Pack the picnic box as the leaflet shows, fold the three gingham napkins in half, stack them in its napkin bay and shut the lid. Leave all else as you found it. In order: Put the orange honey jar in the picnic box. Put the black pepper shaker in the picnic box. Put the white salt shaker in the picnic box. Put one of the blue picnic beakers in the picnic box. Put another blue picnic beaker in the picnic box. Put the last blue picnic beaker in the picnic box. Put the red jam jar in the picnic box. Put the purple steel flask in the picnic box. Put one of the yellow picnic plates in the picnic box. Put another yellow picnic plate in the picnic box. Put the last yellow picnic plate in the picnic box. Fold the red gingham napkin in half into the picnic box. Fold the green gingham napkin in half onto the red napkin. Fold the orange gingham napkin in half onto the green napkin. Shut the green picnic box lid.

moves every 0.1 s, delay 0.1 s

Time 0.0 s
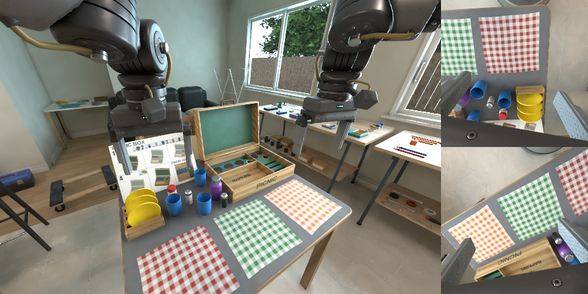C527 R564551345500600500404500473110e603486295 L471551324500600500404500473110e444475256 E485527

hold
E500510
E500535
E500568
E500597
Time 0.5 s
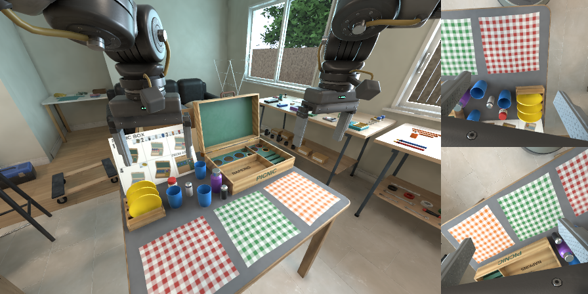C534 R564548345500600500404500473110e603483295 L471548324500600500404500473110e443472256 E485534

E500610
E500603
E500576
hold
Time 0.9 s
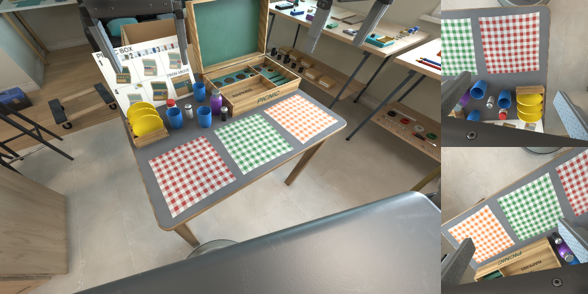C558 R565540349500600500403500474110e603475299 L472540329500600500403500474110e444464262 E485558

hold
hold
hold
hold
hold
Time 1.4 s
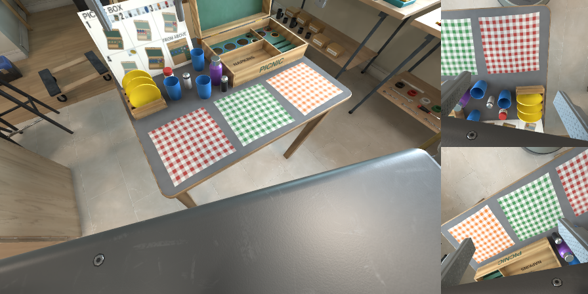C562 R565538350500600500403500475110e604473300 L472538330500600500403500474110e444463263 E485562

hold
R500498500 L500498500
R500492500e500492500 L500492500e500492500
R500484500e500484500 L500484500e500484500
R500476499e499477500 L500476500e500477499
R500471499e497474498 L500471499e501476498
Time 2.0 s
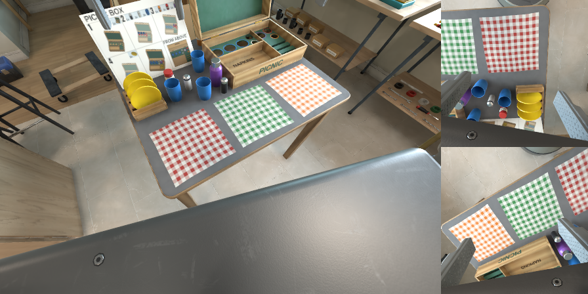C562 R566538350500600500403500475110e603474300 L472538331500600500403500474110e444464263 E485562

R500473499e498475499 L500473499e501476499
R500475500e499476499 L500475500e500476499
R500477500e500477500 L500477500e500477500
R500478501e500477500 L500477500e500477500
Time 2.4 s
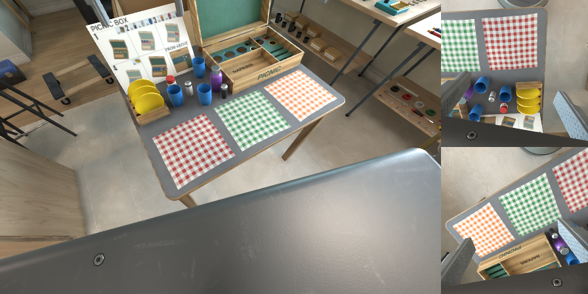C562 R566537350500600500403500474110e603473299 L472537331500600500403500474110e444463262 E485562

R500478500e501478501 L500478500e499477500
R500479500e501478501 L499479499e499477501
R500482500e503480502 L499482500e498478502
R500490500e503487502 L500490500e499485502
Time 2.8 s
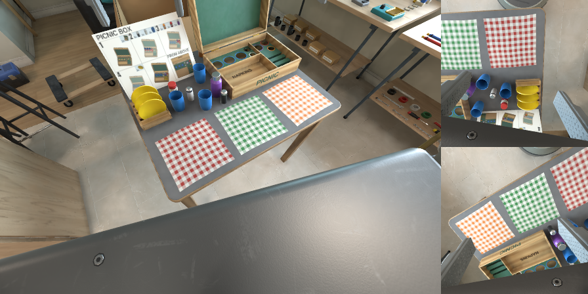C562 R566537350500600500403500475110e603473300 L472537330500600500403500475110e444463263 E485562

hold
hold
hold
hold
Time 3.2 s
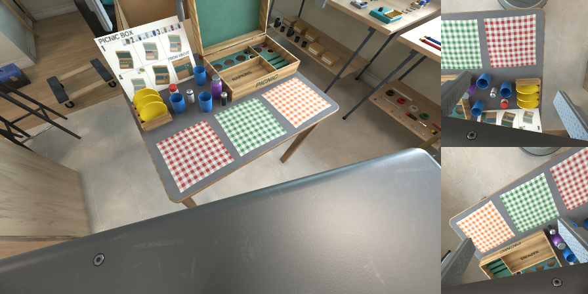C562 R566539350500600500403500475110e603473300 L472539331500600500403500474110e444463263 E485562

hold
R499499499
L499501500500499500500
L498503501500496500500
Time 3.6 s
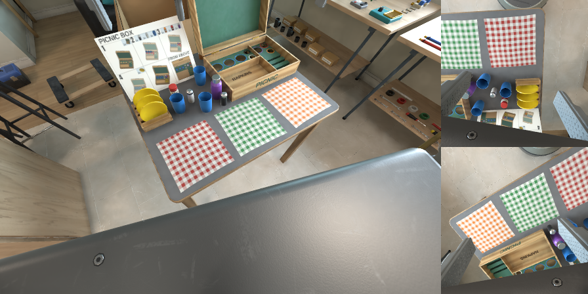C562 R565538350500600500403500475110e603473300 L472539331500600500403500474110e444463263 E485562

L497506502500492499500
L495510502501487499500
L493513503501483499500
L491516504501479498500
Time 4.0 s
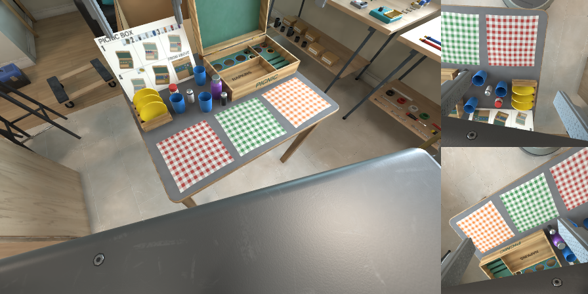C562 R565538350500600500403500475110e603473300 L471542331501600501409501459110e440464265 E485562

L490519504500475498500
L489522504500472498500
L488525504501468498500e482507512
L486527504501465498500
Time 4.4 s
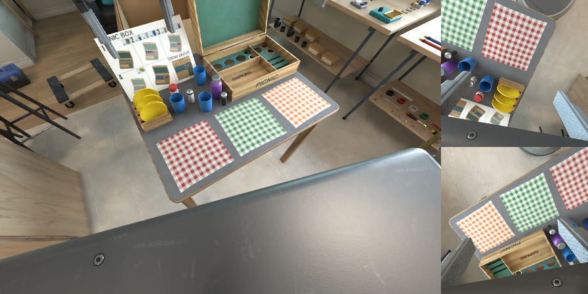C562 R565538350500600500403500475110e603473300 L466551333503600502430504428110e433467270 E485562

L485529503501463498500
L483530501501461498500
L482532500501459499500
L480532500501457498500
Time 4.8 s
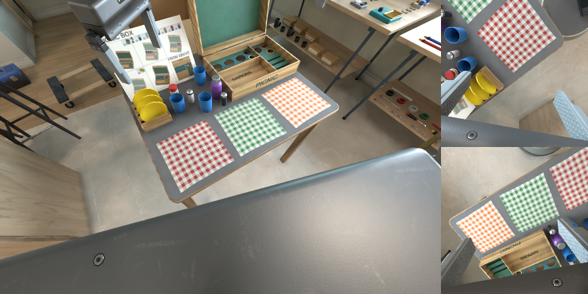C562 R565539350500600500403500475110e604473300 L460563334504600505476506403110e424472276 E485562

L480532499501456498500
L480533497502456498500e471521514
L480532495502456498500e472522514
L479531495502457498500e471523512
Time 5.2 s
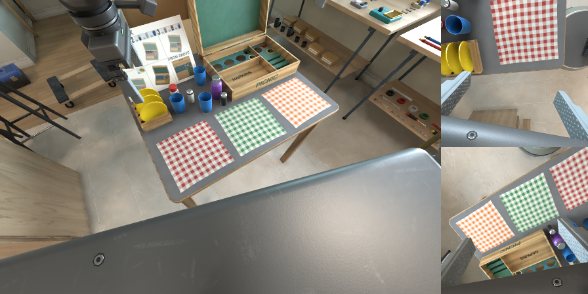C562 R565538350500600500403500475110e603473300 L452576333502600509535508407110e413479281 E485562

L479530494503457498500e473522511
L479529494504459498500e474523510
L480527493504459497500e475522508
L481525493504462497500e476523507
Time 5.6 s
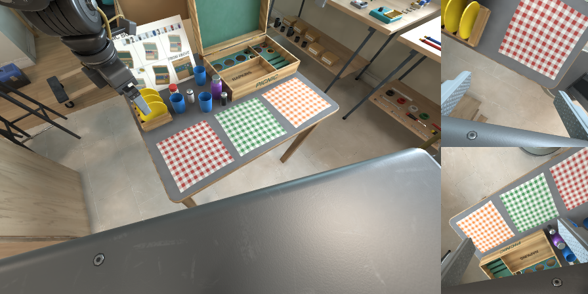C562 R565538350500600500403500475110e603473300 L444587331499599514580509441110e402488285 E485562

L482523492504464496500e478522506
L483521493505466496500e478521504
L485518493505469496500e481520503
L486516494505472497500e484519503
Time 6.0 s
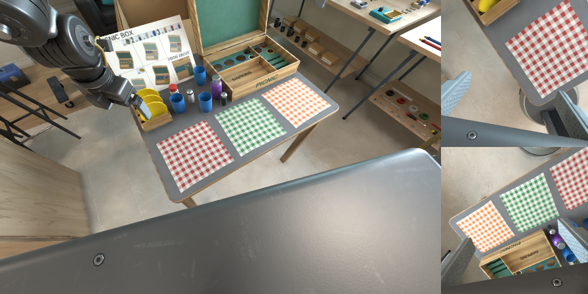C562 R565538350500600500403500474110e604473300 L437596328497598519598507484110e394497287 E485562

L487514494504475497500e486517502
L489512495504479497500e488515502
L491510495503482497500e489512501
L493507496503486498500e492510501
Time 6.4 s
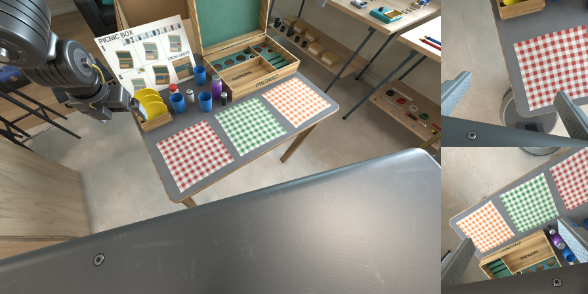C562 R565538350500600500403500475110e604473300 L433601326494597523599502514110e389503288 E485562

L495505497502489498500
L497503498502493499500
L498502499
hold
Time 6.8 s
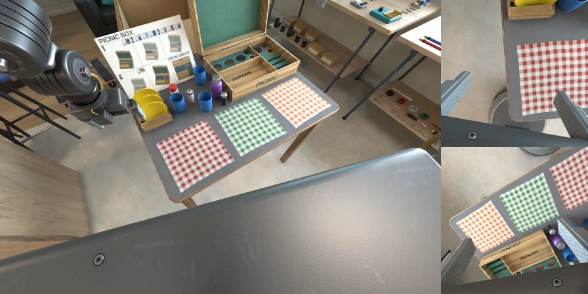C562 R565538350500600500403500475110e604473300 L431602325493597525597500525110e387505288 E485562

L500500500500500500500
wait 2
E506498
E524488
E553473
E586456
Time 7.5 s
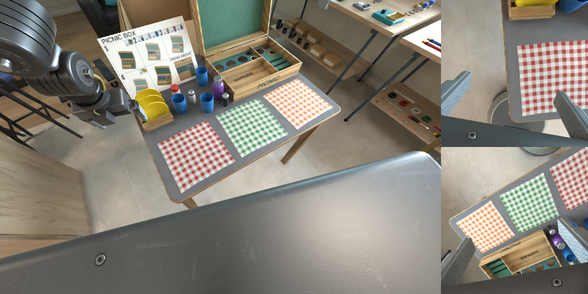C561 R571539347500600500402500479110e607474295 L436603328495597525598500521110e390505293 E488561

E616441
E639430
E652423
E653422
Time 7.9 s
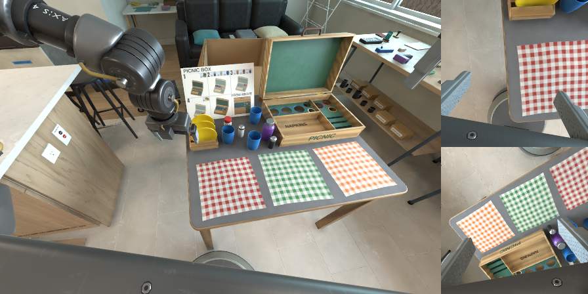C547 R616543300500600500404500527110e623478237 L487607346507597525596500473110e430510336 E516546

E643427
E622438
E592453
E557471
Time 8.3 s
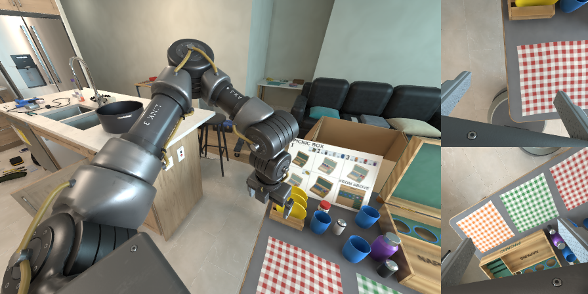C529 R636550224500600500434500575110e608485168 L554614334519597517566500424110e501516357 E550529

hold
hold
hold
hold
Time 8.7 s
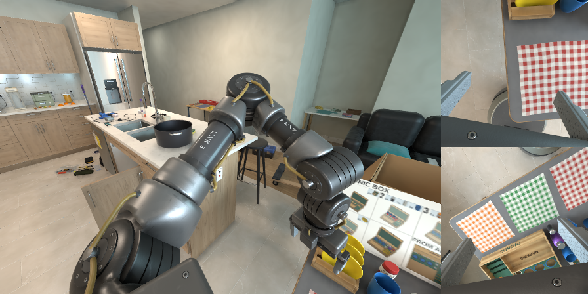C525 R634551206500600500446500584110e598486154 L569615325522597514554500416110e519518356 E558525

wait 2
E499500
E490501
E473503
E449506
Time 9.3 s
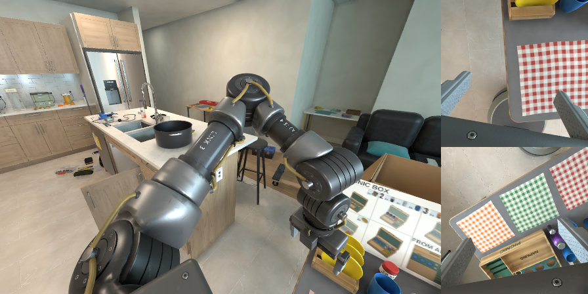C525 R635551210500600500443500582110e601486157 L565615327521597515557500418110e515518356 E556525

E423510
E398513
E375516
E355518
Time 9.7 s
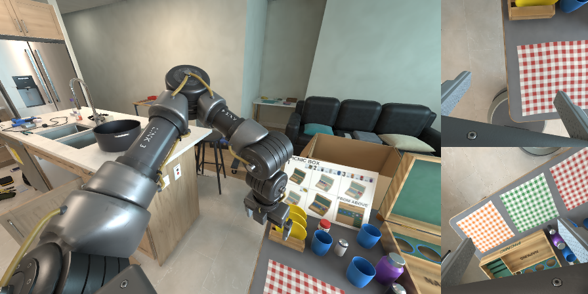C528 R634550251500600500421500561110e618485190 L532614341516597521579500439110e475517353 E538527

E339520
E327521
E321522
E320522
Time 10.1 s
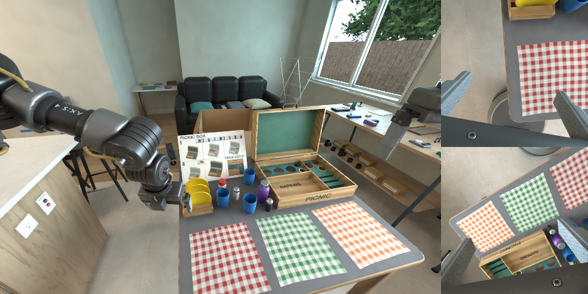C533 R580548335500600500401500487110e611483281 L444612328497597526599500513110e395515296 E493533

E323522
E329521
E341519
E358517
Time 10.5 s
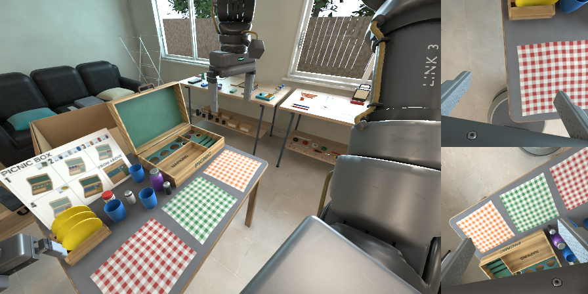C538 R488546359500600500435500424110e548481339 L392610262480597517565500576110e378513206 E451538

E379515
E402512
E428509
E455506
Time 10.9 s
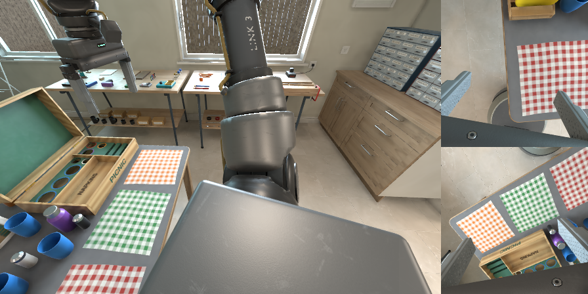C542 R432545339500600500476500403110e494480348 L389609209475597506524500597110e401512152 E424541

hold
hold
hold
hold
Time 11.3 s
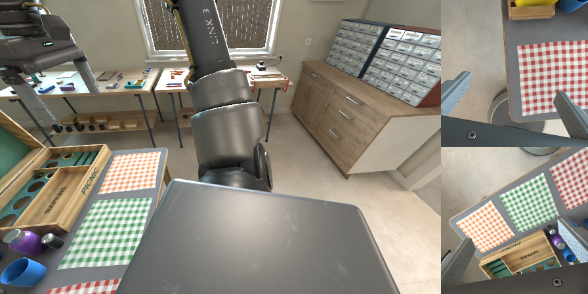C542 R424545333500600500484500401110e485480347 L391609200474597504516500599110e408511144 E420542

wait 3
B500500503
B500500509
B500500517
B500500525
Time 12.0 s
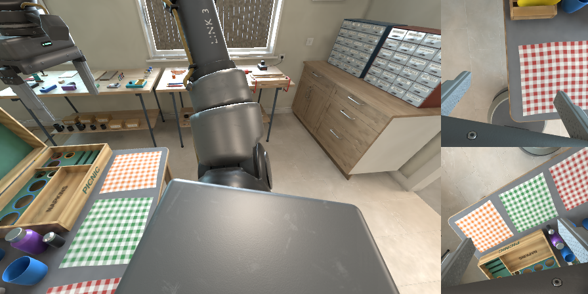C542 R424545333500600500484500401110e485480346 L391609200474597504516500599110e407511144 E420542

L500500498 B500500533
R499500498 B500500540
B500500547
L500500499 B500500553
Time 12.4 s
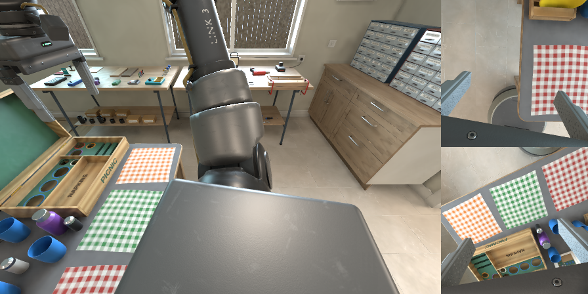C542 R423545332500600500484500401110e485480347 L391609200474597504516500599110e408511144 E420542

B500500560
B500500565
B500500570
B500500574
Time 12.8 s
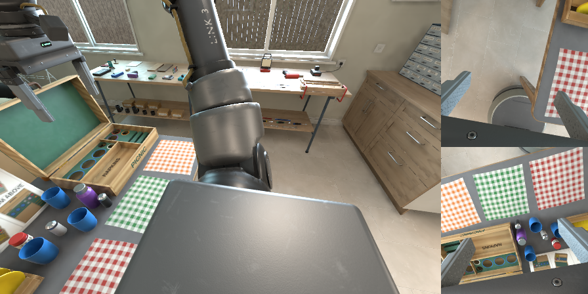C542 R423545332500600500484500401110e488480347 L391609200474597504516500599110e406511147 E420542

R500499499 L501500499 B500500577
B500500580
B500500583
R500500499 L500500499500499500500 B500500585
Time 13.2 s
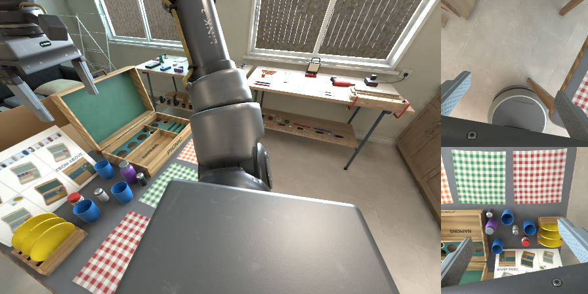C542 R423545332500600500484500401110e488480347 L392609199474597504516500599110e405511147 E420542

B500500586
B500500586
B500500587
L501499500 B500500586
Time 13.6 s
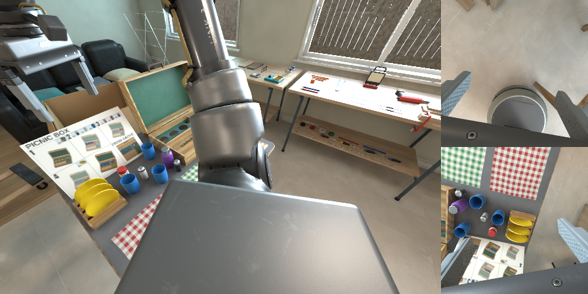C542 R423545332500600500484500401110e485480346 L391609199475597504516500599110e408512144 E420542

B500500582
B500500581
B500500577
B500500574
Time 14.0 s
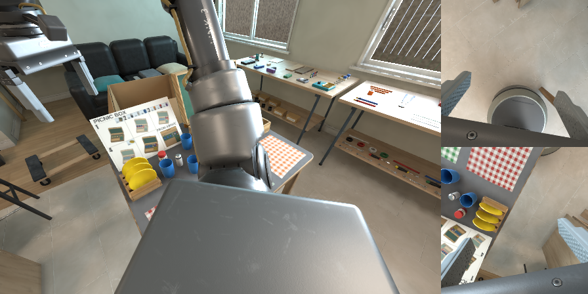C542 R423545332500600500484500401110e485480346 L392609199475597504516500599110e408511144 E420542

B500500568
B500500563
R501500501 L500500501 B500500556
B500500550
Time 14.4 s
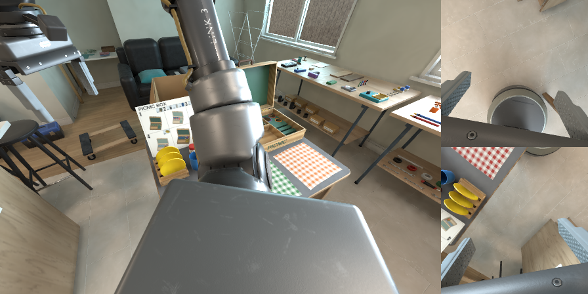C542 R423545332500600500484500401110e485480347 L392609199474597504516500599110e408511144 E420542

B500500544
R501500501 B500500538
B500500530
R501499500 L500500501500501500500 B500500522
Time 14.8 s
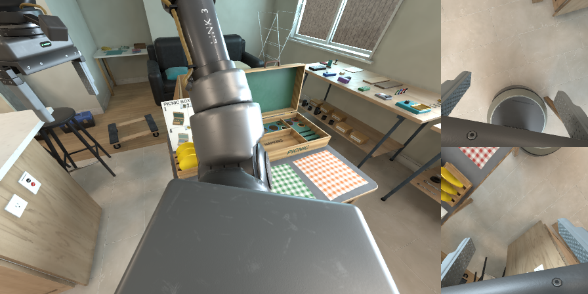C542 R423545332500600500484500401110e485480347 L391609200474597504516500599110e408512144 E420542

B500500514
R502500502 B500500507
hold
B500500501
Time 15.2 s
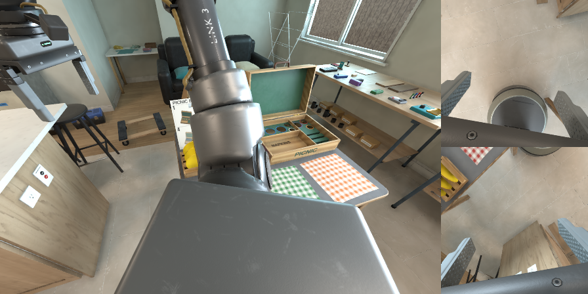C542 R424545333500600500484500401110e485480347 L391609200474597504516500599110e407512144 E420542

R500500500 B500500503
B500500505
B500500507
B500500508
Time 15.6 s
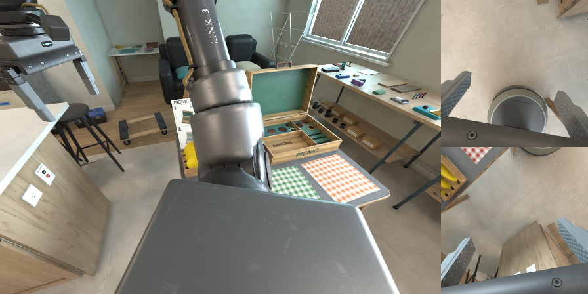C542 R424545333500600500484500401110e485480347 L391609200475597504516500599110e407512144 E420542

B500500510
B500500511
B500500512
B500500513
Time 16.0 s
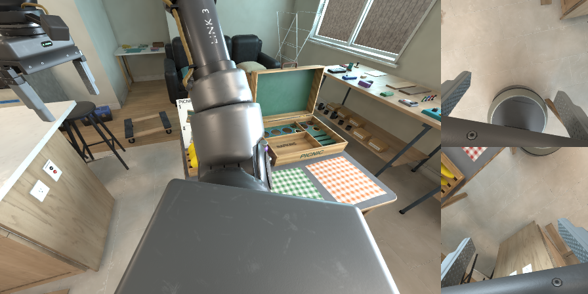C542 R424545333500600500484500401110e485480347 L391609200474597504516500599110e407512144 E420542

B500500514
B500500515
B500500516
B500500517
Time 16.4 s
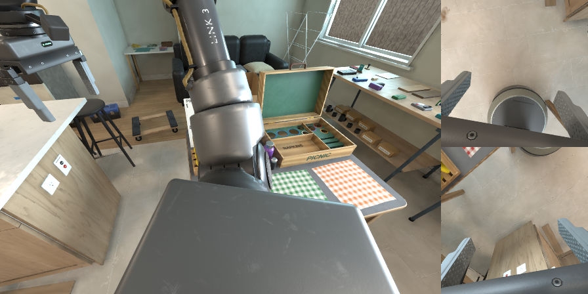C542 R424545333500600500484500401110e485480347 L391609200475597504516500599110e407512144 E420542

B500500518
B500500518
B500500518
B500500518
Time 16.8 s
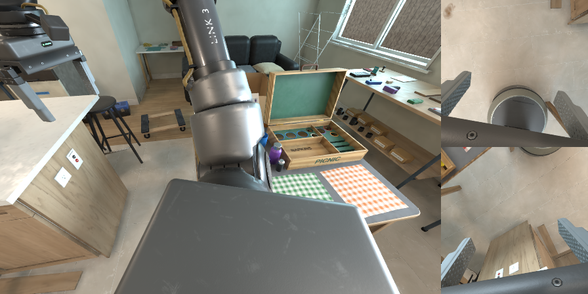C542 R424545333500600500484500401110e485480347 L391609200475597504516500599110e407512144 E420542

B500500518
B500500518
B500500518
B500500518
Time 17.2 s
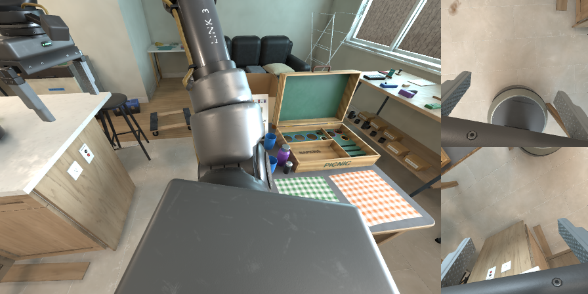C542 R424545333500600500484500401110e485480347 L391609200475597504516500599110e407512144 E420542

B500500517
B500500516
B500500515
B500500515
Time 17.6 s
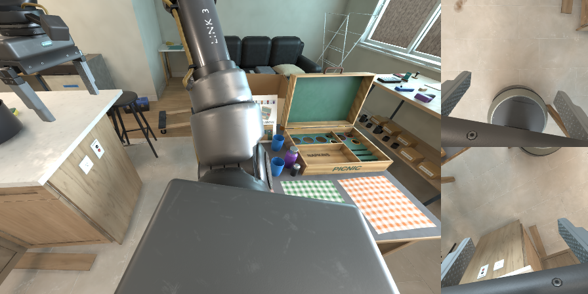C542 R424545333500600500484500401110e485480347 L391609200475597504516500599110e408512144 E420542

B500500514
B500500512
B500500511
B500500510
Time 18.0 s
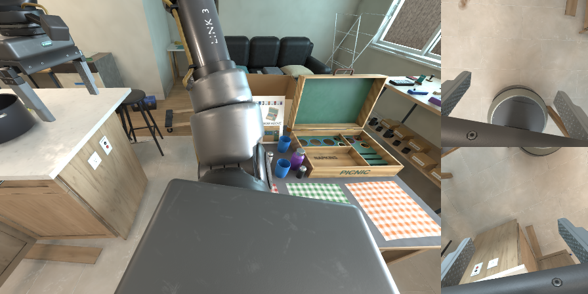C542 R424545333500600500484500401110e485480347 L391609200475597504516500599110e408512144 E420542

B500500509
B500500507
B500500505
B500500504
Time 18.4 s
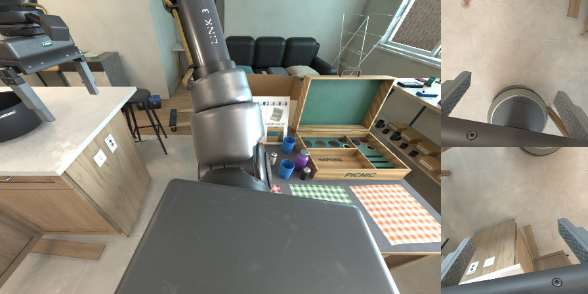C542 R424545333500600500484500401110e485480347 L391609200475597504516500599110e408512144 E420542

hold
hold
hold
hold
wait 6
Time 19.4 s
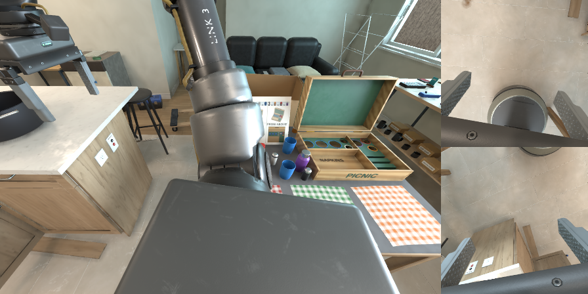C542 R424545333500600500484500401110e485480347 L391609200475597504516500599110e407512144 E420542

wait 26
B500500502
B500500503
hold
hold
hold
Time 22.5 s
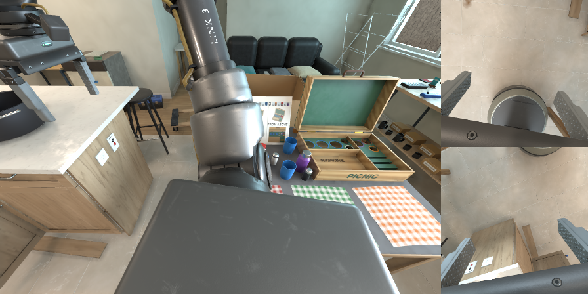C542 R424545333500600500484500401110e485480347 L391609200475597504516500599110e407512144 E420542

hold
hold
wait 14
B499500497
B495500488
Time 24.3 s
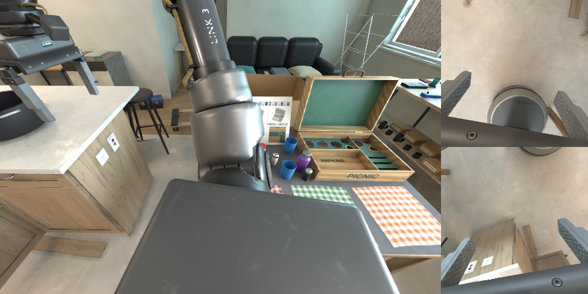C542 R424545333500600500484500401110e485480347 L391609200475597504516500599110e407512144 E420542

B490500474
R503499501 L502499501 B485501460
R505499502 L503498502 B480501449
B476501439
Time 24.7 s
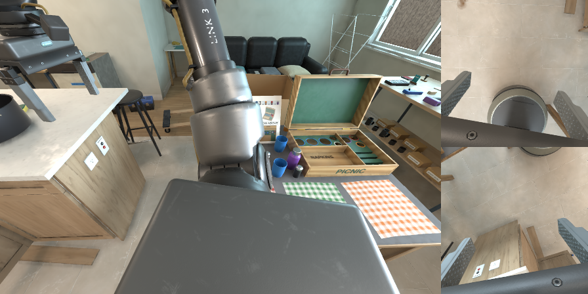C542 R424545333500600500484500401110e490480348 L392609200475597504516500599110e408512147 E420542

R503500501 L502499501 B473502432
B471502425
R502499500 L501500500 B470502424
B470502423
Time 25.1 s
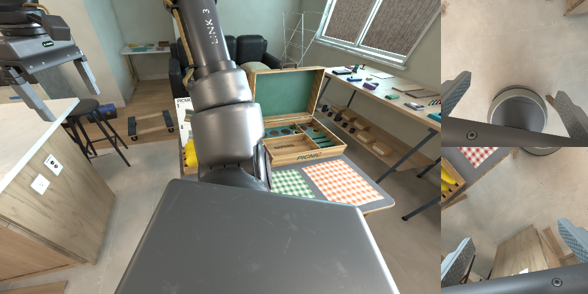C542 R424545333500600500484500401110e486480347 L391609200475597504516500599110e408512144 E420542

L500499500 B471502424
B472502429
B475502438
R498500498 B479501447
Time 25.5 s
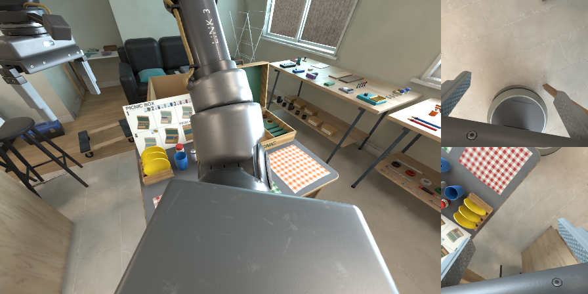C542 R424545333500600500484500401110e485480347 L391609200474597504516500599110e407512144 E420542

L499501498 B484501459
B488501471
R497500498 L498502498 B493500484
R497500498 L499501498
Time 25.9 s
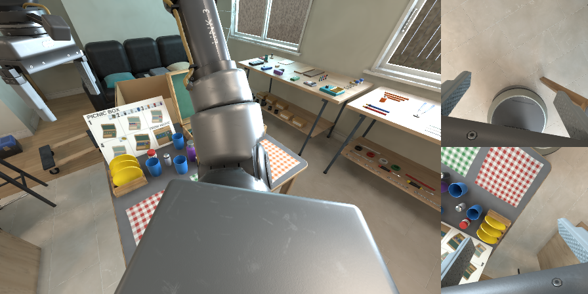C542 R424545333500600500484500401110e485480347 L391609200474597504516500599110e407512145 E420542

hold
hold
hold
hold
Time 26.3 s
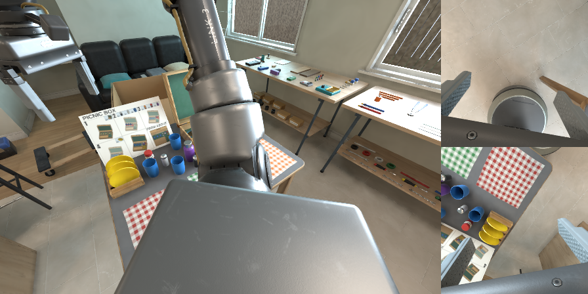C542 R424545333500600500484500401110e485480347 L391609200475597504516500599110e408512144 E420542

hold
B500500503
B500500510
B500500522
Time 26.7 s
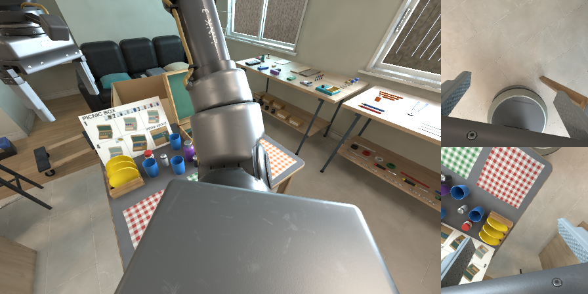C542 R424545333500600500484500401110e485480346 L391609200474597504516500599110e407512144 E420542

R499500498 L500500498 B500500534
B500500546
B500500555
R499499498 L500500498 B500500563
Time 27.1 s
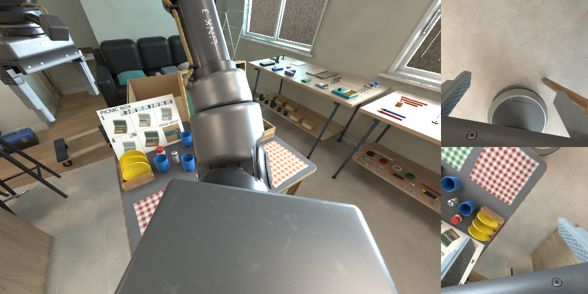C542 R423545332500600500484500401110e485480346 L391609200475597504516500599110e407512144 E420542

B500500569
B500500575
B500500579
B500500580
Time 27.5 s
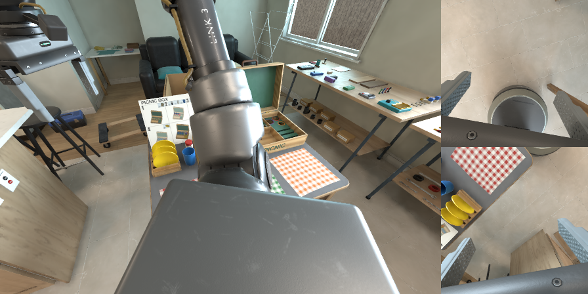C542 R423545332500600500484500401110e485480346 L391609199475597504516500599110e408512143 E420542

B500500581
B500500580
B500500575
R501500500 B500500571
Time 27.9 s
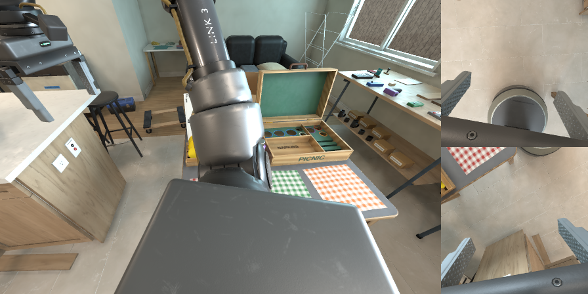C542 R423545332500600500484500401110e481480346 L391609199475597504516500599110e410512141 E420542

B500500563
B500500555
B500500545
R501500501 B500500534
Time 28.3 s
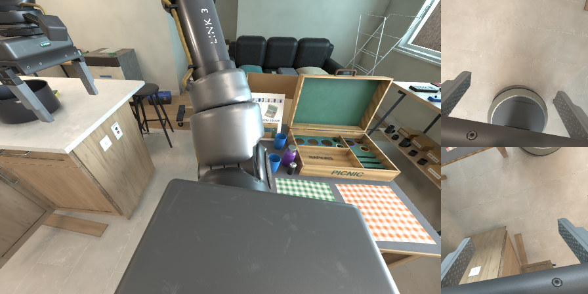C542 R423545332500600500484500401110e483480346 L391609200475597504516500599110e409512142 E420542

B500500524
R501500502 L500500502 B500500511
R501500502 B504500503
B515500499
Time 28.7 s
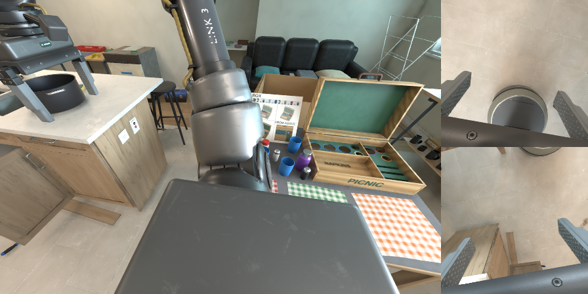C542 R423545333500600500484500401110e484480347 L391609200474597504516500599110e407512144 E420542

B530500499
B543500499
B553500499
B559500499
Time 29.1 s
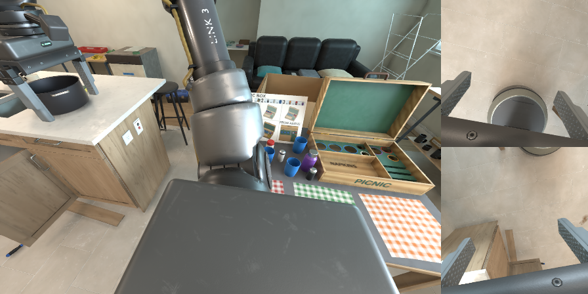C542 R423545333499600500484500401110e481480347 L391608200474596504516500599110e403512145 E420542

B563500500
B563500500
B558500500
B550500499
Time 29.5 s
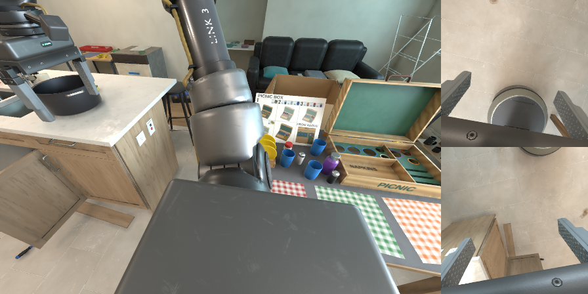C542 R423545333500600500484500401110e482480347 L391609200475597504516500599110e405512144 E420542

B539500500
B525500500
B512500500
B504500497
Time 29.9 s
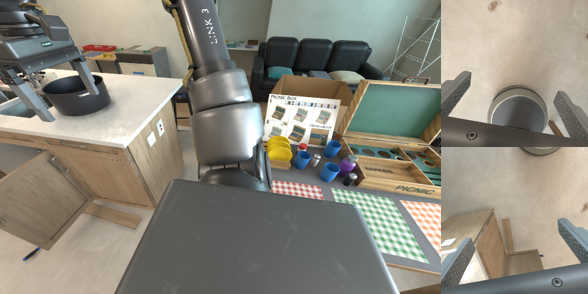C542 R424545333501600500484500401110e486480346 L392609200475597504517500599110e409512144 E420542

B504500491
R502499500 B508500484
B513500477
L496502503 B517500470
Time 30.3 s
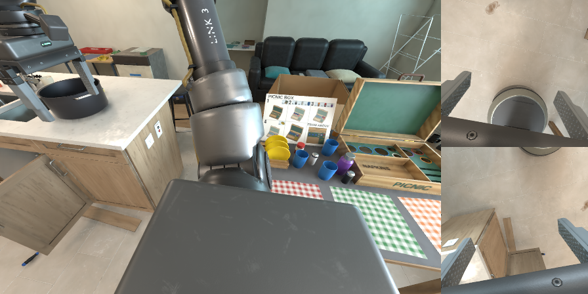C542 R423544333499600500484500401110e484480348 L391609200474596504516500599110e405512145 E420542

R498501502 B521499463
B524499456
B527499451
B530498445
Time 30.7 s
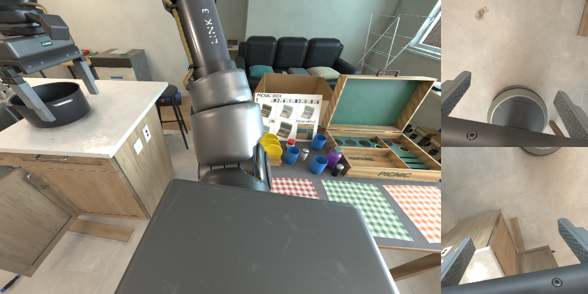C542 R424545333500600500484500401110e485480347 L391609200475597504516500599110e408512145 E420542

R500501501 B534498438
B536498436
B539498431
L500500501 B541497426
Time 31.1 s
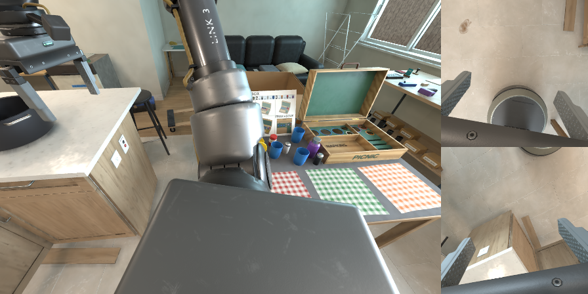C542 R424545333500600500484500401110e485480347 L391609200474597504516500599110e407512145 E420542

B544497422
L500499502 B545497420
L499500502 B545497419
B548496414
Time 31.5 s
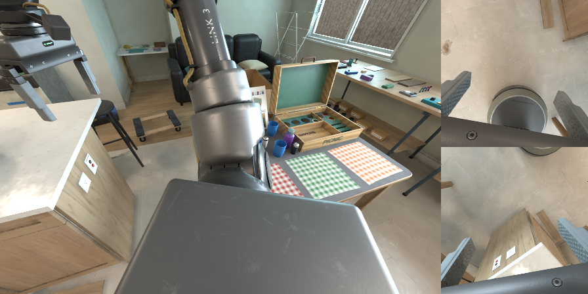C542 R424545333500600500484500401110e486480347 L391609200475597504516500599110e407512144 E420542

B548496415
B549496413
B548496414
B549496413
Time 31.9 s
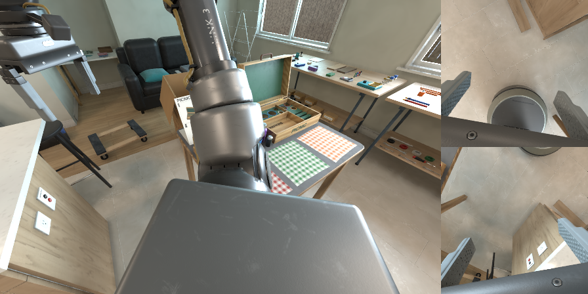C542 R424545333500600500484500401110e487480349 L391609200475597504516500599110e402512149 E420542

B547496416
B547496417
B546496419
B544496422
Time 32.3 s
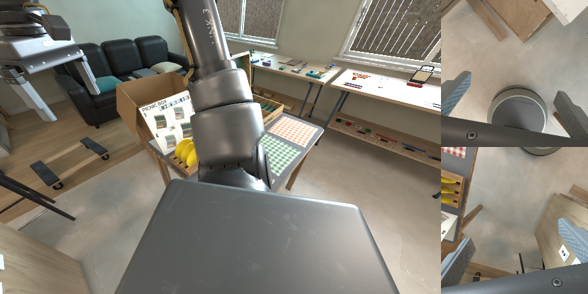C542 R424545333500600500484500401110e487480349 L391609200475597504516500599110e403512149 E420542

B542496425
B540496430
B538497434
B535497440
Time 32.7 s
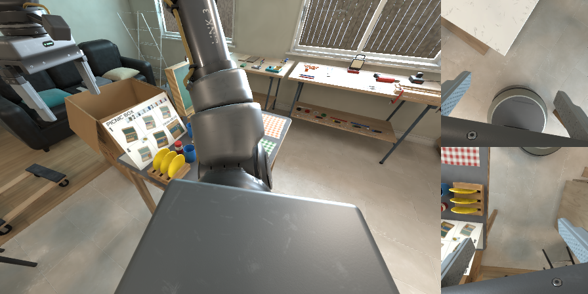C542 R424545333500600500484500401110e486480347 L391609200475597504516500599110e408512145 E420542

B533497443
B529497448
B526498455
R501499500 L501499499 B522498463
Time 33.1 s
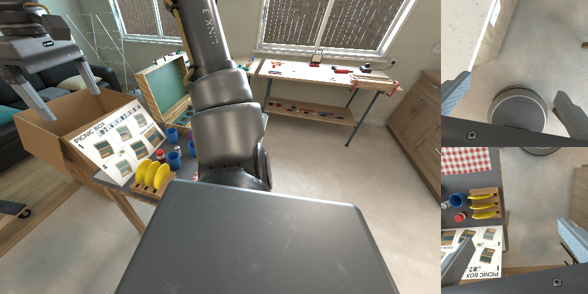C542 R424545333500600500484500401110e486480348 L391609200475597504516500599110e405512146 E420542

R501499498 B519498468
B515498474
L501500499 B512499482
B508499487
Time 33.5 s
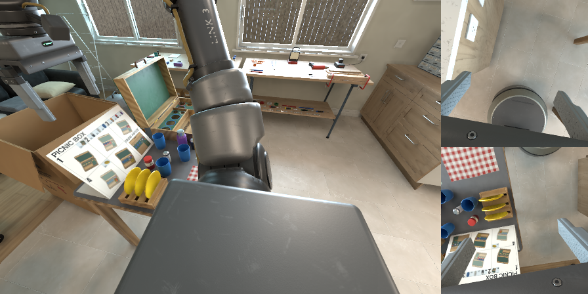C542 R424545333500600500484500401110e485480347 L391609200475597504516500599110e407512145 E420542

R500499499 L501500499
B502499497
B505499497
B511499497
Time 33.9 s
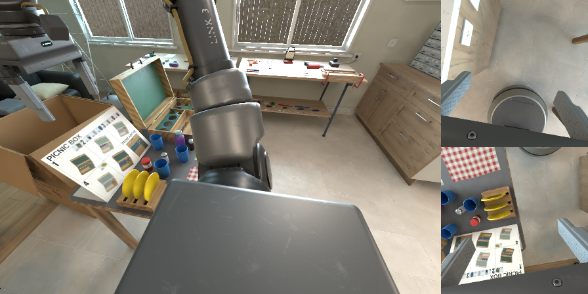C542 R423545333500600500484500401110e485480347 L391609200474597504516500599110e406512145 E420542

B517499500
B523499504
B528499507
B533500510
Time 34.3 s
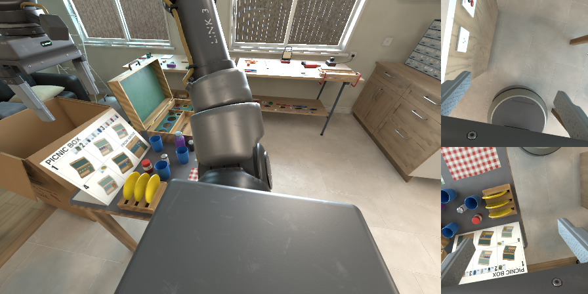C542 R423545333500600500484500401110e483480347 L391609200474597504516500599110e405512144 E420542

B538500511
L500500499 B543500510
B547501509
B551501510
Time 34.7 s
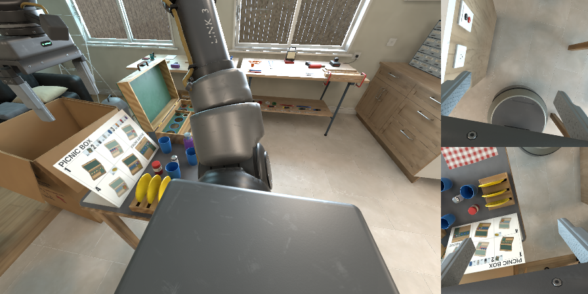C542 R423545333500600500484500401110e482480347 L391609200474597504516500599110e404512145 E420542

B556501508
B560501507
B563502507
B565502506
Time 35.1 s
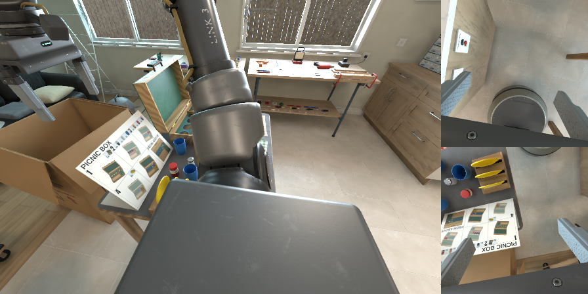C542 R423545333500600500484500401110e484480347 L391609200474597504516500599110e407512144 E420542

B569502503
B572502501
B573502501
B574502499
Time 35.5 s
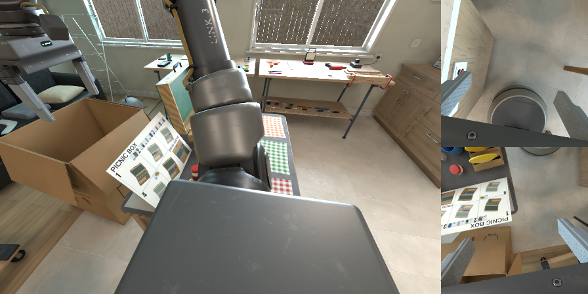C542 R423545333500600500484500401110e481480347 L391609200474597504516500599110e403512145 E420542

B576501498
B578501497
B577501498
B576501498
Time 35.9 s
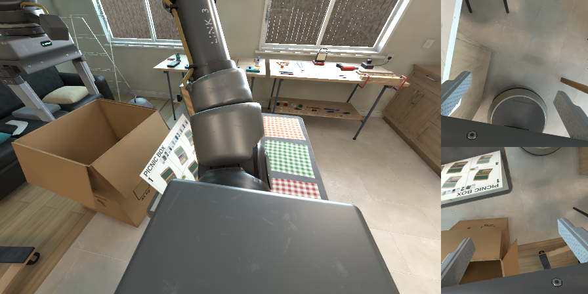C542 R423545333500600500484500401110e485480347 L391609200474597504516500599110e407512144 E420542

B576501498
B575501498
B575501498
B572501498
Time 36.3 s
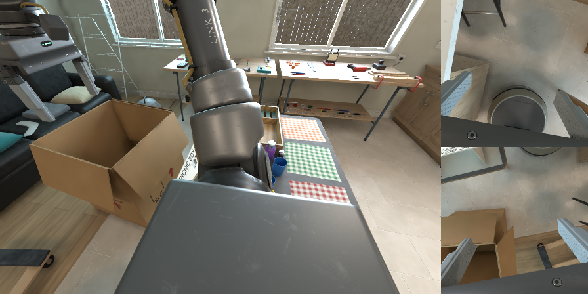C542 R423545333500600500484500401110e481480347 L391609200475597504516500599110e404512145 E420542

B571500498
B568500498
B565500498
B562500500
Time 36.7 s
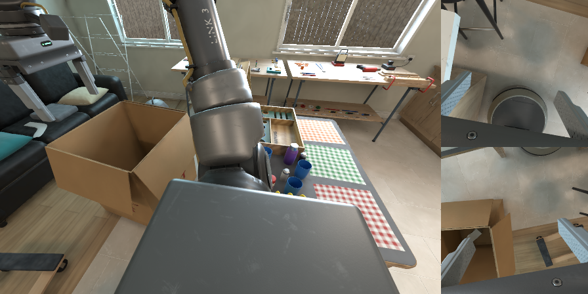C542 R424545333500600500484500401110e482480347 L391609200475597504516500599110e405512144 E420542

B559500499
B554500500
B550500500
B546500500
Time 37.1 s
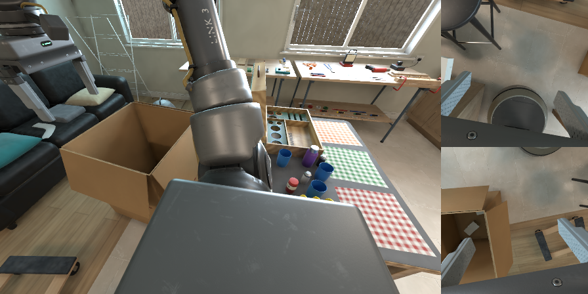C542 R424545333500600500484500401110e486480347 L391609200475597504516500599110e408512144 E420542

B542500499
B536500499
B531500500
B526500500
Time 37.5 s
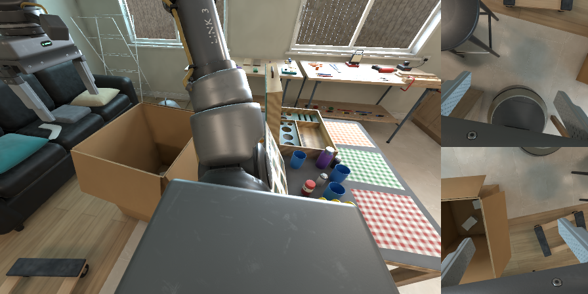C542 R424545333500600500484500401110e484480347 L391609200475597504516500599110e406512144 E420542

B521500500
B515500500
B510500501
hold
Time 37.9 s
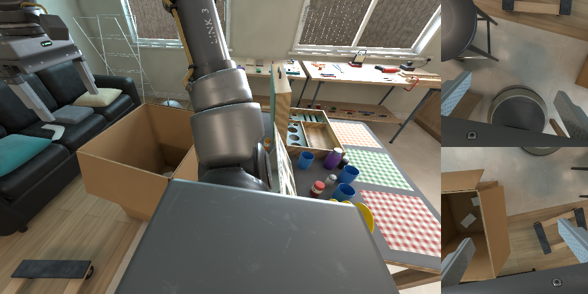C542 R424545333500600500484500401110e485480347 L391609200475597504516500599110e408512144 E420542

hold
hold
hold
hold
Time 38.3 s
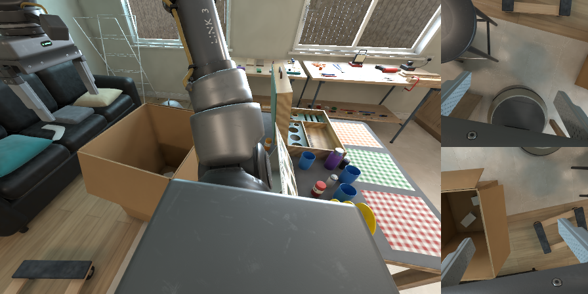C542 R423545333500600500484500401110e485480347 L391609200475597504516500599110e407512144 E420542

hold
hold
hold
hold
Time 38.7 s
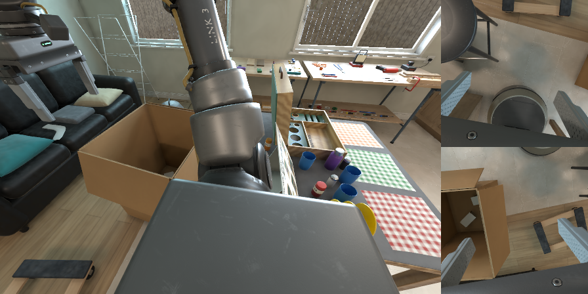C542 R423545333500600500484500401110e485480347 L391609200475597504516500599110e408512144 E420542

hold
R500504500e500504500 L500504500e500504500
R500512500e500512500 L500512500e500512500
R500521500e500520500 L500521500e500520500
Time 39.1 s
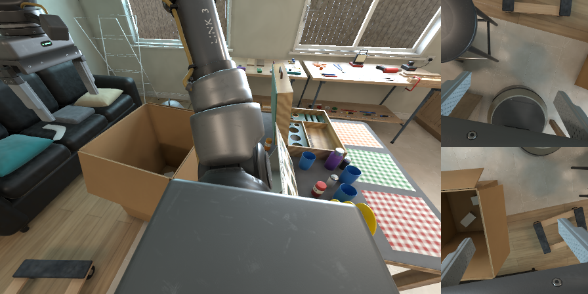C542 R423545333500600500484500401110e485481347 L391609200474597504516500599110e407513144 E420542

R500526500e500525502 L500526500e499526500
R500528500e499526503 L500528500e498527501
R500526500e500525502 L500526500e499526500
R500525500e500524501 L500525500e499525500
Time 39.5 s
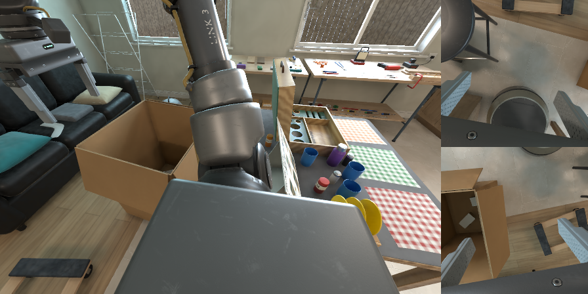C542 R424546333500600500484500401110e485482348 L391610200475597504516500599110e407514144 E420542

R500522500e500523500 L500522500e500523500
R500519500e500521498 L501519500e502520499
R500511500e501515495 L500511500e503512499
hold
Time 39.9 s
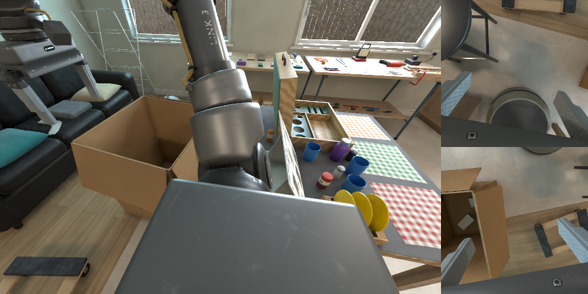C542 R423546333500600500484500401110e485480348 L391610200475597504516500599110e407513144 E420542

hold
hold
hold
hold
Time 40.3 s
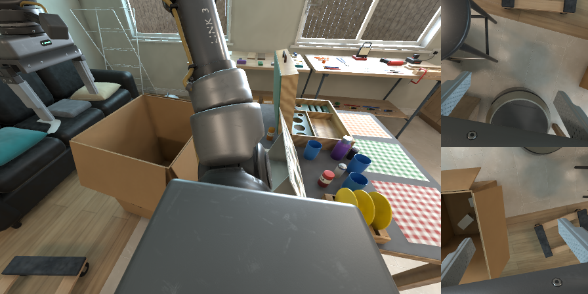C542 R423545333500600500484500401110e485480347 L391609200474597504516500599110e407512144 E420542

hold
R500500500
R500501502500498500500
R499503505499497500500
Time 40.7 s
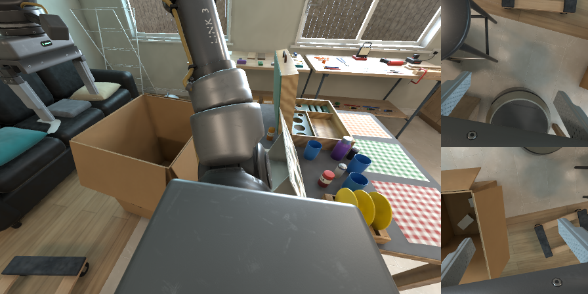C542 R423545333500600500484500401110e485480347 L391609200475597504516500599110e407512144 E420542

R498504508498495500500
R498506511498493500500
R498507514498491500500
R498509516498490500500
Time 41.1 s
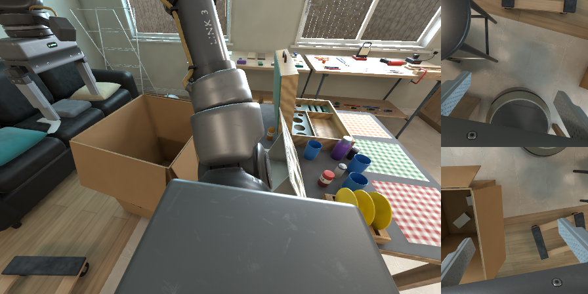C542 R423547336500600498492498400110e485481349 L391609200475597504516500599110e408512144 E420542

R497510519497489500500
R497512522497487500500
R498514525497485501500
R499517527497484501500
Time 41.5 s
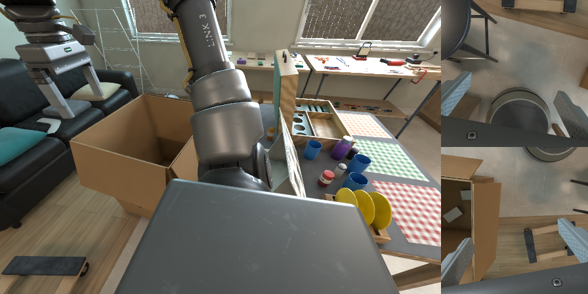C542 R421551344501600494508494401110e484484352 L391609200474597504516500599110e407512144 E420542

R500518530497483501500
R502520533497482501500
R503522536497480502500e500515516
R505525538498479502500e500517517
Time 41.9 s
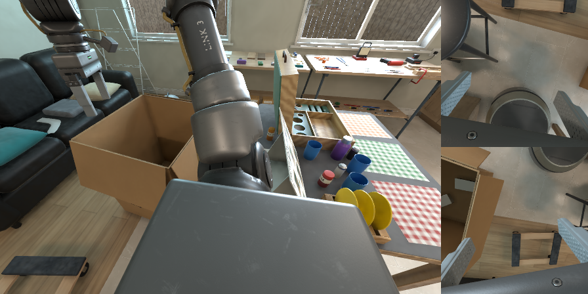C542 R422558356502599489531489406110e484489358 L391609200474597504516500599110e407512144 E420542

R508527540498478502500e501517517
R511529542498477502500e502516516
R514531544498476502500e502518517
R518533545498475502500
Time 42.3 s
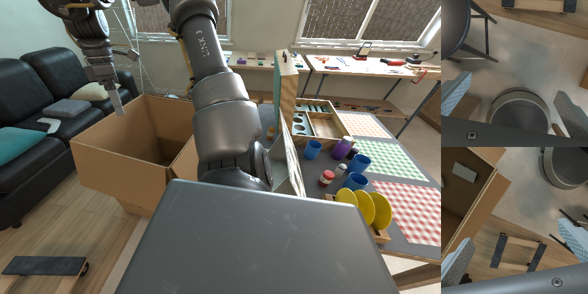C542 R424567370502599487555488417110e484494362 L391609200474597504516500599110e407512144 E420542

R521533546499475502500
R526535546499474502500e505520516
R530536546499473502500e507522517
R534536545499472502500e507521516
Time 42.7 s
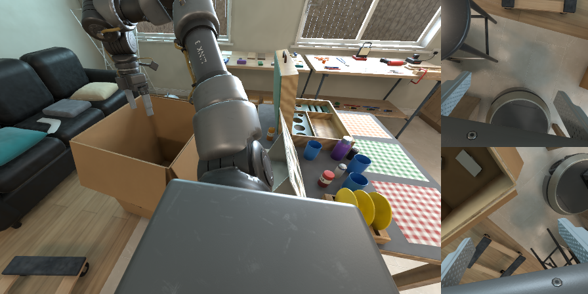C542 R432581388504599485580488441110e485501369 L391609200475597504516500599110e407512144 E420542

R538536545499472501500e507521515
R542535544500471500500e507521514
R546535542500471499500e508521514
R551534541499470499500e509521513
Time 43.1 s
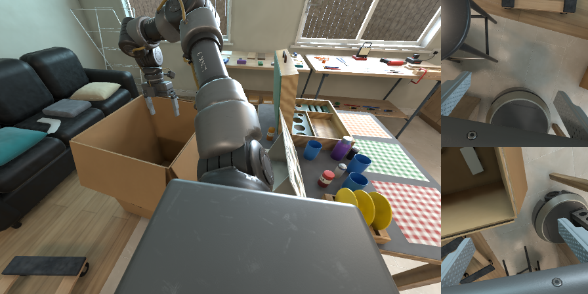C542 R448597408509599486597488480110e488512376 L391609200475597504516500599110e407512144 E420542

R554533539498470498500e510521512
R556530536498470497500e510522512
R558528533498470496500e510520511
R559525530497471496500e511519510
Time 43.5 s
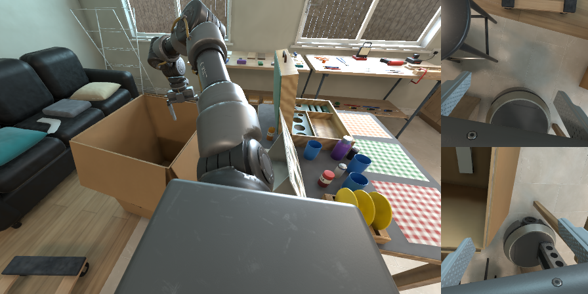C542 R467608421516598488598486515110e491518380 L391609200475597504516500599110e407512144 E420542

R560523528496471495500e511520509
R560520525495471494500e511520508
R560517522495472494500e512518508
R559514520494473493500e511516506
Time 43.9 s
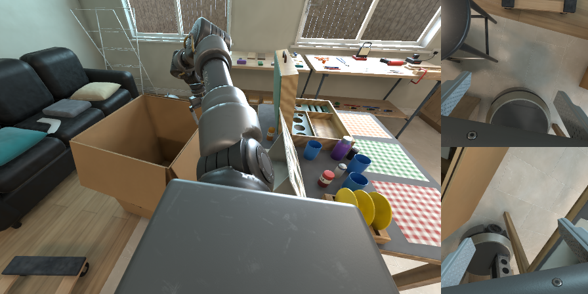C542 R493618434528596491580482557110e496528384 L391609200475597504516500599110e407512144 E420542

R558511518493474493500e509515505
R556508515492475493500e510516505
R553506513492477493500e511514504
R550504511492478493500e510513504
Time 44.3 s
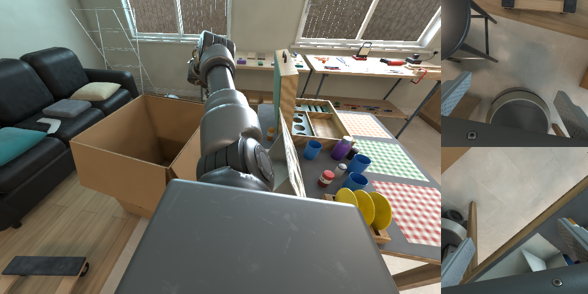C542 R513622440538592493558482580110e499533386 L391609200475597504516500599110e407512144 E420542

R546502510492480493500e508512503
R543501508492481493500e510511502
R538500507493483494500e509508502
R534499505493485495500e507508503
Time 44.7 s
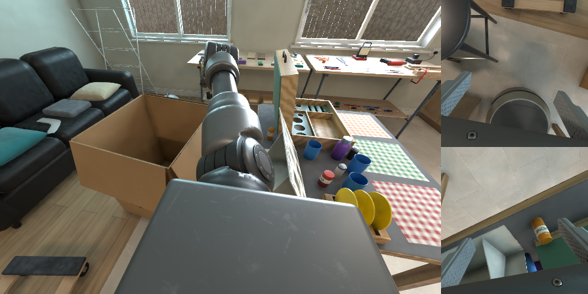C542 R533624445549587496529489595110e504539388 L391609200475597504516500599110e407512144 E420542

R529498505493487495500e506508501
R526498503494489495500e505506501
R521498502495491496500e505505501
R517498502496493497500
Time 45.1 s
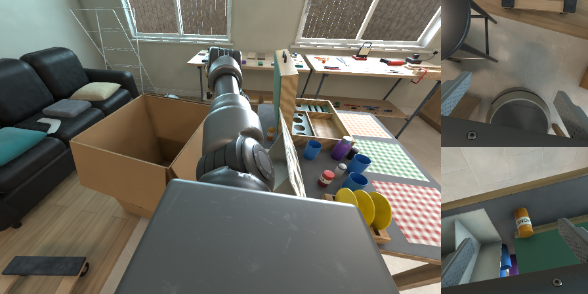C542 R545623447555583497512496599110e506541388 L391609200474597504516500599110e407512144 E420542

R512498502497495498500
R508499501498497499500
hold
hold
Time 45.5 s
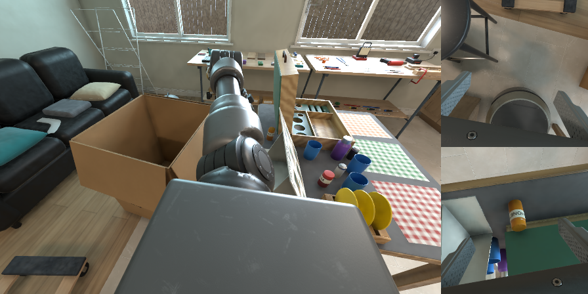C542 R549623447557582497505500600110e507542388 L391609200475597504516500599110e407512144 E420542

hold
R505504499500500499494
R511509499500500499482
R519515498
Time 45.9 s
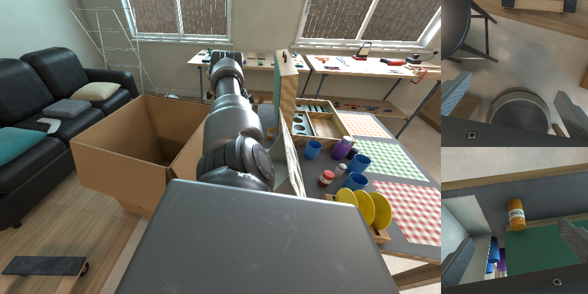C542 R550624447558582497505500600103e507542388 L391609200475597504516500599110e408512144 E420542

R524519499500500500484
R527522499
R528523498500500500488
R526522498
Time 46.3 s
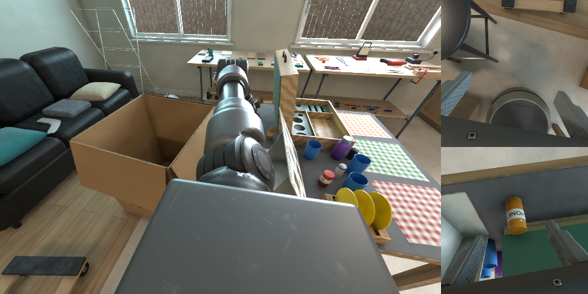C542 R561632447558582497505500600068e514550389 L391609200474597504516500599110e407512144 E420542

R526521498501499500494
R521517499
R516514499
R509507500
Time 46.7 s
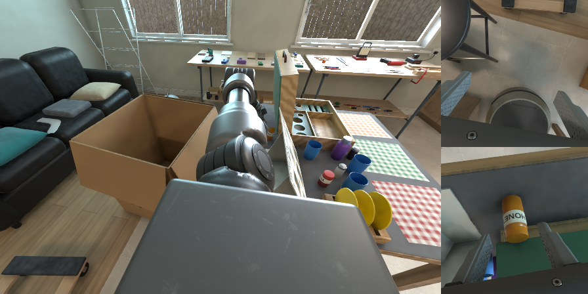C542 R569639446558582498504500600062e519556389 L391609200474597504516500599110e407512144 E420542

hold
hold
hold
hold
R500502500 L501502500
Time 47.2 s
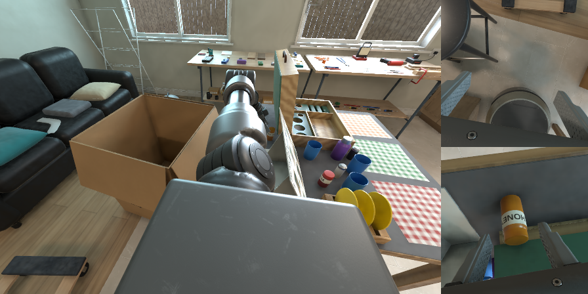C542 R570640446558582498504499600062e519556389 L391609200475597504516500599110e407512144 E420542

R500509500e499511500 L500509500e500509500
R500517499e500519500 L500517499e500518499
R500522500e500524500 L500522499e501523499
R500519500e499521500 L500519500e501520500
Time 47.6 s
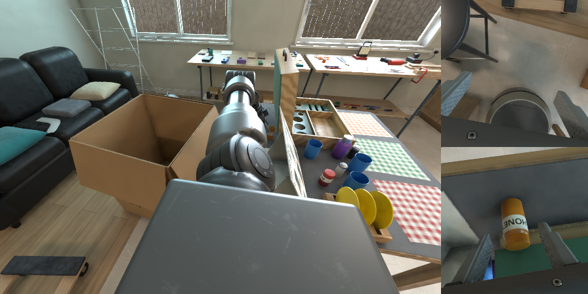C542 R570641446558582498504500600062e519558389 L391609200475597504516500599110e407513144 E420542

R500512500e499514500 L500512500e501512500
hold
hold
hold
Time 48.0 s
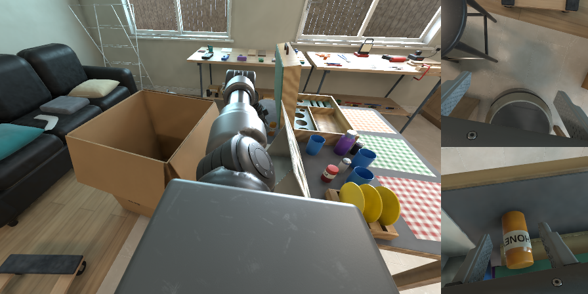C542 R570640446558582498504500600062e519557389 L391608200474597504516500599110e408511144 E420542

R502500499
R504500499
R506500499
R507499499
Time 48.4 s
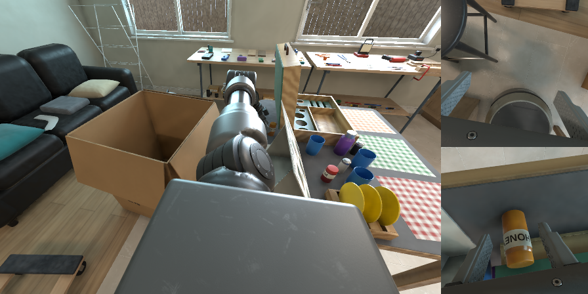C542 R571640446558582498504500600062e521557389 L391609200475597504516500599110e408512144 E420542

R507499499
R506500499
R506500499
R506500499500501500500
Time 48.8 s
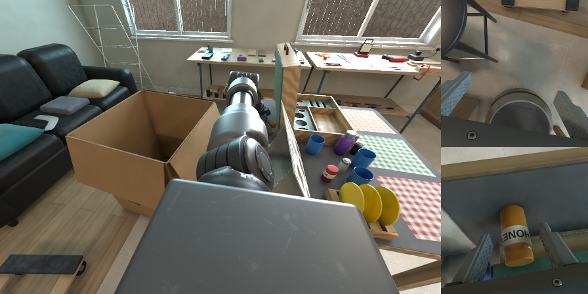C542 R574640446558582498504500600062e522558388 L391609200475597504516500599110e408512144 E420542

R507499499
R507499499e505509499
R506500499e505510499
R506501499e505510499
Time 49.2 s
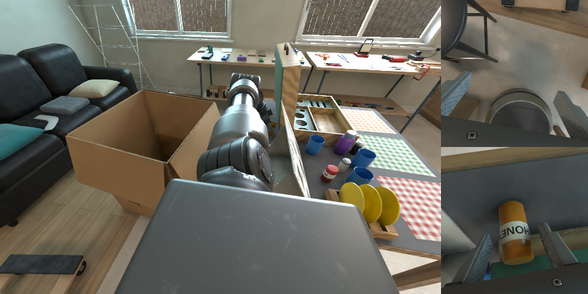C542 R576640446558582497505500600062e524561388 L391609200475597504516500599110e407512144 E420542

R506500499
R506500499
hold
hold
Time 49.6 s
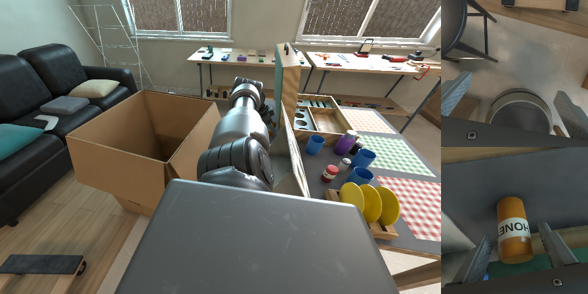C542 R579640445558582497505500600062e525564388 L391609200475597504516500599110e407512144 E420542

hold
R500499499500500500495
hold
hold
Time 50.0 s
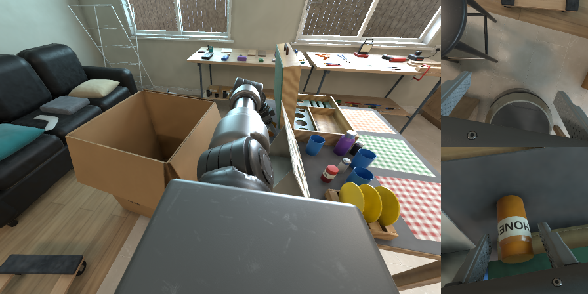C542 R579640445558582497505500600059e525564388 L391609200475597504516500599110e407512144 E420542

R499500500500500501495
R499500500500500501495
R500500500500500500495
R500500500500500500495
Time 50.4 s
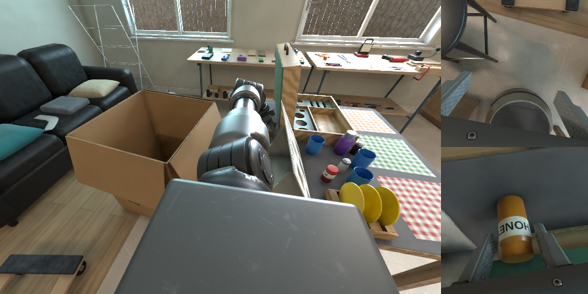C542 R579640445557582497505500600049e525564387 L391609200474597504516500599110e407512144 E420542

R500500500500500500495
R500499500500500500495
R500499500500500500495
R500499500500500500495
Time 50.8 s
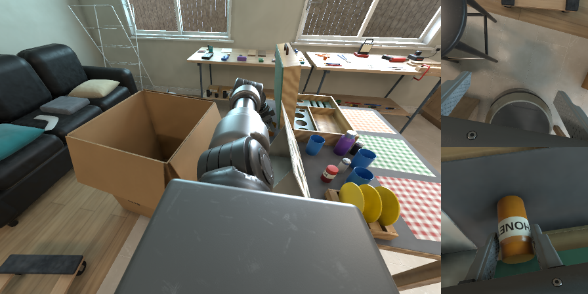C542 R579640445557582497505500600039e525564388 L391609200474597504516500599110e407512144 E420542

R500500500500500500495
hold
hold
R501500500500500500495
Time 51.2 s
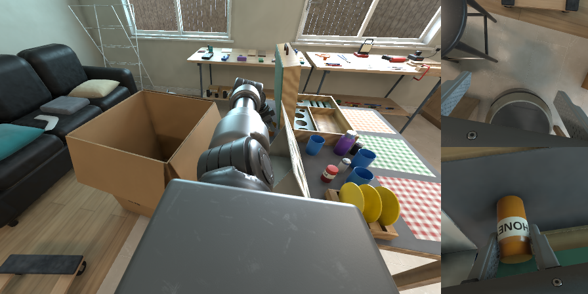C542 R579640445557582497505500600037e525564388 L391609200475597504516500599110e407512144 E420542

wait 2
R496497500
R491494500
R485488501
R480484500
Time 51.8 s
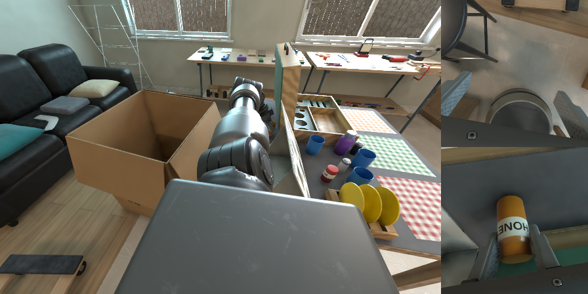C542 R576638445557582497505500600037e524563388 L391609200474597504516500599110e407512144 E420542

R477480500
R474478498
R474476497e496489501
R475477496e500483500
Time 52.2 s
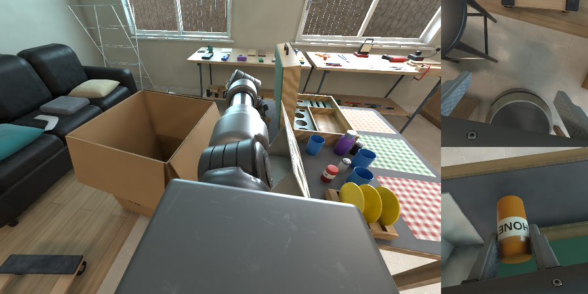C542 R567631446557582497505500600037e521558388 L391609200474597504516500599110e407512144 E420542

R473475495e501476500
R470470495e498466499 Le500500500
R469470494e493465499
R469471495e488467498
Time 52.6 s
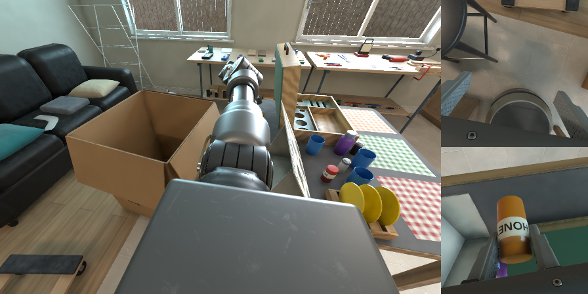C542 R557622444557582497505500600037e521550388 L391609200474597504516500599110e407512144 E420542

R471475496e486472498
R476479497e486477498
R484487497e490484498
R492493499e494492499
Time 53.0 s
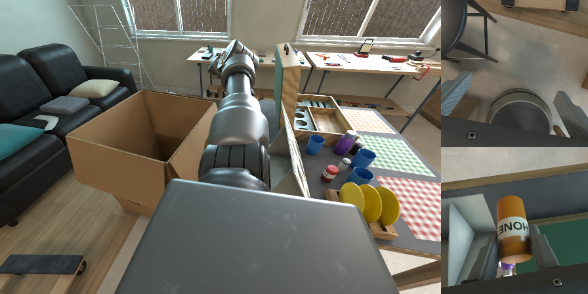C542 R546612443557582497505500600037e515537387 L391609200474597504516500599110e407512144 E420542

Re497498500
hold
hold
hold
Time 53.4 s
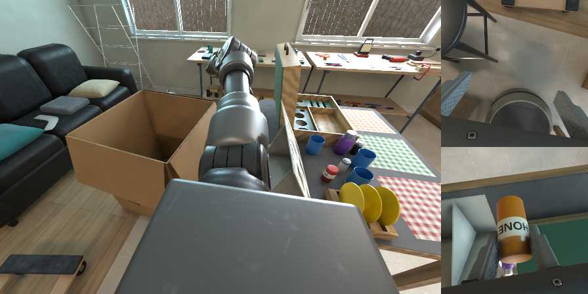C542 R546612443557582497505500600037e515537387 L391609200474597504516500599110e407512144 E420542

R500495499e500496500 L500497499e500497500
R500489499e500489500 L500490499e500490500
R500481500e500482500 L500482500e500482500
R501475500e500477500 L500475500e501477500
R501471499e499474499 L500471500e502474499
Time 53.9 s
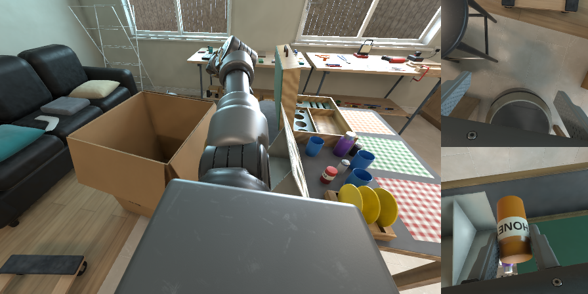C542 R546611443557582497505500600037e515535387 L391608200475597504516500599110e408510144 E420542

R500475499e500476500 L500475499e501476499
R500476499e500477500 L500477499e500477500
R500478499e500478500 L501479499e499478500
R500476500e499477500 L500477500e500477500
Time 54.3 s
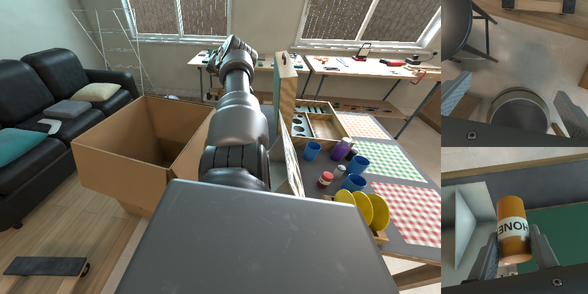C542 R546610443557582497505500600037e515534387 L391607200474597504516500599110e408510144 E420542

R500477500e499477500 L500477500e500477500
R500476500e499477500 L500477500e500477500
R500477499e500478500 L501479499e500478500
R500479499e500479500 L500481499e499480500
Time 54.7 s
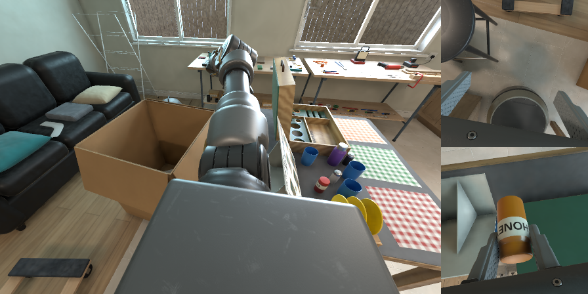C542 R546610443557582497505500600037e514535387 L391607200474597504516500599110e408511144 E420542

R500486499e500483501 L500486499e497484502
Re501491501 L500493500
hold
hold
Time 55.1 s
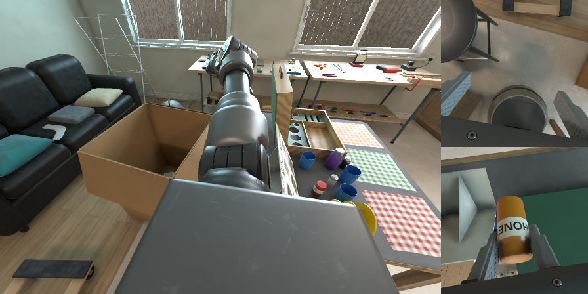C542 R546612443557582497505500600037e515537387 L391609200475597504516500599110e407512144 E420542

hold
R500497500
hold
R496497497500502500500
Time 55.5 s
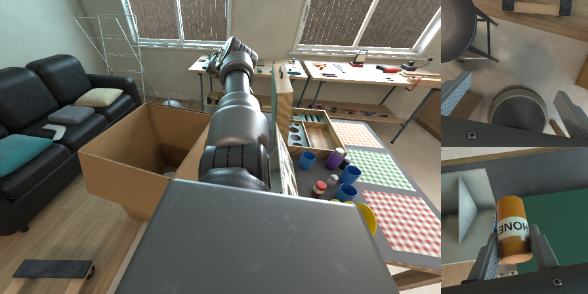C542 R546612443557582497505500600037e515537387 L391609200475597504516500599110e407512144 E420542

R489497493500506500500e486498501
R480495488500512500500e475497500
R471493482500517499500e465497499
R465491479500520500500e461498498
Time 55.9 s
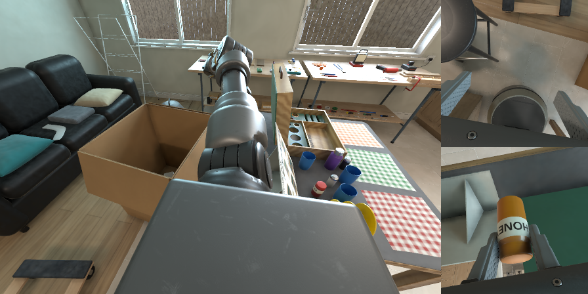C542 R541611439557582491516500599037e506536387 L391609200474597504516500599110e407512144 E420542

R463491478500521500500e461499496
R463492478500521500500e463499495
R463492478500521500500e467497493
R463492477500521500500e469495493
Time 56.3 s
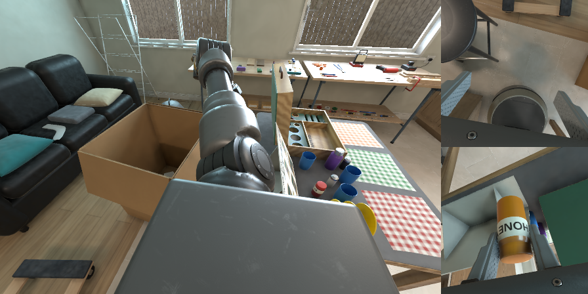C542 R527608431553582476542499591037e492535385 L391609200474597504516500599110e407512144 E420542

R462492476500522501500e473494493
R462492475500522501500e477491493
R461491475500522500500e480488491
R461491475500521500500e485484491
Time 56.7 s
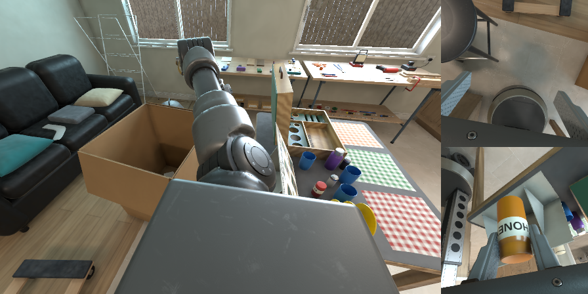C542 R512605422543582462567500574037e483532382 L391609200475597504516500599110e407512144 E420542

R460492474500521500500e491482491
R459493473500521501500e496481493
R459493473500521501500e500480494
R460492473500521500500e506479494
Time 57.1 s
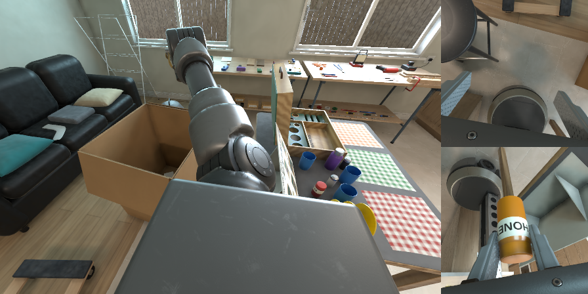C542 R498603413533582453583499556037e480526380 L391609200474597504516500599110e407512144 E420542

R459493473500522500500e514479496
R459493474500522500500e520482499
R459493474500521501500e528486502
R460493474500521501500e534490505
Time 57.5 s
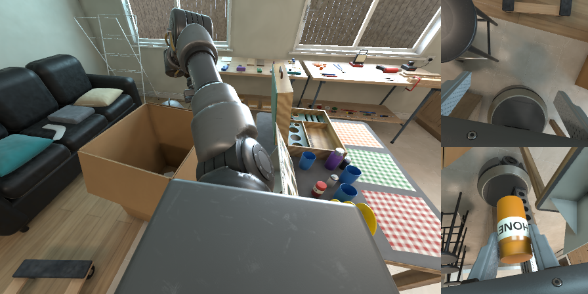C542 R480600401516582445597499526037e488517378 L391609200475597504516500599110e407512144 E420542

R459492474499521500500e540497505
R459492475500522500500e541501507
R460492475500521500500e541506507
R460491475500521500500e539511507
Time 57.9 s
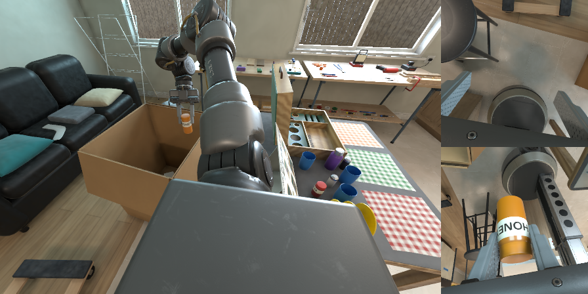C542 R464597391500582443600499498037e503517381 L391609200475597504516500599110e407512144 E420542

R460490475500522500500e535514507
R460491476500522500500e529515506
R461491476500521501500e523516505
R461491476500521501500
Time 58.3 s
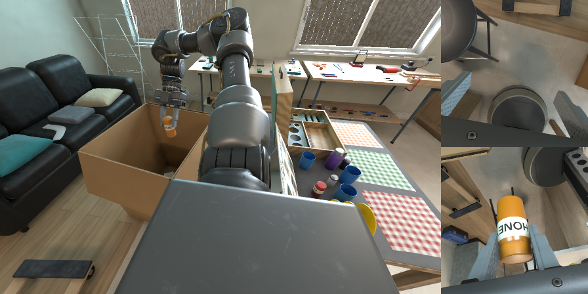C542 R450594382485582445596499473037e512521383 L391609200475597504516500599110e407512144 E420542

R460490476500522500500
R461490476499522500500
R462491477499521500500
R466492479499519501500
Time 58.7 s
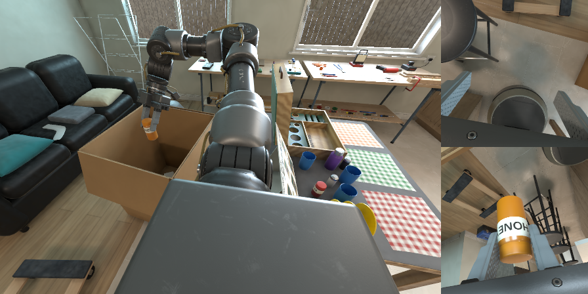C542 R435590373470582452585500447037e517528385 L391609200475597504516500599110e407512144 E420542

R473494484500515500500
R483496489500510500500
hold
hold
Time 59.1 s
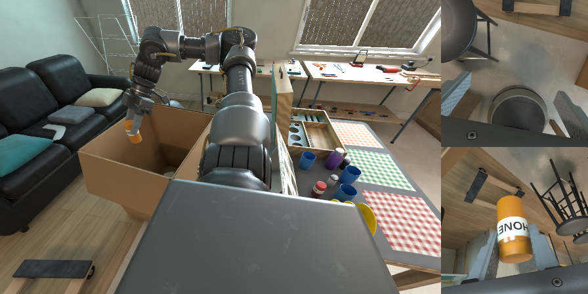C542 R423587366460582459571500430037e515530386 L391609200475597504516500599110e408512144 E420542

hold
hold
hold
B499500500
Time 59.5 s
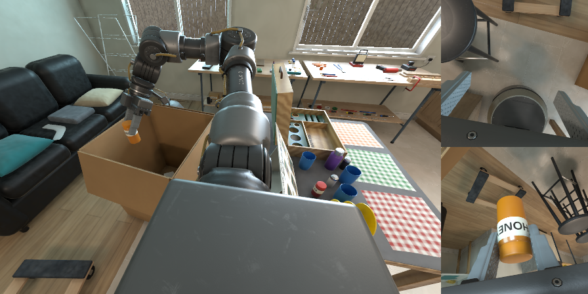C542 R423587366460582459571500430037e515530386 L391609200474597504516500599110e407512144 E420542

B496500500
B492500500
B487500500
B483500500
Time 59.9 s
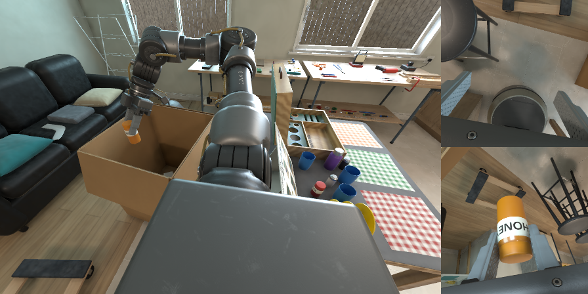C542 R424588366460582459571499430037e516530385 L392609200475597504516500599110e409512144 E420542

B478500500
B474500500
B470500500
B467500500
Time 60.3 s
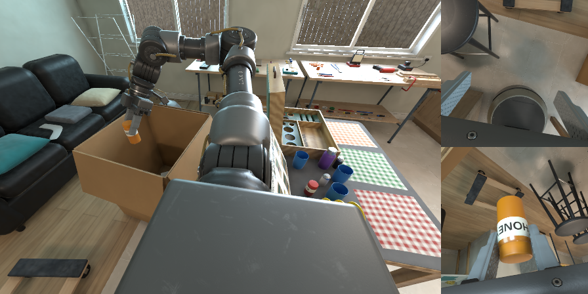C542 R424588366460582459571499430037e517530385 L391609200475597504516500599110e410512144 E420542

B463500501
B459500501
B456500500
B452500500
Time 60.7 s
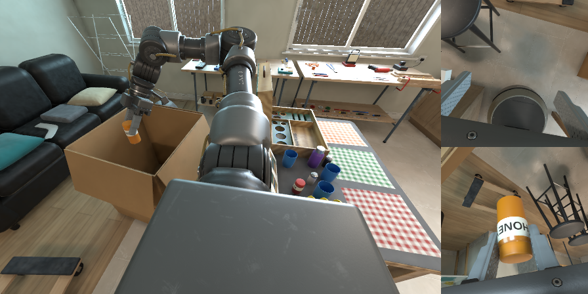C542 R424588366460582459571499430037e517530385 L391609200475597504516500599110e410512144 E420542

B448500500
B446500500
B442500500
B439500500
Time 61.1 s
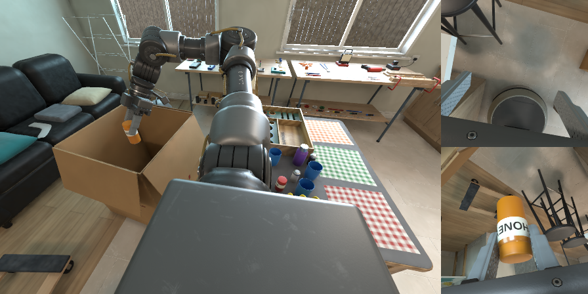C542 R423588366460582459571500430037e518530385 L391609200475597504516500599110e411512143 E420542

B436500500
B434500500
B433500500
B431500500
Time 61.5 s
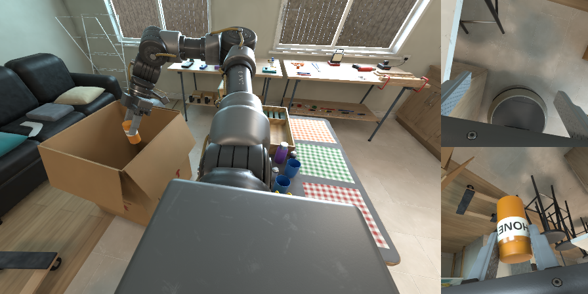C542 R423587366460582459571500430037e518530385 L391609200474597504516500599110e411512143 E420542

B428500500
B426500501
B425500501
B424500500
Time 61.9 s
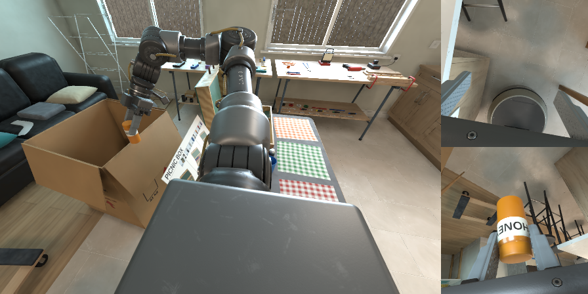C542 R424588366460582459571499430037e519530385 L391609200475597504516500599110e412512143 E420542

B423500500
B423500500
B423500500
B422500500
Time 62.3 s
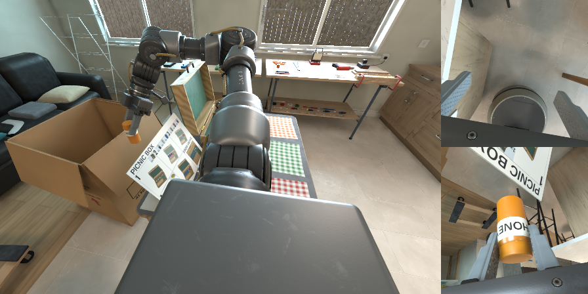C542 R423588366460582459571500430037e519530385 L391609200475597504516500599110e412512143 E420542

B422500500
B423500500
B422500500
B422500500
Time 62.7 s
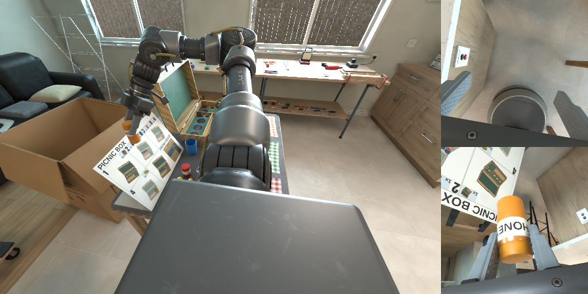C542 R423588366460582459571500430037e519530385 L391609200474597504516500599110e412512143 E420542

B424500500
B427500500
B427500501
B428500501
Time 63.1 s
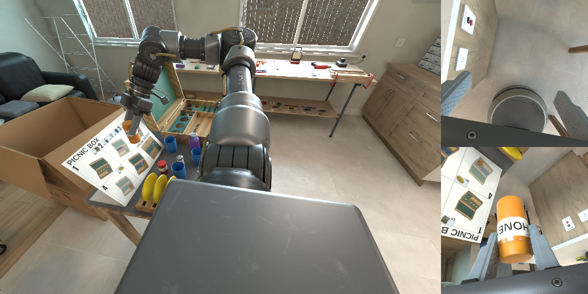C542 R423587366460582459571500430037e518530385 L391609200474597504516500599110e411512143 E420542

B430500500
B433500500
B435500500
B438500500
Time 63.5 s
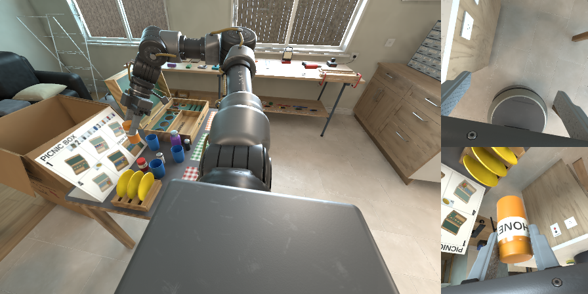C542 R423587366460582459571500430037e518530385 L391609200474597504516500599110e410512144 E420542

B440500500
B443500500
B447500500
B449500500
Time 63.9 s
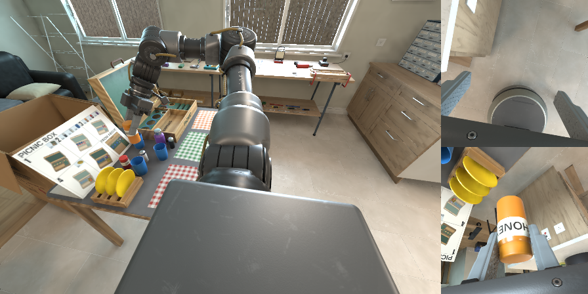C542 R423587366460582459571500430037e517530385 L391609200474597504516500599110e410512144 E420542

B453500500
B456500500
B460500500
B464500501
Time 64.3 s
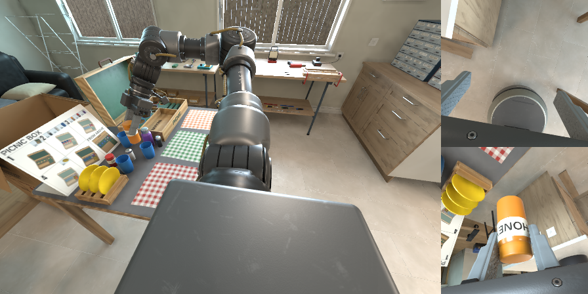C542 R423587366460582459571500430037e517530385 L391609200474597504516500599110e409512144 E420542

B468500500
B471500500
B476500500
B480500500
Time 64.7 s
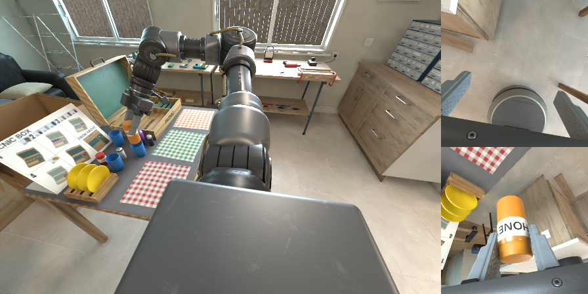C542 R423587366460582459571500430037e516530386 L391609200474597504516500599110e408512144 E420542

B484500500
B489500500
B493500500
hold
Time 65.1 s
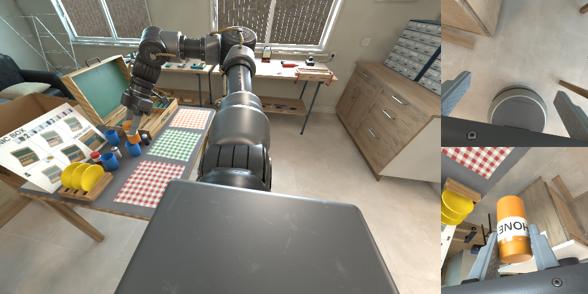C542 R423587366460582459571500430037e515530386 L391609200474597504516500599110e407512144 E420542

B499500497
B501500490
B500500482
B500500475
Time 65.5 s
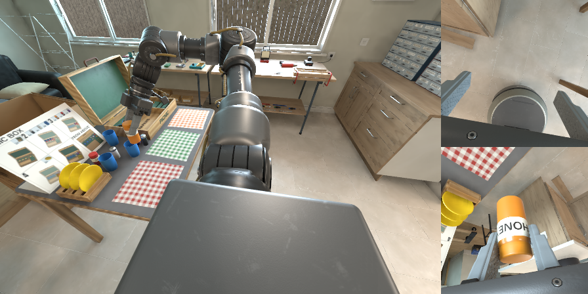C542 R424587366460582459571500430037e516530386 L391609200475597504516500599110e407512145 E420542

L501499501 B500500469
R502499501 B500500463
B500500456
B500500450
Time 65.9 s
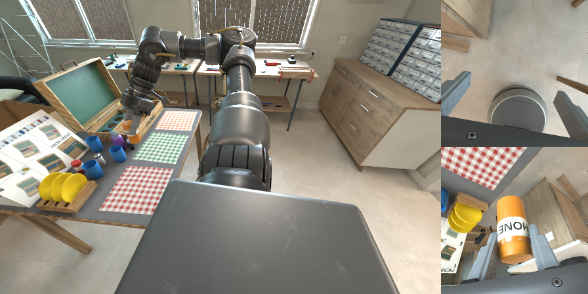C542 R424587366460582459571500430037e518530386 L391609200475597504516500599110e406512146 E420542

R501500500 L500500501 B500500443
B500500439
B500500433
B500500429
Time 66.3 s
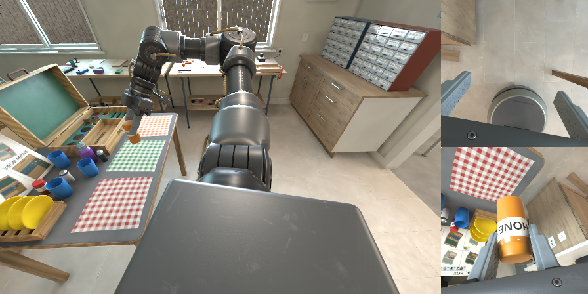C542 R424588366460582459571500430037e520530386 L391609200475597504516500599110e405512147 E420542

R501499500 B500500426
R501499500 B500500422
B500500420
B500500416
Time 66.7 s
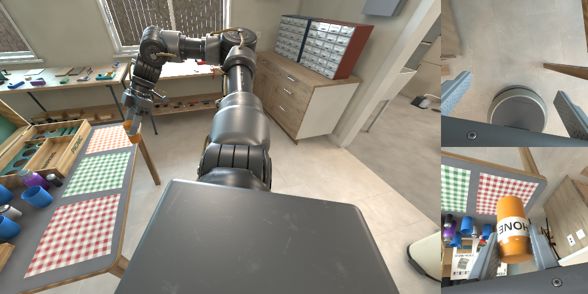C542 R424588366460582459571500430037e520530386 L391609200475597504516500599110e405512148 E420542

B500500416
R501499500 B500500415
B500500412
B500500413
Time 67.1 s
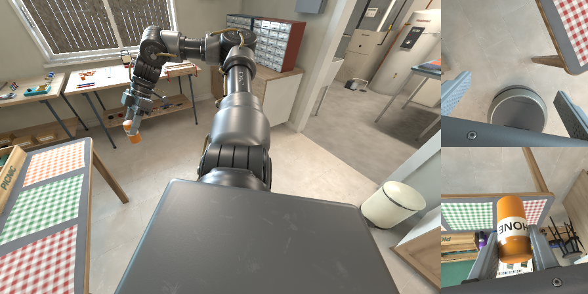C542 R424588366460582459571500430037e520530386 L391609200475597504516500599110e405512148 E420542

B500500412
B500500413
B500500415
B500500419
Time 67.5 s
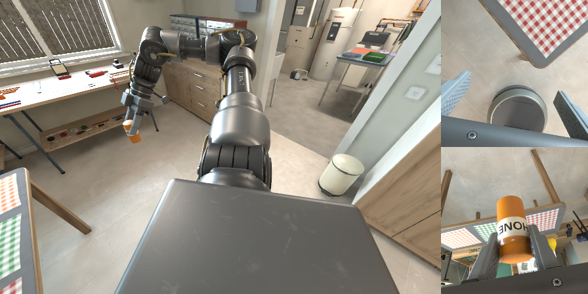C542 R424588366460582459571500430037e520530386 L391609200475597504516500599110e405512148 E420542

B500500421
B500500424
B500500429
B500500434
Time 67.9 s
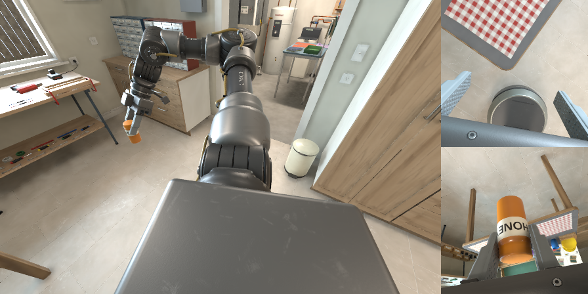C542 R424587366460582459571500430037e515530386 L391609200475597504516500599110e407512144 E420542

B500500438
B500500444
B500500450
R499499498 B500500455
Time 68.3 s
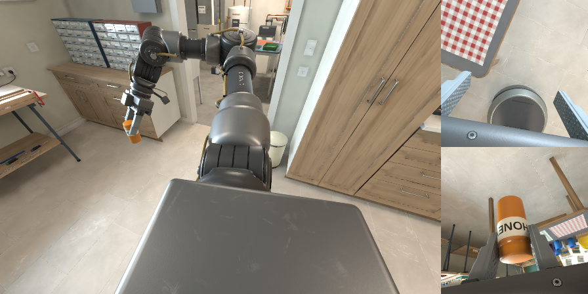C542 R424587366460582459571500430037e518530386 L391609200475597504516500599110e406512146 E420542

L500500499 B500500461
B500500468
L500500498 B500500475
B500500482
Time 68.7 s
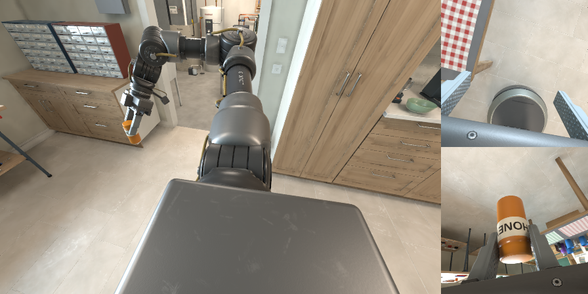C542 R424588366460582459571500430037e515530386 L391609200475597504516500599110e407512144 E420542

R499500498 L500500498 B500500489
B501500495
R499499499 B504500500
B510500501
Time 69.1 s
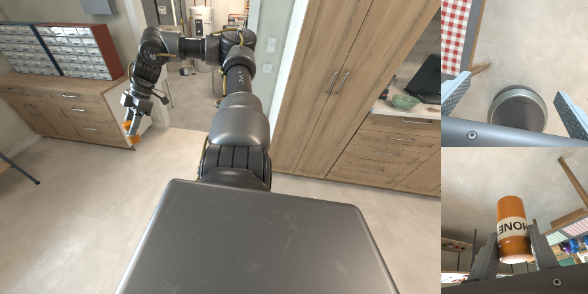C542 R423588366460582459571500430037e515530386 L391609200474597504516500599110e407512144 E420542

B516500501
B523500500
B529500500
B536500500
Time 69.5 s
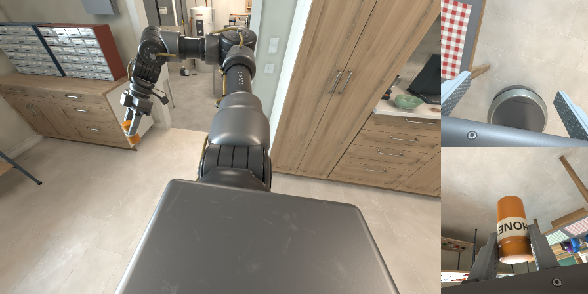C542 R423587366460582459571500430037e513530386 L391609200474597504516500599110e405512144 E420542

B541500500
B547500500
B552500500
B557500500
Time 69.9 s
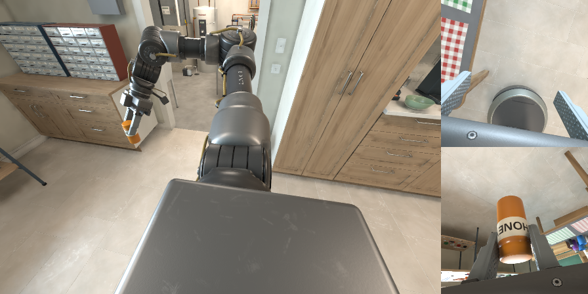C542 R423587366460582459571500430037e511530386 L391609200474597504516500599110e404512145 E420542

B561500500
B565500500
B567500500
B570500500
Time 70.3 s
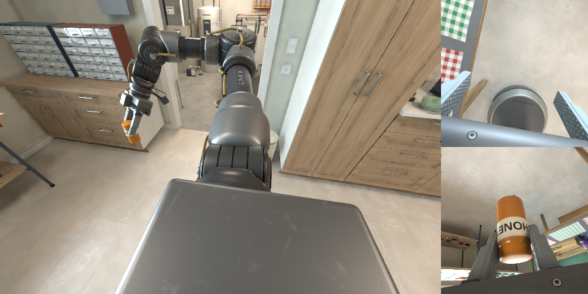C542 R423587366460582459571500430037e511530386 L391609200474597504516500599110e404512145 E420542

B572500500
B574500500
B575500500
B575500500
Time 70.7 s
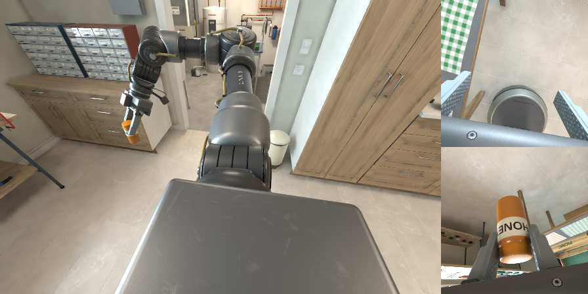C542 R423587366460582459571500430037e514530386 L391609200474597504516500599110e407512144 E420542

B576500500
B574500499
B572500499
B570500500
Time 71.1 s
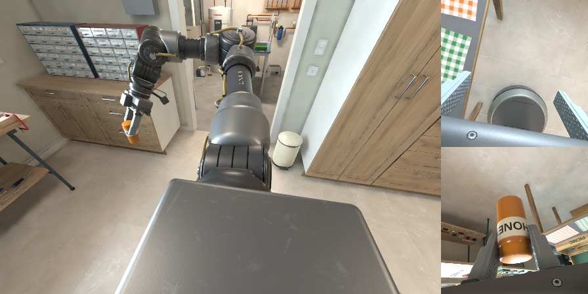C542 R423588366460582459571499430037e515530386 L391609200475597504516500599110e408512144 E420542

B569500500
B565500500
B562500500
B558500500
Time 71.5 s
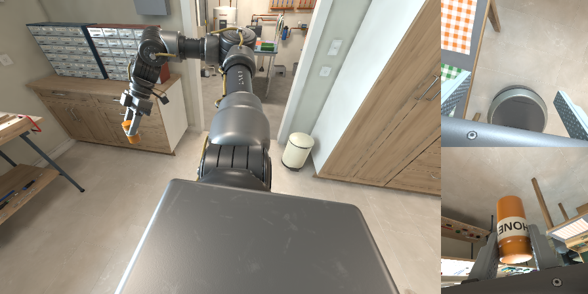C542 R424588366460582459571499430037e512530386 L391609200475597504516500599110e405512144 E420542

B553500500
B547500500
B542500500
B536500500
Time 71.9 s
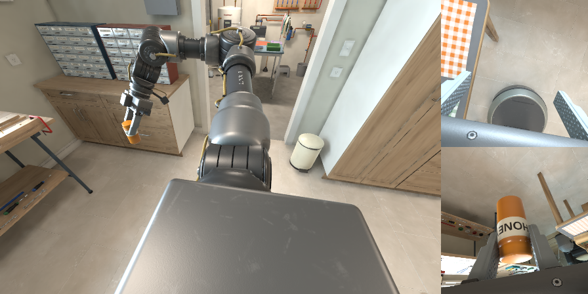C542 R424588366460582459571499430037e515530386 L391609200475597504516500599110e408512144 E420542

B531500500
B525500500
B517500500
B510500500
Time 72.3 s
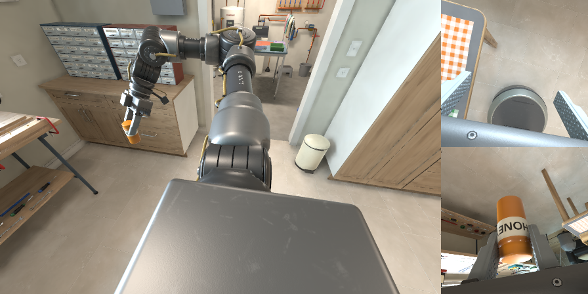C542 R424588366460582459571499430037e515530386 L391609200475597504516500599110e408512144 E420542

B505500501
B504500506
B508500516
B514500528
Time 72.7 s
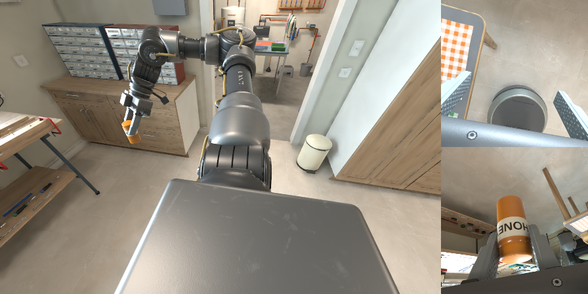C542 R423587366460582459571500430037e512530386 L391609200474597504516500599110e407512143 E420542

R496501499 L497502498 B521501540
R495501498 B526501550
R496500498 B531502559
R498499498 B534502566
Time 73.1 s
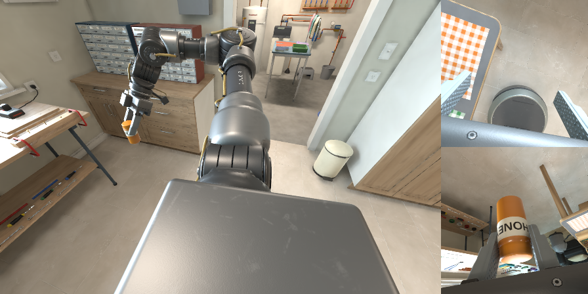C542 R423588365460582459571499430037e509529385 L391609199474597504516500599110e408512141 E420542

B537503572
L500500498 B539503576
B541503578
R499499498 B542503580
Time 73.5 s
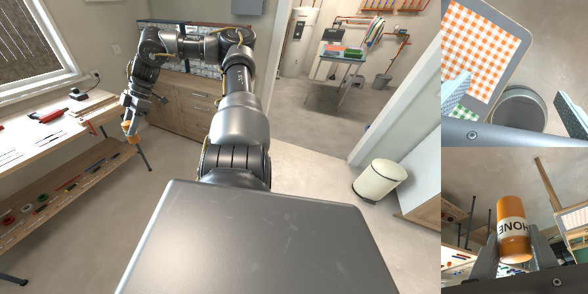C542 R423588365460582459571499430037e507529385 L391609199474597504516500599110e408512140 E420542

L500500499 B541503579
B539503577
B537503572
B534503565
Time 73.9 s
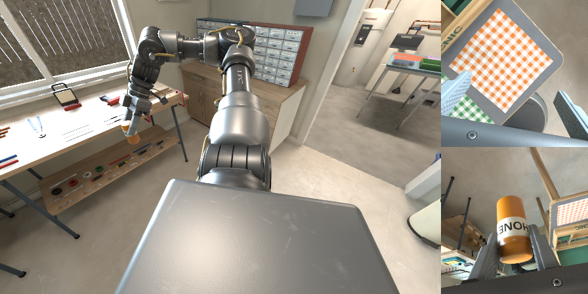C542 R423588365460582459571499430037e509529385 L392609199475597504516500599110e408512141 E420542

R502499500 B530502556
B525502546
L502499501 B520501537
R503499500 B514501526
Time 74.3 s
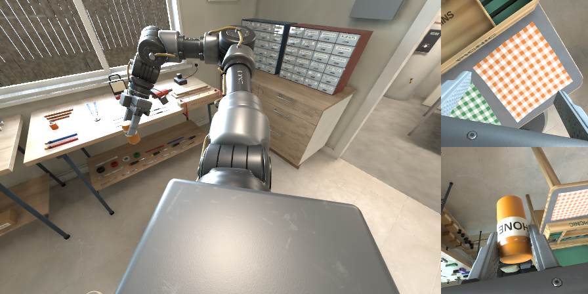C542 R423588365460582459571499430037e515529386 L392609199475597504516500599110e408512144 E420542

B508501515
R504499501 L502498501 B506501507
B514501501
R502499501 B525501500
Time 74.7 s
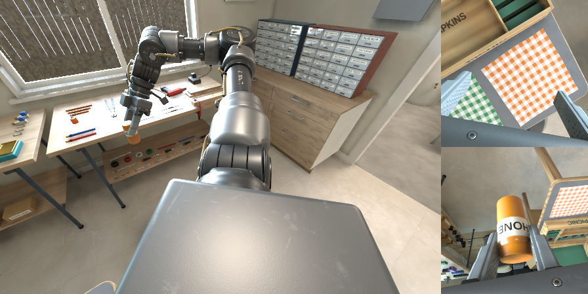C542 R423588366460582459571500430037e513530386 L391609200474597504516500599110e406512144 E420542

B531501498
B523501496
hold
hold
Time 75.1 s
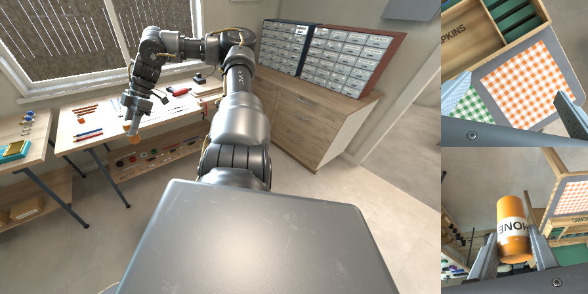C542 R424588366461582459571499430037e519529385 L392610200475597504516500599110e410512144 E420542

hold
hold
L499501499
hold
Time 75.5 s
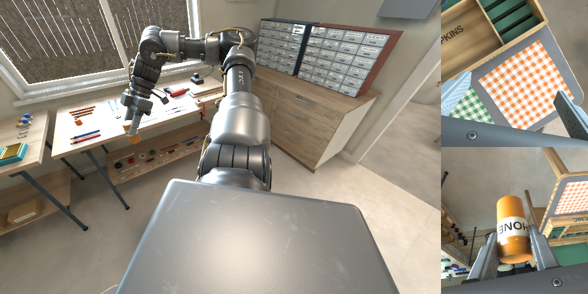C542 R423587366459582459571500430037e512530386 L390608200474596504516500599110e405512144 E420542

hold
hold
hold
hold
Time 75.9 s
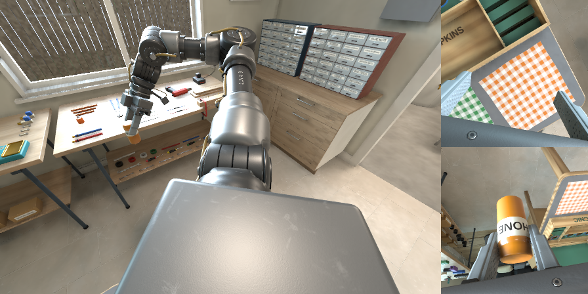C542 R424588366460582459571499430037e515530386 L391609200475597504516500599110e408512144 E420542

hold
B500500500 E505500
E519500
E543501
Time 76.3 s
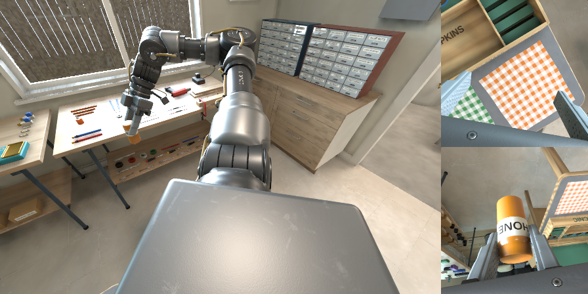C542 R425588366460582459571499429037e517530386 L391609201475597504517500598110e407512145 E420542

E571502
E599503
E625503
E646503
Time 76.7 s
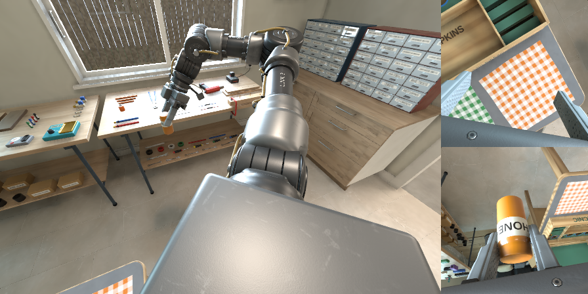C543 R469587384449582473546500411037e562530375 L388609236477597512546500589110e385512178 E438543

E662504
E671504
E675505
E672505
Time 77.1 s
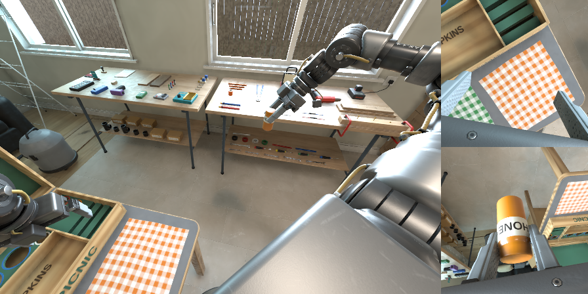C544 R574587372444582511480500402037e641529306 L418608308490597524592500540110e380511264 E477543

E664504
E648504
E628503
E603503
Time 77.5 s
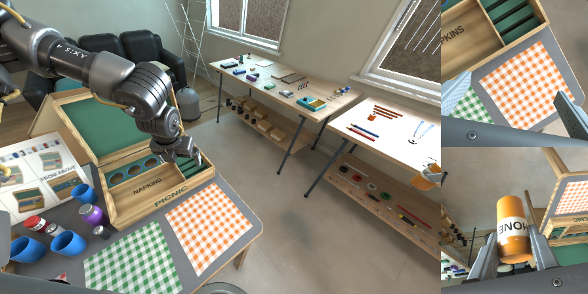C545 R649587295464582544422500437037e659529202 L488608346507597525596500473110e430511336 E516544

E574502
E544501
hold
hold
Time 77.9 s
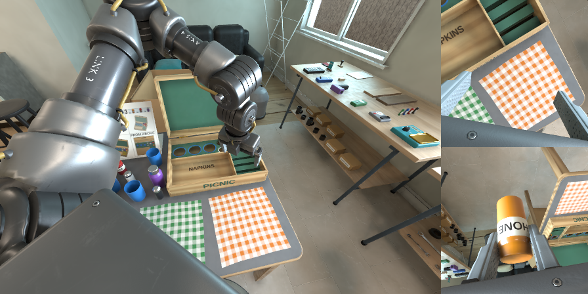C545 R662587248479582553407500464037e643529156 L524608345514597522583500444110e467511354 E534545

hold
hold
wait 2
L492504505500499500497
L482508511500498500491
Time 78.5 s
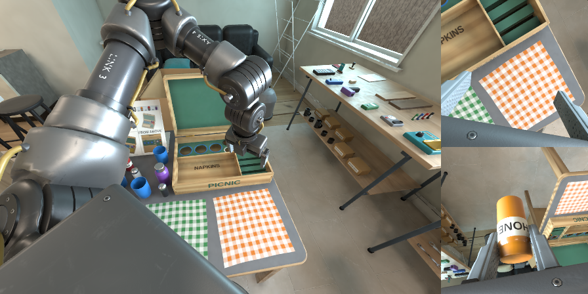C545 R662587245480582554406500465037e642529154 L526608345515597521582500443110e468511355 E535545

L469514519500497500500
L461517524501496499487
L456520528501496499500
L456520527501496499494
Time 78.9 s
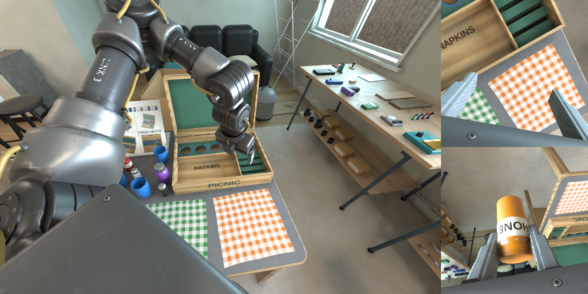C545 R662587245480582554406499465037e642529154 L514613353514596523585500447095e453518359 E535545

L456520526501495500500e448529507
L457520524501495500494
L455520522501495500500
L453520518501495499493
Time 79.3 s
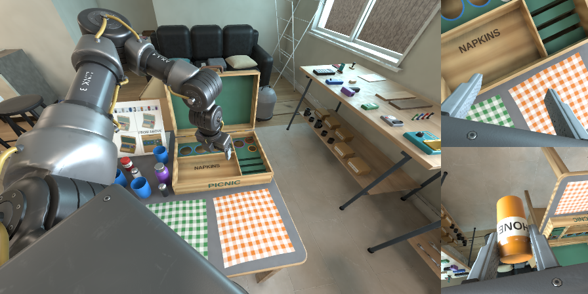C545 R662587245480582554406500465037e642529154 L499620361513596524587500452083e438527360 E535545

L450520513501495499500
L449520508502494499495e443531485
L449519502502494500500e448531482
L450518497502494500494e448527477
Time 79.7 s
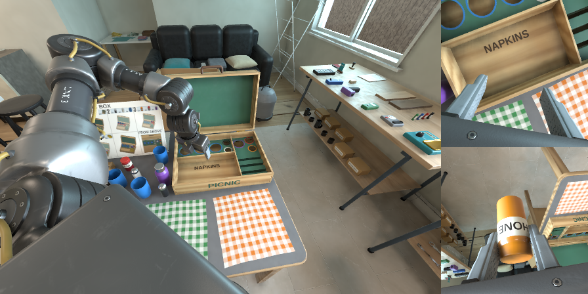C545 R662586245480582554406500465037e642529154 L477629367513596527591499459071e411541354 E535545

L450517492501494500500e451522473
L450517487501494500494e449525467
L450516485501494500500e450526462
L451516485501494500500
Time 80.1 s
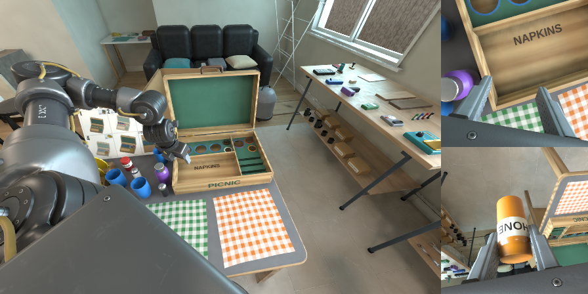C545 R662587245480582554406499465037e642529154 L458636363511595529594500466059e390551342 E535545

L459513488501495500500
L470510491501496500500
L484505495
L495502498500499500497
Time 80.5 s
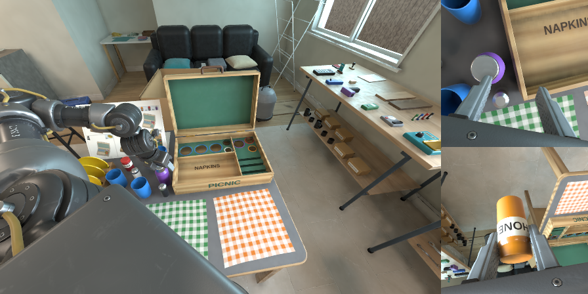C545 R662587245480582554406500465037e642529154 L443641359509595531596500472059e379557329 E535545

hold
hold
hold
L499500500
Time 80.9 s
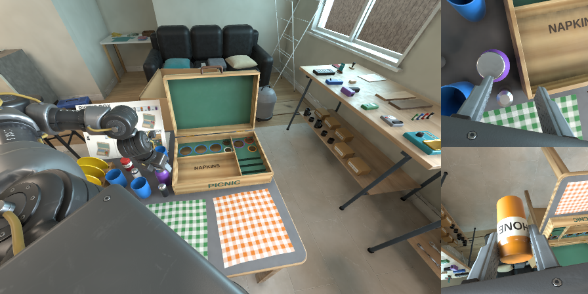C545 R662587245480582553406500465037e642529154 L442641359509595531596500473056e379557329 E535545

hold
hold
hold
L498507496
L496515491500500500497
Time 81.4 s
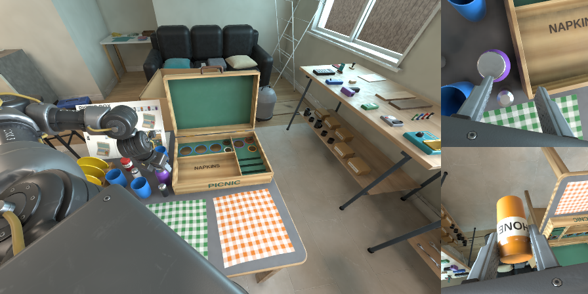C545 R662587245480582554406500465037e642529154 L442641359509595531596500473056e379557329 E535545

L494526484
L493532481
L492535482
L494532487
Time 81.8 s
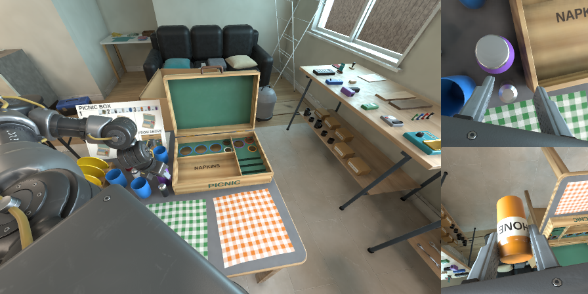C545 R662587245480582554406500465037e642529154 L440652353508595531596500473053e378558328 E535545

L496529493501500499500
L498526498
L499521501500500500497
L500515501500500500500e507504507
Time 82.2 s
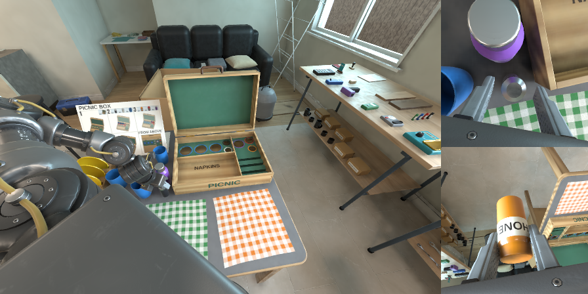C545 R662587245480582554406500465037e642529154 L439663350509594532596500473053e380560330 E535545

Le503503502
hold
L500499500
hold
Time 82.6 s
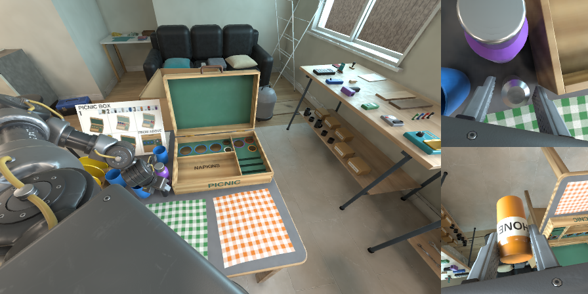C545 R662586245480582554406500465037e642529154 L439666351509594532596500473050e381560331 E535545

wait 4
L500500500500500500496
hold
hold
hold
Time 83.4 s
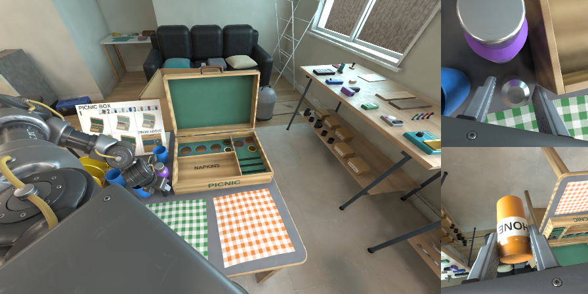C545 R662586245480582554406500465037e642529154 L439666351509594532596500473046e381560331 E535545

L500500500500500500496
hold
L500500500500500500496
hold
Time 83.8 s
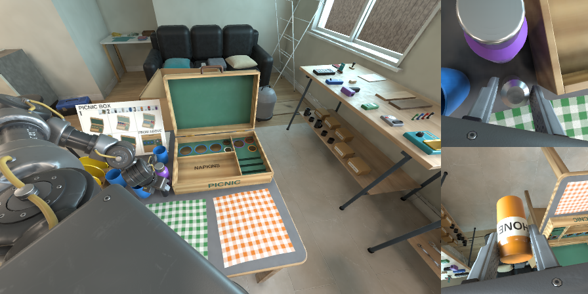C545 R662586245480582554406500465037e642529154 L439666351509594532596500473038e381560331 E535545

L499500500500500500496
hold
L499500500500500500496
hold
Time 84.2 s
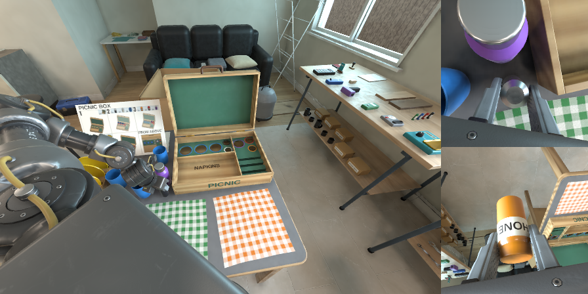C545 R662586245480582554406500465037e642529154 L439666351509594532596500473033e381560331 E535545

hold
L500500500500500500506
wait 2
L500493500
L500485499
L501475500
L500469499
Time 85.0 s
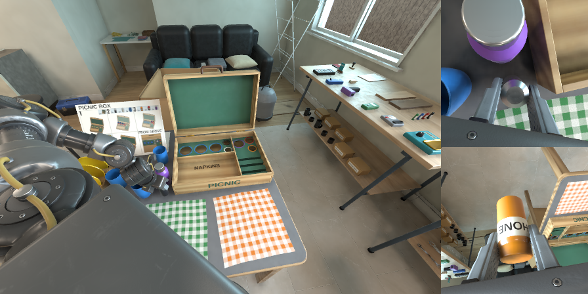C545 R662586245480582553406500465037e642529154 L439662350509594532596500473033e378559328 E535545

L501465500
L501464501
L503465503
L507467506
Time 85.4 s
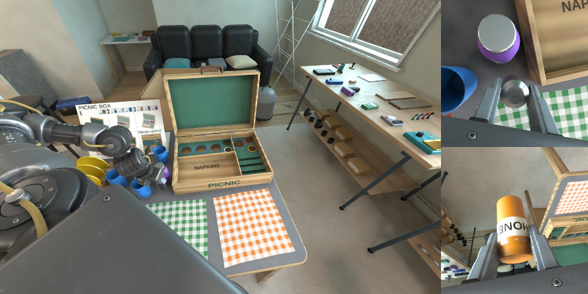C545 R662586245480582554406500465037e642529154 L439648351509594532596500473033e375558324 E535545

L520476515
L534485524
L543492530
L545494533
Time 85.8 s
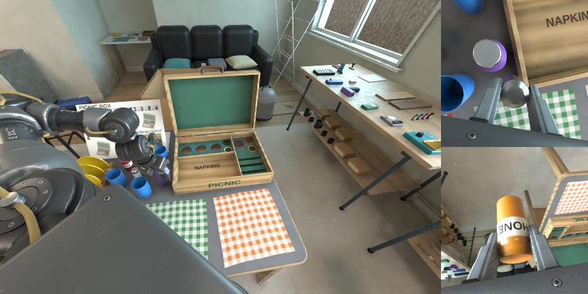C545 R663586245480582554406500465037e642529154 L446640356509594532596500473033e382556333 E535545

L543496533
L541497533
L539499534
L539500536500499500500
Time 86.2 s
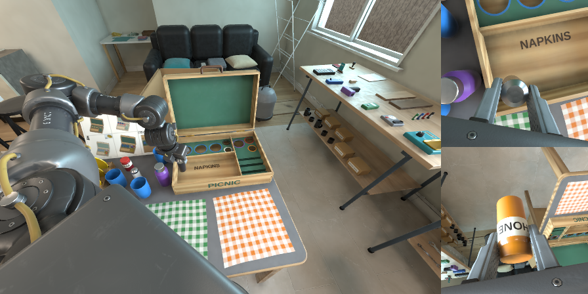C545 R662586245480582554406500465037e642529154 L465638370509595531596500473033e403553351 E535545

L538502537500498500500
L537503538
L536504539501498499500
L535505540501498499500
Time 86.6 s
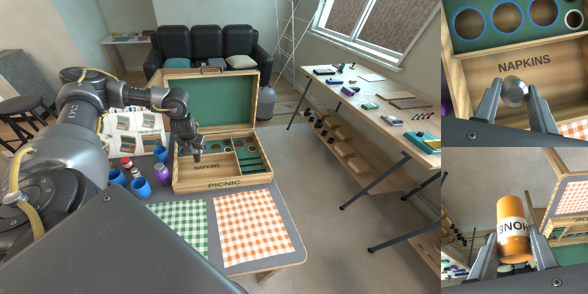C545 R662586245480582553406500465037e642529154 L479640385508595531597500475033e419553359 E535545

L534506540501498500500
L535506541501498500500
L534506540500498500500
L534505541500498500500
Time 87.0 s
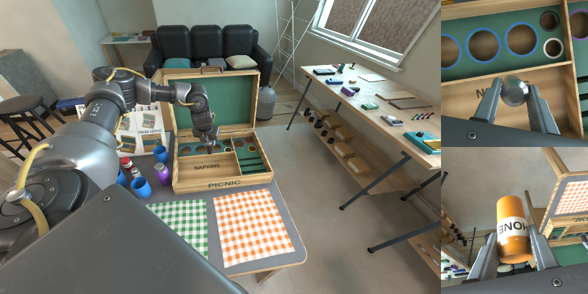C545 R662586245480582553406500465037e642529154 L493642401507595532598500478033e436556364 E535545

L534505541501498500500
L533505539501498500500
L528504533
L520503524501499500500
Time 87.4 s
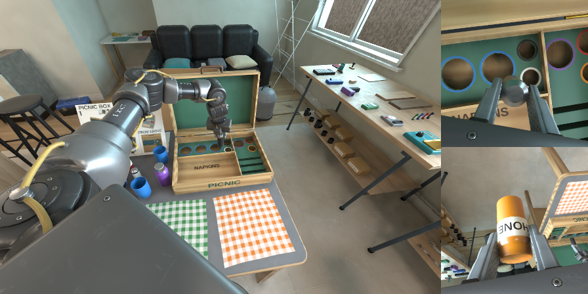C545 R662586245480582553406500465037e642529154 L507644417506595531598500480033e455558366 E535545

L510501514
hold
hold
hold
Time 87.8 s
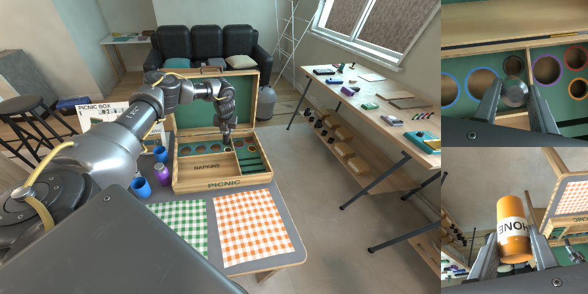C545 R662586245480582554406500465037e642529154 L510645422506595532598500481033e460559365 E535545

hold
hold
L501503504
L501507508
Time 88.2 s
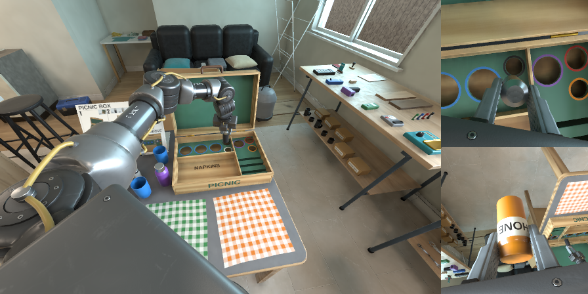C545 R662586245480582553406500465037e642529154 L510645422506594532598500481033e460559365 E535545

L502512514
L503515517
L503515516
L503513512
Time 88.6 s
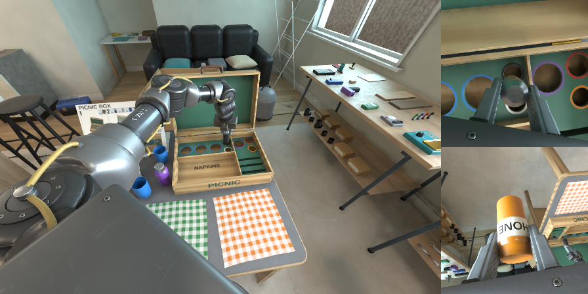C545 R662586245480582553406500465037e642529154 L511650427506595532598500481033e468564364 E535545

L502510506
L500507502
hold
hold
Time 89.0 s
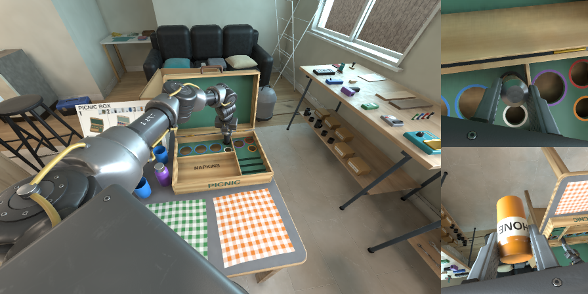C545 R662586245480582554406500465037e642529154 L512653430506595532598500481033e471566363 E535545

hold
hold
L500500500
L500501500
L500503500
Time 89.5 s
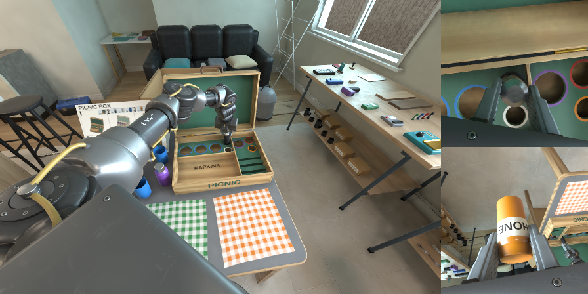C545 R662586245480582554406500465037e642529154 L512654430506595532598500481033e471566363 E535545

L499505500
L499506500
L500506500
L500506500
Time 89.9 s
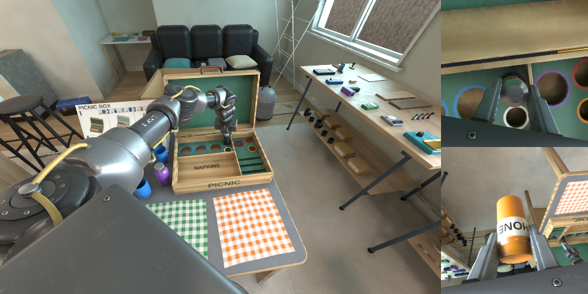C545 R662586245480582553406500465037e642529154 L512656430506595532598500481033e472568363 E535545

L500505500
L500505500
L500506499
L500507499
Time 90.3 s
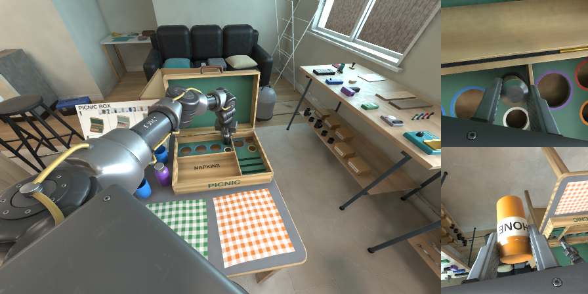C545 R662586245480582554406500465037e642529154 L512658430506595532598500481033e472570363 E535545

L500506500
L500505500
L500505500
L500506500
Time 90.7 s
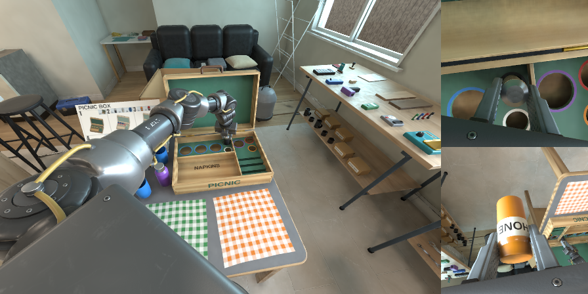C545 R662586245480582554406500465037e642529154 L512661430506595532598500481033e473571362 E535545

L500506500
L499506500499499500500
L499506500
L500505499500500500500
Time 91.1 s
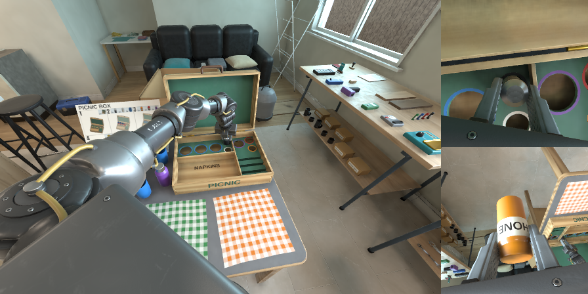C545 R662586245480582554406500465037e642529154 L512663430506595531598500482033e476573361 E535545

L500500500500500500500
hold
hold
hold
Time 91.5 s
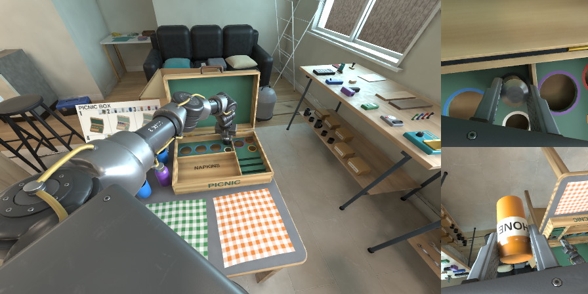C545 R662586245480582553406500465037e642529154 L512663430506595531598500482033e476573361 E535545

hold
hold
L500500500500500500511
hold
hold
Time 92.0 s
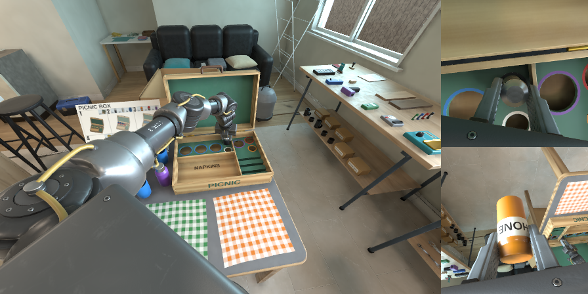C545 R662586245480582554406500465037e642529154 L512663430506595531598500482033e476573361 E535545

hold
hold
hold
L499494499
L499487498
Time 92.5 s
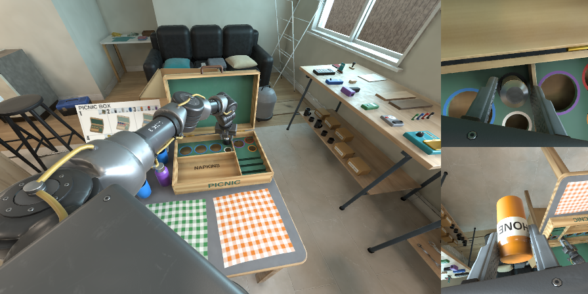C545 R662586245480582554406500465037e642529154 L512663430506595531598500482044e475573361 E535545

L499478498
L498474497
L493470496500501500500
L487472493
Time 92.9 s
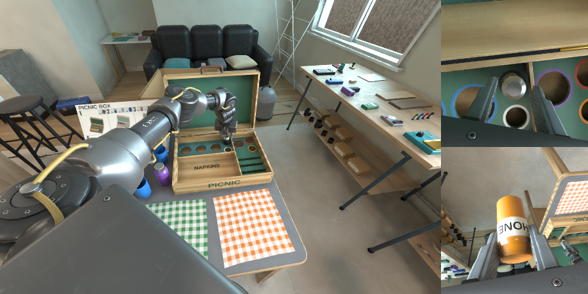C545 R662586245480582554406500465037e642529154 L511654429506595532598500482044e468565364 E535545

L473477488500503500500
L461482483500504500503
L451487480500505499500
L450489480499505499500
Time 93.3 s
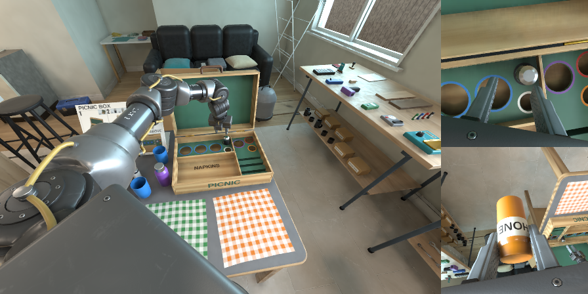C545 R662586245480582554406499465037e641529154 L500646424507594532598500478044e447559365 E535545

L450491480499505500500
L451491480500505500500
L450492479500505500500
L450492479500505500500
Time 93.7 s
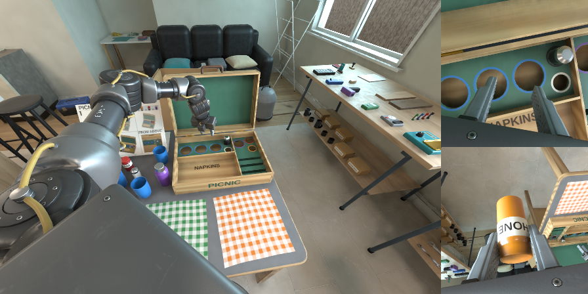C545 R662586245480582554406499465037e642529154 L481642416510594532596500471047e423556361 E535545

L450493479499504500503
L451495478499504500500
L451497478500504500500
L452499477
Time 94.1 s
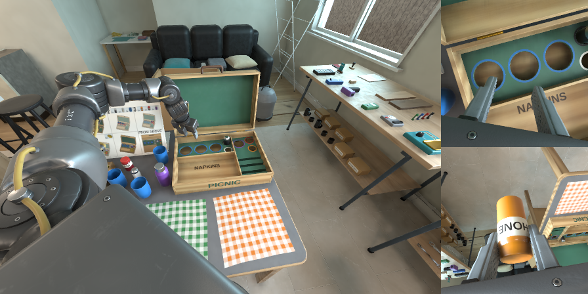C545 R662586245480582554406500465037e642529154 L462639407512594531594500466050e403555351 E535545

L451501476
L451502476
L451504476499500500500
L452505476
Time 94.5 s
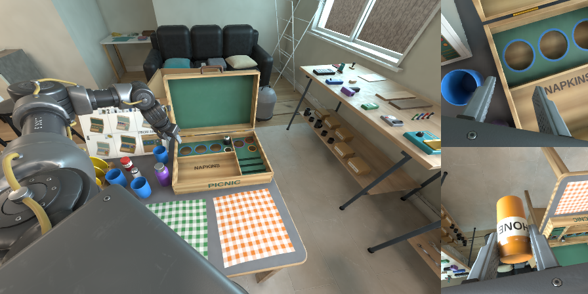C545 R662586245480582554406500465037e642529154 L445639399512594531593500464050e390556342 E535545

L452506475
L453506475
Re500500500 L452507475e470502458
L452507475
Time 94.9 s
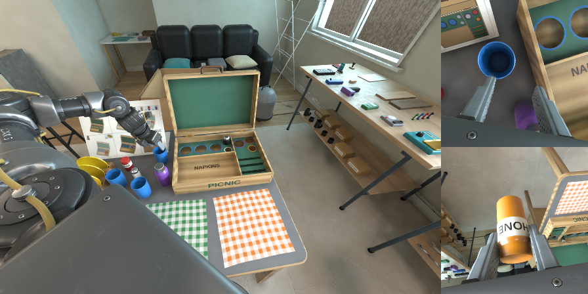C545 R662586245480582554406500465037e642529154 L426642389512595530593500464050e377556327 E535545

L452507475
L453507475500500500503
L461505480
L471504485
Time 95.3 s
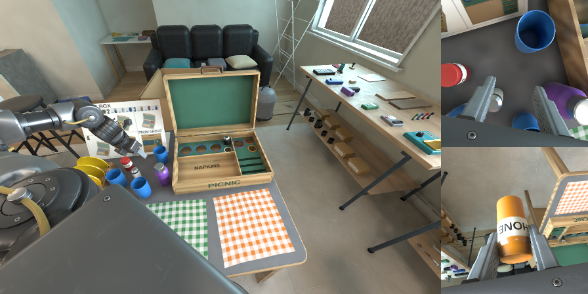C545 R662586245480582554406500465037e642529154 L405645378512594530593500464050e366556307 E535545

L485502492
hold
hold
hold
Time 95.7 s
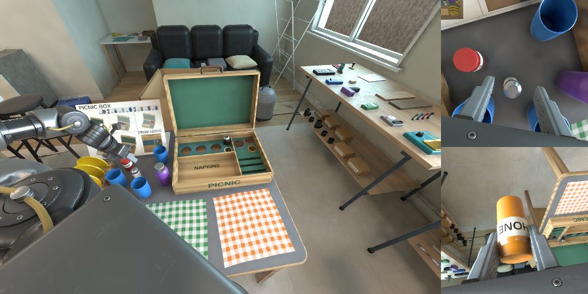C545 R662586245480582554406500465037e642529154 L400645375512594531593500464053e365556304 E535545

hold
hold
hold
L500506498e500504499
L499514496500500500497
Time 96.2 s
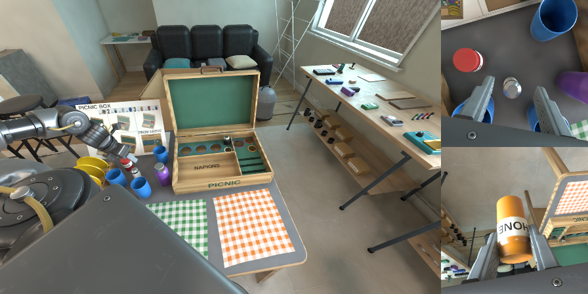C545 R662586245480582554406500465037e642529154 L400646375512594530593500464053e365556304 E535545

L499523494
L499529493
L500529493
L499525495
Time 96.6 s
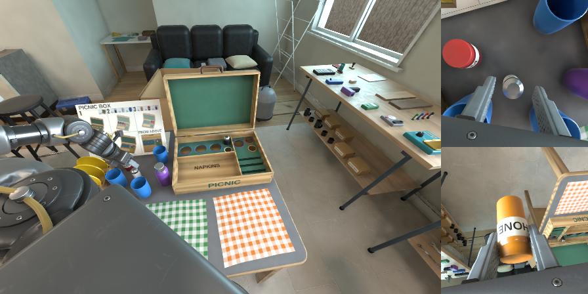C545 R662586245480582554406500465037e642529154 L400656372512595530593500464050e366557306 E535545

L500522497
L500520499
L500515500
L499511500
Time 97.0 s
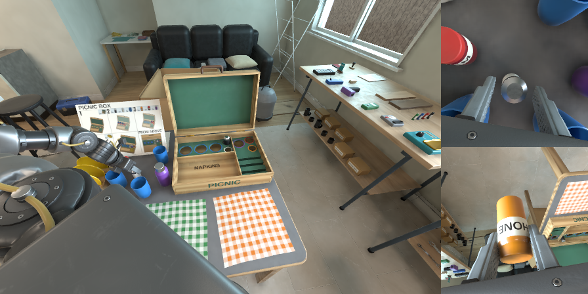C545 R662586245480582554406500465037e642529154 L400663372512595530593500464050e367557309 E535545

L500506500
hold
hold
hold
L500500500500500501496
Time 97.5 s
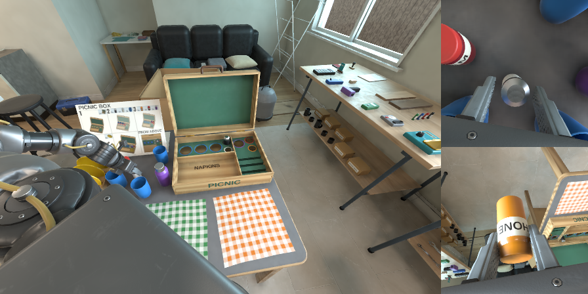C545 R662586245480582554406500465037e642529154 L400666372512594530593500464050e368558311 E535545

hold
hold
L500500500500500500496
hold
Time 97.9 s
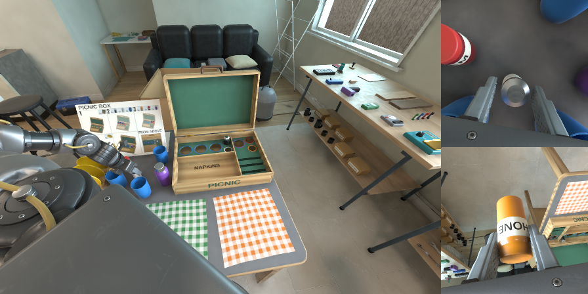C545 R662586245480582554406500465037e642529154 L400666372511595530593500464042e368558311 E535545

L500500500500500500496
hold
L500500500500500500496
hold
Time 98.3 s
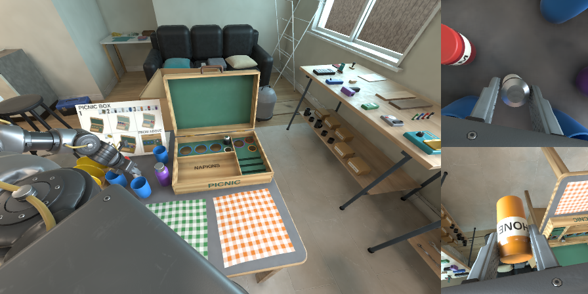C545 R662586245480582554406500465037e642529154 L400666372511595530593500464034e368558311 E535545

L500500500500500500496
hold
L499500500500500500496
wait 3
L500491500
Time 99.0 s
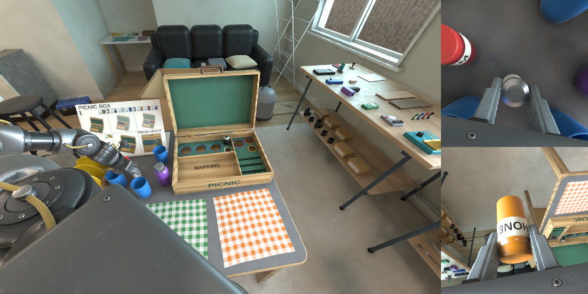C545 R662586245480582554406500465037e642529154 L400666372511595530593500464033e368558311 E535545

L500481500
L500469500
L500461499
L500456499e492496480
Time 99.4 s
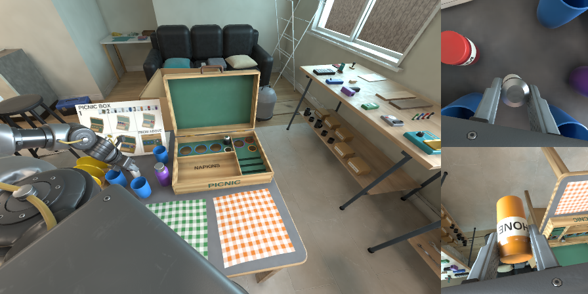C545 R662586245480582553406500465037e642529154 L400655372511595531593500464033e365556305 E535545

L502457500e494497485
L507457502e496497491
L514459504
L528464508
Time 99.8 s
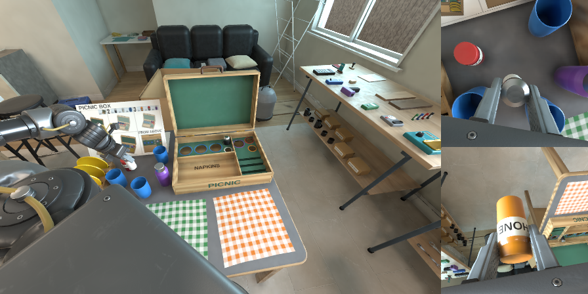C545 R662586245480582553406500465037e642529154 L402638372511594531593501464033e364554301 E535545

L541471510
L550477512
L552480513
L553483515
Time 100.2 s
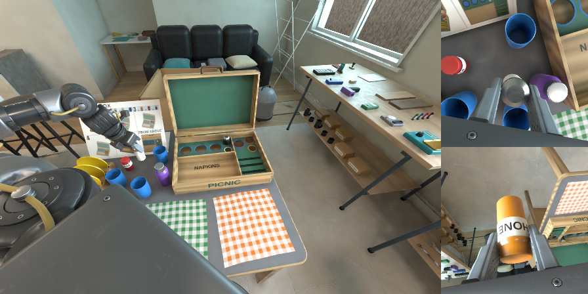C545 R662586245480582553406500465037e642529154 L419628376511595531593501464033e369553313 E535545

L553486515
L553492517500499499500
L553498519
L552504520
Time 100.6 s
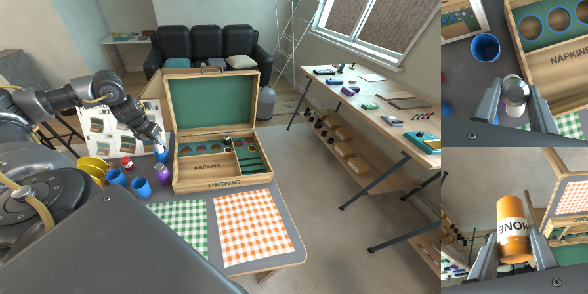C545 R662586245480582554406500465037e642529154 L438624382511595530594500465033e377554327 E535545

L552508520500499500500
Re500500500 L552510520e545501540
L551511520
L551510522
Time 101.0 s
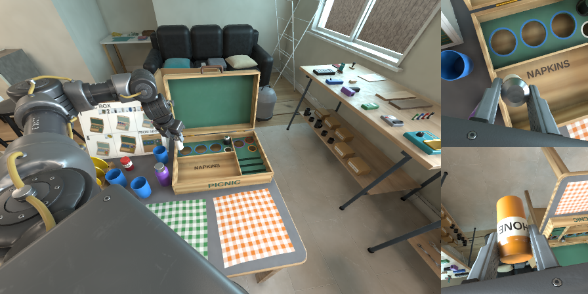C545 R662586245480582553406500465037e642529154 L460628391511595530594500466033e398555347 E535545

L551511521500499500500
L551510521
L551510521
L551510521501499499500
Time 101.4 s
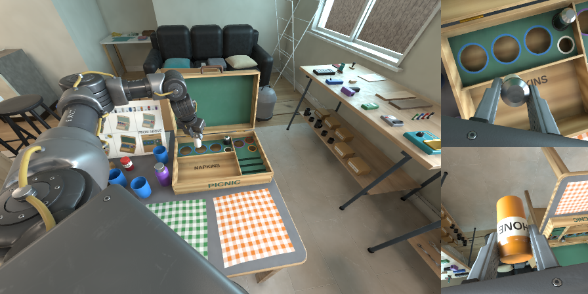C545 R662586245480582553406500465037e642529154 L481633400511595530594500467033e418557358 E535545

L551511520
L549511520e551505513
L546513519e551505510
L540514518e547505507
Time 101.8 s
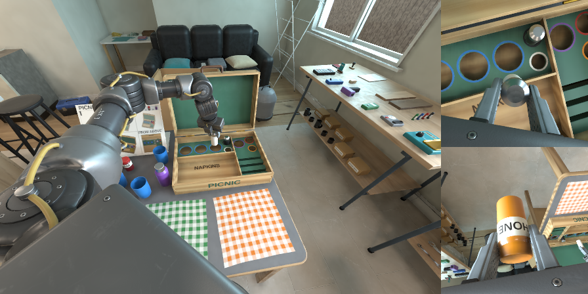C545 R662587245480582553406500465037e642529154 L500638408511595530595499468033e438560364 E535545

L534516515
L528518514
L523520511
L515522508
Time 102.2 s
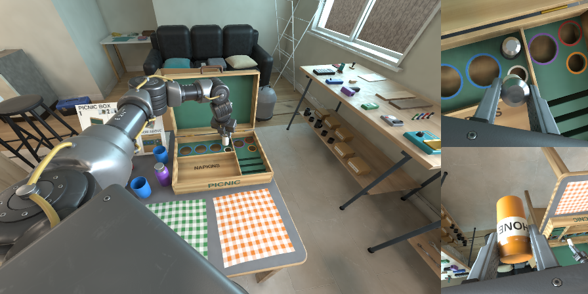C545 R662586245480582554406500465037e642529154 L512645414511595530595499467033e452563365 E535545

L507523504
L501520501
L500515500500499500500
hold
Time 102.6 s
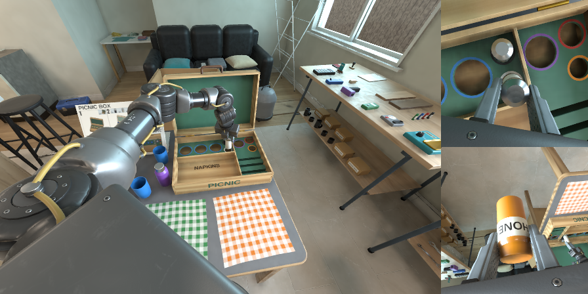C545 R662586245480582553406500465037e642529154 L514653415511595531595499468033e456568365 E535545

L499502500
hold
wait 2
L499500499
L500501499
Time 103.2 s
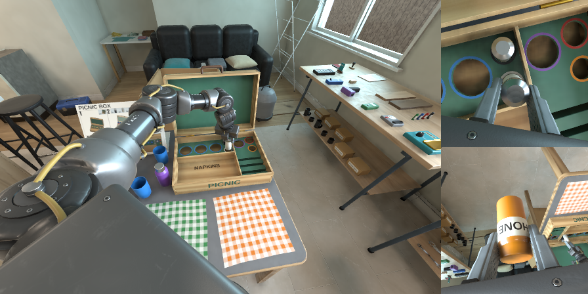C545 R662586245480582553406500465037e642529154 L514653415511595531595500468033e456568365 E535545

L500503499500501500500
L500504499
L500505498
L500506499
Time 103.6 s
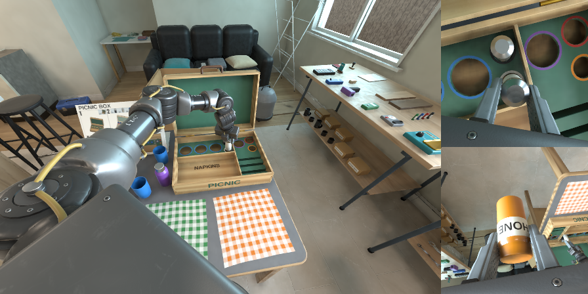C545 R662586245480582554406500465037e642529154 L514655414511595531595500468033e456569364 E535545

L500506499
L499505500
L500505500
L500505500
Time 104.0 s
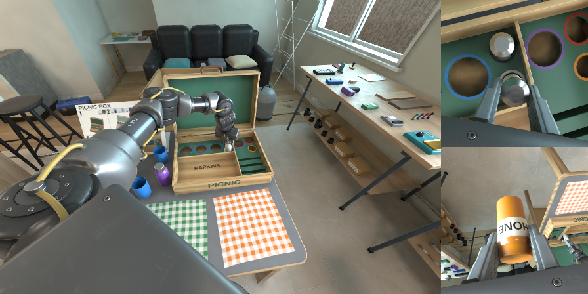C545 R662586245480582554406500465037e642529154 L514657414511595531595500468033e457570364 E535545

L500506500
L499505500
L500505500
L500505500
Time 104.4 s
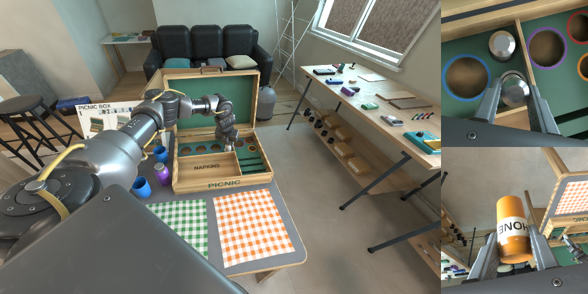C545 R662586245480582554406500465037e642529154 L514659414511595531595500468033e457572364 E535545

L500506500
L500506499
L500505499
L500505500
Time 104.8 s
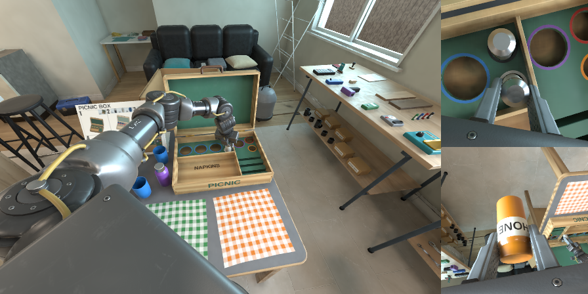C545 R662586245480582554406500465037e642529154 L514662414511595531595500468033e458573364 E535545

L500505500
L500506500
L499505500
L499504500
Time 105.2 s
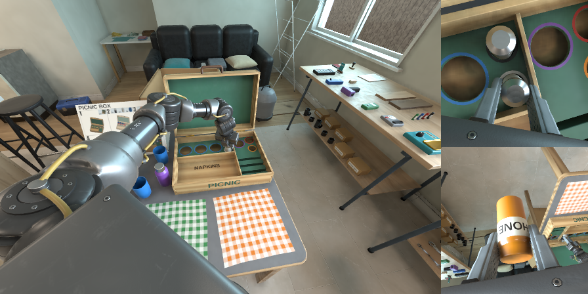C545 R662586245480582554406500465037e642529154 L514664414511595531595500468033e458574363 E535545

hold
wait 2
L500500500
hold
hold
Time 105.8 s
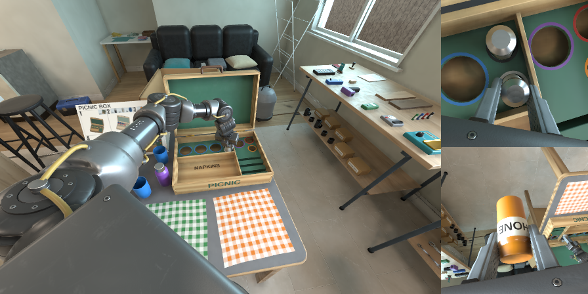C545 R662586245480582554406500465037e642529154 L514664414511595531595500468033e458574363 E535545

hold
hold
hold
L499500500500500500511
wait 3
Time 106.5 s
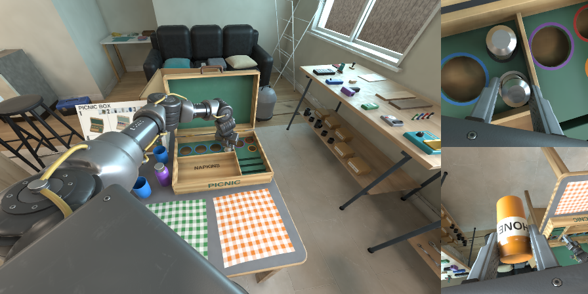C545 R662586245480582554406500465037e642529154 L514664414511595531595500468044e458574363 E535545

L500500500
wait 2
L500494500
L500488499
L499479499
L498474498
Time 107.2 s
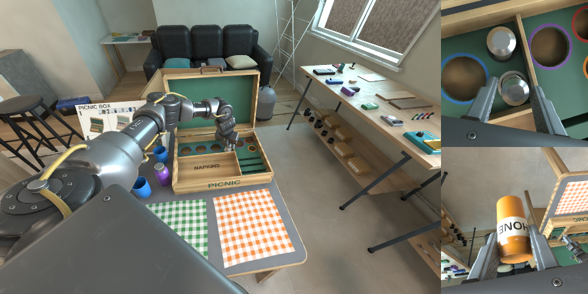C545 R662586245480582553406500465037e642529154 L514661414511595531595500468044e457572364 E535545

L496470498
L491472497500500501505
L478476496
L464481494500500500506
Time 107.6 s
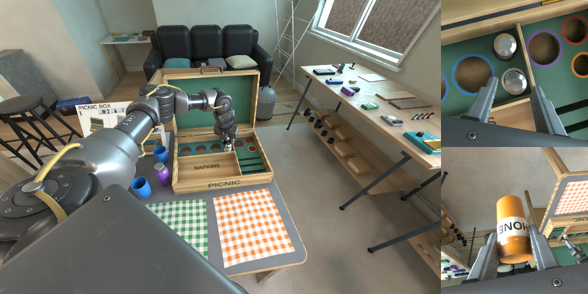C545 R662586245480582554406500465037e642529154 L512650413510594531595500467049e451566365 E535545

L452489493
L447496492500500500505
L445499492
L445500491499500500505
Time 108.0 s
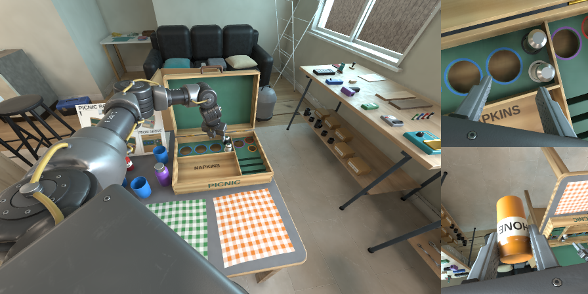C545 R662586245480582554406500465037e642529154 L494646410510594532595500468059e431564362 E535545

L446499491
L446499491499500500505
L446499492500500500500
L446499492500500500505
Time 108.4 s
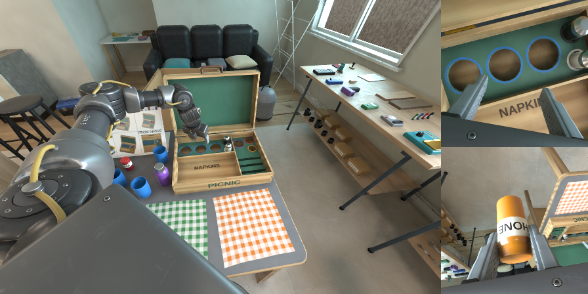C545 R662586245480582554406500465037e642529154 L472646407510595531595500468069e412563356 E535545

L446500492
L446499492500500500505
L446499492
L446499491500500500505
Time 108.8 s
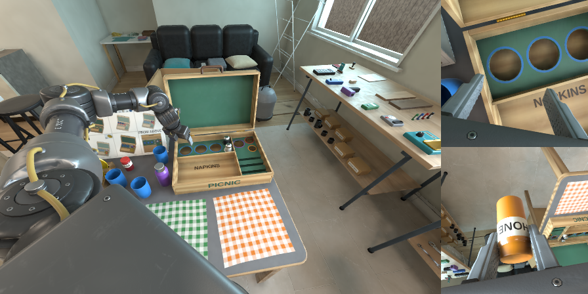C545 R662586245480582554406500465037e642529154 L451645403510594531595500468079e395560345 E535545

L446499492
L448499492
L456499493
L467500495
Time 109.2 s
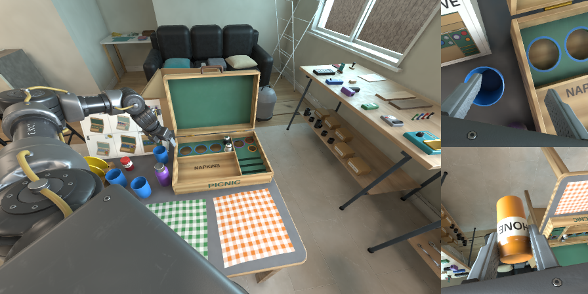C545 R662586245480582554406500465037e642529154 L431645400510594531595500468084e384558335 E535545

L482500498
L493500499500500500503
hold
hold
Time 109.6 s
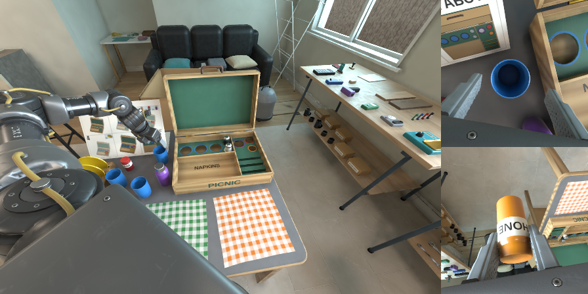C545 R662586245480582554406500465037e642529154 L424645399511594531595500467087e381557332 E535545

hold
hold
hold
L500508502
L500517505500500500497
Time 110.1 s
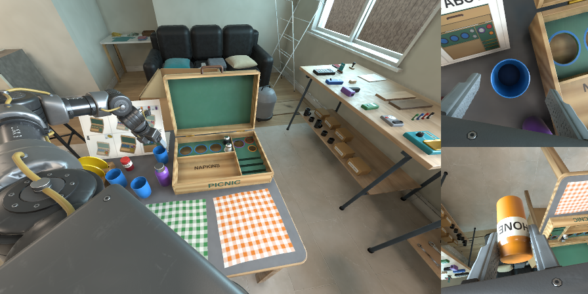C545 R662586245480582554406500465037e642529154 L424645399511594531595500468087e381557332 E535545

L499527506
L499531506
L499532504
L499528502500500500500
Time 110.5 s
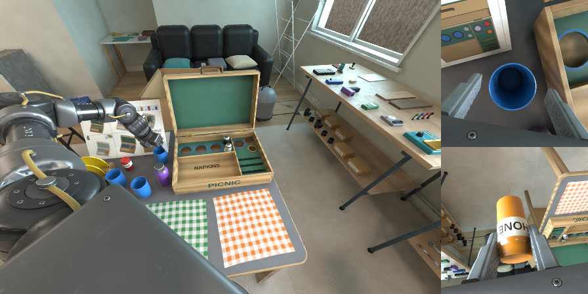C545 R662586245480582553406500465037e642529154 L424657401510595531595500467084e385560336 E535545

L500520500
L500514499
L500507500
L500503500
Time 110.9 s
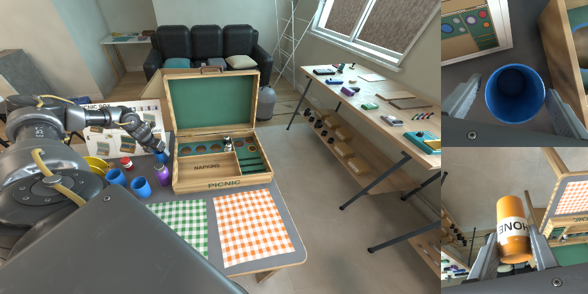C545 R662586245480582554406500465037e642529154 L424663401510595531595500468084e387563338 E535545

hold
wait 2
L500500500500500500497
hold
hold
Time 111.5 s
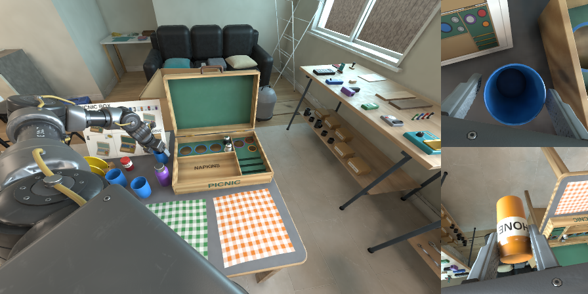C545 R662586245480582554406500465037e642529154 L424664401510595531595500468081e387563338 E535545

L499499500500500500497
hold
L500500500500500500497
hold
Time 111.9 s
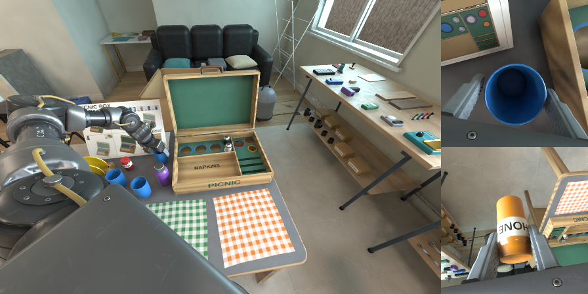C545 R662586245480582554406500465037e642529154 L423663401510595531595500468075e387563338 E535545

L500500500500500500497
hold
L500500500500500500497
L500500500
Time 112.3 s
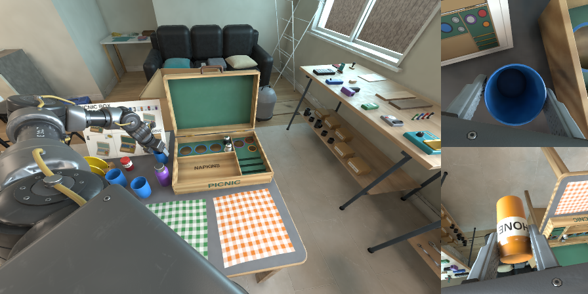C545 R662586245480582554406500465037e642529154 L423663401510595531595500468069e387563338 E535545

L500500500500500500497
hold
L500500500500500500497
hold
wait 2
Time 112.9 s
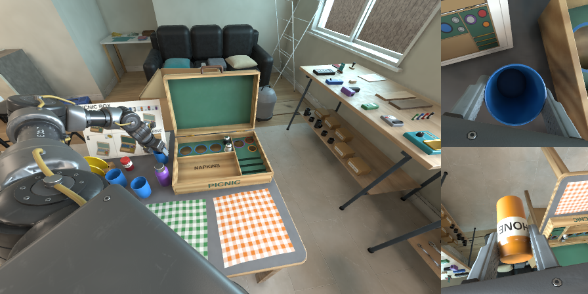C545 R662586245480582554406500465037e642529154 L424664402510595531595500468066e387563338 E535545

hold
L500491500
L500481500
L500468500
L500461499
L500457499
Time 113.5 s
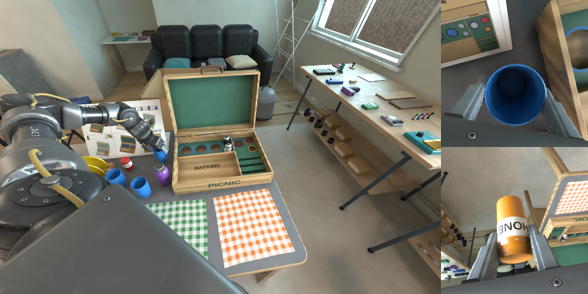C545 R662586245480582553406500465037e642529154 L424655401510595531595500468066e384559335 E535545

L501456500
L509460503
L520467506
L536480509e518499520
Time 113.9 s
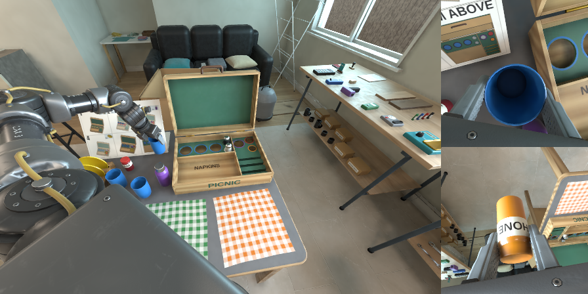C545 R662586245480582554406500465037e642529154 L426639402510594531595500468066e384556335 E535545

L549491512500501500500e528501528
L556499513e535502532
L556501513e539503532
L555500513500501500500
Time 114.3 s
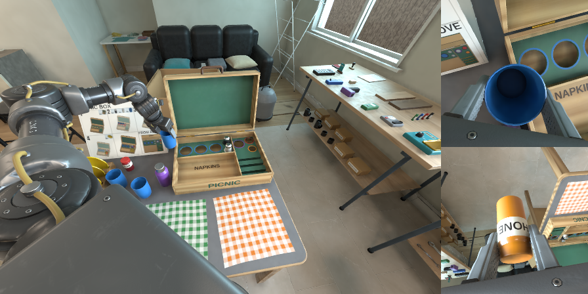C545 R662587245480582553406500465037e642529154 L444636406511595531594500467066e396557346 E535545

L555499513
L555499513
L556499513500501500500
L557500513
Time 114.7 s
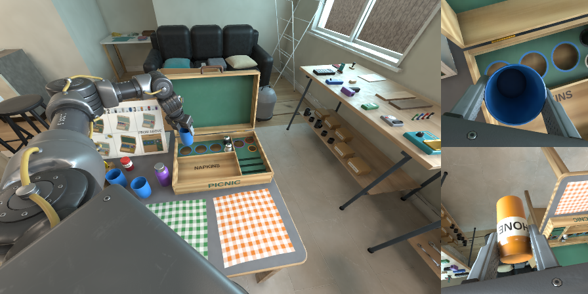C545 R662586245480582554406500465037e642529154 L466635412511595531594500466066e413558356 E535545

L556500513
L555501513
L553502512500501500500
L539512509
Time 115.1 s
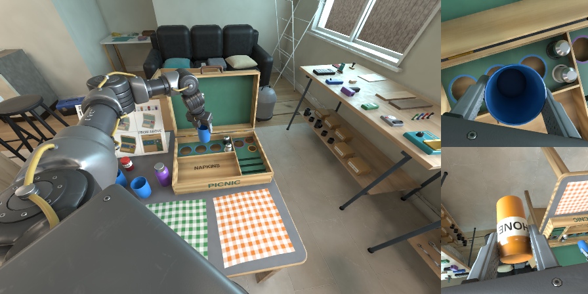C545 R662586245480582553406500465037e642529154 L488636417511595530594500465066e433560363 E535545

L523522505
L508530502
L501530501501500499500
L499525500
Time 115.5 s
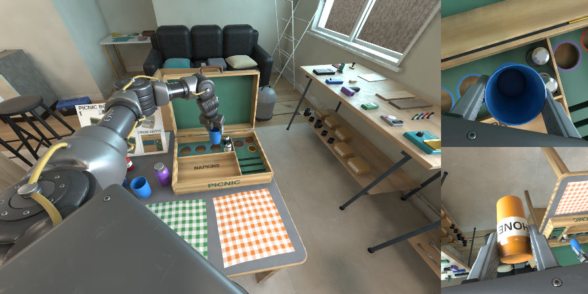C545 R662587245480582554406499465037e641529154 L496643419511595530593500465066e440563364 E535545

L499519499
L501510500
hold
L500499500
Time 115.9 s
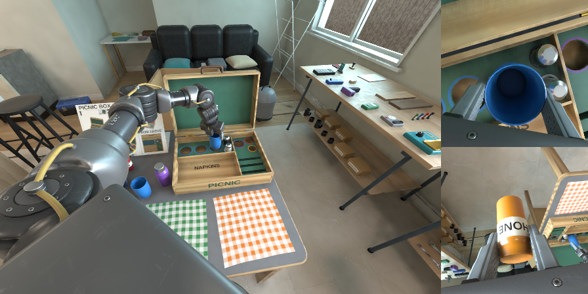C545 R662586245480582553406500465037e642529154 L496651419512595530593500464066e441568364 E535545

hold
hold
hold
hold
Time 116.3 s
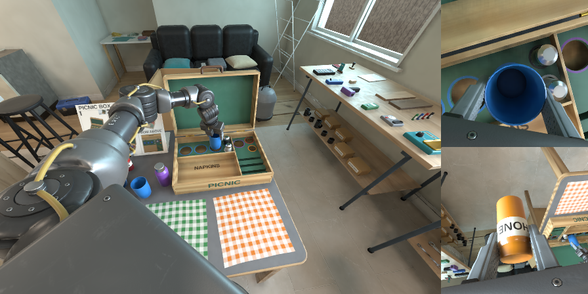C545 R662586245480582553406500465037e642529154 L496651419512594531593500464066e441568364 E535545

L500501500
L500502500
L500504500
L500505500
L500506499
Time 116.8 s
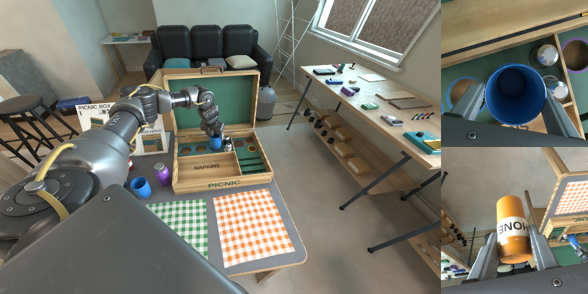C545 R662586245480582554406500465037e642529154 L496652419512594531593500464066e441569364 E535545

L500506499
L499506500
L499506500
L499505500
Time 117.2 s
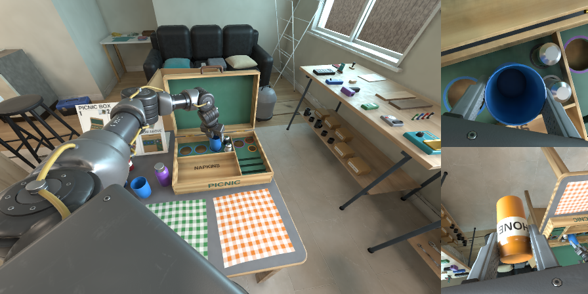C545 R662586245480582554406500465037e642529154 L496654419512595530593500464066e441570364 E535545

L500505500
L500505500
L500506500
L500506500
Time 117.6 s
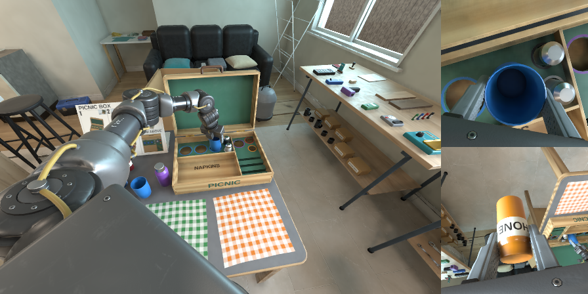C545 R662586245480582554406500465037e642529154 L496657419512595531593500464066e442571363 E535545

L500506500
L500506500
L500505500
L500505499
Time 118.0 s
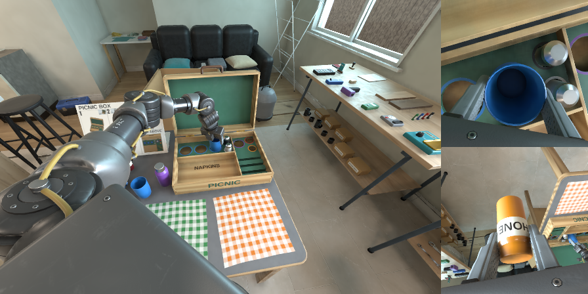C545 R662586245480582554406500465037e642529154 L496659419512595530593500464066e442572363 E535545

L500505499
L500506500
L500506500
L500505500
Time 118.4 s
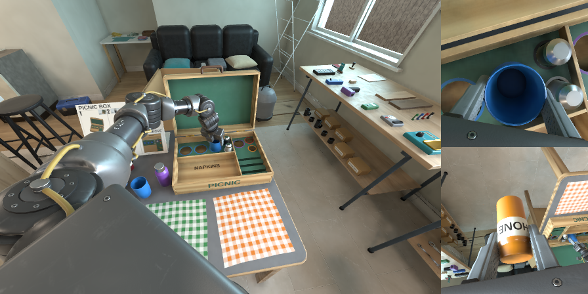C545 R662586245480582554406500465037e642529154 L496662419512594531593500464066e443574363 E535545

L499503500
L499500500
hold
hold
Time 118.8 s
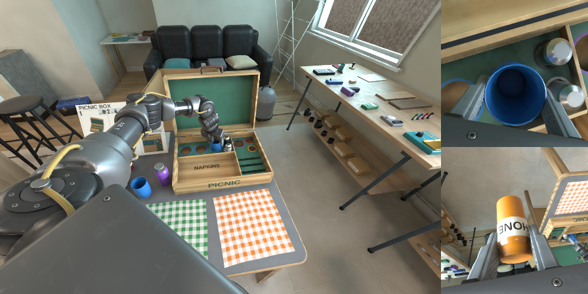C545 R662586245480582554406500465037e642529154 L496662419512594531593500464066e443574363 E535545

hold
hold
hold
L500500500500500500509
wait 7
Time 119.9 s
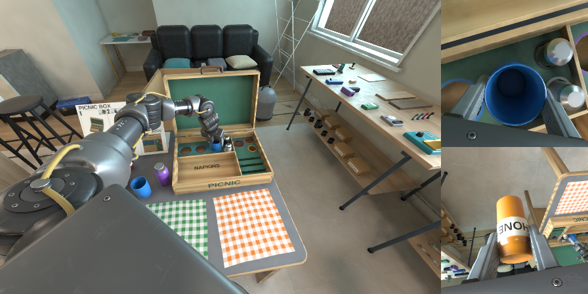C545 R662586245480582554406500465037e642529154 L496662419512594531593500464075e443574363 E535545

hold
hold
L499494499
L499487499
L499477499
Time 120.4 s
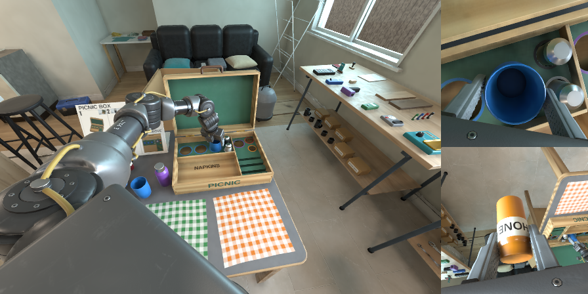C545 R662586245480582553406500465037e642529154 L496660419512595530593500464075e443573363 E535545

L499472499
L497469498
L492470496500500501503
L478474491499498501500
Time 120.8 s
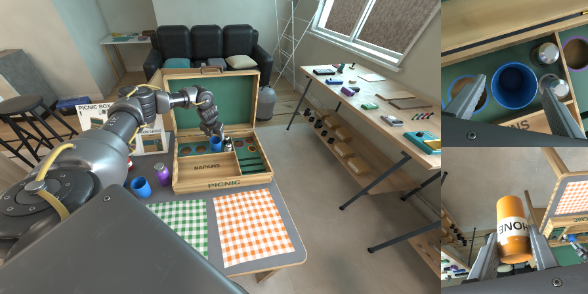C545 R662586245480582554406500465037e642529154 L495648418512594531593500464075e438567364 E535545

L463480486499497500500
L452487482500496500500
L447491480500496500503
L446494479500496500500
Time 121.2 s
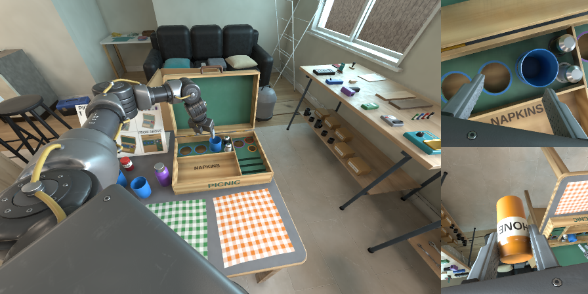C545 R662586245480582554406500465037e642529154 L479642412510594531595500469081e421563360 E535545

L446494479499496500500
L447494479499495500500
L448494480499495500504
L446495480500496500500
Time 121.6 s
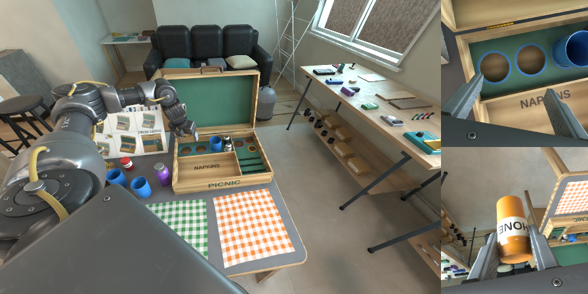C545 R662586245480582554406499465037e642529154 L457640403508595531597500475085e402561350 E535545

L447496479500496500500
L447497478500496500500
L448498477500496500500
L448500476
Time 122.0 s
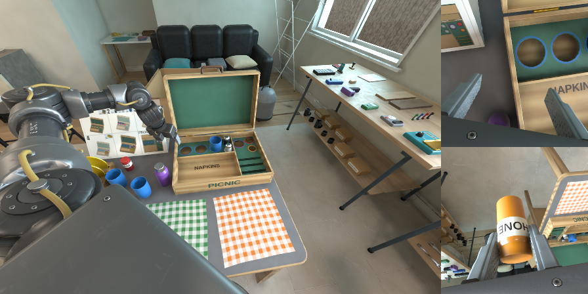C545 R662586245480582554406500465037e642529154 L437638395506594532598500480085e386557337 E535545

L449502474
L450503473
L450505472499500500500e471489459
L450506472e474489458
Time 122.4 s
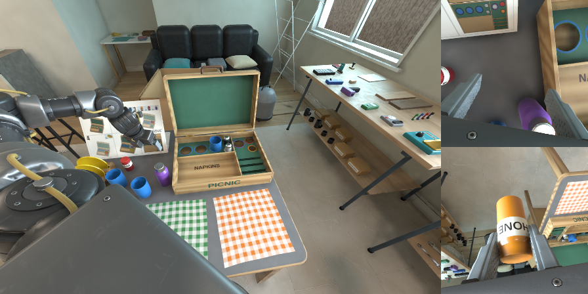C545 R662586245480582554406500465037e642529154 L417639384506595532598500481085e373552321 E535545

L452506472e477492458
L451506471
L451507471
L450506471
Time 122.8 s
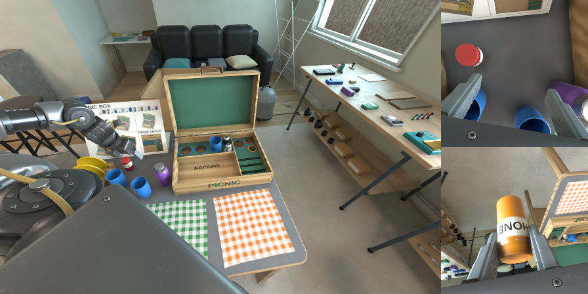C545 R662586245480582554406500465037e642529154 L398642373506595532598500481085e365548304 E535545

L452506472
L460505476e491493467
L471504483
L484502491
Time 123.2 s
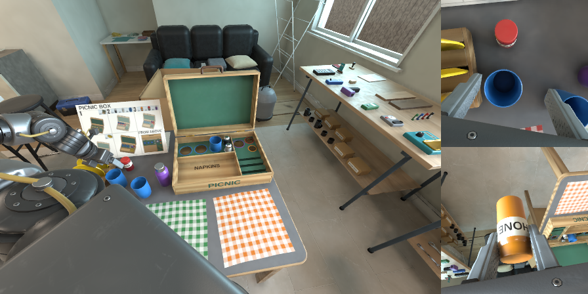C545 R662586245480582554406500465037e642529154 L382644363506595532598500481085e362545292 E535545

hold
hold
hold
hold
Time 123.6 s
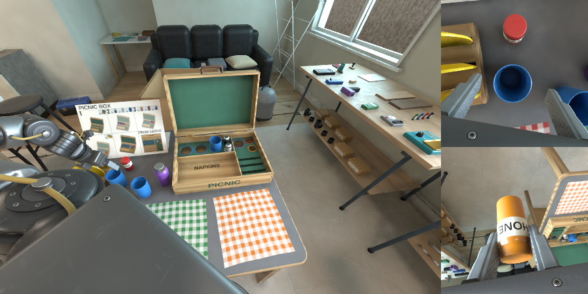C545 R662586245480582553406500465037e642529154 L381644363506595531598500481085e361545290 E535545

L500507500
L501514500
L501523501
L501528501501500500500
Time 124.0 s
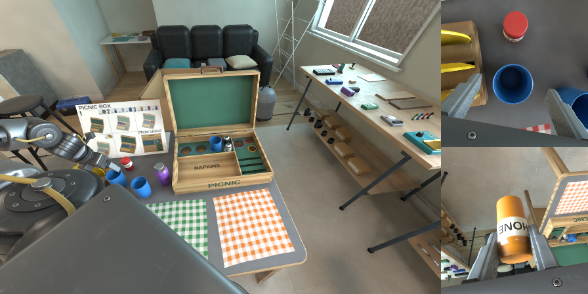C545 R662586245480582554406500465037e642529154 L381649363506595531598500481085e362546293 E535545

L500528501
L500523500e502512510
L500519500
L501518500
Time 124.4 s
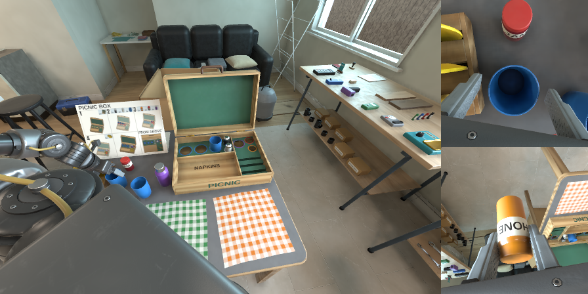C545 R662587245480582554406500465037e642529154 L381659363506594532598500481085e363551297 E535545

L500515499
L500511500
L500506500
hold
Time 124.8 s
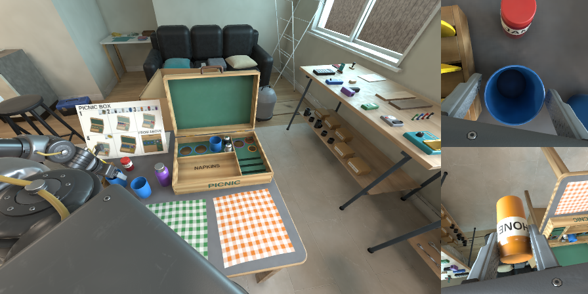C545 R662587245480582553406500465037e642529154 L381664363506595532598500481085e363552299 E535545

hold
hold
L500500500500500500497
hold
hold
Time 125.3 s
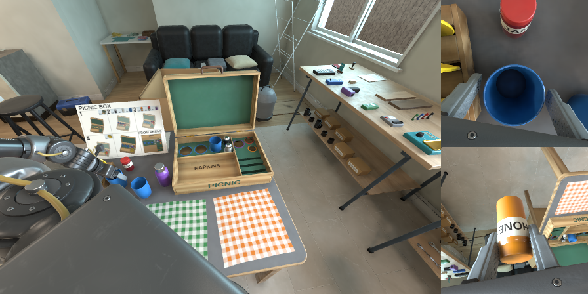C545 R662587245480582554406500465037e642529154 L381664363506594532598500481082e363552300 E535545

L499500500500500500497
hold
L500500500500500500497
hold
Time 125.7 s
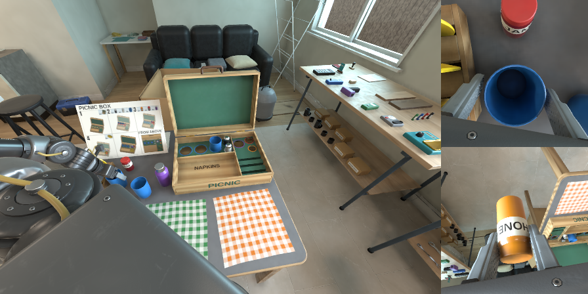C545 R662587245480582554406500465037e642529154 L381664363506594532598500481076e363552300 E535545

L500500500500500500497
hold
L500500500500500500497
hold
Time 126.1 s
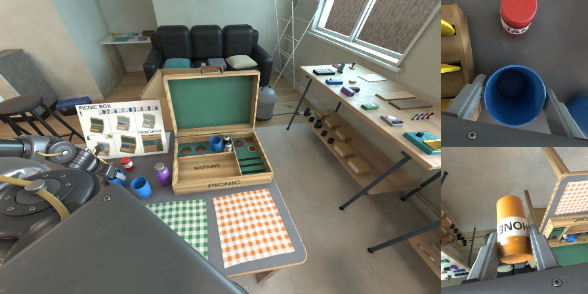C545 R662587245480582554406500465037e642529154 L381664363506594532598500481070e363552300 E535545

L500500500500500500497
hold
L500500500500500500497
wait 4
L500492500
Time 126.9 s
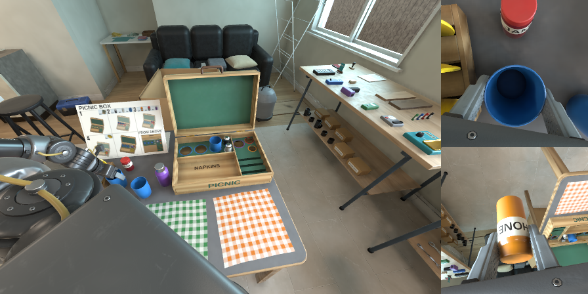C545 R662587245480582554406500465037e642529154 L381664363506594532598501481066e363552300 E535545

L500483500
L499471499
L500463499e495489480
L500458500
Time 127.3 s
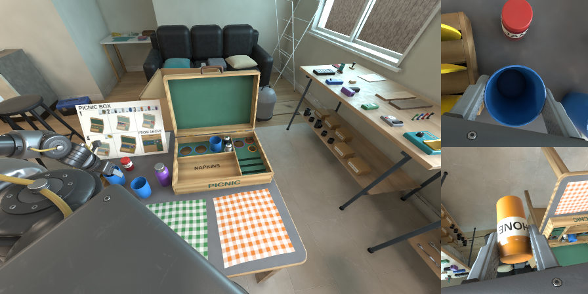C545 R662587245480582553406500465037e642529154 L381654363506594532598501481066e362548294 E535545

L501458501
L504460504500501499500
L510464509500502499500
L522475519500505500500
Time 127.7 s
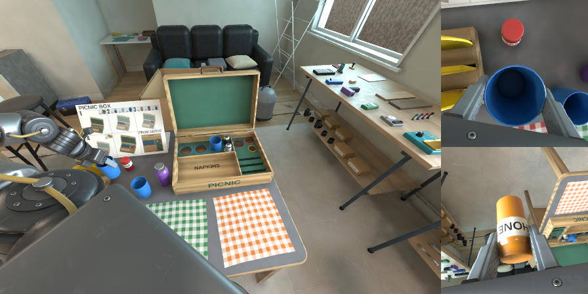C545 R662586245480582554406500465037e642529154 L383638364507594533598500480066e361543290 E535545

L533488528499508500500e507505530
L541496534499510500500e511512541
L542498535500509500500e512513540
L543498535500509500500e515513542
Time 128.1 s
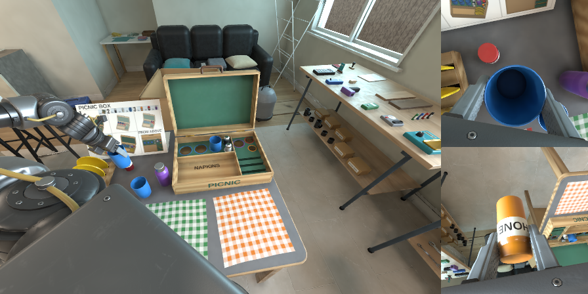C545 R662586245480582553406500465037e642529154 L397634376510595531595500469066e365546303 E535545

L542497533500509500500
L542497533500510500500
L543497532500510500500
L545498530500508500500
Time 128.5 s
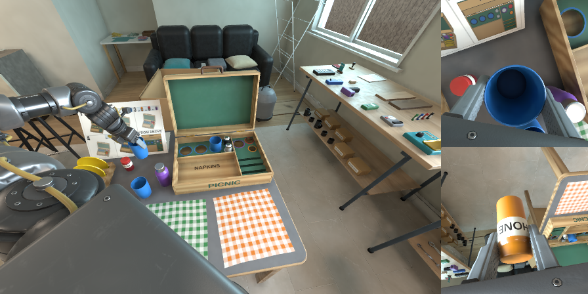C545 R662587245480582554406500465037e642529154 L413634390514595529590500457066e372551320 E535545

L547499528500506500500
L548500525
L549501523
L550501520
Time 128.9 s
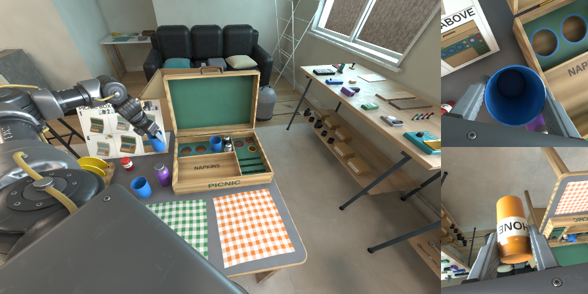C545 R662587245480582553406500465037e642529154 L432634400516595528588500452066e383556334 E535545

L550502519501500500500
L550502518
L550502518
L550501518
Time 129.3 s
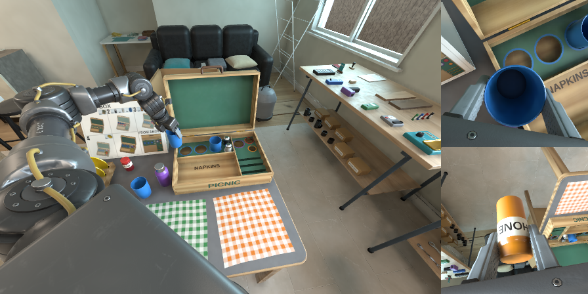C545 R662587245480582553406500465037e642529154 L452634407516594529588500452066e397561347 E535545

L551502518e543506527
L550504518e543504524
L546507517
L533515512
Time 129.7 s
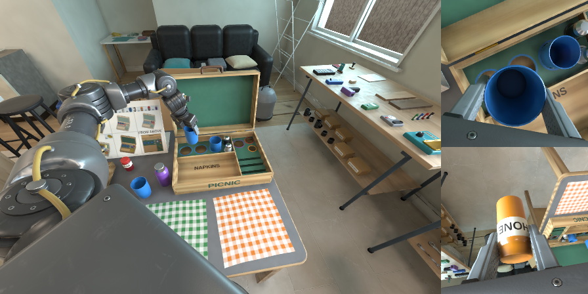C545 R662587245480582553406500465037e642529154 L471636415516595529588500452066e414563356 E535545

L517522506
L504528501
L499528500
L498525499
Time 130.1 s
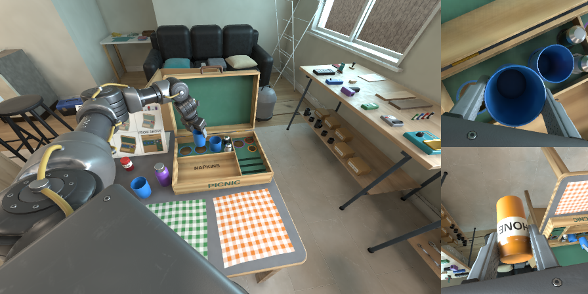C545 R662586245480582554406500465037e642529154 L476646416516595529588500452066e419568358 E535545

L500518500
L501509500
hold
hold
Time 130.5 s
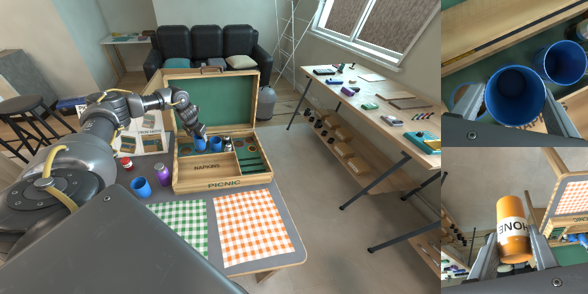C545 R662587245480582553406500465037e642529154 L475651416516595529588500452066e420570358 E535545

hold
hold
L500500500
L500502500
L500503500
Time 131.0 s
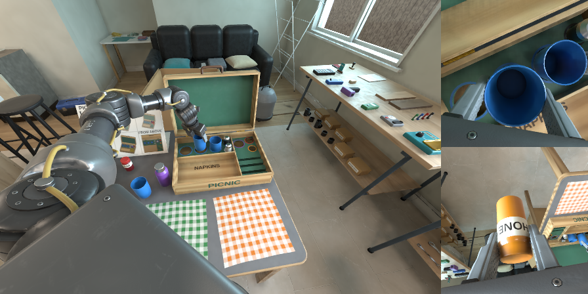C545 R662587245480582553406500465037e642529154 L475651416516594529588500452066e419570358 E535545

L500505500
L500505500
L499506500
L499506500
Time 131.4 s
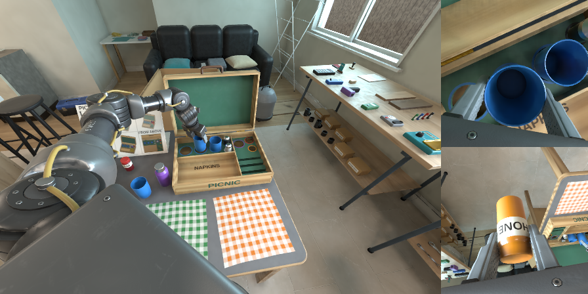C545 R662587245480582554406500465037e642529154 L476653416516594529588500452066e420571358 E535545

L499506500
L500506500
L500505500
L500505499
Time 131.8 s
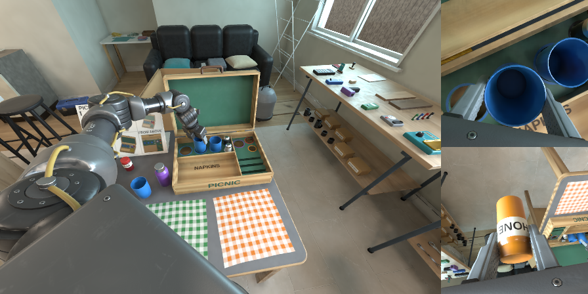C545 R662587245480582554406500465037e642529154 L475655416516594529588500452066e420572358 E535545

L500505500
L500506500
L500506500
L500506499
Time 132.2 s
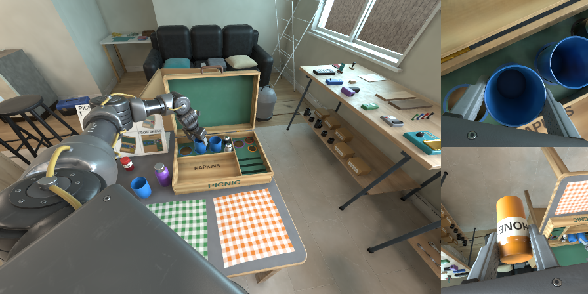C545 R662587245480582554406500465037e642529154 L476657416516594529588500452066e421573358 E535545

L500506500
L500506500
L500506500
L500506500
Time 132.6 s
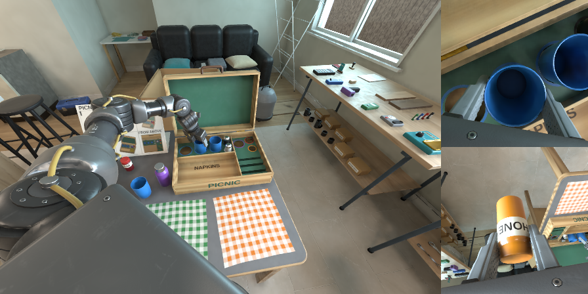C545 R662587245480582554406500465037e642529154 L476660416516594529588500452066e421575358 E535545

L500505500
L500505500
L499504499
L499503499
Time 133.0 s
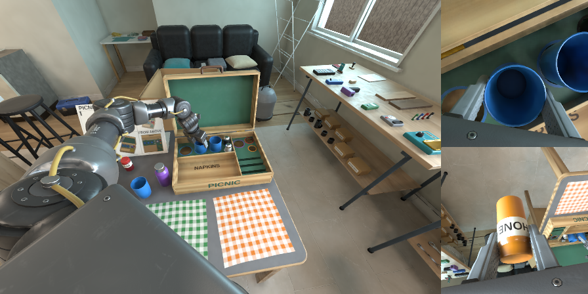C545 R662587245480582554406500465037e642529154 L476662416516594529588500452066e422575358 E535545

L500500500
hold
L500500500
hold
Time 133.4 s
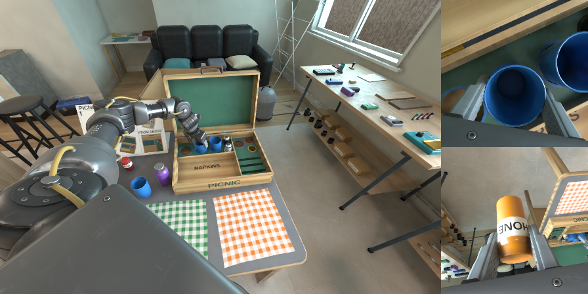C545 R662587245480582553406500465037e642529154 L476662416516594529588500452066e422575358 E535545

hold
hold
L499500500499501500508
hold
hold
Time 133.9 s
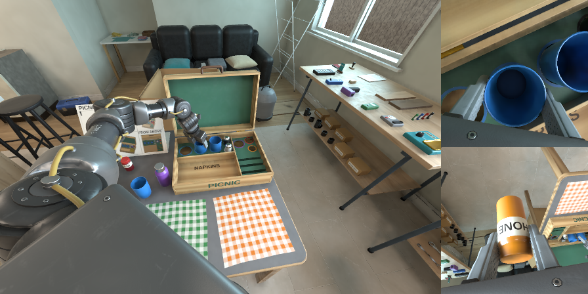C545 R662587245480582554406500465037e642529154 L476662416516595528587500451071e422575358 E535545

hold
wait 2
L500494499
L499487499
L499478499
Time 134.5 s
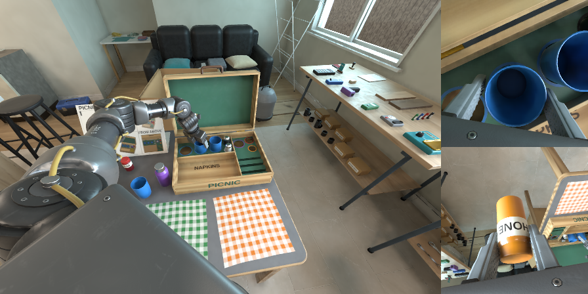C545 R662587245480582553406500465037e642529154 L476661416516595528587500451074e421574358 E535545

L499473499
L498470497
L495471494500499500503
L486474486500496500500
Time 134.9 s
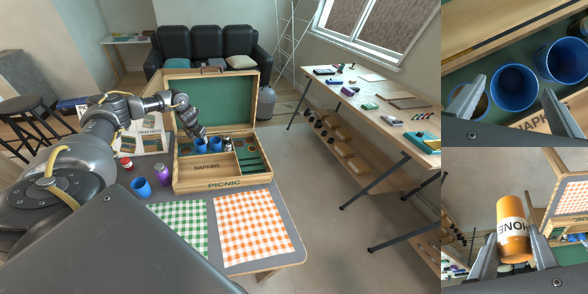C545 R662587245480582554406500465037e642529154 L475650415516595528587500451074e418569357 E535545

L475477478500493500503
L466483470500492500500
L461488466500491500500
L459491464500490500500
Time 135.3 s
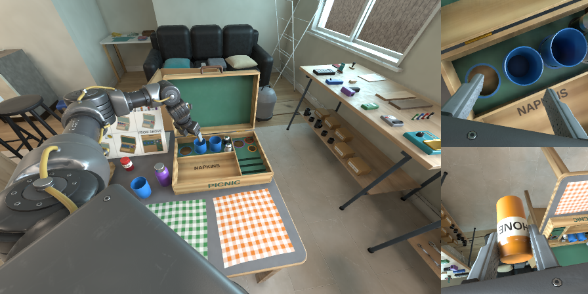C545 R662587245480582554406500465037e642529154 L465642406513594530591500459079e404565351 E535545

L459492464500489500505
L460493463499490500500
L460495463499490500500
L461497462499491500500
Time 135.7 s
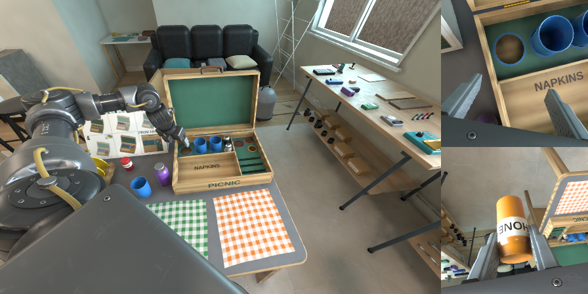C545 R662587245480582554406500465037e642529154 L449639392509594532596500473084e389560340 E535545

L461499460500492500500
L462502460500495500500
L463505459
L465508458
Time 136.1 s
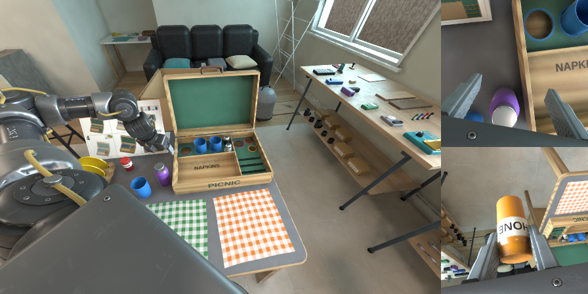C545 R662587245480582554406500465037e642529154 L434639376506594533598500482084e377553326 E535545

L466510458e475483461
L467511458
L468511460
L473509466
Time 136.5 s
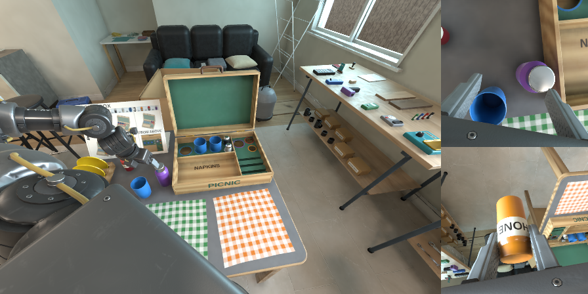C545 R662586245480582554406500465037e642529154 L421642360506594533598500482084e368546310 E535545

L480507474
L490504486
L496502495
hold
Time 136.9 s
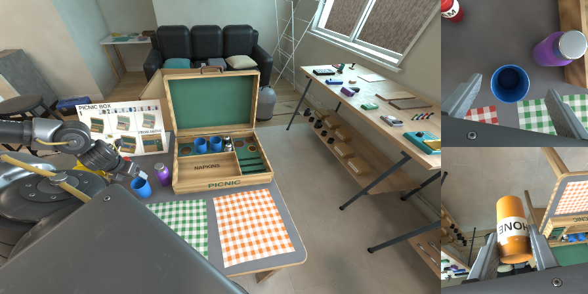C545 R662586245480582554406500465037e642529154 L415645351506594533598500482084e366542304 E535545

hold
hold
L499508500
L499517501
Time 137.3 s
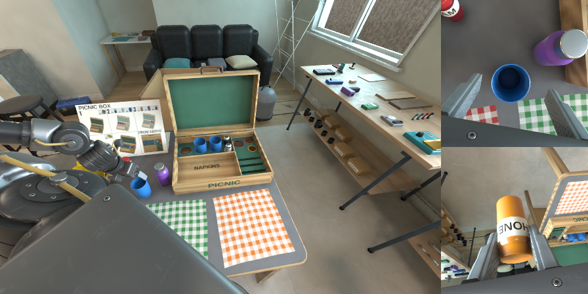C545 R662586245480582554406500465037e642529154 L414645351506594532598500482084e366542304 E535545

L499527502499501500500
L498532502
L498531501
L499527500
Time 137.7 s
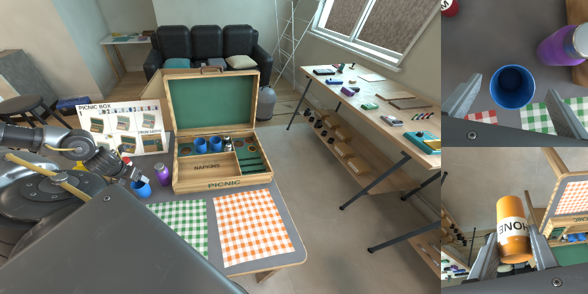C545 R662586245480582553406500465037e642529154 L414656351506595531598500481084e368547310 E535545

L500520499
L500514500
L500508500
L500503500
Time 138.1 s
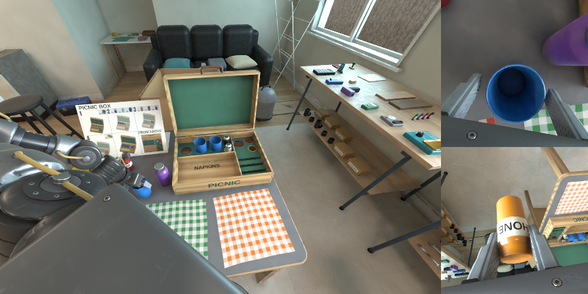C545 R662586245480582554406500465037e642529154 L414663352506595532598500481084e369550314 E535545

hold
hold
hold
L500500500500500501497
hold
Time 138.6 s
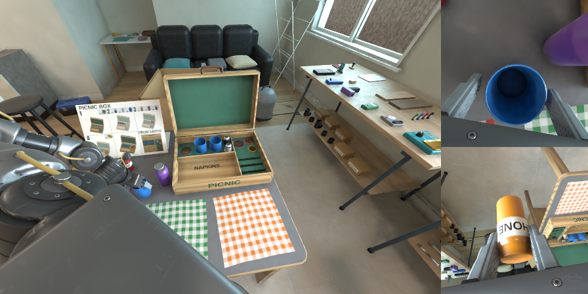C545 R662586245480582554406500465037e642529154 L414664351506595532598500481084e369550314 E535545

L500500500500500500500
L499500500500500500497
hold
L500500500500500500497
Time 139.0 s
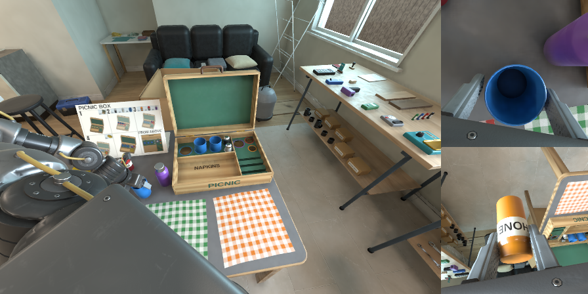C545 R662586245480582554406500465037e642529154 L414664352506595532598501481078e369550314 E535545

hold
L500500500500500500497
hold
L500500500500500500497
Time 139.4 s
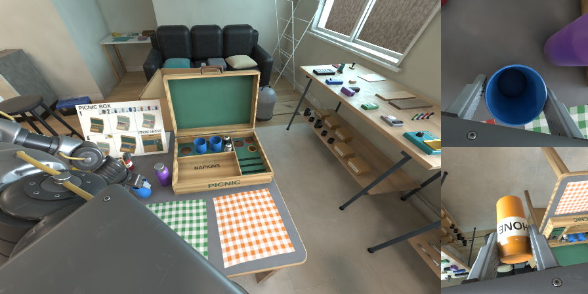C545 R662586245480582554406500465037e642529154 L414664352506595532598500481072e369550314 E535545

hold
L500500500500500500497
hold
L500500500500500500497
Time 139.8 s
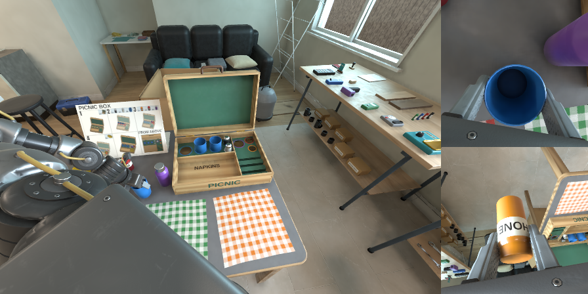C545 R662586245480582554406500465037e642529154 L414664352506595532598501481066e370550315 E535545

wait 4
L500492500
L500482500e493495486
L500470500e491490480
L500463499
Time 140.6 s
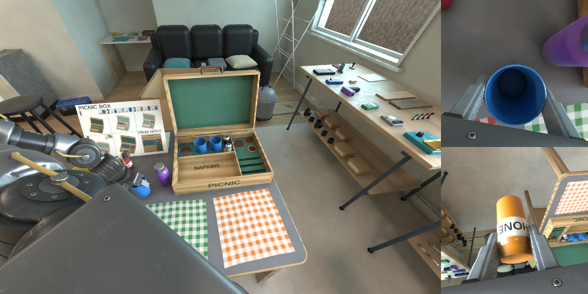C545 R662587245480582553406500465037e642529154 L414658352506595532598500481066e368548310 E535545

L499459499
L500457501
L500460505500501500500
L500464512500504500500
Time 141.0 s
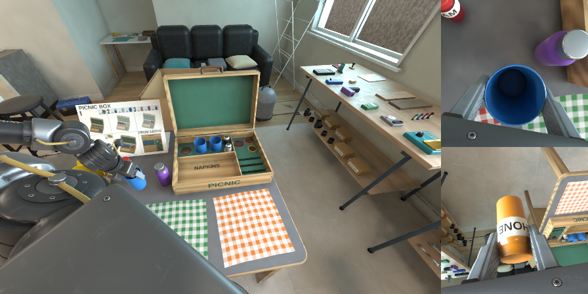C545 R662586245480582554406500465037e642529154 L414641352506595532598500480066e365541302 E535545

L500476526500509500500
L500487539500514500500
L500495547500517499500
L501497550500519499500
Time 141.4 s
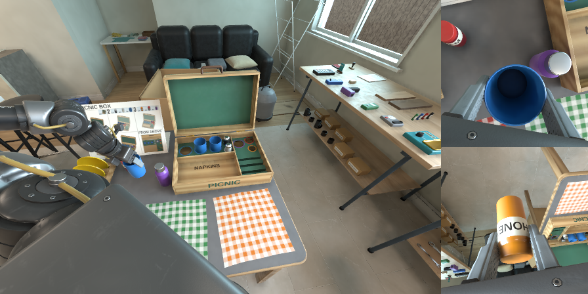C545 R662586245480582554406500465037e642529154 L414634365511595530594500465066e366541305 E535545

L501498548500518500500
L503497546500518500500
L508497544501518500500
L514498541501517500500
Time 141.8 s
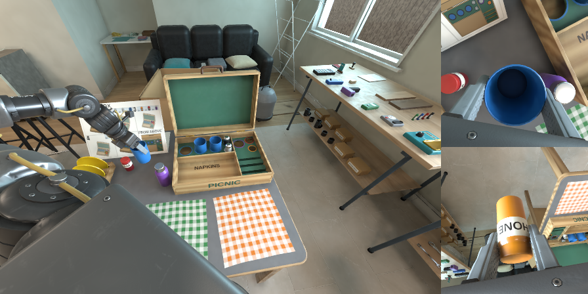C545 R662586245480582554406500465037e642529154 L414633381518595526583499445066e369545313 E535545

L524500539501511500500
L533501538
L542502533
L546502528
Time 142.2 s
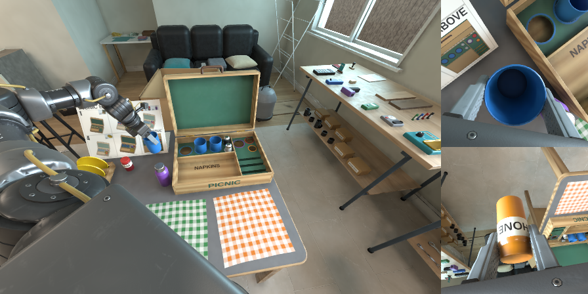C545 R662586245480582553406500465037e642529154 L427634398522594525576499434066e380555330 E535545

L548502524
L549502524e536514535
L548504523
L545507523
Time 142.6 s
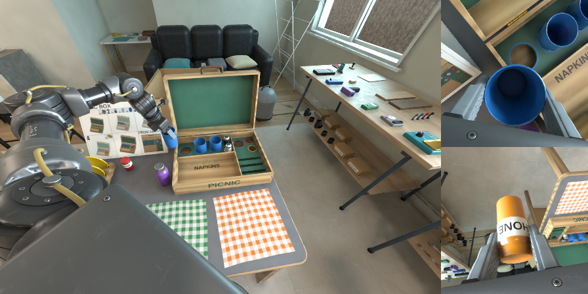C545 R662586245480582553406500465037e642529154 L443635407522594525576500435066e390560341 E535545

L531516515
L517523508
L504529502
L500529500
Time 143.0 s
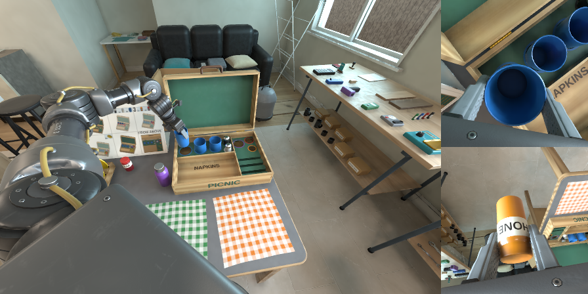C545 R662587245480582553406499465037e642529154 L454643412522594525576500435066e401566349 E535545

L499524500
L500518500
L500510499
hold
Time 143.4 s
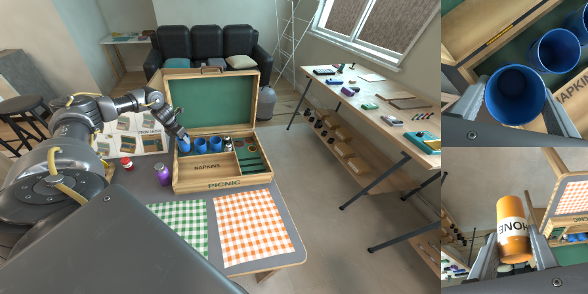C545 R662587245480582553406500465037e642529154 L454651412522594525576500435066e402569349 E535545

hold
hold
hold
hold
L501501501
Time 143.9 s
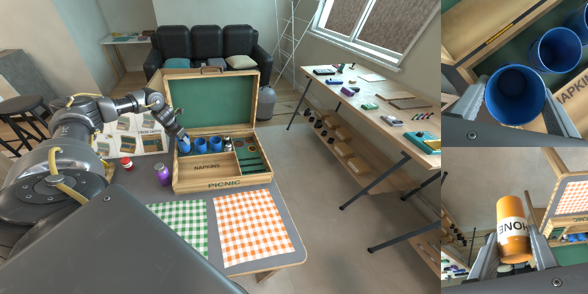C545 R662587245480582553406500465037e642529154 L454651412522594525576500435066e402569349 E535545

L501503501
L501505501499501501500
L500505500
L500505500
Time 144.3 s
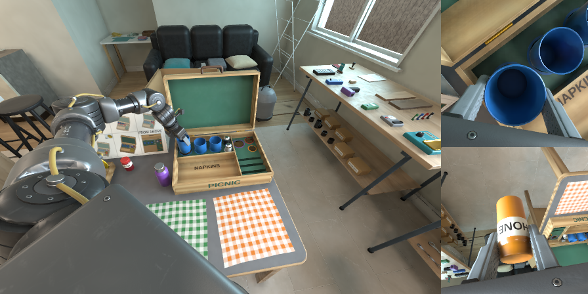C545 R662586245480582554406500465037e642529154 L455652413521595524575500434066e404570350 E535545

L499506500
L500506500
L500505500
L500505500
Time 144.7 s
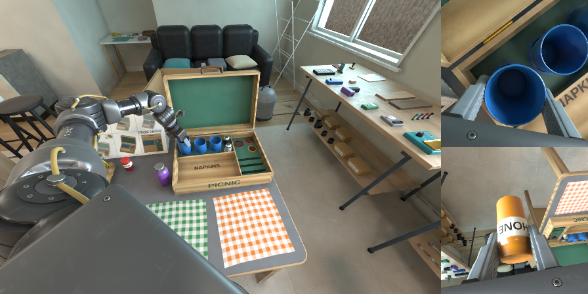C545 R662586245480582554406500465037e642529154 L455655413521595524575500434066e404571350 E535545

L500505500
L500506500
L500506500
L500506499
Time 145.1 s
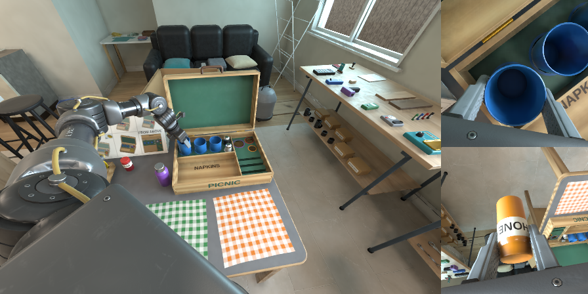C545 R662587245480582554406500465037e642529154 L455657413521595524575500434066e405572350 E535545

L500506499
L500506500
L500505500
L500505500
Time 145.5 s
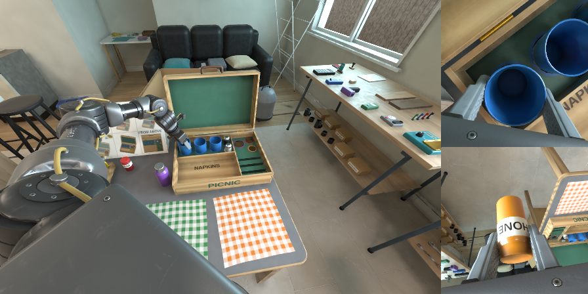C545 R662587245480582554406500465037e642529154 L455659413521595524575500434066e405573350 E535545

L499505500
L499506500
L499505500
L500504500
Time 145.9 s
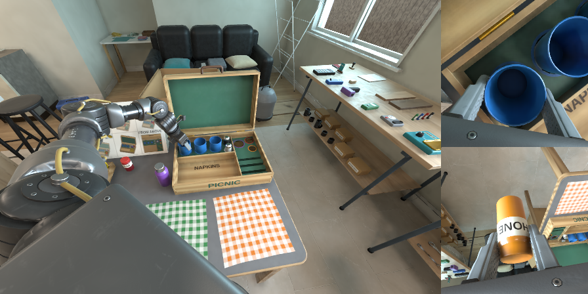C545 R662587245480582554406500465037e642529154 L455662413521595524575500434066e406574350 E535545

L500503500
hold
L500500500
hold
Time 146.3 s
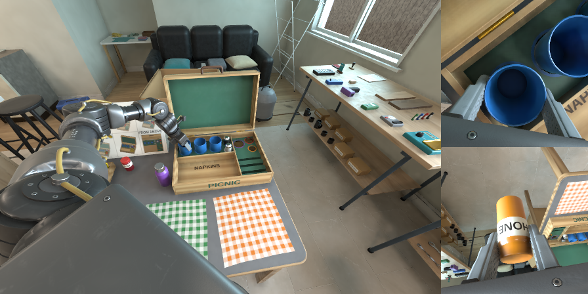C545 R662587245480582554406500465037e642529154 L455662413521595524575500434066e406574350 E535545

hold
hold
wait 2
L500500500500500500508
hold
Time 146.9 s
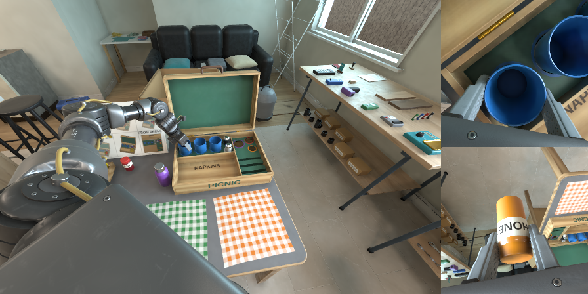C545 R662587245480582554406500465037e642529154 L455662413521595524575500434066e406574350 E535545

hold
hold
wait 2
L499494499
L499488499
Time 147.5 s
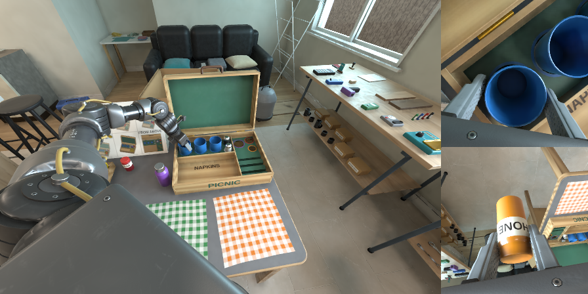C545 R662587245480582553406500465037e642529154 L455661412521595524575500434074e405574350 E535545

L499479499
L499473498
L501469496
L504470493500499500500
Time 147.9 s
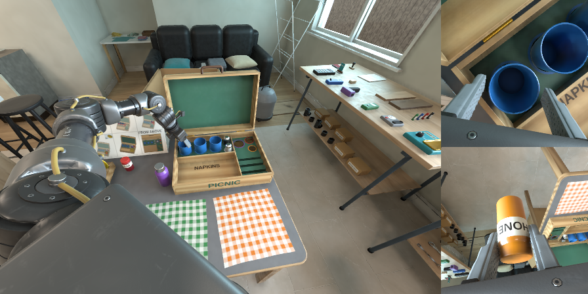C545 R662587245480582554406500465037e642529154 L454651412521595524575500434074e403569349 E535545

L513471486499498500500
L521472478498496501500
L530474471498495501500
L535479466497495502500
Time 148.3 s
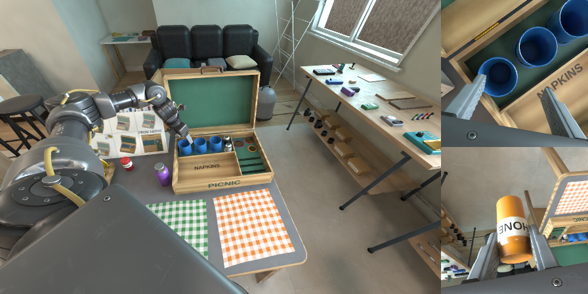C545 R662586245480582553406500465037e642529154 L462640404519595524578500438074e402566350 E535545

L537482463497495502500e518491512
L538482464497494502500e523483515
L537482464497494501500e526477516
L538482463497494501500e531476517
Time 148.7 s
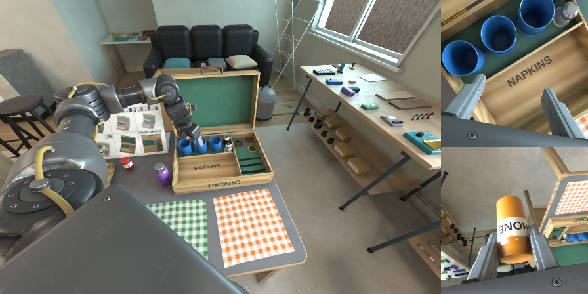C545 R662587245480582553406500465037e642529154 L477633390515596522583500444074e410561355 E535545

L537482463497495502500e534474517
Re500500500 L537482463497495502500e539469516
L538482463497494502500e544465515
L537482463497494502500e546461512
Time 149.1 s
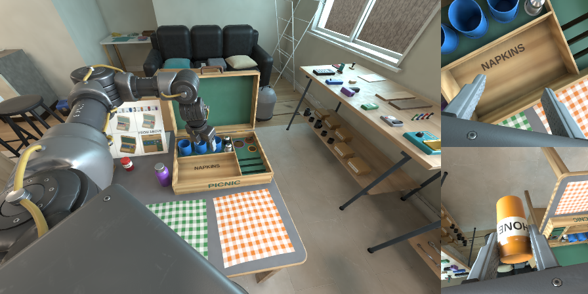C545 R662587245480582553406500465037e642529154 L491626376512597520587500450074e425549361 E535545

L537481463497494502500e549457508
L536482464497494501500e550457503
L530485470497495501500e543462499
L522489478498497501500e532470497
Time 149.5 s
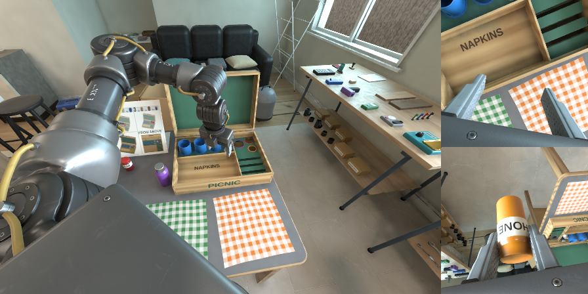C545 R662587245480582554406500465037e642529154 L505619362508598517590500457074e443533363 E535545

L512494488498498501500e520483497
L504498496499499500500e506494499
hold
hold
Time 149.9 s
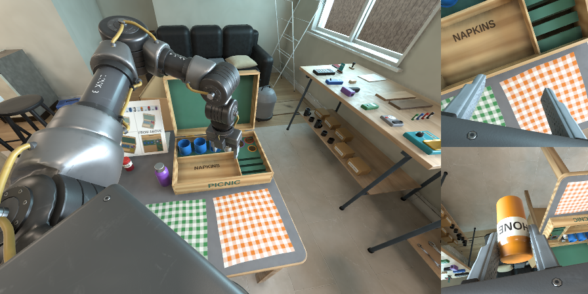C545 R662587245480582554406500465037e642529154 L508618359507598516591500459074e448529362 E535545

hold
B500500501
B500500505
B500500511
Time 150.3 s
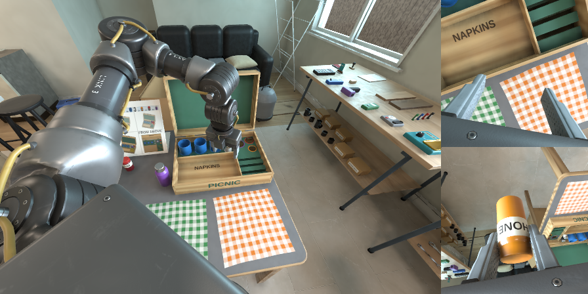C545 R662587245480582554406500465037e642529154 L508618359507598516591500459074e448529362 E535545

B500500518
B500500525
R499499501 B500500530
L499500500 B500500536
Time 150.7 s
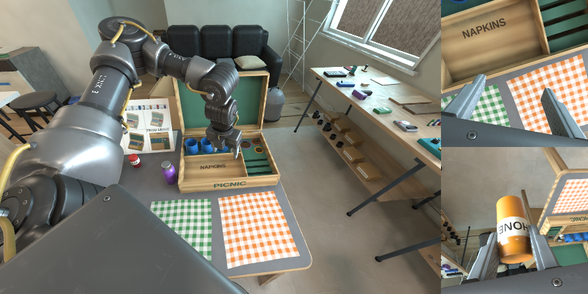C545 R662587245480582554406500465037e642529154 L508618359507598516591500459074e448529362 E535545

R500499501 B500500541
B500500546
R499499501 B500500551
L498500501 B500500556
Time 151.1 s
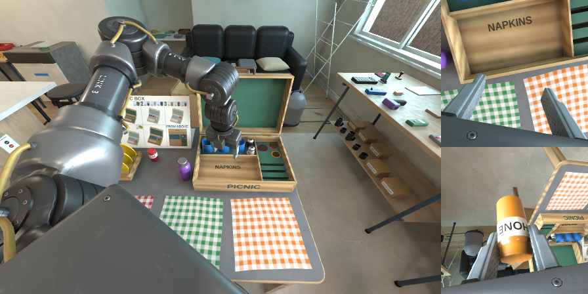C545 R662587246480582554406499465037e642529154 L508618359507598516591500459074e448529362 E535545

B500500562
B500500566
R499499501 B500500569
B500500573
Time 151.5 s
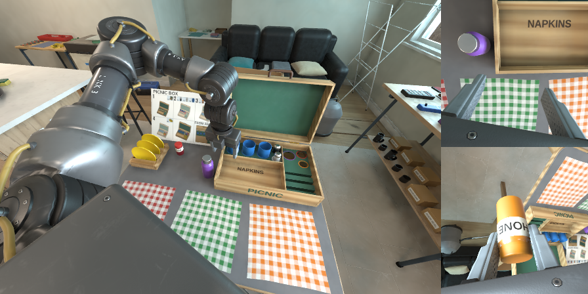C545 R662587246480582554406500465037e642529154 L508618359507598516591500459074e448529362 E535545

B500500576
B500500578
B500500581
L499499499 B500500584
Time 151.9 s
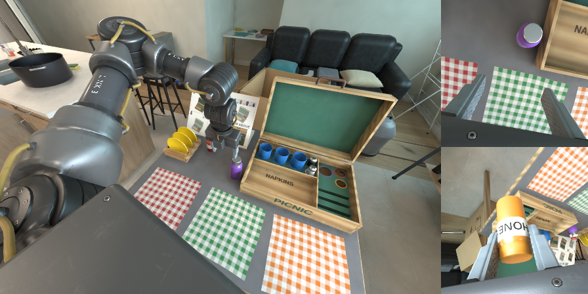C545 R662587246480582553406499465037e640528150 L508618359507598516591500459074e452529364 E535545

B500500586
L499500500 B500500586
B500500588
B500500590
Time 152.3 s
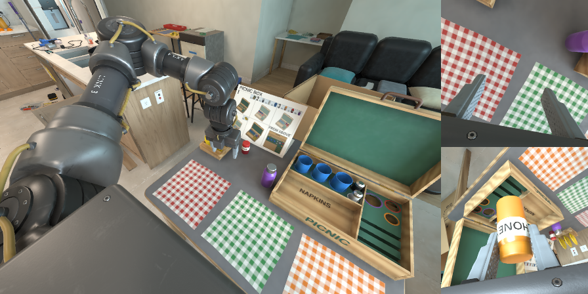C545 R662587246480582553406499465037e642528154 L508618359507598516591500459074e448529362 E535545

B500500588
R499499500 B500500588
B500500587
B500500586
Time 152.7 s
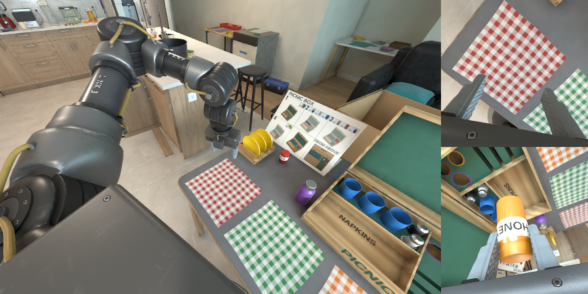C545 R662587246480582553406499465037e642528154 L508618359507598516591500459074e448529362 E535545

B500500584
B500500583
B500500581
B500500577
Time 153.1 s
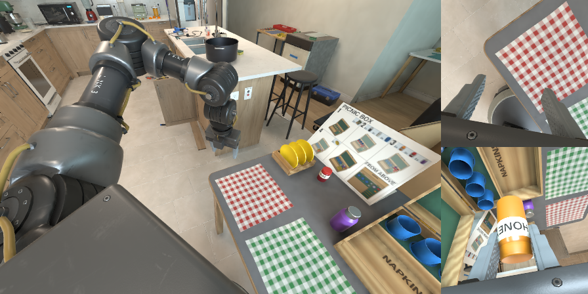C545 R662587246480582553406499465037e642528154 L508618359507598516591500459074e448529362 E535545

B500500573
B500500571
B500500567
R500500499 B500500563
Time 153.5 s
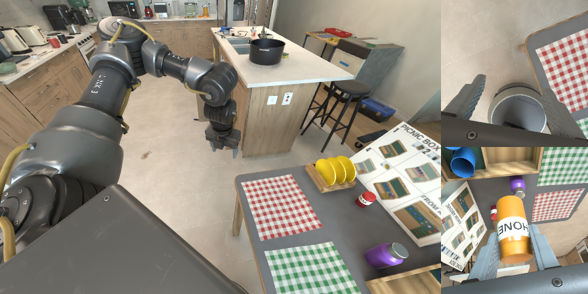C545 R662586246480582553406499465037e640528151 L508618359508598516591500459074e451529363 E535545

B500500558
B500500553
R500499499 B500500547
L501499499 B500500543
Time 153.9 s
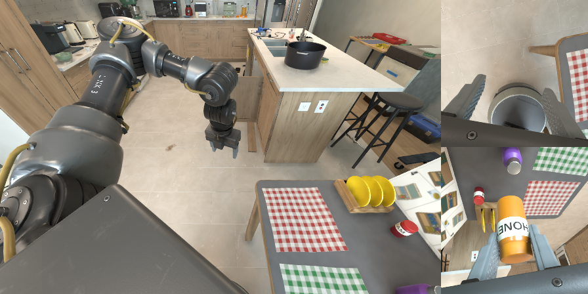C545 R662587246480582553406500465037e642529154 L508618359508598516591500459074e448529362 E535545

B500500538
B500500532
R500499499 L500500500 B500500525
B500500519
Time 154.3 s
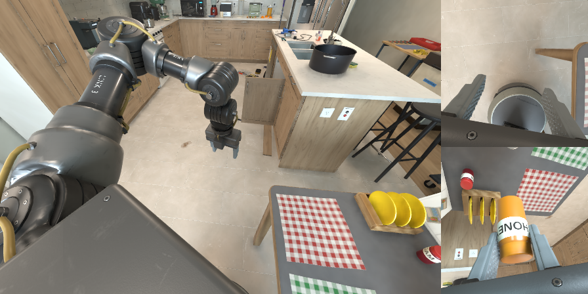C545 R662586246480582553406500465037e642529154 L508618359508598516591500459074e448529362 E535545

B500500513
R500500498 L501500499 B500500508
L501500500 B502500500
B509500486
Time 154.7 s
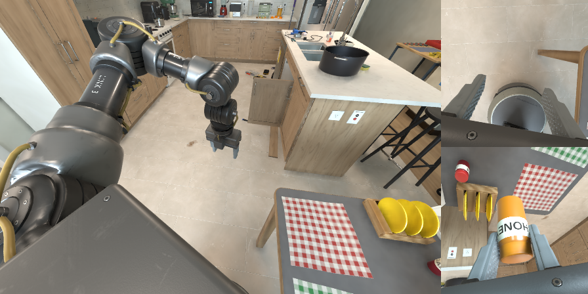C545 R662586245480582553406500465037e642529154 L508618359508598516591500459074e448529362 E535545

B519500468
R502501500 L503501501 B530499451
R504502501 B538498439
B543497432
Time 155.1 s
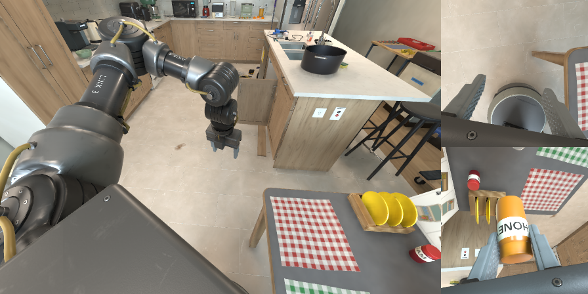C545 R663586245480582554406500465037e643529156 L509618359508598516591499459074e445529360 E535545

R502501499 L502500500 B544497430
B542498434
B538498441
B531499451
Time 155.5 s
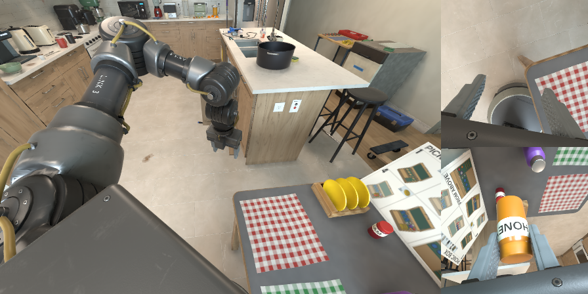C545 R662587245480582554406499465037e641529155 L508618359507598516591500459074e444529359 E535545

R499499500 B521499466
R498499500 L498499499 B510500484
R497498500 L496498498
hold
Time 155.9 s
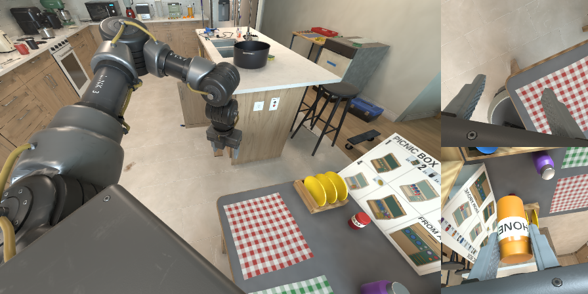C545 R662587245479582553406499465037e641529154 L508618359507598516591500459074e448529362 E535545

hold
R500499501 L500501501
hold
hold
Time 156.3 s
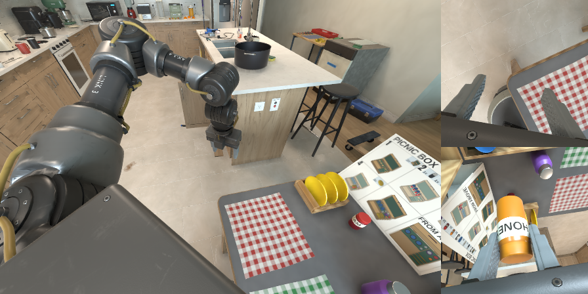C545 R662587245480582553406500465037e641529154 L508618359507598516591500459074e448529362 E535545

hold
hold
R501503490500501500500
R504508482500502500500
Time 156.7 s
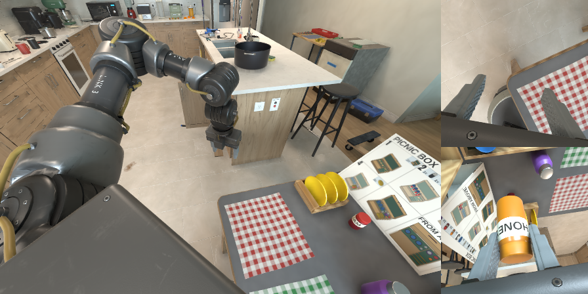C545 R663587244480582553406500466037e642530153 L508618359508598516591500459074e449529362 E535545

R505510480500502500500
R504508482500502500500e501532490
R503506484500502500500e502534494
R501506488e500523495
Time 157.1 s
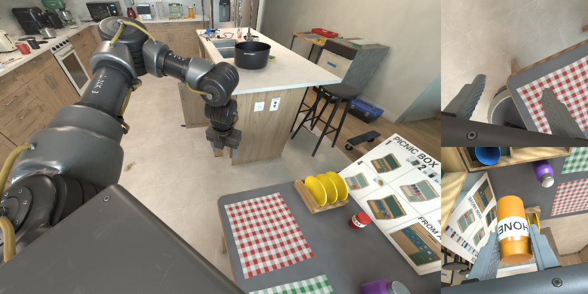C545 R664590237482582555405500469037e642543149 L508618359507598516591500459074e448529363 E535545

R502506489499501500500e493492490
R502506486499501500500e488476487
R503506482500502500500e485475484
R505511472501503500500e480472481
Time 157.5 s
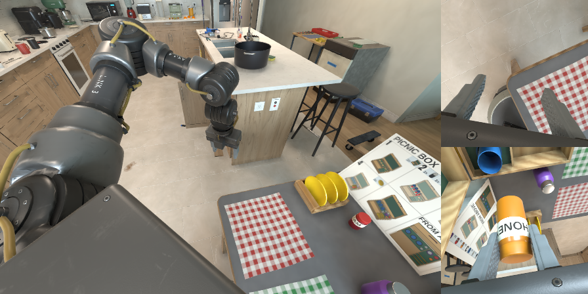C545 R665593232482582554405499470037e638538144 L508618359507598516591500459074e448529362 E535545

R508517460500505500500e475471477
R510522451500506500500
R510523449500506500500
R510523449500506500500
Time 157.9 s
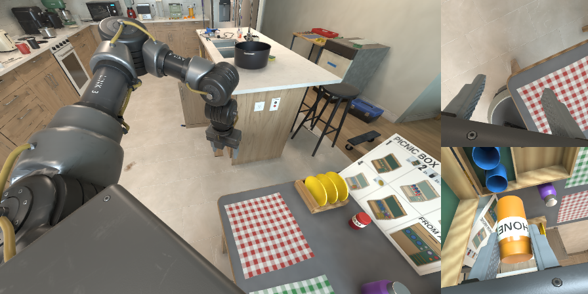C545 R669600215486582556403500477037e629529136 L508618359507598516591500459074e448529362 E535545

R510523449499506499500
R510523449499506499500
R510522450499506500500
R510522450500505500500
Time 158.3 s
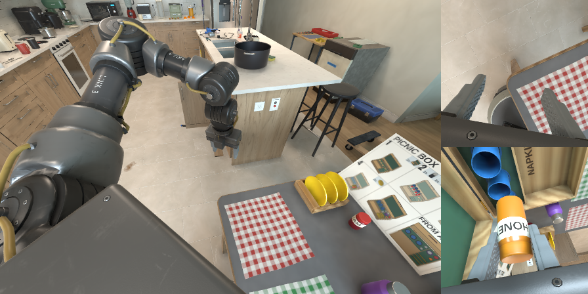C545 R673609195491582557401500484037e623527130 L508618359508598516591500459074e448529362 E535545

R510523451500505500500
R510525451500506500500
R510526453499506500500
R510528456499504500500
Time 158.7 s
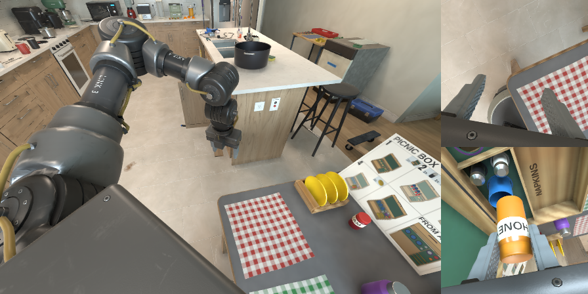C545 R678619176495582558400500492037e621530128 L508618359508598516591500459074e448529362 E535545

R510531460500502500500
R510533464
R510535467
R509536471
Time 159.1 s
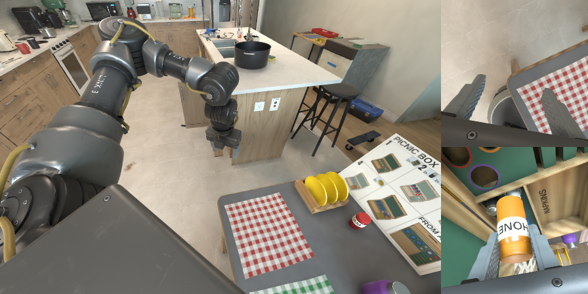C545 R682632162496581558400500494037e625538129 L508618359507598516591500459074e448529362 E535545

R508537476
R505533484
R503529491
R501527497
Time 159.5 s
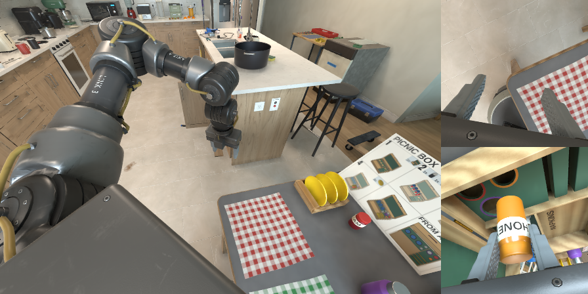C545 R684645154496581558400500493037e629548132 L508618359507598516591500459074e448529362 E535545

R500526499
R499522500
R499516500
R500509500
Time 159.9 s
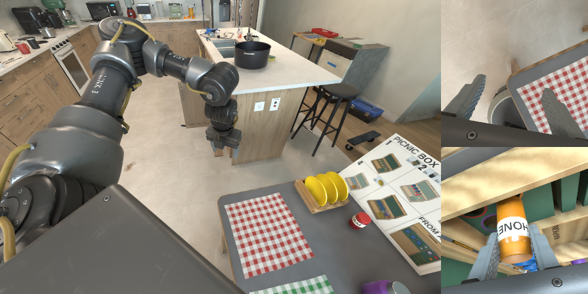C545 R684654154496582558400500493037e631555134 L508618359507598516591500459074e448529362 E535545

R500503500
hold
hold
hold
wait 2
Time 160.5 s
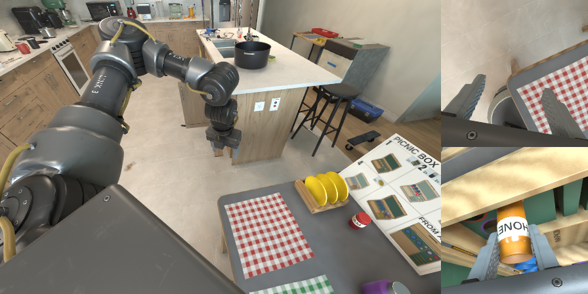C545 R684655154496582558400500494037e632556134 L508618359507598516591500459074e448529362 E535545

L500501500
R500500500
R500501500 L499502500
R500502500 L499502500
R499503500e499502499 L500503500e500503500
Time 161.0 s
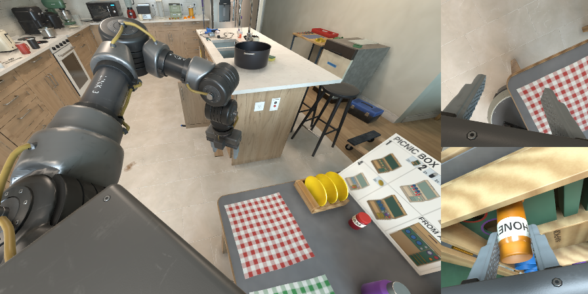C545 R684656154496582558400500494037e632556134 L508618359507598516591500459074e448529362 E535545

R499503500 L500503500e500504500
R500503500 L500504500e500505500
R500503499 L500503500e499504500
R500504500 L499505500
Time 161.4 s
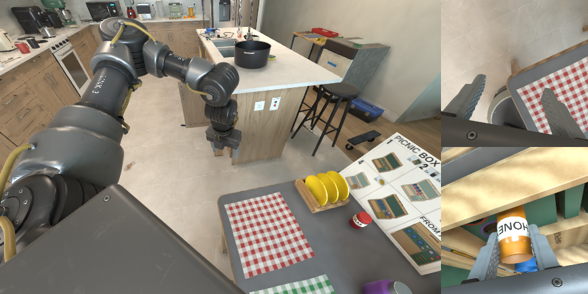C545 R684655154496582558400500494037e632556134 L508618359507598516591500459074e448529362 E535545

R499505500e499504499 L500505501e500504500
R500504500e499504499 L499505500e500505500
R500505500 L500505500e499505500
R500505500 L500505500e500505500
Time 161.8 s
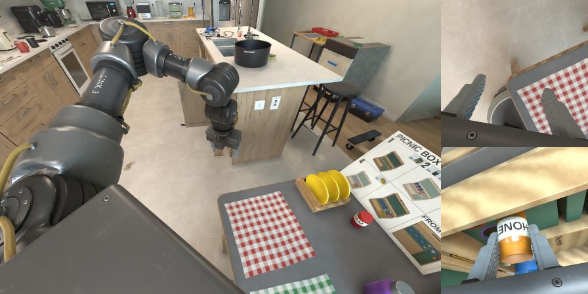C545 R684655154496582557400500494037e632556134 L508618359507598516591500459074e448529362 E535545

R500505500 L500506500e500506500
R500505500 L500506500
R499505500e499504499 L499506500e500506500
R499505500e500504499 L499505500e500505500
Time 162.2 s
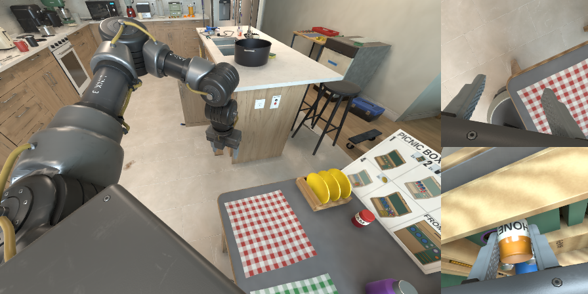C545 R684655154496582558400500494037e632556134 L508618359507598516591500459074e448529362 E535545

R499505499e499505499 L499506500e499506500
R500505500 L500505500e500505500
R500505500 L500505500e500505500
R500504500 L500504500e500505500
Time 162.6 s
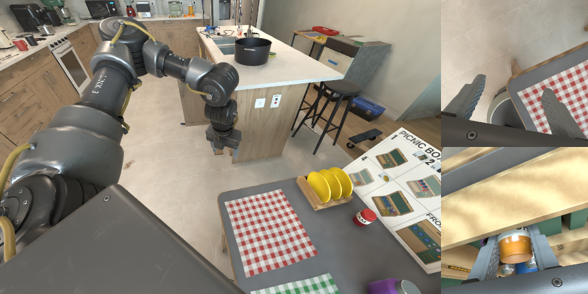C545 R684655154496582558400500494037e632556134 L508618359507598516591500459074e448529362 E535545

R500504500 L500504501
R500503500e499503499 L499504500e500504500
R500503500 L499504500
R499503500 L499504500
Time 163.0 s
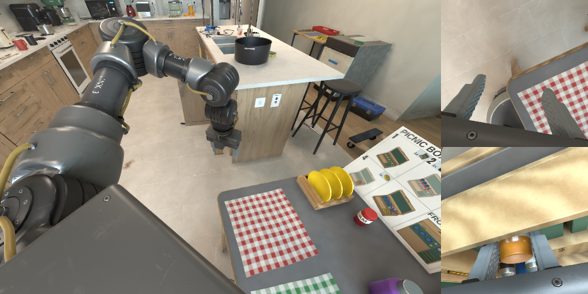C545 R684655154496582558400500494037e632556134 L508618359507598516591500459074e448529362 E535545

R499502500e500501499 L500502500e500503500
R500502500 L500502500
R500499500 L500500500
hold
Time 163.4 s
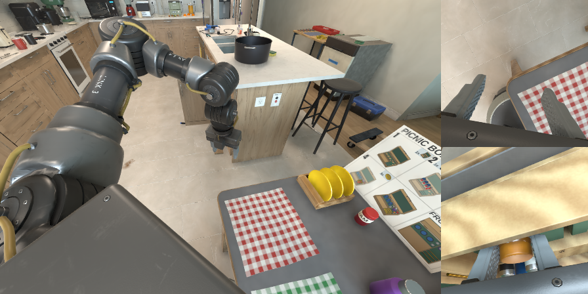C545 R684655154496582558400500494037e632556134 L508618359507598516591500459074e448529362 E535545

hold
hold
hold
R499499500500500500515
R499500500
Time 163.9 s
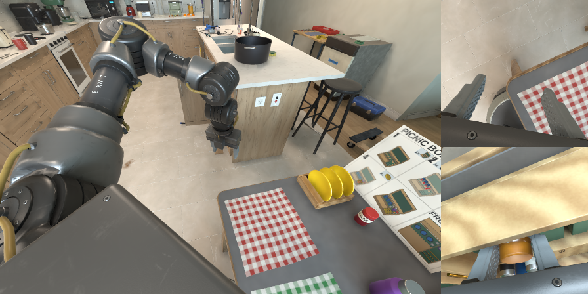C545 R684655154496582558400500494037e632556134 L508618359507598516591500459074e448529362 E535545

hold
hold
hold
hold
R500499500e500499500 L499499500e500498500
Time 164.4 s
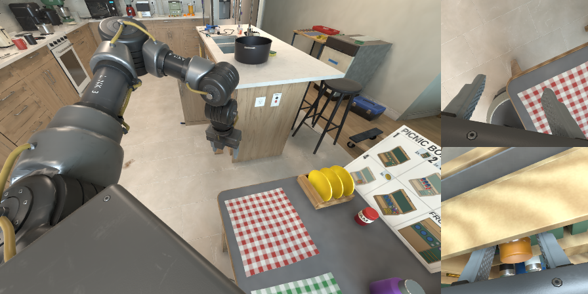C545 R684655154496582558400500494052e632556134 L508618359507598516591500459074e448529362 E535545

R500494500e500494500 L499494500e500493500
R500486500e500486500 L500486500e500485500
R500477500e499478499 L500478500e500479500
R500473500e499474499 L500473500e499475500
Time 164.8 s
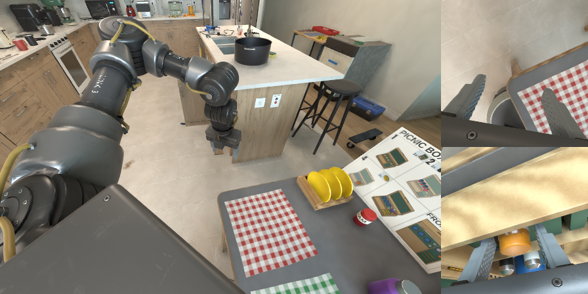C545 R684655154496582558400500494052e631556134 L508618359507598516591500459074e448529362 E535545

R500473500e499474499 L499474500e499475500
R500478501e500477501 L500478500e500478500
R500486501e501485501 L500487500e501485501
Re501493502
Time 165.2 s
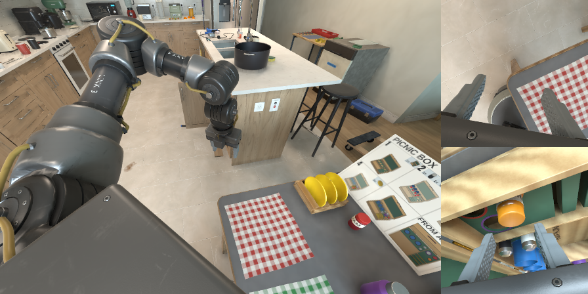C545 R684655154496582557400500494052e632555134 L508617359508598516591500459074e448529362 E535545

R500499500
hold
hold
hold
R498493501500498499500
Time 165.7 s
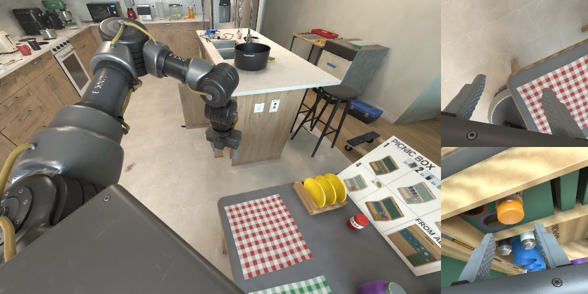C545 R684655154496582558400500494052e632556134 L508618359507598516591500459074e448529362 E535545

R496486502499496497500
R492476503498492496500
R490470505498490495500
R488469512497487493500
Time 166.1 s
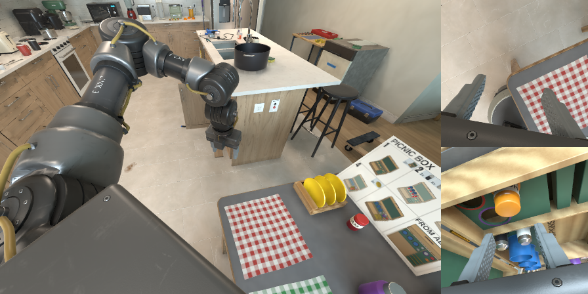C545 R682649155495583556401504486052e629547132 L508618359507598516591500459074e448529362 E535545

R488474520497485492500
R488482530497484492500
R488489536497483492503
R487494541497482491500
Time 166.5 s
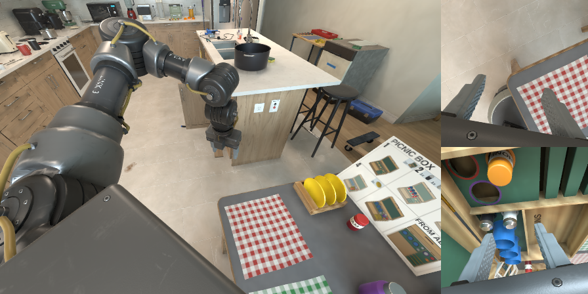C545 R677640164494586551407513467052e628537132 L508618359507598516591500459074e449529362 E535545

R487495542496482491504
R487495543496482491500
R487496543497482491500
R487496543497482491500
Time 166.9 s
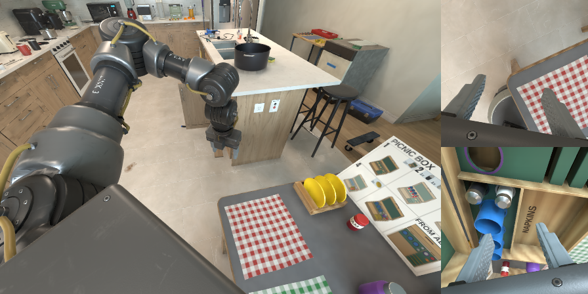C545 R672638180493589545420522444056e629533134 L508618359507598516591500459074e448529362 E535545

R487496544497482491500
R487496543496483491500e508508506
R487496544496482490503
R488495544496482490500
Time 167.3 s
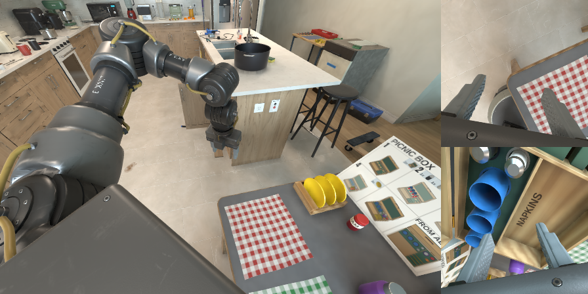C545 R667637197494592539439527426056e632536137 L508618359507598516591500459074e448529362 E535545

R488496543497482491500
R488497544497482491500
R489498544496482491500
R489499544496482491500
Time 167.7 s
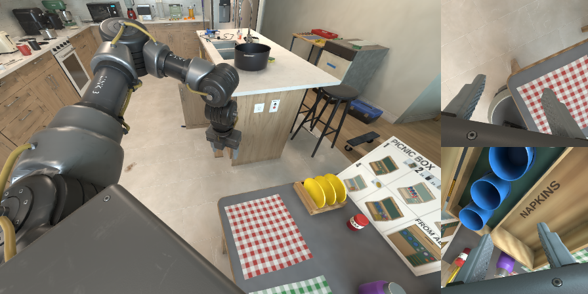C545 R662636214497594533463530412059e638544143 L508618359507598516591500459074e448529362 E535545

R489500545496482491503
R489501546497483491500
R489501549497484491500
R490502551497485492500e519544550
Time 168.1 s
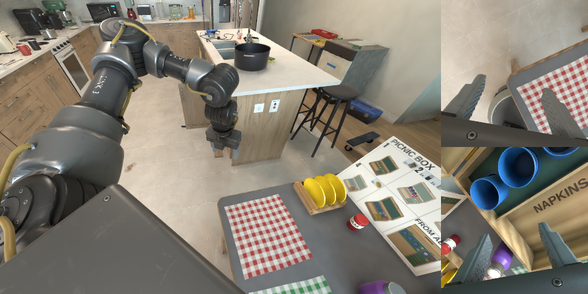C545 R658636232502596529489529405062e646562156 L508618359507598516591500459074e448529362 E535545

R489503554497485492500e519533559
R489505555496485492500e518519562
R490506554496486492500e515508562
R490506553497486492500e511501561
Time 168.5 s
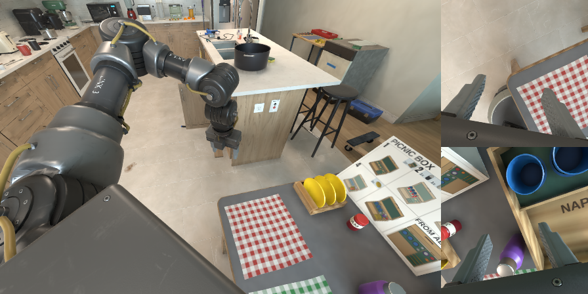C545 R653637253507597525511524404062e652571179 L508618359507598516591500459074e448529362 E535545

R490507554497485492500e508496560
R491508554497485492500e505491561
R492508554497486492500e502486560
R491508554497486492500e498482562
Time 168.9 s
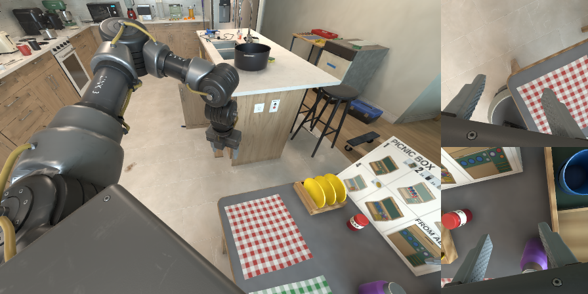C545 R650640274512597523533518407062e654568203 L508618359507598516591500459074e448529363 E535545

R491507553497485492500e494480561
R491507553497485492500e490480560
R491507553497485492500e486488557
R491507553497486492500e481497556
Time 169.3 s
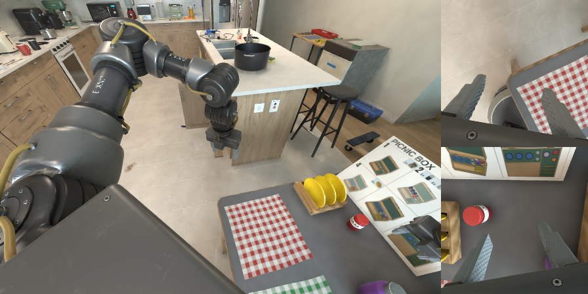C545 R646643295518596522552509415062e651561227 L508618359507598516591500459074e448529362 E535545

R491507552498486493500e479501551
R493505544498488494500e480502542
R495504532499491495500
R497502517
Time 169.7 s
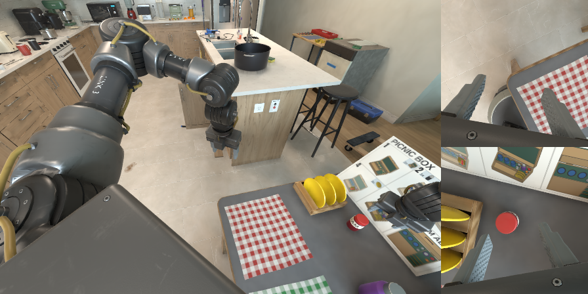C545 R643646314523595522567501426062e643562244 L508619359507598516591500459074e448529362 E535545

hold
R500500500500500500500
hold
hold
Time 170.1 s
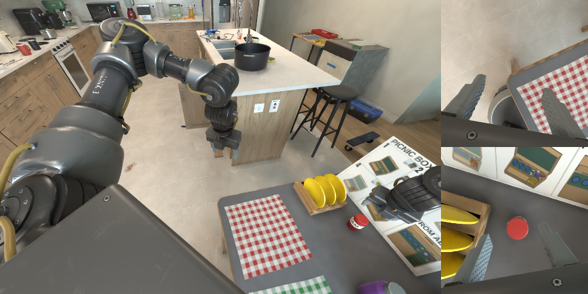C545 R643646317524594522569500427062e642562246 L508619359507598516591500459074e448529362 E535545

R499507500
R499515499
R499527499
R499533499500500500497
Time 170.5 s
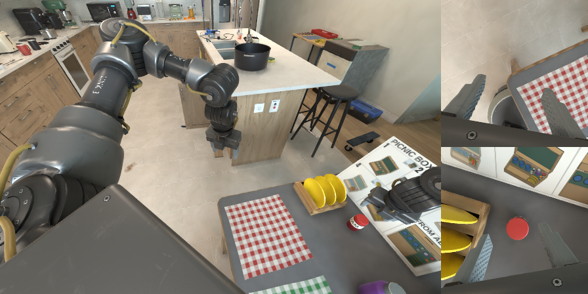C545 R642649317524595522569499427062e642564246 L508619359508598516591500459074e449529362 E535545

R500534499
R500530500
R500526500
R499523500
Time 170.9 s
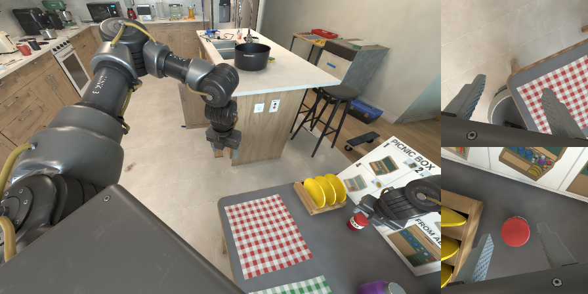C545 R642663317524595522569499427059e639573247 L508619359507598516591500459074e448529362 E535545

R500517500
R500513499
R500506500
hold
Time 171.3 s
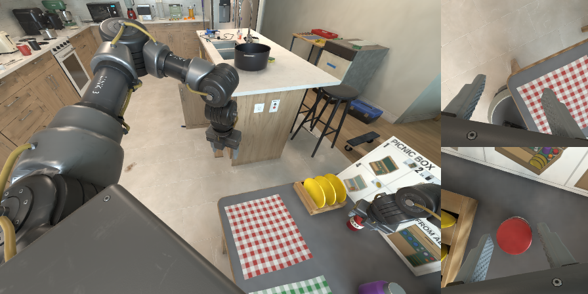C545 R642669317524595522569499427059e638577248 L508619359507598516591500459074e448529362 E535545

hold
hold
R500500499500500501495
hold
hold
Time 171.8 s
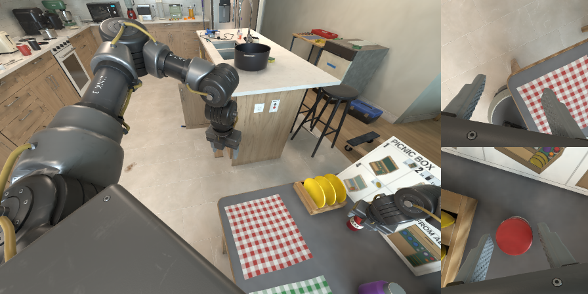C545 R642670316523595522569500427058e638577247 L508619359507598516591500459074e448529362 E535545

R500500500500500500495
hold
R500500500500500500495
hold
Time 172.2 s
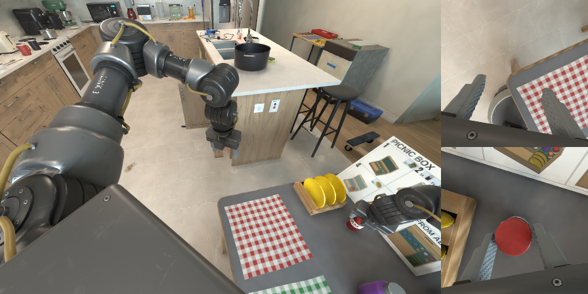C545 R642670316523595522569500427044e638577247 L508619359507598516591500459074e448529362 E535545

R500500500500500500495
hold
R500500500500500500495
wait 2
R500492500
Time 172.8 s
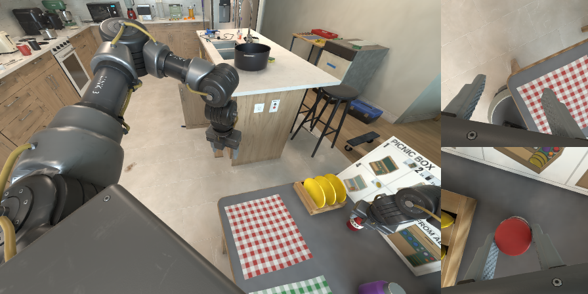C545 R642670316523595522569500427043e638577247 L508619359507598516591500459074e448529362 E535545

R500482500
R500469501
R499461500
R500457496
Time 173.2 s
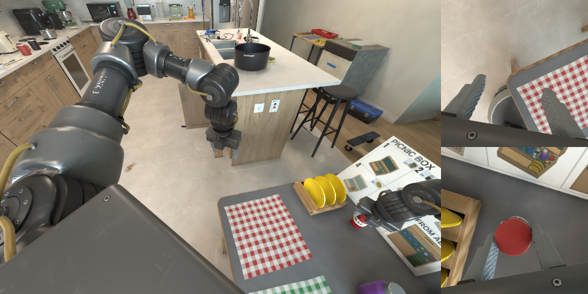C545 R642662316523595522569500427043e639573247 L508619359507598516591500459074e448529362 E535545

R502458489e511473489
R505463476500504500500e515476479
R509469462500507500500e518476470
R511478451500509500500e519477463
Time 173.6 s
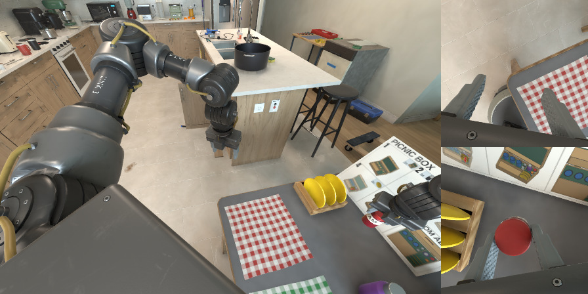C545 R643646310524595522567500425043e644563242 L508619359507598516591500459074e448529362 E535545

R513485444500510500500e519474459
R512489442500511500500e516477458
R512490441500511500500e514482456
R512490442499510500500e511482456
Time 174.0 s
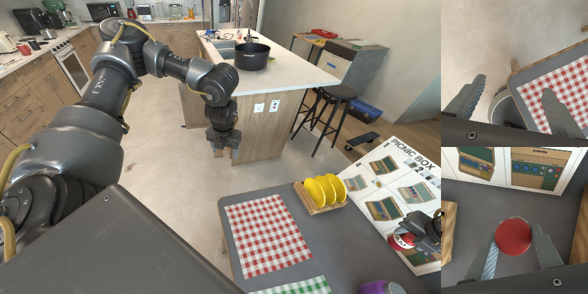C545 R649639286527594519554501416043e652552222 L508618359507598516591500459074e448529362 E535545

R513492442499510500500e508485453
R514492442500510500500e507491449
R514494441500511500500e505498448
R516493443500512500500e502499448
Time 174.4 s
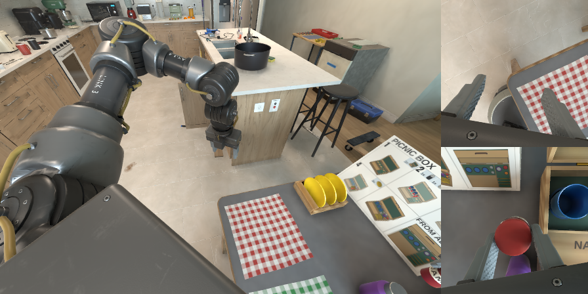C545 R654637264530594515542501409043e655549202 L508619359508598516591500459074e448529362 E535545

R517498442499514500500e499502449
R519499443500515500500e496503448
R519499444500516500500
R519501443500516500500
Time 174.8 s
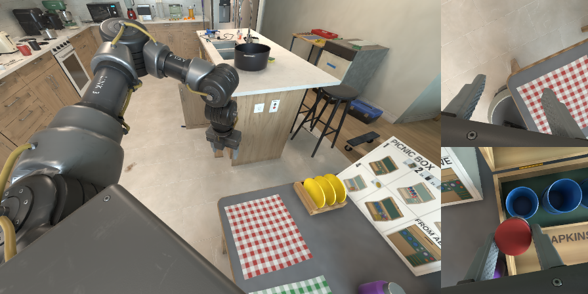C545 R662636241532594508524500403043e654549181 L508619359507598516591500459074e448529362 E535545

R520501443500516500500
R520502443500516500500
R520502444500515500500
R520501443499515500500
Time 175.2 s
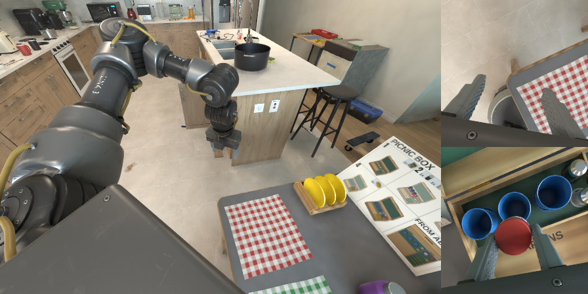C545 R670637219532595502502501400043e649553161 L508618359507598516591500459074e448529363 E535545

R520501443499516500500
R520501443500516499500
R520501444500516499500
R520501443500516500500
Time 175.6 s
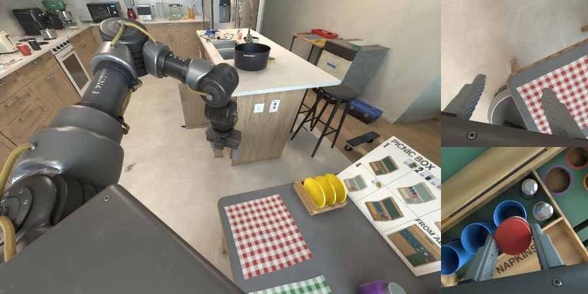C545 R678637197532595494481501402043e640556145 L508618359507598516591500459074e448529362 E535545

R520502444500515500500
R520503448500513500500
R522503452499512499500e488498484
R524503458499510499500
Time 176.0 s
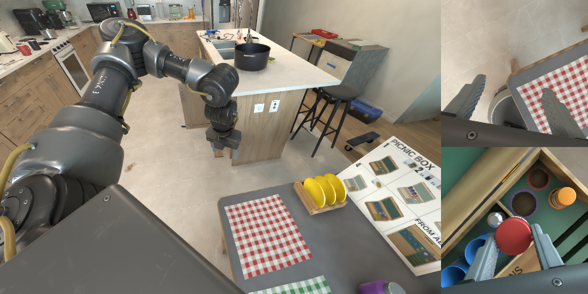C545 R686638176530595489463501407043e633557136 L508618359507598516591500459074e448529363 E535545

R525505462499507499500
R526506466500506500500
R524507467500505500500
R520511474500504499500
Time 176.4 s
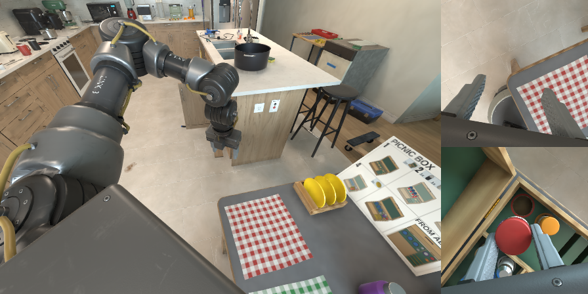C545 R696641162529595486455500411043e632556135 L508618359507598516591500459074e448529362 E535545

R515516482
R509521491
R506523496500500500500
R502523499
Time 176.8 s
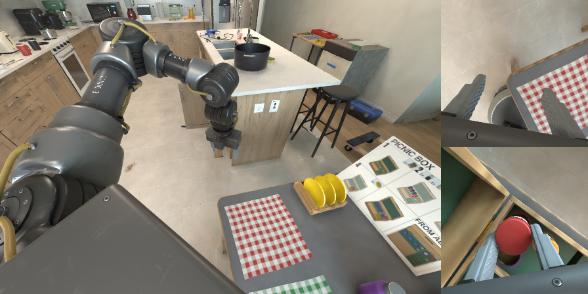C545 R701649157529594485453500412043e634556137 L508618359507598516591500459074e448529362 E535545

R501522500
R499518500
R499514500
R499507500
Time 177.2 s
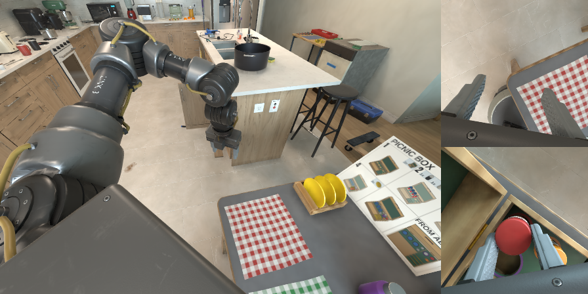C545 R701656157529595485453500412043e636557140 L508618359507598516591500459074e448529362 E535545

hold
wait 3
R500500501
R499501501500501500500
R498503500
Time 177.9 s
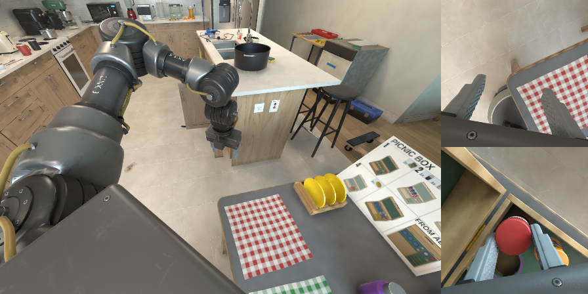C545 R701657157529595485453501412043e637557141 L508618359507598516591500459074e448529362 E535545

R498504500
R499505500499500500500
R499505500
R500506500
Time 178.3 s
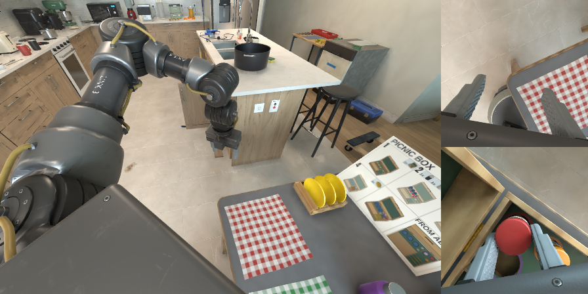C545 R701659157529594484452500412043e638557142 L508618359507598516591500459074e448529363 E535545

R500505500
R500505500
R499505500
R499506500
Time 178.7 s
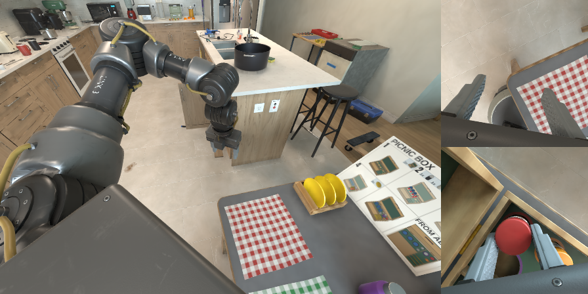C545 R701661157529594484452500412043e639558143 L508618359507598516591500459074e448529362 E535545

R500506500
R500505500
R500505500
R500505500
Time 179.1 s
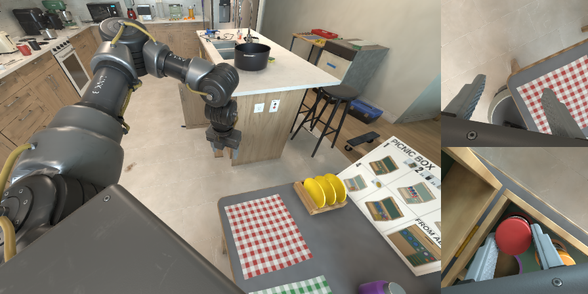C545 R701664157529594484452500412043e640558145 L508618359507598516591500459074e448529362 E535545

R500505500
R499506500
R499506500
R500505501
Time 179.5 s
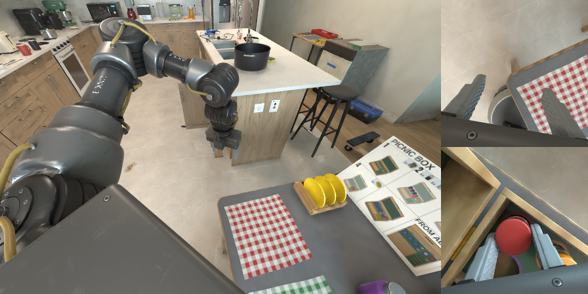C545 R701667157529594484452500412043e641559146 L508618359507598516591500459074e448529362 E535545

R500503500
R500499500
hold
hold
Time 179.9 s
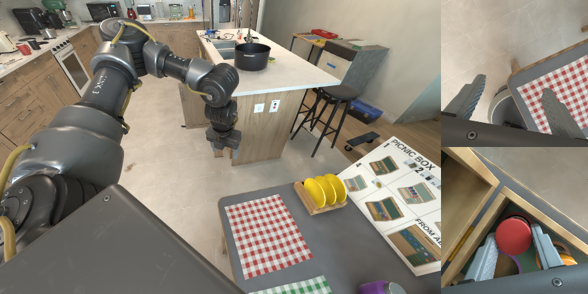C545 R701667157529594484452500412043e641559146 L508618359508598516591500459074e449529362 E535545

hold
R499499500
hold
R500500500500500500510
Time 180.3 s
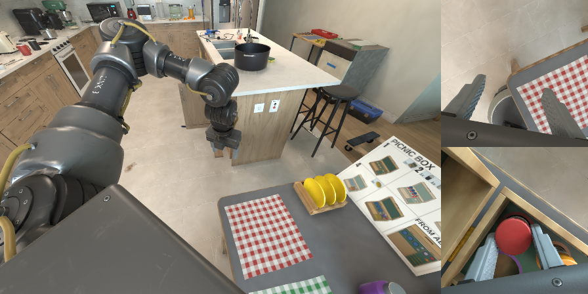C545 R701667157529594484452500412043e641559146 L508618359507598516591500459074e448529362 E535545

R500500500500500500506
hold
hold
hold
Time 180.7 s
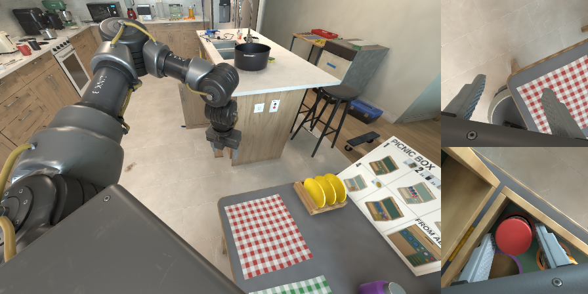C545 R701667157529594484452500412053e641559147 L508618359507598516591500459074e448529362 E535545

hold
hold
hold
hold
R499494500
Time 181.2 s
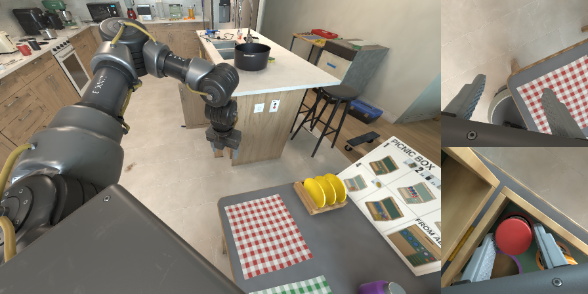C545 R701667157529594484452500412049e641559146 L508618359507598516591500459074e448529362 E535545

R499487500
R499478501
R498473502
R495471506500499500500
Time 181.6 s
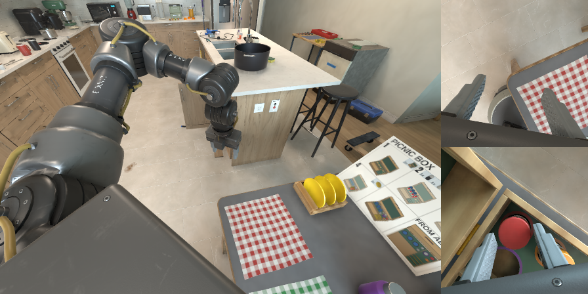C545 R700660157529594484452500412049e638557142 L508618359507598516591500459074e448529362 E535545

R492471513500497501503
R484476526501493502500
R477481538501489502505
R472486545500486502500
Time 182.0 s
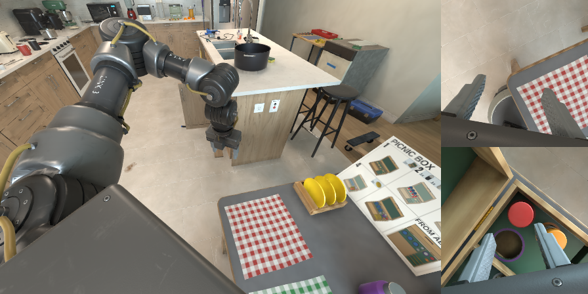C545 R695650166529595487460500408054e635556138 L508618359507598516591500459074e448529363 E535545

R471487547500486502500
R471488547501486503500
R471489546501486503504
R470489546501486503500
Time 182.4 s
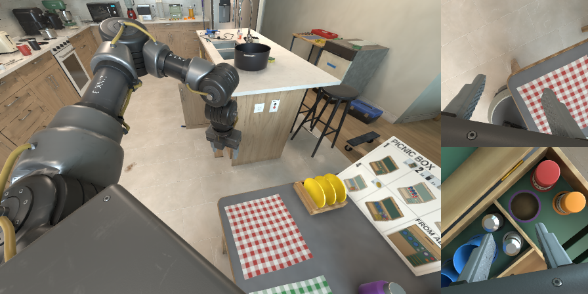C545 R683645184528596493478500402058e637555140 L508618359507598516591500459074e448529362 E535545

R470490547501486502500
R470490547501487502500
R469492547500487503504
R468493547500486503500
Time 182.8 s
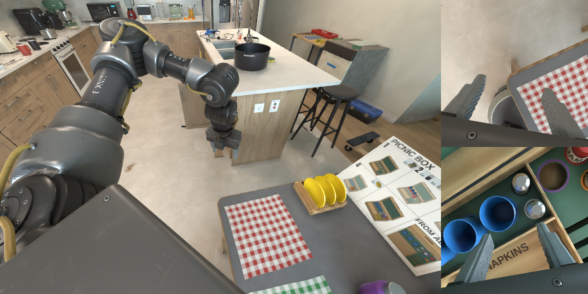C545 R673642200527596499494500400062e640555145 L508618359507598516591500459074e448529362 E535545

R468495546500486503500
R468496546500486502500e518499536 Le500501500
R467497546500487502500e519497542
R467498545500487502500e518496544
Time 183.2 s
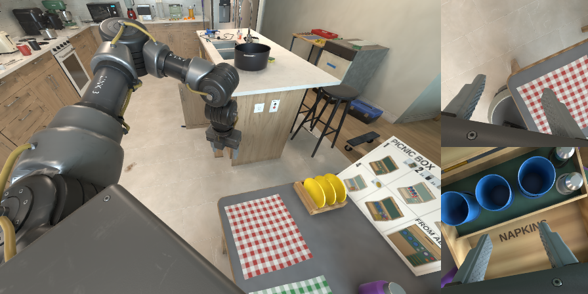C545 R660640218524597503513500401062e647556157 L508618359507598516591500459074e448529363 E535545

R465501545500487503503e517494550
R465502545499487502500e515488555 Le500501500
R466502544499487502500e512483559
R466502544499487502500e509487560
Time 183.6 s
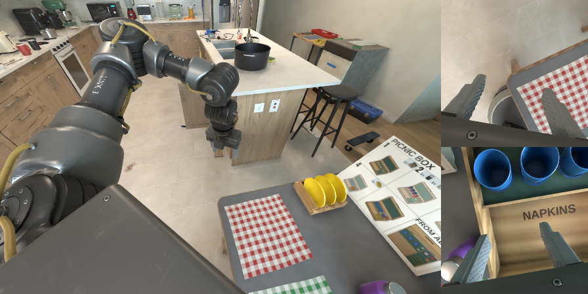C545 R645640238520598506533500405065e655551183 L508618359507598516591500459074e448529362 E535545

R465502544500487502500e504491561
R465503544500487502500
R466503542500487502500e497495558
R472501536500489502500e495494549
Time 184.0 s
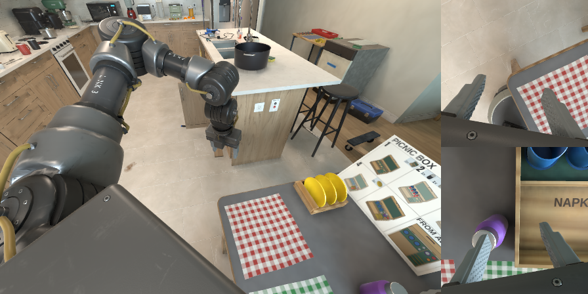C545 R631640255516598509549500413065e655547206 L508617359508598516591500459074e448529362 E535545

R479502527500492501500
R489502514500495501500
hold
R499499500
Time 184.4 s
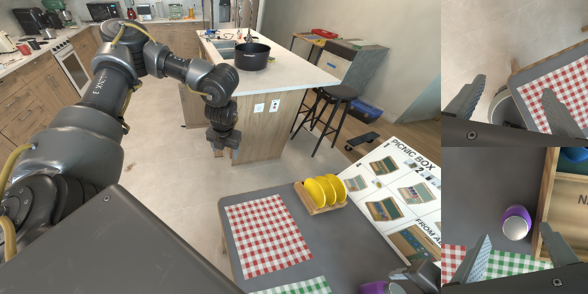C545 R626642262514598510556500417065e654548216 L508619359507598516591500459074e448530362 E535545

R500499499
hold
hold
R500506501
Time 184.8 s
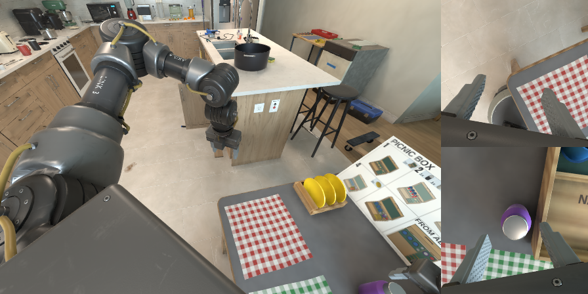C545 R626641262514598510556500417065e654548216 L508618359507598516591500459074e448530362 E535545

R500513500500501500495
R500522500
R500526500
R500526500499500499500
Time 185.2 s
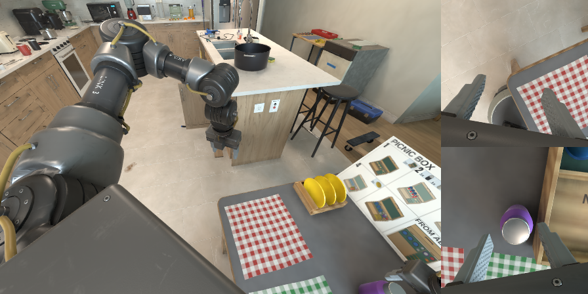C545 R626649262514599510555500416060e654553217 L508618359507598516591500459074e448530363 E535545

R499523500
R499518500
R499513500
hold
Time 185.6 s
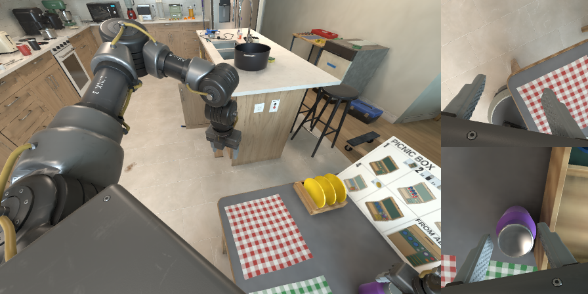C545 R625656262515598509555499416060e653559219 L508618359507598516591500459074e448530362 E535545

hold
R500500500
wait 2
R500500500500500500493
hold
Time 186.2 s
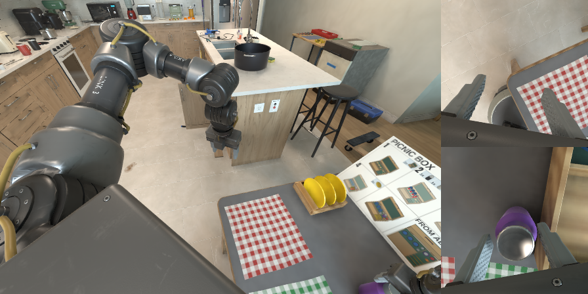C545 R625657262515598509555499416058e653559219 L508618359507598516591500459074e448530362 E535545

hold
R500499499500500500493
hold
R500500500500500500493
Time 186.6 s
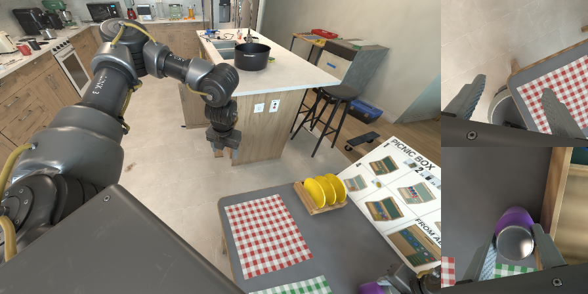C545 R625657262515598509555499416046e653559219 L508618359507598516591500459074e448530362 E535545

hold
R500501501500500500493
hold
R500501500500500501493
hold
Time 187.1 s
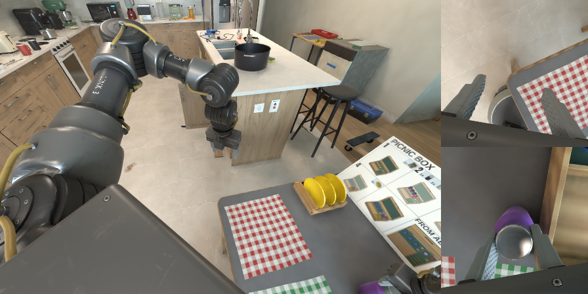C545 R626657262515598509555499416042e653559219 L508618359508598516591500459074e448530363 E535545

hold
hold
R500494501
R500485501
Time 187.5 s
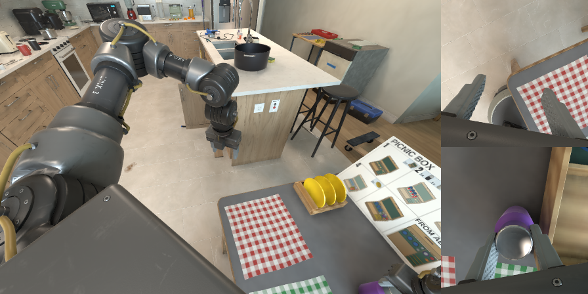C545 R625656262514599509555500416042e653558218 L508618359507598516591500459074e448530363 E535545

R500472501e501479499
R499463500e500471499
R499459500
R500460498e499468494
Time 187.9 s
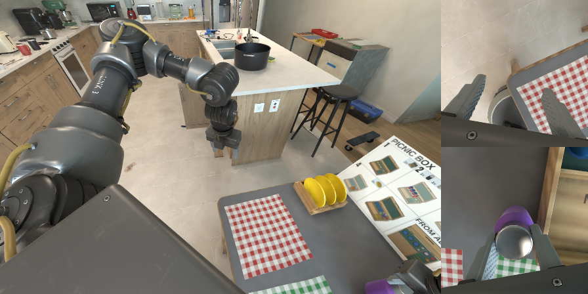C545 R625643262514599509555500416042e653548217 L508618359507598516591500459074e448529362 E535545

R505465490e499467486
R510472479e502475471
R515484466501500500500e504489453
R519494457
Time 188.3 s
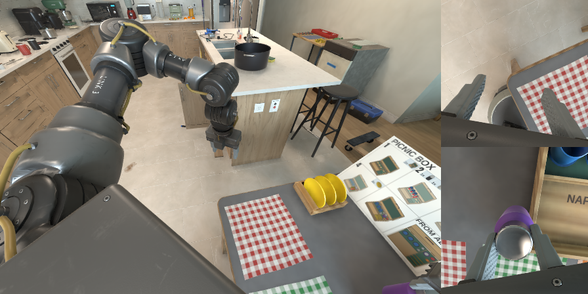C545 R628633257514599509555500416042e654540211 L508618359507598516591500459074e448530362 E535545

R521499452
R522499451
R521499452
R520499453
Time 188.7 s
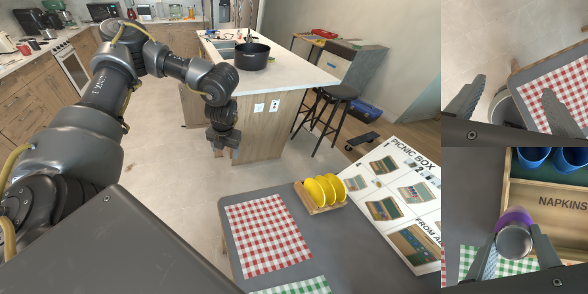C545 R637632236514598510555501416042e653544180 L508618359507598516591500459074e448529363 E535545

R520499452
R521499452
R522500452
R522500453
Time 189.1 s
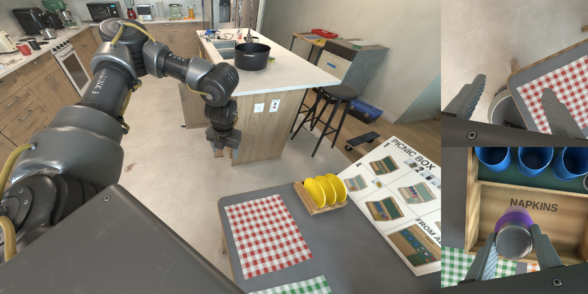C545 R644632220514598510555501416042e648550159 L508618359508598516591500459074e448530362 E535545

R523499454e468518450 Le501500500
R525499455500499499500e468509455
R529498456e471499463
R532498458e476495472
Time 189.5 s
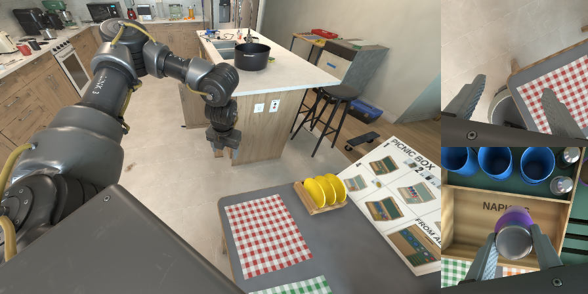C545 R656632200514598510556501417042e633558135 L508618359507598516591500459074e448530363 E535545

R536497462e483488480
R538498465e489484489 Le500501500
R541498468e496481496 Le500501500
R543497470e500483501
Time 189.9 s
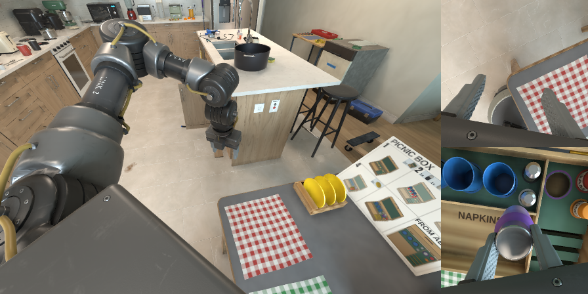C545 R671631186514598510556501417042e628552130 L508618359507598516591500459074e448530363 E535545

R544497472e505489506
R544498473
R539502477
R532507482
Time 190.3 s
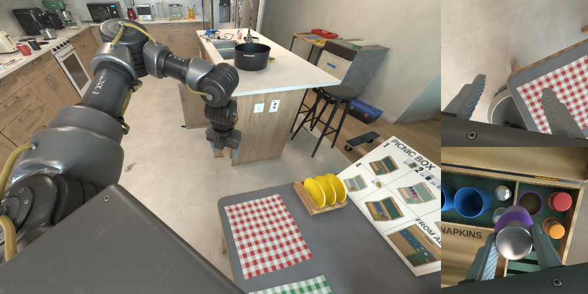C545 R688631175514598510556501417042e630550133 L508618359507598516591500459074e448530363 E535545

R519515490
R509520496
R502523500
R500523500
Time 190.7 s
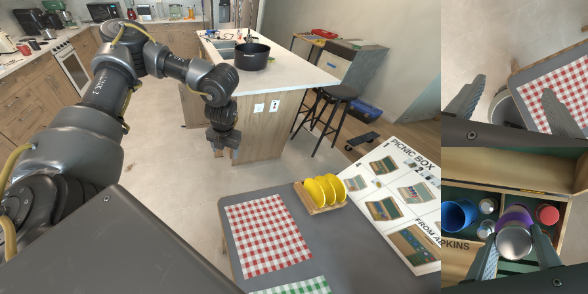C545 R693638172515598510556500417042e633551136 L508618359507598516591500459074e448530363 E535545

R499520501
R499515501
hold
R499501500
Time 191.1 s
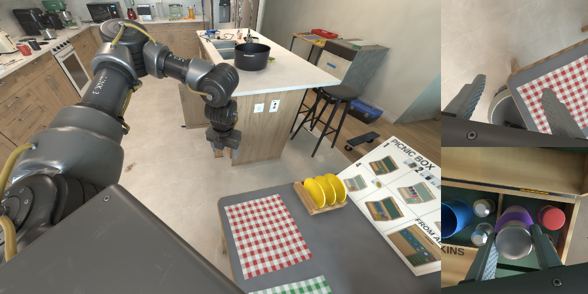C545 R693645172515598510556500417042e634552137 L508618359507598516591500459074e448530363 E535545

hold
hold
hold
R500500500
R499501499500501500500
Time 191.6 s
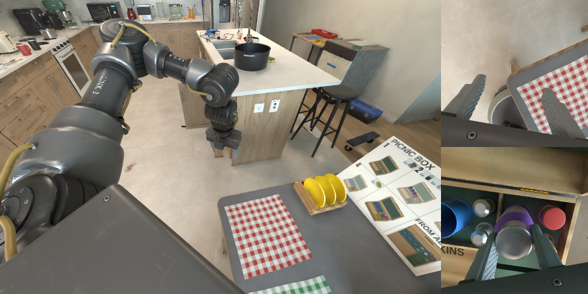C545 R693645172515598510556500417042e634552137 L508618359507598516591500459074e448530363 E535545

R499502499
R499503499
R499504500
R499505500
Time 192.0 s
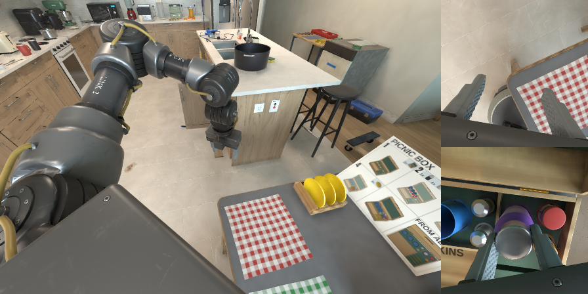C545 R693646172515598510555500416042e634552137 L508618359507598516591500459074e448530363 E535545

R499506500
R500506500
R500505500
R500504500
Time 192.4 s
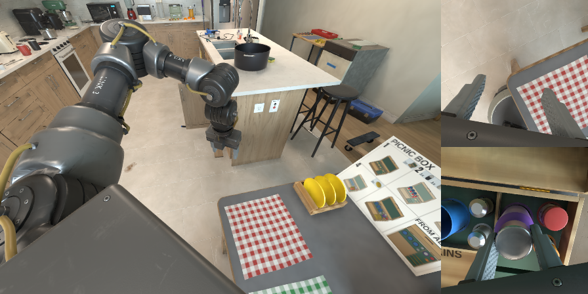C545 R693649172515598510555500416042e635552138 L508618359507598516591500459074e448530363 E535545

R499505500
R499505500
R500505500
R500504500
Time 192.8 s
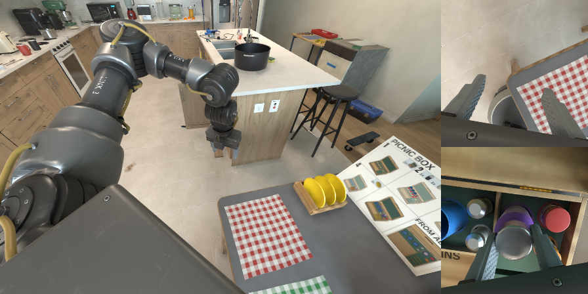C545 R693651172515598510555500416042e635552138 L508618359507598516591500459074e448530363 E535545

R500505500
R500505500
R499505500
R499505500
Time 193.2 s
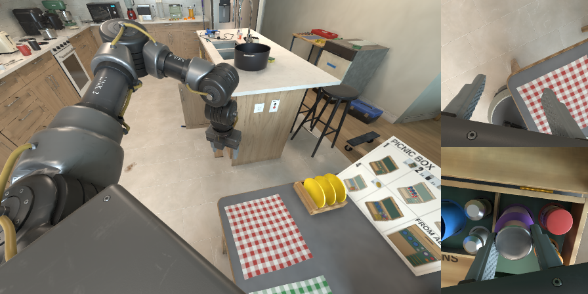C545 R693653172515598510555500416042e636553139 L508618359507598516591500459074e448530363 E535545

R499504500
R500503500
hold
R500499500
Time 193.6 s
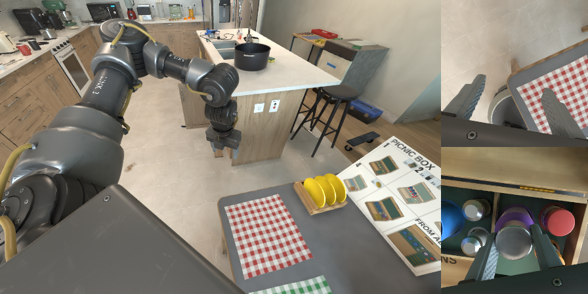C545 R693654172515598510555500416042e637553140 L508618359508598516591500459074e448530363 E535545

hold
hold
hold
hold
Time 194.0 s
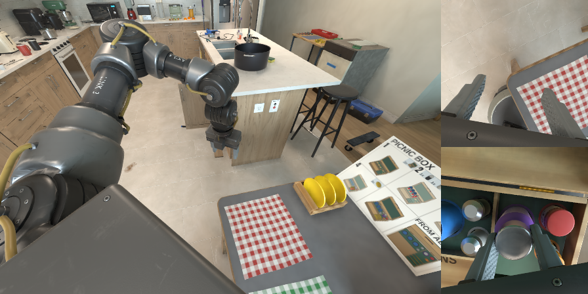C545 R693654172515598510555500416042e636553140 L508618359507598516591500459074e448530363 E535545

hold
R499500500500500500515
hold
hold
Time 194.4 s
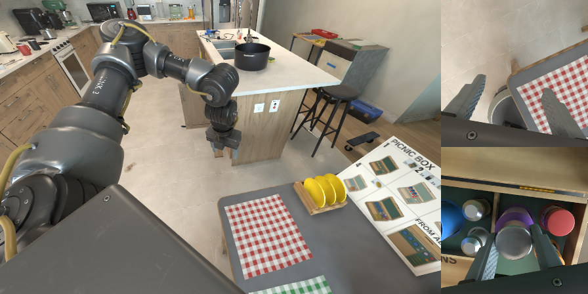C545 R693654172515598510555500416053e636553140 L508618359507598516591500459074e448530363 E535545

hold
hold
hold
R500494500
R500487500
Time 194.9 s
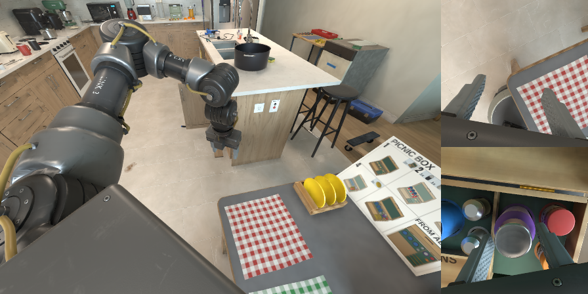C545 R693654172515598510555500416057e636553139 L508618359507598516591500459074e448530363 E535545

R500478501
R498473502
R494471512500498500500
R488475524500495500496
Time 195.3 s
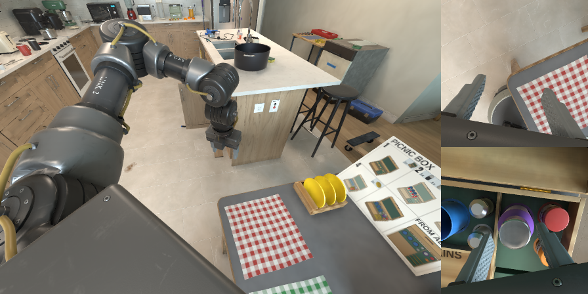C545 R692646173515598510555500416057e634551137 L508618359507598516591500459074e448530363 E535545

R482483538500491500500
R477492548500489500500
R474497554500488500500
R473498555500488500496
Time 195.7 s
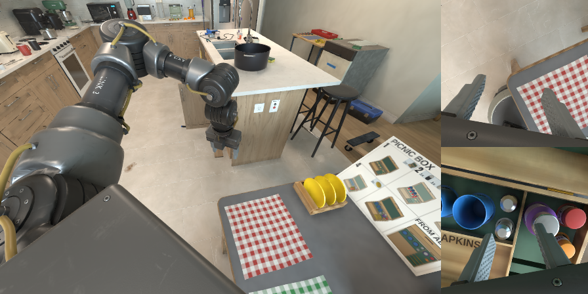C545 R685640188514598512565500424053e636551139 L508618359507598516591500459074e448530363 E535545

R473497555501488500500
R473497555501489500500
R473497554501489500500
R473497554500488500496
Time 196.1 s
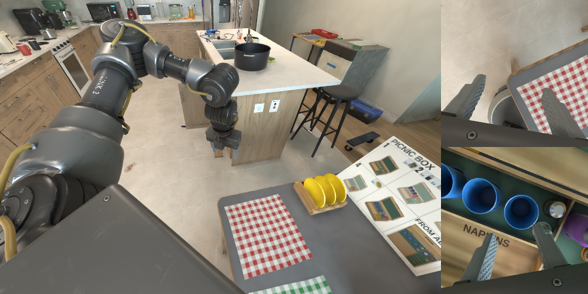C545 R674639209513598514576500435049e642555148 L508618359507598516591500459074e448530363 E535545

R473497554500488500500
R474497555501488500500
R475498554501489500500e518508541
R475498555501488500496e517506546
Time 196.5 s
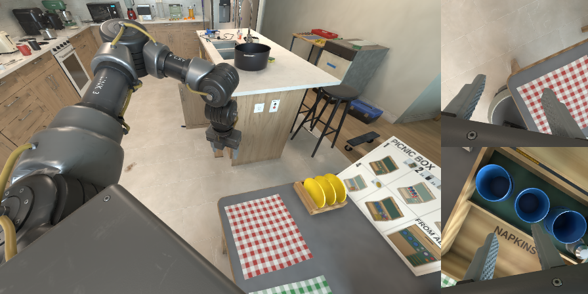C545 R664638230510598517585500448045e649559163 L508618359507598516591500459074e448530363 E535545

R476498555500488500500e516504551
R477499556500488500500e514500554
R480499558500489500500e512494556
R482499557501489500500e508492556
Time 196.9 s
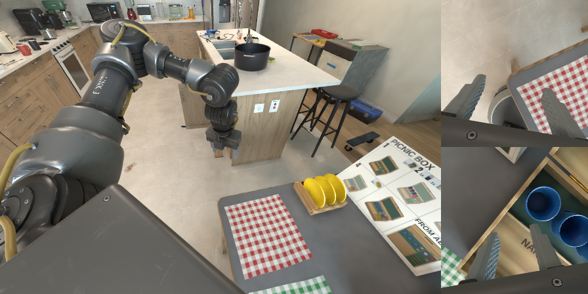C545 R654637252508598518593500462041e655559184 L508618359507598516591500459074e448530363 E535545

R482499557501489500500e505491557
R483500557500489500497e500494557
R485501558500490500500e498498558
R487500558500490500496
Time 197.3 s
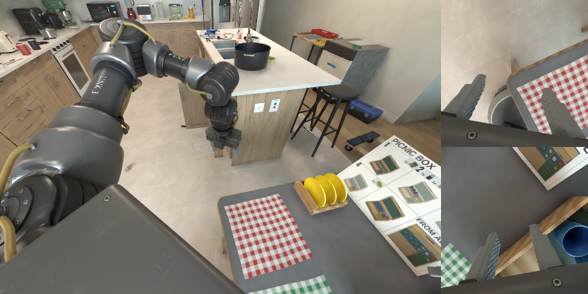C545 R648637272505598520597500475041e656556201 L508618359507598516591500459074e448530363 E535545

R488502558500489500500
R487499560501489500500
R487502558501490500500
R487502558500490500500
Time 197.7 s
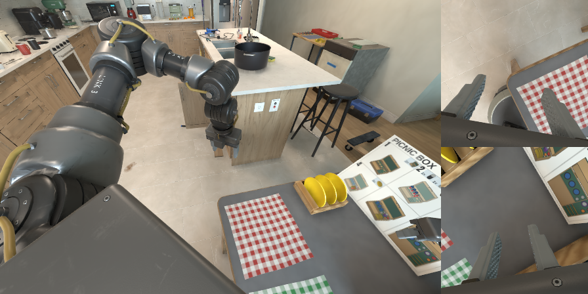C545 R642636298501598520600500491037e650556229 L508617359507598516591500459074e448529362 E535545

R488501558500489500500
R488501558500489500497
R488501559501490500500
R487501559501490499500
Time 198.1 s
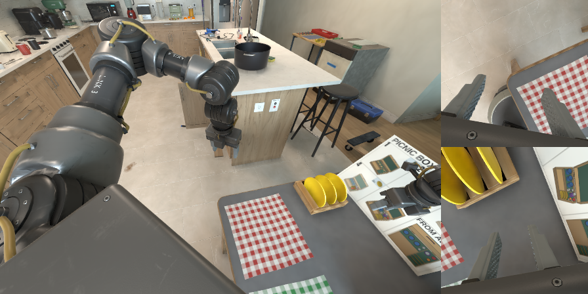C545 R637637321498598520600501505037e639556251 L508617359507598516591500459074e448529362 E535545

R488501558501490499496
R488503554500490500500e438499562
R491503546500492500500e432502556
R493501536501494499500e433511548
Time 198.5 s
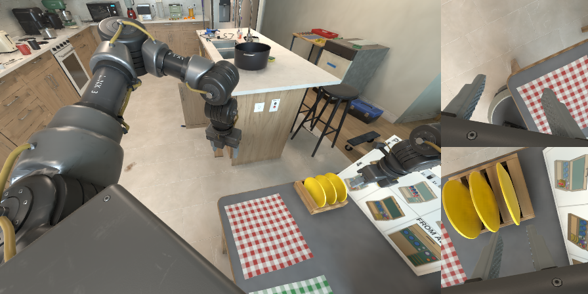C545 R632639343494598519598502519033e616557274 L508618359507598516591500459074e448529362 E535545

R497499521501496499500
R499497509
hold
hold
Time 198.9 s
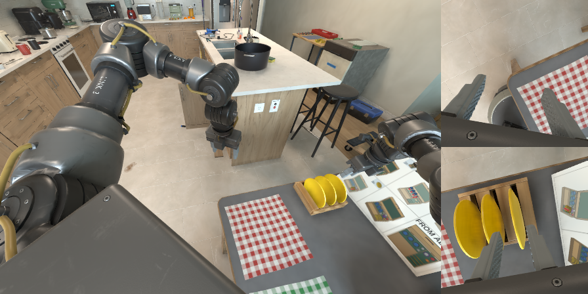C545 R631639350494598519597501524033e604560281 L508618359508598516591500459074e449530362 E535545

R501501500
hold
hold
hold
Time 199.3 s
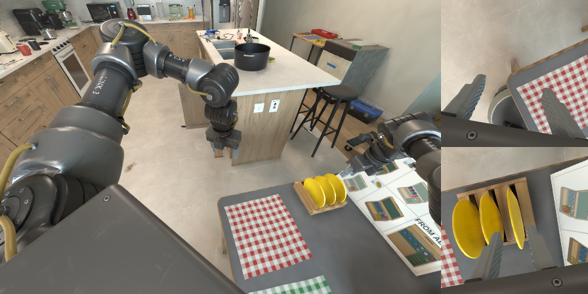C545 R631639350494598520597501524033e604560281 L508618359507598516591500459074e448530362 E535545

R502506495503500500500e523499487
R503512492506500501497e547498472
R506517488510500502500
R505520487513500503500
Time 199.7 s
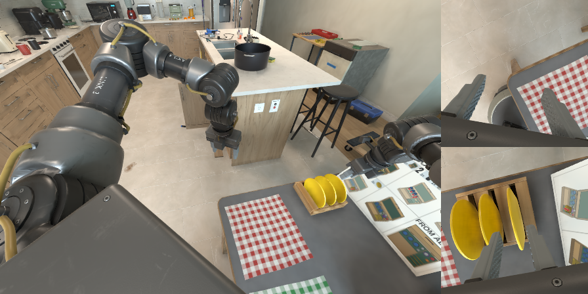C545 R632642349494597524597500524033e618561272 L508618359508598516591500459074e449530362 E535545

R504522491511500503500
R501522497507500502500
R498522504
R497521507
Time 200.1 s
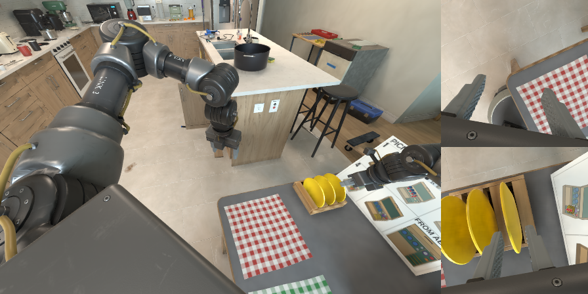C545 R632650346491593536597500524030e627566264 L508618359507598516591500459074e448530363 E535545

R498517507
R499513504
R500506501
hold
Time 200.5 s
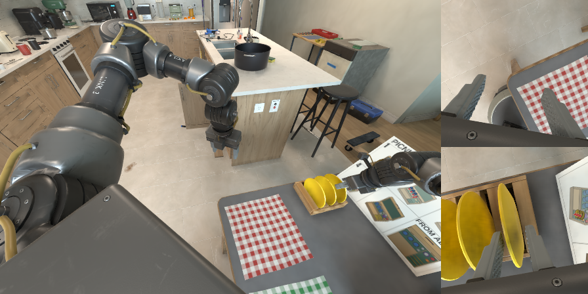C545 R632657348491593536597500523030e624571266 L508618359507598516591500459074e448530362 E535545

R500499501
hold
hold
R500500499500500500497
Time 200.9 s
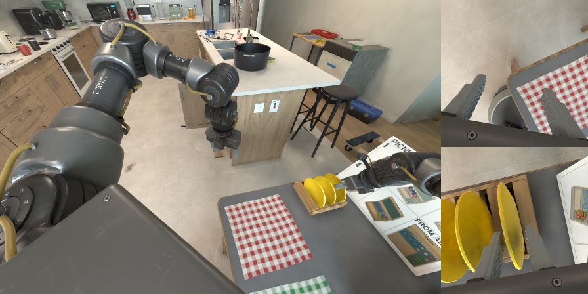C545 R632657348491593536597500523030e623571266 L508618359508598516591500459074e448530362 E535545

R500500499500500500497
hold
hold
R500500500500500500497
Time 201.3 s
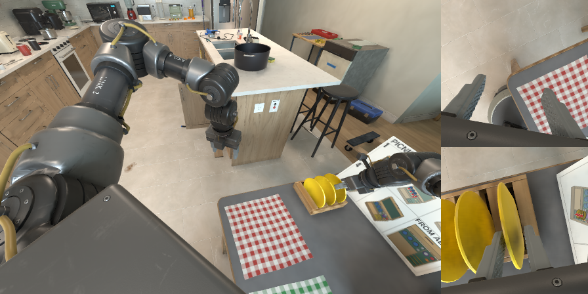C545 R632657348491593536597500523027e623571266 L508618359507598516591500459074e448530363 E535545

hold
R500500500500500500497
hold
R500500500500500500497
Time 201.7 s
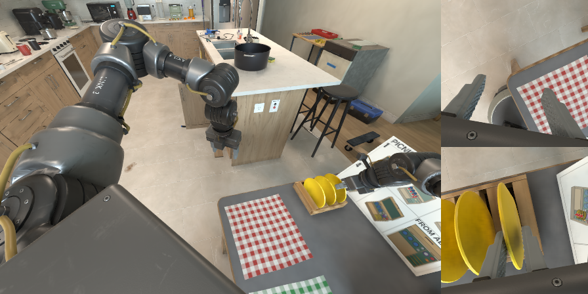C545 R632657348491593536597500523021e623571266 L508618359507598516591500459074e448530362 E535545

hold
R500499500500500500497
hold
R500499500500500500497
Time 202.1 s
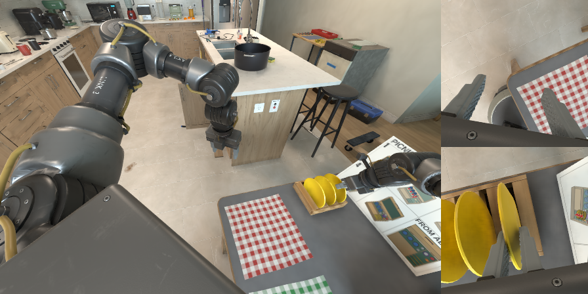C545 R632657348491593536597500523015e623571267 L508618359507598516591500459074e448530362 E535545

hold
R500500500500500500497
hold
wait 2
R499496499
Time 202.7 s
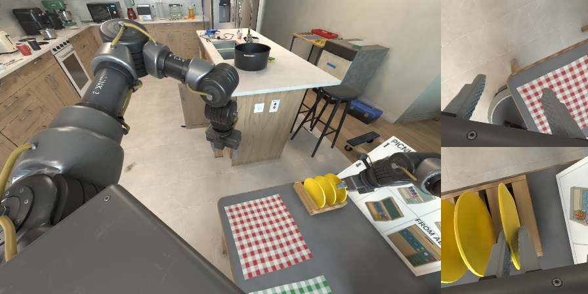C545 R632657349492593536597500523012e623571267 L508618359507598516591500459074e448530363 E535545

R499490499
R500482500
R500478499
R500475496
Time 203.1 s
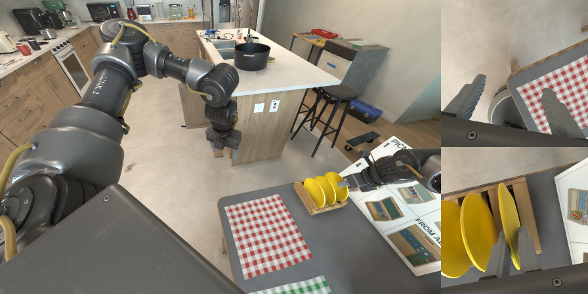C545 R632652348491593536597500523012e625568265 L508618359507598516591500459074e448530362 E535545

R502475490
R505477477
R509479464
R510481456
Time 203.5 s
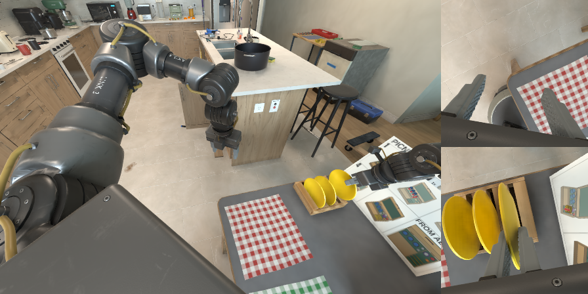C545 R633643343492593536597500523012e631563260 L508619359508598516591500459074e448530362 E535545

R510482454
R508485452
R507488449
R506492445
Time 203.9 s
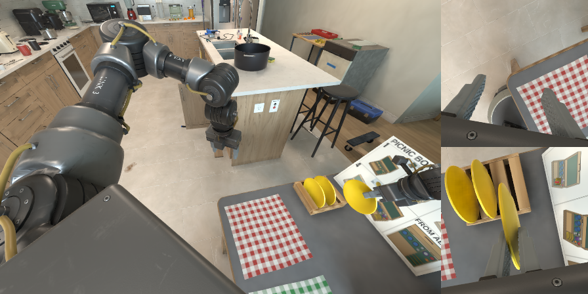C545 R637637322492593537597499523012e647558237 L508618359508598516591500459074e448530362 E535545

R505495442
R504497440
R503497440
R503498441
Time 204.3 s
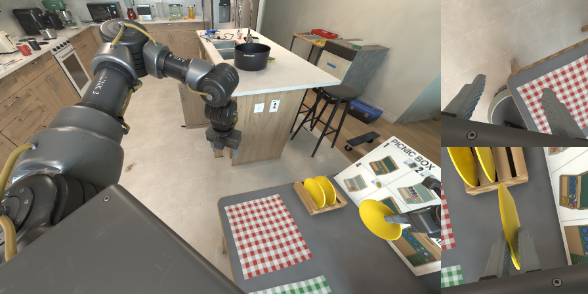C545 R639635300492593537597499523012e654558215 L508618359507598516591500459074e448530363 E535545

R503498441
R503499442
R503499441500500501500
R504499441
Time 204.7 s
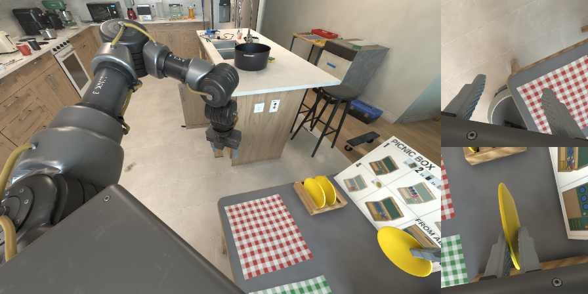C545 R641634276492593537597500523012e656558192 L508618359508598516591500459074e448530362 E535545

R505498441
R506498442
R508499442
R509500442
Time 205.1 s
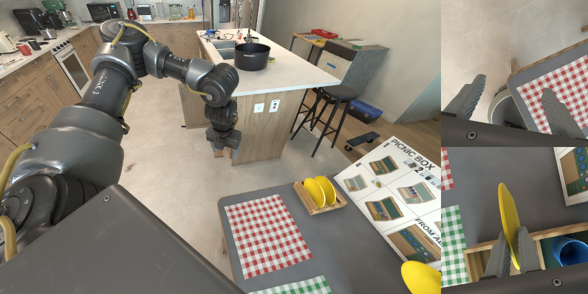C545 R643634253491592537597500523012e651557168 L508618359507598516591500459074e448530363 E535545

R511500442
R511500442
R512500442
R512500442
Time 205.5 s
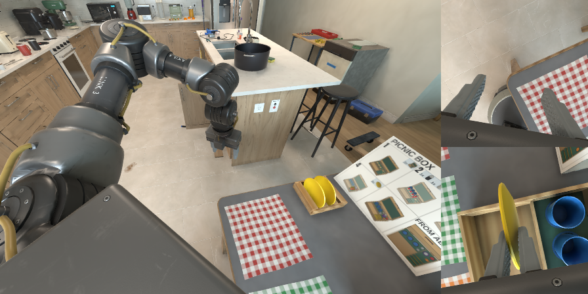C545 R648634231491592537597500523012e641555147 L508618359507598516591500459074e448530363 E535545

R512500443e469498458 Le500500500
R512500443
R512500444
R512500442
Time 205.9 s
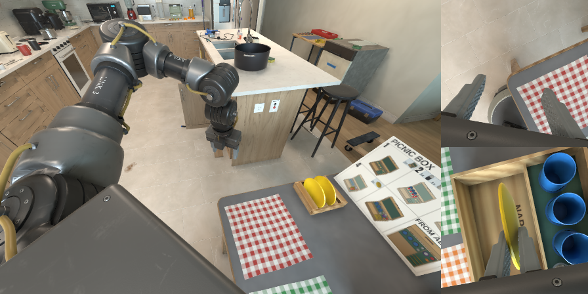C545 R653634208491592537597500523012e629554131 L508618359507598516591500459074e448530363 E535545

R512500443
R512500443e474497479
R512500443e477497481
R512500443e480495485
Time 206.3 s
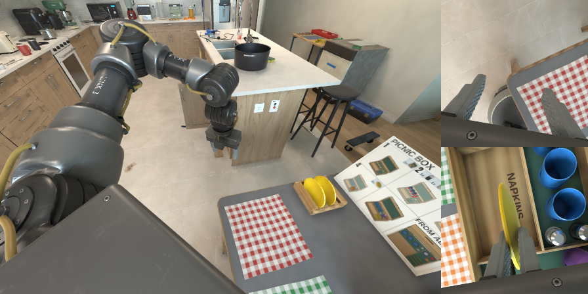C545 R657634188491592537597500523012e621552124 L508618359508598516591500459074e448530363 E535545

R512500443e484492488
R512500444e488490491
R512501444e492492494
R510508452
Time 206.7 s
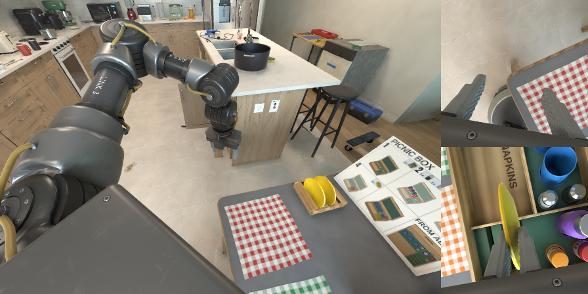C545 R663634163491592537597500523012e614549118 L508618359507598516591500459074e448530363 E535545

R508517463
R505525478
R502527491
R500524499
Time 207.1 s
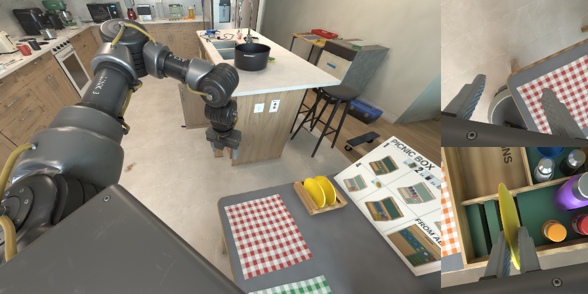C545 R665641153491592537597500523012e615549119 L508618359507598516591500459074e448530363 E535545

R500517501
R500509501
R499503500
hold
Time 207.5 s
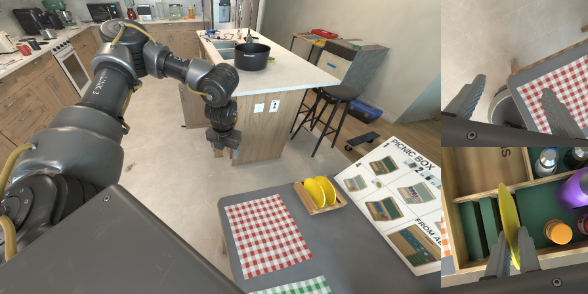C545 R665647153491593537597500523012e617551120 L508618359507598516591500459074e448530363 E535545

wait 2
R500500500
R500501501
R500502503
R500503504
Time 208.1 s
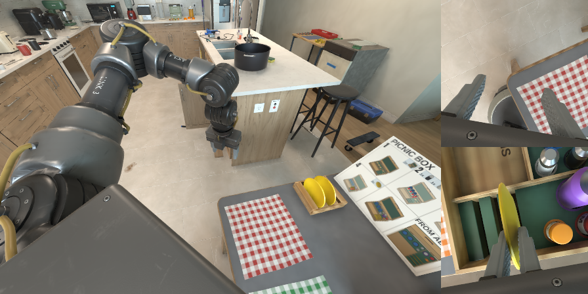C545 R665647153491593537597500523012e617552120 L508618359507598516591500459074e448530363 E535545

R500504503
R500505501
R500506500
R500506500500500499500
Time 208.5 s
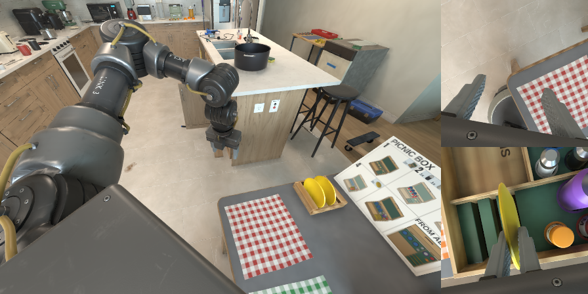C545 R665649154491593537597500523012e617552121 L508618359507598516591500459074e448530363 E535545

R500506500
R499505500
R500505501
R500506500
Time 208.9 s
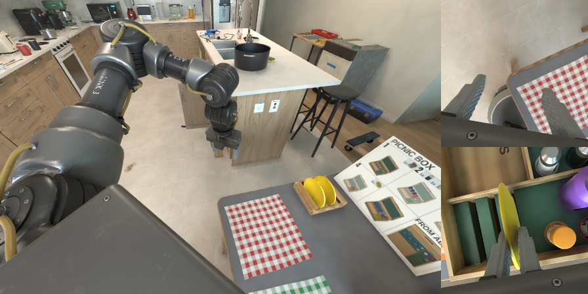C545 R665651154492593537597500523012e618553121 L508618359507598516591500459074e448530363 E535545

R500506500e504497503
R500506500e505495503
R499506500e504496503
R499506500e504497504
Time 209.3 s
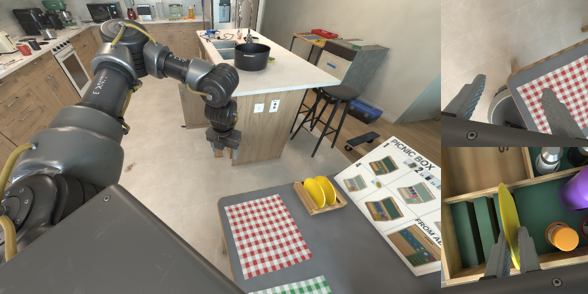C545 R665654154492593537597500523012e619552122 L508619359507598516591500459074e448530363 E535545

R500505500
R500506500
R500506500
R500504500
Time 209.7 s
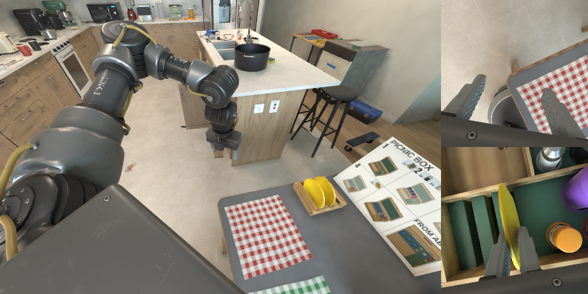C545 R665658154492593537597500523012e621553123 L508620359507598516591500459074e448531363 E535545

R500502500
R500500500
hold
hold
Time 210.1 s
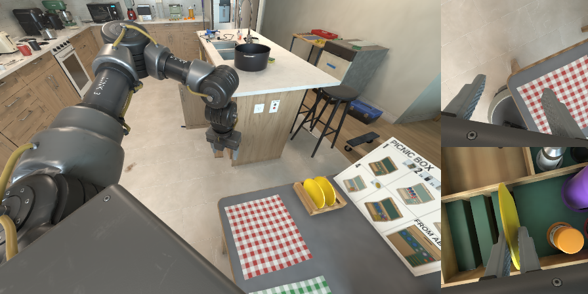C545 R665658154492593537597499523012e621553123 L508620359508598516591500459074e449531363 E535545

hold
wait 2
R500500500500500500516
hold
hold
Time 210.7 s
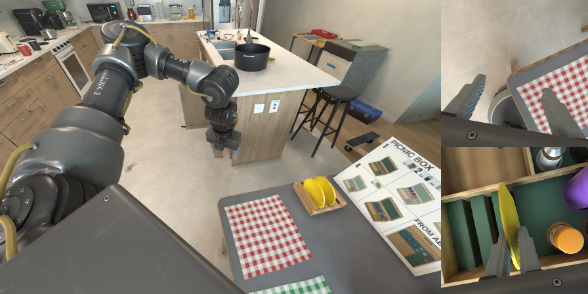C545 R665658154492593537597500523017e621553124 L508619359507598516591500459074e448531363 E535545

hold
hold
hold
hold
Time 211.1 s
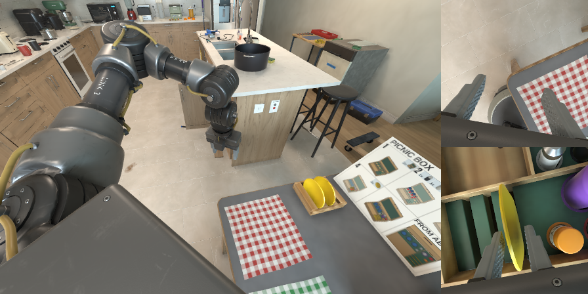C545 R665658154492593537597500523028e621553124 L508619359507598516591500459074e448531363 E535545

hold
R499493500
R499485500
R499476500
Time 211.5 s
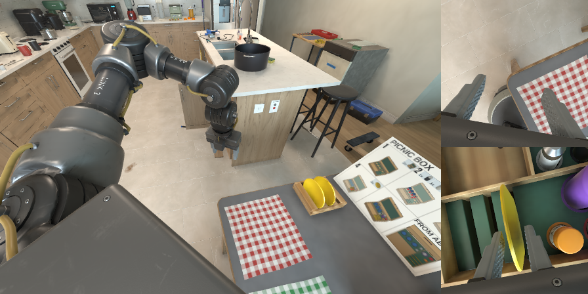C545 R665657154492593537597500523028e620552123 L508619359507598516591500459074e448531363 E535545

R500470501
R499468507
R497470515
R492480532e495497497
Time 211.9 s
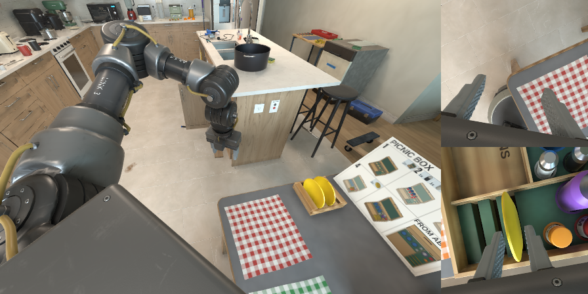C545 R665645156492593537597499523028e617547121 L508619359507598516591500459074e449531363 E535545

R489490546e500504500
R487497556e506509505
R486499557e510508507
R486498557e513509509
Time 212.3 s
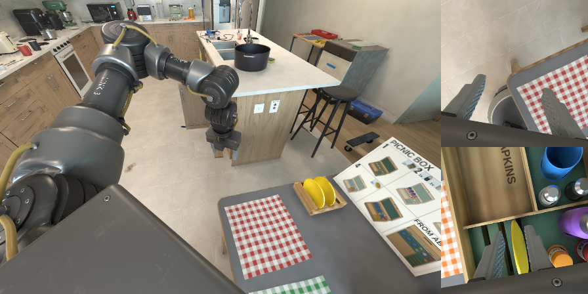C545 R660641174492593536597500523028e618549122 L508619359507598516591500459074e448531363 E535545

R486498557
R486498557
R486499557
R487498557
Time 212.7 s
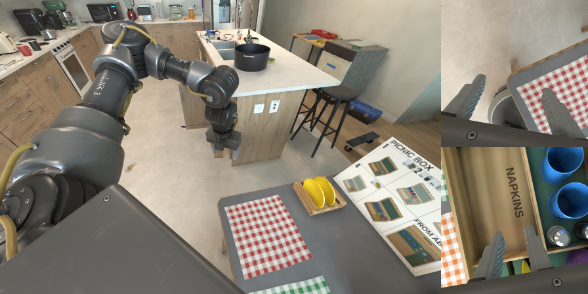C545 R655641196492593536597500523028e626552128 L508620359507598516591500459074e449531363 E535545

R487498557
R486498558
R486499557500500500503
R486498557
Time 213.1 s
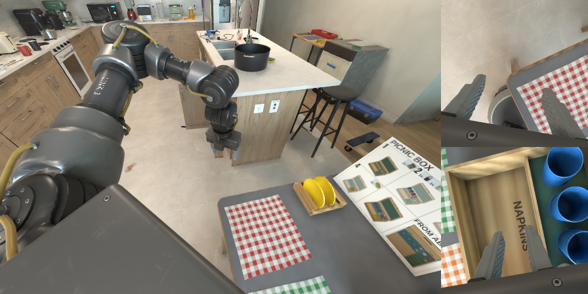C545 R649641218492593536597500523028e637554141 L508620359507598516591500459074e448531363 E535545

R487498557
R486499557
R487499556
R487499557e523506555
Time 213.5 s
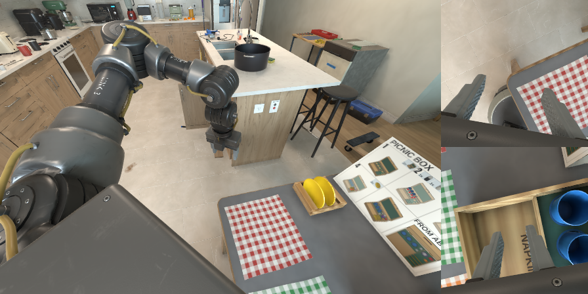C545 R644640241492593536597500523031e648558160 L508620359507598516591500459074e448531363 E535545

R487499556e520502558
R487500556e516503559
R487500557e512505560
R487500557e508505561
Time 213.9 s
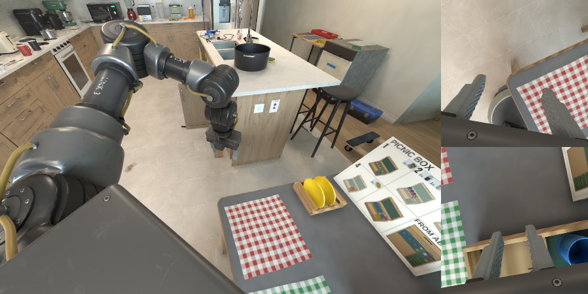C545 R639640263492593536597500523031e654559182 L508619359507598516591500459074e448530363 E535545

R487501558e505503561
R487501558
R488501557
R488500557
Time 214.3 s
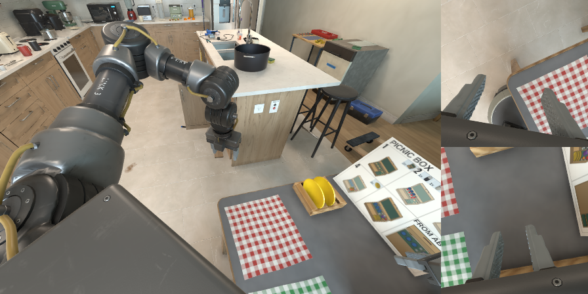C545 R633641285491593536597500523031e655560206 L508620359507598516591500459074e448531363 E535545

R487501556500500500500
R487501556
R488501556
R488500557
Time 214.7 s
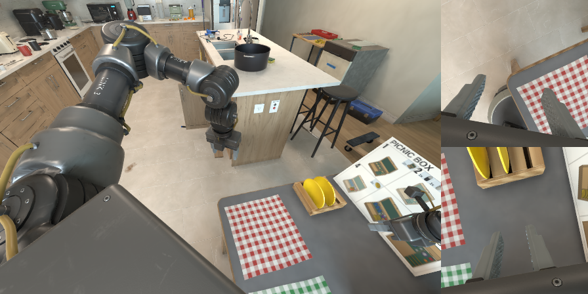C545 R628641308491593536597500523031e650562229 L508620359507598516591500459074e448531363 E535545

R488501556
R488503554
R488508550
R490514541
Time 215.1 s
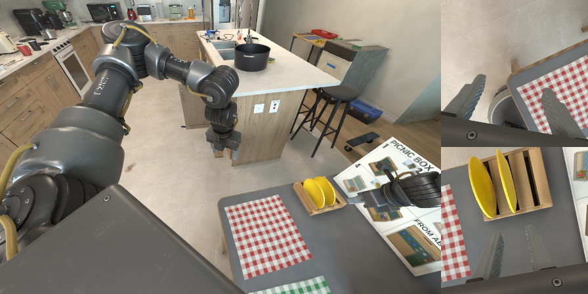C545 R623642329491593536597500523031e640563248 L508620359507598516591500459074e449531363 E535545

R493519532
R496522523
R497523517
R497524512
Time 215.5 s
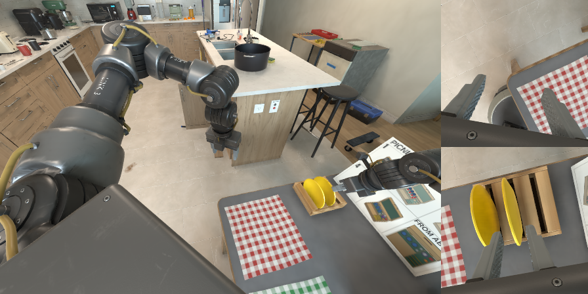C545 R621650341491593536597500523031e632568259 L508620359507598516591500459074e449531363 E535545

R498522509
R498518506
R499513505
R499507503
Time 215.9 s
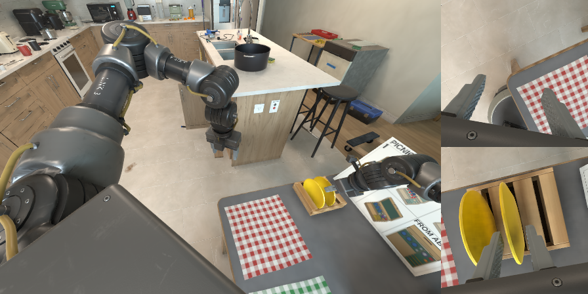C545 R620658345491593536597500523031e627573262 L508620359507598516591500459074e449531363 E535545

hold
hold
hold
R500500500500500500497
R500500500500500500497
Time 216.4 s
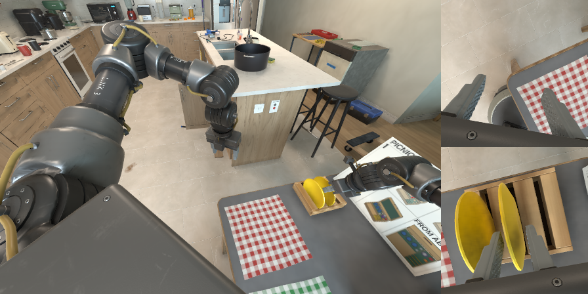C545 R619659346491593536597500523031e627573263 L508620359507598516591500459074e448531363 E535545

R500500500500500500497
R500499499500500500497
hold
R500499500500500500497
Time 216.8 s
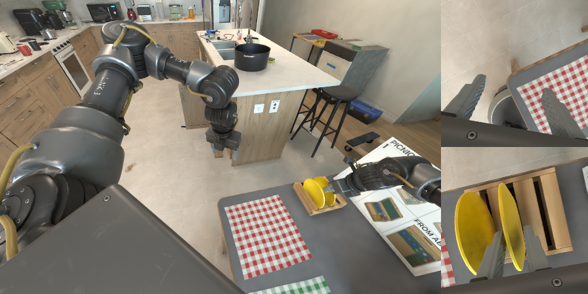C545 R619659345491593536597500523025e627573262 L508620359507598516591500459074e448531363 E535545

R500500500
R500500500500500500497
hold
R500500500500500500497
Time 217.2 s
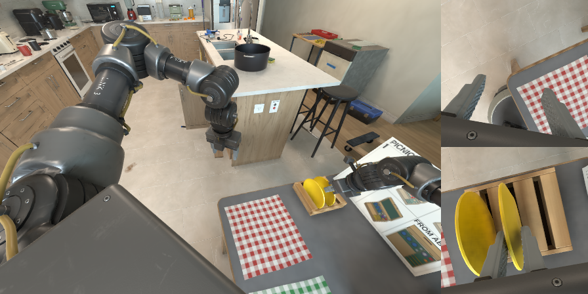C545 R620659346491593536597500523019e627573263 L508620359507598516591500459074e448531363 E535545

hold
R500500500500500500497
hold
R500500500500500500497
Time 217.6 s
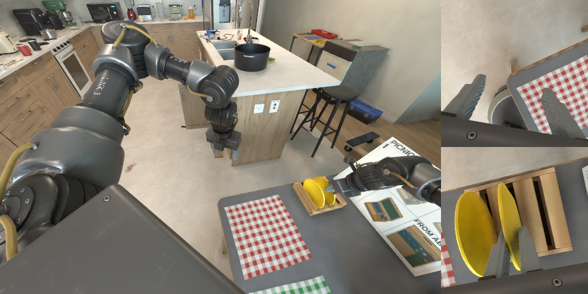C545 R620659346491593536597500523013e627573263 L508620359507598516591500459074e448531363 E535545

hold
R499500500500500501497
hold
hold
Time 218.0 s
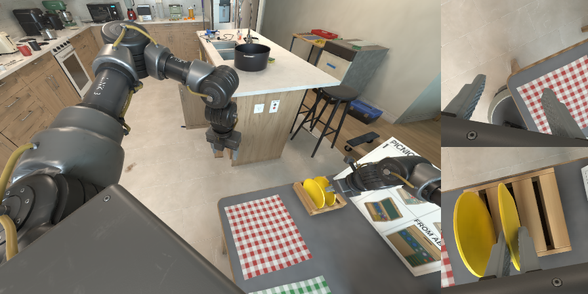C545 R620659346491593536597500523012e627573263 L508620359507598516591500459074e448531363 E535545

R499500499500500500500
hold
hold
R499495500
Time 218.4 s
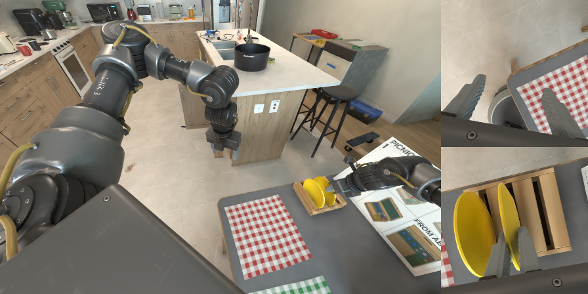C545 R620659346492593536597499523012e627573262 L508620359507598516591500459074e448531363 E535545

R499490500
R499482500
R500478499
R500475496
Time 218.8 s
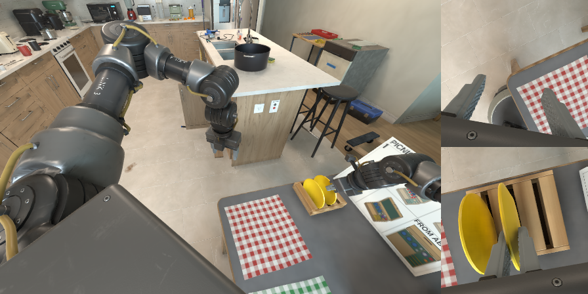C545 R620655346492593536597500523012e628570262 L508620359507598516591500459074e448531363 E535545

R502475491
R505477477
R509478465
R511482456
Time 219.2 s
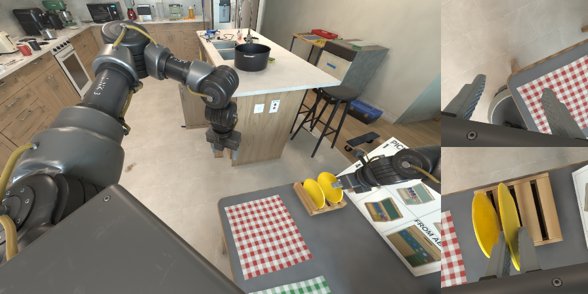C545 R621645340492593536597500523012e636564254 L508620359508598516591500459074e449531362 E535545

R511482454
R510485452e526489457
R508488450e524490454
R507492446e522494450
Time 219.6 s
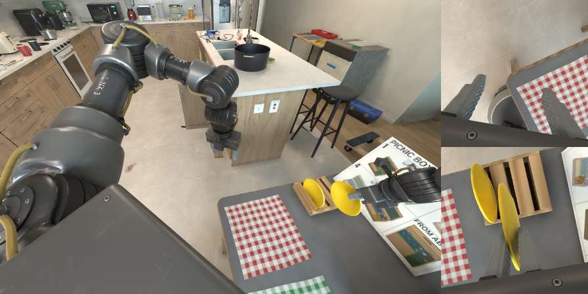C545 R625639322492593536597500523012e647560237 L508620359507598516591500459074e448531363 E535545

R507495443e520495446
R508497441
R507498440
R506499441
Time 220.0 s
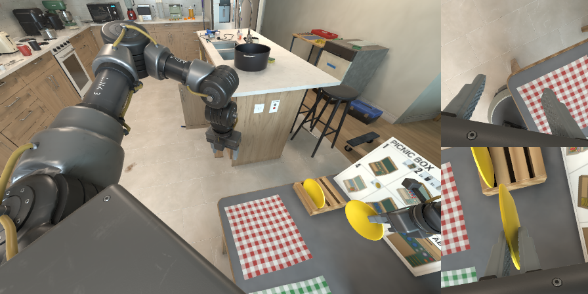C545 R628636300492593537597500523008e654559216 L508620359507598516591500459074e448531363 E535545

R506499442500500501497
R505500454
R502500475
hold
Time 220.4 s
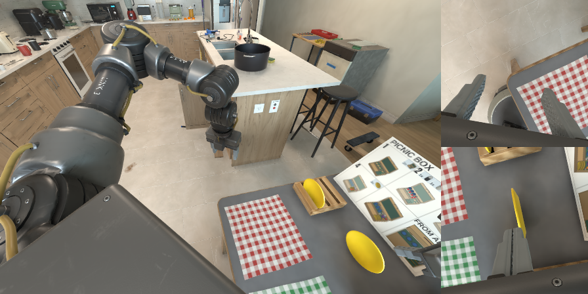C545 R630636280491592537597500523000e656559198 L508619359508598516591500459074e448531363 E535545

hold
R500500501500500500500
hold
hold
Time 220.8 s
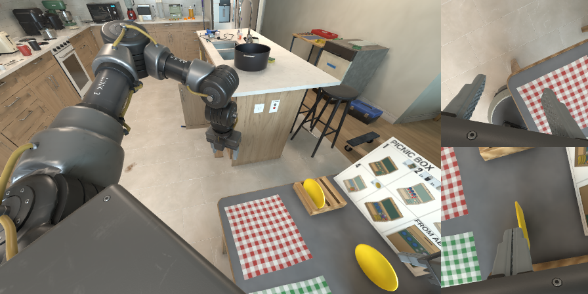C545 R630636279491593537597500523000e656559197 L508620359507598516591500459074e448531362 E535545

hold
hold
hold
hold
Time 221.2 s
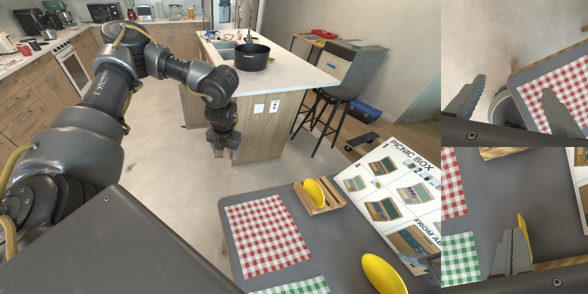C545 R630636279491592537597500523000e656559197 L508619359507598516591500459074e448531363 E535545

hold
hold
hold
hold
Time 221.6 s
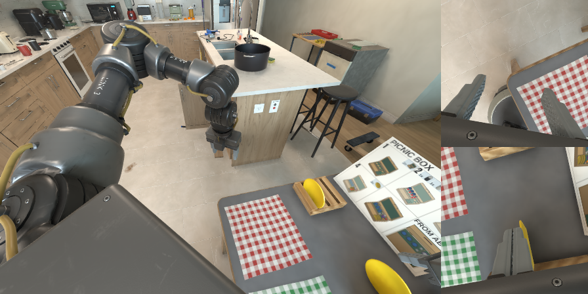C545 R630636279491592537597500523000e656559197 L508619359507598516591500459074e448531363 E535545

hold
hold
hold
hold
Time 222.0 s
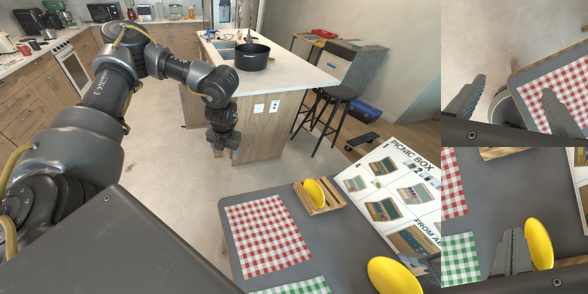C545 R630636279491592537597500523000e656559197 L508620359507598516591500459074e448531363 E535545

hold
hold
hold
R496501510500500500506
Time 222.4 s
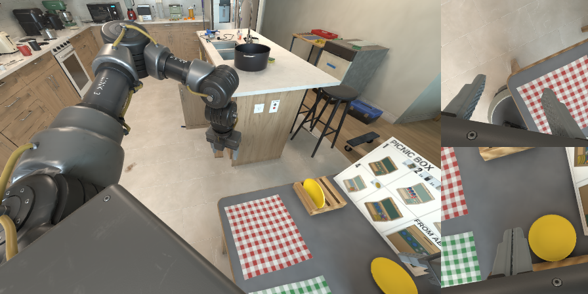C545 R630636279491592537597500523000e656559197 L508619359507598516591500459074e448531363 E535545

R492502520500500500510
R487503534
R484504544500500500505
R481505550
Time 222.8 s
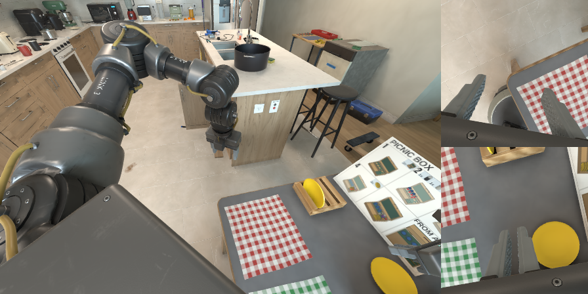C545 R627637288491592537597500523015e655560210 L508619359507598516591500459074e448531363 E535545

R481505550500500499507
R481504549
R481504548500500500506
R481504548
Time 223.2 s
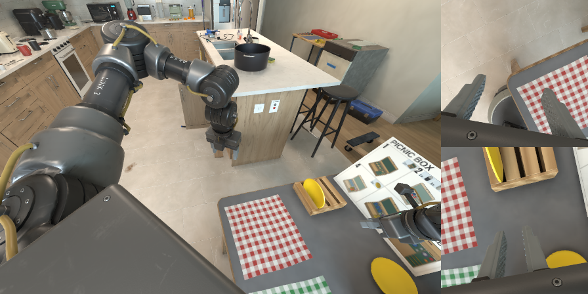C545 R619639308491593537597500523028e649562231 L508619359507598516591500459074e448531363 E535545

R482505548500500500504e478499549
R483507546e477500545
R486510543e476504541
R488515536e478511532
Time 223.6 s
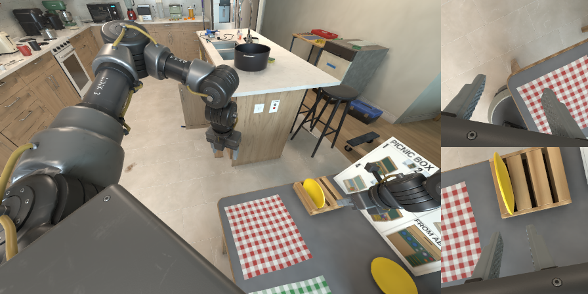C545 R612641326491593536597500523032e640563248 L508619359507598516591500459074e448531363 E535545

R492518531
R495521524
R496521520
R496522514
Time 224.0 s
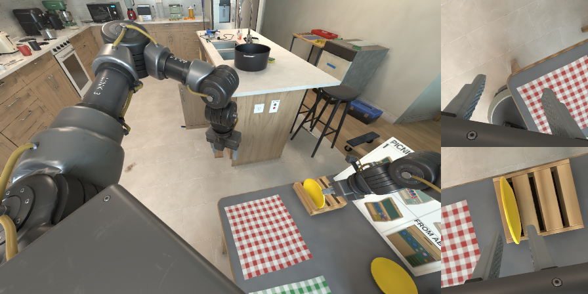C545 R609649338491593536597500523032e633568258 L508620359507598516591500459074e448531363 E535545

R497521511
R498522508
R498520508
R499517506
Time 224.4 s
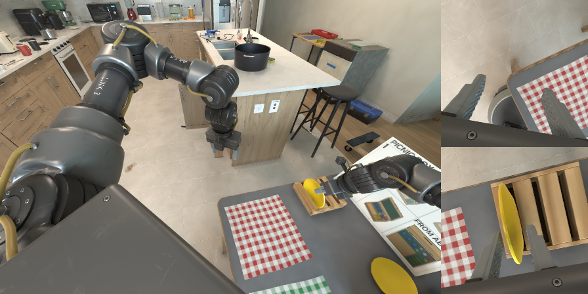C545 R608657343491593536597500523032e628573261 L508620359507598516591500459074e449531363 E535545

R499512505
R500507502
hold
hold
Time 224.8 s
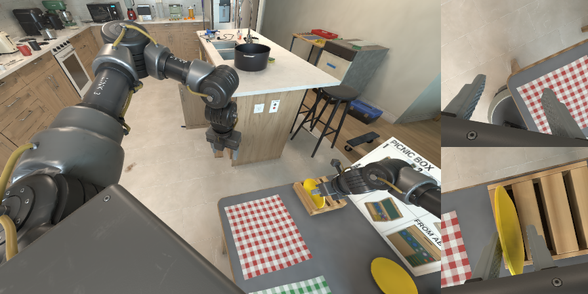C545 R608662344491593536597500523032e626575263 L508620359507598516591500459074e449531363 E535545

hold
hold
R500500501500500500494
hold
hold
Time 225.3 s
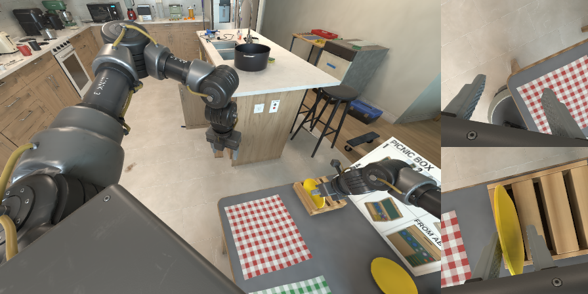C545 R608662344491593536597500523026e626575263 L508620359507598516591500459074e448531363 E535545

R499499499500500500494
hold
R500500500500500500494
hold
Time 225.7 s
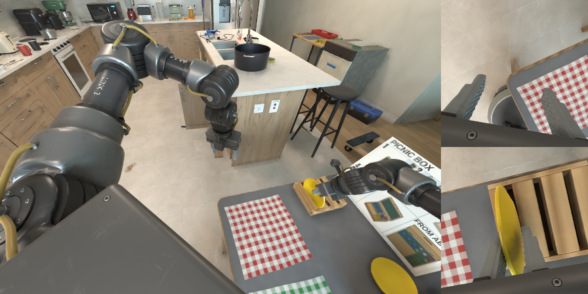C545 R607662344491593536597500523014e626575263 L508620359507598516591500459074e448531363 E535545

R500500500500500500495
hold
R500499500500500500496
hold
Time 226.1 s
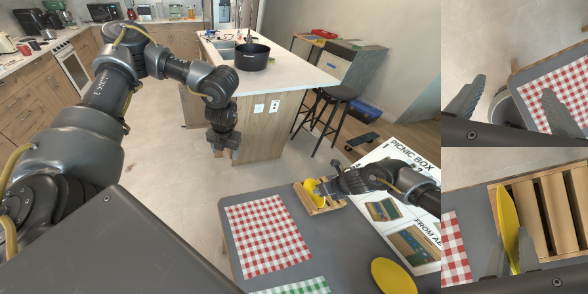C545 R608662344491593536597500523012e626575263 L508620359507598516591500459074e448531363 E535545

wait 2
R500494499
R500487499
R500477500
R500470500
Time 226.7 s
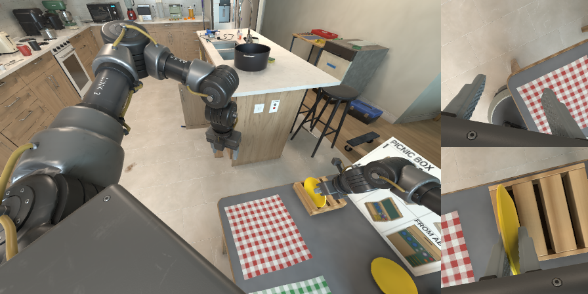C545 R607658344491593536597500523012e627573262 L508620359507598516591500459074e448531363 E535545

R500466500
R500467498
R502468492
R504471483
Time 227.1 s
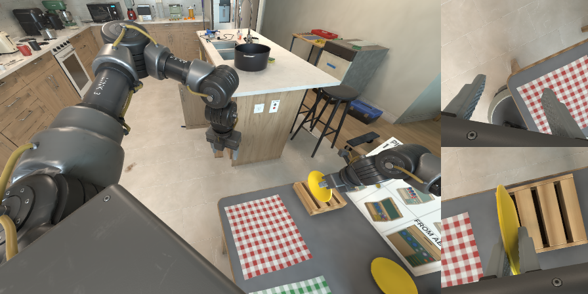C545 R608645343491593536597500523012e630565261 L508620359508598516591500459074e449531363 E535545

R508479469
R511489457
R513496449
R513498448
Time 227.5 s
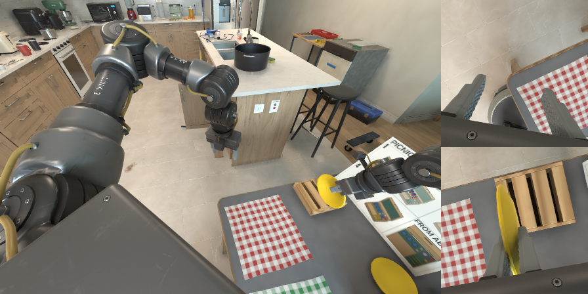C545 R612639328492593537597500523012e641562248 L508620359508598516591500459074e448531363 E535545

R512499449
R512500449
R512500448
R513499448
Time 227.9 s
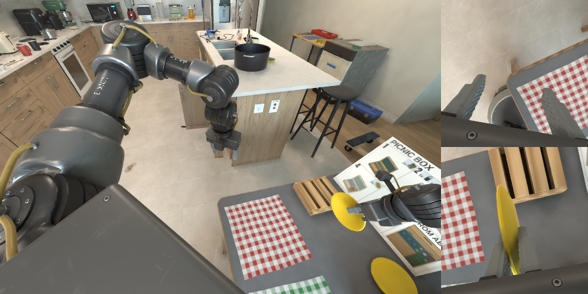C545 R617639308491593537597500523012e650562230 L508620359508598516591500459074e448531363 E535545

R514499448
R513499448e512494449
R512500449
R512499449
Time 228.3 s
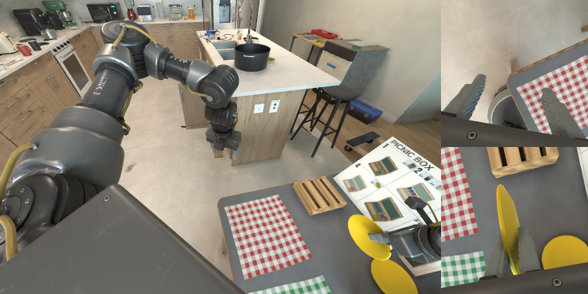C545 R622638288491593537597500523012e655560209 L508619359507598516591500459074e448531363 E535545

R513499449
R513499448
R513499448
R513499448
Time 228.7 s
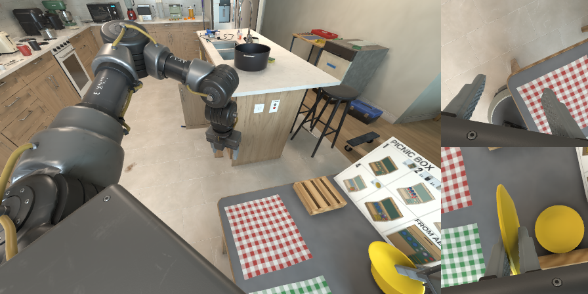C545 R627638268491593537597500523011e655560187 L508619359507598516591500459074e448530363 E535545

R512499449
R512500449
R512500448
R513499446
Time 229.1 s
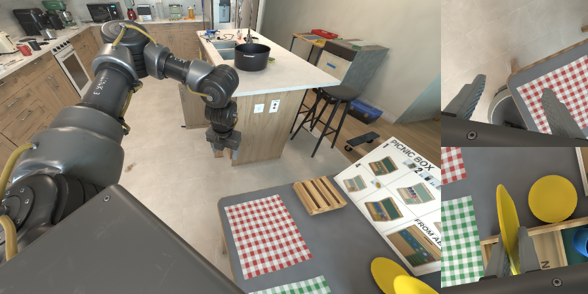C545 R632638248491593537597500523011e650558164 L508619359508598516591500459074e448531363 E535545

R513499444
R513499444
R513500444
R512500444
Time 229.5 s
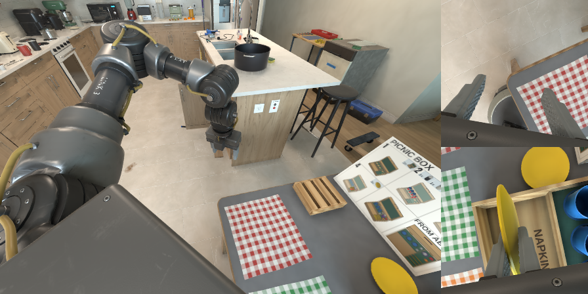C545 R638637226491593537597500523011e638554142 L508619359508598516591500459074e448531363 E535545

R512500444e464492457
R513500443e463493460
R512500443e463494465
R512500443
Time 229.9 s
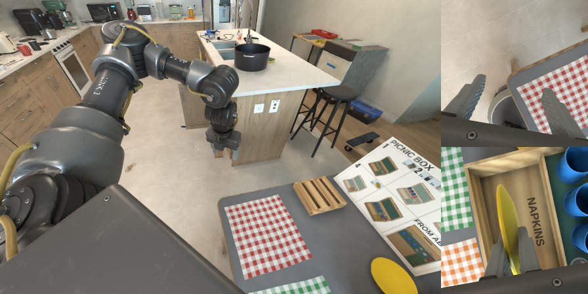C545 R643638204491593537597500523011e624551126 L508620359508598516591500459074e448531363 E535545

R512500443
R513499445
R513499445
R513500444e478491486
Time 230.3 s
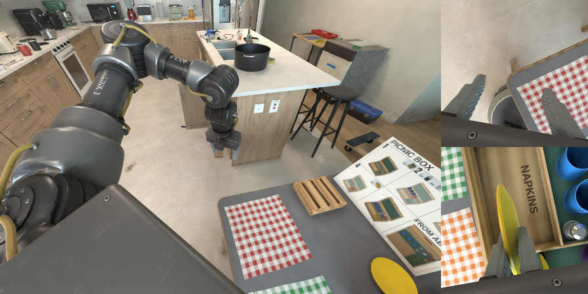C545 R648637182491593537597500523011e613547118 L508619359508598516591500459074e448531363 E535545

R513500444e483493491
R512501444e487494494
R511507449e493494496
R509514457e498500498
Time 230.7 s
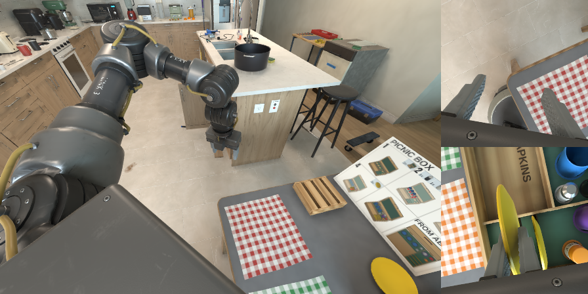C545 R653638160491593537597500523011e607544115 L508619359508598516591500459074e448531363 E535545

R506523474
R503528489
R501526498
R500519500
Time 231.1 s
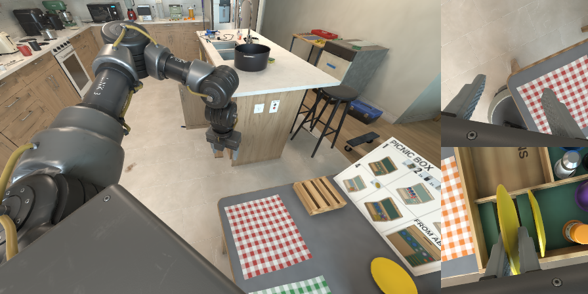C545 R654647153491593537597500523011e609547116 L508620359507598516591500459074e448531363 E535545

R500510500
hold
hold
hold
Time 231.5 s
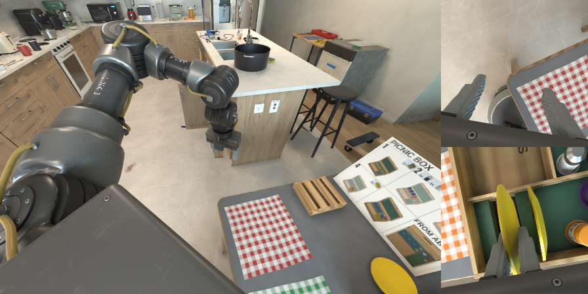C545 R655651153491593536597500523011e610549116 L508620359507598516591500459074e448531363 E535545

hold
R499501500
R499502500
R499504501
R500505501
R500505501
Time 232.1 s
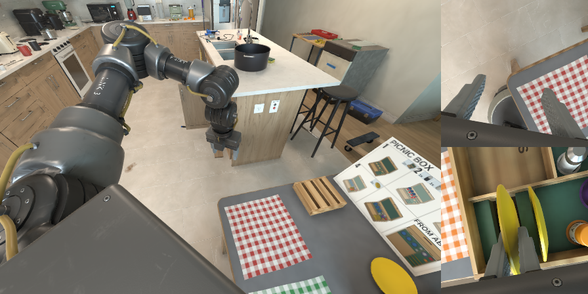C545 R654652153491593536597500523011e611549116 L508620359507598516591500459074e448531363 E535545

R500505500
R500505500
R499506500
R500506500
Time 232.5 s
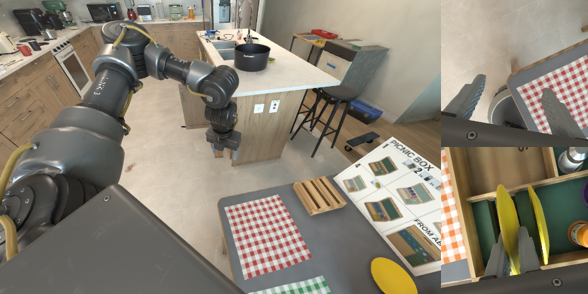C545 R654654154491593536597500523011e612550117 L508620359507598516591500459074e448531363 E535545

R500506500
R500506500
R500505500
R500505500
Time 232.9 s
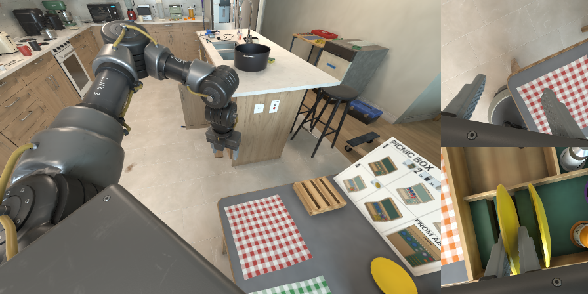C545 R654657153491593536597500523011e613552118 L508620359507598516591500459074e448531363 E535545

R500505500
R500506500e500507500
R500506500e500507500
R499506500e501504500
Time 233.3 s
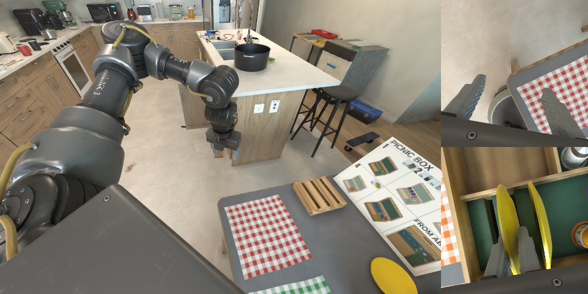C545 R655659154491593536597500523011e613554118 L508620359507598516591500459074e448531363 E535545

R500505500
R499505500
R500505500
R500505500
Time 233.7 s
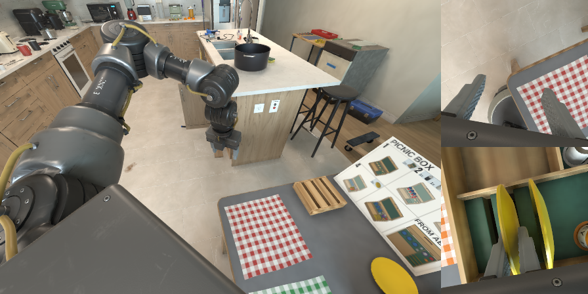C545 R654661154491593536597500523011e614554118 L508619359507598516591500459074e448530363 E535545

R500503500
Re502498501
R500500500
hold
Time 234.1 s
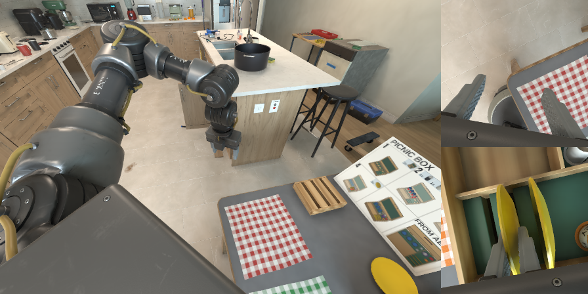C545 R655662153492593536597500523011e614554119 L508619359508598516591500459074e449530363 E535545

hold
hold
hold
hold
R499500500500500500511
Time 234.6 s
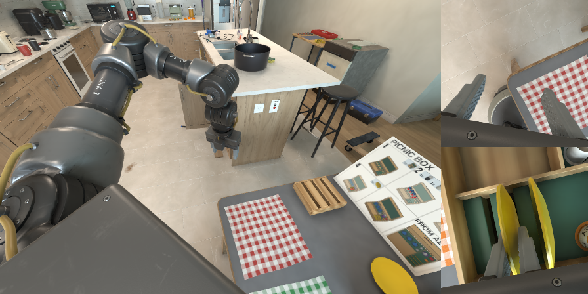C545 R655661153491593536597500523011e615553119 L508619359507598516591500459074e448530363 E535545

hold
hold
hold
hold
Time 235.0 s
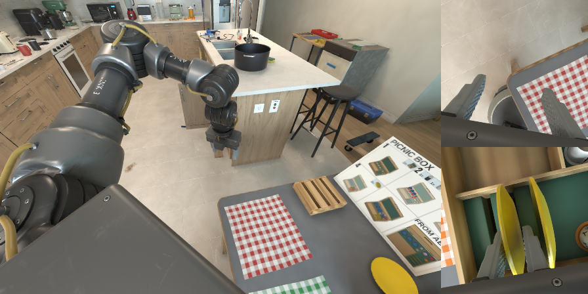C545 R654662153491593536597500523022e614553119 L508619359507598516591500459074e448530363 E535545

hold
hold
hold
hold
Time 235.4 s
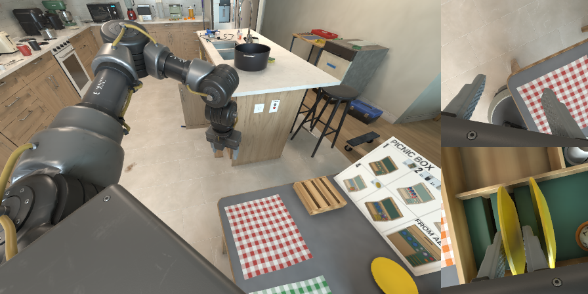C545 R654662153491593536597500523022e614553119 L508619359507598516591500459074e448530363 E535545

R500494500
R500487500
R500479500e491493493
R500473500
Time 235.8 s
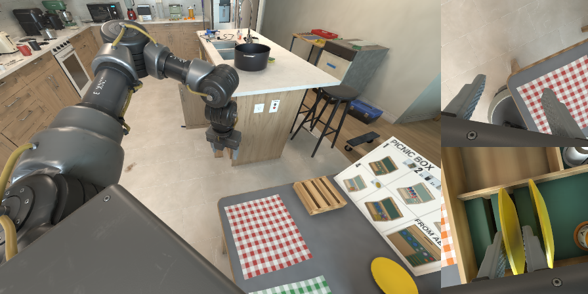C545 R654658153491593536597500523022e613551118 L508619359507598516591500459074e448530363 E535545

R500470500
R499470502
R497472509
R495474518
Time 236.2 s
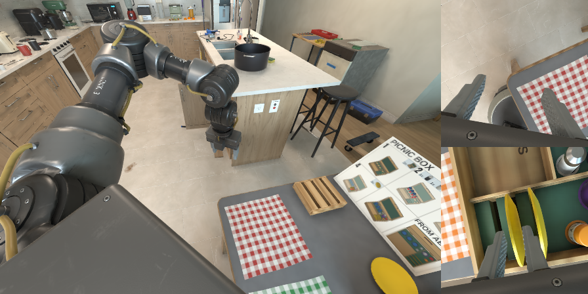C545 R654647154491593536597500523022e609546116 L508619359507598516591500459074e448530363 E535545

R493478528
R492483536
R491487540e502505500
R491488540
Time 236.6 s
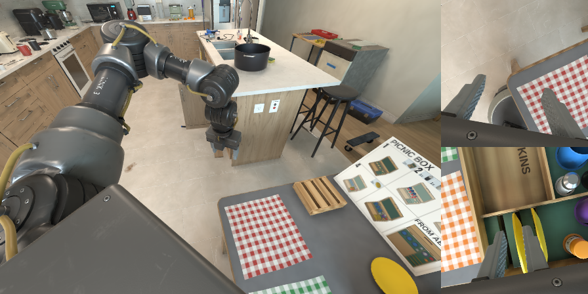C545 R652639165491593536597500523022e608545115 L508619359507598516591500459074e449530363 E535545

R492490533
R494493524
R497496513
hold
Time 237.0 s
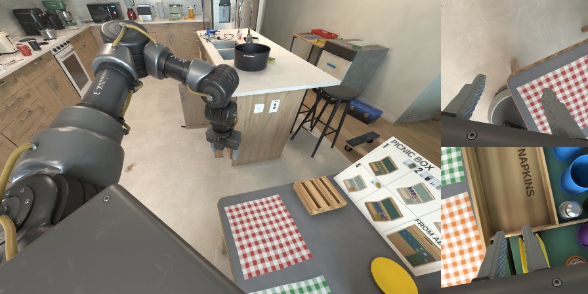C545 R649636177491593536597500523022e610546116 L508619359507598516591500459074e448530363 E535545

hold
R500500500
hold
R500500501
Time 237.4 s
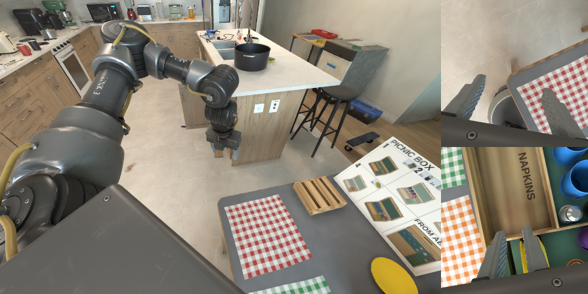C545 R648635178491593536597500523022e610546117 L508619359507598516591500459074e448530363 E535545

B500500499
R500500501 L501500500 B500500498
R500500501500499500500 L502500500 B501500496
R500500502 L503500499500501500500 B501500495
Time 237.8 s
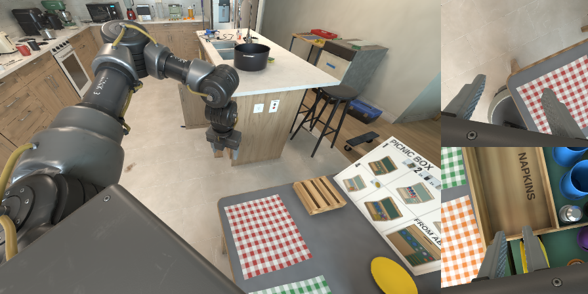C545 R649635178491593536597500523022e611546117 L508619359507598516591500459074e448530363 E535545

R501500503 L504500500 B501500493
R501500504500499500500 L504500500 B501500492
R501499505 L503499500 B501500491
R501500506500499500500 L502500499500501500500 B501500491
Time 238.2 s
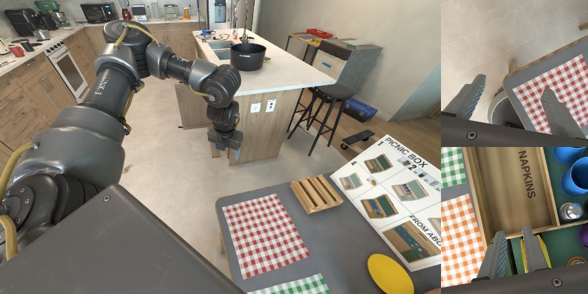C545 R649635180491593536597500525022e612546117 L510619359508598516591500458074e450530363 E535545

R501500508500498500500 L502500499 B501500490
R502500509 L503500500 B502500488
R502499511500498500500 L503500500 B502500487
R502500511500498500500 L503500500 B502500486
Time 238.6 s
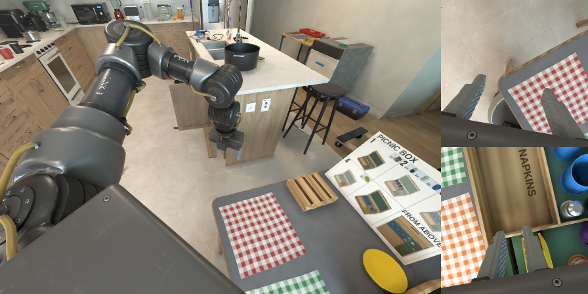C545 R650635183490593536596500527022e615546119 L511619359508598516590500457074e451530363 E535545

R502500512500497500500 L503500500500501500500 B502500485
R502500513500497500500 L503499500 B502500483
R502500515500497500500 B502500483
R502500516500497500500 L502500500 B502500482
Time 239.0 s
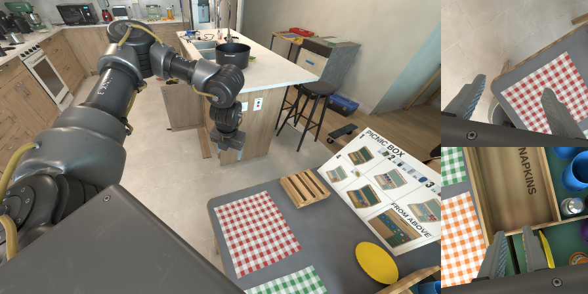C545 R650635188488593535595500531022e619547122 L512619359508598516590500456074e452530363 E535545

R502500517500496500500 L502500500 B502500482
R502500518500496500500 L502500500 B503500480
R502500519500496500500 L502500499500501500500 B503500480
R502500519500496500500 L502500499 B503500479
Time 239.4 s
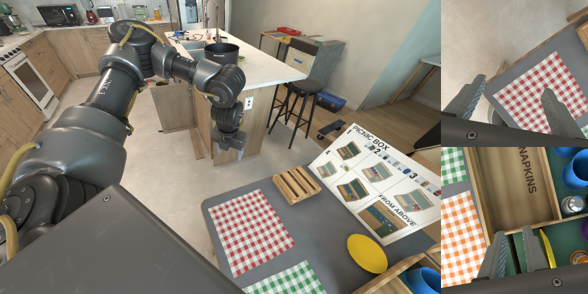C545 R651635195486593535593500536022e624548126 L513619359508598516590500456074e453530363 E535545

R502500520500496500500 L502500500 B503500478
R501500521500495500500 L502499500 B503500477
R501500522500495500500 L502500500 B503500477
R501499523501495500500 B503500477
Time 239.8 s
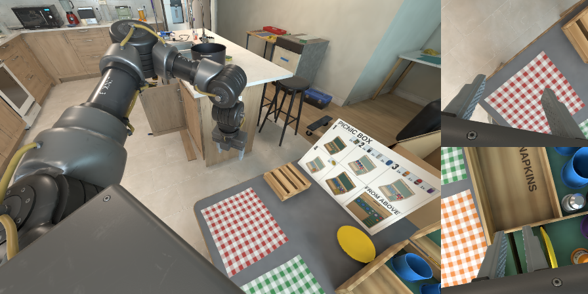C545 R652635203484593534591500542022e630550132 L514619359508598516590500456074e454530363 E535545

R500499524501495500500 L501500500 B503500476
R500500524500495500500 L501500500500501500500 B503500475
R499500525500495499500 L501500499 B503500475
R499500525500495499500 L501500499 B504500475
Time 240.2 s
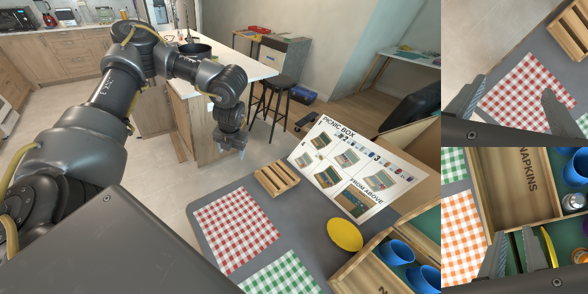C545 R652635213482593533588500548022e636552139 L514619359508598516589500455074e454530363 E535545

R498500526500495500500 B504500475
R498500526500495500500 L501500500 B504500474
R498500526500495500500 B503500474
R498499526500494500500 B503500474
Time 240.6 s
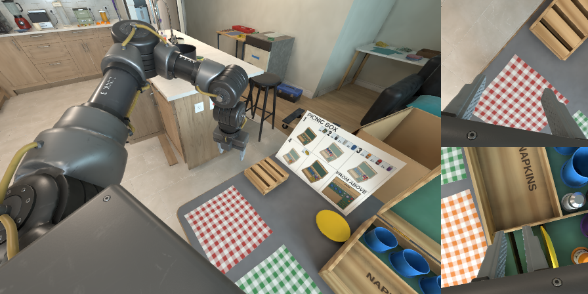C545 R651635223480593532584500554022e641554146 L514619358508598516589500455074e454530363 E535545

R497499526500494500500 B503500474
R496500527500494500500 B503500474
R495500527500495500500 B504500475
R495500527500495500500 B504500475
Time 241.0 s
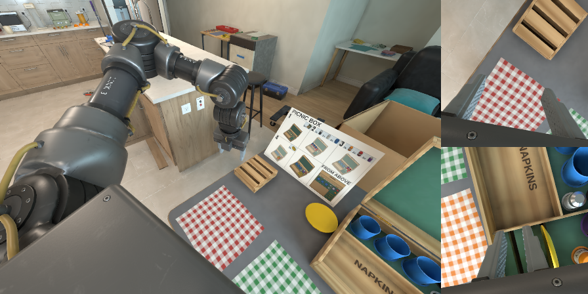C545 R649635233478593530580500560022e646557156 L514619359508598516589500455074e454530363 E535545

R495500527500495500500 B503500474
R494500526500494500500 B503500475
R493499524500494500500e510500525 L499499500 B503500476
R493499525500494500500 B504500476
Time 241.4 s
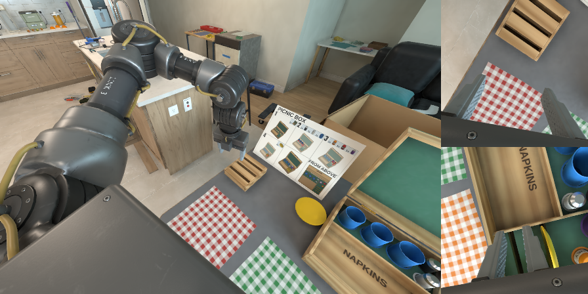C545 R647635242476593528576500565022e650559165 L514619359508598516589500455074e453530362 E535545

R494500525500495500500 L499500501 B503500476
R493501525500495500500 L499500500 B503500476
R493500524500495500500 B503500476
R492499522501495500500 L499499499 B503500478
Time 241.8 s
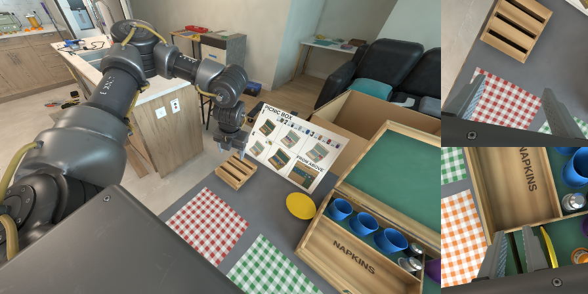C545 R644635253473593526570500571022e653559176 L514619359508598516589500455074e454530363 E535545

R492499522500495500500 L498500500 B503500479
R491500523500495500500 L497500500500499500500 B503500479
R491500522500495500500 B503500480
R491500521500496500500 L499500501 B503500480
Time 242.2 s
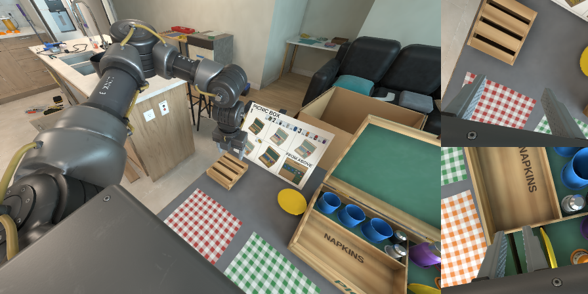C545 R641635261472593525566500575022e655560184 L513619359508598516590500456074e452530362 E535545

R492500519500496500500 L499500500 B502500481
R492500518500496500500 L498500500 B502500482
R492500518500496500500 L497500500 B502500484
R491499518500496500500 L496500500500499500500 B502500484
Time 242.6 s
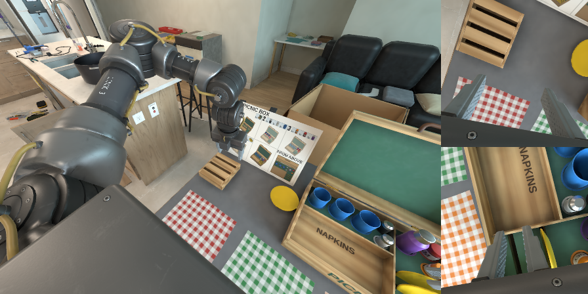C545 R638635270470593523561500579022e655561194 L513619359508598516590500456074e453530363 E535545

R492499517500496500500 B502500485
R492500515501497500500 L498500500 B502500486
R493500514501497500500 L498499500 B502500488
R493500513500497500500 L497499500 B502500488
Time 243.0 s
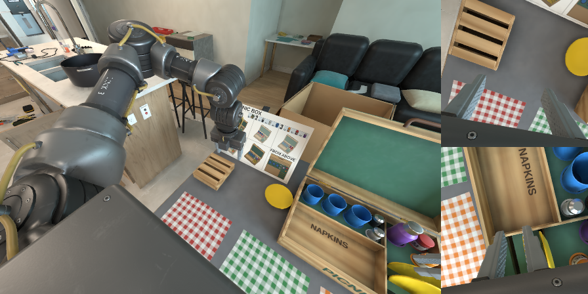C545 R634635276469593522557500582022e655561200 L512619359508598516590500456074e452530363 E535545

R493499512500497500500 L497500500 B502500489
R494500511500497500500 L497500501500499500500 B501500490
R495500510 L497500501 B501500492
R495500509500498500500 L497499500 B501500493
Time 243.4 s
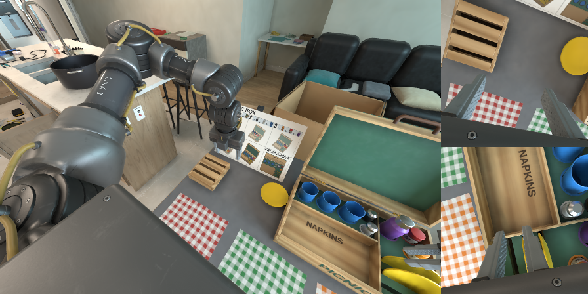C545 R632635280468593520554500584022e655561206 L511619359507598516590500457074e451530363 E535545

R495500507500498499500 L497500500500499500500 B501500494
R496500507 L497500500 B500500495
R497500506500499500500 L497500500 B500500497
R497500505500499500500 L496500500 B500500498
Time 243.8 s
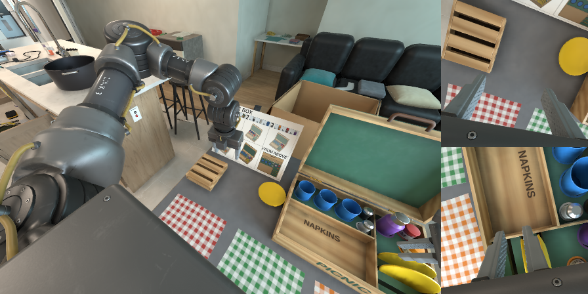C545 R631635283468593520552500585022e655561209 L509619359507598516591500458074e450531363 E535545

R497500504500499500500 L496500500
R498500503500499500500 L497500500500499500500
R499499503 L497500500
hold
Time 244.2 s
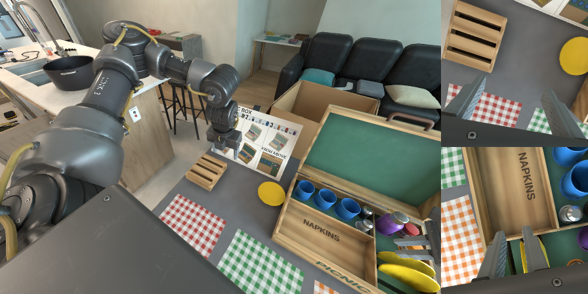C545 R630635284468593519551500586022e654561211 L508619359507598516591500459074e449531363 E535545

hold
hold
R499500503502501497500 L502501500
R498501507505501494503 L505502501500501499497e504496499
R497501511509502490500 L509504501500501498500
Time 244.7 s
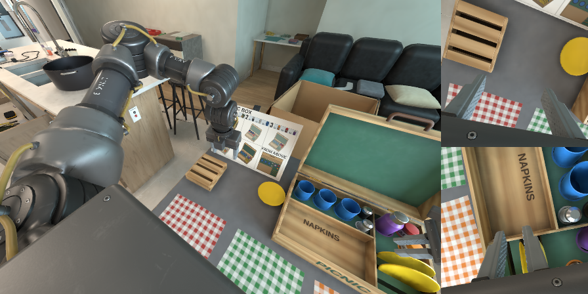C545 R630635286470593521551497586022e654562211 L509619359507598516591500459074e449530363 E535545

R497501514511503487500 L511504501499502497500
R496500516513504485500 L512505501499502497497
R496499517513504485500 L512505502499502498500
R496499517513504485500 L512505502500502498497
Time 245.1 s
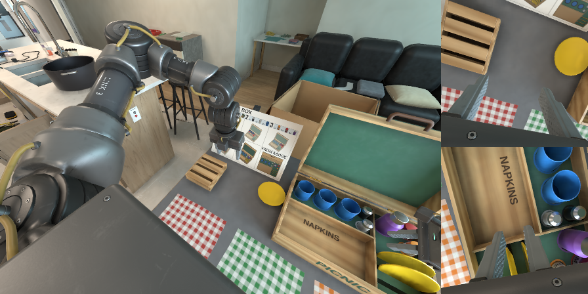C545 R628636291488593536552475582025e655564209 L513621360511598515590497457068e451532363 E535545

R496499517513503485503 L513505502499502497500
R496500517513503486500 L513505501499502497497
R496499516512504486500 L512506502499502497500
R496498516513504485500 L512505502500502497497
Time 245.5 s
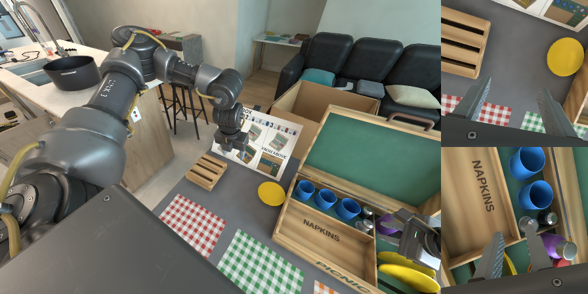C545 R627635298507585551549452573028e654568211 L518623361514598514589493454062e453534364 E535545

R496498516513504485503 L512506502500502497500
R495498516513503485500 L512505501500502498497
R494498515513503485500 L513505501499502498500
R494498514513503485500e493523505 L512505501499502497497
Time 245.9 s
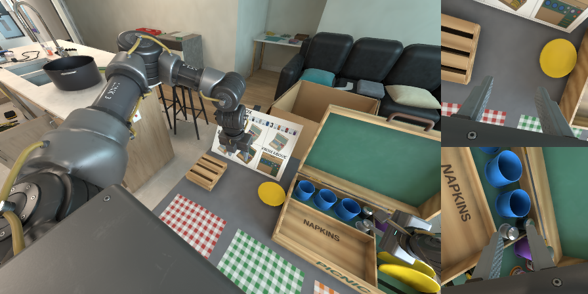C545 R625634304526572565540431560031e652575214 L523625361518598513587490452056e455536364 E535545

R493497514513504486503e494524500 L511506502
R492497512510503489500e495516501 L509505501500501498497
R492498509506502492500e497505506 L508504501
R488499511505501495500e499486523 L507503501500501499497
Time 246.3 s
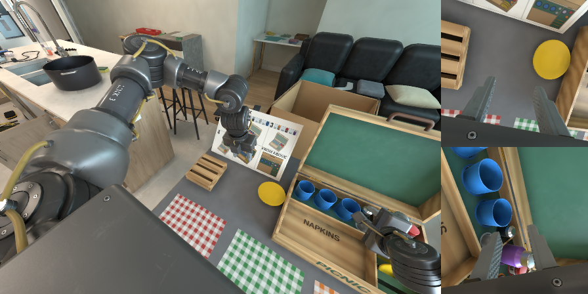C545 R622634309539557572531418549034e650581215 L526627362521597512586488450050e456538364 E535545

R490498510505501496500e498468540 L506503501
R485498514503501496500e494476545 L508506501500501499497
R473499521e486506537 L512508503
R457503527e477536533 L516510503500500499497
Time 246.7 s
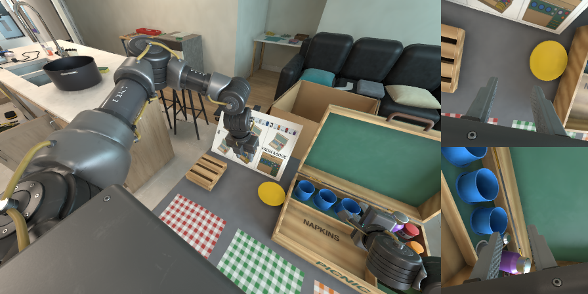C545 R617634314544550574525414544034e647575231 L530629362522597511585487449044e460540365 E535545

R452505527e472546530 L516510503
R452505526e468543531 L516511501500500500497
R452502527501500500500e465537533 L516510502
R450502528e460535534 L515510503500500500497
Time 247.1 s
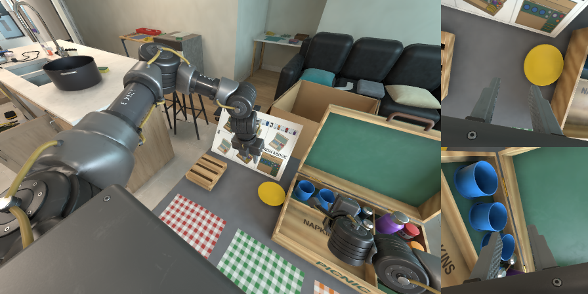C545 R598636324544551574525414544034e635592242 L536633364522597511585486449038e466543364 E535545

R451504527e457532534 L514511503
R452504526 L515511502500500500497
R451504526 L516511502
R453507523 L517513501500500500497
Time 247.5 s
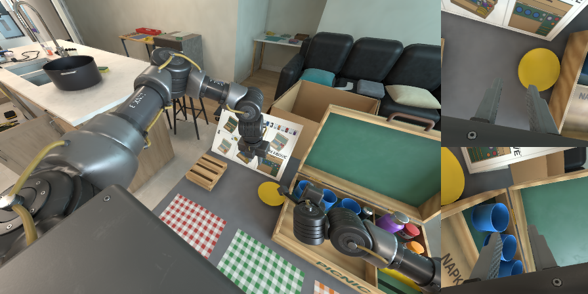C545 R579637335544550575525413543034e618602255 L542638365522597511585486449032e472546364 E535545

R455513519 L518515502
R464518512 L522520501500500500497
R474522504500500500500 L527525501
R483525497 L531528500500500500497
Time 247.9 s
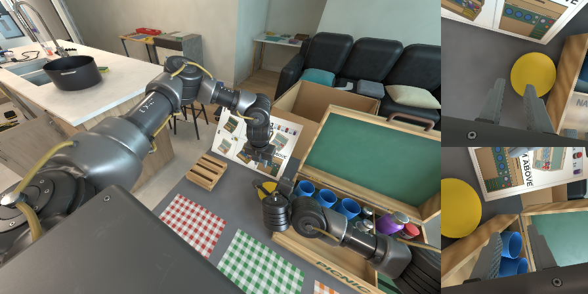C545 R563643341544550574525413543034e605603265 L550644365522597511585486450026e482552361 E535545

R486528493 L532530499
R488530492 L531531499501500499497
R488530492 L529531499
R492522495 L520522500501500499497
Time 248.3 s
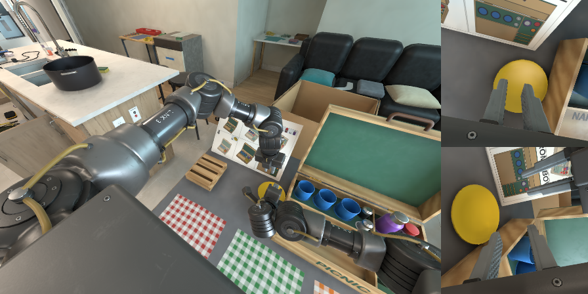C545 R557654339544550575525413543034e599603269 L562657365522597511585486449020e494562357 E535545

hold
R500502499 L502502500500500500497
hold
L500500500500500500497
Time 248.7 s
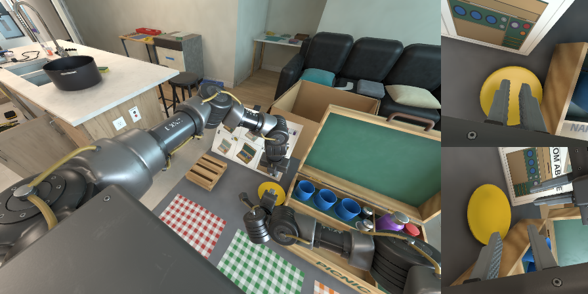C545 R556658338544550575525413543034e598603269 L566661365522597511585486449014e496564355 E535545

hold
L500499500500500500497
hold
L499499500500500500497
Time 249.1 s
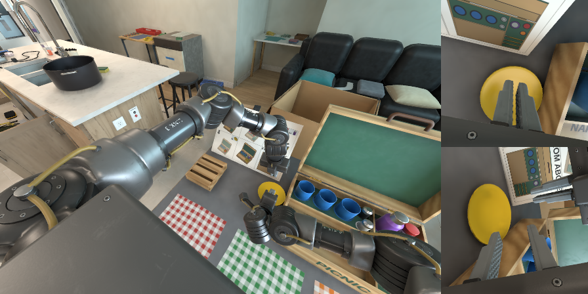C545 R556658338544550574525413543034e598604269 L566661365522597511585486449006e497564355 E535545

hold
L500500500
R499503500 L502503500
R499506500 L504506500
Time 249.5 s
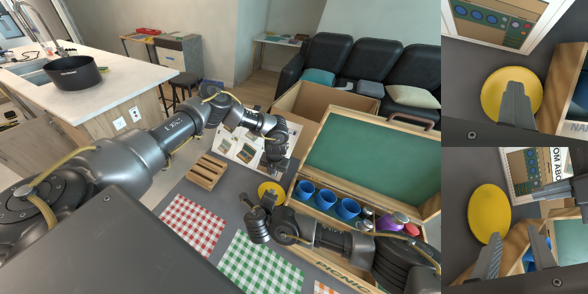C545 R556658338544550574525413543034e598604269 L566661365522597511585486449000e497564355 E535545

R499510499 L506511501
R499513499 L509515501
R499516499 L510519501
R499517499 L511519501
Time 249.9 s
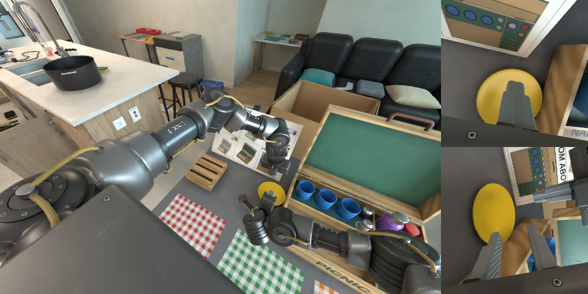C545 R556662338544550575525413543034e596603270 L569666366522597511585486449000e501569352 E535545

R499517499 L511519501
R498517499 L511518501
R499515499 L508516501
R499512499 L507512501
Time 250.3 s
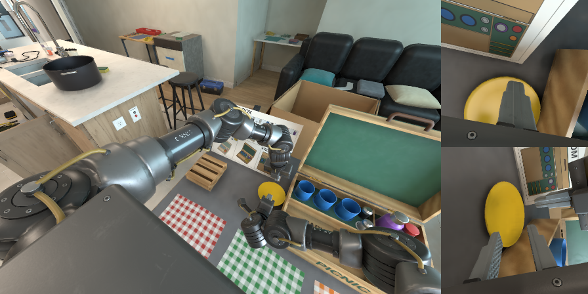C545 R555668337544550575525413543034e594604271 L572672366522597511585486449000e505573348 E535545

R499506499 L504507501
hold
hold
R500500500
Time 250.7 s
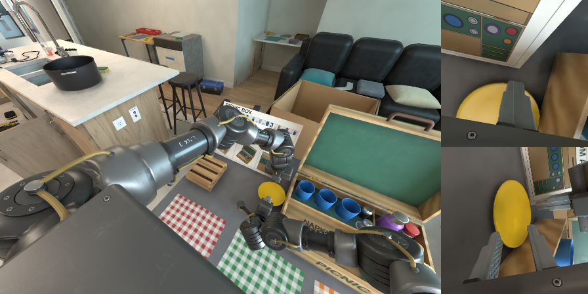C545 R555671337544550575525413543034e592604271 L574676367522597511585486449000e508576346 E535545

L500500500
L500502500
L500504500
L500505500500499500500
L500506500
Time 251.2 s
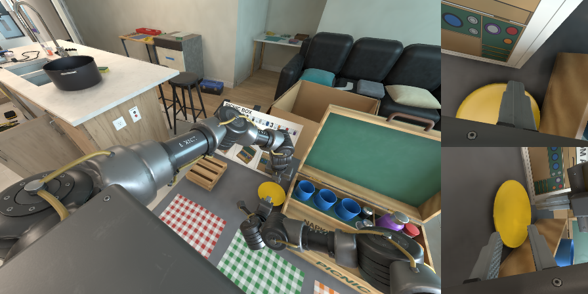C545 R555671337544550574525413543034e592604271 L574677367522597511585486449000e508577345 E535545

L500506500
L500506500
L501506500
L501505500
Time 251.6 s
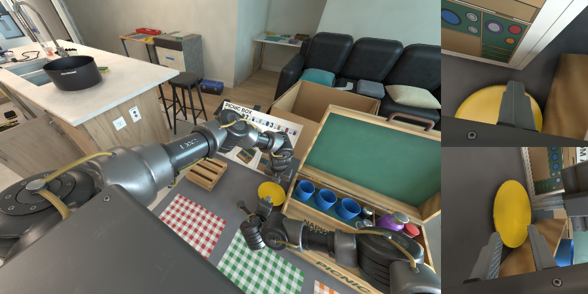C545 R555671337544550574525413543034e592604271 L574679367522597511586486450000e509579344 E535545

L501504500
hold
L500500500
hold
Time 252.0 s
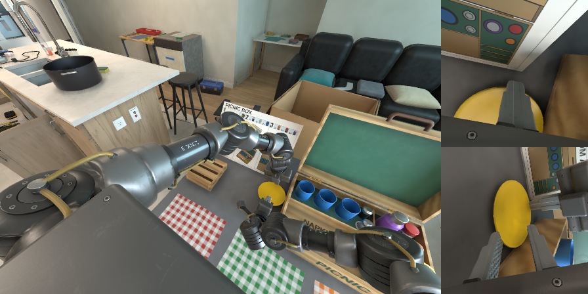C545 R555671337544550575525413543034e592604271 L575680367522597511586486450000e509580344 E535545

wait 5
L500501499
hold
L501502499
hold
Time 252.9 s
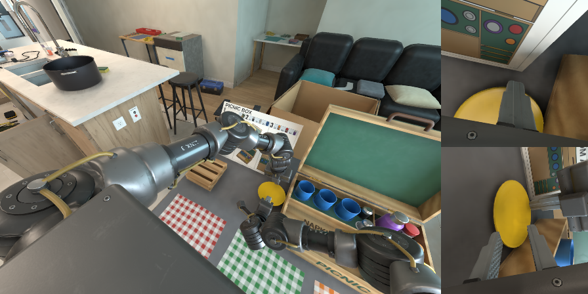C545 R555671337544550574525413543034e592604271 L575680367522597511586486450000e509580344 E535545

L501503499
hold
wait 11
L500499499
R500499500 L499496499
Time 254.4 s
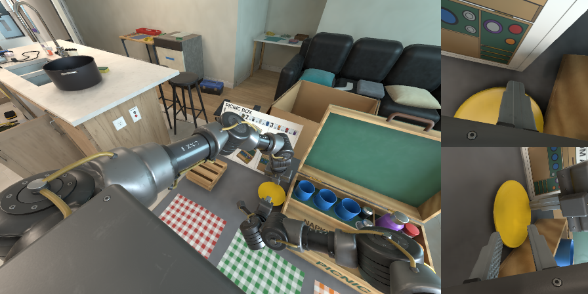C545 R555671337544550574525413543034e592604271 L575680367522597511586487450000e509580344 E535545

R500497501 L497491499
R499495501501502501500 L495487499499500499510
R498495501503505504500 L492488498498501499500
R498497501506509507500 L489494496496501499517
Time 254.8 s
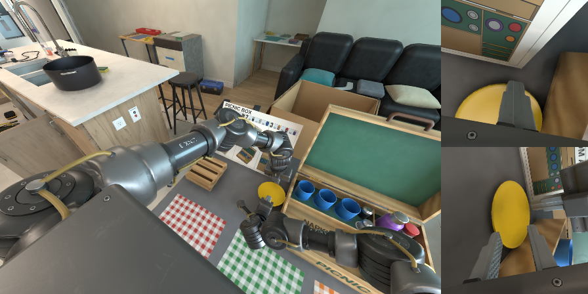C545 R555670338545550574527413542034e592605271 L573676366523597511585485450008e505576347 E535545

R499497502507511509500 L487498495494501499500
R499496502508511509500 L487499495493501499509
R499495501507511509500 L486499495494501499500
R498495501507511509503 L486499494494502499508
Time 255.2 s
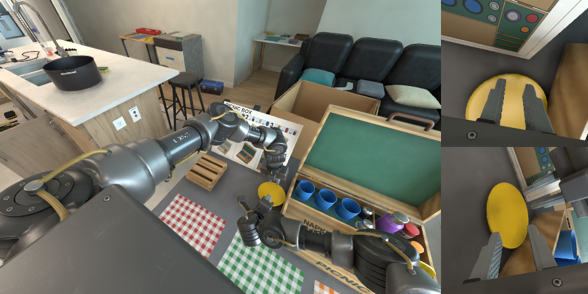C545 R554669338549549572542414529034e590607270 L569675364524597503584480450026e499576351 E535545

R498495501507512509500 L486499495494502499500
R498496502508511509500 L487499495494501499508
R498496502508511509500 L487500494494501499500
R498496502507511508500 L486500495494501499509
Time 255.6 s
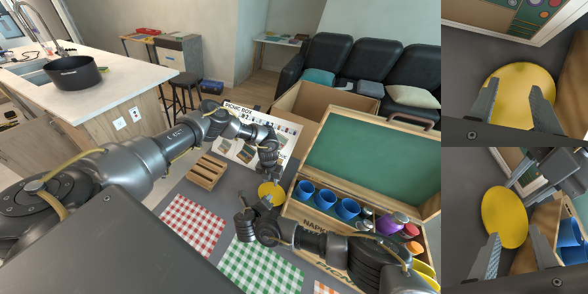C545 R554667339554548569556418513037e587609270 L563675362526597495583475450042e493576354 E535545

R498496501507512509500 L486500494494502499500
R498497500507511508500 L487500494494501499504
R498497501506509507500 L488502494495501499500
R499498501504506505500 L491504495496501500500
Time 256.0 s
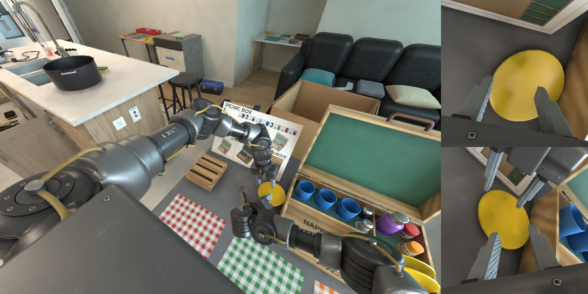C545 R553666339559549565566425496037e584610270 L558675360527595487582470451055e487576357 E535545

R499500501502503503500 L494506496
L497506497499500500500
hold
hold
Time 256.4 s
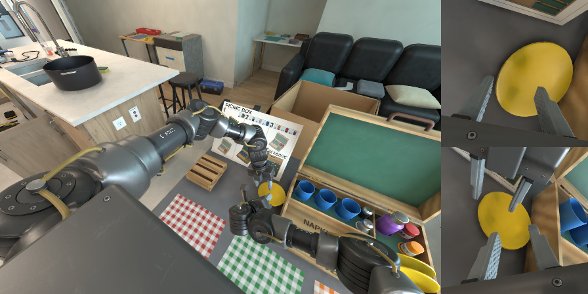C545 R552666340560549563569428492037e583611270 L556677359527595484582469451055e486578357 E535545

hold
hold
L500501499
L500502499
L500504499
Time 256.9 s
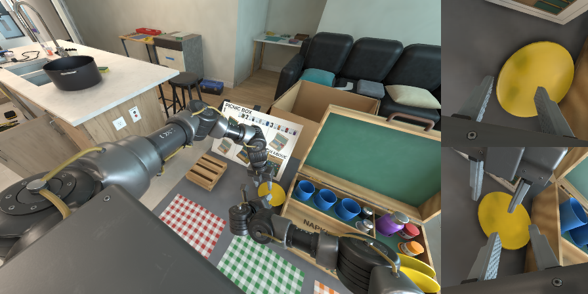C545 R552665340559549564569428492037e583611270 L556678358527595484582469451055e486578357 E535545

L500505500
L499506500
L499505500
L499504500500500501500
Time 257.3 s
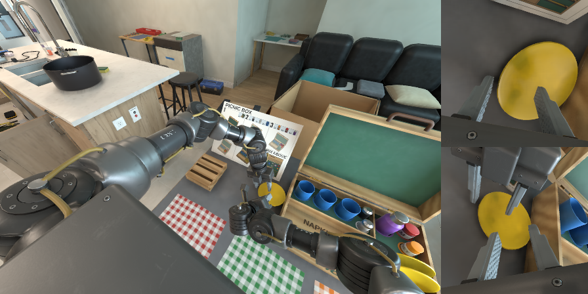C545 R552665340559549564569428492037e583611270 L555680358527595484582469451055e486579356 E535545

L500503500
hold
hold
L500500500
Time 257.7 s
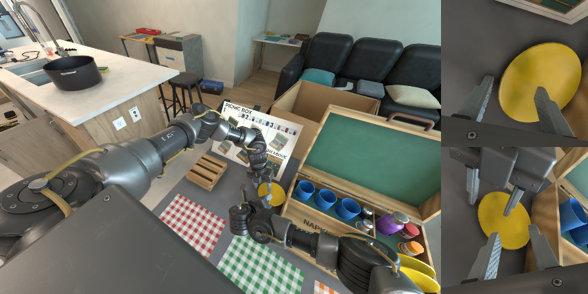C545 R553665340559549564569428492037e584611270 L555681358526595484582469451055e487580356 E535545

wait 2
L500500500500500500497
L500500500500500500496
hold
L500500500500500500497
hold
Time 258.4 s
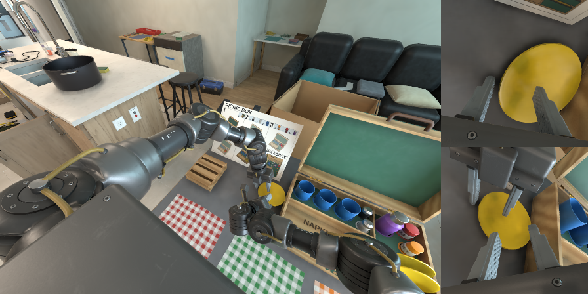C545 R553665340559549564569428492037e584611270 L555681359526595484582469451048e487580356 E535545

L500500500500500500497
hold
L500499499500500500497
hold
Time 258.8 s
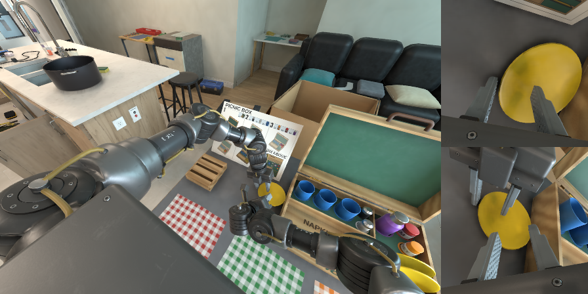C545 R553665340559549564569428492037e583611270 L555681359526595484582469451042e487580356 E535545

L500499500500500500497
hold
L500500500500500500497
hold
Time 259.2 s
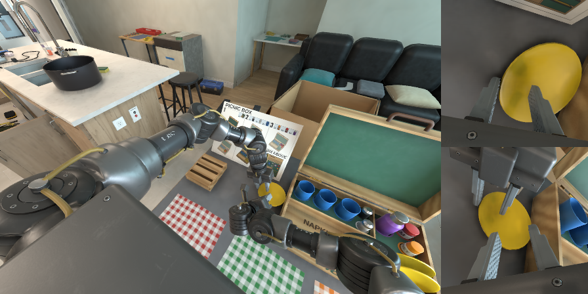C545 R553665340559549564569428492037e584611270 L555681359526595484582469451036e487580356 E535545

L501500499500500500497
hold
L502499499500500499497
hold
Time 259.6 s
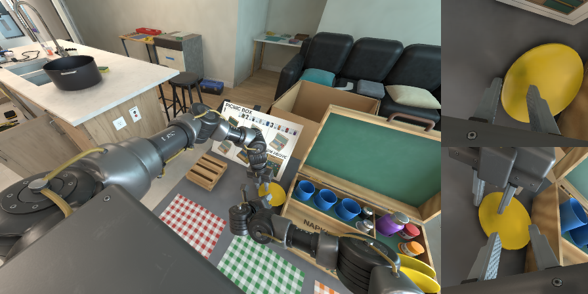C545 R553665339559549564568428492037e584611270 L555681359526595484582470451032e487580356 E535545

hold
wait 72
L503498498500500500500
L502497498
L502495498501500501500
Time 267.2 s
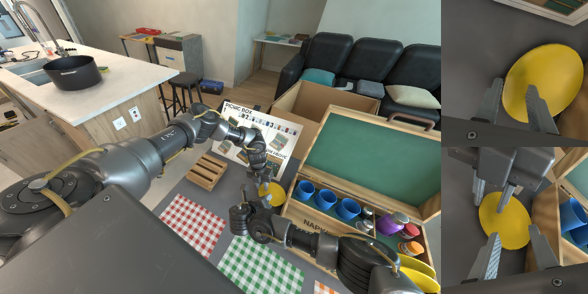C545 R553665339559549564568428492037e584611270 L555680359526595485582470451032e487579356 E535545

L502494497
L502493498501500502500
L503492498
L503492498501500502497
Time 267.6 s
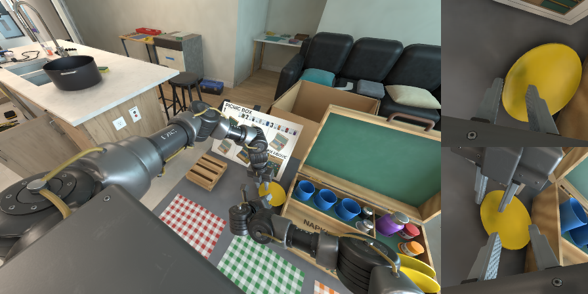C545 R553665339560549564568428492037e584611270 L555678359523596486583473451031e488577356 E535545

L503493498
L503493498501500501500
L503493497501500501500
L503493497501501502500
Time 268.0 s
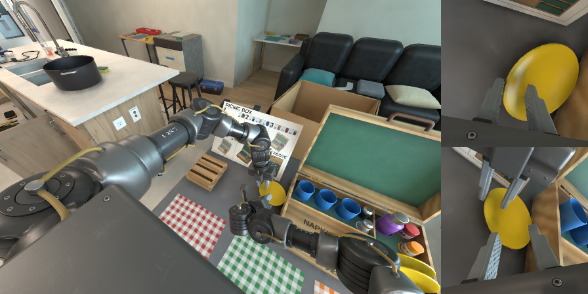C545 R553665339560549564568428492037e584611270 L555676359521597488584475451029e489576356 E535545

L504493497
L504492498501500501500
L504493497501500502500
L503493498501500502497
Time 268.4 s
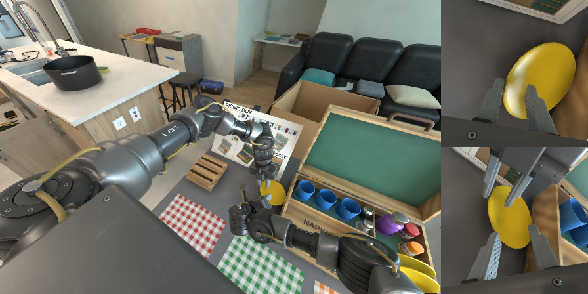C545 R553665339559549564568428492037e584611270 L556673358518598490584479450029e491573356 E535545

L503494498
L503495498500500501496
L503496497500500501500
hold
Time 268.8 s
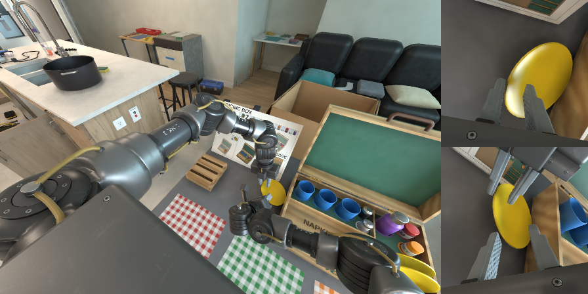C545 R553665339560549564568428492037e584611270 L556671358516598490585482450025e493571356 E535545

hold
hold
hold
hold
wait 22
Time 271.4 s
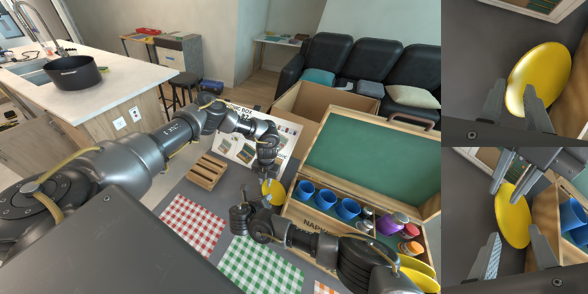C545 R553665339559549564568428492037e584611270 L556670358515598491585482450025e493571356 E535545

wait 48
L503499498500500500500
L503498498
L504496498501500500500
L504496497501500501500
L504494497501500501500
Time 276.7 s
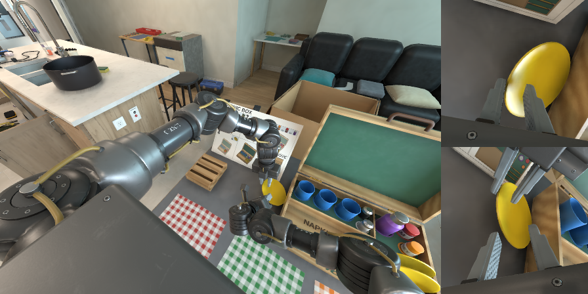C545 R553665339559549564568428492037e584611270 L557669358514599492585483450025e494570355 E535545

L504494497501501501500
L504494497501501501497
L504495497501500502496
L504495497501500502500
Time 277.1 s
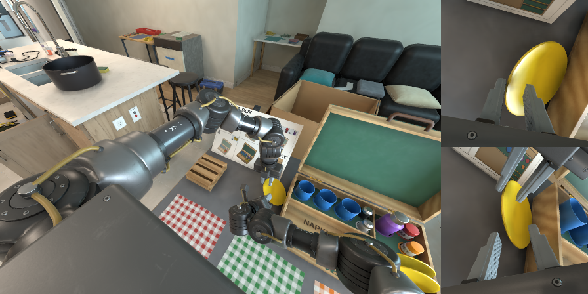C545 R553665340559549564568428492037e584611270 L557667357512599493585486449025e496568355 E535545

L505495497501500502500
L505495497
L505495497501500501497
L504496497
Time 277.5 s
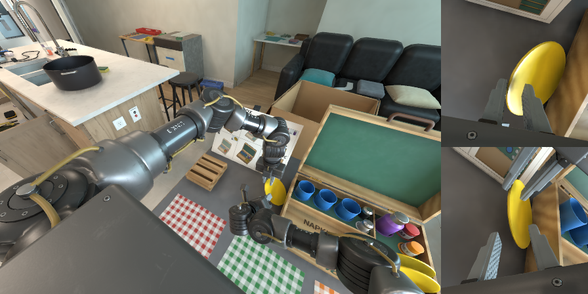C545 R553665340559549564568428492037e584611270 L558664357509599495585490449019e499566354 E535545

L503498497500500501500
L502499498500500501497
L502500499500500500500
L502501499500500499497
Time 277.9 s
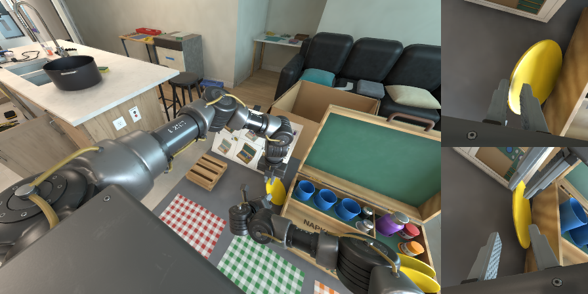C545 R553665340560549564568428492037e584611270 L559663357507600496586492449016e500565353 E535545

hold
hold
hold
hold
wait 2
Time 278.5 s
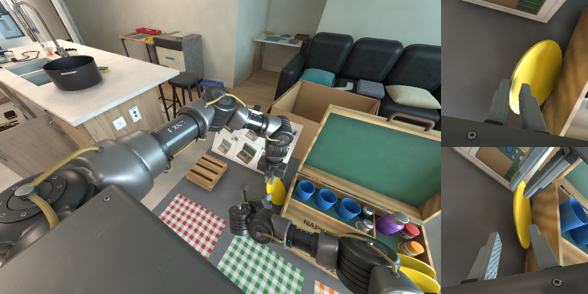C545 R553665340560549564568428492037e584611270 L559663357508600496585491449014e500565353 E535545

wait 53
R502501501
R503502502500500500503
R504502503
R505503504
R505503504
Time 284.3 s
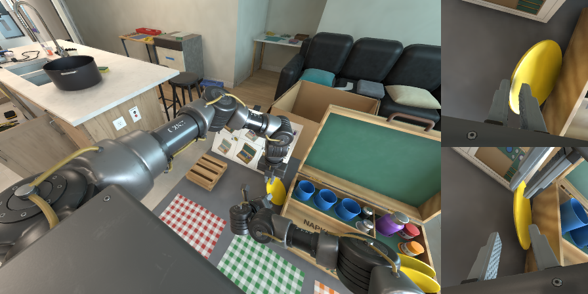C545 R554666340560549564568428492040e584610270 L559663357508600496585491449014e500565353 E535545

R505503504501500500500
R505502503
R505502503
R505503503
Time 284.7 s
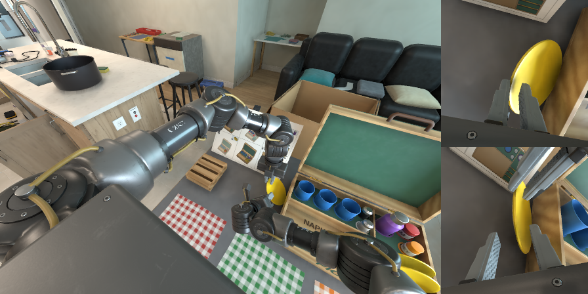C545 R555667342560548564568428491040e584610270 L559663357508600496585491449014e500565353 E535545

R504503504
R504503504
R504503504
R505503504
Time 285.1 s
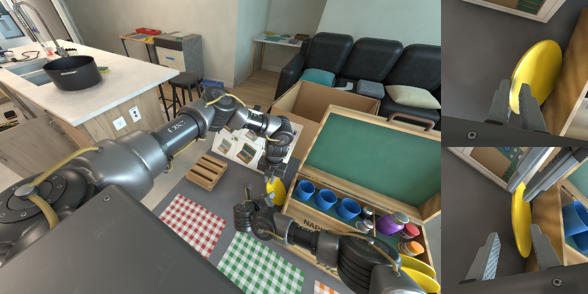C545 R557668344560549564568428491040e584610270 L559663357508600496585491449014e500565353 E535545

R504503504
R504503504
R504503504
R505503504
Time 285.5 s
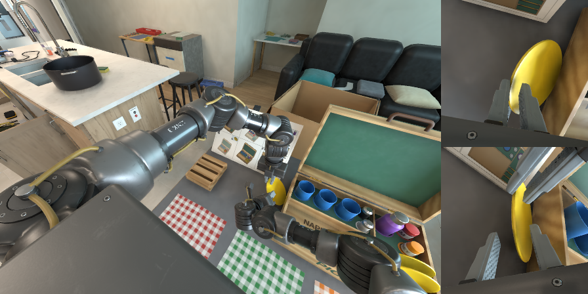C545 R558669345560549564568428491040e584610270 L559663357508600496585491449014e500565353 E535545

R504503504
R504504503
R504504503
R505503504
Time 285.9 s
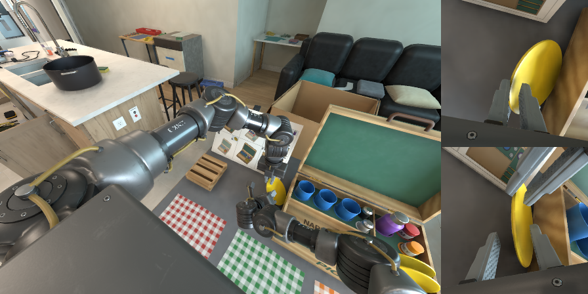C545 R560671347560548564568427491040e583610270 L559663357508600496585491449014e500565353 E535545

R504503504
R505503504
R504503504
R504503504
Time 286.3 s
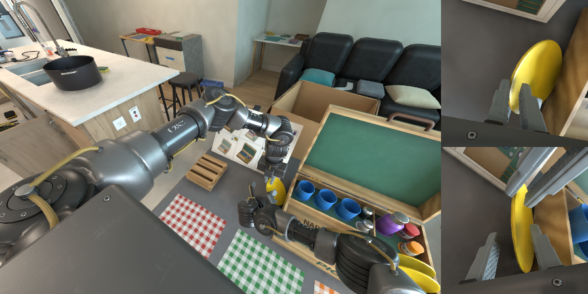C545 R562672348560548564568427491040e583610271 L559663357508600496585491449014e500565353 E535545

R504503504
R504503503
hold
hold
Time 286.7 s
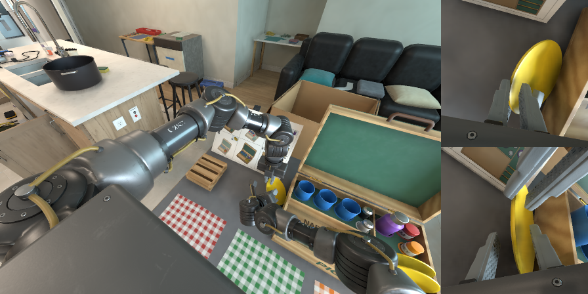C545 R563673350560548564568427491040e583610271 L559663357508600496585491449014e500565353 E535545

R501500500
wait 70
R501499500500500500497
R502498500500500500496
hold
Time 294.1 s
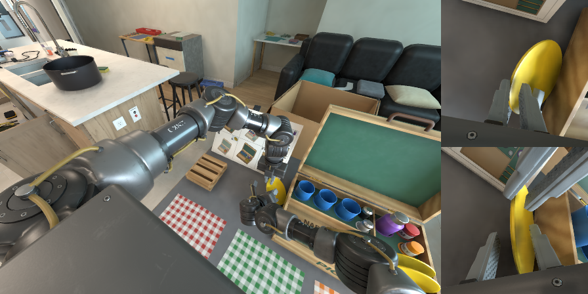C545 R563673350560548564568427491036e583609271 L559663357508600496585491449014e500565353 E535545

R502499500500500500497
R501500500
R501500500500500500497
hold
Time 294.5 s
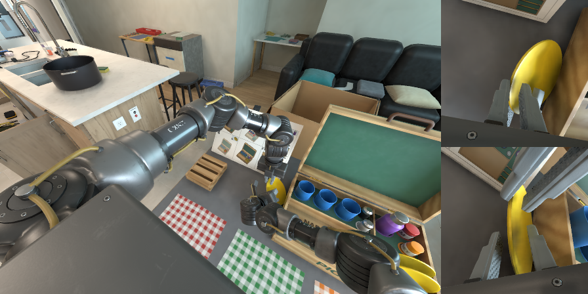C545 R564673350560548564568427491030e583609271 L559663357508600496585491449014e500565353 E535545

R500500499500500500497
hold
R500500500500500500497
hold
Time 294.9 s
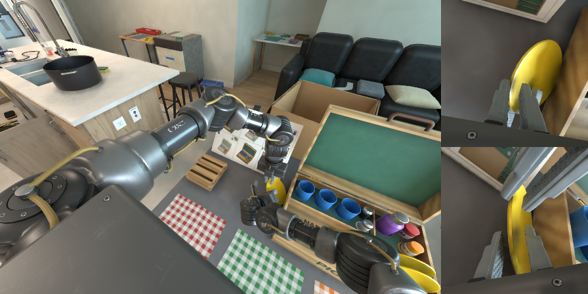C545 R564673350560548564568427491025e583609271 L559663357508600496585491449014e500565353 E535545

R500500500500500500497
hold
R500501500500500501497
hold
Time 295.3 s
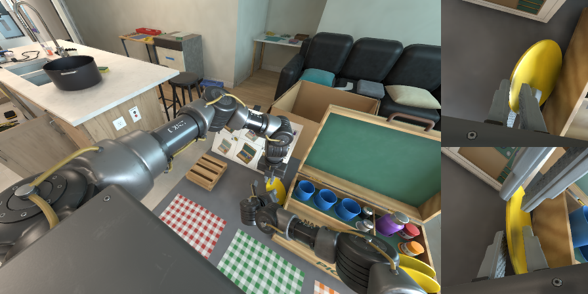C545 R563672350560548564568427491021e583609271 L559663356508600496585491449013e500565353 E535545

L501501500500500500497
L500500500
R501501499499500500497 L500500500500500500496
R501501499499500500496
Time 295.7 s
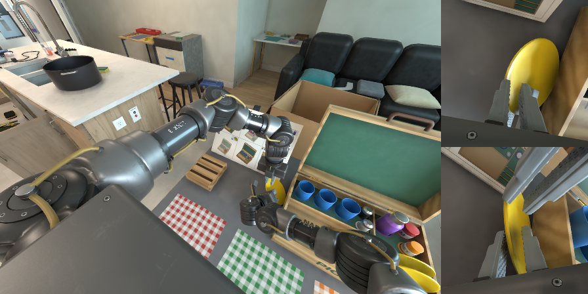C545 R563672350560548564568427491020e583609271 L559663356508600496585491449009e500566353 E535545

R500501500500500501508 L500500500500500500497
R500502500
hold
R500502499499500501500
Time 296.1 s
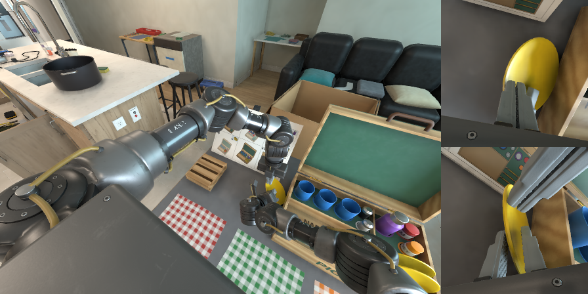C545 R563672350560547564568427491019e583609271 L559663356508600496585491449001e500566353 E535545

hold
L500499500
R501500499 L499495501
R500499499 L498489503
R500497500 L497481505
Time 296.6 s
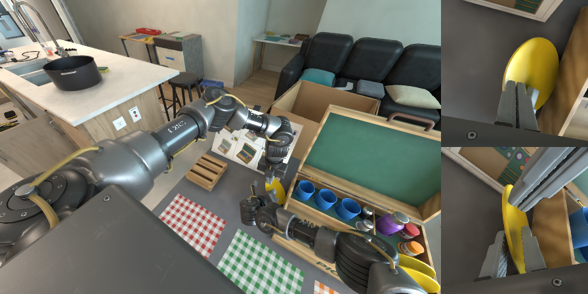C545 R563672350560548564568427491019e583609271 L559662357508600496585491449001e499564354 E535545

R499496500500500501508 L495476506
R499494500 L490474506501500500500e489477508
R500495500 L484478505501500501500e486481509
R500496500500501500508 L479481506502500501500e482483511
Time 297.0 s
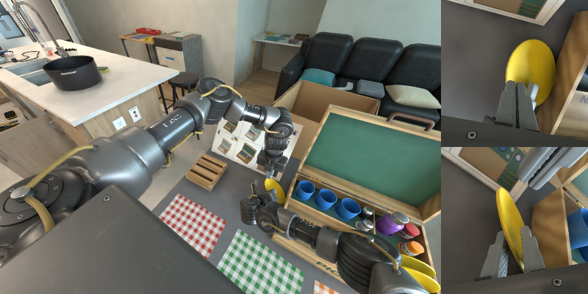C545 R563671350559549564568428491017e584609271 L556653359508600497585491449001e494557356 E535545

R500497501 L477484506502500501500
R499497501500500500497 L475485506502499501500
R499497500 L475485505502499501500
R499497500 L476485505502500501500
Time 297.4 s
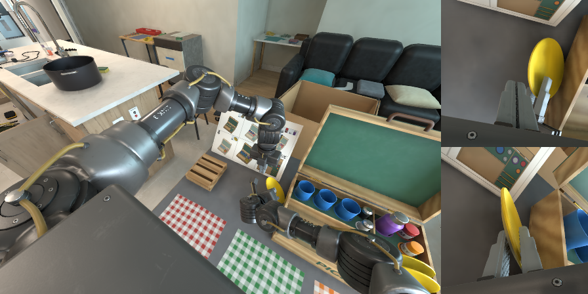C545 R563669350560548564568427491013e584608271 L547647361507600499586494449001e485552360 E535545

R499497500500500500497 L476485506502500501500
R500496501 L476485506502500501500
R499497501 L475485505502500501500
R499496500 L475484505503500501500
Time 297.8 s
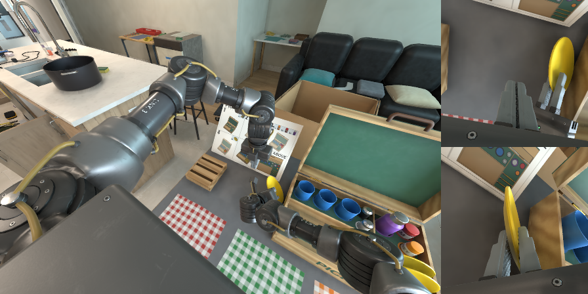C545 R563668350560549564568427491012e584608271 L537641363506600502586496449001e476547363 E535545

R499497500 L475485505
R500496500 L476485505502500501500
R500497500 L477486505502500501500
R500497500 L480488504502500501500
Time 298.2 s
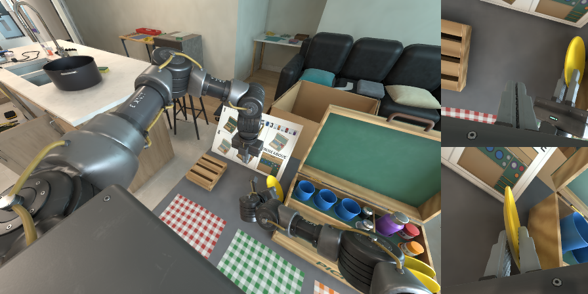C545 R562667351560549564568427491012e584608271 L529636365505600505586498449001e469544364 E535545

R500498500 L485491503
L492495502
hold
L500500500
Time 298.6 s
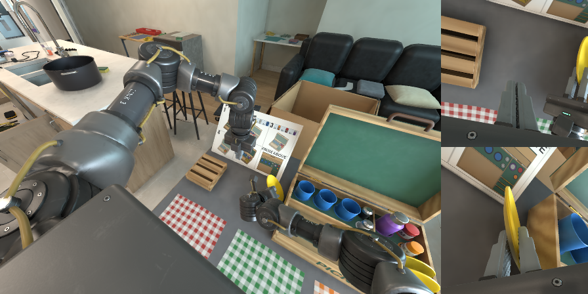C545 R563666351560548564568427491012e585608271 L523632366505600507586500449001e463541364 E535545

hold
hold
R499499500500500500496
L500500500501500500500
hold
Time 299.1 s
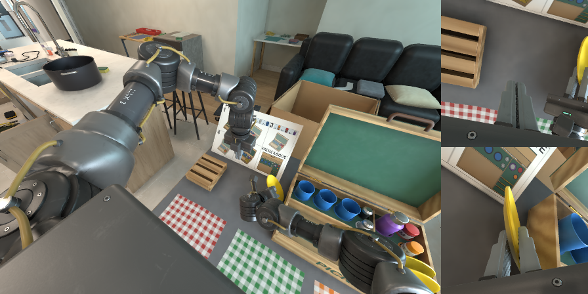C545 R562666351560549564568427491012e585608271 L523632366504600507586500449001e463541364 E535545

hold
hold
hold
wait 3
Re499496504
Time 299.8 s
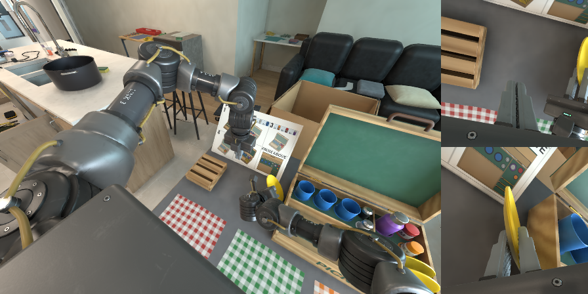C545 R562666351560549564568427491012e585608271 L523632366504600508586500449001e463541364 E535545

Re497494506
Re495493507
Re493493507
Re491492508
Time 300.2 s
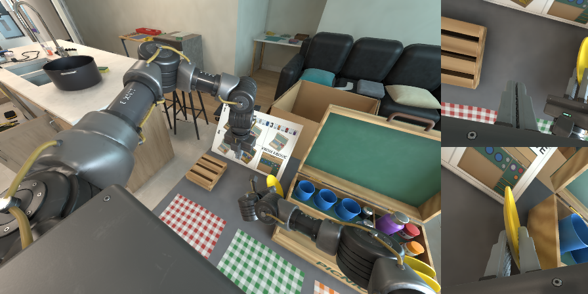C545 R562666351560548564568427491012e583605274 L523632366504600508586500449001e463541364 E535545

Re489492508
Re488491509
R500497500
R500492500
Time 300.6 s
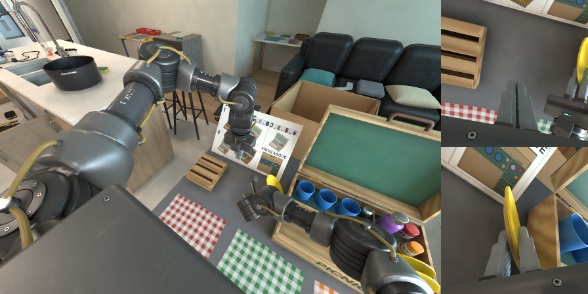C545 R562666351560548564568427491012e579602277 L523632366504600508586500449001e463541364 E535545

R498486500
R497481501
R498478501
R499477501
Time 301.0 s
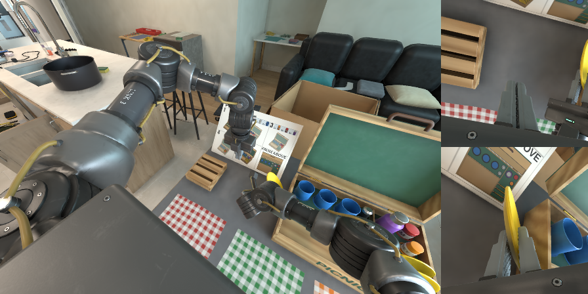C545 R561659351560549564568428491012e580602276 L523632366504600508586500449001e463541364 E535545

R499480499500499503500
R498482498500498508500
R499486497499498513500
R499487497499497516500
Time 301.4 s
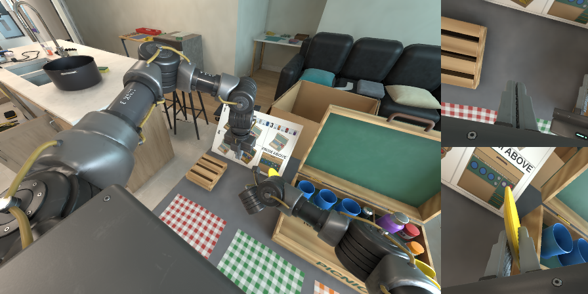C545 R561652350554555564575434493012e586604274 L523632366504600508586500449001e463541364 E535545

R499488496499497518500
R498488496499496519500
R499488496499496519500e515510486
R499487495499496518500e512510487
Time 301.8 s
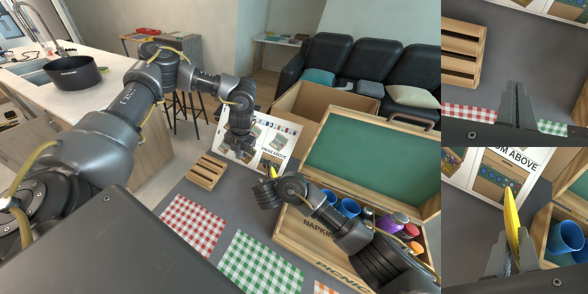C545 R560648349535567565589455498012e594608268 L523632366504600508586500449001e463541364 E535545

R499487495499497518500e509512486
R499487495499497519500
R500487494499497519500
R501488493499496518500e513503490
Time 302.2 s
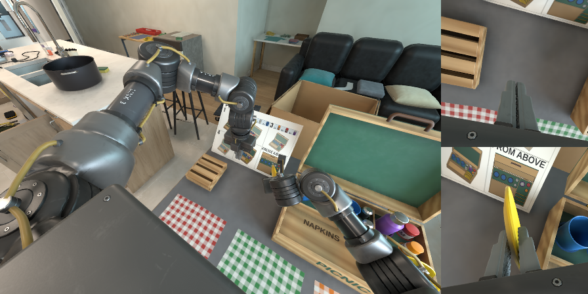C545 R560643347516574565597476503012e596612264 L523632366504600508586500449001e463541364 E535545

R503488492498498517500e517496495
R505488491498500516500e520488498
R509488487496505512500e531465508
R516488482493511507500e544434518
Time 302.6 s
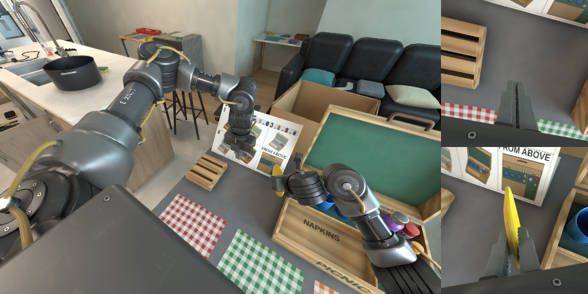C545 R561638343498577563600500503012e605608261 L523632366504600508586500449001e463541364 E535545

R524489476491516504500e544415522
R529492473489517503500e534419516
R529492473489517503500e523429511
R529492473490517503500e515439506 L500499499
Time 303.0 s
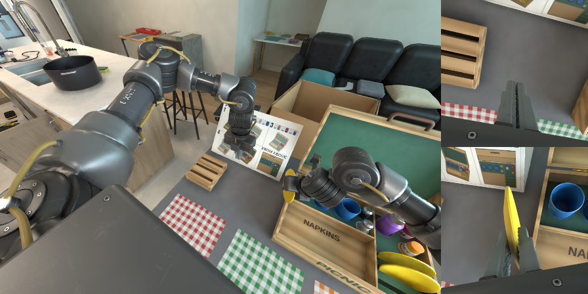C545 R571634334506585553598505482012e619578268 L523632366504600508586500449001e463541364 E535545

R528492473490517502500e512447503
R528492473490517502500e511455499
R527491473490517503500e510459496
R527491473490517503500e510460494
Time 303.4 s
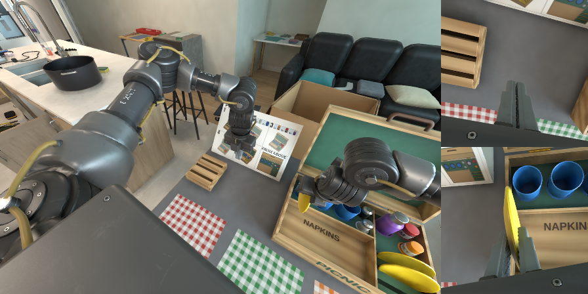C545 R582631323513591539591504459012e624560268 L523632366504600508586500449001e463541364 E535545

R526491473491517503500e509460492
R525492473491517503500e509461490
R519494480493512502500e506472492
R510496491496506501500e501484497
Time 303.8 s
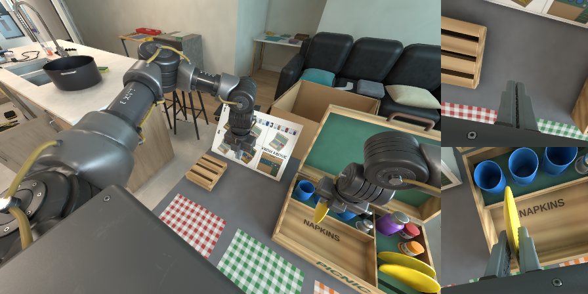C545 R592628314516595526580502441012e628546264 L523632366504600508586500449001e463541364 E535545

R502499498e498496501
hold
hold
R508498491498506501500e504492495
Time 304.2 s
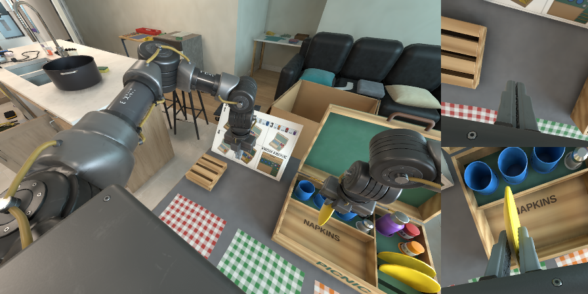C545 R592628313517596524580501439012e628544264 L523632366504600508586500449001e463541364 E535545

R516496482496513503500e507484490
R520495477496518504500e511480485
R519497477498519504500e509480485
R518498478498519504500e508480485
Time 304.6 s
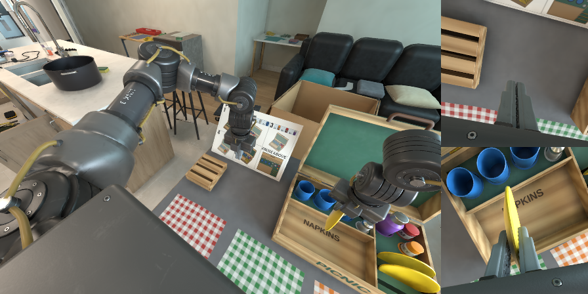C545 R598627307516597517568502427012e630540261 L523632366504600508586500449001e463541364 E535545

R517498479498519504500e509482484
R517498480498519504500e509485484
R517499479499518503500e509486483
R517499479499518503500e510490482
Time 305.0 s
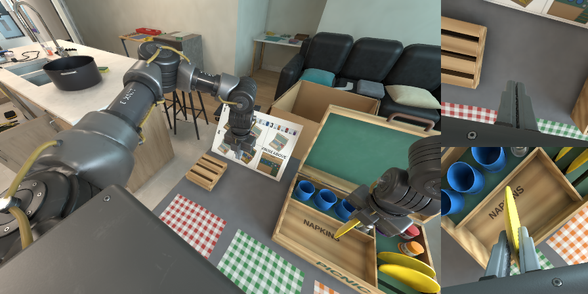C545 R605626299515598511547503412012e634533255 L523632366504600508586500449001e463541364 E535545

R516498479499518504500e512495480
R517498479498519504500
R517498479498519504500
R517498480498519504500
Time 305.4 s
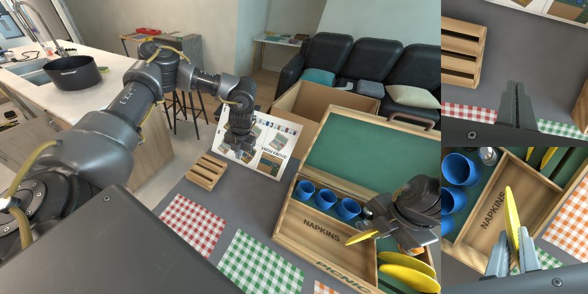C545 R612625290512599505520503402012e640531245 L523632366504600508586500449001e463541364 E535545

R517498480499519504500
R516499480499518503500
R516499480499518503500
R518500480498518503500
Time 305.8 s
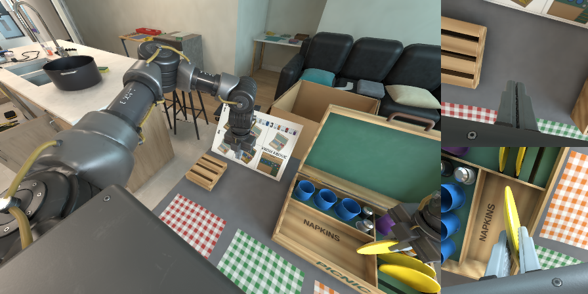C545 R618625283508600502498502400012e644532238 L523632366504600508586500449001e463541364 E535545

R520500481499517503500
R522502481499514503500
R524503482500512502500e510503473
R526505482501511502500e509504472
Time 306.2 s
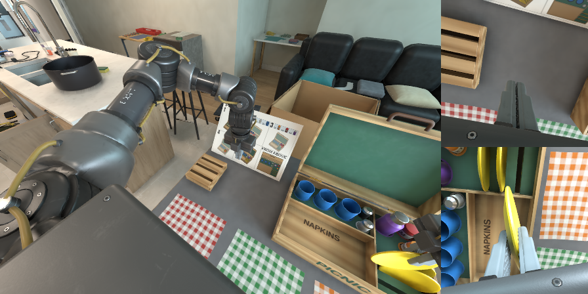C545 R627626275504600499474500403012e649534225 L523632366504600508586500449001e463541364 E535545

R526505483501511501500
R526505483501511501500
R525505484501511501500
R526507484501511501500
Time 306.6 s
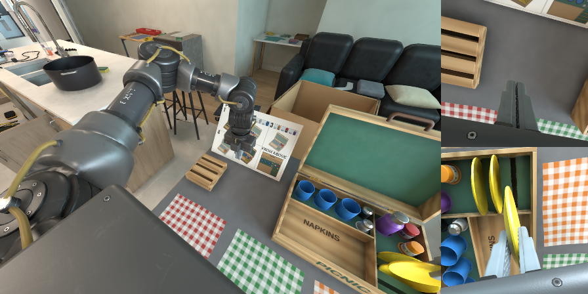C545 R638628268502600500460501408012e653536214 L523632366504600508586500449001e463541364 E535545

R524509485500511502500
R519513487500509501500
R513517491
R507520496
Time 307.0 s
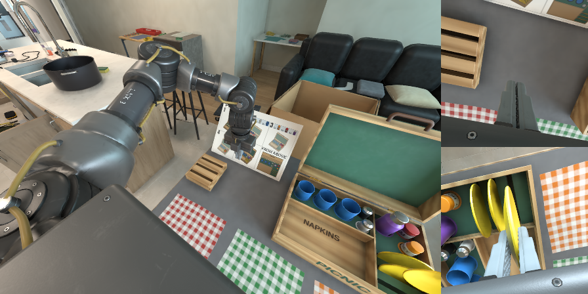C545 R645632263500600500450500414012e654539209 L523632366504600508586500449001e463541365 E535545

R502521499500500500500
R500518500
R500513500
R500507500
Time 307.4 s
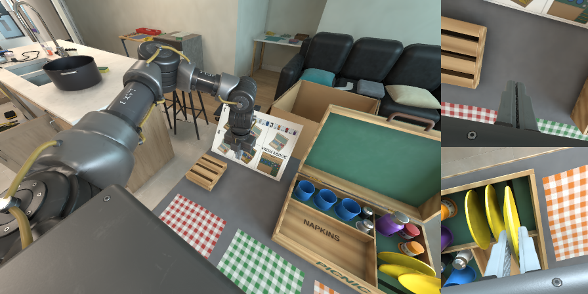C545 R646640263500600500449500414012e655544208 L523632366504600508586500449001e463541364 E535545

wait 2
R499499500
hold
R500501500
R500505500
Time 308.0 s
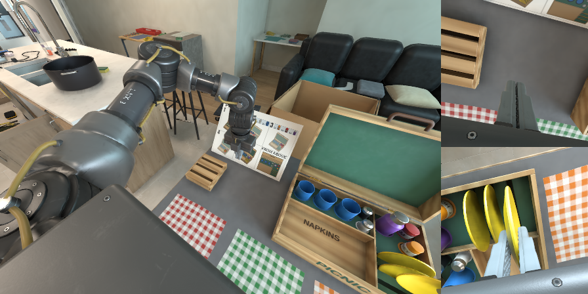C545 R646641263500600500449500414012e655545209 L523632366504600508586500449001e463541364 E535545

R499509500
R499513500500501500500
R499516500
R499517500
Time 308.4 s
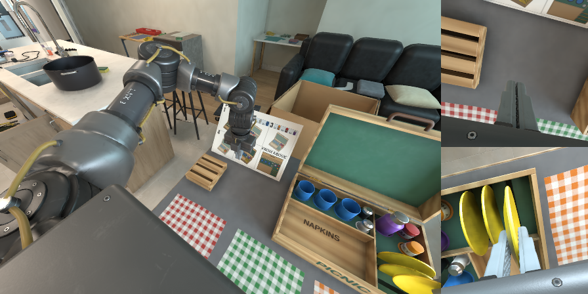C545 R646646263500600500449500414012e655548210 L523632366504600508586500449001e463541364 E535545

R499516500
R500512500
R500508500
hold
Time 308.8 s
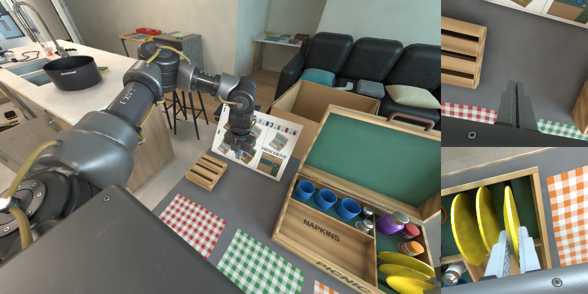C545 R646651263500600500449500414012e655551211 L523632366504600508586500449001e463541364 E535545

hold
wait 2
R500501500
R500502500
R500504500
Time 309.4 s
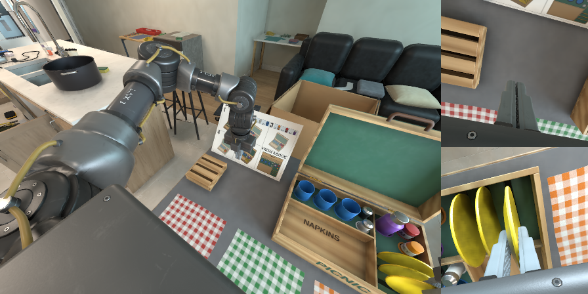C545 R646652263500600500449500414012e655551211 L523632366504600508586500449001e463541364 E535545

R500504500
R500505500
R500505500
R500505500
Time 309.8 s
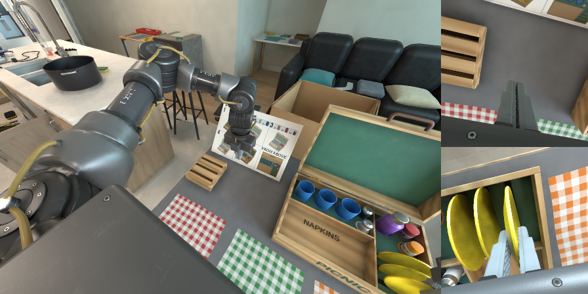C545 R646653263500600500449500414012e655552211 L523632366504600508586500449001e463541364 E535545

R500505500
R500505500
R500506500
R500506500
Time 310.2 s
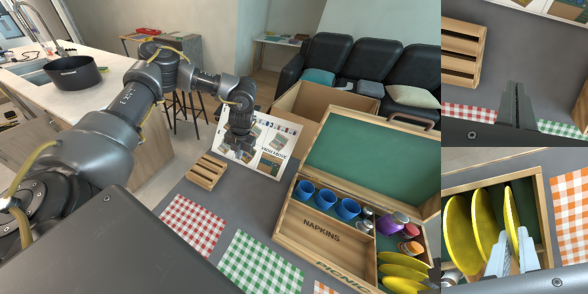C545 R646656263500600500449500414012e655554212 L523632366504600508586500449001e463541364 E535545

R499505500
R499505500
R499505500
R500505499
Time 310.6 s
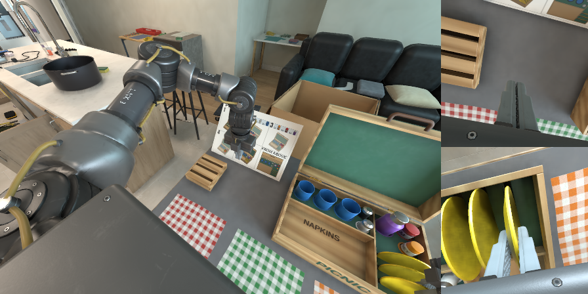C545 R646658263500600500449500414012e655556213 L523632366504600508586500449001e463541364 E535545

R500505500
R500505500
R500506500
R500505500
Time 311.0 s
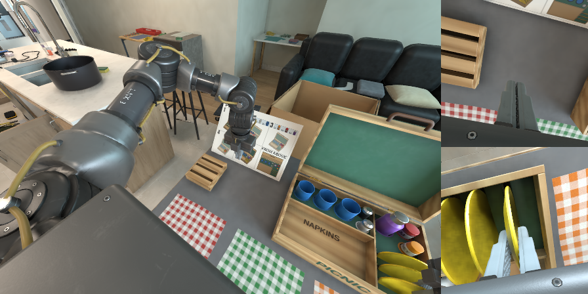C545 R646660263500600500449500414012e654557213 L523632366504600508586500449001e463541364 E535545

R500505500
R500500500
hold
hold
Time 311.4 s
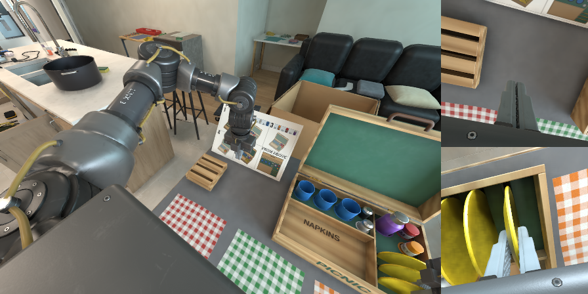C545 R646661263500600500449500414012e655557213 L523632366504600508586500449001e464541365 E535545

hold
hold
hold
R500500499500500500511
hold
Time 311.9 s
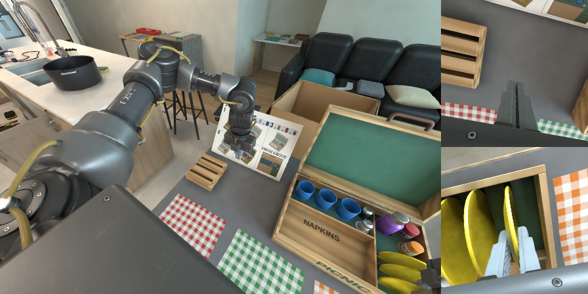C545 R646661263500600500449500414012e655557213 L523632366504600508586500449001e463541364 E535545

hold
hold
hold
hold
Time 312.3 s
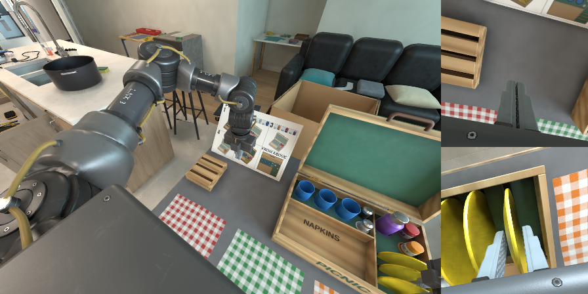C545 R646661263500600500449500414023e655557213 L523632366504600508586500449001e463541364 E535545

hold
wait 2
R500494500
R500488500
R500481500
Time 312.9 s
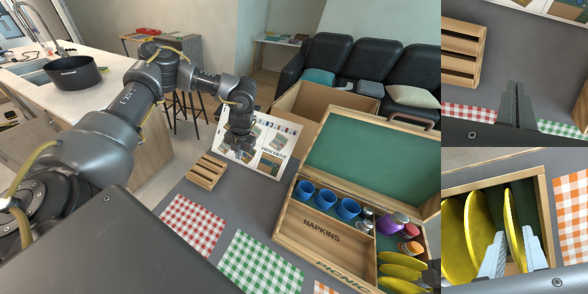C545 R646659263500600500449500414023e655556212 L523632366504600508586500449001e463541364 E535545

R499476501
R499474500
R500473500
R500473499
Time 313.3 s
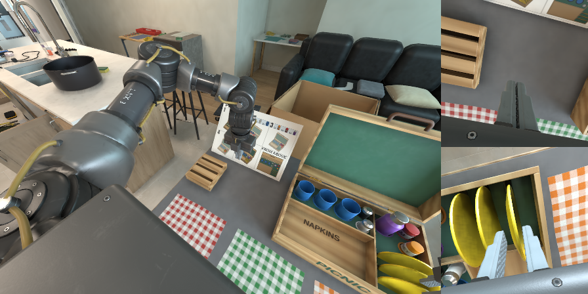C545 R646649263500600500449500414023e655551210 L523632366504600508586500449001e463541364 E535545

R500474500
R500478500
R500484500
R500491500
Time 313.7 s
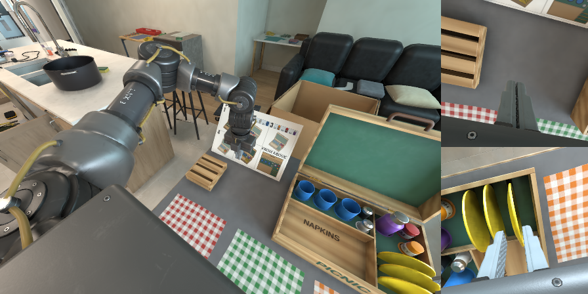C545 R646640263500600500449500414023e655546208 L523632366504600508586500449001e463541364 E535545

hold
hold
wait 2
B500500504
B499500512
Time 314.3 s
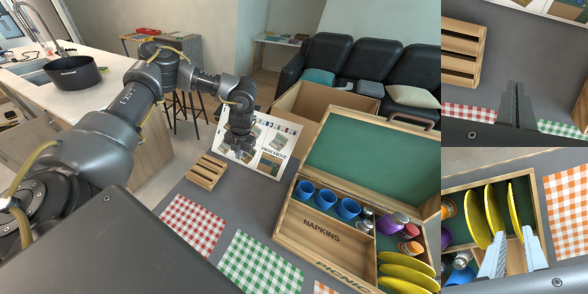C545 R646639263500600500449500414023e655546208 L523632366504600508586500449001e463541364 E535545

B498500522
R498499501 B498500531
L498500501 B497500539
L498500501 B497500546
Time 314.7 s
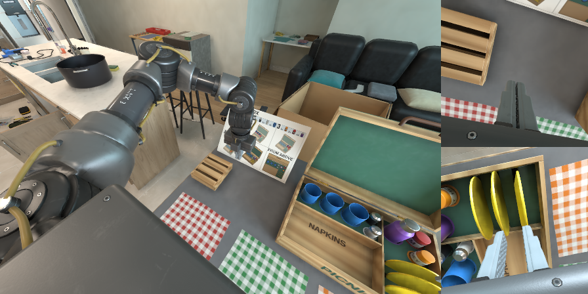C545 R646640263500600500449500414023e655546211 L522632366504600508586500449001e461541364 E535545

R500500501 B496500552
B496500559
R499500501500499500500 L499500499 B495500566
B495500572
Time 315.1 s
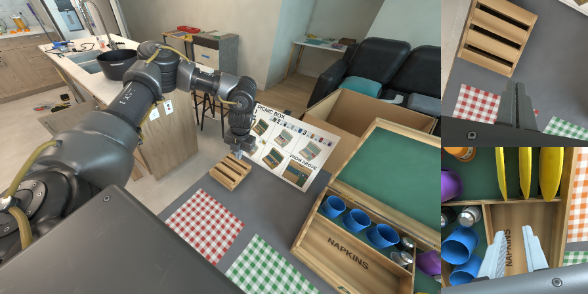C545 R646640263500600500449500414023e655546208 L522632366504600508586500449001e463541364 E535545

L498500500 B494500575
B494500580
B494500583
L499499500 B494499584
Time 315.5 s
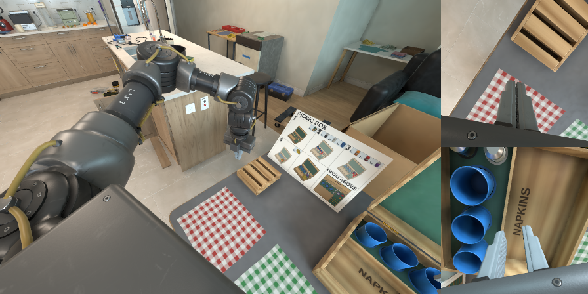C545 R645640263500600500450500414023e655546213 L522632366504600508586500449001e458541363 E535545

B494499584
B494499586
B494499584
B494499582
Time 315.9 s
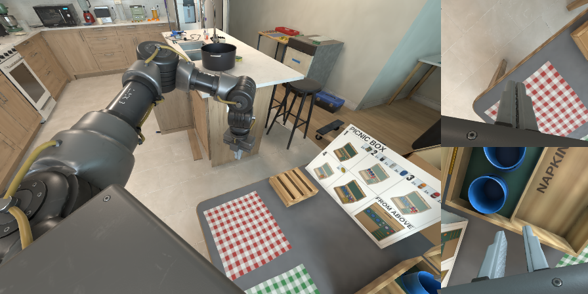C545 R645640263500600500450500414023e655546213 L522632366504600508586500449001e458541363 E535545

B494500579
L500500499 B494500574
B495500572
B495500565
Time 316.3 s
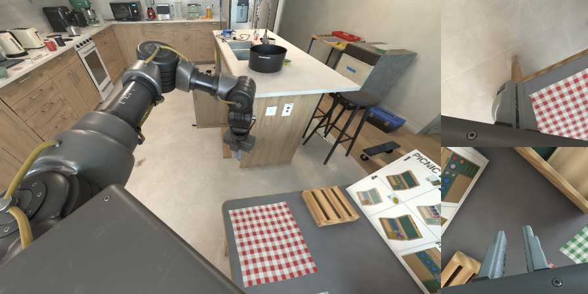C545 R645640263500600500450500414023e655546212 L522632366504600508586500449001e459541363 E535545

B496500559
B496500552
R501500499 L501499499 B497500545
R501500499 B497500537
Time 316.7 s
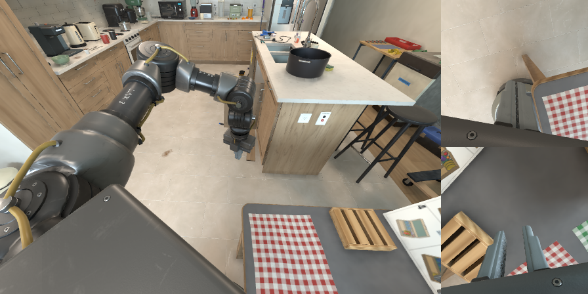C545 R646639263500600500450500414023e655546211 L522632366504600508586500449001e460541364 E535545

B498500528
R500500498 L501500500 B499500520
L502500500 B499500511
R501500498500501500500e500496499 B497500500
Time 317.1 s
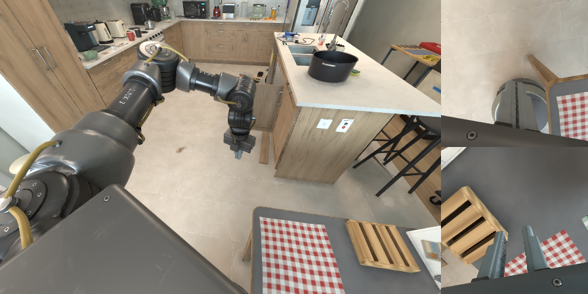C545 R646639263500600500450500414023e655546208 L522632366505600508586500449001e463541364 E535545

R501500499 B489500486
L500499498 B477500469
R499499496 L500498496 B464501452
R499498493 L500496494 B454502439
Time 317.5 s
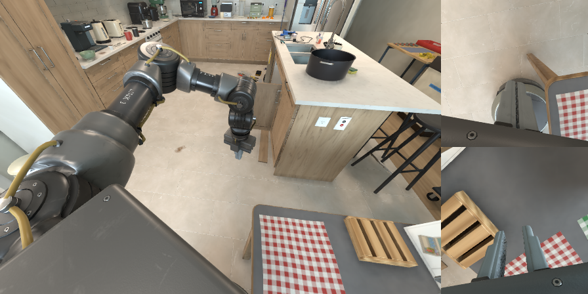C545 R645640262500600499449499414023e653545201 L522633366504600507586500449001e464541361 E535545

B449503432
B447503430
B449503433
B453503440
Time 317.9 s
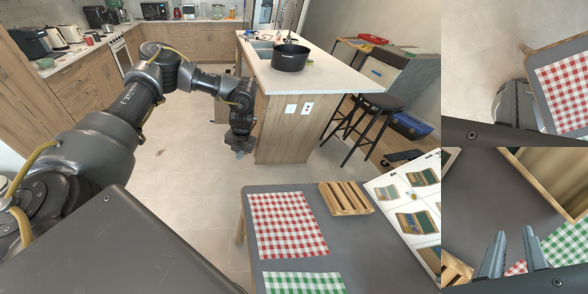C545 R646640263500600500449500414023e652546203 L523632367504600508586500449001e465542364 E535545

L499501502 B463502452
B474501468
L500501502 B488501486
R500501506 L499503505
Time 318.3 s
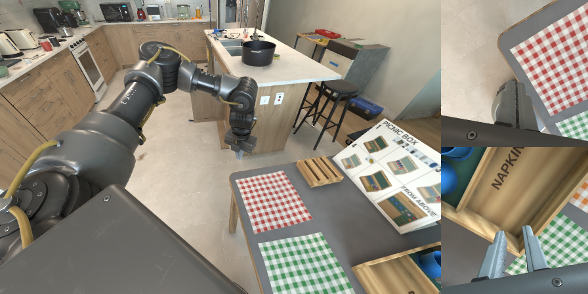C545 R646640263500600501449501414023e655546210 L523632367504600508586500449001e464542366 E535545

hold
hold
hold
hold
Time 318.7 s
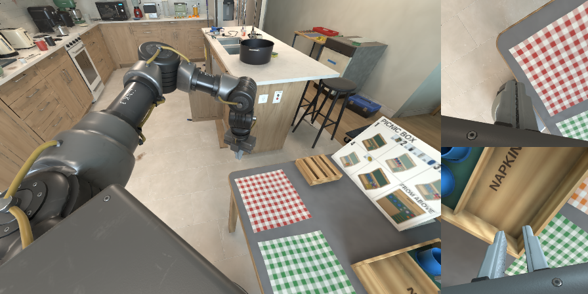C545 R646640262500600500449500414023e655545207 L523633366504600507586500449001e463541363 E535545

B500500500 E495501
E474504
E442508
E410513
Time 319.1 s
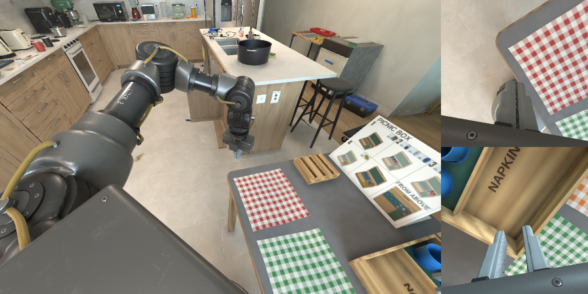C546 R644640270500600500453500412023e656545216 L516632367504600508588500453001e456541362 E532545

E392516
E393515
E414512
E447507
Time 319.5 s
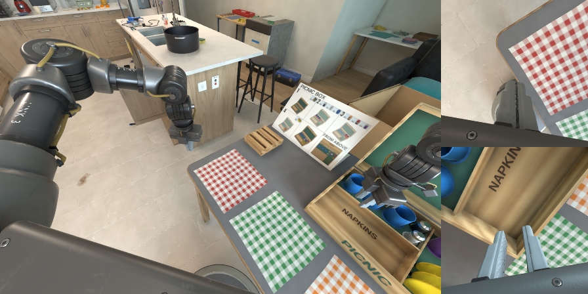C549 R615638325500600500494500400023e648544281 L458631360500600509600500494001e406540331 E508549

hold
hold
hold
hold
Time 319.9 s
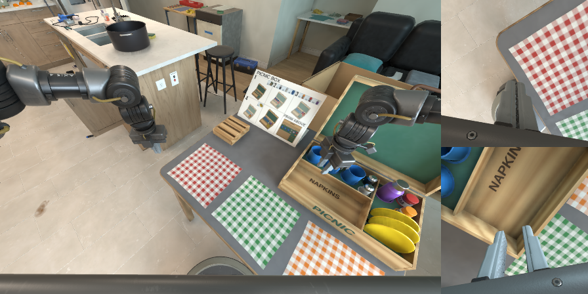C550 R602638338500600500507500400023e640544299 L441631353499600509600500507001e394540318 E500550

hold
hold
R495500500500496500500 L501501501500499500506
R489500499500492500505 L502503503500497500509
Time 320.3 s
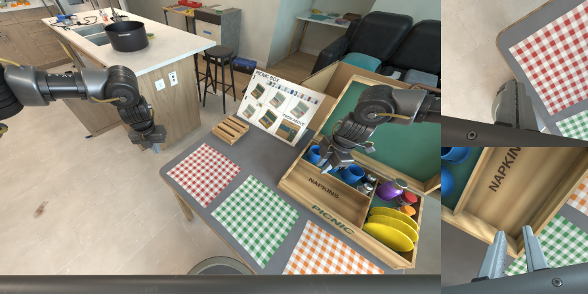C550 R601638339500600500509500400023e640544300 L441631353499600509600500508002e394540318 E500550

R481500499500486500500 L504505505499495500500
R476500499500482500509 L505506507499493500506
R474500498500481500500 L506506507499493500500
R474500498500480500504 L506506507499492499507
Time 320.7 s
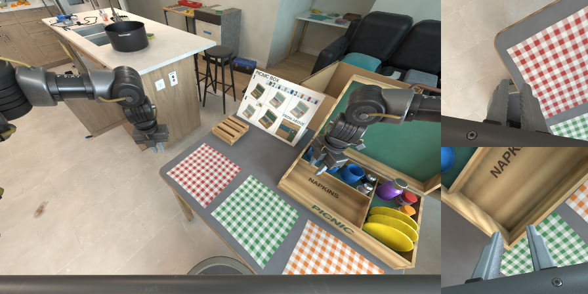C550 R592638338500600500530500405032e635543304 L443633356498600507599500516016e397542320 E500550

R474499498500480500500 L506506507499492499500
R473499498500480500503 L506506508499492500506
R473500498500480500500 L507506508500493500500
R473500498500480500504e483496514 L507506508500493500506
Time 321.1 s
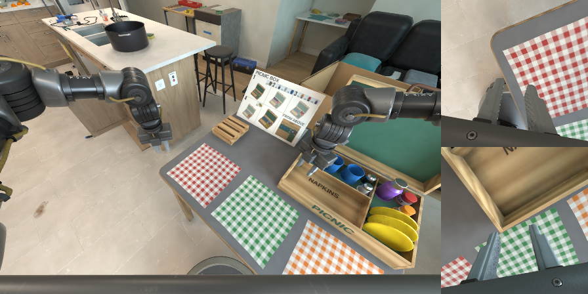C550 R582638338500600500555500416039e629543310 L446635359498600506596500526029e401544322 E500550

R474500498500480500500e481495514 L506506507499493499500
R473499498500480500504 L506506507499492499507
R473500498500480500500 L506507507499492500500
R473500498500480500503 L506507507499492500506
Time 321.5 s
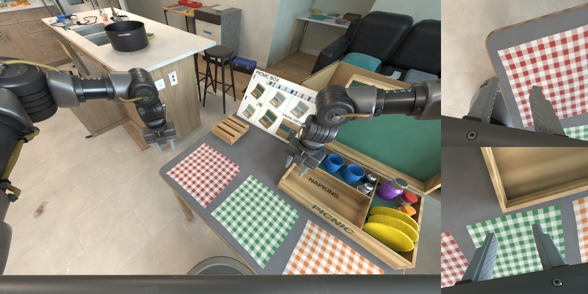C550 R571638337500600500576500435047e621541315 L448637362498600505593500536042e405546324 E500550

R474501498500480500500 L506507507499493500500
R474501499500480501503 L506507507500493500505
R473503500500480501500 L507507507500493500500
R472504501500480500500 L507507507499493499500
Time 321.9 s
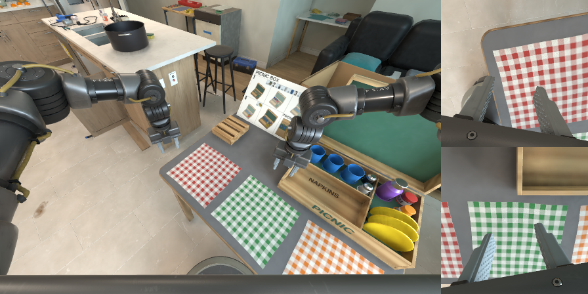C550 R562638336500600500589500454053e615542319 L450640364498600504590500544053e408548325 E500550

R471507502500480500500 L507508508499494499500
R469508504500480500500e468502514 L507509509500494500500
R469510506500481500500 L507510509500494500500
R468511506500480500500 L507510508500494500500
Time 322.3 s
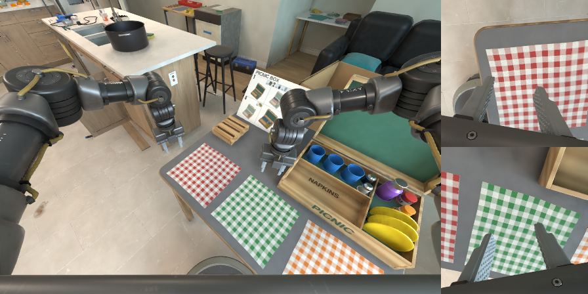C550 R549642338500600500599500483053e601543325 L453644368498600502585500553053e414552327 E500550

R469512505500480500500 L507510508500494500500
R469512506500480500500 L507509508500494500500
R469511506500481501500 L508510508500494499500
R468512506500480501500 L507511508500494499500
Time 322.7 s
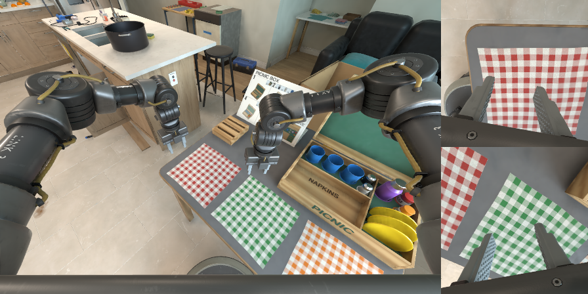C550 R537647340500600500599500511053e588547329 L456648371499600502580500560053e419556328 E500550

R469511506501480500500 L508510508500494500500
R468512506501480500500 L507510508499494500500
R469511506500481500500 L507510508500494500500
R469512506500480500500 L507510508500494499500
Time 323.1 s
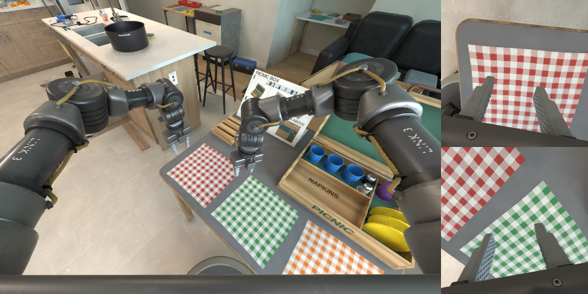C550 R524651342500600500593500537053e575550331 L459652374499600501575500566053e426559329 E500550

R469511506500480500500 L508510507500494499500
R468512506501480500500 L506510507499494500500
R469512506501480501500e466504498 L506510506500495500500
R472513505500480501500 L505511506500495500500
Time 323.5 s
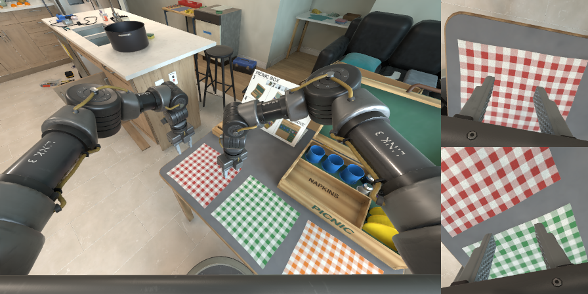C550 R512656344500600500579500561053e561553331 L461656377500600500570500572053e432563329 E500550

R476514505500483500500 L505513505500495500500
R479518504500486500500 L505516506500495500500
R486524503500492500500 L505524506
R492528502 L504530504
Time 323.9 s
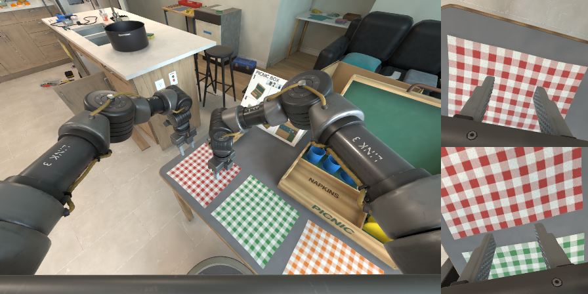C550 R504663346500600500566500575053e551557329 L464663379500600500565500576053e440569329 E500550

R497527501 L502528502
R499521500501500500500 L501521501
R500511500 L500512500
R499504499e502507499
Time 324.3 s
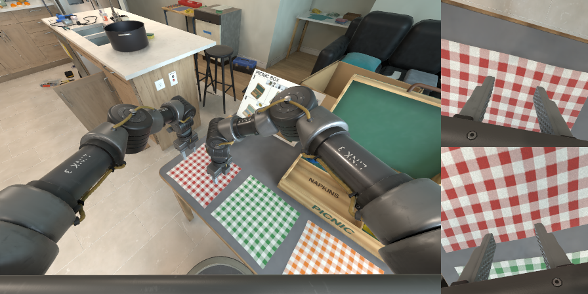C550 R503672346500600500565500576053e548564328 L464672380500600500565500576053e446576327 E500550

hold
hold
hold
R500503500 L500503500
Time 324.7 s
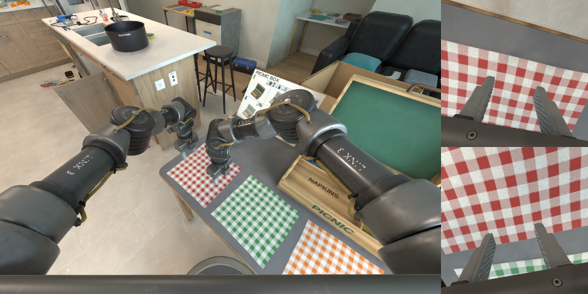C550 R503672346500600500566500576053e548565328 L464672380500600500565500576053e446576327 E500550

R500506500 L500506500
R501511499 L501511499
R501514500 L501513500
R501515500500500501500 L501516500
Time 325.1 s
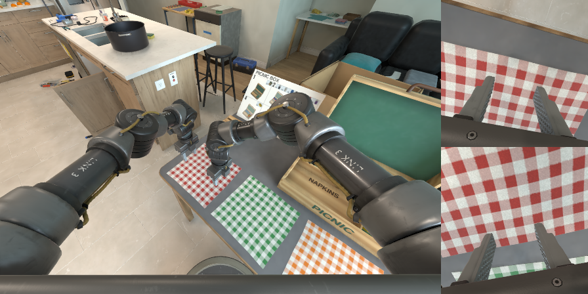C550 R503676347500600500566500575053e548568327 L464676380500600500565500576053e450579326 E500550

R500515499e502518497 L501515500
R500513500e502517497 L501512500
R500510499 L501508501500500500500
R500505500 L500505501
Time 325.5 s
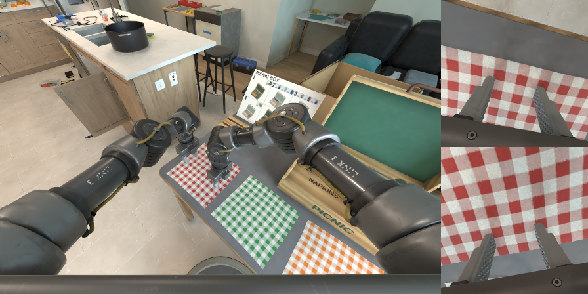C550 R503681346499600500566500576053e548574326 L464681380500600500565500576053e456585323 E500550

L500502500
hold
hold
L500500500
R501501500 L500502500
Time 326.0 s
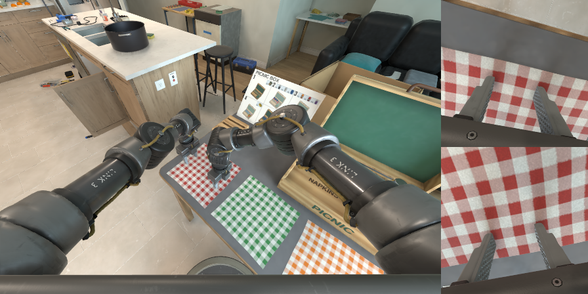C550 R503681346499600500565500576053e548574326 L464681380500600500565500576053e457586322 E500550

R500502500 L500503500
R500503500 L500504499
R500503500 L500503500
R500503500 L500504500
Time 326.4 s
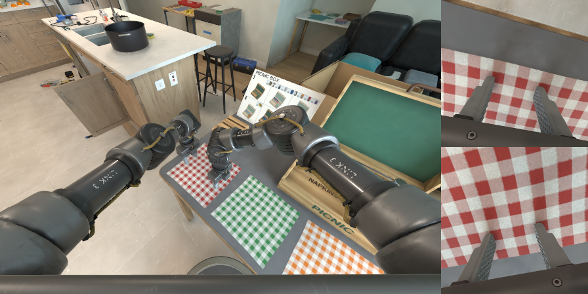C550 R503682346499600500566500576053e548575326 L464682380500600500565500576053e457586322 E500550

R500504500
L500503500
R500503500
hold
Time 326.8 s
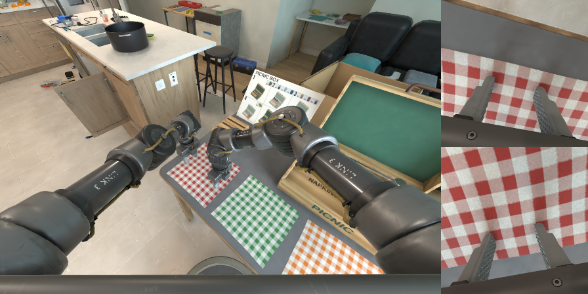C550 R503682347500600500566500576053e548575326 L464682381500600500565500576053e457587322 E500550

hold
hold
R500503500499499500494 L500504500500500500494
L500503500
R500503500500500500500
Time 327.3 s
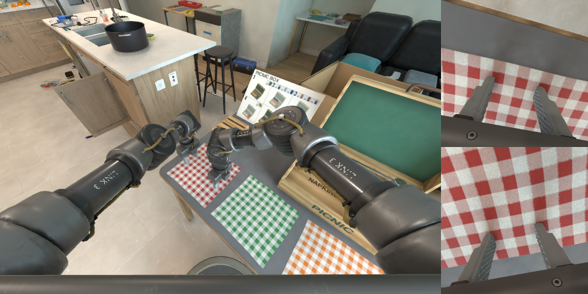C550 R503682347500600500565500576047e547575326 L464682381500600500565500576047e457587322 E500550

R500503499500500500497 L500503500499500500497
hold
R500503500
R500503500500500500496 L500503499500500500497
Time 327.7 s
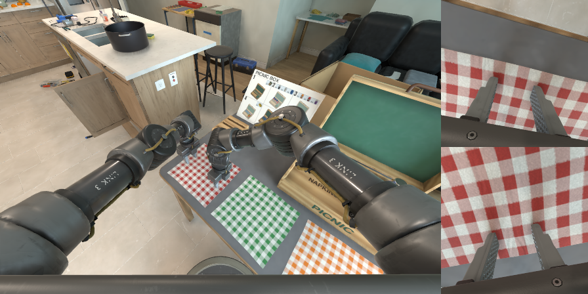C550 R503682347500600500565500576044e547575326 L464682381500600500565500576044e458587322 E500550

hold
L499504499500500500497
hold
R500503500500500500494 L499503499499500500495
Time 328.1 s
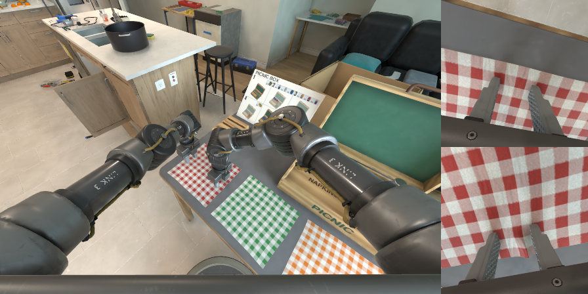C550 R503682347500600500565500576041e547575326 L464682381500600500565500576039e458587322 E500550

hold
hold
hold
R501504500500500500494 L500504499500500500495
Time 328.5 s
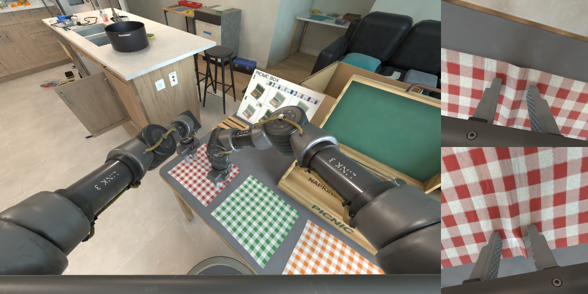C550 R503682347500600500565500576035e547575326 L464682381500600500565500576034e458587322 E500550

hold
R501503501 L500503499
hold
R501503501499500500494 L500503499499500500494
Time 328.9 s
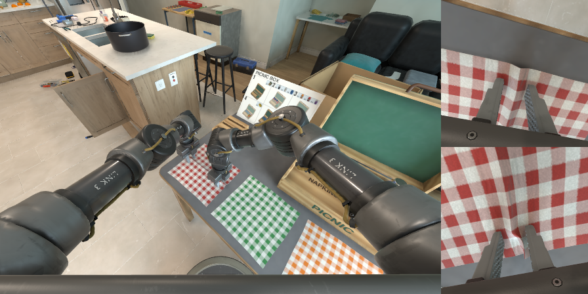C550 R503682347500600500565500576030e548575326 L464682381500600500565500576030e458587322 E500550

L500504499
R500503500500500500497
R500503500500500500490 L500503499
R499503499500500500496 L500503499500500500494
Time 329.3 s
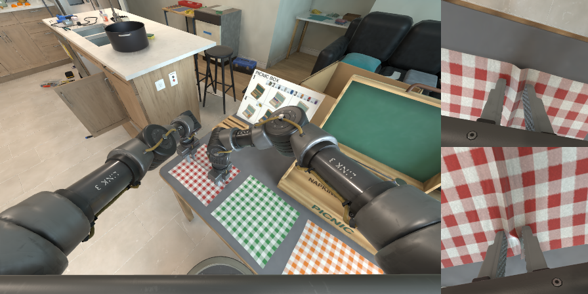C550 R503682347500600500565500576015e547575326 L464682381500600500565500576024e458587322 E500550

hold
L499503499500500500497
R500500501 L500501501
hold
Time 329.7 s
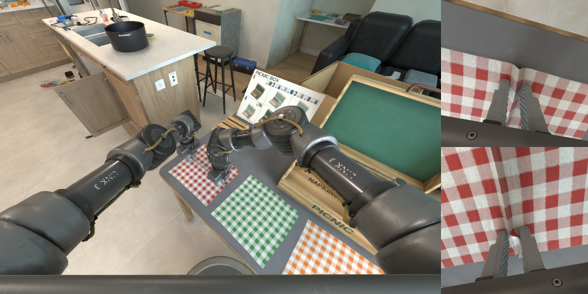C550 R503682347500600500565500576017e547575326 L464682381500600500565500576016e458587322 E500550

hold
R500501500
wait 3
R500502500 L500502500
R500503500
L500503500
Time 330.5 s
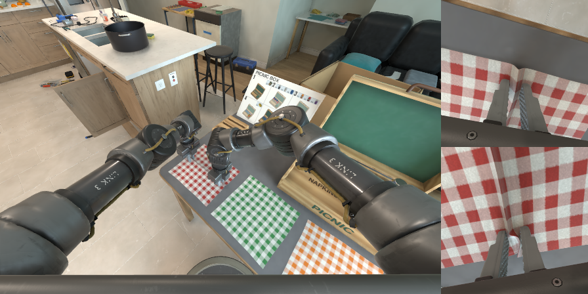C550 R503682347500600500565500576017e548575326 L464682381500600500565500576015e458587322 E500550

hold
R500503500500500500494 L500503500500500500495
hold
L500502500500500500496
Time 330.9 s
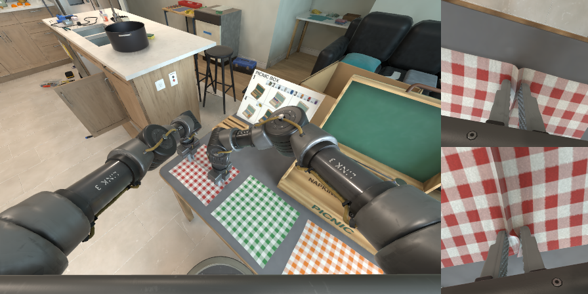C550 R503682347500600500565500576012e547575326 L464682381500600500565500576011e458587322 E500550

R500503500500500500497
L500503500500500500497
R500502500500500500497
hold
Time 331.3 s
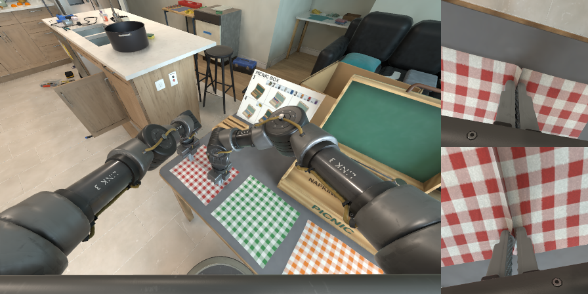C550 R503682347500600500565500576002e547575326 L464682381500600500565500576002e458587322 E500550

R500503500500500500497
hold
hold
R500503500499500500504
hold
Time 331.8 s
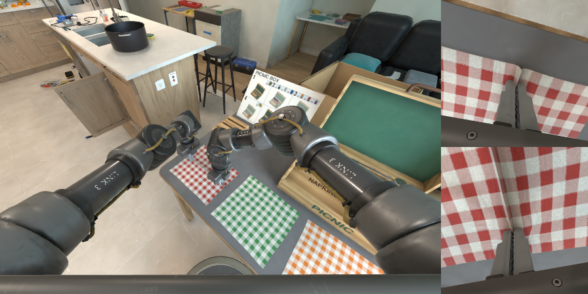C550 R503682347500600501565500576002e547575326 L464682381500600500565500576002e458587322 E500550

hold
L500502500
hold
hold
R500498500500501500500 L499498500499501500500e495495503
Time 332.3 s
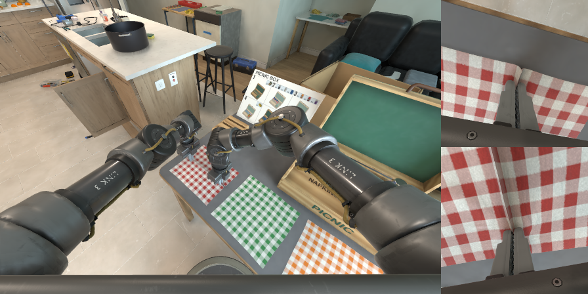C550 R503682347500600500565500576002e547575326 L464682381500600500565500576002e458587322 E500550

R500492500500502500500 L499492500499502500500e490487507
R501484501 L499484500e484480510
R501478500 L500478499
R500475499 L500474499
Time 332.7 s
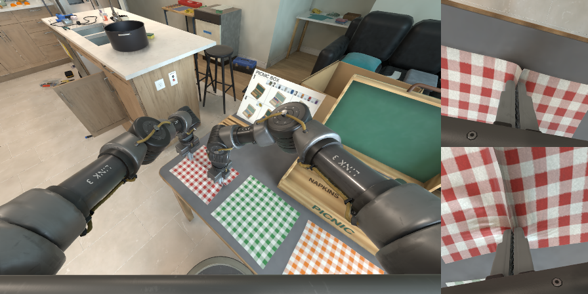C550 R503677347500600500566500575002e549571327 L464677380500600500566500575002e452580325 E500550

R500474499 L500473500
R500475500 L500474500
R500475500 L500475500
R500475500 L500475500
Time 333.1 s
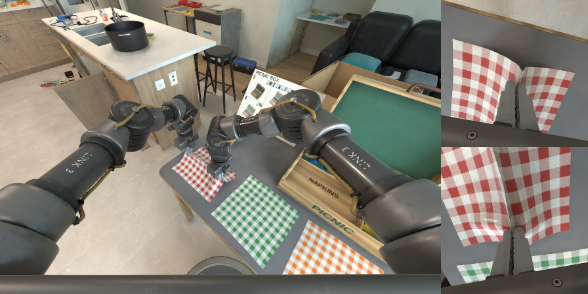C550 R503667347500600500566500575002e552564329 L464667381500600500566500575002e445571328 E500550

R500475499 L500475499
R501475499 L500475499
R501475500 L500475500
R501476501500500499500 L500476500500499499500
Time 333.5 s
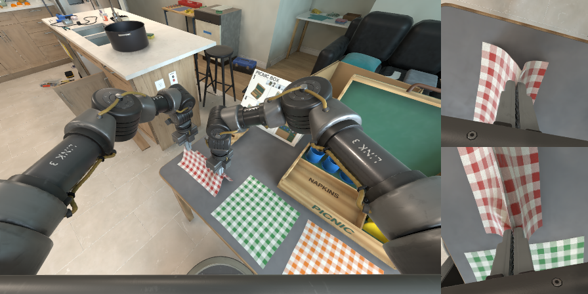C550 R503658347500600500566500575002e553558330 L465658381500600500566500575002e441565329 E500550

R503477503500498499500 L500477499500498499500
R507479506500494499500 L500478498501494499500
R511480511501490499500 L499480497501490500500
R514483514501487499500 L500482496501487499500e485485500
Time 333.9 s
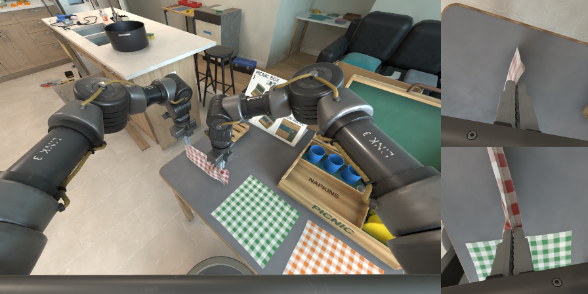C550 R505649348501600501562499578002e555552330 L464649380501600501562499578002e437559330 E500550

R515485516502486499500 L501485495501486499500e486489500
R516486517502485499500 L501487494501485499500e486492499
R515486517502485499500 L501486494502485499500e485490499
R514486518502485499500 L502486494502485499500e487487500
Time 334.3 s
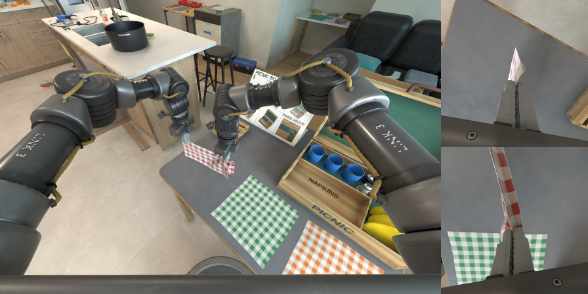C550 R511643355501600504544496590002e559544330 L465643378502600503544496590002e429554330 E500550

R513487518502485499500 L502487493502485499500e490488499
R512486518502485499500 L503487493501485499500e491488499
R512486519502485499500 L504486493502485500500e493486499
R511488518502485499500 L504487492502485500500e494489498
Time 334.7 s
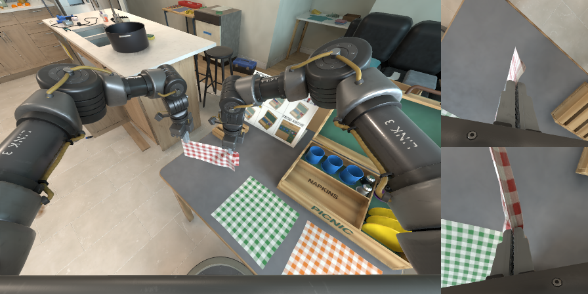C550 R516638363502600506524493597002e561539330 L466638375502600506524494597002e425549329 E500550

R511484520502485499500e504485498 L505484494502485500500e498485498
R510487518502485500500e503488498 L506487492501485500500e498486500
R509485519502486500500 L506486493502486500500e500484499
R507491515502488500500 L505490493501488500500e500490499
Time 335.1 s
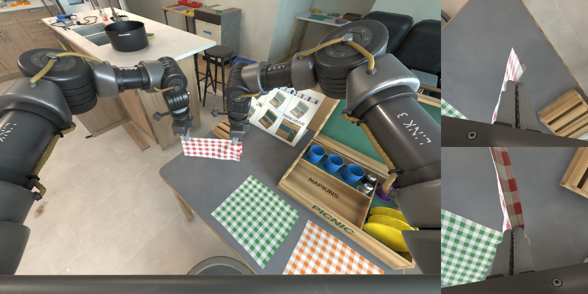C550 R520632370500600509504491599002e563534329 L468632373501600509504491599002e424543329 E500550

R505491512502491500500 L504491496501491500500e500492499
R503496506 L503496498500495500500e503496500
L501499499
R500500500
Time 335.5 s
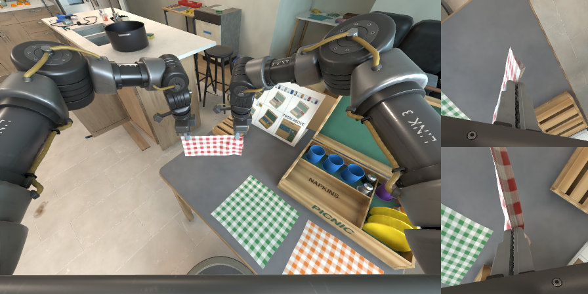C550 R521630373499599511496489599002e563532329 L469630372500600510496490599002e425541328 E500550

hold
hold
hold
hold
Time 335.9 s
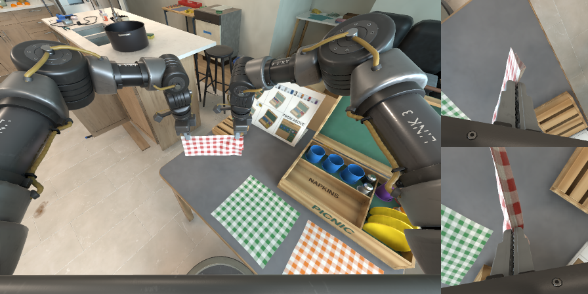C550 R521630373499599511497489599002e563532329 L469630372500600510496490599002e425541328 E500550

hold
hold
hold
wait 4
R500494500498500499500 L500494499499500500500
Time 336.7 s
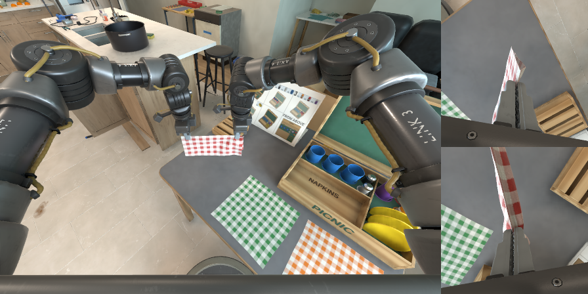C550 R521630373499599511497489599002e563532329 L469630372500600510496490599002e425541328 E500550

R500488499496500499500 L500488499498500500500e504488499
R500484499 L500484499498500500500e504483498
R501486499 L500486499e504484498
R501491500 L500491499
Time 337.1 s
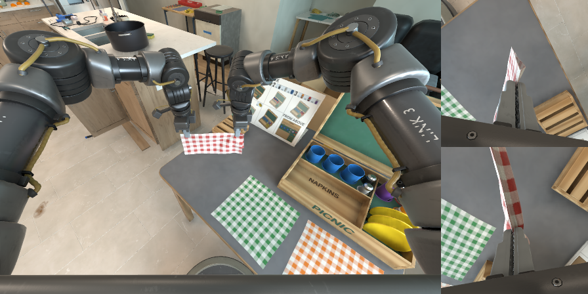C550 R521625373500600507497493600002e562529328 L469625371500600508496492600002e426536328 E500550

hold
R500499500
hold
hold
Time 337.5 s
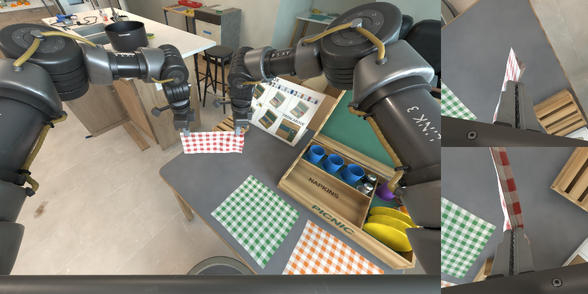C550 R521624373500600507497493600002e562529328 L469624371500600508496492600002e426535328 E500550

hold
hold
hold
hold
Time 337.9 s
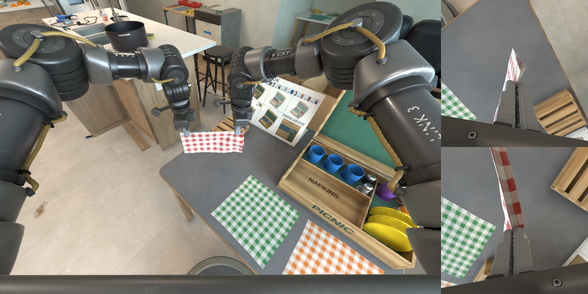C550 R521624373500600507497493600002e562529328 L469624371500600508496492600002e426535328 E500550

B500500496
B500500486
B500500473
R503500500 L503499500 B500500462
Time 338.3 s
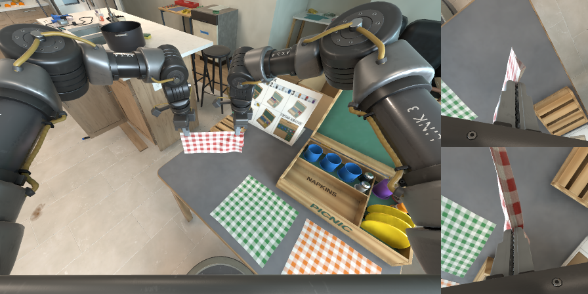C550 R521624373500600507497493600002e563529328 L470624371500600508496492600002e427535328 E500550

B500500452
R503500500 B500500442
B500500434
L501499500 B500500429
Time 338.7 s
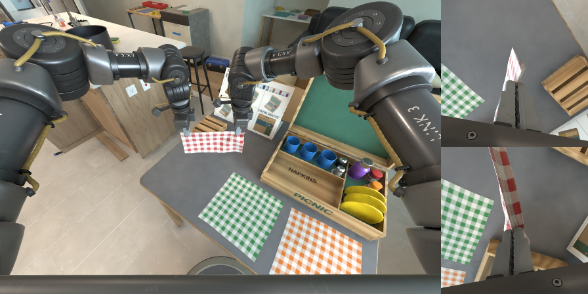C550 R521624373500600507497493600002e562529328 L470624371500600508496492600002e426535328 E500550

R501500499 L501499500500501501500 B500500424
B500500421
L501500499 B500500420
B500500421
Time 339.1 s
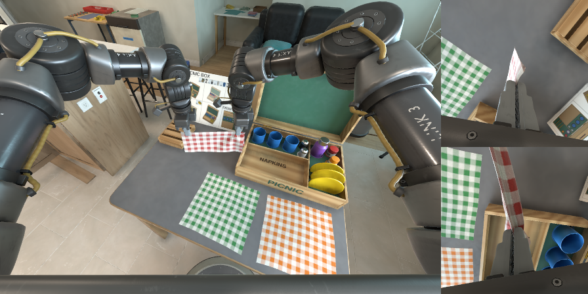C550 R522624373500600507497493600002e559529329 L470624371499600507497493600002e424535325 E500550

R500499499 B500500422
B500500428
B500500433
B500500442
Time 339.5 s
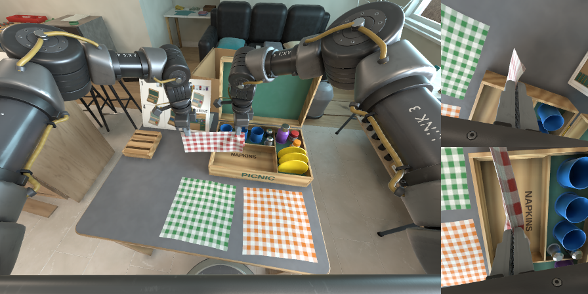C550 R522624373500600507496493600002e563529328 L470624371499600507497493600002e427535328 E500550

R499499500 B500500451
R498499500 L498500499 B500500461
L497500499 B500500471
R498500500 B500500483
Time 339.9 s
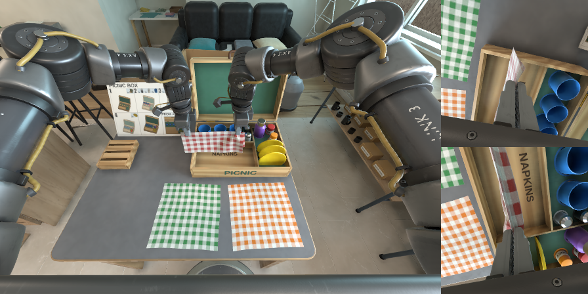C550 R521624373500600507497493600002e561528329 L470624371499600507497493600002e426535327 E500550

R498500500 L497499500500499500500
hold
hold
hold
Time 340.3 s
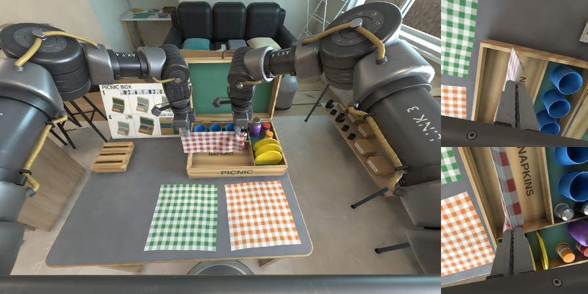C550 R521624373500600507496493600002e562529328 L469624371499600507496493600002e427535328 E500550

hold
hold
hold
hold
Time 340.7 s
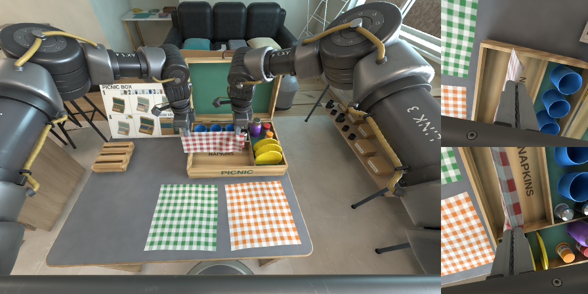C550 R521624373500600507496493600002e562529328 L469624371499600507496493600002e426535328 E500550

R501501504501500500500 L502502504
R504503509 L505504509501500500500
R508507516502499500500 L508506515502500500500
R511509520503499500500 L511508519503500500500
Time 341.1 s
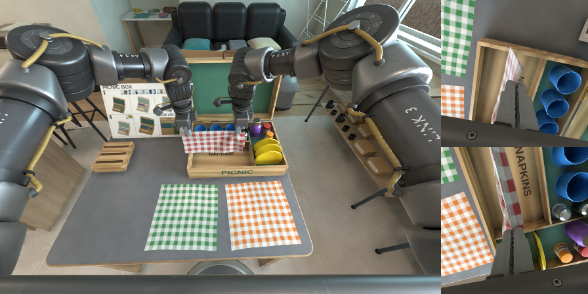C550 R522625376500600509496491600002e562530328 L471625374500600509496491600002e430536329 E500550

R512510523504500500500e504518504 L511509522504500500500
R512509523504500500500 L512510522504500500500
R511509522504500500500 L511509522504499500500
R511509522504499500500 L511509521504499501500
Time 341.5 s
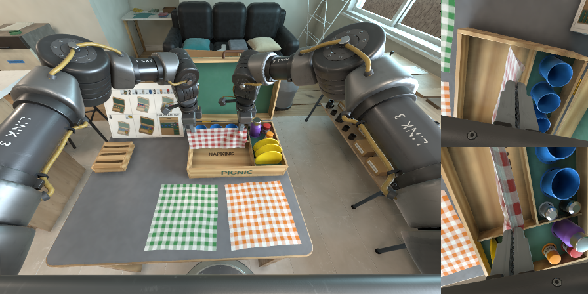C550 R527629385500599513496487599002e562536330 L475629383500599513496487599002e438540329 E500550

R509511520504500500500e500520503 L509512519504500501500
R508514517503500500500e500522503 L508514517503500500500
R505518512e496519502 L505518512
R502520508 L503519508501500500500
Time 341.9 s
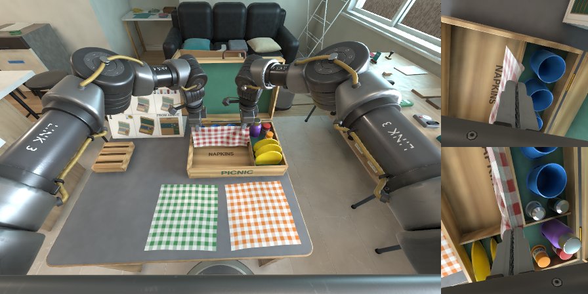C550 R530635392499599517495483598002e561544330 L478635390499599517495483598002e446546330 E500550

R500521505 L500521505
R500521504e494522501 L499520504
R499520504e493524500 L500521503
R500520504e492522498 L500520503
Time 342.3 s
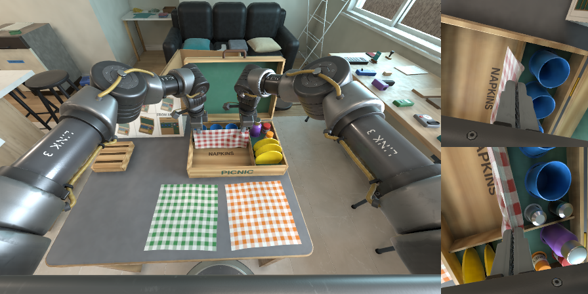C550 R530640394499599517495483598002e559548331 L479640391499599517495483598002e449550330 E500550

R501516504e492514498 L500516504
R500513501e494511498 L500513502
R499507500 L500507501
hold
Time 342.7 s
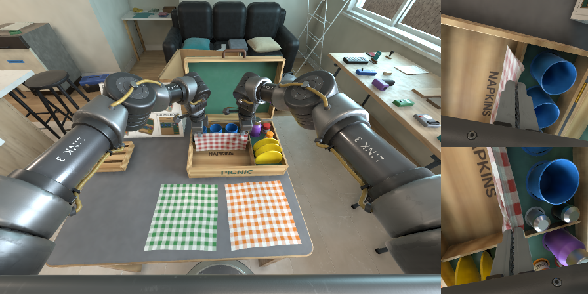C550 R530648395499599517495483598002e555557330 L479648392499599517495483598002e453557329 E500550

hold
hold
hold
hold
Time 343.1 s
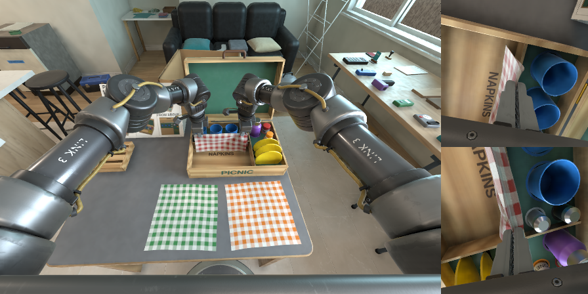C550 R530648395499599517495483598002e555557330 L479648393499599517495483598002e452558329 E500550

hold
hold
hold
hold
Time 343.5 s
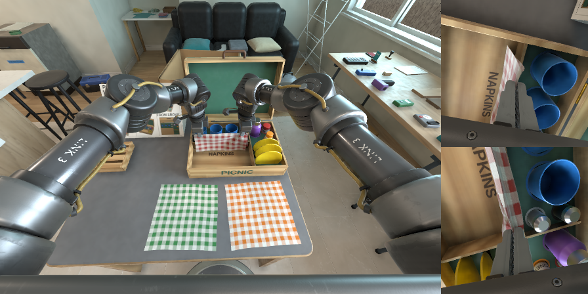C550 R530648395499599517495483598002e555557330 L479648393499599517495483598002e452558329 E500550

hold
hold
hold
hold
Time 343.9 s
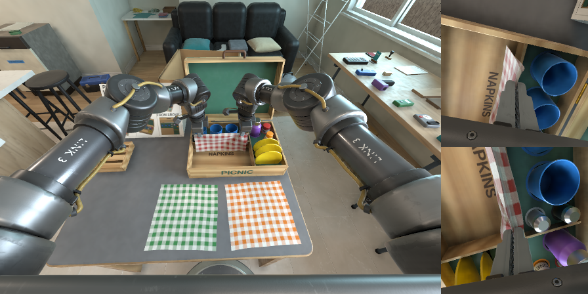C550 R530648395499599517495483598002e555557330 L479648393499599517495483598002e452557329 E500550

hold
hold
hold
hold
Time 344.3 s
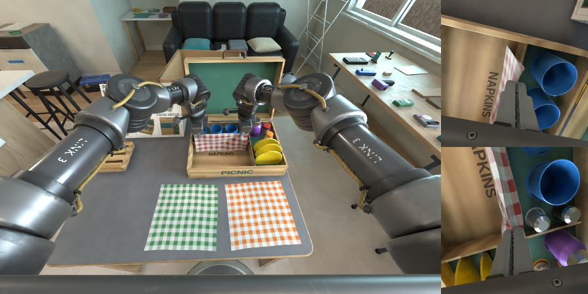C550 R530648395499599517495483598002e555557330 L479648393499599517495483598002e452557329 E500550

hold
hold
R500502497 L500501497
R500503494500500501500 L500503494
R501506491 L500505490
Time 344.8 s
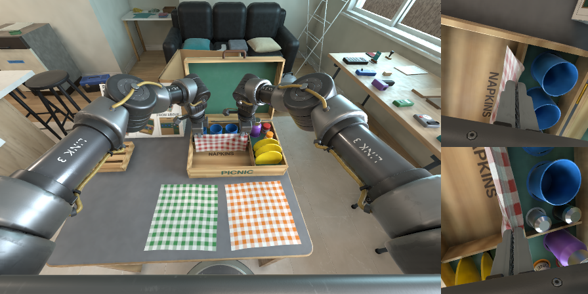C550 R530648394499599517495483598002e556557330 L479648392499599517495483598002e452557329 E500550

R501507488 L501507488500500499500
R501508486499500500500 L501508486499500499500
R500508486 L500508486
R500509486 L500509486499500500500
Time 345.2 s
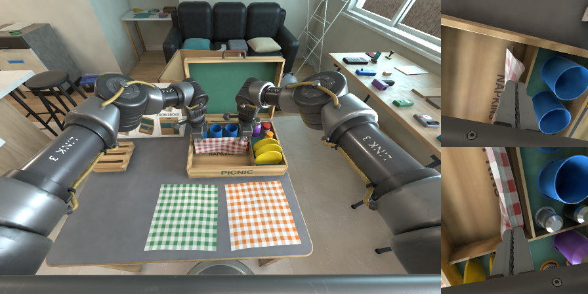C550 R530651389499599517495483599002e562556331 L479651387500599516495484599002e446558330 E500550

R500510486498500500500 L500510487499500500500
R501511488 L501511488498500500500
R501512489498500500500 L501511489498500500500
R501512489498500500500 L501512489498500500500
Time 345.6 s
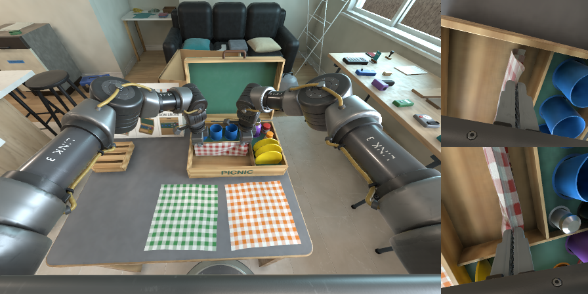C550 R530656384499599514495486599002e565558331 L479656382500599514495486599002e444560330 E500550

R501511489 L501512488498500500500
R500511488498500500500 L500512488498500500500
R500512488 L500512488
R500512489498500500500 L500512489498500500500
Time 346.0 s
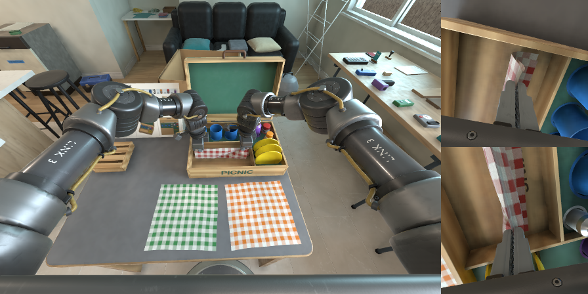C550 R530661380499599512495488599002e566560331 L479660378500599512495488599002e442562330 E500550

R501512489 L501512489
R501512489498500500500 L501512489498500500500e500504499
R501512488498500500500 L501512488498500500500
R500512488498500500500 L500511489
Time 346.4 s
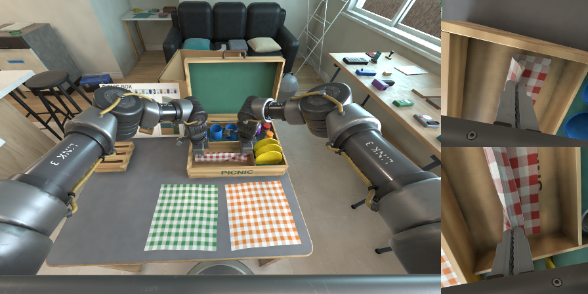C550 R531665376499600510495490599002e567563331 L480665373500600510495490599002e442565329 E500550

R500511489498500499500 L500512488498500500500
R500511490 L500512489
R500512489498500500500 L500512489498500500500
R501513488 L501511489
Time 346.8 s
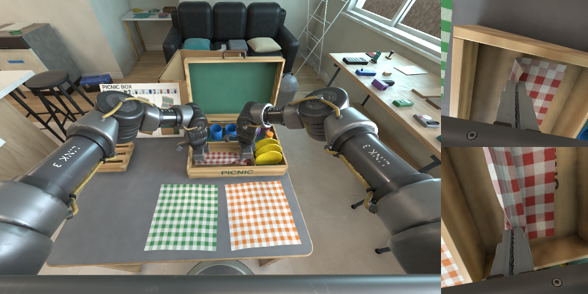C550 R531670371500600507495493600002e568566330 L480670369500600507495493600002e442568329 E500550

R501512488498500500500 L501511488498500500500
R501511489498500500500 L501511489498500500500
R500511489498500500500 L500512489498500500500
R500510491 L500510491
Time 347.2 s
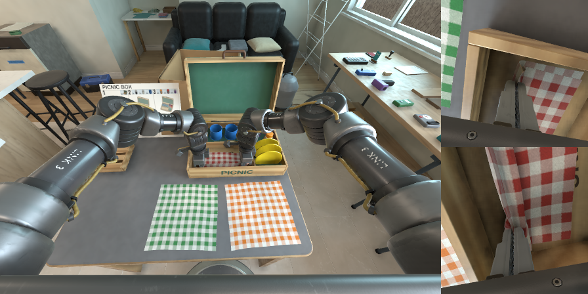C550 R531675367499600505495495600002e568569330 L480675365500600505495495600002e441571328 E500550

R500507493499500500500 L500507493499500500500
L500503497
R500501498
hold
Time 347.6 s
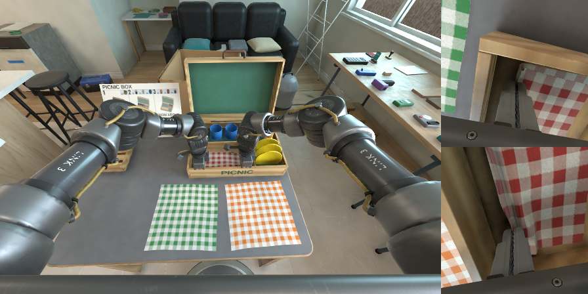C550 R531677365499600504495496600002e569570330 L480677363500600504495496600002e441572328 E500550

hold
R500500500
R500500500500500500515 L500500500500500500515
hold
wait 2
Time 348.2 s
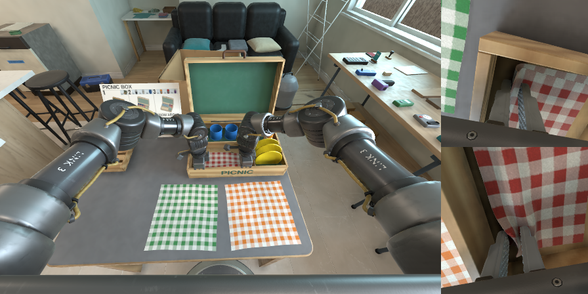C550 R531677365499600504495496600017e569570329 L480677363500600504495496600017e441572328 E500550

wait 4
R500495500500500499500 L500495500500501500500
R500489500 L500489500
R500480500 L500481500
R500476499 L500476499
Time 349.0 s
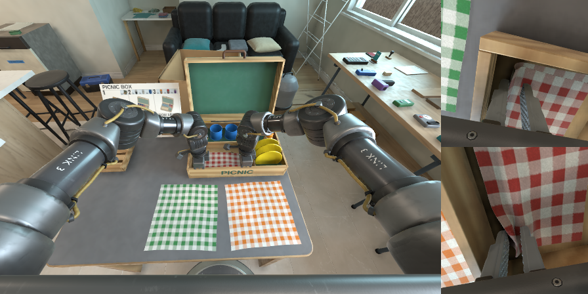C550 R531674365500600504495496600017e569567330 L480674363500600504496496600017e440570328 E500550

R501473499 L500473499
R500473500 L500472500
R500473500 L500473500e496479503
R500474500 L500474500e496478502
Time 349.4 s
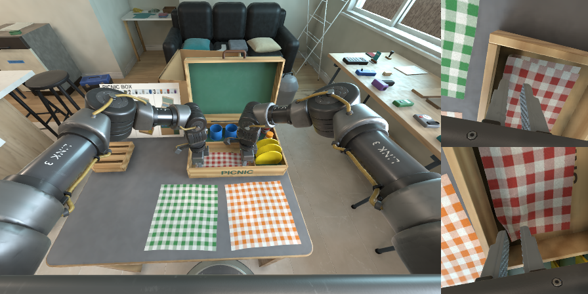C550 R531664365500600504495496600017e572560331 L480664363500600504496496600017e437562330 E500550

R500473500 L500474499
R500474500 L500474499
R500478500 L500478500
R500484499 L500483500
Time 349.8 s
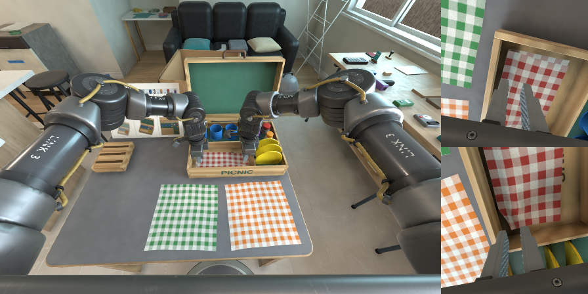C550 R531653365500600504495496600017e574552331 L480653363500600504496496600017e435555330 E500550

R500491499
L500497500
hold
hold
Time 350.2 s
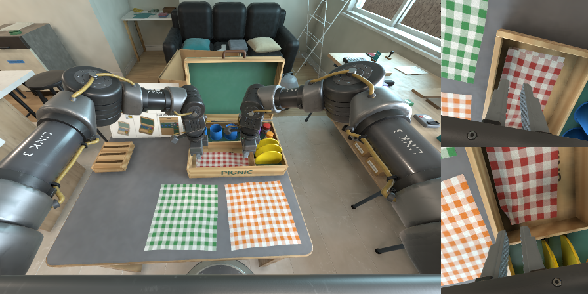C550 R531650365500600504495496600017e575551331 L480650363500600504496496600017e435553330 E500550

R495501493500501500535 L495500493499500500535
R489501485499501500500 L489500485
R481501474499501500500 L480500475499501500500
R475501466499501500500 L474500468499501499500
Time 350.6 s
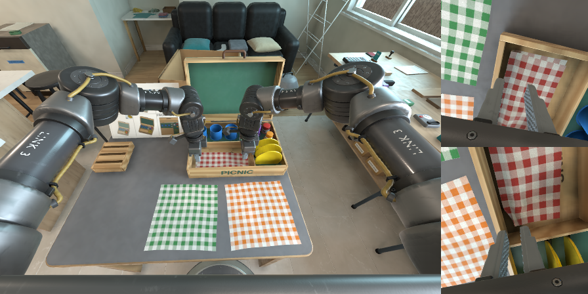C550 R529651361500600503496497600025e573551331 L477650359500600503496497600043e428553329 E500550

R472501462499501500500 L472501464
R472501461498501500500 L472501463498501500500
R473501462498501500500 L472502463e468498493
R473502462 L473502464498501500500e468497491
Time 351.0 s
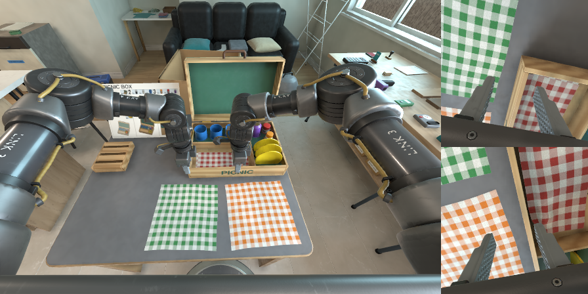C550 R518651347500600501497499600052e569553331 L467651345500600502497498600052e414553327 E500550

R473502462499501500500 L473502464498501500500
R473503462499501500500 L472503464
R474508463499501500500 L472508464499501500500
R474514464499501500500 L474514465
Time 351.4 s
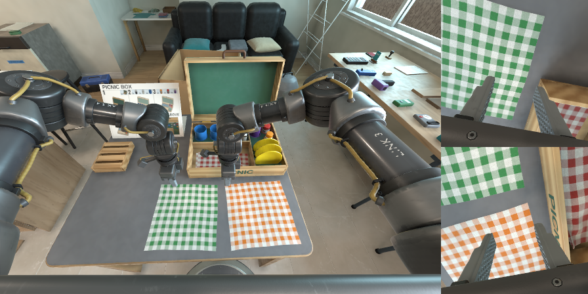C550 R508652332500600500499500600052e560556331 L456652331500600500498500600052e402554322 E500550

R475517465 L476517466499501500500
R476518465 L476518466
R476519465500501500500 L476519466
R478521467 L478521469500501500500e481516487
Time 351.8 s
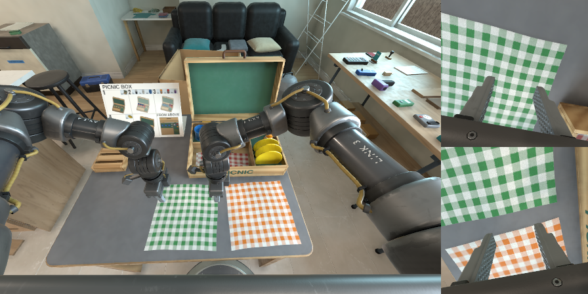C550 R498659318500600500500500600052e549563328 L446658317500600499499501600052e392560317 E500550

R484524477 L484524478
R492526488 L492526488
R498523497 L498523496
R500518499 L500517500
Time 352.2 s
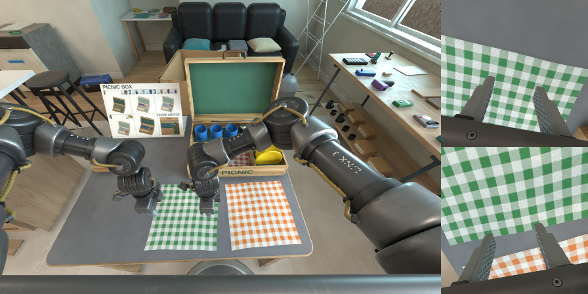C550 R493668310500600500500500600052e544571326 L441668310500600499500500600052e389567314 E500550

R501509501 L500509501
hold
R500500500
hold
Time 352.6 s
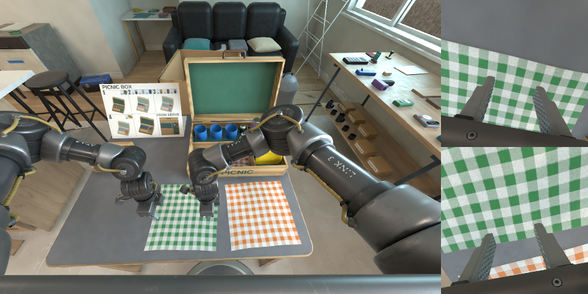C550 R493672310500600500500500600052e544573325 L441672310500600499500501600052e389569314 E500550

hold
hold
R500502500 L501503500
R500506500 L501507500
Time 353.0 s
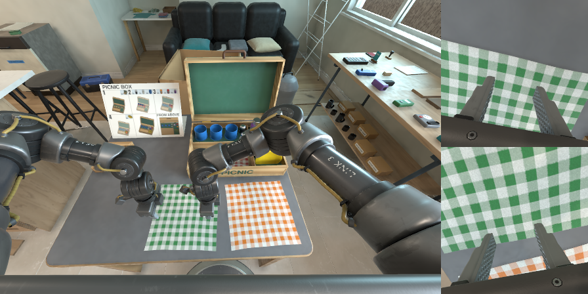C550 R493672310500600500500500600052e543573325 L441672310500600499500501600052e389569314 E500550

R500511499 L501511500
R501514499 L500514500
R501516499 L500516500
R501515499 L500516500
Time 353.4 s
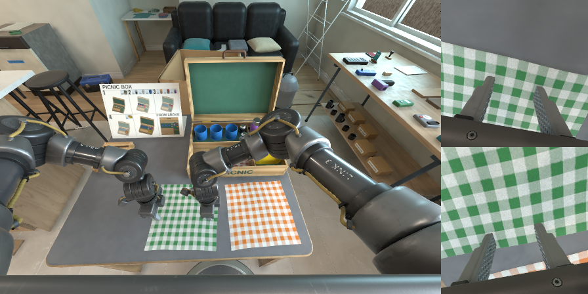C550 R493677310500600500500500600052e543577324 L441677310500600499500501600052e389573313 E500550

R500512499 L500513499501500500500
R501509499 L500509500
R500505500 L500505500
R500502500
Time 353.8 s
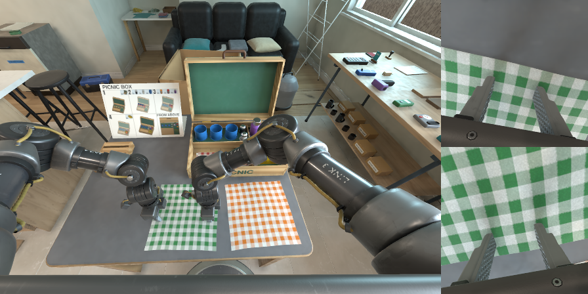C550 R493681310500600500500500600052e543580323 L441681310500600500500500600052e390576313 E500550

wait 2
R500500500
R500501500 L500501500
R500502500 L500502500
R500503500 L500503500
R500503500
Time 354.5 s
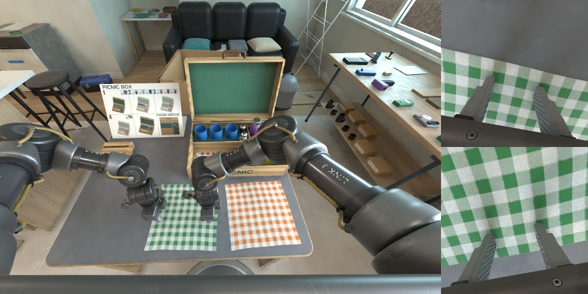C550 R493682310500600500500500600052e543580323 L441682310500600500500500600052e390577312 E500550

R500503500 L500502500
L500503500
hold
L500502500
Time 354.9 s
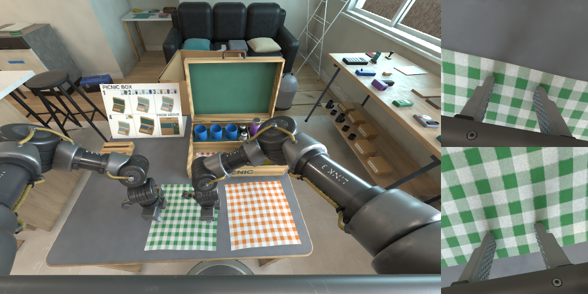C550 R493682310500600500500500600052e542580323 L441682310500600500500500600052e390577313 E500550

hold
R500502500500500500494 L500502500500500500494
hold
hold
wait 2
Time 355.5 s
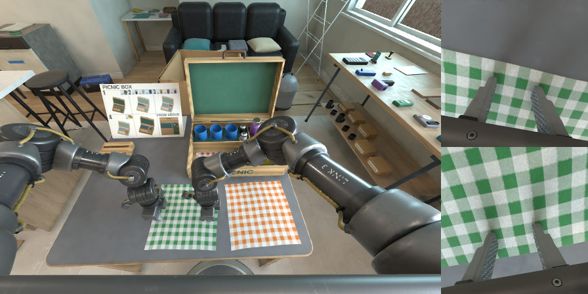C550 R493682310500600500500500600046e542580323 L441682310500600500500500600047e390577313 E500550

hold
R500503500500500500494 L500502500500499500494
hold
L500502500500500500500
R500502500
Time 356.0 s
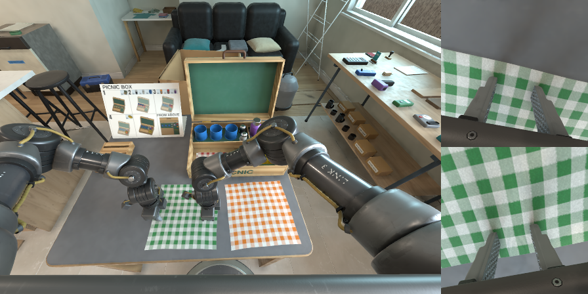C550 R493682310500600500500500600041e542580323 L441682310500600500499500600041e390577313 E500550

R500502500500500500494 L500503500500500500494
hold
R500503500500500500497 L500502500
L500502500500500500497
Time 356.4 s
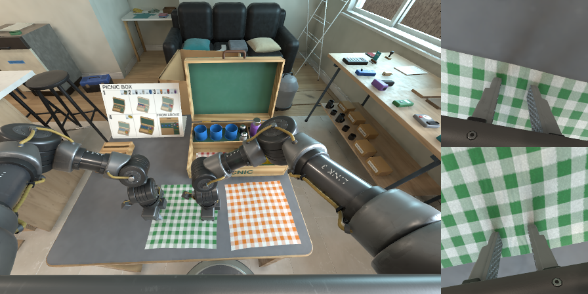C550 R493682310500600500500500600033e542580323 L441682310500600500500500600035e390577313 E500550

R501502500500500500496 L500502500500500500494
hold
hold
R501503501
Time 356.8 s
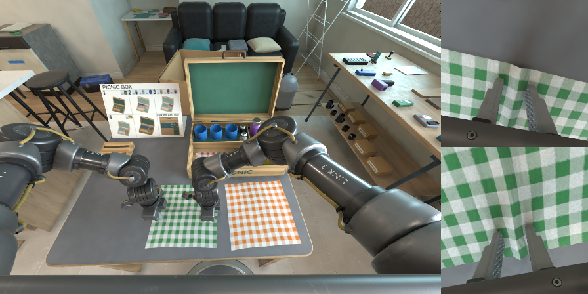C550 R493682310500600500500500600029e543580323 L441682310500600500500500600030e390577313 E500550

R501503501500500500494 L500502501500500500494
hold
L500503501500500500497
hold
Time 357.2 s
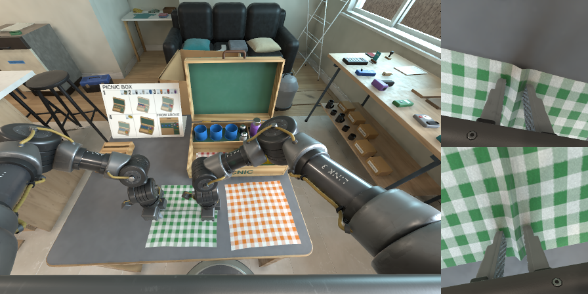C550 R493682310500600500500500600024e543580323 L441682310500600500499500600022e390577313 E500550

R500502501500500500494 L500502500500500500496
hold
R500503500500500500497 L500502501500500500497
hold
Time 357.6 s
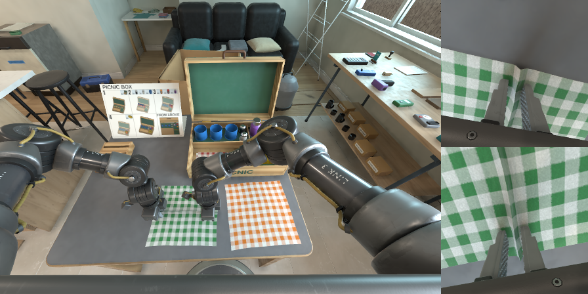C550 R493682310500600500500500600016e543580323 L441682310500600500499500600016e390577313 E500550

R501502500500500500496 L500503500500500500496
hold
L500502500
R501503501
R501503501500500500496 L500502500500501500496
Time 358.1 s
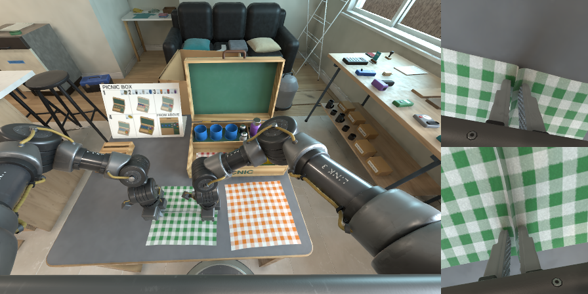C550 R493682310500600500500500600012e543580323 L441682310500600500499500600012e390577313 E500550

hold
R501502501500500500497
L500503500
R500503500 L500503500500500500497
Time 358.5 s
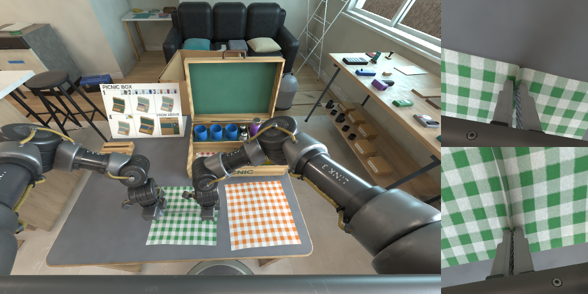C550 R493682310500600500500500600002e543580323 L441682310500600500500500600007e390577313 E500550

L500502500
R501503500500500500497
hold
R501502500
R501502500500501500504 L500503499
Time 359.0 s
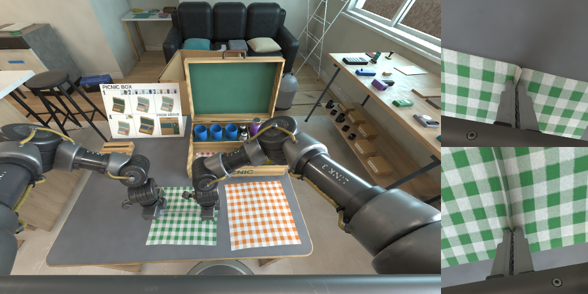C550 R493682310500600500500500600002e543580323 L441682310500600501500499600002e390577313 E500550

hold
hold
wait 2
R500498500500500499500 L500498499
R501492500 L500493499499501499500
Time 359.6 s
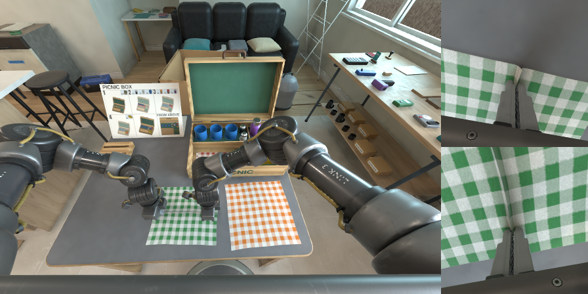C550 R493682310500600500500500600002e543580323 L441682310500600501500499600002e390577313 E500550

R500484500 L500484500
R500478500 L500478500
R500476500 L500475500
R500476499 L500475500
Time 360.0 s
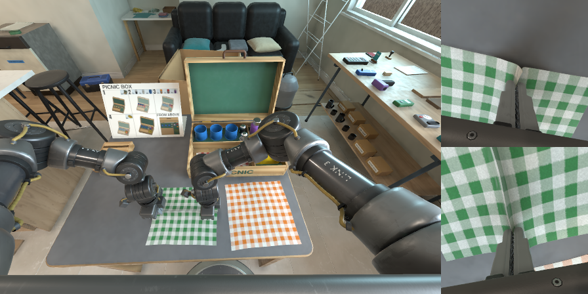C550 R493675310500600500500500600002e543575325 L441675310501600500501500600002e389572313 E500550

R501475500 L500476500
R500475500 L500476500
R500475500499500500500 L500476500
R500476500 L500475500e501479503
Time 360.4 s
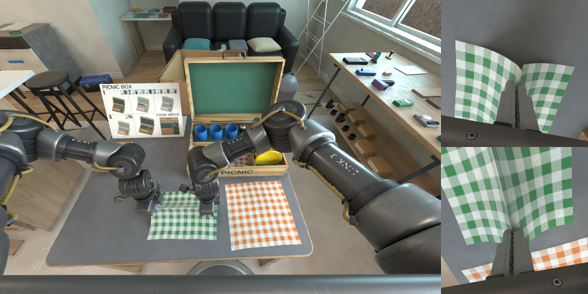C550 R493666310500600500500500600002e544568326 L441666310501600500501500600002e387565313 E500550

R500476500 L500475500
R501476501 L501475501
R502475502 L502476503
R504475506e502472503 L504475506
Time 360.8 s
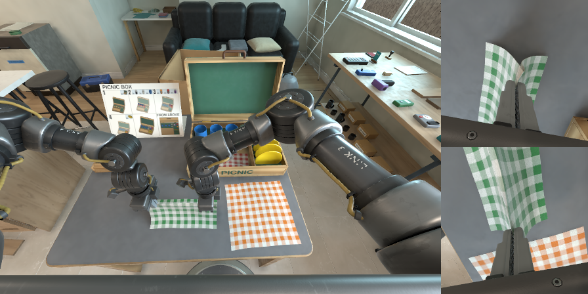C550 R493656310500600500500500600002e545561328 L441656310501600500501500600002e387557314 E500550

R508475512501500499500e505466503 L509475510
R512475517501499499500e510466504 L512474515501499501500
R514475519501499500500 L514476517502499501500
R515475520501499500500 L515475519502499500500
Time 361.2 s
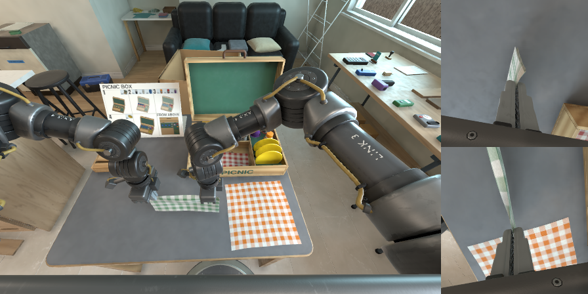C550 R496646315501600501500499600002e549549329 L445646315500600501500499600002e391549317 E500550

R515476520502499500500 L515477518501499500500
R515476520 L515476519501499500500
R516479521501499500500 L516479520502499500500
R519481523501499500500 L519481522
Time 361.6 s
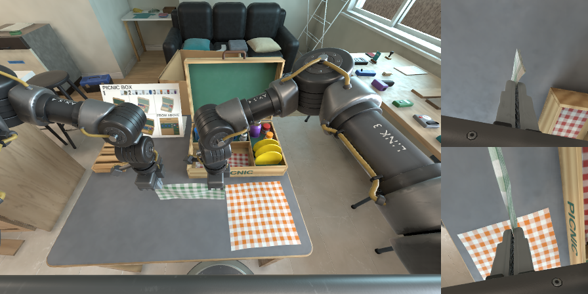C550 R502637323501600503499497600002e557542330 L450637322500600502499498600002e396542319 E500550

R521484525 L521484523502499500500
R523485526502500500500 L523485524
R523487526502500500500 L523486525e523486507
R523487526502499500500 L523486526502499500500e526486507
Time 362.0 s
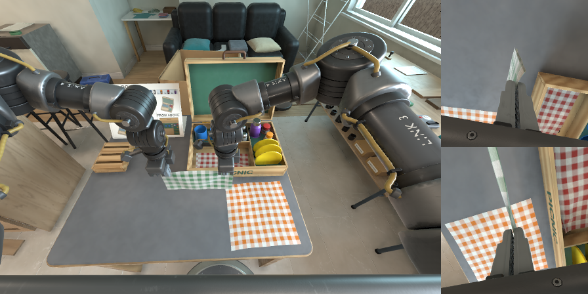C550 R510631333500600504498496600002e566537330 L458631331500600504498496600002e404537322 E500550

R522487526 L523487525e528482506
R522488527502499500500 L523488525502499500500e527481505
R521492529 L521492527502500500500e526488505
R521496531502499500500 L520496529502500500500e523495505
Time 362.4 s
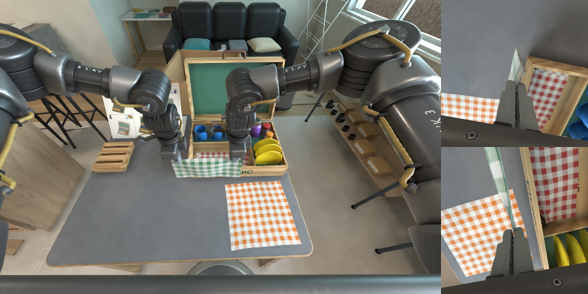C550 R518626342500600506497494600002e573533329 L466626340500600506497494600002e412532324 E500550

R519498532 L519499531502499500500
R519500533502499500500 L518500532
R518500532 L518500531502499500500
R518500532503500500500 L517501531
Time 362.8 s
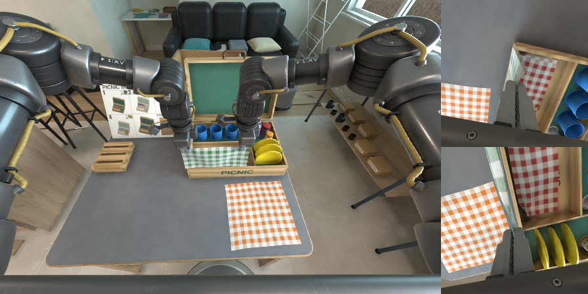C550 R526625356500600508495492600002e579533329 L475625353500600508496492600002e425531327 E500550

R513501532503500500500 L513502531502500500500
R508503532 L508503532503500500500
R502505533502499500500 L503504532503500500500
R499506532503499500500 L500505532503499500500
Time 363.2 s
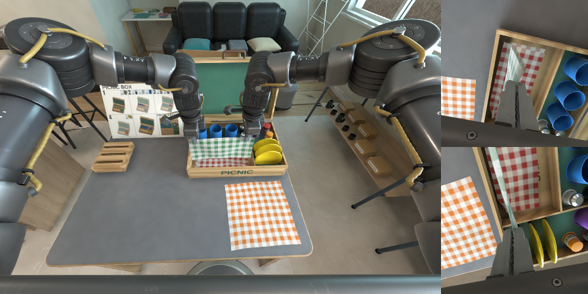C550 R531626369500599510495490599002e577535329 L479626366499599511496489599002e432534328 E500550

R498506532503500500500 L498506532503499500500
R499505531503500500500 L499506531503500500500
R499504526503500500500 L499504526503500500500
R499504519 L499503519
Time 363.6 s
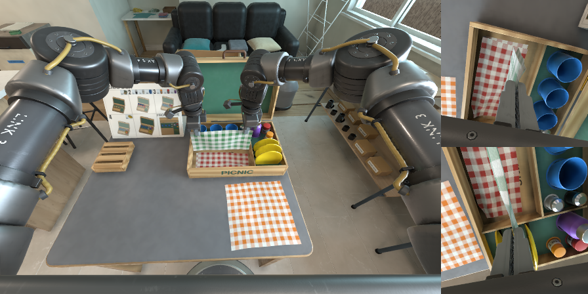C550 R531628381500599514495486599002e570538330 L479628378499599514495486599002e438538329 E500550

R499502510 L499501510
hold
R500499500501500500500
hold
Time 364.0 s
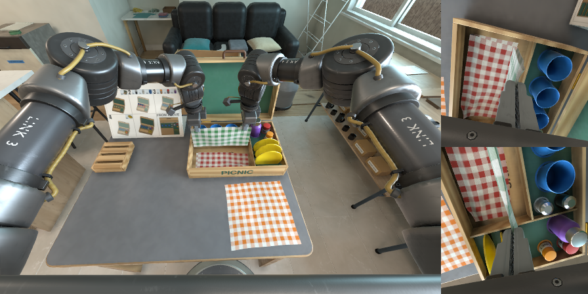C550 R530629385500599515495485599002e568539330 L478629382499599515495485599002e440539329 E500550

L501500500
hold
hold
hold
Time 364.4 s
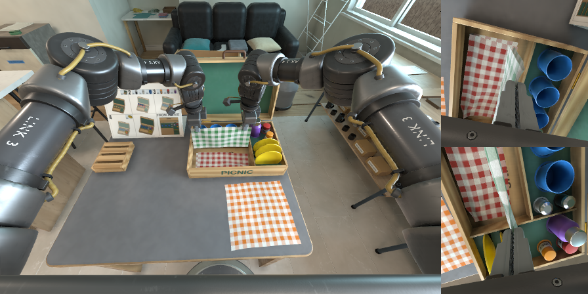C550 R530629385500599516495484599002e569539330 L479629382499599515495485599002e440539329 E500550

hold
hold
hold
hold
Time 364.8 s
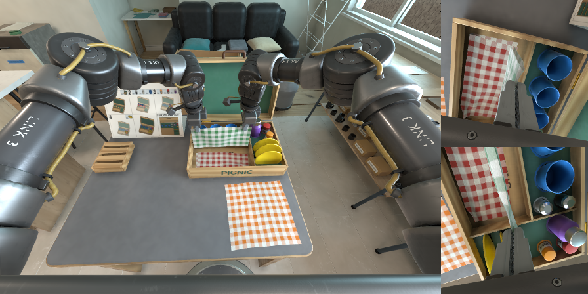C550 R530629385500599516495484599002e569539330 L479629382499599515495485599002e440539329 E500550

hold
hold
hold
hold
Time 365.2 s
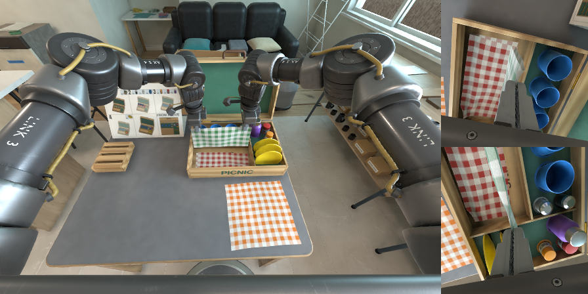C550 R530629385500599516495484599002e569539330 L479629382499599515495485599002e440539329 E500550

R500502503 L500502503
R500506506 L500505507501500500500
R500510511 L500510511
R500513514 L500513515501500500500
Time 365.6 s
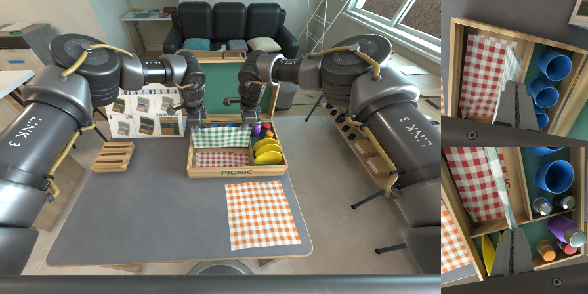C550 R530629386500599515495485599002e568540331 L479630383499599515495485599002e441540330 E500550

R501514516501500500500 L501515516501500500500
R501515515 L501514516
R501515513502500500500 L501515513501500500500
R500516510 L501515510
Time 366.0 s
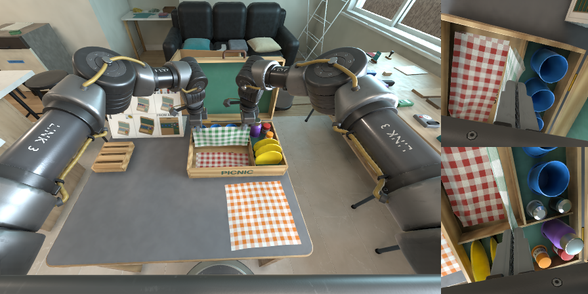C550 R531636392500599516495484599002e560547331 L479636390499599516495484599002e448547330 E500550

R500516507 L500517507
R500517505 L500517505501501500500
R499517503 L499518504
R500516503 L500516503
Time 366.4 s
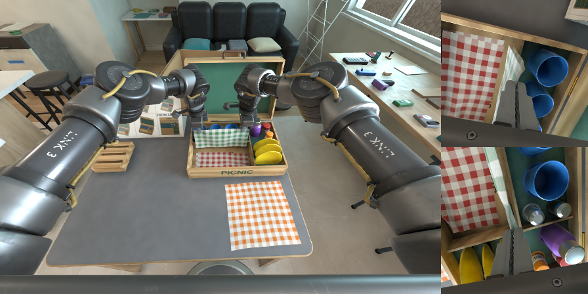C550 R530642395499599517495483598002e557553330 L479642393500599517496483598002e451553330 E500550

R500513503 L500513502
R500510502 L500509502
L500505501
hold
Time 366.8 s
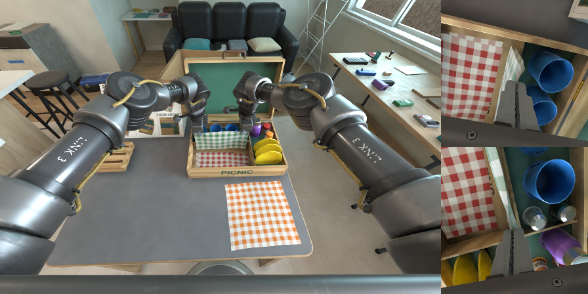C550 R530647396499599517495483598002e554557330 L479647394500599517496483598002e453557329 E500550

hold
hold
R500500500
hold
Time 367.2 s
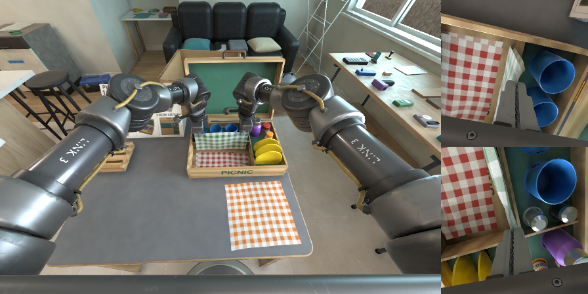C550 R530647396500599517495483598002e554557330 L479648394500598517496483598002e453557329 E500550

hold
hold
hold
hold
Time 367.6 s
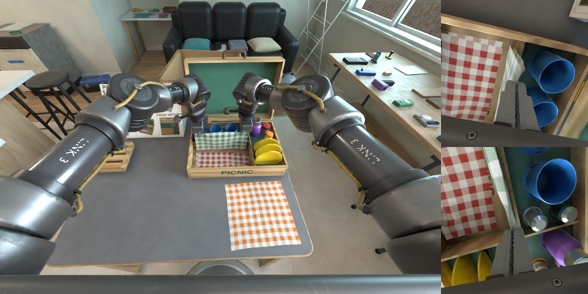C550 R530647396500599517495483598002e554558330 L479647394500598517496483598002e453557329 E500550

hold
hold
hold
R500502497500501500500 L500501497500499501500
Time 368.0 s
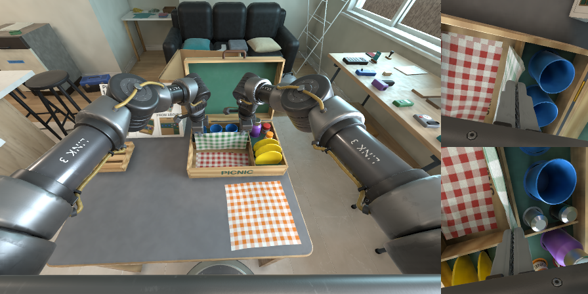C550 R530647396499599517495483598002e554557330 L479647394500598517496483598002e453557329 E500550

R500504494 L500503494
R501506490499501501500 L500505490
R501506488 L500507488499500500500
R500507486 L500508486
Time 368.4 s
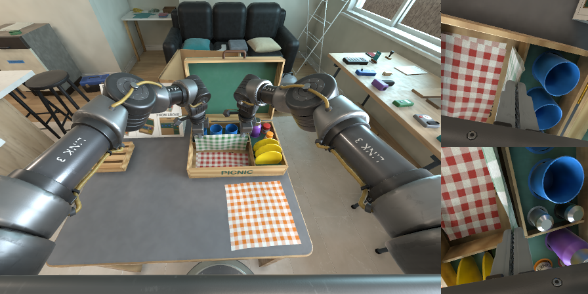C550 R530650393499599516496484599002e558557330 L479649391499599517495483598002e450557329 E500550

R500508486499500500500 L501508486
R501509486 L500508486499500500500
R501510487498500500500 L501509487
R501510487 L500511487498500500500
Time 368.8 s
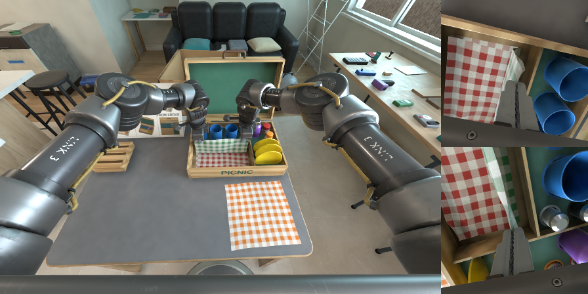C550 R531653388499599515496485599002e563557331 L479653385499599516495484599002e447557330 E500550

R500511488498499500500 L500512488498500500500
R501511488 L500512489498500500500
R500512489498500500500 L501512488498500499500
R500512489 L501512489
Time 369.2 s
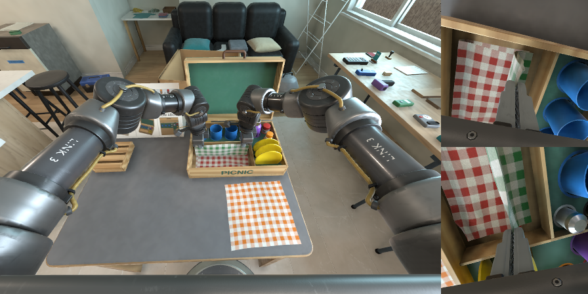C550 R531657383499599513496487599002e565559331 L479657381499599513495487599002e445560330 E500550

R500512489498500500500 L501511489498500500500
R500511489498500500500 L500511489498500500500
R501511489498500500500 L500512489498500500500
R501512488498500500500 L500512489498500500500
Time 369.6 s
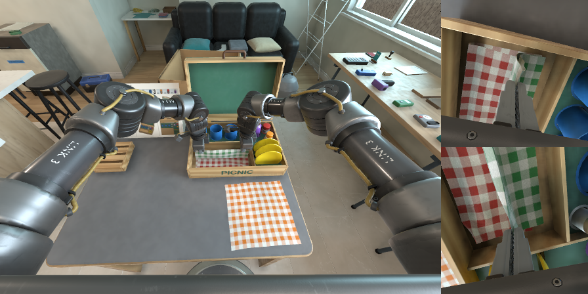C550 R531662379499599510496490599002e566562331 L480662376499599511495489599002e444563330 E500550

R500512488 L501512488e500504500
R500512489498500500500 L501511489498500500500
R501511489 L501512488
R501511489498500499500 L500512489498500500500
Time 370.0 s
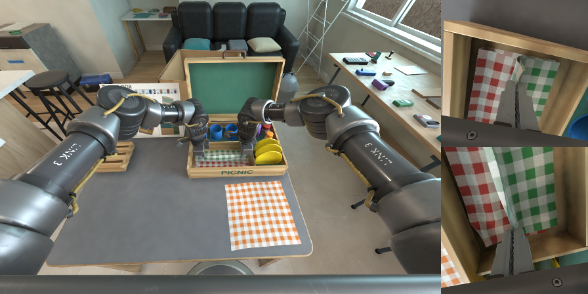C550 R531667374499600508496492600002e567564330 L480667372499600508495492600002e444565329 E500550

R500512488 L500512488
R500512488498500500500 L500511489498500500500
R500512489498500500500 L500511489
R501511489498500500500 L501512489498500500500
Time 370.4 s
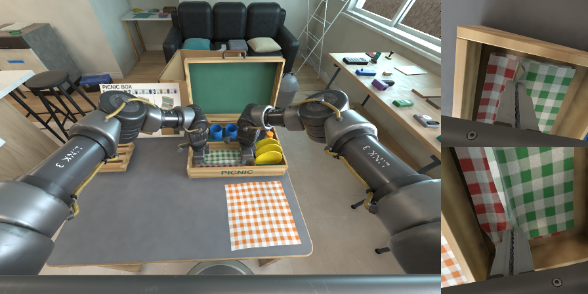C550 R532671370500600506496494600002e568567330 L480671368499600506495494600002e443568329 E500550

R500511489498500500500 L501512489498500500500
R501510490 L500510491
R500507493499500500500 L500507493499500500500
hold
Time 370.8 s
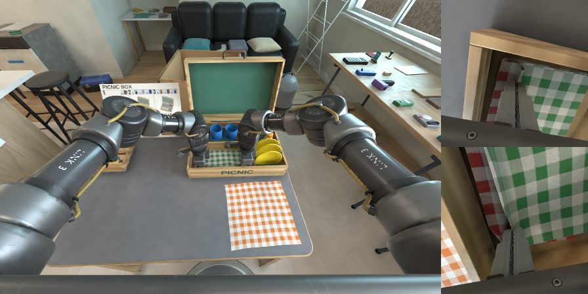C550 R532675366500600504496496600002e569570330 L480675364499600504495496600002e442570328 E500550

R500501499
hold
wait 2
R500500499 L500500499500500499500
L500500497499500499500
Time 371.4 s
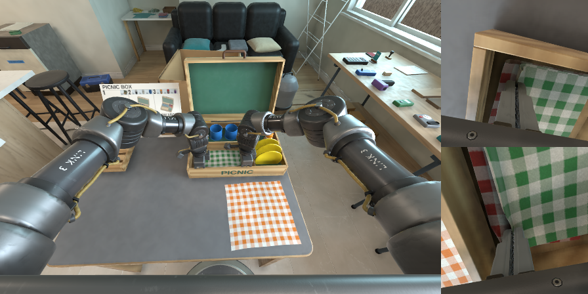C550 R532676366500600503496497600002e569570329 L480676364500600504495496600002e442571328 E500550

R500499497499500500500 L500500496
R500499497 L501500496499500500500
R501500497499499500500 L501500496499500500500
R501500498
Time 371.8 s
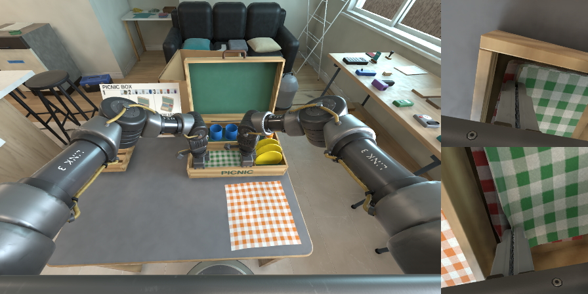C550 R532676365500600502495498600002e569570330 L481676362500600502495498600002e442571328 E500550

R500500498
hold
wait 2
R500500500500500500513 L500500499500500500513
hold
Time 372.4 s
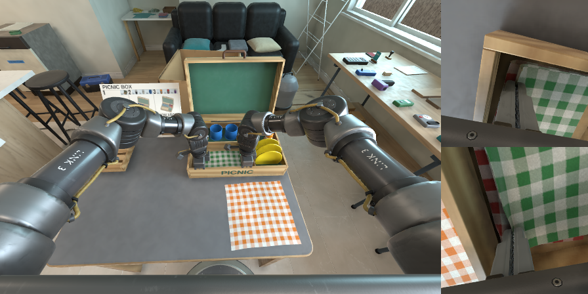C550 R532676364500600502495498600002e569570330 L481676362500600502495498600002e442571328 E500550

hold
hold
hold
hold
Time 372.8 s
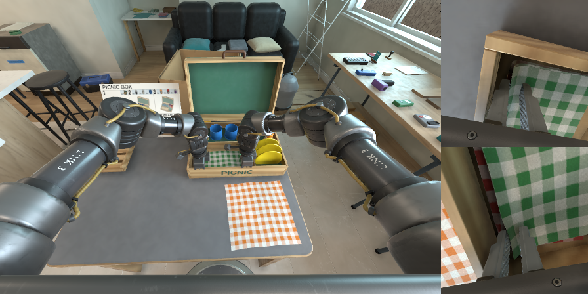C550 R532676364500600502495498600015e569570330 L481676362500600502495498600015e442571328 E500550

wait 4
R500495500 L500495500
R500490500 L500490500
R500483500 L499483501
R500480500 L499479500
R500477500 L500476501
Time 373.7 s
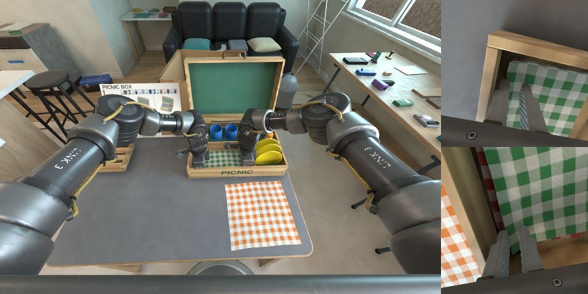C550 R532671364500600502495498600015e571566330 L480671362500600502495498600015e440567329 E500550

R500476500 L500476500
R500477500499500500500 L501477501e497481502
R500477500 L500477500
R501477500 L500477500
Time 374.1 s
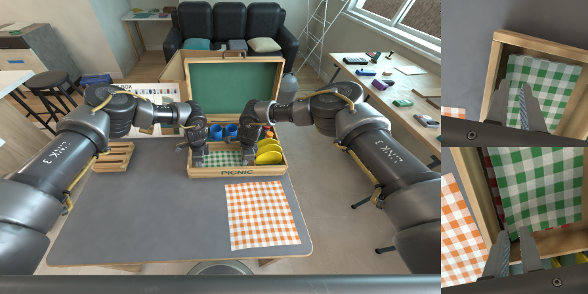C550 R532662365500600502495498600015e573559331 L480662362500600502495498600015e438560330 E500550

R500477500 L500477500
R500481500 L500481500
R499486500 L500486500
R500492500 L500492500
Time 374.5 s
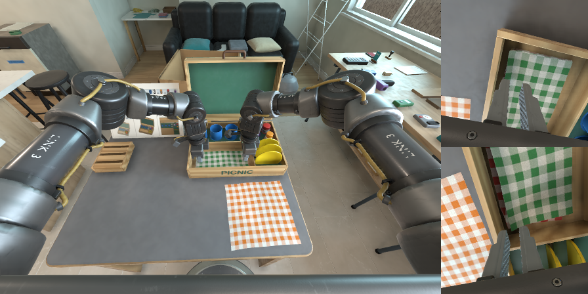C550 R532654365500600502495498600015e574554331 L480654362500600502495498600015e436555330 E500550

hold
hold
hold
R502505499500501497497
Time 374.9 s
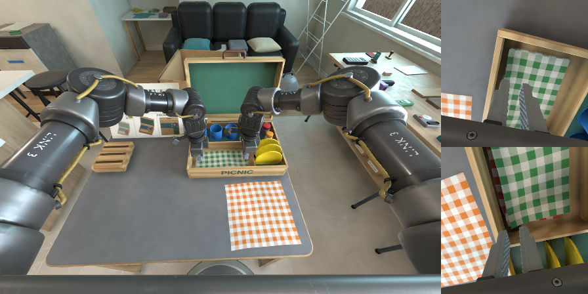C550 R532653365500600501495499600015e575553331 L480653362500600502495498600015e436554330 E500550

R504510498500501495495
R506517497500500492500
R507520497500500490500
R508523496500500488497
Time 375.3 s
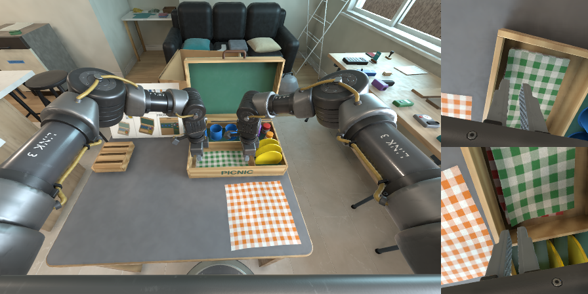C550 R534659364509600501495499600010e568557331 L480653362500600502495498600015e436554330 E500550

R509523497500500488500
R507519497500500490497
R506514498500500492500
R503507499
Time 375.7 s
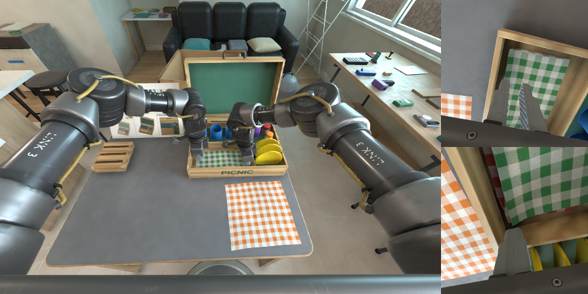C550 R537666363523597501496500600000e559563330 L480653362500600502495498600015e436554330 E500550

R501503499500500498500
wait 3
R500500500
R500501500
R500503500
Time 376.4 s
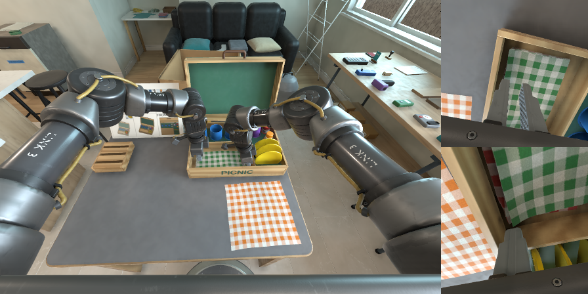C550 R537667363525597501496500600000e557564330 L480653362500600502495498600015e436554330 E500550

R500505500
R500506500
R500507500
R500507500
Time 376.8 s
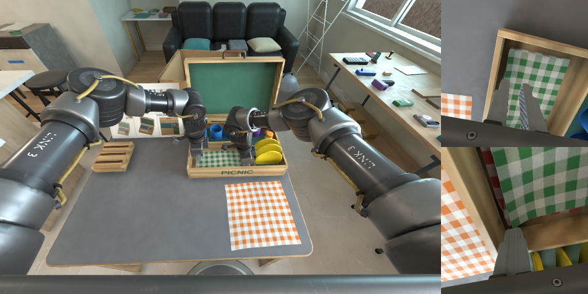C550 R537669363525597501496500600000e557566329 L480653362500600502495498600015e436554330 E500550

R500506500
R500506500
R500506500
R500506500
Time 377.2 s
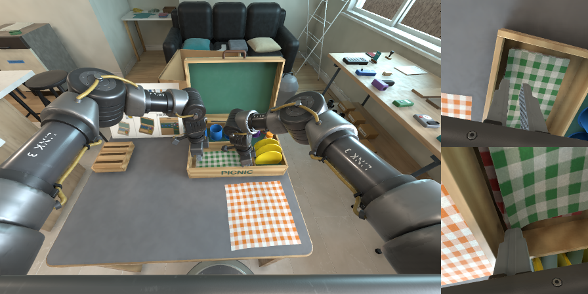C550 R537672363525597501496500600000e556568329 L480653362500600502495498600015e436554330 E500550

R500506500
R500506499
R500506500
R500506500
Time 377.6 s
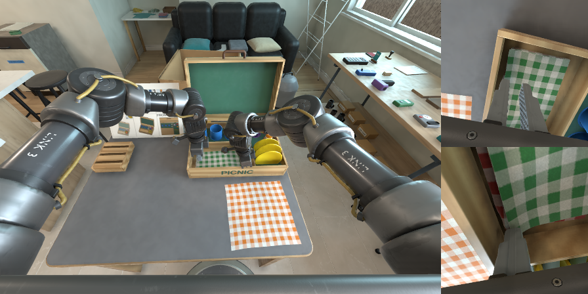C550 R537674363525597501496500600000e555570328 L480653362500600502495498600015e436554330 E500550

R500506500
R500506500
R500506500500500501500
R500505500
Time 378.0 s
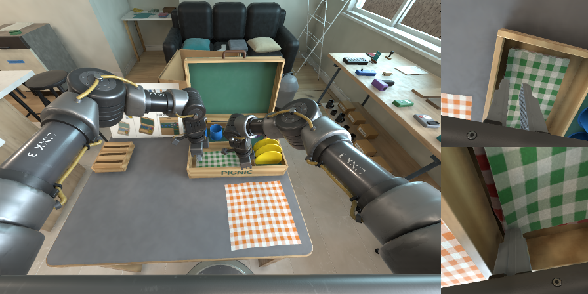C550 R537676363525597501496500600000e554572328 L480653362500600502495498600015e436554330 E500550

R500504500
hold
hold
hold
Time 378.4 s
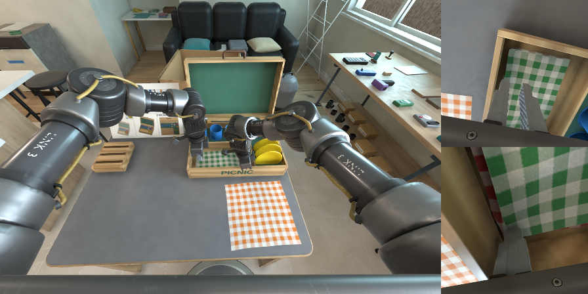C550 R537678363524597501496500600000e554573328 L480653362500600502495498600015e436554330 E500550

R500495500
R500489500
R499482500
R499478500
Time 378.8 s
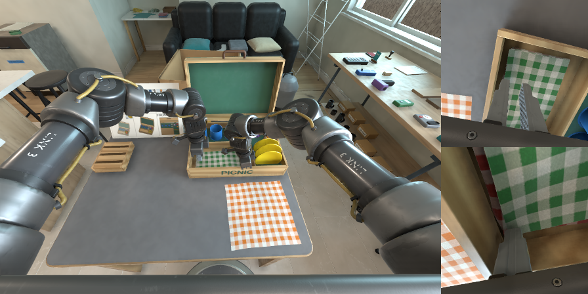C550 R537674363524597501496500600000e556570328 L480653362500600502495498600015e436554330 E500550

R498474501
R498474501500499501500
R495475501500499505500
R494476501500500510500
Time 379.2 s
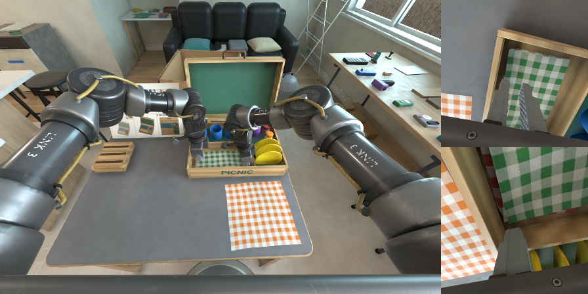C550 R536664363521598502495500600000e560562330 L481653362500600502495498600015e436554330 E500550

R492475502499500513500
R492475503499500514500
R492480502499500512500
R494485502500500509500
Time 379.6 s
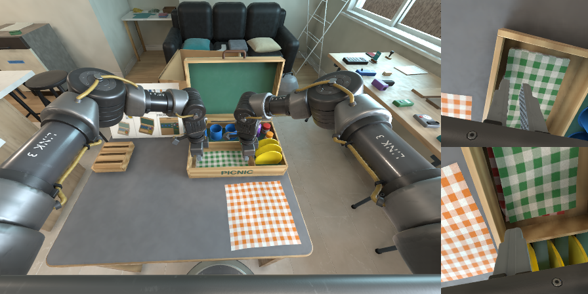C550 R533655364504600501495499600000e571555331 L480653362500600502495498600015e436554330 E500550

R496492501
hold
hold
hold
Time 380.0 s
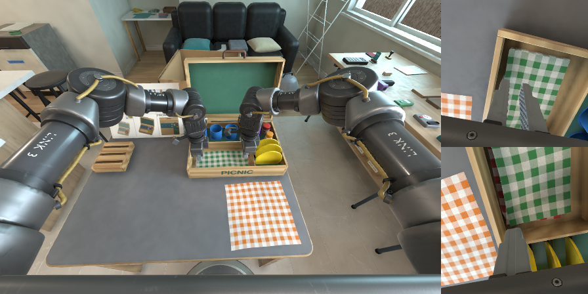C550 R532653365501600501495499600000e574554331 L480653362500600502495498600015e436554330 E500550

R503499491500501501540 L502500491499500501537
R506499481500501501540 L505499481
R510498470500500501540 L509498468
R512497461500499500536 L511497460499499500500e494498500
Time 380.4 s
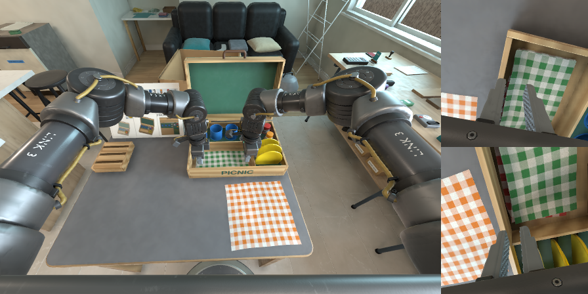C550 R534653358500600501495499600031e580553330 L482653356499600501495499600039e435554330 E500550

R513497457499499500500 L512498455e496499500
R514498456 L513499455
R519502459 L517501457499499500500
R524503463499499500500 L524503461
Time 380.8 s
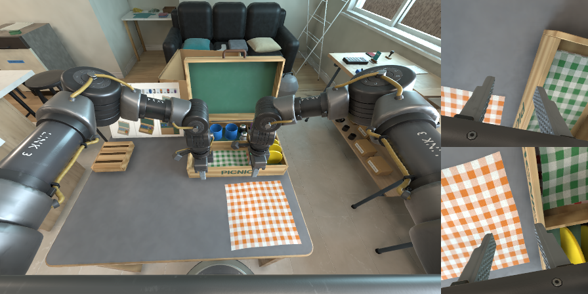C550 R540651342500600501494499600052e591552329 L488651339500600500494499600052e435554330 E500550

R530508466 L530508465
R534510469 L534510468
R536512472 L536511471e537512497
R536512473 L536511472500499500500e539512495
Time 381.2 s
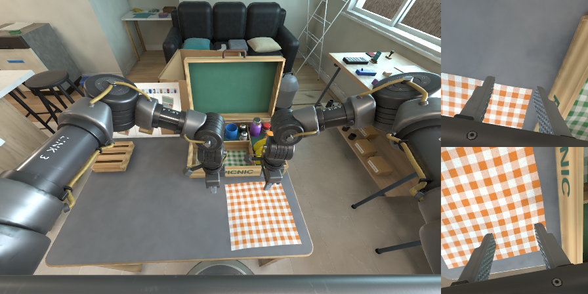C550 R550654331499600500493500600052e601554326 L498654327499600500493500600052e443557330 E500550

R536511472500499500500 L536512472e538510494
R536512472 L536512472e538513492
R534513474 L534513473
R530516477 L531515476
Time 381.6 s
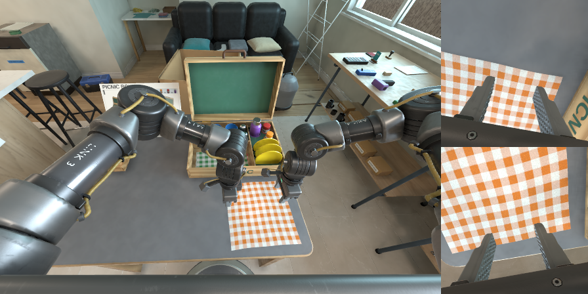C550 R566660319499600500493500600052e618558318 L514660315499600500492500600052e462564327 E500550

R520522484 L519522483
R509525493 L508525493
R502523499 L501523499
R499518500 L499518500
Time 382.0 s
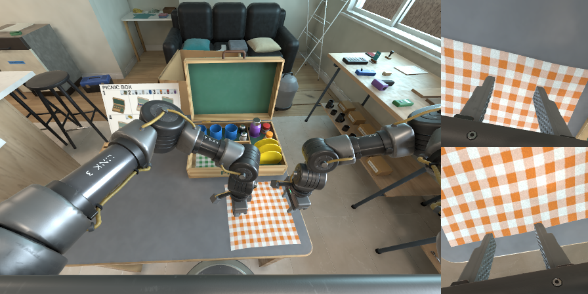C550 R571669315499600500493500600052e622565314 L519669311499600500492500600052e468572324 E500550

R499509500500499500500 L499510500
hold
hold
hold
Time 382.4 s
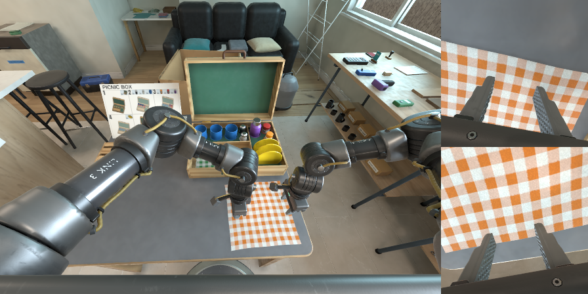C550 R571672315499600500492500600052e622567314 L519672311499600500492500600052e468574323 E500550

hold
hold
R500503500 L500503500
R500507500 L501506500500499500500
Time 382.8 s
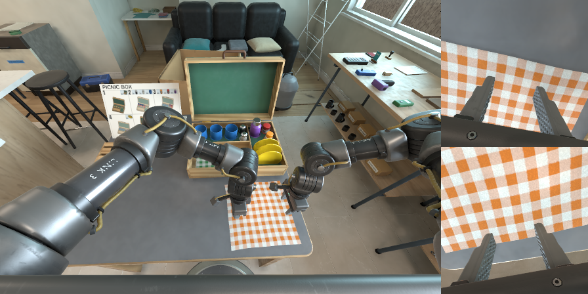C550 R571672315499600500492500600052e622567314 L519672311499600500492500600052e468574323 E500550

R500511500500500499500 L501511500
R500514501 L501514500
R500516501 L500516500
R500516501 L500515500500500499500
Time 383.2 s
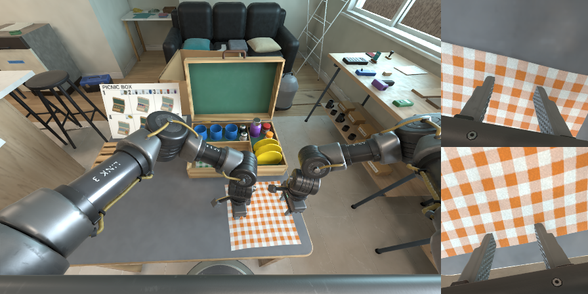C550 R571677315500600500492500600052e621571314 L520677311499600500491500600052e469578322 E500550

R500513500 L500512499
R500509500 L500509500
R500505500 L500505500
hold
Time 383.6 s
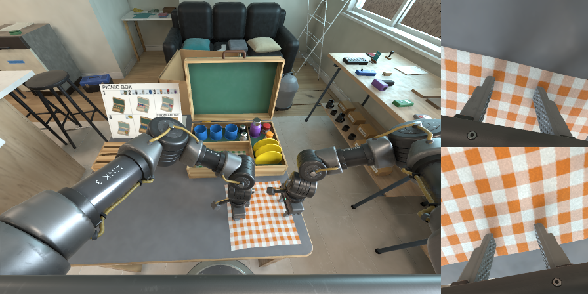C550 R571681315500600500492500600052e620574314 L520681311500600500491500600052e468581321 E500550

hold
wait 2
R500501500 L500501500
R500502500 L500503500
R500503500
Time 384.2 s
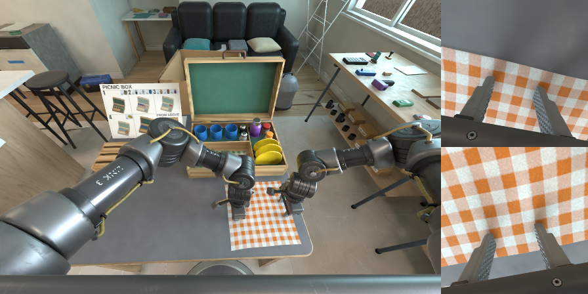C550 R572682316500600500492500600052e620574314 L520682311500600500491500600052e469581321 E500550

R500502500 L500503499
R500503500
hold
R500502500
L500503500
hold
R500502500500500500494 L500502500500500500494
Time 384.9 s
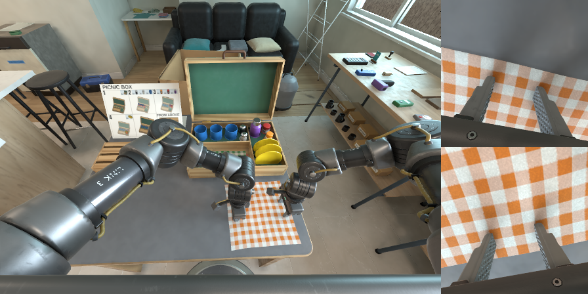C550 R572682316500600500492500600052e620575314 L520682311500600500492500600052e469581321 E500550

hold
hold
hold
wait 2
R500503500500500500494 L499502500500500500494
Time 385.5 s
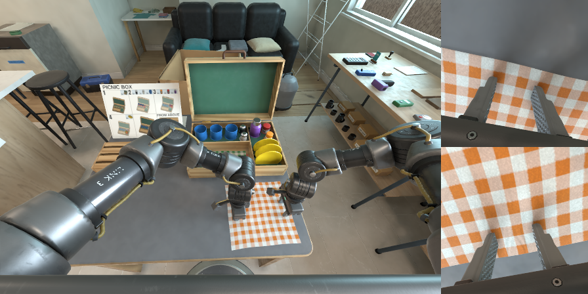C550 R572682316500600500492500600047e620575314 L520682311500600500492500600047e469581321 E500550

hold
R500502500
hold
R500502500500500500494 L499503500500500500494
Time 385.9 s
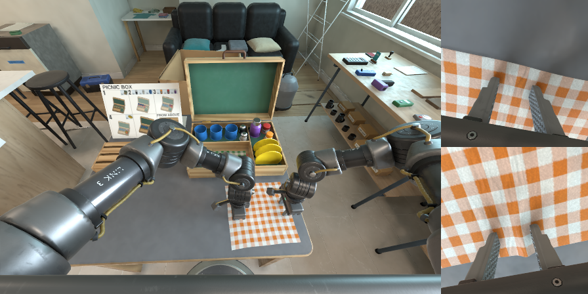C550 R571682316500600500492500600041e620575314 L520682311500600500492500600041e469581321 E500550

hold
R500502500500500500497
L500502501
R500503500500500500496 L500502501499500500494
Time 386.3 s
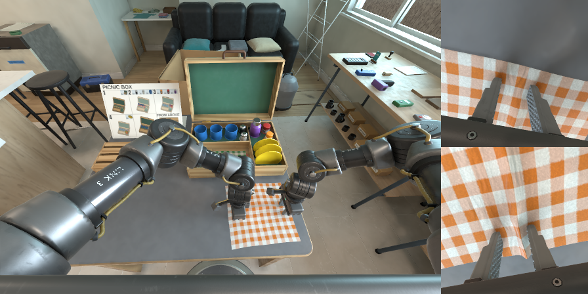C550 R571682316500600500492500600033e620575314 L520682311500600500492500600035e469581321 E500550

hold
R500502500
L499503500
hold
L499502500
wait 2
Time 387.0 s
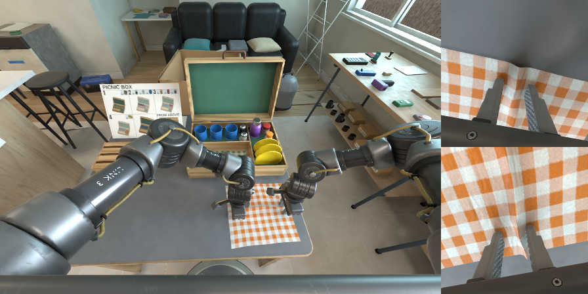C550 R571682316500600500492500600029e620575314 L520682311500600500492500600029e469581321 E500550

R500503500
hold
R500502500
L500503500
hold
hold
L499502500
R500503500
hold
R500502500
hold
L499503500
hold
hold
R500503500 L499502500
hold
hold
R500502500
L500503500
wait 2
L499502500
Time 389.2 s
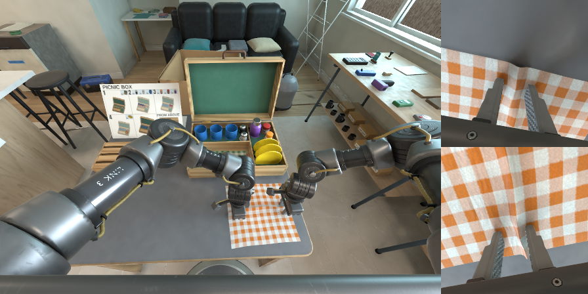C550 R571682316500600500492500600029e620575314 L520682311500600500492500600029e469581321 E500550

R500503500
hold
R500502500
hold
L499503500
hold
R500503500
L499502500
hold
R500502500
hold
L499503500
hold
L499502500
hold
R500503500
hold
R500502500 L499503500
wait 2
R500503500500500500494 L499502500500499500494
hold
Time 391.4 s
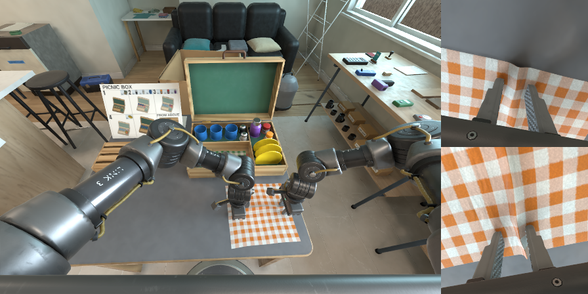C550 R571682316500600500492500600029e620575314 L520682311500600500491500600029e468581321 E500550

R500502500
hold
L500503500
hold
R500503500499500500494 L500502500500500500494
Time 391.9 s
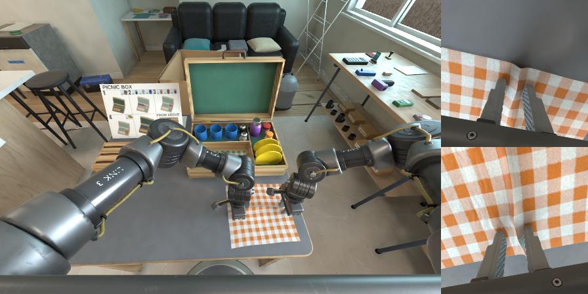C550 R571682316500600500492500600024e620575314 L520682311500600500491500600024e468581321 E500550

hold
R500502500500500500497 L499502500500500500497
hold
R501503499500500500496 L499503501500500500496
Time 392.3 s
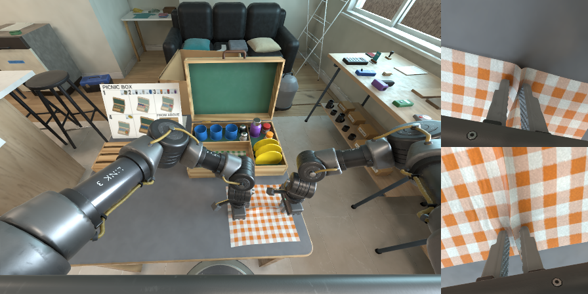C550 R571682316500600500492500600015e620575314 L520682311500600500491500600016e468581321 E500550

hold
R501502500 L500502500
hold
R501503500499500500496 L500502501500500500496
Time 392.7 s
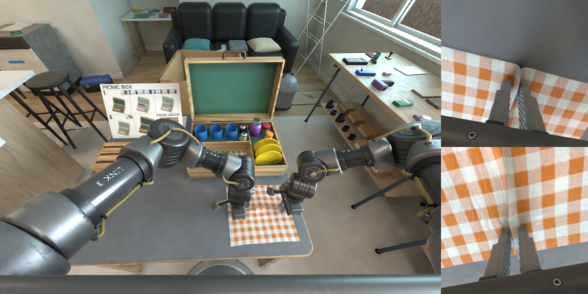C550 R571682316500600500492500600012e620575314 L520682311500600500491500600012e469581321 E500550

hold
L499503501500500500497
hold
R500502499500500500497 L499502500
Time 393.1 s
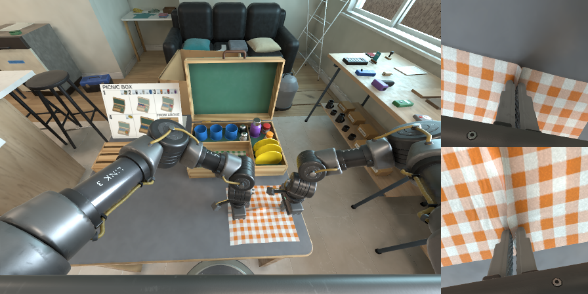C550 R571682316500600500492500600006e620575314 L520682311500600500491500600002e469582321 E500550

hold
R501503498
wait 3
L499503500
hold
hold
R501502499499500499507
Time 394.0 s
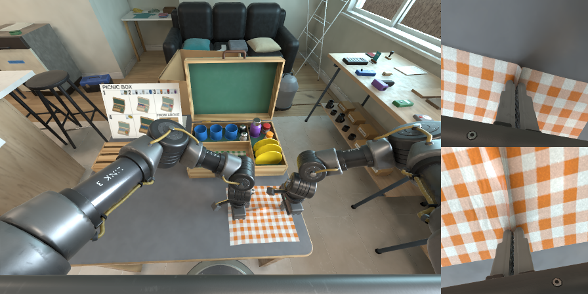C550 R571682316500600501492499600002e621575313 L520682311501600500491500600002e468582321 E500550

hold
R500502500499500500513
R500502501
R500502502500500500507
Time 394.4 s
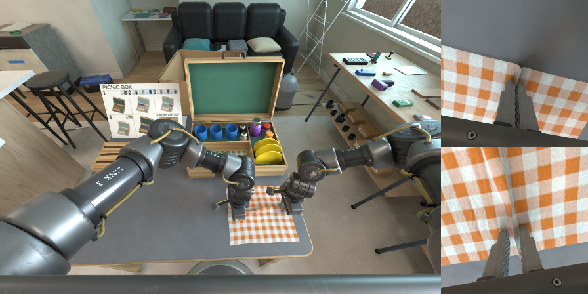C550 R571682316500600500492500600015e620575314 L520682311500600500491500600002e468582321 E500550

R500502503
R500502504500500500507
R500502504
R500502504500500500507
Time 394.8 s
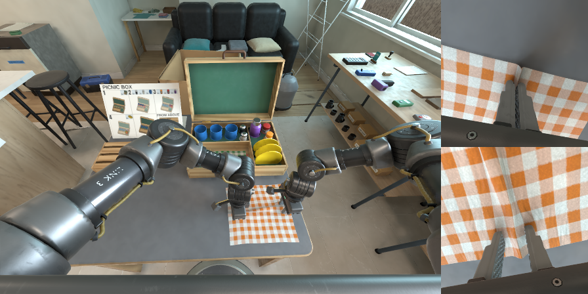C550 R571682317500600500492500600028e620575314 L520682311500600500491500600002e468582321 E500550

hold
R500502504500500500507
R500502504
R500502504
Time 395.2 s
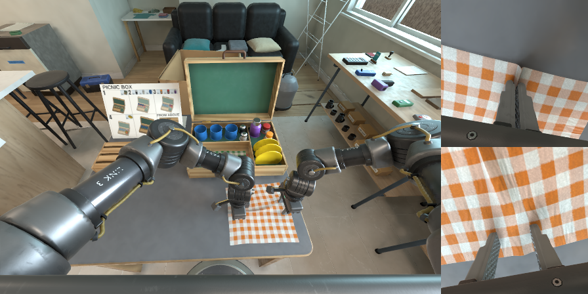C550 R571682317500600499492501600041e620574314 L520682311500600500491500600002e468582321 E500550

hold
hold
hold
R500497501
R500494501500500500494
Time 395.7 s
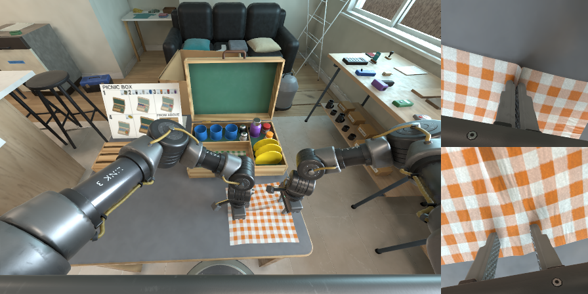C550 R571682318500600500492500600041e620574314 L520682311500600500491500600002e468582321 E500550

R500493497
R500493494
R500495494500500500496
hold
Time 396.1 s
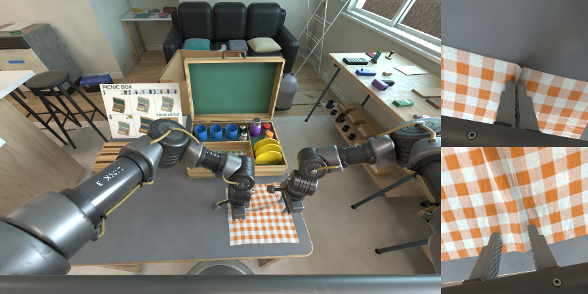C550 R571679316500600500492500600031e621573314 L520682311500600500491500600002e468581321 E500550

hold
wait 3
R500501499
R500502499
R500504498501499500500
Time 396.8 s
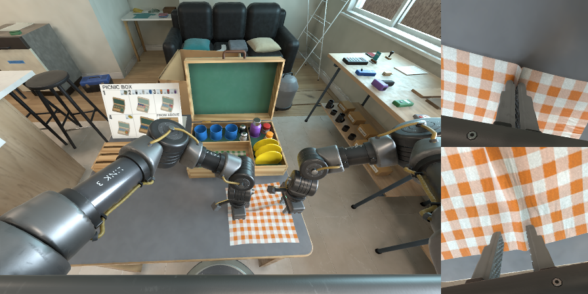C550 R571679316500600500492500600031e621573314 L520682311500600500491500600002e468581321 E500550

R500506499
R500506499
R500504500
hold
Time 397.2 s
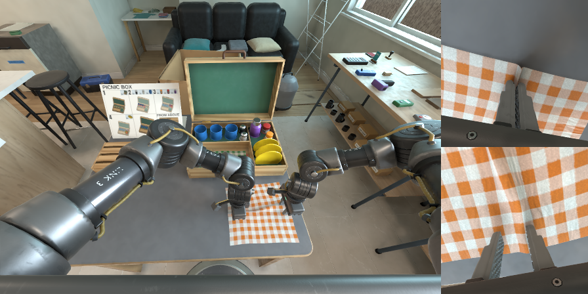C550 R571681315500600500491500600031e621574313 L520682311500600500491500600002e468581321 E500550

hold
hold
R500501500
R500502500
R500503500
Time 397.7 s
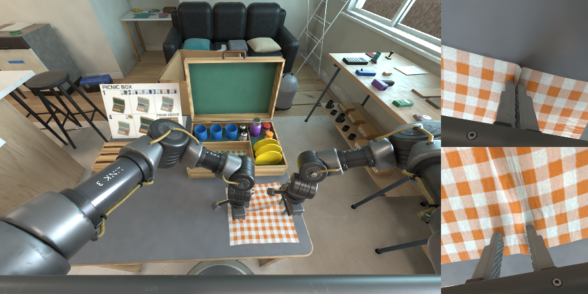C550 R572682315500600501491499600031e621575313 L520682311500600500491500600002e468581321 E500550

R500503501
R499503501
hold
hold
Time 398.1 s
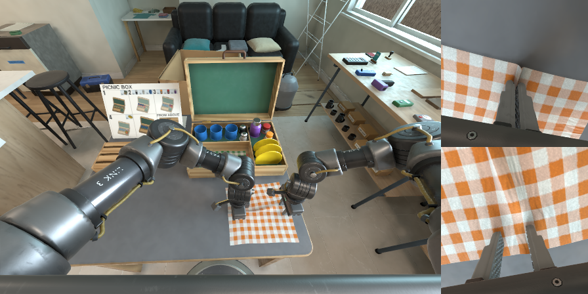C550 R572682315500600500491500600031e620575313 L520682311500600500491500600002e468582321 E500550

hold
R500503500500500500500
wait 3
R500502501500500500494
hold
R499503501
hold
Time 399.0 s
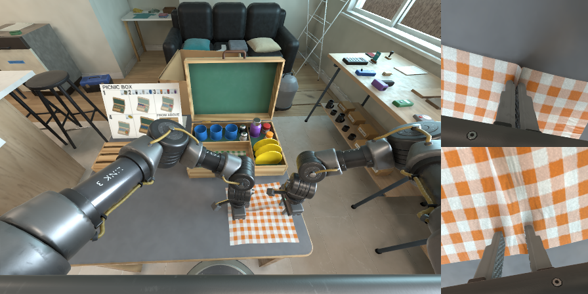C550 R572682315500600500491500600025e620575314 L520682311500600500491500600002e468582321 E500550

hold
R500502500
R500502500500500500494
R500503500
R500503500500500500497
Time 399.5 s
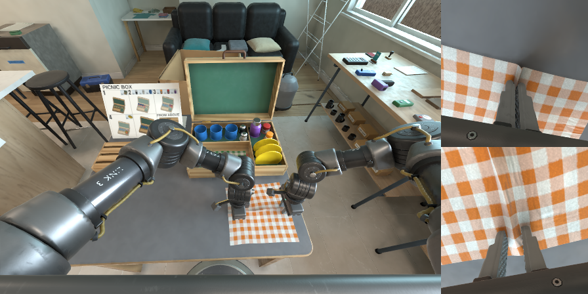C550 R572682315501600500491500600020e620575314 L520682311500600500491500600002e468582321 E500550

hold
R500503500500500500495
hold
R500502501
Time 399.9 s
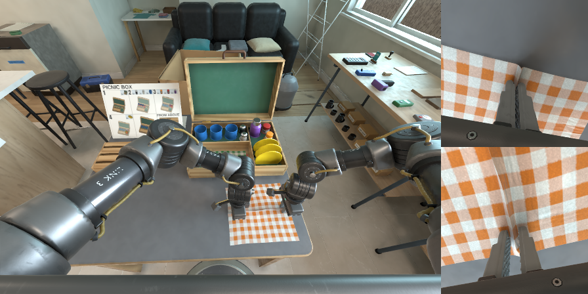C550 R572682315501600500491500600013e620575314 L520682311500600500491500600002e468582321 E500550

hold
R500503501500500500496
hold
R500503500500501500497
hold
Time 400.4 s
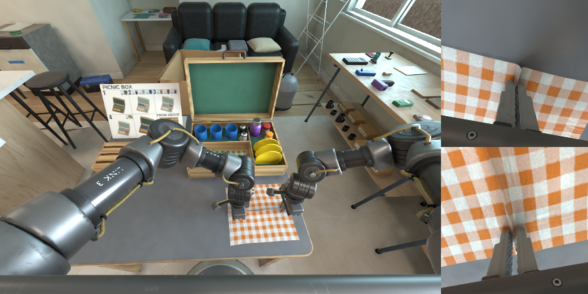C550 R571682316501600500491500600002e620575314 L520682311500600500491500600002e468582321 E500550

R500502500500500500497
hold
R500503500
R500503500500500500504
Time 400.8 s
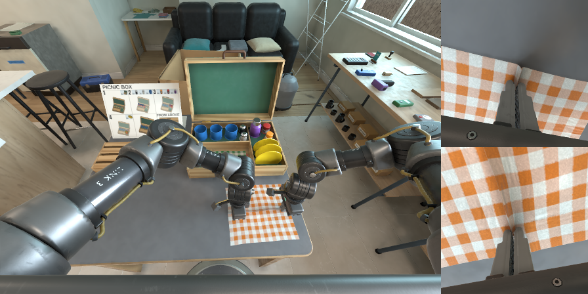C550 R571682315501600500491500600002e620575313 L520682311500600500491500600002e468582321 E500550

hold
hold
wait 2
R500498500 L499498500499501501500
R500493500499501501500 L499492500
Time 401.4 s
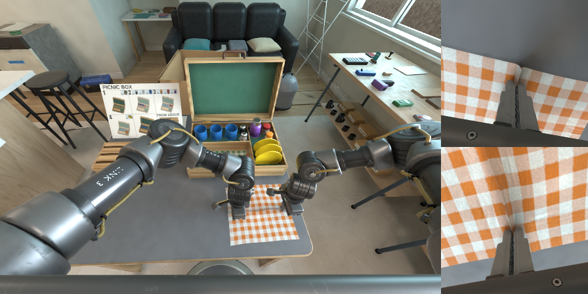C550 R571682315501600501491500600002e620575314 L520682311500600500491500600002e468582321 E500550

R500484500 L500484501500501500500
R500478500 L500478500
R500474499 L500475500
R499475500 L500475500
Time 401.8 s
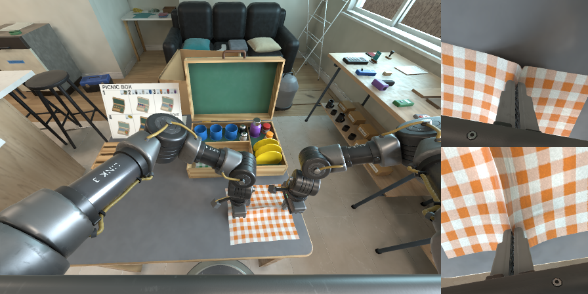C550 R571676315500600500492500600002e622571313 L520675311500600500492500600002e468578322 E500550

R500475500 L500475500
R500475500 L500475500
R500475500 L500475500
R500475500 L500475500
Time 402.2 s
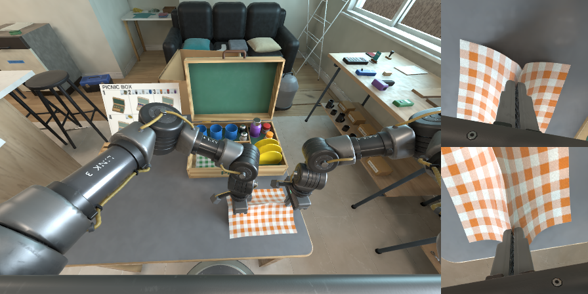C550 R571664315500600500492500600002e624563313 L520664311500600500492500600002e466570324 E500550

R500475500 L500475500e502480503
R499475501 L499475501e501479503
R496475503 L497474503e498472504
R493475506 L493475506e496468504
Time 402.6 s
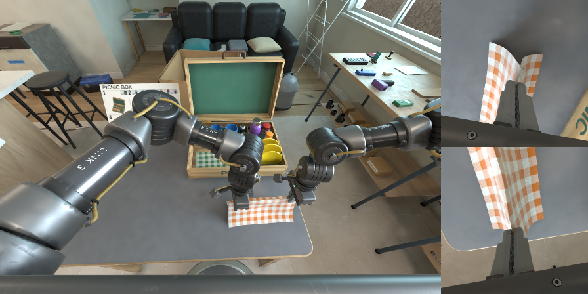C550 R571655316500600500492500600002e624556314 L519655312500600500492500600002e466562326 E500550

R488474510501500500500 L488475511
R483475514 L483475515501501501500
R481476515501501500500 L481476517
R481476517501501500500 L481476517502501500500e480472504
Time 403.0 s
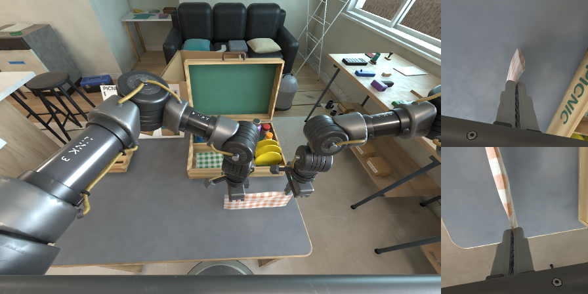C550 R565646320499600501493499600002e620550317 L514646317499600501493499600002e461552328 E500550

R481476516502501500500e482479509 L480476517e482466501
R480477516 L480477517
R477478516502500500500 L477479518501501500500
R474483517 L474483518501501500500
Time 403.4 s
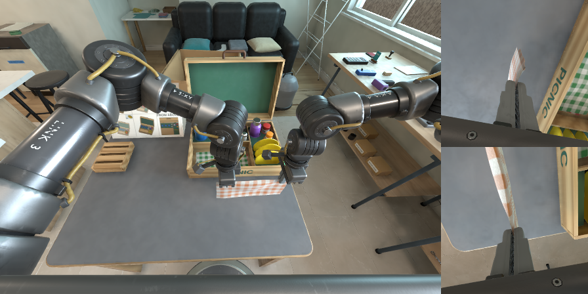C550 R557636327499600503494497600002e612541321 L506636324500600503494497600002e452540329 E500550

R471486519501501500500 L471486520
R471487519501501500500 L471487520501500501500
R470488518502501500500 L470488520502501501500
R470488518 L470488519
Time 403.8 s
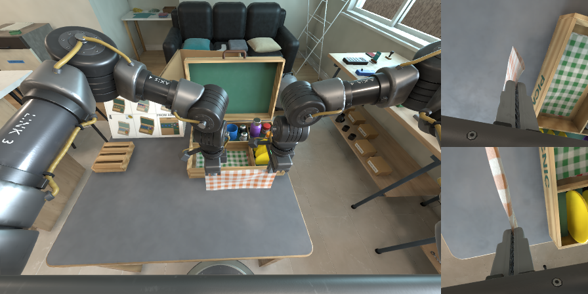C550 R546630334500600504494496600002e601537324 L495630331499600504495496600002e440535329 E500550

R471488518 L470488519e470488497
R471488520502500501500 L471488520501500500500e473488496
R477491525 L477491526502500500500e479490496
R484494530502501500500 L484494531502500500500
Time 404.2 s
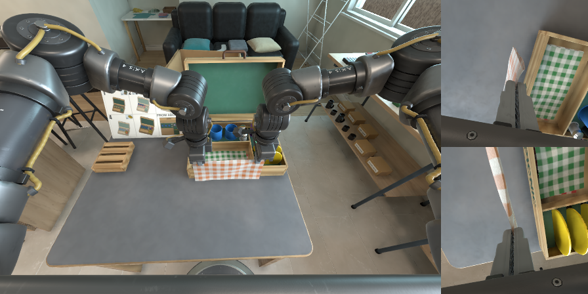C550 R535626342499600506495494600002e591534327 L484626339499600506495494600002e430531327 E500550

R492497535502501500500 L492497535502500500500
R497499537 L497499537
R499500538502500500500e488498502 L499500538502500501500
R499500538503500500500 L498501538502500501500
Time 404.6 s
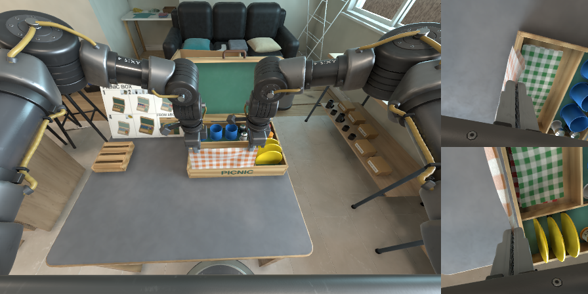C550 R533625354499600508496492600002e587534328 L481625352499600508495492600002e429530327 E500550

R498501536 L498501536503500500500
R498503534503500500500 L498503534
R498505534 L499504534503500500500
R499506533503500500500 L499506533503500500500
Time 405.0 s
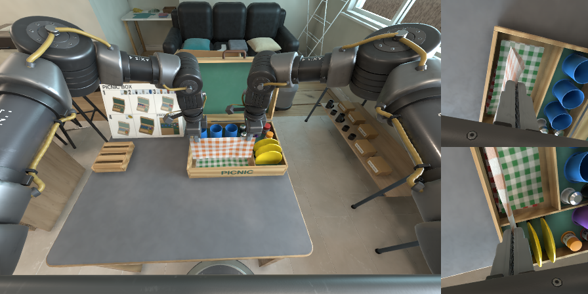C550 R532626370499599511495489599002e579535329 L480626368499599511495489599002e434533328 E500550

R499506533503500500500 L500506532503500500500
R499505531503500500500 L499506531503500500500
R498504526503500500500 L499504526503500500500
R499503519 L499503520
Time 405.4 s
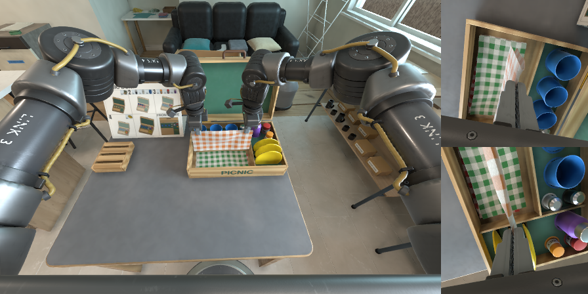C550 R531628382499599514495486599002e572539330 L480628380499599514495486599002e440537329 E500550

R500501510 L500502511
R500500504 L500500504501500500500
hold
hold
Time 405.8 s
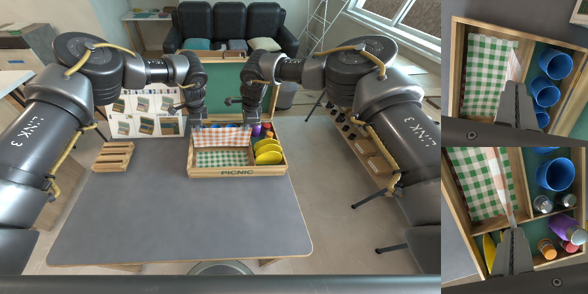C550 R531629385499599515496485599002e570540330 L480629383499599515495485599002e442539329 E500550

hold
hold
hold
hold
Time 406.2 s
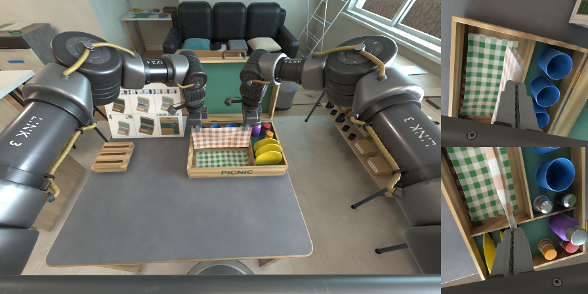C550 R531629385499599515496485599002e570540330 L480629382499599515495485599002e442538329 E500550

hold
hold
hold
hold
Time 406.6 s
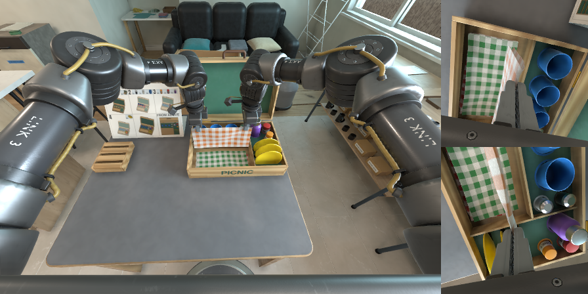C550 R531629385499599515496485599002e570540330 L480629383499599515495485599002e442538329 E500550

hold
hold
hold
hold
hold
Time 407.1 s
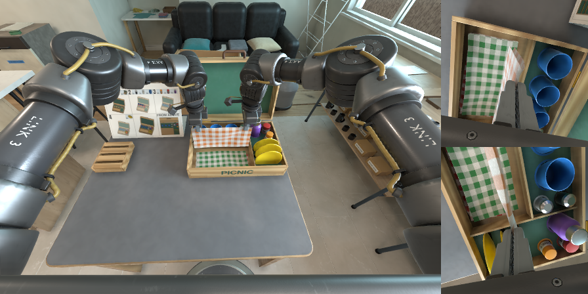C550 R531629385499599515496485599002e570540330 L480629383499599515495485599002e442538329 E500550

hold
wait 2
R499503503 L500503503
R499506507 L500506507501500500500
R499511512501500500500 L499511512
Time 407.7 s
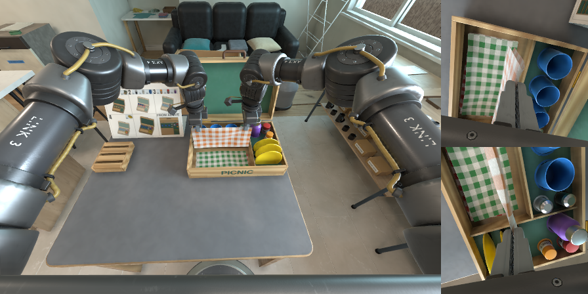C550 R531629386499599515495485599002e568541331 L480629383499599515495485599002e442539330 E500550

R499514516502500500500 L498513516502500500500
R498516517 L499516517
R498516516 L499516516
R499517512501500500500 L499518511501500500500
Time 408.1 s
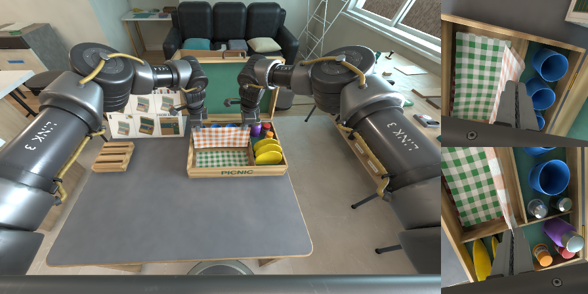C550 R531634391499599516496483599002e564545331 L479634388499599517495483598002e446544330 E500550

R500518508 L499517508
R500518505 L500518505
R499517504 L500517505
R499514503 L500515503
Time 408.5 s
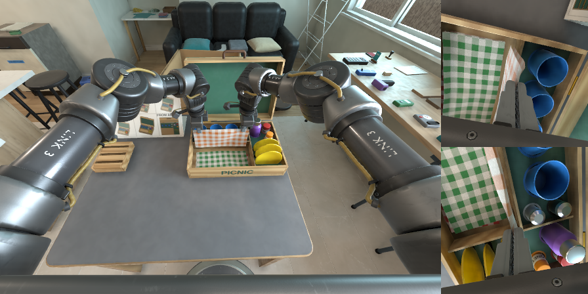C550 R530642395499599517495483598002e558553331 L479642392499598517495483598002e451552330 E500550

R500511502 L500510502
R500506501 L500506501
L500502500
hold
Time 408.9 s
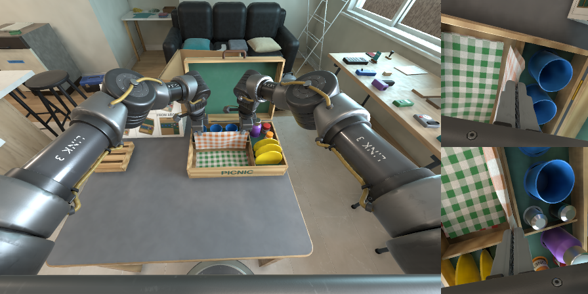C550 R530646396499598517496483598002e556556330 L479646393499598517495483598002e453555329 E500550

hold
hold
hold
hold
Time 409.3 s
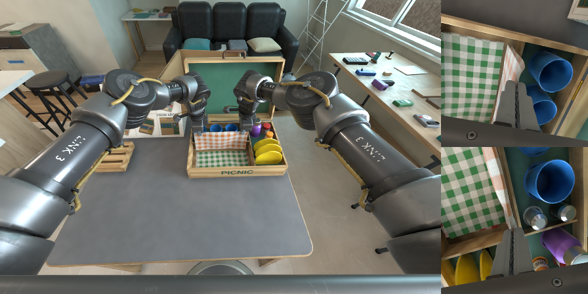C550 R530646396499598517496483598002e556556330 L479646393499598517495482598002e452555329 E500550

hold
hold
hold
hold
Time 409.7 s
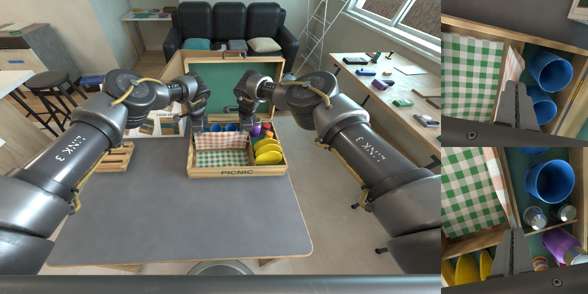C550 R530646396499598517496483598002e556556330 L479646393499598518495482598002e452555329 E500550

hold
hold
R500502497 L500501497
R500503494 L500503494
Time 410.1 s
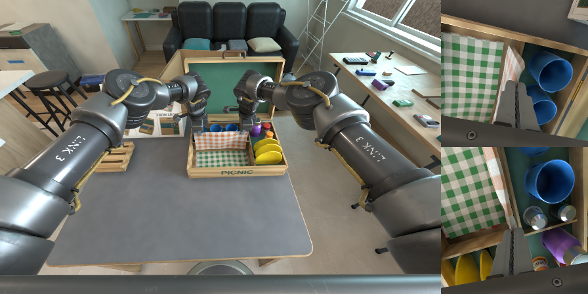C550 R530646395499598517496483598002e556556330 L479646393499598518495482598002e452555329 E500550

R501506490 L500505490499500500500
R501507488499500500500 L501507488
R501508487 L501508486
R500508486 L501508486499500500500
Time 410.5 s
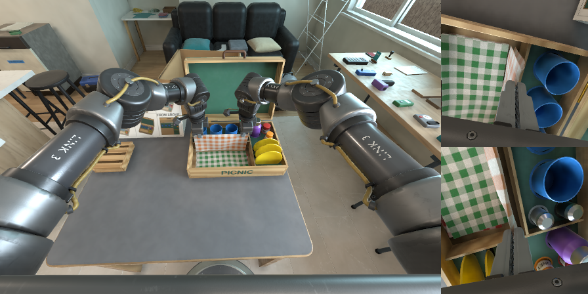C550 R530648392499599517495483598002e561556331 L479648389499599517495483598002e448555330 E500550

R501508486499500500500 L500508487
R500509487 L501509487498500499500
R501511488498500500500 L500511488
R501512489 L500512488498500500500
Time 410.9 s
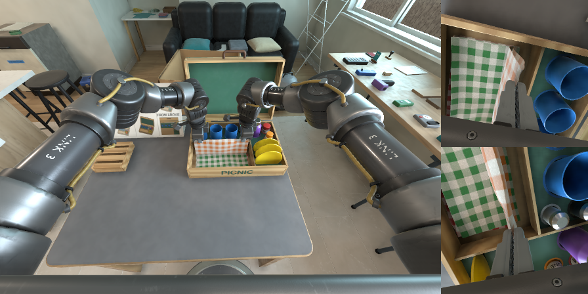C550 R531651387499599516495484599002e565556331 L479651384500599515495485599002e445556330 E500550

R500512489498500500500 L500513489498500500500
R500511489498500500500 L501512489498500500500
R500511489498500500500 L501511489
R501512489498500500500 L501511489498500500500
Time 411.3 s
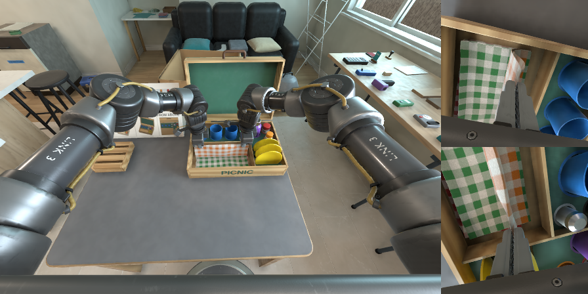C550 R531656382499599513495487599002e566559331 L480656380500599513495487599002e444559330 E500550

R501512489 L500512489
R501512489498500500500 L500512489498500500500
R500512490 L500512490e499504500
R500512489498500500500 L501512489498500500500
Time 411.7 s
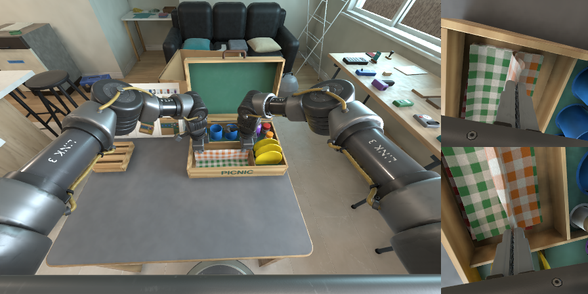C550 R531661378499599510495490599002e567562331 L480661376500599510495490599002e443561330 E500550

R500512489 L501512489498500500500
R501511489498500500500 L500512489498500500500
R501512489 L500512489498500500500
R501512489498500500500 L500512489
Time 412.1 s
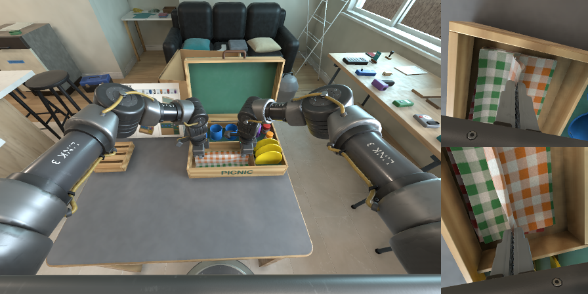C550 R531665374499600509495491600002e568564331 L480665372499600508495492600002e443563330 E500550

R500512489498500500500 L501511489498500500500
R500512489498500500500 L501512489
R500512489498500500500 L501512489498500500500
R501511489 L500511489
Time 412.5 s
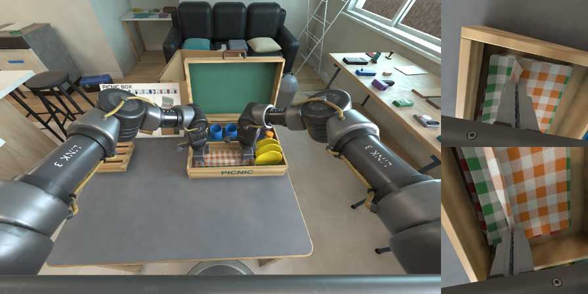C550 R532671370499600506495494600002e569568330 L480671367499600506495494600002e442567329 E500550

R501510489498500500500 L500510489498500499500
R501508490498500500500 L500508489498500499500
R500505491498500500500 L501505491498500500500
R500502494 L501502494498500500500
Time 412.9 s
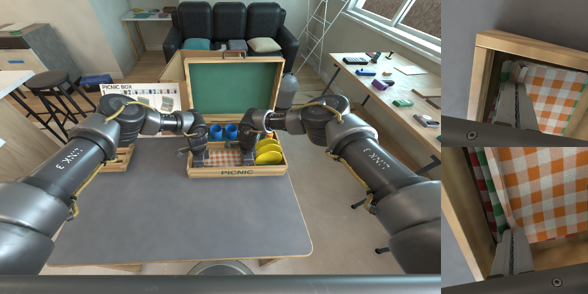C550 R532674366499600503495497600002e570569330 L480674363500600503495497600002e441569329 E500550

R500501496499500500500
L500500498
hold
hold
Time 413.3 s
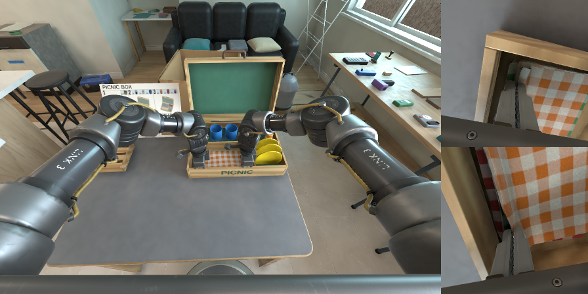C550 R532675364499600502495498600002e570570330 L480675362500600501495499600002e441570329 E500550

hold
hold
R500500500500500500513 L500500500500500500513
hold
hold
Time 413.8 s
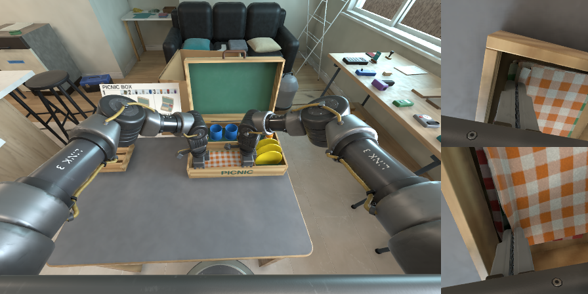C550 R532675364499600502495498600010e570570330 L480675362500600501495499600009e441570329 E500550

hold
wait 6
R500494500 L500495500
R500488500500500499500 L500489500501501501500
R500480500 L499481501
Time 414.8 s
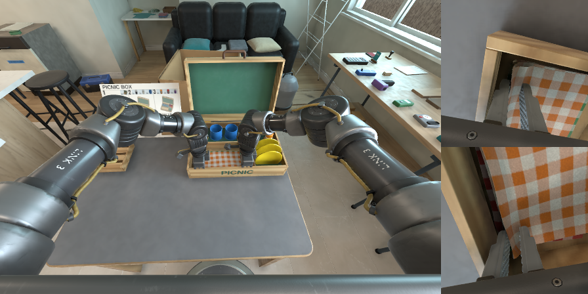C550 R532674364500600502495498600015e570568330 L480674362500600501495499600015e441568329 E500550

R500475500 L500476500
R500472500 L500473500
R500472500 L500472500e495479503
R500473500 L500473500e496477502
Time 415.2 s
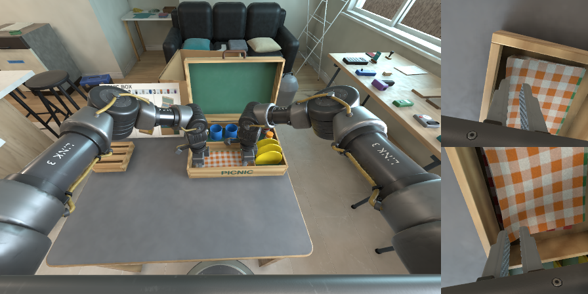C550 R532664364500600502495498600015e573561331 L480664362499600502496498600015e438561330 E500550

R500473501 L500472500
R500472501 L500473500
R500474500 L500474501
R500478500 L500478500
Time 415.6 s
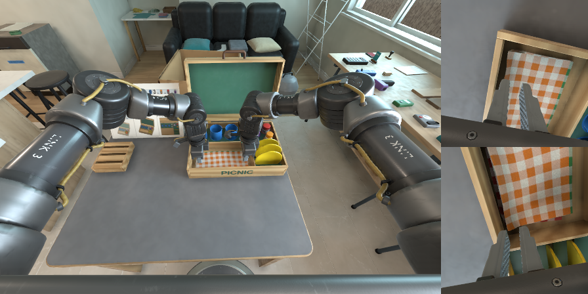C550 R532654365500600502495498600015e575554331 L480654362499600503496497600015e437553330 E500550

R500484500 L500483500
R501491500 L500491500
hold
L500500500
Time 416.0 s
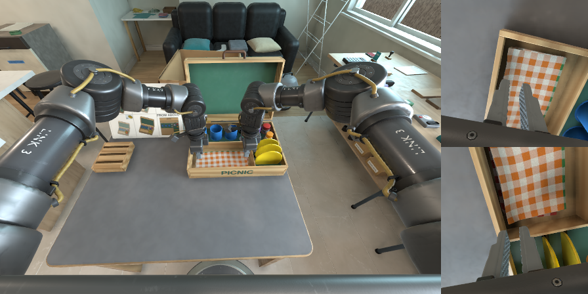C550 R532648365500600502495498600015e576551331 L480648362500600502496498600015e436550330 E500550

hold
hold
R499498500 L500498500
R499492500e500493500 L500492500e501492500
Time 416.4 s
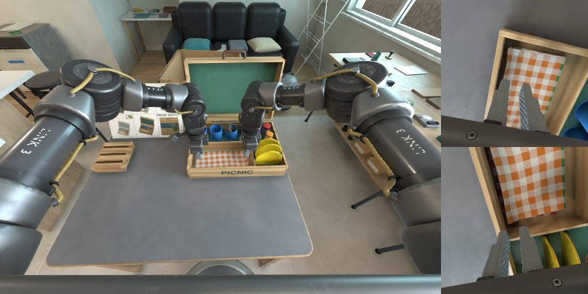C550 R532648365500600502495498600015e576551331 L480648362499600502496498600015e436550330 E500550

R500484500e500485500 L500484500e500483500
R500476499e501477500 L500476500e500476500
R500473499e501475500 L500473499e499475500
R500475499e501477500 L500475499e499477500
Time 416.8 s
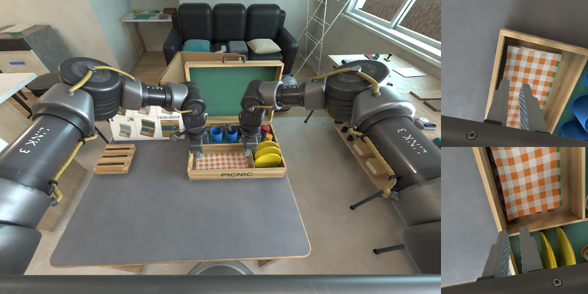C550 R532646365500600502495498600015e576550331 L480647362499600502496498600015e436549330 E500550

R500478500e500478500 L500478500e500479500
R500480500e500479500 L500480500e501480500
R500479500e500479500 L500479500e500479500
R500479500e500479500 L500479500e499478501
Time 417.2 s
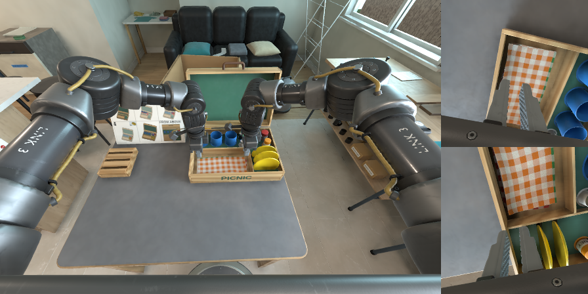C550 R532646365500600502495498600015e576549331 L480646362499600502496498600015e436549330 E500550

R500477499e500477500 L500477499e500477500
R500480499e499479500 L500479499e501479500
R500486500e499484500 L500485500e502484500
R500494500 Le501493500
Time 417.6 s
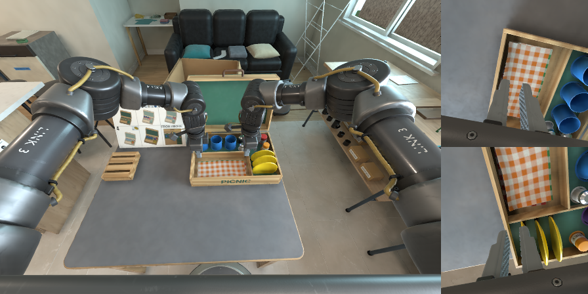C550 R532647365500600502495498600015e576551331 L480647362499600502496498600015e436550330 E500550

hold
hold
L500499500
hold
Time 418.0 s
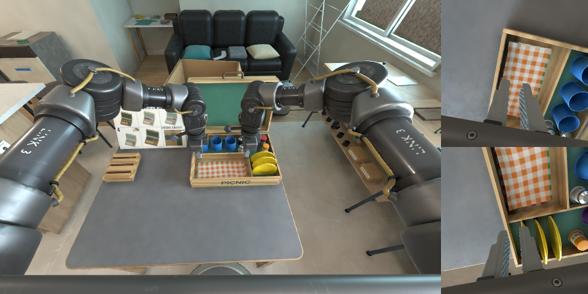C550 R532648364500600502495498600015e576551331 L480648362499600502496498600015e436550330 E500550

hold
B500500506
B500500519
B500500536
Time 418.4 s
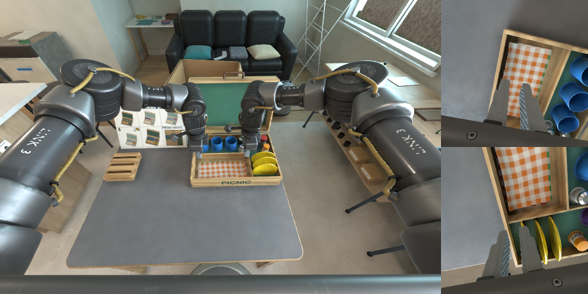C550 R532648365500600502495498600015e576551331 L480648362499600502496498600015e436550331 E500550

R497500500 L497500500 B500500552
R495499500 L496500500500499499500 B500500563
L496499499 B500500569
L498499499 B500500569
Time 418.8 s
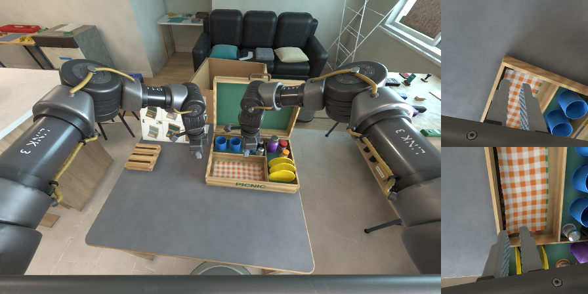C550 R531648365500600502495498600015e575551331 L480648362500600502495498600015e435550330 E500550

B500500566
B500500558
B500500545
B500500529
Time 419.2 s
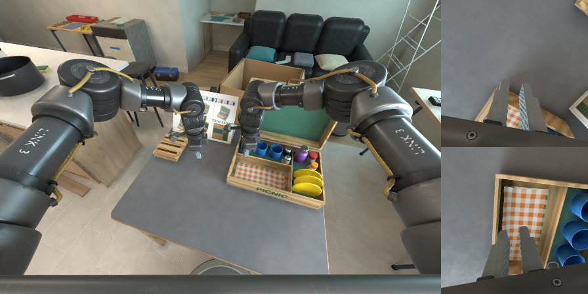C550 R531648365501600502495498600015e575551331 L480648362500600502495498600015e435550330 E500550

R502500500 L502500500 B500500512
R504500500 L504500500
hold
hold
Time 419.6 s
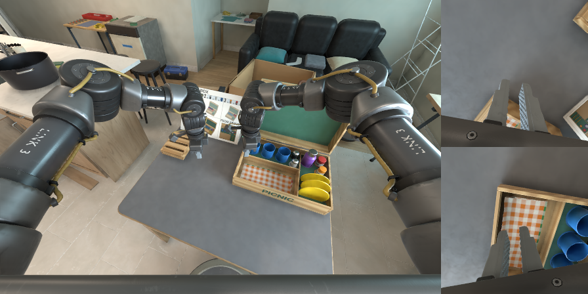C550 R532648365500600502495498600015e575551331 L480648362500600502495498600015e435550330 E500550

hold
hold
R505492504503501500500
R513484510505503500504
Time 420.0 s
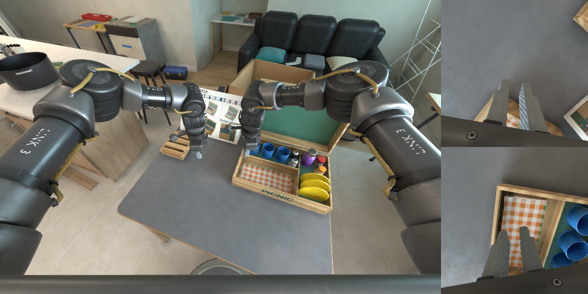C550 R533647365501600503495497600015e577550331 L481648362500600502495498600015e436550330 E500550

R523472517509505499500
R529466521511506499506
R531461524513507499500
R531461524513507499500
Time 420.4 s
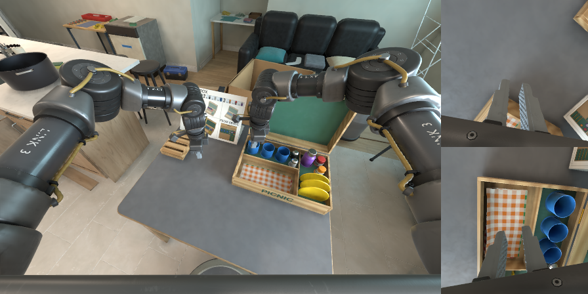C550 R542635373502599517503483599021e586542329 L480648362500600502495498600015e435550330 E500550

R531460525513507499500
R532460525513507499504
R533460524513507499500
R533460524514507498500
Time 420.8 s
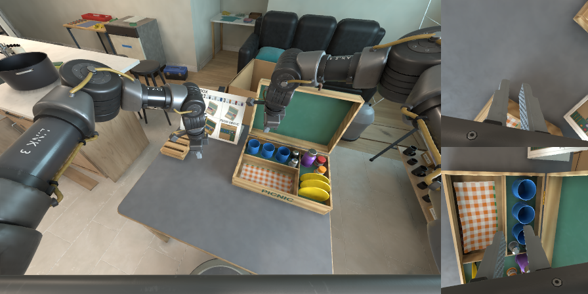C550 R555619383505594534512466593025e596533325 L480648362500600502495498600015e436550330 E500550

R534463526513506498500
R534468528513506498500
R535475529512505498500
R536480530512504497503
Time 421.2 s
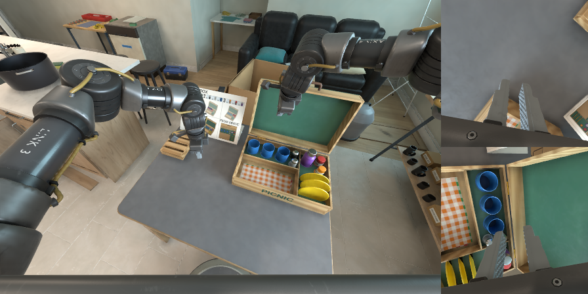C550 R568606394511587549518450585025e604527321 L480648362500600502495498600015e436550330 E500550

R537484531511503497500
R538485531511504497500
R538485532511504497500
R537486531511504497500
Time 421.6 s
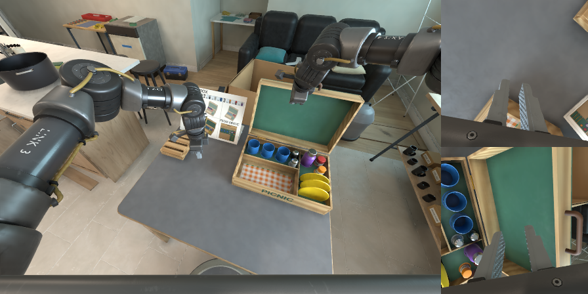C550 R583600406517578560520438575028e608528319 L480648362500600502495498600015e435550330 E500550

R536486531511503497500
R537486531511504497500e505502498
R537487531511504496500
R535489531511504496500
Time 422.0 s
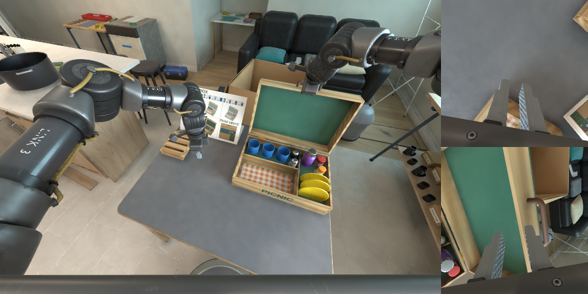C550 R597595418523568570521427565028e610529319 L480648362500600502495498600015e435550330 E500550

R529496529509502497500
R521503526505501499500
R512508519
R505508513
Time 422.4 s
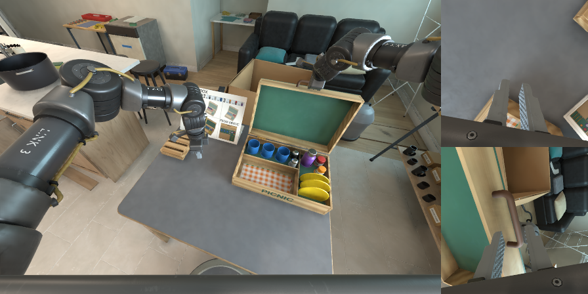C550 R607595429527562574521421558028e608534321 L480648362500600502495498600015e435550330 E500550

R501505507
hold
hold
hold
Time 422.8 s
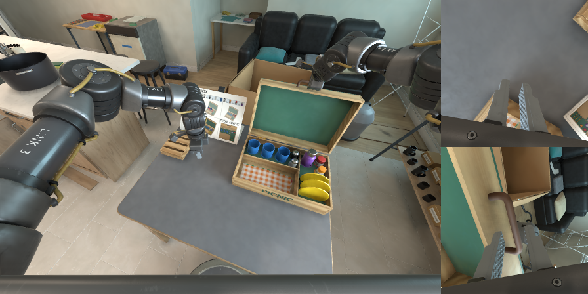C550 R607596430527562574520421558028e607536322 L480648362500600502495498600015e436550330 E500550

hold
R500501501
R501502503
R501504504
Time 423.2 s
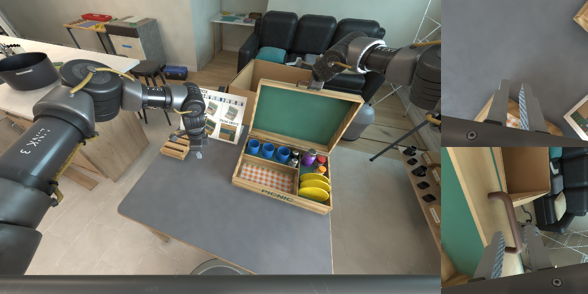C550 R607597431526562574520421558028e607536322 L480648362500600502495498600015e435550330 E500550

R501504504
R502504504
R502503504
R501504504
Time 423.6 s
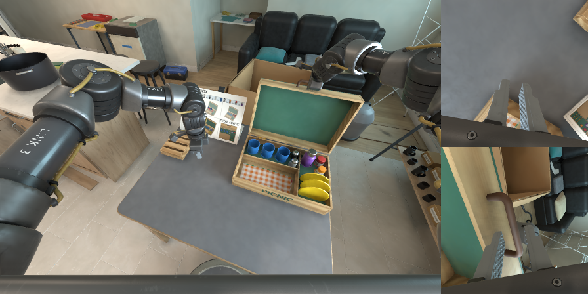C550 R608598433527562574520421558028e605538323 L480648362500600502495498600015e435550330 E500550

R501504504
R502504504
R502503504
R502504504
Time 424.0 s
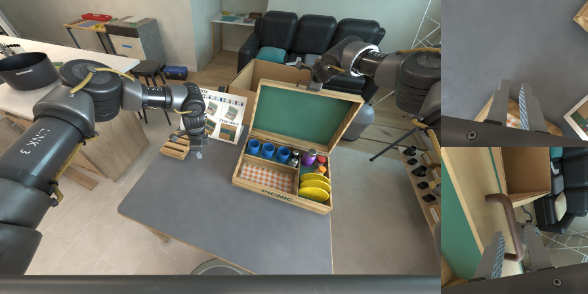C550 R609600434526562574520421558028e604540324 L480648362500600502495498600015e436550330 E500550

R502504505
R502503505
R501503504
R502504504
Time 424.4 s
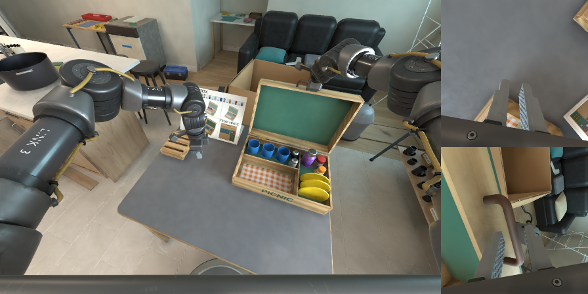C550 R609601436526562574520421558028e601542325 L480648362500600502495498600015e435550330 E500550

R502504504
R502503504
R501503504
R501504504
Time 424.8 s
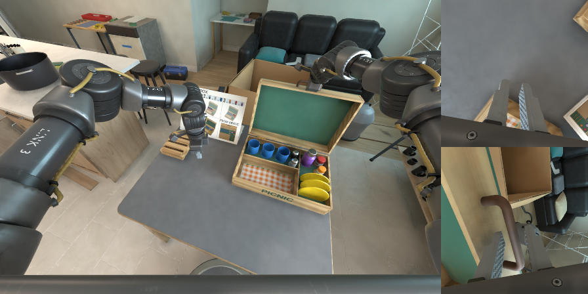C550 R610603438526562574520421558028e599545326 L480648362500600502495498600015e435550330 E500550

R502504505
R502504504
R501502503
hold
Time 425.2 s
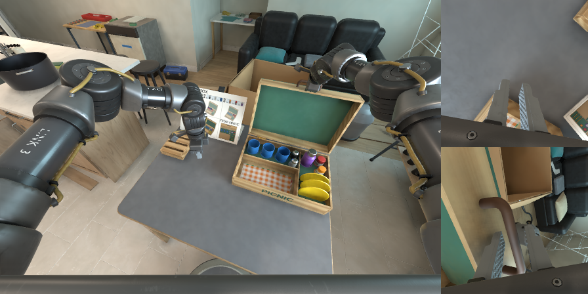C550 R611604440526562574520421558028e596547327 L480648362500600502495498600015e436550330 E500550

hold
hold
hold
R500500499501500500497
hold
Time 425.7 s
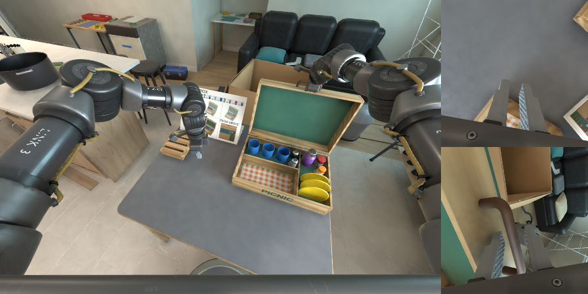C550 R611604440526561574520421558028e596547327 L480648362500600502495498600015e436550330 E500550

hold
R500500500500500500497
hold
R499500500499500500497
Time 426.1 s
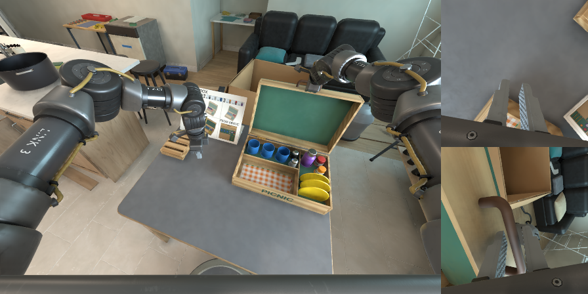C550 R611605440527561575520421557022e597547327 L480648362500600502495498600015e435550330 E500550

hold
R499500499500500500497
hold
R501500499500500500497
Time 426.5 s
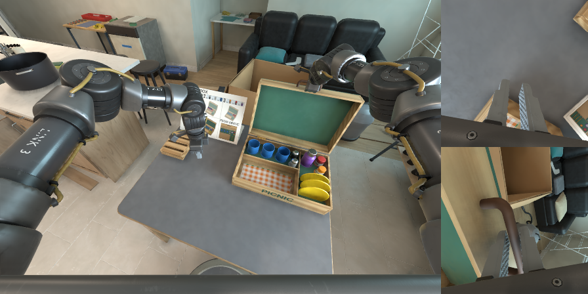C550 R611605439527561574520421558016e597547327 L480648362500600502495498600015e436550330 E500550

hold
R500500500500500500497
hold
hold
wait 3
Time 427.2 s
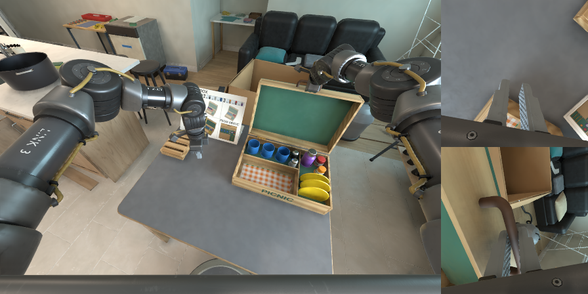C550 R611605439527561574521421558012e597547327 L480648362500600502495498600015e435550330 E500550

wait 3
R498499496
R496498491499500500500
R493496484498499500500
R491495479497499500500
R490495476
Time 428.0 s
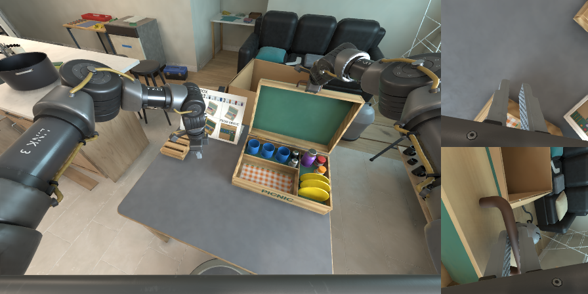C550 R609604436526562574521422558012e603542324 L480648362500600502495498600015e435550330 E500550

R490495475498500501500
R490496476497499501500
R491497477
R491498477497499500500
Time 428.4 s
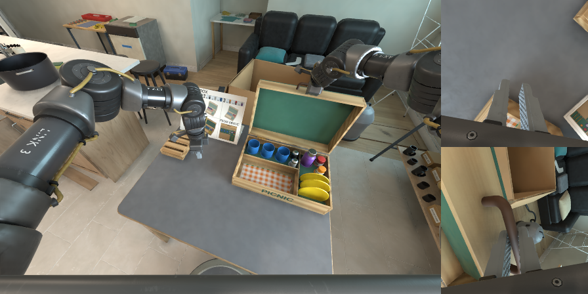C550 R606602426525564572522423561012e610537320 L480648362500600502495498600015e435550330 E500550

R491499476
R491499476497500500500
R491500476
R491501477497500500500
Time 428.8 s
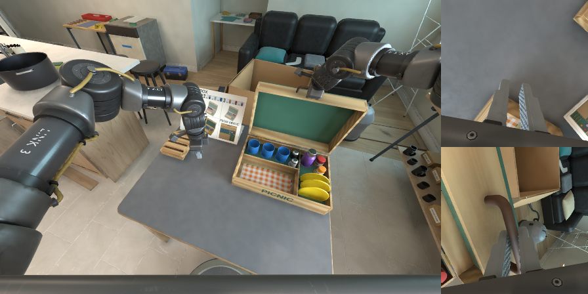C550 R603601417525566571522425562012e615533317 L480648362500600502495498600015e435550330 E500550

R491502477497500501500
R491502477
R491503477497499500500
R492504477497499500500
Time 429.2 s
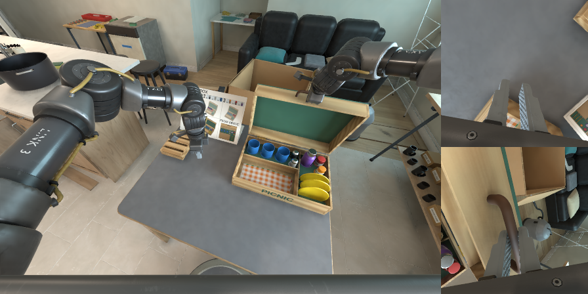C550 R600601409524568569523426564012e618531315 L480648362500600502495498600015e435550330 E500550

R492505477497500500500 L500500500
R492505477497500501500
R492506477496500501500
R492507477496500501500
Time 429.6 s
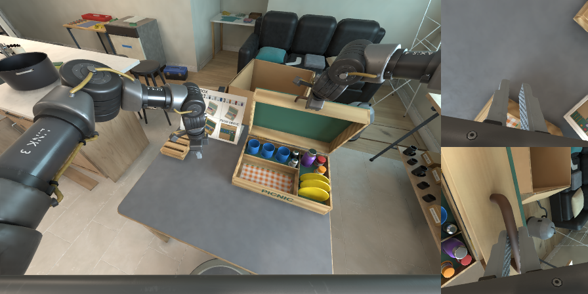C550 R596603399523570567524429566012e622530313 L480648362500600502495498600015e436550330 E500550

R492507478496500500500
R492508478497500500500
R492508478497500501500
R493509478497500501500e501496498
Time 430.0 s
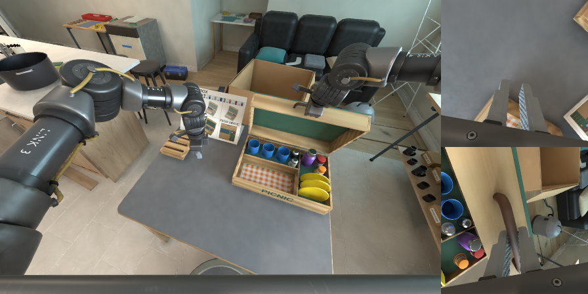C550 R593605390523573564525432569012e623530312 L480648362500600502495498600015e436550330 E500550

R493510479496500501500e500497499
R493510478496499500500
R493511478496499500500
R493511479497500500500
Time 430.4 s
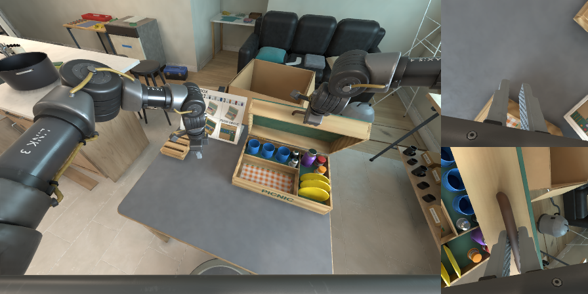C550 R590609382521576562525435572012e623529311 L481648362500600502495498600015e436550330 E500550

R493512479497500501500
R493513479497500501500
R494513480496500501500
R495511484
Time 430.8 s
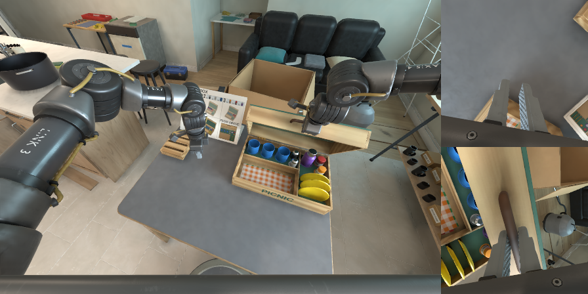C550 R587613373520578559527438574012e623530312 L480648362500600502495498600015e436550330 E500550

R497508488
R499505493
hold
R501500499499500500500
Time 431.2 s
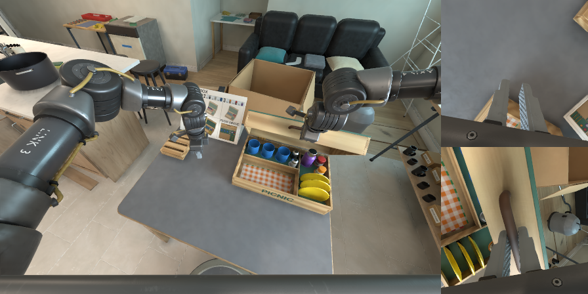C550 R586616369520579558527439575012e622531312 L481648362500600502495498600015e436550330 E500550

R501500500
hold
R501501498
R500504495499500499500
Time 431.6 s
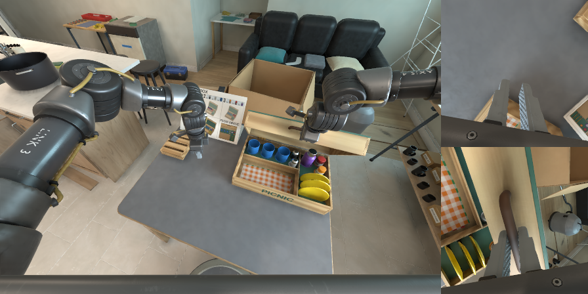C550 R586616369520580557527440575012e622531312 L480648362500600502495498600015e436550330 E500550

R498508489498500500500
R496513484497500500500
R495515481
R495517481498499500500
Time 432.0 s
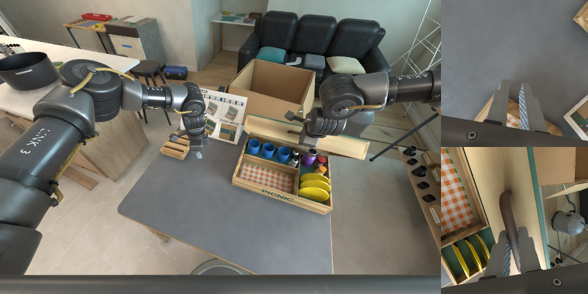C550 R584620365520581555527442576012e622532313 L481648362500600502495498600015e436550330 E500550

R496517481497499500500e494505505
R496518481
R496518482497500500500
R496519482
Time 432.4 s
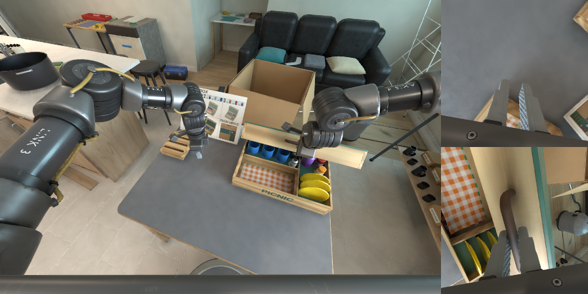C550 R582627357518583553528444578012e620536315 L481648362500600502495498600015e436550330 E500550

R496519483498500500500
R496520483498500500500
R496520484497500500500
R496521483
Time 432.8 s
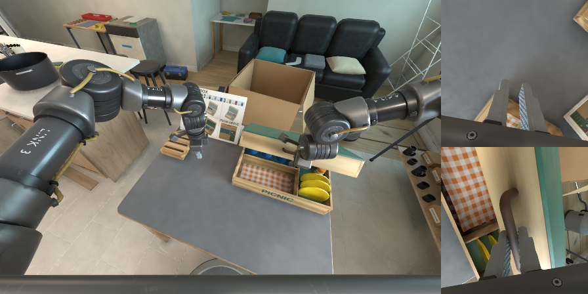C550 R579635350518584551528446579012e617541318 L481648362500600502495498600015e436550330 E500550

R497521484498500500500
R497521485498500500500
R497521486498500500500
R497521487
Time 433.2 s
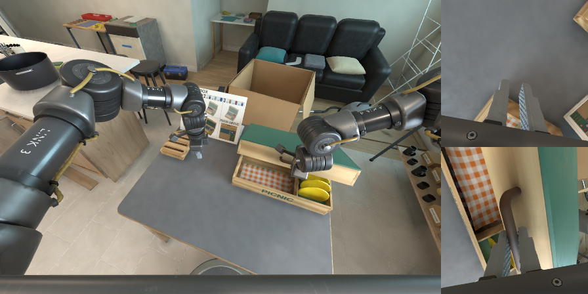C550 R577643344517586549528448581012e614547320 L481648362500600502495498600015e436550330 E500550

R498521487500500499500
R498522488501500499500
R498522488502500499500e484518507
R498522489502500499500
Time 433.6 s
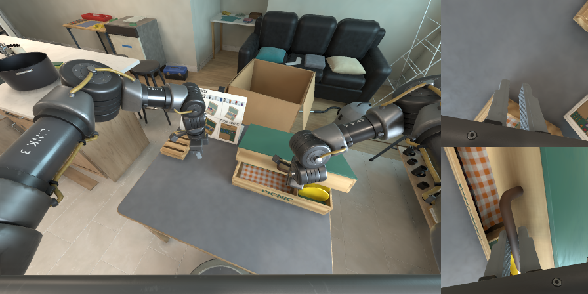C550 R576651340517585550528447580012e610555322 L481648362500600502495498600015e436550330 E500550

R499522490502500498500
R499523490502500498500
R499523491
R499523491501500499500
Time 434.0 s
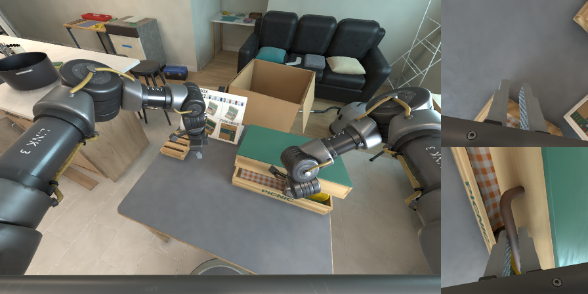C550 R575660336519583553527444578012e604563324 L481648362500600502495498600015e436550330 E500550

R500523492502500499500
R500524492502500499500
R500521493502500499500
R501517495501500499500
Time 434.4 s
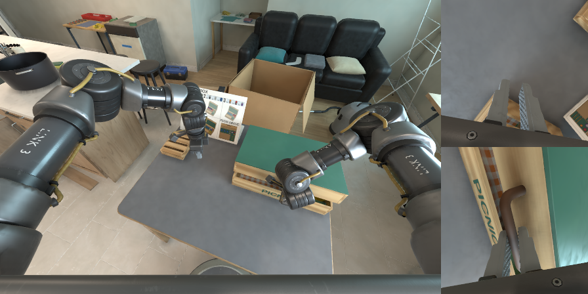C550 R574669334519581555527442577012e600573324 L481648362500600502495498600015e436550330 E500550

R501511496
hold
hold
hold
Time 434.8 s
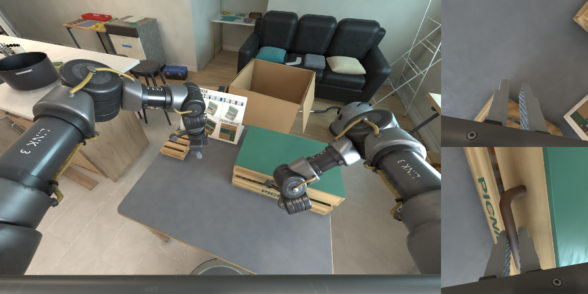C550 R573672333519581555526441576012e599575323 L481648362500600502495498600015e436550330 E500550

hold
R502500499
R502501499
R502502498500501499500
R502503498501501499500
R501504498
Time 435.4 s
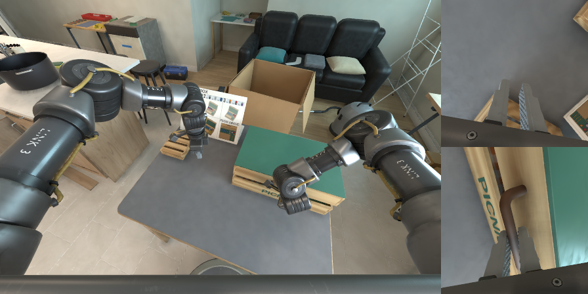C550 R573673333520581556527441576012e599577323 L481648362500600502495498600015e436550330 E500550

R501504498
R501504498
R501504499
R501504499
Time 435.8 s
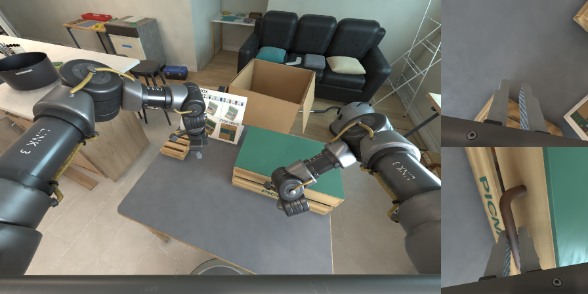C550 R573675333520580556527440576012e598578323 L480648362500600502495498600015e436550330 E500550

R501503499501500500500
R501504499
R501504499501501499500
R501504499
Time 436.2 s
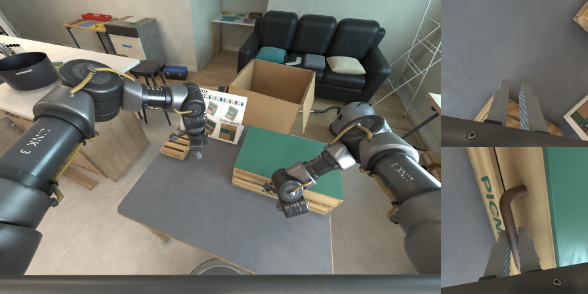C550 R573676333520580557526440575012e597580323 L480648362500600502495498600015e436550330 E500550

R501504499
R501504499
R501504499
R501503499
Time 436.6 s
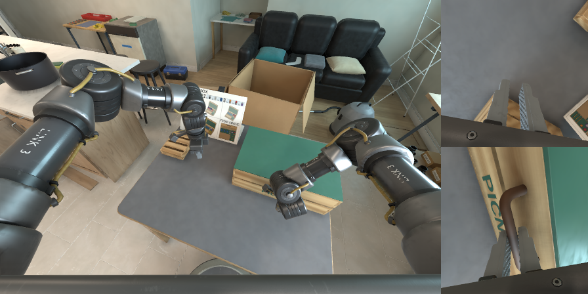C550 R573678332521579557526439575012e597582322 L481648362500600502495498600015e436550330 E500550

R501503499e505505497
R501504499501500500500e507507496
R501504499e508508494
R501504499
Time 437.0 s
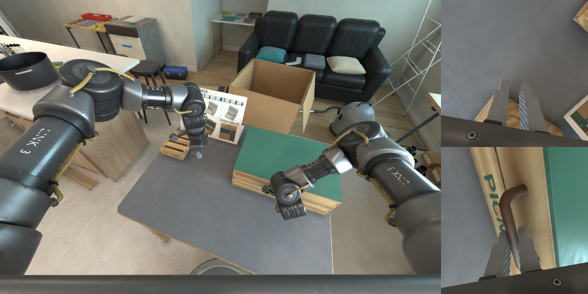C550 R573680332521579558526439575012e598584321 L480648362500600502495498600015e436550330 E500550

R501504499
R501504499e504505497
R501500500e500500500
hold
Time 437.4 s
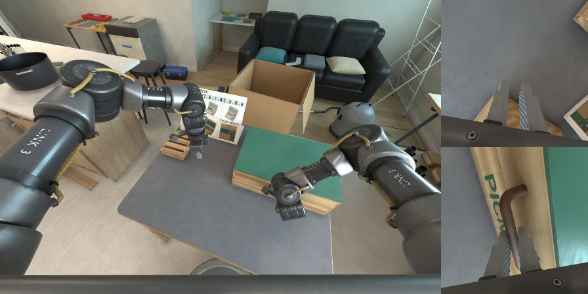C550 R573680333521578558526438574012e599585321 L481648362500600502495498600015e436550330 E500550

hold
hold
hold
hold
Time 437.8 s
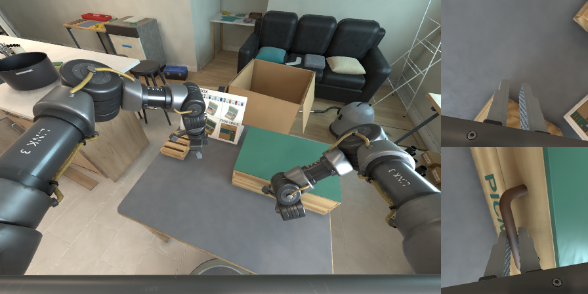C550 R573680332521579558526438574012e599585321 L481648362500600502495498600015e436550330 E500550

R501500499500500500511
hold
hold
hold
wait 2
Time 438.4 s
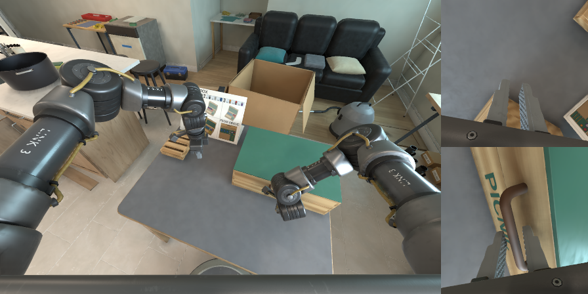C550 R573680332521579558526438574023e599585321 L480648362500600502495498600015e435550330 E500550

hold
hold
hold
R500497498
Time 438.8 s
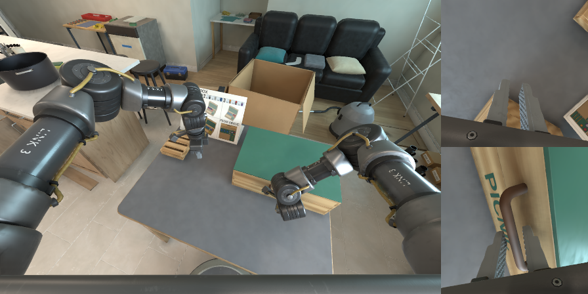C550 R573680332521579558526438574023e599585320 L480648362500600502495498600015e436550330 E500550

R499494496499500501500
R497491493498500501500
R496488491497501501500 L500500500500500500503
R495487489496500501500e489491507
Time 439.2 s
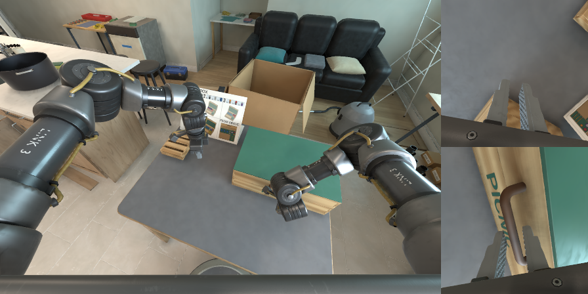C550 R572677329520580556527441576023e598584321 L480648362500600502495498600016e435550330 E500550

R494485490495500502507e487480510 L500500500500500500512
R492482489492500503500e492468513
R489480487488501504514e502463511 L500500500500500500512
R487479486485501505500e511463506
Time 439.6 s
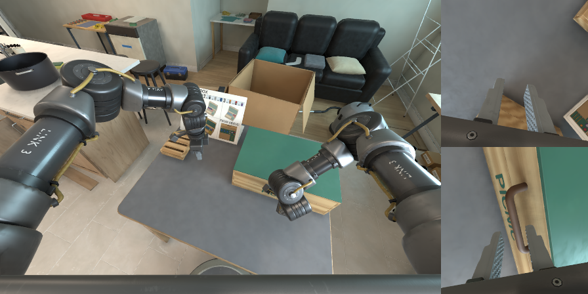C550 R569671325517587547529450581037e596574325 L481648362500600502495498600040e436550330 E500550

R486477486484500506514e517465501 L500499499500500500516
R485477487485500506500
R484478488486500505524 L500499500500500500524
R483479489487500505500
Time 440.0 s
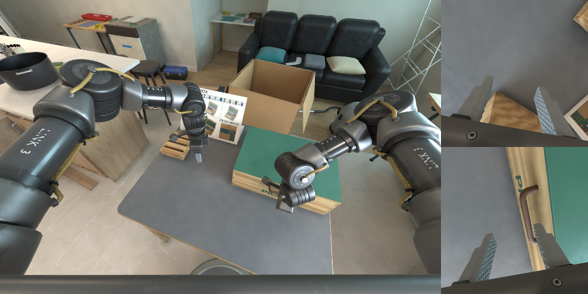C550 R564662320511595529532469589065e600562326 L480648362500600502495498600070e435550330 E500550

R482479489487500505533 L499500500500500500529
R483479489488500504500
R483479489489500504521 L500500500500500500518
R486483491491500503500
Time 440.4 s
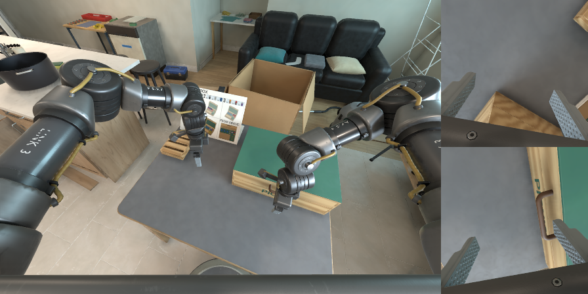C550 R557654315505599513534486593110e602554325 L480648362500600502495498600110e436550330 E500550

R489487494493500503500
hold
R498497499
hold
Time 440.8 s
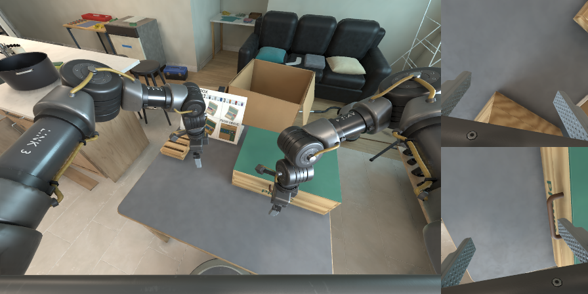C550 R554650314502600507534493594110e603551325 L480648362500600502495498600110e436550330 E500550

hold
hold
hold
hold
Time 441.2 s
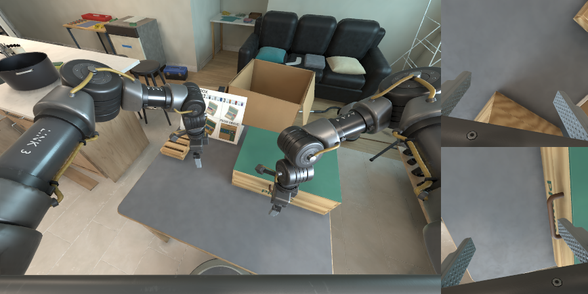C550 R554650314502600507534493594110e603551325 L480648362500600502495498600110e436550330 E500550

hold
hold
hold
hold
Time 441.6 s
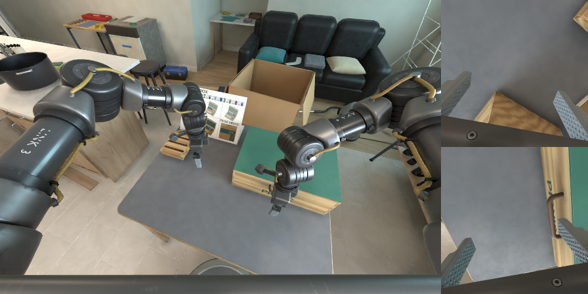C550 R554650314502600507534493594110e602551325 L480648362500600502495498600110e436550330 E500550

done
